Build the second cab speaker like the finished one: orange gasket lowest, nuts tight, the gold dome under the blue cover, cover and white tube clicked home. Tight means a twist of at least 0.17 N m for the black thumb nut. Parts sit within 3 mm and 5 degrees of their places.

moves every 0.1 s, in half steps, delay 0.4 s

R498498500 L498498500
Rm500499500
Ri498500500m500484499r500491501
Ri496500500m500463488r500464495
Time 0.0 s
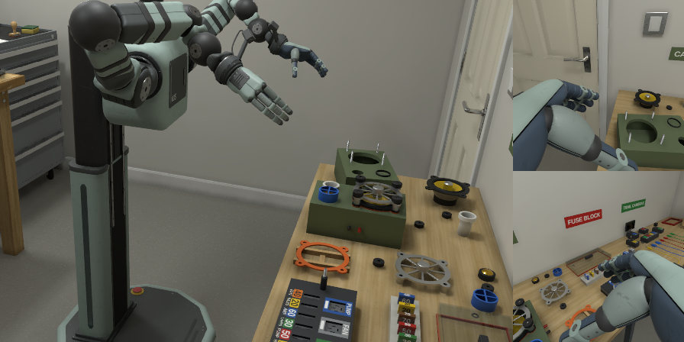C523 R520580528576563516524496403081t513490603i518589604m503590605r489590602e430542508 L547587646536566434409509459080t513510603i518411604m503411605r489410602e486546728

Ri496500500m501453468r502446473
Ri497500500m502464463r502456456
Rm501484473r502480460
Rm501496488
Rm500499494
Rm500500496r500500497
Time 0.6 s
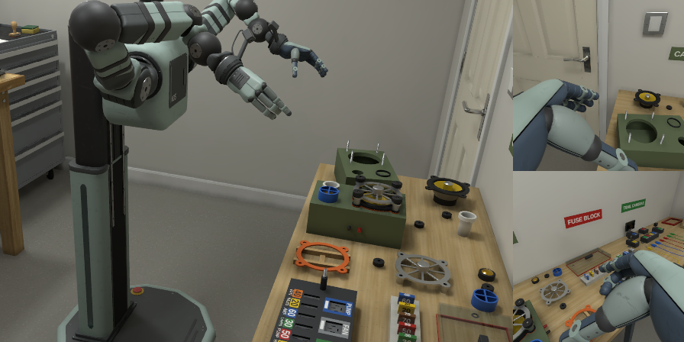C523 R520580528576563516524496403063t513490603i514589604m504541578r491537578e430542508 L547587646536566434409509459080t513510603i518411604m503411605r489410602e486546728

R502514496494492504500t500503501i500497501r500500499 L501502514500492500500
R511536487489482511500t500507501i500493501 L508506534498478500500
R517548479485476517500t500509499i500490498 L513508545496470502500
R518552477481472517500t500511494i500490493 L515506547496468502500
R517552479481472517500t500511489i500491489e498568470 L515508549498466500500
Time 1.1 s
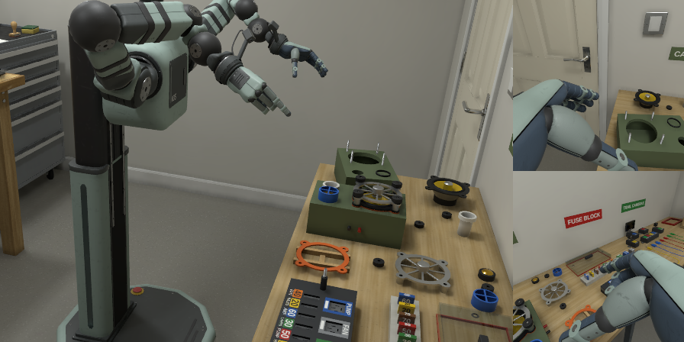C523 R520581528575564517527495404060t513490603i513588604m505537563r491534556e430544507 L548587648538566435410509457080t513510603i518411604m503411605r489410602e486546728

R517552481483472517500t500511488i500491489e500564476 L516508551498466500500
R519552481483472517500t500510491i500491493e501552482 L518508551496466500500e502466470
R517552481481472517500t501510496i501490497e503544488 L518508551496466502500e498460464
R517552481481472517500t501509498i501490499e505534492 L516508551498466502500e495458458
R517550481481472517500t501505500i501495500e508522495 L515508549498466502500e495458454
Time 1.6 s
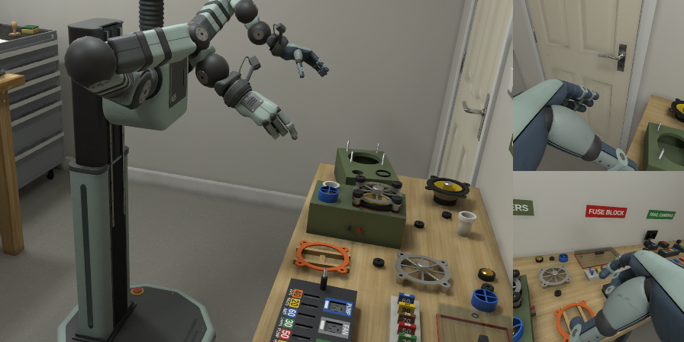C523 R525596522558578523551487415034t513507595i513571595m505537563r491534556e430560499 L553589661555564447427506432080t513510603i518411604m503411605r489410602e487541724

R517550483481472517500i500495500 L515508549496466502500e496458448
R519552483481472517500i500497500 L518508551496466500500e501464450
R519552485483472517500 L518508551498468500500e507474453
R519552485483474517500t500503500 L517508549498468502500e511480455
R519550483481474517500t500502499i501497499 L515508547496470502500e511482455
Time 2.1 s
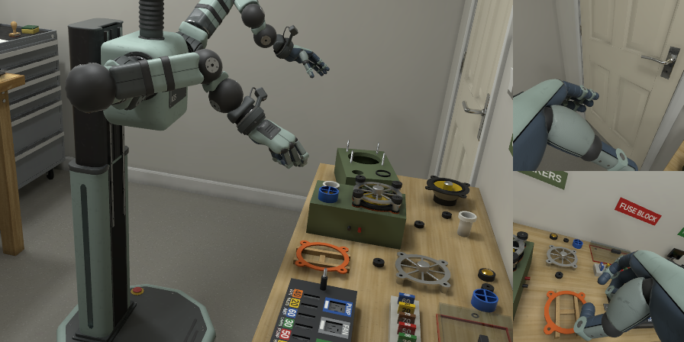C523 R529611517537590521574485434018t514518591i514560592m505537563r491534556e431568497 L558592675568564465452503412080t513510603i518411604m503411605r489410602e485530712

R517552483481472517500t500509497i501491496m500500498r500500498 L513508541498472502500e509484457
R517552485483472517500t500502500i500499500m501500500r501500500 L508504528498482500500e508490467
R517552485483472517500t500505499i500497499m500500499r500500499 L503500512500492500500e503496486
R517548487483474517500t500498501i499505502m500500501r500500501 L498498504500498500500
R515544489485476515500
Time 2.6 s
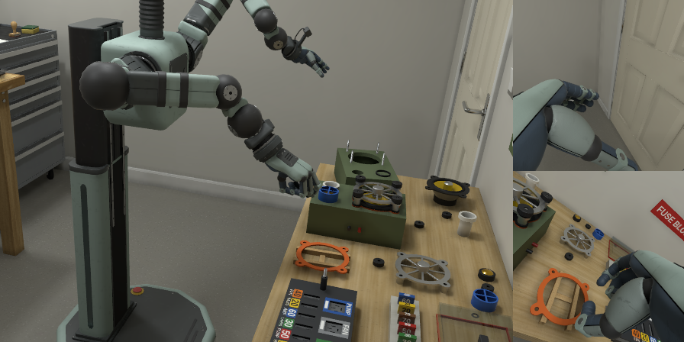C523 R534627511517598512590490458012t514521590i515554590m505537562r491534555e439566498 L564594689575564485480500402080t513510603i518411604m503411605r489410602e487524701

R510528493489484509500
R504510498
R498500500498498500500
R496498500500500500500
hold
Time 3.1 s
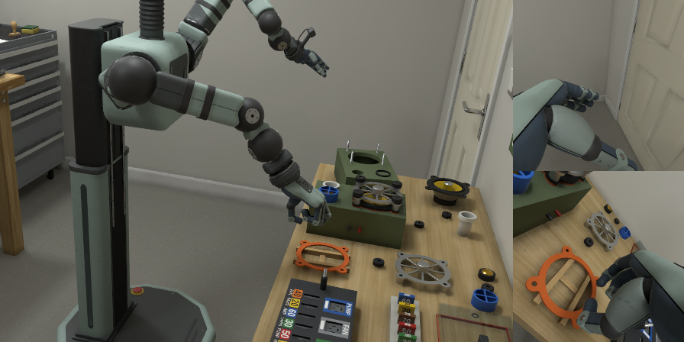C523 R539639507501600501598499480012t514523590i514557592m505537562r492534556e450564501 L564594690576564487483500401080t513510603i518411604m503411605r489410602e487523699

hold
hold
R498496502 L498500504
hold
hold
hold
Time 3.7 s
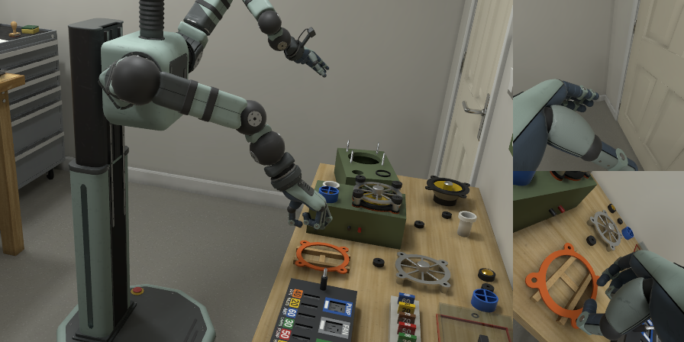C523 R539640507500600500598500481012t514522590i514557592m505537562r492534556e450564501 L564594690576564487483500401080t513510603i518411604m503411605r489410602e487523699

R492522507
R485546513
R483554513
R487544513500498500500
R493526509
hold
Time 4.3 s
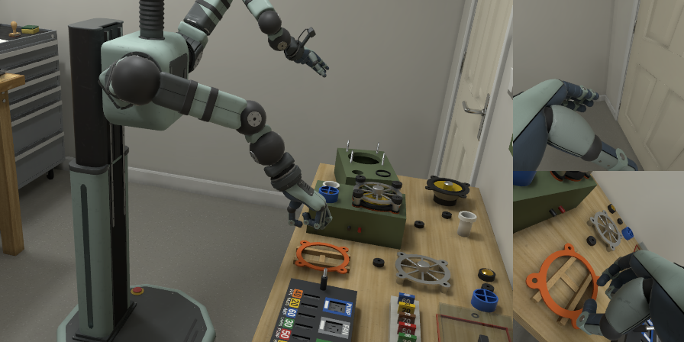C523 R538643508500600500598500481012t514522590i514557592m505537562r492534556e450566501 L564594690576564487483500401080t513510603i518411604m503411605r489410602e487523699

hold
hold
R498510500
R498522498498500500500
R498524500
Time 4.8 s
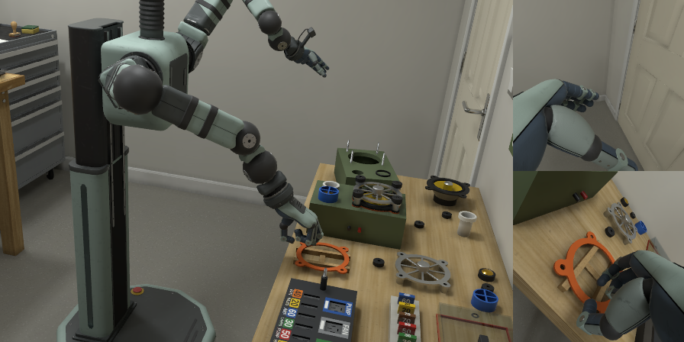C523 R536651510500600500598500481012t514522590i514557592m505537562r492534556e451568500 L564594690576564487483500401080t513510603i518411604m503411605r489410602e487523699

R500518502
R498510502
hold
hold
Rt500502500i500498500
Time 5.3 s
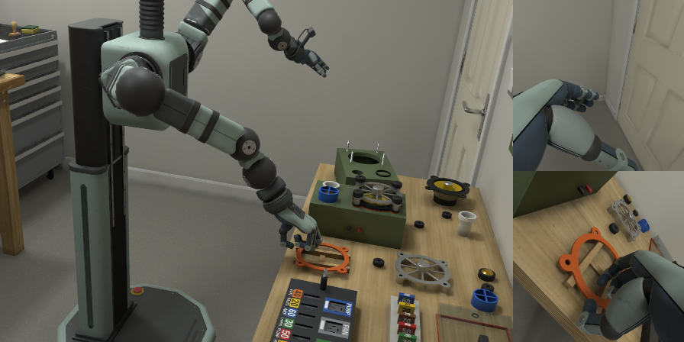C523 R536656509500600499598500481012t514522590i514557592m505537562r492534556e453569501 L564594690576564487483500401080t513510603i518411604m503411605r489410602e487523699

Rt501505500i501495500
hold
Rt500503500i500495500
Ri501495500
Rt500501500i501495500
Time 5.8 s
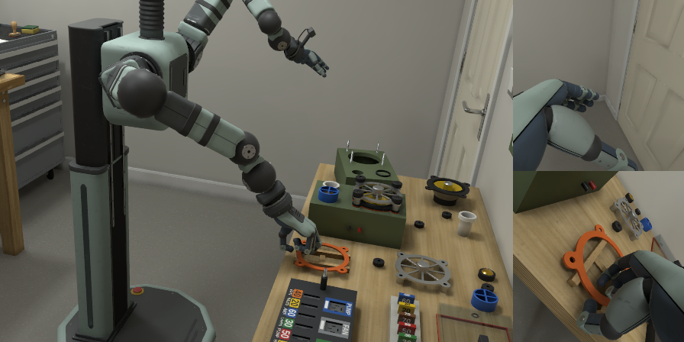C523 R535657509500600499598500481010t514524590i514555592m505537562r492534556e453570501 L564594690576564487483500401080t513510603i518411604m503411605r489410602e487523699

Rt500502500i501495500
Rt500502500i500495500
Rt500503500i500495500
Rt500499500i500499500
Rt500502499i500498498m500500499r500500499
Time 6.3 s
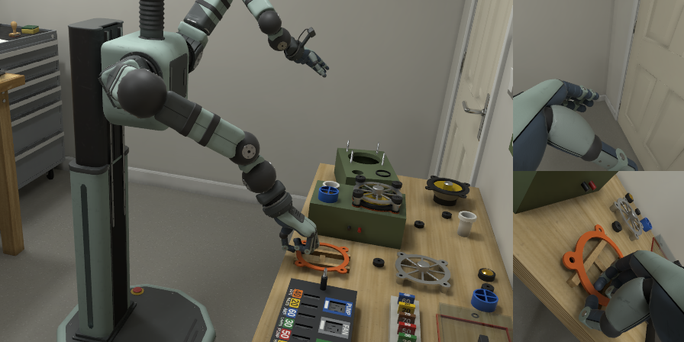C523 R535656509500600499598500481002t515528590i516548592m505537562r492534556e453570501 L564594690576564487483500401080t513510603i518411604m503411605r489410602e487523699

Rt501504498i501496497m500500497r500500497
hold
Rt500505498i501495497m500500497
Rm500500497r500500498
Rr500500498
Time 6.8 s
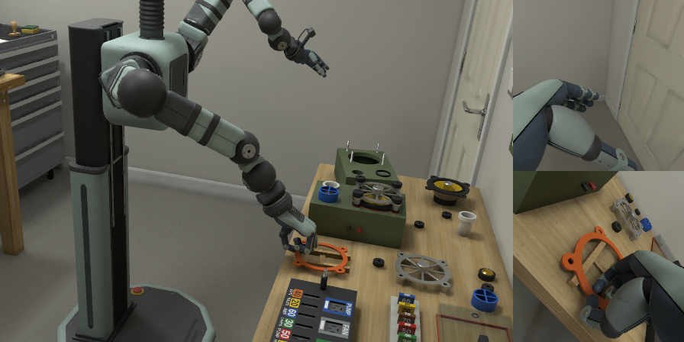C523 R535656509500600499598500481000t515528590i516546592m505537561r492534555e453570501 L564594690576564487483500401080t513510603i518411604m503411605r489410602e487523699

Rm500500497r500500498
R498494502
R498474504500502500500m500500498r500501498
R498448506500504500500
R499424516500508498500
R498410526498512496500
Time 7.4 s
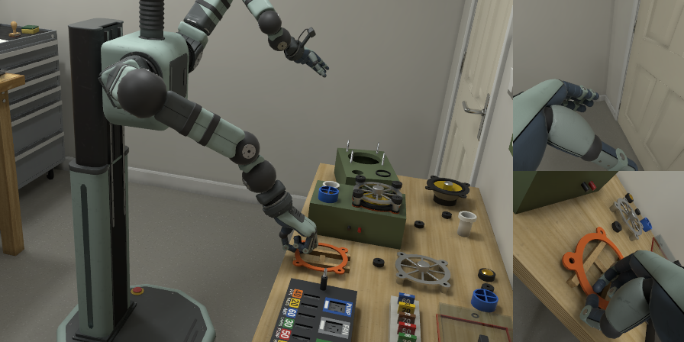C523 R535656509500600499598500481000t515528591i516546592m505537556r492534551e453569501 L564594690576564487483500401080t513510603i518411604m503411605r489410602e487523699

R496404530498516496500m500501499r500501499
R496406534498516496500
R497414546498516496500
R498428560498516496500
R497458574498516496500e543456537
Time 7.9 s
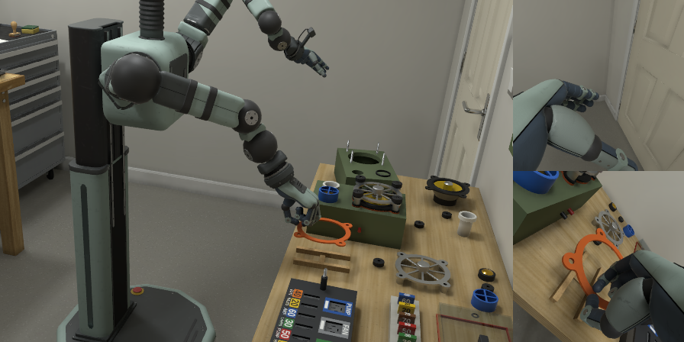C523 R535636514502600499596498472000t514528591i516546592m505537555r492535549e450561502 L564594690576564487483500401080t513510603i518411604m503411605r489410602e487523699

R498484580498514498500
R499498568500510498500
R498500552500506498500
R496500528500504498500
hold
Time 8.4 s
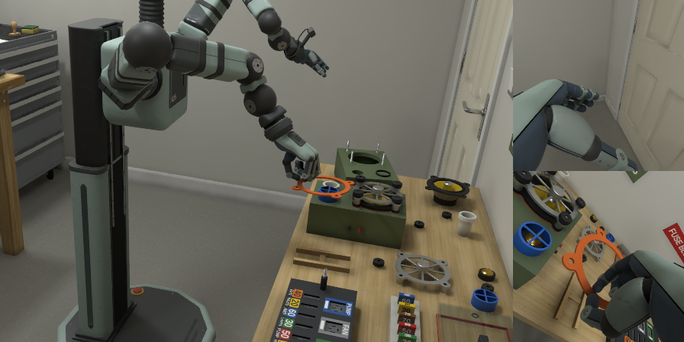C523 R535621530505600495591493459001t514528591i516546592m505538554r492536548e457548511 L564594690576564487483500401080t513510603i518411604m503411605r489410602e487523699

hold
hold
hold
hold
B501499503
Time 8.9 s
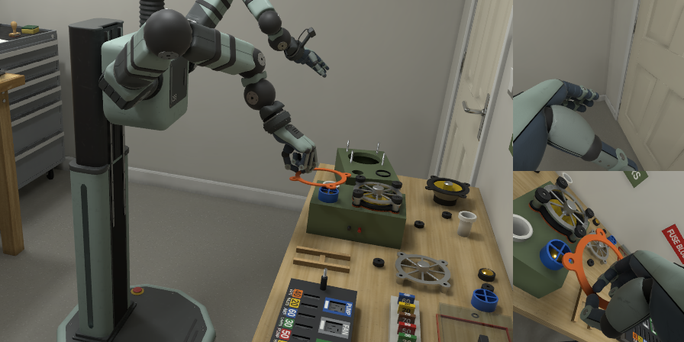C523 R535621537506600495589492456001t514528591i516546592m505538554r492536548e462544515 L564594690576564487483500401080t513510603i518411604m503411605r489410602e487523699

B503496511
B505491522
B508486534
B512481545
B515477554
B516475562
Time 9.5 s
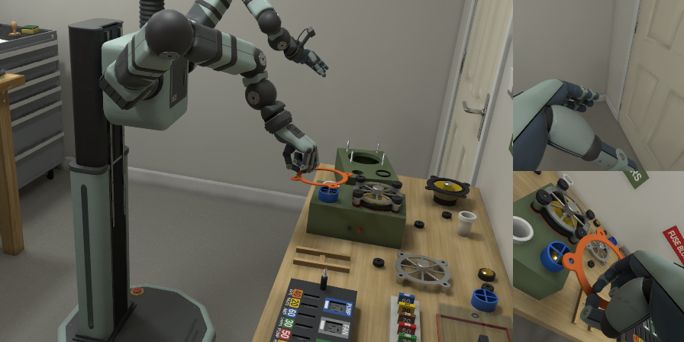C523 R537621539507600495590492458001t514528591i516546592m505538554r492536548e467544515 L563594693576564489485500401080t513510603i518411604m503411605r489410602e485523699

B518473568
B520471573
B521470576
B521470576
B520470575
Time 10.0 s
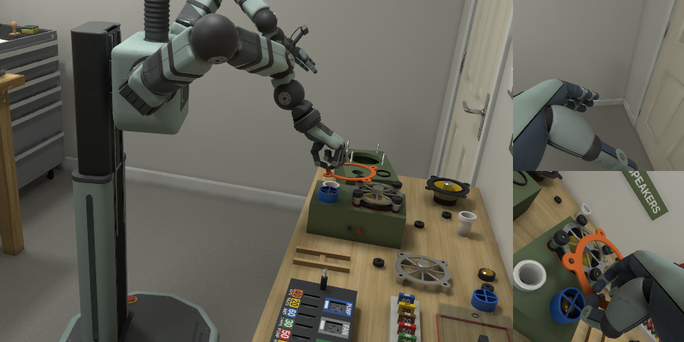C523 R558622550507600497597492477001t514528591i516546592m505538554r492536548e496545513 L553594706577564504505500400080t513510603i518411604m503411605r489410602e474523697

B519471572
B518473568
B516476561
B514479552
B511483543
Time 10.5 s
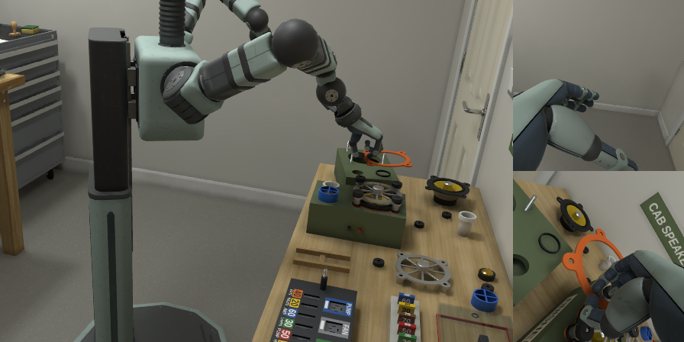C523 R583622573508600499600492505001t514528591i516546592m505538554r492536548e534544520 L534594721572564526533500406080t513510603i518411604m503411605r489410602e461523690

B508487533
B505491522
B502496510
hold
hold
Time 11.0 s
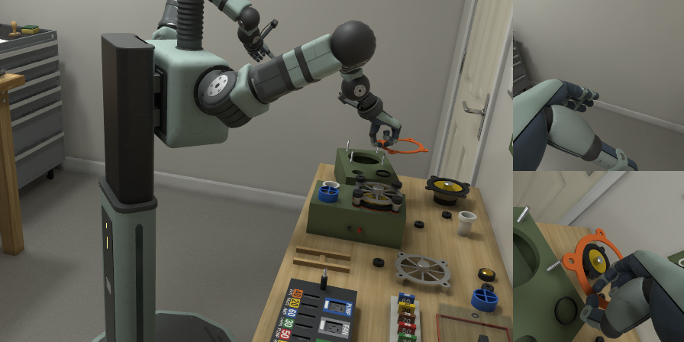C523 R596622594508600501596492526001t514528591i516546592m505538554r492536548e557544531 L518594729565564540552500415080t513510603i518411604m503411605r489410602e453523684

hold
hold
hold
hold
hold
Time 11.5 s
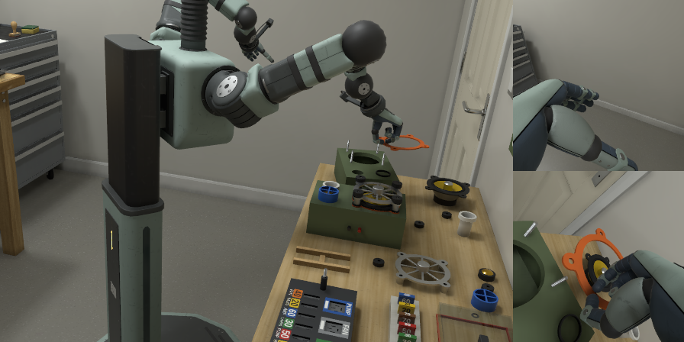C523 R597621597508600501596492528001t514528591i516546592m505538554r492536548e559544532 L515594730564564542554500416080t513510603i518411604m503411605r489410602e452523684

hold
R468502526502510496500
R438506554502522494500
R423508570502526494500e471446654
R421508572501526492500e441444666
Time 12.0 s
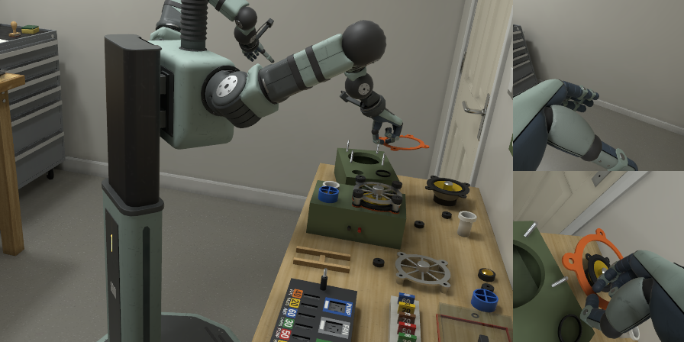C523 R597621597508600501596492528001t514528591i516546592m505538554r492536548e559544532 L515594730564564542554500416080t513510603i518411604m503411605r489410602e452523684

R432506559501524492500e428456645
R449506542502518496500e439478604
R473502520502510498500
R492500503
hold
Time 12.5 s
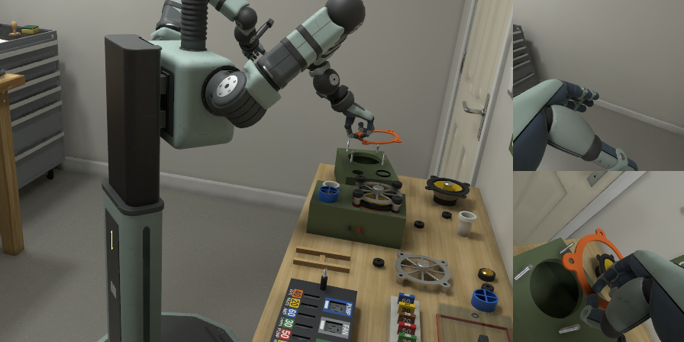C523 R580623614515599499599485507001t514529591i516546592m505538554r492536548e548532569 L515595730564564542555500416080t513510603i518411604m503411605r489410602e452523684

hold
hold
hold
R500504498503500508500
R504510496503498516500
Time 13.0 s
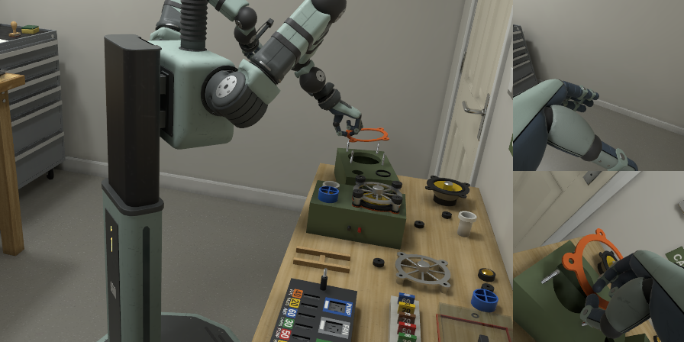C523 R577624616516599499599484502001t514529591i516546592m505538554r492536548e543531576 L515594730564564542554500416080t513510603i518411604m503411605r489410602e452523684

R506514494503498518500
R504514494503498516500
R502514496503498510500
R500516498502500506500
hold
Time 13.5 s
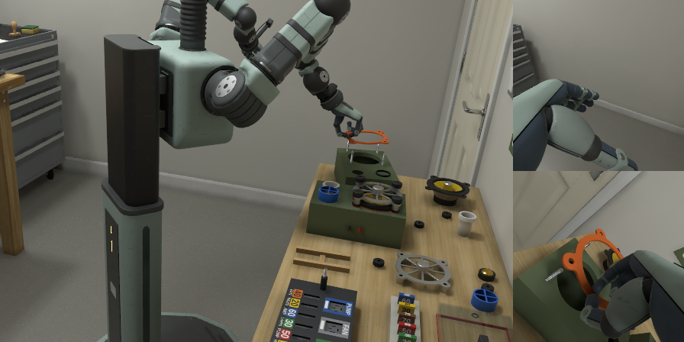C523 R577626616506600501600494503001t514529591i516546592m505538554r492536548e547532571 L515594730564564542554500416080t513510603i518411604m503411605r489410602e452523684

R498502498500500500500
hold
hold
hold
hold
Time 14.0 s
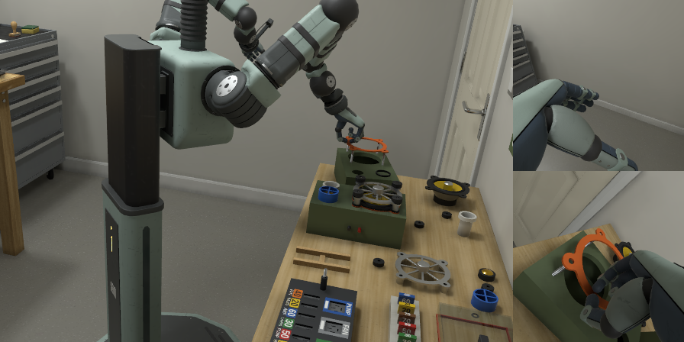C523 R577629616501600502600499503001t514529591i516546592m505538554r492536548e550534569 L515594730564564542554500416080t513510603i518411604m503411605r489410602e452523684

hold
R500500496
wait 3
R500504498
R500508498
R498512498
R498512498
hold
hold
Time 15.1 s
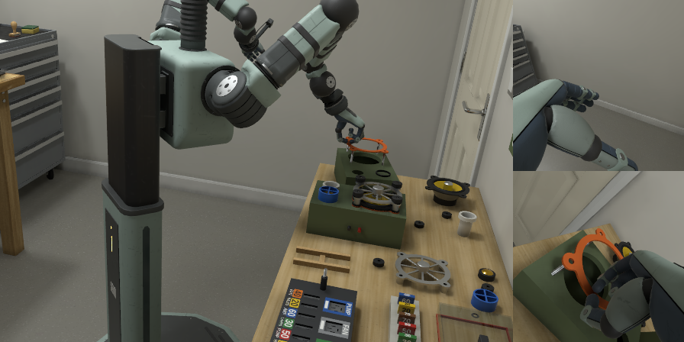C523 R577630616501600502600499503001t514529591i516546592m505538554r492536548e550534570 L515594730564564542554500416080t513510603i518411604m503411605r489410602e452523684

hold
R500512498
R500524498
R500528498498498500500
R498524500
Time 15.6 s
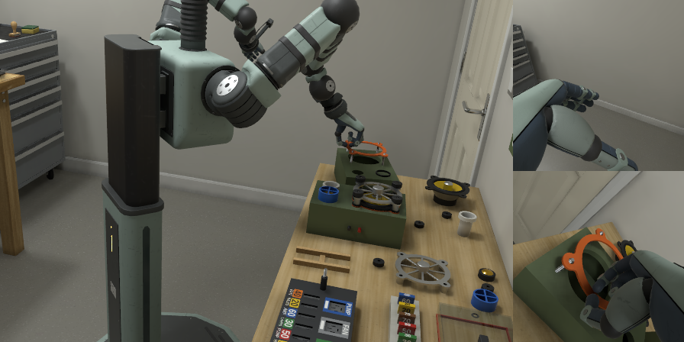C523 R577632616501600502600499503001t514529591i516546592m505538554r492536548e551535571 L515594730564564542554500416080t513510603i518411604m503411605r489410602e452523684

R498518498
R498512498
R498506498
hold
hold
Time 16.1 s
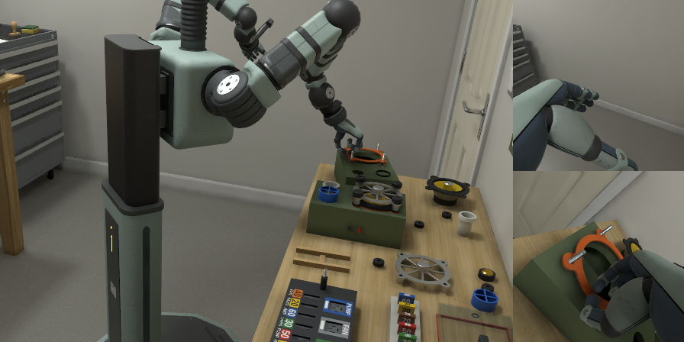C523 R577638616501600501600499504001t514529591i516546592m505538554r492536548e553539574 L515594730564564542554500416080t513510603i518411604m503411605r489410602e452523684

R500500498t500502499i500497499
Rt500500501i500499500
Rt500499500i500501500
Rt500499500
Rt500498500i500502500
Rt500498500i500502500
Rt500495500i499506500m500500501r500500501
Rt500494501i499508500m500499504r500499504
Rt500496500m500500505r500498505
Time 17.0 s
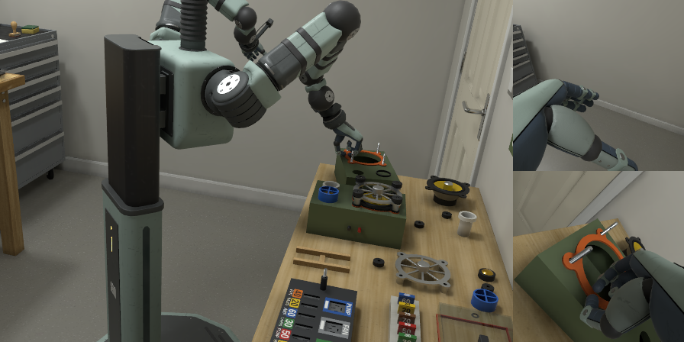C523 R577639616501600501600499504002t514527591i516547592m505538554r492536548e553540575 L515594730564564542554500416080t513510603i518411604m503411605r489410602e452523684

Rt500499500m500500505r500499505
Rm500500504r500499503
Rt500501500m500499503r500500502
hold
Rm500500501
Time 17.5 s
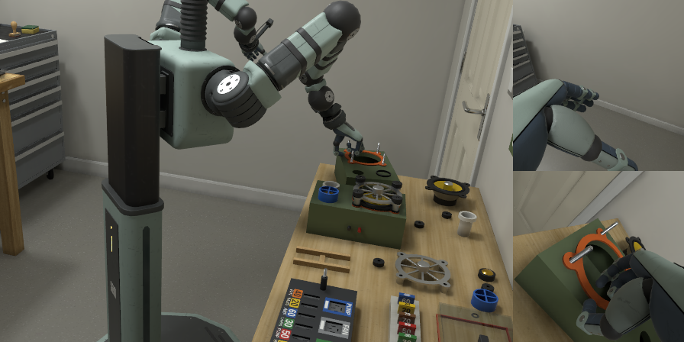C523 R577639616501600501600499504012t514522591i515555592m505537559r492534553e553540575 L515594730564564542554500416080t513510603i518411604m503411605r489410602e452523684

R498490498m500500501
R498476498
R498456496
R498440496
R498436498
R498444498
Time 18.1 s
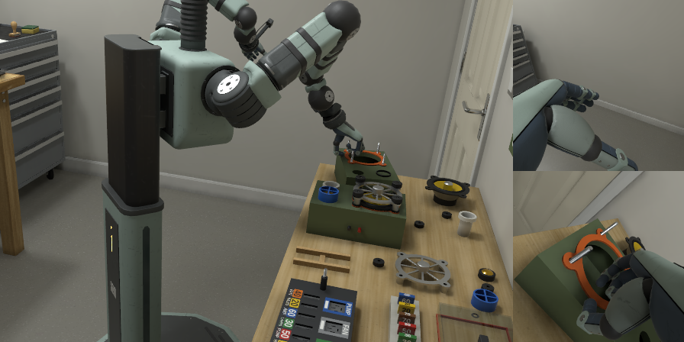C523 R577638616501600501600499504011t514523591i515556592m505537562r492534555e552538574 L515594730564564542554500416080t513510603i518411604m503411605r489410602e452523684

R500464496e495488482
R500484498
hold
hold
hold
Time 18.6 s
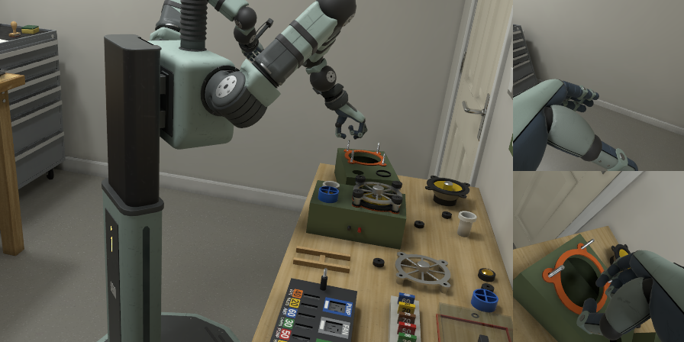C523 R577623616501600502600499504011t514523591i515556592m505536562r492534555e547530566 L515594730564564542554500416080t513510603i518411604m503411605r489410602e452523684

Rt500500501i500501502
Rt501495507i500508508m499501510
Rt500483513i501520513m499509527
Rt501473511i503527510m499533539
Rt499474506i504524504m501550532
Rt498483501i503511500m501539516
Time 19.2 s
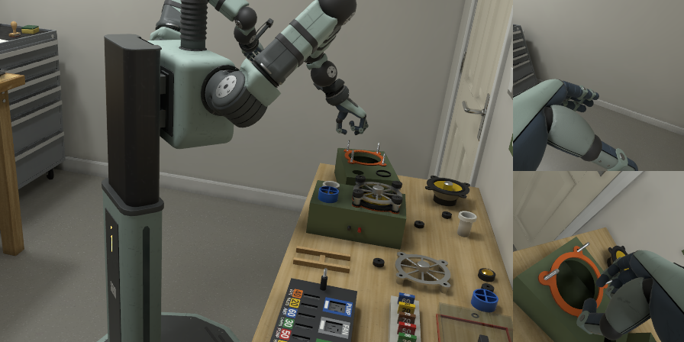C523 R577623616501600501600499504011t514523591i514556593m505536563r492534555e548530566 L515594730564564542554500416080t513510603i518411604m503411605r489410602e452523684

Rt498491499i503505499m501525502
Rm500510499
hold
R506496496t500502501i501497501m500497500
R531488486500504500500t500505501i500493501m500492500
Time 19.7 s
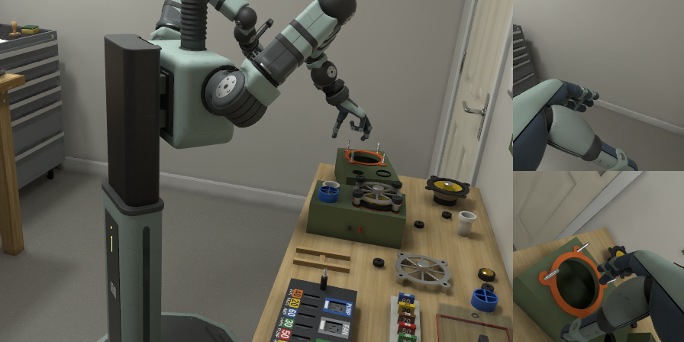C523 R577623616501600501600499504080t513492604i518587605m505582606r492534555e548530566 L515594730564564542554500416080t513510603i518411604m503411605r489410602e452523684

R561482478500506500500t500509501i500490501m500489500
R578478472500508500500t500511501i500490500m500489500
R588478468500508500500t500509500i500490499m500489500
R592482466500508500500t500506499i500490499m500489500
R592486466500510500500t500505499i500490500m500489500
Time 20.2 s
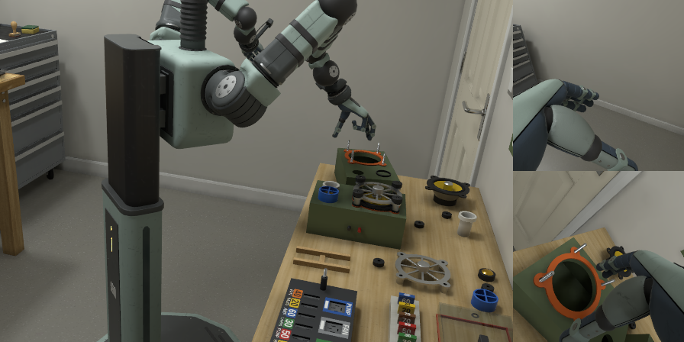C523 R582621614501600501600499502078t513492604i520583606m505583605r492534555e549531563 L515594730564564542554500416080t513510603i518411604m503411605r489410602e452523684

R590492468500510498500t500507499i500495500m500495500
R590498470500508498500t500510500i500495500m500496500
R590510470500508500500t500501500i500499500
R588520470500510500500t500505500i500495500m500495499r500500499
R582536470500510500500t500502500i500499500m500499500r500500501
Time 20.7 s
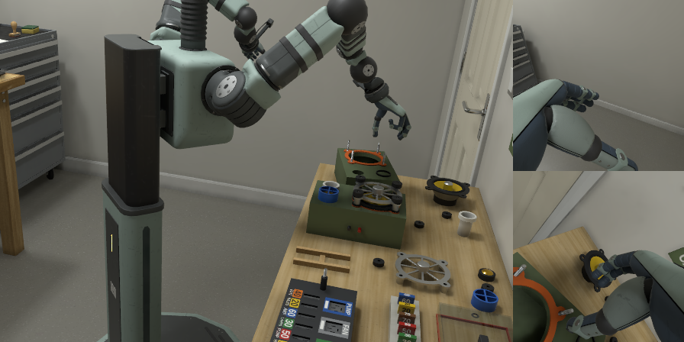C523 R607617606500600501600500494049t513505605i520567605m505566605r492534555e554535556 L515594730564564542554500416080t513510603i518411604m503411605r489410602e452523684

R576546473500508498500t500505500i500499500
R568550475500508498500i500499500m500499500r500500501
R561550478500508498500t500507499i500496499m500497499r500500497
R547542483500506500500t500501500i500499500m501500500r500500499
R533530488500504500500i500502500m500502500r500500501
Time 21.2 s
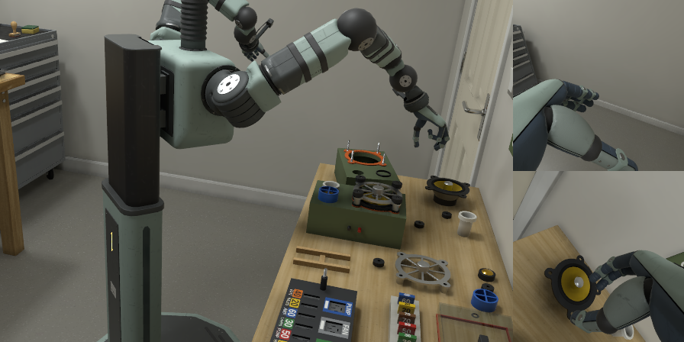C523 R631623598500600500599500485038t513512605i520563605m505562605r492534555e562546560 L515594730564564542554500416080t513510603i518411604m503411605r489410602e452523684

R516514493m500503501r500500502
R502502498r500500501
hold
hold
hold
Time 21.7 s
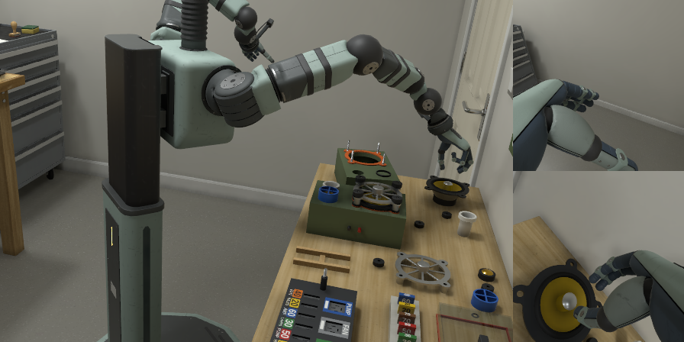C523 R645634594500600500598500480034t513516604i520563605m505563605r492534555e566558565 L515594730564564542554500416080t513510603i518411604m503411605r489410602e452523684

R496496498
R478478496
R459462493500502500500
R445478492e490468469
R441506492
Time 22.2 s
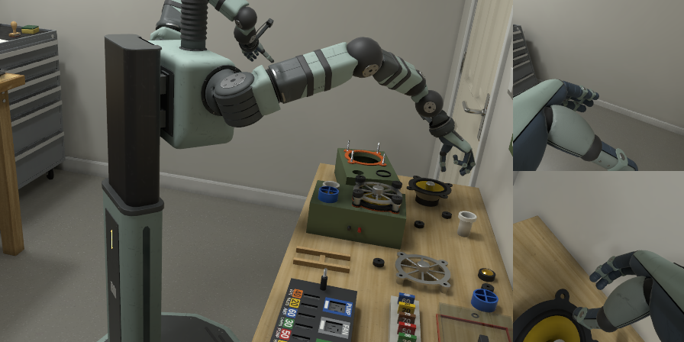C523 R645634594500600500598500480036t513515605i520564605m505564605r492534556e566557565 L515594730564564542554500416080t513510603i518411604m503411605r489410602e452523684

R455524491
R474530494
R486520497
hold
hold
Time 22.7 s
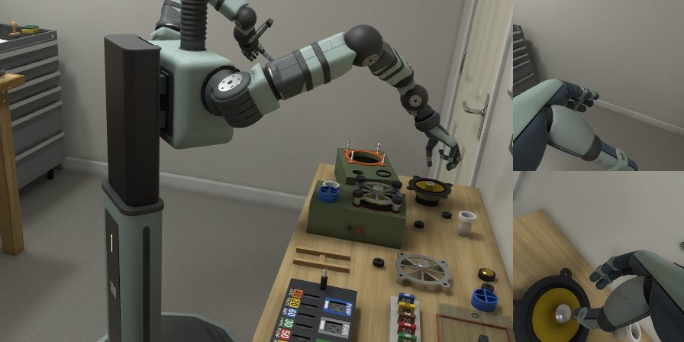C523 R632632592500600500598500479036t513515605i520564605m505564605r492534556e564550557 L515594730564564542554500416080t513510603i518411604m503411605r489410602e452523684

hold
R498518498
R498538498502502500500
R498538500
R498530500500500500500
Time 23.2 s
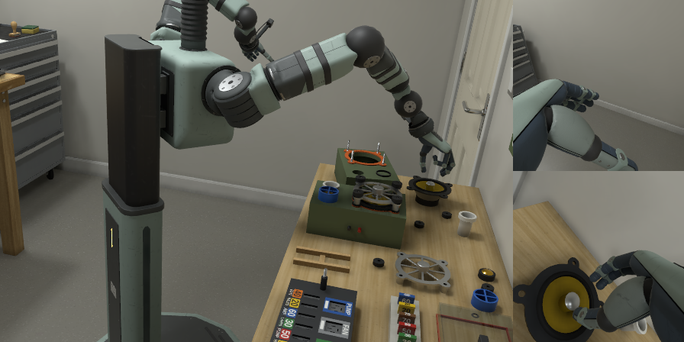C523 R631635592500600500598500479036t513515605i520564605m505564605r492534556e564550557 L515594730564564542554500416080t513510603i518411604m503411605r489410602e452523684

R498522498
R498518498
hold
R498502500
Rt500502500i500499500m500498500
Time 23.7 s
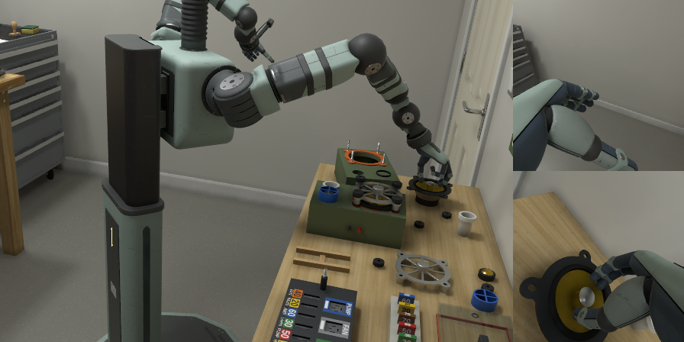C523 R631644592500600500598500479036t513515605i520564605m505564605r492534556e566555558 L515594730564564542554500416080t513510603i518411604m503411605r489410602e452523684

Rt500506500i500496500m500495500
Rm500495500
Rt500505500i500496500m500495500
Rt500504500i500496500m500495500
R498498498t500504500i500496500m500495500
Rt500504500i500496501m500495500
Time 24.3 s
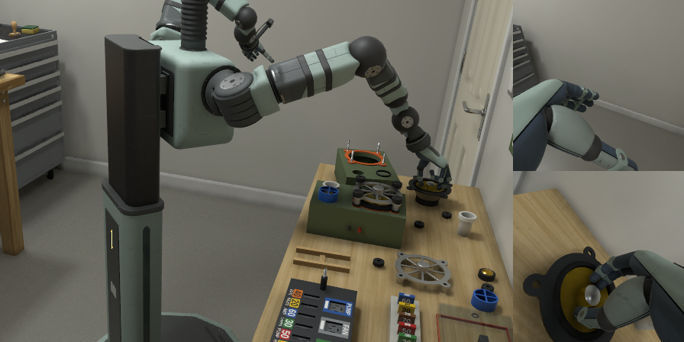C523 R631645592500600500598500479030t513519605i520562605m505561605r492534556e567556559 L515594730564564542554500416080t513510603i518411604m503411605r489410602e452523684

Rt500499500i500496501
Ri500495500m500500499
Ri500493499
Rt500508498i500496498m500496498
Rt501518495i499492497m500491497r500500497
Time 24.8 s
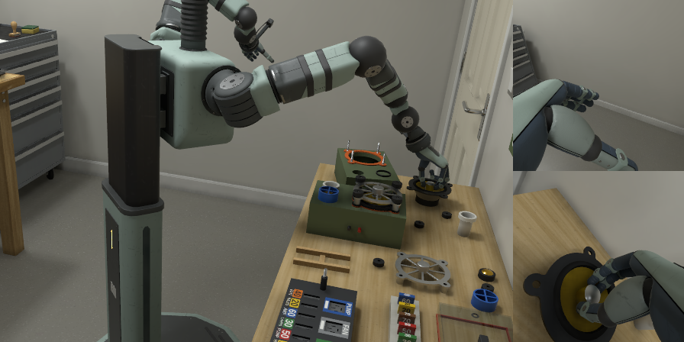C523 R631645592500600500598500479020t513523605i520556606m505555606r492534556e567556558 L515594730564564542554500416080t513510603i518411604m503411605r489410602e452523684

Rt501519495
Rt501519494i498491497m500491497
Rt502520494i498490497m499490497r500500498
Rm499490496r500500498
Rr500500498
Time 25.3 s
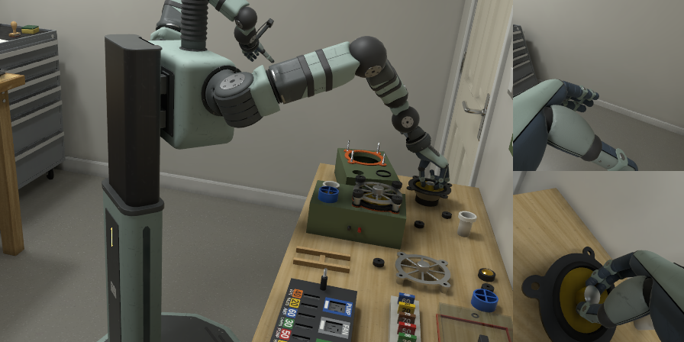C523 R631645592500600500598500479017t513523604i520553605m505553605r492534554e567556558 L515594730564564542554500416080t513510603i518411604m503411605r489410602e452523684

R498494498r500500498
R496472498500498500500
R494444500500496500500t501521493m500490496r500500498
R490414505502492498500t502523491i498489496m500489495r500501498
R486396505500488498500t502526489i498487495m500488494
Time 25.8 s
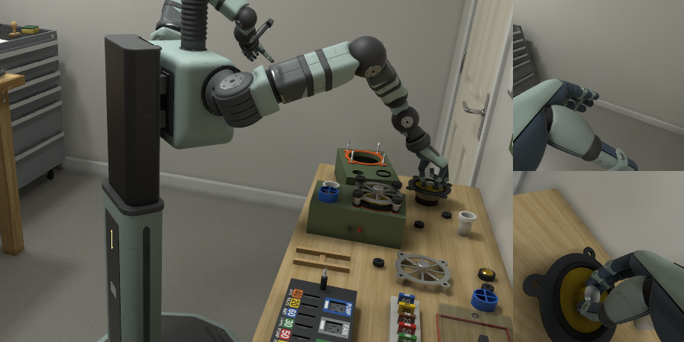C523 R631645592500600500598500479017t513524605i520553605m505553605r492534551e567556558 L515594730564564542554500416080t513510603i518411604m503411605r489410602e452523684

R480392507500486500500t502527489m500487494r500501498
R475398512500484500500
R459412523500482500500r500501499
R442426534500482500500e471462486
R425450543500482500500
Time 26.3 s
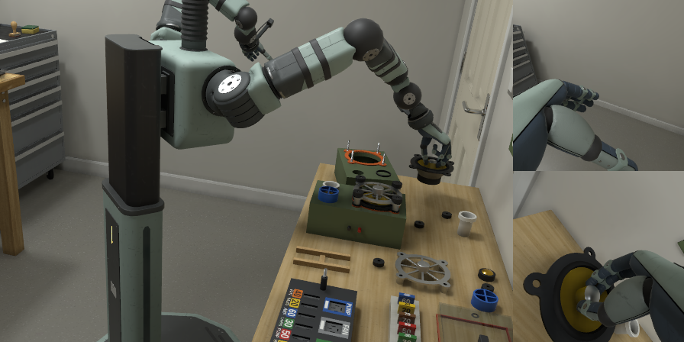C523 R628624593500600500599500487016t513524604i520553605m505553605r492535548e560543553 L515594730564564542554500416080t513510603i518411604m503411605r489410602e452523684

R417472548500482500500
R413488550500484500500
R411496550500486500500
R415506548500486500500
R425514543500486500500
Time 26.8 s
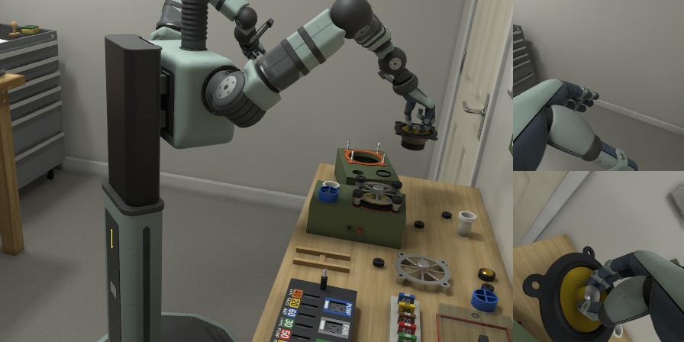C523 R612608603500600501600500505016t513524605i520553605m506553605r492536547e552532549 L515594730564564542554500416080t513510603i518411604m503411605r489410602e452523684

R444522532500488502500
R465526518500492502500
R482518507
hold
hold
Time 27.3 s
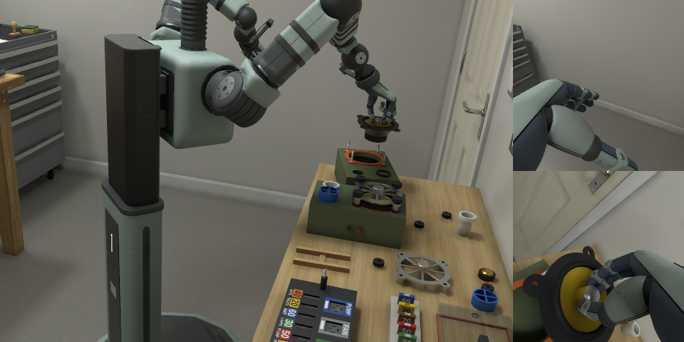C523 R592611615500600500598500518016t513524605i520553605m506553605r492536547e548528555 L515594730564564542554500416080t513510603i518411604m503411605r489410602e452523684

hold
R498508498498498498500
R498522498496498496500m499486493
R498534498
R498540498
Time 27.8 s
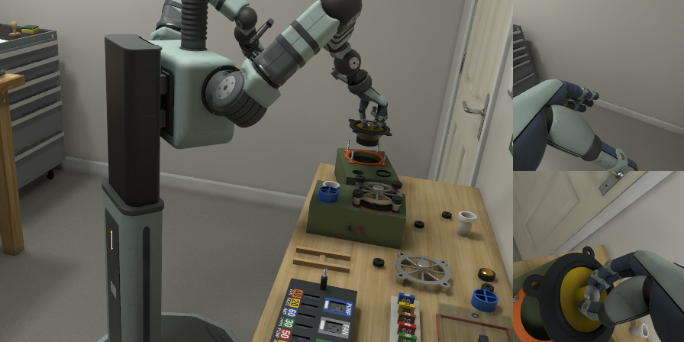C523 R590614616500600500598500519016t513524605i520553605m506553605r492536547e548529557 L515594730564564542554500416080t513510603i518411604m503411605r489410602e452523684

R498540498
R498534498
R498520498
hold
hold
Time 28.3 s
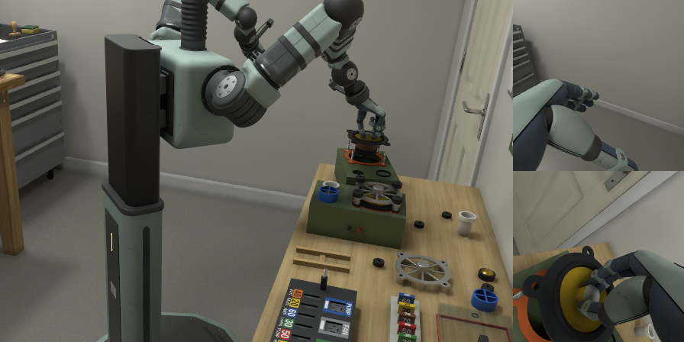C523 R590624616501600498598499520016t513524605i521552605m507553605r492536547e551533561 L515594730564564542554500416080t513510603i518411604m503411605r489410602e452523684

hold
hold
hold
R498500498498502498500
R498504498498504498500
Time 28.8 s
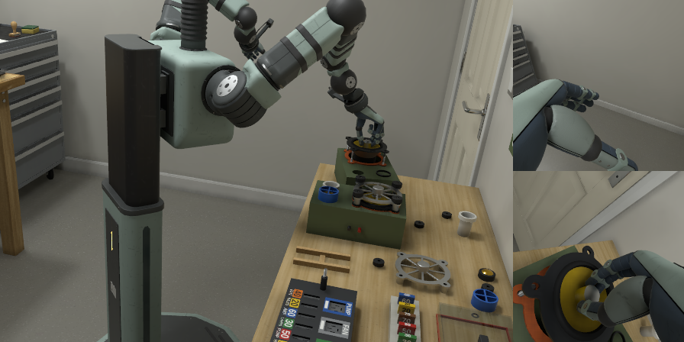C523 R589627616501600498598499520016t513524605i521552605m507553605r492536547e553534562 L515594730564564542554500416080t513510603i518411604m503411605r489410602e452523684

R498506498
R498506498
R498506498t503527489i498488496m498485492
hold
hold
hold
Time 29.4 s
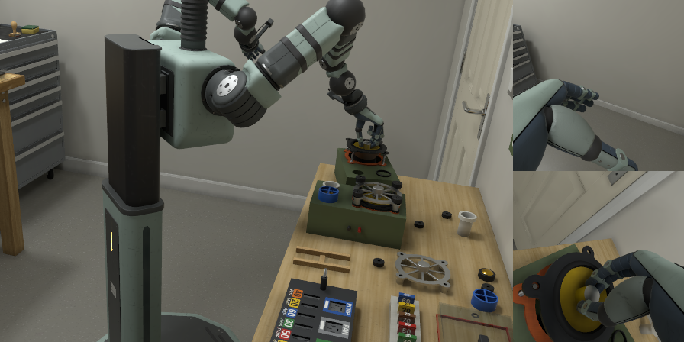C523 R590628616502600497598499518016t513524605i521552605m507553605r492536547e553535564 L515594730564564542554500416080t513510603i518411604m503411605r489410602e452523684

hold
R498506498
R498518498e514518503
R498522498500498502500e516522503
R500520498
R500514498502500500500
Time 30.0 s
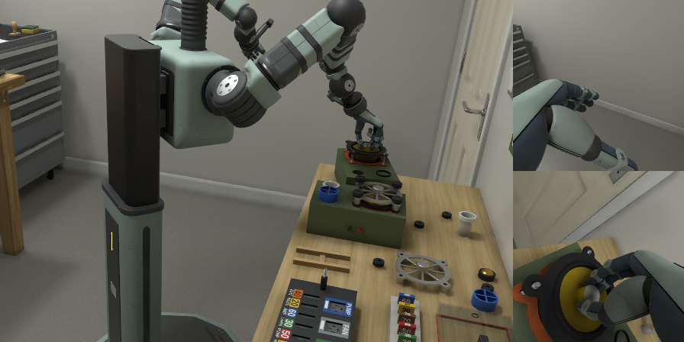C523 R590629616502600497598498518016t514524605i521552605m506553605r492536547e553536565 L515594730564564542554500416080t513510603i518411604m503411605r489410602e452523684

R498508498
hold
hold
hold
R498498498t502514496i498494498m499492497
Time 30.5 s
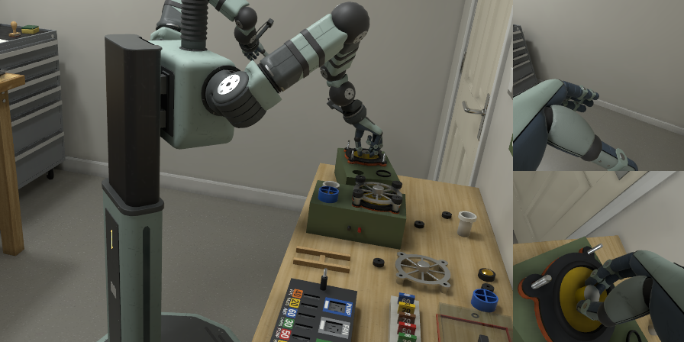C523 R590635616501600498598499519016t514524605i521552605m506553605r492536547e556540566 L515594730564564542554500416080t513510603i518411604m503411605r489410602e452523684

Rt499500500i500499500m500499500
Rt500499500i500501500m500501500
hold
Rt500500499i500501500m500501500
Ri500501500m500501500
Rt500496500i500505500m500505500
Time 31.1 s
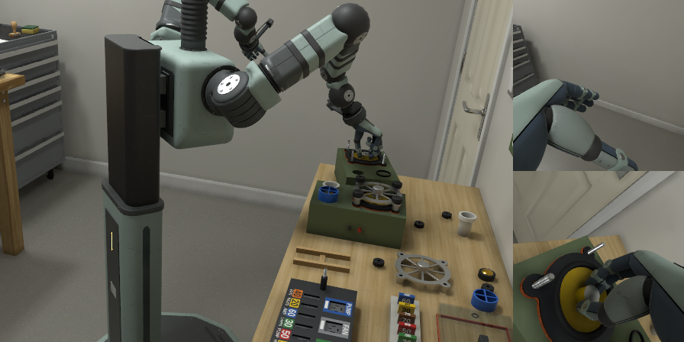C523 R590636616501600498598499519019t513522605i521553606m505554606r492536547e556540566 L515594730564564542554500416080t513510603i518411604m503411605r489410602e452523684

Rt500493500i499508500m500508500r500499504
Rt499494500
Rt499497500r500499504
Rm500501500r500499504
Rr500499504
hold
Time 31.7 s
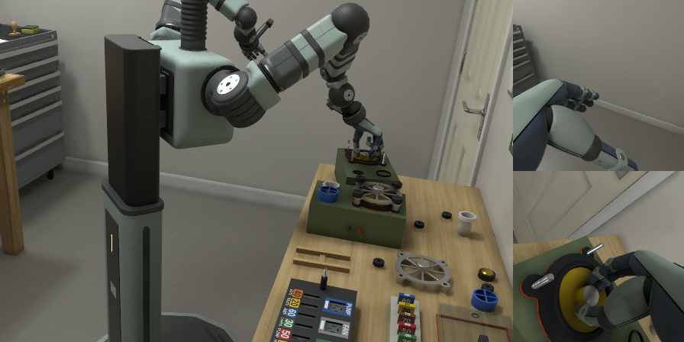C523 R590636616501600498598499519033t513516605i521561606m506562606r492535550e556540566 L515594730564564542554500416080t513510603i518411604m503411605r489410602e452523684

Rr500500502
Rr500500501
hold
R498490498
R498476498
R498456498
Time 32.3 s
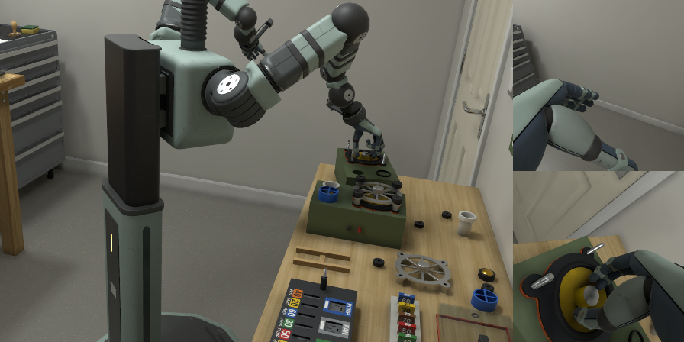C523 R590636616501600498598499519035t513515605i520562606m506563606r492534555e556540566 L515594730564564542554500416080t513510603i518411604m503411605r489410602e452523684

R498438498
R498436498
R498446498
R500464498
R500482498
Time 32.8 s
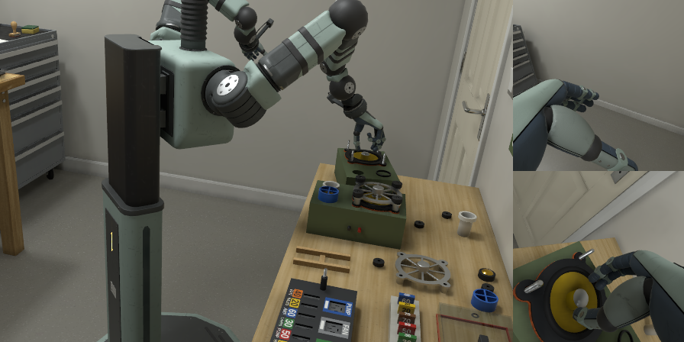C523 R589627616501600498598499519035t513515605i520562606m506563606r492534555e553535563 L515594730564564542554500416080t513510603i518411604m503411605r489410602e452523684

hold
hold
hold
Ri499502500m500499499
Rt500494501i498508501m499492496
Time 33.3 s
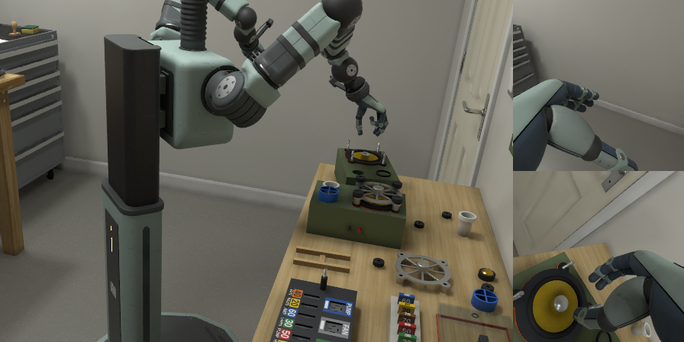C523 R590619616501600498598499519035t513515605i520562606m506563606r492534555e550531560 L515594730564564542554500416080t513510603i518411604m503411605r489410602e452523684

Rt500485501i496517501m499481483
Rt500478499i495522499m499476467
Rt500480498i495518497m500483463
Rm500494477
Rm501498492
Ri499502499m501500496
hold
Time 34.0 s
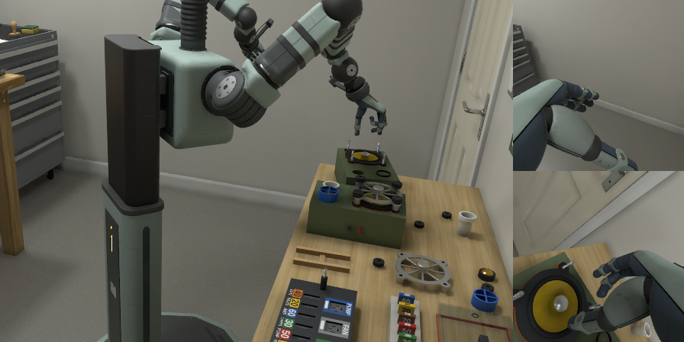C523 R589619616501600498598499519050t512499605i516583606m504540580r492534555e550531560 L515594730564564542554500416080t513510603i518411604m503411605r489410602e452523684

hold
B498498500
B492493500
B482484500
B472475500
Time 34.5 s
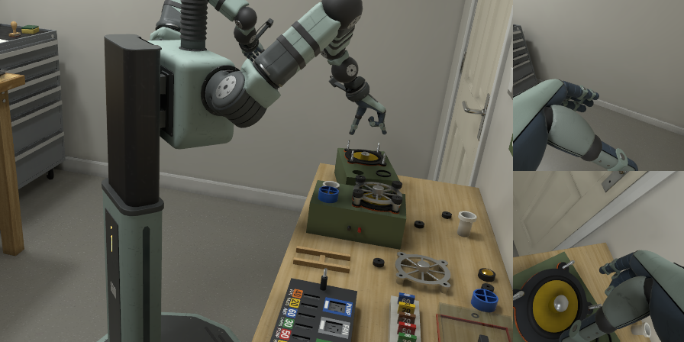C523 R589619616501600498598499519059t512490603i513587605m505537563r492534555e550531560 L515594730564564542554500416080t513510603i518411604m503411605r489410602e452523684

B464468500
B459463500
B455460500
B454459500
B456461500
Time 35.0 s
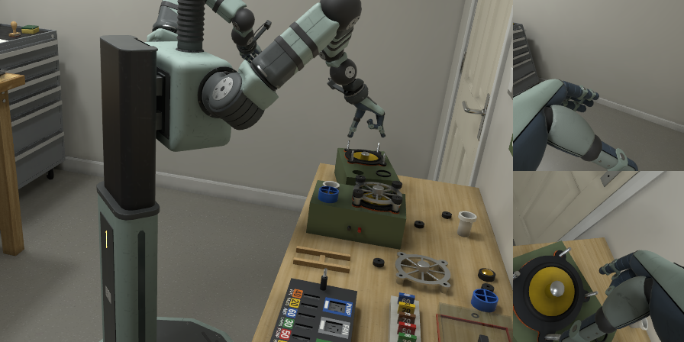C523 R586619605501600498598499519059t512490603i513586605m505537562r492534555e545531544 L511595719564564542554500416080t513510603i518411604m503411605r489410602e447523669

B460464500
B466469500
B473476500
B482484500
B492492500
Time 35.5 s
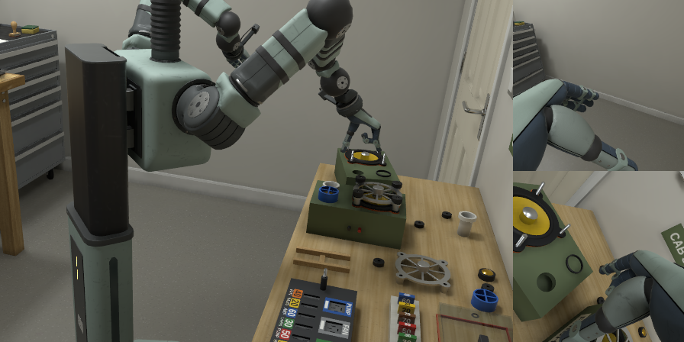C523 R576619573501600498598499519059t512490603i513586605m505537562r492534555e536531514 L501594687564564542554500416080t513510603i518411604m503411605r489410602e438523638

hold
hold
hold
hold
hold
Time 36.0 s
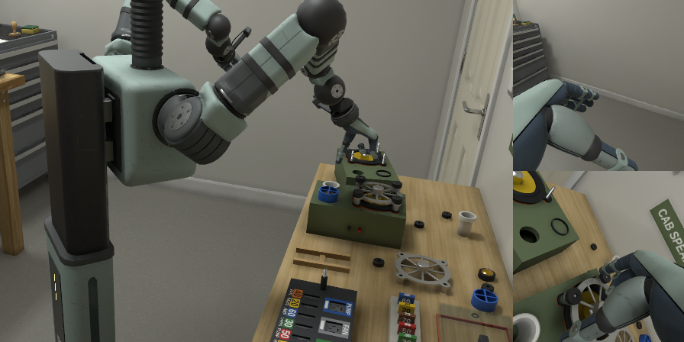C523 R572619559501600498598499519059t512490603i513586605m505537562r492534555e533531503 L497594672564564542554500416080t513510603i518411604m503411605r489410602e435523627

hold
hold
hold
hold
hold
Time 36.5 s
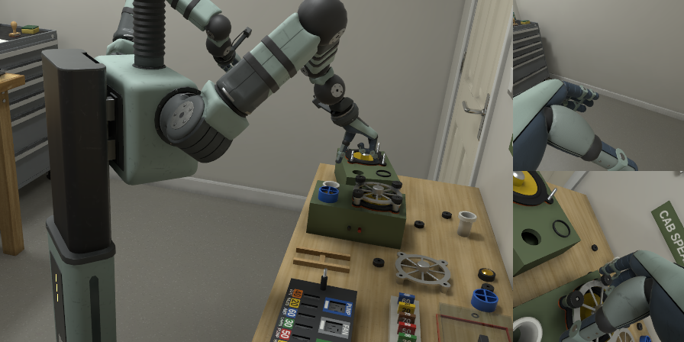C523 R572619559501600498598499519059t512490603i513586605m505537562r492534555e533531503 L497594673564564542554500416080t513510603i518411604m503411605r489410602e435523627

hold
hold
hold
hold
hold
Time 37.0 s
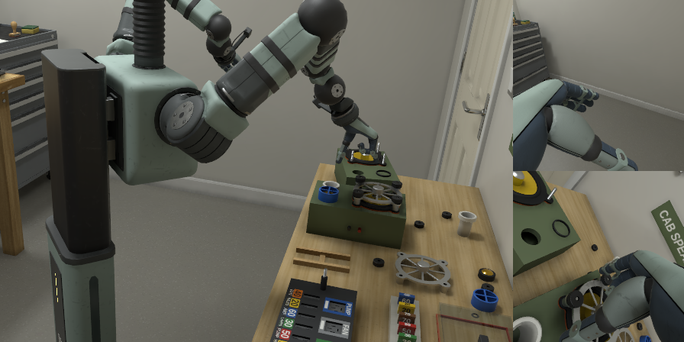C523 R572619560501600498598499519059t512490603i513586605m505537562r492534555e533531503 L498594673564564542554500416080t513510603i518411604m503411605r489410602e435523627

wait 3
R508498467510508497500t500507501i499496501
R519498434520516497500t500511501i499493500
R524500416526522496500t500513501i500490500
R526500408526524494500t500512500i500491499
R528500406526524494500t500511500i500491500
R528500408528524494500t500511500i500491500
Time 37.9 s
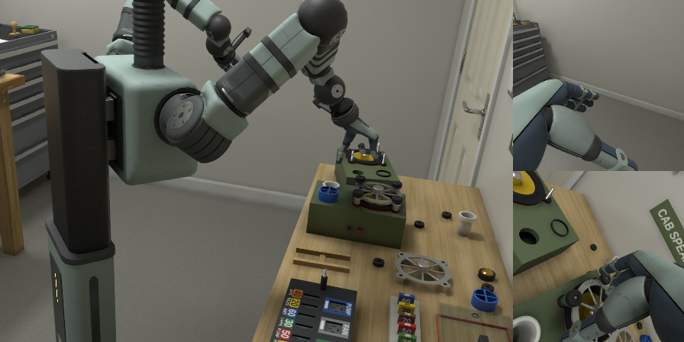C523 R574619556503600503599497515054t513493604i513584606m505537562r492534555e534531495 L498595674564564542554500416080t513510603i518411604m503411605r489410602e435523627

R526500410528524494500t500505500i500495500e494552382
R524500408526524494500t500503500i500495500e486566381
R524506410526524494500t500502500i500495500
R522512414526524494500t500502500
R519516430522520494500
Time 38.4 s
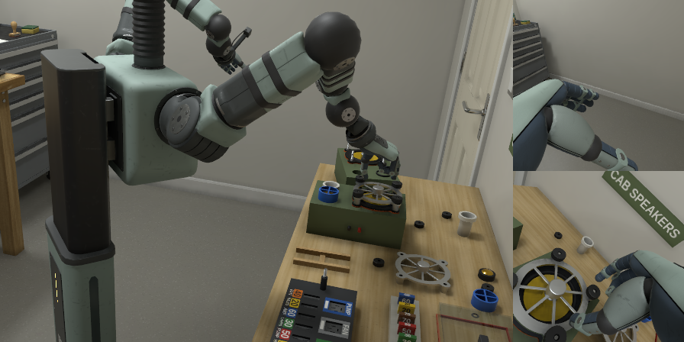C523 R581619532511596527599491491029t513511605i513569605m505537562r492534555e533540464 L498594673564564542554500416080t513510603i518411604m503411605r489410602e435523627

R512520449518516495500t501511498i501489498m500500499r500500499e481638431
R511522457516514497500t500502500i500499500m500499500r500500501
R511530455518514497500i500502500m500500501e468688472
R511540451520518497500r500500501e451668485
R510546445520520497500e433630491
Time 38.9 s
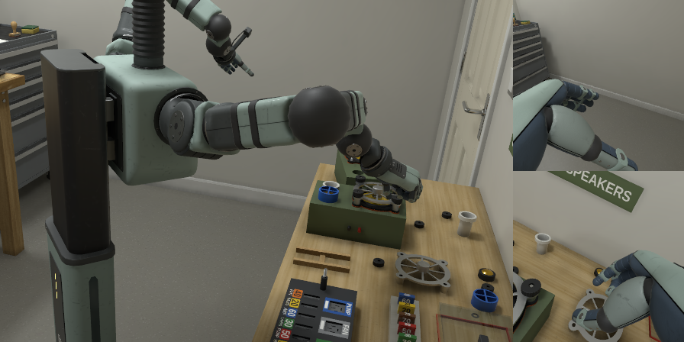C523 R588621511523586545595491469023t513514605i513563605m505537562r492534555e527569437 L498594673564564542554500416080t513510603i518411604m503411605r489410602e435523627

R510550445522520494500e419600492
R512556443524522494500e413574490
R510548449520520495500e429548493
R507536461516514497500e450534499
R503518482
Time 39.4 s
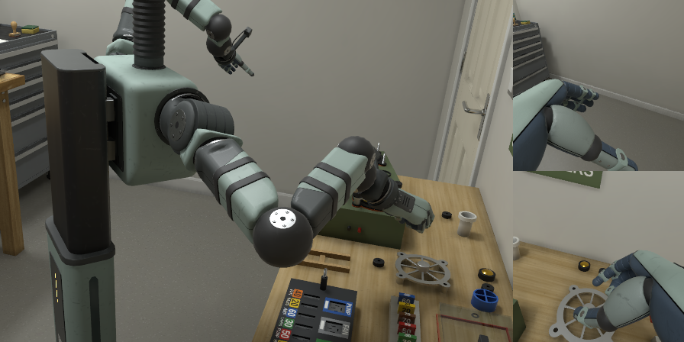C523 R593631499533576555588495453021t513516605i513563605m506537563r492534556e512611432 L498594673564564542554500416080t513510603i518411604m503411605r489410602e435523627

R500504496502502498500
hold
hold
hold
hold
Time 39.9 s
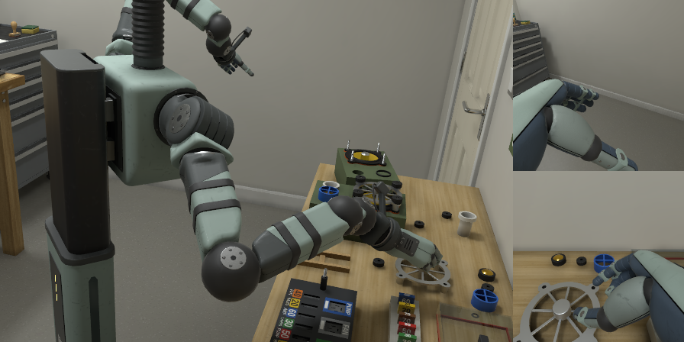C523 R595640489543567561582500442022t513516605i513563605m506537563r492534556e500619431 L498594673564564542554500416080t513510603i518411604m503411605r489410602e435523627

R496498502
hold
R496496502
hold
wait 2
R505518518
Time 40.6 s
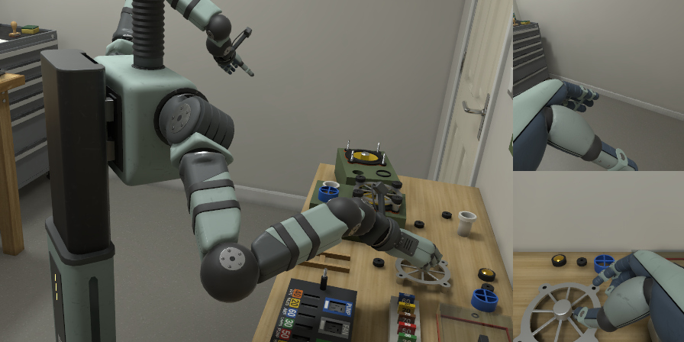C523 R595640489543567560581500442022t513516605i513563605m506537563r492534556e500619431 L498594673564564542554500416080t513510603i518411604m503411605r489410602e435523627

R512536533
R514538535
R514532529t500503500i500499500e519514517
R512526523t500507500i500496500e517514517
R509518517e513512513
R505508510t500505500i500496500
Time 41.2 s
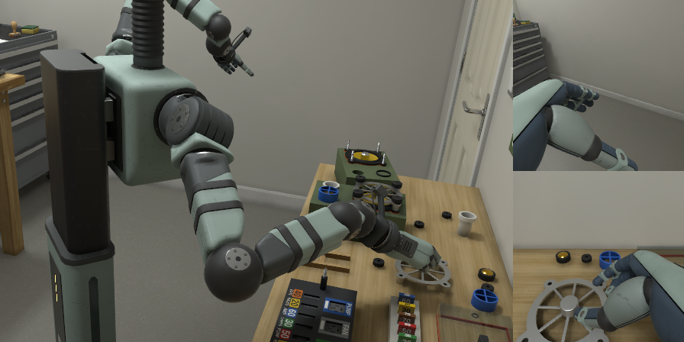C523 R597645494543567561581500442022t513516605i513563605m506537563r492534556e503620433 L498594673564564542554500416080t513510603i518411604m503411605r489410602e435523627

Rt500505500i500496500
Ri500496500
Rt500501499i500499500
Rt501505498i501495499m500500498r500500498
Rt501510497i501491498m500500497
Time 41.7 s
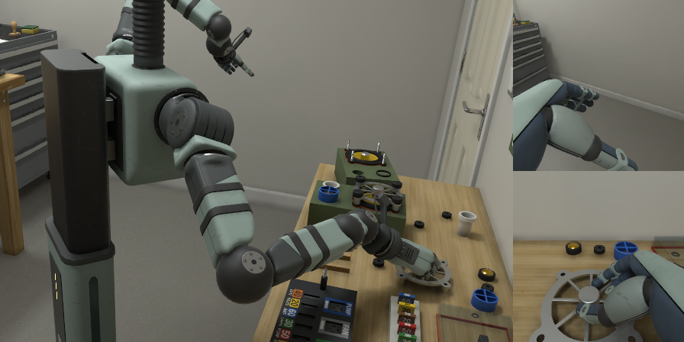C523 R600651499543567561582500442013t513522605i513559605m506537563r492534556e506623436 L498594673564564542554500416080t513510603i518411604m503411605r489410602e435523627

Rt501511497i501489497r500500497
R498498500t501511497m500500497
R498494500i501489497m500500497r500500498
R498468502r500500498e521466488
R499438508m500500497r500500498e541430477
R495412518500496500500e557398478
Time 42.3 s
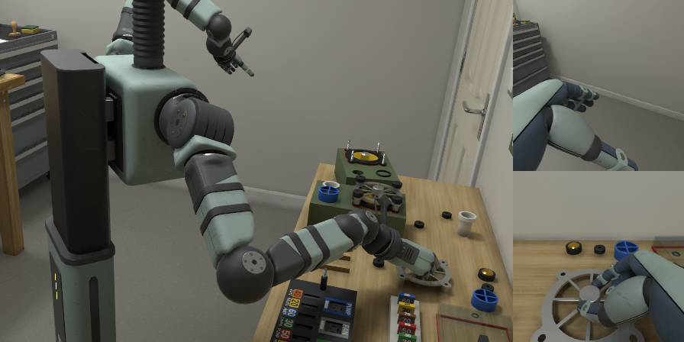C523 R600651499543567561581500442010t513524604i513557605m506537560r492534553e506623436 L498594673564564542554500416080t513510603i518411604m503411605r489410602e435523627

R494396524m500500497r500500498e563380484
R494392528500496500500e562372498
R494394532502496500500e553384510
R491400543502494502500m500501498r500501498
R490406555500494500500
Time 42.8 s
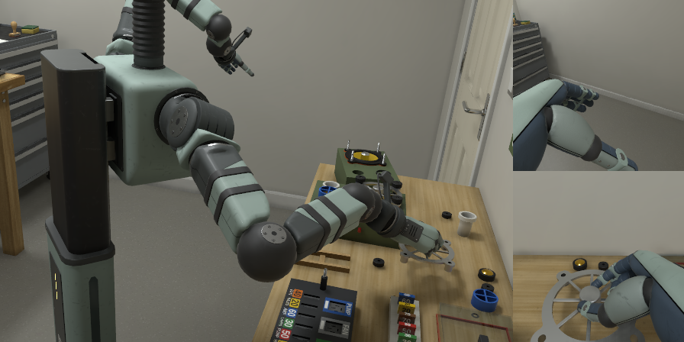C523 R600634502542567561583500444010t513524604i512557605m506537555r492534550e516602432 L498594673564564542554500416080t513510603i518411604m503411605r489410602e435523627

R489424573500494500500
R486446589500494500500
R485470601500496500500t500511497r500501499
R484486609500496500500
R484494609500494500500
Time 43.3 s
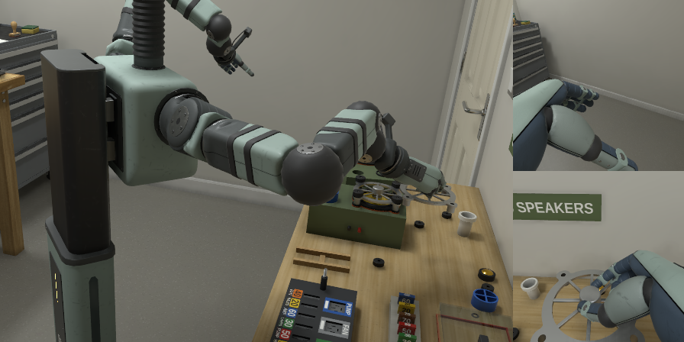C523 R598609515538567564585500448011t513524604i512557605m506538553r492535548e530570439 L498594673564564542555500416080t513510603i518411604m503411605r489410602e435523627

R483496607500494500500
R481498608502494500500
R481498608502494500500
R481496606500494500500
R483496605
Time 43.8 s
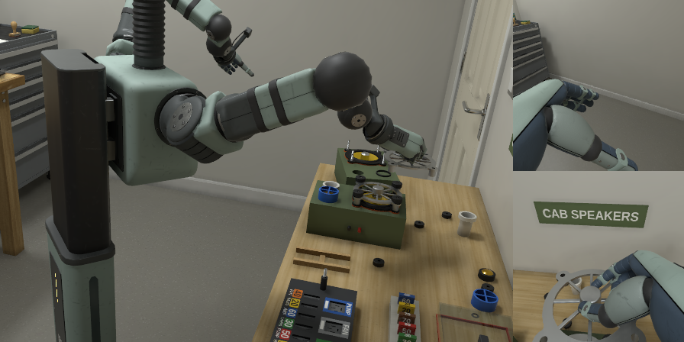C523 R595605544535568565588500452011t512524604i512557605m506538553r492536547e540546468 L498594673564564542555500416080t513510603i518411604m503411605r489410602e435523627

R483498605500496498500
R483498605500494498500
R483500603500494500500
R483504601500496500500
R485510599502496500500
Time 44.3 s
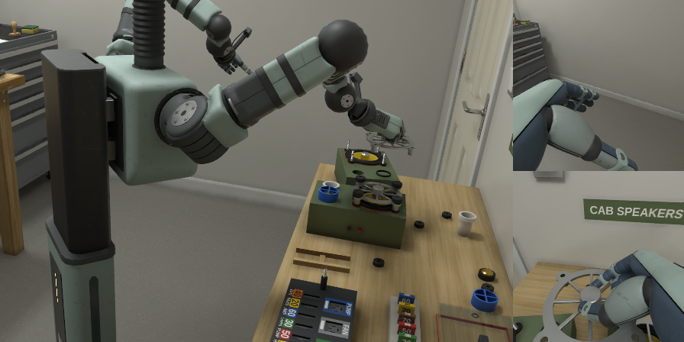C523 R590605574533568566590500456011t512524604i512557605m506538553r492536547e541540499 L498594673564564542555500416080t513510603i518411604m503411605r489410602e435523627

R486518591502494500500
R489522569
R493522547500498500500
R496512522
hold
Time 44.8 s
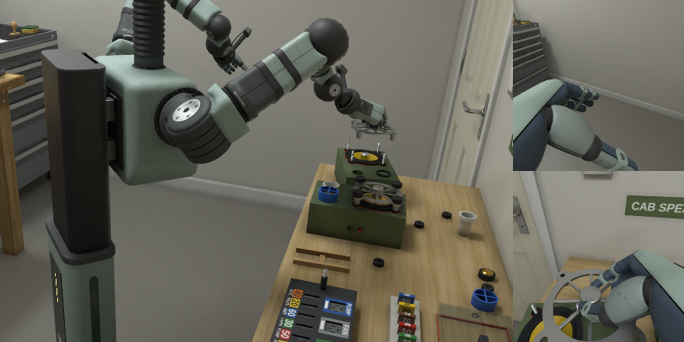C523 R586608602529568568592500460011t512524604i512557605m506538553r492536547e537545524 L498594674564564542555500416080t513510603i518411604m503411605r489410602e435523627

Rt502510497
hold
hold
hold
R500500496
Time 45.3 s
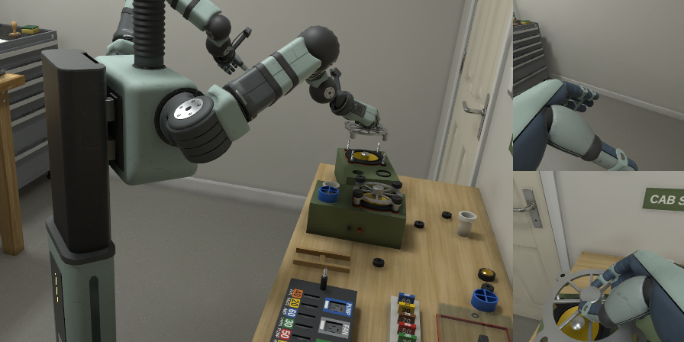C523 R586611609528568568592500461011t512524604i512557605m506538553r492536547e535549530 L498594673564564542554500416080t513510603i518411604m503411605r489410602e435523627

R502500494
hold
hold
hold
R505512510502500498500
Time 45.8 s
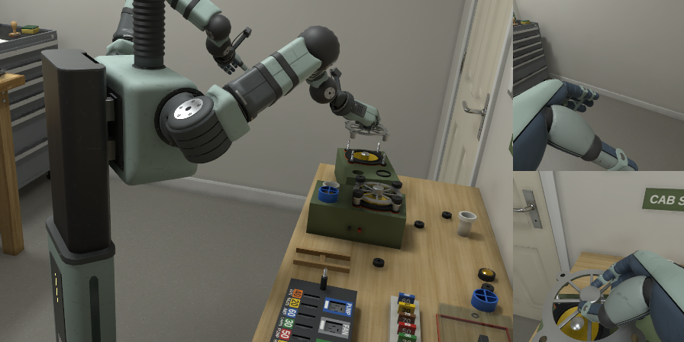C523 R586612609528568568592500461011t512524604i512557605m506538553r492536547e536549530 L498594674564564542554500416080t513510603i518411604m503411605r489410602e435523627

R510528521502502498500
R512534527
R512532523502504498500
R507526514
R502520504
R500510498
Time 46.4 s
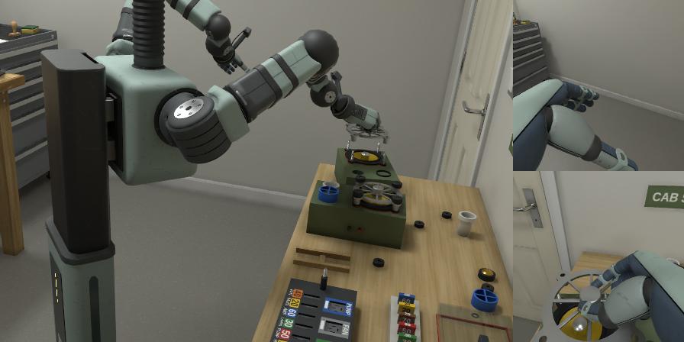C523 R587616612529567568592500461011t512524604i512557605m506538553r492536547e535554535 L498594673564564542554500416080t513510603i518411604m503411605r489410602e435523627

hold
hold
hold
hold
R498502498
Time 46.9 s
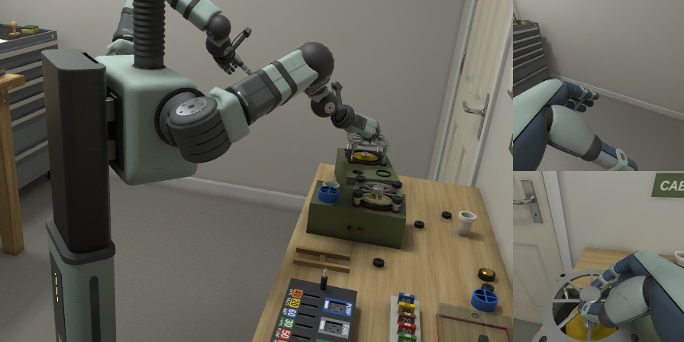C523 R589622616531566568591499459011t512524604i512557605m506538553r492536547e535558538 L498594673564564542554500416080t513510603i518411604m503411605r489410602e435523627

R498504498
R498506498500502502500
R498508496
R498510496500500500500
R500506496
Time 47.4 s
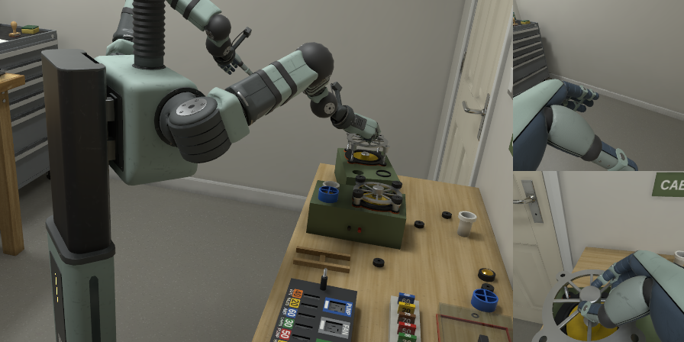C523 R589622616531566568591499459011t512524604i512557605m506538553r492536547e535559538 L498594674564564542554500416080t513510603i518411604m503411605r489410602e435523627

R500502496
hold
hold
hold
R500512498
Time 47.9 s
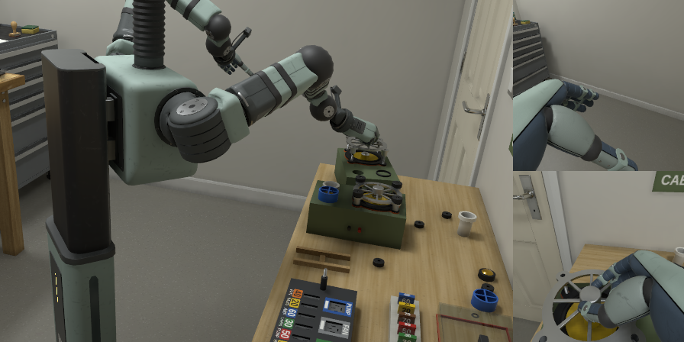C523 R589625616531567568591500459011t512524604i512557605m506538553r492536547e535560539 L498594674564564542554500416080t513510603i518411604m503411605r489410602e435523627

R500526498
R500526496
R500516496
R498506496
hold
hold
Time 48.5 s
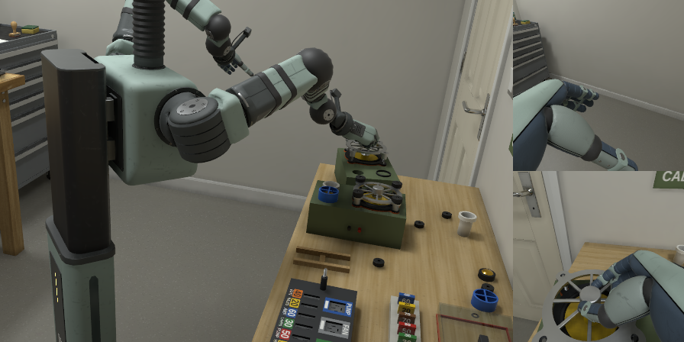C523 R589629616531567568591500459011t512524604i512557605m506538553r492536547e535563540 L498594674564564542554500416080t513510603i518411604m503411605r489410602e435523627

hold
R500500498t501505499i501495499
Rt499500500i500499500
Rt500499500i500501500
hold
Rt500499500i500501500
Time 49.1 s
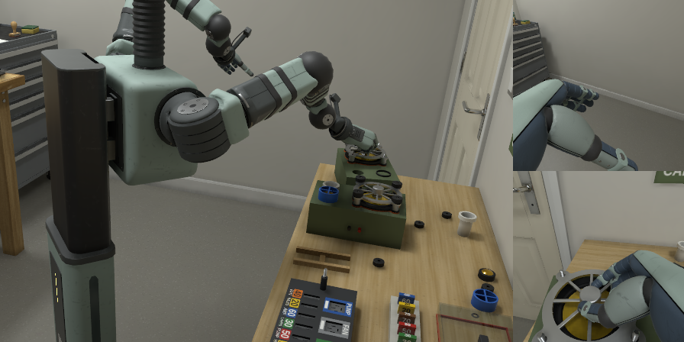C523 R589630616531567568591500459011t512524604i512557605m506538553r492536547e535563540 L498594674564564542554500416080t513510603i518411604m503411605r489410602e435523627

Rt500499500i500501500
Rt500496500i500504500
Rt500497500i500503500
Rt500496500m500499503r500499503
Rm500500505r500498505
Rt501498500m500500505r500498505
Rm500500505r500499505
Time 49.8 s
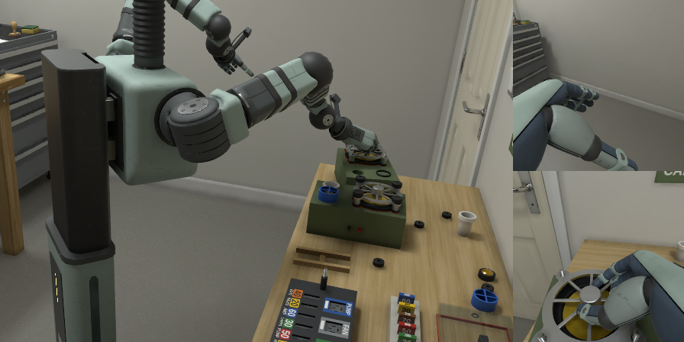C523 R589630616531567568591500459018t512520604i512562605m506538553r492536547e535563540 L498594674564564542554500416080t513510603i518411604m503411605r489410602e435523627

R498492494m500499504r500500504
R495480492m500499504
R493470486
R492462478e507476481
R490460477e508476477
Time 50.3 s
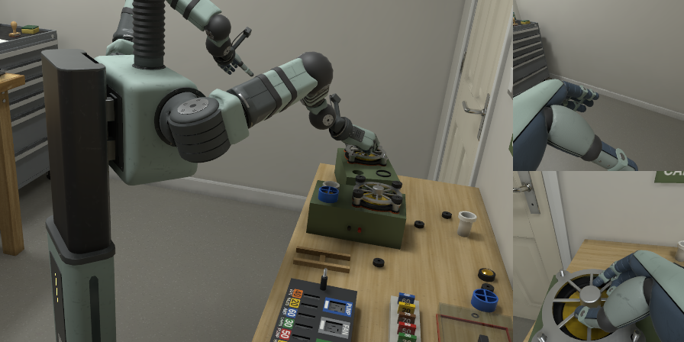C523 R589630616531567568591500459020t513517604i512562605m506537560r492534554e535563540 L498594674564564542554500416080t513510603i518411604m503411605r489410602e435523627

R490464479
R493476484
hold
hold
hold
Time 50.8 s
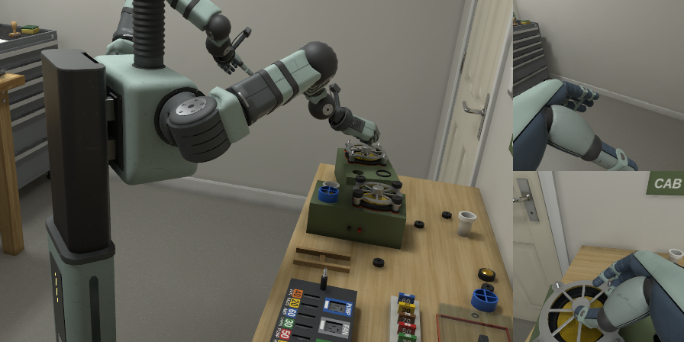C523 R587621611531567568591500459020t513517604i512562605m506536562r492534555e537556535 L498594673564564542554500416080t513510603i518411604m503411605r489410602e435523627

hold
hold
B505503500
B514508500
B524515500
B532520500
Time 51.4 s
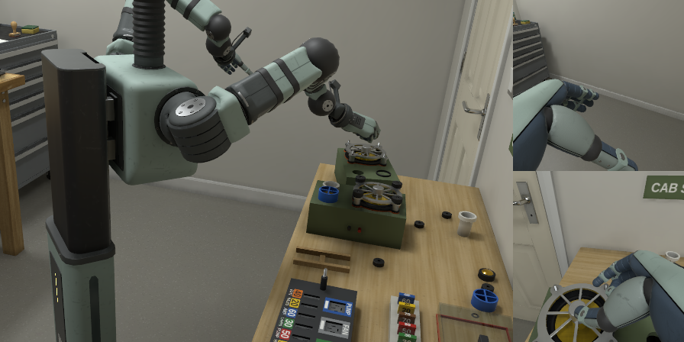C523 R587620611531567568591500459020t513517604i512562605m506536562r492534555e537555534 L498594674564564542554500416080t513510603i518411604m503411605r489410602e435523627

B539524499
B545527499
B548529500
B549530500
B549529500
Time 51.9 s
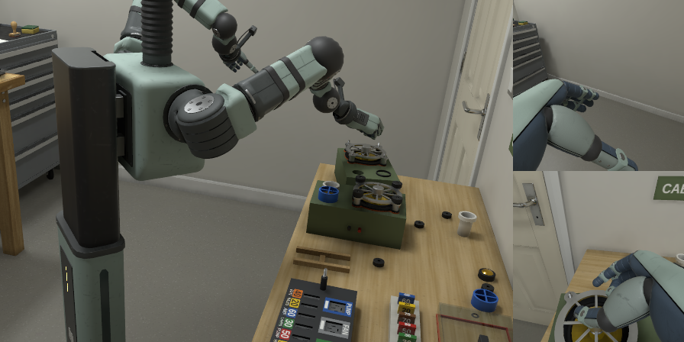C523 R593620622531567568591500459020t513517604i512562605m506536562r492534555e544555548 L504594685564564542554500416080t513510603i518411604m503411605r489410602e443523642

B546528500
B540525500
B534521499
B527516499
B518510500
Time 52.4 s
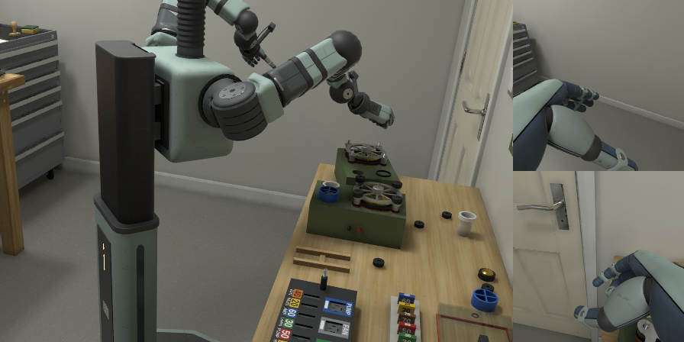C523 R608620650531567568591500459020t513517604i512562605m506536562r492534555e559555576 L519595713564564542554500416080t513510603i518411604m503411605r489410602e457523669

B508504500
hold
hold
hold
hold
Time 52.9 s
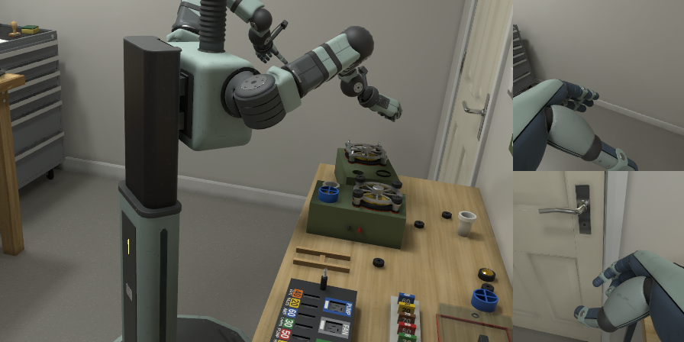C523 R616620666531567568591500458020t513517604i512562605m506536562r492534555e566555588 L527595729564564541554500416080t513510603i518411604m503411605r489410602e464523682

hold
hold
hold
hold
hold
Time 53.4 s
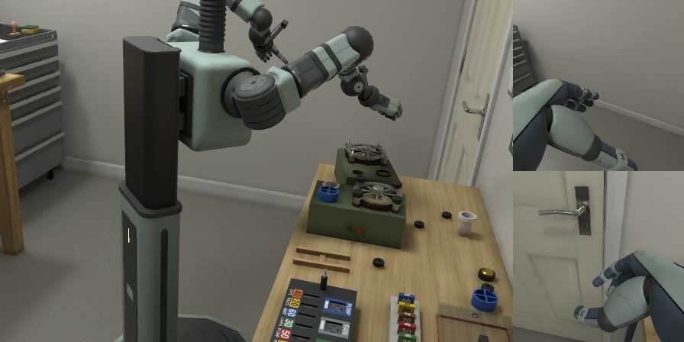C523 R616619665531567568591500458020t513517604i512562605m506536562r492534555e566555589 L527594728564564542554500416080t513510603i518411604m503411605r489410602e464523682

R500498472496486496500
R502498448489474491500
R503498432489468489500
R501498430489466489500
R501498430487466489500
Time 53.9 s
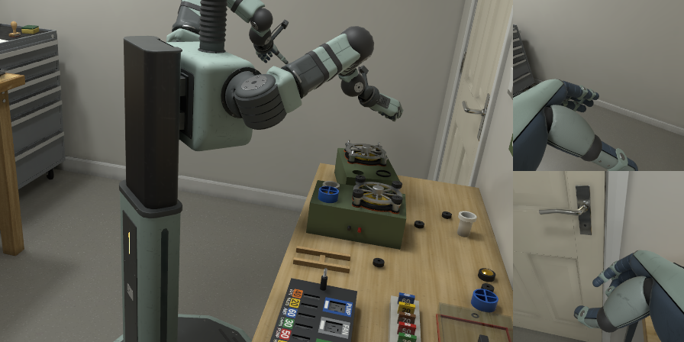C523 R616620665530567568592499460020t513517604i512562605m506536562r492534555e567554586 L527594728565564542554500416080t513510603i518411604m503411605r489410602e464523682

R499498434487466489500
R499498434487466489500
R501498434487466489500
R501498434487466489500
R499498432487464489500
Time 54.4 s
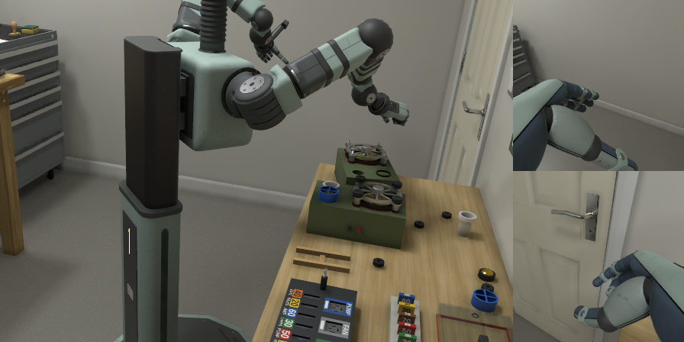C523 R616620647517572567599486490020t513517604i512562605m506536562r492534555e572546562 L527594728564564542554500416080t513510603i518411604m503411605r489410602e464523682

R499496434487464489500
R500496436487464489500e494514420
R500498436487466487500
R499498434487466487500
R499498434487466489500
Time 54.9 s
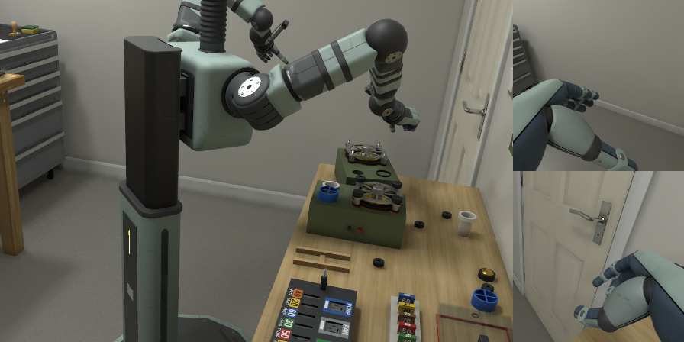C523 R616620628503579562594477524020t513517604i512562605m506536562r492534555e572545538 L527594728564564542554500416080t513510603i518411604m503411605r489410602e464523682

R499498434487466489500
R500500436487466489500
R498500438487466489500
R498502438485466489500
R498506438485466489500
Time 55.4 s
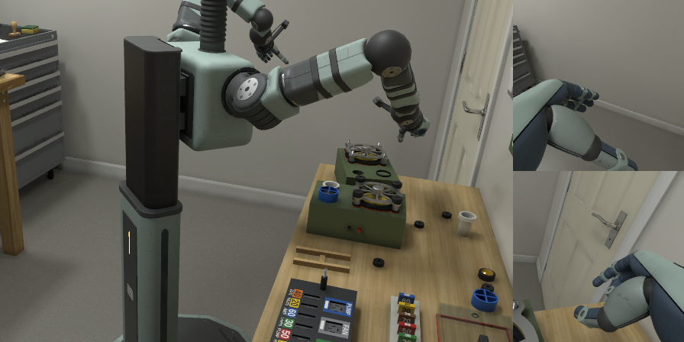C523 R616619610494585552578472555020t513517604i512562605m506536562r492534555e568548519 L527594728564564542554500416080t513510603i518411604m503411605r489410602e464523682

R498510440487466489500
R498516442487466489500
R498520444487466489500
R496522446487466489500
R496528448485466489500
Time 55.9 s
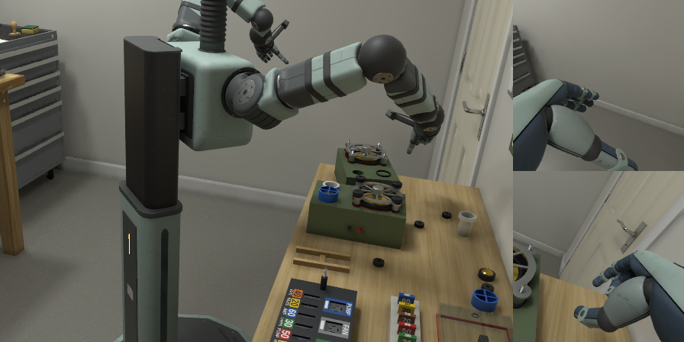C523 R616621593489592538553473581020t513517604i512562605m506536562r492534555e564548512 L527594728564564542554500416080t513510603i518411604m503411605r489410602e464523682

R496532448485466489500
R497534450487466489500
R497536450487466489500
R497538450487466489500
R497538450487466489500
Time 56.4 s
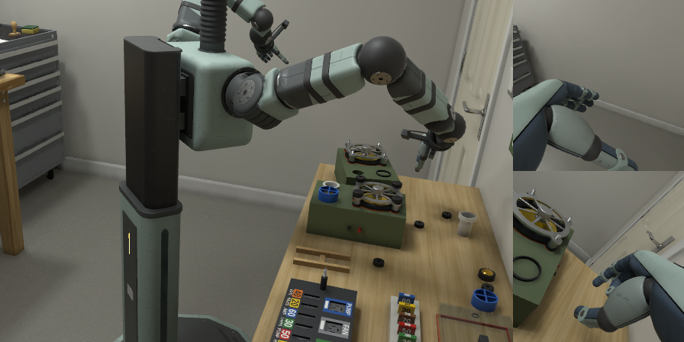C523 R616628577489597522521480596020t513517604i512562605m506536562r492534555e565549513 L527594728564564542554500416080t513510603i518411604m503411605r489410602e464523682

R497538452487468489500
R495536454487468489500
R495530460489472491500
R496524468491478493500
R497512482
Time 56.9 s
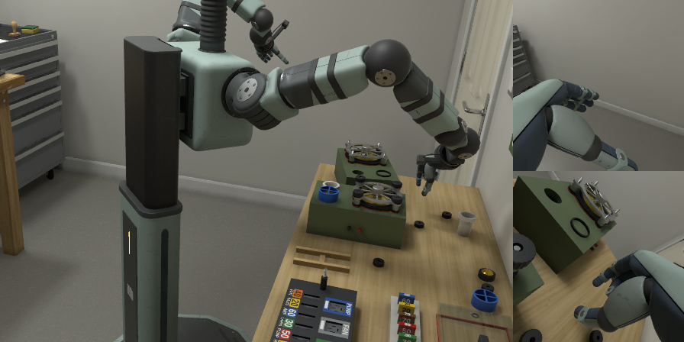C523 R616639563494600508487491599020t513517604i512562605m506536562r492534555e570551518 L527594728564564542554500416080t513510603i518411604m503411605r489410602e464523682

R498502494
R498498500500500500500
hold
R498500502
R494516500498500498500
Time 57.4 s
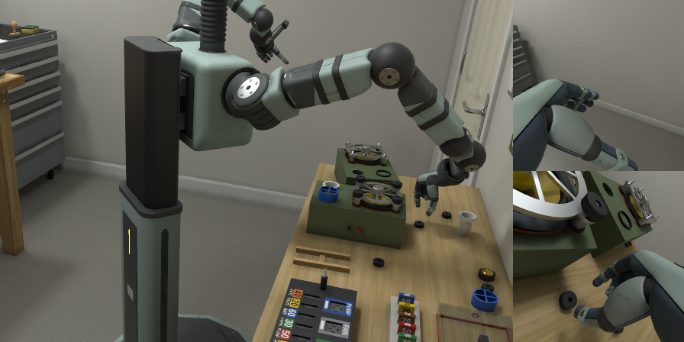C523 R615645554500600501468499595020t513517604i512562605m506536562r492534555e572553521 L527594728564564542554500416080t513510603i518411604m503411605r489410602e464523682

R492534499
R494536498
R496530500t500501500i501498500
R496522500t500504500i501495500
R496516500i500495500
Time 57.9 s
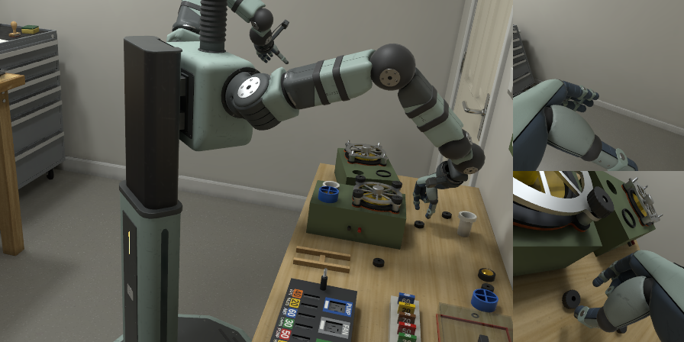C523 R615649554500600500468500595020t513517604i512562605m506536562r492534555e573554522 L527594728564564542554500416080t513510603i518411604m503411605r489410602e464523682

R498508500t500504500i500496500
Rt500503500i500496500
Rt500503500i500495500
Rt500503500
Rt500504499i500495499
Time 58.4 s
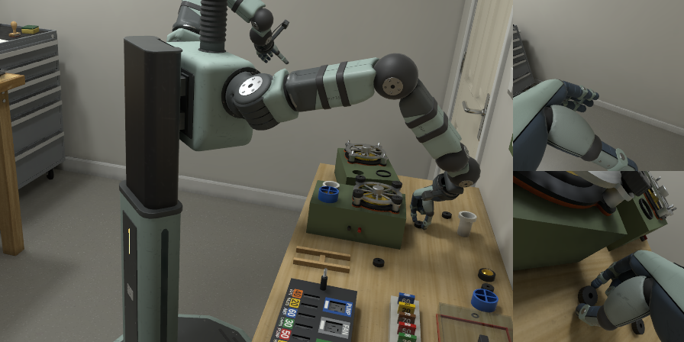C523 R614655554500600500468500595014t513521604i513558605m506537562r492534555e575558523 L527594728564564542554500416080t513510603i518411604m503411605r489410602e464523682

Rt501511497i502490497m500500498r500500498
Rt501517495i503485494m500500497
Rt501516495r500500497
Rt501517495i502484495m500500497
Rr500500498
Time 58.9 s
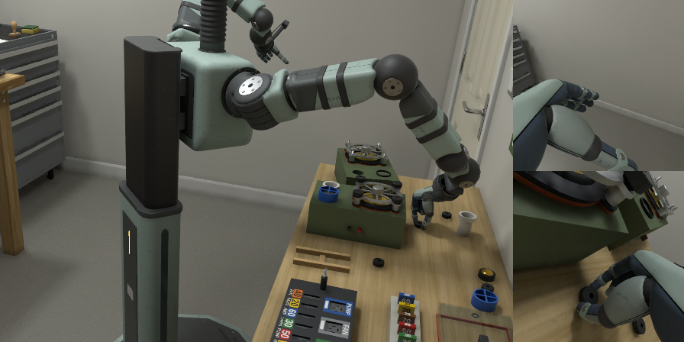C523 R614655554500600500468500595011t513523604i513555605m506537562r492534555e575558523 L527594728564564542554500416080t513510603i518411604m503411605r489410602e464523682

R496498502m500500497r500500498
R494498502r500500498
hold
Rt501516495m500500498r500500498
hold
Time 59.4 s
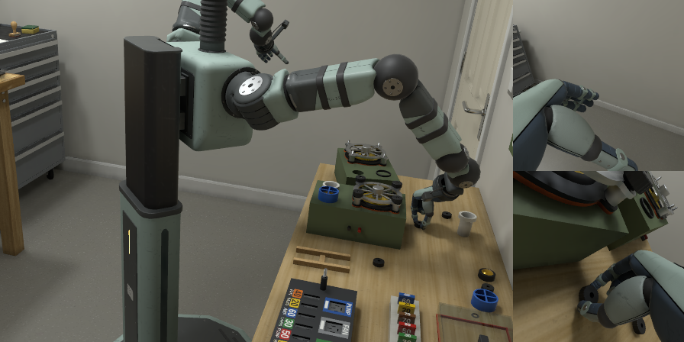C523 R614655554500600500468500595009t513524604i513554605m506537557r492534551e575558523 L527594728564564542554500416080t513510603i518411604m503411605r489410602e464523682

R498498502
R496484504500496500500m500501498r500501498
R494458506500494500500
R491432517500486500500
R488412531500476500500
R485404539500470500500r500501500
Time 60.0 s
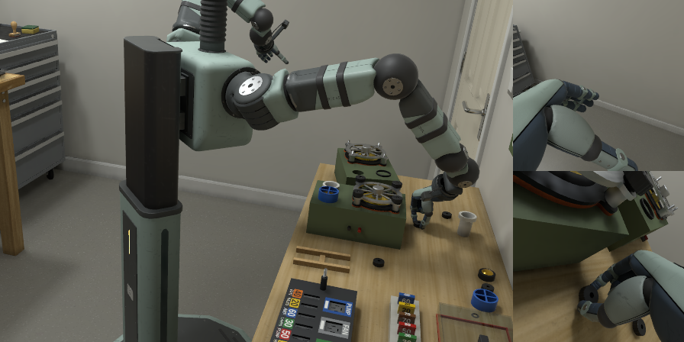C523 R614654554500600500467500594009t513524604i513554605m506537554r492534548e575557523 L527594728564564542554500416080t513510603i518411604m503411605r489410602e464523682

R485404541500468500500
R485408543498468500500
R483412549500466500500
R478424560500466500500
R473444574500466500500
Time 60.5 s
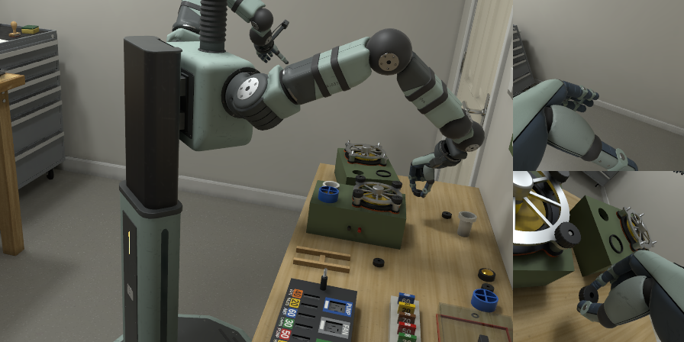C523 R612632562500600500447500585009t513524604i513554605m506538553r492536547e570544528 L527594728564564542554500416080t513510603i518411604m503411605r489410602e464523682

R472468586500466500500
R470494594500466500500
R468512594500468502500
R470522588500470500500
R475524574502474500500
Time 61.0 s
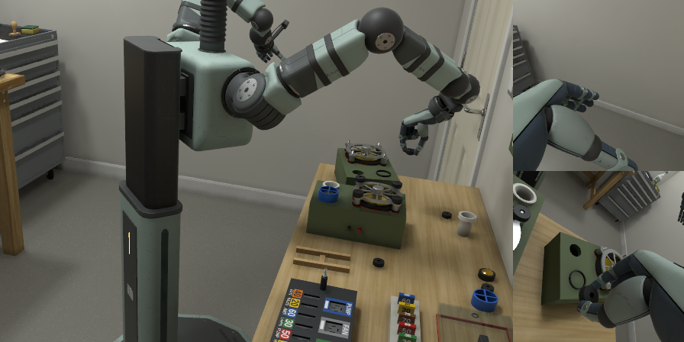C523 R606614581501600500423501563009t513524604i513554605m506538553r492536547e568538539 L527594728564564542554500416080t513510603i518411604m503411605r489410602e464523682

R480520558502480500500
R484514535500488500500
R493506515
R496500500502500500500
R498498496
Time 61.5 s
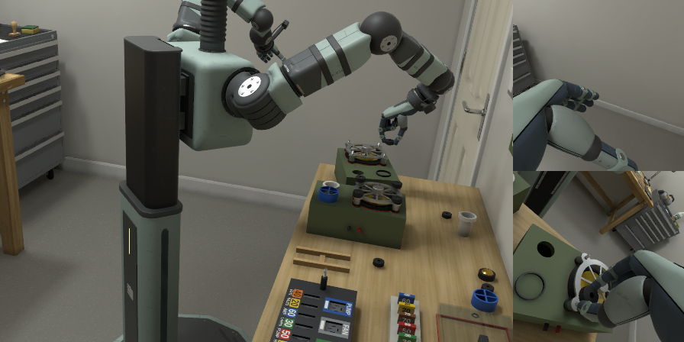C523 R600619602500600500409500542009t513524604i513554605m506538553r492536547e571542553 L527594728564564542554500416080t513510603i518411604m503411605r489410602e464523682

hold
hold
hold
R500500498
hold
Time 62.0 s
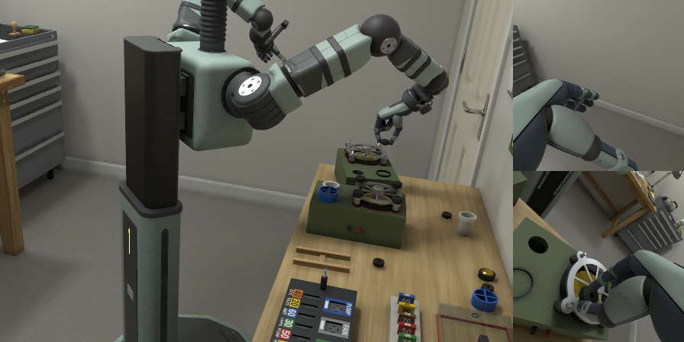C523 R599620605500600501408500539009t513524604i513554605m506538553r492536547e572543557 L527594728564564542554500416080t513510603i518411604m503411605r489410602e464523682

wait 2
R502508498502500500500
R504518498504500500500
R504522498
R500516498502500500500
R498508498
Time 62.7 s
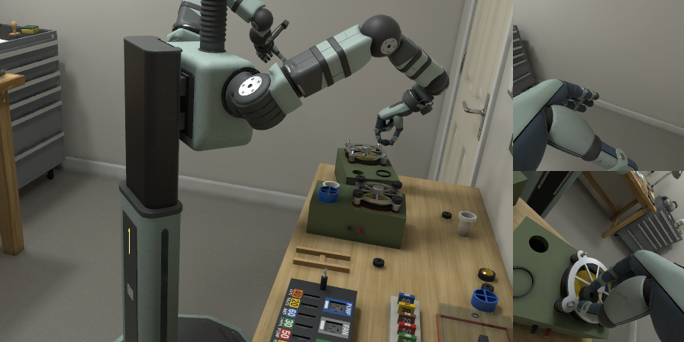C523 R599621605500600501408500539009t513524604i513554605m506538553r492536547e573544557 L527594728564564542554500416080t513510603i518411604m503411605r489410602e464523682

hold
hold
R498498500
hold
hold
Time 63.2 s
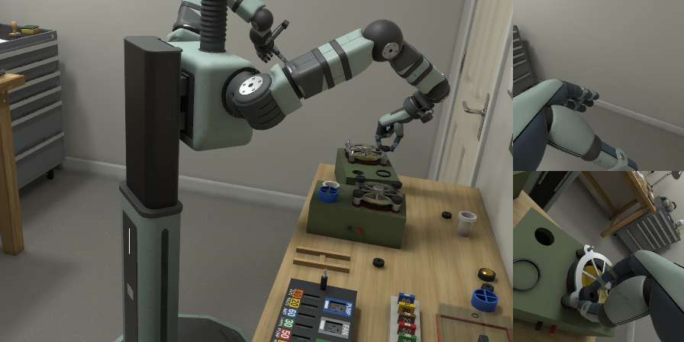C523 R600625605500600503408499539009t513524604i513554605m506538553r492536547e574546557 L527594728564564542554500416080t513510603i518411604m503411605r489410602e464523682

R498500500498502500500t500516495i503484494
R496502502
R496504502498500500500
R498504500
R498502498
R498502498
R498502498
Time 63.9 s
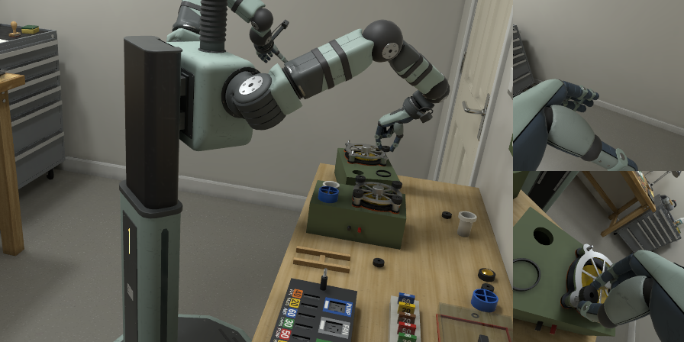C523 R600625605500600502408499540009t513524604i514554605m506538553r492536547e574547558 L527594728564564542554500416080t513510603i518411604m503411605r489410602e464523682

R498502498
R498502498
R498502498
R498502498
hold
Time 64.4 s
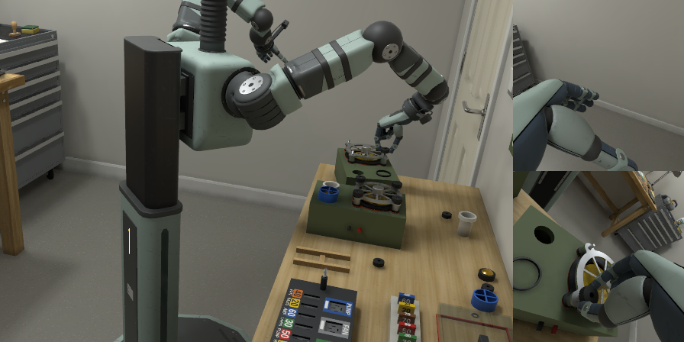C523 R600627605500600501408499540009t512524604i514554605m506538553r492536547e574547558 L527594728564564542554500416080t513510603i518411604m503411605r489410602e464523682

hold
Rt502516495
hold
Rt502515496i501485495
R498502500t502514496i501486495
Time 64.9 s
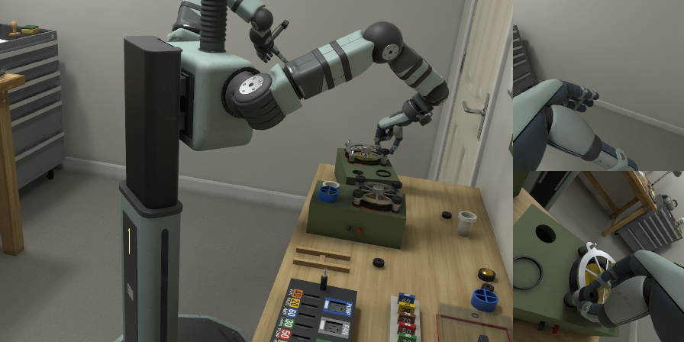C523 R600627605500600501408499540009t512524604i514554605m506538553r492536547e574547558 L527594728564564542554500416080t513510603i518411604m503411605r489410602e464523682

R498506500500508500500t501513497i501487496
R498504498500546500500t501512497i502488497e496486464
R500500498502586500500i502489497
R498496498502604500500
R500498498500608502500t500511497
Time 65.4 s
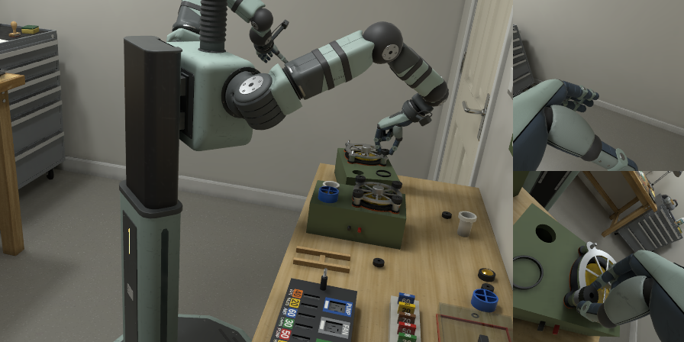C523 R600628605500600501409499542010t514523604i513554605m506538553r492536547e574548558 L527594728564564542554500416080t513510603i518411604m503411605r489410602e464523682

R500498500500608502500
R500498500502608500500
R500498500502608500500e470472474
R500498500502608502500
R500498500502608502500
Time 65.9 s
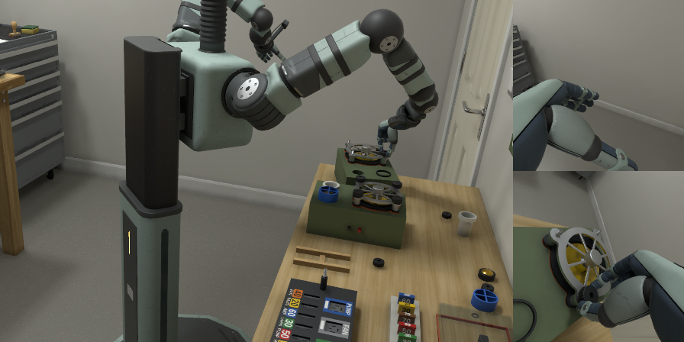C523 R600629605499600500480499598010t513524604i513554605m506538553r492536547e568537541 L527594728564564542554500416080t513510603i518411604m503411605r489410602e464523682

R500498500500608500500e473464568
R500498500500604500500
R498498500502602500500
R498498500502604502500
R498498500502608502500
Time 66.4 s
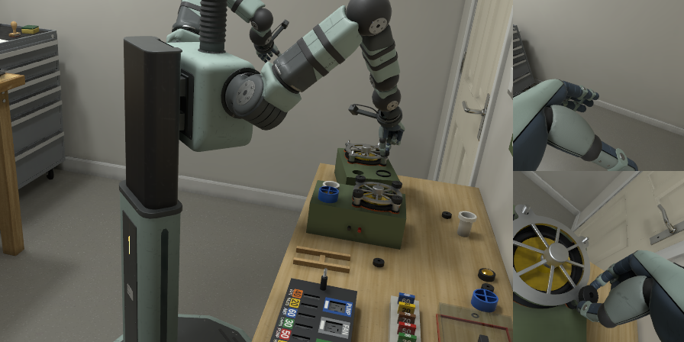C523 R600629605500600501573500568010t513524604i513554605m506538553r492536547e559528545 L527594728564564542554500416080t513510603i518411604m503411605r489410602e464523682

R498498500502610502500
R498500498502608502500
R498500498500574502500
R496498498500530502500
hold
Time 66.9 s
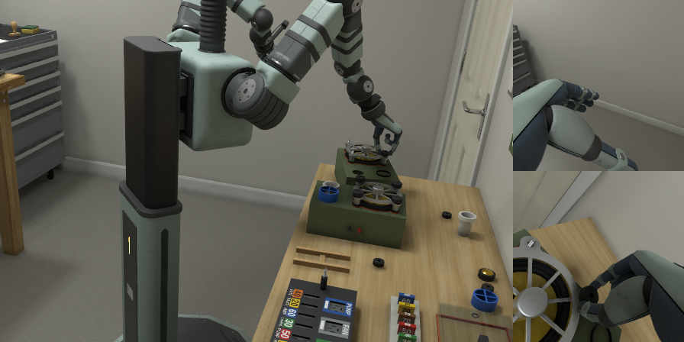C523 R600628605500600501597500476010t512524604i513554605m506538553r492536547e550527575 L527594728564564542554500416080t513510603i518411604m503411605r489410602e464523682

hold
Rt502509498i501490497
Rt500504499i500496499
Rt499500500i501500500
Rt499499500i501500500
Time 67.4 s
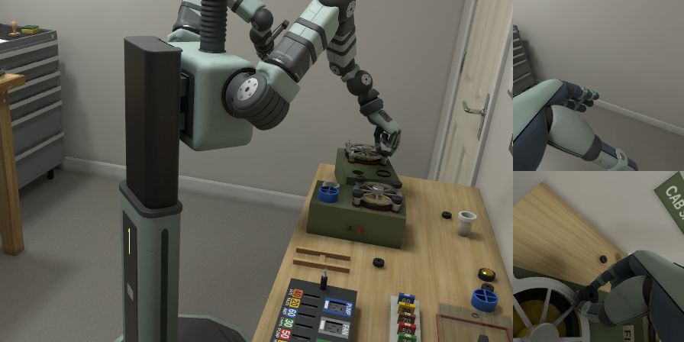C523 R600628605501600501584500446010t513524604i513555606m506538553r492536547e549530582 L527594728564564542554500416080t513510603i518411604m503411605r489410602e464523682

Rt499498500
R500500498t500498500i500500499
Rt500497500i499501500
Rt500496500i499504500
hold
Rm500499503r500499502
R500498498500498500500t501499500m500499506r500499504
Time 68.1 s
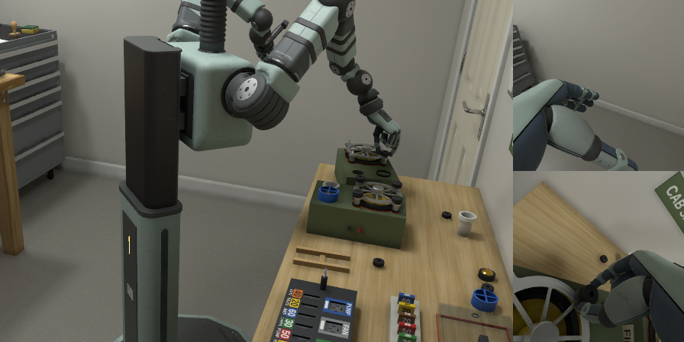C523 R600628605500600501584501446013t512522604i513558605m506538553r492536547e550530582 L527594728564564542554500416080t513510603i518411604m503411605r489410602e464523682

R500498498500462498500m500499506r500499504e506490474
R500498498500418498500i500499499m499500505r500499505
R500498496500398498500m499500504r500499504
R500498494500396498500r500499503
R500498496500398498500r500500502e531494396
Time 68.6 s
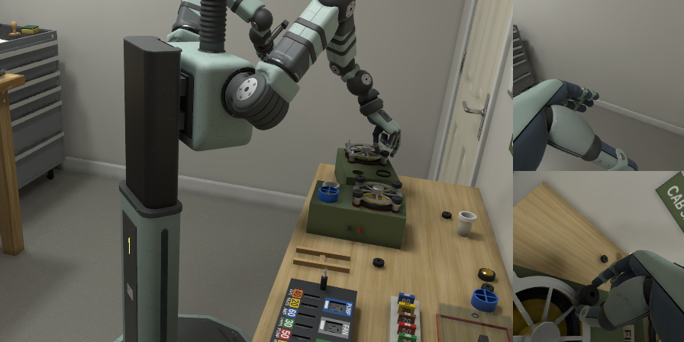C523 R600628605500600501587501450018t512519604i513561606m506536557r492535550e550529580 L527594728564564542554500416080t513510603i518411604m503411605r489410602e464523682

R502498498500402498500
R500498500500402498500
R498498498498398498500
R500498498498396498500
R498498498500392498500
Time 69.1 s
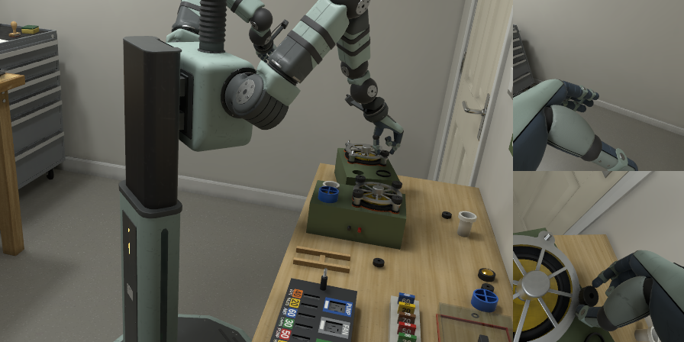C523 R600628605500600501592500540017t513519604i513561605m505536562r492534555e556526553 L527594728565564542554500416080t513510603i518411604m503411605r489410602e464523682

R498498500500390498500
R498500500500390496500
R496500500500388498500
R494498500498390498500
R494498498498390498500
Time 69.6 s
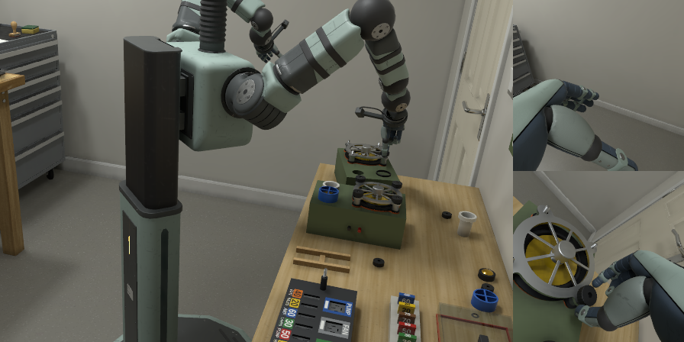C523 R600628605500600501518499598017t513519604i513561605m505536562r492534555e565535538 L527594728564564542554500416080t513510603i518411604m503411605r489410602e464523682

R494498498498390500500
R494500498498392500500
R496500498500392498500
R496498498500408498500
R496498498498450500500
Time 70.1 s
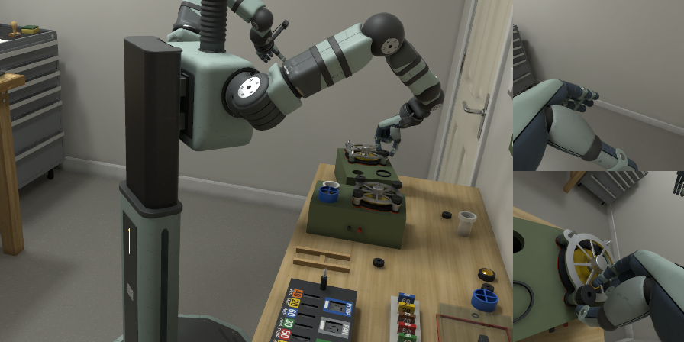C523 R600628605501600501423500564017t513519604i513561605m505536562r492534555e573545554 L527594728564564542554500416080t513510603i518411604m503411605r489410602e464523682

hold
hold
hold
hold
R500498496i500501500
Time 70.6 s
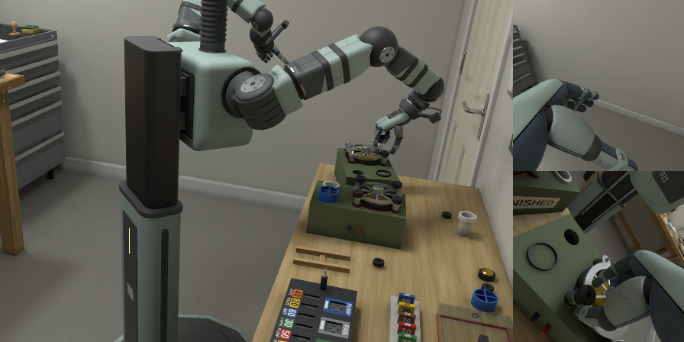C523 R600628605500600501400500495017t513519604i513561605m505536562r492534555e574552568 L527594728564564542554500416080t513510603i518411604m503411605r489410602e464523682

Rt500504500i500497500
R500498496i500493500
Rt500504500i500490500
Rt500504500i500496500
R498500498500508500500i500502500
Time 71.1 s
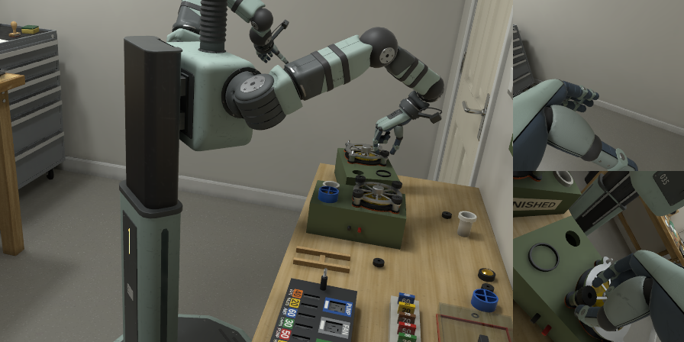C523 R600628605500600501400500496018t513519604i513561605m505536562r492534555e574552567 L527594728564564542554500416080t513510603i518411604m503411605r489410602e464523682

R500500498502546500500t500501499i501497499
R500500498502588500500t500505498i501492498m500500499r500500499
R498498498500606502500t501509497i502487497m500500497r500500497
R498496498502608502500t501508498i501489497e486464419
R500498500502610500500t501509498i501489497m500500497
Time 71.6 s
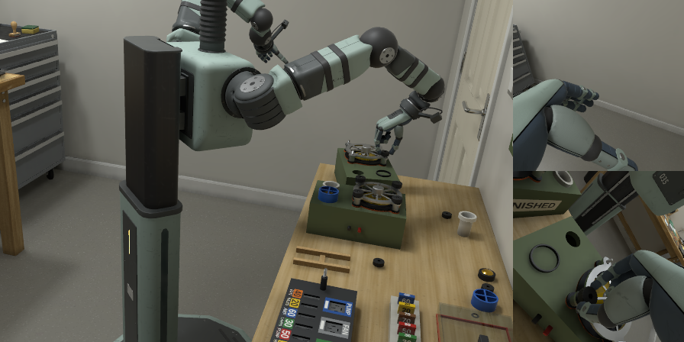C523 R600628605500600501400500503011t513523605i513557605m505536562r492534555e575550564 L527594728564564542554500416080t513510603i518411604m503411605r489410602e464523682

R502498500500610500500m500500497r500500498
R502496500500610502500t502509498r500500498
R502498500502610502500m500500497r500500498
R502498500502608500500t501507499i501491498r500500498
R502498498502608500500t500504499i500495499m500500498r500500498e472468498
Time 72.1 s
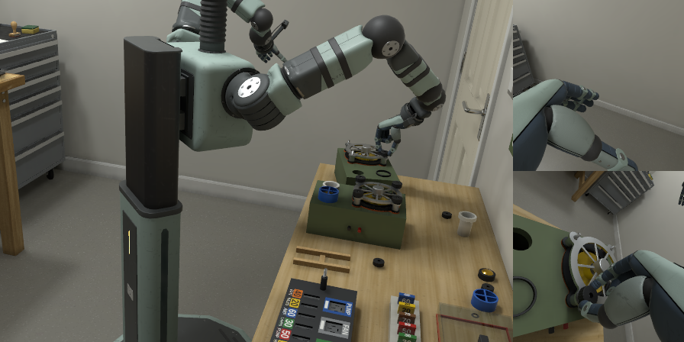C523 R600628605500600501449499586008t512525604i513555605m505536558r492534552e570540544 L527594728565564542554500416080t513510603i518411604m503411605r489410602e464523682

R502498500500610500500t500502499i500496499m500501499r500501498
R502498500500610500500m500501500r500501499e474468562
R500498500502604500500r500501500
R498498500502598500500t500504499m500500501r500500501
R498498500502600502500
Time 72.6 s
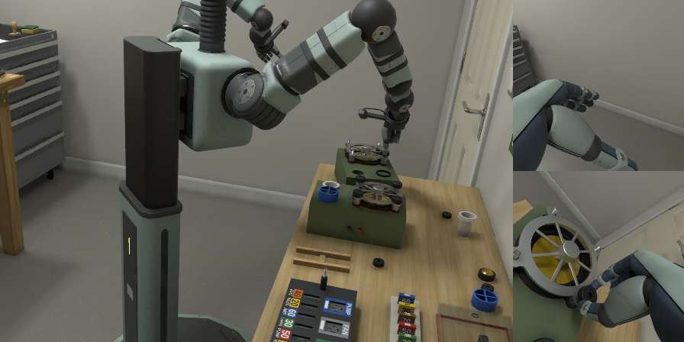C523 R600628605499600501538499592009t513524604i513555605m505537555r492534550e563532538 L527594728564564542554500416080t513510603i518411604m503411605r489410602e464523682

R498500500502604502500
R498500498502606502500t502506499i500495499
R498500498502608502500t503507499i501494499
R496500498500582502500t503508498i501493498m500500499r500501499
R496500498500538500500t502509498i501491497m500500498r500501498
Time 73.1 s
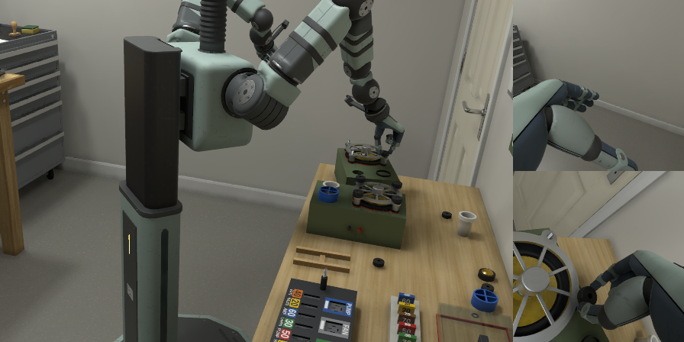C523 R600628605500600501599500510010t512523604i513554605m505537555r492535549e552526568 L527594728564564542554500416080t513510603i518411604m503411605r489410602e464523682

R498500498i501489497
Rt503509498
R498498498500500502500t502507499i501491498m500501499
Rt501503499i501496499
Rt499500500i500500499m500500501
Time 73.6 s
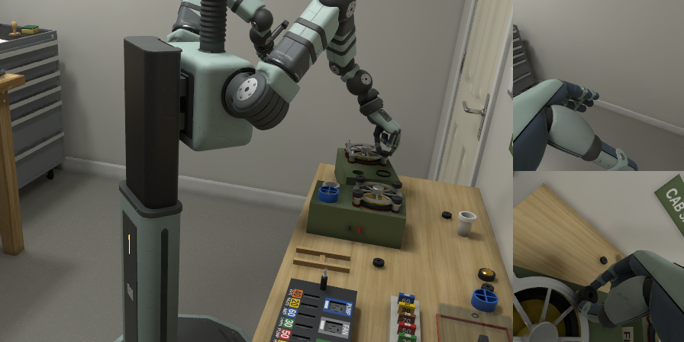C523 R600628605501600501584500446009t512524604i513555605m505537554r492536548e550530582 L527594728564564542554500416080t513510603i518411604m503411605r489410602e464523682

Rt499499500i500501500m500499501
hold
Rt500499500
Rt500498500i500501500
Rt500497500i500502500
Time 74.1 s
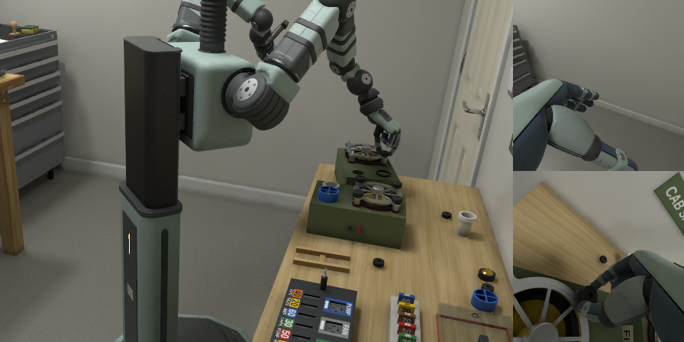C523 R600628605500600501584500446011t512523604i512557605m505537554r492536547e550530582 L527594728564564542554500416080t513510603i518411604m503411605r489410602e464523682

Ri500503500
Rt500498500m500500501r500500501
Rt501498500m500500504r500499504
Rm500500505r500498505
Rt501498501m500500505r500498505
R500500498500472500500m500500504r500499504
R502500498500426498500m500499503r500500503
R502498494500400498500m500500502e520474416
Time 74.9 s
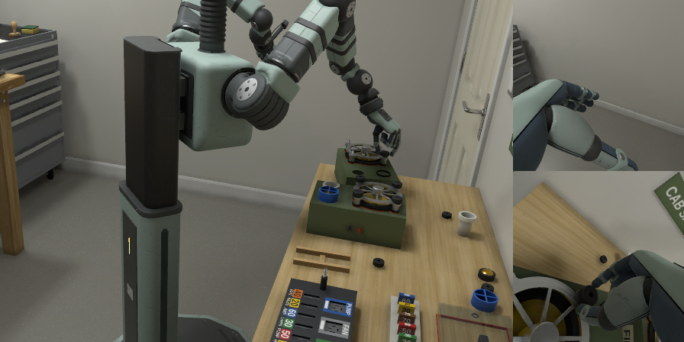C523 R600628605500600501584500446016t512520604i512560605m505537557r492535551e550530582 L527594728564564542554500416080t513510603i518411604m503411605r489410602e464523682

R500498494500396498500m500500502
R500498496500398498500e531492394
R502498498500402498500
R502498498500402498500
R500498498500398498500
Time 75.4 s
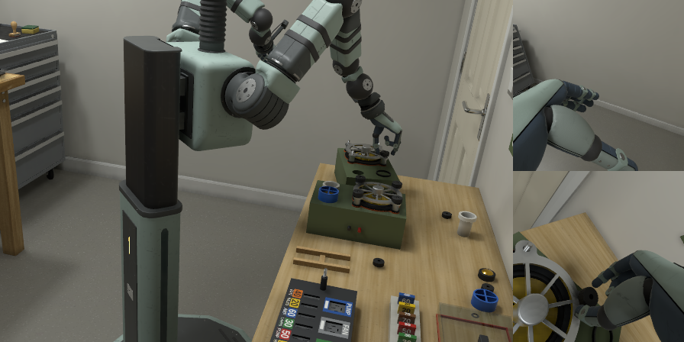C523 R600628605500600501600500509018t513518605i512561606m505536562r492534555e553525566 L527594728565564542554500416080t513510603i518411604m503411605r489410602e464523682

R500498498498394498500
R498500498498392498500
R498500500500390498500
R498498500500390498500
R496500500500390498500
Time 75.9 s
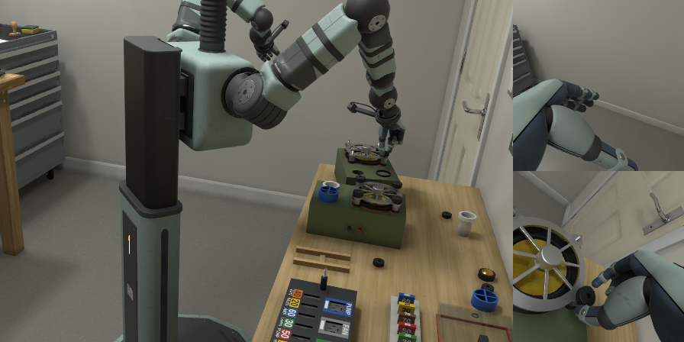C523 R601628605499600501550500587018t513518605i512561606m505536562r492534555e562531539 L527594728564564542554500416080t513510603i518411604m503411605r489410602e464523682

R494500498500390498500
R494500498500390498500t500504500i500497500
R496498498498390498500t500507500i500494500
R496498498498390498500i500494500
R494500498498392498500t500506500i500499500
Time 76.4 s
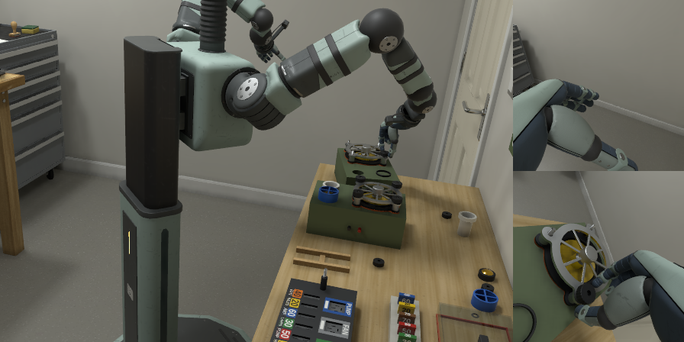C523 R601628605500600501451499587018t513518605i512561606m505536562r492534555e571541545 L527594728564564542554500416080t513510603i518411604m503411605r489410602e464523682

R496500496498402498500t500502499i501496499
R496498496498442500500t500506498i501491498m500500498r500500499
R496498498500492500500t500510496i502487496m500500497r500500497
R498498496502550500500
R500498496502592502500t501512497i502488497m500500497
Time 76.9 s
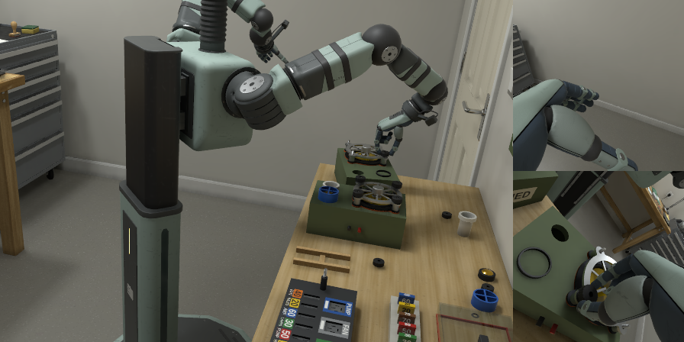C523 R601628605501600501400501504010t513524605i512558606m505536562r492534555e574551566 L527594728564564542554500416080t513510603i518411604m503411605r489410602e464523682

R500498498500608502500i501489497r500500498
R500498500500610502500m500500497r500500498e486464419
R500498500502610502500r500500498
R500496500502610502500
R500498500500610500500m500500497r500500498
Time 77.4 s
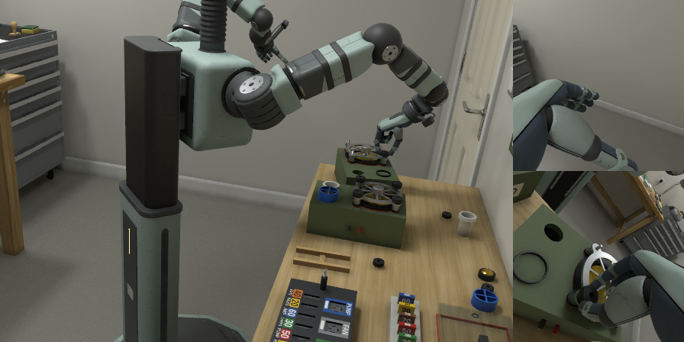C523 R600628605500600501414500550008t511525604i513556605m505536558r492534552e574546556 L527594728564564542554500416080t513510603i518411604m503411605r489410602e464523682

R502498500500608500500
R502498500502608500500
R502498502502610500500m500501498r500501498
R502498502502610500500
R502498502502608500500e474468564
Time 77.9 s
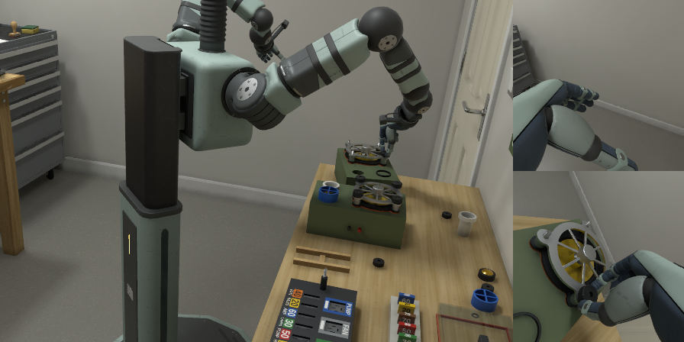C523 R600628605500600500500500600008t513525604i512555605m505536555r492534549e566536538 L527594728564564542554500416080t513510603i518411604m503411605r489410602e464523682

R502498502502604502500
R500498502502600502500r499501500
R500498502500598500500
R500498500500602500500
R500500500502608502500
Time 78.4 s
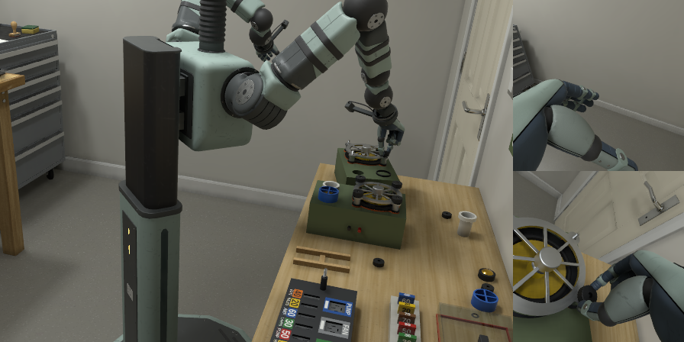C523 R600629605499600501585500552009t513524605i513554605m505537553r492535547e558527550 L527594728564564542554500416080t513510603i518411604m503411605r489410602e464523682

R498500500502608502500
R498500500500578500500
R498500500500534500500t504513496i501491497
hold
R498498498502502502500
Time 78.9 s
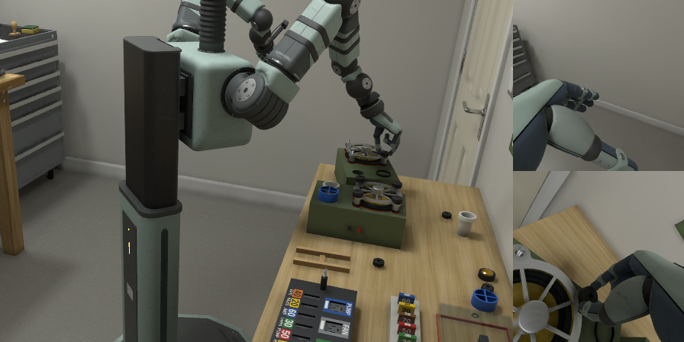C523 R600628605500600501592500460009t511524605i513554605m505537553r491536547e550529578 L527594728564564542554500416080t513510603i518411604m503411605r489410602e464523682

hold
Rt504510497
Rt502505499i501495499
Rt499500500i500501500
Rt500499500
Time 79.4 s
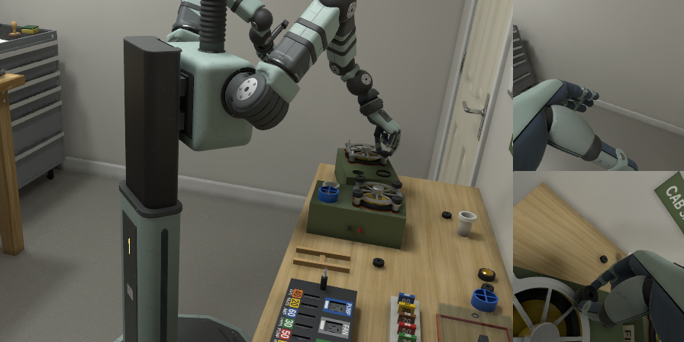C523 R600628605500600502584501446009t512525604i512555605m505537553r491536547e550531581 L527594728565564542554500416080t513510603i518411604m503411605r489410602e464523682

Ri500501500
Rt501499500
Rt500498500i500502500
Rt500496500i500504500
hold
Rt501496500i500501500m500499504r500499504
R498500496500498500500m500499506
R500500496498466500500m500499507r501499505
R502500498498422498500m500500505r501499504e510478443
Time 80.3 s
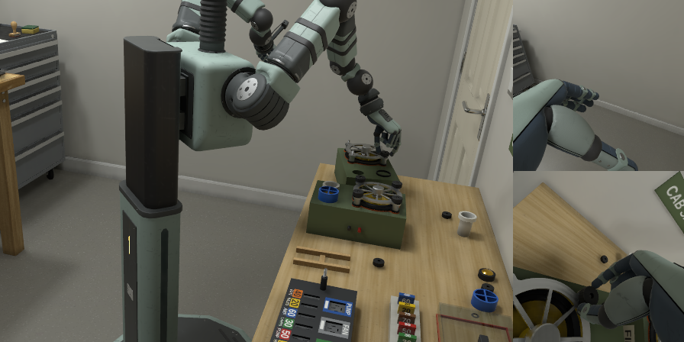C523 R600628605500600502584501446016t511520604i512561605m505537553r491536547e550531581 L527594728564564542554500416080t513510603i518411604m503411605r489410602e464523682

R500498496500400498500m500500504r500499504
R500498494502396498500m500500502
R500498496500398498500e529492394
R502498498500402498500m500501501r500500501
R502498498500402498500
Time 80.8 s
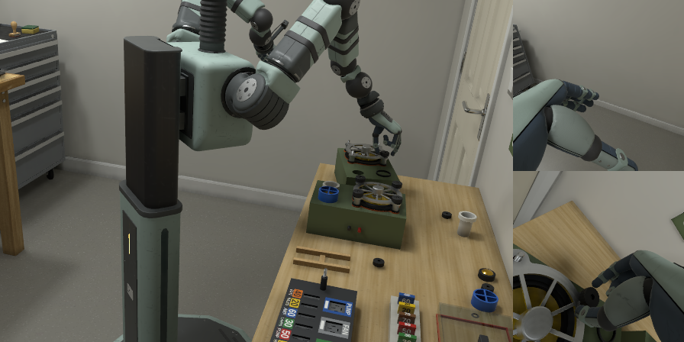C523 R600629605500600500600500492018t512518604i512560605m506536561r492534554e552527571 L527594728565564541554500416080t513510603i518411604m503411605r489410602e464523682

R500498498500400498500
R500500498498394498500
R498500498498390496500
R498498498500390496500
R496498500500390498500
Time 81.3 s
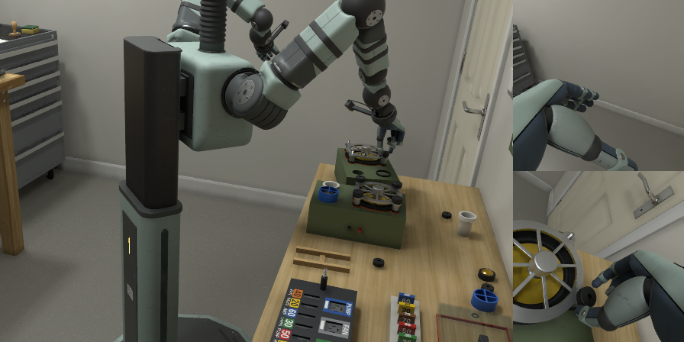C523 R600628605499600501565499576018t512518604i512560605m506537562r491534556e561530541 L527594728564564542554500416080t513510603i518411604m503411605r489410602e464523682

R496500500500390498500
R496500498498390498500
R496500498498390498500t500503500i500498500
R494498498498390500500t500505500i500495500
R494498498498390500500
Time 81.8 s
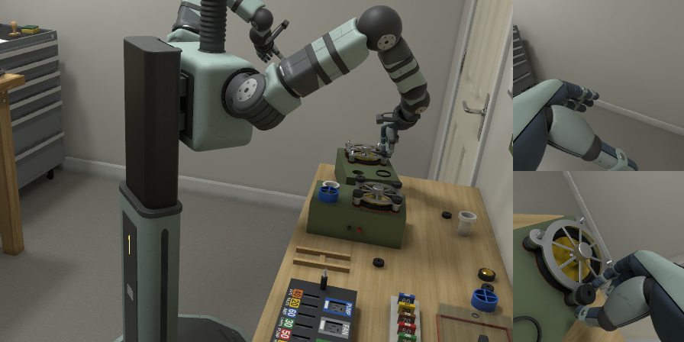C523 R601628605501600501468499595018t512518604i512560605m506537562r491534556e569539541 L527594728564564542554500416080t513510603i518411604m503411605r489410602e464523682

R494500498498392498500t500505500i500495500
R496500496498404498500t500504500i501500500
R498498496500446500500t500499500i500498500
R498498496500498500500t500503499i501494499m500500499r500500499
R498498496500554500500t501507498i501490498m500500497r500500498
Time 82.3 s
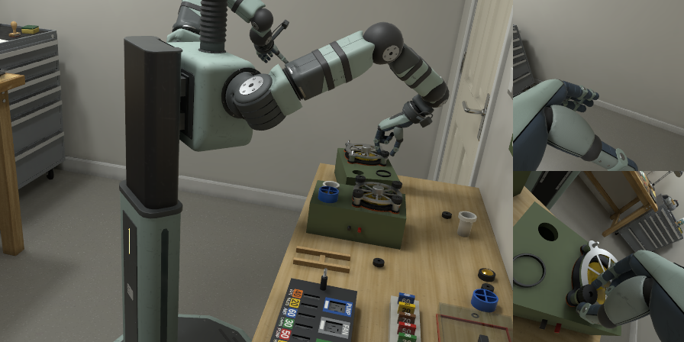C523 R600628605500600501402500519012t512523604i512557606m506537562r491534556e574549562 L527594728564564542554500416080t513510603i518411604m503411605r489410602e464523682

R498498498502594502500t501511497i502488496r500500497
R500498498502610502500m500500497
R500498498500610502500t502511497i502488497m500500497r500500498e486464417
R500498498500610502500i501488497r500500498
R500498500502610500500m500500497r500500498
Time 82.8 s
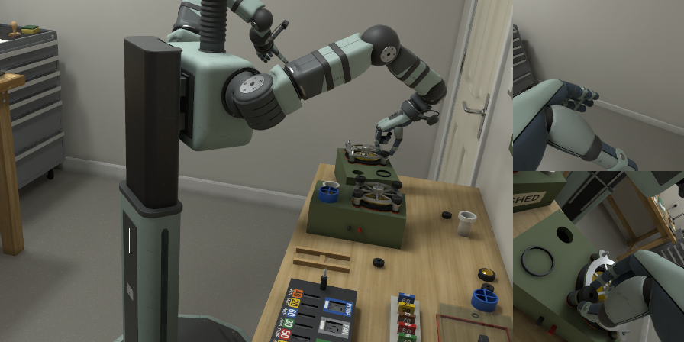C523 R600628605500600501406500533009t512524604i513555605m506537560r491534554e574548559 L527594728565564542554500416080t513510603i518411604m503411605r489410602e464523682

R500498500502610500500r500500498
R502498500502610502500
R502498500502610502500m500500498r500501498
R502498500500610500500
R500498500500610500500
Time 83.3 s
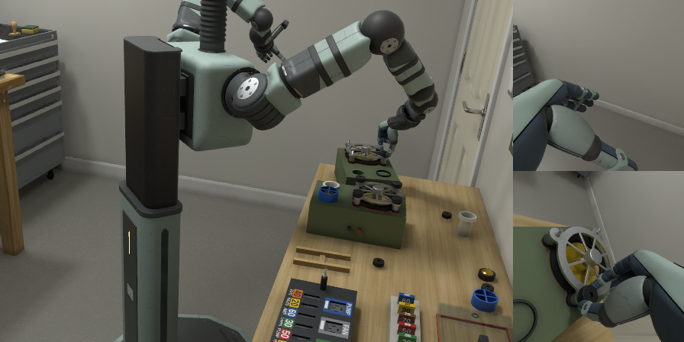C523 R600629605500600501482499598009t513525604i513555605m506537556r491534551e568538539 L527594728564564542554500416080t513510603i518411604m503411605r489410602e464523682

R500498500502608500500m500501498r500501498e475468566
R500498500502602500500
R500498500502598502500
R500498500502600502500
R498498500500604502500
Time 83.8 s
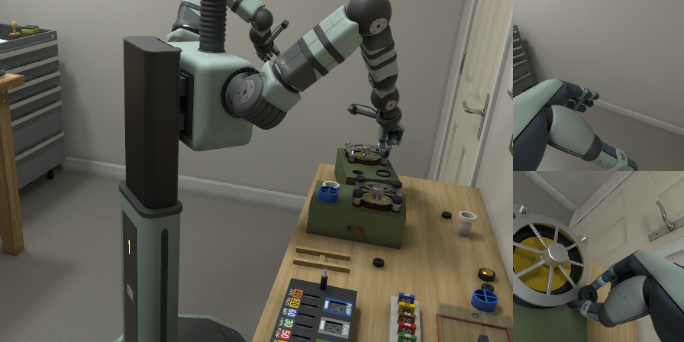C523 R600629605500600501575500566009t513524604i513554605m506537554r491535548e560529544 L527594728564564542554500416080t513510603i518411604m503411605r489410602e464523682

R498500498500608502500
R498500498502606502500
R496498498502574500500
R496500498500530500500
hold
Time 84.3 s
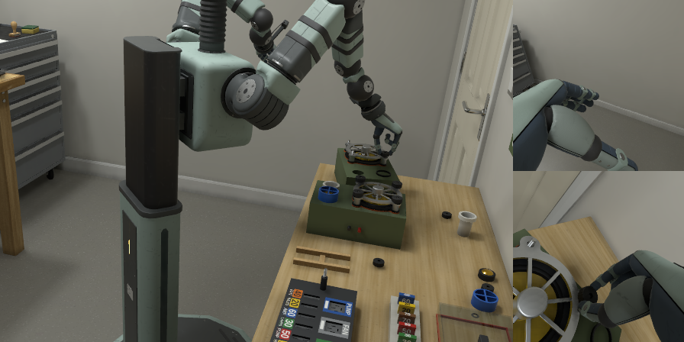C523 R600629605500600501597500476009t512524604i513554605m506538553r491536547e551528574 L527594728564564542554500416080t513510603i518411604m503411605r489410602e464523682

hold
Rt502509498i502490497r500501500
Rt500504499i500496499
R498498498t499500500i499500500r500499500
Rt500499500i499500500r500499500
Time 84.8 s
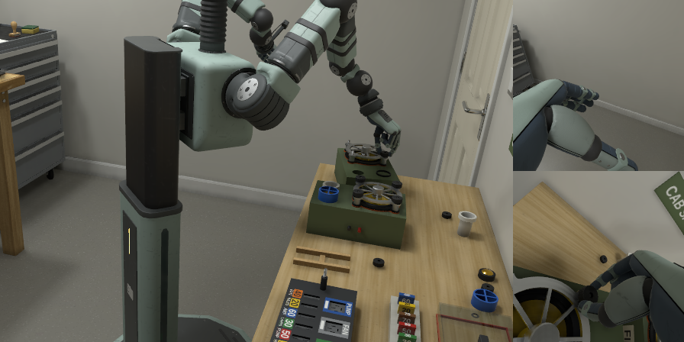C523 R600629605501600501584500446009t512525604i512555606m506538553r491536547e550531582 L527594728564564542554500416080t513510603i518411604m503411605r489410602e464523682

Rt500498500i500500499
Ri500500499
Rt500497500i500502500
Rt500496500i500505500m500499502r500500502
Rt500496500m500499505r500499504
Ri500502500m500498506r500499505
R500500498500498500500m500499506r500499505
R502500498500464500500m499500505r500499504
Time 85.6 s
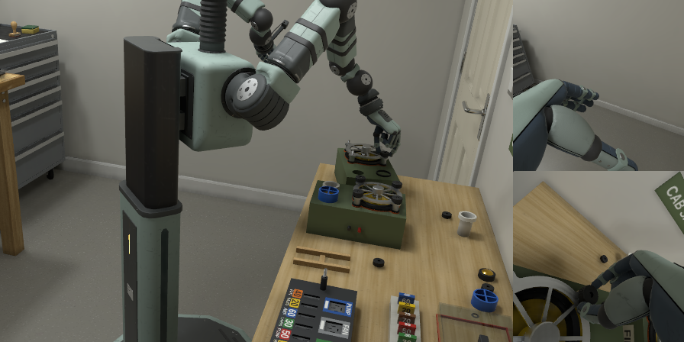C523 R600628605500600501584500446015t512521604i512559605m506538553r491535548e550531582 L527594728564564542554500416080t513510603i518411604m503411605r489410602e464523682

R502500496500418498500t501499500r500500503e512474437
R500498496502398498500
R500498494500396498500i500499500
R500498496500398498500m500500501e529496394
R500498498500402498500
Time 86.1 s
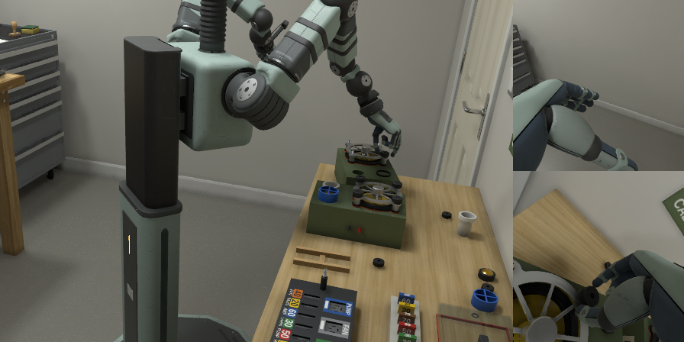C523 R600629605500600500593500464018t512519604i512561605m505536561r491534554e550530580 L527595729564564541554500416080t513510603i518411604m503411605r489410602e464523682

R502498498500402498500
R500498498498398498500
R500498498500394498500
R498500500500392498500
R498500500500390496500
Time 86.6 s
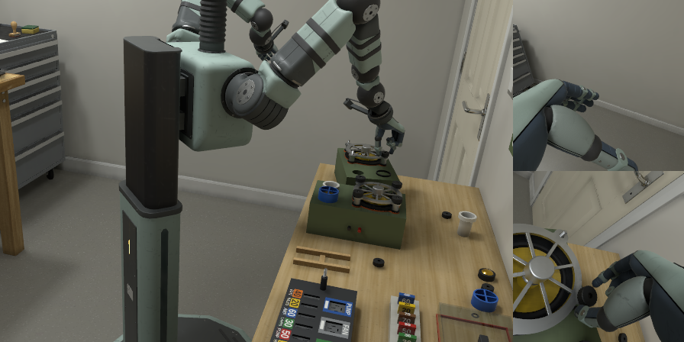C523 R600629605499600501577500563018t513518604i512561606m505536562r491534555e559528546 L527594728564564542554500416080t513510603i518411604m503411605r489410602e464523682

R498498500500390496500
R496498498498390498500
R496500498498390498500
R496500498500390498500t500502501i500496500
R494500498498390500500t500505501i500494500
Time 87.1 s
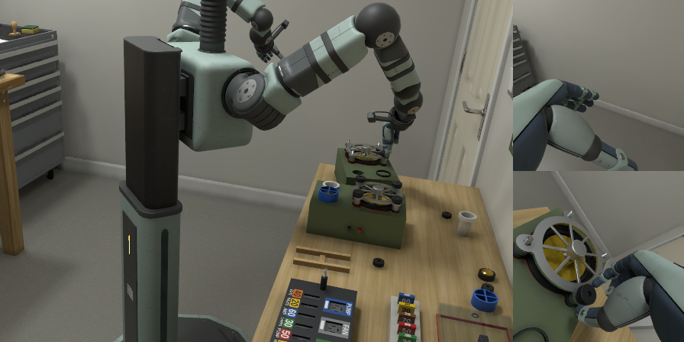C523 R601629605500600501486499599018t513518604i512561606m505536562r491534555e567538539 L527594728564564542554500416080t513510603i518411604m503411605r489410602e464523682

R494498498498390498500t500506500i500494500
R496498498498390498500t500506500i500499500
R496500496498408500500t500505500
R496500496498452500500t500501499i501495499
R496498498500504500500t500505498i501490498m500500499r500500499
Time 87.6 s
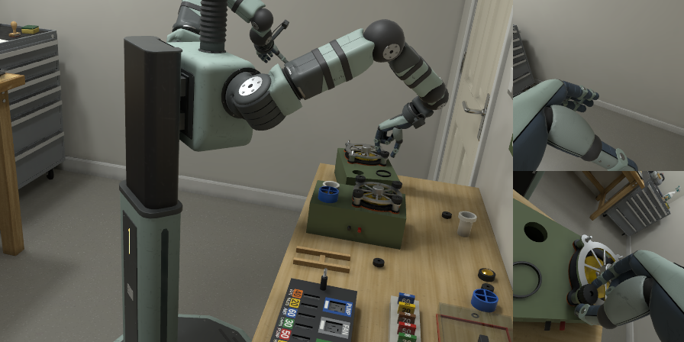C523 R600629605501600502407500537013t513522605i512557606m505536562r491534555e574548558 L527594728564564542554500416080t513510603i518411604m503411605r489410602e464523682

R498498498500560500500t500510497i502487497m500500497r500500497
R500498498502596500500t500512497i501488497
R500498498502610502500m500500497
R500498500502612502500i501488496m500500497r500500498e488466413
R500498500502610502500t503510497r500500498
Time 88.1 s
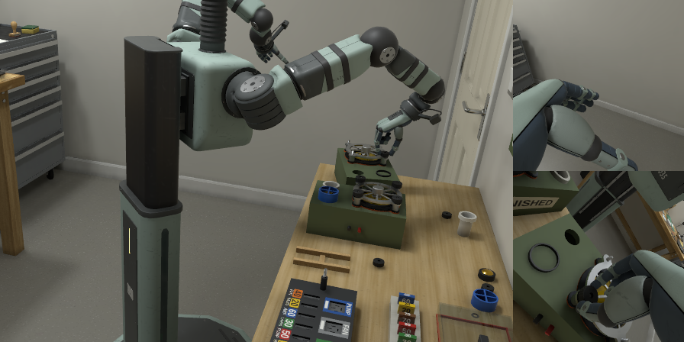C523 R600629605500600501401500515010t513524604i513556606m505536561r491534554e575550563 L527594728565564542554500416080t513510603i518411604m503411605r489410602e464523682

R502498500500608502500t502507498i501491498m500500497r500500498
R502498500500610502500t502504499i501495499r500500498
R502498500502610500500t501504499m500501498r500501498
R500498500502610500500i501494499r500501499
R500498500500610500500m500501500
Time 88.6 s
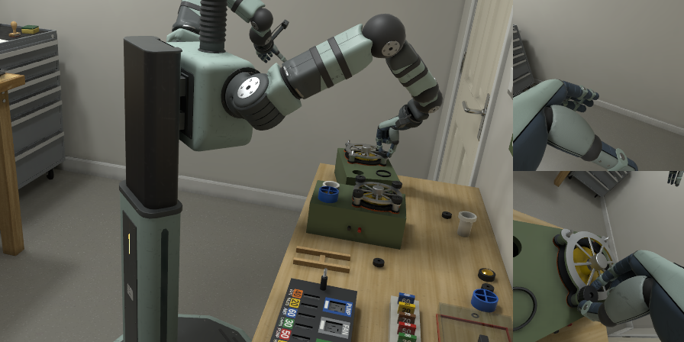C523 R600629605500600501454499589009t513525604i512555605m505536557r491534551e571542545 L527594728564564542554500416080t513510603i518411604m503411605r489410602e464523682

R500498500500606500500i500495499m500500501
R500498500502604500500r500500501e479470566
R500498502502600502500
R498498502502596502500
R498498502502600502500t502507498i501494498
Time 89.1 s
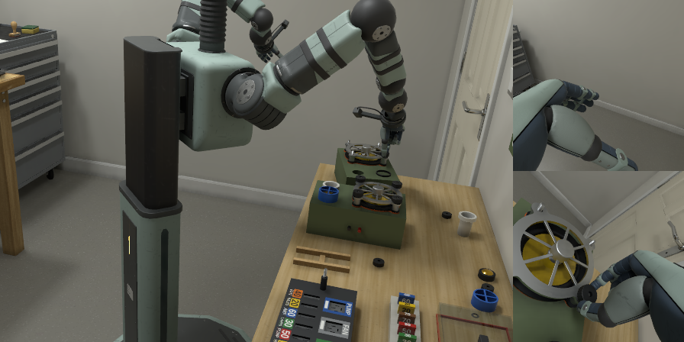C523 R600629605500600500561500579010t513524604i513555606m505537555r491535549e561531540 L527594728564564542554500416080t513510603i518411604m503411605r489410602e464523682

R498500502500604502500t502509498i501493498m500500499r500500499
R498500502500608502500t503511498i501492498m500501498r500501498
R498500500502608500500t503512497i501491498
R496500500502574500500t504512497r500501498
R498500502500530502500i501490497m500500499
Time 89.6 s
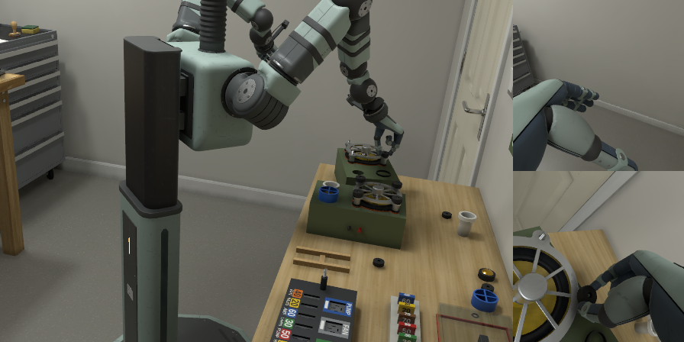C523 R600629604500600501600501497010t512523604i513554605m505537555r491535550e553526569 L527594728564564542554500416080t513510603i518411604m503411605r489410602e464523682

hold
hold
Rt503509497i501491497
Rt501504499i500496499
Rt499500500i500500501
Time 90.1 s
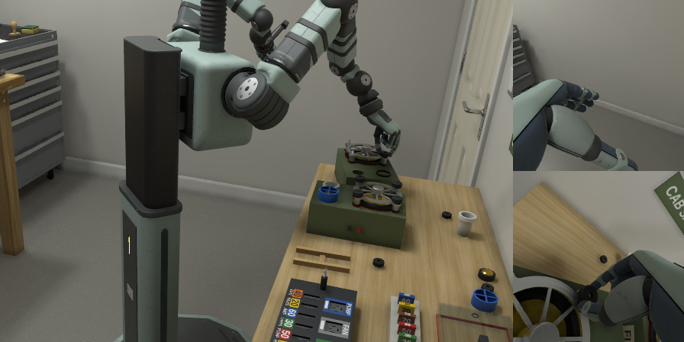C523 R600629605501600501584500446009t512525604i513554605m505538553r491536547e551531581 L527594728564564542554500416080t513510603i518411604m503411605r489410602e464523682

Rt500499500i500501500
hold
Rt501499500i500500499
Rt500497500i500502500
Rt500495500i500505500m500500502r500499502
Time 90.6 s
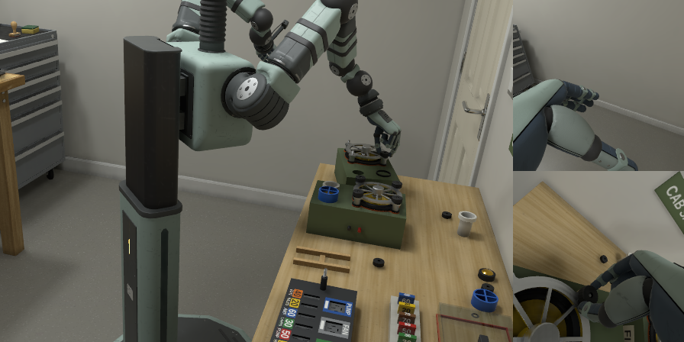C523 R600629605500600501584500446011t511523604i512556606m505538553r491536547e551531581 L527594728564564542554500416080t513510603i518411604m503411605r489410602e464523682

R498498496m500500505r500499504
Rt501497500i500502500m500498506r500499504
R500500496500498500500m500499506r500499505
R500500498500462498500r500499504
R500498498500418498500r500499504
R500498496500398498500m500500502e520476410
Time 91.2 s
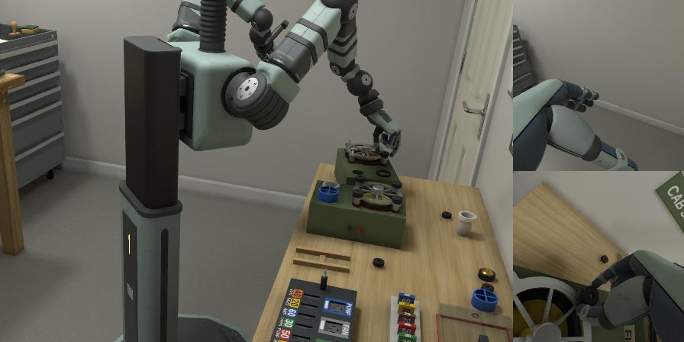C523 R600629605500600501584501446018t512519604i512561606m505537556r491535550e551531581 L527594728564564542554500416080t513510603i518411604m503411605r489410602e464523682

R500498494500396498500
R502498496500398498500e530496390
R502498498500402498500
R502498498498402498500
R500498498498398498500
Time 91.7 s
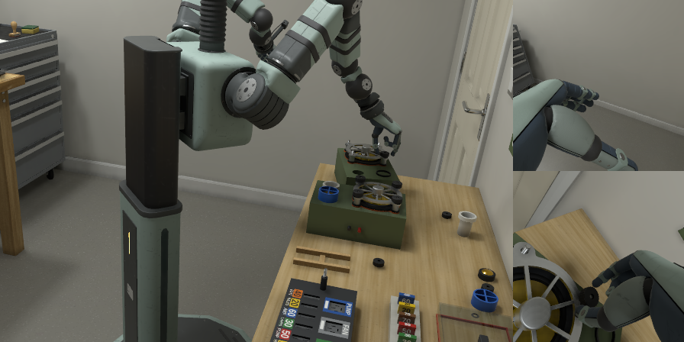C523 R600629605500600501600500503018t512518604i512561606m505536561r491534555e554526564 L527594728565564542554500416080t513510603i518411604m503411605r489410602e464523682

R498500498500394498500
R498500498500392498500
R500498500500390498500
R498500500500390498500
R496500500500390498500
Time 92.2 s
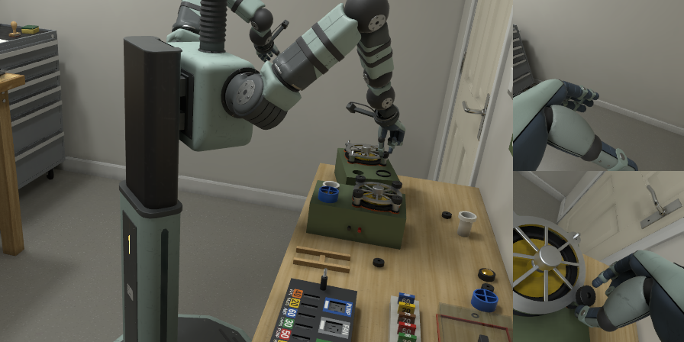C523 R600629605500600501555500583018t512518604i512561606m505536562r491534555e563533538 L527594728564564542554500416080t513510603i518411604m503411605r489410602e464523682

R494498500500390498500
R494498498498390498500t500502500i500496500
R494500496498390498500t500506500i500494500
R496500498498390498500t500504500i500494500
R496500498498390498500t500504500i500493499
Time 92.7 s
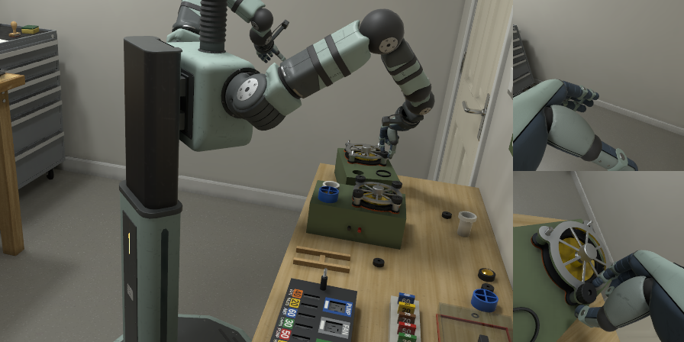C523 R601629605500600501456499590018t512518604i512561606m505536562r491534555e571542545 L527594728564564542554500416080t513510603i518411604m503411605r489410602e464523682

R496500496498408500500t500503500i500498499
R496498496500452500500t500503500
R498498496500504500500t500499500i501497499
R500498496500560500500t500504499i501492499m500500499r500500499
R500498496500596502500t500505499m500500497r500500497
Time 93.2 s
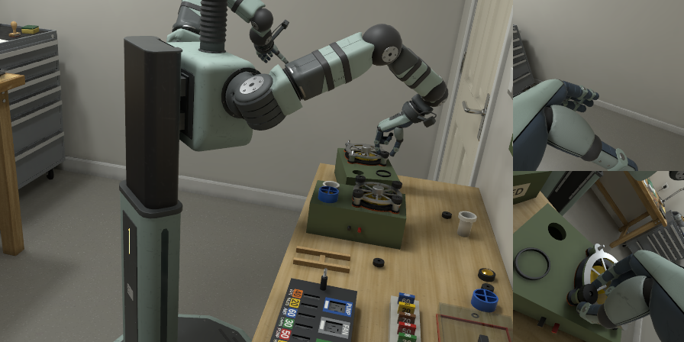C523 R600629605500600501400500508011t513523604i512557606m505536562r491534555e575551566 L527594728564564542554500416080t513510603i518411604m503411605r489410602e464523682

R500498498502610502500t501507498i501491498
R500498498502612502500t502507498i501490497m500500497e486464413
R500498498502612502500t502508498i501489497m500500497r500500498
R502498500500612500500t502509498i502488497r500500498
R502498500500612500500m500500497r500500498
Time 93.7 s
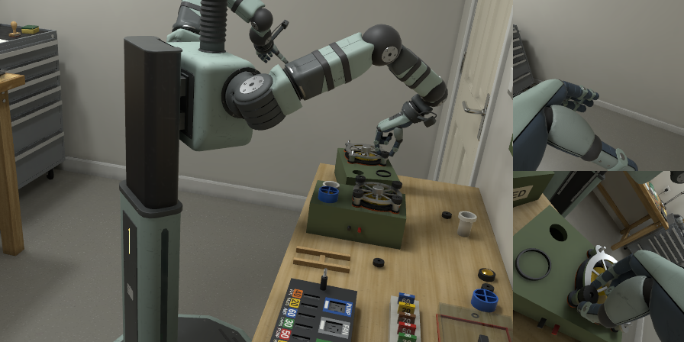C523 R600629605500600501410499544010t512524604i513556606m505536560r491534554e574546555 L527594728565564542554500416080t513510603i518411604m503411605r489410602e464523682

R502498498502610502500r500500498
R500498498502608502500t500510497m500500497r500501498e472474476
R500498500500608500500
R500498500500608500500t500508498i501490497m500501498r500501498
R500498500502604500500t499504499i500495498e479468566
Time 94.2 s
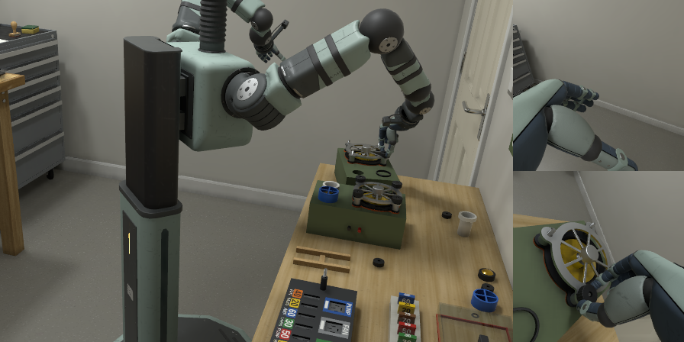C523 R600629605500600501494499600009t514524604i513555606m505536556r491534551e566537537 L527594728564564542554500416080t513510603i518411604m503411605r489410602e464523682

R500498500502600502500i500495499m500501501
R500498500502598502500t500505499i500496499m500500502r500500501
R498498500502600502500
R498498500502604502500t501507499i500495499
R498500500500608500500t502508498i501494498
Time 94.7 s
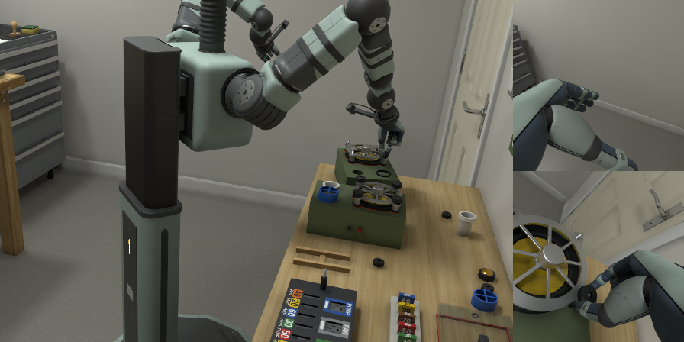C523 R600629605500600501581500559010t513523604i513555605m505537553r491535548e559528549 L527594728564564542554500416080t513510603i518411604m503411605r489410602e464523682

R498500498500606500500t503509498i501492498m500500499r500501499
R496500498502574502500t503510497i501491497
R498500498502530502500t503511497i501490497m500501498
Ri502488497r500500499
R498498498t502508498i501490498
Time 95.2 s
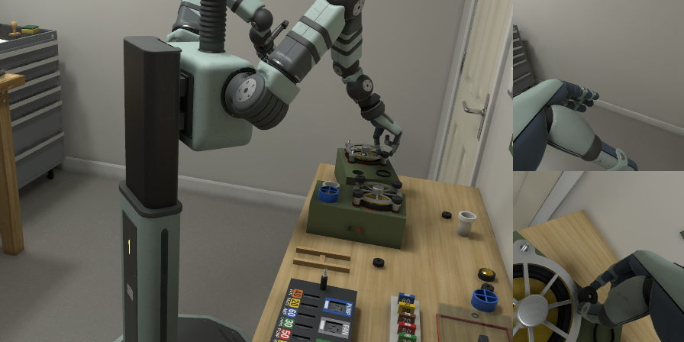C523 R600629605500600501594500467010t512523604i513555605m505537555r491535549e551530579 L527594728564564542554500416080t513510603i518411604m503411605r489410602e464523682

Rt502505499i501493499
Rt500502499i500497499
Rt499500500i500500499r500500501
Rt500499500
Ri500501500
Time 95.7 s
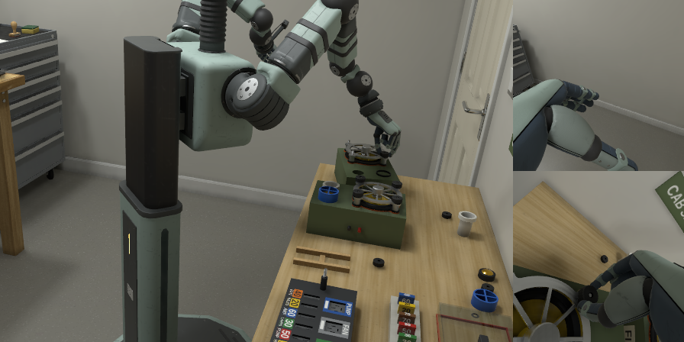C523 R600629605500600501584500446010t513524604i512555606m505538553r491536547e551531581 L527594728564564542554500416080t513510603i518411604m503411605r489410602e464523682

Rt500499500
Rt500497500i500502500
Rt500496500i500503500
Rt500497500i500502500
Rm500499503r500499502
R500500496500498500500t500499500m500500505r500499504
R500500496500464500500m500500505r500499505
R502498498500420498500m500500505r500499504e512476439
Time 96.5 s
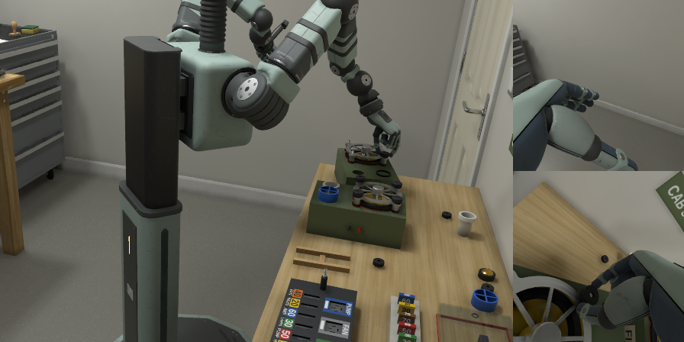C523 R600629605500600501584501446016t512520604i512560605m505538553r491536548e551531581 L527594728564564542554500416080t513510603i518411604m503411605r489410602e464523682

R500498496500398498500m500500503r500499503
R500498496500394498500
R502498496500398498500m500500502e519492402
R502498498500402498500r500500501e518500413
R500498498500402496500
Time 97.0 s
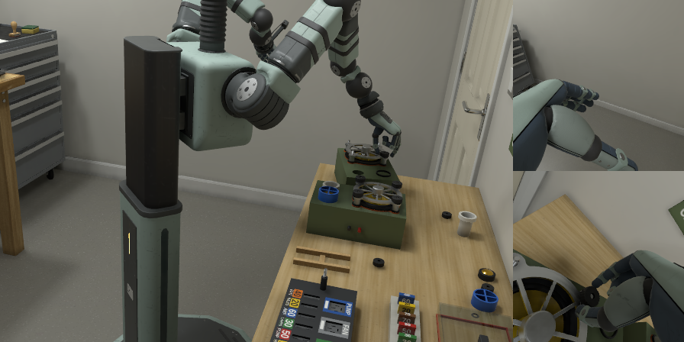C523 R600629605500600501599501483017t512519604i512560605m506537559r491534554e553527569 L527594729565564541554500416080t513510603i518411604m503411605r489410602e464523682

R498498498500398496500m500500501
R500500498498396498500
R500500498498392498500
R498498500500388498500
R496498500500390498500
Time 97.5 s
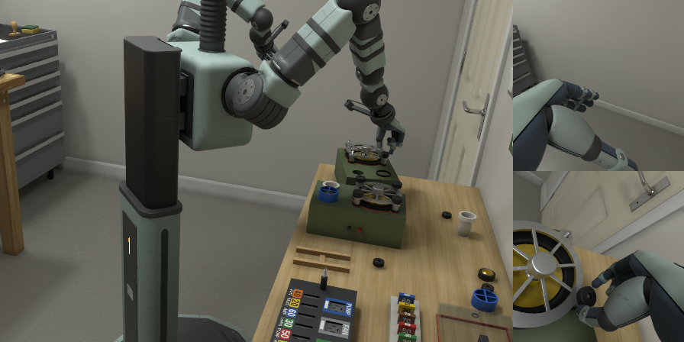C523 R600629605500600501571499571017t512519604i512560605m506537561r491534555e560529543 L527594728564564542554500416080t513510603i518411604m503411605r489410602e464523682

R496500498500390498500
R496500498500390498500
R496500498498390498500t500502501i500496500
R494500498498390498500t500504501i500494500
R494498498498390498500
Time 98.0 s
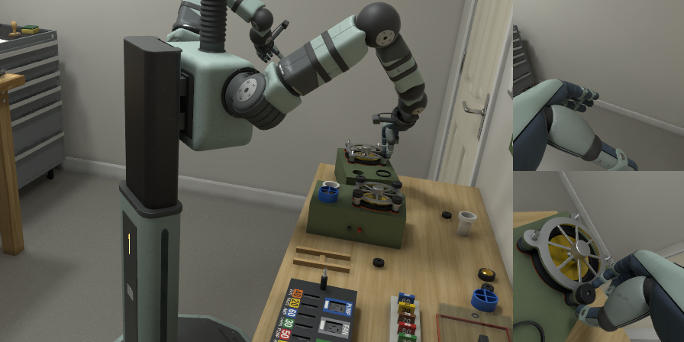C523 R601629605500600501476499597017t512519604i512560605m506537562r491534555e569539543 L527594728564564542554500416080t513510603i518411604m503411605r489410602e464523682

R496498496498392498500t501506500i501500500
R496498496498410500500i501498499
R498500496498452500500t501505498i501492498r500500499
R498500496500504500500t500508497i501488497m500499498r500500498
R498498496500558500500t500510496i502486496m500500497
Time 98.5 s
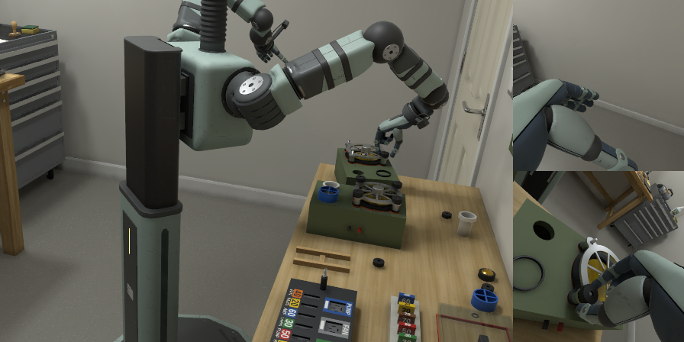C523 R600629605501600502404500527012t512522605i512557606m506537562r491534555e575550563 L527594728564564542554500416080t513510603i518411604m503411605r489410602e464523682

R498498498500596502500i502487497r500500498
R500498498502610502500t501510497m500500497r500500498
R500498498502612500500r500500498e482458419
R500498500500610500500t502510498m500500497r500500498
R502498500502610502500
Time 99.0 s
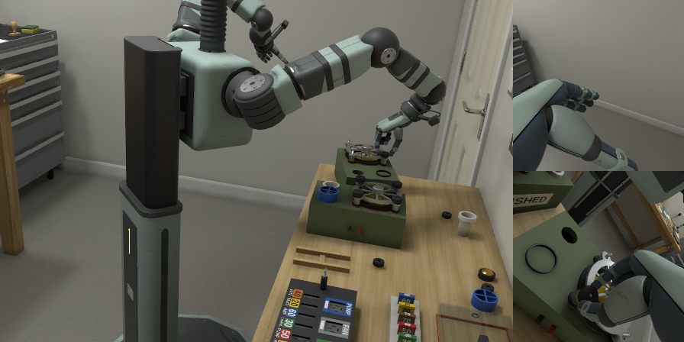C523 R600629605500600501403500525009t512525604i513555605m506537560r491534554e575549560 L527594728565564542554500416080t513510603i518411604m503411605r489410602e464523682

R502498500502610502500t502507499i501492498m500500497r500500498
R502498500500610500500t502508498i501491498r500500498
R502498500500610500500t501507498i500492498m500500498r500501498
R502498500502610500500t501504499i500495499m500501499
R502498500502610500500r500501499
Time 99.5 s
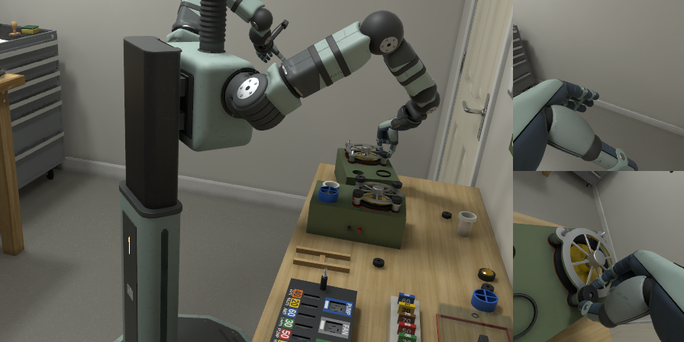C523 R600629605499600501473499596009t512525604i513555605m506537556r491534551e568538541 L527594728565564542554500416080t513510603i518411604m503411605r489410602e464523682

R500498500502606502500t501505499m500500501r500501500e475470568
R498498502502600502500m500499502
R498500502502598500500t501506499r500500501
R498500502500600500500t502508498i501494498
R498500502500604502500t502510498i501493498m500501499r500500499
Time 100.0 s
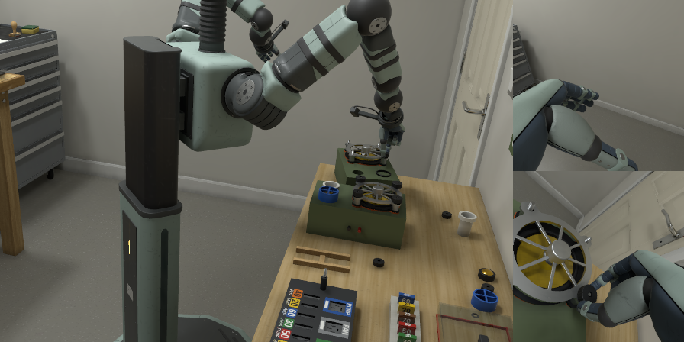C523 R600629605500600501562500578010t513524604i513555605m506538554r491535549e560529543 L527594728564564542554500416080t513510603i518411604m503411605r489410602e464523682

R498500500502608502500t503511497i501492498
R498500500502606502500t503512497i501491498m500501498r500501498
R498500500502570502500i501490497
Rt504512497
R498500500500506502500
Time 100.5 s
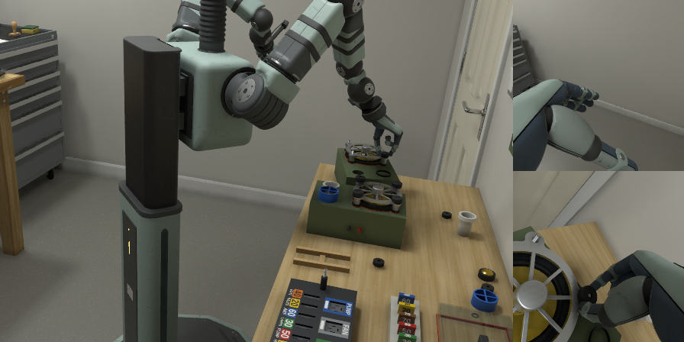C523 R600629604500600501599500485009t511524604i513554605m506537555r491535549e550527576 L527594728564564542554500416080t513510603i518411604m503411605r489410602e465523682

hold
hold
Rt503509498i501492498
Rt501503499i500497499
Rt500499500i500500499
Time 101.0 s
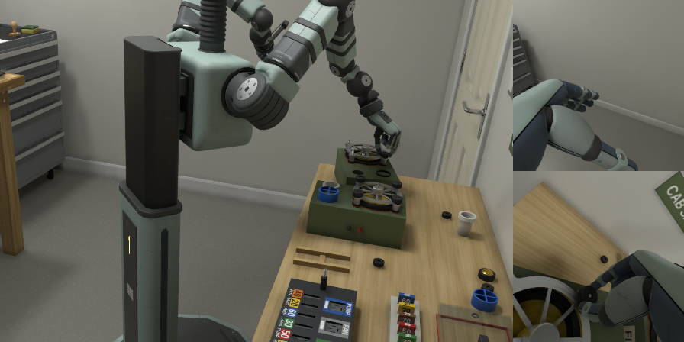C523 R600629604501600501584500446009t512524604i513554605m506538553r491536547e549531583 L527594728564564542554500416080t513510603i518411604m503411605r489410602e464523682

Ri500501500
Rt500499500
Rt500499500
Rt500497500i500502500
Rt501495500i501504500m500499502r500499502
Ri500505500m500499505r500499504
Ri500502500r500499504
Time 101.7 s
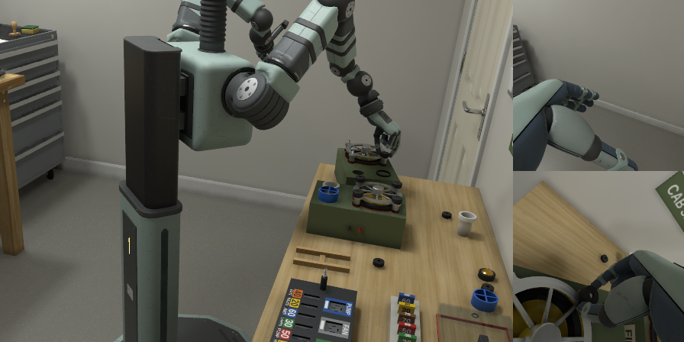C523 R600629605500600501584501446012t511523604i512557605m506538553r491536547e550531583 L527594728564564542554500416080t513510603i518411604m503411605r489410602e464523682

R500498496500494500500m499500505r500499505
R500498496500458498500m499500505r500499504
R500498498500416498500r500499503
R500498496500396498500m500500502r500500502e522476412
R500498494500396498500r500500501
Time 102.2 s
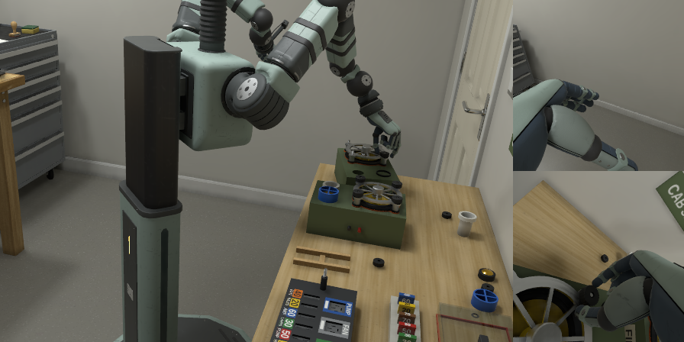C523 R600629605500600501585501447018t512518604i513561605m506537558r491535552e550530582 L527594728564564542554500416080t513510603i518411604m503411605r489410602e464523682

R500500496500400498500e533496393
R502500498500402498500
R500498500500400498500
R500498498498398498500
R500498498498396498500t500503500i500496500
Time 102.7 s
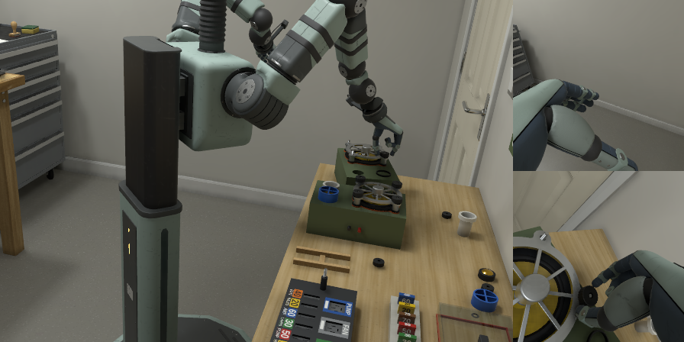C523 R600629605500600501594500533018t512518604i513561605m505536562r491534555e555525559 L527594728565564542554500416080t513510603i518411604m503411605r489410602e464523682

R498498498500392498500t500505500i500494500
R496498500500390498500i500494500
R496500500500388498500t500504500i500494500
R496500498500410498500t500504500i500499499
R496500498500454498500
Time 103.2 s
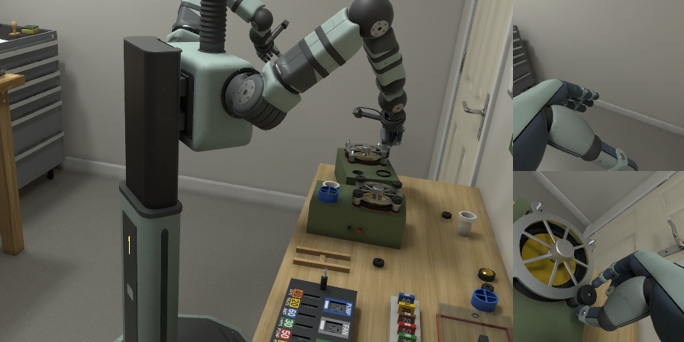C523 R600629605500600501526499597014t512520604i513558606m505536562r491534555e564533539 L527594728564564542554500416080t513510603i518411604m503411605r489410602e464523682

R496498498500508500500t500501500i501494499
R496498498500564502500t500505498i501490498m500500499r500500499
R496498498500598502500t501509497i502486497m500500497r500500497
R498498498500608502500t502511497
R498498498500610502500m500500497
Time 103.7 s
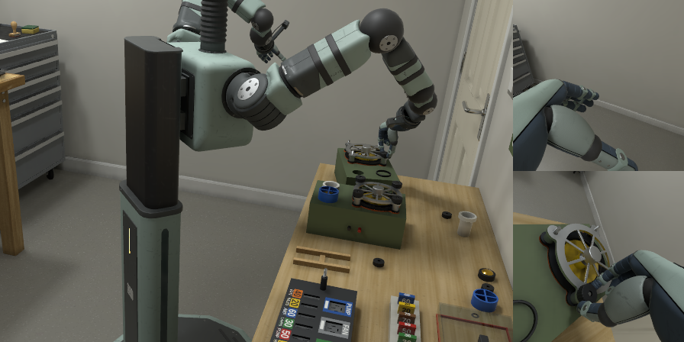C523 R600629605500600501470499595010t513524605i513556605m505537562r491534555e569539542 L527594728564564542554500416080t513510603i518411604m503411605r489410602e464523682

R498498500500608500500m500500497r500500498
R496498500500606500500r500500498e477472568
R496498500502600500500m500500497r500500498
R496500500502596500500
R496500502500600502500t504511497m500500498r500501498
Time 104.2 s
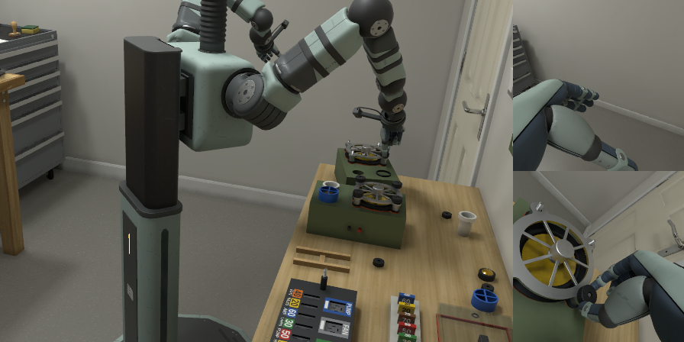C523 R600629605499600501562500578009t511524604i513554606m505537558r491534552e560529544 L527594728564564542554500416080t513510603i518411604m503411605r489410602e464523682

R496500502500604502500m500500498
R496500502500608502500
R494500502500604502500t503509498i501491497r500500499
R494500502500570500500t501503499i500496499
Rt500499500i500499500m500500501r500500501
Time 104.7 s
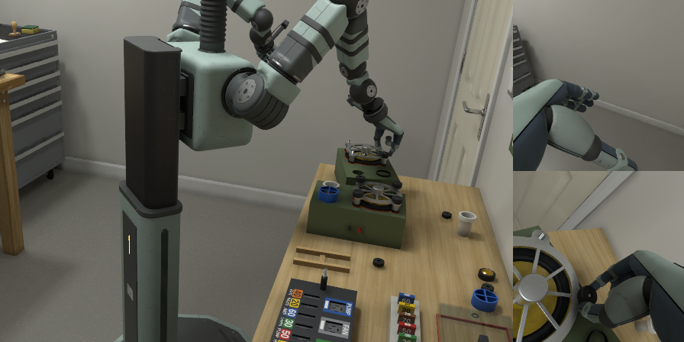C523 R600629604500600501600500495009t511524604i513554606m505537555r491535549e552526571 L527594728564564542554500416080t513510603i518411604m503411605r489410602e464523682

R496500500500506500500i501500500r500500501
Rt501499500
Rt501498500i500500499
Rt501497500i500501499
Rt501495500i500505499m500500502r500499502
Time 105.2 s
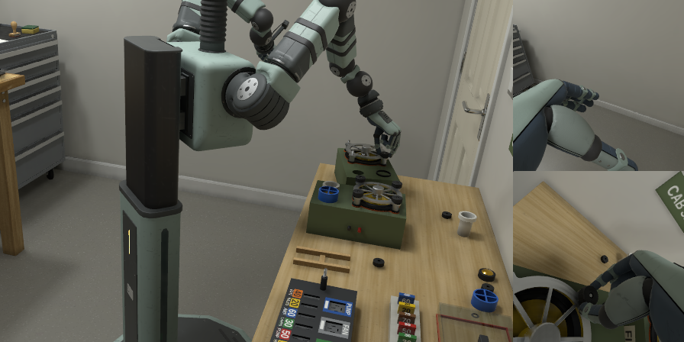C523 R600629605501600501584500446011t510523604i513556606m505537554r491535549e550531582 L527594728564564542554500416080t513510603i518411604m503411605r489410602e464523682

Ri500505500m500500505r500499504
Rt501498500m500500505r500499505
Ri499500500m500500505
Ri500499500r500500502
Rm500500502r500500501
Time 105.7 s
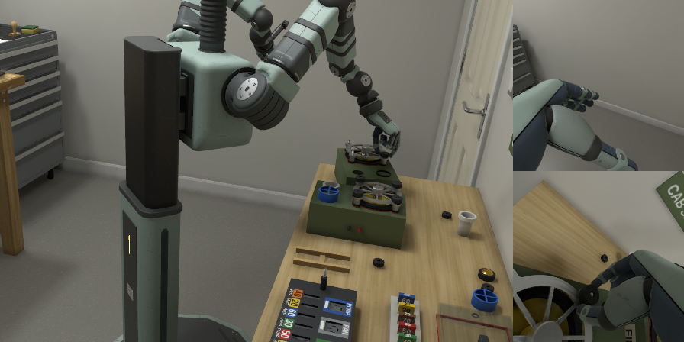C523 R600629605500600501584500446017t512519604i513561605m505537557r491534551e550531583 L527594728564564542554500416080t513510603i518411604m503411605r489410602e464523682

Ri500499500r500500501
Rm500500501
R500498498500494500500
R500498498500458500500
R500498496500416498500
R500498494500398498500
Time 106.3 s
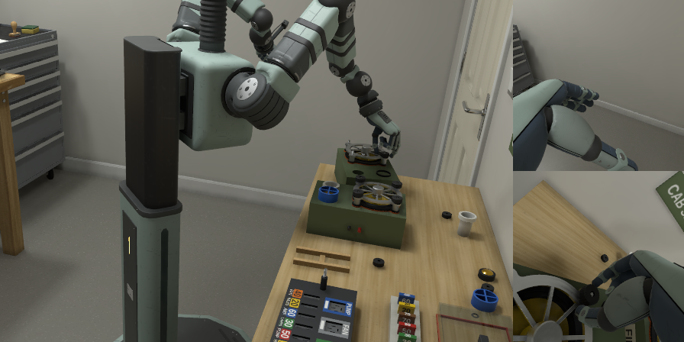C523 R600629605500600501584500446018t512518604i513561605m505536562r491534555e550531583 L527594728564564542554500416080t513510603i518411604m503411605r489410602e464523682

R500498496500396498500
R502500498500394498500e525490404
R502500498500392498500e513494427
R500498498500392498500e521508432
R500496498500394498500
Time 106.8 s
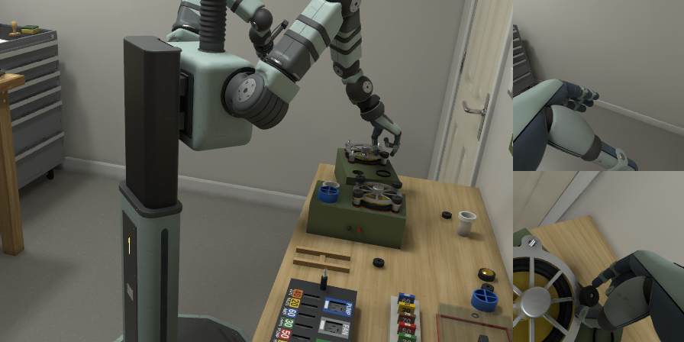C523 R600629605500600501599500515018t512518604i513561605m505536562r491534555e553525566 L527594728565564542554500416080t513510603i518411604m503411605r489410602e464523682

R500498498500392498500
R500500496500392498500
R500498496500422498500
R498498498500468498500
R496498500
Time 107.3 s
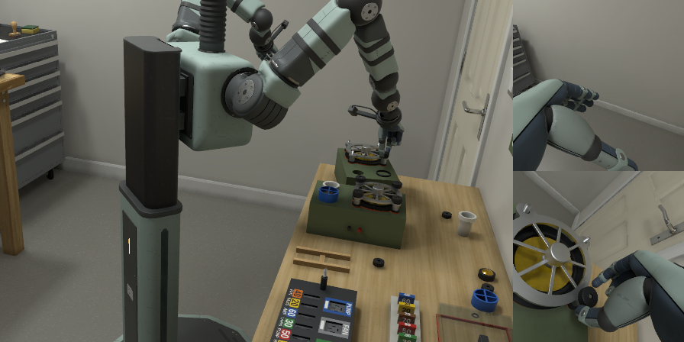C523 R600629605500600501549499587018t512518604i513561605m505536562r491534555e558527550 L527594728565564542554500416080t513510603i518411604m503411605r489410602e464523682

R496498500500500500500
hold
hold
R498498498
R494496498
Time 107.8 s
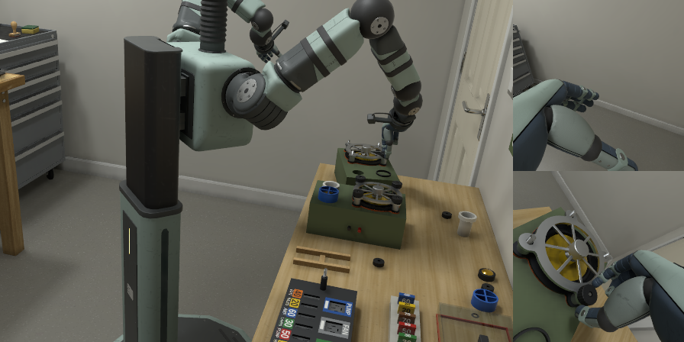C523 R600629605500600501506499600018t512518604i513561605m505536562r491534555e564532545 L527594728565564542554500416080t513510603i518411604m503411605r489410602e464523682

Rt500503500i500496500
Rt500507500i500493500
Rt500510500i500490500
Rt500504500i500497500
Rt501500500i501496499
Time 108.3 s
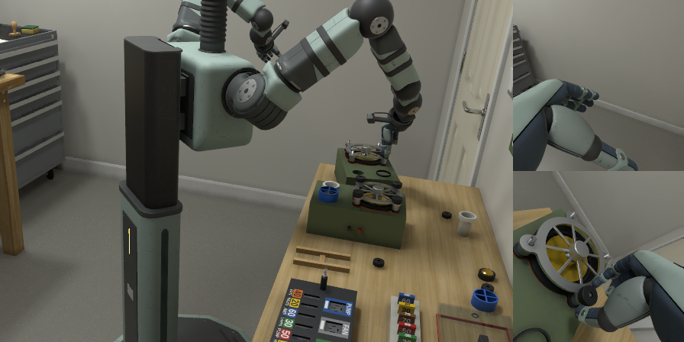C523 R600629605500600501506499600018t512518604i513561605m505536562r491534555e563532545 L527594728564564542554500416080t513510603i518411604m503411605r489410602e464523682

Rt501511497i502486496m500500499r500500499
Rt502521492i504477491m500500497r500500497
Rt503526489i505473487
Ri504474488m500500497
Rt502523491i503476490m500500497r500500498
R500498498t502525490i504474489r500500498
Rt501521492i502478491m500500497r500500498
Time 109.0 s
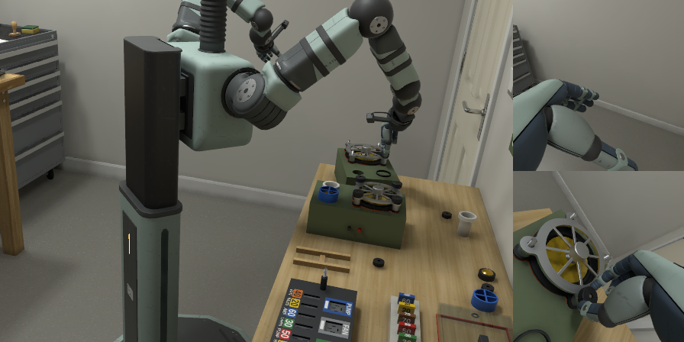C523 R599629605500600501506499600008t513525604i514554605m505537560r491534553e563532545 L527594728564564542554500416080t513510603i518411604m503411605r489410602e464523682

R498498498500514500500t501514496i501484495r500500498
R500498498500534500500t501515495i501483494m500500497r500501498
R498498498500546500500t501513496i500485495r500501498
R498498498500548500500t502513496m500500498r500501498
R500500498500534500500t503516495i503482494m500501499
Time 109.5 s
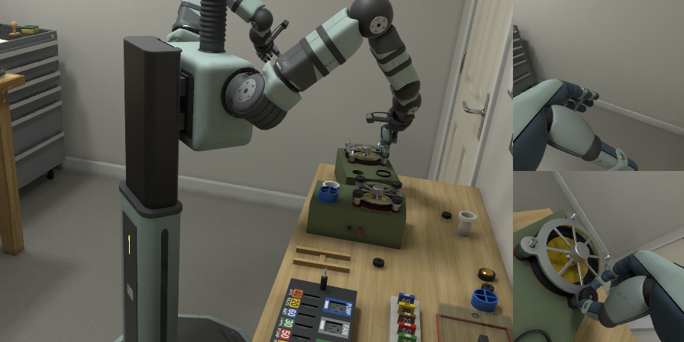C523 R599629605500600501508499600007t513525604i515554605m506537556r491534550e563532545 L527594728564564542554500416080t513510603i518411604m503411605r489410602e464523682

Rt504517495i502481493m500501499r500501499
Rt504512497i501486496m500501499r500501499
Rt504515495i501484494r500501499
R500498496500502500500t504519493i502481492
R498498496500510500500t505522491i503477490
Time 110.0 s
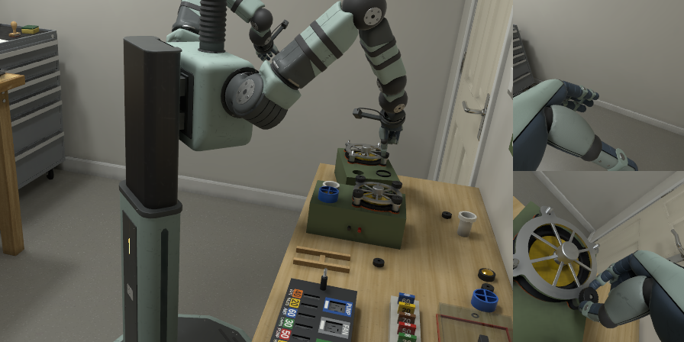C523 R599629605500600501541499591008t511525604i515554606m506537553r491535548e559528547 L527594728564564542554500416080t513510603i518411604m503411605r489410602e464523682

R498498498500520500500t505524490i504475489
R500498498500526500500t504525490i505473488
R500498498500528500500
R498498498500528500500
R498498498502528500500t504525489
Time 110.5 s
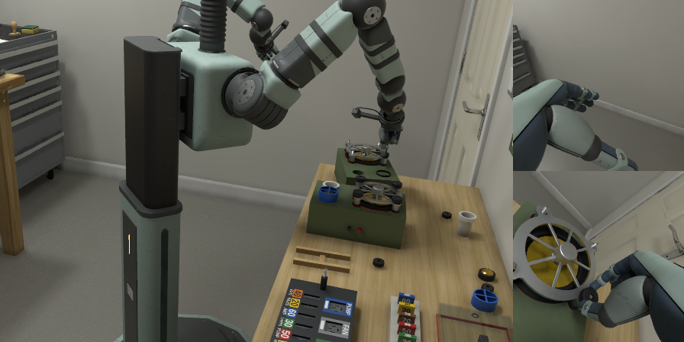C523 R599629605500600501544499590008t513525604i513554605m506538553r491536547e559528547 L527594728564564542554500416080t513510603i518411604m503411605r489410602e464523682

R498498498500530500500
R498498496500530500500
R498498496500528500500
R498498496500528500500
R498498496500528502500
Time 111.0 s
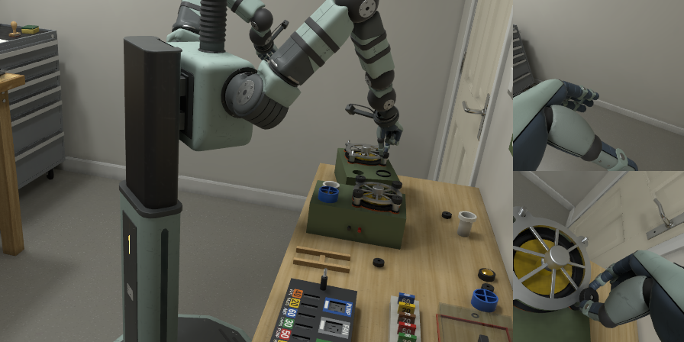C523 R599629605500600502567499574007t511526604i514553605m506538552r491536547e555525553 L527594728564564542554500416080t513510603i518411604m503411605r489410602e464523682

R498498496500528502500t507525490
R498498496500528500500
R498500496500528500500
R498500496500528500500
R498498496500530502500t509525489
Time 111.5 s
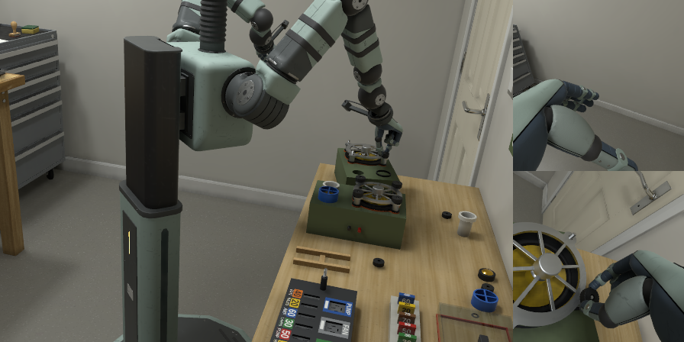C523 R599629605500600501585499553007t510526604i514554605m506538552r491536547e551523561 L527594728564564542554500416080t513510603i518411604m503411605r489410602e464523682

R496498496500530502500
R496500496500528500500
R496500494500528500500
R496500494500528502500
R494500494500530502500
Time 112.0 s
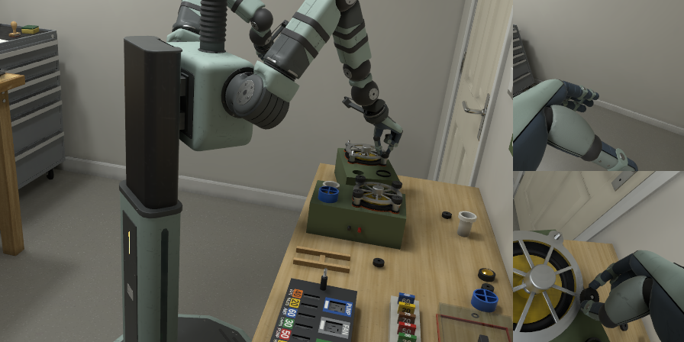C523 R600629606500600502596499529007t511526604i514554605m506538552r491536547e547523570 L527594728564564542554500416080t513510603i518411604m503411605r489410602e464523682

R494500494500530502500
R494500494498524502500
R494500494498516502500
R494500494500510502500
R494500494500510502500
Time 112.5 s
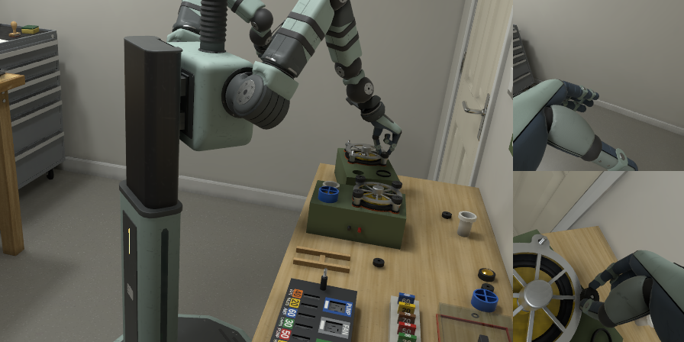C523 R600629606501600502600499503006t512527603i515554606m506538552r491536547e543524577 L527594728564564542554500416080t513510603i518411604m503411605r489410602e464523682

R496502496500510502500
R496502496498510502500t508523490
R496502496498510500500
R496502498500510500500
R498502498500510500500
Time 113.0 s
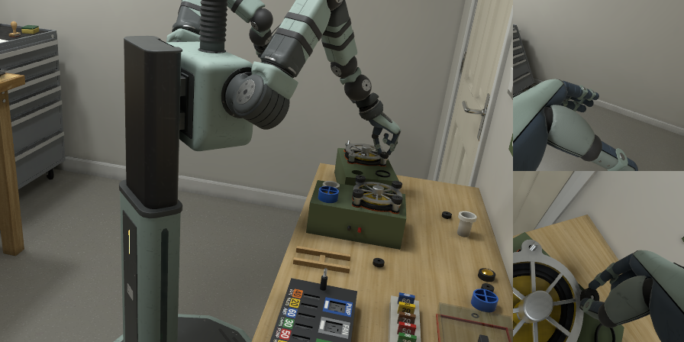C523 R599629605501600502600500490006t512528603i515554606m506538552r491536547e542524579 L527594728564564542554500416080t513510603i518411604m503411605r489410602e464523682

R498500498500510500500
R498500496500510500500
R493504492500510502500t497513494i503479489
R492502495500514502500t496510496
R492502495500520502500t493487506i498508503m500499507r500498506
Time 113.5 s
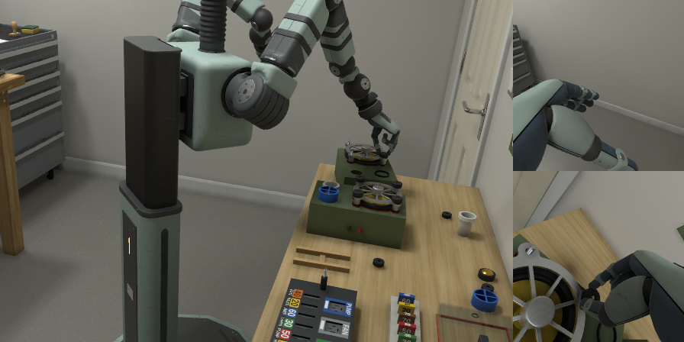C523 R599629605501600501598500482006t513528603i515554605m506538552r491536547e542525582 L527594728564564542554500416080t513510603i518411604m503411605r489410602e464523682

R492502495500514502500t495494504i500499500m500499509r500498508
Rt495489504i499504501
Rt496490503i499503501r500500504
R500500496500500500500t495489503m500500502r500500502
Rt494489502
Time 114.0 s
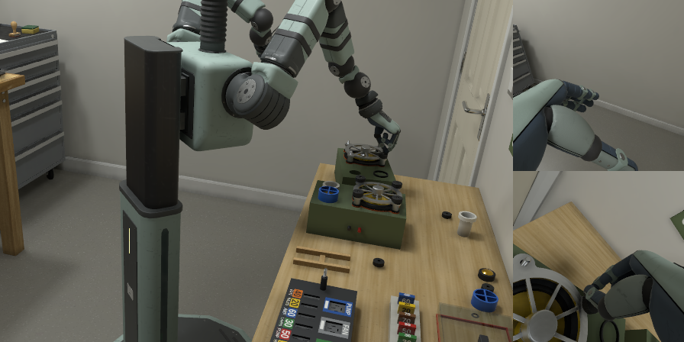C523 R600628606501600502595500468000t517538601i514547604m506537556r492535550e541526584 L527594728564564542554500416080t513510603i518411604m503411605r489410602e464523682

Ri499502501
Rt499499500
Rt501503500
R500498496t502502500i499502500
R500486496t502498500i499505500
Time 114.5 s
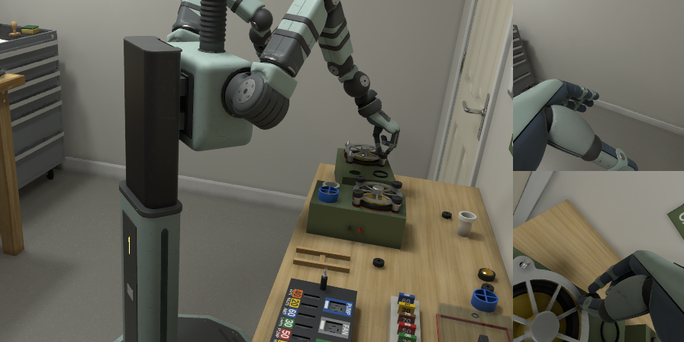C523 R599628606501600502594500467005t511526605i513550605m506537562r491534555e541526584 L527594728565564542554500416080t513510603i518411604m503411605r489410602e464523682

R500474498t501493499i499510499
R498480498t500492500i499510499
R498492498500496500500t500494500i500505500
R500498498500462500500
R502498498500424498500
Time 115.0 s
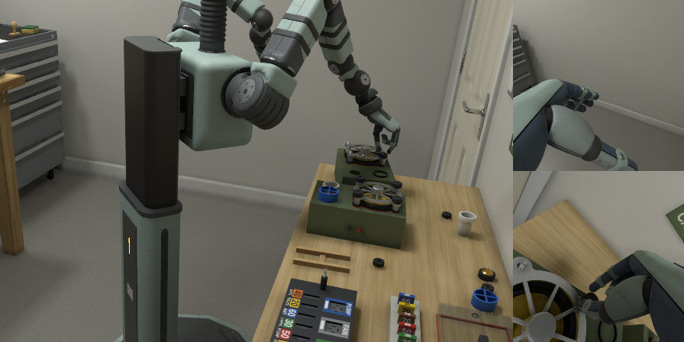C523 R600626605501600502594500467010t513524605i512556606m506537562r491534556e540525583 L527594728564564542554500416080t513510603i518411604m503411605r489410602e464523682

R502498496500408498500
R500498494500404498500
R500498496500404496500
R502500496498404496500
R502500498498402496500
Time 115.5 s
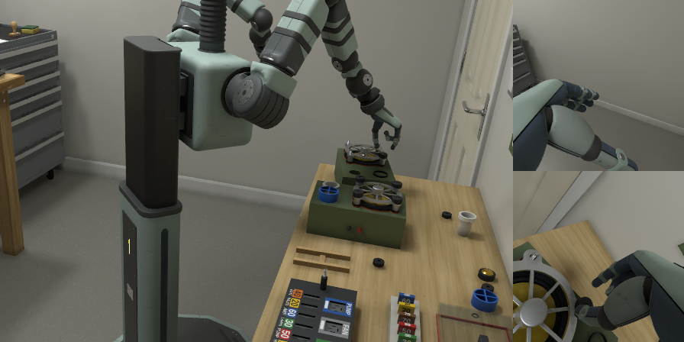C523 R600625606500600502599499513018t512518605i512561606m506537562r491534556e543521572 L527594728565564541554500416080t513510603i518411604m503411605r489410602e464523682

R500500498498402498500
R498500498498402498500
R498498498500406496500
R498498498500440496500
R496498500500478498500
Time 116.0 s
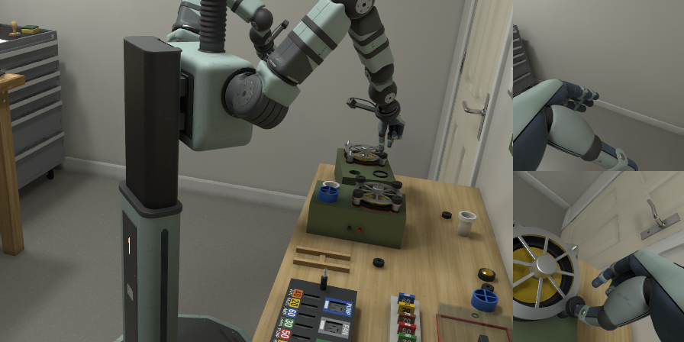C523 R600625605500600502550498587018t512518605i512561606m506537562r491534556e556525547 L527594728564564542554500416080t513510603i518411604m503411605r489410602e464523682

R496498500500496500500
hold
hold
R493500492
R487500487
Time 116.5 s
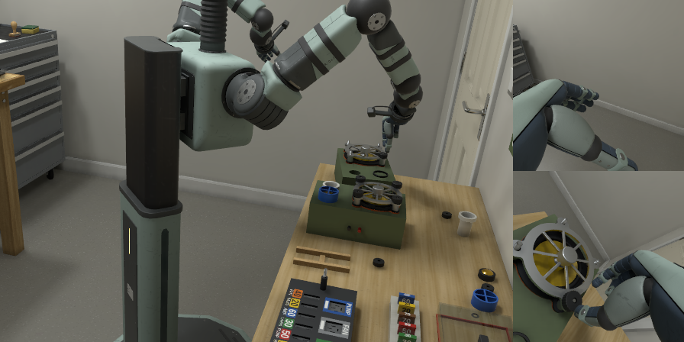C523 R600625606501600502506498600018t512518605i512561606m506537562r491534556e561530544 L527594728564564542554500416080t513510603i518411604m503411605r489410602e464523682

R487506489
R491512493
R496518496
R500518498
R500510500
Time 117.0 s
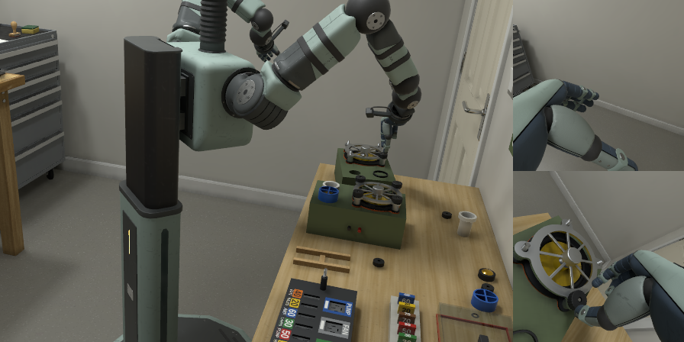C523 R598625604501600502506498600018t512518605i512561606m506537562r491534556e561530543 L527594728564564542554500416080t513510603i518411604m503411605r489410602e464523682

R498502500
hold
hold
R498498498
Rt500503500i500496500
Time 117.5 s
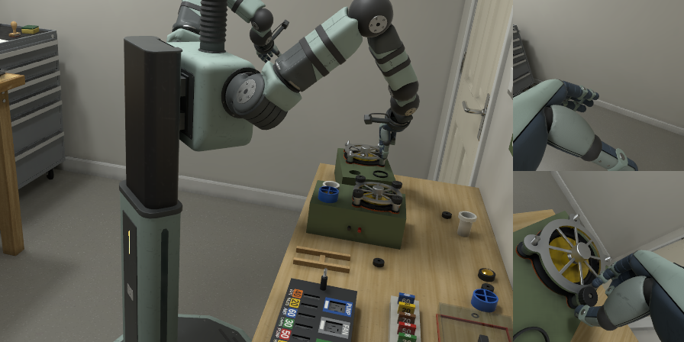C523 R598629603501600502506498600018t512518605i512561606m506537562r491534556e562531543 L527594728564564542554500416080t513510603i518411604m503411605r489410602e464523682

Rt500506500i500493500
R498498498t500506500i500492500
Rt500506500i501492500
Rt500505500i500497499
Rt500505498i501490497
Rt501516495i503480493m500500498r500500498
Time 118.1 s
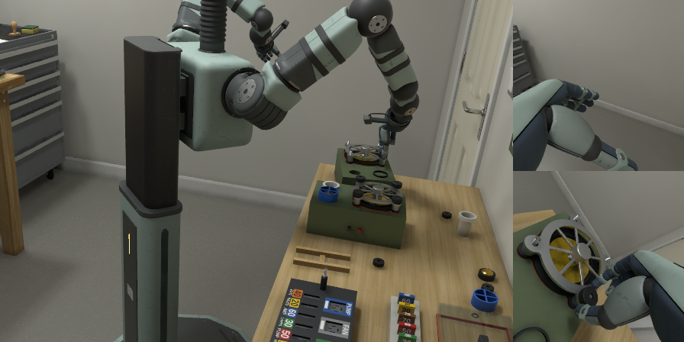C523 R598629603501600502506498600012t513522605i512557606m506537562r491534556e562531543 L527594728564564542554500416080t513510603i518411604m503411605r489410602e464523682

Rt503524490i506472488m500500497
Rt503527489i506470486r500500497
Rt503527488i506470486m500500497
Rm500500497r500500498
Rr500500498
R498498498500502500500m500500497r500500498
R498498498500520500500
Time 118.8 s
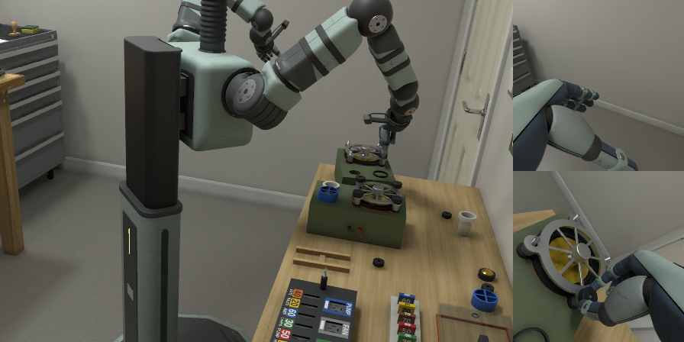C523 R598629603501600502506498600007t513525604i513554606m506537559r491534553e562531543 L527594728564564542554500416080t513510603i518411604m503411605r489410602e464523682

R496498498500538500500t502526489m500500497r500500498
R496498498500546502500
R498498496500546502500
R500498496500528500500t507525489i505471486m500501498r500501498
R500498496500510498500
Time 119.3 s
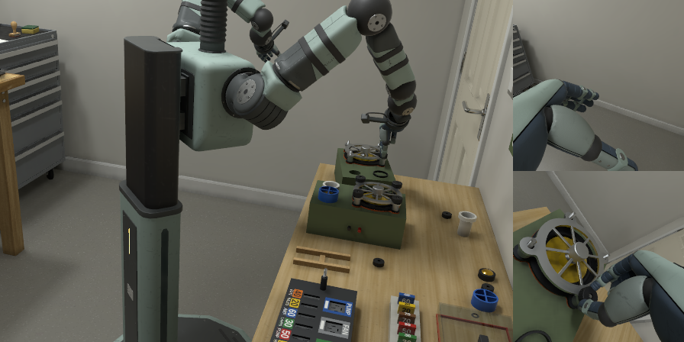C523 R598629603501600502521498598007t511526604i513554606m506537555r492534550e561530543 L527594728564564542554500416080t513510603i518411604m503411605r489410602e464523682

Rt510524491i504473488
hold
R500498496500502500500t511525490i504472487r500501499
R500498496500510500500
R498498498500518500500t511525490i504473488
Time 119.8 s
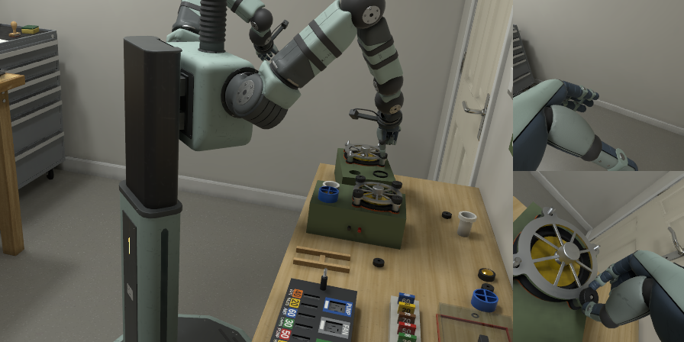C523 R598629603501600502541498591007t508526604i514553606m506538552r491535548e558527545 L527594728564564542554500416080t513510603i518411604m503411605r489410602e464523682

R498498498500524500500
R498498496500524500500
R500498496500514500500t512524490i505474489
Ri504474489
Ri505475490
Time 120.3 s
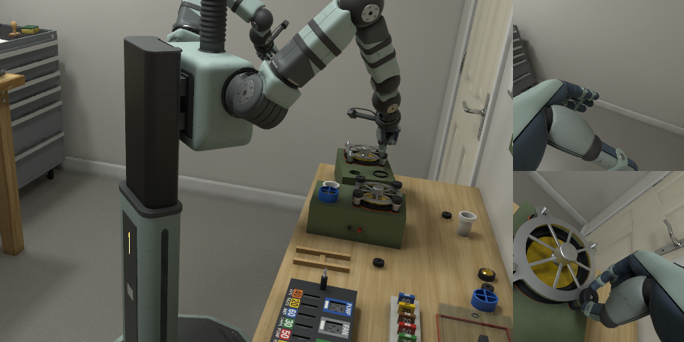C523 R598629604501600502552498585008t508525604i513553606m506538552r491536547e557526547 L527594728564564542554500416080t513510603i518411604m503411605r489410602e464523682

Rt512524491
R498498496500502500500
R498498496500512500500t512522491i505476490
R498498498500518502500t512521492i504477491
R498498498500514500500i504478491
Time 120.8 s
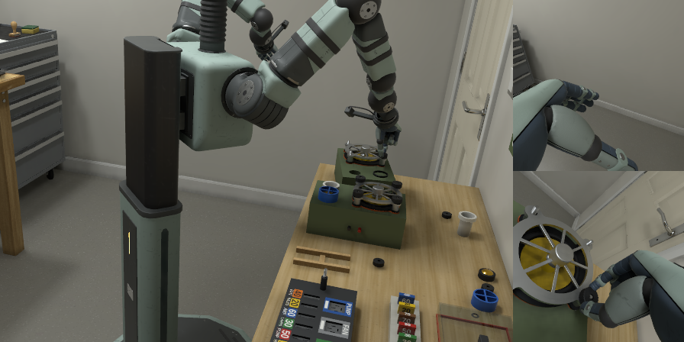C523 R598629604501600502557497582008t510525604i513554606m506538552r491536547e556526548 L527594728564564542554500416080t513510603i518411604m503411605r489410602e464523682

Ri504477491
Ri500475489
Rt511524490i502474488
R496498498500498500500t508519493i503480492
R496498496500486500500t503507498i501493498
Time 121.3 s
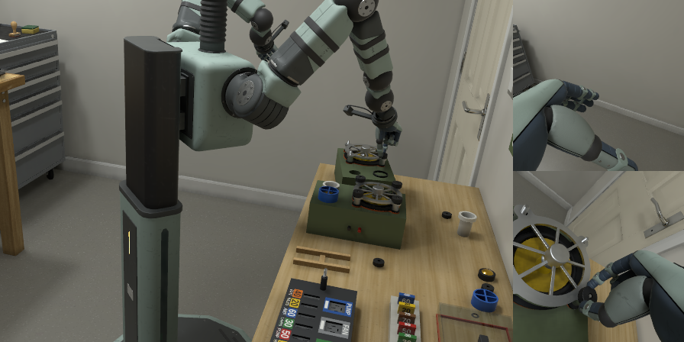C523 R598629603502600502564497576008t512525604i516553606m506538552r491536547e555525550 L527594728564564542554500416080t513510603i518411604m503411605r489410602e464523682

R498498496498474500500t501500500i501500500
R498498498498470500500t500499500i501500500
R498498498500470500500i501500500
R498500498500482500500t500499500i500500499
R498500498500494500500t500497500i500502500
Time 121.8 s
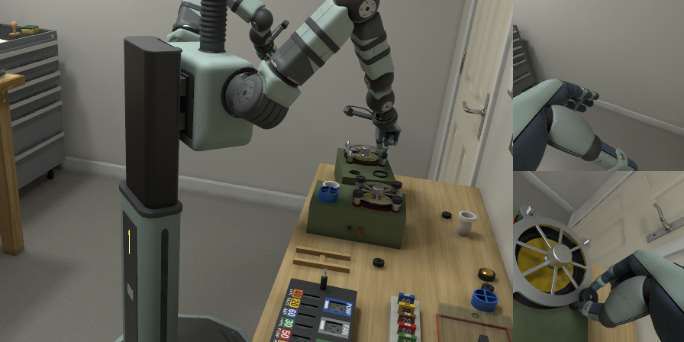C523 R598629604501600502556498583010t511524604i513555606m506538552r491536547e556526548 L527594728564564542554500416080t513510603i518411604m503411605r489410602e464523682

Rt501494500i500506499m500499503r500499502
Ri500506499m500499506r500498505
Rt501497500i499503499m500499507r500498507
Rm499499506
Ri500499500m499500504r500500504
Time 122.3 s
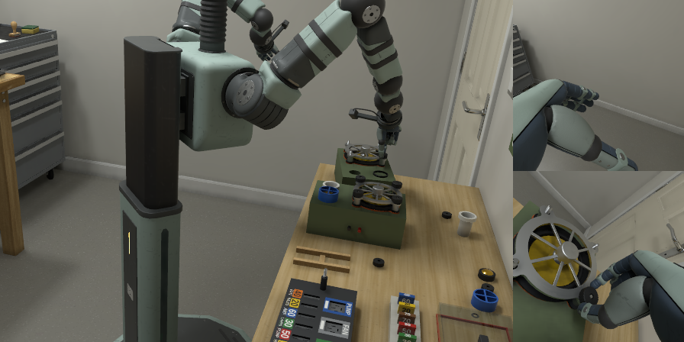C523 R598629603501600502544498590013t511522604i513558606m506538552r491536547e558527545 L527594728564564542554500416080t513510603i518411604m503411605r489410602e464523682

hold
R498494500
R498478498m500500501
R498460498
R498452498
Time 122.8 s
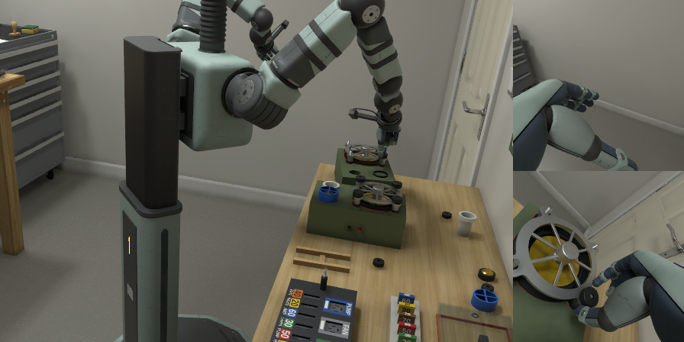C523 R598629603501600502544498590019t512518604i513562605m505536561r492534555e558527545 L527594728564564542554500416080t513510603i518411604m503411605r489410602e464523682

R498452498
R498470498
R498490498
hold
hold
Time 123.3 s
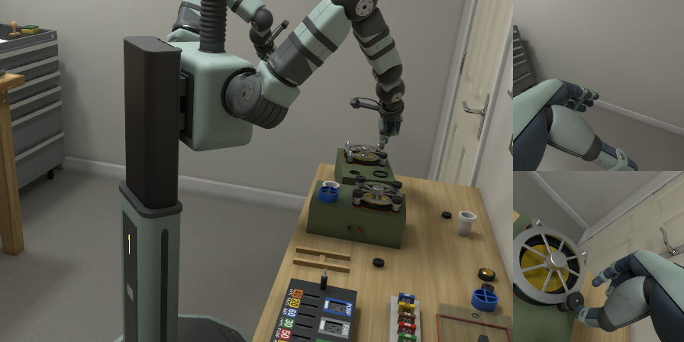C523 R598619603501600502544498590019t512518604i513561605m505536562r492534555e552523543 L527594728564564542554500416080t513510603i518411604m503411605r489410602e464523682

R525498478500494500500t501499500
R549498454500490500500
R564500441500488500500t500499500
R570500435498486500500
R572502435498484500500
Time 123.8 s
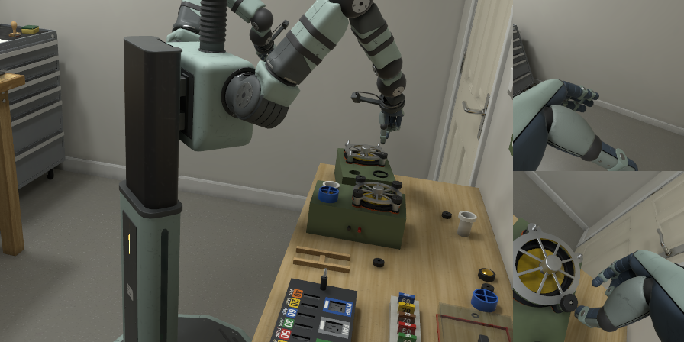C523 R600618602501600502542498591019t512518604i513561605m505536562r492534555e552523542 L527594728564564542554500416080t513510603i518411604m503411605r489410602e464523682

R570506439500484500500
R564520441500484500500
R560538446498484498500
R553558452498486498500
R543570461498486500500
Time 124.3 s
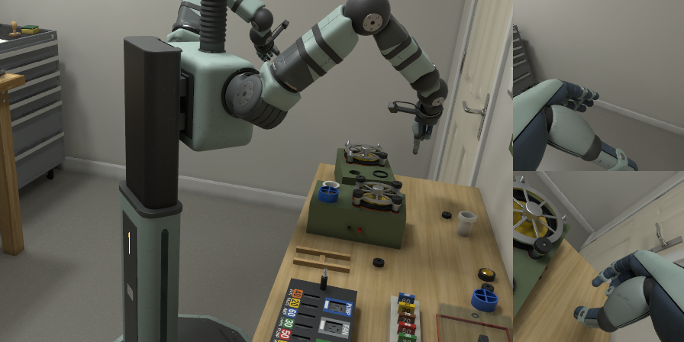C523 R619619585500600502529498596019t513517604i513561605m505536562r492534555e561532534 L527594728564564542554500416080t513510603i518411604m503411605r489410602e464523682

R536574467500486500500
R530568474500486498500
R525556478500490498500
R517542483500494500500
R507522489500496500500
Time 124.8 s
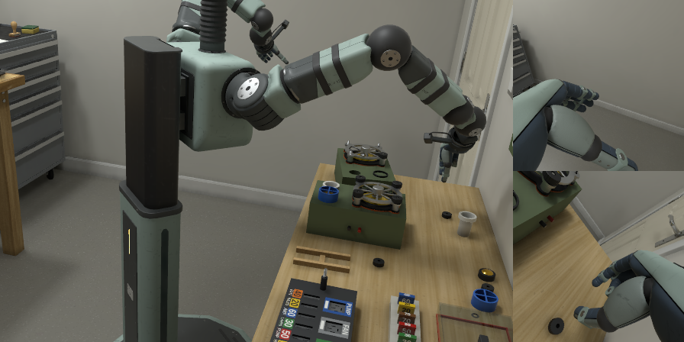C523 R633635573500600500515500599019t513517604i513561605m505536562r492534555e574550532 L527594728564564542554500416080t513510603i518411604m503411605r489410602e464523682

hold
hold
hold
hold
hold
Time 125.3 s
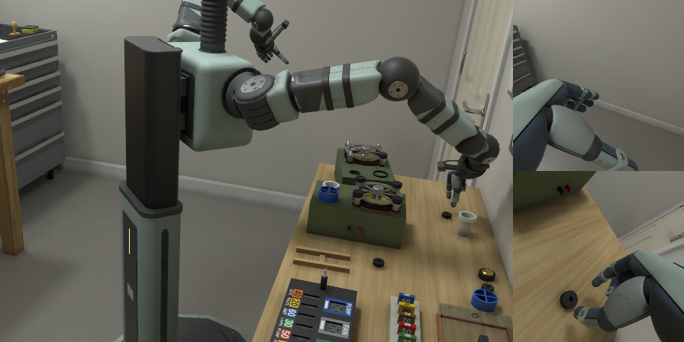C523 R638645569500600500509500600019t513517604i513561605m505536562r492534555e579561532 L527594728564564542554500416080t513510603i518411604m503411605r489410602e464523682

R496498502
R496496504
hold
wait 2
R496518500
R494538498
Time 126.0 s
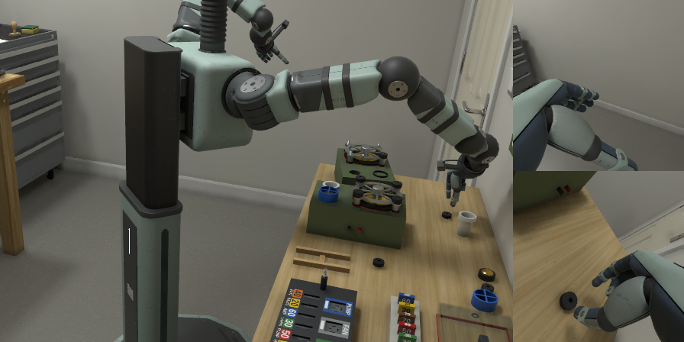C523 R637645570500600500509500600019t513517604i513561605m505536562r492534555e579561532 L527594728564564542554500416080t513510603i518411604m503411605r489410602e464523682

R496540498
R498532500t500501500
R496524500t500505500i500496500
R496516500
R496508500t500504500i500496500
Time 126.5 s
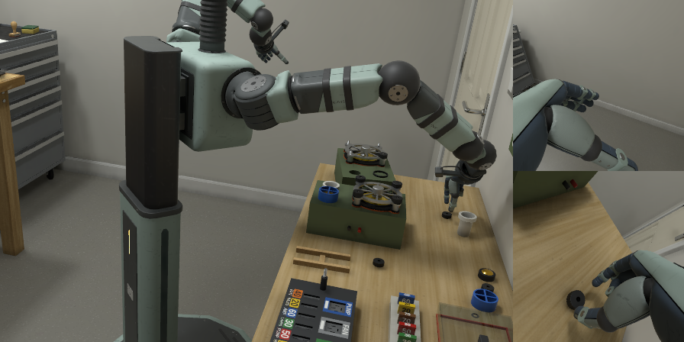C523 R637651569500600500509500600019t513517604i513561605m505536562r492534555e580565532 L527594728564564542554500416080t513510603i518411604m503411605r489410602e464523682

Rt500504500i500496500
R498498500498500500500i500496500
Rt500504500i500496500
Rt500501500i500498500
Rt501508498i501492498m500500499r500500499
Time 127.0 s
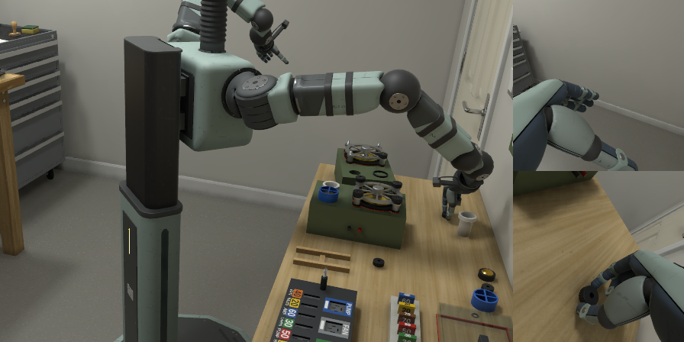C523 R637655569500600500509500600013t513522604i513558605m505536562r492534555e581568533 L527594728564564542554500416080t513510603i518411604m503411605r489410602e464523682

Rt501514496i502486496m500500497r500500497
Rt501516495i502484495
R496494502t501517495i502483494m500500497
R492472505500496500500m500500497r500500498
R487448511500488500500r500500498
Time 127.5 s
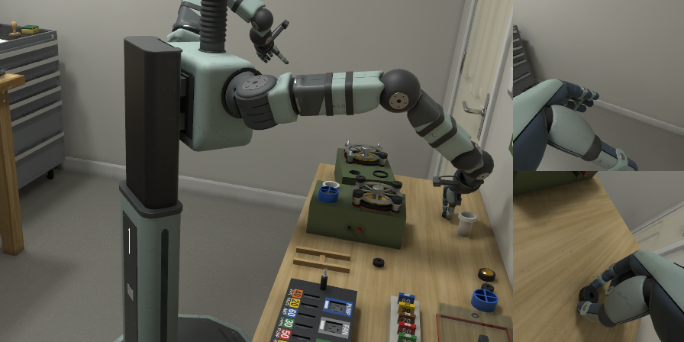C523 R637655569500600499509501600009t513524604i513555605m505536561r492534554e581568533 L527594728564564542554500416080t513510603i518411604m503411605r489410602e464523682

R475432522500478498500m500500497r500500498
R466428528500470498500
R462426533500466500500m500500498r500501498
R460424535500464500500
R460426533498464500500m500501498r500501498
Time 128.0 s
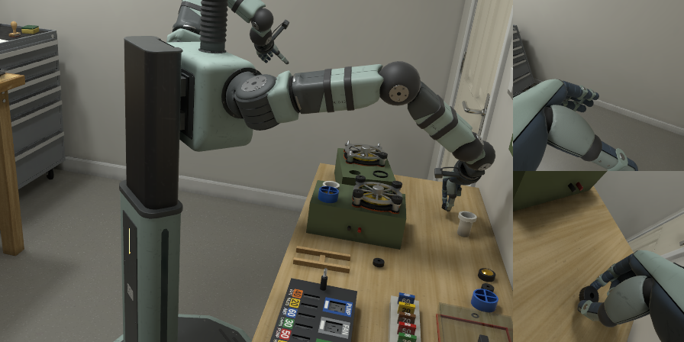C523 R635646572500600500500500600008t513525604i513554605m505536556r492534550e579561534 L527594728564564542554500416080t513510603i518411604m503411605r489410602e464523682

R462428535500464500500
R458434537500464502500
R457442539500464500500m500501499r500501499
R451454544500464500500
R447464548500464500500
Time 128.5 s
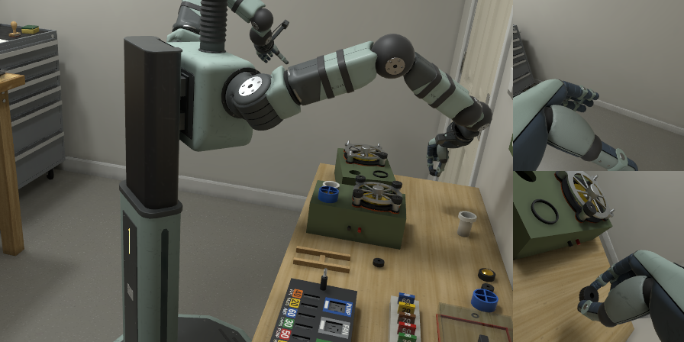C523 R625626581501600500467500594008t513525604i513554605m505537553r492535548e575549538 L527594728564564542554500416080t513510603i518411604m503411605r489410602e464523682

R445474552500464500500
R442482554500466500500
R438492558500466500500
R434500561500464500500
R434504561500464500500e493496545
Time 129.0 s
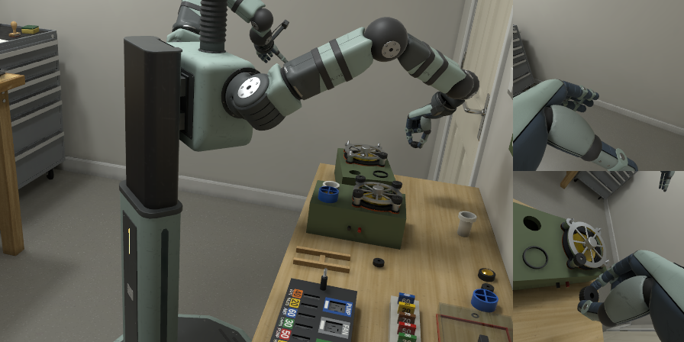C523 R612615594501600500437501578009t513525604i513554605m505538552r491536547e572542545 L527594728564564542554500416080t513510603i518411604m503411605r489410602e464523682

R436506559500464500500e493498545
R436510559500464500500
R438514558500466500500
R440518556500468500500
R443518552500468500500
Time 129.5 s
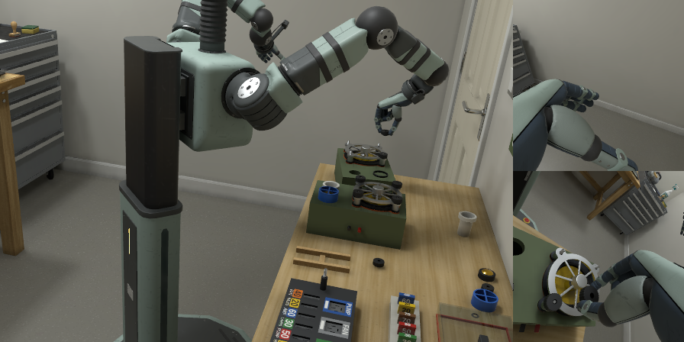C523 R595614610501600500414501552009t513525604i513554605m505538552r491536547e569539558 L527594728564564542554500416080t513510603i518411604m503411605r489410602e464523682

R453514541500474500500
R466510528500482500500
R481504515502490500500
hold
hold
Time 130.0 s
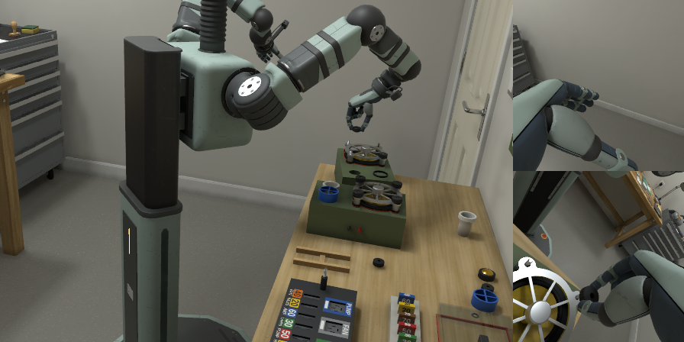C523 R580619625501600500403501524009t513525604i513554605m505538552r491536547e566541573 L527594728564564542554500416080t513510603i518411604m503411605r489410602e464523682

hold
hold
R498500498
R500508496
R502520494500498502500
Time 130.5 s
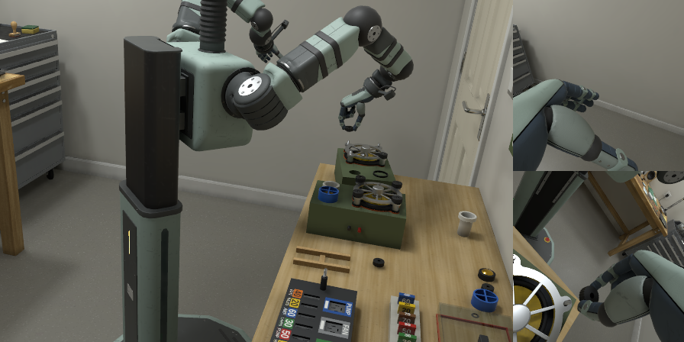C523 R578620627501600501402501520009t513525604i513554605m505538552r491536547e565541575 L527594728564564542554500416080t513510603i518411604m503411605r489410602e464523682

R501526492
R502522494502500502500
R500514496
hold
R498500498
hold
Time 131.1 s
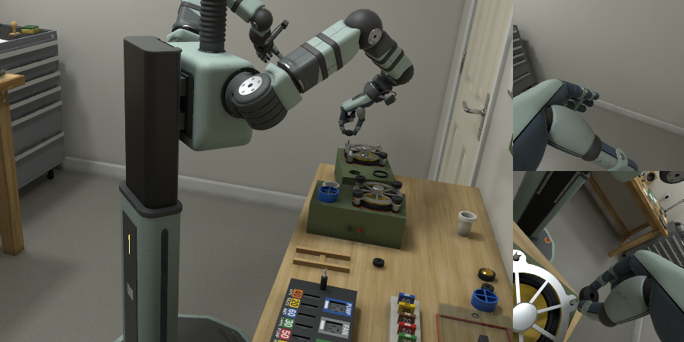C523 R578624627500600501402500519009t513525604i513554605m505538552r491536547e567544576 L527594728564564542554500416080t513510603i518411604m503411605r489410602e464523682

hold
hold
Rt500516494
R498500494
hold
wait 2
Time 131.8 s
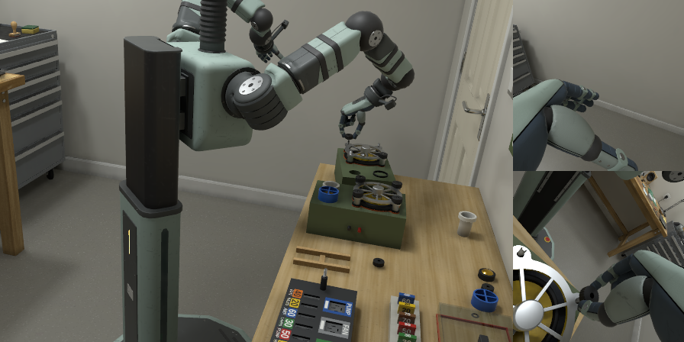C523 R578625627499600502402499519009t513525604i513554605m505538552r491536547e567544576 L527594728564564542554500416080t513510603i518411604m503411605r489410602e464523682

R500500498
R502502500498500502500
hold
R500502498
R498502498
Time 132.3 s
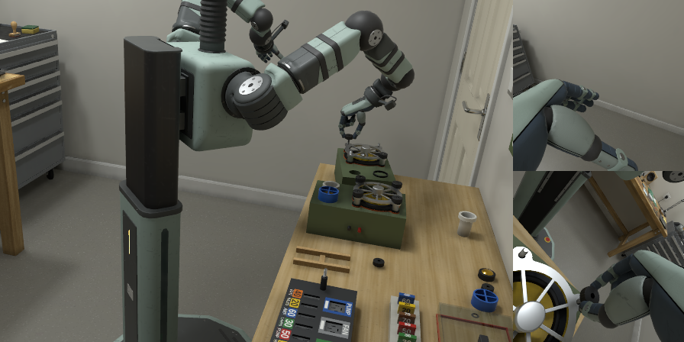C523 R578626626499600502402499519009t511525604i513554605m505538552r491536547e567544576 L527594728564564542554500416080t513510603i518411604m503411605r489410602e464523682

R498502498
R498502498
R498502498
R498504498
hold
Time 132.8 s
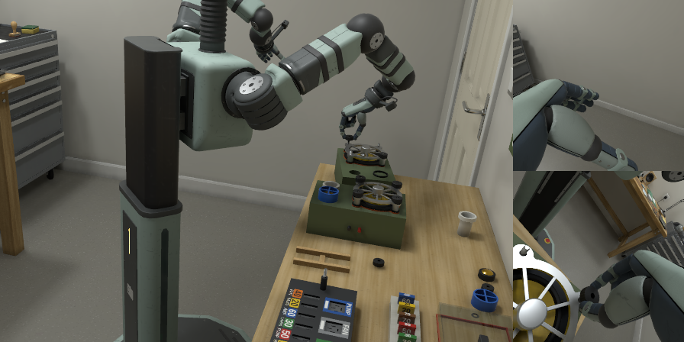C523 R579627626498600501402498519009t511525604i513554605m505538552r491536547e568546576 L527594728564564542554500416080t513510603i518411604m503411605r489410602e464523682

Rt503516495
R498500498
hold
hold
hold
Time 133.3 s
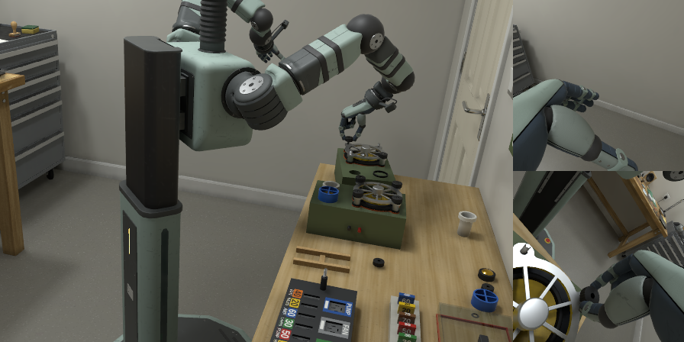C523 R579627626498600501402498519009t511525604i513554605m505538552r491536547e568546576 L527594728564564542554500416080t513510603i518411604m503411605r489410602e464523682

R500502496t501515496i503485495
R500506496500508500500t501513496i503486495
R498504498500546500500t501513497i502487496
R500500498498586500500t501512497i501488496
R500500496500604502500t502512497
R502500496500608502500
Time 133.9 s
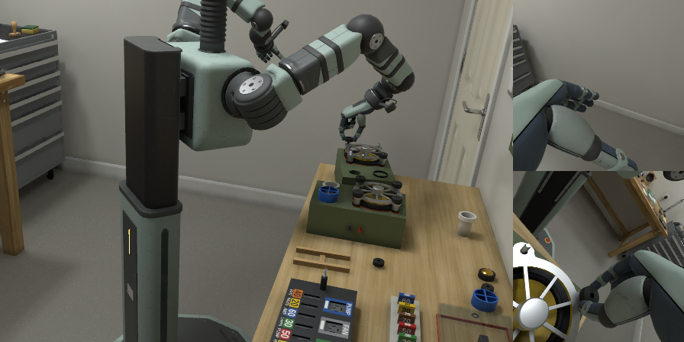C523 R579628626498600501402498520009t512525604i513554605m505538552r491536547e568546576 L527594728564564542554500416080t513510603i518411604m503411605r489410602e464523682

R502500498498608500500t502511497
R502500500498608500500
R502500498500606500500i502488497
R502498498500606500500
R502500498498606500500t501510497
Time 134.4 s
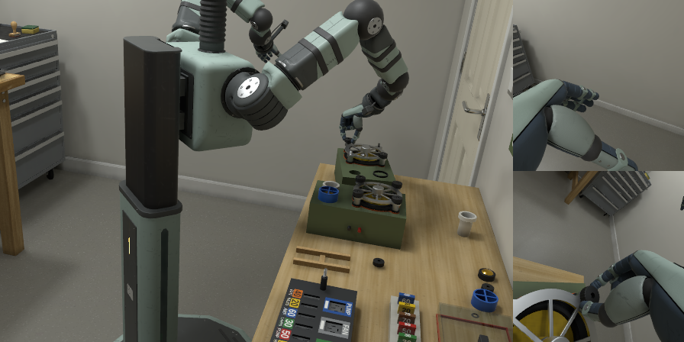C523 R578629626498600500450499587009t512525604i513555605m505538552r491536547e561533565 L527594728565564542554500416080t513510603i518411604m503411605r489410602e464523682

R502500498500604500500e439476548
R502500498500604500500e459490543
R502500496498606502500e470504552
R502500496498608502500
R502500496498610500500e465524579
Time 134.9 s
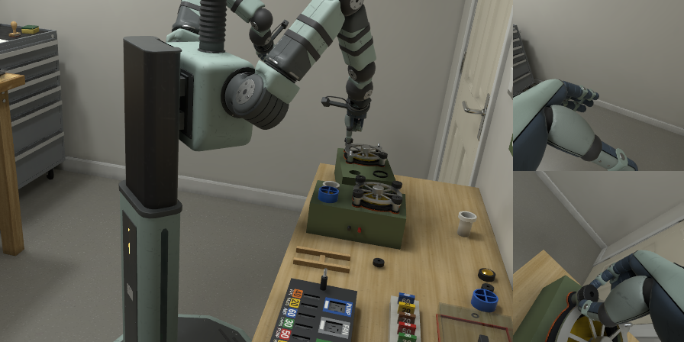C523 R578629626498600500547501588009t513525604i514555605m505538552r491536547e546522570 L527594728564564542554500416080t513510603i518411604m503411605r489410602e464523682

R500500494498610498500e495538567
R500502494500604500500e510544557
R500500494500568500500
R500500494500526500500
hold
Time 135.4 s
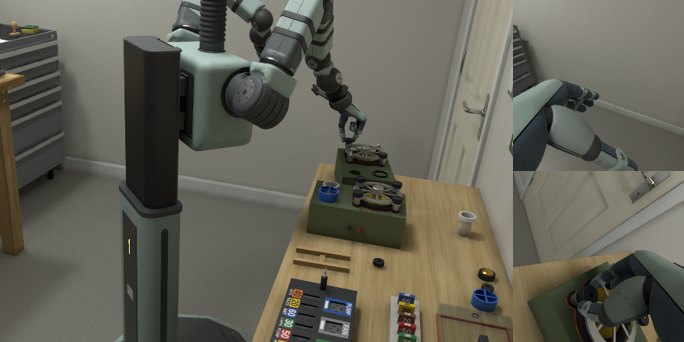C523 R579628627498600500600502508009t512524604i514554605m505538552r491536547e539527587 L527594728565564542554500416080t513510603i518411604m503411605r489410602e464523682

hold
R500500494t501509498i500492498
Rt500504499i500497499
Rt499500500i500501500
Rt499499500
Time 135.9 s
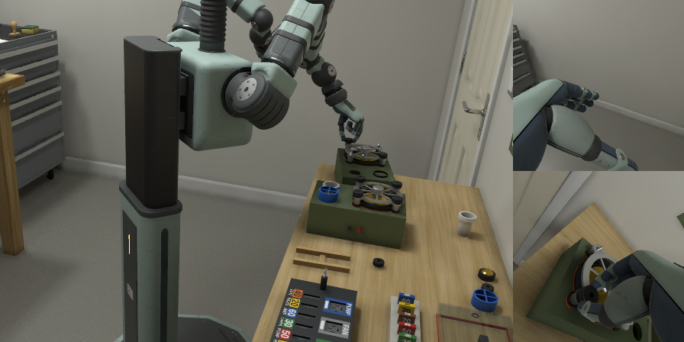C523 R579628627499600501594502467009t513524604i514554605m505538552r491536547e539530592 L527594728564564542554500416080t513510603i518411604m503411605r489410602e464523682

hold
Rt500499500i500501500
Rt500497500i500502500
Rt500495500i501505500
Rt500496500i500503500
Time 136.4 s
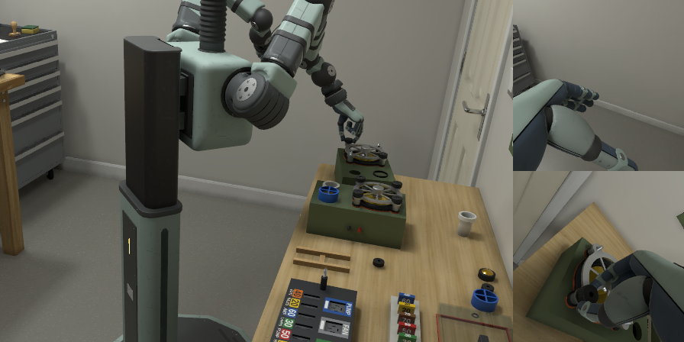C523 R579629626498600501595502467012t513523604i514556605m505538552r491536547e539530592 L527594728564564542554500416080t513510603i518411604m503411605r489410602e464523682

Rt500498500m500499504r500499504
R500498498500496500500i499501500m500500505
R500498498500458500500m500500505r500499504
R500498498502414500500m500500505r500499504
R500498496502394498500i499500500m500499504r500499504
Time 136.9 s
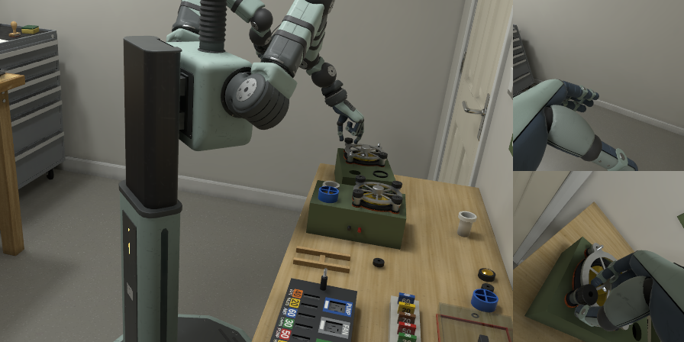C523 R579629626498600500595502468018t512518604i514560605m505538553r492536548e539530592 L527594728565564542554500416080t513510603i518411604m503411605r489410602e464523682

R500498496502392498500m500499504
R502498496502398500500r500500502
R502498498502402500500r500500501
R500500498502402498500
R500498498502400498500
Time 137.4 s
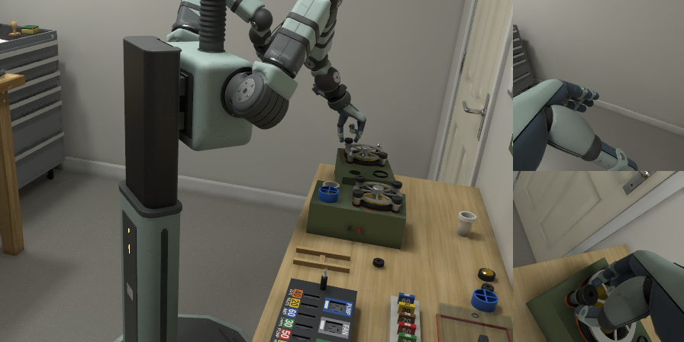C523 R579629626498600500595502530018t512518604i513561605m505537560r492534554e543525581 L527594728565564542554500416080t513510603i518411604m503411605r489410602e464523682

R500498498502398498500
R498498498502394498500
R498500500502390498500
R498500500502390498500
R496500498502390498500
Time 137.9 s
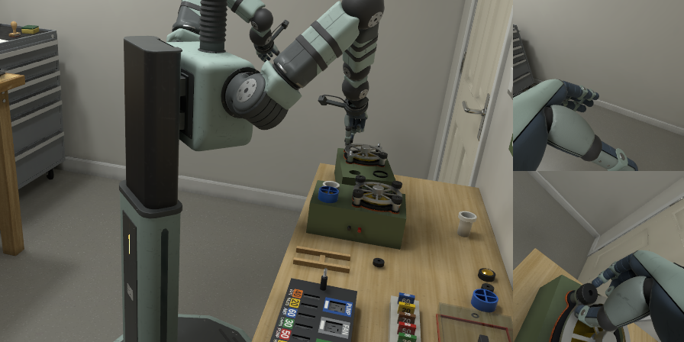C523 R579629626498600500522500597018t512518604i513561605m505536562r492534555e563531552 L527594728564564542554500416080t513510603i518411604m503411605r489410602e464523682

R496500498500390498500
R494498498500390498500
R494498496500390500500
R496500496500390500500
R496500496500390498500
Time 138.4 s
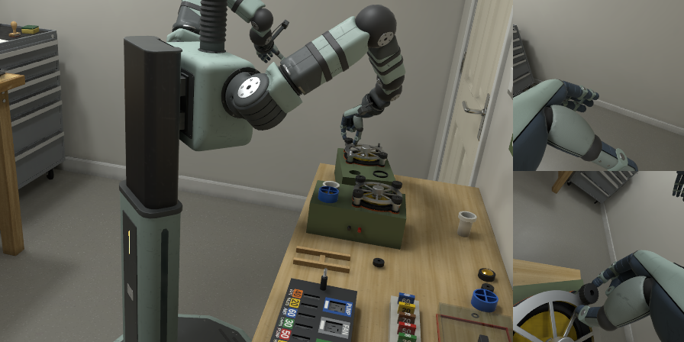C523 R579629626499600501427499569018t512518604i513561605m505536562r492534555e569540560 L527594728564564542554500416080t513510603i518411604m503411605r489410602e464523682

R496498496500412498500
R496498498500456500500
hold
hold
hold
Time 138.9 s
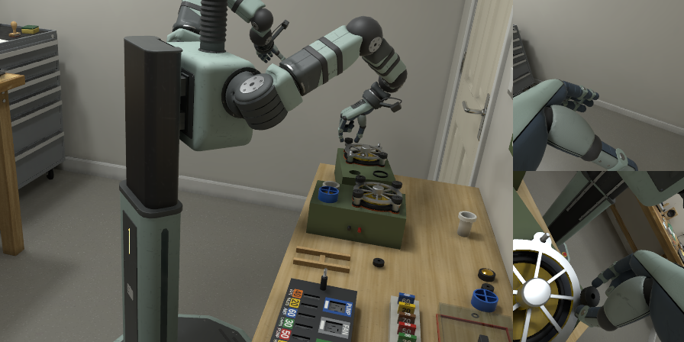C523 R579628626499600501403499477018t512518604i512561605m505536562r492534555e566548582 L527594728564564542554500416080t513510603i518411604m503411605r489410602e464523682

R500500496500500500500
Rt500501500i500498500
R498498500t500505500i500494500
R500498500
R500498498t500505500i500494500
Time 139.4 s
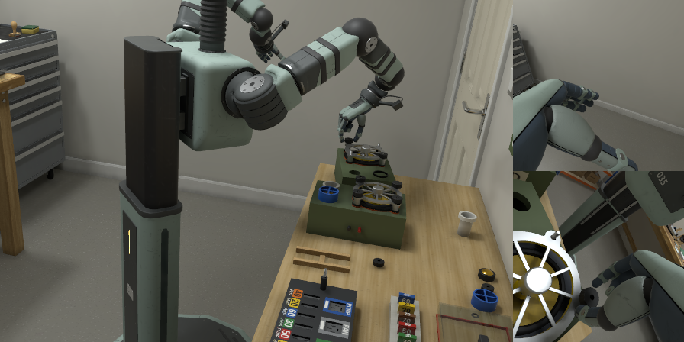C523 R579628626498600501404499472018t512518604i512561605m505536562r492534555e566549583 L527594728564564542554500416080t513510603i518411604m503411605r489410602e464523682

Rt500504500i500495500
Rt501503499i501495499
R498498498500506500500t501507498i501492497m500500498r500500498
R500500498500542500500t501510497i502489496m500500497
R500500498500584500500r500500497
R502498498500606500500t501511497i502488497m500500497
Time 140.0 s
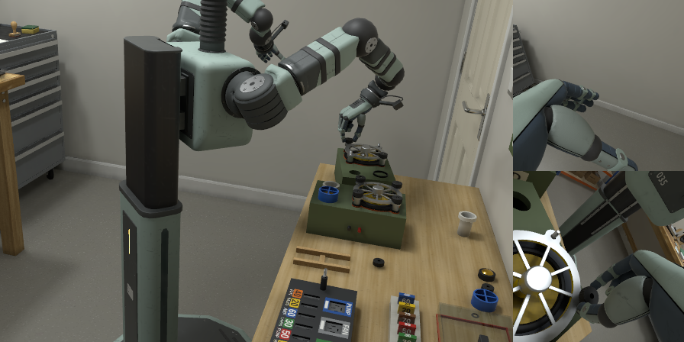C523 R579628627498600500404498472011t512522605i512555606m505536562r492534555e566549583 L527594728564564542554500416080t513510603i518411604m503411605r489410602e464523682

R502498498500610502500m500500497r500500498
R502498500500610502500r500500498e506472413
R502498500498610500500i501487496m500500497r500500498
R502498498498610500500
R502498498500610500500m500500498r500500498
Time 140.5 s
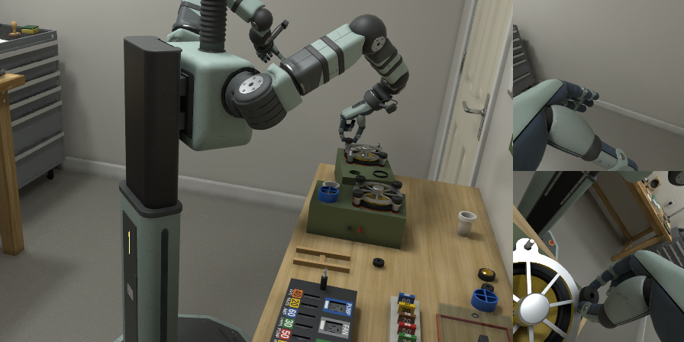C523 R579629627499600500406499535009t513524604i514555606m505537558r492534552e569543567 L527594728565564542554500416080t513510603i518411604m503411605r489410602e464523682

R504498498500610500500m500500498r500501498
R504498498500610500500
R502498498498608500500
R502498498498606500500m500501499r500501499e460468553
R502500498498604500500e476488562
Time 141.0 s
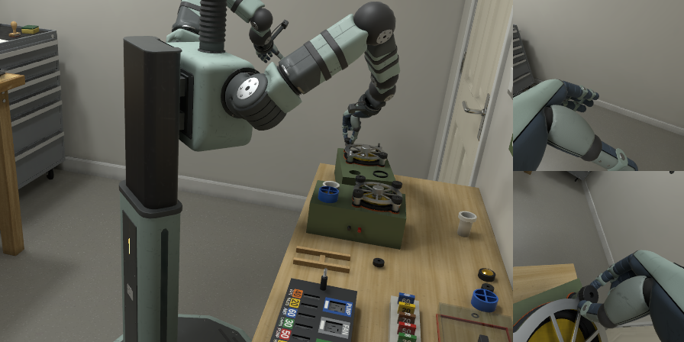C523 R578629627498600500483499598009t513524604i513555606m505537555r492534549e565534551 L527594728565564542554500416080t513510603i518411604m503411605r489410602e464523682

R502498498500604500500t499507499i501491498r500501499e485504575
R502498496500606500500t499504499i501495499m500500501e469504598
R500498496498610500500t499505499i500495499m500500502r500500501
R498500496498612500500r500499502
R498500496498610500500t500507499m500500502
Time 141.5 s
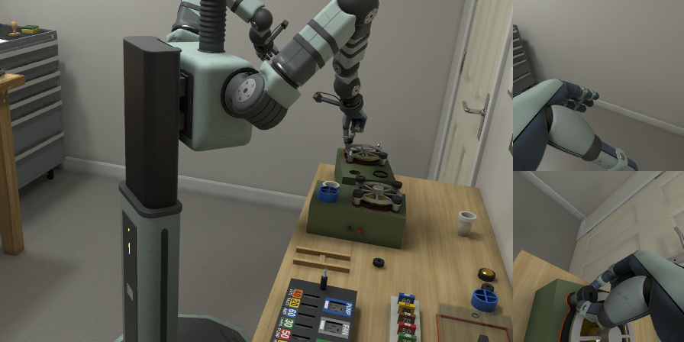C523 R579629627498600500574502568010t514523604i513554605m505538553r492536548e557529565 L527594728564564542554500416080t513510603i518411604m503411605r489410602e464523682

R498500494500578500500
R498500494502534500500
Ri501493498
hold
hold
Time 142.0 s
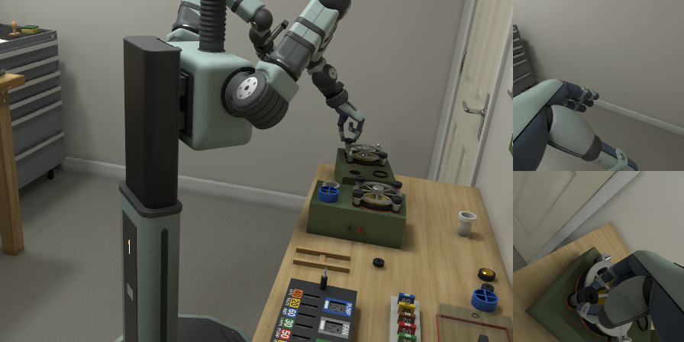C523 R579628627499600500597501475011t512523604i512555606m505537555r492535549e546533589 L527595729564564542554500416080t513510603i518411604m503411605r489410602e465523682

Rt500503499i500497499
R500498496t499500500i500501500
Rt500499500
Rt500499500i500501500
Rt500499500i500501500
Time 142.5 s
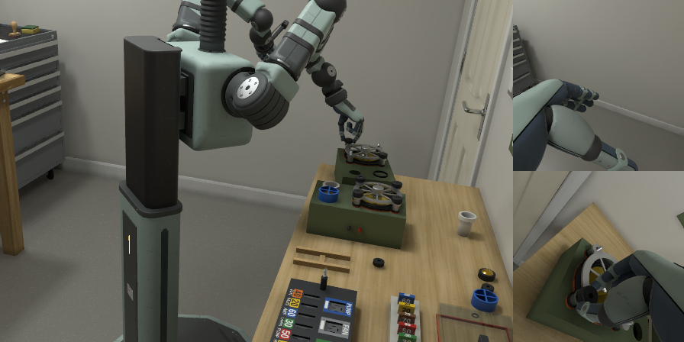C523 R579629627499600501594502467011t513523605i513555605m505537556r492535549e546533590 L527594728564564542554500416080t513510603i518411604m503411605r489410602e464523682

Rt500498500i500502500
Rt500495500i500505500m500500501r500500501
Rt500496500m500499503r500499503
Rt500498500i500503500m500500504r500499504
R500500498500498500500m500500505r500499504
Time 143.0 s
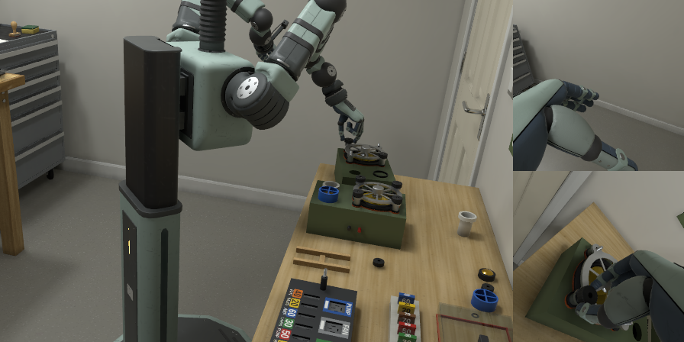C523 R579628626499600501595502467014t513521605i513557606m505537556r492535549e546533590 L527594728565564542554500416080t513510603i518411604m503411605r489410602e464523682

R500500498500466500500m500500504r500500503
R500500498500422500500t500501500i500499500r500500502
R500498496502398500500e542478415
R502496494502392498500
R502498496502392498500e555498392
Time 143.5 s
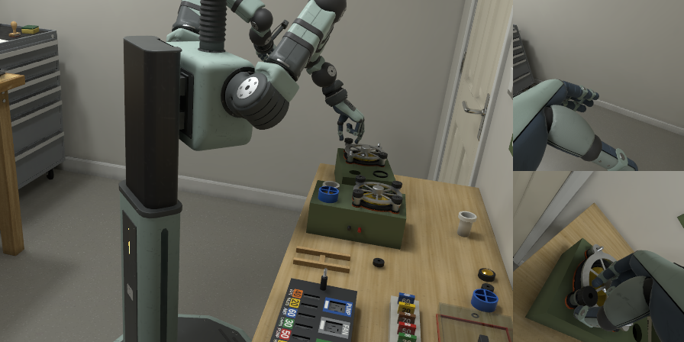C523 R579629627498600500597502478019t513517605i513561606m505537561r492534554e546532588 L527595729564564541554500416080t513510603i518411604m503411605r489410602e464523682

R500500498502394498500e534498407
R500498500502396498500e521502426
R500496500502396498500
R500498500502392500500
R500500498502390500500
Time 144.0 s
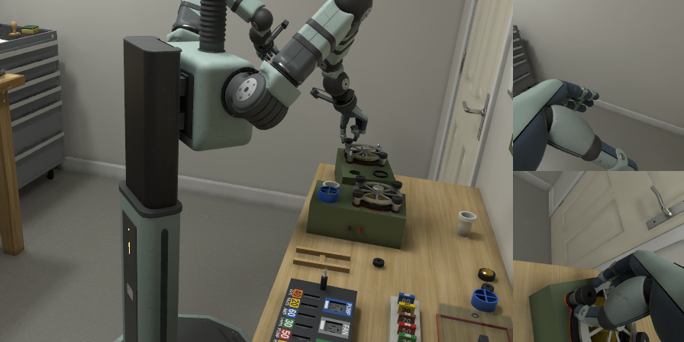C523 R579629626498600500572501570018t513518605i513560606m505537562r492534555e557528562 L527594728564564542554500416080t513510603i518411604m503411605r489410602e464523682

R500500496502390498500
R498498498502390498500
R496498500500390498500
R494500500500388498500
R494500498502390498500t500504500i500496500
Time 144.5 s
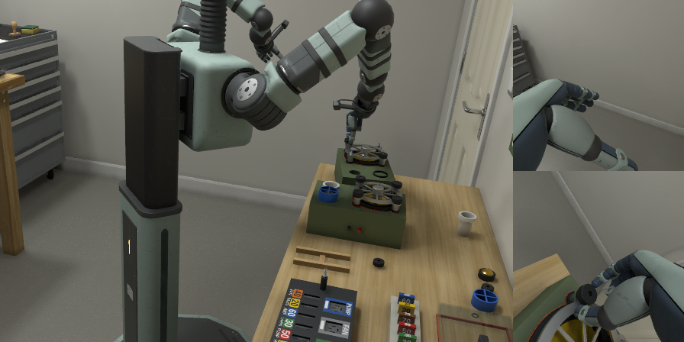C523 R579629627498600501479499598018t513518605i513560606m505537562r492534555e567536551 L527594728564564542554500416080t513510603i518411604m503411605r489410602e464523682

R496500496502392500500t500506500i500494500
R498500496500390500500i500494500
R496500496500390498500t500505500i500499500
R496498496500416498500i500497500
R498498496500460500500t500504498i501493498
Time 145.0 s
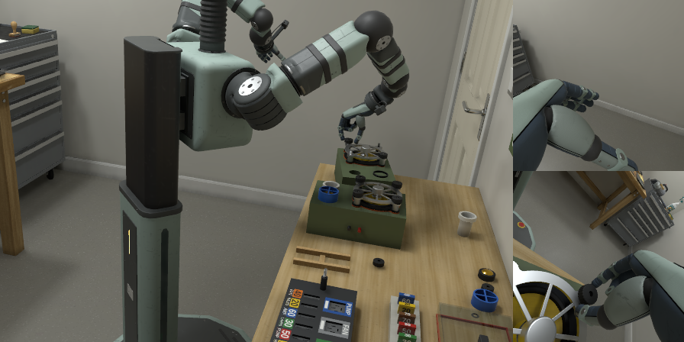C523 R579628627499600501409498541015t513520605i513559606m505537562r492534555e570543565 L527594728564564542554500416080t513510603i518411604m503411605r489410602e464523682

R498498496500516500500t499508497i501489497m500500498r500500498
R500500496498570500500t500511496i502487496m500500497
R500498496498600502500r500500498
R500496498500610502500m500500497r500500498
R502498498500610500500r500500498
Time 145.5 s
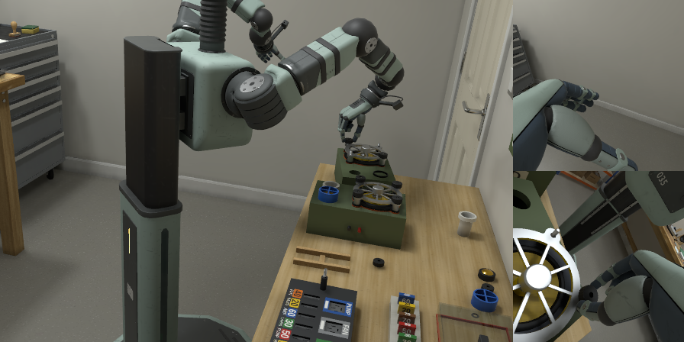C523 R579629627498600501402499479010t513524604i513555605m505537562r492534555e567549582 L527594729565564542554500416080t513510603i518411604m503411605r489410602e464523682

R502498498500610500500m500500497r500500498e500470416
R502496498500612500500
R502496498498612500500m500500497r500500498
R502498498498610502500
R502498500500610500500
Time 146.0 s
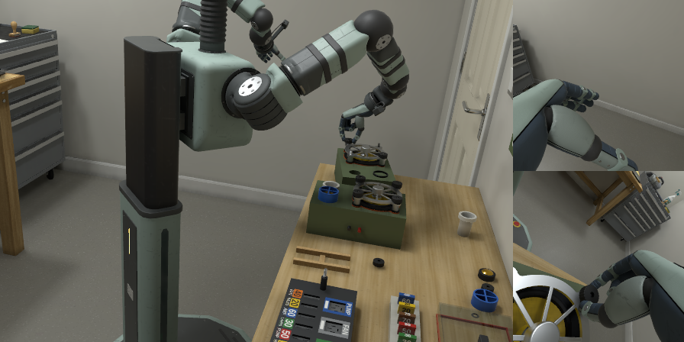C523 R579629627498600500429498570008t512525604i513555605m506537557r492534551e569541560 L527594728565564542554500416080t513510603i518411604m503411605r489410602e464523682

R502498498500608500500t502510498m500501498r500501498
R502498498500606500500e461464545
R502498498498606500500e468478560
R500498498498606500500e485500569
R500498498500606502500t501512497i501490497r500501499e478506588
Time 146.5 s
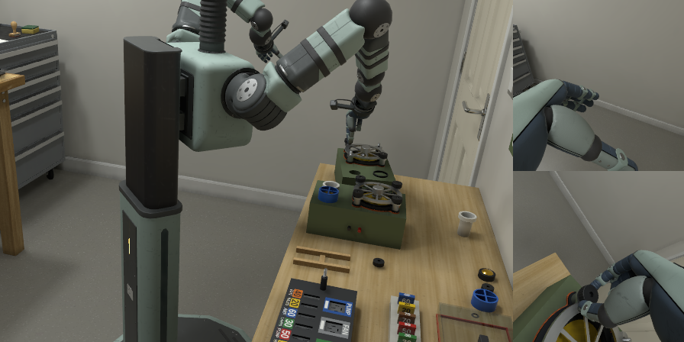C523 R579629627498600500525500597009t513525604i513555605m506537554r492534549e562531553 L527594728564564542554500416080t513510603i518411604m503411605r489410602e464523682

R502498498500608502500
R500498496498610500500
R500498496498612500500
R500500496500594500500
R498500496500550500500
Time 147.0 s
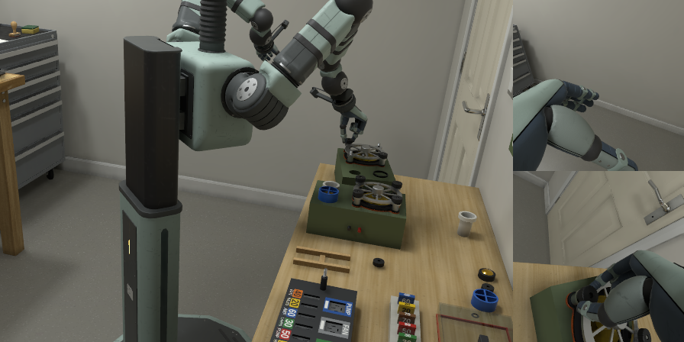C523 R579629627497600500591502541010t513524605i513554605m506538553r492536547e557529568 L527594728564564542554500416080t513510603i518411604m503411605r489410602e464523682

R500498494500516500500
R500498496
hold
Rt502507498i501494498
Rt500501500i500499500
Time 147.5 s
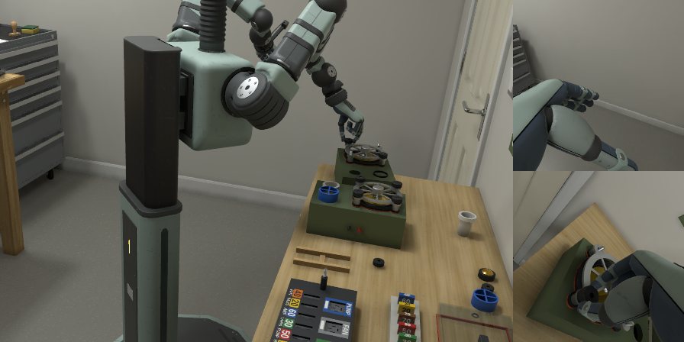C523 R579629627498600501594502467009t512524605i513554605m506538553r492536547e546533589 L527594728564564542554500416080t513510603i518411604m503411605r489410602e465523682

Rt500499500i500501500
R500498496
Rt500499500i500501500
Rt500499500i500501500
Rt500496500i500504500
Rt501495500i500504500m500499504r500499503
Rt501497500m500499506r500499504
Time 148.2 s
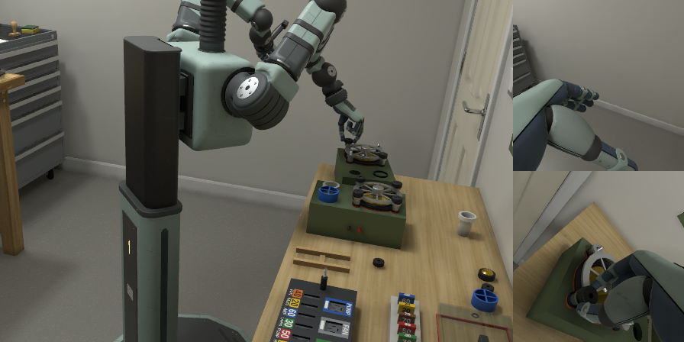C523 R579629627498600501594502467013t512521605i513556605m506538553r492536547e546533590 L527594728564564542554500416080t513510603i518411604m503411605r489410602e464523682

Rm500499506r500500505
R500500498500482500500m500500505r500499505
R500500498500440498500m500500504r500499504e521484456
R500498496502404498500r500499503
R500498496502392500500
R502498496502392500500
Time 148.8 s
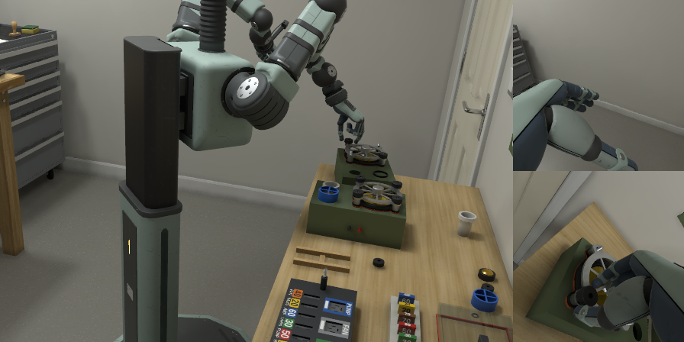C523 R579629627498600500596502472018t513518605i513560605m506536560r492535552e547533589 L527594728564564542554500416080t513510603i518411604m503411605r489410602e464523682

R502498498502394498500e541496399
R500498498502394498500e519494423
R498498500502394498500e527510432
R500498500502394498500
R500500498502392500500
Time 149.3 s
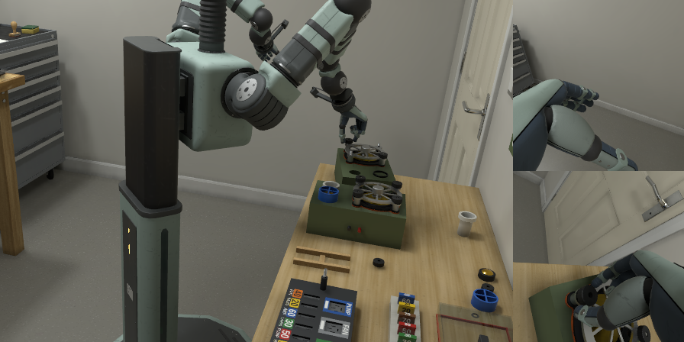C523 R579629627498600500577501563018t513518605i513560605m506537562r492534555e558529564 L527594728564564542554500416080t513510603i518411604m503411605r489410602e464523682

R500500498502390500500
R500500498502390498500
R498500498500390498500
R494498498500390498500
R494498498502390498500t500504500i500498500
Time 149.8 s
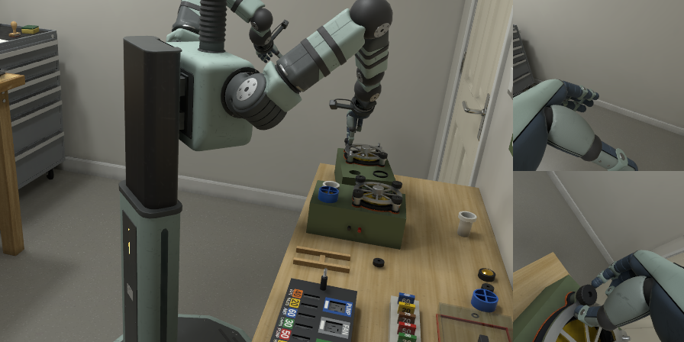C523 R579629627498600501487499599018t513518605i513560605m506537562r492534555e566535551 L527594728564564542554500416080t513510603i518411604m503411605r489410602e464523682

R496500496502390500500t500506500i500495500
R496500496500390500500t500506500
R496500496500392498500t500506500i500495500
R496500496500402498500t500505500i500501500
R496498496500442500500t500504499i501495499
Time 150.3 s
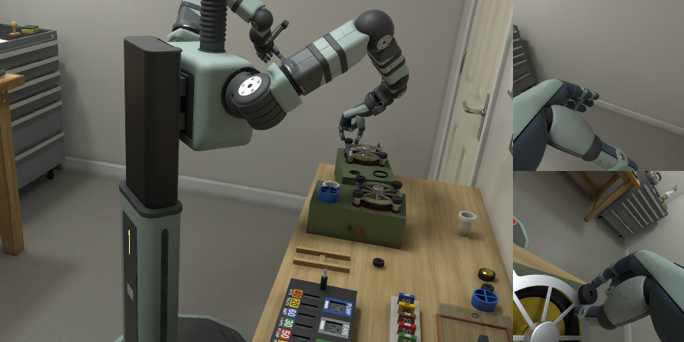C523 R579629627498600501408498538014t513521605i513558605m506537562r492534555e570544568 L527594728564564542554500416080t513510603i518411604m503411605r489410602e464523682

R498498496500492500500t500508497i501491497m500500498r500500498
R498500496500548500500t500511496i501488497m500500497
R500498496498592500500r500500497
R500496496498608502500t501512496m500500497
R500498498500610502500t501511497i501489497r500500498e514472411
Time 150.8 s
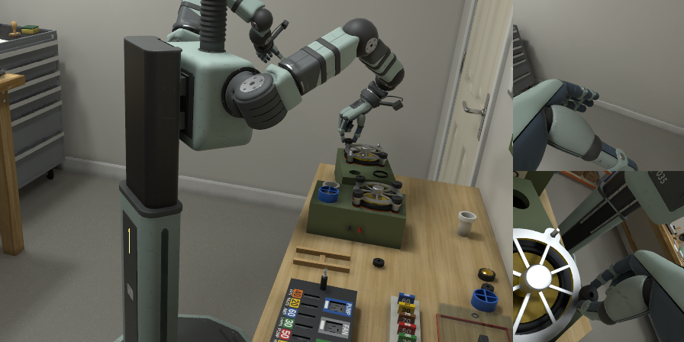C523 R579629627498600501403498475009t513524605i513556605m506537562r492534555e566549583 L527595729564564542554500416080t513510603i518411604m503411605r489410602e464523682

R500498500500610500500t502511497m500500497r500500498
R502496500500610500500
R502498500500610500500m500500497r500500498
R502498500500608500500e485474451
R502496500498610500500m500500498r500501498
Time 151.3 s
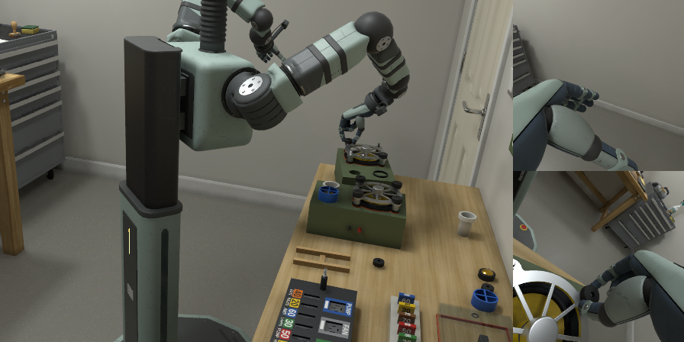C523 R579629627498600500424498565008t513525604i512555605m506537557r492534551e570541561 L527594728564564542554500416080t513510603i518411604m503411605r489410602e464523682

R502498500498610500500
R502498500500606500500t500510497m500501498r500501498
R502498500500604500500e462470557
R502498500500606500500e477490566
R502498498500606500500e483506579
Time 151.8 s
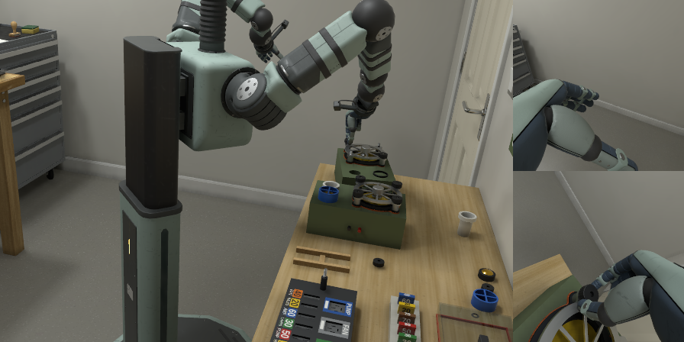C523 R578629627498600500518501598008t514525604i512555605m506537554r492535549e564533552 L527594728564564542554500416080t513510603i518411604m503411605r489410602e464523682

R502498498500608502500
R502498498498610502500
R500498496498612500500
R500498496498606500500e468532586
R500498496500570500500t501513497r500501499
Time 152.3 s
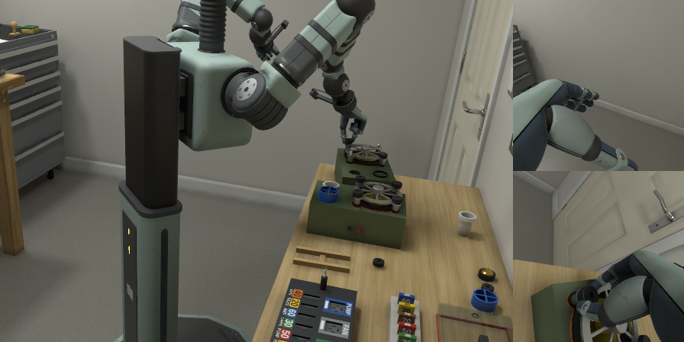C523 R579629627497600501592502539010t513523604i513554605m506538553r492535547e555529572 L527594728564564542554500416080t513510603i518411604m503411605r489410602e464523682

R498500494500526500500
hold
hold
R500498496t501510497i501492498
Rt500504499i500497499
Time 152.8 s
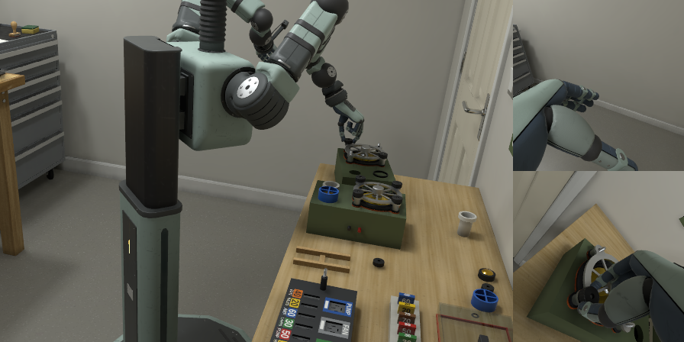C523 R579629627498600501595502468010t512524604i513554605m506538553r492536547e547534589 L527595728564564542554500416080t513510603i518411604m503411605r489410602e465523682

Rt500499500i500500499
Ri500501500
Rt500499500
Ri500501500
Rt499498500i500502500
Rt499495500i500504500m500499502r500499502
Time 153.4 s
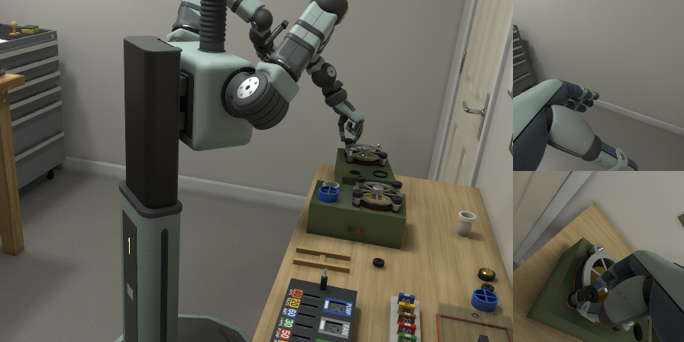C523 R579629627498600500595502468011t513522605i513555605m506538553r492536546e547534590 L527594728564564542554500416080t513510603i518411604m503411605r489410602e464523682

Rm500499506r500499504
Rt500498499m500499507r500500505
R500500498500496500500i500501500m500499506r500499505
R500500498502458500500i500501500m499500504r500499504
R500498498502416500500r500499504
R500496496502396498500
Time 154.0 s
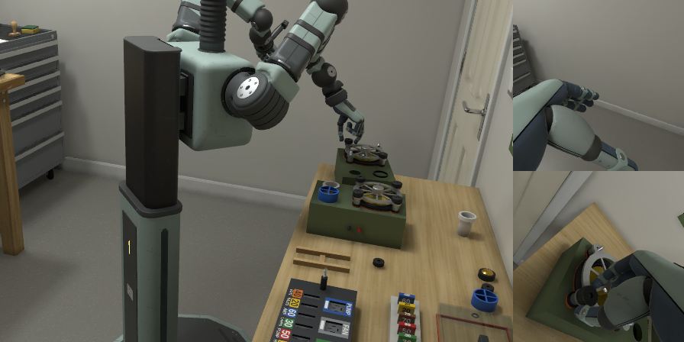C523 R579629627498600500595502468018t512518605i513560605m506536558r492535550e547534589 L527594728564564542554500416080t513510603i518411604m503411605r489410602e464523682

R500498496502390498500m500500501e559492394
R500500496502392498500t500500501e554500390
R502500498502396498500e528496410
R500498500502396498500e521502426
R498496500502394498500
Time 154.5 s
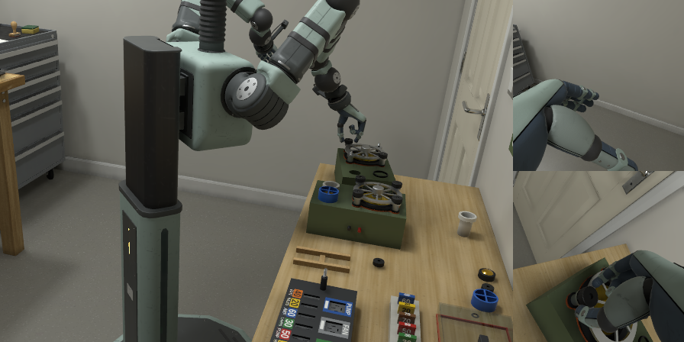C523 R579629627498600500592502540018t512518604i513561605m505536561r492534555e555529571 L527594728565564542554500416080t513510603i518411604m503411605r489410602e464523682

R500496498500392500500
R502498498500390500500
R500500498502390498500
R498500498502388498500
R496500498502390498500
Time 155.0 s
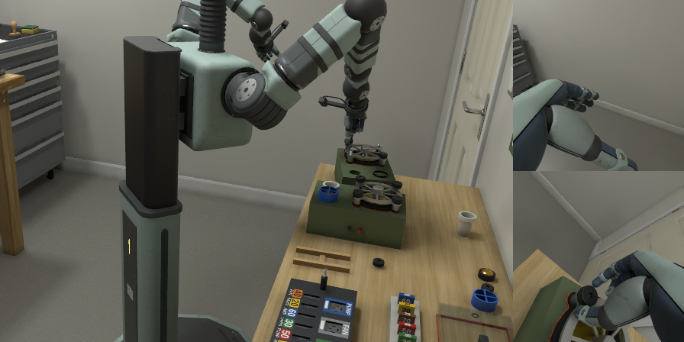C523 R579629627498600500517500599018t512518605i513561605m505536562r492534555e564533551 L527594728565564542554500416080t513510603i518411604m503411605r489410602e464523682

R494500498502390500500t500502500
R494500498500390500500t500505500i500496500
R496500498500390498500t500506500i500493500
R496500496500392498500t500506499i500493500
R496498496500394500500t500505500
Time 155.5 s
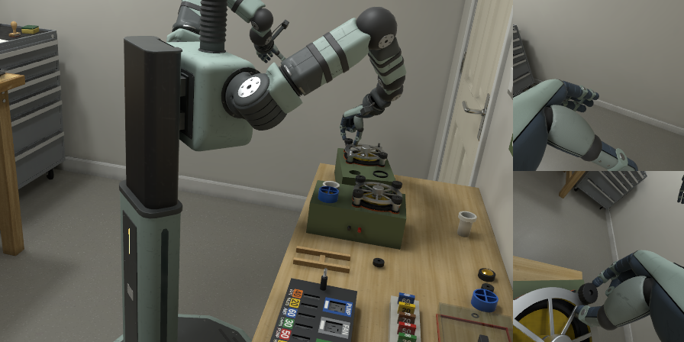C523 R579629627498600501423498563017t512518605i513561605m505536562r492534555e570542561 L527594728564564542554500416080t513510603i518411604m503411605r489410602e464523682

R498498496500424500500t500502499i500498499
Rt500506498i501494498m500501499r500500499
R498498494500528500500t500511497i502490497m500500497r500500497
R498498496500578500500t500511497i502490497
R500498496500604500500t501511497m500500497
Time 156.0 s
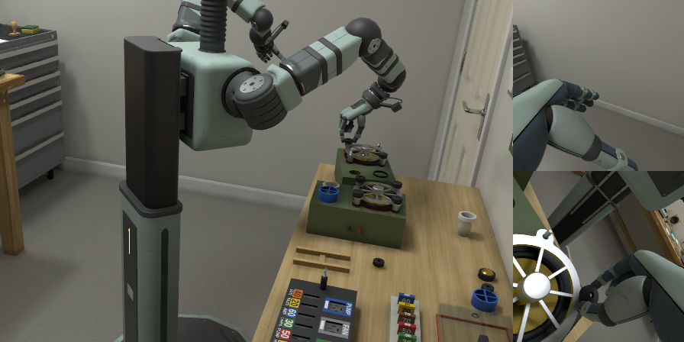C523 R579629627498600501403498475010t513524605i512556605m505536562r492534555e566549583 L527594728564564542554500416080t513510603i518411604m503411605r489410602e464523682

R500498496500610502500m500500497r500500498
R500498498498610502500r500500498e510474411
R500498500498610502500t504510497i501490497m500500497r500500498
R500496498500608500500
R502496498500608500500m500500498r500500498
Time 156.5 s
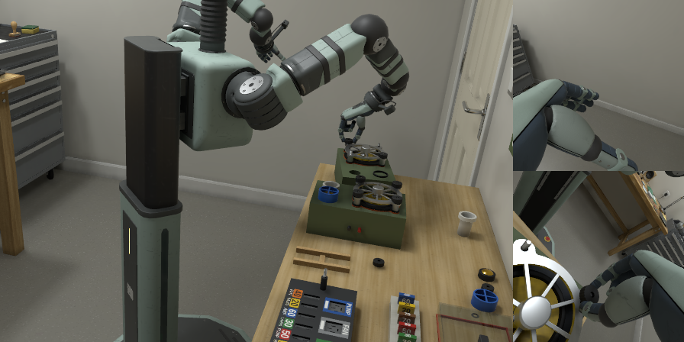C523 R579629627499600501409498540008t511525604i513555605m505536558r492534552e570544568 L527594728564564542554500416080t513510603i518411604m503411605r489410602e464523682

R502498500500610500500
R500498500500610500500m500501498r500501498
R500496500500610500500
R500498500498610502500e467470546
R500498500500608502500r500501499e482492559
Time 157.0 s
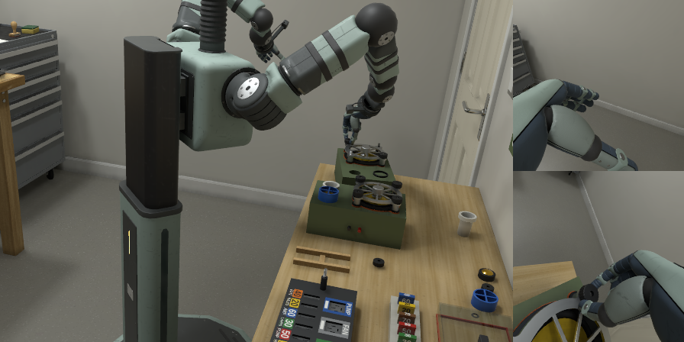C523 R579629627498600500488500599008t513525604i513555605m505536555r492534549e567536551 L527594728564564542554500416080t513510603i518411604m503411605r489410602e464523682

R500498500500606500500e491508575
R500498500500608500500e473506600
R500498498498610500500
R500498498498612500500
R500498498498612500500
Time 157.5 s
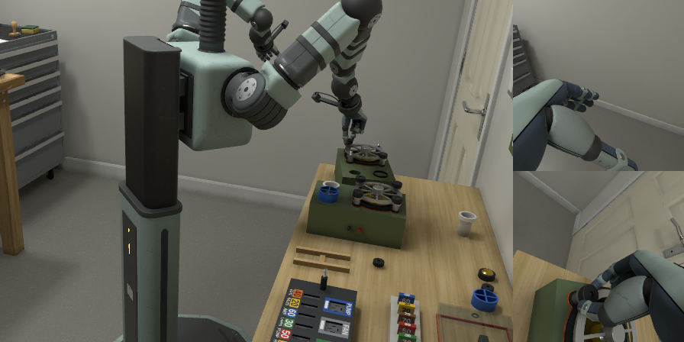C523 R579629627498600500578502562009t513525604i513555605m505537553r492536547e560531563 L527594728564564542554500416080t513510603i518411604m503411605r489410602e464523682

R500498498500582500500
R500498496500538500500
R500498496500510502500
hold
hold
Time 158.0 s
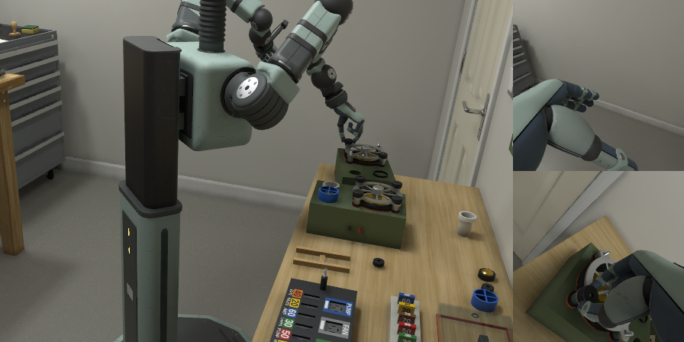C523 R579629627499600500596501472009t512524604i513554604m505537553r492536547e549534588 L527595729565564542554500416080t513510603i518411604m503411605r489410602e464523682

hold
hold
hold
R502498496
Rt503512497i501492498
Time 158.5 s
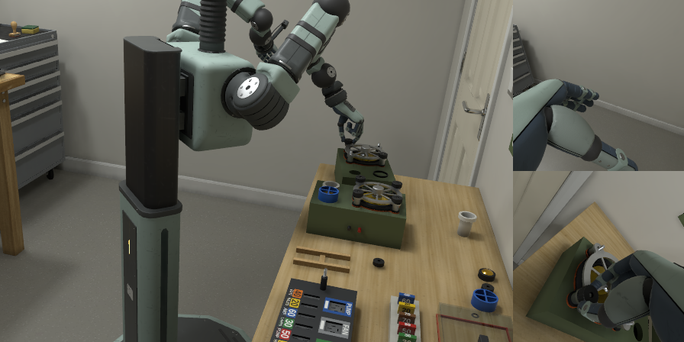C523 R579629627498600500595502468009t512524604i513554604m505537553r492536547e548535589 L527594728564564542554500416080t513510603i518411604m503411605r489410602e464523682

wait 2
Rt502509498i501494499
Rt500503500i500498500
Rt500499500i500501500
R500498498
Ri500501500
Rt501500500i500502500
Rt501498500i500503500
Ri500502500
hold
Rt500498500i500501500m500499504r500499503
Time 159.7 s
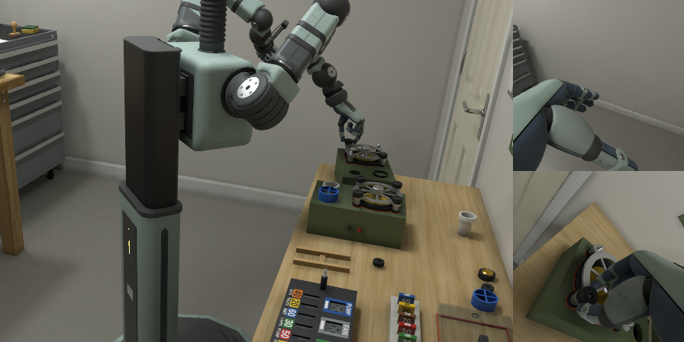C523 R579629627498600500595502468013t512521605i513556605m505537553r492536547e548535589 L527594728564564542554500416080t513510603i518411604m503411605r489410602e464523682

Ri500502500m500499506r500499504
Rm500499506r500499504
R500498496500490500500i499502501m500500505r500499504
R500498498502450500500m500500504r500499504
R500498498502410498500e533478430
R500498496502392498500
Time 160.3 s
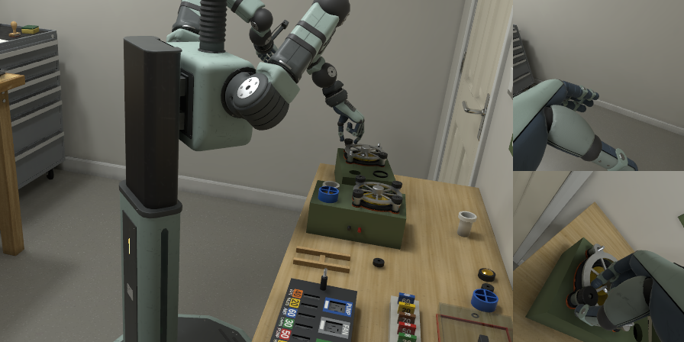C523 R579629627498600500595502468016t513519605i513559605m505536557r492535550e548535589 L527594728564564542554500416080t513510603i518411604m503411605r489410602e464523682

R500500496502392500500r500500501
R502500498502394500500e545498395
R502500498502394498500e522494412
R498498500502392498500e510496437
R498496500502390498500
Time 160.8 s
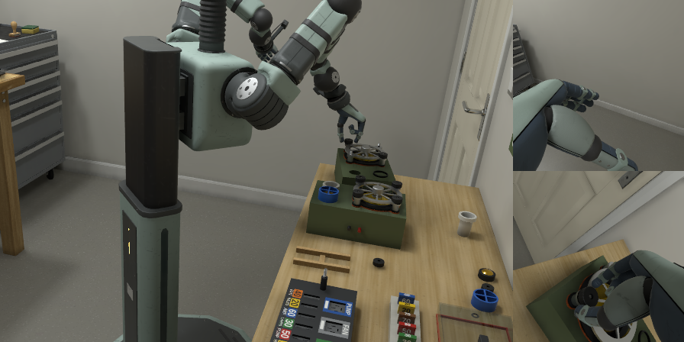C523 R579629627498600500594502534018t513518605i512561606m505536562r492534555e558531569 L527594728565564542554500416080t513510603i518411604m503411605r489410602e464523682

R500496500502390498500
R500500498502390500500
R500500498502388500500
R498500498502388498500
R496500498500390498500
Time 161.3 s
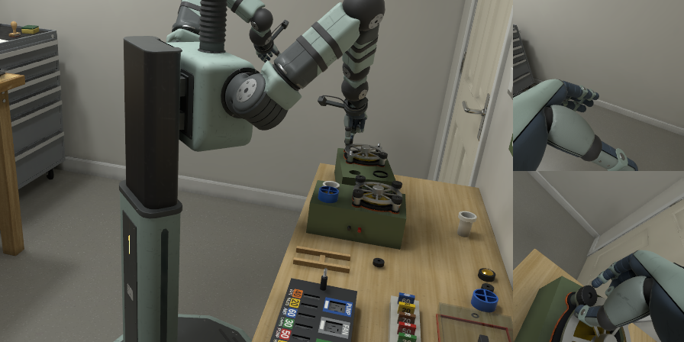C523 R579629627498600500521500598018t513518605i512561606m505536562r492534555e564533552 L527594728565564542554500416080t513510603i518411604m503411605r489410602e464523682

R494500498500390498500t500502500i500496500
R494500498500390498500t500505500i500493500
R496500498500392498500t500505500i500492500
R496498498500392500500t500505500i501493500
R496498496500398500500t500505500i501497499
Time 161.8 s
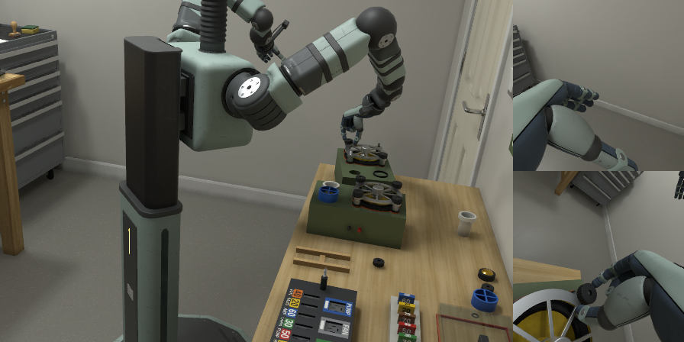C523 R579629627498600501425498567018t513518605i512561606m505536562r492534555e570542564 L527594728564564542554500416080t513510603i518411604m503411605r489410602e464523682

R498500494500436500500t500502499i501494498
R500500494500486500500t500505498i501489497m500500499r500500499
R500498494500544500500t501509497i502486496m500500497r500500497
R502498494500590500500t501510497i502486496
R504498494498610502500t502511497m500500497
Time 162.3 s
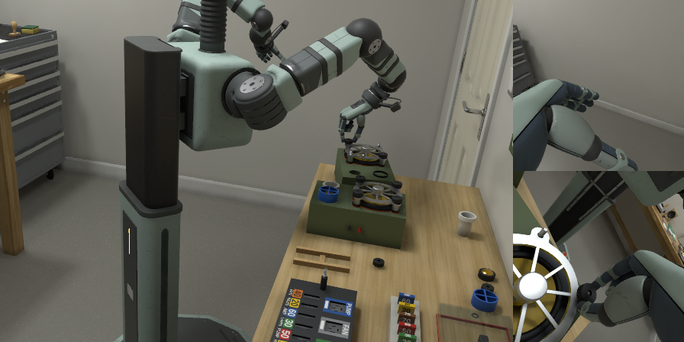C523 R578629628498600501403499475009t513524605i513555606m505536562r492534555e566550584 L527595729564564542554500416080t513510603i518411604m503411605r489410602e464523682

R502498496498614502500m500500497r500500498
R502498496498614502500t504510498r500500498
R500496496500614502500m500500497r500500498e498468418
R500498496500612500500
R498498496498612500500t504511497m500500497r500500498
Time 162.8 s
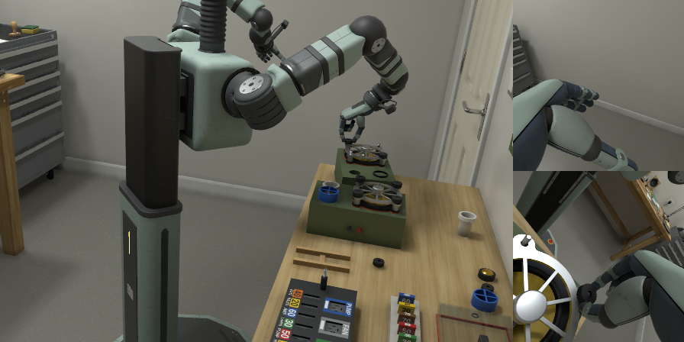C523 R579629628498600501403498525008t511524604i513553606m505536559r492534552e569546572 L527594728564564542554500416080t513510603i518411604m503411605r489410602e464523682

R498498496498612502500
R496498498500612502500
R496498498500610500500m500501499r500501498
R494498498500608500500e462470553
R494498500500606502500e476490562
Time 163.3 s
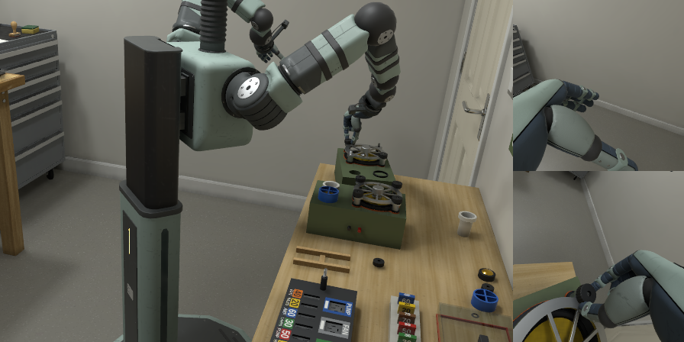C523 R579629627498600500483500599008t511524604i513552606m506537555r492534549e566534553 L527594728564564542554500416080t513510603i518411604m503411605r489410602e464523682

R494498502500606502500e483506575
R494498502500608500500t506512497i502489497m500501499r500501499e465508601
R494498502500612500500
R494498504500612498500
R494498504500608498500
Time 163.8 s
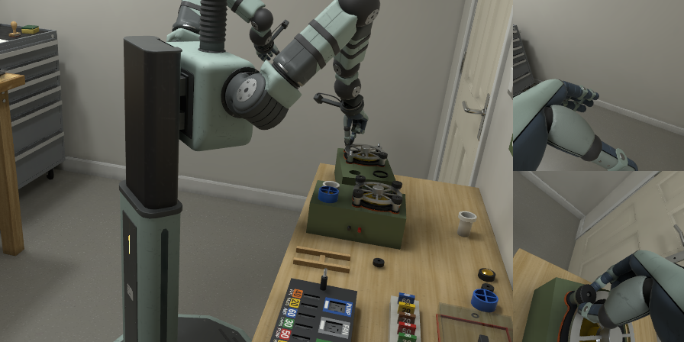C523 R580630627497600500575502567009t511523604i513552605m506537553r492535547e558529566 L527594728564564542554500416080t513510603i518411604m503411605r489410602e465523682

R494498504502574498500
R496498506502532500500
hold
Rt508511497
R498498498500500500500
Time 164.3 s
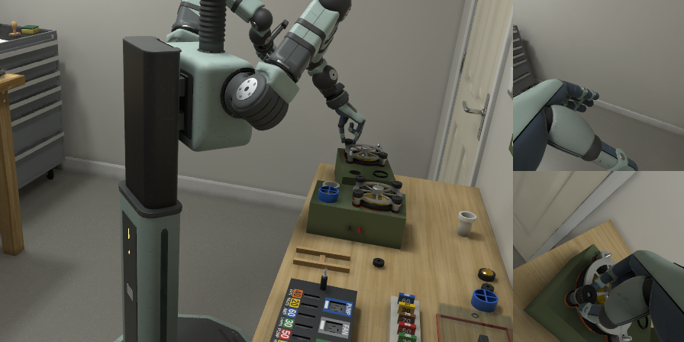C523 R579629626498600500597502474010t511523604i513553606m506538553r492536546e547534589 L527594728565564542554500416080t513510603i518411604m503411605r489410602e464523682

hold
hold
R500498502t503512497
Rt502511497i501489496
Rt501505499i500495499
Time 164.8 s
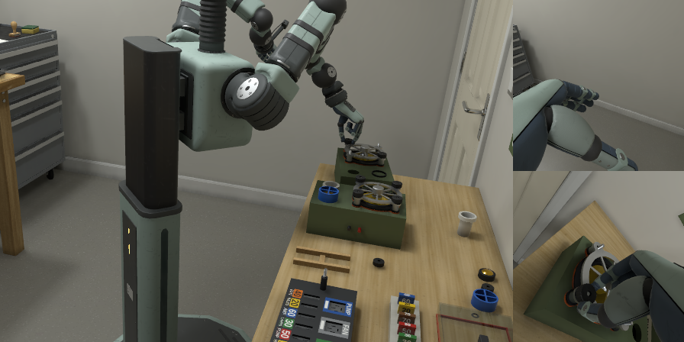C523 R579629626497600500595502468009t514524604i513552606m506538553r492536546e546534590 L527594728564564542554500416080t513510603i518411604m503411605r489410602e464523682

R500498504502500498500t501500500i501500500
R500498506t500499500i500501500
Rt501499500
Rt501499500i500500499
Rt501499500i500500499
Rt501495500i500504500m500500501r500500501
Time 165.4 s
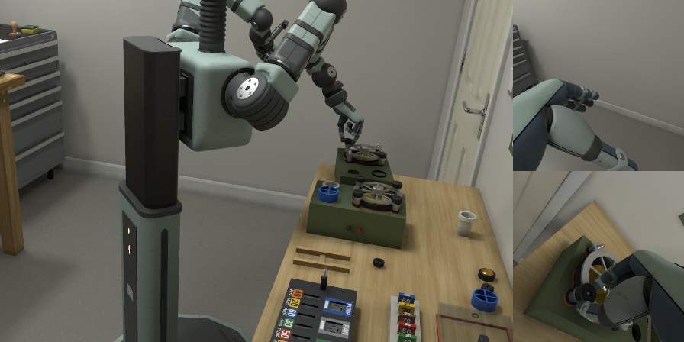C523 R579629627498600499595502468011t513523604i513554606m506538553r492536546e546534590 L527594728565564542554500416080t513510603i518411604m503411605r489410602e464523682

Rt500494500i501507500m500498503r500499504
Rt499495500m500500505
Rt498499500i500502499m500500505r500499504
Rt499501500m500500505r500499505
Rt499502500m500499504
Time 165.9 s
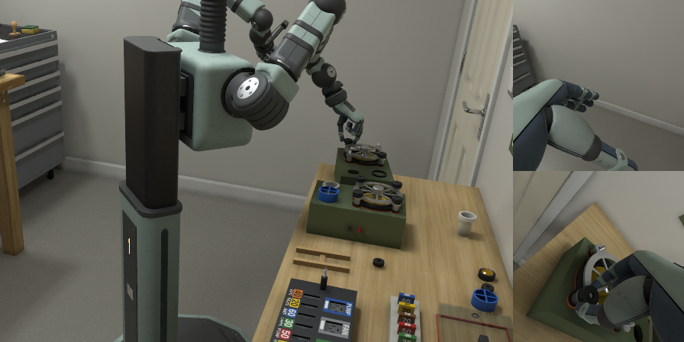C523 R579629627498600500595502468017t514519604i512558606m506538553r492536547e546534591 L527594728564564542554500416080t513510603i518411604m503411605r489410602e464523682

R500498496502470500500i500499500m500499504r500499503
R502498498502426498500r500500502
R502498496502400498500
R500498496502392500500
R500498496502392500500
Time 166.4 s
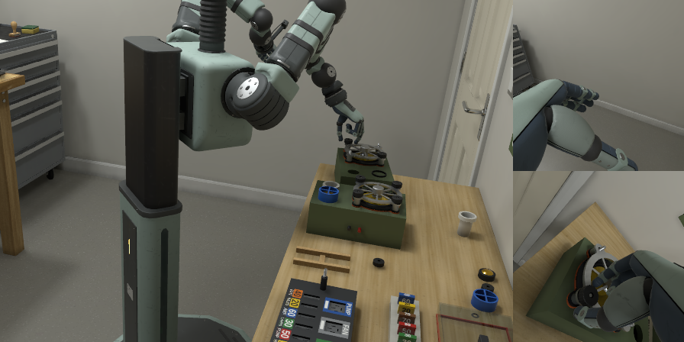C523 R579629627498600500595502468020t513517604i513561605m506537560r492534554e546534590 L527594728564564542554500416080t513510603i518411604m503411605r489410602e464523682

R502500498502394498500e538496405
R502500498502394498500e519498429
R498496500502394498500
R498496500502394498500
R500500498502392500500
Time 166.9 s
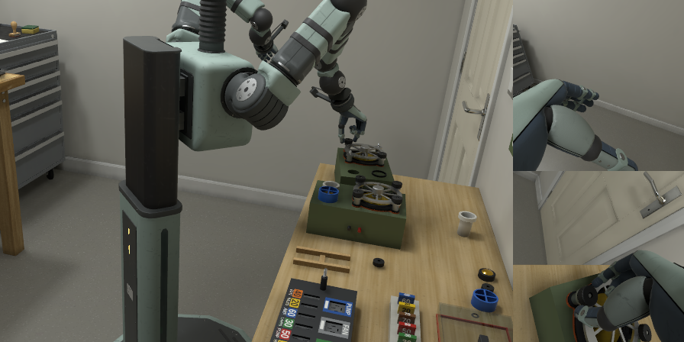C523 R579629627498600500580502560018t513518604i513561605m506536562r492534555e557528564 L527594728565564542554500416080t513510603i518411604m503411605r489410602e464523682

R500500498502390500500
R500500498502390498500
R498500498502390498500
R494500498500390498500
R494500498500390498500t500503500i500498500
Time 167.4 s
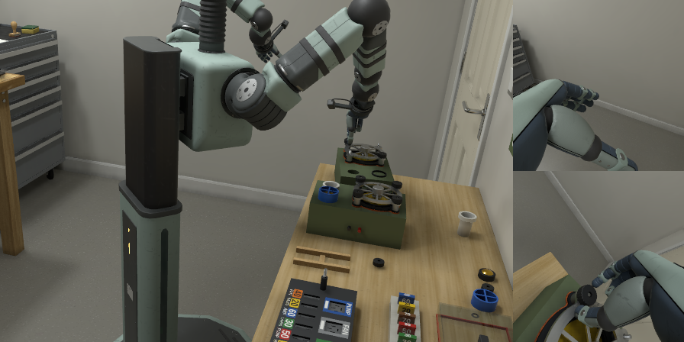C523 R579629628498600500492499600018t513518604i513561605m506537562r492534555e567536553 L527594728564564542554500416080t513510603i518411604m503411605r489410602e464523682

R496500498500390498500t500505500i500494500
R496500496500390500500i500491500
R496498496500390500500t500504500i500498500
R498498496500412500500t500504500i500502500
R498498496500456500500t500504500
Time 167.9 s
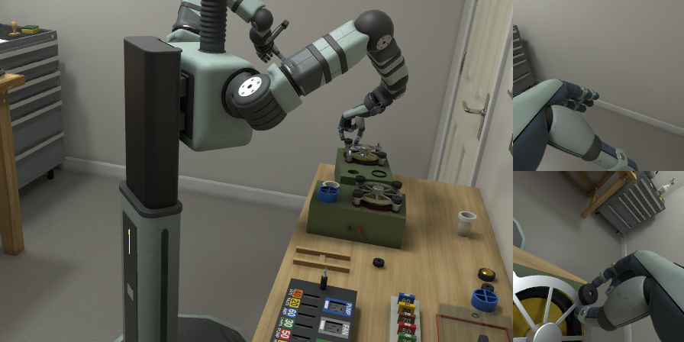C523 R579629628499600501410499543017t513519604i513560605m506537562r492534555e570545571 L527594728564564542554500416080t513510603i518411604m503411605r489410602e464523682

R498500496500510500500t500501500i500497500
R500498496500564500500t500505499i501492499m500500499r500500499
R500498496500598500500t500509497i501488497m500500497r500500497
R500498496500610500500t501509497
R500498498500610502500t502509497i502489497m500500497e510468415
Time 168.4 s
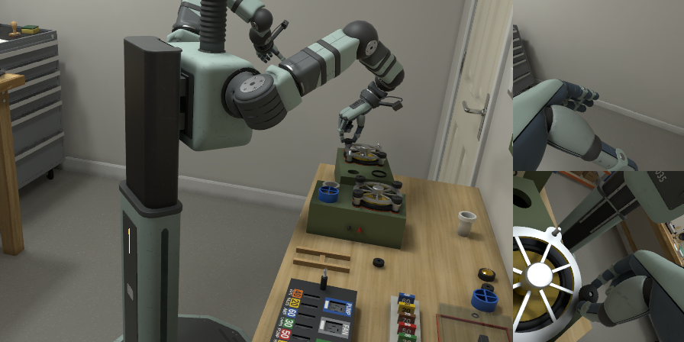C523 R579629628498600500404498474011t513524605i513558605m506537562r492534555e567550583 L527595729564564542554500416080t513510603i518411604m503411605r489410602e464523682

R502498498498610502500i502489497m500500497r500500498
R502498498498610502500r500500498
R502498500500610500500m500500497r500500498
R502498500500610500500
R502498500500610500500m500500497r500500498
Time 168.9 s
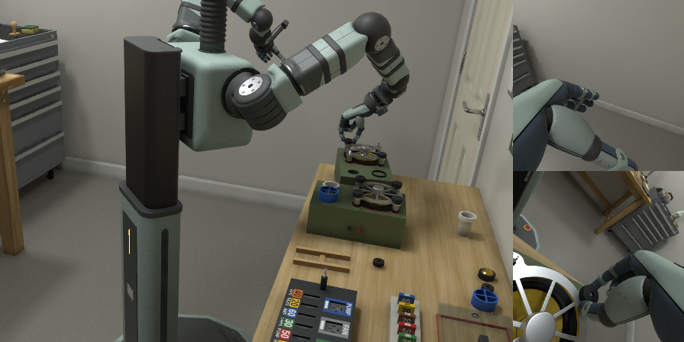C523 R579629628498600500421498562008t512525604i513555605m506537559r492534553e570541562 L527594728564564542554500416080t513510603i518411604m503411605r489410602e464523682

R500498500500608500500
R500498500498606500500e459464541
R500498500498606500500i501490497m500501498r500501498e466478557
R500498500500606500500e482498565
R500498498500606500500e480506584
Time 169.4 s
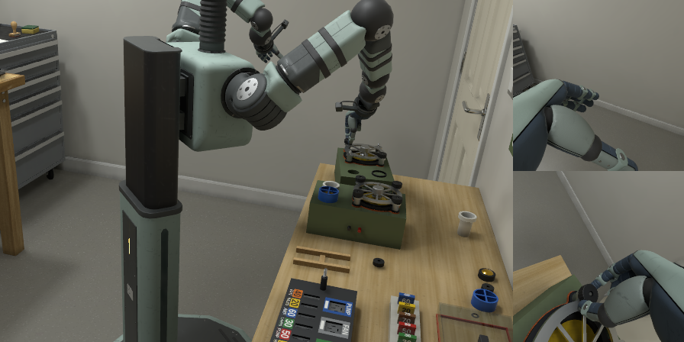C523 R579630627498600500514500599009t513525604i513555605m506537555r492534550e563531554 L527594728564564542554500416080t513510603i518411604m503411605r489410602e464523682

R500498498500608502500
R500498500500610502500t502511497r499501499
R500498498498610500500
R498500498498598500500
R498500498500558500500
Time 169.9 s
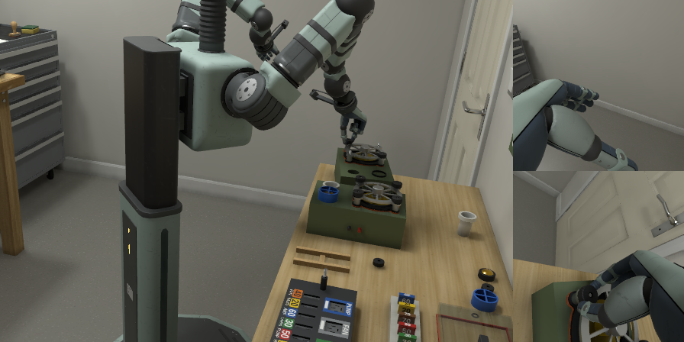C523 R579630627498600500590502543010t512524604i513554605m506538553r492535548e554529574 L527594728564564542554500416080t513510603i518411604m503411605r489410602e464523682

hold
R500498496t505511497
hold
Rt503507498i501494498
Rt499502500i500499500
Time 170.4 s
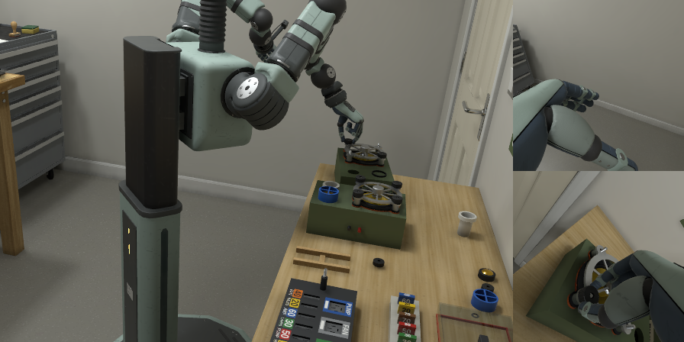C523 R579629627499600500595501468009t511524604i513554605m506538553r491536547e546534590 L527595728564564542554500416080t513510603i518411604m503411605r489410602e464523682

Rt498500500i500501500
Rt499499500
Ri500501500
Rt500499500i500501500
Rt500497500i500503500
Rt500497500
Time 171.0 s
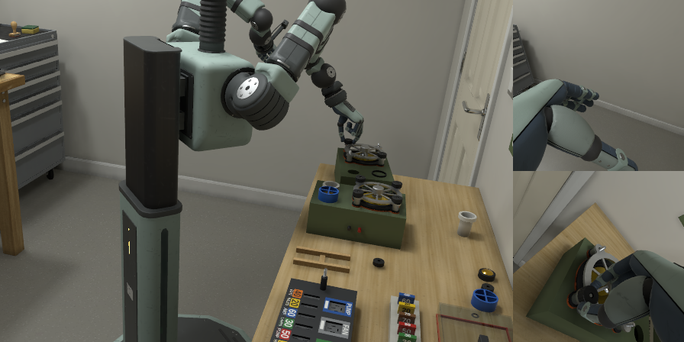C523 R579629627499600501595502468012t511522604i513556605m506538553r491536547e546534590 L527594728564564542554500416080t513510603i518411604m503411605r489410602e464523682

Rm500499502r500499502
Rt501498500i500502500m500500505r500499504
R500500498500486500500m500500506r500499505
R500500498500446500500m500500505r501499505
R500498496502408500500i500501500m499500504r501499504
R500498496502392500500m499499504r500499503e551480404
R502498496502392498500r500500502
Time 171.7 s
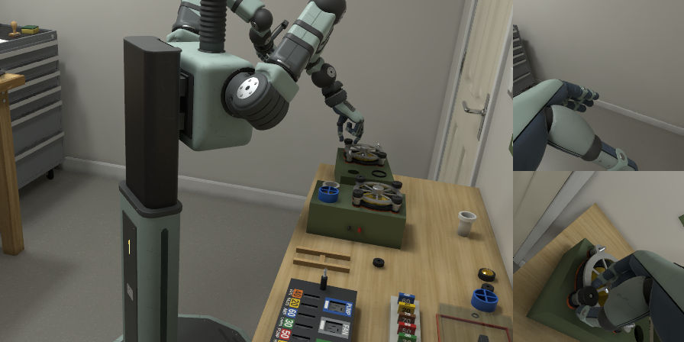C523 R579629628499600501595502469017t512519604i513559605m506537556r491535549e546534590 L527594728564564542554500416080t513510603i518411604m503411605r489410602e464523682

R502500498502394498500e545496399
R500498500502394498500r500500501e521492420
R498496500502394498500e525506430
R498496498502394498500t501501500i500499500
R500500498502392500500t501505500i500496500
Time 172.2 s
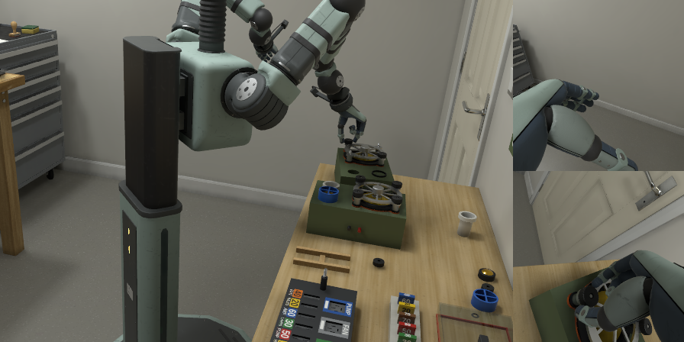C523 R579630627498600500584502554018t512518604i513561605m505536562r492534555e557529566 L527594728565564542554500416080t513510603i518411604m503411605r489410602e464523682

R502500498502390500500i500492500
R500500498502390498500t500504500i500496500
R498498500502398498500t500504500i500495500
R496498498500436498500i500500499
R496500496500484500500t500499500i500498500
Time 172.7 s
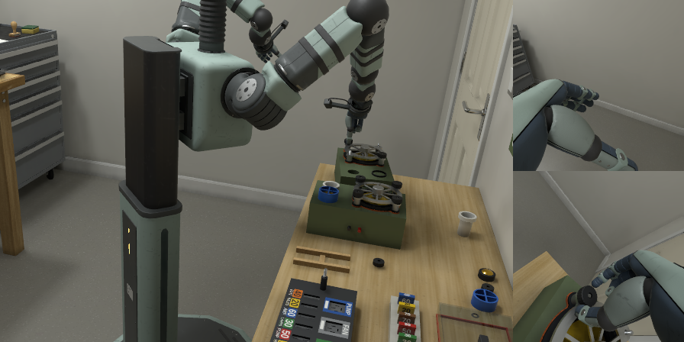C523 R579629628498600500500500600014t513521604i513559605m505536562r491534555e566535553 L527594728565564542554500416080t513510603i518411604m503411605r489410602e464523682

R496500496500542500500t500504499i501495499
R498498498498588500500t500508498i501490498m500500498r500500498
R498498498498608502500t501511497i501489497m500500497
R498498498500610502500r500500497
R500498500500606500500t502511497i501489497m500500497
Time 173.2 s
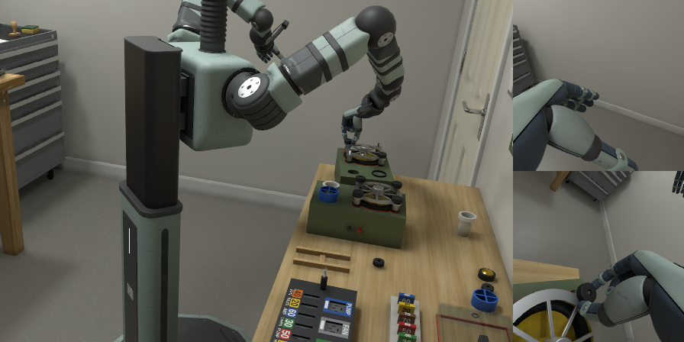C523 R579630628498600501449499586011t513523605i513556605m505536562r491534555e568538556 L527594728564564542554500416080t513510603i518411604m503411605r489410602e464523682

R500498500498606500500t503511497r500500498e460470555
R498498500498606500500m500500497r500500498e476490562
R498498500500606502500r500500498e485506575
R498498500500606502500
R498500500500608500500t504512497m500500498r500500498e450510612
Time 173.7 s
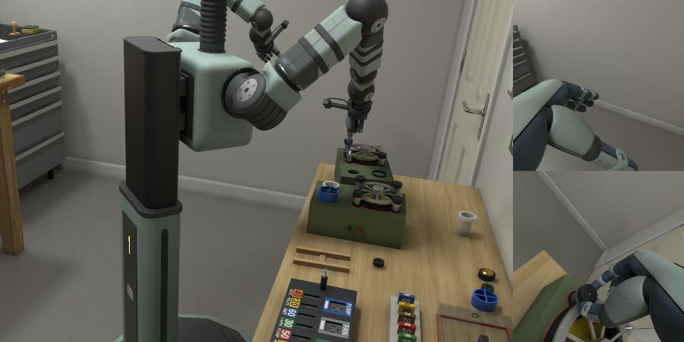C523 R579630628498600500544501590009t512524604i513554605m505536559r492534552e559529559 L527594728564564542554500416080t513510603i518411604m503411605r489410602e464523682

R496500500498610500500
R496500502498610502500t506510498i501493498
R496500504500576502500t503504499i500497499
Rt502499500i500501500m500500501r500500501
R498500502500506502500
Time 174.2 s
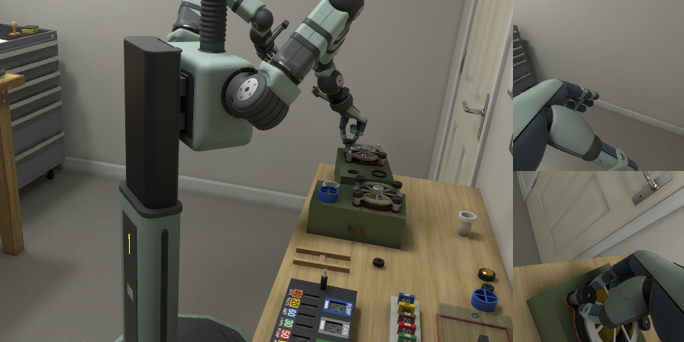C523 R579630627499600500599501512008t509524604i513552605m505536555r492534549e550531583 L527594728564564542554500416080t513510603i518411604m503411605r489410602e464523682

R498498500500502502500t504498501i500501500
hold
R498500500t503498500i500502500
Rt502496500i500505500m500500502r500500501
Rt502497500i500506500m500501503r500500503
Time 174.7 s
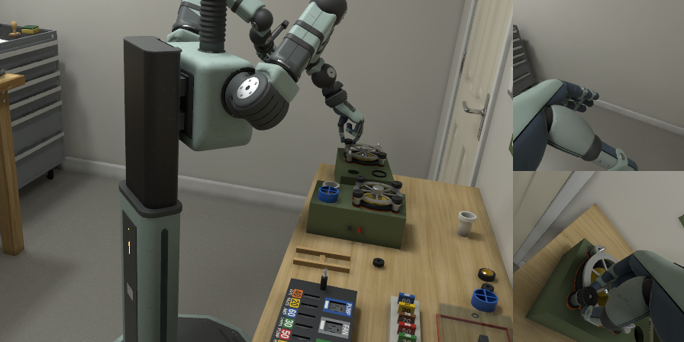C523 R579629627499600500595501468011t507522604i513554605m505536556r492534550e547534590 L527594728564564542554500416080t513510603i518411604m503411605r489410602e464523682

Rt502498500m500501503r500500504
Ri500502500m500501503r500500504
Rt501500500m500500502
Rt501500500i500499500m500500502
Rr500500501
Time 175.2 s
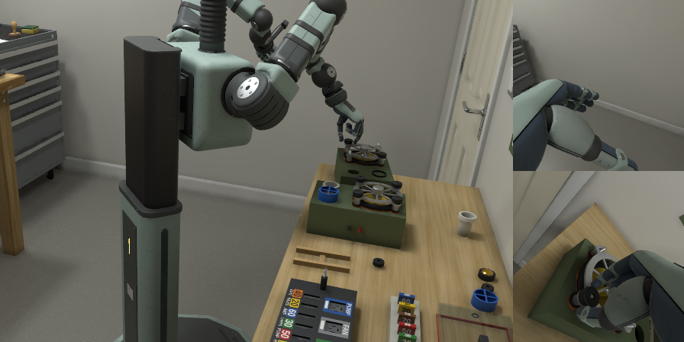C523 R579629628498600501595502468018t511518604i513560605m505537558r492534552e547534591 L527594728564564542554500416080t513510603i518411604m503411605r489410602e464523682

Rm500500502
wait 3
R498500496
hold
hold
R500498496502454498500
R502498498502408498500
R500498496502392500500
R500498496502392500500e561492394
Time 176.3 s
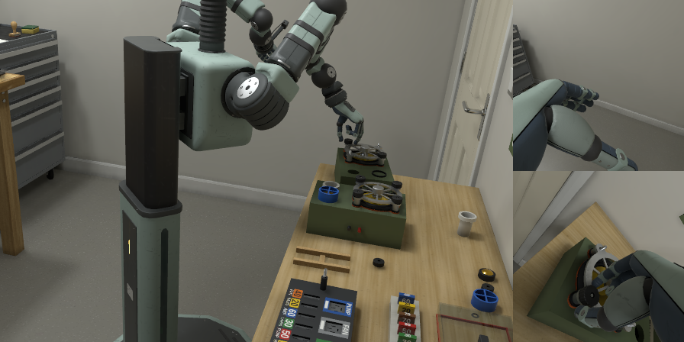C523 R579630628498600500595502468018t512518604i513561605m505537562r492534555e547534590 L527594728564564542554500416080t513510603i518411604m503411605r489410602e464523682

R500498496502394498500e551498394
R502500498502396498500e524494416
R500498500502394498500e523502430
R498496500502394498500
R500498498502394498500
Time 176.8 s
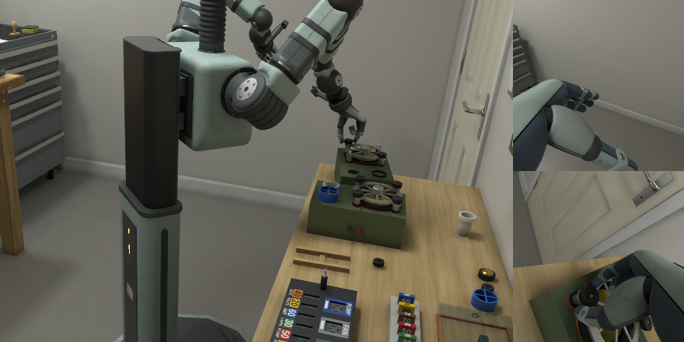C523 R579630627498600500587502550018t512518604i513560605m505537562r492534555e557529567 L527594728565564542554500416080t513510603i518411604m503411605r489410602e464523682

R502500496502394498500
R500500498500426500500
R498498498500472500500
hold
R496498498500500500500
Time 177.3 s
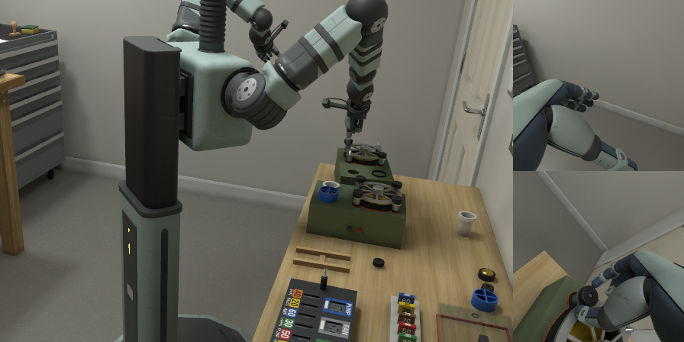C523 R579630628498600501505499600018t512518604i513560605m505537562r492534555e566535552 L527594728564564542554500416080t513510603i518411604m503411605r489410602e464523682

hold
hold
R498500500
R494498500t500501500i500499500
Rt500504500i500495500
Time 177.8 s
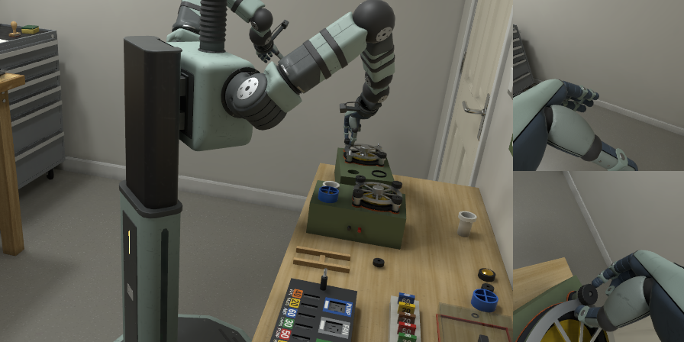C523 R579629627498600501482499598018t512518604i513560605m505537562r492534555e567536553 L527594728565564542554500416080t513510603i518411604m503411605r489410602e464523682

Rt500508500i500492500
R498498498t500510500i500495500
Rt500504500i500494500
Rt501506498i501492498
Rt502516494i503481493m500500498r500500498
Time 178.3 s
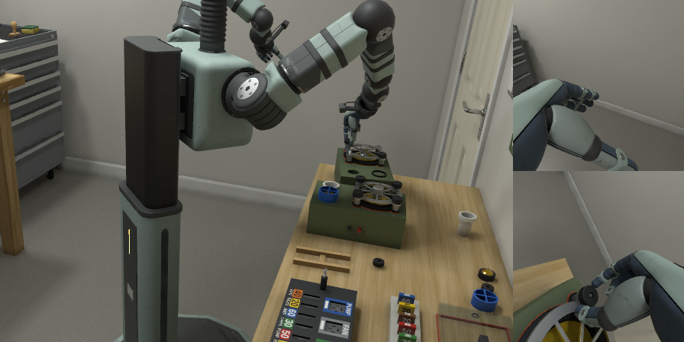C523 R578629628498600500482499598015t513520604i513558605m505537562r492534555e567536553 L527594728564564542554500416080t513510603i518411604m503411605r489410602e464523682

Rt503526489i505473487m500500497
Rt503526489r500500497
R498498498t504528489i505474488m500500497
Rr500500498
Rm500500497r500500498
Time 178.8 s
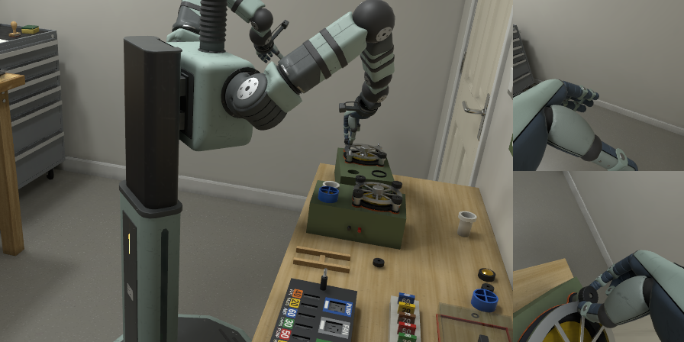C523 R578630628498600500482499598008t512524604i513553605m505537560r492534554e567536553 L527594728564564542554500416080t513510603i518411604m503411605r489410602e464523682

Rr500500498
R498498498500516500500
R498498498500536500500m500500498r500500498
R498498498500546500500
R498498498500548500500
R500498498500532500500m500500498r500501498
R500498498500512500500
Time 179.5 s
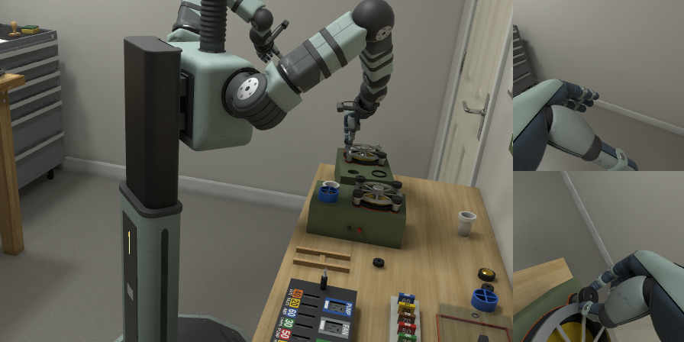C523 R578629628498600500495499600008t510524604i513553605m505537556r492534550e565534552 L527594728564564542554500416080t513510603i518411604m503411605r489410602e464523682

Rt509527489m500501498
hold
R500498498500502498500r500501499
R498498498500510498500
R498498498500522500500
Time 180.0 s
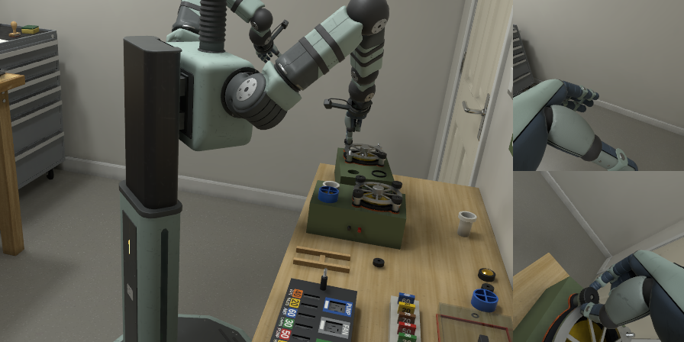C523 R578630628498600501518500598008t509524604i513553605m505538553r492535547e563532553 L527594728564564542554500416080t513510603i518411604m503411605r489410602e464523682

R498498498500528500500
R498498498500528500500t509528488
R498498498500528500500
R498498498500528500500
R498498498500528500500
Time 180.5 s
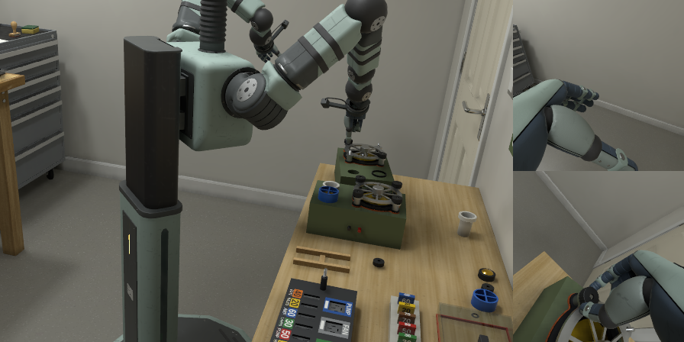C523 R578630628499600501531500595009t509524604i513553605m505538552r491536546e561530555 L527594728564564542554500416080t513510603i518411604m503411605r489410602e464523682

R498498498500528500500
R498498498500528500500
R498498498500530500500
R498498498500530502500
R498498496500528502500t511528488
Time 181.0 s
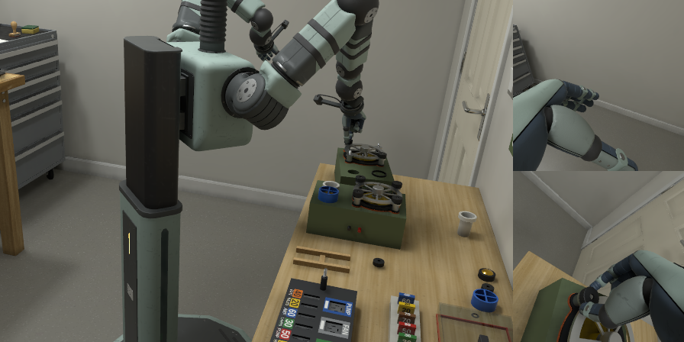C523 R578630628499600501555500584009t510524604i513553605m505538552r491536546e557527561 L527594728564564542554500416080t513510603i518411604m503411605r489410602e464523682

R498498496500522500500
R496498496500514500500
R496498498500510500500
R496498498500510500500
R498498496500498500500
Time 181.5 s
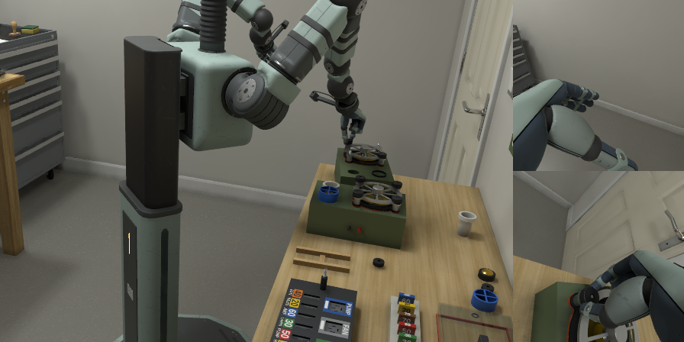C523 R578630628498600501574501567009t509524604i513553605m505538552r491536546e552525568 L527594728564564542554500416080t513510603i518411604m503411605r489410602e464523682

hold
hold
hold
hold
R498498498500510500500t512528488i505475489
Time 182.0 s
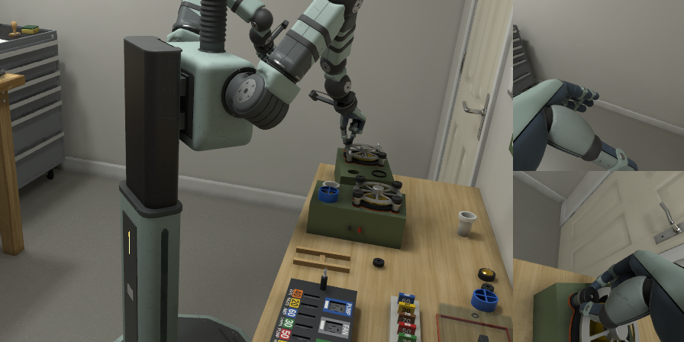C523 R578630628498600501576501565009t510524604i513553605m505538552r491536546e551525569 L527594728564564542554500416080t513510603i518411604m503411605r489410602e464523682

R498498498500520500500
R498498498500524500500
R498498498500522500500
R498498498500514500500
hold
hold
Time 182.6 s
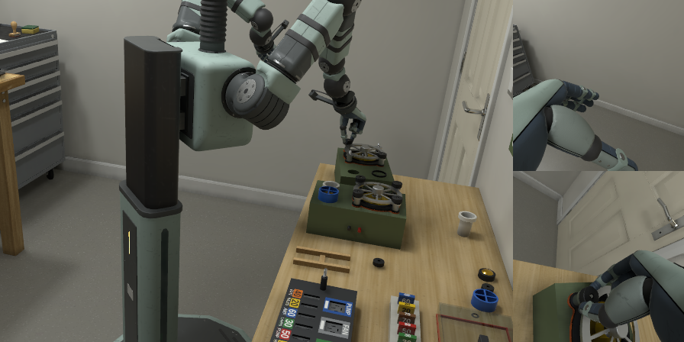C523 R578629628499600501581500558009t511524604i513553605m505538552r491536546e549525572 L527594728564564542554500416080t513510603i518411604m503411605r489410602e464523682

R498498498500512502500
R498498498500520502500
R498498498500514500500
hold
R498498498500502500500
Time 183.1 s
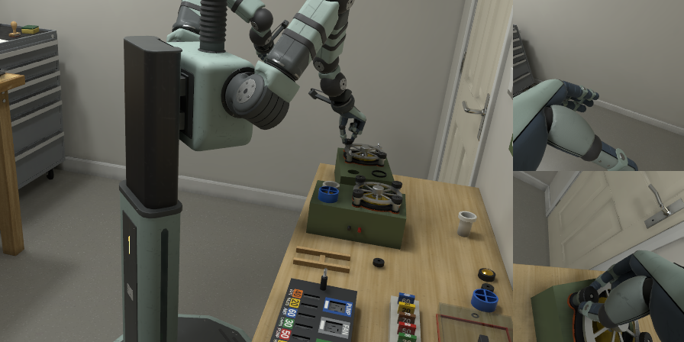C523 R579629628499600501586501550009t511524604i513553605m505538552r491536546e547525575 L527594728564564542554500416080t513510603i518411604m503411605r489410602e464523682

hold
R498498498500500500500t509522492i503480493
R498498498500488500500t504508498i501493498
R498498498500476500500t500499500i500501500
R498498498500470500500
R500498498502470500500t500499500
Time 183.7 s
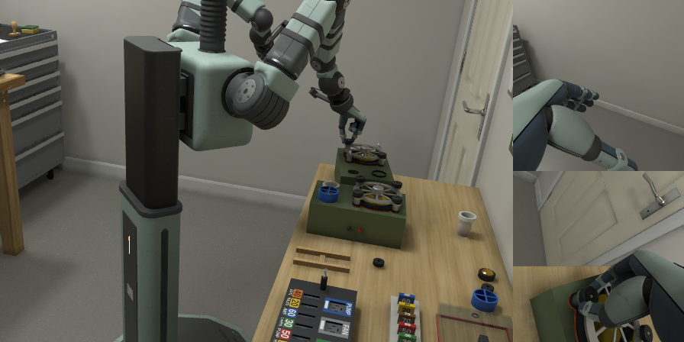C523 R579629628498600501590501544009t511524604i513553605m505538552r491536546e546525576 L527594728564564542554500416080t513510603i518411604m503411605r489410602e464523682

R500500498502482498500t500499500i500500499
Rt500497500i500502500
Rt501494500i500507500m500499502r500499503
Rt501496500i500505500m500499505r500498505
Rr500498507
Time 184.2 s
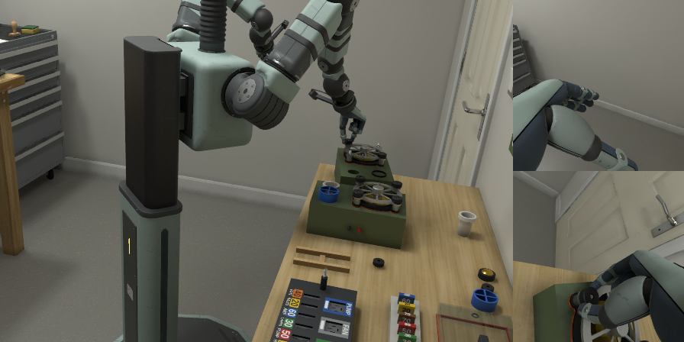C523 R578629628498600502578500563012t511522604i512555606m505538552r491536546e551525570 L527594728564564542554500416080t513510603i518411604m503411605r489410602e464523682

Rt501500500m500500505
Rm500500505r500500504
hold
R498494498m500500502
R498478498m500500502
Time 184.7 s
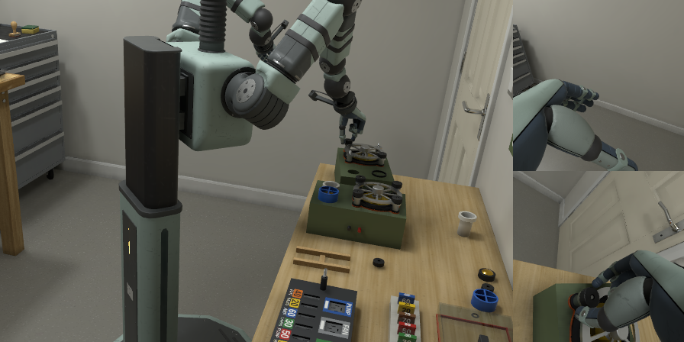C523 R578630628499600501577500563019t511517604i512561605m505537557r492534552e551525570 L527594728564564542554500416080t513510603i518411604m503411605r489410602e464523682

R500460496
R498450496
R498452498
R500470498
R500488498
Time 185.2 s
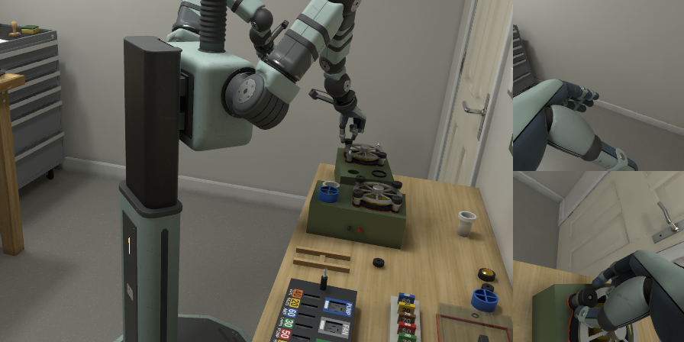C523 R578626628499600501577500563019t512517604i512561605m505537562r492534555e549523567 L527594728564564542554500416080t513510603i518411604m503411605r489410602e464523682

hold
hold
R501500458500486500500i500501500
R502500416498472500500
R500498392500466500500
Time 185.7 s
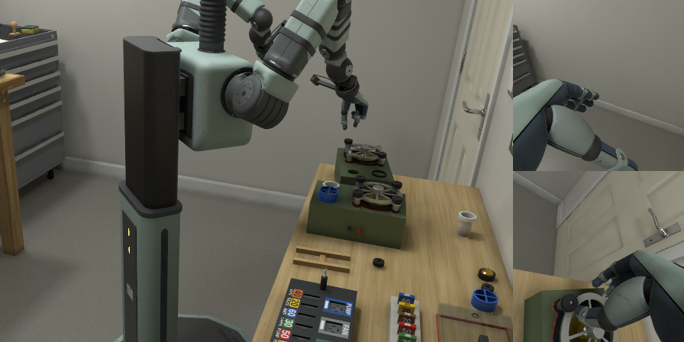C523 R578618628499600501577500563019t512517604i512561605m505537562r492534555e546520563 L527594728564564542554500416080t513510603i518411604m503411605r489410602e464523682

R502498386500464500500
R500500392500466500500e510538351
R499500400500468500500e502556352
R497500422498472500500e516594355
R498500444498478498500e531626374
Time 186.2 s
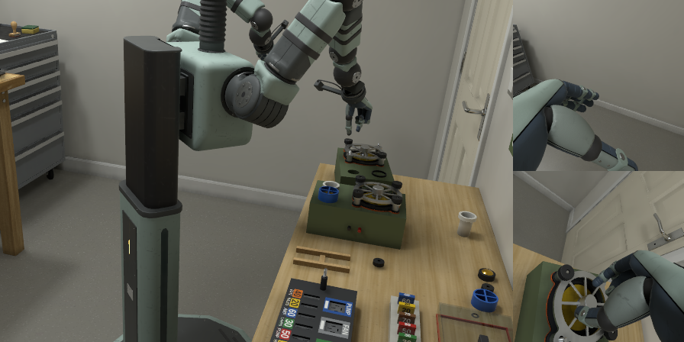C523 R579618610498600501563500578019t512517604i513562605m505537562r492534555e550522536 L527594728565564542554500416080t513510603i518411604m503411605r489410602e464523682

R501500454498484500500e527628402
R501498456500488500500e515620431
R497498458500488500500e507608449
R497498450498484500500e501610458
R497498428498476498500
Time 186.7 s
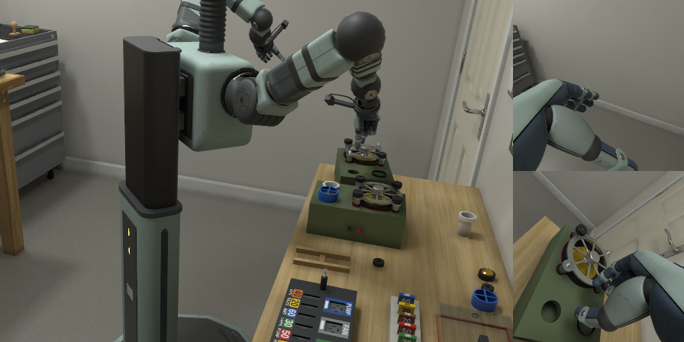C523 R579619589499600501541500591019t512517604i513562605m505537562r492534555e554549500 L527594728565564542554500416080t513510603i518411604m503411605r489410602e464523682

R498500412498472500500
R497500426498476500500
R498500448498482500500e485538493
R497500460498486500500e483516491
R497500462498488500500e479502487
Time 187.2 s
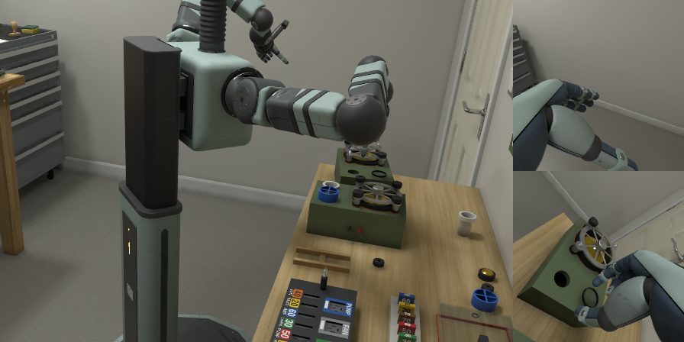C523 R579618573499600501524499597019t512517604i513562605m505537562r492534555e553584488 L527594728564564542554500416080t513510603i518411604m503411605r489410602e464523682

R497498462500488500500e479488483
R497498462500488500500e475484484
R497498460500486500500e481482485
R499498460498486500500e481478487
R499498460498486498500e477474488
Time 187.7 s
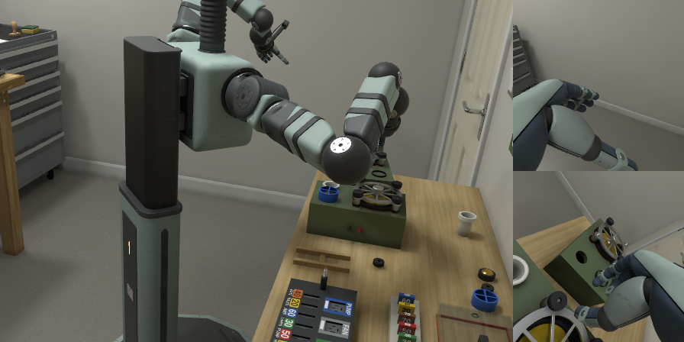C523 R579619559499600501508500600019t512517604i513562605m505537562r492534555e547590485 L527594728564564542554500416080t513510603i518411604m503411605r489410602e464523682

R497500460500486498500e479476487
R497498460500486500500e479472491 Le502500500
R499500452500484500500e477464490
R498500442498480500500e479454493
R498498440498480500500e482446497
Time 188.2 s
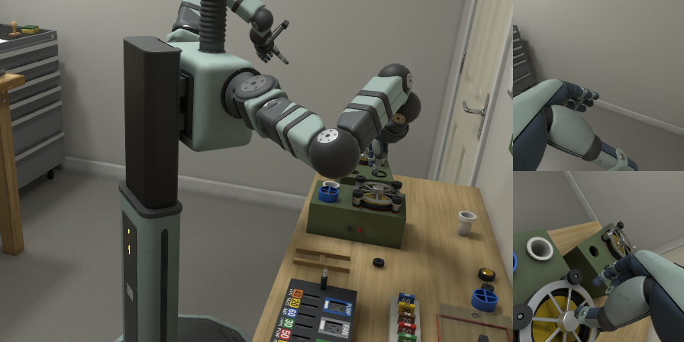C523 R579619548499600500495500600019t512517604i513562605m505537562r492534555e541585481 L527594728564564542554500416080t513510603i518411604m503411605r489410602e465523682

R498502438500478500500e486446501
R497512430500472498500e493438509
R497520424498470498500e501432516
R498524440498474500500e508436522
R499526462498482500500e506426530
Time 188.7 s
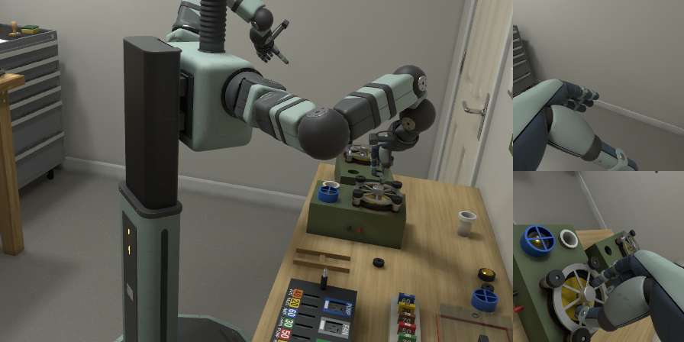C523 R579619533499600500478499598019t512517604i513562605m505537562r492534555e535572480 L527594728564564542554500416080t513510603i518411604m503411605r489410602e464523682

R498526472498484498500e507412542
R494524474500484498500e513422545
R494526472500484500500e523444545
R498546466500478500500e544458553
R499574460498472498500e568474561
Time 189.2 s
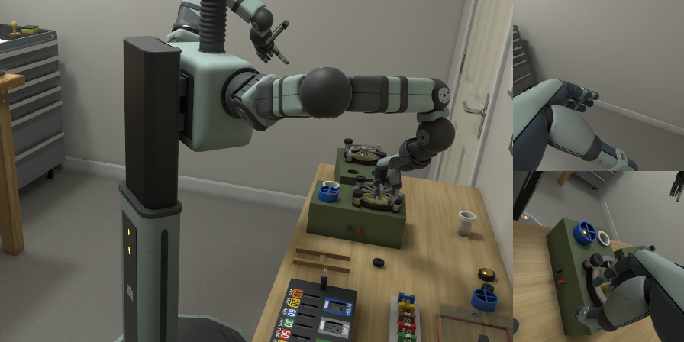C523 R580625518499600500457500590019t512517604i513562605m505537562r492534555e536551487 L527594728564564542554500416080t513510603i518411604m503411605r489410602e465523682

R497576462498472498500e572494555
R496562470500476498500e563512542
R497536482502484498500e538514523
R496514494
hold
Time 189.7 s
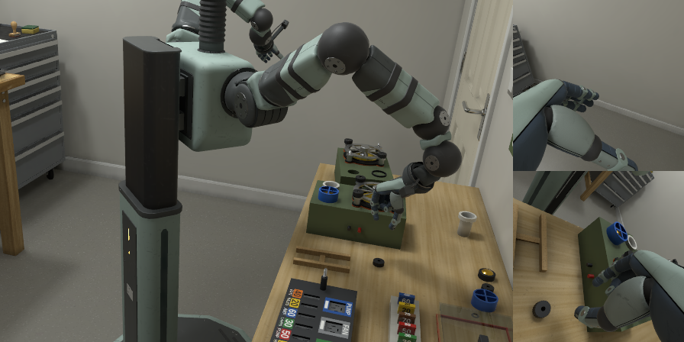C523 R579638509499600499439500579019t512517604i513562605m505537562r492534555e549542502 L527594728564564542554500416080t513510603i518411604m503411605r489410602e465523682

hold
hold
hold
R498498502
R498498504
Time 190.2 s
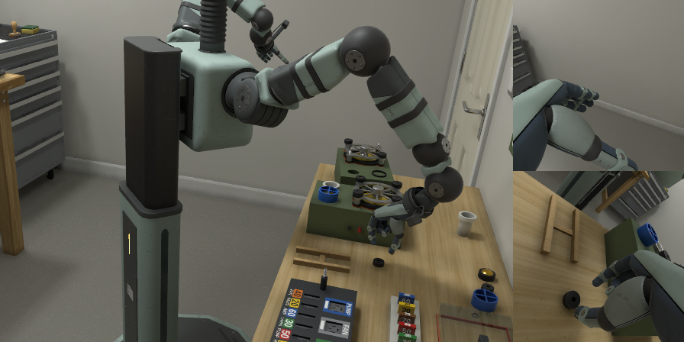C523 R579645506500600500432499573019t512517604i513562605m505537562r492534555e554544504 L527594728564564542554500416080t513510603i518411604m503411605r489410602e464523682

hold
hold
R498502502
R496518500498500500500
R494532500e518516505
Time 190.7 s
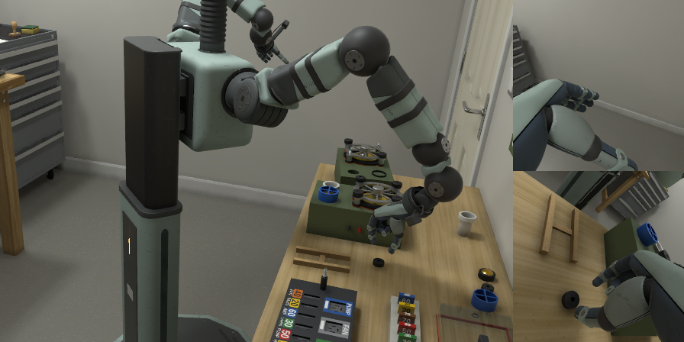C523 R579645506500600500432499573019t512517604i513562605m505537562r492534555e554544504 L527594728564564542554500416080t513510603i518411604m503411605r489410602e464523682

R494534500e521518507
R496528500t500502500i500499500e516516503
R496522502t500505500i500495500e512514501
R496516502e510512501
R498508500t500504500i500495500e508506503
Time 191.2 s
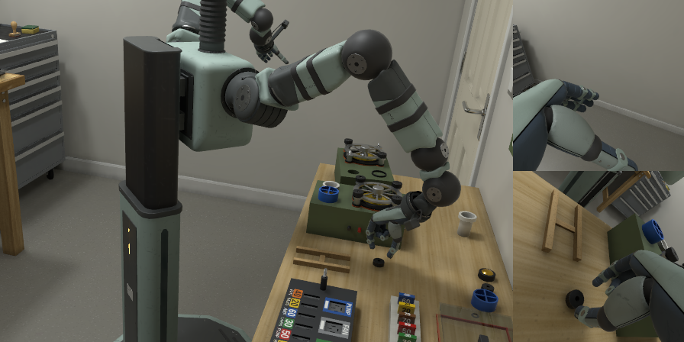C523 R579650506499600499432500573019t512517604i513562605m505537562r492534555e557547505 L527594728564564542554500416080t513510603i518411604m503411605r489410602e464523682

Rt500504500i500495500e506502506
Rt500504500i500495500
Rt500501500i500497500
Rt501505498i501494498m500500499
Rt501512496i502488496m500500497r500500498
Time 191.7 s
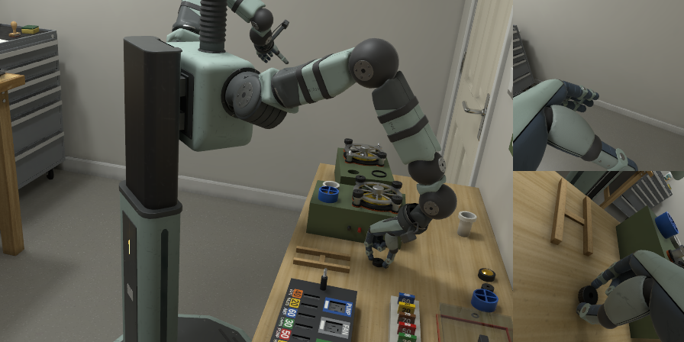C523 R579655506499600500432500573013t512522604i513558605m505537562r492534555e559549505 L527594728564564542554500416080t513510603i518411604m503411605r489410602e465523682

Rt502517494i503484494
Ri502485495m500500497r500500497
Ri502485495m500500497
Rr500500498
R496498500m500500497r500500498
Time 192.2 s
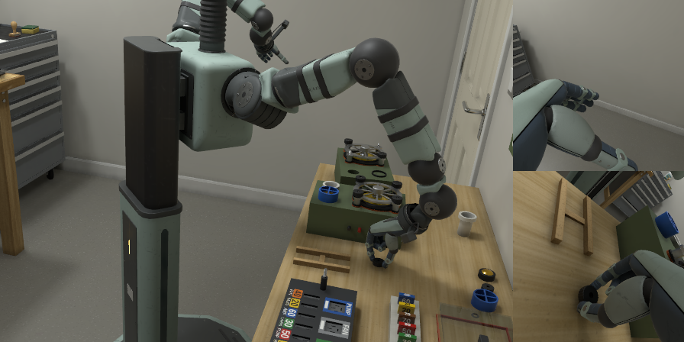C523 R579655506499600499432500573009t513524604i513554605m505537561r492534554e560549506 L527594728564564542554500416080t513510603i518411604m503411605r489410602e464523682

hold
Rm500500498r500500498
Rm500500498r500501498
hold
hold
R494474498500504500500i503484495m500501498r500501498e495480510
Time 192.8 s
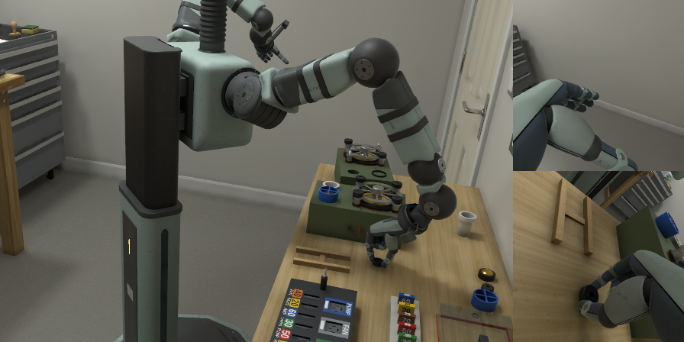C523 R579655506499600500432500573008t513525604i513554605m506537555r492534550e560549506 L527594728564564542554500416080t513510603i518411604m503411605r489410602e464523682

R490452497500510500500e481464511
R486450495500522498500e463464493
R479456491500534498500
R477460490502538500500
R479464489502538500500
R479462489500538500500
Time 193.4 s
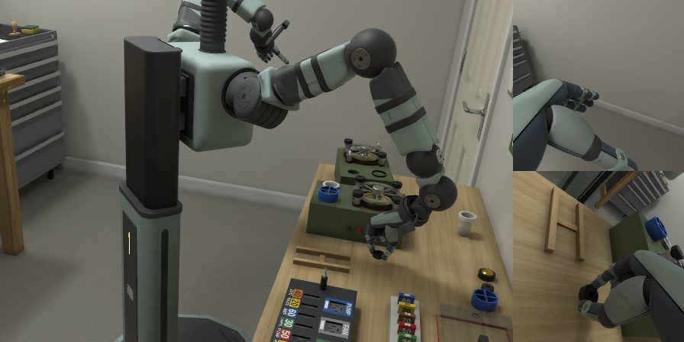C523 R577647505500600499439501579009t513525604i514554605m506538553r492536547e555543506 L527594728564564542554500416080t513510603i518411604m503411605r489410602e464523682

R479462489500536500500
R477462490500536500500
R477460490500538500500
R479460489500538500500
R479462489500538500500
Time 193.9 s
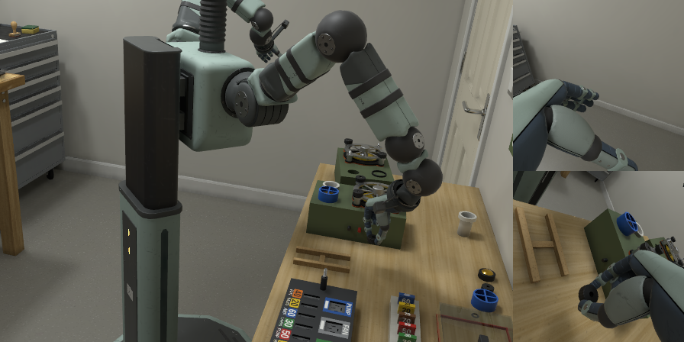C523 R572637502500600500471500596009t513525604i514554605m506538553r492536547e538536499 L527594728564564542554500416080t513510603i518411604m503411605r489410602e465523682

R479462491500538500500
R481462493500536500500e419500488
R488470497502528500500e401534461
R488478499502520500500e408560448
R490482499500516500500e431558461
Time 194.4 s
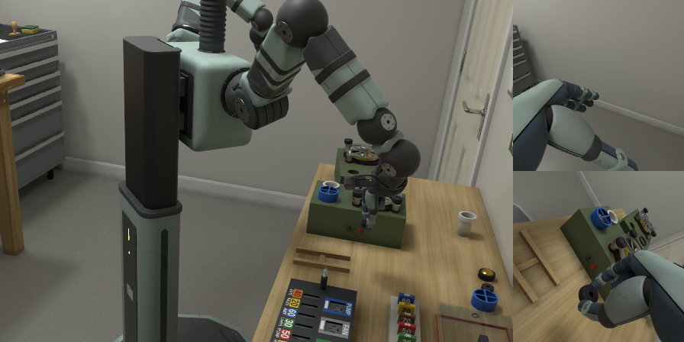C523 R567627500500600500507500600009t513525604i514554605m506538553r492536547e520531497 L527594728564564542554500416080t513510603i518411604m503411605r489410602e465523682

R492482501500514500500e450550471
R492478507500516500500e454556473
R494468523500526502500e448576470
R497458540500530502500e454588469
R509462568500520500500e492586468
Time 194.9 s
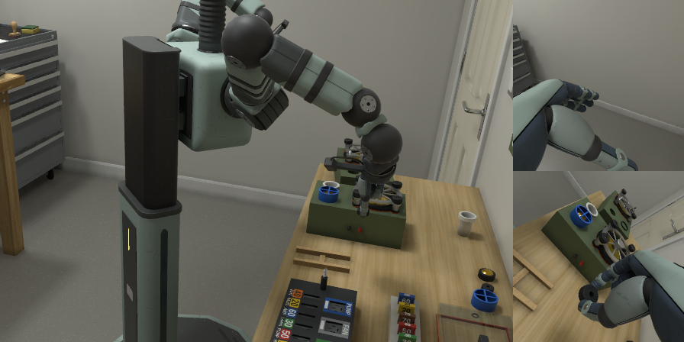C523 R564621499501600500527499596009t513525604i514554605m506538553r492536547e498543487 L527594728564564542554500416080t513510603i518411604m503411605r489410602e465523682

R524474593e536572467
R535482602500496500500e564544473
R537484604500492500500e579520482
R535486604502492502500
R535486604502490500500
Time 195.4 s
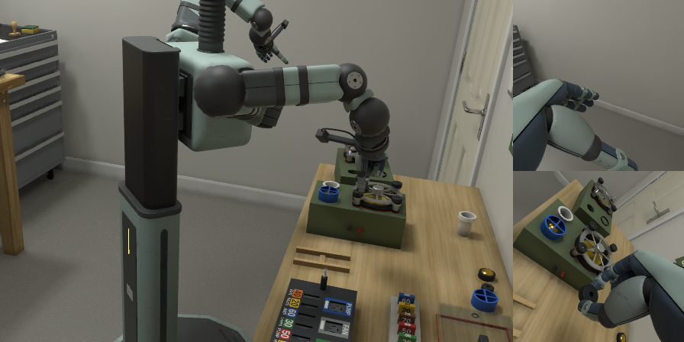C523 R567612514501600500544500590009t513525604i514554605m506538552r492536547e494565479 L527594728565564542554500416080t513510603i518411604m503411605r489410602e465523682

R533488602502488500500
R531490604502488500500
R531496604500484500500e642540528
R531502604500478500500e660564551
R529506606502472500500
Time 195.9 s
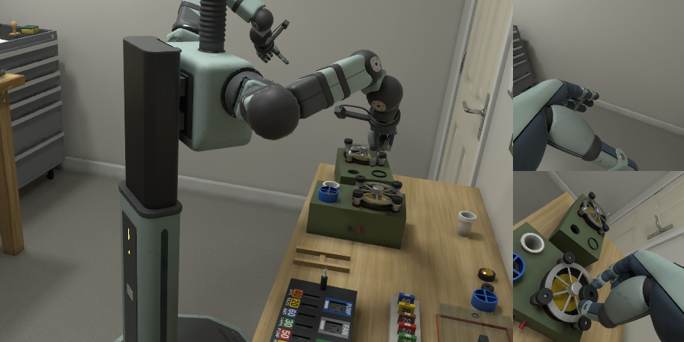C523 R577609542500600500536500593009t513525604i514554605m506538552r492536547e520568477 L527594728564564542554500416080t513510603i518411604m503411605r489410602e465523682

R525510606502468500500e628544587 Le500500500
R523516607500466498500e603522591
R521516607500464498500t502514496i502484494r500501500e587500592 Le504500502
R521518605500462500500e571490593
R523518605500462498500e561480594
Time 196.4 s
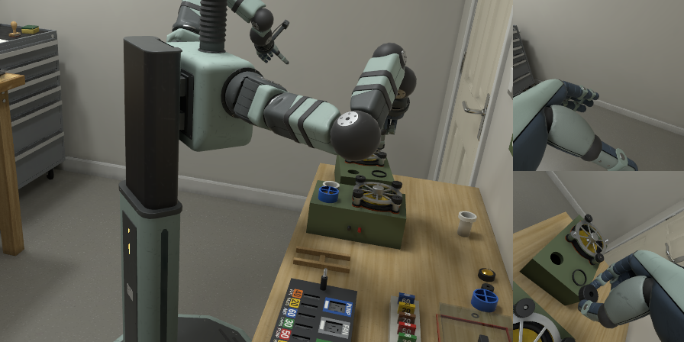C523 R586610570499600501514500599009t513525604i514554605m506538552r492536547e559581493 L528594728564564542554500416080t513510603i518411604m503411605r489410602e465523682

R523518605500462498500e551470601
R523518605500462498500e541460605
R523520603500464500500e532458610
R523518597500466500500e520458617
R520514585502470498500t502516495
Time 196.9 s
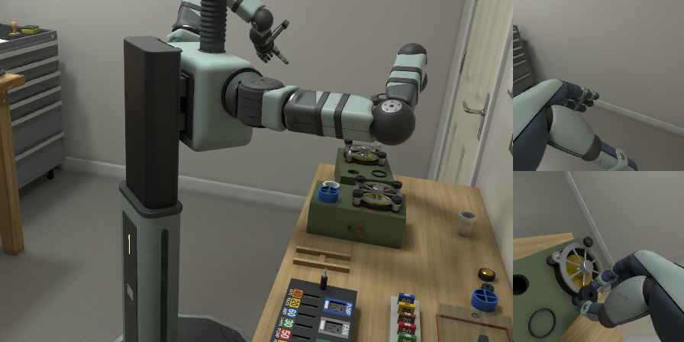C523 R594615599500600500479500598009t513524604i514553605m506538552r492536547e578577519 L527594728564564542554500416080t513510603i518411604m503411605r489410602e464523682

R515510567502476498500
R506506536
hold
hold
hold
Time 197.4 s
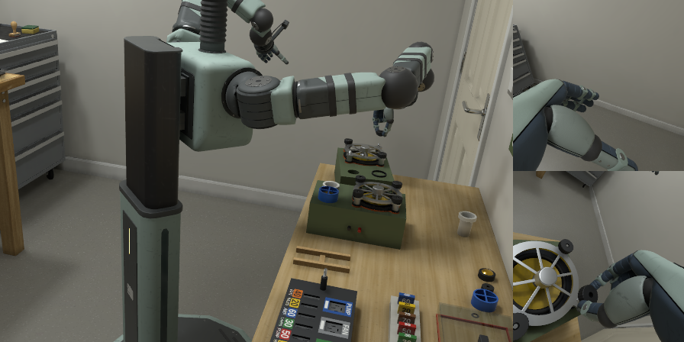C523 R600620624500600500450500587009t513524604i514553605m506538552r492536547e582568549 L527594728564564542554500416080t513510603i518411604m503411605r489410602e464523682

hold
hold
R498500498500498500500
R498502498
R498500498
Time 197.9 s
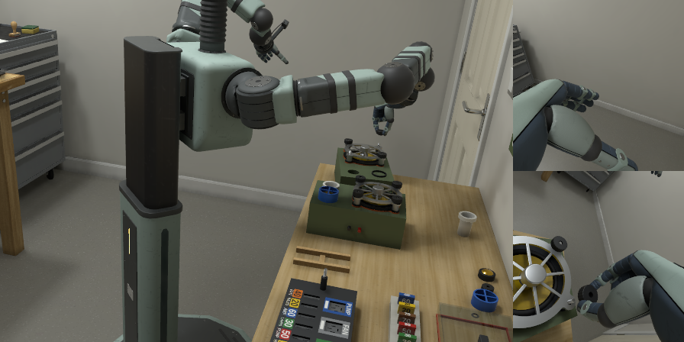C523 R600620625500600500449500586009t513524604i514553605m506538552r492536547e582568550 L527594728564564542554500416080t513510603i518411604m503411605r489410602e464523682

hold
hold
R498510500500502498500
R498522502502502498500
R498522500502500498500
R500516498
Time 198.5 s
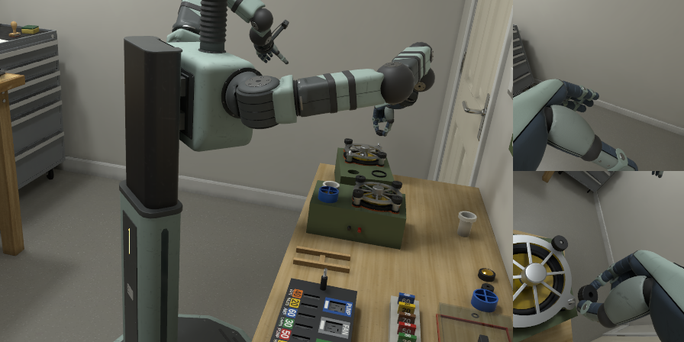C523 R600620625500600500449500586009t513524604i514553605m506538552r492536547e582568551 L527594728564564542554500416080t513510603i518411604m503411605r489410602e464523682

hold
hold
hold
hold
hold
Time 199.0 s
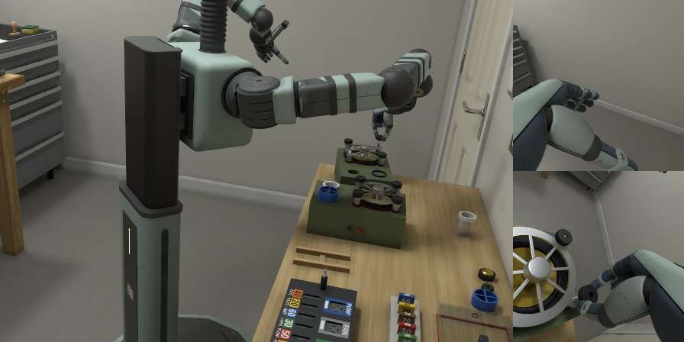C523 R601625626501600501449500586009t513524604i514553605m506538552r492536547e583570549 L527594728564564542554500416080t513510603i518411604m503411605r489410602e464523682

R498498498
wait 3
R498500498
R498502500
R496504500
R496504498502500498500
R498504498
hold
R498502500
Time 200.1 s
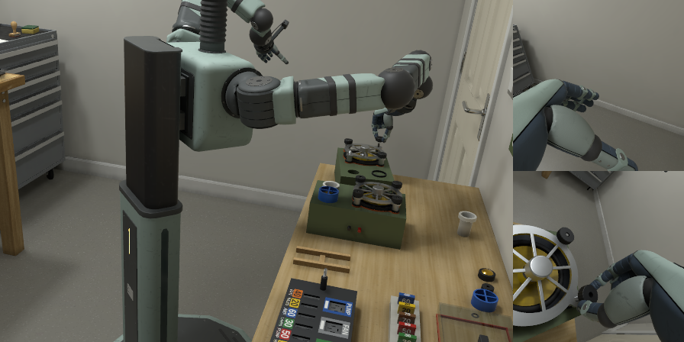C523 R600626626501600501449500586009t513524604i514553605m506538552r492536547e583571549 L527594728564564542554500416080t513510603i518411604m503411605r489410602e464523682

R498502500
R498502498
R498502498
R498502498
R498502498
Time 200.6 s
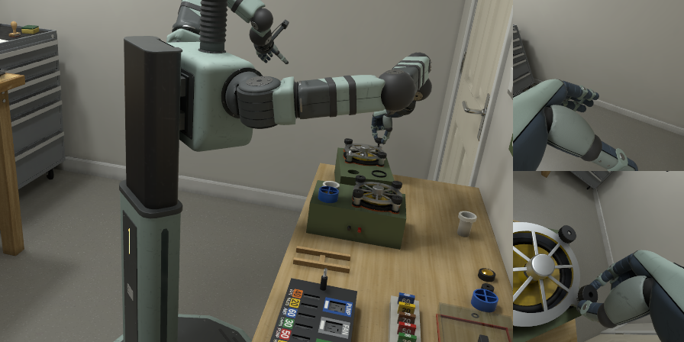C523 R601627626502600502449500586009t513524604i514553605m506538552r492536547e583571549 L527594728564564542554500416080t513510603i518411604m503411605r489410602e464523682

hold
hold
hold
R498502498t501514496i501487496
R498506498500508500500t501513496i501488496
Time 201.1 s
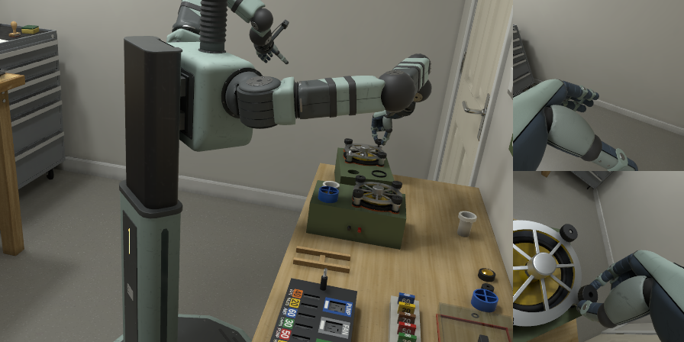C523 R601628626502600502449500586009t513524604i514553605m506538552r492536547e583572549 L527594728564564542554500416080t513510603i518411604m503411605r489410602e464523682

R498506498500542502500t501512497i501489497
R500502498500578502500
R500500496502596502500t501511497e498534440
R500500498504600502500i502489497
R500500500502600502500
R500500500502600502500
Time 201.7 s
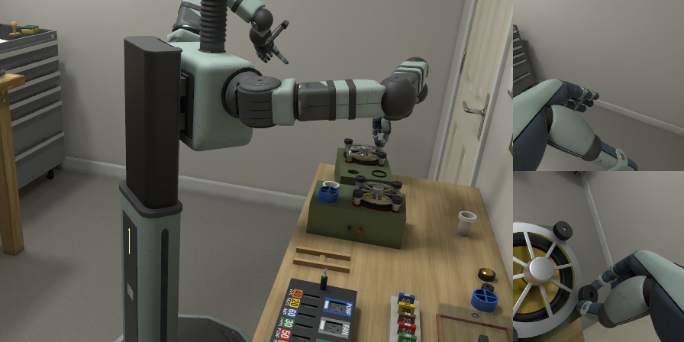C523 R601629626502600500478500597009t513524604i513554605m506538552r492536547e583576541 L527594728564564542554500416080t513510603i518411604m503411605r489410602e464523682

R500500500502596500500e505488550
R498500500502592500500t501510498
R498500500502590502500i501490497e494444591
R496500500502590502500e477408608
R496500500500594502500e454392623
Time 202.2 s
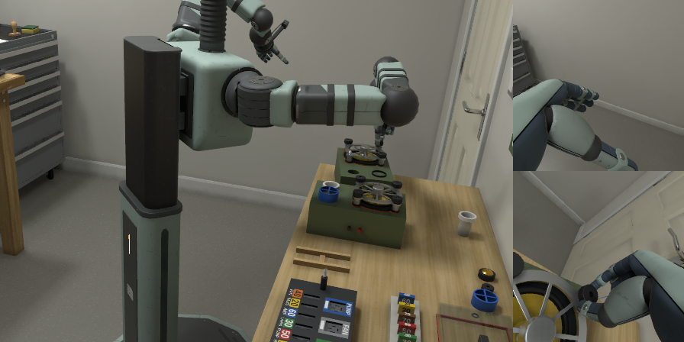C523 R601629626502600501565498576009t513524604i513554605m506538552r492536547e583576541 L527594728564564542554500416080t513510603i518411604m503411605r489410602e465523682

R498500500500598502500e433400633
R500498498502576500500e441436600
R500498498502536498500
hold
R500500498500502502500
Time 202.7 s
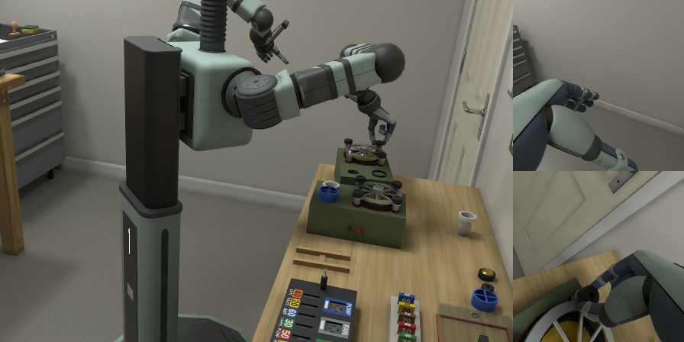C523 R601629626501600501600499500009t512524604i513554605m506538552r492536547e575554570 L527594728564564542554500416080t513510603i518411604m503411605r489410602e464523682

hold
Rt503511497i501491497
Rt502505499i501495499
Rt500499500i501500500e494492502
Ri500501500
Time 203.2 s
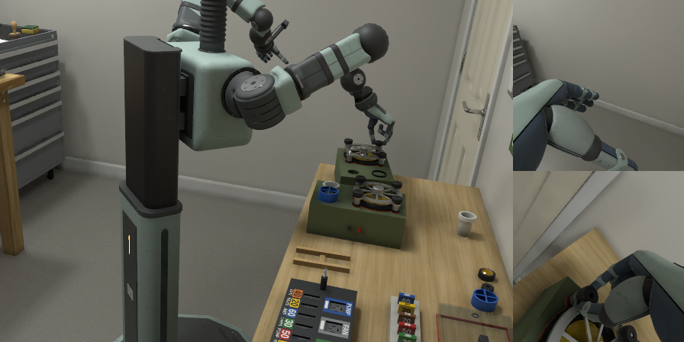C523 R601629626502600501599498483010t512524604i513554605m506538552r492536547e571551576 L527594728564564542554500416080t513510603i518411604m503411605r489410602e464523682

Rt500499500
Rt500499500i499501500
Rt500498500i500501500
Rt500495500i500505500m500500501r500500501
Rt501496500i500504500m500499504r500499504
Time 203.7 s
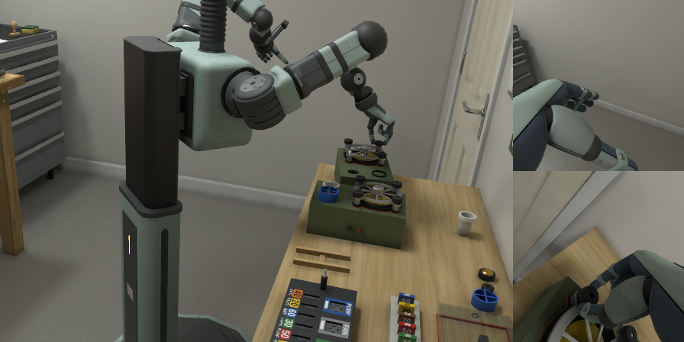C523 R601629626502600501599498483013t511522605i512556605m506538552r492536547e570550576 L527594728564564542554500416080t513510603i518411604m503411605r489410602e464523682

Rm500498506r500497505
Ri500501500m500499506r500498506
R500498498500470498500t501500500m500500505e496478476
R500498498498426498500m500500504r500500503e505464429
R500496494498400498500
R500498494500396500500
R502500496498396500500r500500501
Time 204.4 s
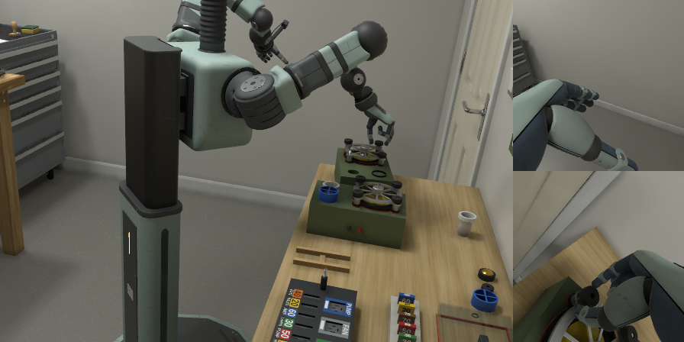C523 R601629626502600501599498487018t512518605i512560605m506536559r492534553e570548574 L527594728564564542554500416080t513510603i518411604m503411605r489410602e464523682

R502498500498394498500
R500496500500394498500
R498498500500392498500
R498498500498390498500e512526495
R498498498498390498500
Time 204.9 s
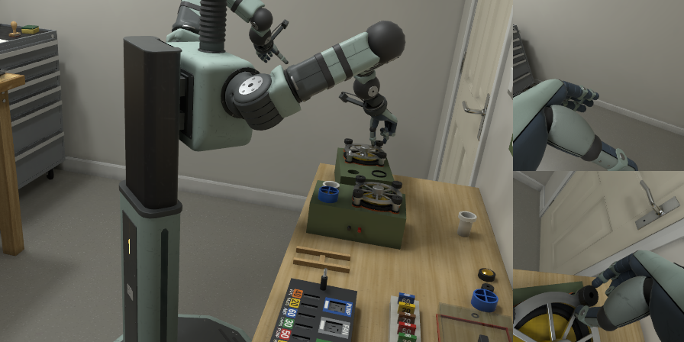C523 R601629625501600500570499571018t513518605i513560605m506536562r492534555e575549545 L527594728564564542554500416080t513510603i518411604m503411605r489410602e464523682

R498498500498390498500
R496500500498388498500
R494500500498388498500
R494498498498390498500
R494498498498390498500
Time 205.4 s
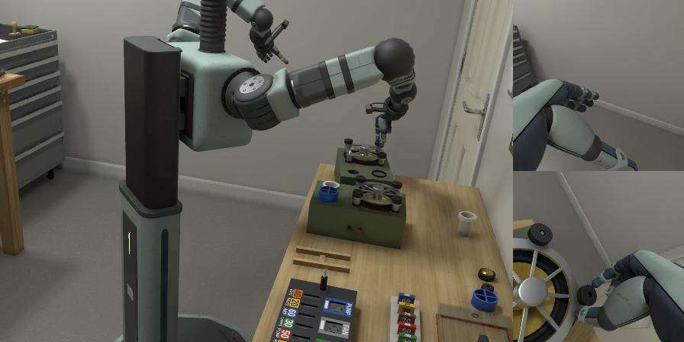C523 R601628626502600501476500597018t513518605i513560605m506536562r492534556e578553546 L527594728564564542554500416080t513510603i518411604m503411605r489410602e464523682

R494498496498392498500
R494498496496392498500
R496498496496390498500
R496498496498410498500
R496498496498456500500
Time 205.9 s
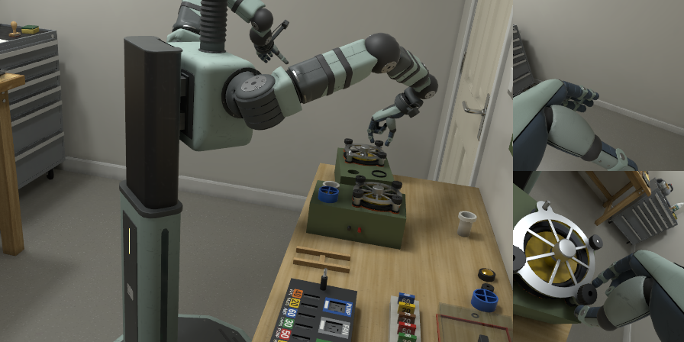C523 R601629626502600502404502527018t513518605i513560605m506536562r492534556e574557575 L527594728564564542554500416080t513510603i518411604m503411605r489410602e464523682

R498498496500490500500
R500500494500500500500
hold
hold
hold
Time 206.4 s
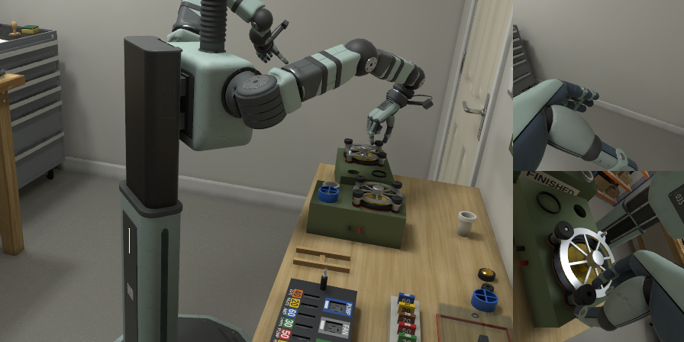C523 R600628626502600501410502457018t513518605i513560605m506536562r492534556e569562588 L527594728565564542554500416080t513510603i518411604m503411605r489410602e464523682

R498498498t500502500i500499500
R500498496t500505500i500495500
R500498494t500505500
Rt500505500i500495500
Rt500505500i500495500
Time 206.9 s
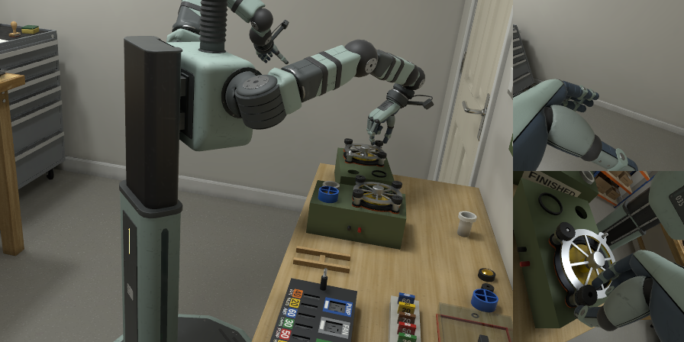C523 R600628626502600501410502457018t513518605i513560605m506536562r492534556e569563588 L527594728564564542554500416080t513510603i518411604m503411605r489410602e464523682

R498498498500508500500t500501500i500498500
R498498498502546500500t500505498i501494498r500500499
R498500498504588500500t501509497i502490497m500500498r500500497
R500498496504606502500m500500497
R500498496502610504500t502505499i501495499
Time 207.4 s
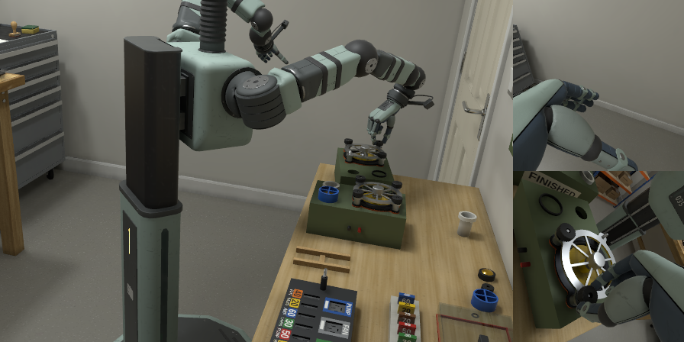C523 R601628626502600501409502459011t513523605i512556606m506536562r492534556e569563588 L527594728564564542554500416080t513510603i518411604m503411605r489410602e464523682

R500498496502610504500t502506499i500494499m500500497r500500498
R500498496504610502500t503507498i500492498m500500497r500500498e522488386
R498498498504610500500t503508498i501491497r500500498
R500498498502608500500t503509498i501491497m500500497r500500498
R500498498502608502500t503510497i501490497r500500498e502510418
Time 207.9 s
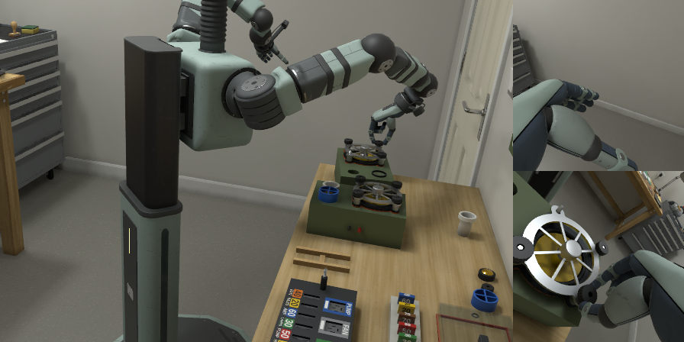C523 R601628626501600501413501550010t511524604i513555605m506536559r492534552e576554565 L527594728564564542554500416080t513510603i518411604m503411605r489410602e464523682

R500498498504610502500m500500498r500501498
R500498500504610502500m500501498r500501498
R498496500504610502500
R498498500502608500500
R498498502502606500500r500501499
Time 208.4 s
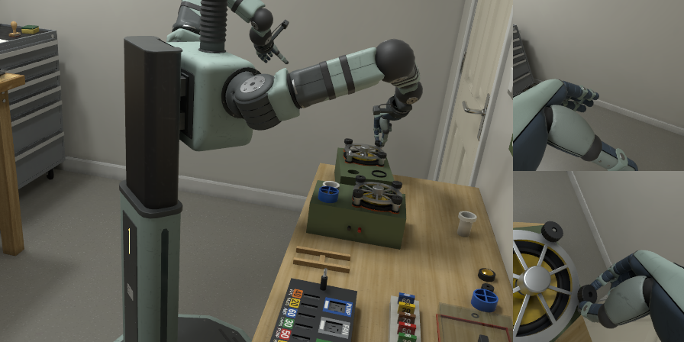C523 R600629625502600501499499600009t512524604i513555605m506536555r492534549e578554539 L527594728564564542554500416080t513510603i518411604m503411605r489410602e464523682

R498498502504604502500
R498498502504604502500e478480618
R498498502502606502500
R496500502502606502500e443482638
R496498500502574500500
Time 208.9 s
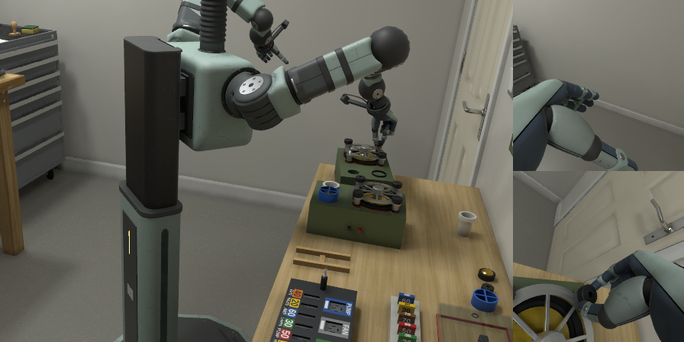C523 R600629625501600501584498554009t512524604i513555605m506537553r492536547e574547552 L527594728564564542554500416080t513510603i518411604m503411605r489410602e464523682

R496496500502532498500e475494544
hold
hold
R498498500500500502500t503508499i501491498
Rt501503499i500496499
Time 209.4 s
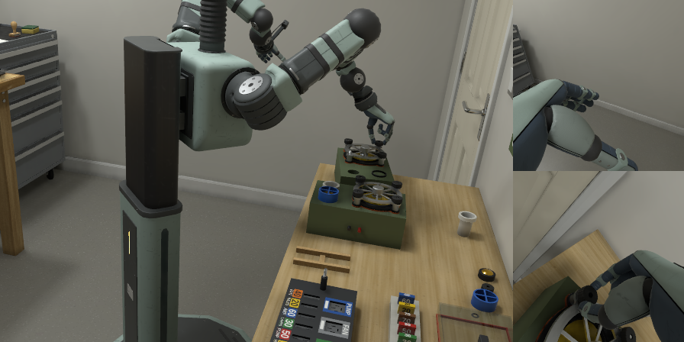C523 R600628625503600501599498484009t512524603i513555605m506537553r492536547e565543578 L527595729564564542554500416080t513510603i518411604m503411605r489410602e464523682

Rt499500500i500501500e492496507
Rt500499500
Rt500499500
Rt500499500i500500499
Rt500497500i500501500
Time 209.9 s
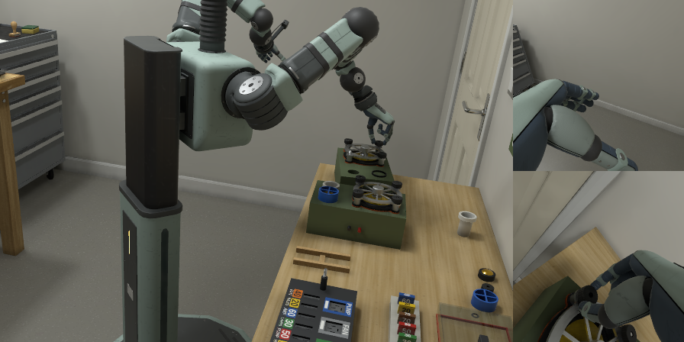C523 R600628626502600501599498483010t511524604i512556605m506537553r492536547e564542579 L527594728564564542554500416080t513510603i518411604m503411605r489410602e464523682

Ri500503500
hold
Rt501498500m500499503r500499502
R500500498500496500500m500500505r500498505
R502498498498462500500t501498501r500498505e504484470
R502498496498420498500m499500505r500499505
R500498494500398498500m499500504r500500504
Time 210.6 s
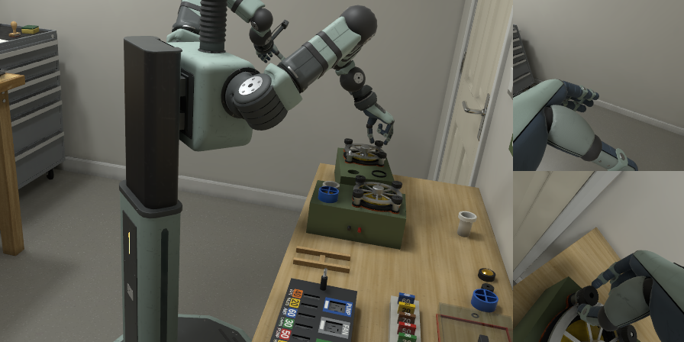C523 R600628626502600501599498483015t511521604i512560605m506537553r492536547e563542579 L527594728564564542554500416080t513510603i518411604m503411605r489410602e464523682

R500498494500394498500m500499503
R502498496498396498500m500500502
R502498500498396498500
R500498500498394498500e525540430
R500498500498390498500m500500501
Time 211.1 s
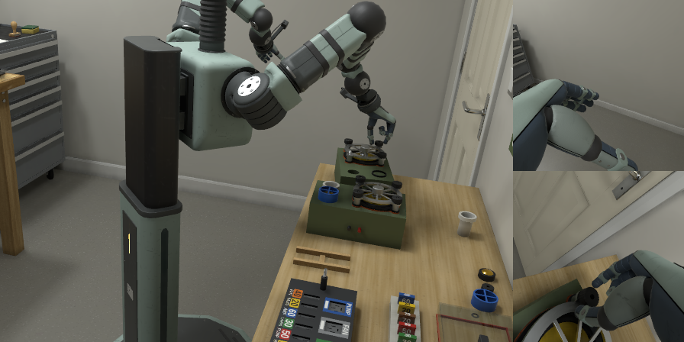C523 R600629626501600501591498542018t512518605i512560605m505537560r492534554e569539558 L527594728565564542554500416080t513510603i518411604m503411605r489410602e464523682

R500498498498390498500
R498498498498390498500
R498500498498390498500
R496500498498390498500
R496500498498390498500
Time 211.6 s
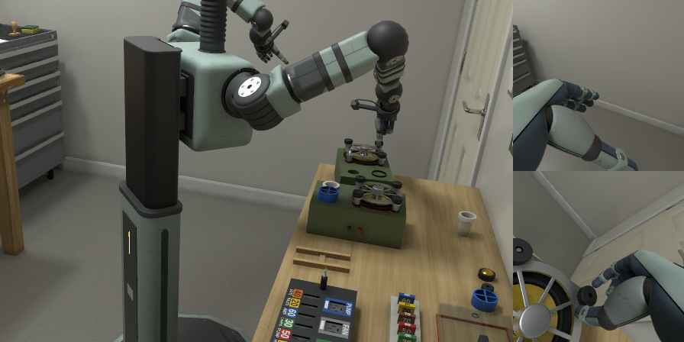C523 R601628626502600501512499599018t512518605i512561605m505536562r492534555e574547544 L527594728564564542554500416080t513510603i518411604m503411605r489410602e464523682

R496498498498390498500t500502500
R494498498496390498500t500505500i500496500
R494498496496390498500t500506500i500495500
R496498496496392498500t500506500i500495500
R498500496498392498500t500505500i500494500
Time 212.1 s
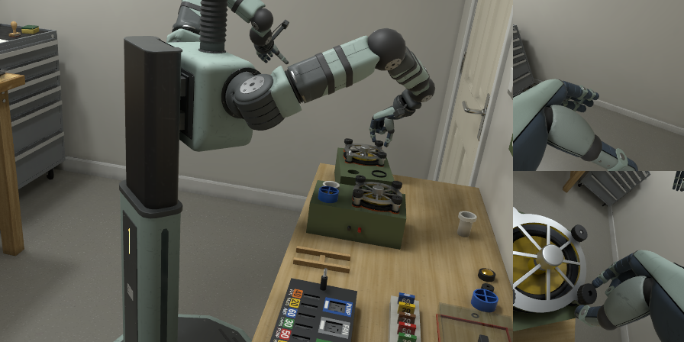C523 R601628626502600502421501561018t512518605i512561605m505536562r492534555e576553565 L527594728564564542554500416080t513510603i518411604m503411605r489410602e464523682

R496500496498420498500t501502499i501496499e478530558
R496498496498464500500t500506498i501492498m500500499r500500499
R498496494500522500500t500510497i502490497m500500497r500500497
R500498496502574500500t499506498i501495498
R500498496502602502500t500505499i501496499m500500497
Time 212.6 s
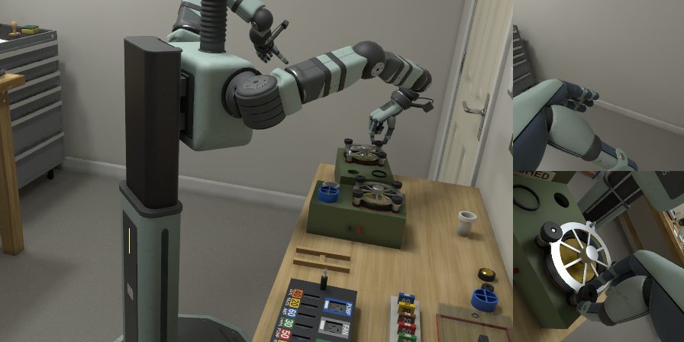C523 R601629626502600502407502464010t513524605i512557606m505536562r492534555e571564587 L527594728564564542554500416080t513510603i518411604m503411605r489410602e464523682

R500498496504610502500i500496499m500500497r500500498
R498498498504610502500t502505499i500495499
R498496498504610502500t502506499i500493499m500500498r500500498
R500496498504610502500t502505499i500495499m500500498r500501498
R500498500504610502500t502504499e501482406
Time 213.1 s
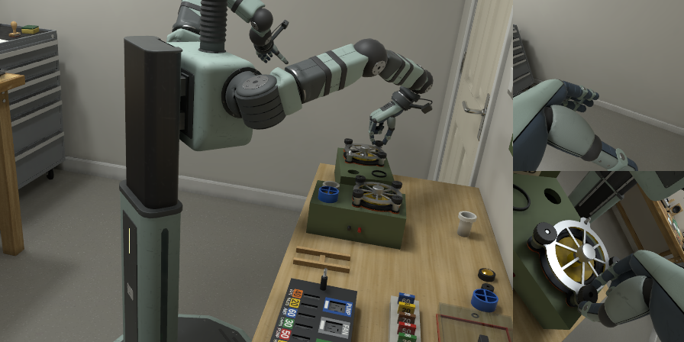C523 R601629626502600501401502512009t511524604i513556605m505536559r492534552e575557573 L527594728564564542554500416080t513510603i518411604m503411605r489410602e464523682

R500498500502610502500
R500498500502610502500
R500498500504610502500t501505499
R500496500504610500500t501506498i501494498m500501500e489482491
R500498500502608500500t501505499i501495499
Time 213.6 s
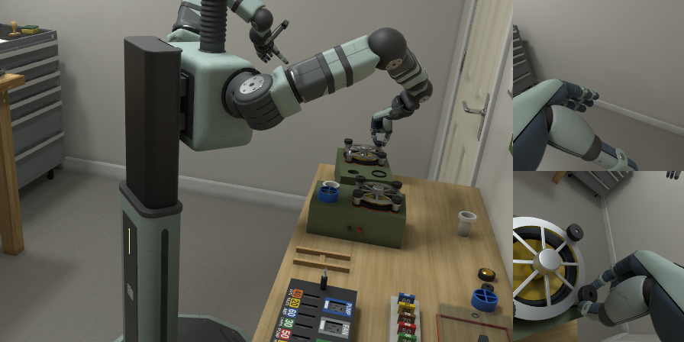C523 R600629626502600501461500592009t512524604i512555605m505536556r492535549e575549547 L527594728564564542554500416080t513510603i518411604m503411605r489410602e464523682

R498498500504606502500i501496499
R498498500504606502500
R498498502502604502500
R498498502502606502500t501506498i500494498
R498498500502608500500t502508498i500493498m500500499
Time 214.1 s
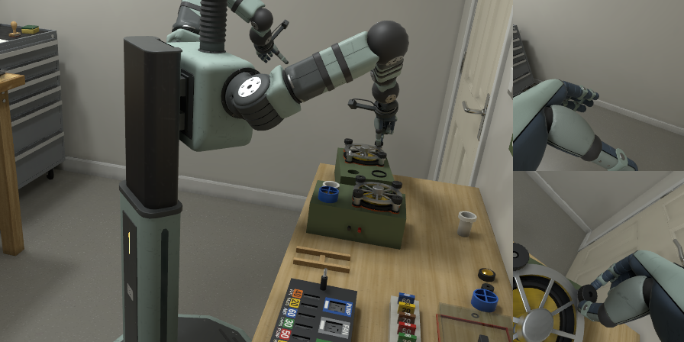C523 R600629625501600500550499586010t512524604i513555605m506537556r492535549e573544545 L527594728564564542554500416080t513510603i518411604m503411605r489410602e464523682

R496498500502590500500t503509498i501492498m500500498r500501499
R496498500502548500500t503510498i501491498r500501498
R498498498t503511497i502490497
Ri502489497m500500499
Rt503509498i502490498r500500499
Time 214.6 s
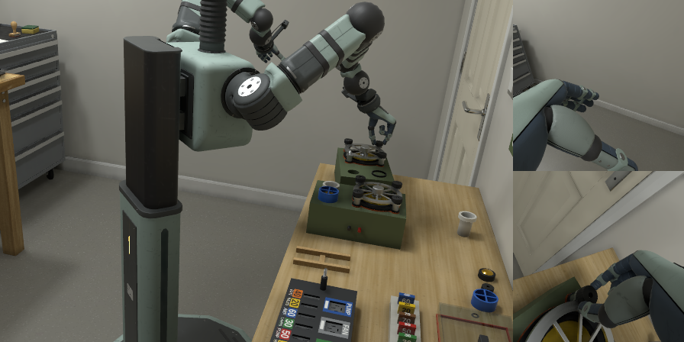C523 R600629625502600501600498496010t512524604i513555605m506537555r492535549e563540578 L527594728564564542554500416080t513510603i518411604m503411605r489410602e464523682

Rt502505499i500494499
Rt502504499i500495499m500500501r500500501
R500498500m500500502r500499502
hold
Rt503506498i501494498
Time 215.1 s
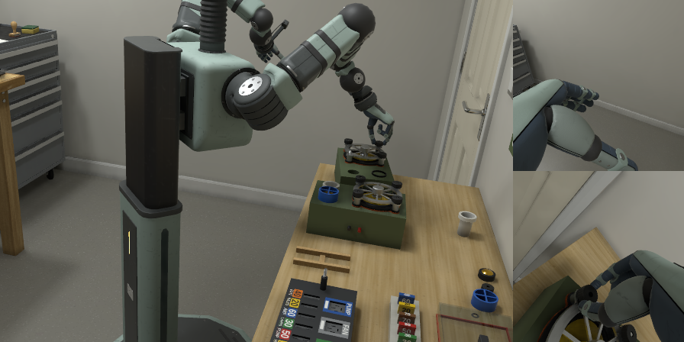C523 R600629625502600501599498484009t512525604i513555605m506537553r492536547e562541579 L527594728564564542554500416080t513510603i518411604m503411605r489410602e464523682

Rt503508498i501493498
Rt503509498i501492498m500500499r500501499
Rt502508498i501493498
Rt501503500i500497500r500500499
R500498500t500499500i500501500m500500501r500499501
Rm500500501
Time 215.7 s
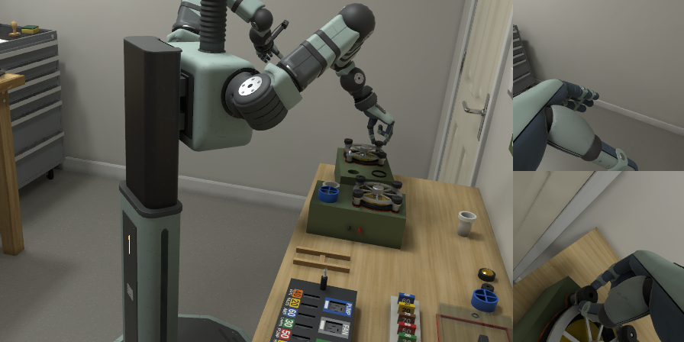C523 R600629625502600501599498484009t512524604i513555605m506537554r492536548e562541579 L527594728564564542554500416080t513510603i518411604m503411605r489410602e464523682

Rt500499500i500501500
Rt501499500i500501500
Rt501497500i500503500
Rt501497500i500503500
Rm500500501r500500501
Rt500498500m500499504r500499503
R498498496500496500500i500501500m500500505r500499504
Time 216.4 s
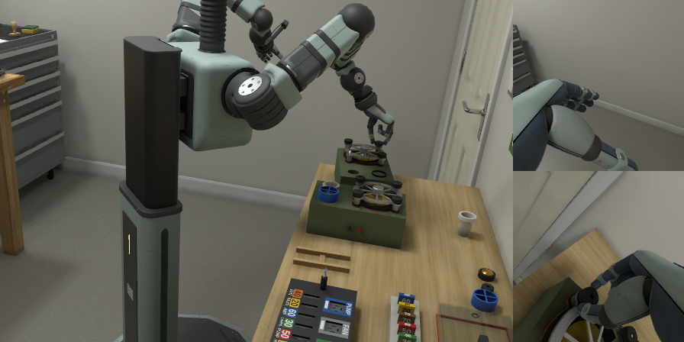C523 R601628626502600501599498484013t512521604i512557605m506537555r492535549e562541580 L527594728564564542554500416080t513510603i518411604m503411605r489410602e464523682

R500498498500460500500m500500505r500499504e519496457
R502500498498416498500m500500504r500500503
R502500494498396498500t501499500m500500502r500500502
R500498494498394498500m500500501
R500498498498396498500r500500501
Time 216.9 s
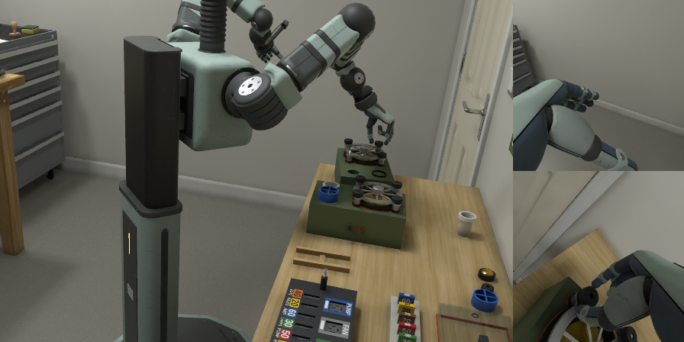C523 R601628626502600501600498496017t512519604i512560605m506537560r492534553e564540576 L527595729565564541554500416080t513510603i518411604m503411605r489410602e464523682

R500498500498396498500e530536408
R500498500498394498500
R500498498498390498500
R500500498498390498500
R498500498498390498500
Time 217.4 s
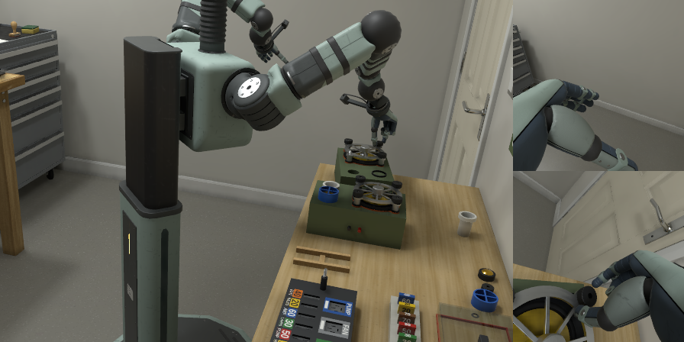C523 R601629626502600500558499581018t513518604i512561605m506537562r492534555e572543547 L527594728564564542554500416080t513510603i518411604m503411605r489410602e464523682

R496500500498390498500
R496498500498390498500
R496498498496390498500
R494500498496390498500t500501500i500499500
R494500498498390498500t500504500i500495500
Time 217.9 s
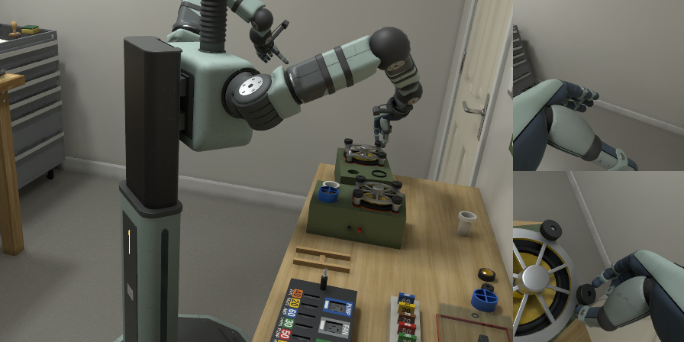C523 R601629626502600501469500595018t513518604i512561605m506537562r492534555e575548546 L527594728564564542554500416080t513510603i518411604m503411605r489410602e464523682

R496498496498390498500t500505500
R496498496496390498500t500505500i500494500
R496498496496392498500t500504500i500499500
R498498496496424498500t499504500e478532558
Rt500501500i501495499
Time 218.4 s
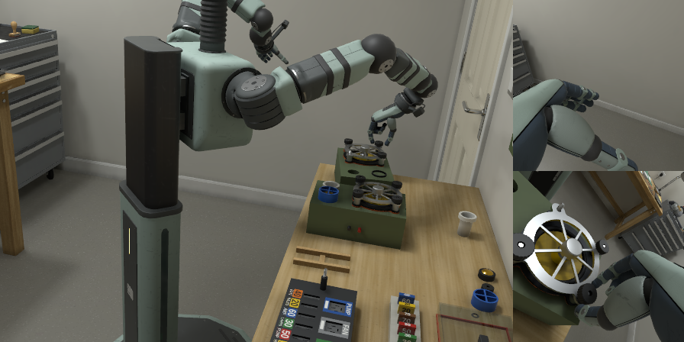C523 R601629626502600502401502511014t513521604i512558606m506537562r492534555e574558576 L527594728564564542554500416080t513510603i518411604m503411605r489410602e464523682

R498498494502528500500t500504499i501490498m500500499r500500499
R500500494504578502500i501492498m500500497r500500497
R502498494502604502500t501505498
R500498496502612502500t502507498i501493498m500500497
R500498496504612502500t503507498i501491498m500500497r500500498
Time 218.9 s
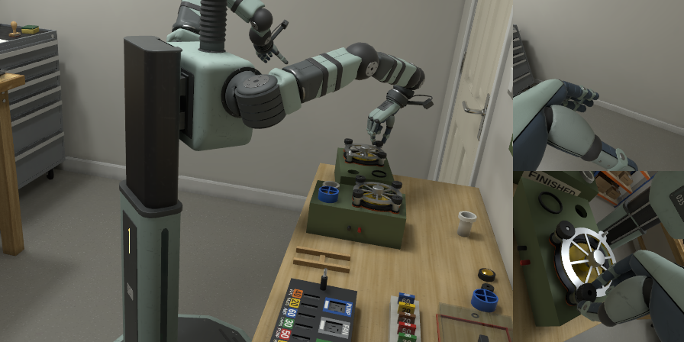C523 R600628626502600501406502466010t512524605i513556606m506537562r492534555e571563586 L527594729565564542554500416080t513510603i518411604m503411605r489410602e464523682

R500498496504612504500t503508498i501490498r500500498
R498496498504612504500t504509497i502489497m500500497r500500498
R498496498502612502500t504510498r500500498e501482404
R498498498502612502500t503511497m500500498r500500498
R498498498504612502500m500500498r500501498
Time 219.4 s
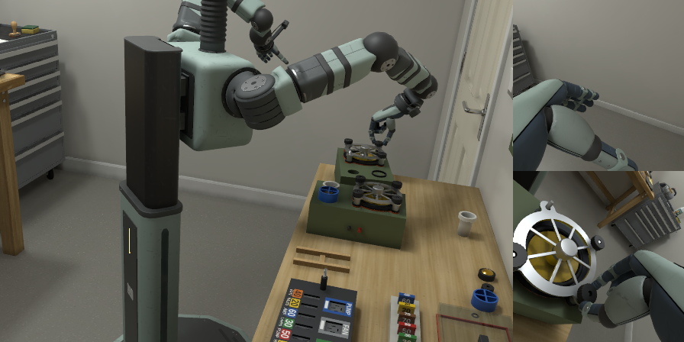C523 R601629626502600501421501561009t511524604i513555605m506537557r492534551e576553562 L527594728564564542554500416080t513510603i518411604m503411605r489410602e464523682

R496496498504612502500r500501498
R496496500504612502500
R496498502504610502500t504510497m500501499r500501499
R494496502504608502500e484472561
R494498502504606502500
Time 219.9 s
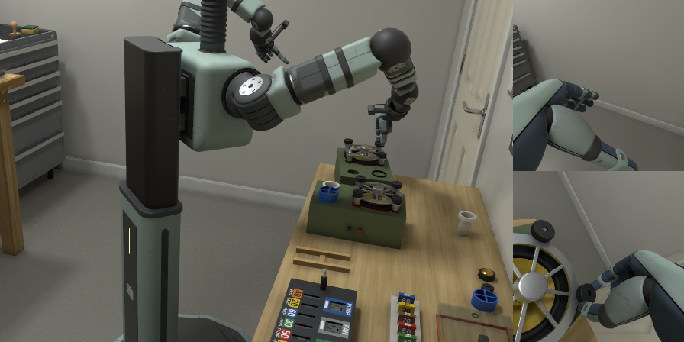C523 R601629626502600501513499599009t512524604i513554605m506537554r492535548e575548543 L527594728564564542554500416080t513510603i518411604m503411605r489410602e464523682

R494498504504606502500
R494496504502608500500
R494498506502610500500
R494498506504586500500
R494498504504542498500
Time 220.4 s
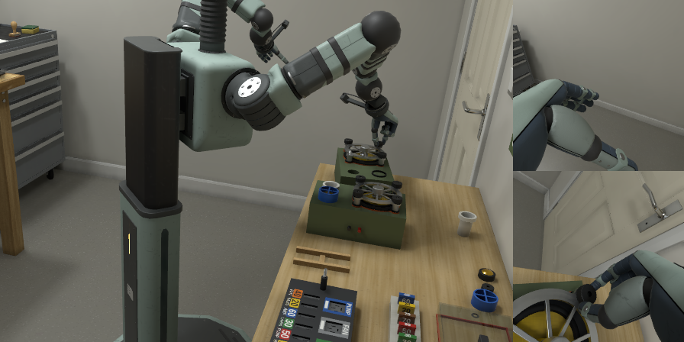C523 R601629625501600501591499542010t512524604i513553605m506538553r492536547e569540560 L527594728564564542554500416080t513510603i518411604m503411605r489410602e464523682

Rt507510498r500501499
R498496504
hold
hold
R498500500500500500500
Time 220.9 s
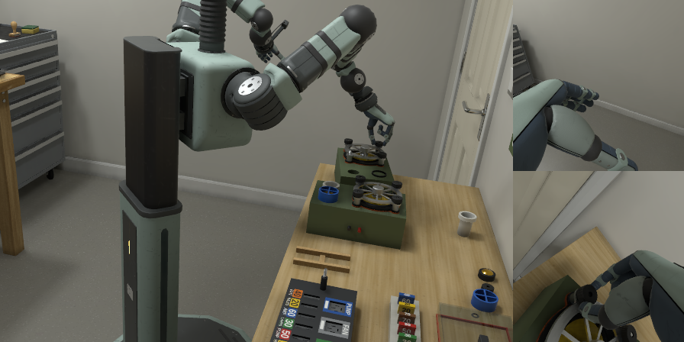C523 R600629625502600501599498484009t511524604i513554605m506538553r492536547e563542579 L527594728564564542554500416080t513510603i518411604m503411605r489410602e464523682

hold
R498498502t505511497i501491497
hold
Rt503507499i501494499
R498498506t500501500i500499500
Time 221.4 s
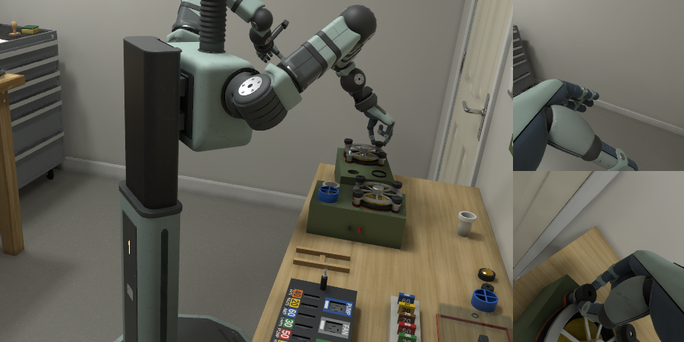C523 R600629625502600500599498484009t513524604i513554605m506538553r492537546e563542579 L527594728564564542554500416080t513510603i518411604m503411605r489410602e464523682

R499496508t500499500i501500500
Ri501500500
Rt501499500i501500500
Rt501499500i500500499
Rt501496500i500503500
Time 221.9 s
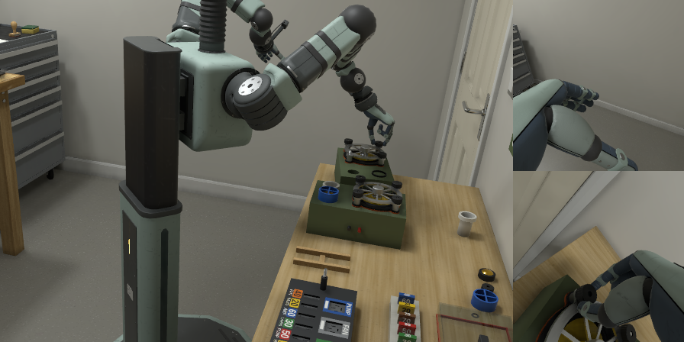C523 R600629625502600500599498484011t512523604i512556606m506538553r492537546e563542579 L527594728564564542554500416080t513510603i518411604m503411605r489410602e464523682

Rt501497500i500504500
Ri500503500
Rt500499500m500499504r500499503
R500500498500484500500m500500505r500499504
R502500498500440500500m499500505r500499504
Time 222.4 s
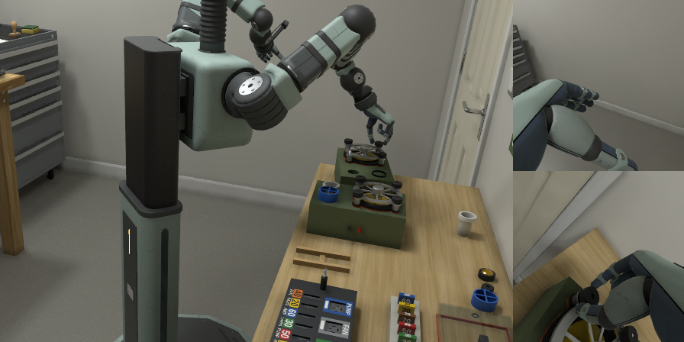C523 R600629626502600501599498484016t513520604i513559605m506538553r492537546e563542580 L527594728564564542554500416080t513510603i518411604m503411605r489410602e464523682

R502498496498404498500m499500505r500499505
R500498494498394498500m500499504r500499504
R500498496500396498500m500500502r500499504
R502498498500396498500m500500502e533532393
R502498500498394498500
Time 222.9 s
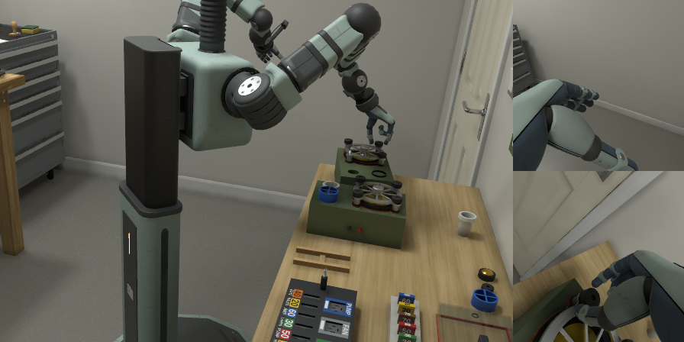C523 R601629626502600500597498524018t513519604i513560605m505537559r492535551e566539568 L527595729565564541554500416080t513510603i518411604m503411605r489410602e464523682

R500498500498392498500
R498498498498390498500
R498500498498390498500
R498500498498390498500
R498500498498390498500
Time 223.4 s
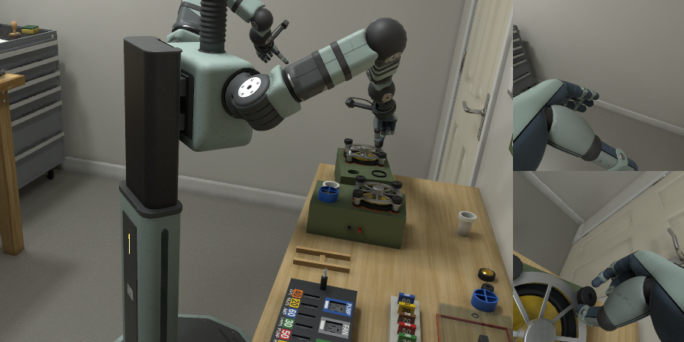C523 R601629626502600501533499595017t513519604i513561605m505537562r492534555e573545544 L527594728564564542554500416080t513510603i518411604m503411605r489410602e464523682

R496500498498390498500
R494498498498390498500
R494498498498390498500
R496498496496390498500
R496500496496392498500
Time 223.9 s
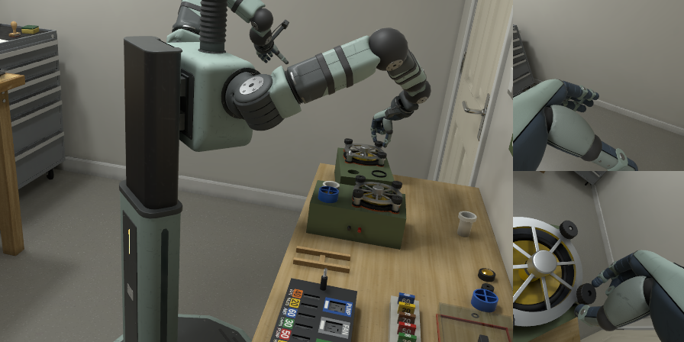C523 R601629626502600501435500576017t513519604i513561605m505537562r492534555e576551557 L527594728564564542554500416080t513510603i518411604m503411605r489410602e464523682

R496500496496392498500e476550590
R496498496496402498500
R496496496498442498500
R498498496500482500500
hold
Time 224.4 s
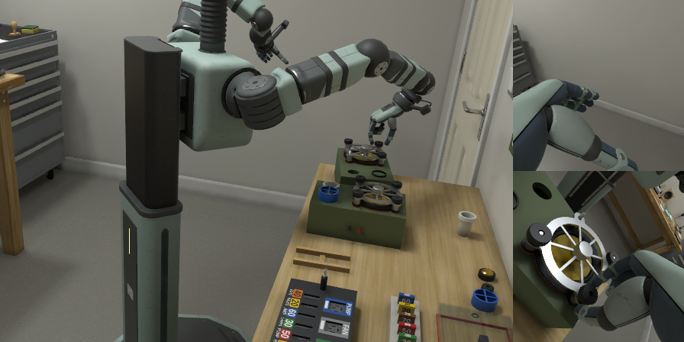C523 R601629626502600501402502481017t513519604i513561605m505537562r492534555e572562583 L527594728564564542554500416080t513510603i518411604m503411605r489410602e464523682

hold
R498500496500500500500
hold
Rt499503500i499497500
R498498494t500504500i500493500
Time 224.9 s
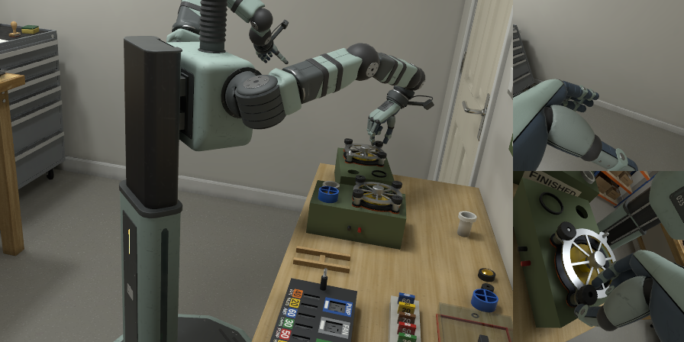C523 R601629626502600501410502457017t513519604i513561605m505537562r492534555e570565588 L527594728564564542554500416080t513510603i518411604m503411605r489410602e464523682

Rt500504500i500495500
Rt500504500i500495500
Rt500503500i500499500
Rt499500500i500498500
R498500498502530500500t500504499i501494498
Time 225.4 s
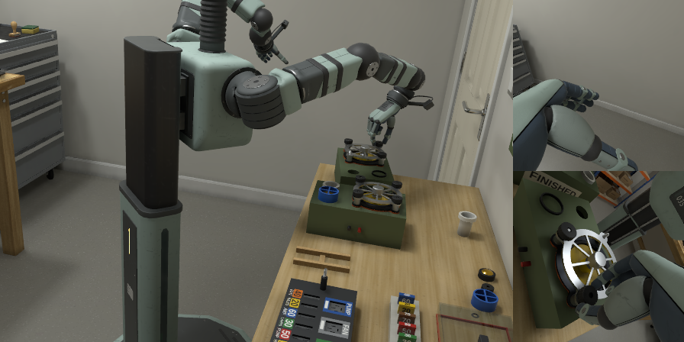C523 R601629625502600501410502457012t513522604i513556605m505537562r492534555e570564587 L527594728564564542554500416080t513510603i518411604m503411605r489410602e464523682

R498500498502574500500t500508498i501489497m500500497r500500497
R500498496502602502500t501510497i502488496
R500498496504610502500
R500498498504610502500t502510498m500500497r500500498
R500496498504610502500r500500498
R500496498504610502500m500500497r500500498e509476399
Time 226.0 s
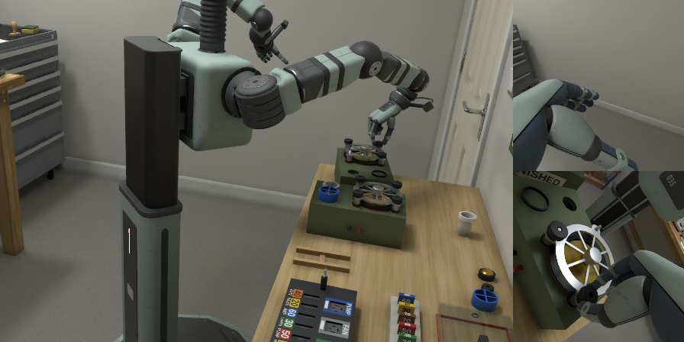C523 R600629625502600501400502492009t512524604i513554605m505537560r492534554e574559578 L527594728565564542554500416080t513510603i518411604m503411605r489410602e464523682

R500498498504610502500
R502498498502608502500t503510497i501489497m500500498r500500498
R502498498502610502500
R500498500504610502500m500500498r500501498
R500498500504610500500e489484491
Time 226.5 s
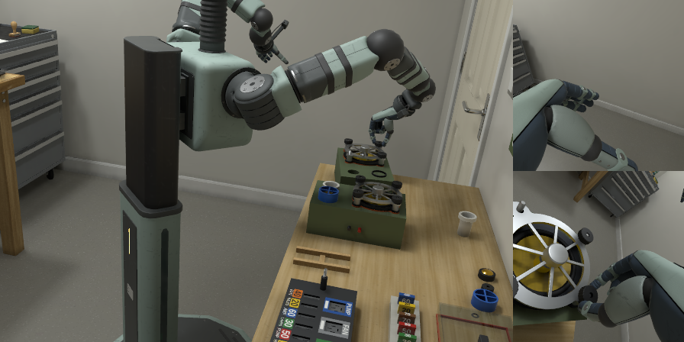C523 R600629626502600501435500576009t512524604i514554605m505537557r492534551e576551556 L527594728565564542554500416080t513510603i518411604m503411605r489410602e464523682

R500498500504608500500
R500498500504606502500m500501499r500501499
R498498500502606502500
R498498500502604502500
R498498500504606502500
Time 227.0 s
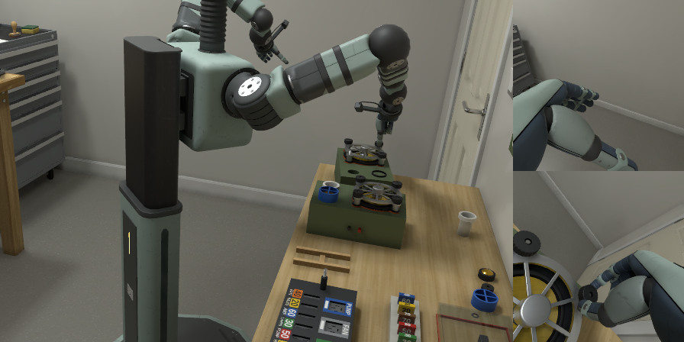C523 R600629625502600501542499591008t513525604i513555605m505537554r492535548e573545544 L527594728564564542554500416080t513510603i518411604m503411605r489410602e464523682

R498498498504608502500
R496498498502590500500
R496498498500548500500
hold
hold
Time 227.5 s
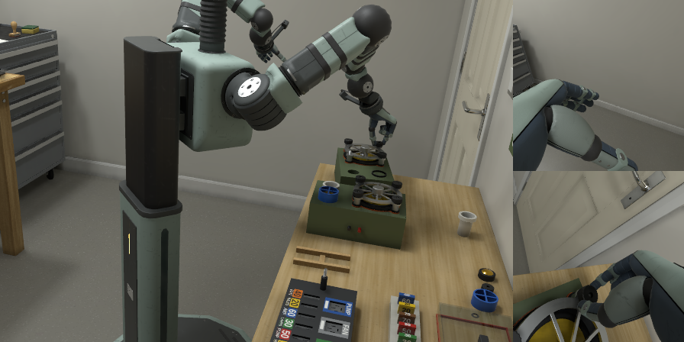C523 R600629625501600501599498515009t513524604i513554605m505538553r492536547e565540573 L527594728564564542554500416080t513510603i518411604m503411605r489410602e464523682

hold
Rt501505499i500493498
Rt500501500i500499500
R498498498t499499500i500501500
Rt500499500
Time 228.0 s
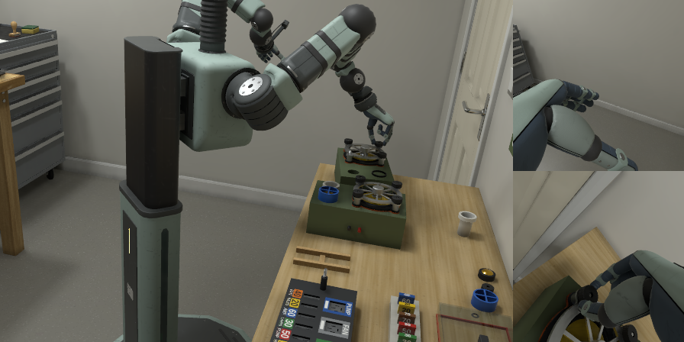C523 R600629625502600501599498484009t513525604i513555605m505538553r492536547e563541579 L527594728564564542554500416080t513510603i518411604m503411605r489410602e464523682

Rt500499500i501500500
Rt500498500i501500500
Rt500496500i500503500
Ri500504499
hold
Rt500498500m500499504r500499504
R500498498500480500500i499500500m500498506r500498505
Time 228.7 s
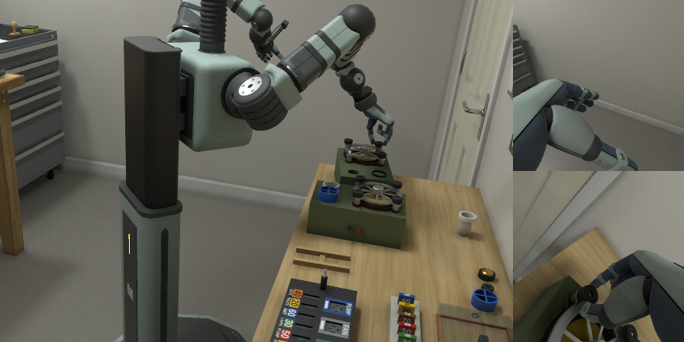C523 R600629625502600501599498484013t512523604i514558606m505538553r492536547e563541579 L527594728564564542554500416080t513510603i518411604m503411605r489410602e464523682

R500500498500436498500m500499506r500498506
R502498496498404498500m500500505r500499504
R500498494498396498500r500500503
R500498496498396498500r500500502
R500498498498394498500m500500502
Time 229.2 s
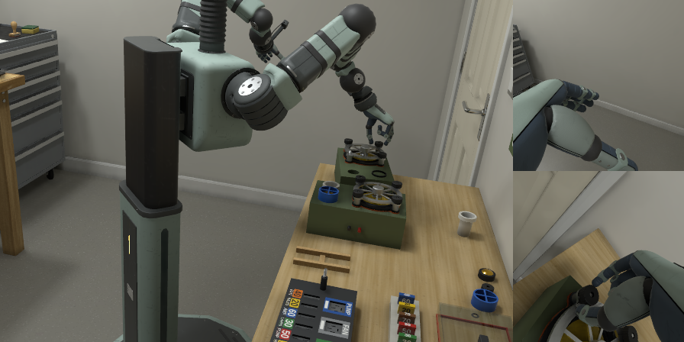C523 R600629626502600501600498497017t512519604i513561605m505536558r492534551e564540573 L527595729565564541554500416080t513510603i518411604m503411605r489410602e464523682

R500498500498394498500
R500500500500392498500
R500500498498390498500
R500498498498390498500
R498498500498390498500
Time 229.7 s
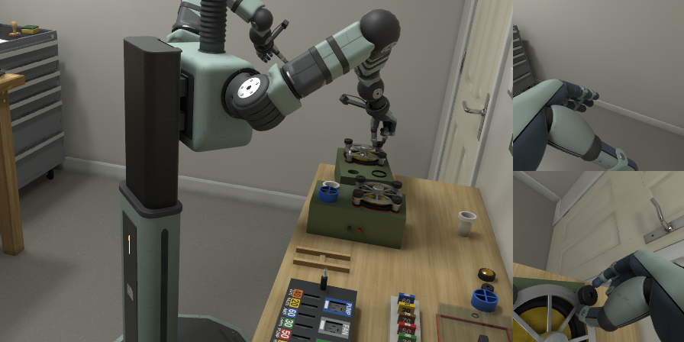C523 R600629625502600500558499581017t512519604i512561605m505536562r492534555e572543546 L527594728564564542554500416080t513510603i518411604m503411605r489410602e464523682

R496500500498390498500
R494500500498390498500
R494500498496390498500
R496498496496390498500t500501500i500498500
R496498496496390498500t500504500i500495500
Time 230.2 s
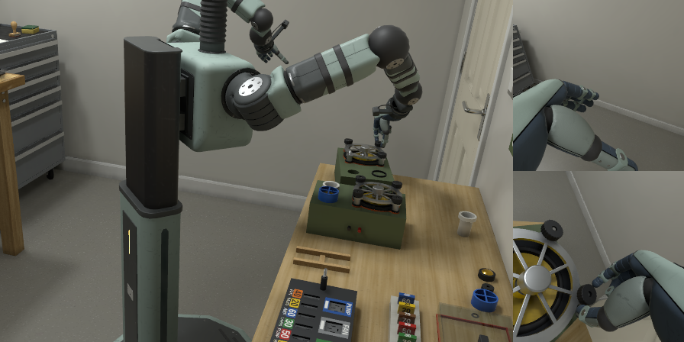C523 R601629626502600501459500591017t512519604i512561605m505536562r492534555e576549553 L527594728564564542554500416080t513510603i518411604m503411605r489410602e464523682

R496498496496390498500i500492500
R496498498498392498500t500504500i500496500e476548588
R496498496498406498500t500503500i500496500
R496498496498446500500t500499500i500498500
R498500496498498500500t501503500i501494499m500500499
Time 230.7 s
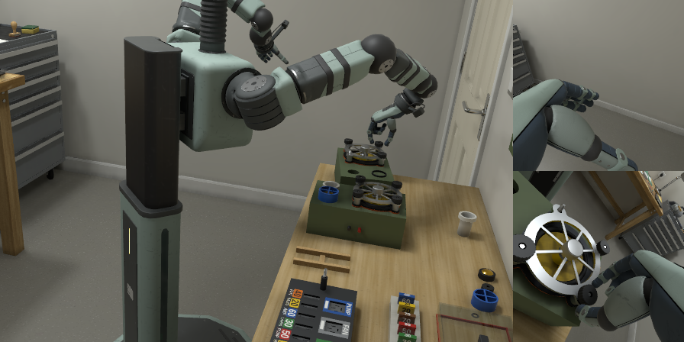C523 R600629626502600501401502510014t512521604i513558605m505536563r492534555e574560578 L527594728564564542554500416080t513510603i518411604m503411605r489410602e464523682

R500500494502554500500t500506499i501493498m500500497r500500498
R500498494504594502500t501504499i501495498
R500498496502610502500t502506499i501493499m500500497r500500497
R500498496502612502500t503507498i501493498m500500497
R500498496504612502500t503508498i501491498r500500498
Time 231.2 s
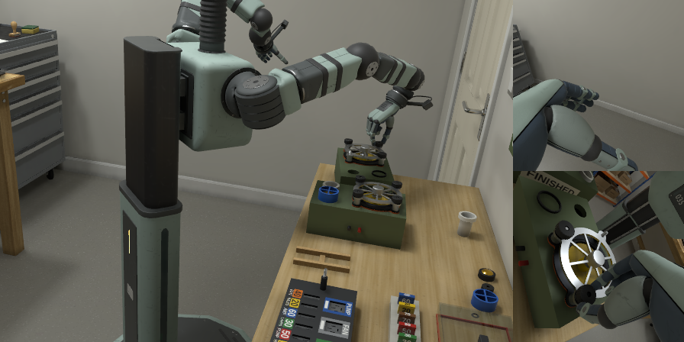C523 R600629626502600501406502465011t512522604i513555605m505536562r492534555e571562584 L527594728565564542554500416080t513510603i518411604m503411605r489410602e464523682

R498498496504612502500t504509498i501491497m500500497r500500498
R498498496502612504500t504510498i501490497r500500498
R498498496502612504500t505511498i502489497m500500497r500500498e500484410
R496498496504612502500r500500498
R496498498504612502500m500500498r500501498
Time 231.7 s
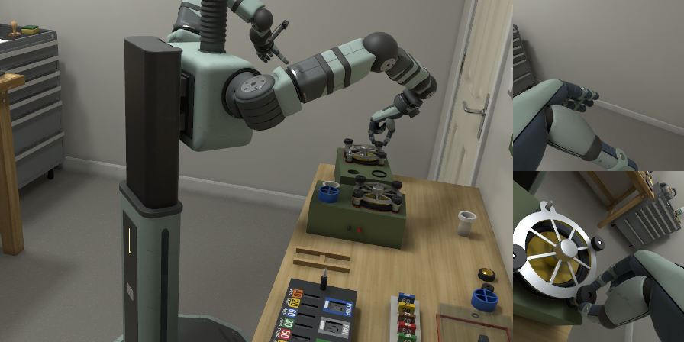C523 R600629626503600501421501561009t511523604i513554605m506536557r492534552e576551559 L527594728564564542554500416080t513510603i518411604m503411605r489410602e464523682

R494498498504612502500m500501498
R494498498502610502500
R492498501502608502500
R492498503504606502500t505510497r500501499e481474577
R492498503504604502500e477480600
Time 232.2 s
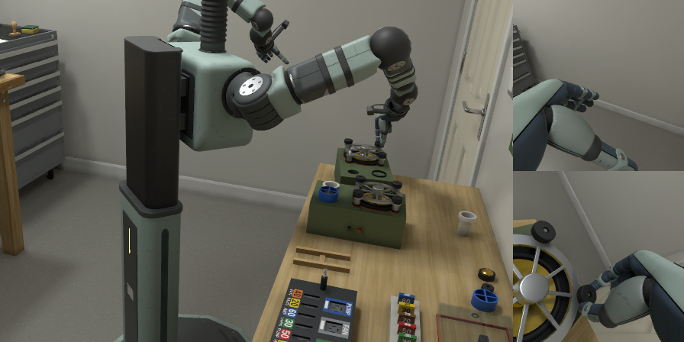C523 R601629626502600501514499599009t511524604i513554605m506537554r492534548e574546543 L527594728564564542554500416080t513510603i518411604m503411605r489410602e464523682

R492498503504606502500e468488620
R490498505502608500500e463502629
R490498505502602500500
R492498505502566500500
R492498505502524500500
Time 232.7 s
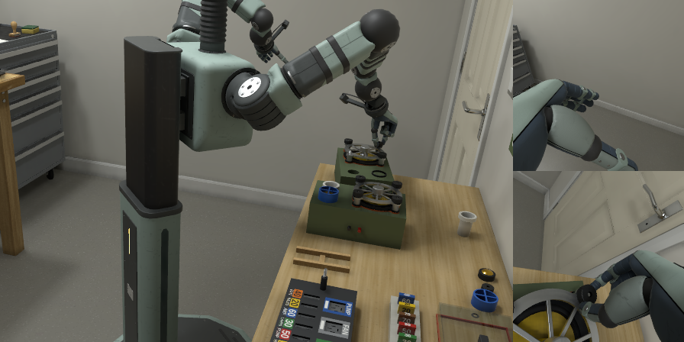C523 R601629625501600501591499542009t511524604i513554606m506538553r492536547e568539564 L527594728564564542554500416080t513510603i518411604m503411605r489410602e464523682

hold
hold
R498498498500500500500t505508498
hold
hold
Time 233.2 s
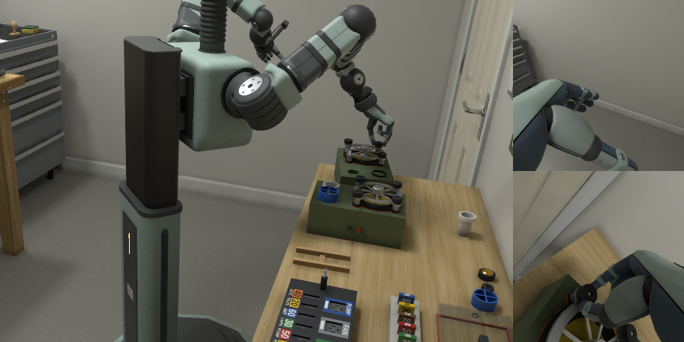C523 R600629625502600501599498483009t511525604i513555606m506538553r492536547e563541579 L527594728564564542554500416080t513510603i518411604m503411605r489410602e464523682

hold
R498498498500500500500
hold
hold
hold
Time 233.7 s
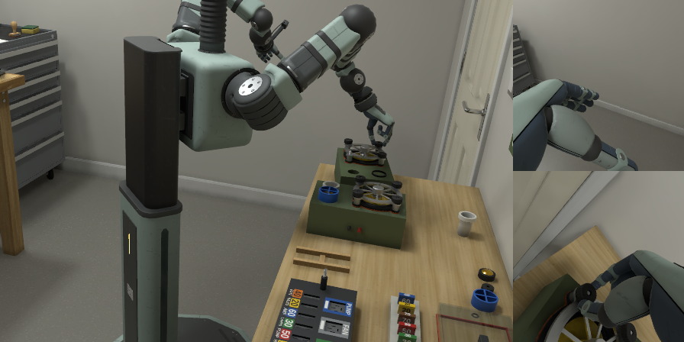C523 R600629625502600500599499483009t513525604i513555606m506538553r492536547e563541579 L527594728564564542554500416080t513510603i518411604m503411605r489410602e464523682

R498498498
hold
hold
hold
hold
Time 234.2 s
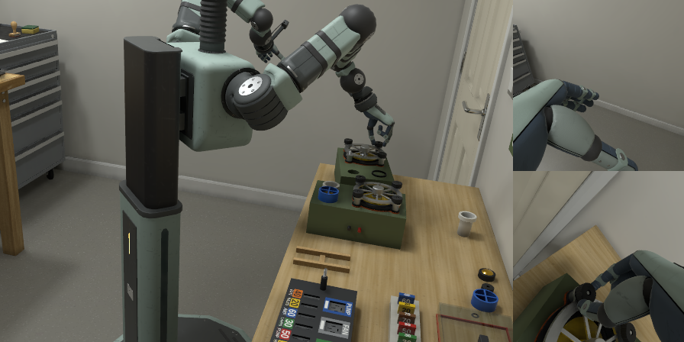C523 R600629624502600500599499483009t514525604i513555606m506537553r492536547e563541579 L527594728564564542554500416080t513510603i518411604m503411605r489410602e464523682

R498498500t501505499i501493498
R496498504502500500500t500501500i500499500
R494498506t500499500i500501500
hold
R496500502t501499500i500499500
Rt501498500i501499500
Rt501495500i501502499
Rt500496500i501503499m500499504r500499504
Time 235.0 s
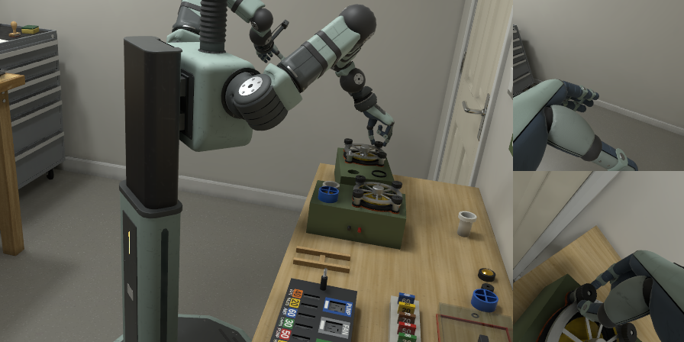C523 R600629625502600501599499483011t513524604i512558606m506537553r492536547e563541579 L527594728564564542554500416080t513510603i518411604m503411605r489410602e464523682

Rt499497501m500498506r500498505
Rt498498500m500498506r500498505
R502498498500478498500i499500500m500500505r500499504
R502498498498436498500t499499500i499499500m500501504r500500503
R502498496498404498500
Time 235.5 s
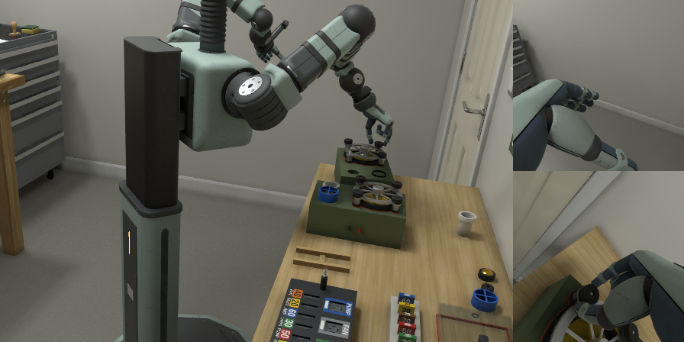C523 R600629626502600501599499483016t514520604i513561605m506537555r492535549e563541580 L527594728564564542554500416080t513510603i518411604m503411605r489410602e464523682

R502498494500394498500
R502498494500396498500r500500501e538520381
R502498498498396498500
R500500500498394498500
R500498500498392498500
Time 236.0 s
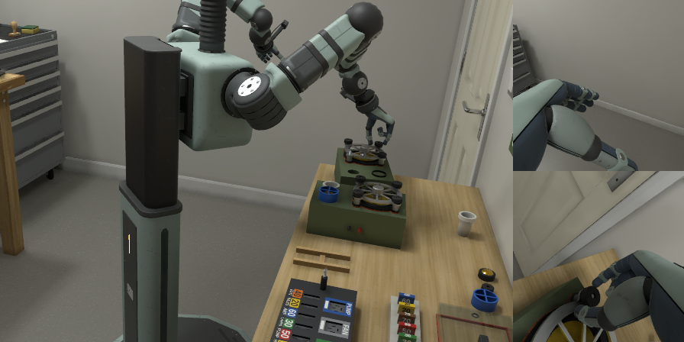C523 R600629626502600501594498535018t513518604i512561605m506536562r492534555e568539561 L527594728565564541554500416080t513510603i518411604m503411605r489410602e464523682

R500498498498390498500
R498500498498390498500e517530517
R498500498498390498500
R498498500498390498500
R496498500498390498500
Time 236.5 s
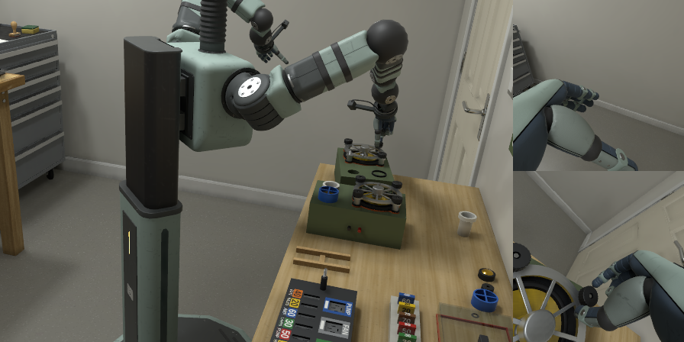C523 R600629626502600501521499598018t513518605i512561605m506536562r492534555e574547543 L527594728564564542554500416080t513510603i518411604m503411605r489410602e464523682

R494500498496390498500
R494500496496390498500
R496498496498390498500
R496498496498390498500
R496500496496390498500
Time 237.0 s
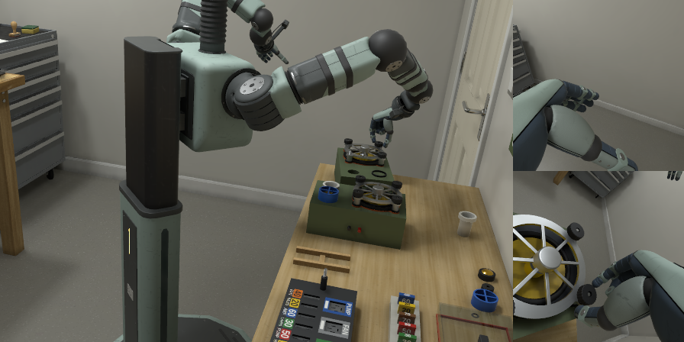C523 R601629626502600502426500567018t513518605i512561605m506536562r492534555e576553563 L527594728564564542554500416080t513510603i518411604m503411605r489410602e464523682

R496498496496404498500e475540572
R498498496498448498500
R498498496500484500500
hold
hold
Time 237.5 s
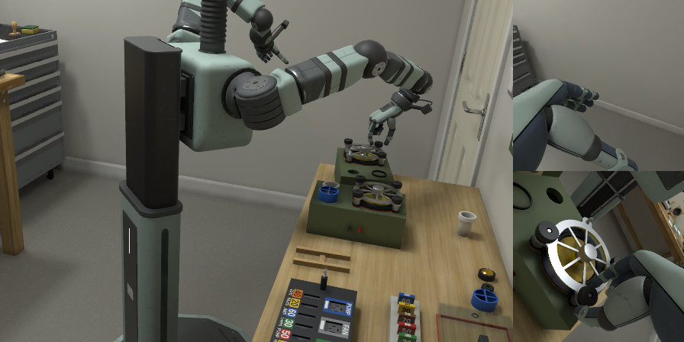C523 R600629626502600501405502470018t513518605i512561605m506536562r492534555e571564586 L527594728564564542554500416080t513510603i518411604m503411605r489410602e464523682

hold
hold
R496500496
hold
hold
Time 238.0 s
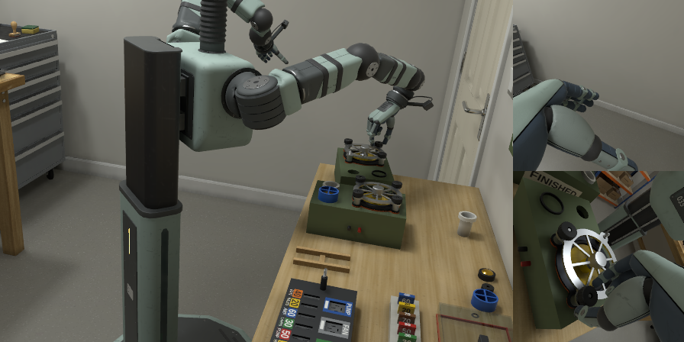C523 R600629625502600501410502456018t513518605i512561605m506536562r492534555e570564588 L527594728564564542554500416080t513510603i518411604m503411605r489410602e464523682

R500496496t500501500i500499500
R502494496t500504500i500496500
Rt500505500i500495500
Rt500505500i500495500
Rt500505500i500495500
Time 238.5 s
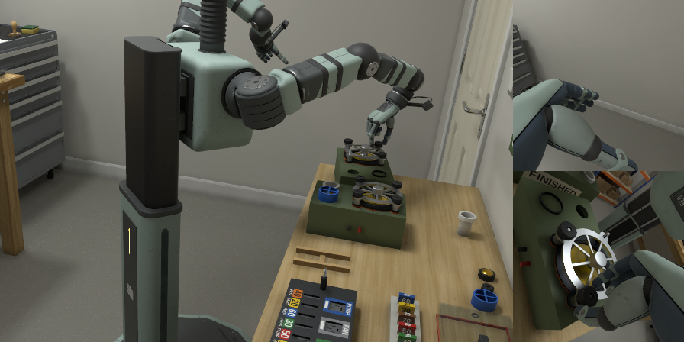C523 R600629625502600501410502456018t513518605i512561605m506536562r492534555e570564587 L527594728564564542554500416080t513510603i518411604m503411605r489410602e464523682

R498500496500508500500t500504500i500499500
R498500496502548500500t500503499i501496499
R498500498502588500500t500507498i501491498m500500498r500500498
R498498496502606502500t501507498m500500497
R500498496504610502500t501505499i500494499r500500497
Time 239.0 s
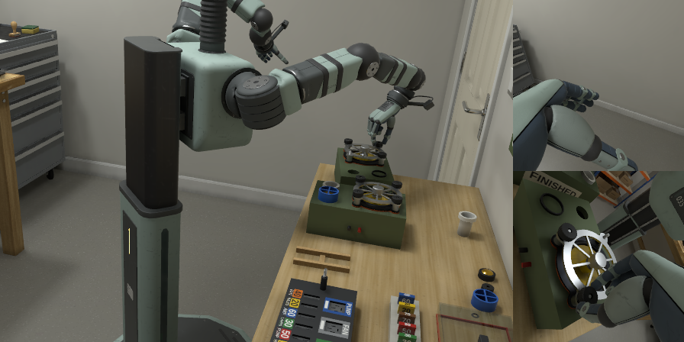C523 R601629625502600501410502457011t513523605i512556606m506536562r492534555e570564587 L527594728564564542554500416080t513510603i518411604m503411605r489410602e464523682

R500498498504610502500t502505499m500500497
R500498500504610502500t502506499i501492498r500500498
R500498500504610502500t502507498i501491497m500500497r500500498e507480399
R500498498504608502500t502506499i501493498r500500498
R500498498502608502500t502505499i501495499m500500498r500501498
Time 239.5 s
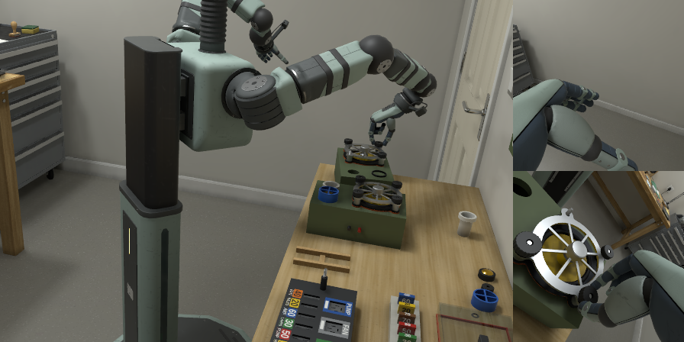C523 R600629625502600501409502541009t512524604i512555606m506537559r492534553e576554565 L527594728565564542554500416080t513510603i518411604m503411605r489410602e464523682

R500498500502610502500i501493499
R500498500504610500500t501506499i501492498m500501499r500501499
R500498500504610500500t501505499r500501499
R500498500502608502500i500493498e487474539
R498498500502606502500i501493498
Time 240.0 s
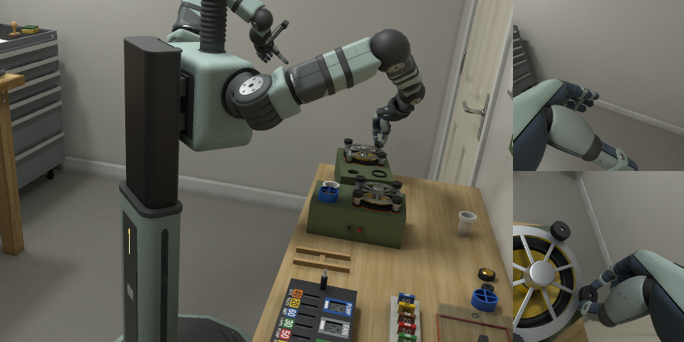C523 R600629625501600500489500599009t512524604i513556606m506537556r492534550e575548543 L527594728564564542554500416080t513510603i518411604m503411605r489410602e464523682

R498498500504604500500t502504499i501494499m500500501
R498498498504604500500t501505498i501493498r500500501
R498500498502608502500t502507498i501492498
R496500498502608502500t502508498i501491497m500500499r500500499
R494498498502574500500t502509498i501490497m500500498
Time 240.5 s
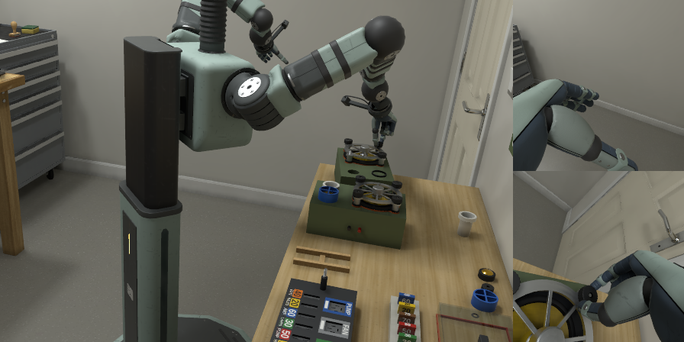C523 R600629626501600501579499562009t513524604i513555606m506538555r492535549e570541556 L527594728564564542554500416080t513510603i518411604m503411605r489410602e464523682

R496498498502530500500t502510498i502488497
Ri502487496r500501499
Rm500500499
Rt502508498i501489497
Rt500503499i500495499
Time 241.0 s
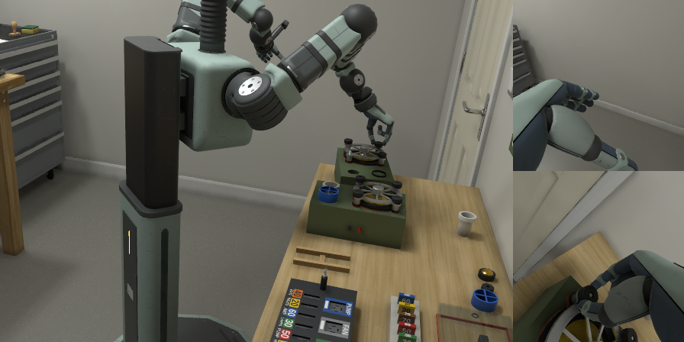C523 R600629626503600501599497484009t512526604i512556605m506537554r492535548e563541579 L527595729564564541554500416080t513510603i518411604m503411605r489410602e464523682

Rt499500500i500501500m500500501r500499500
Rt500499500
Ri501500500
Rt500498500i501500500
Rt500497500i500501500
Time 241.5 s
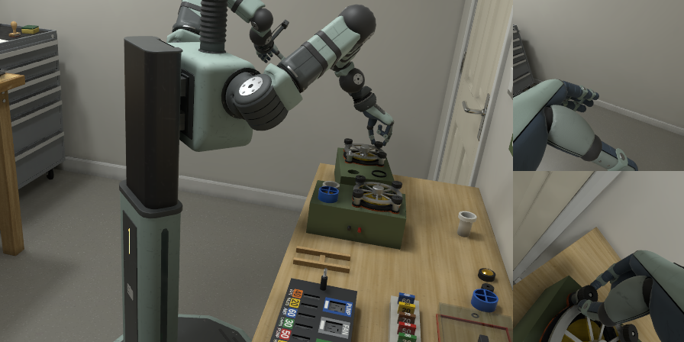C523 R600629626502600501599498484010t512525604i512557606m506537553r492536548e563541579 L527594728564564542554500416080t513510603i518411604m503411605r489410602e464523682

Rt500495500i500504499m500500501r500500502
Rm500499504r500499504
Rt501496500i500502500m499499506r500499505
R500500496500498500500m499499506r500499505
R500500496498462500500t500499500r500499504
R502498498498418500500i500499500m500500502
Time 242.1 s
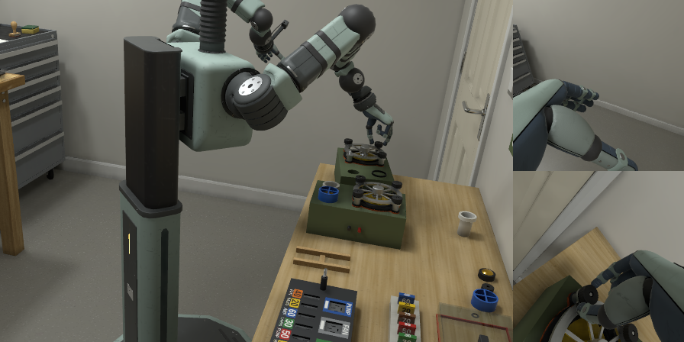C523 R600629626502600501599498484016t512520604i513561605m506537555r492535549e563541579 L527594728564564542554500416080t513510603i518411604m503411605r489410602e464523682

R502498496498398498500
R502498494500394498500m500501501
R502498496500396498500
R502498498498396498500
R500498498498394498500
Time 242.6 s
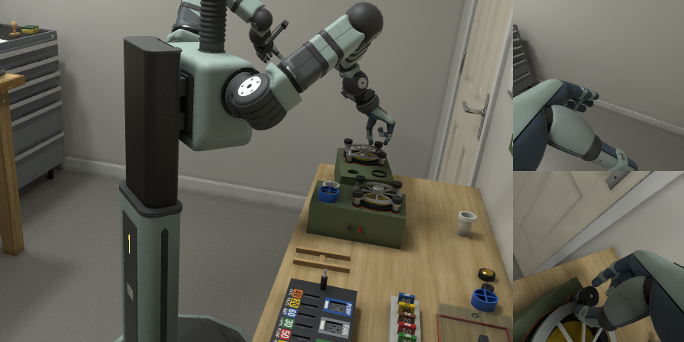C523 R600629626502600500594498533018t513518604i513561606m505536561r492534555e567539564 L527594728565564541554500416080t513510603i518411604m503411605r489410602e464523682

R500498500498390498500
R500500498498390498500
R500500498498390498500
R498498498498390498500
R496500498498390498500
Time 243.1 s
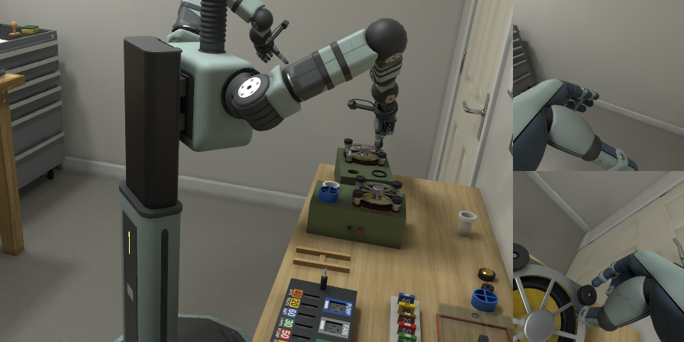C523 R600629626501600501523499597018t512518604i513561606m505537562r492533555e573545543 L527594728564564542554500416080t513510603i518411604m503411605r489410602e464523682

R496500498498390498500t500503500i499495500
R494498498498390498500t500505500
R494498496498390498500i500494500
R496500494496390498500t500504500i500499499
R498498496496420498500t500504500
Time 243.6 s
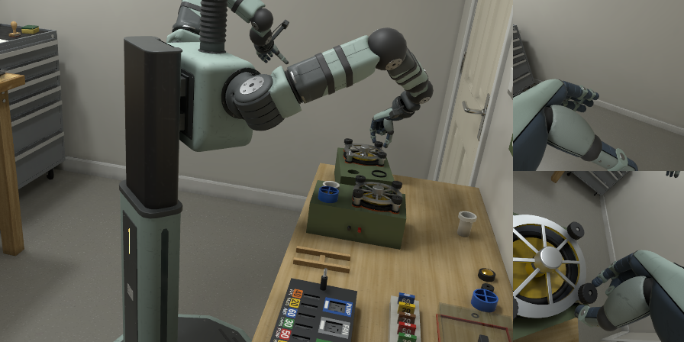C523 R601629625502600501427501569017t512519604i513560606m505537562r492533555e576552559 L527594728564564542554500416080t513510603i518411604m503411605r489410602e464523682

R498498496498466500500
R498498496500522500500t500500499i501497500
R498498496502574502500t500504499i501493499m500500499r500500499
R498498496504602502500t501508498i502489498m500500497r500500497
R500498496504610502500t501509498
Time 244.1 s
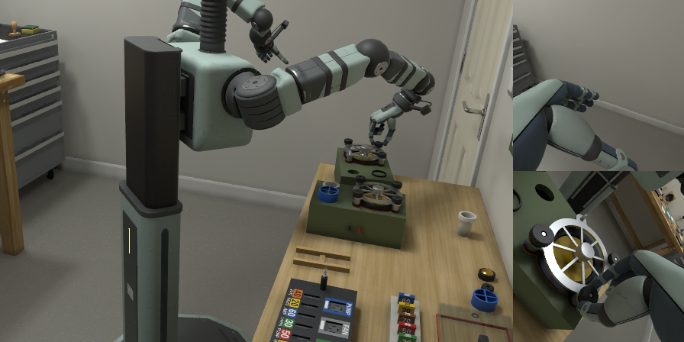C523 R601629625502600501400502497011t513524605i512558605m505537562r492533555e574561579 L527595729564564542554500416080t513510603i518411604m503411605r489410602e464523682

R500498498502610502500t502509497i501490497m500500497e507474399
R500498498502610502500m500500497r500500498
R500498498502610502500r500500498
R500498500504610502500t502508498m500500497r500500498
R500496500504610500500r500500498
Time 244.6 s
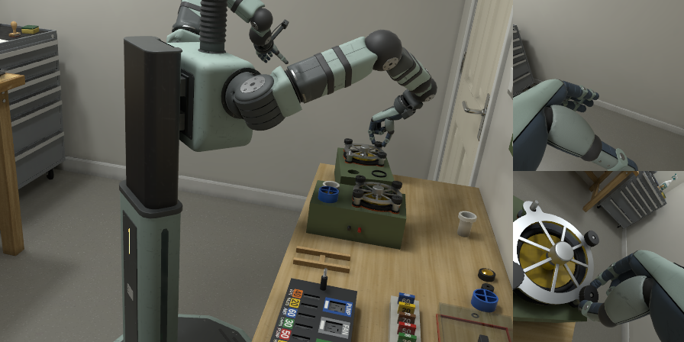C523 R600629625502600501427500568008t512525604i514556605m505537559r492534552e576552562 L527594728565564542554500416080t513510603i518411604m503411605r489410602e464523682

R502496500502610500500
R502498500502608502500m500500498r500501498
R500498500504606502500e484474557
R500498498504604500500
R500498498502606500500m500501498r500501499
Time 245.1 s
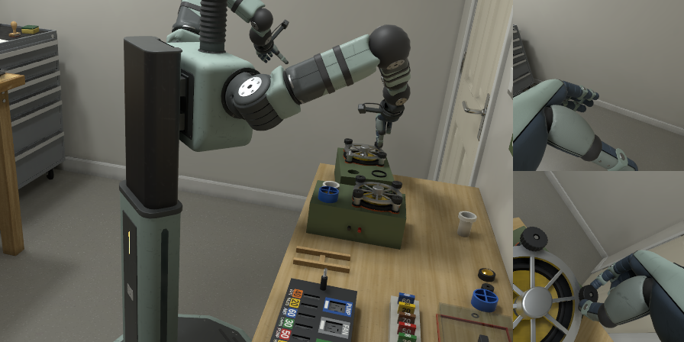C523 R600629625501600500532499595008t513526604i513556605m505537555r492534549e573545543 L527594728564564542554500416080t513510603i518411604m503411605r489410602e464523682

R498498498502606502500
R498498498504608502500
R498498496502590500500t500505499i500495499
R498498496502548500500t501500500i500499500m500499501
R498498494t501499500i500501500
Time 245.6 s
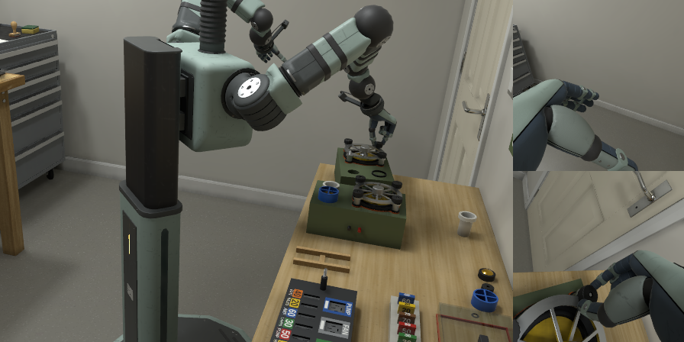C523 R600629625501600501597499525009t513525604i513555605m505538553r492535548e566539567 L527594728564564542554500416080t513510603i518411604m503411605r489410602e464523682

hold
Rt501499500i500500499
Rt500499500i500501500
Rt500497500i500502500
Ri500502500
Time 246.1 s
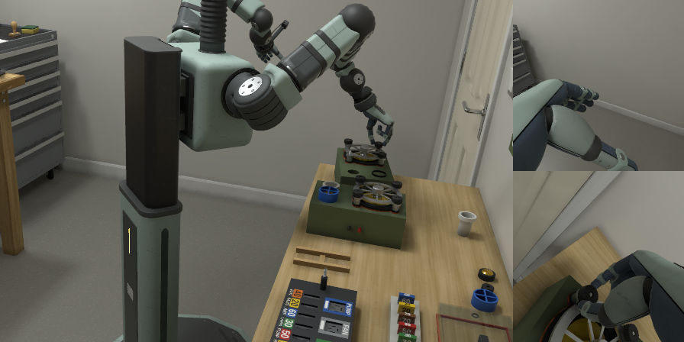C523 R600629625502600502599499483011t513524604i513557605m505537553r492535547e562541579 L527594728564564542554500416080t513510603i518411604m503411605r489410602e464523682

Rt500497500m500500501r500499501
Rt500497500m500500505r500499504
Rm500499506r500499505
Rm500499506r500499505
Ri500501500m500500504r500500504
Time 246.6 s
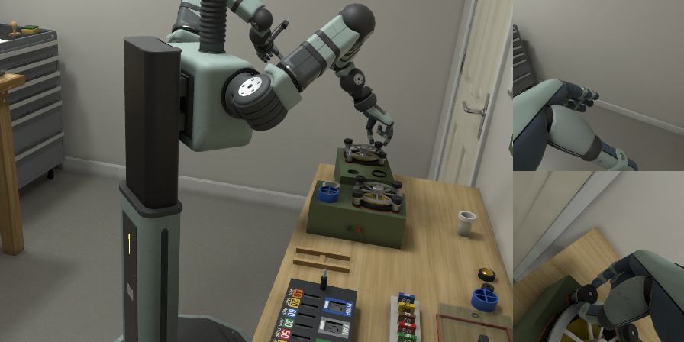C523 R600629625502600502599499484015t513521604i513559605m505537553r492535548e562541579 L527594728564564542554500416080t513510603i518411604m503411605r489410602e464523682

Rm500500503r500500503
Rt499499500
R500498498498480498500
R500498498498436498500e526492436
R500500496498404498500
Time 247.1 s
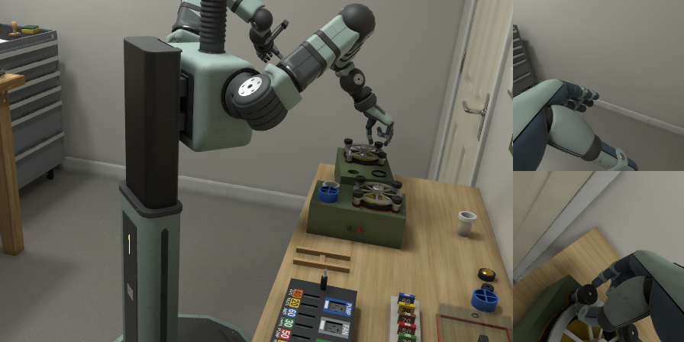C523 R600629625502600502599499484017t513519604i513561605m505536561r492534554e562541579 L527594728564564542554500416080t513510603i518411604m503411605r489410602e464523682

R502498494498396498500
R502498496498396498500
R502498498500396498500
R500498500498394500500
R500498500498392498500
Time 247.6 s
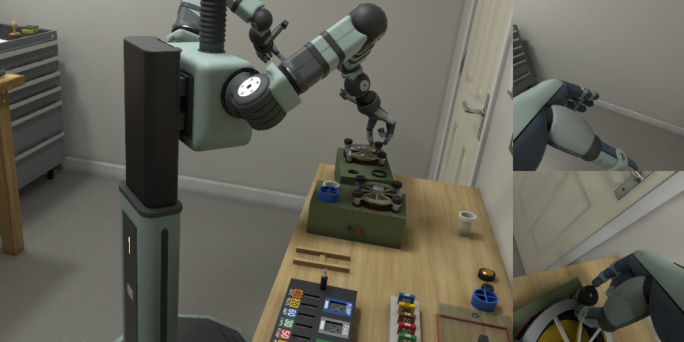C523 R600629625502600500590498543018t512518604i513561605m505536562r492534555e568539560 L527594728565564542554500416080t513510603i518411604m503411605r489410602e464523682

R500498498498390498500e521536481
R498500498498390498500
R498500498500404498500
R498498498500444498500
R496498498
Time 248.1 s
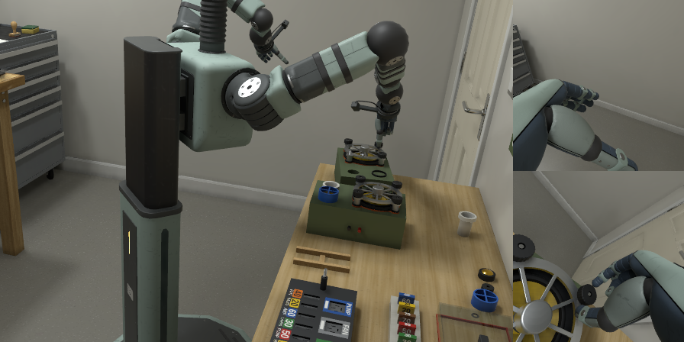C523 R600629625502600501511499599018t512518604i513561605m505536562r492534555e574547543 L527594728564564542554500416080t513510603i518411604m503411605r489410602e464523682

hold
hold
R496498498
R494500500t500501500
R494498500t500504500i499496500
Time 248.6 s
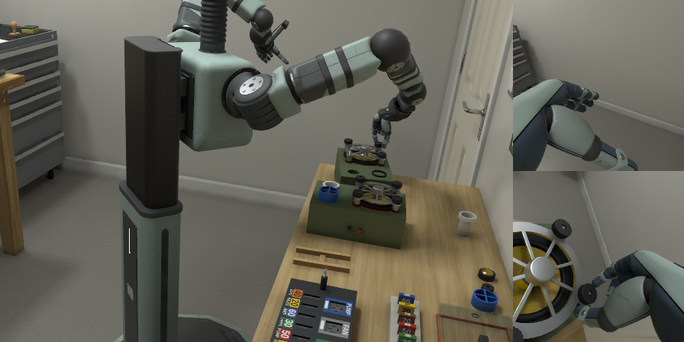C523 R600629625502600501466499594018t512518604i513561605m505536562r492534555e576549547 L527594728564564542554500416080t513510603i518411604m503411605r489410602e464523682

Rt500508500i500493500
Rt500509500i500490500
Rt501505499i501495499
Rt501514495i502486495m500500498r500500498
Rt503523490i504477490m500500497
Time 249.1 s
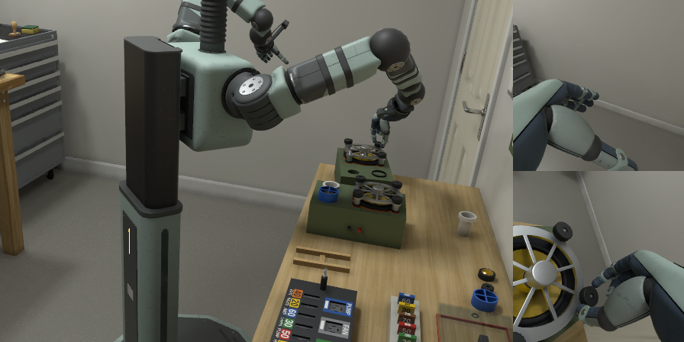C523 R600629625502600501467499594013t513522604i513558605m505536562r492534555e576549547 L527594728564564542554500416080t513510603i518411604m503411605r489410602e464523682

Rt503524490i504476490r500500497
Rt502524490i504476489m500500497
R500498500i504476490m500500497r500500498
Rr500500498
Rm500500497r500500498
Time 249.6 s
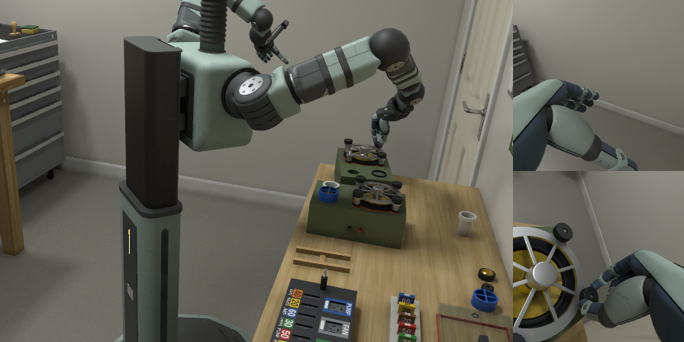C523 R599629625502600501467499594006t513526603i513554604m505536559r492534553e576549547 L527594728564564542554500416080t513510603i518411604m503411605r489410602e464523682

R498498500500502500500
R498498498500520500500t503524490m500500498r500500498
R498498498500538500500
R498498498502546502500m500501498r500501498
R498500498502546502500
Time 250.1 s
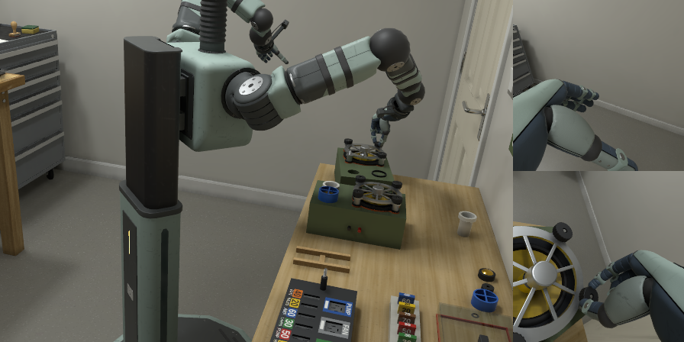C523 R600629625502600501467499595006t513526603i516553605m505536555r492534550e576549547 L527594728564564542554500416080t513510603i518411604m503411605r489410602e464523682

R498500498500528500500
Rt507524490m500501499r500501499
hold
R500498498
R500498498502502500500t508524490
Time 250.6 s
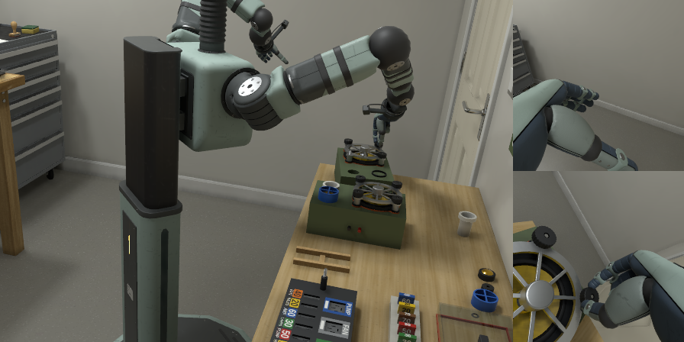C523 R599629625502600501502499600006t510527603i516553605m505537553r492535548e574547543 L527594728564564542554500416080t513510603i518411604m503411605r489410602e464523682

R498498498502512500500
R498498498500524500500
R498498498500528500500
R498498498500528500500t508524490i501476489
R498500498502528500500
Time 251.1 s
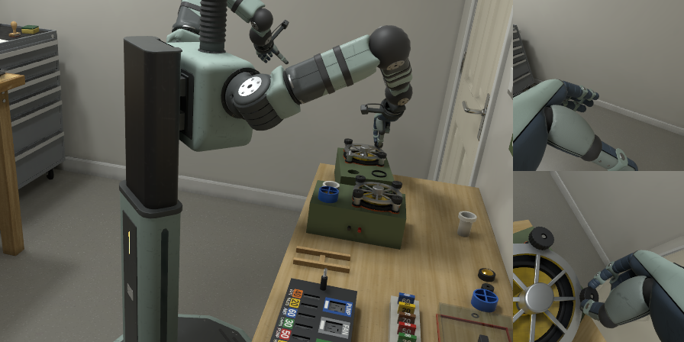C523 R599629625502600502506498600006t511527603i516553605m505538552r492536547e574547542 L527594728564564542554500416080t513510603i518411604m503411605r489410602e464523682

R500500498502528500500
R500498496500528502500
R502498496500528500500
R502498496500520500500
R502498496500514500500
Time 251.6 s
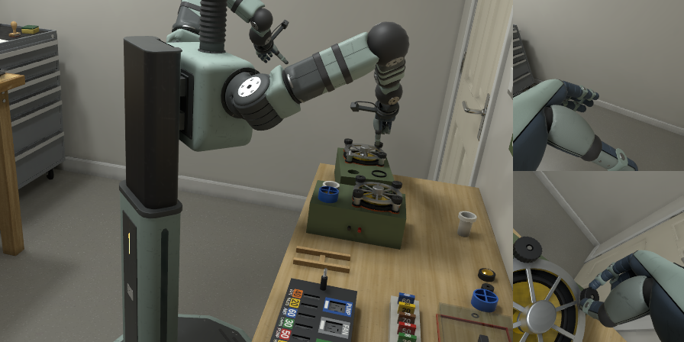C523 R599629626502600502529498596006t513527603i514554605m505538552r492536547e573546542 L527594728564564542554500416080t513510603i518411604m503411605r489410602e464523682

R502500496500512500500
R502500494500510500500e502504502
R502498494500510500500
R500500498500498500500
Rt507523490i503477490
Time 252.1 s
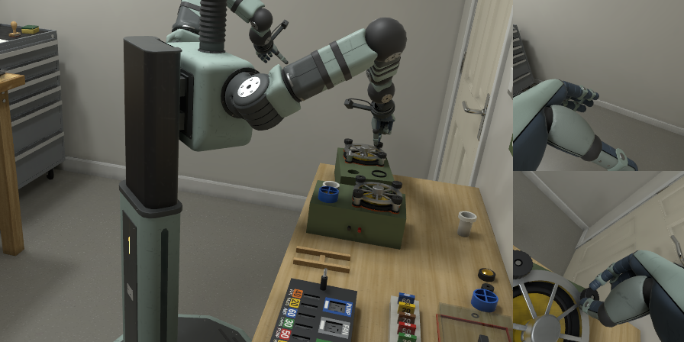C523 R599629626502600501548498588006t513527603i514554605m505538552r492536547e572544545 L527594728564564542554500416080t513510603i518411604m503411605r489410602e464523682

hold
hold
hold
R500498496500510500500
R500498496500522500500
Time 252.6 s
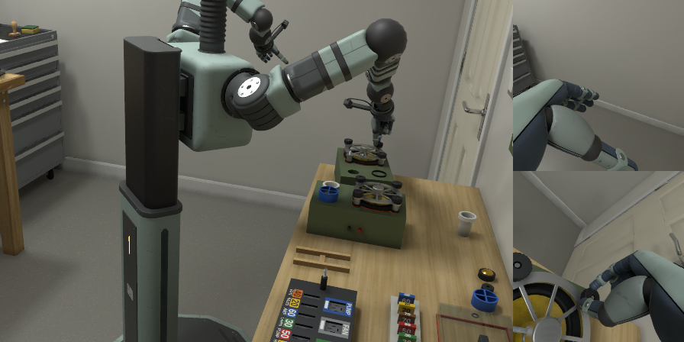C523 R599629626502600501548498588006t514527603i513554605m505538552r492536547e573544544 L527594728565564542554500416080t513510603i518411604m503411605r489410602e464523682

R500498496500526500500
R500498496502526500500
R496502494500516500500t497511495i503483492
hold
Rt493486506i499508503m500499510r500498509
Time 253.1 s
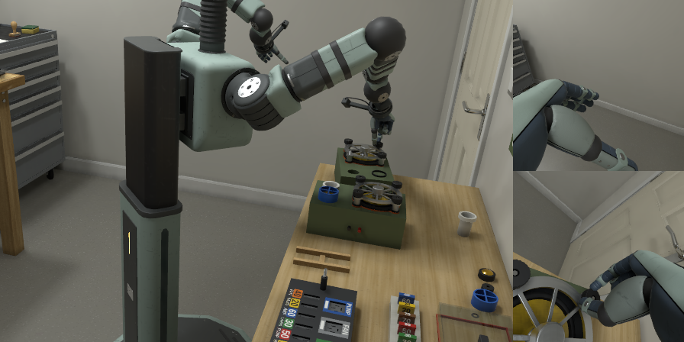C523 R599629626502600501558498581000t519540599i514546602m505538552r492536547e572543547 L527594728564564542554500416080t513510603i518411604m503411605r489410602e464523682

Rt495496503i500498500m500499509r500498507
Rt495492504i499503501m500499508r500499507
Rt497499501i500498500m500500502r500500501
R500500498500500500500i500498499m500500499r500500499
Rt497500500i500497499
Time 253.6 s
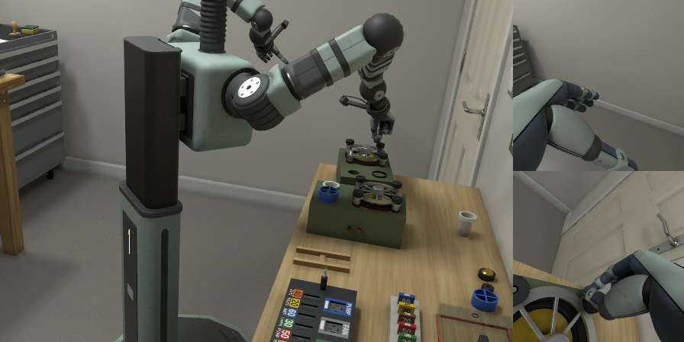C523 R599629626502600502564497577000t517537601i514548604m505537557r492534551e571542548 L527594728565564542554500416080t513510603i518411604m503411605r489410602e464523682

Ri500497499m500500498r500501498
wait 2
R500486498i500499500
R498476498t497495501i499503500m500500501r500499501
R498480498t497486502i499510501m500500502r500499502
R498490498500494500500t499483502i499513501r500499503
R498498498500462500500t499486501m500500502
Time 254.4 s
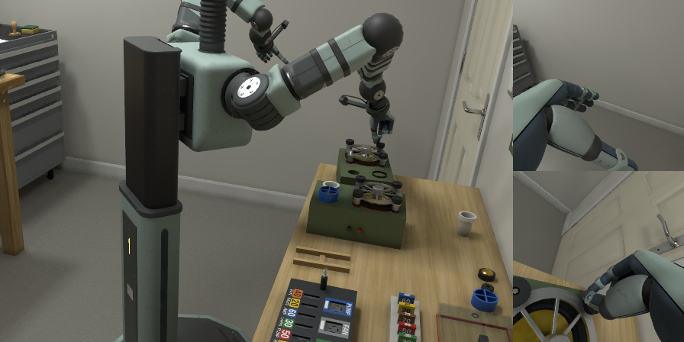C523 R599628626502600501564497577000t516536602i514547604m506537559r492535552e571541548 L527594728564564542554500416080t513510603i518411604m503411605r489410602e464523682

R500500498498426498500
R502500498498412498500t500497500
R500498498498408498500
R498498498498408498500
R496498500498414498500
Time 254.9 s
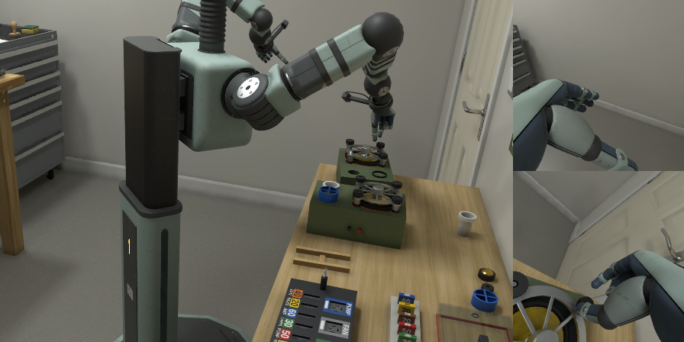C523 R599625626502600501540498592016t513519604i513560605m506536562r492533555e572543543 L527594728565564542554500416080t513510603i518411604m503411605r489410602e464523682

R496500498500448498500
R496500498500482500500
hold
R498498498
R500498498
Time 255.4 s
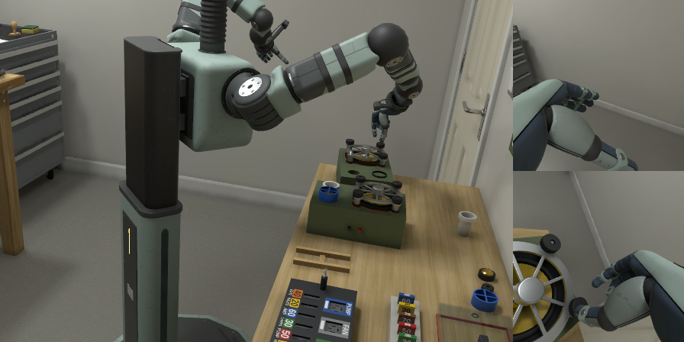C523 R599625626502600502467499594018t513518604i513560605m506536562r492533555e574547547 L527594728564564542554500416080t513510603i518411604m503411605r489410602e464523682

R503498492
R507500487
R507506487
R505512490
R502516494
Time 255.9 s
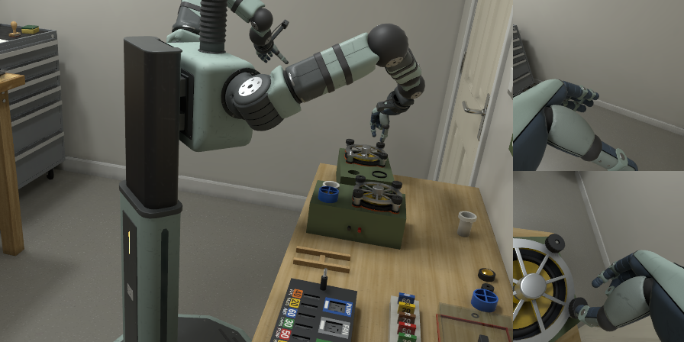C523 R599625626502600502466499594018t513518604i513560605m506536562r492533555e574547547 L527594728564564542554500416080t513510603i518411604m503411605r489410602e464523682

R500516498
R498510500
hold
hold
hold
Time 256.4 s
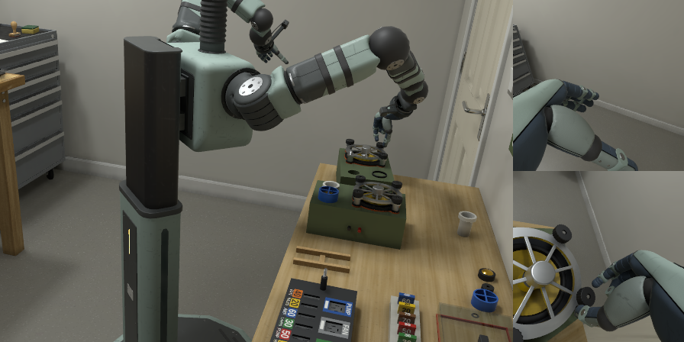C523 R601628624502600502466499594018t513518604i513560605m506536562r492533555e575549547 L527594728564564542554500416080t513510603i518411604m503411605r489410602e464523682

hold
R500498500t500502500i500499500
Rt500506500i500496500
R498500500i500493500
Rt500505500i500491500
Rt500504500i500501500
R498498498t500505499i501495499
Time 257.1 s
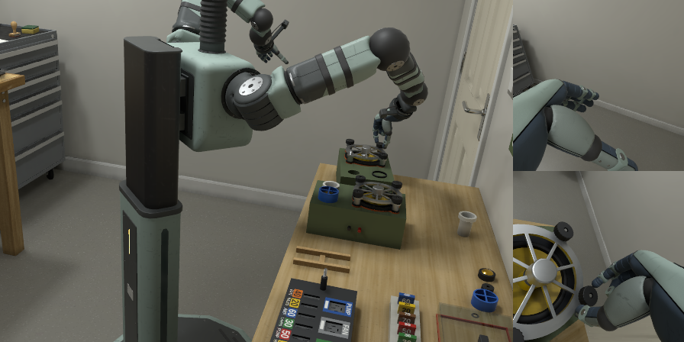C523 R601629624502600502466499594015t513520604i513559605m506536562r492533555e575549547 L527594728564564542554500416080t513510603i518411604m503411605r489410602e464523682

Rt501515495i502485495m500500498r500500498
Rt502523491i504476491m500500497
Rt501514495i503484495r500500497
Ri502486495m500500497
Rt500511497i500488496m500500497r500500498
Rt501510497i501489496r500500498
R500498498500504498500m500500497r500500498
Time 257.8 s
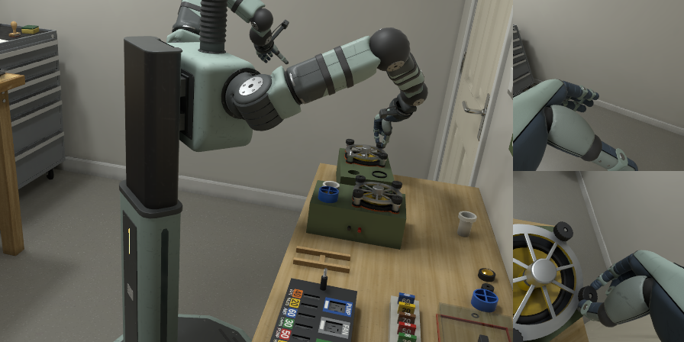C523 R601629624502600502466499594008t513525604i514555605m506537560r492534554e576549547 L527594728564564542554500416080t513510603i518411604m503411605r489410602e464523682

R498498498500520500500r500500498e501504486
R498498498502538500500
R496498498502546500500i501489497m500500498r500501498
R496498498502544502500
R498498498502528502500t504511497i501489497m500501498
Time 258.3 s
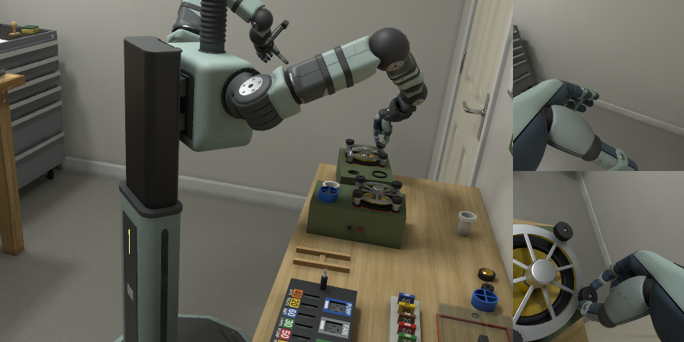C523 R601629624502600501469499595009t513524604i513555605m506537556r492534551e575549546 L527594728564564542554500416080t513510603i518411604m503411605r489410602e464523682

R498498498500510500500t506513496i501487496r500501499
Rt507516495i502484495
Rt507519494i502482494
R498498498500502500500t508523491i503479491r499501499
R498498498500510500500t508525490i503476490
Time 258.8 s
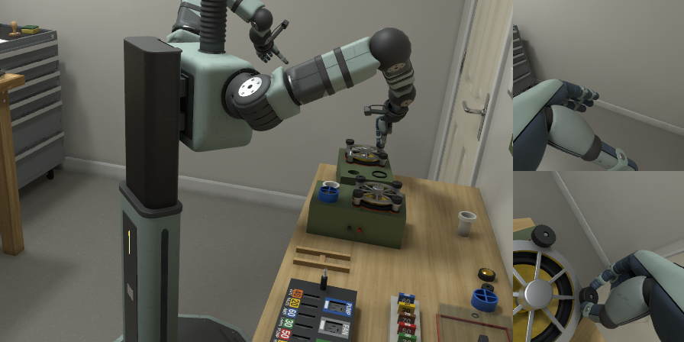C523 R601629624502600502502498600008t509525604i514555605m506537553r492535548e575548541 L527594728564564542554500416080t513510603i518411604m503411605r489410602e464523682

R498498498500518500500i502476489
R496498498500520500500t508525490
R498498498500520500500t509525490
R496498498502512500500
Rt511524490i500476489
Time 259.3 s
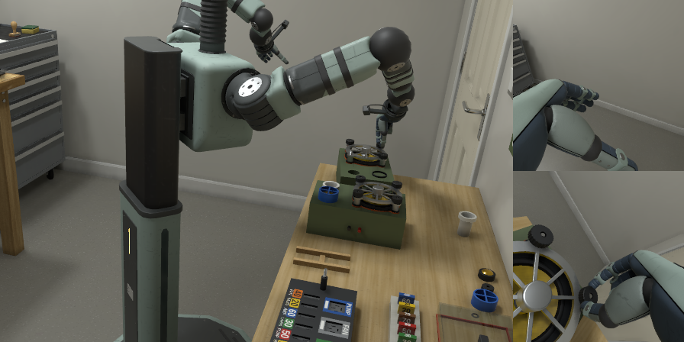C523 R601629624502600502507498600008t510526604i515554605m506538553r491536547e574548541 L527594728564564542554500416080t513510603i518411604m503411605r489410602e464523682

hold
hold
R498498498500512500500t512525489i503477490
R500498498500520500500
R500498498500514500500
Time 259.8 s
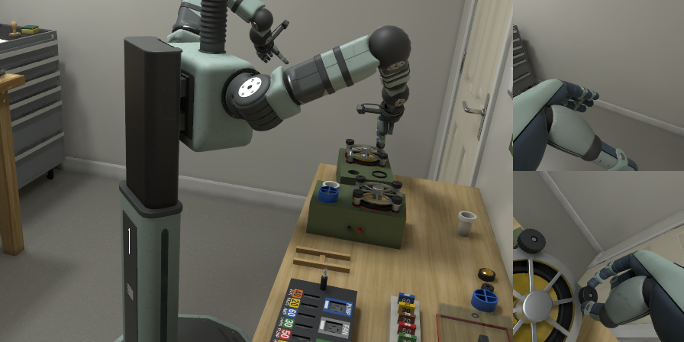C523 R601629624502600502518497598007t509526604i515554605m506538553r491536547e574547541 L527594728564564542554500416080t513510603i518411604m503411605r489410602e464523682

hold
Rt514525489i502476489
hold
R498498498500502500500
R498498498500512500500i504478490
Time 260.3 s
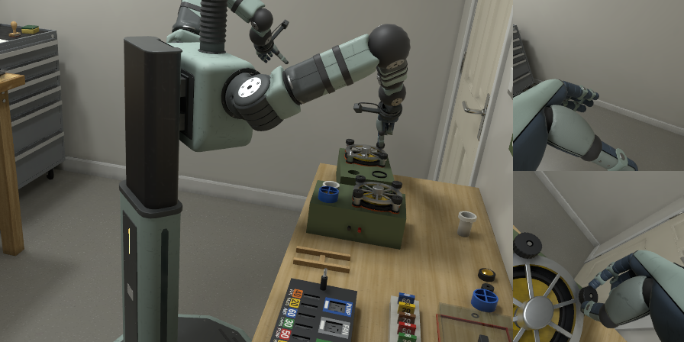C523 R601629624502600502527498596007t509526604i516554605m506538553r491536547e574546541 L527594728564564542554500416080t513510603i518411604m503411605r489410602e464523682

R498498498500518500500
R498498498500514500500
hold
hold
hold
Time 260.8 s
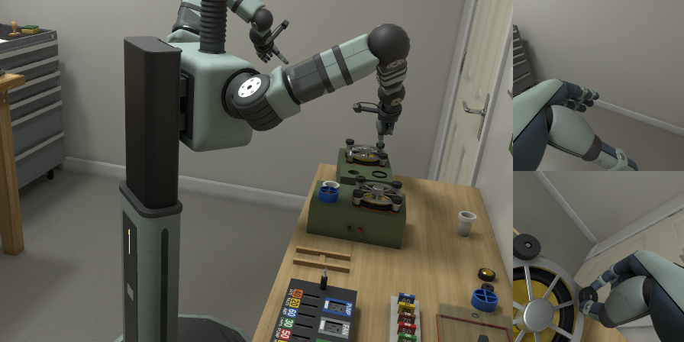C523 R601629624502600501531498595008t511525604i513554605m506538553r491536547e573546542 L527594728564564542554500416080t513510603i518411604m503411605r489410602e464523682

hold
hold
R500496498
Rt513526488
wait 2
R498496498502488500500t507514495i501488496
R498496498500474500500t499500500i499500500
R498496498500470498500t500499500i500501500
R498498500500472498500t500499500
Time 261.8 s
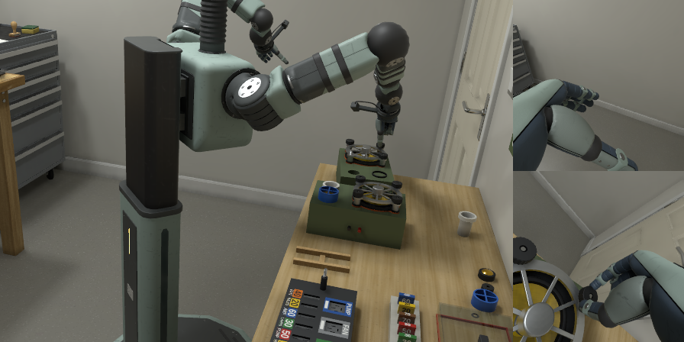C523 R601629624502600501535498594008t512525604i514554605m506538553r491536547e573546542 L527594728564564542554500416080t513510603i518411604m503411605r489410602e464523682

R498498498500482500500
Rt500499500i500501500
Rt499496500i500504500
Ri500504500
Rt500496500m500499502r500499502
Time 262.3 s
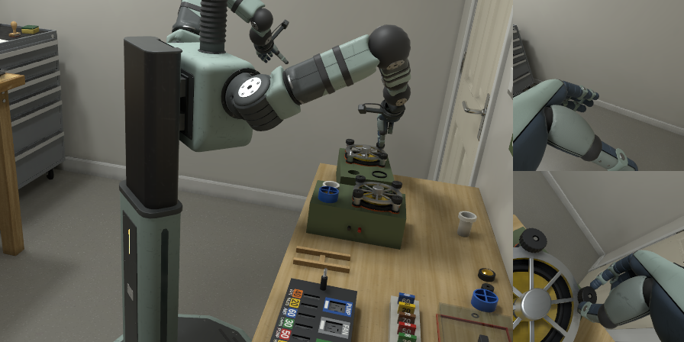C523 R601629624503600502512498599011t512523604i514556605m506538553r491536547e574547541 L527594728564564542554500416080t513510603i518411604m503411605r489410602e464523682

R498500500m500500505r500499504
Ri499500500m500500505r500499504
Rt501499500m500500505r500499505
R498496498m500500505r501499504
R498480498m500499504r501499504
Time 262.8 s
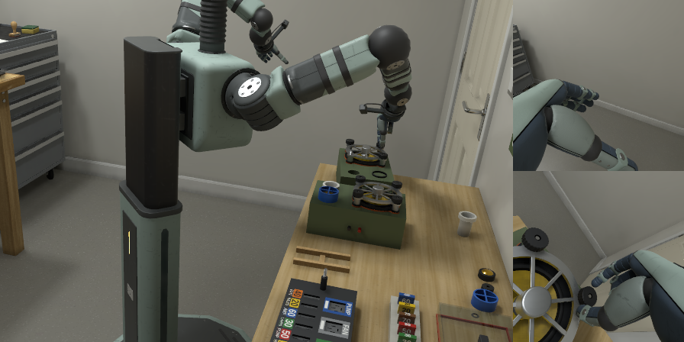C523 R601629624502600502512498599017t512519604i514560605m506537555r491535549e574547541 L527594728564564542554500416080t513510603i518411604m503411605r489410602e464523682

R498462498
R496452498e489484493
R496452498e492486495
R498470498e494492498
R500490500e498498504
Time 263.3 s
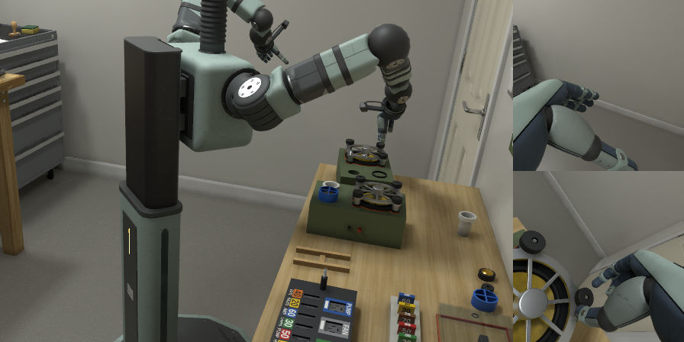C523 R601625624502600502512498599018t513518604i513560605m506536562r492534555e573545541 L527594728564564542554500416080t513510603i518411604m503411605r489410602e464523682

Re502502506
hold
R499498492500502500500t500499500i500501500
R505498458500512500500
R515498421500522500500
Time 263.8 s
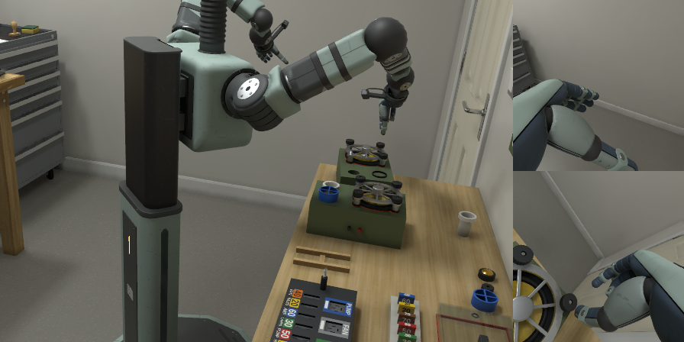C523 R601618625502600502512498599018t513518604i513560605m506536562r492534555e571543539 L527594728564564542554500416080t513510603i518411604m503411605r489410602e464523682

R519498400500526500500
R521498392500530500500
R523500392500530502500
R523500394500530502500e472528420
R523498396498530500500e468532420
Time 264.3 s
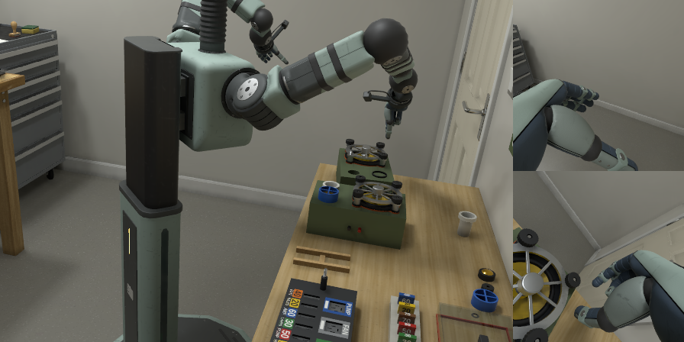C523 R604618610502600501525498597019t512517604i513561605m506536562r492534555e568543527 L527594728565564542554500416080t513510603i518411604m503411605r489410602e464523682

R521498396498530500500
R521498394498530500500e469550430
R521498394500530500500e473576432
R521498396500530500500e482604441
R521500394498530502500
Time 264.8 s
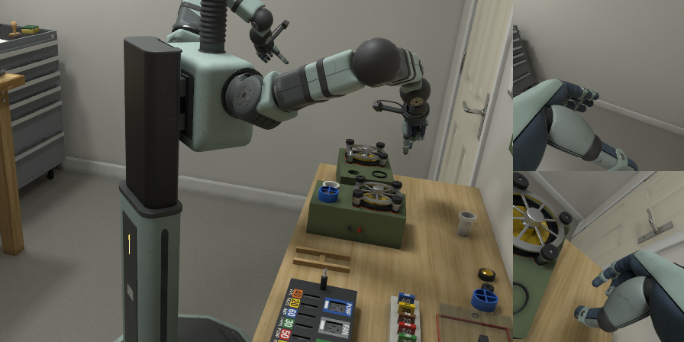C523 R610618581502600501552498585019t512517604i513561605m506536562r492534555e559551504 L527594728564564542554500416080t513510603i518411604m503411605r489410602e464523682

R521500392498530502500
R521500392498530502500
R519502394498532500500e485558487
R519508394498532500500e479542487
R519518394498532500500e477532488
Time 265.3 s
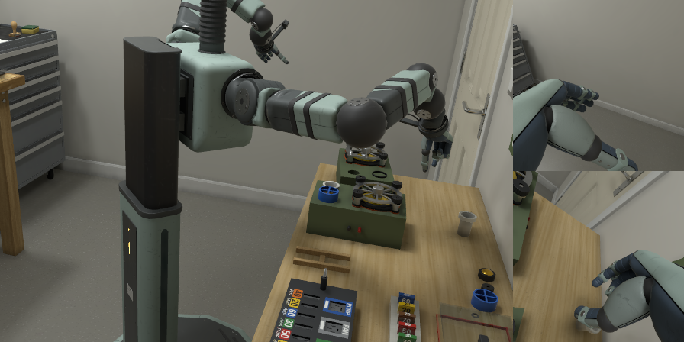C523 R617619553501600501574498568019t512517604i513561605m506536562r492534555e554580489 L527594728564564542554500416080t513510603i518411604m503411605r489410602e464524682

R521526398498532500500e477520488
R519536402498532500500e473514486
R520544406498532500500e473510486
R518550409498530500500e473504486
R518552411498530500500
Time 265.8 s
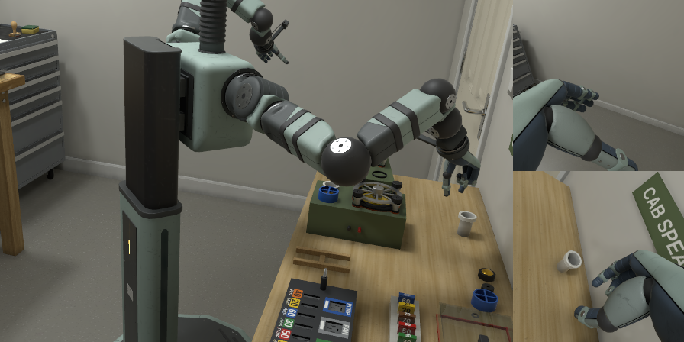C523 R623623524501600501590499543019t512517604i513561605m506536562r492534555e548592486 L527594728564564542554500416080t513510603i518411604m503411605r489410602e464523682

R516552415500530500500
R516550419500528500500
R513542431498524498500
R508532447498518498500
R502518470500510500500
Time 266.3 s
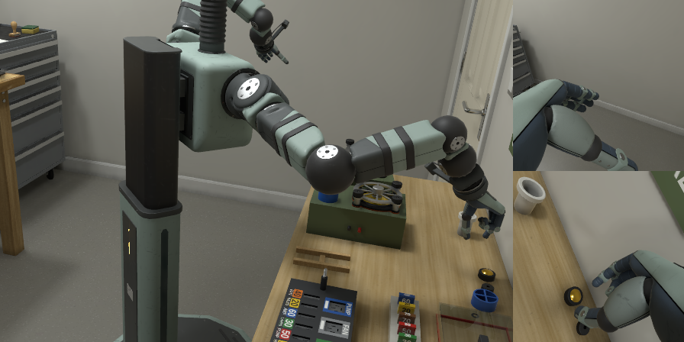C523 R628637499500600500599500515019t512517604i513561605m506536562r492534555e541595482 L527594728564564542554500416080t513510603i518411604m503411605r489410602e464524682

hold
hold
hold
hold
hold
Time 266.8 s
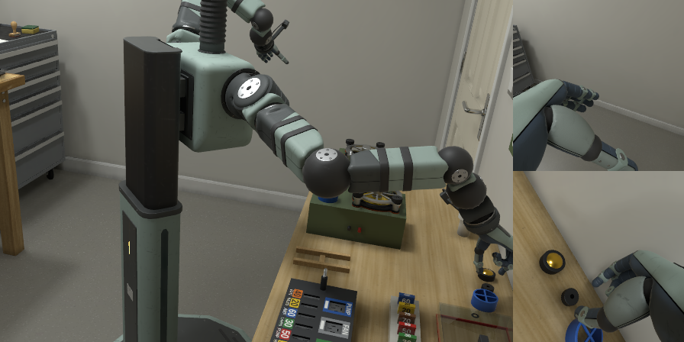C523 R631645487500600500600500502019t512517604i513561605m506536562r492534555e541596482 L527594728564564542554500416080t513510603i518411604m503411605r489410602e464524682

hold
R496496504
hold
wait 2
R502518502
R504536504
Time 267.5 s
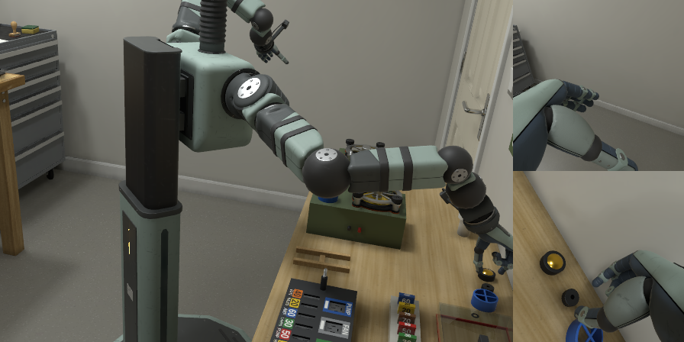C523 R631644487500600500600500502019t512517604i513561605m506536562r492534555e541596482 L527594728564564542554500416080t513510603i518411604m503411605r489410602e464524682

R504538502498500498500
R502530500t500501500i500499500
R498524500t500505500i500496500
R496516500
R498508500i500496500
Rt500503500i500496500
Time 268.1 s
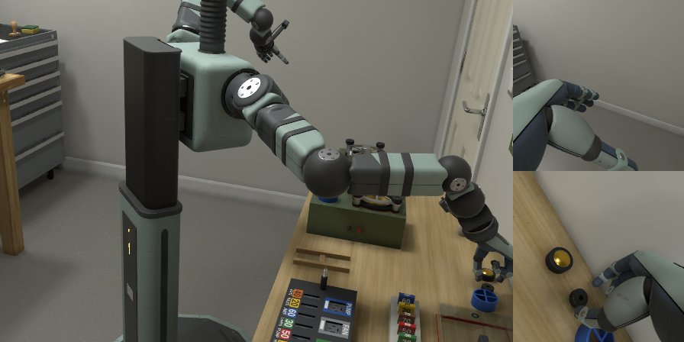C523 R632652488500600499600500502019t512517604i513561605m506536562r492534555e541596482 L527594728564564542554500416080t513510603i518411604m503411605r489410602e464524682

Rt500503500i500496500
Rt500503500i500498500
Rt501504499i501495499
Rt501510497i502489497m500500498r500500498
Rt501516495i502484494m500500497
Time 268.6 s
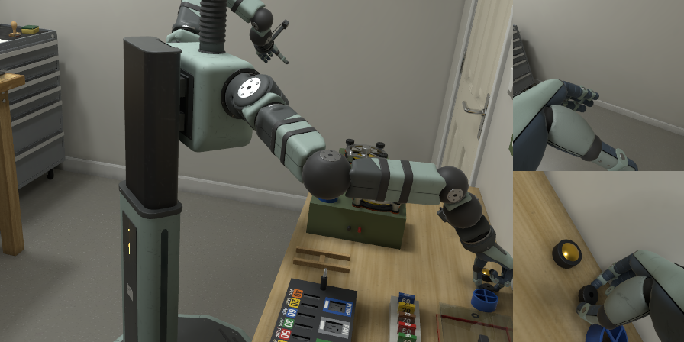C523 R632655488500600499600500502012t513522604i513556605m506536562r492534555e541597482 L527594728564564542554500416080t513510603i518411604m503411605r489410602e464524682

Ri502485495r500500497
R496492502t501516495i502484495m500500497
R493472513500496500500r500500498
R486448523500488500500m500500497r500500498
R477432544500476500500r500500498
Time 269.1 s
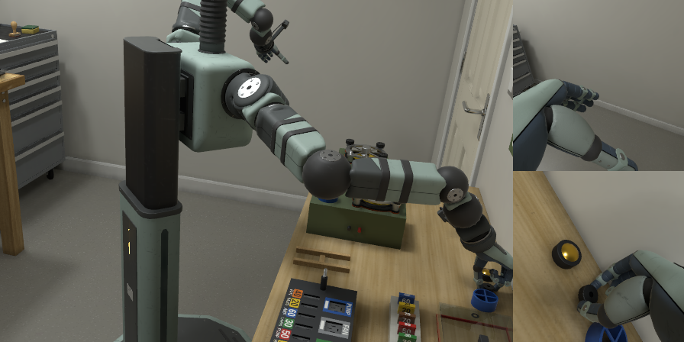C523 R632655488500600499600500502009t513524604i513554605m506536560r492534554e541597482 L527594728564564542554500416080t513510603i518411604m503411605r489410602e464524682

R468428560500466500500
R467428568500462500500m500500497r500500498
R467426568500462500500
R467426568502462500500
R467428568502462500500m500501499r500501498e514466501
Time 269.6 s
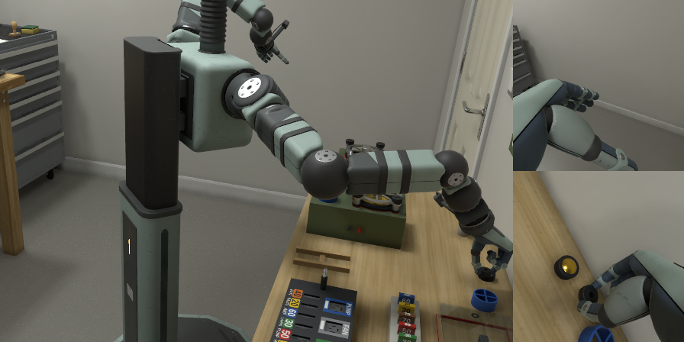C523 R629644495501600499599499515008t513524604i513554605m506536556r492534550e539596482 L527594728564564542554500416080t513510603i518411604m503411605r489410602e464524682

R465434571500462500500e512456499
R463442573500460502500e514460503
R461450577500462502500e517470507
R462462581500462500500r499501500e516476505
R460474587500462500500e517480511
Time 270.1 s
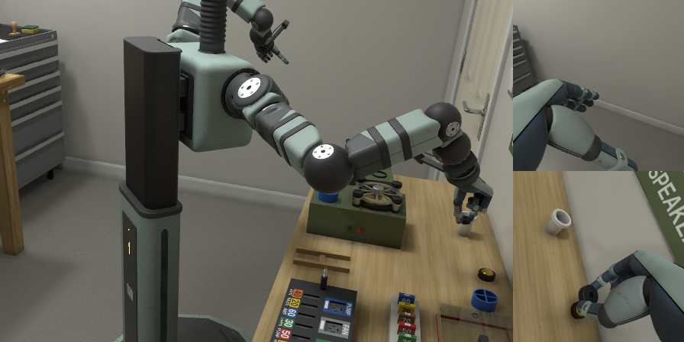C523 R621626511502600500589499546009t513524604i513554605m506537553r492534548e541592482 L527594728564564542554500416080t513510603i518411604m503411605r489410602e464523682

R458484589500462500500
R456490591502462500500
R454496593502462500500
R454498593500462500500
R454498593500462500500
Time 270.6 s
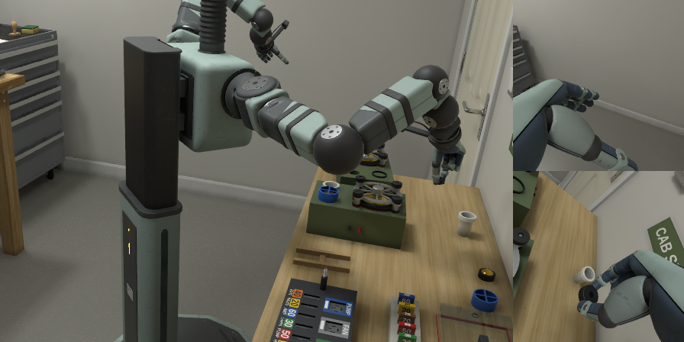C523 R610614536501600500564500577009t513524604i513554605m506537553r491536547e546583484 L527594728564564542554500416080t513510603i518411604m503411605r489410602e464523682

R454500593502462500500
R456502593502462500500t500515495r500501499
R454506593500462500500
R454508593500462500500
R454510591500462500500
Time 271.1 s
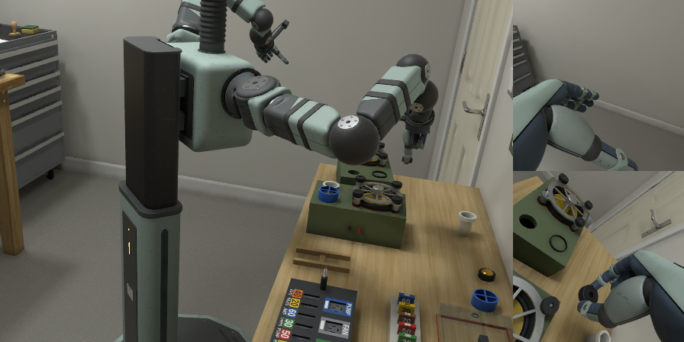C523 R598614561501600500532500595009t513524604i513554605m506537553r491536547e555580490 L527594728564564542554500416080t513510603i518411604m503411605r489410602e464523682

R456514591502462500500
R456514589502464500500
R458512585500466500500
R465510573500470498500
R474508554502478500500
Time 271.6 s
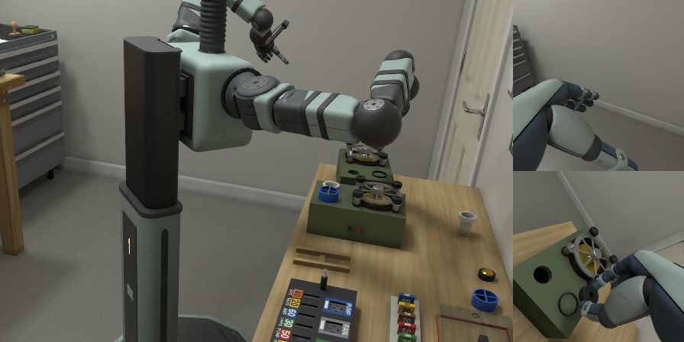C523 R586616587501600500496500600009t512524604i513554605m506537553r491537546e568574503 L527594728564564542554500416080t513510603i518411604m503411605r489410602e464523682

R484504527502488500500
R492500507
hold
hold
hold
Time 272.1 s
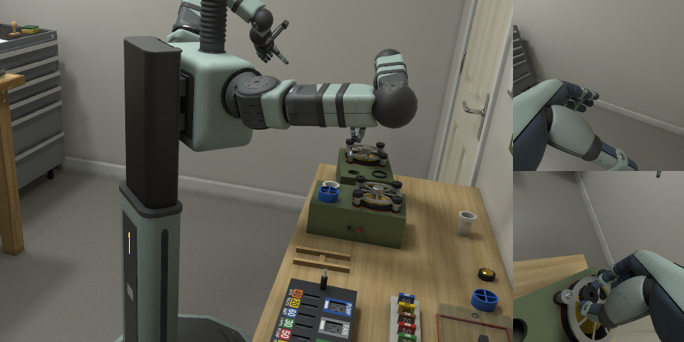C523 R577619606500600501469499595009t512524604i513554605m506537553r491537546e576571518 L527594728564564542554500416080t513510603i518411604m503411605r489410602e464523682

hold
R500500500
R500500498
hold
hold
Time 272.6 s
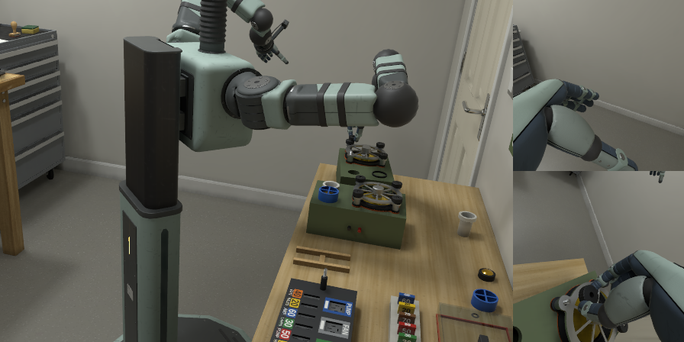C523 R577619606501600501468499595009t512524604i513554605m506537553r491537546e576571518 L527594728564564542554500416080t513510603i518411604m503411605r489410602e464523682

hold
R496512498496500500500e507512508
R494526498494498500500e509516511
R496528498e504510506
R498520498
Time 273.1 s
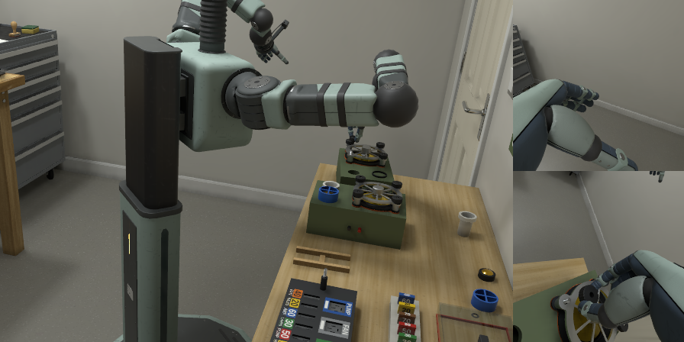C523 R577620606501600501468499595009t512524604i513554605m506537553r491537546e576571517 L527594728564564542554500416080t513510603i518411604m503411605r489410602e464523682

R496510498
hold
hold
hold
R498500500500500498500
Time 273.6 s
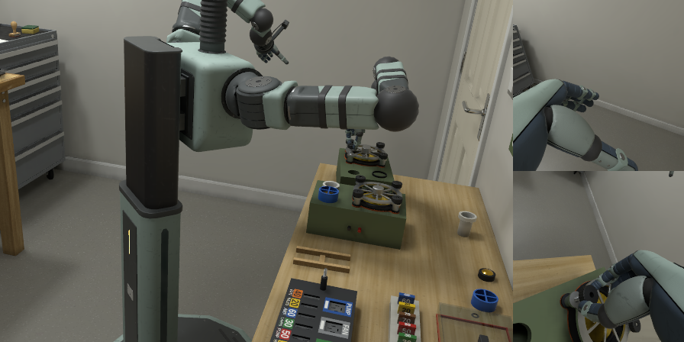C523 R577626606500600499468501595009t512524604i513554605m506537553r491537546e577574518 L527594728564564542554500416080t513510603i518411604m503411605r489410602e464523682

R498504500500502496500
R498504500500502496500
R498504498
hold
R498502500
R498502500
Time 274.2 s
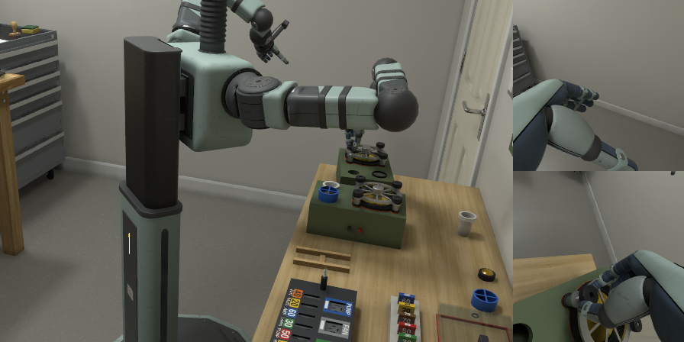C523 R577626606502600498468502595009t512524604i513554605m506537553r491537546e577574518 L527594728564564542554500416080t513510603i518411604m503411605r489410602e464523682

R498502500
R498502500
R498502500
R498502498
hold
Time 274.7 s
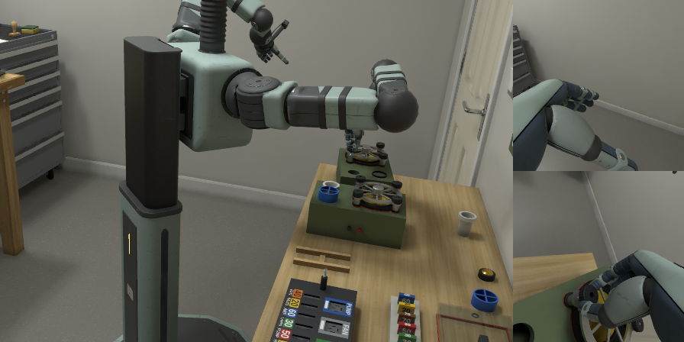C523 R577627606503600498468502595009t512524604i513554605m506537553r491537546e577574518 L527594728564564542554500416080t513510603i518411604m503411605r489410602e464523682

hold
hold
R498502500t501513496i503485495
R498506500500506500500t501512497i503487496
R498504500502542498500t501511497i502487496
R498502500502582498500i501489496
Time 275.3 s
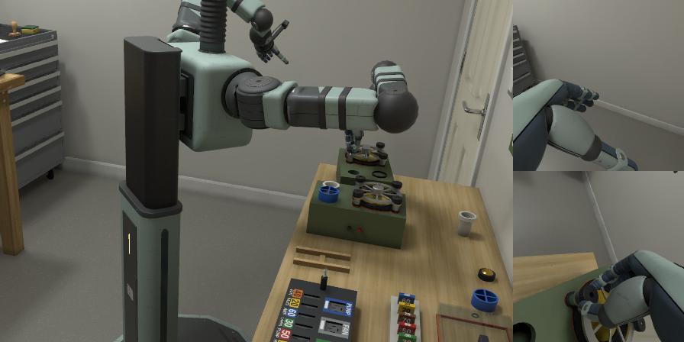C523 R577628606503600498468502595009t512524604i513554605m506537553r491537546e577574518 L527594728564564542554500416080t513510603i518411604m503411605r489410602e464523682

R498502498502598500500i501490497
R500500498504600500500t501511497i501490497e510484531
R498502500502592498500
R496502502502584498500e520436587
R496500502502580500500t502510498i501490497e504402608
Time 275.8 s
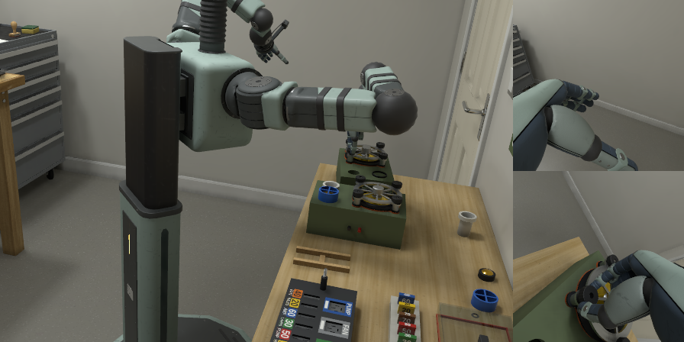C523 R577629606502600498518501598010t512523604i513554605m506537553r491537546e576574516 L527594728564564542554500416080t513510603i518411604m503411605r489410602e464523682

R496500500502580498500t504511498e485386629
R496500500502580498500e462384641
R496500500502588498500e432388651
R496502500502598498500e407402655
R496502500502602498500e393424640
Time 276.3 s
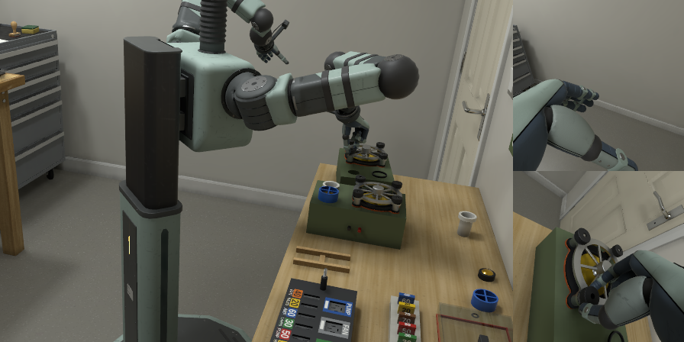C523 R577629606501600499579500561010t510523604i513554605m506537553r491537546e579560533 L527594728564564542554500416080t513510603i518411604m503411605r489410602e464523682

R496502500504604498500e394450618
R498502498504604498500e412480596
R498502500502604500500e451508574
R498502500504604500500
R498502498504602500500e497530544
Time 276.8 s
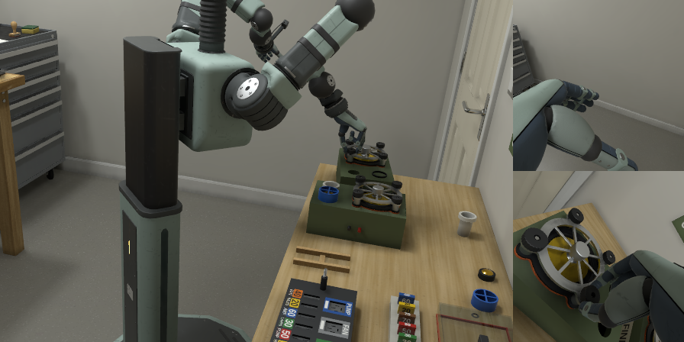C523 R577629605503600499595497469009t511525604i512555605m506537553r491537546e554531577 L527594728564564542554500416080t513510603i518411604m503411605r489410602e464523682

R496502500502574502500
R496502500500532500500
hold
hold
Rt501507498i501489497
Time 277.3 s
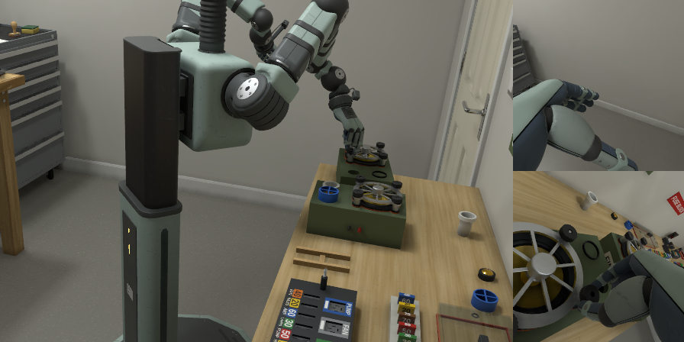C523 R577629605503600499535498406009t512525604i512556605m506537553r491537546e548535590 L527594728564564542554500416080t513510603i518411604m503411605r489410602e464523682

Rt500503499i501495499
Rt499500500i500501500
Rt500499500
hold
Rt500499500i500501500
Rt500498500i500501500
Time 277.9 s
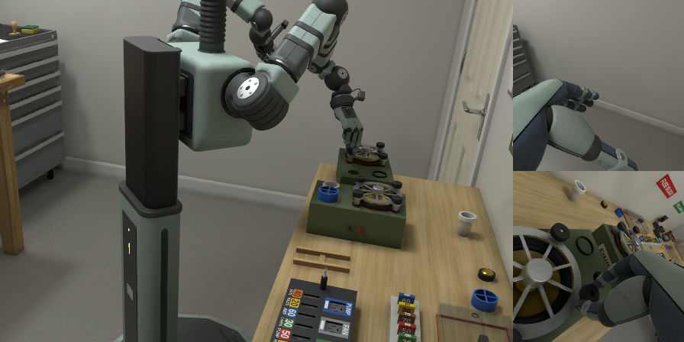C523 R577629605504600498532497405010t513525604i512557605m506537553r491537546e548535591 L527594728564564542554500416080t513510603i518411604m503411605r489410602e464523682

Rt500496500i500503500
hold
hold
R500498496500498500500t500498500i501500500m500499504r500498503
R500498496500466500500t500498500i500499500m500499506r501497505
R500498498498422502500m500499506r500498506
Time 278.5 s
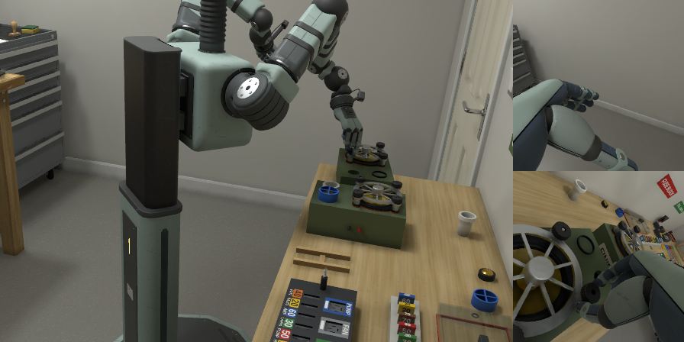C523 R577629606503600498532497405015t513521604i512561605m506537553r491537546e548536591 L527594728564564542554500416080t513510603i518411604m503411605r489410602e464523682

R498498498498398502500m499500505r500499505
R498498498498392500500m499500504r500500504
R502498498498392500500m500500502
R502498498496392500500m500501501
R502498498498396500500m500501501r500500501
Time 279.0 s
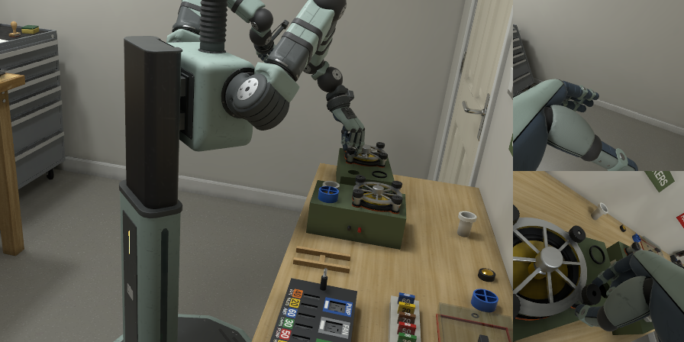C523 R577629606502600498573497432017t513519604i512560605m506536560r491534552e544530586 L527594728565564542554500416080t513510603i518411604m503411605r489410602e464523682

R502498498498400500500e557498392
R502498498498406500500
R502498496498414500500
R502498496498418500500
R500498498496416498500
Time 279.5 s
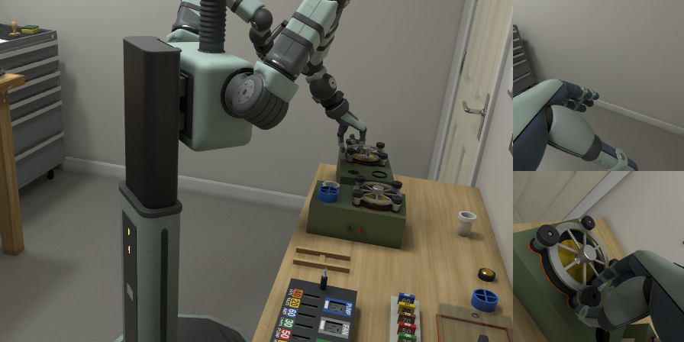C523 R577629606502600498597498525017t513519604i512560605m505537562r492534555e550523566 L527594728565564541554500416080t513510603i518411604m503411605r489410602e464523682

R500498498496416498500
R500498498496412500500e528566410
R498500500496402500500
R498500500496394500500
R498498500496390500500
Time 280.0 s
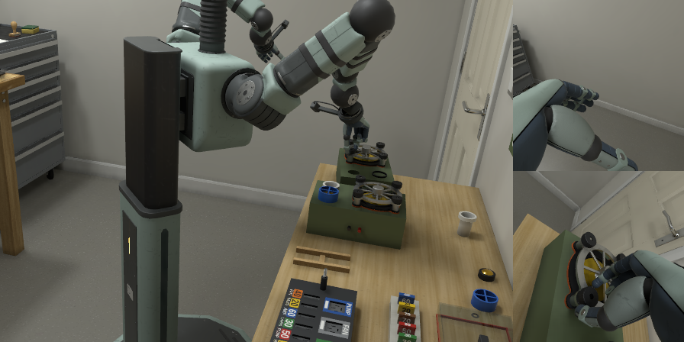C523 R577629606503600498556500583017t513519604i512560605m505537562r492534555e562533536 L527594728564564542554500416080t513510603i518411604m503411605r489410602e464523682

R496498500496390500500
R496500498496390500500
R494500498498400502500
R494498500498440502500
hold
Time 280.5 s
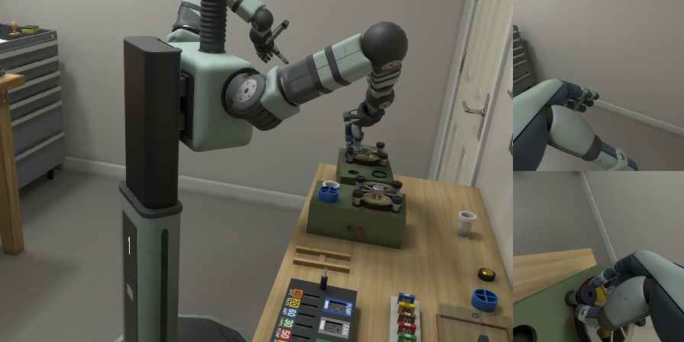C523 R577629606503600498455503589017t513519604i512560605m505537562r492534555e569543528 L527594728564564542554500416080t513510603i518411604m503411605r489410602e464523682

R498498496500498500500
hold
hold
R498498496t500501500i500498500
R496496494t500504500i500495500
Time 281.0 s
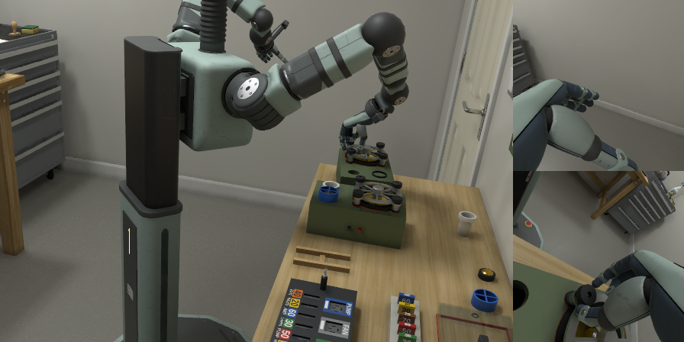C523 R577629606503600499419503559017t513519604i512560605m505537562r492534555e570541540 L527594728564564542554500416080t513510603i518411604m503411605r489410602e464523682

Ri500495500
Rt500504500i500494500
Rt500503500i501494500
R500500498500508500500t500501500i501497499
R500500498502546498500t500506499i501493498m500500498r500500498
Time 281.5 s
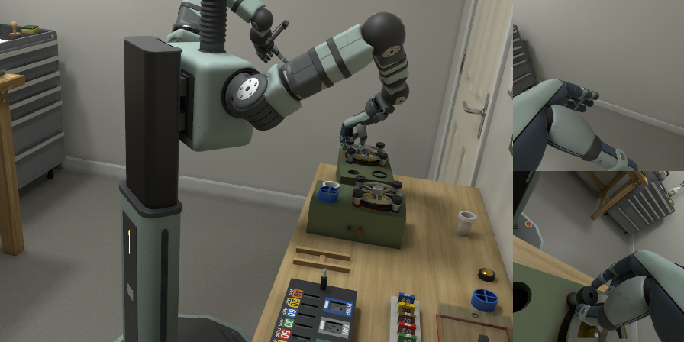C523 R576628605502600499419503559014t513521604i512558605m505537562r492534555e570541540 L527594728564564542554500416080t513510603i518411604m503411605r489410602e464523682

R502500498502588498500t501507498i501492497m500500497e494520418
R502498496504606500500t501508498r500500497
R502498498504610498500i501491497m500500497
R502500498504610498500t501507498i501489497r500500498
R502498500504608498500t501507498i501487496m500500497r500500498
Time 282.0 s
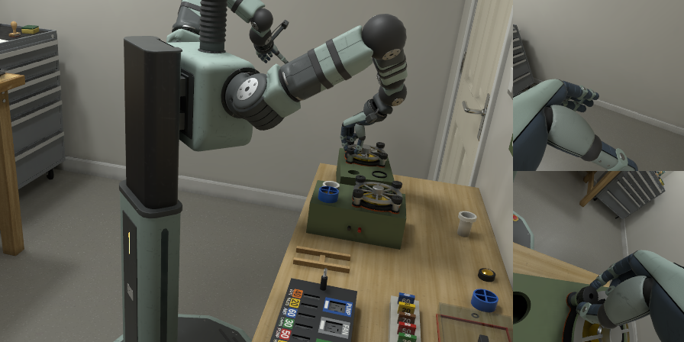C523 R576628605503600498444503583011t512523604i513555605m505537561r492534554e569543530 L527594728564564542554500416080t513510603i518411604m503411605r489410602e464523682

R502498498504600498500r500500498
R500498498504590498500m500500497r500500498
R500498498504584500500t501508498i502489497r500500498
R498498500504582500500i502490497m500500498r500501498
R498498500502582500500t501504499i501494499m500500498r500501498e448448644
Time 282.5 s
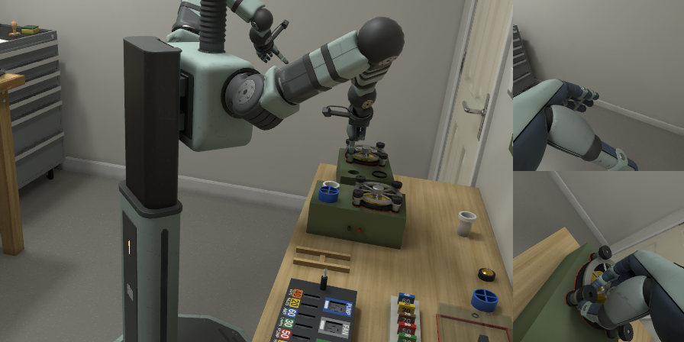C523 R577628605503600498539501592009t513524604i513555605m505537557r492534551e564539526 L527594728564564542554500416080t513510603i518411604m503411605r489410602e464523682

R498500500502586500500t500502500i500497500m500501499r500501499
R498500498504592500500m500500501r500501500
R498500498504598498500t501504499i500497499r500500501
R498500498504606498500t502506499i500495499
R498500498506610500500i500494499m500500501r500500501e483528575
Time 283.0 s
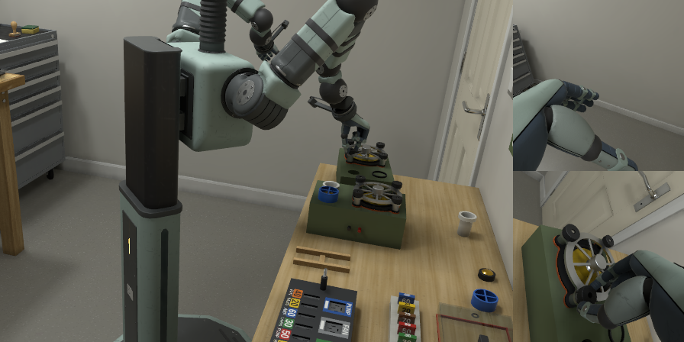C523 R577628605502600498593499536011t512522604i513554605m505537554r492535548e552524560 L527594728564564542554500416080t513510603i518411604m503411605r489410602e464523682

R498500498506610500500t503507499i501493498
R500502496504610500500t502507499i501491498
R500502496504610500500t503508498i502490497m500501499r500501499
R498500498504590500500t503510497i502490497m500501498r500501498
R498500498502546500500t503511497i502489497
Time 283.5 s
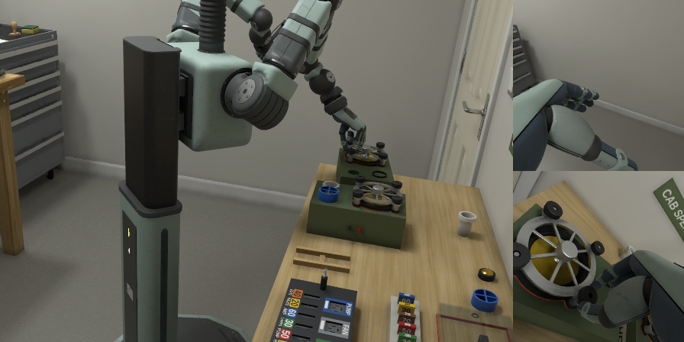C523 R577628605503600499581497442010t512524604i513554606m506537555r492535549e543528584 L527594728564564542554500416080t513510603i518411604m503411605r489410602e464523682

hold
Ri501488496m500500499
Rt502506499i500491498
Rt502503500i500494499
Ri500496499m500500501r500500501
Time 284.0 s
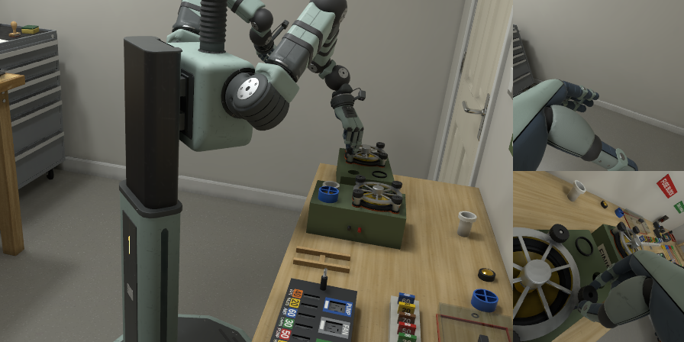C523 R577628605503600499532498405009t512524604i513554605m506538554r491536547e547534590 L527594728564564542554500416080t513510603i518411604m503411605r489410602e464523682

Rt500502499i500498499m500500501
Rt500501500i501500500m500500501r500500499
Rt500500499m500500499r500500499
Rt500499500i500501500m500500499
Rt500499500
Rt500497500i500502499
Rt500496500i500504500
Rt500497500
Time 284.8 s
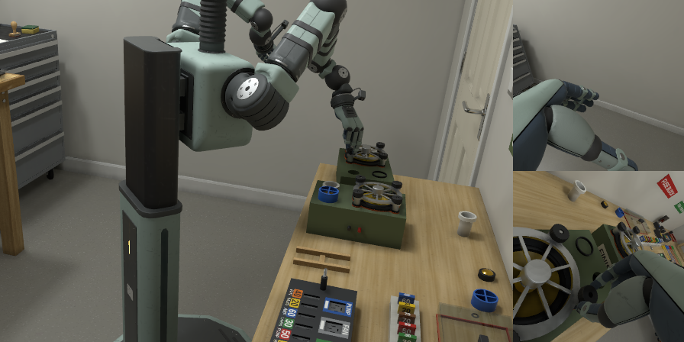C523 R577628605503600499532498405012t513523604i513556606m506538553r492536547e547534590 L527594728564564542554500416080t513510603i518411604m503411605r489410602e464523682

Ri500503500m500499504r500499503
R500500496500494500500t500499500m500500505r500499504
R500500496498458500500m500500505r500499504
R500498496498416500500m500500505r500499505
R498498498498396500500m500499504r500499504
R498498498496392500500m500499504r500499503e493466454
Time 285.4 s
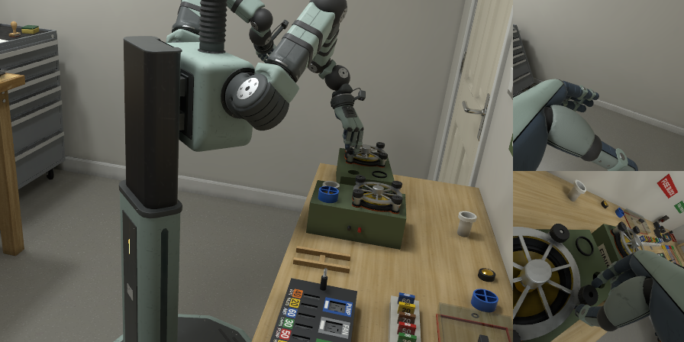C523 R577628605503600499534498406017t512519604i513561605m506537556r492535549e547534590 L527594728564564542554500416080t513510603i518411604m503411605r489410602e464523682

R500498498496390500500r500500502
R502500498498392502500r500500501
R502500498498396502500
R500498498498402500500
R500496498498408498500e567518371
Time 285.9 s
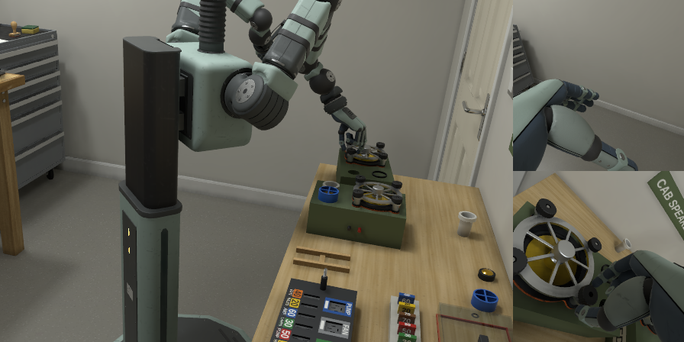C523 R577628605503600498596497471017t512519604i513561605m506536562r492534555e543525579 L527594728565564542554500416080t513510603i518411604m503411605r489410602e464523682

R502498498498414498500
R502500496496418500500
R502500496496418500500
R500498496496416500500
R498498498496410500500
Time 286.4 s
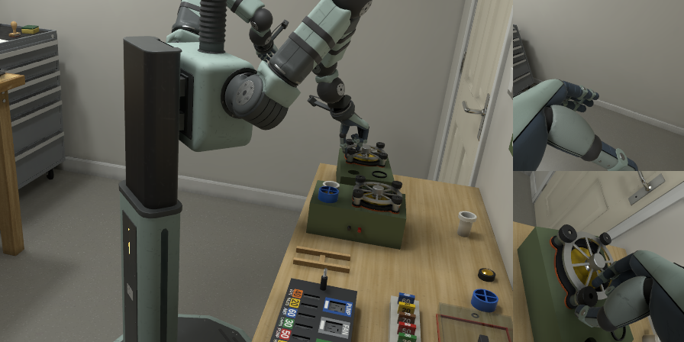C523 R577628605502600499581499558017t512519604i513561605m506536562r492534555e557527548 L527594728565564542554500416080t513510603i518411604m503411605r489410602e464523682

R498500500498400500500
R498500500498394500500t500502500i500498500e521534488
R498498500496390498500t500504500i500494500
R496500498496388500500i500491500
R494500500496390500500t500504500i500495500
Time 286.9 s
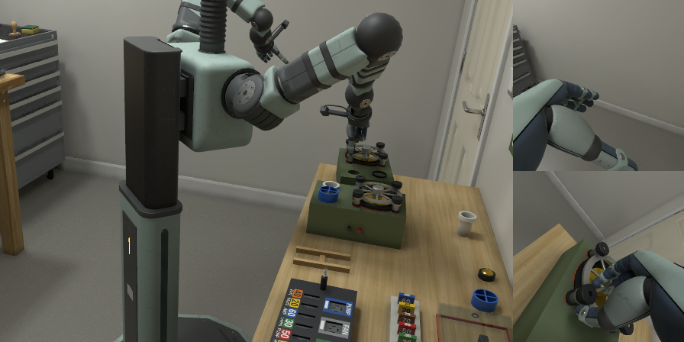C523 R577628605502600498511501599017t512519604i513561605m506536562r492534555e565542522 L527594728564564542554500416080t513510603i518411604m503411605r489410602e464523682

R494500498496408500500i500501500
R494498496498450502500t500503500
R496498496500502500500t500499500i500495499
R498498496502558498500t501504499i501491498m500500499r500500499e500516444
R498498496504596500500t501506499i501489498m500500497r500500497
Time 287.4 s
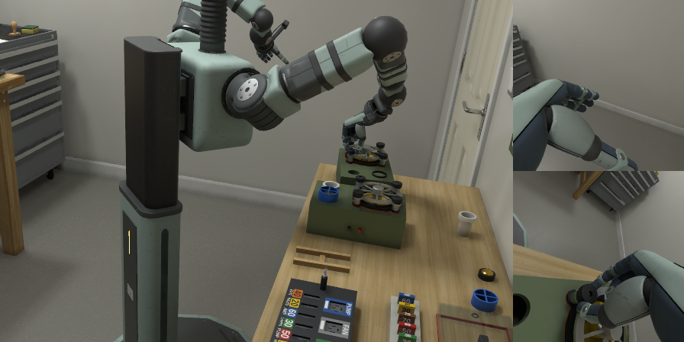C523 R577629605503600499423503564011t513523604i512557606m506536562r492534555e570541538 L527595728564564542554500416080t513510603i518411604m503411605r489410602e464523682

R500498496504608500500i501493499
R502498498504610500500t501506498i501492498m500500497
R504500498504610498500t501506498i501490497m500500497r500500498
R502500500504608498500t501507498i502488497r500500498
R502498498504598498500t501508498i502488496m500500497r500500498
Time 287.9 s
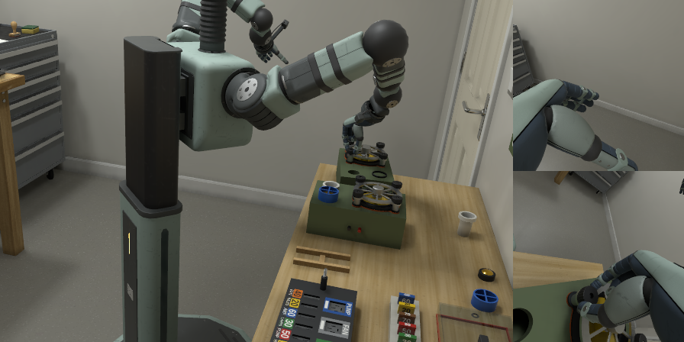C523 R576628605503600499467502594009t512524604i513556606m506536560r492534553e568544525 L527594728564564542554500416080t513510603i518411604m503411605r489410602e464523682

R502498498502588498500t500507498i501490497r500500498
R500498498502584500500m500500497r500500498
R500498498504582500500t500508498r500501498
R498498498504582498500t500510498i501489497m500500498r500501498
R498500498502586498500t500507498i501493498m500501499e438472643
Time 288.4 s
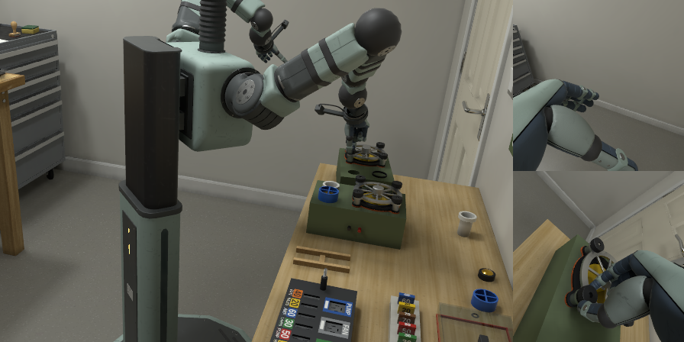C523 R577629605502600498558500581009t513524604i513554605m506537556r492534550e563534533 L527594728564564542554500416080t513510603i518411604m503411605r489410602e464523682

R498500498504590500500t500504499i501496499r500501499
R498500498504598500500m500501501r500501501
R498500496504604500500m500500502r500500502
R498500496504608500500
R498500496504610500500
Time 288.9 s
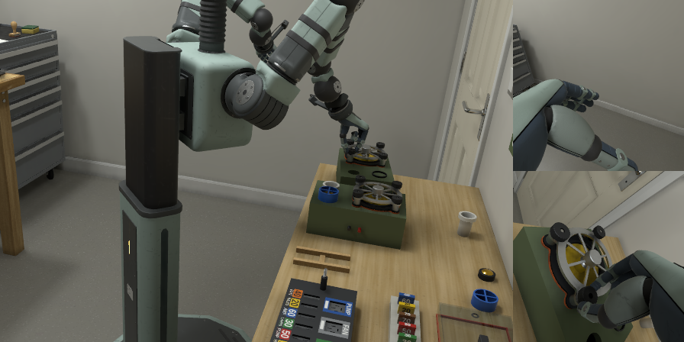C523 R577628605503600498599498515010t512523604i513554605m506537553r492535548e548523568 L527594728564564542554500416080t513510603i518411604m503411605r489410602e464524682

R498500496504610500500
R498500496504610500500t502504500i500495499
R498500496502580500500m500500501
R498500496500536500500
hold
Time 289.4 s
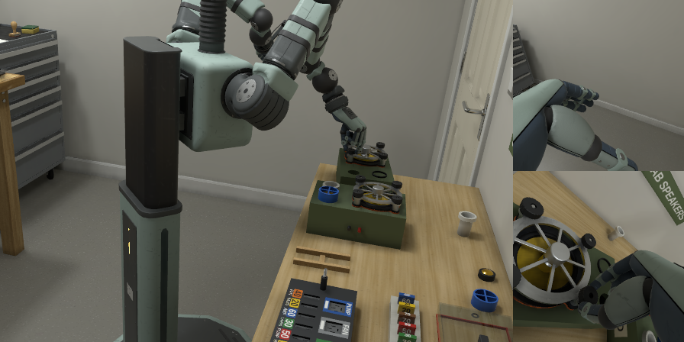C523 R577628605503600499564497423010t512523604i513555605m506537555r492535549e544530587 L527594728564564542554500416080t513510603i518411604m503411605r489410602e464523682

hold
hold
Rt500502500i500498500
Rt499500500i500501500
Rt500499500
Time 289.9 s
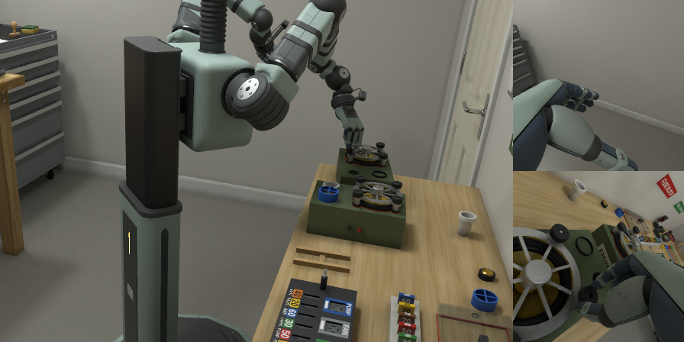C523 R577628605503600498532498405010t513523604i513555605m506537556r492535549e546534590 L527594728565564542554500416080t513510603i518411604m503411605r489410602e464523682

Ri500501500
Rt500499500i500501500
Rt500498500i500502500
Rt500496500i500504500
Ri500504500m500500501r500500501
Rm500499503r500499503
Rm500499504r500499504
Rm499500504r500499504
Rm499500503
R500500498500472500500r500500502e499492492
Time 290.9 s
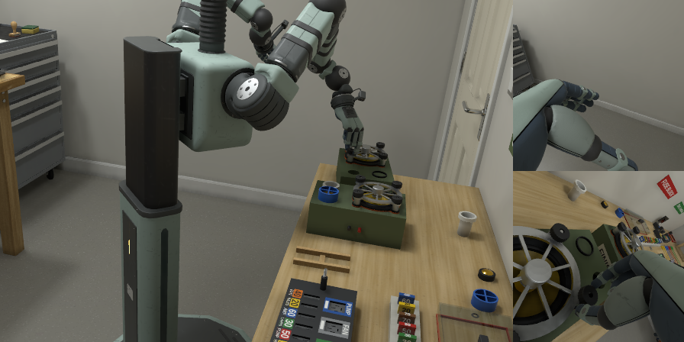C523 R577628605503600498533498405017t512519605i513560606m506537557r492535550e546534590 L527594728564564542554500416080t513510603i518411604m503411605r489410602e464523682

R500500498498426500500
R498498496498398500500m500500501
R498498496498392500500
R498498498498392500500
R500498498496392500500e517474433
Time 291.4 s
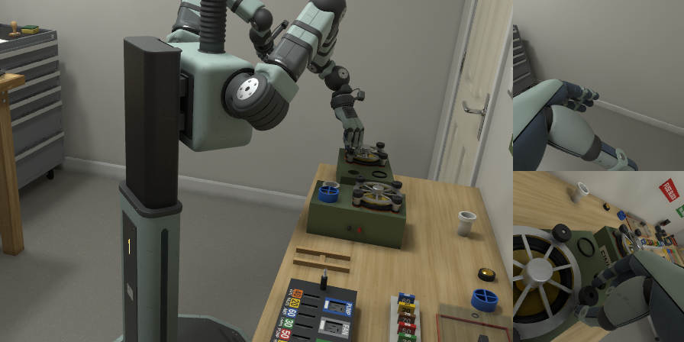C523 R577629605503600498547497412018t512518605i513561606m505536561r492534555e545532588 L527594728564564542554500416080t513510603i518411604m503411605r489410602e464523682

R502500498496396500500
R502500498498402500500
R502498498498408500500
R500498498498414500500
R500498496498418500500
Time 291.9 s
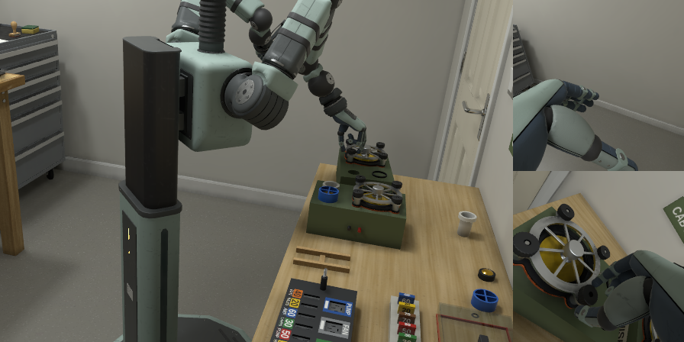C523 R577629605503600498600497495018t512518605i513561606m505536562r492534555e546523572 L527594728565564542554500416080t513510603i518411604m503411605r489410602e464523682

R500498496496418500500e554564358
R500498496496416500500
R500500498496414500500
R500500498496406500500
R498500500496396500500t500502500i499497500
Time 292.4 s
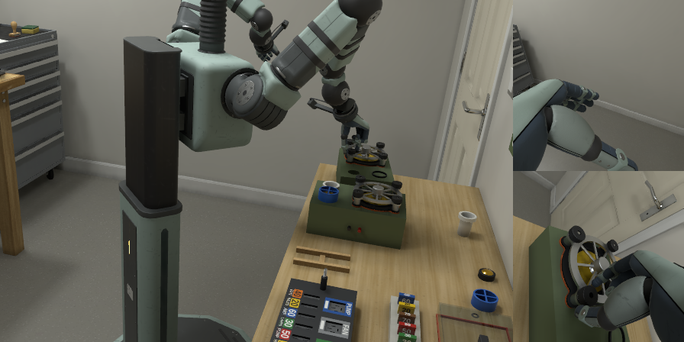C523 R577629605502600499571499571018t512518605i513561606m505536562r492534555e562532536 L527594728565564542554500416080t513510603i518411604m503411605r489410602e464523682

R496500500498390500500t501505500i500494500
R496498500498388500500t500505500i500493500
R496498498496388500500t500505500i500493500
R494500498496394500500t500504500i500498499
R492500499498432502500t500504500
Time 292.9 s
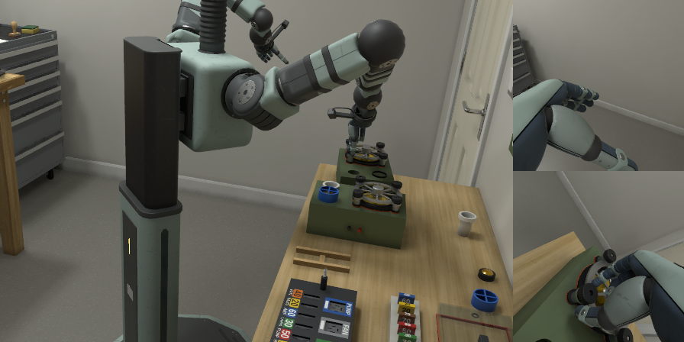C523 R577629605502600498489502599017t512519605i512560606m505536562r492534555e567543524 L527594728564564542554500416080t513510603i518411604m503411605r489410602e464523682

R494498496498480500500t500502499i501492498
R496498494500538500500t501508498i502489498m500500498r500500499e501512460
R498500496504586500500t501512496i502485496m500500497r500500497
R500500496504606498500t502513496
R502498496504612498500m500500497
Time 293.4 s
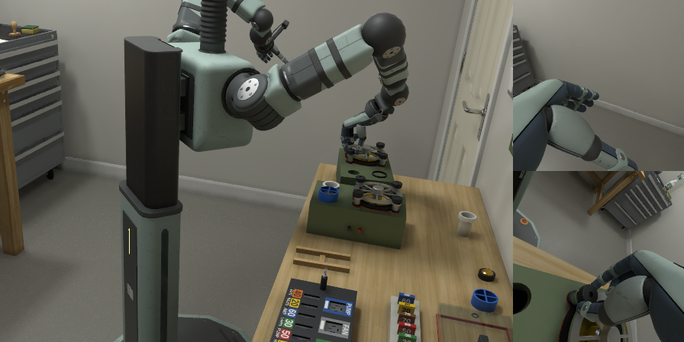C523 R577629605502600499420503559011t513523605i512556605m505536562r492534555e569540539 L527595729564564542554500416080t513510603i518411604m503411605r489410602e464523682

R502498498504612500500t503511497r500500498
R502498498504612500500m500500497r500500498
R502498498504602498500r500500498
R500498498504592498500e485450569
R500498498504586498500t501509498i502488497m500500498r500500498
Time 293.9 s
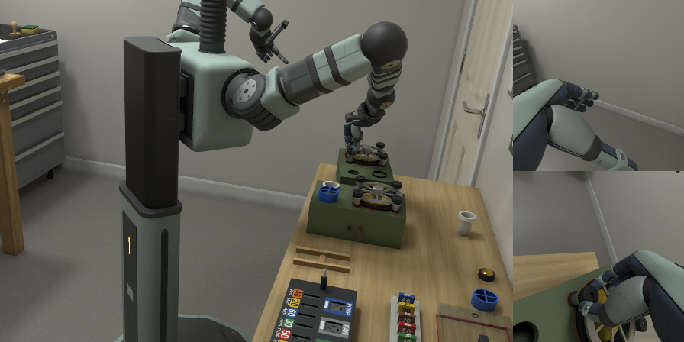C523 R576629605503600498489502599008t512525604i512555606m505536559r492534552e566543522 L527594728564564542554500416080t513510603i518411604m503411605r489410602e464523682

R500498498504582498500t501507498i502489497m500500498
R498498498504580498500i501491498m500500498r500501498
R498498498504582500500t500505499i500494499m500501499
R498500498504586500500m500501500r500501500
R498500498504592500500m500500501r500500501
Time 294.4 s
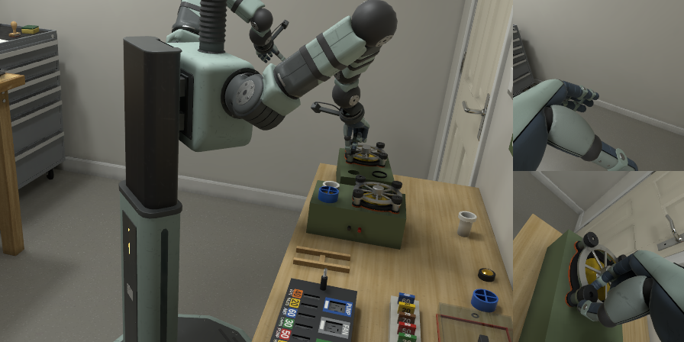C523 R577629605502600498571499571009t513524604i513554606m505536556r492534549e559529543 L527594728564564542554500416080t513510603i518411604m503411605r489410602e464523682

R498500498504602500500t501506499e461514597
R498500496504608500500
R498502496504610500500
R498502496504610500500
R498500496504610500500
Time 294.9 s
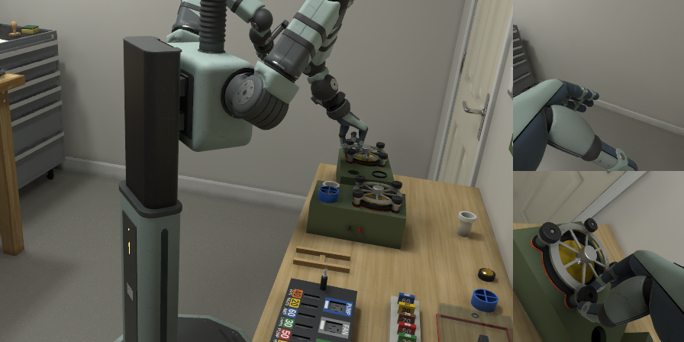C523 R577629605503600498600497496010t512523604i512555606m505537555r492535549e544524577 L527594728564564542554500416080t513510603i518411604m503411605r489410602e464523682

R498500496504598500500t502507498i501492498
R498502496502558500500t502505498i501493498
R498500496500520500500t502506498
hold
Rt502506499
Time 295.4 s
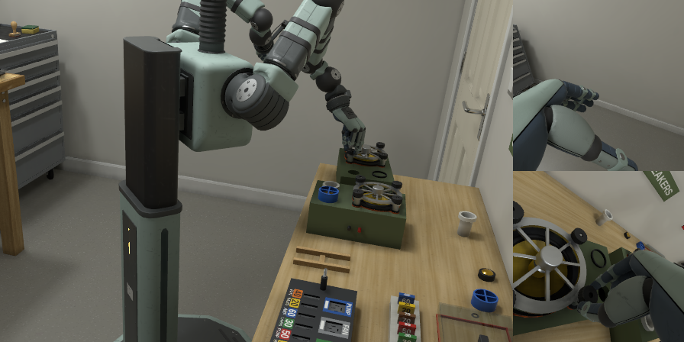C523 R577628605503600499548498412009t512524604i512555606m505537555r492535549e546533589 L527594728564564542554500416080t513510603i518411604m503411605r489410602e464523682

Rm500500501
Rr500500501
R498500496
R498500494
hold
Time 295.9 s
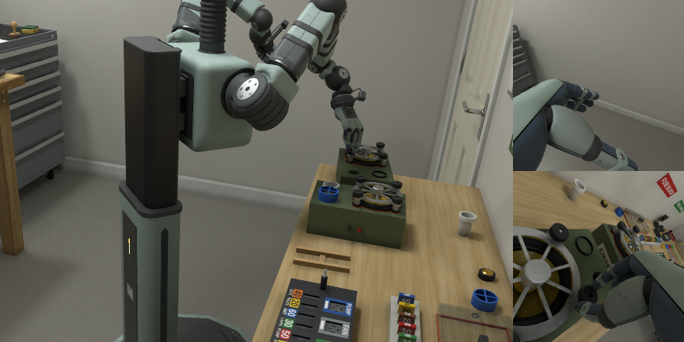C523 R577629605503600499532498405010t513523604i513554606m505537555r492535549e547535590 L527594728565564542554500416080t513510603i518411604m503411605r489410602e464523682

Rt501507499
R500500496t501508498i501493498r500500499
Rt501509498i501492498m500501499
Rt500504499i500496499
Rt500499500i500501500m500499500r500500501
Rm500499501r500500501
Rt500499500i500501500
Ri500501500
Rt500499500i500502500
Rt500495500i500505500m500500501
Rt500494500i500505500m500501503r500499503
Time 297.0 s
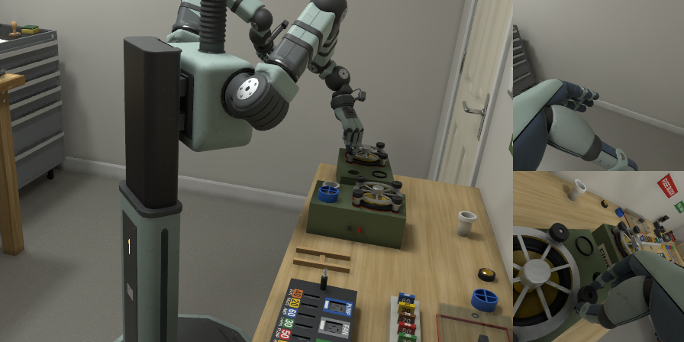C523 R577629604503600499532498405012t513521604i513555606m505536556r492535550e547534590 L527594728565564542554500416080t513510603i518411604m503411605r489410602e464523682

Rt500497500m500500504r500499504
Rt499500500m500500505r500499504
R498500498500470500500t500502500
R500500498498426500500r500500502
R500498498496400500500t500501500e482464469
R498498496496392500500
R498498498498390502500m500500501
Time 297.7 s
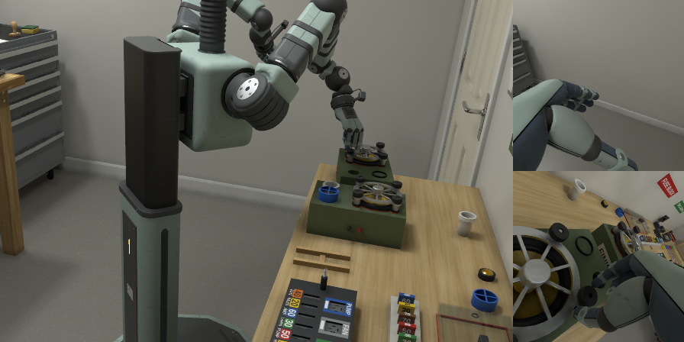C523 R577629605503600499535498406019t513517604i513561606m505536561r492534554e546533589 L527594728564564542554500416080t513510603i518411604m503411605r489410602e464523682

R502498498498390502500
R502498498498396500500
R500498498498404500500e553496402
R500498498498410500500
R502500498498416500500
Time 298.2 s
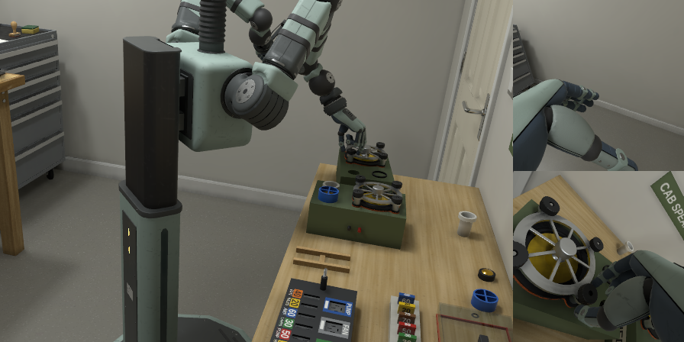C523 R577629604502600498594497465018t513518604i513561606m505536562r492534556e543526581 L527594728565564542554500416080t513510603i518411604m503411605r489410602e464523682

R502500496498420498500
R502498496498420498500
R500498498496418500500
R500500498496414500500e527568402
R498500498496406500500
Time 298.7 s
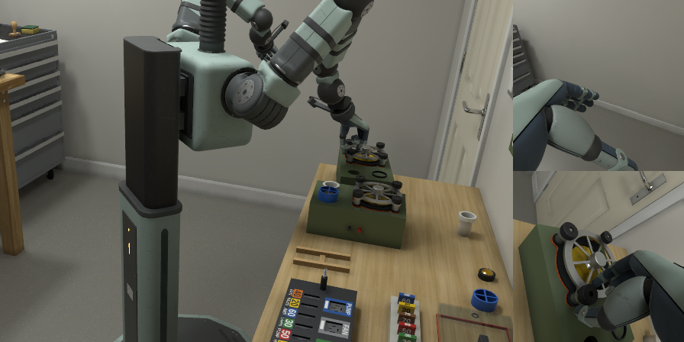C523 R577629605502600499581499558018t513518604i513561606m505536562r492534556e559528544 L527594728564564541554500416080t513510603i518411604m503411605r489410602e464523682

R498500498496396500500t500501500i500498500
R498498500496390500500t500504500i500495500
R496498500496390500500t500505500i500494500
R494500500496390500500t500505500i500499500
R494500498496392500500t500504500
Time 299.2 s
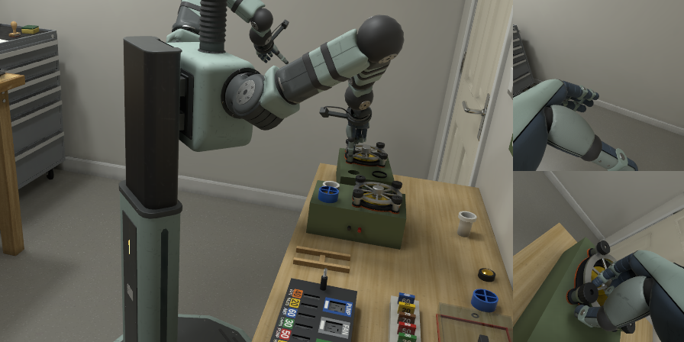C523 R577629604502600498512501599018t513518604i513561606m505536562r492534556e566543522 L527594728564564542554500416080t513510603i518411604m503411605r489410602e464523682

R494498498498426502500t499504500
R496498498t500504500e506504524
R498498496502532500500t500502499i500495499
R498498496502582498500t500506498i501490498m500500498r500500498
R498498496504606498500t501510497i502487497m500500497
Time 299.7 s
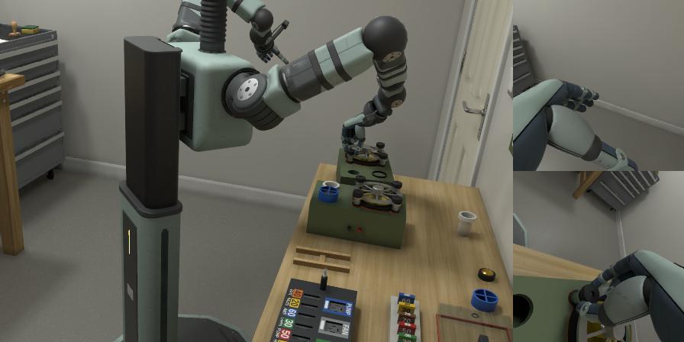C523 R577629605503600498423503564011t513524605i513559606m505536563r492534556e570541539 L527594728564564542554500416080t513510603i518411604m503411605r489410602e464523682

R500498498504610500500r500500497
R500500498504610500500i501487496m500500497
R502500500504610498500m500500497r500500498e488484495
R502498498504602498500t502509497r500500498
R502498498504592498500i501488497m500500497r500500498
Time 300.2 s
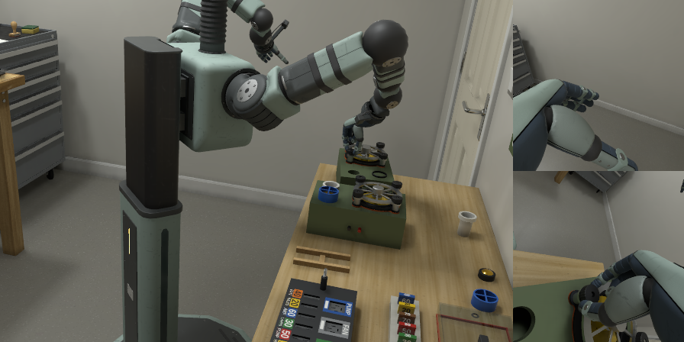C523 R576629605503600499468502595008t512526604i513557606m505536560r492534554e567544523 L527594728565564542554500416080t513510603i518411604m503411605r489410602e464523682

R500498498502584498500
R500498500502582498500t499510497m500500497r500500498
R500498500504580500500
R500498498504580500500
R500500498502586500500t499510497i502490497m500501499r500501498
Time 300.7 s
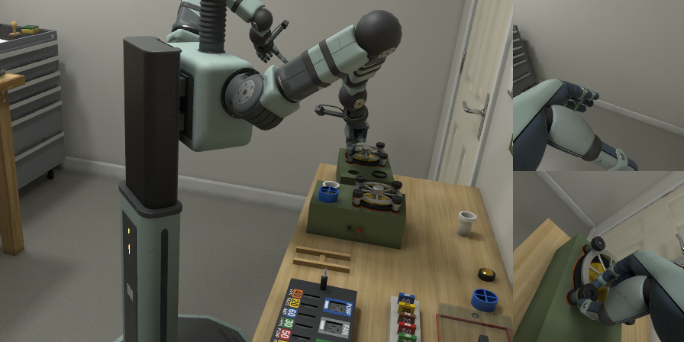C523 R577629605502600499558500582008t515525604i513556605m506536556r492534551e562533535 L527594728564564542554500416080t513510603i518411604m503411605r489410602e464523682

R500500498504594498500
R500500496504602498500e459512599
R500500496504606500500
R500500494504610500500t501512497m500501499r500501499
R500500494504610500500
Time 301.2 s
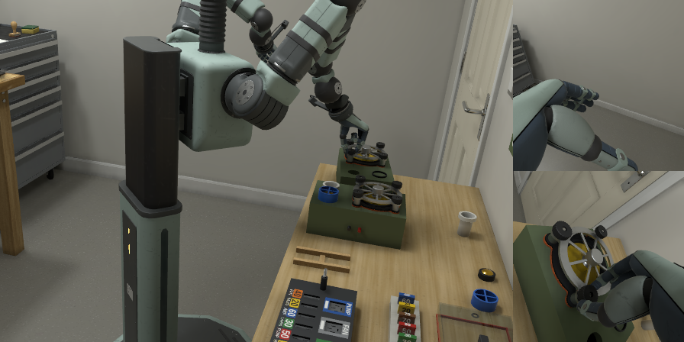C523 R577629605502600498599498517009t513524604i513555605m506537554r492534548e546523572 L527594728564564542554500416080t513510603i518411604m503411605r489410602e464523682

R500500494504610498500
R498500494504602498500
R498500494502564500500
R498500494500522502500
hold
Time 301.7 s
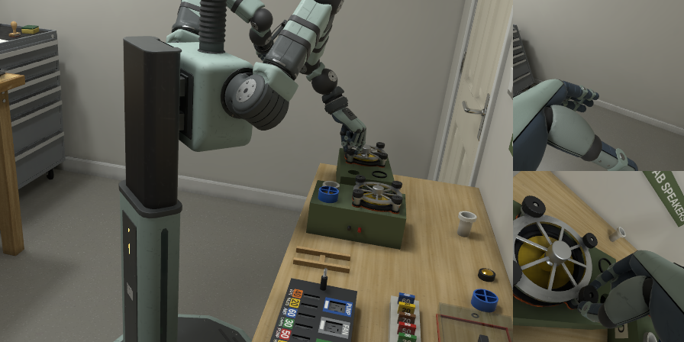C523 R577629605503600499566497425010t512524604i514554605m506538552r492536547e545531588 L527594728564564542554500416080t513510603i518411604m503411605r489410602e464523682

Rt502511497
Rt501509498i500493498
R500500496t500503499i500498499
Rt499500500i500501500
Rt499499500
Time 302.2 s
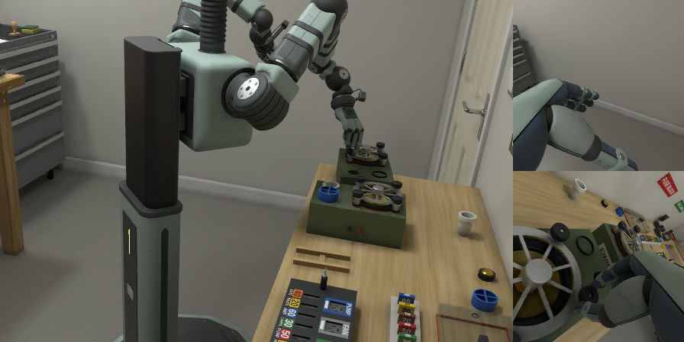C523 R577629605503600499532498405010t512524604i514554605m506538552r492536547e547535590 L527594728565564542554500416080t513510603i518411604m503411605r489410602e464523682

Ri500501500
Rt500499500i500501500
Rt500497500i500503500
Rt500497500
hold
Ri500502500m500499504r500499504
R500498496500492500500m500499505r500498505
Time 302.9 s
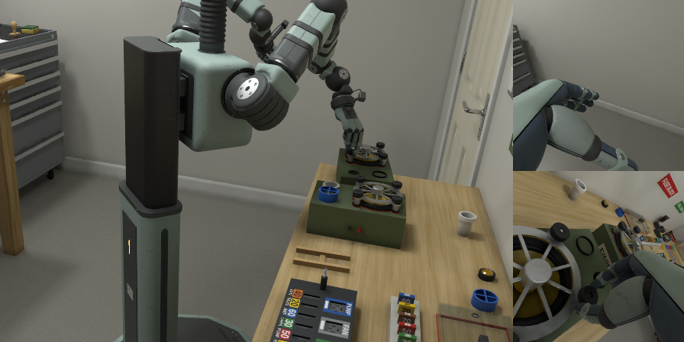C523 R577629605503600499532498405015t512520604i513557605m506538552r492536547e547535590 L527594728564564542554500416080t513510603i518411604m503411605r489410602e464523682

R500498496500454500500m500500505r500498506
R500500498498412500500i499501500m500500505r500499505
R498498498496394500500m500500504e484464467
R498498496496392500500m500499504r500500502
R500500498498390500500
R502500498498392500500r500500501
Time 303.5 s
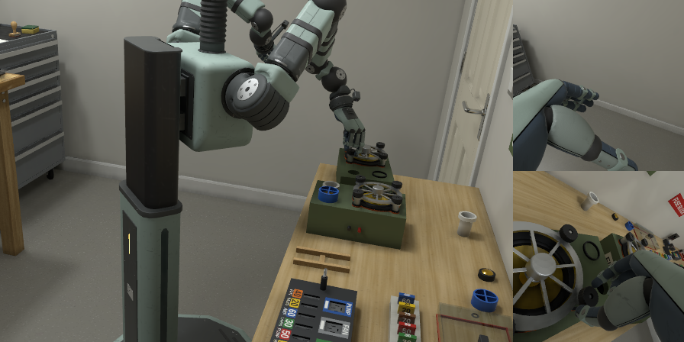C523 R577629605502600499563497422017t512519604i513560605m506537558r492534553e544531588 L527595728564564542554500416080t513510603i518411604m503411605r489410602e464523682

R500498498498400500500
R500498498498406500500e560502388
R500496498498412500500
R502498498498418500500
R502498496496420500500
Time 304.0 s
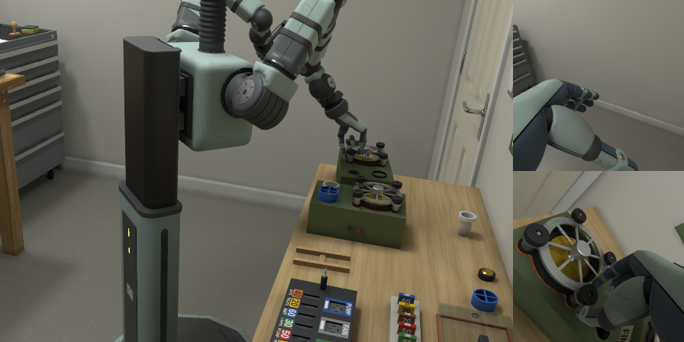C523 R577629604503600498599498512017t512519604i512560605m506536562r492534555e547523570 L527594728565564542554500416080t513510603i518411604m503411605r489410602e464523682

R500500496496420500500
R500500498498416500500
R500500498496412500500
R498498498496402500500
R496498500496394500500t500503500i500498500e519534485
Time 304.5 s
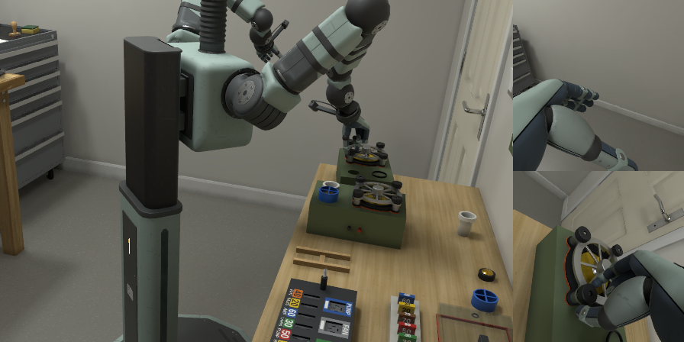C523 R577629605502600498561500579017t512519604i512560605m506536562r492534555e562533534 L527594728564564542554500416080t513510603i518411604m503411605r489410602e464523682

R498500500498390500500t500505500i500495500
R496500500498388500500
R494500498496388500500t500505500i500501500
R494498498496404500500t500504500
R494498498498446500500t500504500
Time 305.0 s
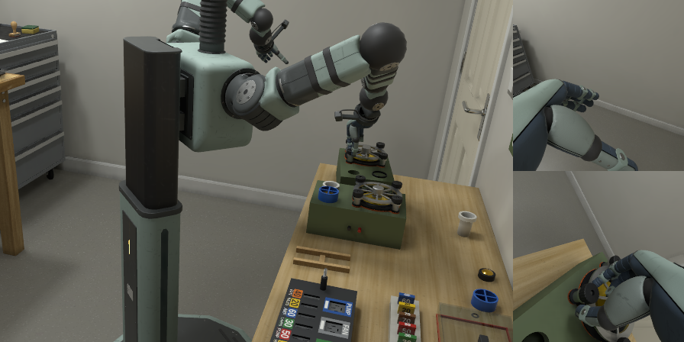C523 R577629605502600499473502596015t512521604i512560605m506536562r492534555e568544524 L527594728564564542554500416080t513510603i518411604m503411605r489410602e464524682

R496498498500496500500t501502499i501494499
R498498496502554500500t500507497i501490498m500500498r500500498
R498498496504594500500t501511496i502487497m500500497
R500498498504608498500t501507498i501492498r500500497e486518421
R502498500504610498500t502503499i501494499m500500497
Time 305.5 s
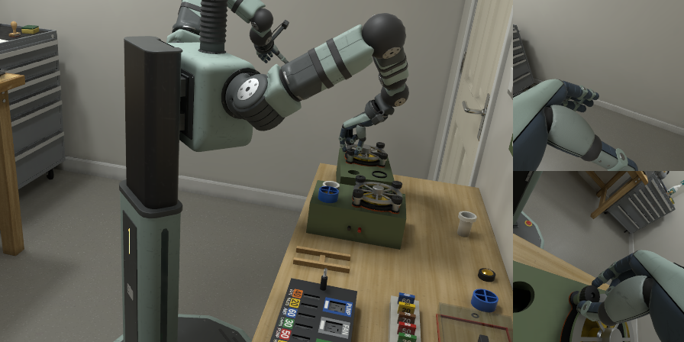C523 R577629605503600499421503562011t513524605i513559605m506536562r492534555e570541538 L527594728564564542554500416080t513510603i518411604m503411605r489410602e464523682

R502498500504610500500t502504499i500492498r500500498
R502498498504606500500t501505499i500491498m500500497r500500498
R502498498504598498500t501507499i501490498r500500498
R500498500502590498500t500508498i501489497m500500497r500500498
R500498500502584498500r500500498
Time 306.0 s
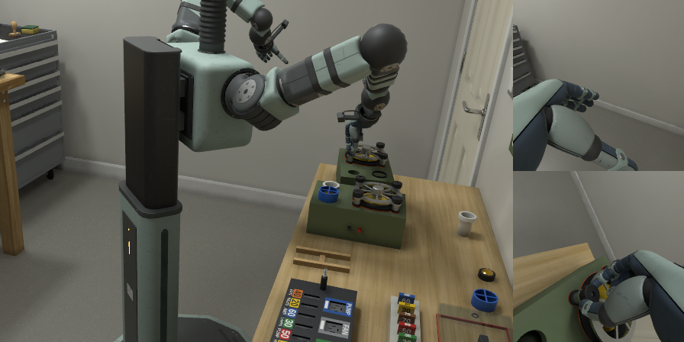C523 R576629605502600499506501600008t513526604i513557605m506537558r492534552e566544522 L527594728564564542554500416080t513510603i518411604m503411605r489410602e464523682

R500500498504580498500t500510497m500500498r500501498
R500500498504580500500t500510497i501491498m500501498e451454638
R500498498502584500500r500501499
R500500498504588500500i501491498r500501499
R500500496504594500500
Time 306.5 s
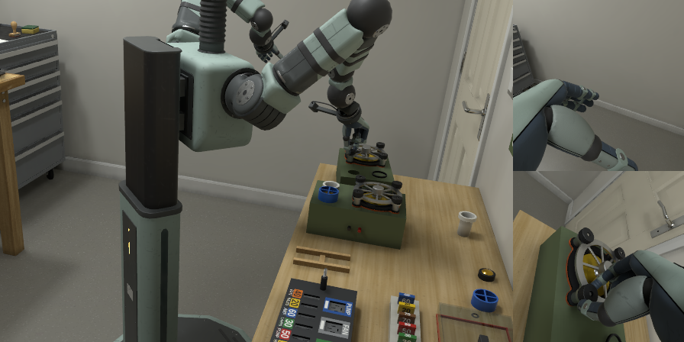C523 R577629605503600499579499562008t513525604i513555605m506537554r492534549e559528546 L527594728564564542554500416080t513510603i518411604m503411605r489410602e464523682

R500500496504604500500t501509498i501493498r500501499
R500500496504610498500t501508498i501494498e483528575
R500500494504610498500t501507499i501495499
R500502494504610500500t501506498i500496499
R500502494504610500500t501506499i500497500m500500501r500500501
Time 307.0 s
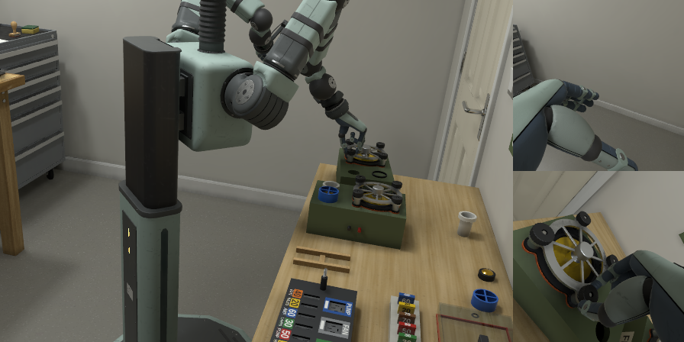C523 R577629605502600498598497480009t513525604i513555605m506538553r492535547e544525578 L527594728564564542554500416080t513510603i518411604m503411605r489410602e464523682

R498502494504588500500t501508498i500496499m500500502
R498500494502544500500t502509498i501495499m500500501
R498500494500512502500t502510497i501493498
Rt502511497i501493498m500500499r500500499
Rt502512497i500492498
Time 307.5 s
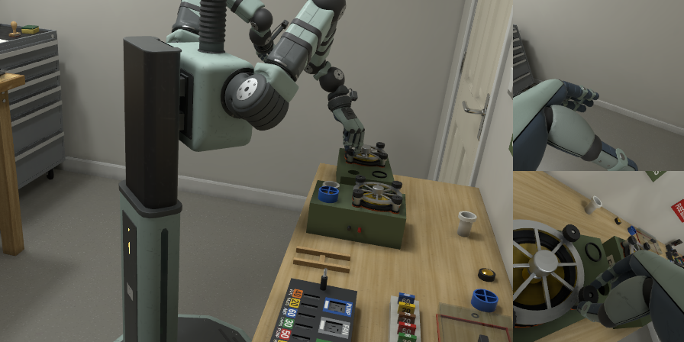C523 R577629605503600499537498407010t512524604i513555605m506538554r492536548e547534590 L527594728564564542554500416080t513510603i518411604m503411605r489410602e464523682

Rt501507499i500496499
Rt500501500i500499500m500500501r500500501
R500500494500498500500t500499500i501501500m500500501r500500501
hold
Rt500500499i500502500
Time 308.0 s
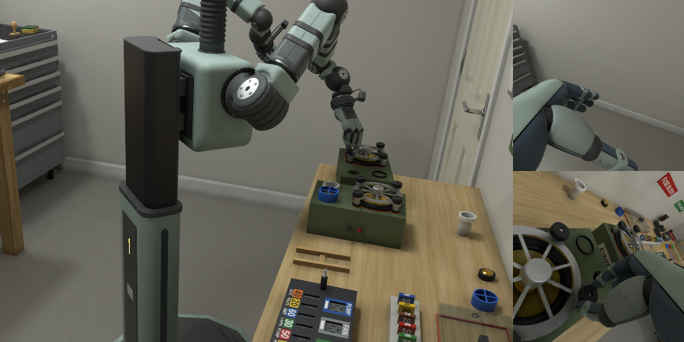C523 R577629605503600499532498405009t513524604i513555605m506538553r492536547e547535590 L527594728565564542554500416080t513510603i518411604m503411605r489410602e464523682

Rt500500499
Rt500497500i500504500
Ri500502500
hold
R498500498i500501500m500499502r500499502
R498500498500480500500t500499500i499501500m500499505r500499504
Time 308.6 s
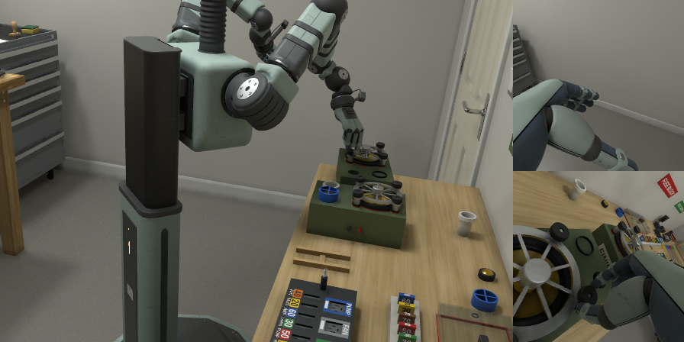C523 R577629604503600499532498405014t513521604i514557605m506538554r492536548e547535590 L527594728564564542554500416080t513510603i518411604m503411605r489410602e464523682

R500500498498436500500i499502500m500499506r500499505
R500498498498402500500m500500505r500499504
R498498496498392500500r500499503
R498498496496390500500m500500502r500499502
R502498498496390500500e516474437
R502498500498396502500r500500501
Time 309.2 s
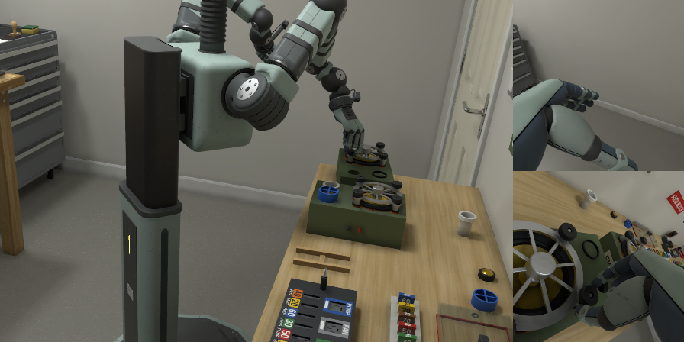C523 R577629605503600498561497421017t513518604i513560605m506536560r492535552e544530587 L527595728564564542554500416080t513510603i518411604m503411605r489410602e464523682

R502498500498402502500
R502498498498408500500
R500498496498414498500
R500498496498420498500e566544359
R500498496498422500500
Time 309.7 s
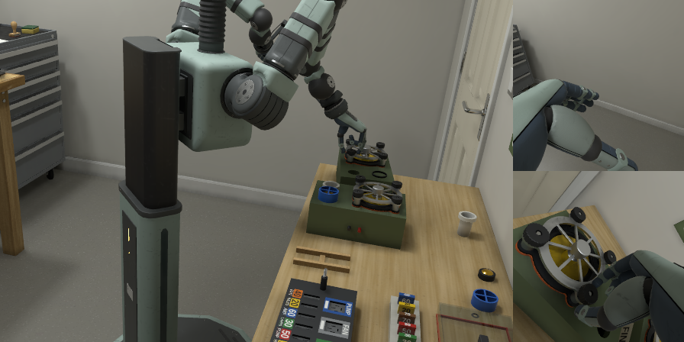C523 R577629605502600498599498510018t513518604i513561605m506536562r492534555e549523567 L527594728565564542554500416080t513510603i518411604m503411605r489410602e464523682

R502500496496418500500
R500500498496414500500
R498500500496408500500
R498498500496398500500i500501500
R498498498496392500500t500504500i500497500
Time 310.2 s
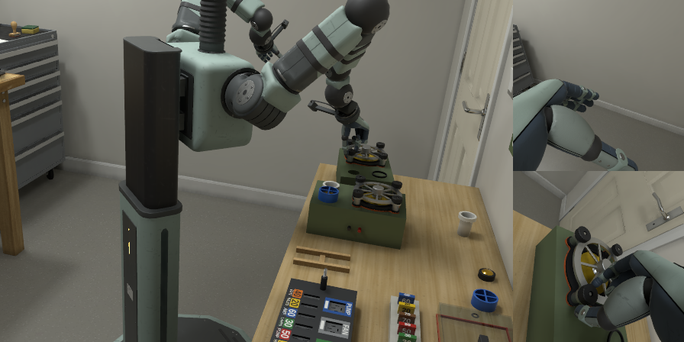C523 R577629605502600499563500578018t513518604i513561605m506536562r492534555e563535531 L527594728564564542554500416080t513510603i518411604m503411605r489410602e464523682

R498500498498390500500t500505500i500493500
R496500500498388500500t500505500i500491500
R494500500496390500500t500504500i500501500
R492500499496420500500t500504500e511492573
R494500496498464500500t500504500
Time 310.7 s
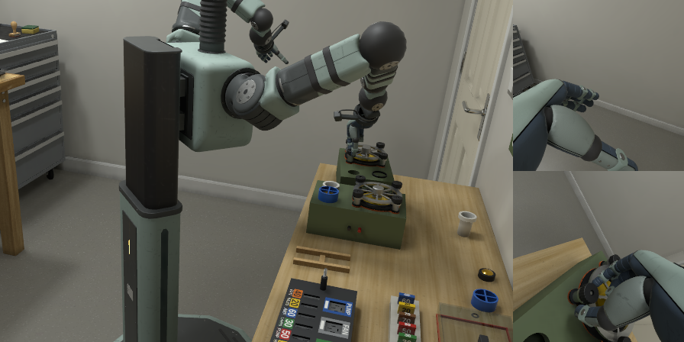C523 R577629605502600498485502599017t513519604i513561605m506536562r492534555e567543523 L527594728564564542554500416080t513510603i518411604m503411605r489410602e464523682

R496498496502520500500t500503499i501493499
R498498496502572500500t500507498i501488498m500500498r500500498
R498498496504602500500t501511497i502486497m500500497
R502498498504610498500r500500497
R502498498504612500500i501487497m500500497
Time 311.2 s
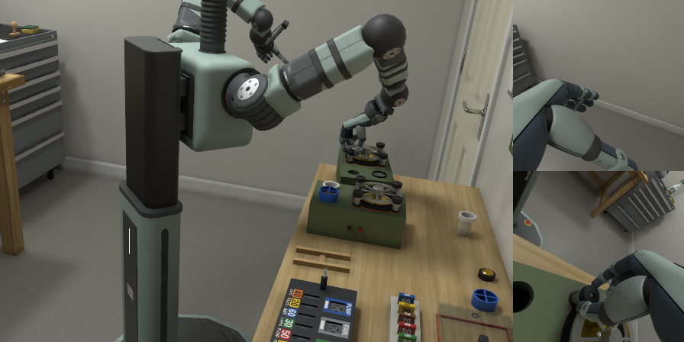C523 R577629605503600499421503561012t513524605i513560605m506536562r492534555e570542536 L527594728564564542554500416080t513510603i518411604m503411605r489410602e464523682

R502500500504612500500m500500497r500500498
R504500498504604498500r500500498e490470525
R504498498502594498500m500500497r500500498
R502498498502588498500r500500498
R502498498502582498500
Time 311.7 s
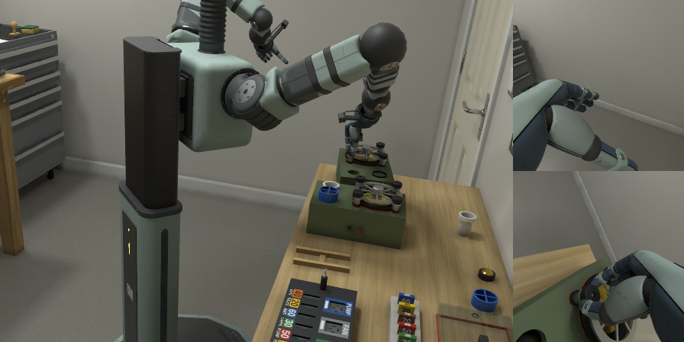C523 R576629605502600499504501600008t512526604i513556606m506536558r492534552e566542522 L527594728564564542554500416080t513510603i518411604m503411605r489410602e464524682

R502500496504580498500m500501498r500501498
R502500496502582498500
R500500496502586498500
R500500494502590498500
R500500494502598498500t499510497i502489497m500501499r500501499e455510601
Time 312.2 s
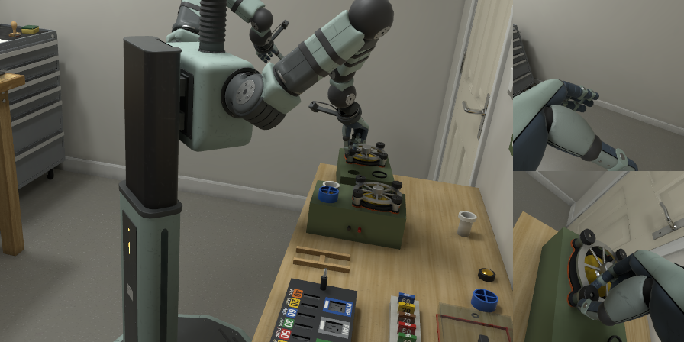C523 R576629605502600499578500563008t514525605i513555606m506536555r492534549e558527549 L527594728564564542554500416080t513510603i518411604m503411605r489410602e464523682

R499500492504606498500
R499500492504610498500t499508497i501491497
R499500492502610500500t499510497i501490497r500501499
R498502494504610500500t500511497i501490497
R498502494504608500500
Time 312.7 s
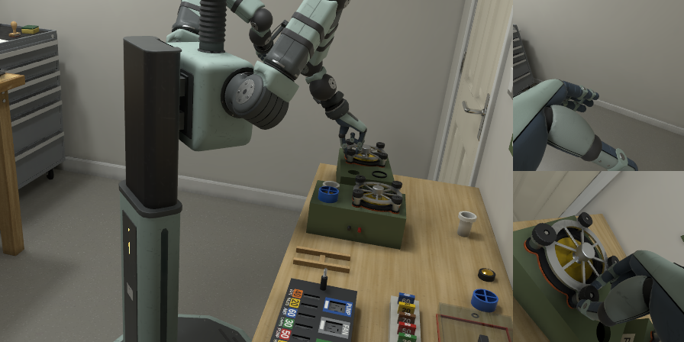C523 R577629605503600499598497482009t513525604i513555606m506538553r492535548e544526579 L527595729564564542554500416080t513510603i518411604m503411605r489410602e464523682

R496500494502574500500
hold
R498500494500504502500
hold
R498498496500500500500
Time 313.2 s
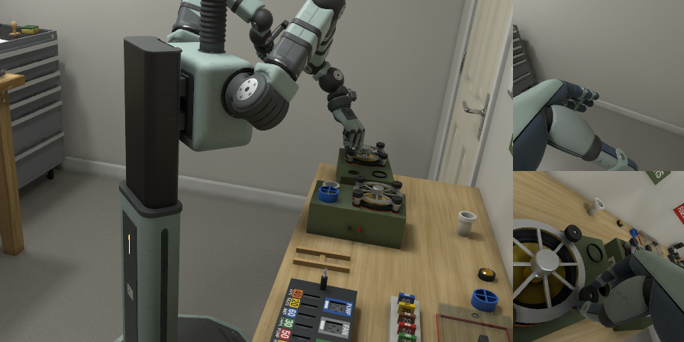C523 R577629605503600499538498407010t513524604i513554605m506538553r492536547e547534590 L527594728564564542554500416080t513510603i518411604m503411605r489410602e464523682

hold
hold
hold
Rt500511497i501491497
R498500496t500505499i501496499
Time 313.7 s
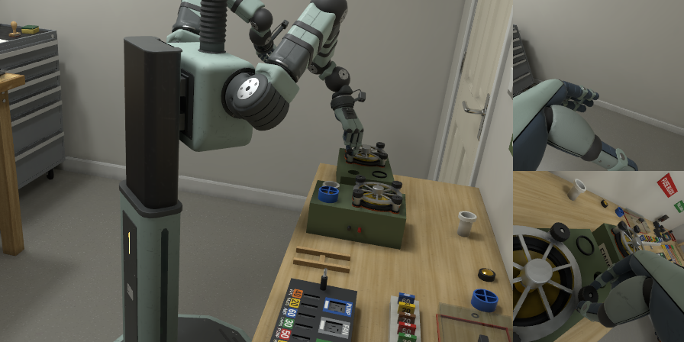C523 R577629605504600498532497405010t513524604i513554605m506538553r492536547e547535590 L527594728564564542554500416080t513510603i518411604m503411605r489410602e464523682

Rt500499500i500501500
R498500494
Rt500499500
Ri500501500
Rt499499500i500502500
Rt499496500i500504500
R500500498
Ri500503500
Rt500499500m500499504r500499504
R500500498500470500500m500498506
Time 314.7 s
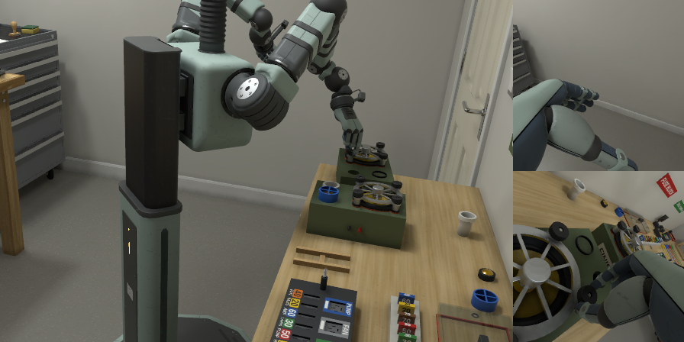C523 R577629604503600498532497405014t513521605i513556605m506538553r492536547e547535590 L527594728564564542554500416080t513510603i518411604m503411605r489410602e464523682

R500500498498426502500m499499507r500499504
R498498496498398502500m499500506r500499504
R498498496498390500500r500499504
R500498496498392500500m500500502r500499504
R502498498498392500500m500500501e518474435
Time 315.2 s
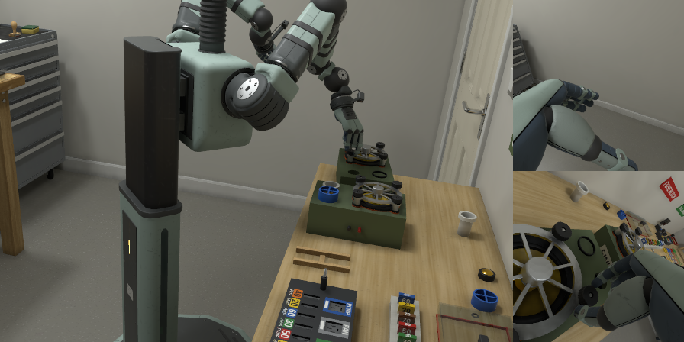C523 R577630605503600498548497412018t513518605i513560605m506537557r492535550e545532589 L527595728564564542554500416080t513510603i518411604m503411605r489410602e464523682

R502498500498396500500
R502498498498404500500
R502498498498410500500t500503500i500498500
R500498498498416498500t500506500i500496500e571530363
R500498496496418498500
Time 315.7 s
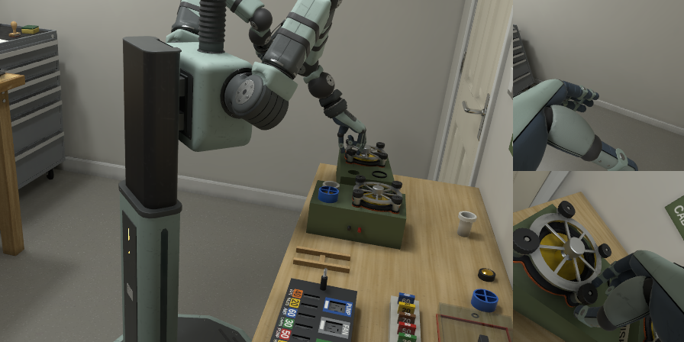C523 R577629604502600499600498495018t513518605i513560605m505537562r492534555e546523573 L527594728565564542554500416080t513510603i518411604m503411605r489410602e464523682

R500500496496420500500t499505500i499496500
R500500496496418500500t499505500i499500500
R500500498498418500500t500502500i500499500
R498498498498442500500t501503499i501495499
R498498498500478498500t501507498i502490498m500500498r500500498
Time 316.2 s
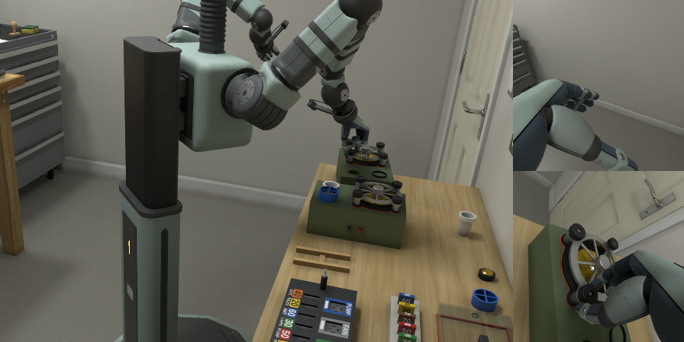C523 R577629604503600498571499570012t513523605i513558605m505537562r492534555e561532537 L527594728565564542554500416080t513510603i518411604m503411605r489410602e464524682

R498498500500524498500t501509497i502487497m500500497
R496498500500562500500r500500497
R496498500502580500500t501510497i501487497m500500497
R496498500504582498500r500500498
R496498502504580498500m500500497r500500498
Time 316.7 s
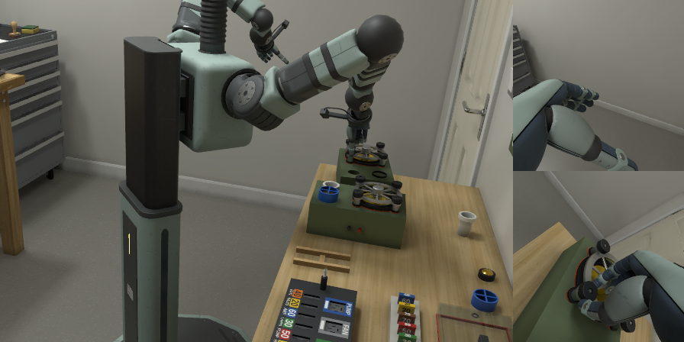C523 R577630604503600499534500594008t513526604i513557606m505537561r492534554e564539525 L527594728564564542554500416080t513510603i518411604m503411605r489410602e464524682

R498500502504582500500t502511497i501489497r500500498
R498500500504586500500e441482632
R498500498504592500500t503511497m500500498r500500498
R500500498504600500500
R500500498504608500500
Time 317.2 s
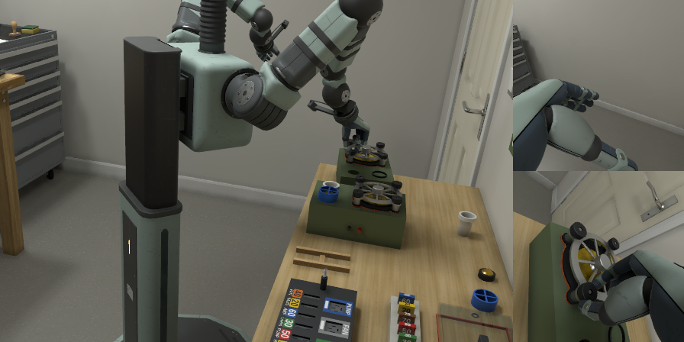C523 R577630604503600498588499548008t512525604i513555606m505537557r492534551e552524559 L527594728564564542554500416080t513510603i518411604m503411605r489410602e464523682

R500500498504612500500t504511497m500501498r500501498
R500500498504612500500
R502500496504610500500
R502500496504602500500t503509498i501493498
R502500496502566500500t501503499i500498499
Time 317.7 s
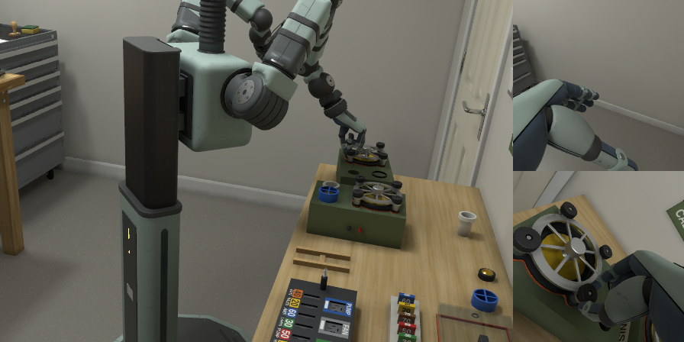C523 R577629604503600498591497459008t511525604i513555605m505537554r492534549e542527584 L527594728565564542554500416080t513510603i518411604m503411605r489410602e464524682

Rt500501500i500501500m500500501r500500501
Rt501500500i500501500
Rt501500500i500501500
Rt501500500i500502500
Rt501498500i500504500
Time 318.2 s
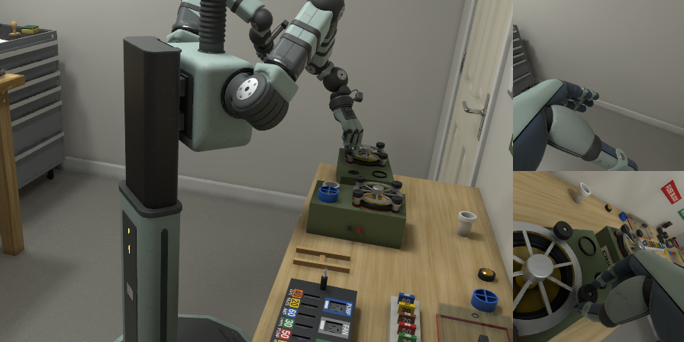C523 R577629605503600498533497406010t510523604i513555605m505538553r492535547e546534591 L527595728564564542554500416080t513510603i518411604m503411605r489410602e464523682

Rt502495500i500505500m500499502r500499502
Rt503495500m500499505r500499504
Rt502497500m500499506r500499505
Rt501500500m500500505r500500505
Rm500500504
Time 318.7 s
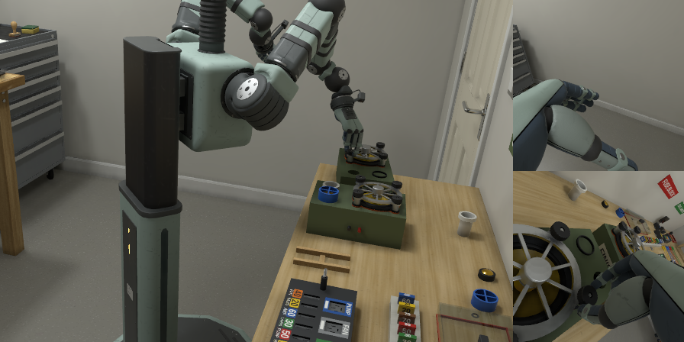C523 R577629604503600498533497406015t510521605i513558605m505538554r492535548e546534591 L527594728564564542554500416080t513510603i518411604m503411605r489410602e464523682

Rm500500502r500500502
Rm500500502
hold
R498500496500494500500
R500500496500456500500e493486488
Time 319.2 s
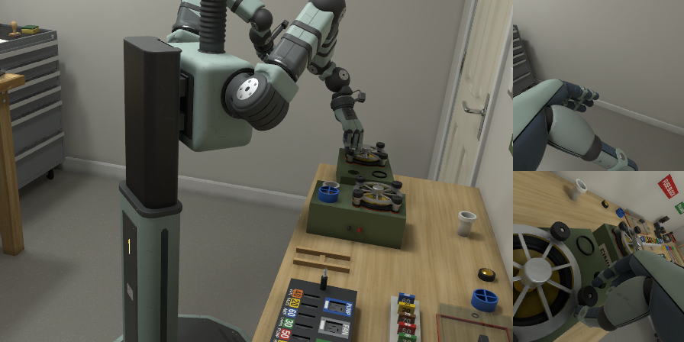C523 R577629604503600498533498406019t513518605i513561605m505536561r492534555e546534591 L527594728565564542554500416080t513510603i518411604m503411605r489410602e464523682

R500498498498414500500
R498498498498394500500
R498498498498390500500
R500498498496392500500e506470445
R502500498496394500500
R502500498498398500500
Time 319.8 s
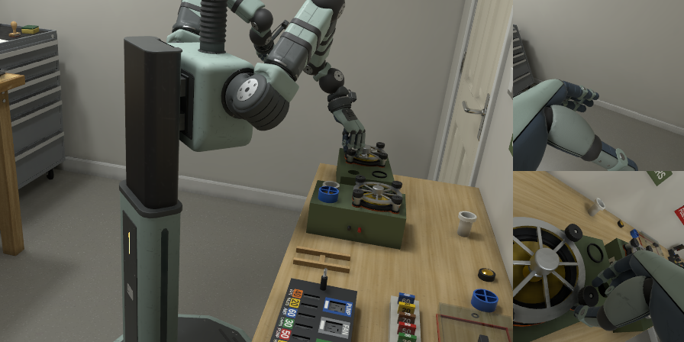C523 R577630604503600498570497429019t513518605i513561605m505536562r492534555e542529586 L527594728564564542554500416080t513510603i518411604m503411605r489410602e464523682

R502498498498406500500
R502496498498414500500
R500498496498418500500
R500498496498422500500e562552357
R502498498498448498500
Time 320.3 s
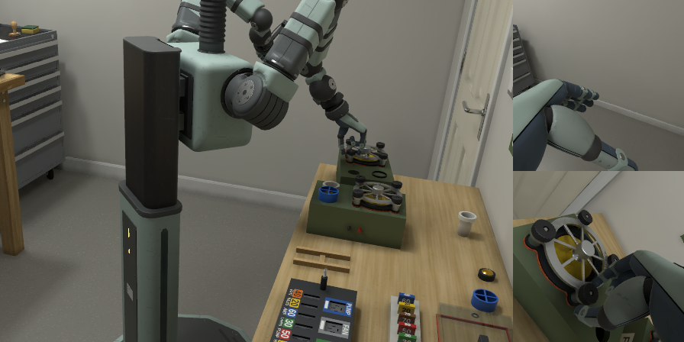C523 R577630604502600498598498520019t513518605i513561605m505536562r492534555e549523565 L527594728564564541554500416080t513510603i518411604m503411605r489410602e464524682

R502500498500480498500
hold
hold
hold
hold
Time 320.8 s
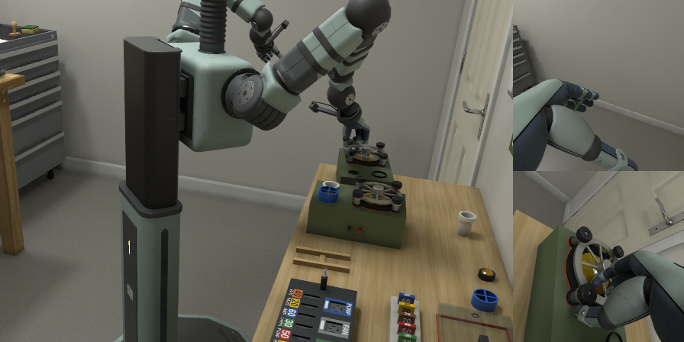C523 R577629604503600499568499574018t513518605i513561605m505536562r492534555e561531538 L527594728564564542554500416080t513510603i518411604m503411605r489410602e464523682

R496496500
R492496503
R494496502
hold
hold
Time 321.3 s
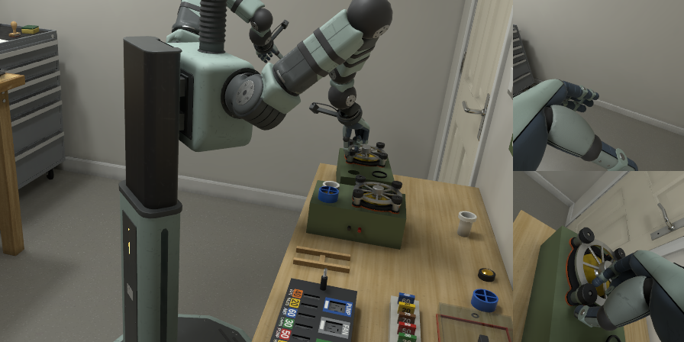C523 R577630604503600499567499574018t513518605i513561605m505536562r492534555e561531538 L527594728564564542554500416080t513510603i518411604m503411605r489410602e464523682

hold
R500500500
Rt500502500i500499500
Rt500506500i500495500
Rt500506500i500492500
Rt500505500i500490500
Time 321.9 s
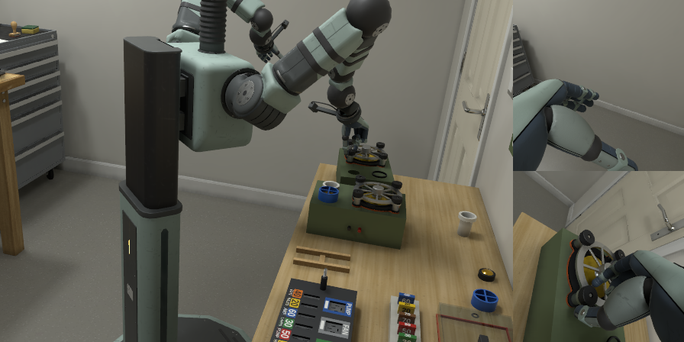C523 R576629605503600499567499574018t513518605i513561605m505536562r492534555e561531539 L527594728564564542554500416080t513510603i518411604m503411605r489410602e464523682

Rt499500500i500495500
Rt500506498i500495498
Rt501517494i502485494m500500498r500500498
Rt503527490i504476490m500500497
Rt503528489i505475489r500500497
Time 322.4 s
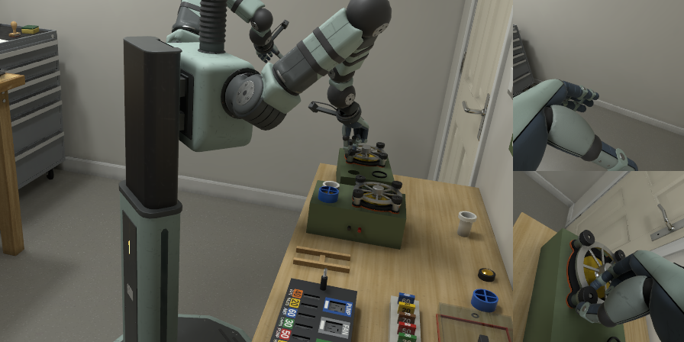C523 R576629605503600499567499574012t513521605i513555606m505537562r492534555e561531539 L527594728564564542554500416080t513510603i518411604m503411605r489410602e464523682

Ri504475488m500500497
Rt502524491i502477490m500500497r500500498
R500498498498500500500t502525490i504476490r500500498
R500498498500502500500t502524491i502478491m500500497r500500498
R498498500502520500500t502516495i499486495r500500498
R500498498502538500500t503518494i502484494m500500498r500500498
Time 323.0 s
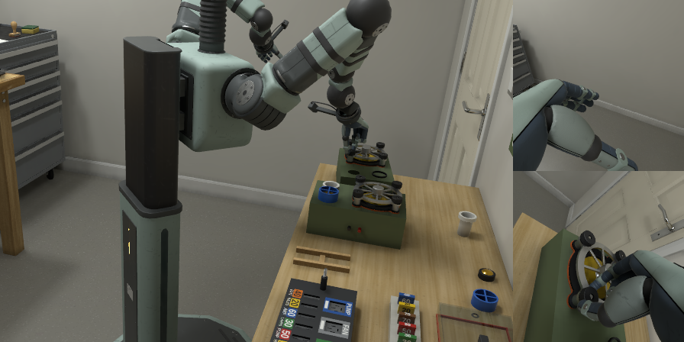C523 R576629605503600499567499574008t513525604i515553605m505537558r492534552e561531539 L527594728564564542554500416080t513510603i518411604m503411605r489410602e464523682

R498500498500546500500t503521493i503481493m500500498r500500498
R498500500502546500500t502513496i501488496m500500498r500501498
R498498500502528498500t502512497m500501498
R498498498
R498500496500502500500r499501499
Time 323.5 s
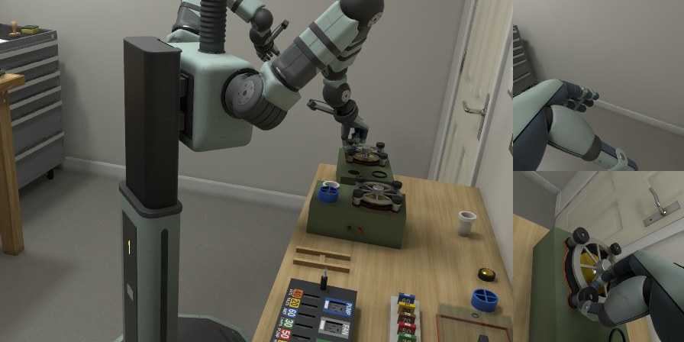C523 R576629605503600499583499556008t513525604i514554605m505537555r492534549e556526551 L527594728564564542554500416080t513510603i518411604m503411605r489410602e464523682

hold
R498498498
Rt503512496r500501500
R498500498502510500500
R498500498502522500500
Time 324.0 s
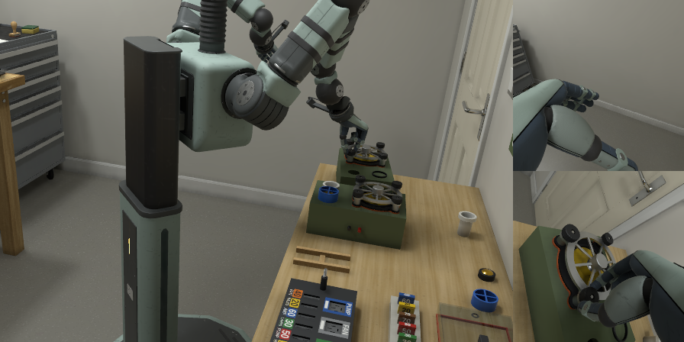C523 R576629606503600499589498545009t512524604i513554605m505538553r491536547e552524558 L527594728564564542554500416080t513510603i518411604m503411605r489410602e464523682

R498498498500528500500
R498498500500528500500
R498500498502528500500t502513496i502486495
R498500498502528500500
R496498498500528500500t502511497i502487496
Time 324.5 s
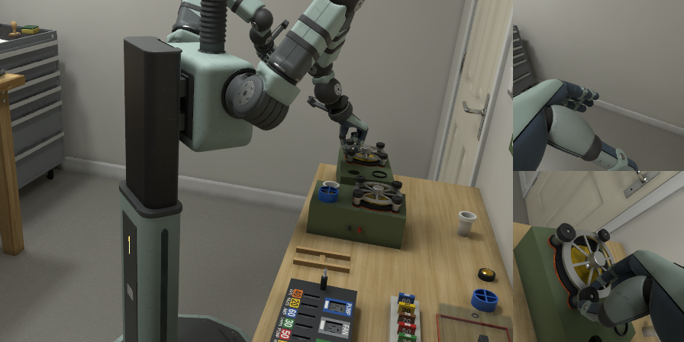C523 R577629605503600499594498533009t513525604i513555605m505538553r491536547e549523564 L527594728564564542554500416080t513510603i518411604m503411605r489410602e464523682

R496498498500528500500t502514496i502485495
R496500498502528500500t502516495i503482494
R496500496502528500500t503519494i504479492
R496500496500528500500t503521492i504476490
R496500496500528500500t503523491i504473488
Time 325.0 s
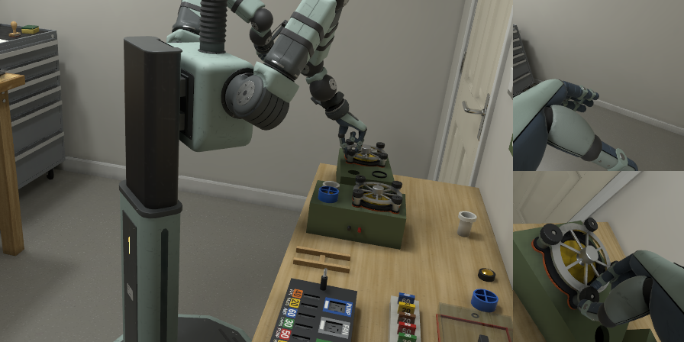C523 R577629606503600498600497506008t513525604i513555605m505538553r491536547e544523574 L527594728564564542554500416080t513510603i518411604m503411605r489410602e464523682

R498500498502526500500t503523490i502472487e503510516
R498500498502526500500t504523490
R498500496500528502500
R496500496500528502500
R496500496500528500500
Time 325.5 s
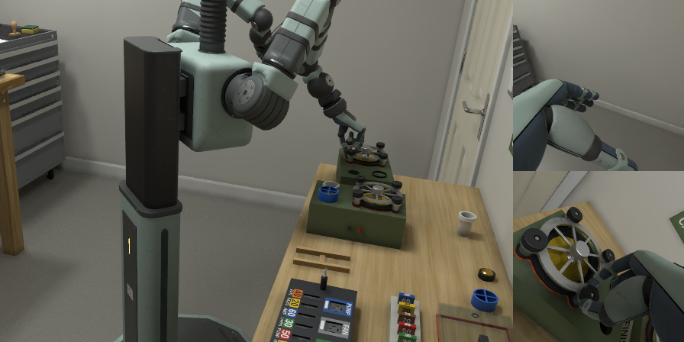C523 R577629606503600499598496480006t512527604i516554605m505538553r491536547e542524580 L527594728564564542554500416080t513510603i518411604m503411605r489410602e464523682

R496500494500528500500t505523490i504473488
R494500494502528500500
R494500496502528502500
R494500496500528502500
R494500496500528502500t501522491i505473488
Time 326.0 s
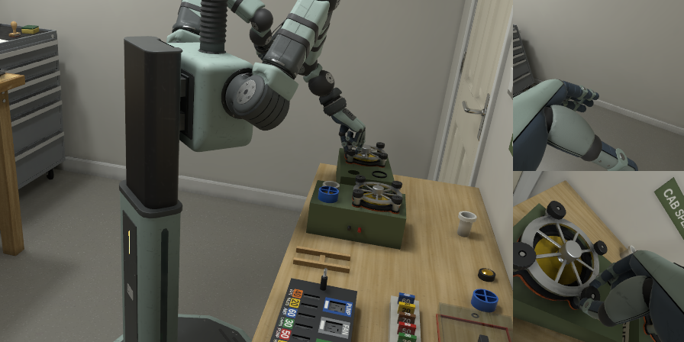C523 R577629606503600499589496455007t514527604i514555605m505538553r491536547e541527584 L527594728564564542554500416080t513510603i518411604m503411605r489410602e464523682

R494500496500528500500
R494500496500526500500
R494500496500520502500
R494500496500514502500
R494500496500510502500
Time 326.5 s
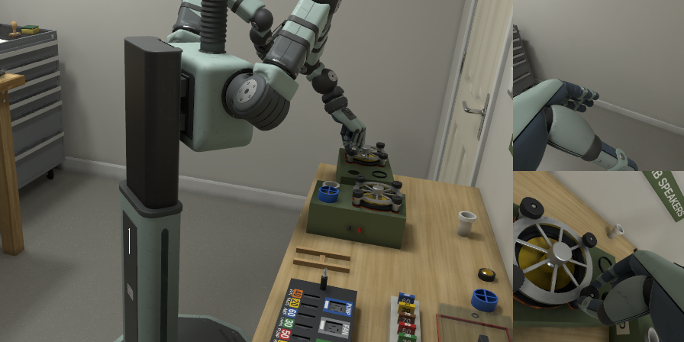C523 R577629606504600499574496433007t515527604i514555605m505538553r491536547e542529587 L527594728564564542554500416080t513510603i518411604m503411605r489410602e464523682

R494500496500508502500
R494500496502508502500
R494500496500510502500
R494500496500510502500
R498498498500498500500
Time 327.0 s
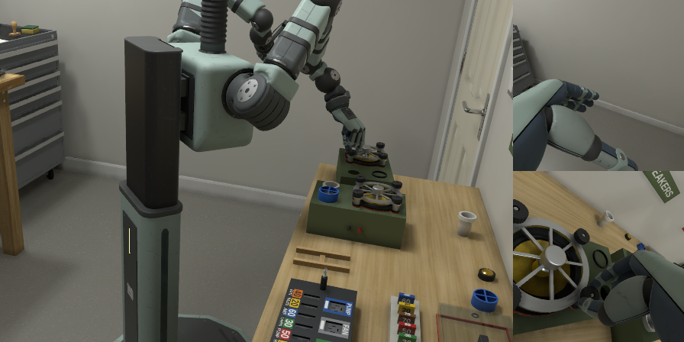C523 R577629606503600498564497423007t514527604i514555605m505538553r491536547e542531589 L527594728564564542554500416080t513510603i518411604m503411605r489410602e464523682

hold
R496498496i504472487
hold
hold
R496498498t502516494i503480492
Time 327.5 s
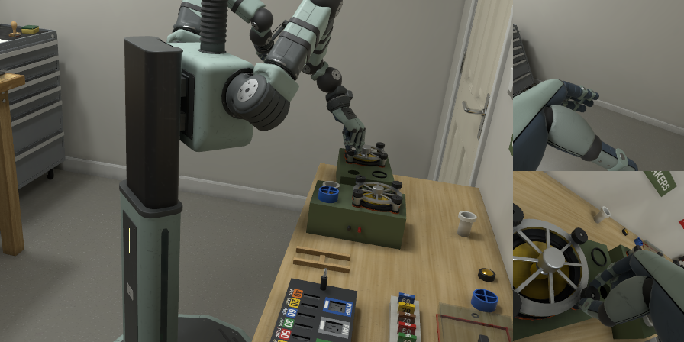C523 R577629606504600499561497421007t513527604i514555605m505538553r491536547e543531589 L527594728564564542554500416080t513510603i518411604m503411605r489410602e464523682

R498498498t501505499i501494499
Rt501500500i501500500
R498496498t501500500i501501500
R500486498t501500500
R500476496t500499500i500500499
R500480496t500497500i500502500
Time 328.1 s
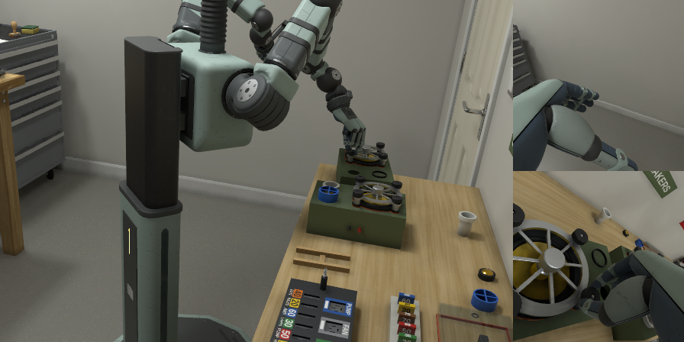C523 R577629606503600499561497421008t513526604i513556606m505538553r491536547e543531589 L527594728564564542554500416080t513510603i518411604m503411605r489410602e464523682

R500492496502492500500t499493500i499505500m500499504r500499503
R500500498500460500500i499503500m500499506r500499504
R500500498498428500500m500499506r500499504
R500498498496412500500m500500505r500499504
R498498496498408500500m500500504r500499504
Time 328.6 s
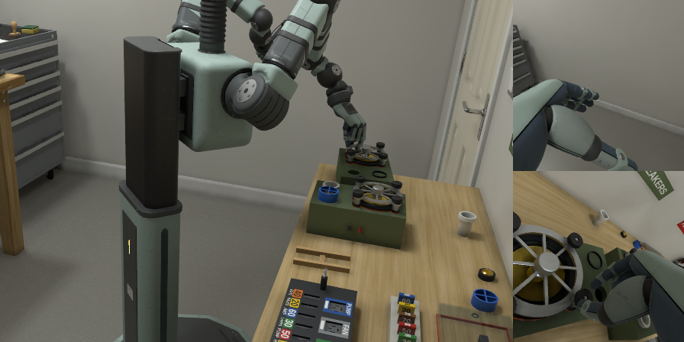C523 R577625606503600499562497422012t513524604i514558605m505538553r491536547e541529587 L527594728565564542554500416080t513510603i518411604m503411605r489410602e464523682

R500498496498408500500m500500502r500499504
R500498498498410500500m500500502e537488421
R502498498496410500500
R502498498496410498500
R500498498498412498500
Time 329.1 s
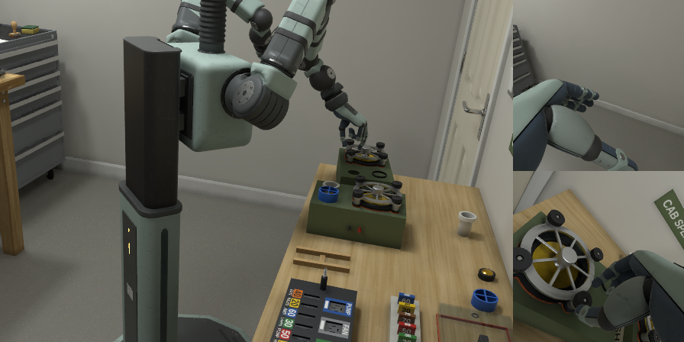C523 R577625606503600499598497483017t513519604i513560605m505536561r491534554e541521574 L527594728565564542554500416080t513510603i518411604m503411605r489410602e464523682

R500498496498418500500
R500500496498444500500
R500500498
hold
hold
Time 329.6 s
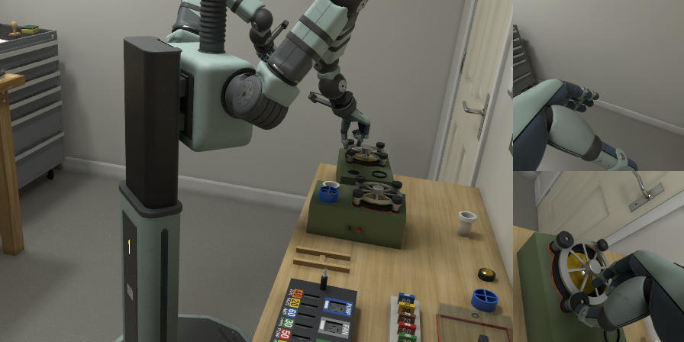C523 R577625606503600499579498562017t513518604i513560605m505536562r491534555e556526542 L527594728565564542554500416080t513510603i518411604m503411605r489410602e464524682

R498498500
hold
R498500496
R494506494e508508499
R492512495
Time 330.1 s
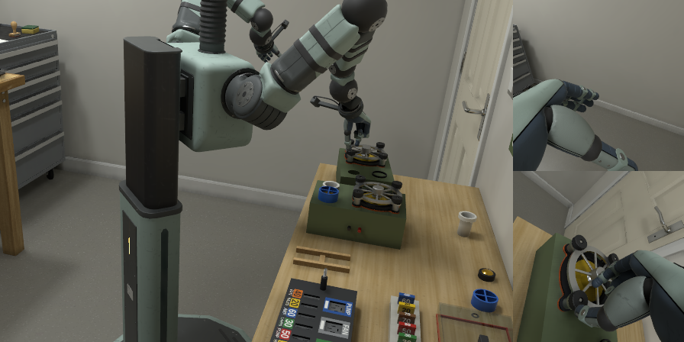C523 R577625606503600499567499574017t513518604i513560605m505536562r491534555e558528538 L527594728564564542554500416080t513510603i518411604m503411605r489410602e464524682

R496516496
R498516498
hold
hold
hold
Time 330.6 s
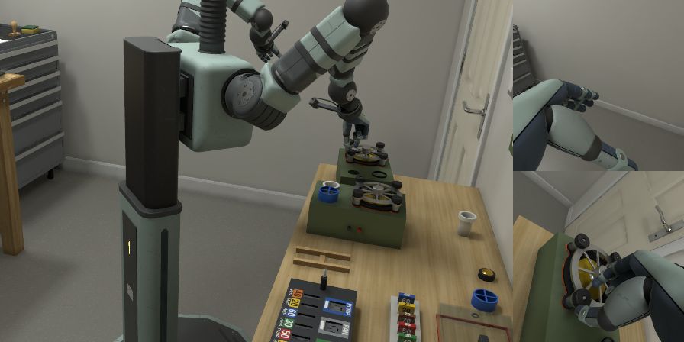C523 R576627605503600499567498574017t513518604i513560605m505536562r491534555e560530538 L527594728564564542554500416080t513510603i518411604m503411605r489410602e464524682

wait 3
R498498500
hold
hold
R500500498
Rt500501500i500499500
Rt500504500i500496500
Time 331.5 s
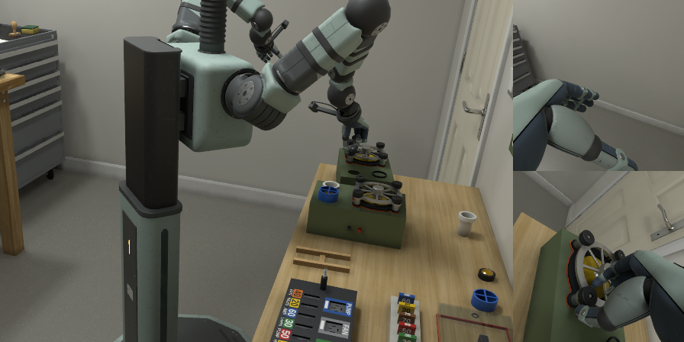C523 R576629605503600499567499574017t513518604i513560605m505536562r491534555e560530539 L527594728564564542554500416080t513510603i518411604m503411605r489410602e464524682

Rt500508500i500492500
Rt500505500i500494500
Rt501506499i501494499m500500499r500500499
Rt502516495i503486495m500500497r500500497
Rt503525490i504477490
Rt503525490i504477490m500500497
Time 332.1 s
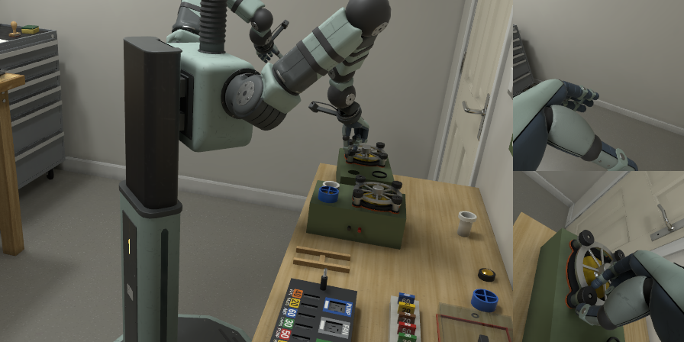C523 R577629605503600499567499574011t513522604i513556605m505536562r491534555e560530539 L527594728564564542554500416080t513510603i518411604m503411605r489410602e464524682

Rt503526489i502476489m500500497r500500498
Rr500500498
Rt505526489m500500497r500500498
Rr500500498
R498498500500502500500
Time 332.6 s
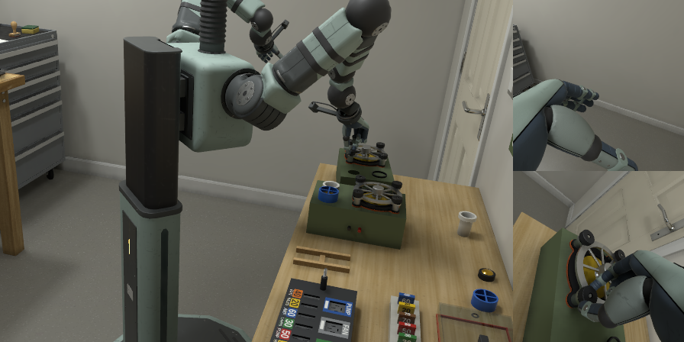C523 R576629605503600499567499574008t512524604i513554605m505536558r491534552e560530539 L527594728564564542554500416080t513510603i518411604m503411605r489410602e464524682

R496498502500518500500m500500498r500501498
R496498502502538500500
R496498502502548498500
R496498502502546498500t507526490m500501498r500501498
R496498502502528500500
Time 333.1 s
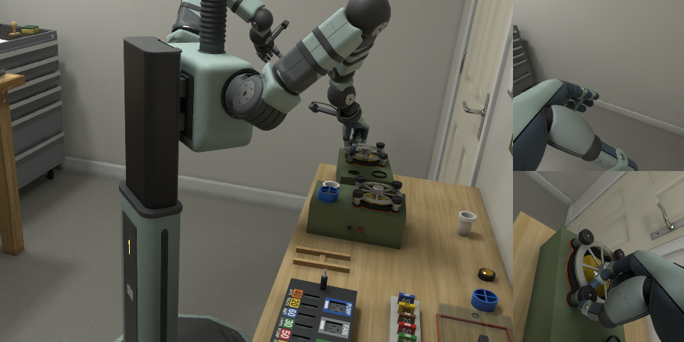C523 R577629605503600499571499570008t512525604i516554605m505536555r491534549e559529542 L527594728564564542554500416080t513510603i518411604m503411605r489410602e464524682

Rt510525490i501476489
Rt509522491i501478490
Rt509520492i501480492
Rt507522491i502479491
R500498496t506525489i503477489
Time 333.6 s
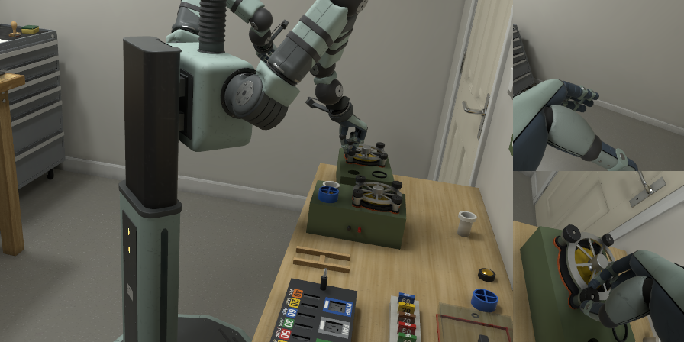C523 R576629606503600499589497546007t510526604i516553605m505537553r491536547e552524558 L527594728564564542554500416080t513510603i518411604m503411605r489410602e464524682

R500498498500506500500i501476489
R498500498500516500500t505519494i500482493r500501500
R498500496500522500500t505521492i502481492
R498498494500524500500t505523491i503478491
R498500496502520500500t506526489i503475489
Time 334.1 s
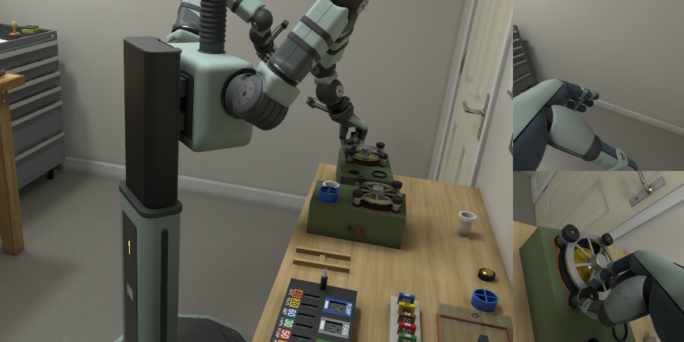C523 R576629606503600499590497544007t514526604i514553605m505537553r491536547e552524559 L527594728564564542554500416080t513510603i518411604m503411605r489410602e464524682

Rt507525489
hold
R500500494
hold
R500500494498506500500
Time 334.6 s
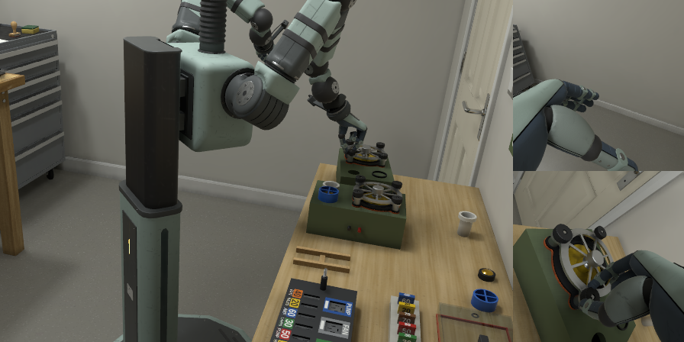C523 R576629606503600500596497529006t512527604i515553605m505537553r491537547e548523566 L527594728564564542554500416080t513510603i518411604m503411605r489410602e464524682

R500500494500516500500
R498500494500516500500
hold
R500500494500504500500
Rt509525489
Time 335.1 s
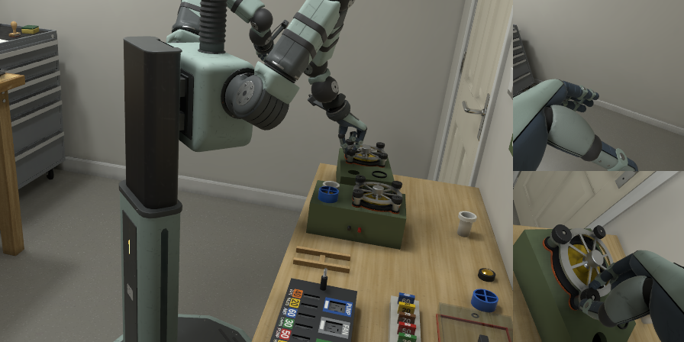C523 R576629606503600499597497524006t512527604i515553605m505537553r491537547e547522568 L527594728564564542554500416080t513510603i518411604m503411605r489410602e464524682

hold
R498500494500506500500
R498500496500514500500
R498500496500516500500
R498500496500510500500
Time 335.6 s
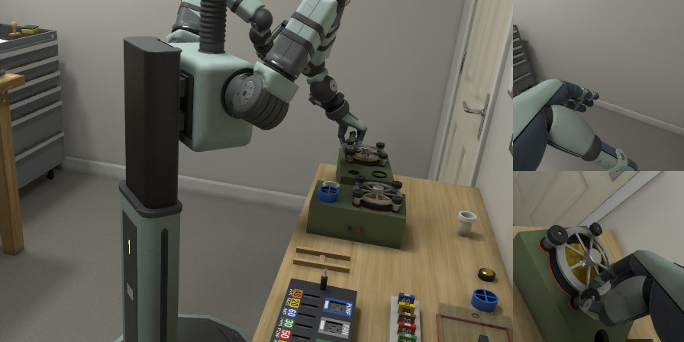C523 R576629606503600499598497520006t513527604i515553605m505537553r491537547e546522570 L527594728564564542554500416080t513510603i518411604m503411605r489410602e464524682

hold
Rt496511495i503484492
hold
R498498496i503484492
Rt495511495i504483491
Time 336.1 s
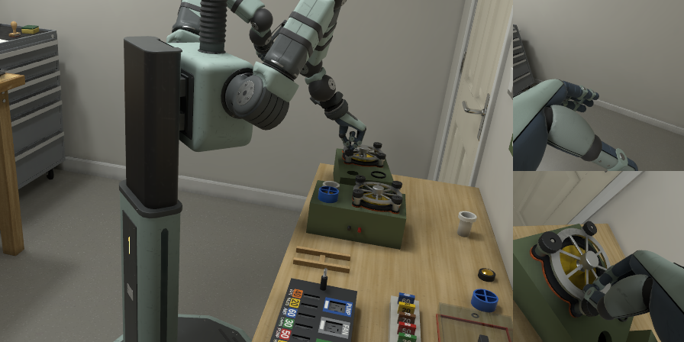C523 R576629606504600499599497512000t522542598i515542602m505537552r491537547e544523573 L527595729564564542554500416080t513510603i518411604m503411605r489410602e464524682

hold
hold
R498500494500486500500t495509495i503484492r500499500
R496498494498472500500t494498500i501496498m500499502r500498503
R496498494498468500500t492482504i498512503m500499506r500497505
R498500494498470500500t492475504i497519503m500500509r501497506
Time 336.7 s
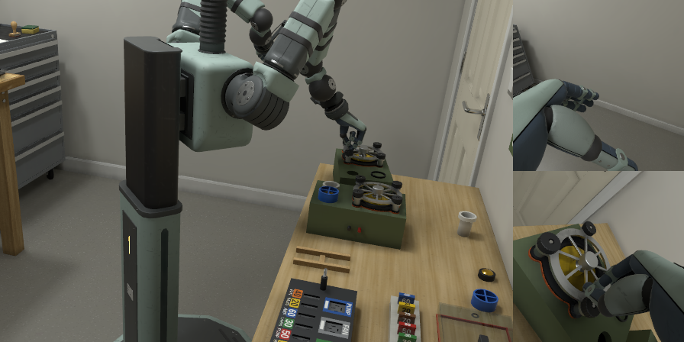C523 R577629606504600499599496511000t522543599i514542602m506537552r491537547e544523573 L527594728564564542554500416080t513510603i518411604m503411605r489410602e464524682

R500500494500480500500m500500507r500499506
Rt493479503i499510501
Rt491480503m500500502
R495504490498494502500t489480502
R498500494498472500500t491488500
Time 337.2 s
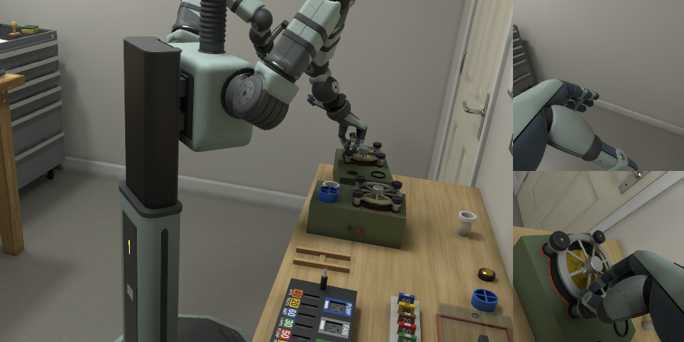C523 R577629607504600500594496535005t519530601i512558606m506537561r492533553e548522564 L527594728564564542554500416080t513510603i518411604m503411605r489410602e464524682

R500498496498450500500t499501500
R502498498498440500500t503507500
R502498498498442500500
R500498498500464498500t503505500
Rt501505500
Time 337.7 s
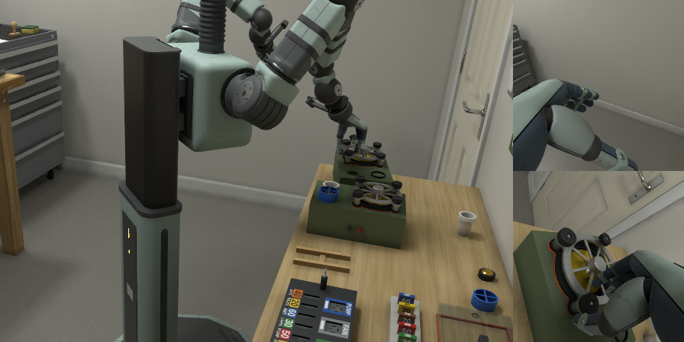C523 R576629606503600499585498553027t509509604i512562606m506537562r491534555e553524555 L527594728565564542554500416080t513510603i518411604m503411605r489410602e464524682

R496500502500498500500
R498500502t500505500
Rt501506500
R500498498
R495498492t501507500
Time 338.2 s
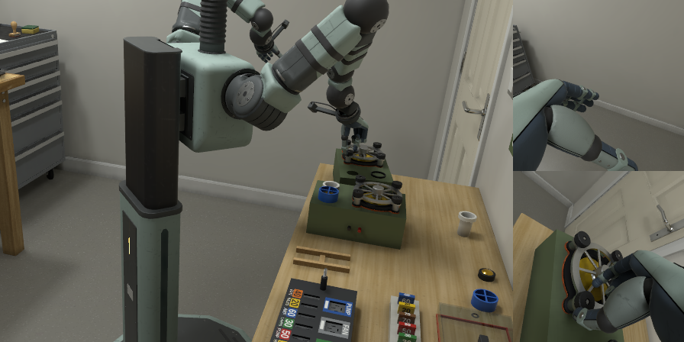C523 R576629606503600499567498574021t512515604i512562606m506537562r491534555e559529541 L527594728565564542554500416080t513510603i518411604m503411605r489410602e464524682

R489498489t501507500
R491500491
hold
Rt500499500
hold
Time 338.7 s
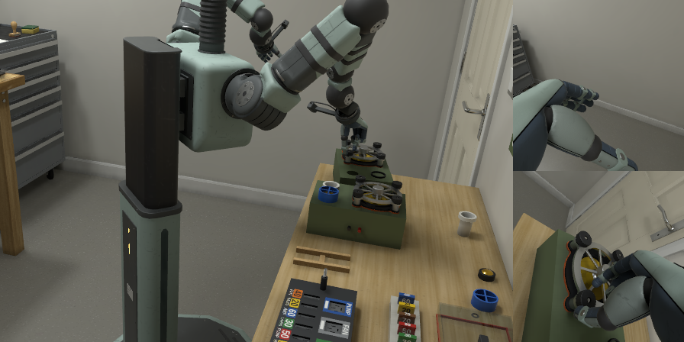C523 R575629605503600500567498574017t513520605i512562606m506537562r491534555e559529539 L527594728564564542554500416080t513510603i518411604m503411605r489410602e464524682

Rt500497499
R498498498t500497500
R498498496t500502500i500497500
Rt500504500i500493500
Rt500505500
Rt500505500i500493500
Ri500498500
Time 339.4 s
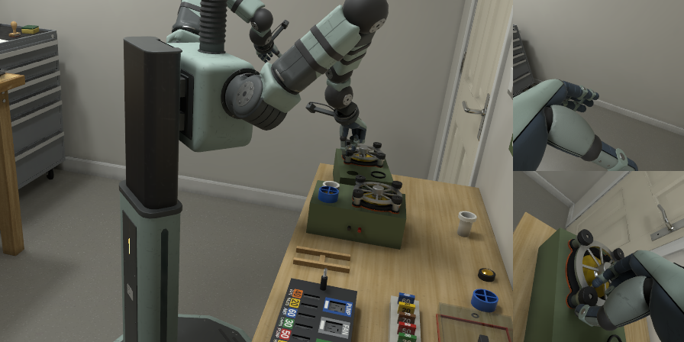C523 R575629604503600499567498574017t513519605i512561606m506537562r491534555e559529539 L527594728564564542554500416080t513510603i518411604m503411605r489410602e464524682

Rt500503499i501493499
Rt501514495i503482494m500500498r500500498
Rt502523490i505473488m500500497
Rt503526489i506471486r500500497
Rt503527489i505471486m500500497
Rm500500497r500500498
Rr500500498
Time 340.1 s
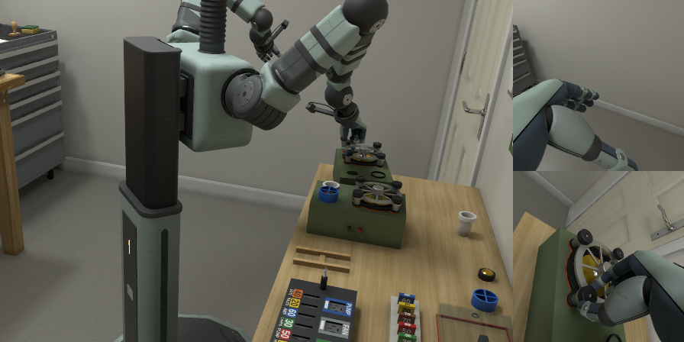C523 R575629604503600499567498574008t513525604i513554606m506537561r491534554e559529539 L527594728564564542554500416080t513510603i518411604m503411605r489410602e464524682

R496498498500502500500m500500497r500500498
R496498498500520500500e491488537
R496498500500538500500t504527489m500500497r500501498
R494498500500546500500
R494498500502546500500
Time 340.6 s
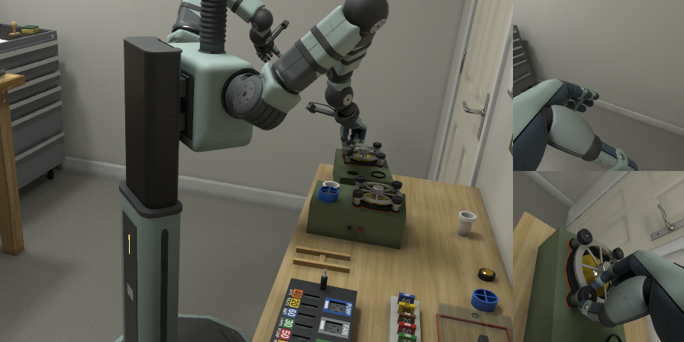C523 R575629604503600499568498574008t513525604i514553606m506537557r491534551e559529539 L527594728564564542554500416080t513510603i518411604m503411605r489410602e464524682

R496498498502530500500t509527489i504471486m500501498r500501498
hold
hold
Rt513527489r500501499
R496498496500502498500t513526489i504472487
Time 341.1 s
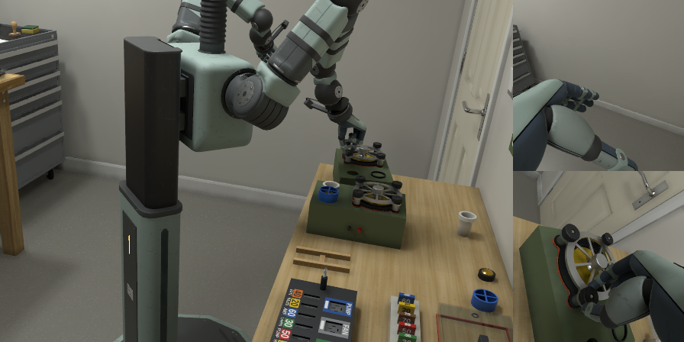C523 R575629604503600499589498546007t507526604i515553606m506537554r491535548e551523558 L527595729564564542554500416080t513510603i518411604m503411605r489410602e464524682

R498498496500510500500
R498498498500518500500
Rt514526489
R496498498500506500500
hold
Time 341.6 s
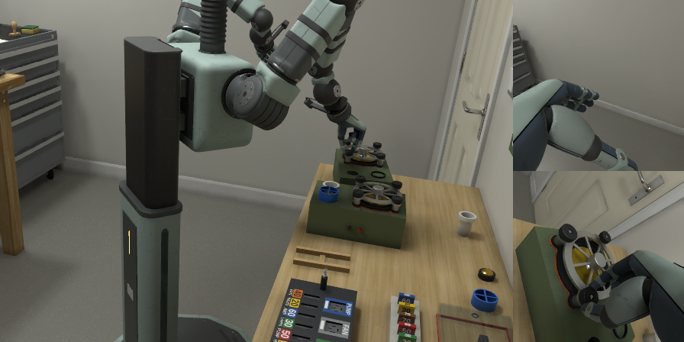C523 R575629604504600499590497544008t508525604i514553606m506538552r491536547e550522559 L527594728564564542554500416080t513510603i518411604m503411605r489410602e464524682

Rt515526489i503473487
R496498498500498500500t512520493i502478491
R498498498500486500500t504507499i500492498
R498498498500476500500t499500500i501500500
R498498498500470500500t499500500i501501500
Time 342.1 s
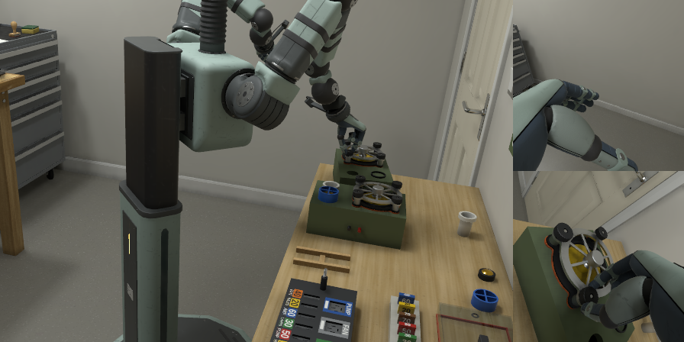C523 R575629604503600499593497537008t508525604i515553606m506538552r491536547e548522563 L527594728564564542554500416080t513510603i518411604m503411605r489410602e464524682

R498500498500470500500t500500499
R500500498500482500500t500499500i500500499
Rt500497500i500502500
R498498500t502493500i500506499m500499503r500499502
Rt504494500i499506499m500499505r500498505
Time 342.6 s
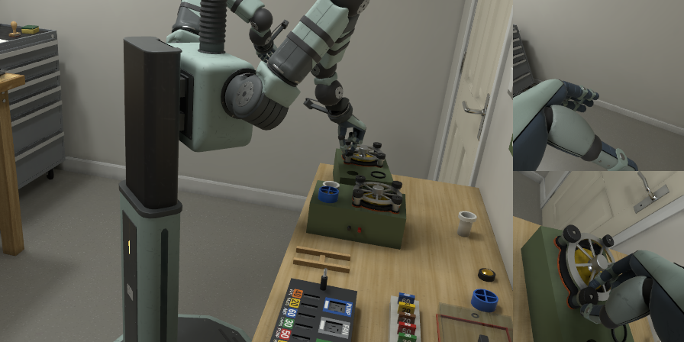C523 R575629604504600499582497557011t508523604i515556606m506538552r491536547e554524552 L527594728565564542554500416080t513510603i518411604m503411605r489410602e464524682

R498498498500500500500t504497500i499503499m500500506r500498506
Ri498501500m500500505r500498505
Rm499500505r500500504
hold
R498496500i500499500r500500502
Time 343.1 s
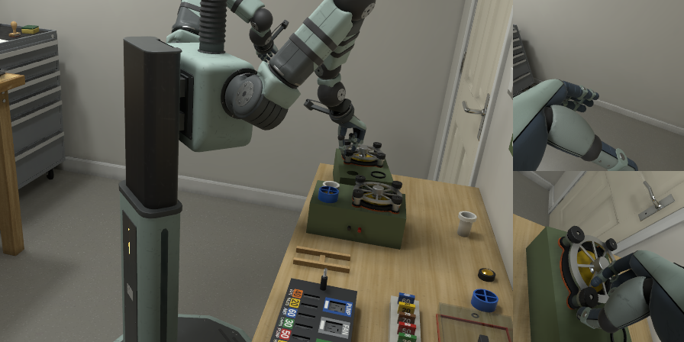C523 R575629604503600499581498559019t511517604i514561605m506537557r491534551e554525550 L527594728564564542554500416080t513510603i518411604m503411605r489410602e464524682

R498480500m500500501e495496484
R498462498
R498452496
R498452496
R498470498
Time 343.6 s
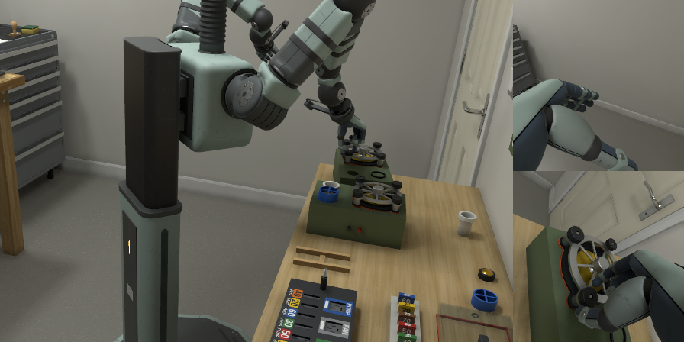C523 R575627604503600499581498559019t512518604i513561605m505537562r491534555e554524549 L527594728564564542554500416080t513510603i518411604m503411605r489410602e464524682

R498490500
hold
hold
hold
hold
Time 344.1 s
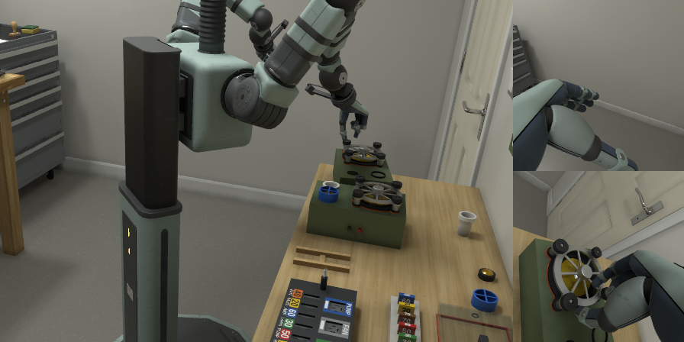C523 R574618604504600499581497559019t512518604i513561605m505536562r491533555e548521542 L527594728565564542554500416080t513510603i518411604m503411605r489410602e464524682

hold
R498500496
hold
hold
hold
R500500498500484500500
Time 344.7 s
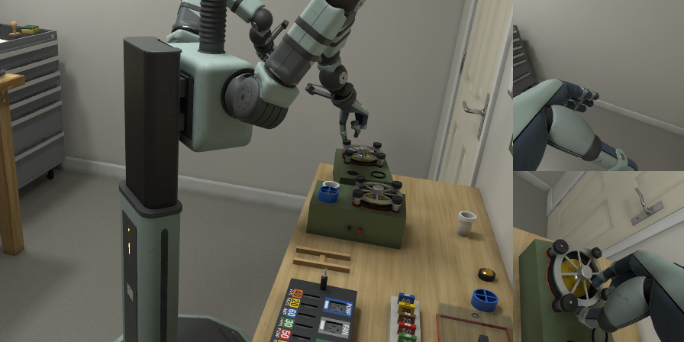C523 R574619604503600499581498559019t512518604i513561605m505536562r491533555e548521542 L527594728564564542554500416080t513510603i518411604m503411605r489410602e464524682

R500502498498468500500
R502504496498464500500
R502504496500464500500
R500502498500462502500
R498502498500462502500
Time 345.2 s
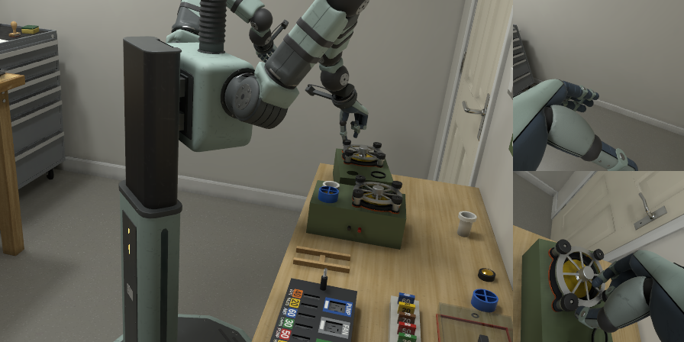C523 R574619604503600499574498568019t512518604i513561605m505536562r491533555e551523537 L527594728565564542554500416080t513510603i518411604m503411605r489410602e464524682

R498504500500464500500
R498504500498464500500
R500504498498462500500
R500504498500462500500
R500502498500464500500
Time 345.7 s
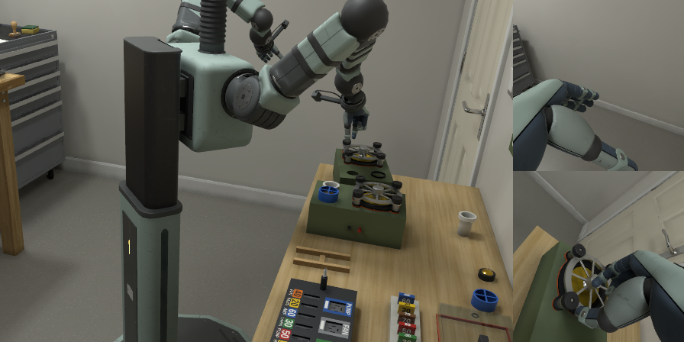C523 R575620604502600500546499589019t512518604i513561605m505536562r491533555e557532524 L527594728564564542554500416080t513510603i518411604m503411605r489410602e464524682

R498502498500464500500
R498504500500462500500e516520495
R498504500498462500500
R498504500498464500500
R498502500500464500500
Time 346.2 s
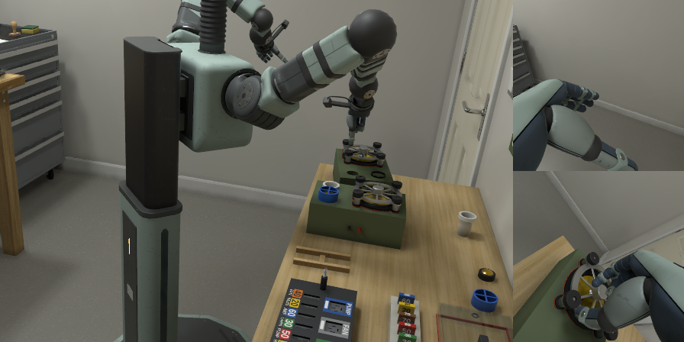C523 R575621604502600500512499599019t512518604i513561605m505536562r491533555e560539519 L527594728564564542554500416080t513510603i518411604m503411605r489410602e464524682

R498502498500464502500
R498504498498464502500
R500504498498462500500
R500502500500462500500
R498504500500466500500
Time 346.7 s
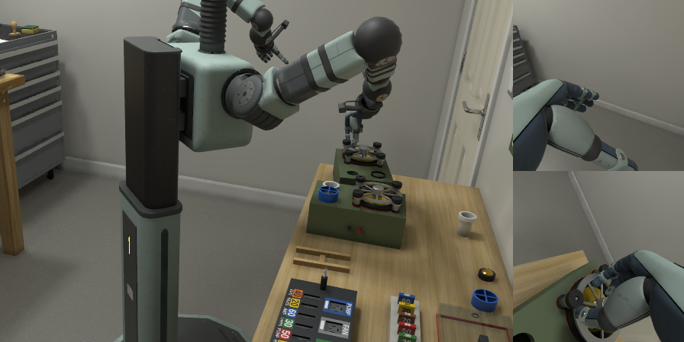C523 R575622604501600501477500597019t512518604i513561605m505536562r491533555e564541520 L527594728564564542554500416080t513510603i518411604m503411605r489410602e464524682

R496504500500472500500
R498500500500484500500
hold
hold
R498500498500500500500
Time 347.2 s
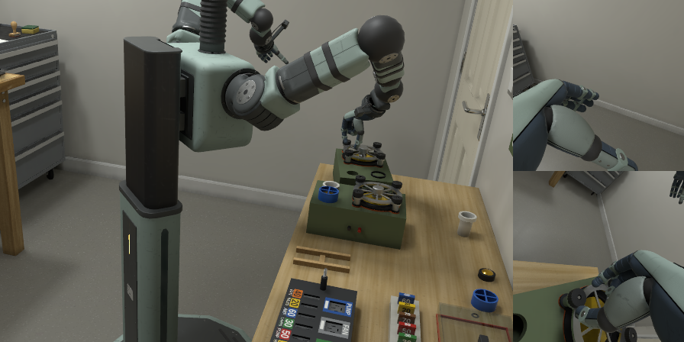C523 R575624604500600500446500584019t512518604i513561605m505536562r491533555e566541527 L527594728564564542554500416080t513510603i518411604m503411605r489410602e464524682

hold
R496510500
R494520500
R496524498
R498524498
R498514498
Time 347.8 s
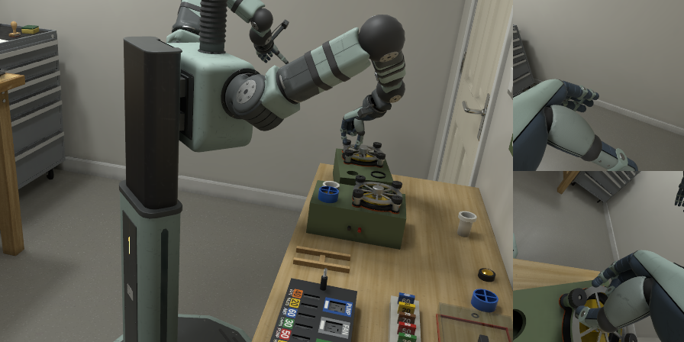C523 R575624604500600500444500583019t512518604i513561605m505536562r491533555e566541528 L527594728564564542554500416080t513510603i518411604m503411605r489410602e464524682

hold
hold
hold
R498500500
hold
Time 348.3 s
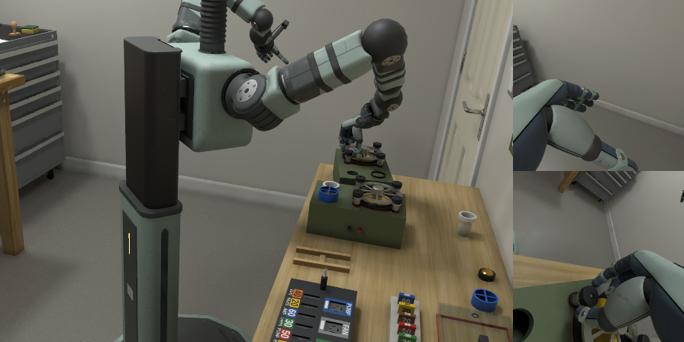C523 R575629604500600500444500583019t512518604i513561605m505536562r491533555e568543529 L527594728564564542554500416080t513510603i518411604m503411605r489410602e464524682

R498498502
R498498502t501501500i500499500
Rt501504500i500495500
Rt501508500i500492500
Rt500510500i500491500
Rt500505499i500495498
Rt502514496i502488495m500500498r500500498
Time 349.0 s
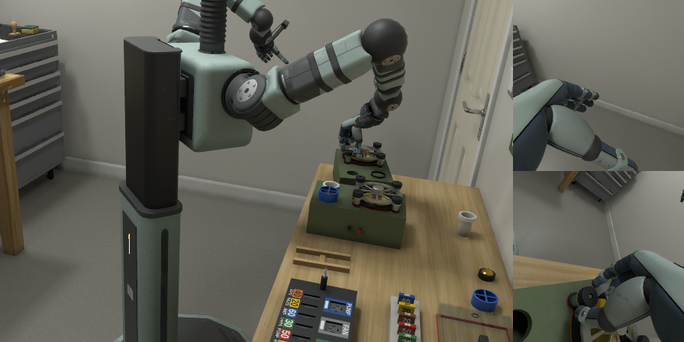C523 R575629604500600500444500583017t512519604i513560605m505536562r491533555e569543530 L527594728564564542554500416080t513510603i518411604m503411605r489410602e464524682

Rt503521492i504481491m500500497
Rt502513496i502489496r500500497
Rt501510497i500492498m500500497
Rt502513496i500489496m500500497r500500498
Rt502509498i500493498r500500498
R498498500m500500497r500500498
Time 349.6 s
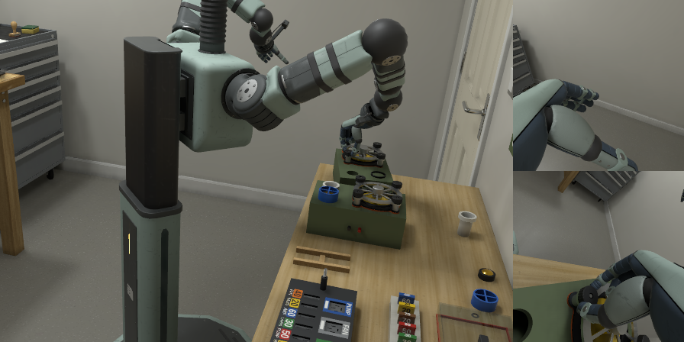C523 R575630604500600500444500583009t512523604i515553604m505537560r491534554e569543530 L527594728564564542554500416080t513510603i518411604m503411605r489410602e464524682

R498498500500504500500r500500498
R498498500500520500500m500500498r500501498
R498498498500538500500t502513497i501490498m500500498r500501498e496510472
R498498498500548500500t503516496i502488497m500501498
R498498498500546500500t504518495i502485495r500501498
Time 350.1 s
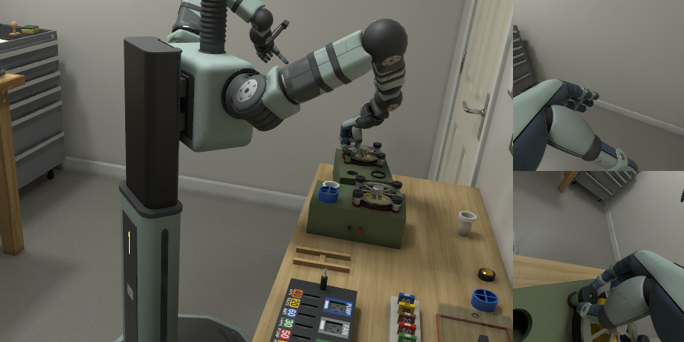C523 R575630604500600500445500584010t513522604i513553604m505537555r491534550e569543529 L527594728564564542554500416080t513510603i518411604m503411605r489410602e464524682

R496498498500528500500t506520494i502482493
Rt507523492i503479491r500501499
hold
Rt507522493i500480492r500501500
R496498500500502500500t507526490i494480491
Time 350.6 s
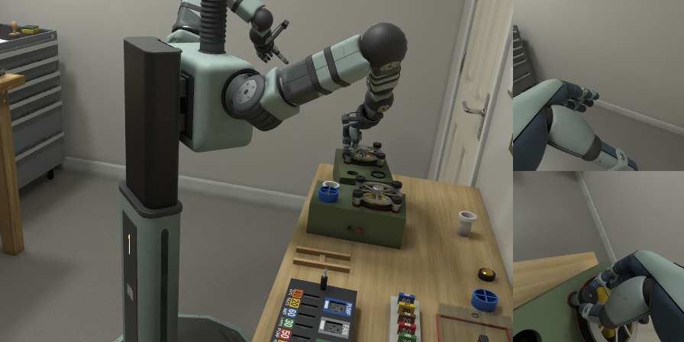C523 R575629604500600500477500597010t510523604i514554605m505538553r491535547e567544523 L527594728564564542554500416080t513510603i518411604m503411605r489410602e464524682

R498498500500512500500t508528489i495477489
R506498502502526498500i502478490
R508498501502532498500t509527488
R508498501500532498500
R510498501500534498500
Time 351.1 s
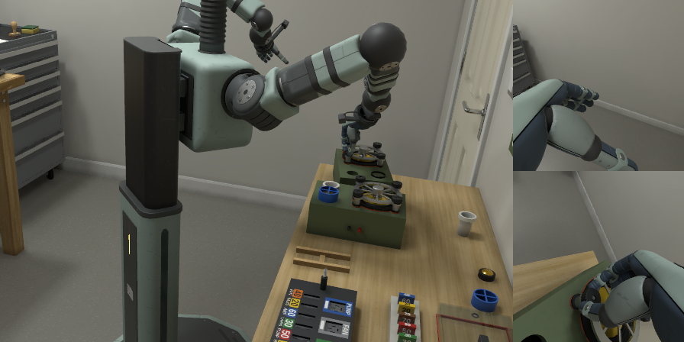C523 R573630604499600499482500598007t511525604i515550605m505538553r491536547e566544522 L527594728565564542554500416080t513510603i518411604m503411605r489410602e464524682

R506498498500532498500
R506498498502520498500t498520491i503479489
Rt497511496i503484492
R502498496500502500500
Rt493488505i498508503m500499507r500498506
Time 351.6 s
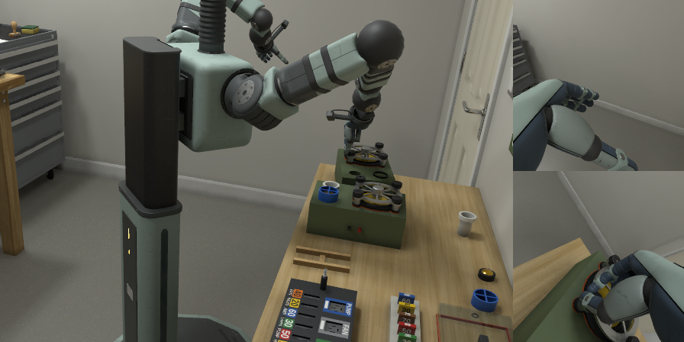C523 R574630605500600500511500599000t519541599i515542602m505538553r491536547e565542521 L527594728564564542554500416080t513510603i518411604m503411605r489410602e464524682

hold
hold
R500500498t494492503r500499504
Rt493493502m500500502
Rt493493501
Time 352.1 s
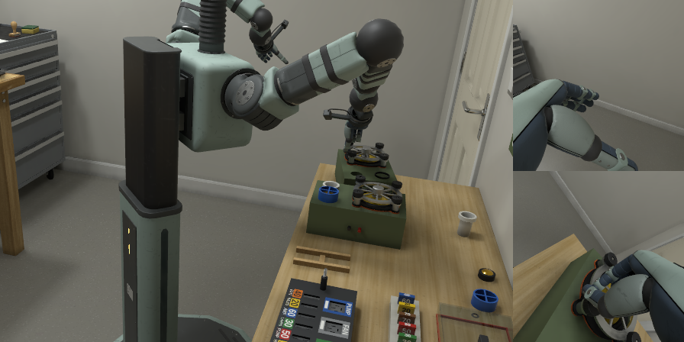C523 R574629604500600500514500599000t518536602i514547604m505536558r491534551e565542521 L527594728564564542554500416080t513510603i518411604m503411605r489410602e464524682

Rt493494501m500500502
Rt492493501
R502496496t492490501i500503500m500500501
R502484496t492485500i500506500
R502476496t492481499i500509500
R500484498t493483499i499508500
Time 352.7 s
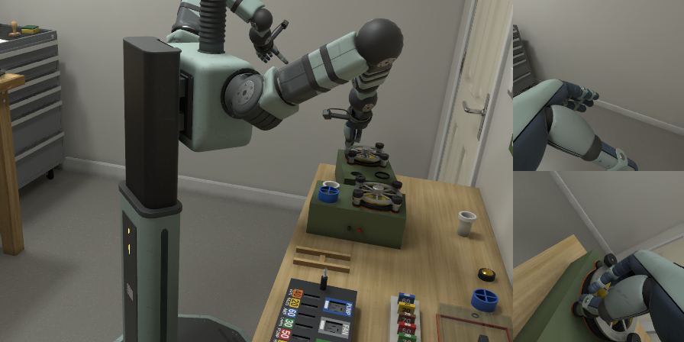C523 R574629605500600500514500599000t515530604i513550605m505536562r491533555e565542521 L527594728565564542554500416080t513510603i518411604m503411605r489410602e464524682

R498494500500488500500t501497500
R496498500500450500500t505504500
R496500500500418500500t505507500i500501500
R500500498500406500500
R498500498500416500500
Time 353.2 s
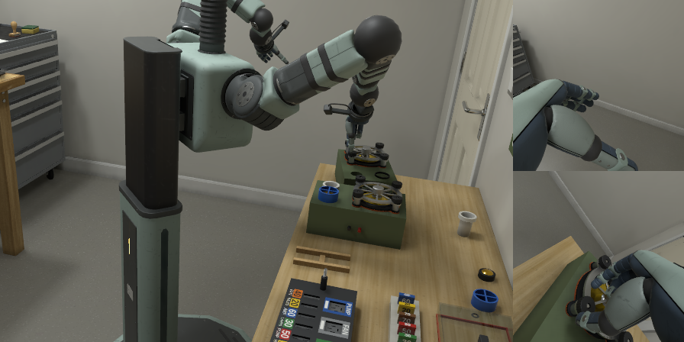C523 R574626604500600500513500599024t507511604i513559605m505536562r491533555e563540521 L527594728564564542554500416080t513510603i518411604m503411605r489410602e464524682

R496498500500452500500
R496498500500484500500
hold
hold
R506498494
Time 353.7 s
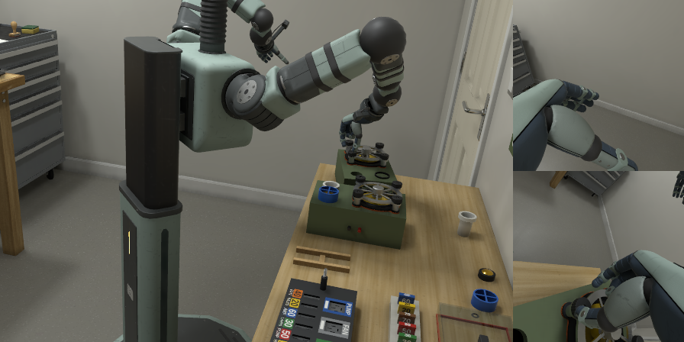C523 R574626605499600500445500583018t512518604i513561605m505536562r491533555e567541529 L527594728564564542554500416080t513510603i518411604m503411605r489410602e464524682

R511500491
R511504491
R508510493
R502514496
R500514498
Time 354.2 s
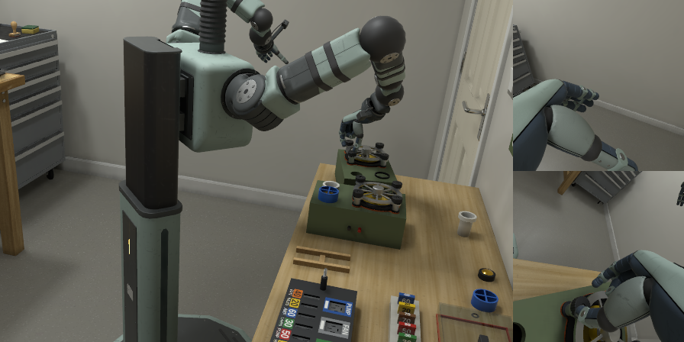C523 R575626604499600500444500583018t512518604i513561605m505536562r491533555e567541528 L527594728564564542554500416080t513510603i518411604m503411605r489410602e464524682

R498508498
R498502500
hold
hold
hold
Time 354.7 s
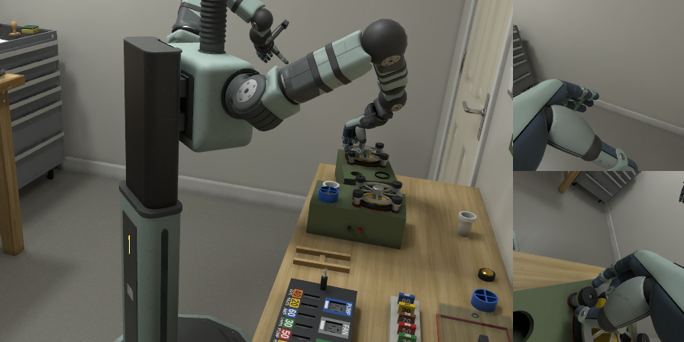C523 R577629603499600500444500583018t512518604i513561605m505536562r491533555e568543529 L527594728564564542554500416080t513510603i518411604m503411605r489410602e464524682

hold
hold
R498498500
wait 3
R498500500
R500502500i500499500
R500500500t501504500i500496500
Rt500507500i500492500
Rt500510500i500491500
Rt501505499i501494499
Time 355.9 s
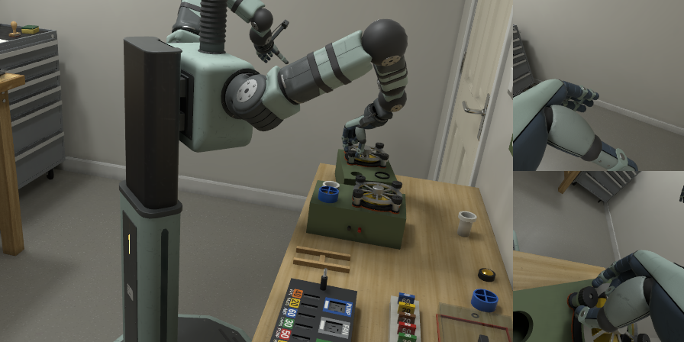C523 R577630603499600500444500583018t512518604i513560605m505536562r491533555e569543529 L527594728564564542554500416080t513510603i518411604m503411605r489410602e464524682

Rt502514496i503487495m500500498r500501498
Rt503523491i504478490m500500497r500500497
Rt503525490i504476489
Rt503523491i503478491m500500497r500500498
R498498500t504525490i504477490r500500498
Rt505526490i505476490m500500497r500500498
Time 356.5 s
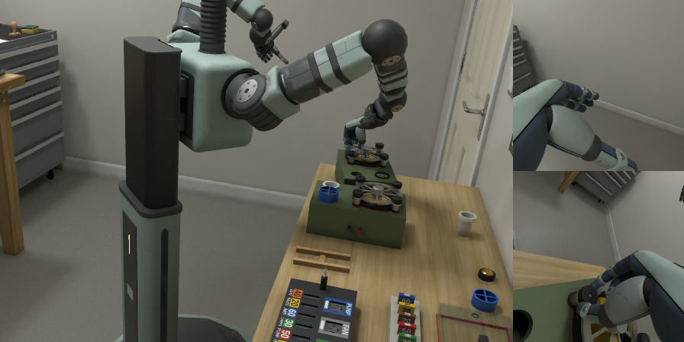C523 R577630603499600500444500583009t512523604i514554605m505537561r491534554e569543529 L527594728564564542554500416080t513510603i518411604m503411605r489410602e464524682

Rt504523492i503479491r500500498
R498498500500504500500t504515496i502486496m500500497r500501498
R498498500500520500500t504517495i503485495r500501498
R496498498500538500500t503511497i500490497m500500498r500501498
R496498498500548500500t503514496i500489496m500501498r500501498e494510464
R498498498500546500500t506517495i501486495
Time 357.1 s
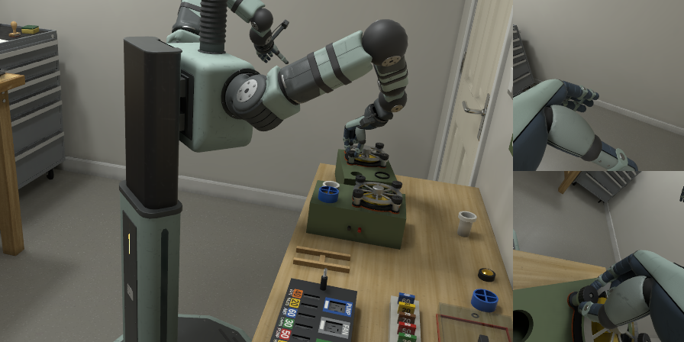C523 R577630603499600500444500583009t511524604i514553605m505537556r491534550e569543529 L527594728564564542554500416080t513510603i518411604m503411605r489410602e464524682

R496498498500528500500t507520494i502483494r500501499
Rt508522492i503481492
Rt509524491i504479491
Rt509527489i504476489
R498498498500502500500i504477490
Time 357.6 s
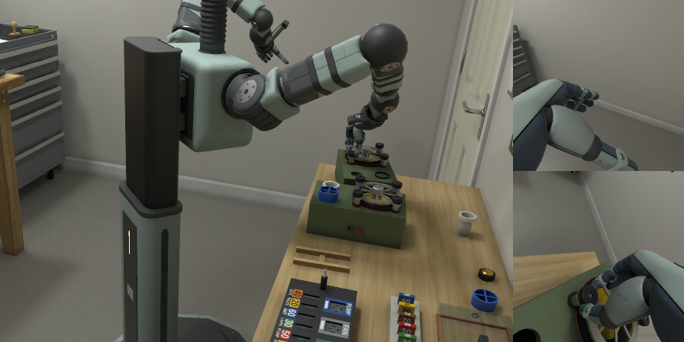C523 R577630603499600500476500597010t509523604i513553605m505538553r491536547e567544522 L527594728564564542554500416080t513510603i518411604m503411605r489410602e464524682

R494498498500510500500t510526489i502476489
R494498498500518500500
R496498498500522500500
R496498498500522500500
R496498498500514500500t512526489i504477490
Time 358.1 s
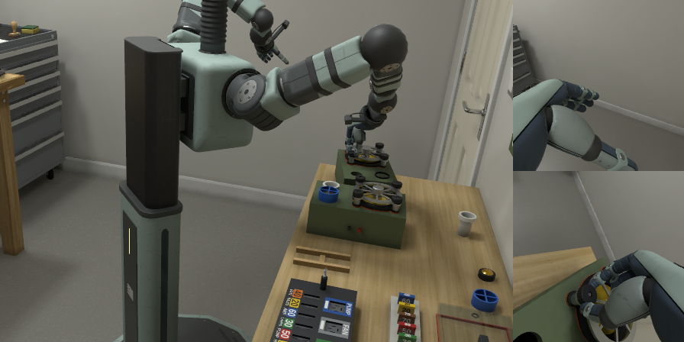C523 R577630603499600500479500598008t509525603i514553605m505538553r491536547e566544521 L528594728564564542554500416080t513510603i518411604m503411605r489410602e464524682

hold
hold
hold
R494498500500512500500
R494498500500522500500t511526489i502476489
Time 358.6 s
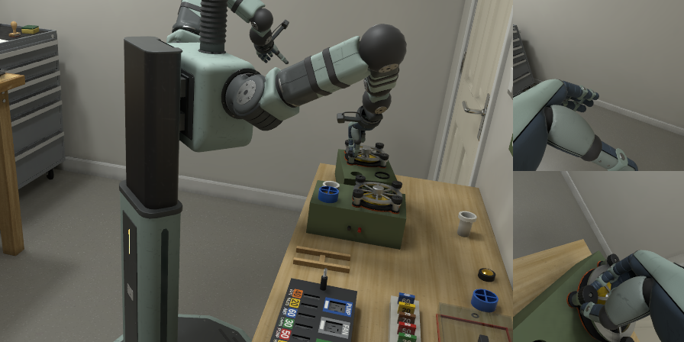C523 R577630603499600500494500600008t510525604i514553605m505538553r491536547e566544520 L527594728564564542554500416080t513510603i518411604m503411605r489410602e464524682

R496498500500526500500
R496498500500526500500
R498498500500516498500t512526489i504478490
hold
R500498500500502500500
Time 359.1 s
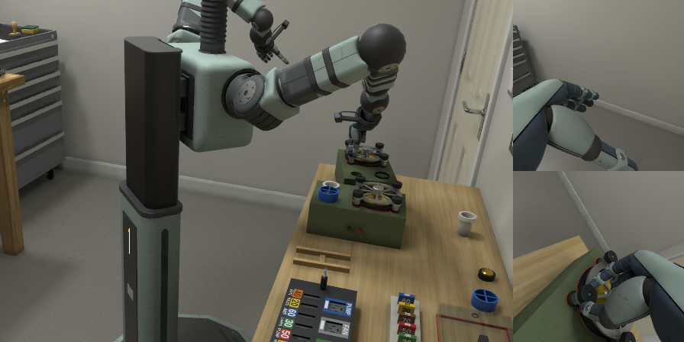C523 R577630603499600500505500600008t510525604i514553605m505538553r491536547e565544520 L527594728564564542554500416080t513510603i518411604m503411605r489410602e464524682

hold
R498498498500500500500t510521493i503483494
R498498498500488500500t504507498i501494498
R498498500500476500500t500499500i500501500
R498498500500470500500
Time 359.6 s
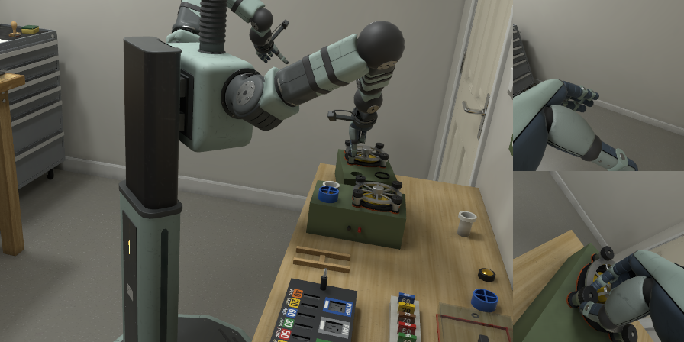C523 R577630603500600500514500599008t510524604i513553605m505538553r491536547e565543520 L527594728564564542554500416080t513510603i518411604m503411605r489410602e464524682

R498498498500470498500
R498500498500482500500t500500499i500501500
Rt500498500i500502500
R498498500500500500500t501495500i500505500m500499503r500499502
Ri500505500m500499506r500498505
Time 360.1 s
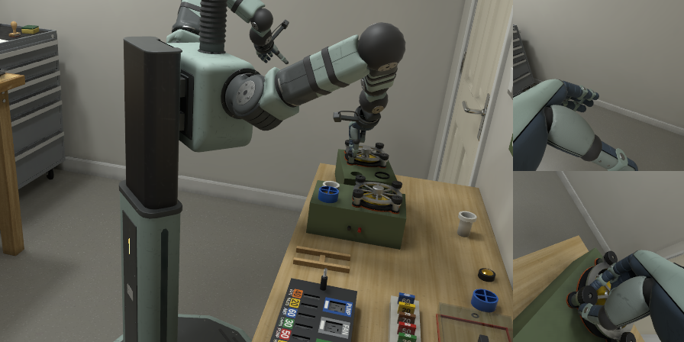C523 R577629603499600500496500600012t510522604i513555605m505538553r491536547e566544521 L527594728564564542554500416080t513510603i518411604m503411605r489410602e464524682

Rm500499506r500498506
Rt501499500m500500505r500499505
Rt501500501m500500504r500500504
hold
R498496498
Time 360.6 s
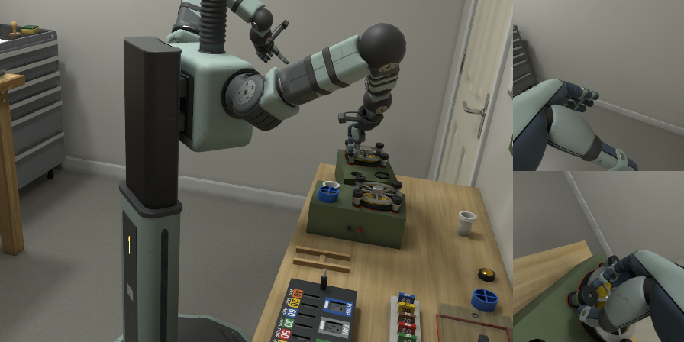C523 R577629603499600500491500600018t511518604i513560605m505536557r491534550e566544521 L527594728564564542554500416080t513510603i518411604m503411605r489410602e464524682

R498480498
R498464498
R498454500
R498454500
R496472500
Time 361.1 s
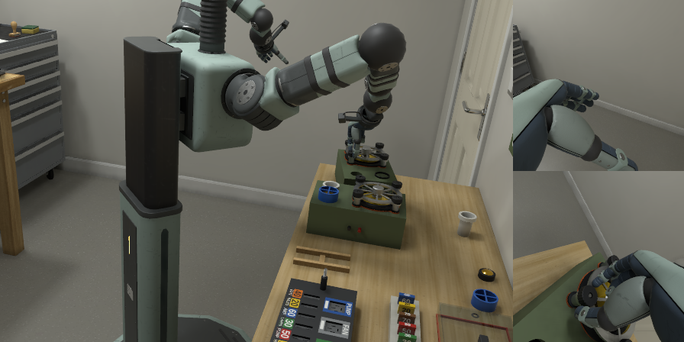C523 R577629603499600500491500600019t512517605i513561605m505536562r491534555e565543520 L527594728564564542554500416080t513510603i518411604m503411605r489410602e464524682

hold
R500498498
R500498498
B499499500
B494495500
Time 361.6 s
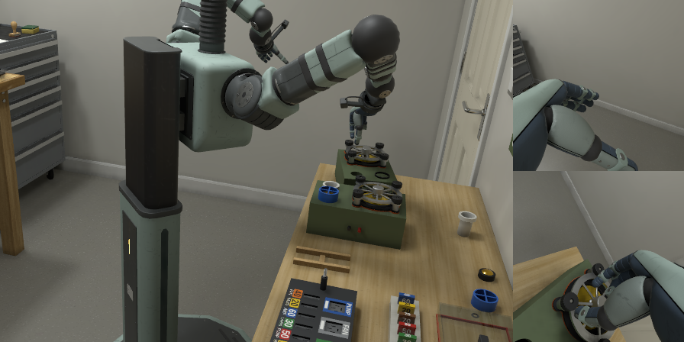C523 R577620603500600500491500600018t512518605i513561605m505536562r491534555e562540519 L527594728564564542554500416080t513510603i518411604m503411605r489410602e464524682

B485486500
B475476501
B466468501
B460463501
B457460501
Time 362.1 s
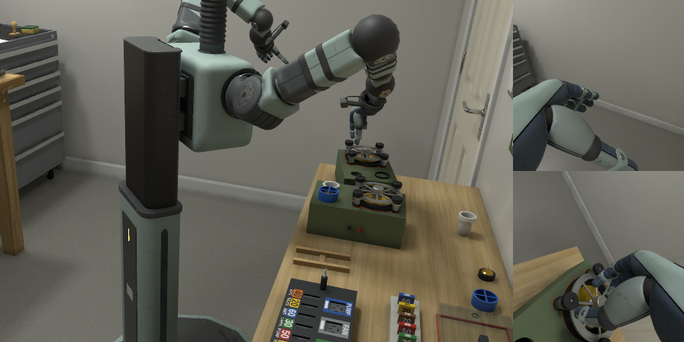C523 R577620602499600500491500600018t512518605i513561605m505536562r491534555e560540514 L527595727564564541554500416080t513510603i518411604m503411605r489410602e463523678

B457460501
B460463501
B466469501
R498500504 B474476501
B484485501
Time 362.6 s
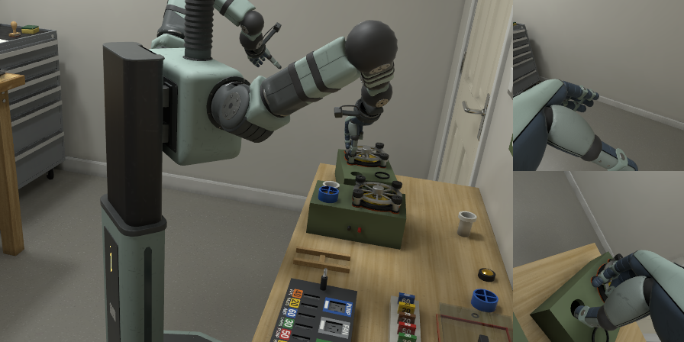C523 R568619574500600500490500600018t512518605i513561605m505536562r491534555e552540487 L518594699564564542554500416080t513510603i518411604m503411605r489410602e454523650

hold
hold
hold
hold
hold
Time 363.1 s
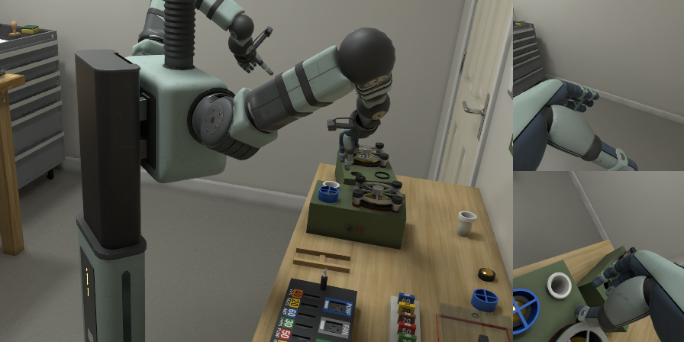C523 R563619555500600501490499599018t512518605i513561605m505536562r491534555e548540472 L512594679564564542555500416080t513510603i518411604m503411605r489410602e450524634

hold
hold
hold
hold
hold
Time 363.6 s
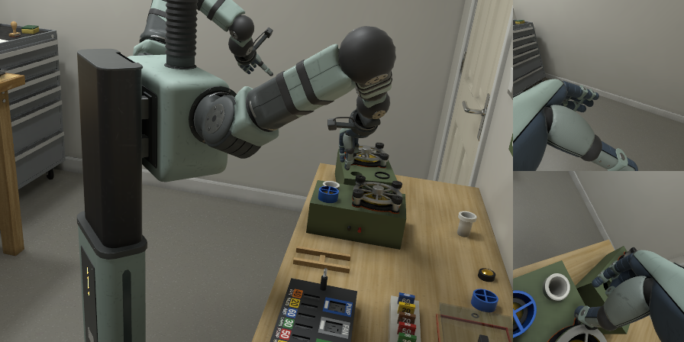C523 R563619557499600500490500599018t512518605i513561605m505536562r491534555e548540471 L512594681564564542555500416080t513510603i518411604m503411605r489410602e449523634

R511494485506512502500t501498500i500502501
R524490470510526503500t501494500i500506501
R530488464514532505500t500493500i500507500
R532488464514532505500
R534490464514532505500e486546443
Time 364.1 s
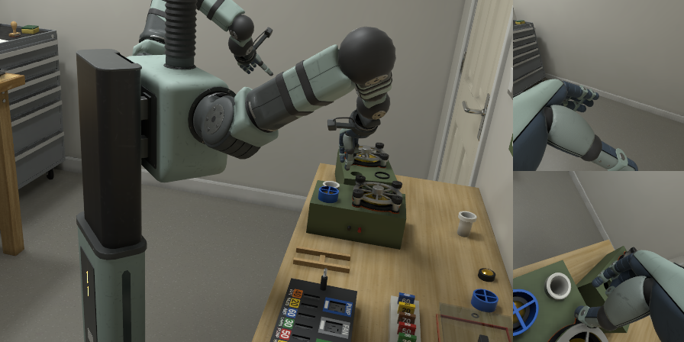C523 R563619556499600500491499600018t512518605i513561605m505536562r491534555e548541469 L512594681564564542555500416080t513510603i518411604m503411605r489410602e450524634

R532490466514534503500e488566439
R532490466514534503500e492586444
R532490466514534505500e493594450
R532490464514534505500e491596461
R532492464512532505500e492596468
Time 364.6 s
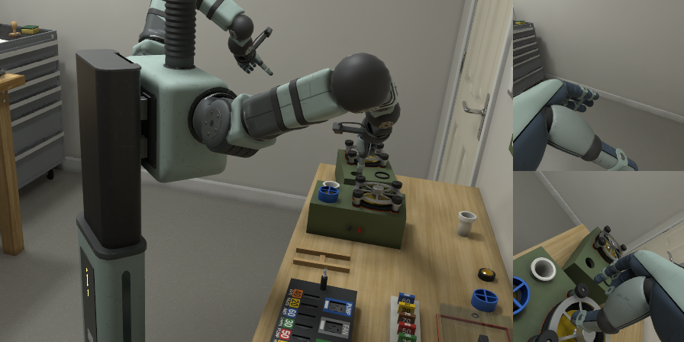C523 R572617547497599515522486597029t512511605i513568605m505536562r491534555e544554452 L512594681564564542555500416080t513510603i518411604m503411605r489410602e450523634

R530494466512532505500
R530496466514534505500
R530494466514534503500e485562491
R530496464512534503500e479540487
R530496466512532505500e479528487
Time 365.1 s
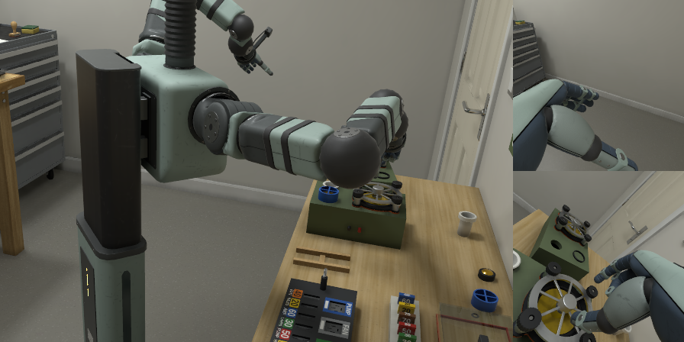C523 R582614538499596529551476582029t512511605i513568605m505536562r491534555e541581442 L512594681564564542555500416080t513510603i518411604m503411605r489410602e450524634

R532496468514532505500e483524493
R532498466514534503500e479516491
R530500466514534503500e479514491
R530502468514532505500
R530502468514534505500
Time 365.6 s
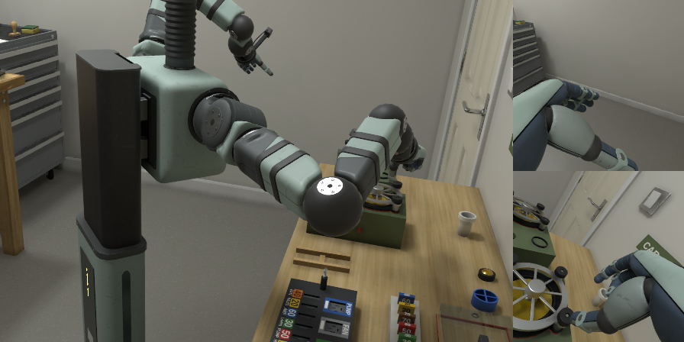C523 R591613529506591540575469558029t512511605i513568605m505536562r491534555e536594439 L512594681564564542555500416080t513510603i518411604m503411605r489410602e450524634

R528506468514534503500
R526508470514532503500
R526512470514532505500
R526514472514534505500
R524518474512534503500
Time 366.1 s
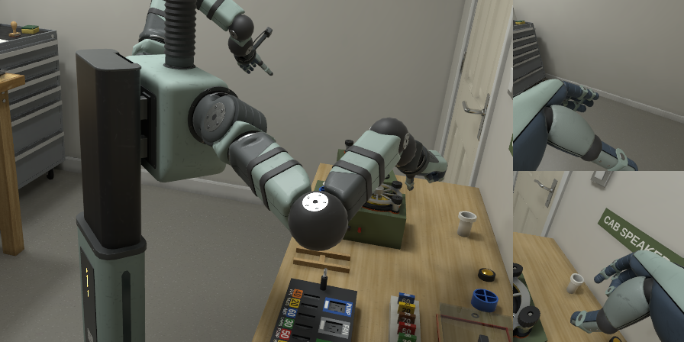C523 R601614520517585549591467526029t512511605i513568605m505536562r491534555e531599437 L512594681564564542555500416080t513510603i518411604m503411605r489410602e450523634

R522520474512534503500
R522522474514534505500
R520526477514534505500
R520528477514532503500
R520530477514532503500
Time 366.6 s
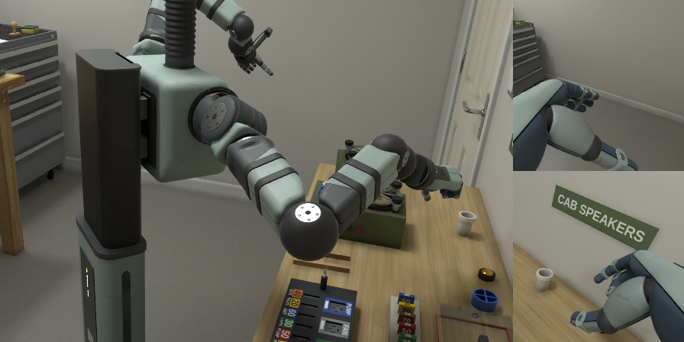C523 R609618513530580553595470492029t512511605i513568605m505536562r491534555e528603437 L512594681564564542555500416080t513510603i518411604m503411605r489410602e450523634

R519532479514534505500e512498505
R519534481514534505500
R519534481514534503500
R519534481514534503500e530460506
R519534481514532505500e545426513
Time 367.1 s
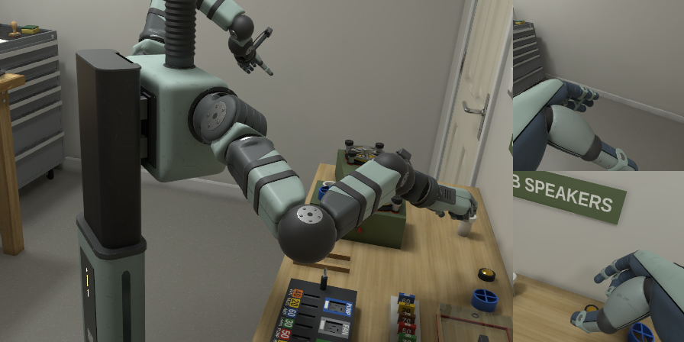C523 R616626506543574552588478459029t512511605i513568605m505536562r491534555e529603438 L512594681564564542555500416080t513510603i518411604m503411605r489410602e450524634

R519534481514532505500
R519532481514532503500e574376549
R519530479512532503500e575392567
R515526485512528505500
R511522489510524503500
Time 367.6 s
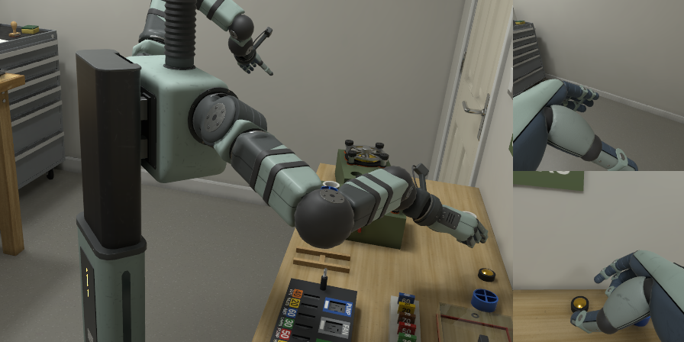C523 R623636500555569546571490431029t512511605i513568605m505536562r491534555e539589441 L512594680564564542555500416080t513510603i518411604m503411605r489410602e450524634

R503512492506514502500
hold
hold
hold
hold
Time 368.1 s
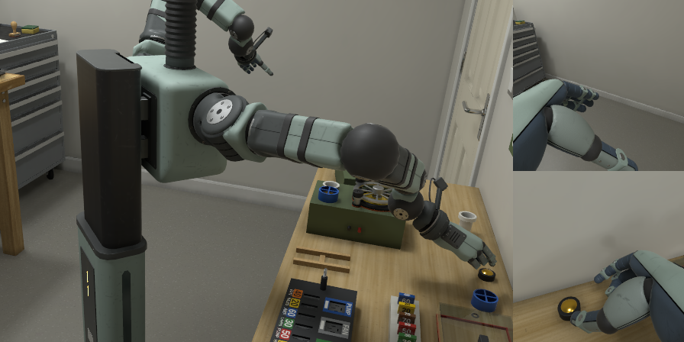C523 R628644496564567538552499414029t512511605i513568605m505536562r491534555e553573454 L513594681564564542555500416080t513510603i518411604m503411605r489410602e449524634

hold
R511518509
R523538516
R525540518
R523532516t500503500i500498500
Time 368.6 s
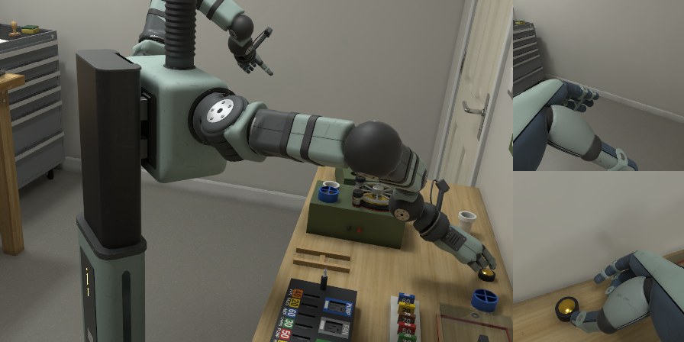C523 R628644495564567538551500414029t512511605i513568605m505536562r491534555e553573454 L512594681564564542555500416080t513510603i518411604m503411605r489410602e449524634

R519524515t500507500i500495500
R515518511i500495500
R508508505t500505500i500495500
R500500502t500505500i500495500
Rt500505500i500495500
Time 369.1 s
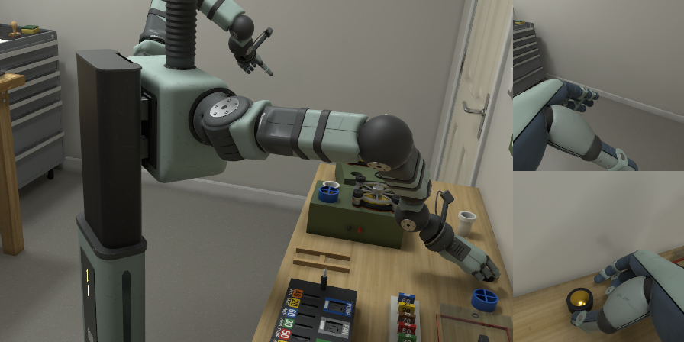C523 R634654499564567538551500414027t512512605i513567605m505536562r491534555e561574466 L513594681564564542555500416080t513510603i518411604m503411605r489410602e449524634

Rt500502500i500501500
Rt500504499i500496500
Rt501508498i501492499m500500498r500500498
Rt501509498i501489498m500500497
R498498500t501511497i501488497r500500498
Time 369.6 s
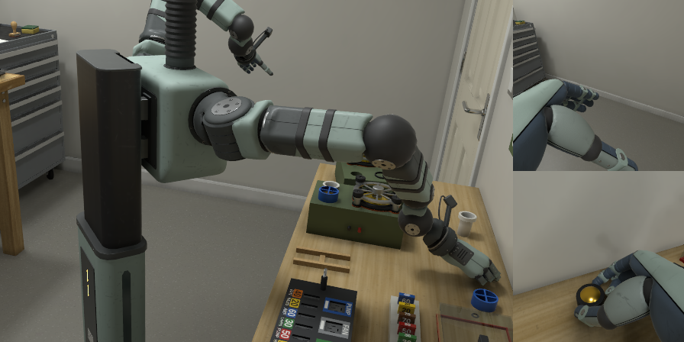C523 R636655500564567538551500414018t512518605i513562605m505536562r491534555e562574468 L512594681564564542555500416080t513510603i518411604m503411605r489410602e449524634

R498494500t501511498m500500497r500500498
R493470509500498500500i501489498r500500498
R485444517500496500500m500500497r500500498
R476424534500492498500
R467414548500490498500m500500497r500500498
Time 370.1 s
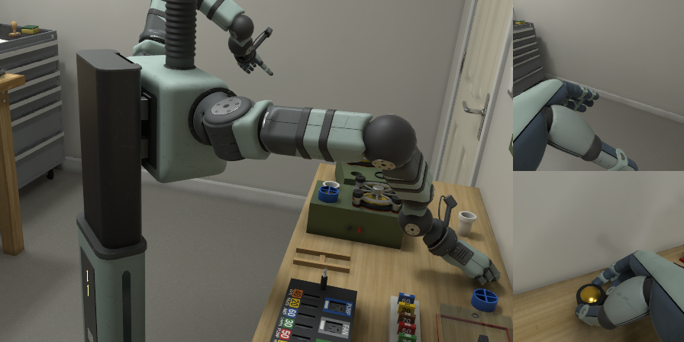C523 R636655500564567538551500414016t513519604i512560605m506536559r491534553e562574468 L512594681564564542555500416080t513510603i518411604m503411605r489410602e449524634

R464412557500488500500
R462414561500488500500
R460420565500488500500m500501498r500501498
R457428569500488500500
R453442575500488500500
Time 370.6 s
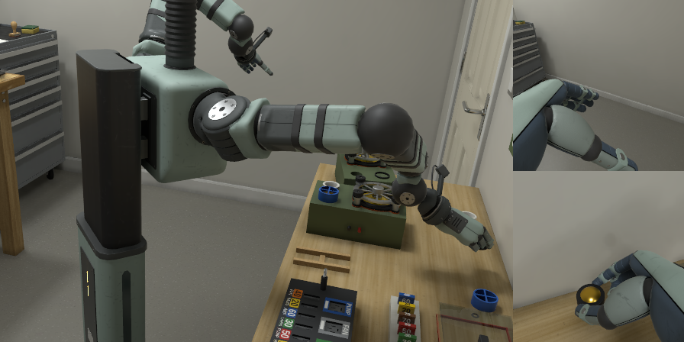C523 R629636511561567543558500418016t513520605i512560605m506536555r491534550e558566464 L512594681564564542555500416080t513510603i518411604m503411605r489410602e449524634

R448456584500486500500e505438578
R444474592500486500500t500511498r500501499e499426602
R442488594500488500500e489426623
R442498592500488500500e479438630
R442502592500488500500e478458622
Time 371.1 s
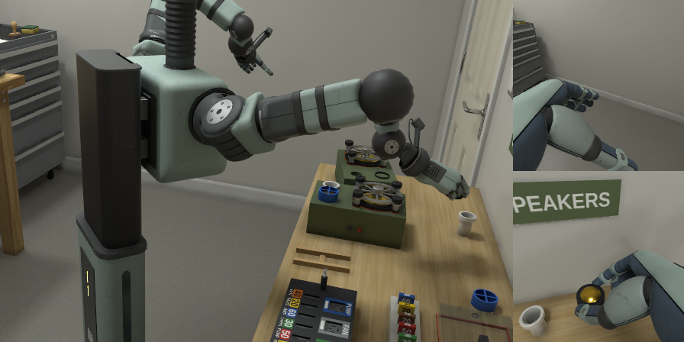C523 R617618531555567550567500426017t513520605i512560605m506537553r491535548e559552477 L512594681564564542555500416080t513510603i518411604m503411605r489410602e450523634

R442508592500488500500e472474620
R444516590500488500500e472490612
R446518586500488500500e475502598
R449518580502488500500e466504593
R458516565502490500500e467504576
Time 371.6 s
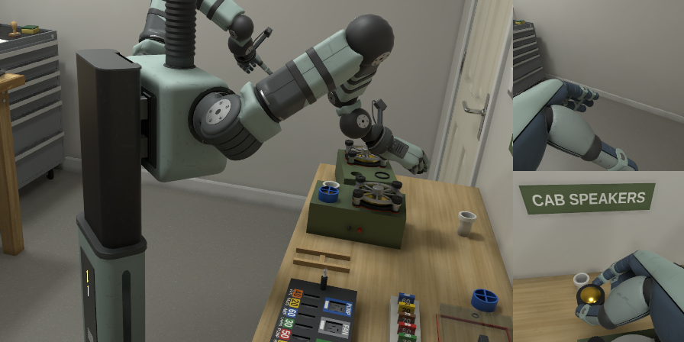C523 R602618557549567556575499434017t512520605i512560605m506537553r491536547e553537511 L512594681564564542555500416080t513510603i518411604m503411605r489410602e450523634

R467512548500492500500
R482506525
hold
hold
hold
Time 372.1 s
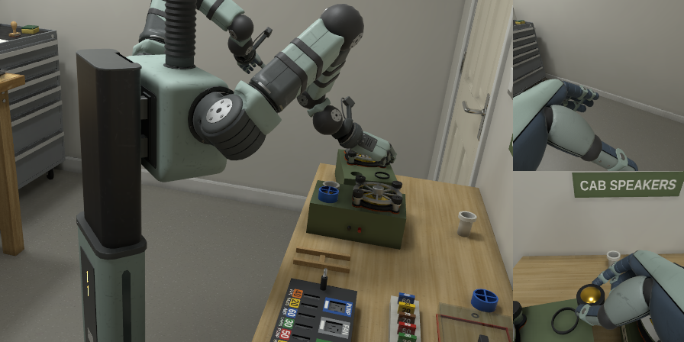C523 R590623577544567560581499442017t512520605i512560605m506537553r491536547e545538533 L512594681564564542555500416080t513510603i518411604m503411605r489410602e450523634

hold
hold
hold
R500498496
hold
hold
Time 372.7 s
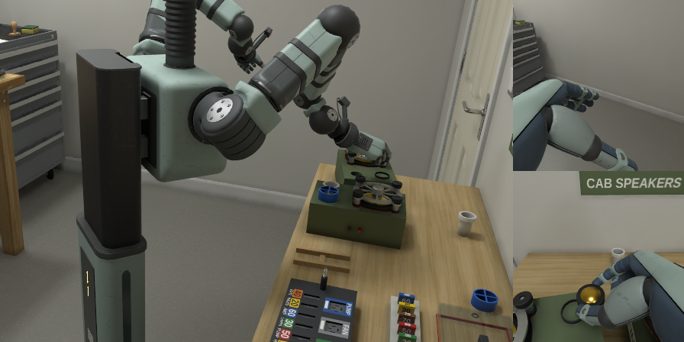C523 R589623578544567560581499442017t512520605i512560605m506537553r491536547e545538534 L512594681564564542555500416080t513510603i518411604m503411605r489410602e450523634

hold
R509514509
R519530521
R524536524
R522534523
R513528513
R504520504502498498500
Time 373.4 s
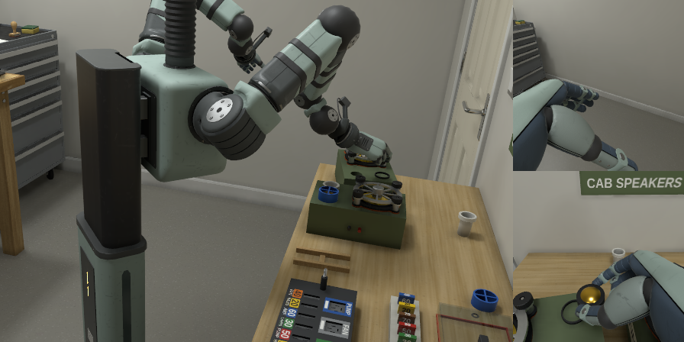C523 R590624579544567561581499442017t512520605i512560605m506537553r491536547e546539535 L512594681564564542555500416080t513510603i518411604m503411605r489410602e450523634

R500510498
hold
hold
hold
R498500498500502502500
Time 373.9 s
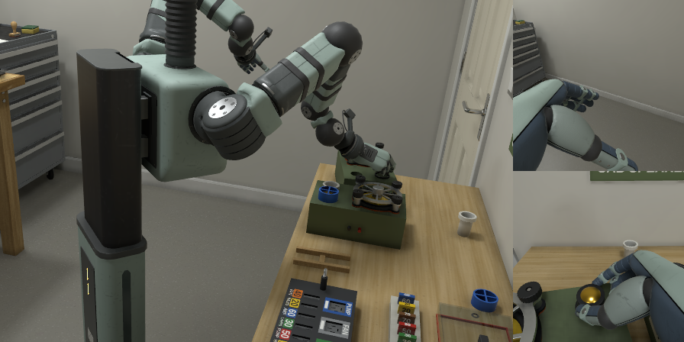C523 R595633584544566561582499443017t512520605i512560605m506537553r491536547e549548540 L512594681564564542555500416080t513510603i518411604m503411605r489410602e450523634

R498502500
R498504500500500502500
R498506498
R500510496
R500512496
R498508498
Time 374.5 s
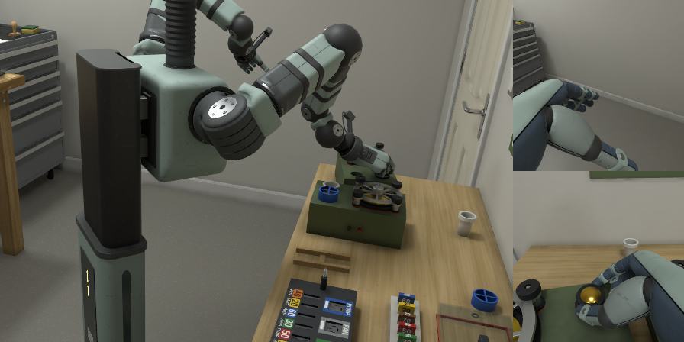C523 R595634584544566561581500442017t512520605i512560605m506537553r491536547e549548540 L512594681564564542555500416080t513510603i518411604m503411605r489410602e450523634

R498498498
hold
hold
hold
hold
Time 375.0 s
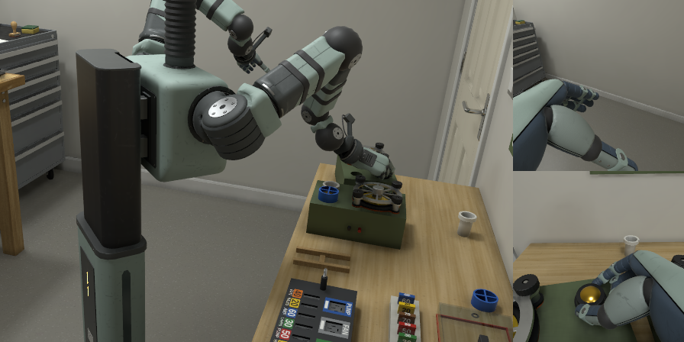C523 R595636584544566561582500442017t513520605i513560605m506537553r491536547e549549541 L512594681564564542555500416080t513510603i518411604m503411605r489410602e450523634

hold
Rt500507499i501493499
Rt500502500i500498500
Rt500499500i500501500
hold
Rt500499500i500501500
Rt500499500i500501500
Rt500496500i500504500
Rt500493500i500507500m500499504r500499503
Ri500505500m500499506r500498505
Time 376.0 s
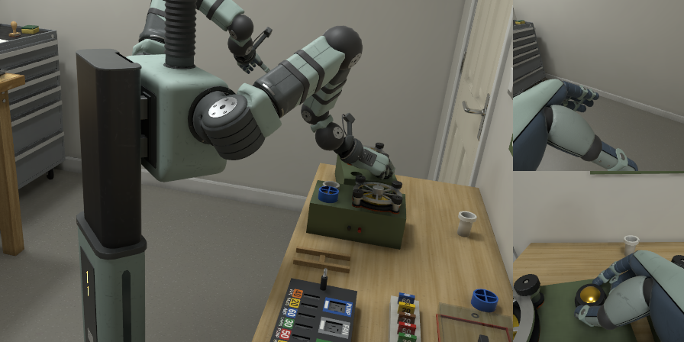C523 R595635584543567561582500442019t512518605i512562606m506537553r491536547e549549541 L512594681564564542555500416080t513510603i518411604m503411605r489410602e450523634

Ri500502500m500499506r500498506
Rt500499499m500500505
Ri500499500m500500504r500500503
Rr500500502
hold
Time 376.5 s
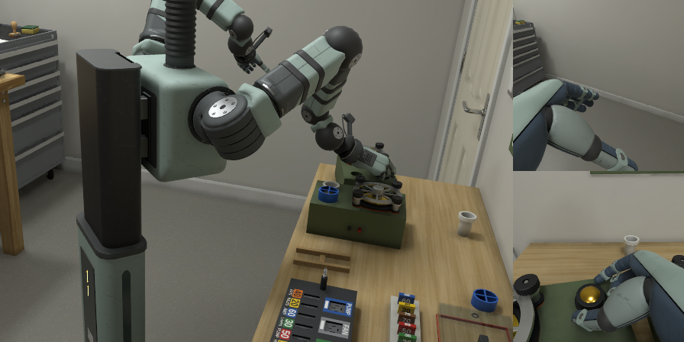C523 R595635584543567561582500442028t512511605i512568606m506536558r491534552e549549541 L512594681564564542555500416080t513510603i518411604m503411605r489410602e450523634

R498494496
R495482492
R491466487
R487446481
R487438479
R487444483
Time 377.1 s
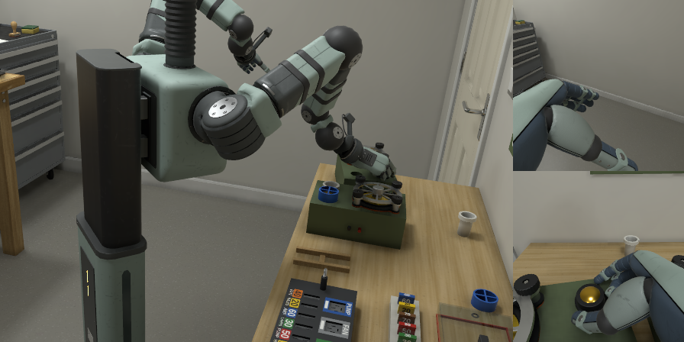C523 R595635584543567561582500442028t512511604i512567606m506536562r491534555e549548540 L512594681564564542555500416080t513510603i518411604m503411605r489410602e450523634

R491458487
R496478494
hold
hold
hold
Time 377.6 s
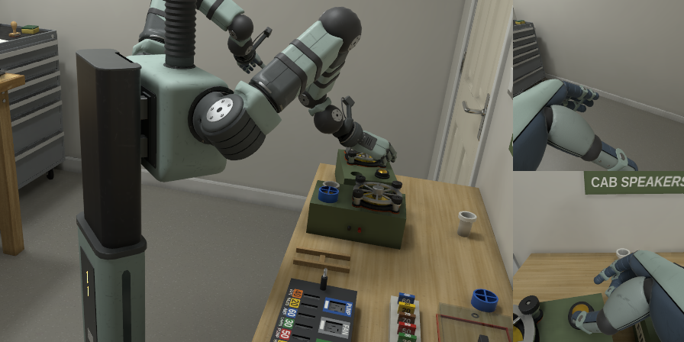C523 R592621580543567561582500442028t512511604i512567606m506536562r491534555e545537532 L512594681564564542555500416080t513510603i518411604m503411605r489410602e450523634

hold
Rt500497501i501504501m499500506
Rt500490501i503512501m499504522
Rt501483500i506516500m499524538
Rt501482498i505517497m499545535
Ri505511498m500544521
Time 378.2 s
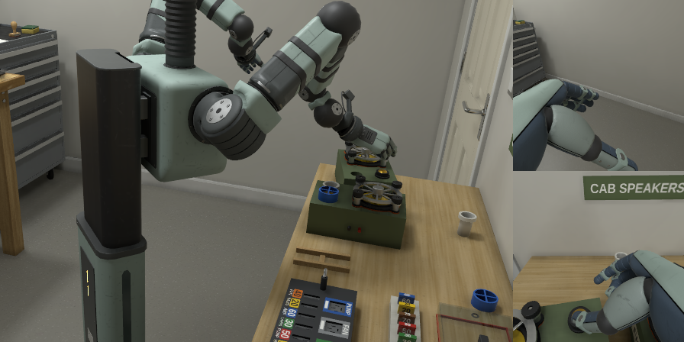C523 R591619580543567561582500442028t512511604i512567606m506536562r491534555e545536532 L512594681564564542555500416080t513510603i518411604m503411605r489410602e450523634

Rm502531505
Rm502516500
hold
R499498492500504500500t500507501i500495501m501497500
R506498466500514500500t500510501i500491501m500491500
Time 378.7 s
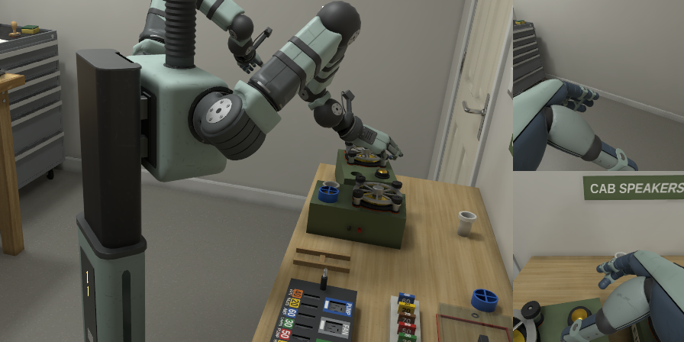C523 R591619580543567561582500442079t513491603i519588605m504579606r491534555e545536532 L512594681564564542555500416080t513510603i518411604m503411605r489410602e450523634

R512500439500526500500i500489501m500488500e492494505
R517500425500534500500t499507500m500490500e485492509
R518500419500538500500t499506500i500495500m500495500e481490511
R518500417500540500500t500503500i500499500m500499500e485490509
R518498417500540500500t500508501i500496500m500497500e496498502
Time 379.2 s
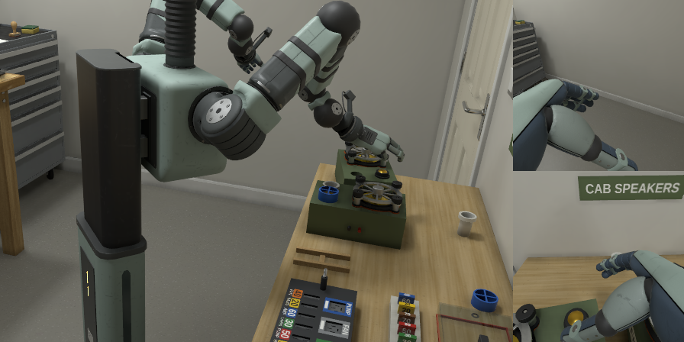C523 R593619575547567557577500436072t513497604i520582605m505582605r491534555e544535532 L512594681564564542555500416080t513510603i518411604m503411605r489410602e450523634

R518500419500538500500t500502500i500499500m500499500e498498500
R520500418500538500500t500503500e496498502
R520498418500538500500t500498500i500499500e506502496
R520498416500538500500
R520502416500538500500
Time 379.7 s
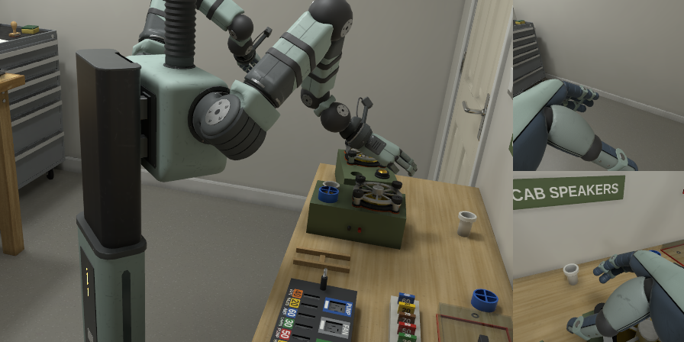C523 R598619552565567537549500413056t513506605i520575605m505574605r491534555e540533533 L512594681564564542555500416080t513510603i518411604m503411605r489410602e450523634

R520502418500538500500m500499500e510508497
R520506418500540502500e510510501
R519508423500538500500
R517518425500538500500
R519524427500538500500
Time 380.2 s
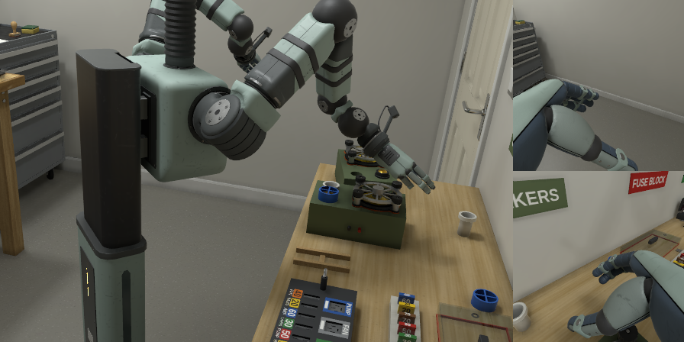C523 R605620529574567511515500401057t512505605i520574605m505574605r491534555e543534531 L512594681564564542555500416080t513510603i518411604m503411605r489410602e450523634

R519532429500538500500
R519540430500538500500
R517546433500538500500
R518550435500538500500
R516550437500538500500
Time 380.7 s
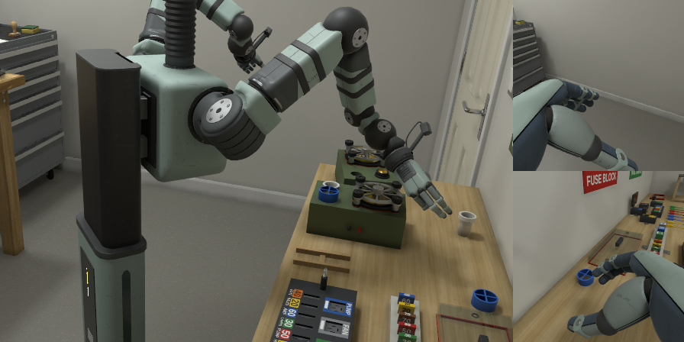C523 R610624508573567484479500402056t512505605i520574605m505573605r491534555e552542528 L512594681564564542555500416080t513510603i518411604m503411605r489410602e450523634

R516548439500536500500
R512542449500530500500
R509532461500522500500
R504516478502512500500
hold
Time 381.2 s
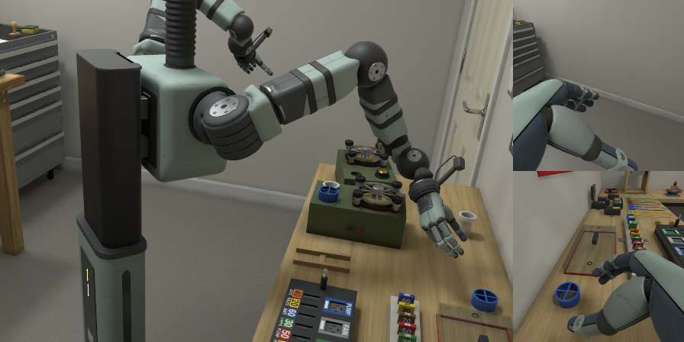C523 R615638489562567459445500417056t512505605i520574605m505573605r491534555e563559525 L512594681564564542555500416080t513510603i518411604m503411605r489410602e449523634

hold
hold
hold
hold
hold
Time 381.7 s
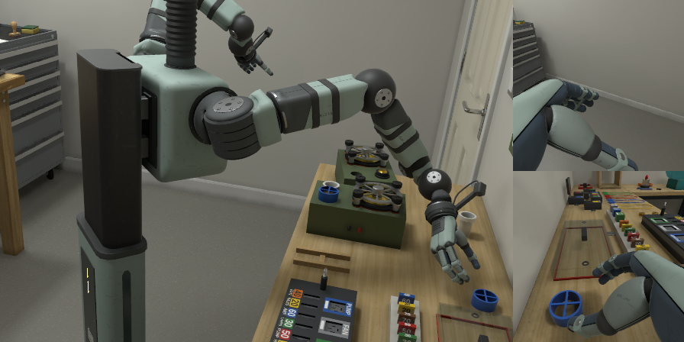C523 R617643482555567451434500425056t512505605i520574605m505573605r491534555e565566523 L512594681564564542555500416080t513510603i518411604m503411605r489410602e449523634

R498500502
hold
hold
R498498498
hold
R503508492
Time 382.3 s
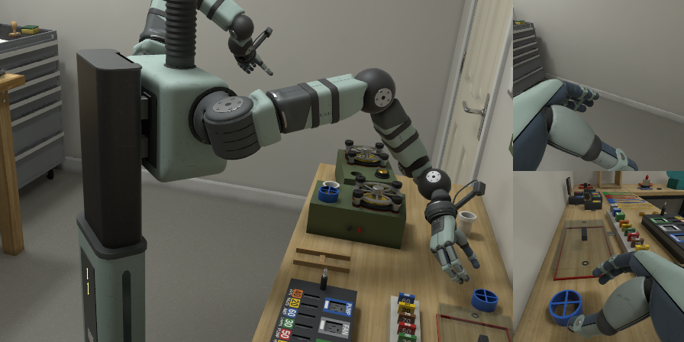C523 R617644482556567451434500425056t512505605i520574605m505573605r491534555e565567524 L512594681564564542555500416080t513510603i518411604m503411605r489410602e450523634

R515528481498500500500
R522538474
R522536476
R519528479t500503500i500497500m500496500
R515522481t500504500i500495500m500495500
R511514487t500504500i500495500m500495500
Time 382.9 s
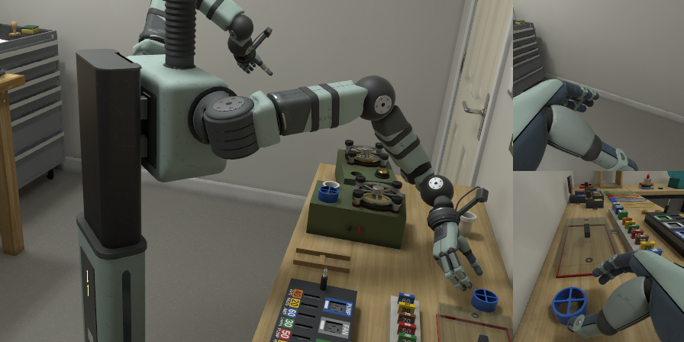C523 R620649479555567450434499425056t512505605i520574605m505573605r491534555e567573523 L512594681564564542555500416080t513510603i518411604m503411605r489410602e450523634

Rt500504500i500495500m500495500
Rt500504500i500495500m500495500
Rt500504500i500495500m500495500
Rt500499500i500495500m500499500
Rt500501500i500499500m500499500
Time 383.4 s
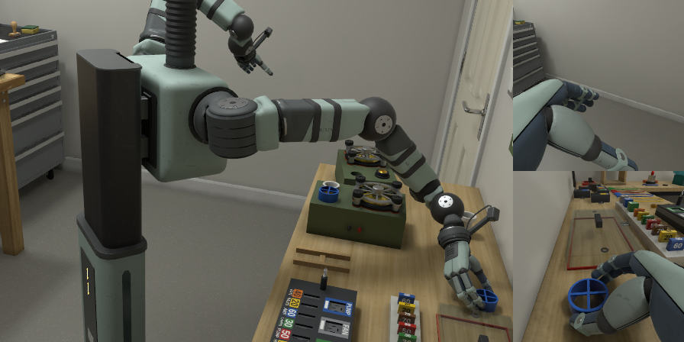C523 R624654475555567450434499425047t513509605i520568605m505568605r491534555e568581522 L512594681564564542555500416080t513510603i518411604m503411605r489410602e449523634

Rt501508499i500498500m500497499
Rt501516498i499495499m500493498r500500498
Rt501519498i499493499m500491498
R496486502500496498500t501517498i499492499r500500498
R493462511500492498500t501518497i499491498m500490497r500500498
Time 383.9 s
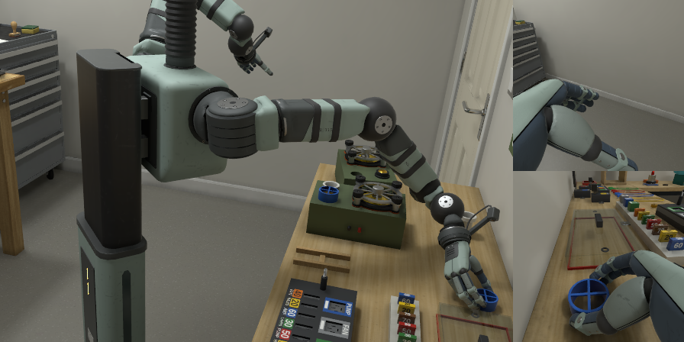C523 R624654475555567450434499425043t513509605i520565605m505565605r491534555e568581522 L512594681564564542555500416080t513510603i518411604m503411605r489410602e450523634

R488444523500484500500r500500498e489430509
R481436539500474500500r500500498e479412513
R475432550500466500500
R476432552500464500500m499491498r500500498
R478434552500464500500
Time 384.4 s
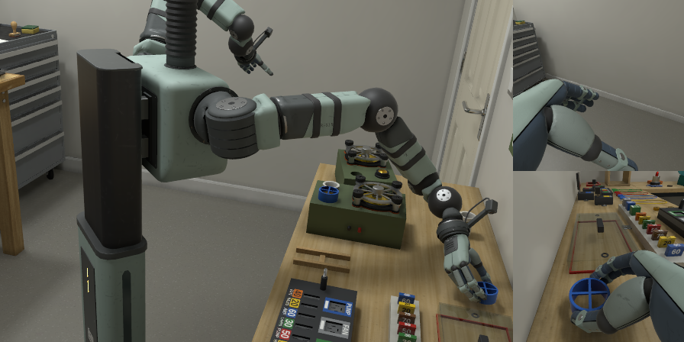C523 R624647478559567455439500421041t513511605i520564605m506564605r491534552e566571523 L513594681564564542555500416080t513510603i518411604m503411605r489410602e449523634

R479434550498466500500
R480438552498466500500r500501498
R478442556500464500500
R476450558500464500500
R474458560500464500500
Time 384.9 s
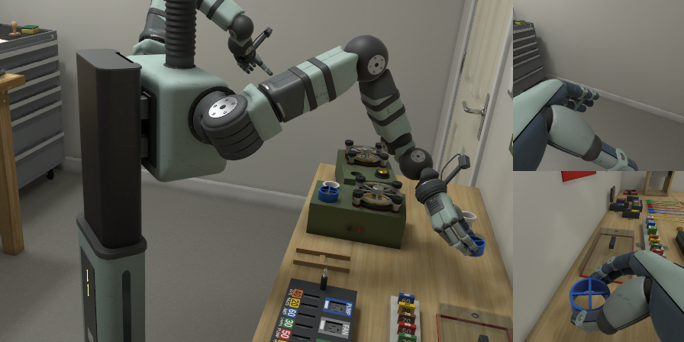C523 R618629493571566476468500405041t513511604i519564605m505564605r491534550e557547524 L512594681564564542555500416080t513510603i518411604m503411605r489410602e450523634

R474466564500464500500t500518497r500501499
R475476568500464500500
R475484572500466500500
R473492576500466502500
R473498578500464502500
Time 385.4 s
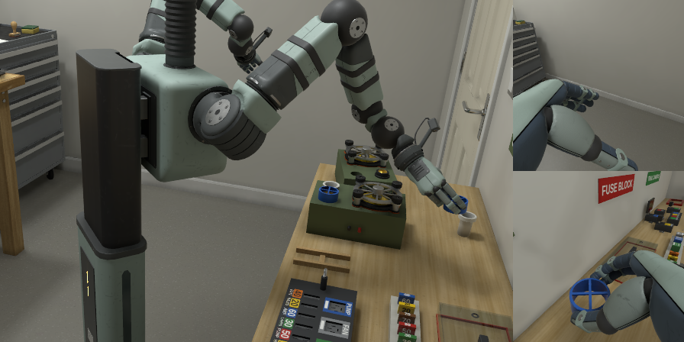C523 R612616510575567502503499400041t513511604i519564605m505564605r491535548e544532525 L512594681564564542555500416080t513510603i518411604m503411605r489410602e450523634

R473500578500464500500
R473502578500464500500
R473502576500464500500
R473504576502464500500
R473508576500464500500
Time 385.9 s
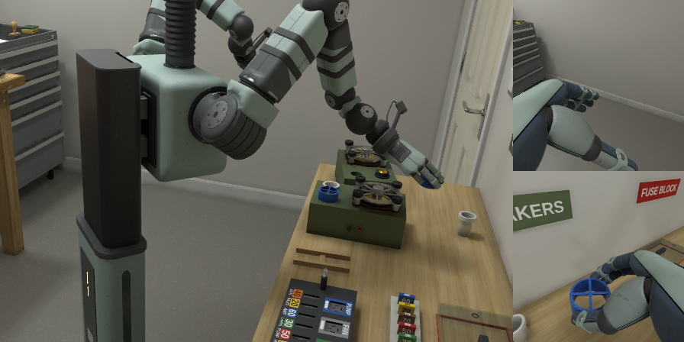C523 R605615533569567526536499407041t512511604i519564605m505565605r491536547e536527529 L512594681564564542555500416080t513510603i518411604m503411605r489410602e450523634

R473510578500464500500
R473512578500464500500
R475514576502464500500
R477514572502466500500
R478512562500470500500
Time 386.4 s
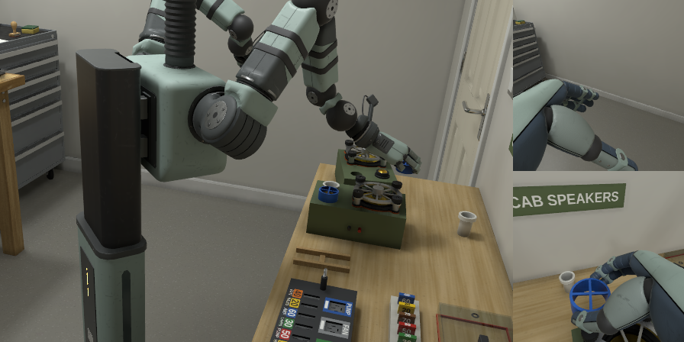C523 R598616553558567546563499422041t512511604i519564605m505565605r491536547e532527533 L512594681564564542555500416080t513510603i518411604m503411605r489410602e450523634

R481510549500476500500
R488506533500484500500
hold
hold
hold
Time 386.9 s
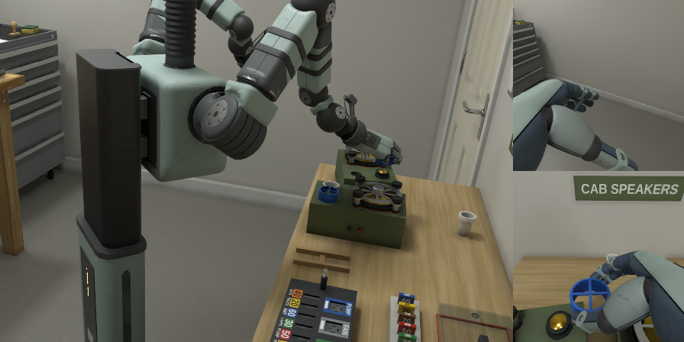C523 R591620575540567562584499446041t512511604i519564605m505565605r491536547e532529537 L512594681564564542555500416080t513510603i518411604m503411605r489410602e450523634

hold
hold
R500498496
hold
R500500496
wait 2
R511516515498500502500
R522534533496500504500
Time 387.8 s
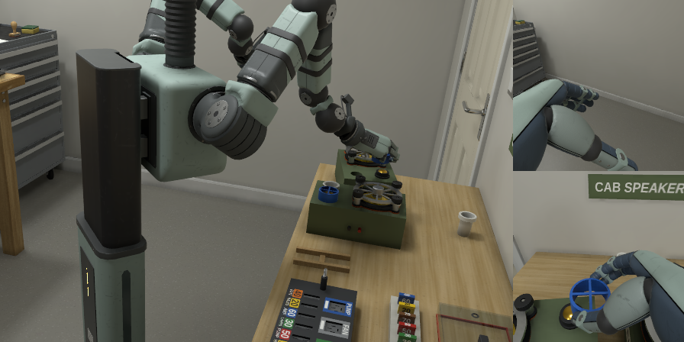C523 R591621576538567563586499449041t512511604i519564605m505565605r491536547e532530537 L512594681564564542555500416080t513510603i518411604m503411605r489410602e450523634

R522540535496500504500
R516536525496500502500
R507530512
R500522500
R498512496
hold
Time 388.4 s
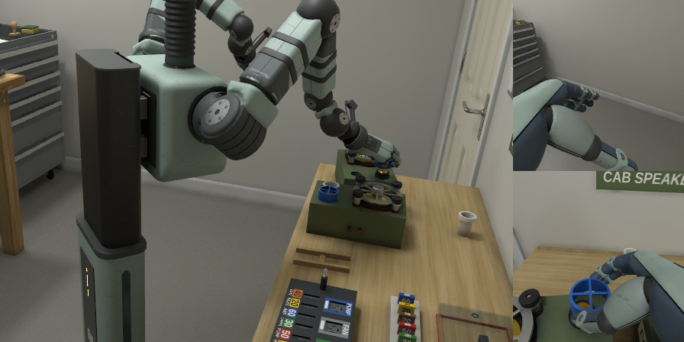C523 R595628583536570562586500449041t512511604i519564605m505565605r491536547e537537543 L512594681564564542555500416080t513510603i518411604m503411605r489410602e450523634

hold
hold
hold
hold
R500500498
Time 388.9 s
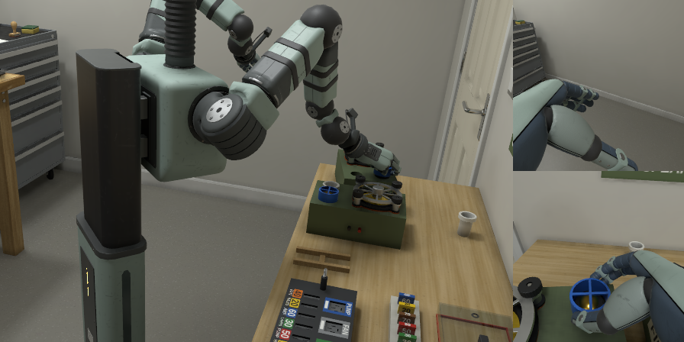C523 R595632584536571561586500449041t512511604i519564605m505565605r491536547e538540545 L512594681564564542555500416080t513510603i518411604m503411605r489410602e450523634

R500504500
R500508500
R500510498
R498510496
R498510496
R498510498
R500498498500500500500
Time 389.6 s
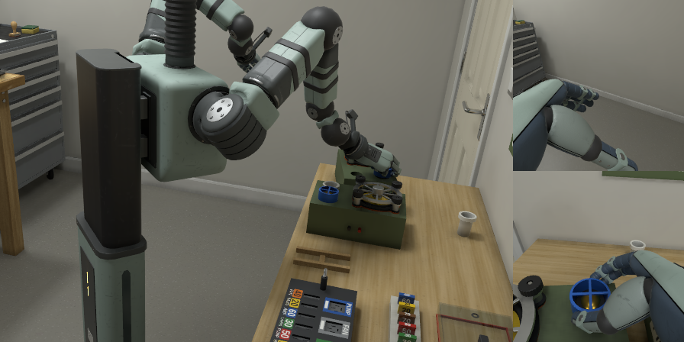C523 R596634584536570561586500449041t512511604i519564605m505565605r491536547e538541545 L512594681564564542555500416080t513510603i518411604m503411605r489410602e450523634

R500498498
hold
hold
hold
hold
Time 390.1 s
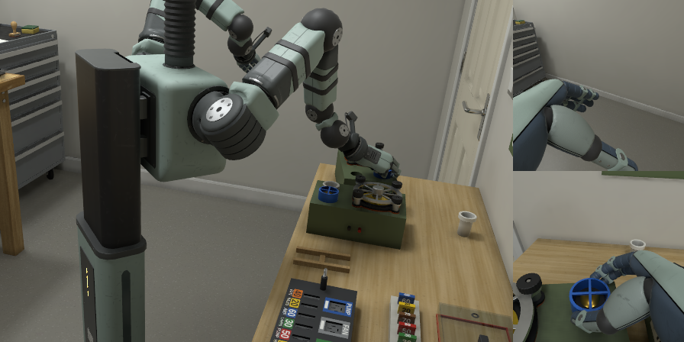C523 R596634584537570561586500449041t512511604i519564605m505564605r491536547e539542546 L512594681564564542555500416080t513510603i518411604m503411605r489410602e450523634

Rt499515498i500493500m500492499
R498500498500500502500t500506500i500497500m500497500
Rt500499500i500500499m500500499
Ri500500499m500500499
Ri500501500m500501500
Rt500499500
Rt500498500i499502500m500502500
Rt500496500i499503500m500504500
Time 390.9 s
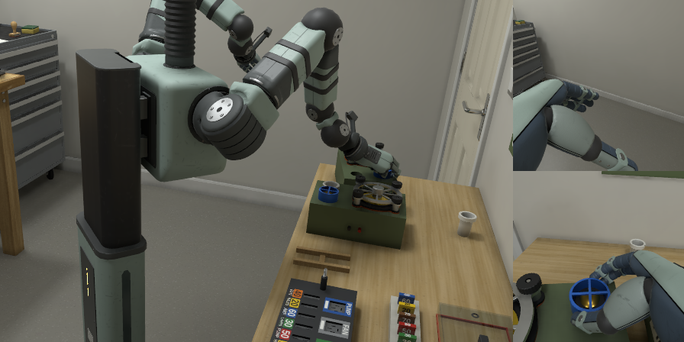C523 R595634584536570561586500449042t512510605i520565605m505565605r491536547e539541545 L512594681564564542555500416080t513510603i518411604m503411605r489410602e450523634

Rt500498500
Ri500502500r500499503
Rt500501500i501502500r500498505
Rr500498505
Rt500501500r500499505
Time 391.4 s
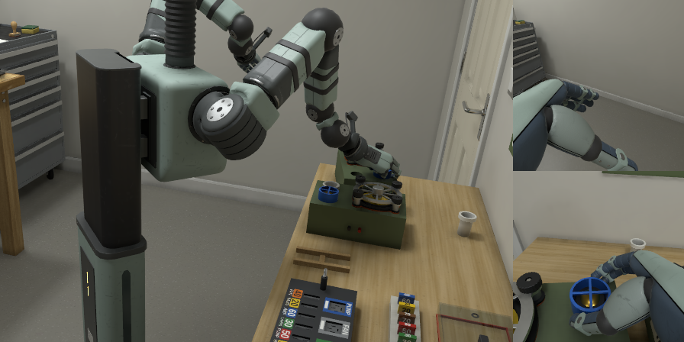C523 R595635584536571561586500449049t512507604i519568605m505569605r491536547e539541545 L512594681564564542555500416080t513510603i518411604m503411605r489410602e450523634

R500486496
R500470498498500500500r500500503
R500470498490498503500
R500480500480494507500t500501500i500498500m500499500
R500488500475492512500t500505500i500495500m500496500
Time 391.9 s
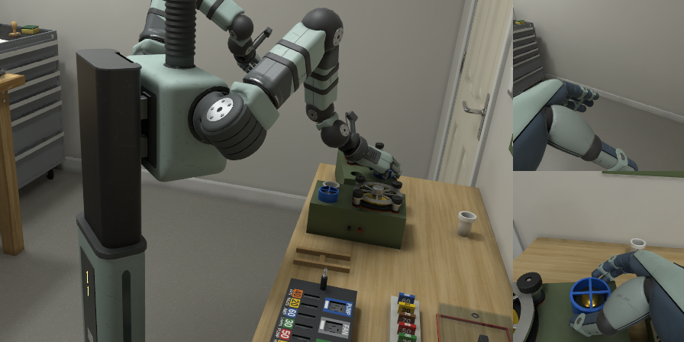C523 R595634584536571561586500449050t512507604i520570605m505570605r491533553e538541545 L512594681564564542555500416080t513510603i518411604m503411605r489410602e450523634

R500494500471490514500t500508500i500495500m500495500
R500494502471490514500t500505500i500495500m500495500
R500496502471490512500t500504500i500495500m500495500
R500496500471490512500t500504500m500495500
R500496500471490514500t500501500i500500501m500499500
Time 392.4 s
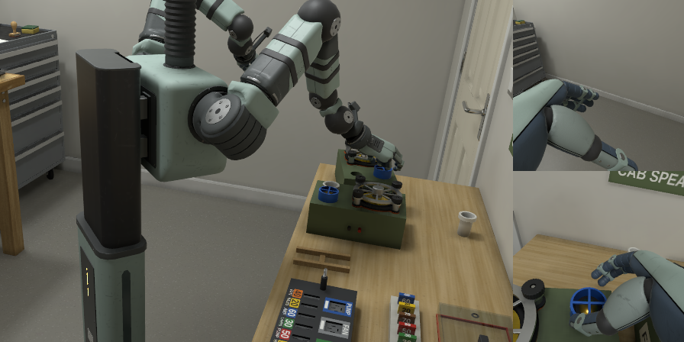C523 R595629584530580553588499452048t513509604i520568605m505569605r491534555e536536542 L512594681564564542555500416080t513510603i518411604m503411605r489410602e450523634

R500496502471490514500t500504499i500499500m500498499r500500499
R502498502471490512500t500500499i500499500m500499500r501500500
R502498502471490512500t500502500
R500498500471490512500t500507499i500496499m500497499r500500499e507520516
R498498500477492510500t501514498i499493499m500494498r500500497
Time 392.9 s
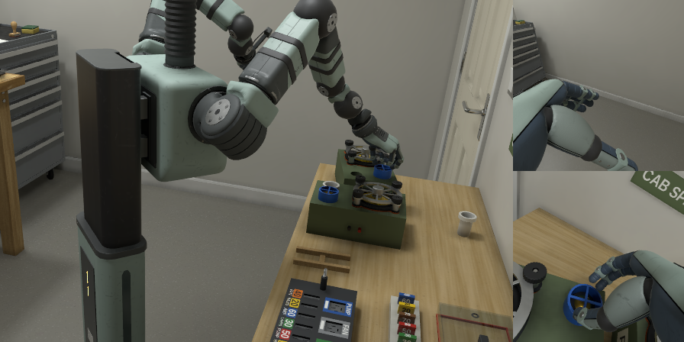C523 R595629584513595527593498463034t513516605i520563605m505562605r491534555e533535544 L512594681564564542555500416080t513510603i518411604m503411605r489410602e450523634

R500498500483494509500t500499500i500500501m500501500r499500500e507518512
R500498498488496505500t500495501i500503501m500502501
Rr500500502
hold
hold
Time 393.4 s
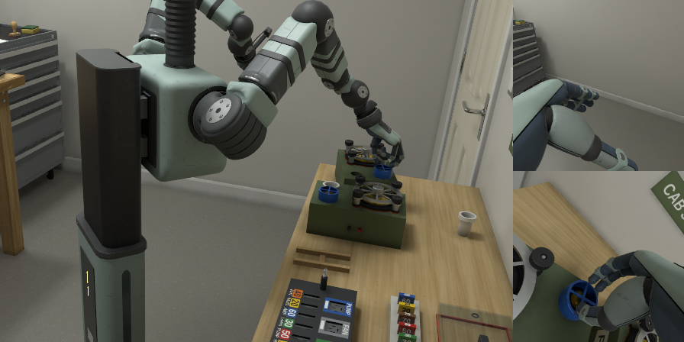C523 R595629584501600503596500471019t513525603i520557604m505558604r492534553e534539548 L512594681564564542555500416080t513510603i518411604m503411605r489410602e450523634

R500502496
R500506496502498500500
R500510496
R500510496
R500510498
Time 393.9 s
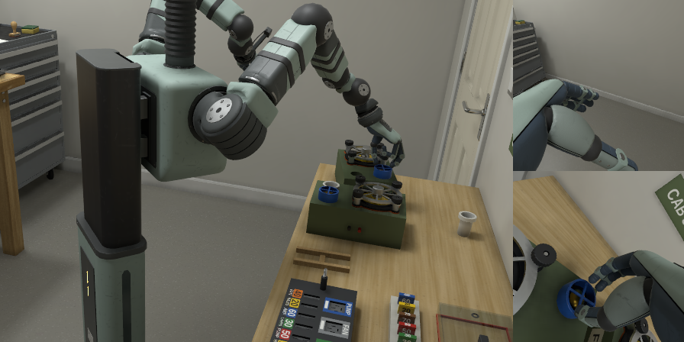C523 R595629584500600499596500472030t513518604i520561606m505560605r492534555e533540548 L512594681564564542555500416080t513510603i518411604m503411605r489410602e450523634

R498498498
hold
hold
hold
hold
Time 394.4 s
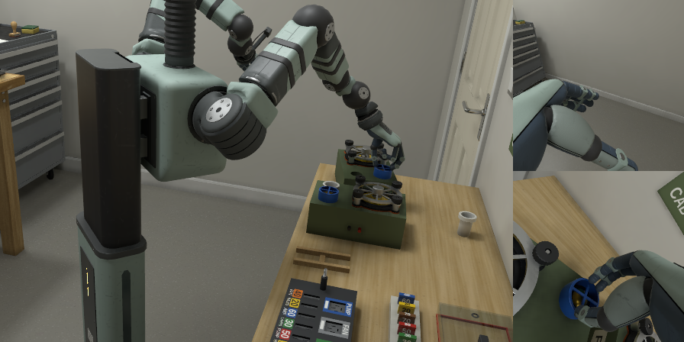C523 R595630584500600500596500473030t513518604i520561605m505560605r492534555e534540548 L512594681564564542555500416080t513510603i518411604m503411605r489410602e450523634

hold
R500502496
R500506496
R500512498
R498518498500500500500
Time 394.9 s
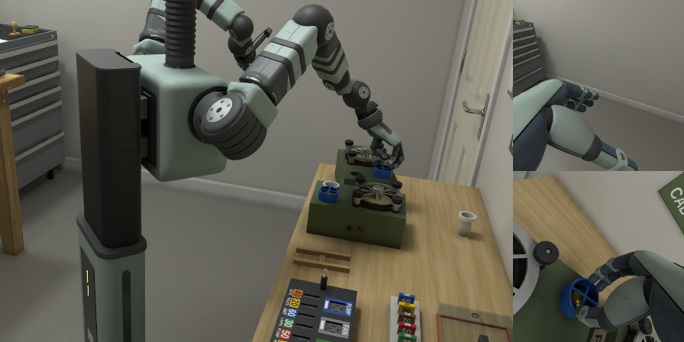C523 R595630584500600500596500473030t513518604i520561605m505560605r492534555e534540548 L512594681564564542555500416080t513510603i518411604m503411605r489410602e450523634

R498522496m500501501
R498526496
R498530498m501502501
R498532498i501501500
R498532498
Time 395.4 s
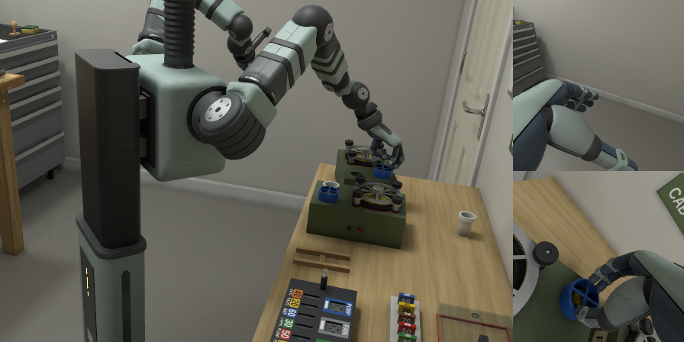C523 R596630584501600501596499473030t513518604i520560605m505560605r492534555e534541549 L512594681564564542555500416080t513510603i518411604m503411605r489410602e450523634

R496532498m501504502
R496534498
Rt500502501i501503501
Rm501505503
Rt501503500i500501501m500502501
Rt501508498i499498500m500498500r500500498
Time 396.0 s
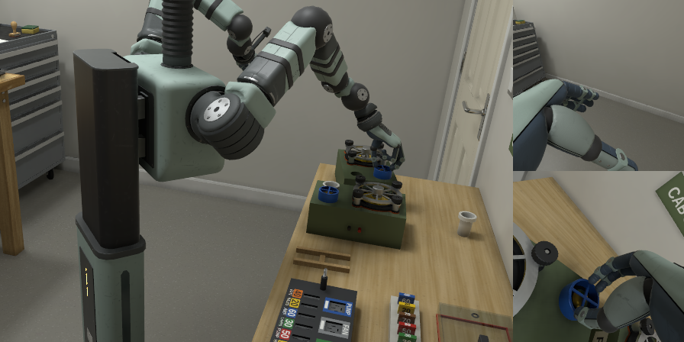C523 R596631584502600501596498472030t512517604i520560605m505559604r492534555e535542549 L511594681564564542555500416080t513510603i518411604m503411605r489410602e450523634

Rt501510498i499497500m500497500
Rt501509499m500498500r500500497
R502502500500500502500t501510499m500498500
R500500498498498504500r500500498
R498500496t501507499i500498500m500500501r500500498
Rt502505499i501501500m500502501r500500498
hold
Rt501498500i500505501m500506501r500500501
Rt500491500i500510500m500512500r500500504
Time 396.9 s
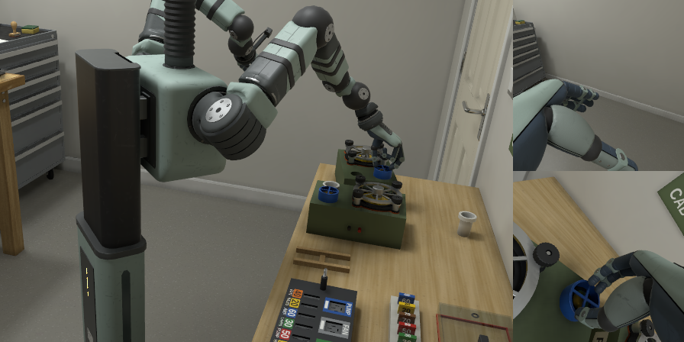C523 R596630584501600500596499473028t511517605i519558605m505557604r492534551e534541549 L513595681564564542555500416080t513510603i518411604m503411605r489410602e450523634

Rt500488500i500513500m500514500r500500505
Rt500490500i500510500m500513500
Rm500506500
Ri500501500m500502500
Rm500499500
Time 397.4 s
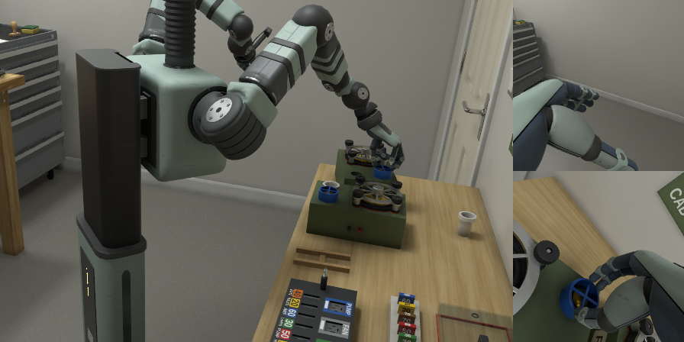C523 R596631584501600500596499473044t512512604i520568605m505568605r492533554e534540548 L512594681564564542555500416080t513510603i518411604m503411605r489410602e450523634

hold
hold
hold
hold
R500504498500500502500
R500508498
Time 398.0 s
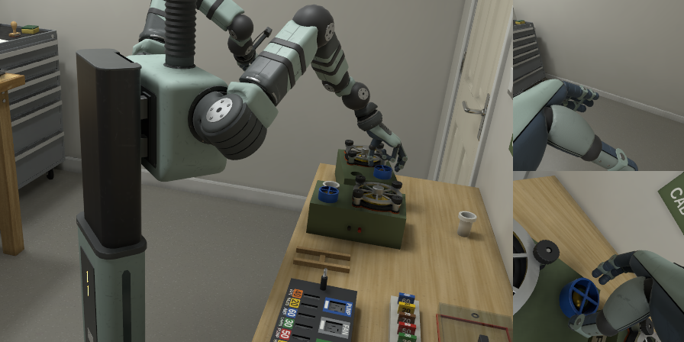C523 R596631584500600500596500473054t512506604i520572605m505573605r492534555e534540548 L512594681564564542555500416080t513510603i518411604m503411605r489410602e450523634

R500512498
R500514498e514514501
R500510496
R500504496
hold
Rt500502500i500498500m500498500
Rt500506500i500495500m500495500
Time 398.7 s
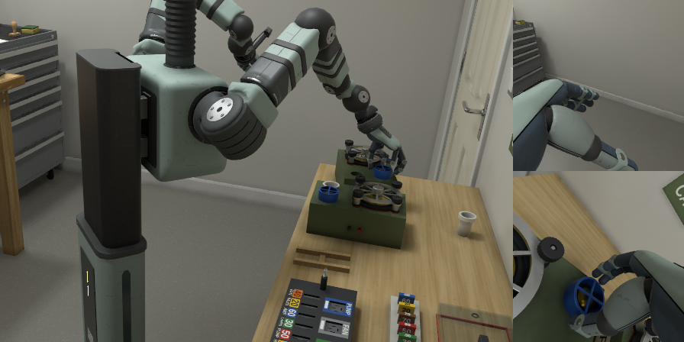C523 R596634584499600500596501474054t512506604i520572605m505573605r492534555e536543549 L512594681564564542555500416080t513510603i518411604m503411605r489410602e450523634

Ri500495500
Rt500505500i500495500m500495500
Rt500499500i500495500m500495500
Rt500499500i500495500m500495500
Rt500502500i500499500m500499500
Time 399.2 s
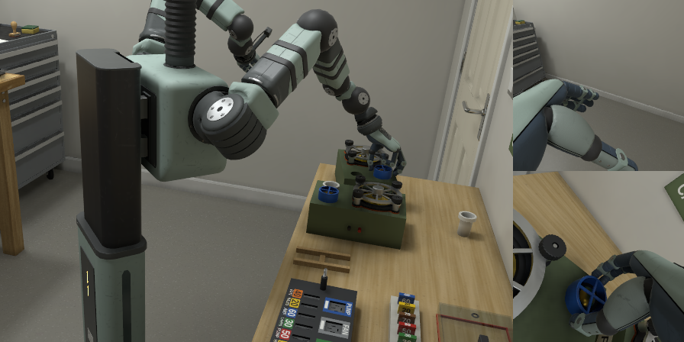C523 R596634584500600500596500473046t513510604i520568605m505569605r492534555e536543549 L512594681564564542555500416080t513510603i518411604m503411605r489410602e450523634

Rt501508500i500499500m500499500r500500499
Rt501514499i499497500m500497499r500500497
Rt501514498i499495499m500495498
Rt501514498i499492499m500493498
Rr500500498
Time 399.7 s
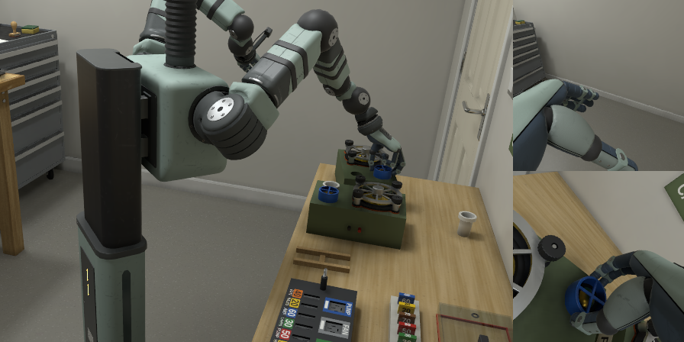C523 R596634584500600500596500473043t513510605i520566605m505566605r492534555e536543549 L512594681564564542555500416080t513510603i518411604m503411605r489410602e450523634

Rr500500498
Rr500500498
hold
Rr500500498
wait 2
Rr500501498
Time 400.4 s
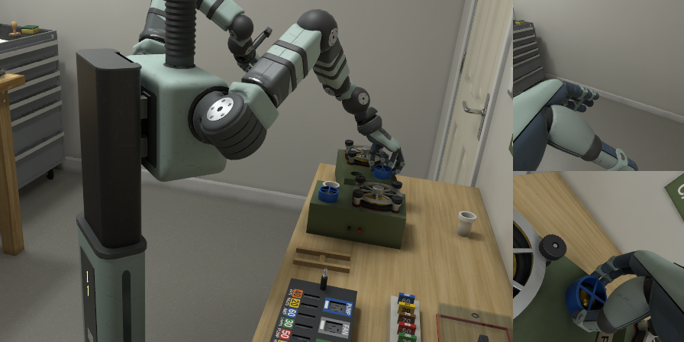C523 R596634584499600500596500473041t513512605i520565605m505565605r492534549e536543549 L512594681564564542555500416080t513510603i518411604m503411605r489410602e450523634

R500496496
R500494496
hold
R500498496t500514498r500501500
hold
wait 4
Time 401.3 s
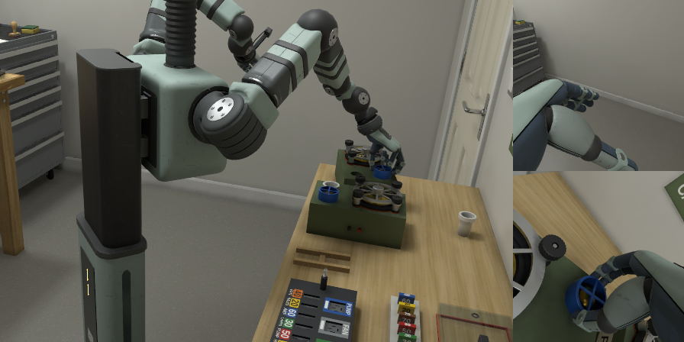C523 R596634584499600500596501473041t513512605i520565605m505565605r492535547e536542548 L512594681564564542555500416080t513510603i518411604m503411605r489410602e450523634

Rt500508499i500496499m500496499
Rt500501500i500499500m500499500
Rt500499500i500501500m500501500
R498498498
Rt499500500i500501500m500501500
Rt500499500i500502500m500502500
Rt500496500i500505500m500504500
Rt500495500i500506500m500506500r500499503
Rt500497500m500504500r500498505
Rr500498505
Rr500499505
hold
R500494496
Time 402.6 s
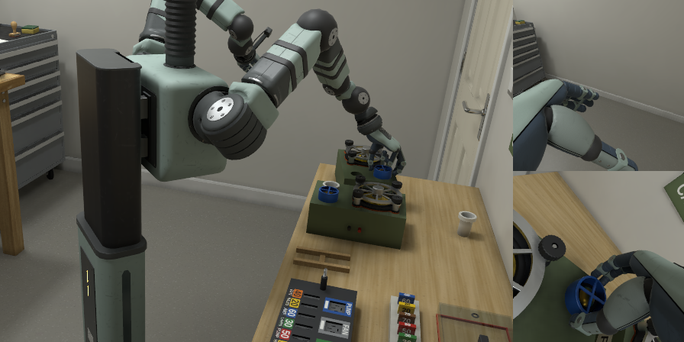C523 R596634584500600500596500473053t512506605i520572605m505571605r492535549e536542549 L512594681564564542555500416080t513510603i518411604m503411605r489410602e450523634

R500482496
R500464496
R498448496
R498444496
R498450498r500500501
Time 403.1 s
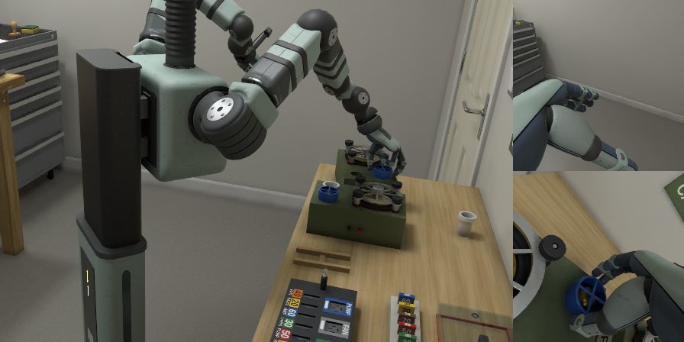C523 R596633584499600500596500473054t512506605i520573605m505572605r492533555e536542548 L512594681564564542555500416080t513510603i518411604m503411605r489410602e450523634

R498464498
R500482498
hold
hold
hold
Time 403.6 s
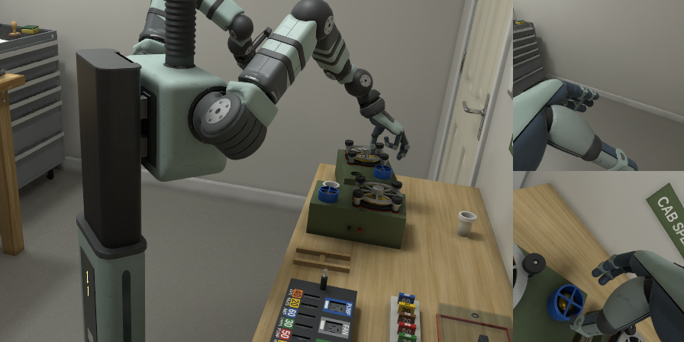C523 R596620584500600500596500473054t512506605i520573605m505572605r492533555e532535545 L512594681564564542555500416080t513510603i518411604m503411605r489410602e450523634

Ri499500500
Rt500497500i498504500m499493498
Rt500492500i496510500m499478488
Rt500487499i494514499m499469473
Rt500487498i494512498m500474464
Rm501486473
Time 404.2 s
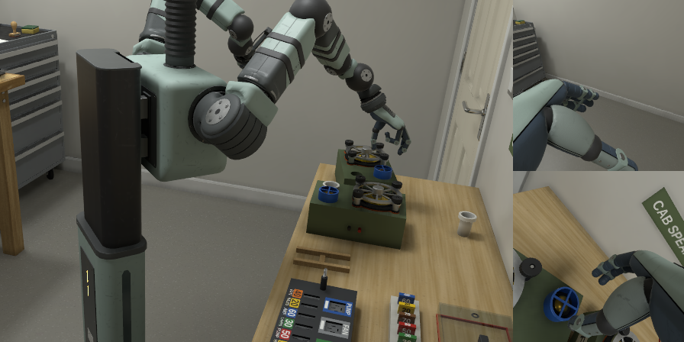C523 R596619584500600500596500473054t512505605i520574605m505571605r492533556e532535545 L512594681564564542555500416080t513510603i518411604m503411605r489410602e450523634

Rm501495484
Rm501499493
hold
R503500490504502498500t500508502i500493502
R524508468514504495500t500512502i500490502
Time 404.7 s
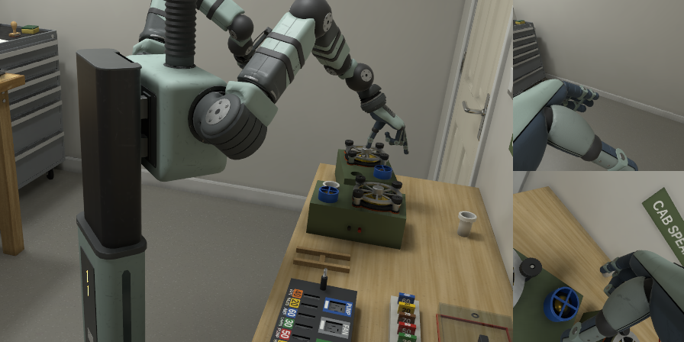C523 R596619584500600500596500473060t512491603i513589604m505537566r492533556e532535545 L512594681564564542555500416080t513510603i518411604m503411605r489410602e450523634

R544514445524504492500t500514501i500487501
R553518430529504490500t500506500i500489500
R555520428533504488500t500504500i500497500
R553520430533506488500t500503500i500497500
R553520432531506488500t500505500i500496500r500500499
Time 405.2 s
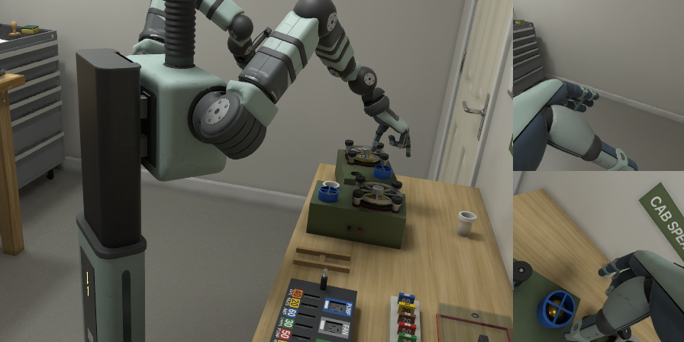C523 R601621579503600509596500471045t512501605i513579606m505537562r492533556e537533538 L512594681564564542555500416080t513510603i518411604m503411605r489410602e450523634

R553522432531504488500t501509500i501491500m500500498r500500498
R555522432531504490500t500501500i500499500m500499500r500501500
R555520430531506490500i500502500r500500501
R555520430531506488500m500500501r500500501
R553522432531504488500
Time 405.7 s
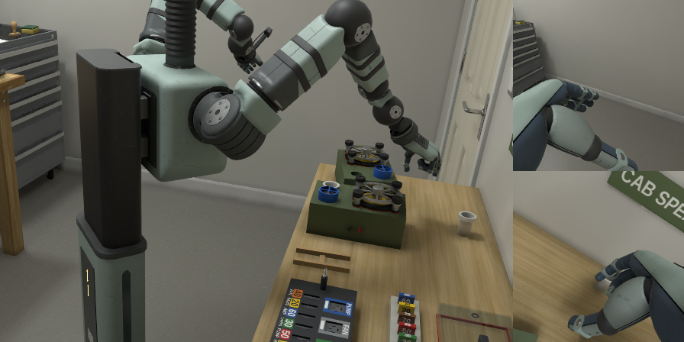C523 R616627561515591538594499467033t513508605i513570605m505537562r492533555e550534516 L512594681564564542555500416080t513510603i518411604m503411605r489410602e450523634

R552520436529504488500
R544518443525504490500
R535514453522504492500
R516506475512502495500
R502498494
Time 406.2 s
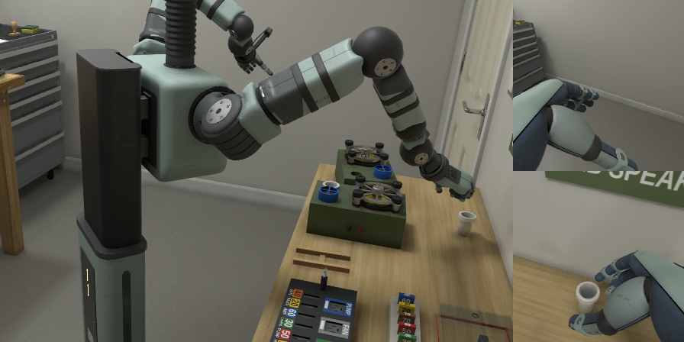C523 R632632544526574562592500462035t512507605i513572605m505537562r492534556e560545493 L512594681564564542555500416080t513510603i518411604m503411605r489410602e450523634

hold
hold
hold
hold
R498498502
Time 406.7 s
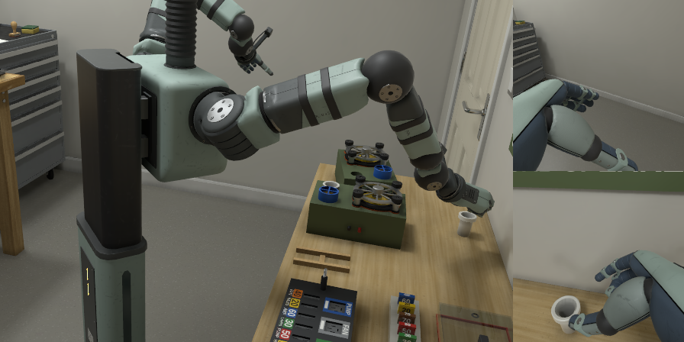C523 R637634538529567568592500460035t512507605i513572605m505537562r492534556e561551487 L512594681564564542555500416080t513510603i518411604m503411605r489410602e450523634

R496498504
hold
hold
R498502502
R503522514
R508540526
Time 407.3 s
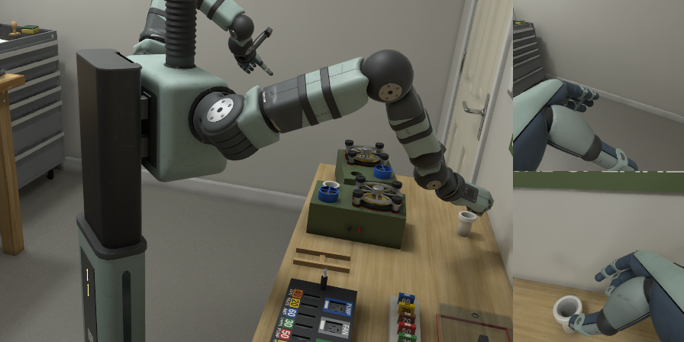C523 R637634539529567568592500460035t512507605i513572605m505537562r492534556e561551487 L512594681564564542555500416080t513510603i518411604m503411605r489410602e450523634

R510542527
R510534527t500502500i500499500
R508526524t500505500i500495500
R505518520
R501508510t500504500i500495500
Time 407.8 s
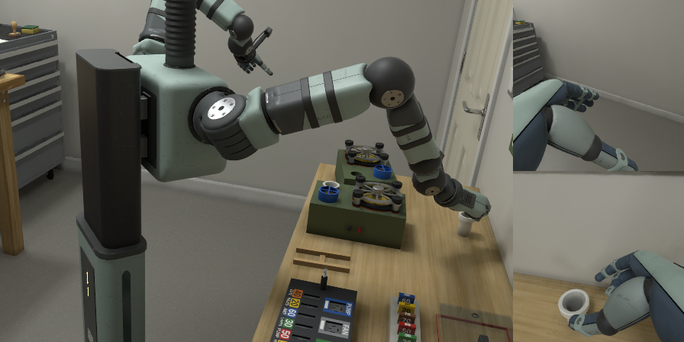C523 R639641543529567568592500460035t512507605i513572605m505537562r492534556e565556492 L512594681564564542555500416080t513510603i518411604m503411605r489410602e450523634

Rt500504500i500495500
R498498500t500504500i500495500
Rt500504500i500495500
Rt500501500i500498500
Rt501507499i501493499m500500499r500500499
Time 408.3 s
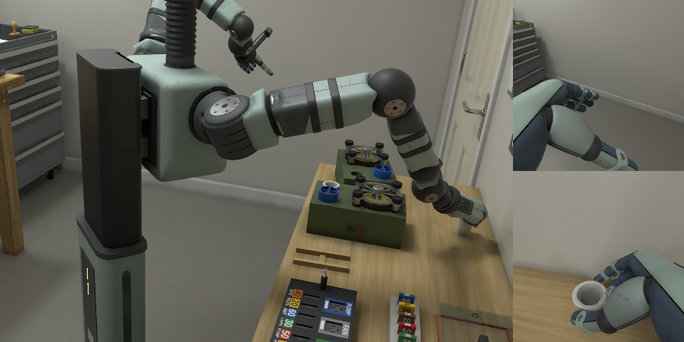C523 R640646547529567568592500460027t513512605i513566605m505537562r492534556e567560497 L512594681564564542555500416080t513510603i518411604m503411605r489410602e450523634

Rt501513498i501488498m500500497r500500497
Rt501514497i502486497
Rt501515497i502484496m500500497
Rm500500497r500500498
R498498498t501515497i501485497r500500498
Rm500500497r500500498
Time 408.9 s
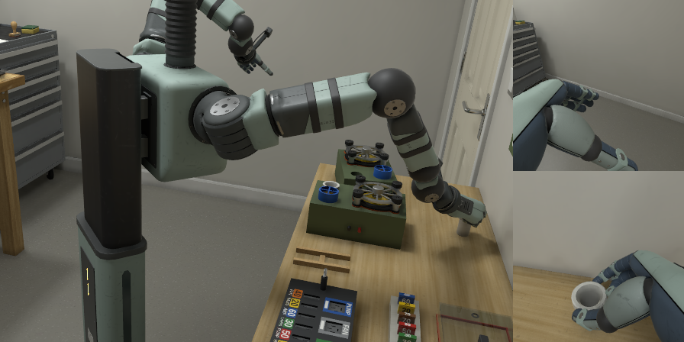C523 R640646547529567568592500460023t513514605i513563605m505537561r492534554e567560497 L512594681564564542555500416080t513510603i518411604m503411605r489410602e450523634

hold
R498496498m500500497r500500498
hold
hold
R492474503m500501498r500501498
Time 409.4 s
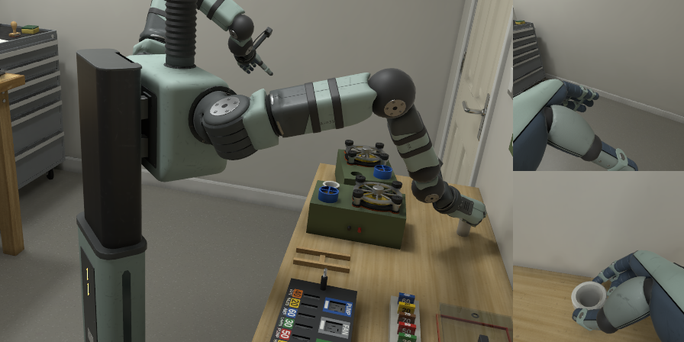C523 R640646547529567568592500460023t513514604i513562605m505537556r492534551e567560497 L512594681564564542555500416080t513510603i518411604m503411605r489410602e450523634

R482448507500502498500
R463430515500504498500
R448422524500506500500
R440418526500506500500r500501499
R436422529500506500500
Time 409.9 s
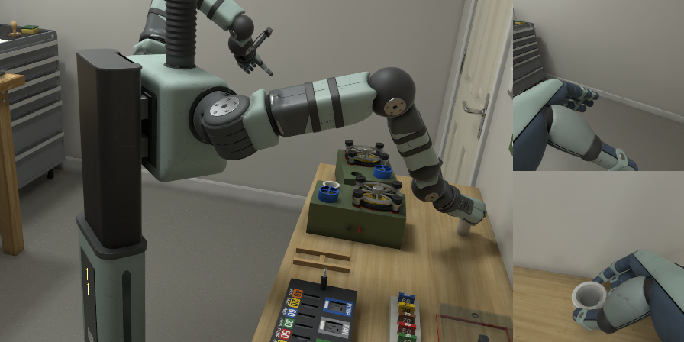C523 R640642547530567568592500460023t513515604i513563605m505537553r492534548e565556496 L513594681564564542555500416080t513510603i518411604m503411605r489410602e450523634

R432430531500508502500
R426440535500508502500
R416456538500508500500
R411472540500508500500
R407486543500506500500
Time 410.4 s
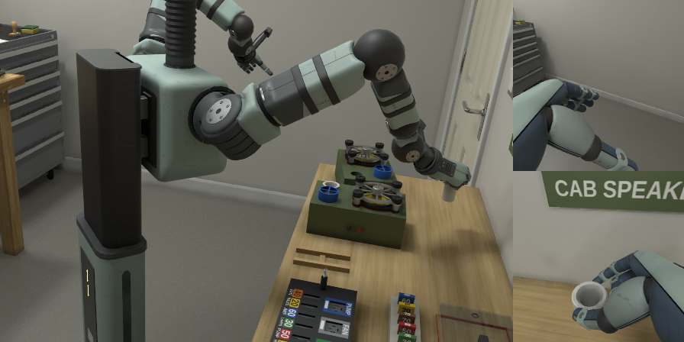C523 R625622554534567567589500455023t513515604i513563605m505538553r492535547e555538496 L512594681564564542555500416080t513510603i518411604m503411605r489410602e450523634

R405496545500506500500
R407500543500508500500
R407502543500508502500
R411500540500508502500
R416500536502506500500
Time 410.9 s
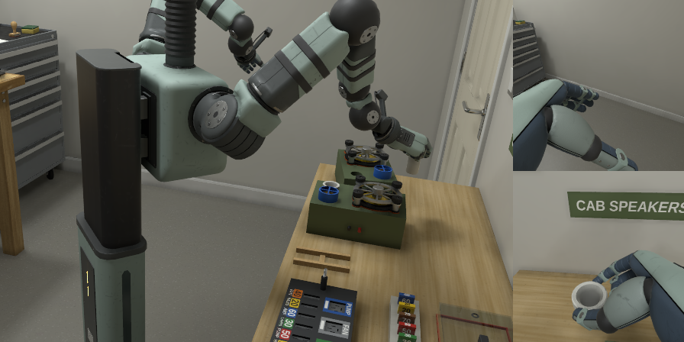C523 R602613565538567564586500449023t513515604i513563605m505538553r492536547e544528513 L512594681564564542555500416080t513510603i518411604m503411605r489410602e450523634

R432500527502504500500
R451500519500504502500
R475500510
R492500501
hold
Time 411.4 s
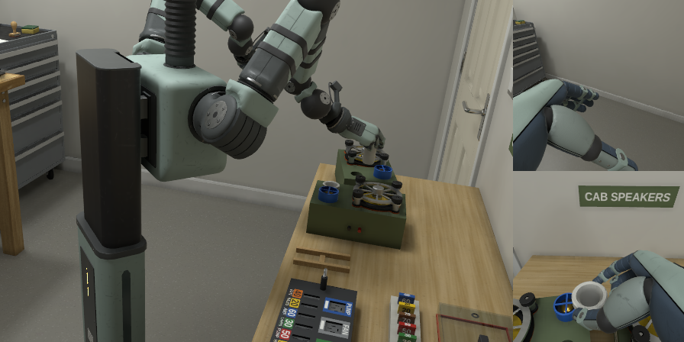C523 R578613576542567561583499444023t513515604i513562605m505538553r492536547e528526535 L512594681564564542555500416080t513510603i518411604m503411605r489410602e450523634

hold
hold
hold
R509516509
R520532523
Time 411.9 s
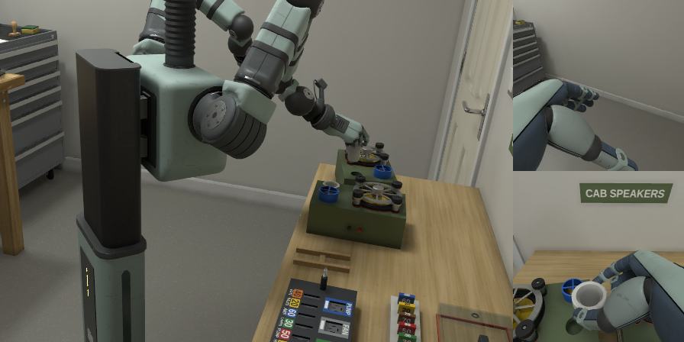C523 R573613578542567560582500443023t513515604i513562605m505538553r492536547e526526537 L512594681564564542555500416080t513510603i518411604m503411605r489410602e450523634

R522538527t500515498r499501500
R520536523500500502500
R513530515
R504524506
R500512498
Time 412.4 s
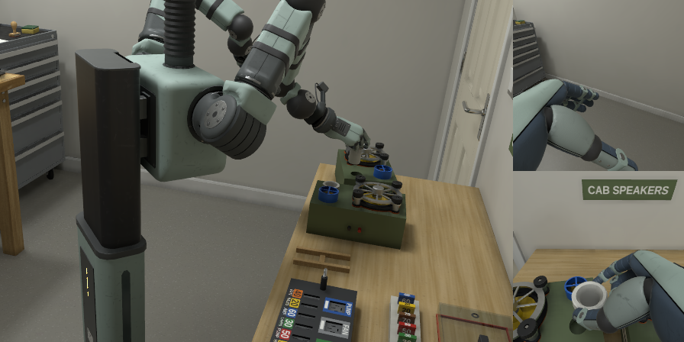C523 R576618582542568560582500443023t513515604i513562605m505538553r492536547e529531542 L512594681564564542555500416080t513510603i518411604m503411605r489410602e450523634

hold
hold
hold
hold
R500500496
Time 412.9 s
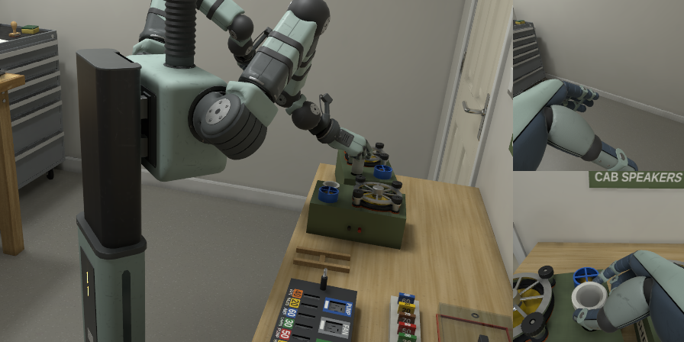C523 R579624585542568561582501443023t512514605i513562605m505538553r491536547e531535546 L512594681564564542555500416080t513510603i518411604m503411605r489410602e450523634

hold
R500500496
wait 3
R500500498500502504500
R500504498502502506500
R498506496
R498510496
R500510498
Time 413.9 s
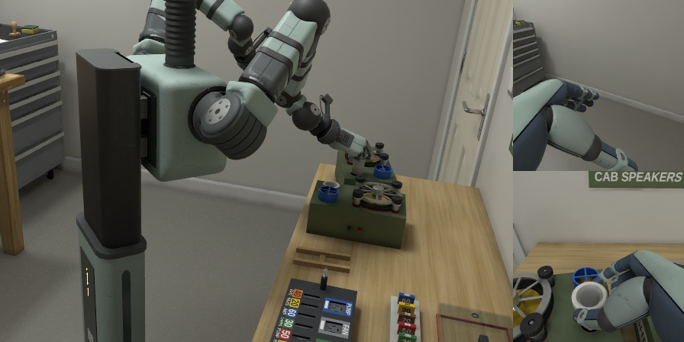C523 R579625585541568560582502442023t512514605i513562605m505538553r491536547e531535545 L512594681564564542555500416080t513510603i518411604m503411605r489410602e450523634

R500510498
R498510496
R500510496
R500510496
R498510498e512514503
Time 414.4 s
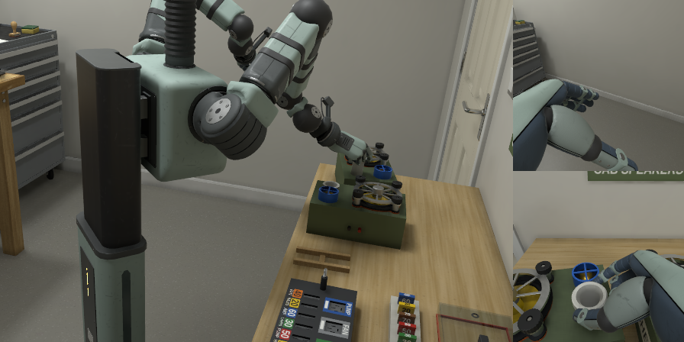C523 R579627585540568561581503442023t512514605i513562605m505538553r491536547e533537546 L512594681564564542555500416080t513510603i518411604m503411605r489410602e450523634

R498510498e518516501
R500512496e518516501
R500510496e516516501
R500510498
R500510498t502516497
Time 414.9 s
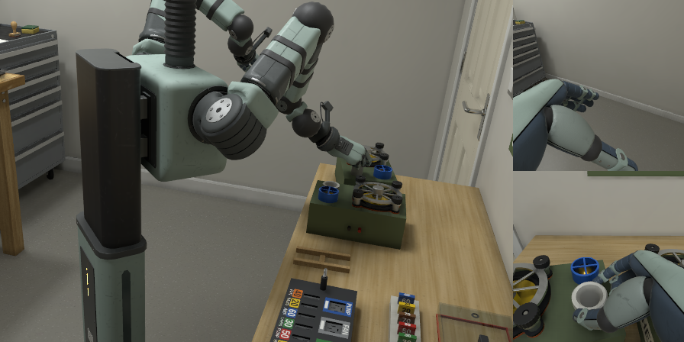C523 R579630585540568561581503442023t512514605i513562605m505538553r491536547e535540547 L512594681564564542555500416080t513510603i518411604m503411605r489410602e450523634

R498510496
R498510496
R500510496
R500510498
R500510498
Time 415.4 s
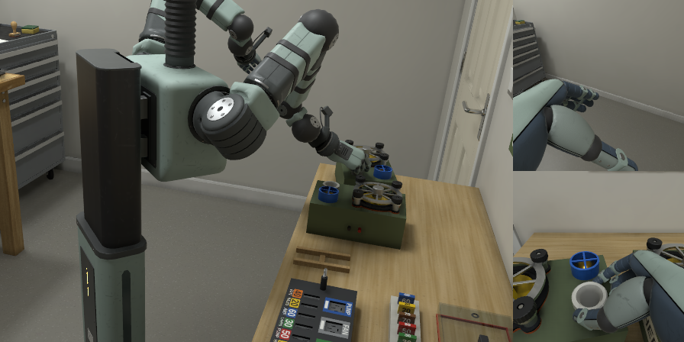C523 R579634585540568561582503442023t512514605i513562605m505538553r491536547e537543549 L512594681564564542555500416080t513510603i518411604m503411605r489410602e450523634

R500510496
R500498498
R500498498
hold
hold
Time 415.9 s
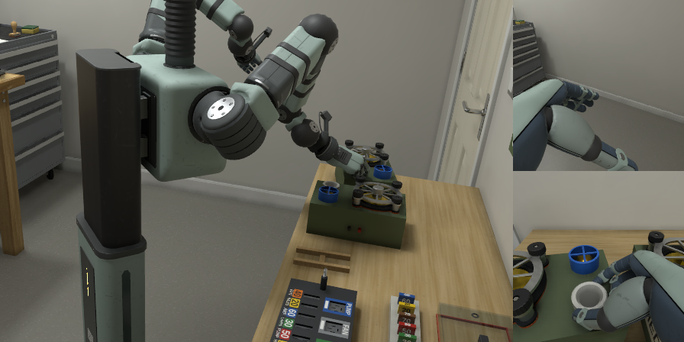C523 R579636585541568561582503442023t513514605i513562605m505538553r491536547e537545550 L512594681564564542555500416080t513510603i518411604m503411605r489410602e450523634

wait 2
Rt501515497i501486497
Rt500507499i500493499
Rt500499500i501500500
Ri500501500
Ri500501500
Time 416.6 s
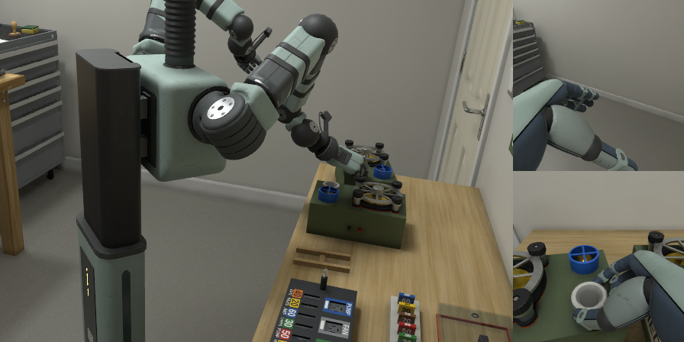C523 R579636585540568561581503442023t513514605i513562605m505538553r491536547e537545550 L512594681564564542555500416080t513510603i518411604m503411605r489410602e450523634

Rt501500500i500501500
Rt500499500i500502500
Rt500495500i500506500m500500501r500500501
Ri500507500m500499505r500499504
Rt500498500i500507500r501498505
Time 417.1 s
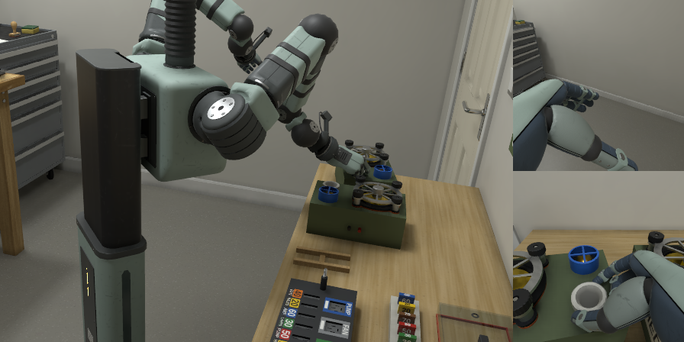C523 R579636585540568561581503442026t513512605i513563605m505538553r491536547e537545550 L512594681564564542555500416080t513510603i518411604m503411605r489410602e450523634

Rt500501500i499505500m500500505r501498506
Rm500500505r500499505
Rm500500505
R500492496496500502500i499500500
R500480496492500505500t500499500i500502500
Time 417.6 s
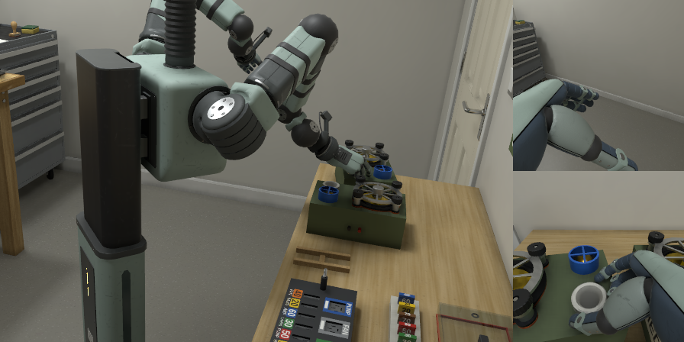C523 R579636585540568561581503442033t513508605i513571606m505537557r492535552e537545550 L512594681564564542555500416080t513510603i518411604m503411605r489410602e450523634

R500476498485500509500t500503500i500497500
R500482500475500516500t500506500i500493500
R500490502471500518500t500510500i500490500
R500494502471500518500t500510500i500489500
R500494502473498516500t500502499i501497499
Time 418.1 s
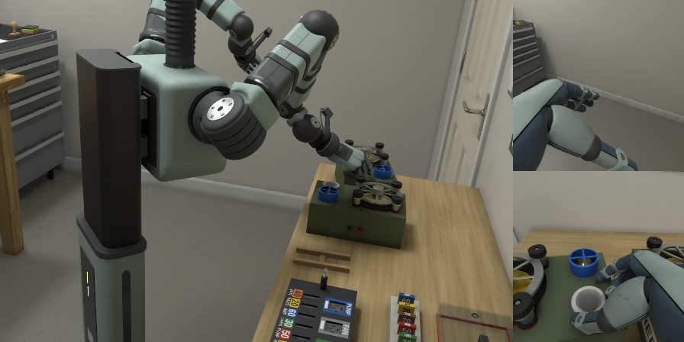C523 R579634584539572558581503442033t513509605i512572606m505537562r491534555e537543548 L512594681564564542555500416080t513510603i518411604m503411605r489410602e450523634

R500494500479498513500t500508498i501491498m500500498r500500499
R498496498487500509500t500501500i500497500m499500500r500499501
Rt500501500i500499500
Rt500505499i500495499m500500499r500500499
Rt500499500i500501500m500500501r501500500
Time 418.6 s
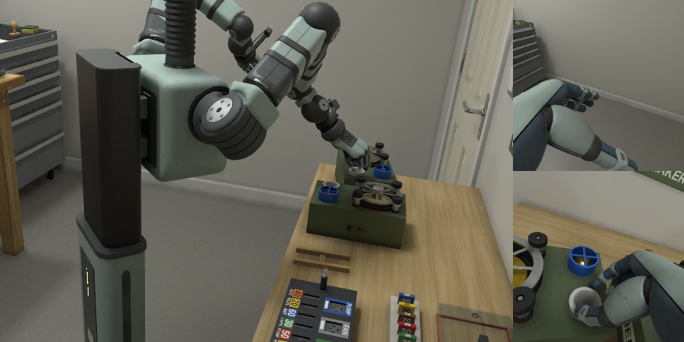C523 R579632585525590535582500442017t513519604i513560605m505537562r491534555e536538544 L512594681564564542555500416080t513510603i518411604m503411605r489410602e450523634

Rt500504499i500496499m501500500r500500499
Rt500498501i500502501m500500501r500500501
Rt500502500i500499500
Rt501507499i501494499m500500498r500500499
Rt500498500i500501500m500500501r500500501
R500502498m500500501
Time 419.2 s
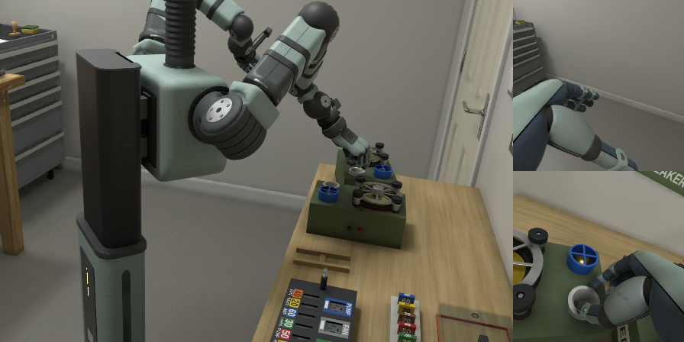C523 R578632585523592533581500442011t513523604i513556605m505537562r491534555e536538545 L512594681564564542555500416080t513510603i518411604m503411605r489410602e450523634

R500506500i499504501r500500501
R500508500502498498500
R500508498
R500510496500500500500
R500498496
Rt499500501
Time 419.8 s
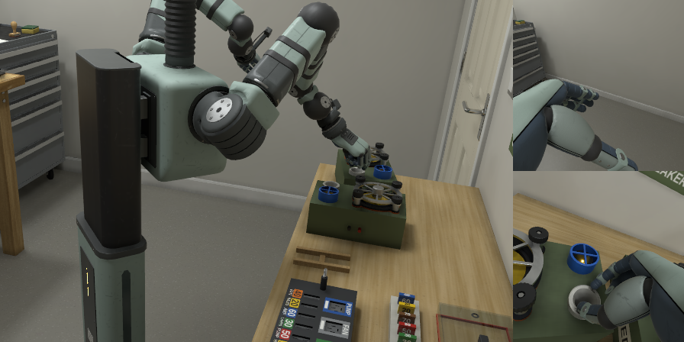C523 R578633585523591533582500442013t513521604i513557605m505537562r491534556e536539545 L512594681564564542555500416080t513510603i518411604m503411605r489410602e450523634

hold
hold
R498500498
R498500498
R498502498
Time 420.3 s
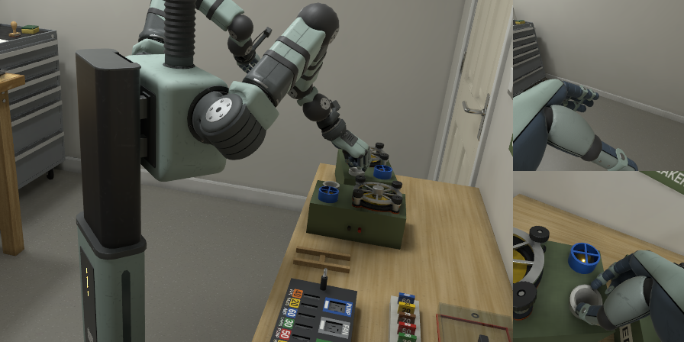C523 R579633585524591533582500442014t513521604i513557605m505537562r491534556e536539545 L512594681564564542555500416080t513510603i518411604m503411605r489410602e450523634

R500508498
R500514496
R500518496t499500499
R500522498
R500526500
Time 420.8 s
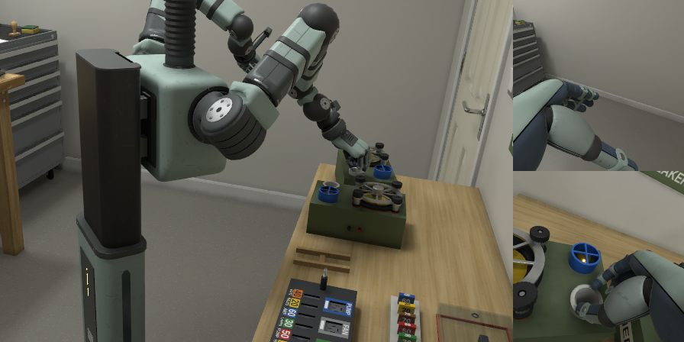C523 R579633585524591533582500442013t513521605i513557605m505537563r491534556e536539546 L512594681564564542555500416080t513510603i518411604m503411605r489410602e450523634

R500528500t497499500i499502501
Rt498505499i500496499m500500499r500500499
R500528500t499511498i501491498m500500497r500500497
Rt499515497i501488497
Rm500500497
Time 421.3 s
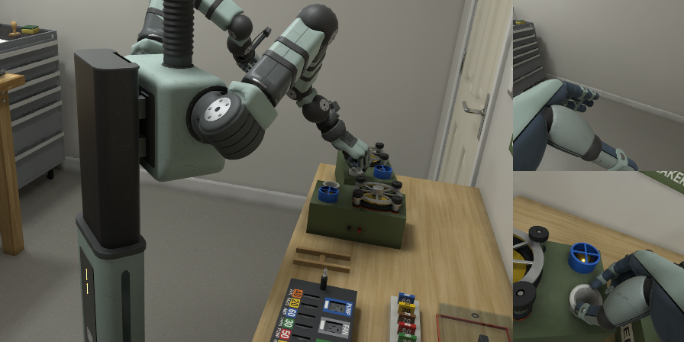C523 R579634585525591534582499442014t515520604i513557605m505537563r491534556e537540546 L512594681564564542555500416080t513510603i518411604m503411605r489410602e450523635

R504528498t497498501i499506501m500500502r500500502
Rt496495502m500500502
Rt495494502
Rt493495502i499504501m500500501
Rt493495502i499505502
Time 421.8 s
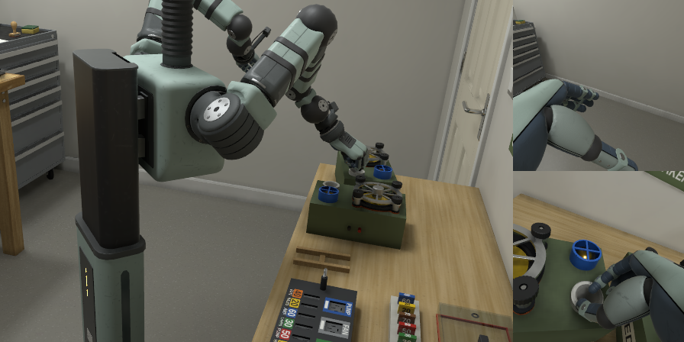C523 R577634585524591535582500443003t516526603i514546602m505537559r491534553e537540546 L511594681564564542555500416080t513510603i518411604m503411605r489410602e450523634

Rt492495502i499507502
R504500500498500500500t491495502i499508502
R504496500496500500500i499509501
R504496500t494496500i499508501
R498496496t501501499i499507501
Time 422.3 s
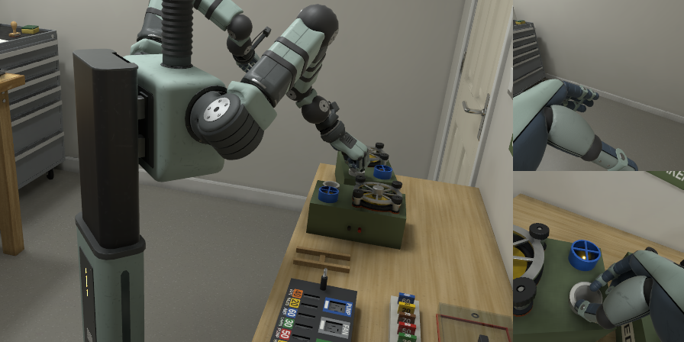C523 R578634585524591535582501443009t516523604i513553604m505536562r491534555e537540545 L511594681564564542555500416080t513510603i518411604m503411605r489410602e450523634

Ri500501500
Rt503499499i500500499
R500498498t502495499i500503499
Rt502491500i500507500
Rt501490500i500509500
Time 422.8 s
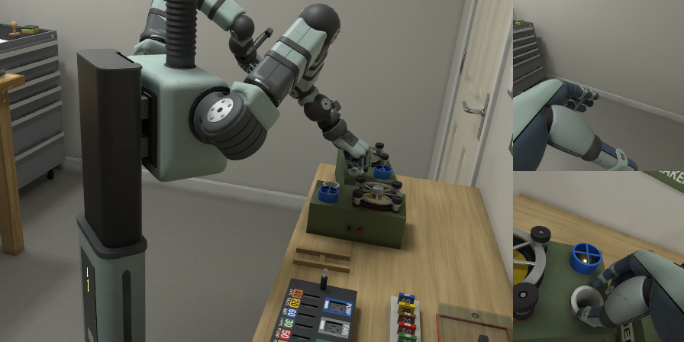C523 R579633585523591534582500443018t509519605i512562606m505537562r491534555e536539545 L512594681564564542555500416080t513510603i518411604m503411605r489410602e450523634

Ri500507500
hold
hold
hold
hold
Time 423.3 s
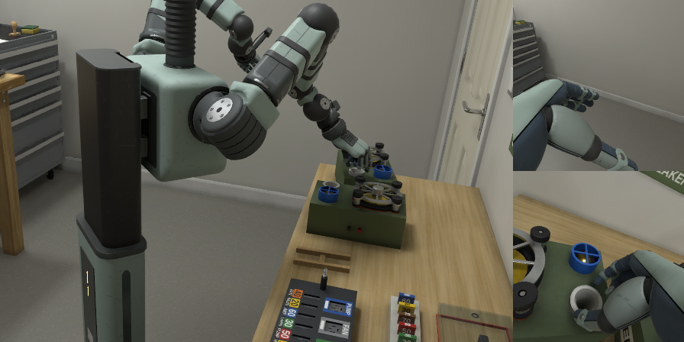C523 R579633585524591533582500443030t512510604i512569605m505537562r491534555e536539545 L512594681564564542555500416080t513510603i518411604m503411605r489410602e450523634

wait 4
R498510498500502502500
R498518496t500503500i500498500
R500514496t500506500i500495500
Ri500495500
Rt500505500i500495500
Rt500504500i500495500
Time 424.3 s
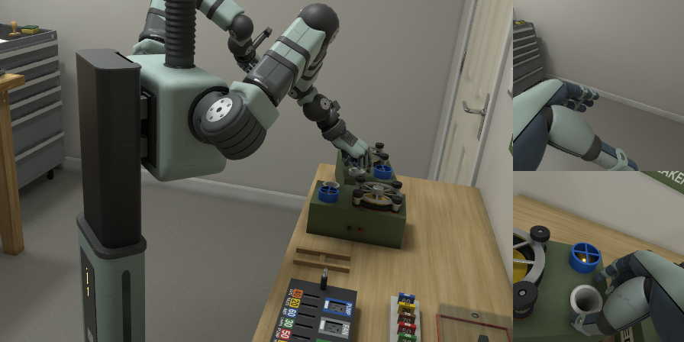C523 R578634585523591533581500442033t512508604i512571605m505537562r491534555e537540546 L512594681564564542555500416080t513510603i518411604m503411605r489410602e450523634

Rt500499500i500495500
Rt501500500i500499500
Rt501505499i501495499r500500499
Rt501511499i501491499m500500497r500500497
Rt501514498i502488498
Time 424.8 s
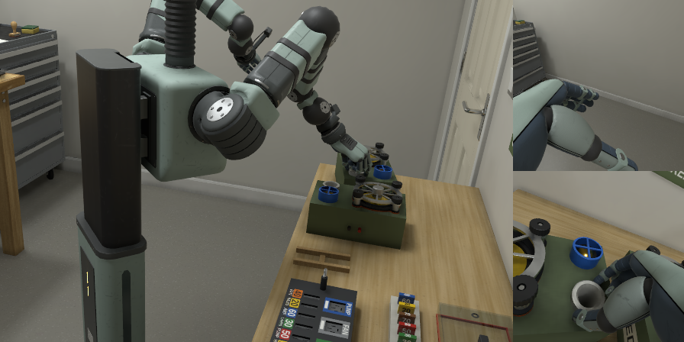C523 R578636585523591533581500442025t512513605i512564605m505537562r491534555e537541546 L512594681564564542555500416080t513510603i518411604m503411605r489410602e450523634

hold
Rt500514498i501487498m500500497r500500498
Rr500500498
Rm500500497r500500498
Rm500500497r500500498
hold
Rm500500498r500501498
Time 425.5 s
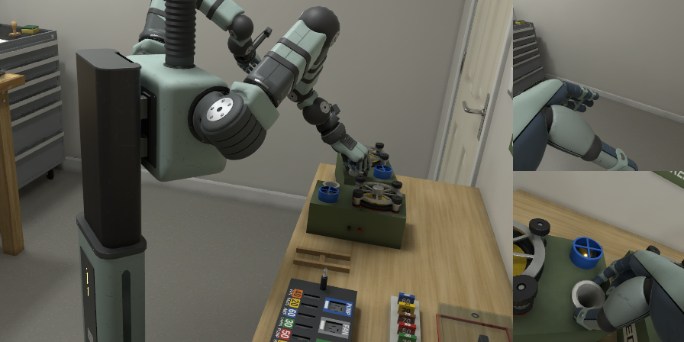C523 R578636585523591533581500442022t513515605i513563605m505537558r491534552e537541546 L512594681564564542555500416080t513510603i518411604m503411605r489410602e450523634

hold
hold
R498498498t501514497m500501499r500501498
R498496498
R500494498
hold
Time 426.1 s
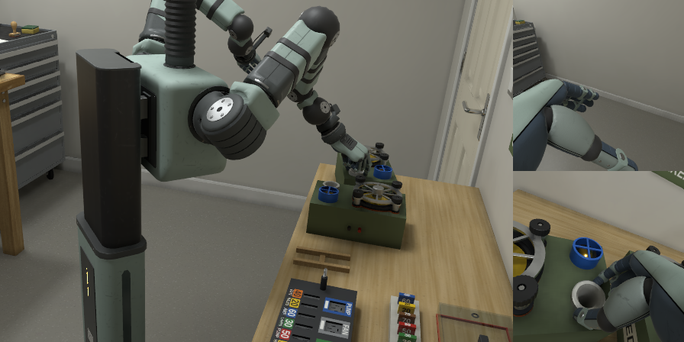C523 R578636585523591533581500442022t512515605i512563605m505537554r491535548e537541546 L512594681564564542555500416080t513510603i518411604m503411605r489410602e450523634

R498498496
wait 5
Rt501510498i502489498r500501500
Rt500503500i500496500r500501500
Rt500499500i500501500r500499500
Rr500499500
Ri500501500
Rt500499500i500501500
Rt500497500i500503500
Rt500493500i500506500m500499503r500499502
Rt500494500m500499506r500499504
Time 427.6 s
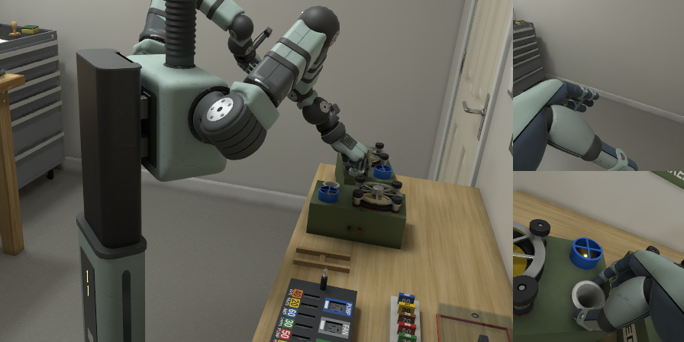C523 R578635585523591533581500442026t512514605i512566606m505538553r491535547e537541546 L512594681564564542555500416080t513510603i518411604m503411605r489410602e450523634

R500500498m500499506r500500506
Rm500500505r500500506
Rm500500504
R500496496i501500500r500499503
R498484494
R495468492
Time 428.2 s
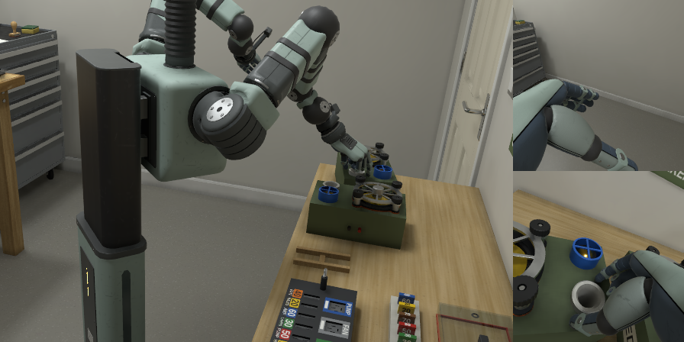C523 R578635585523591533581500442034t512507605i512572606m505536560r491535553e537541546 L512594681564564542555500416080t513510603i518411604m503411605r489410602e450523634

R493448488t501501500
R491436487
R491440489
R493452490
R498474494
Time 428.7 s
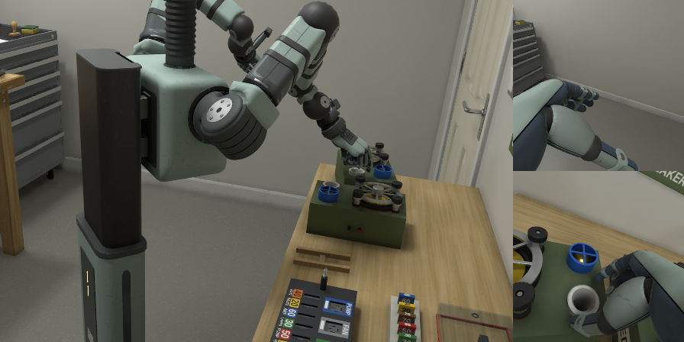C523 R578629584523591533581500442034t512507605i513571606m505536562r491534555e535536543 L512594681564564542555500416080t513510603i518411604m503411605r489410602e450523634

hold
hold
hold
R476476474t500497500i500502500
R454454449t500494500i500506500
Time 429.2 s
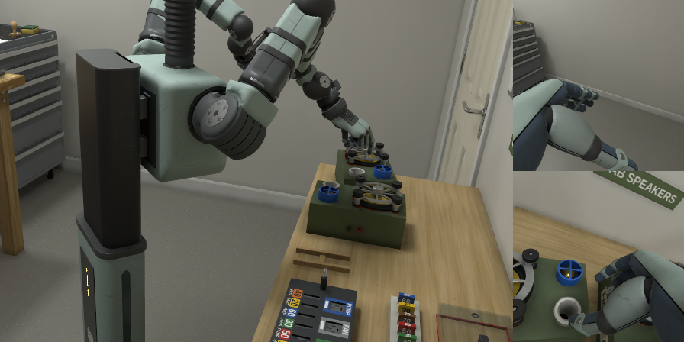C523 R576619582523591533581500442034t513508605i513571606m505536562r491534555e532530538 L512594681564564542555500416080t513510603i518411604m503411605r489410602e450523634

R442442438t500491500i500509500
R439440436
R441442436
R444446440
R452454449
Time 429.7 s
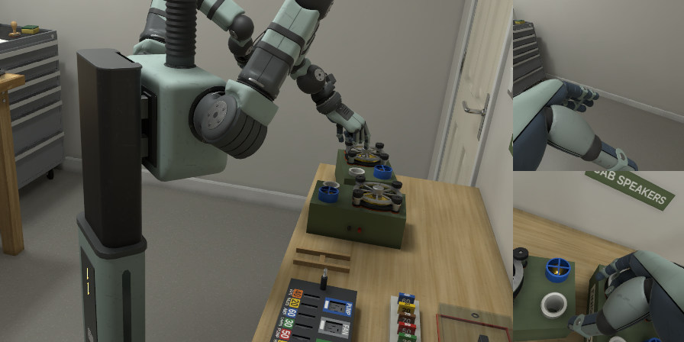C523 R569611574523591533581500442042t513502605i513577606m505536562r491534555e527522529 L512594681564564542555500416080t513510603i518411604m503411605r489410602e450523634

R461464459
R478478475
hold
R500500500
hold
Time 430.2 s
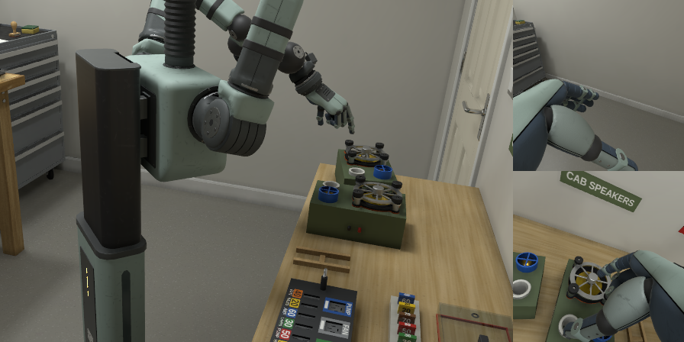C523 R555597560524591533581500442048t513498605i513581606m505536562r491534555e517513510 L512594681564564542555500416080t513510603i518411604m503411605r489410602e450523634

hold
hold
R498498496
R498498496
hold
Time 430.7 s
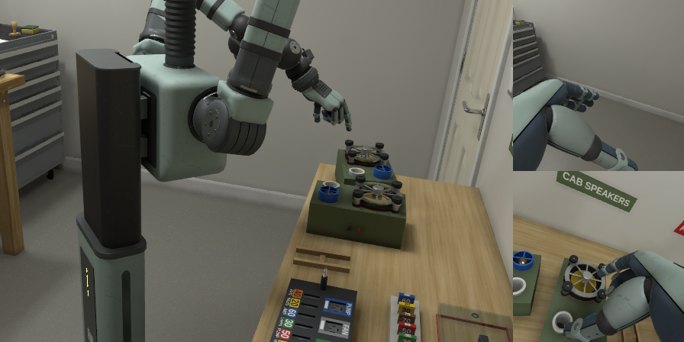C523 R554597559523591533581500442048t513498605i513581606m505536562r491534555e516513509 L512594681564564542555500416080t513510603i518411604m503411605r489410602e450523634

R498500498
hold
hold
hold
hold
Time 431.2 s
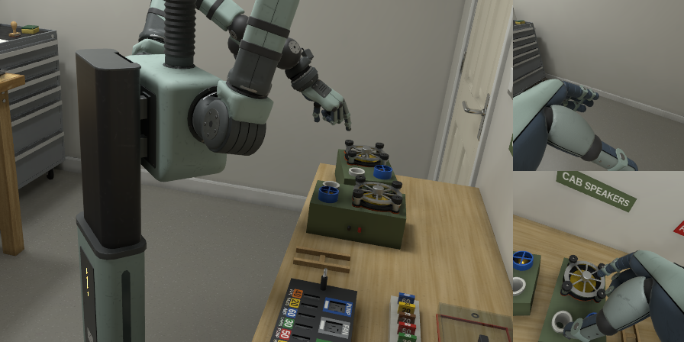C523 R554596559523591533581500442048t513498605i513581606m505536562r491534555e516512509 L512594681564564542555500416080t513510603i518411604m503411605r489410602e450523634

hold
hold
hold
hold
hold
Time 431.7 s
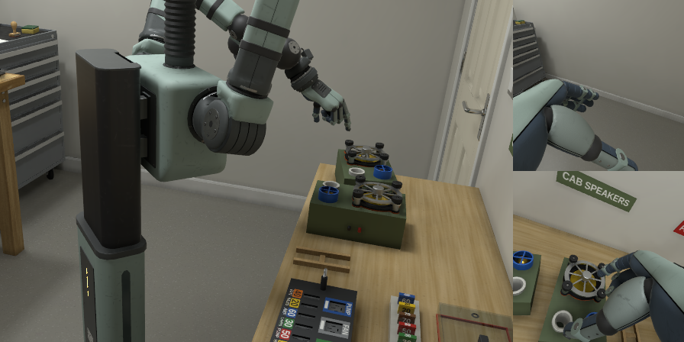C523 R554596559523591533581500442048t513498605i513581606m505536562r491534555e516512509 L512594681564564542555500416080t513510603i518411604m503411605r489410602e450523634

done
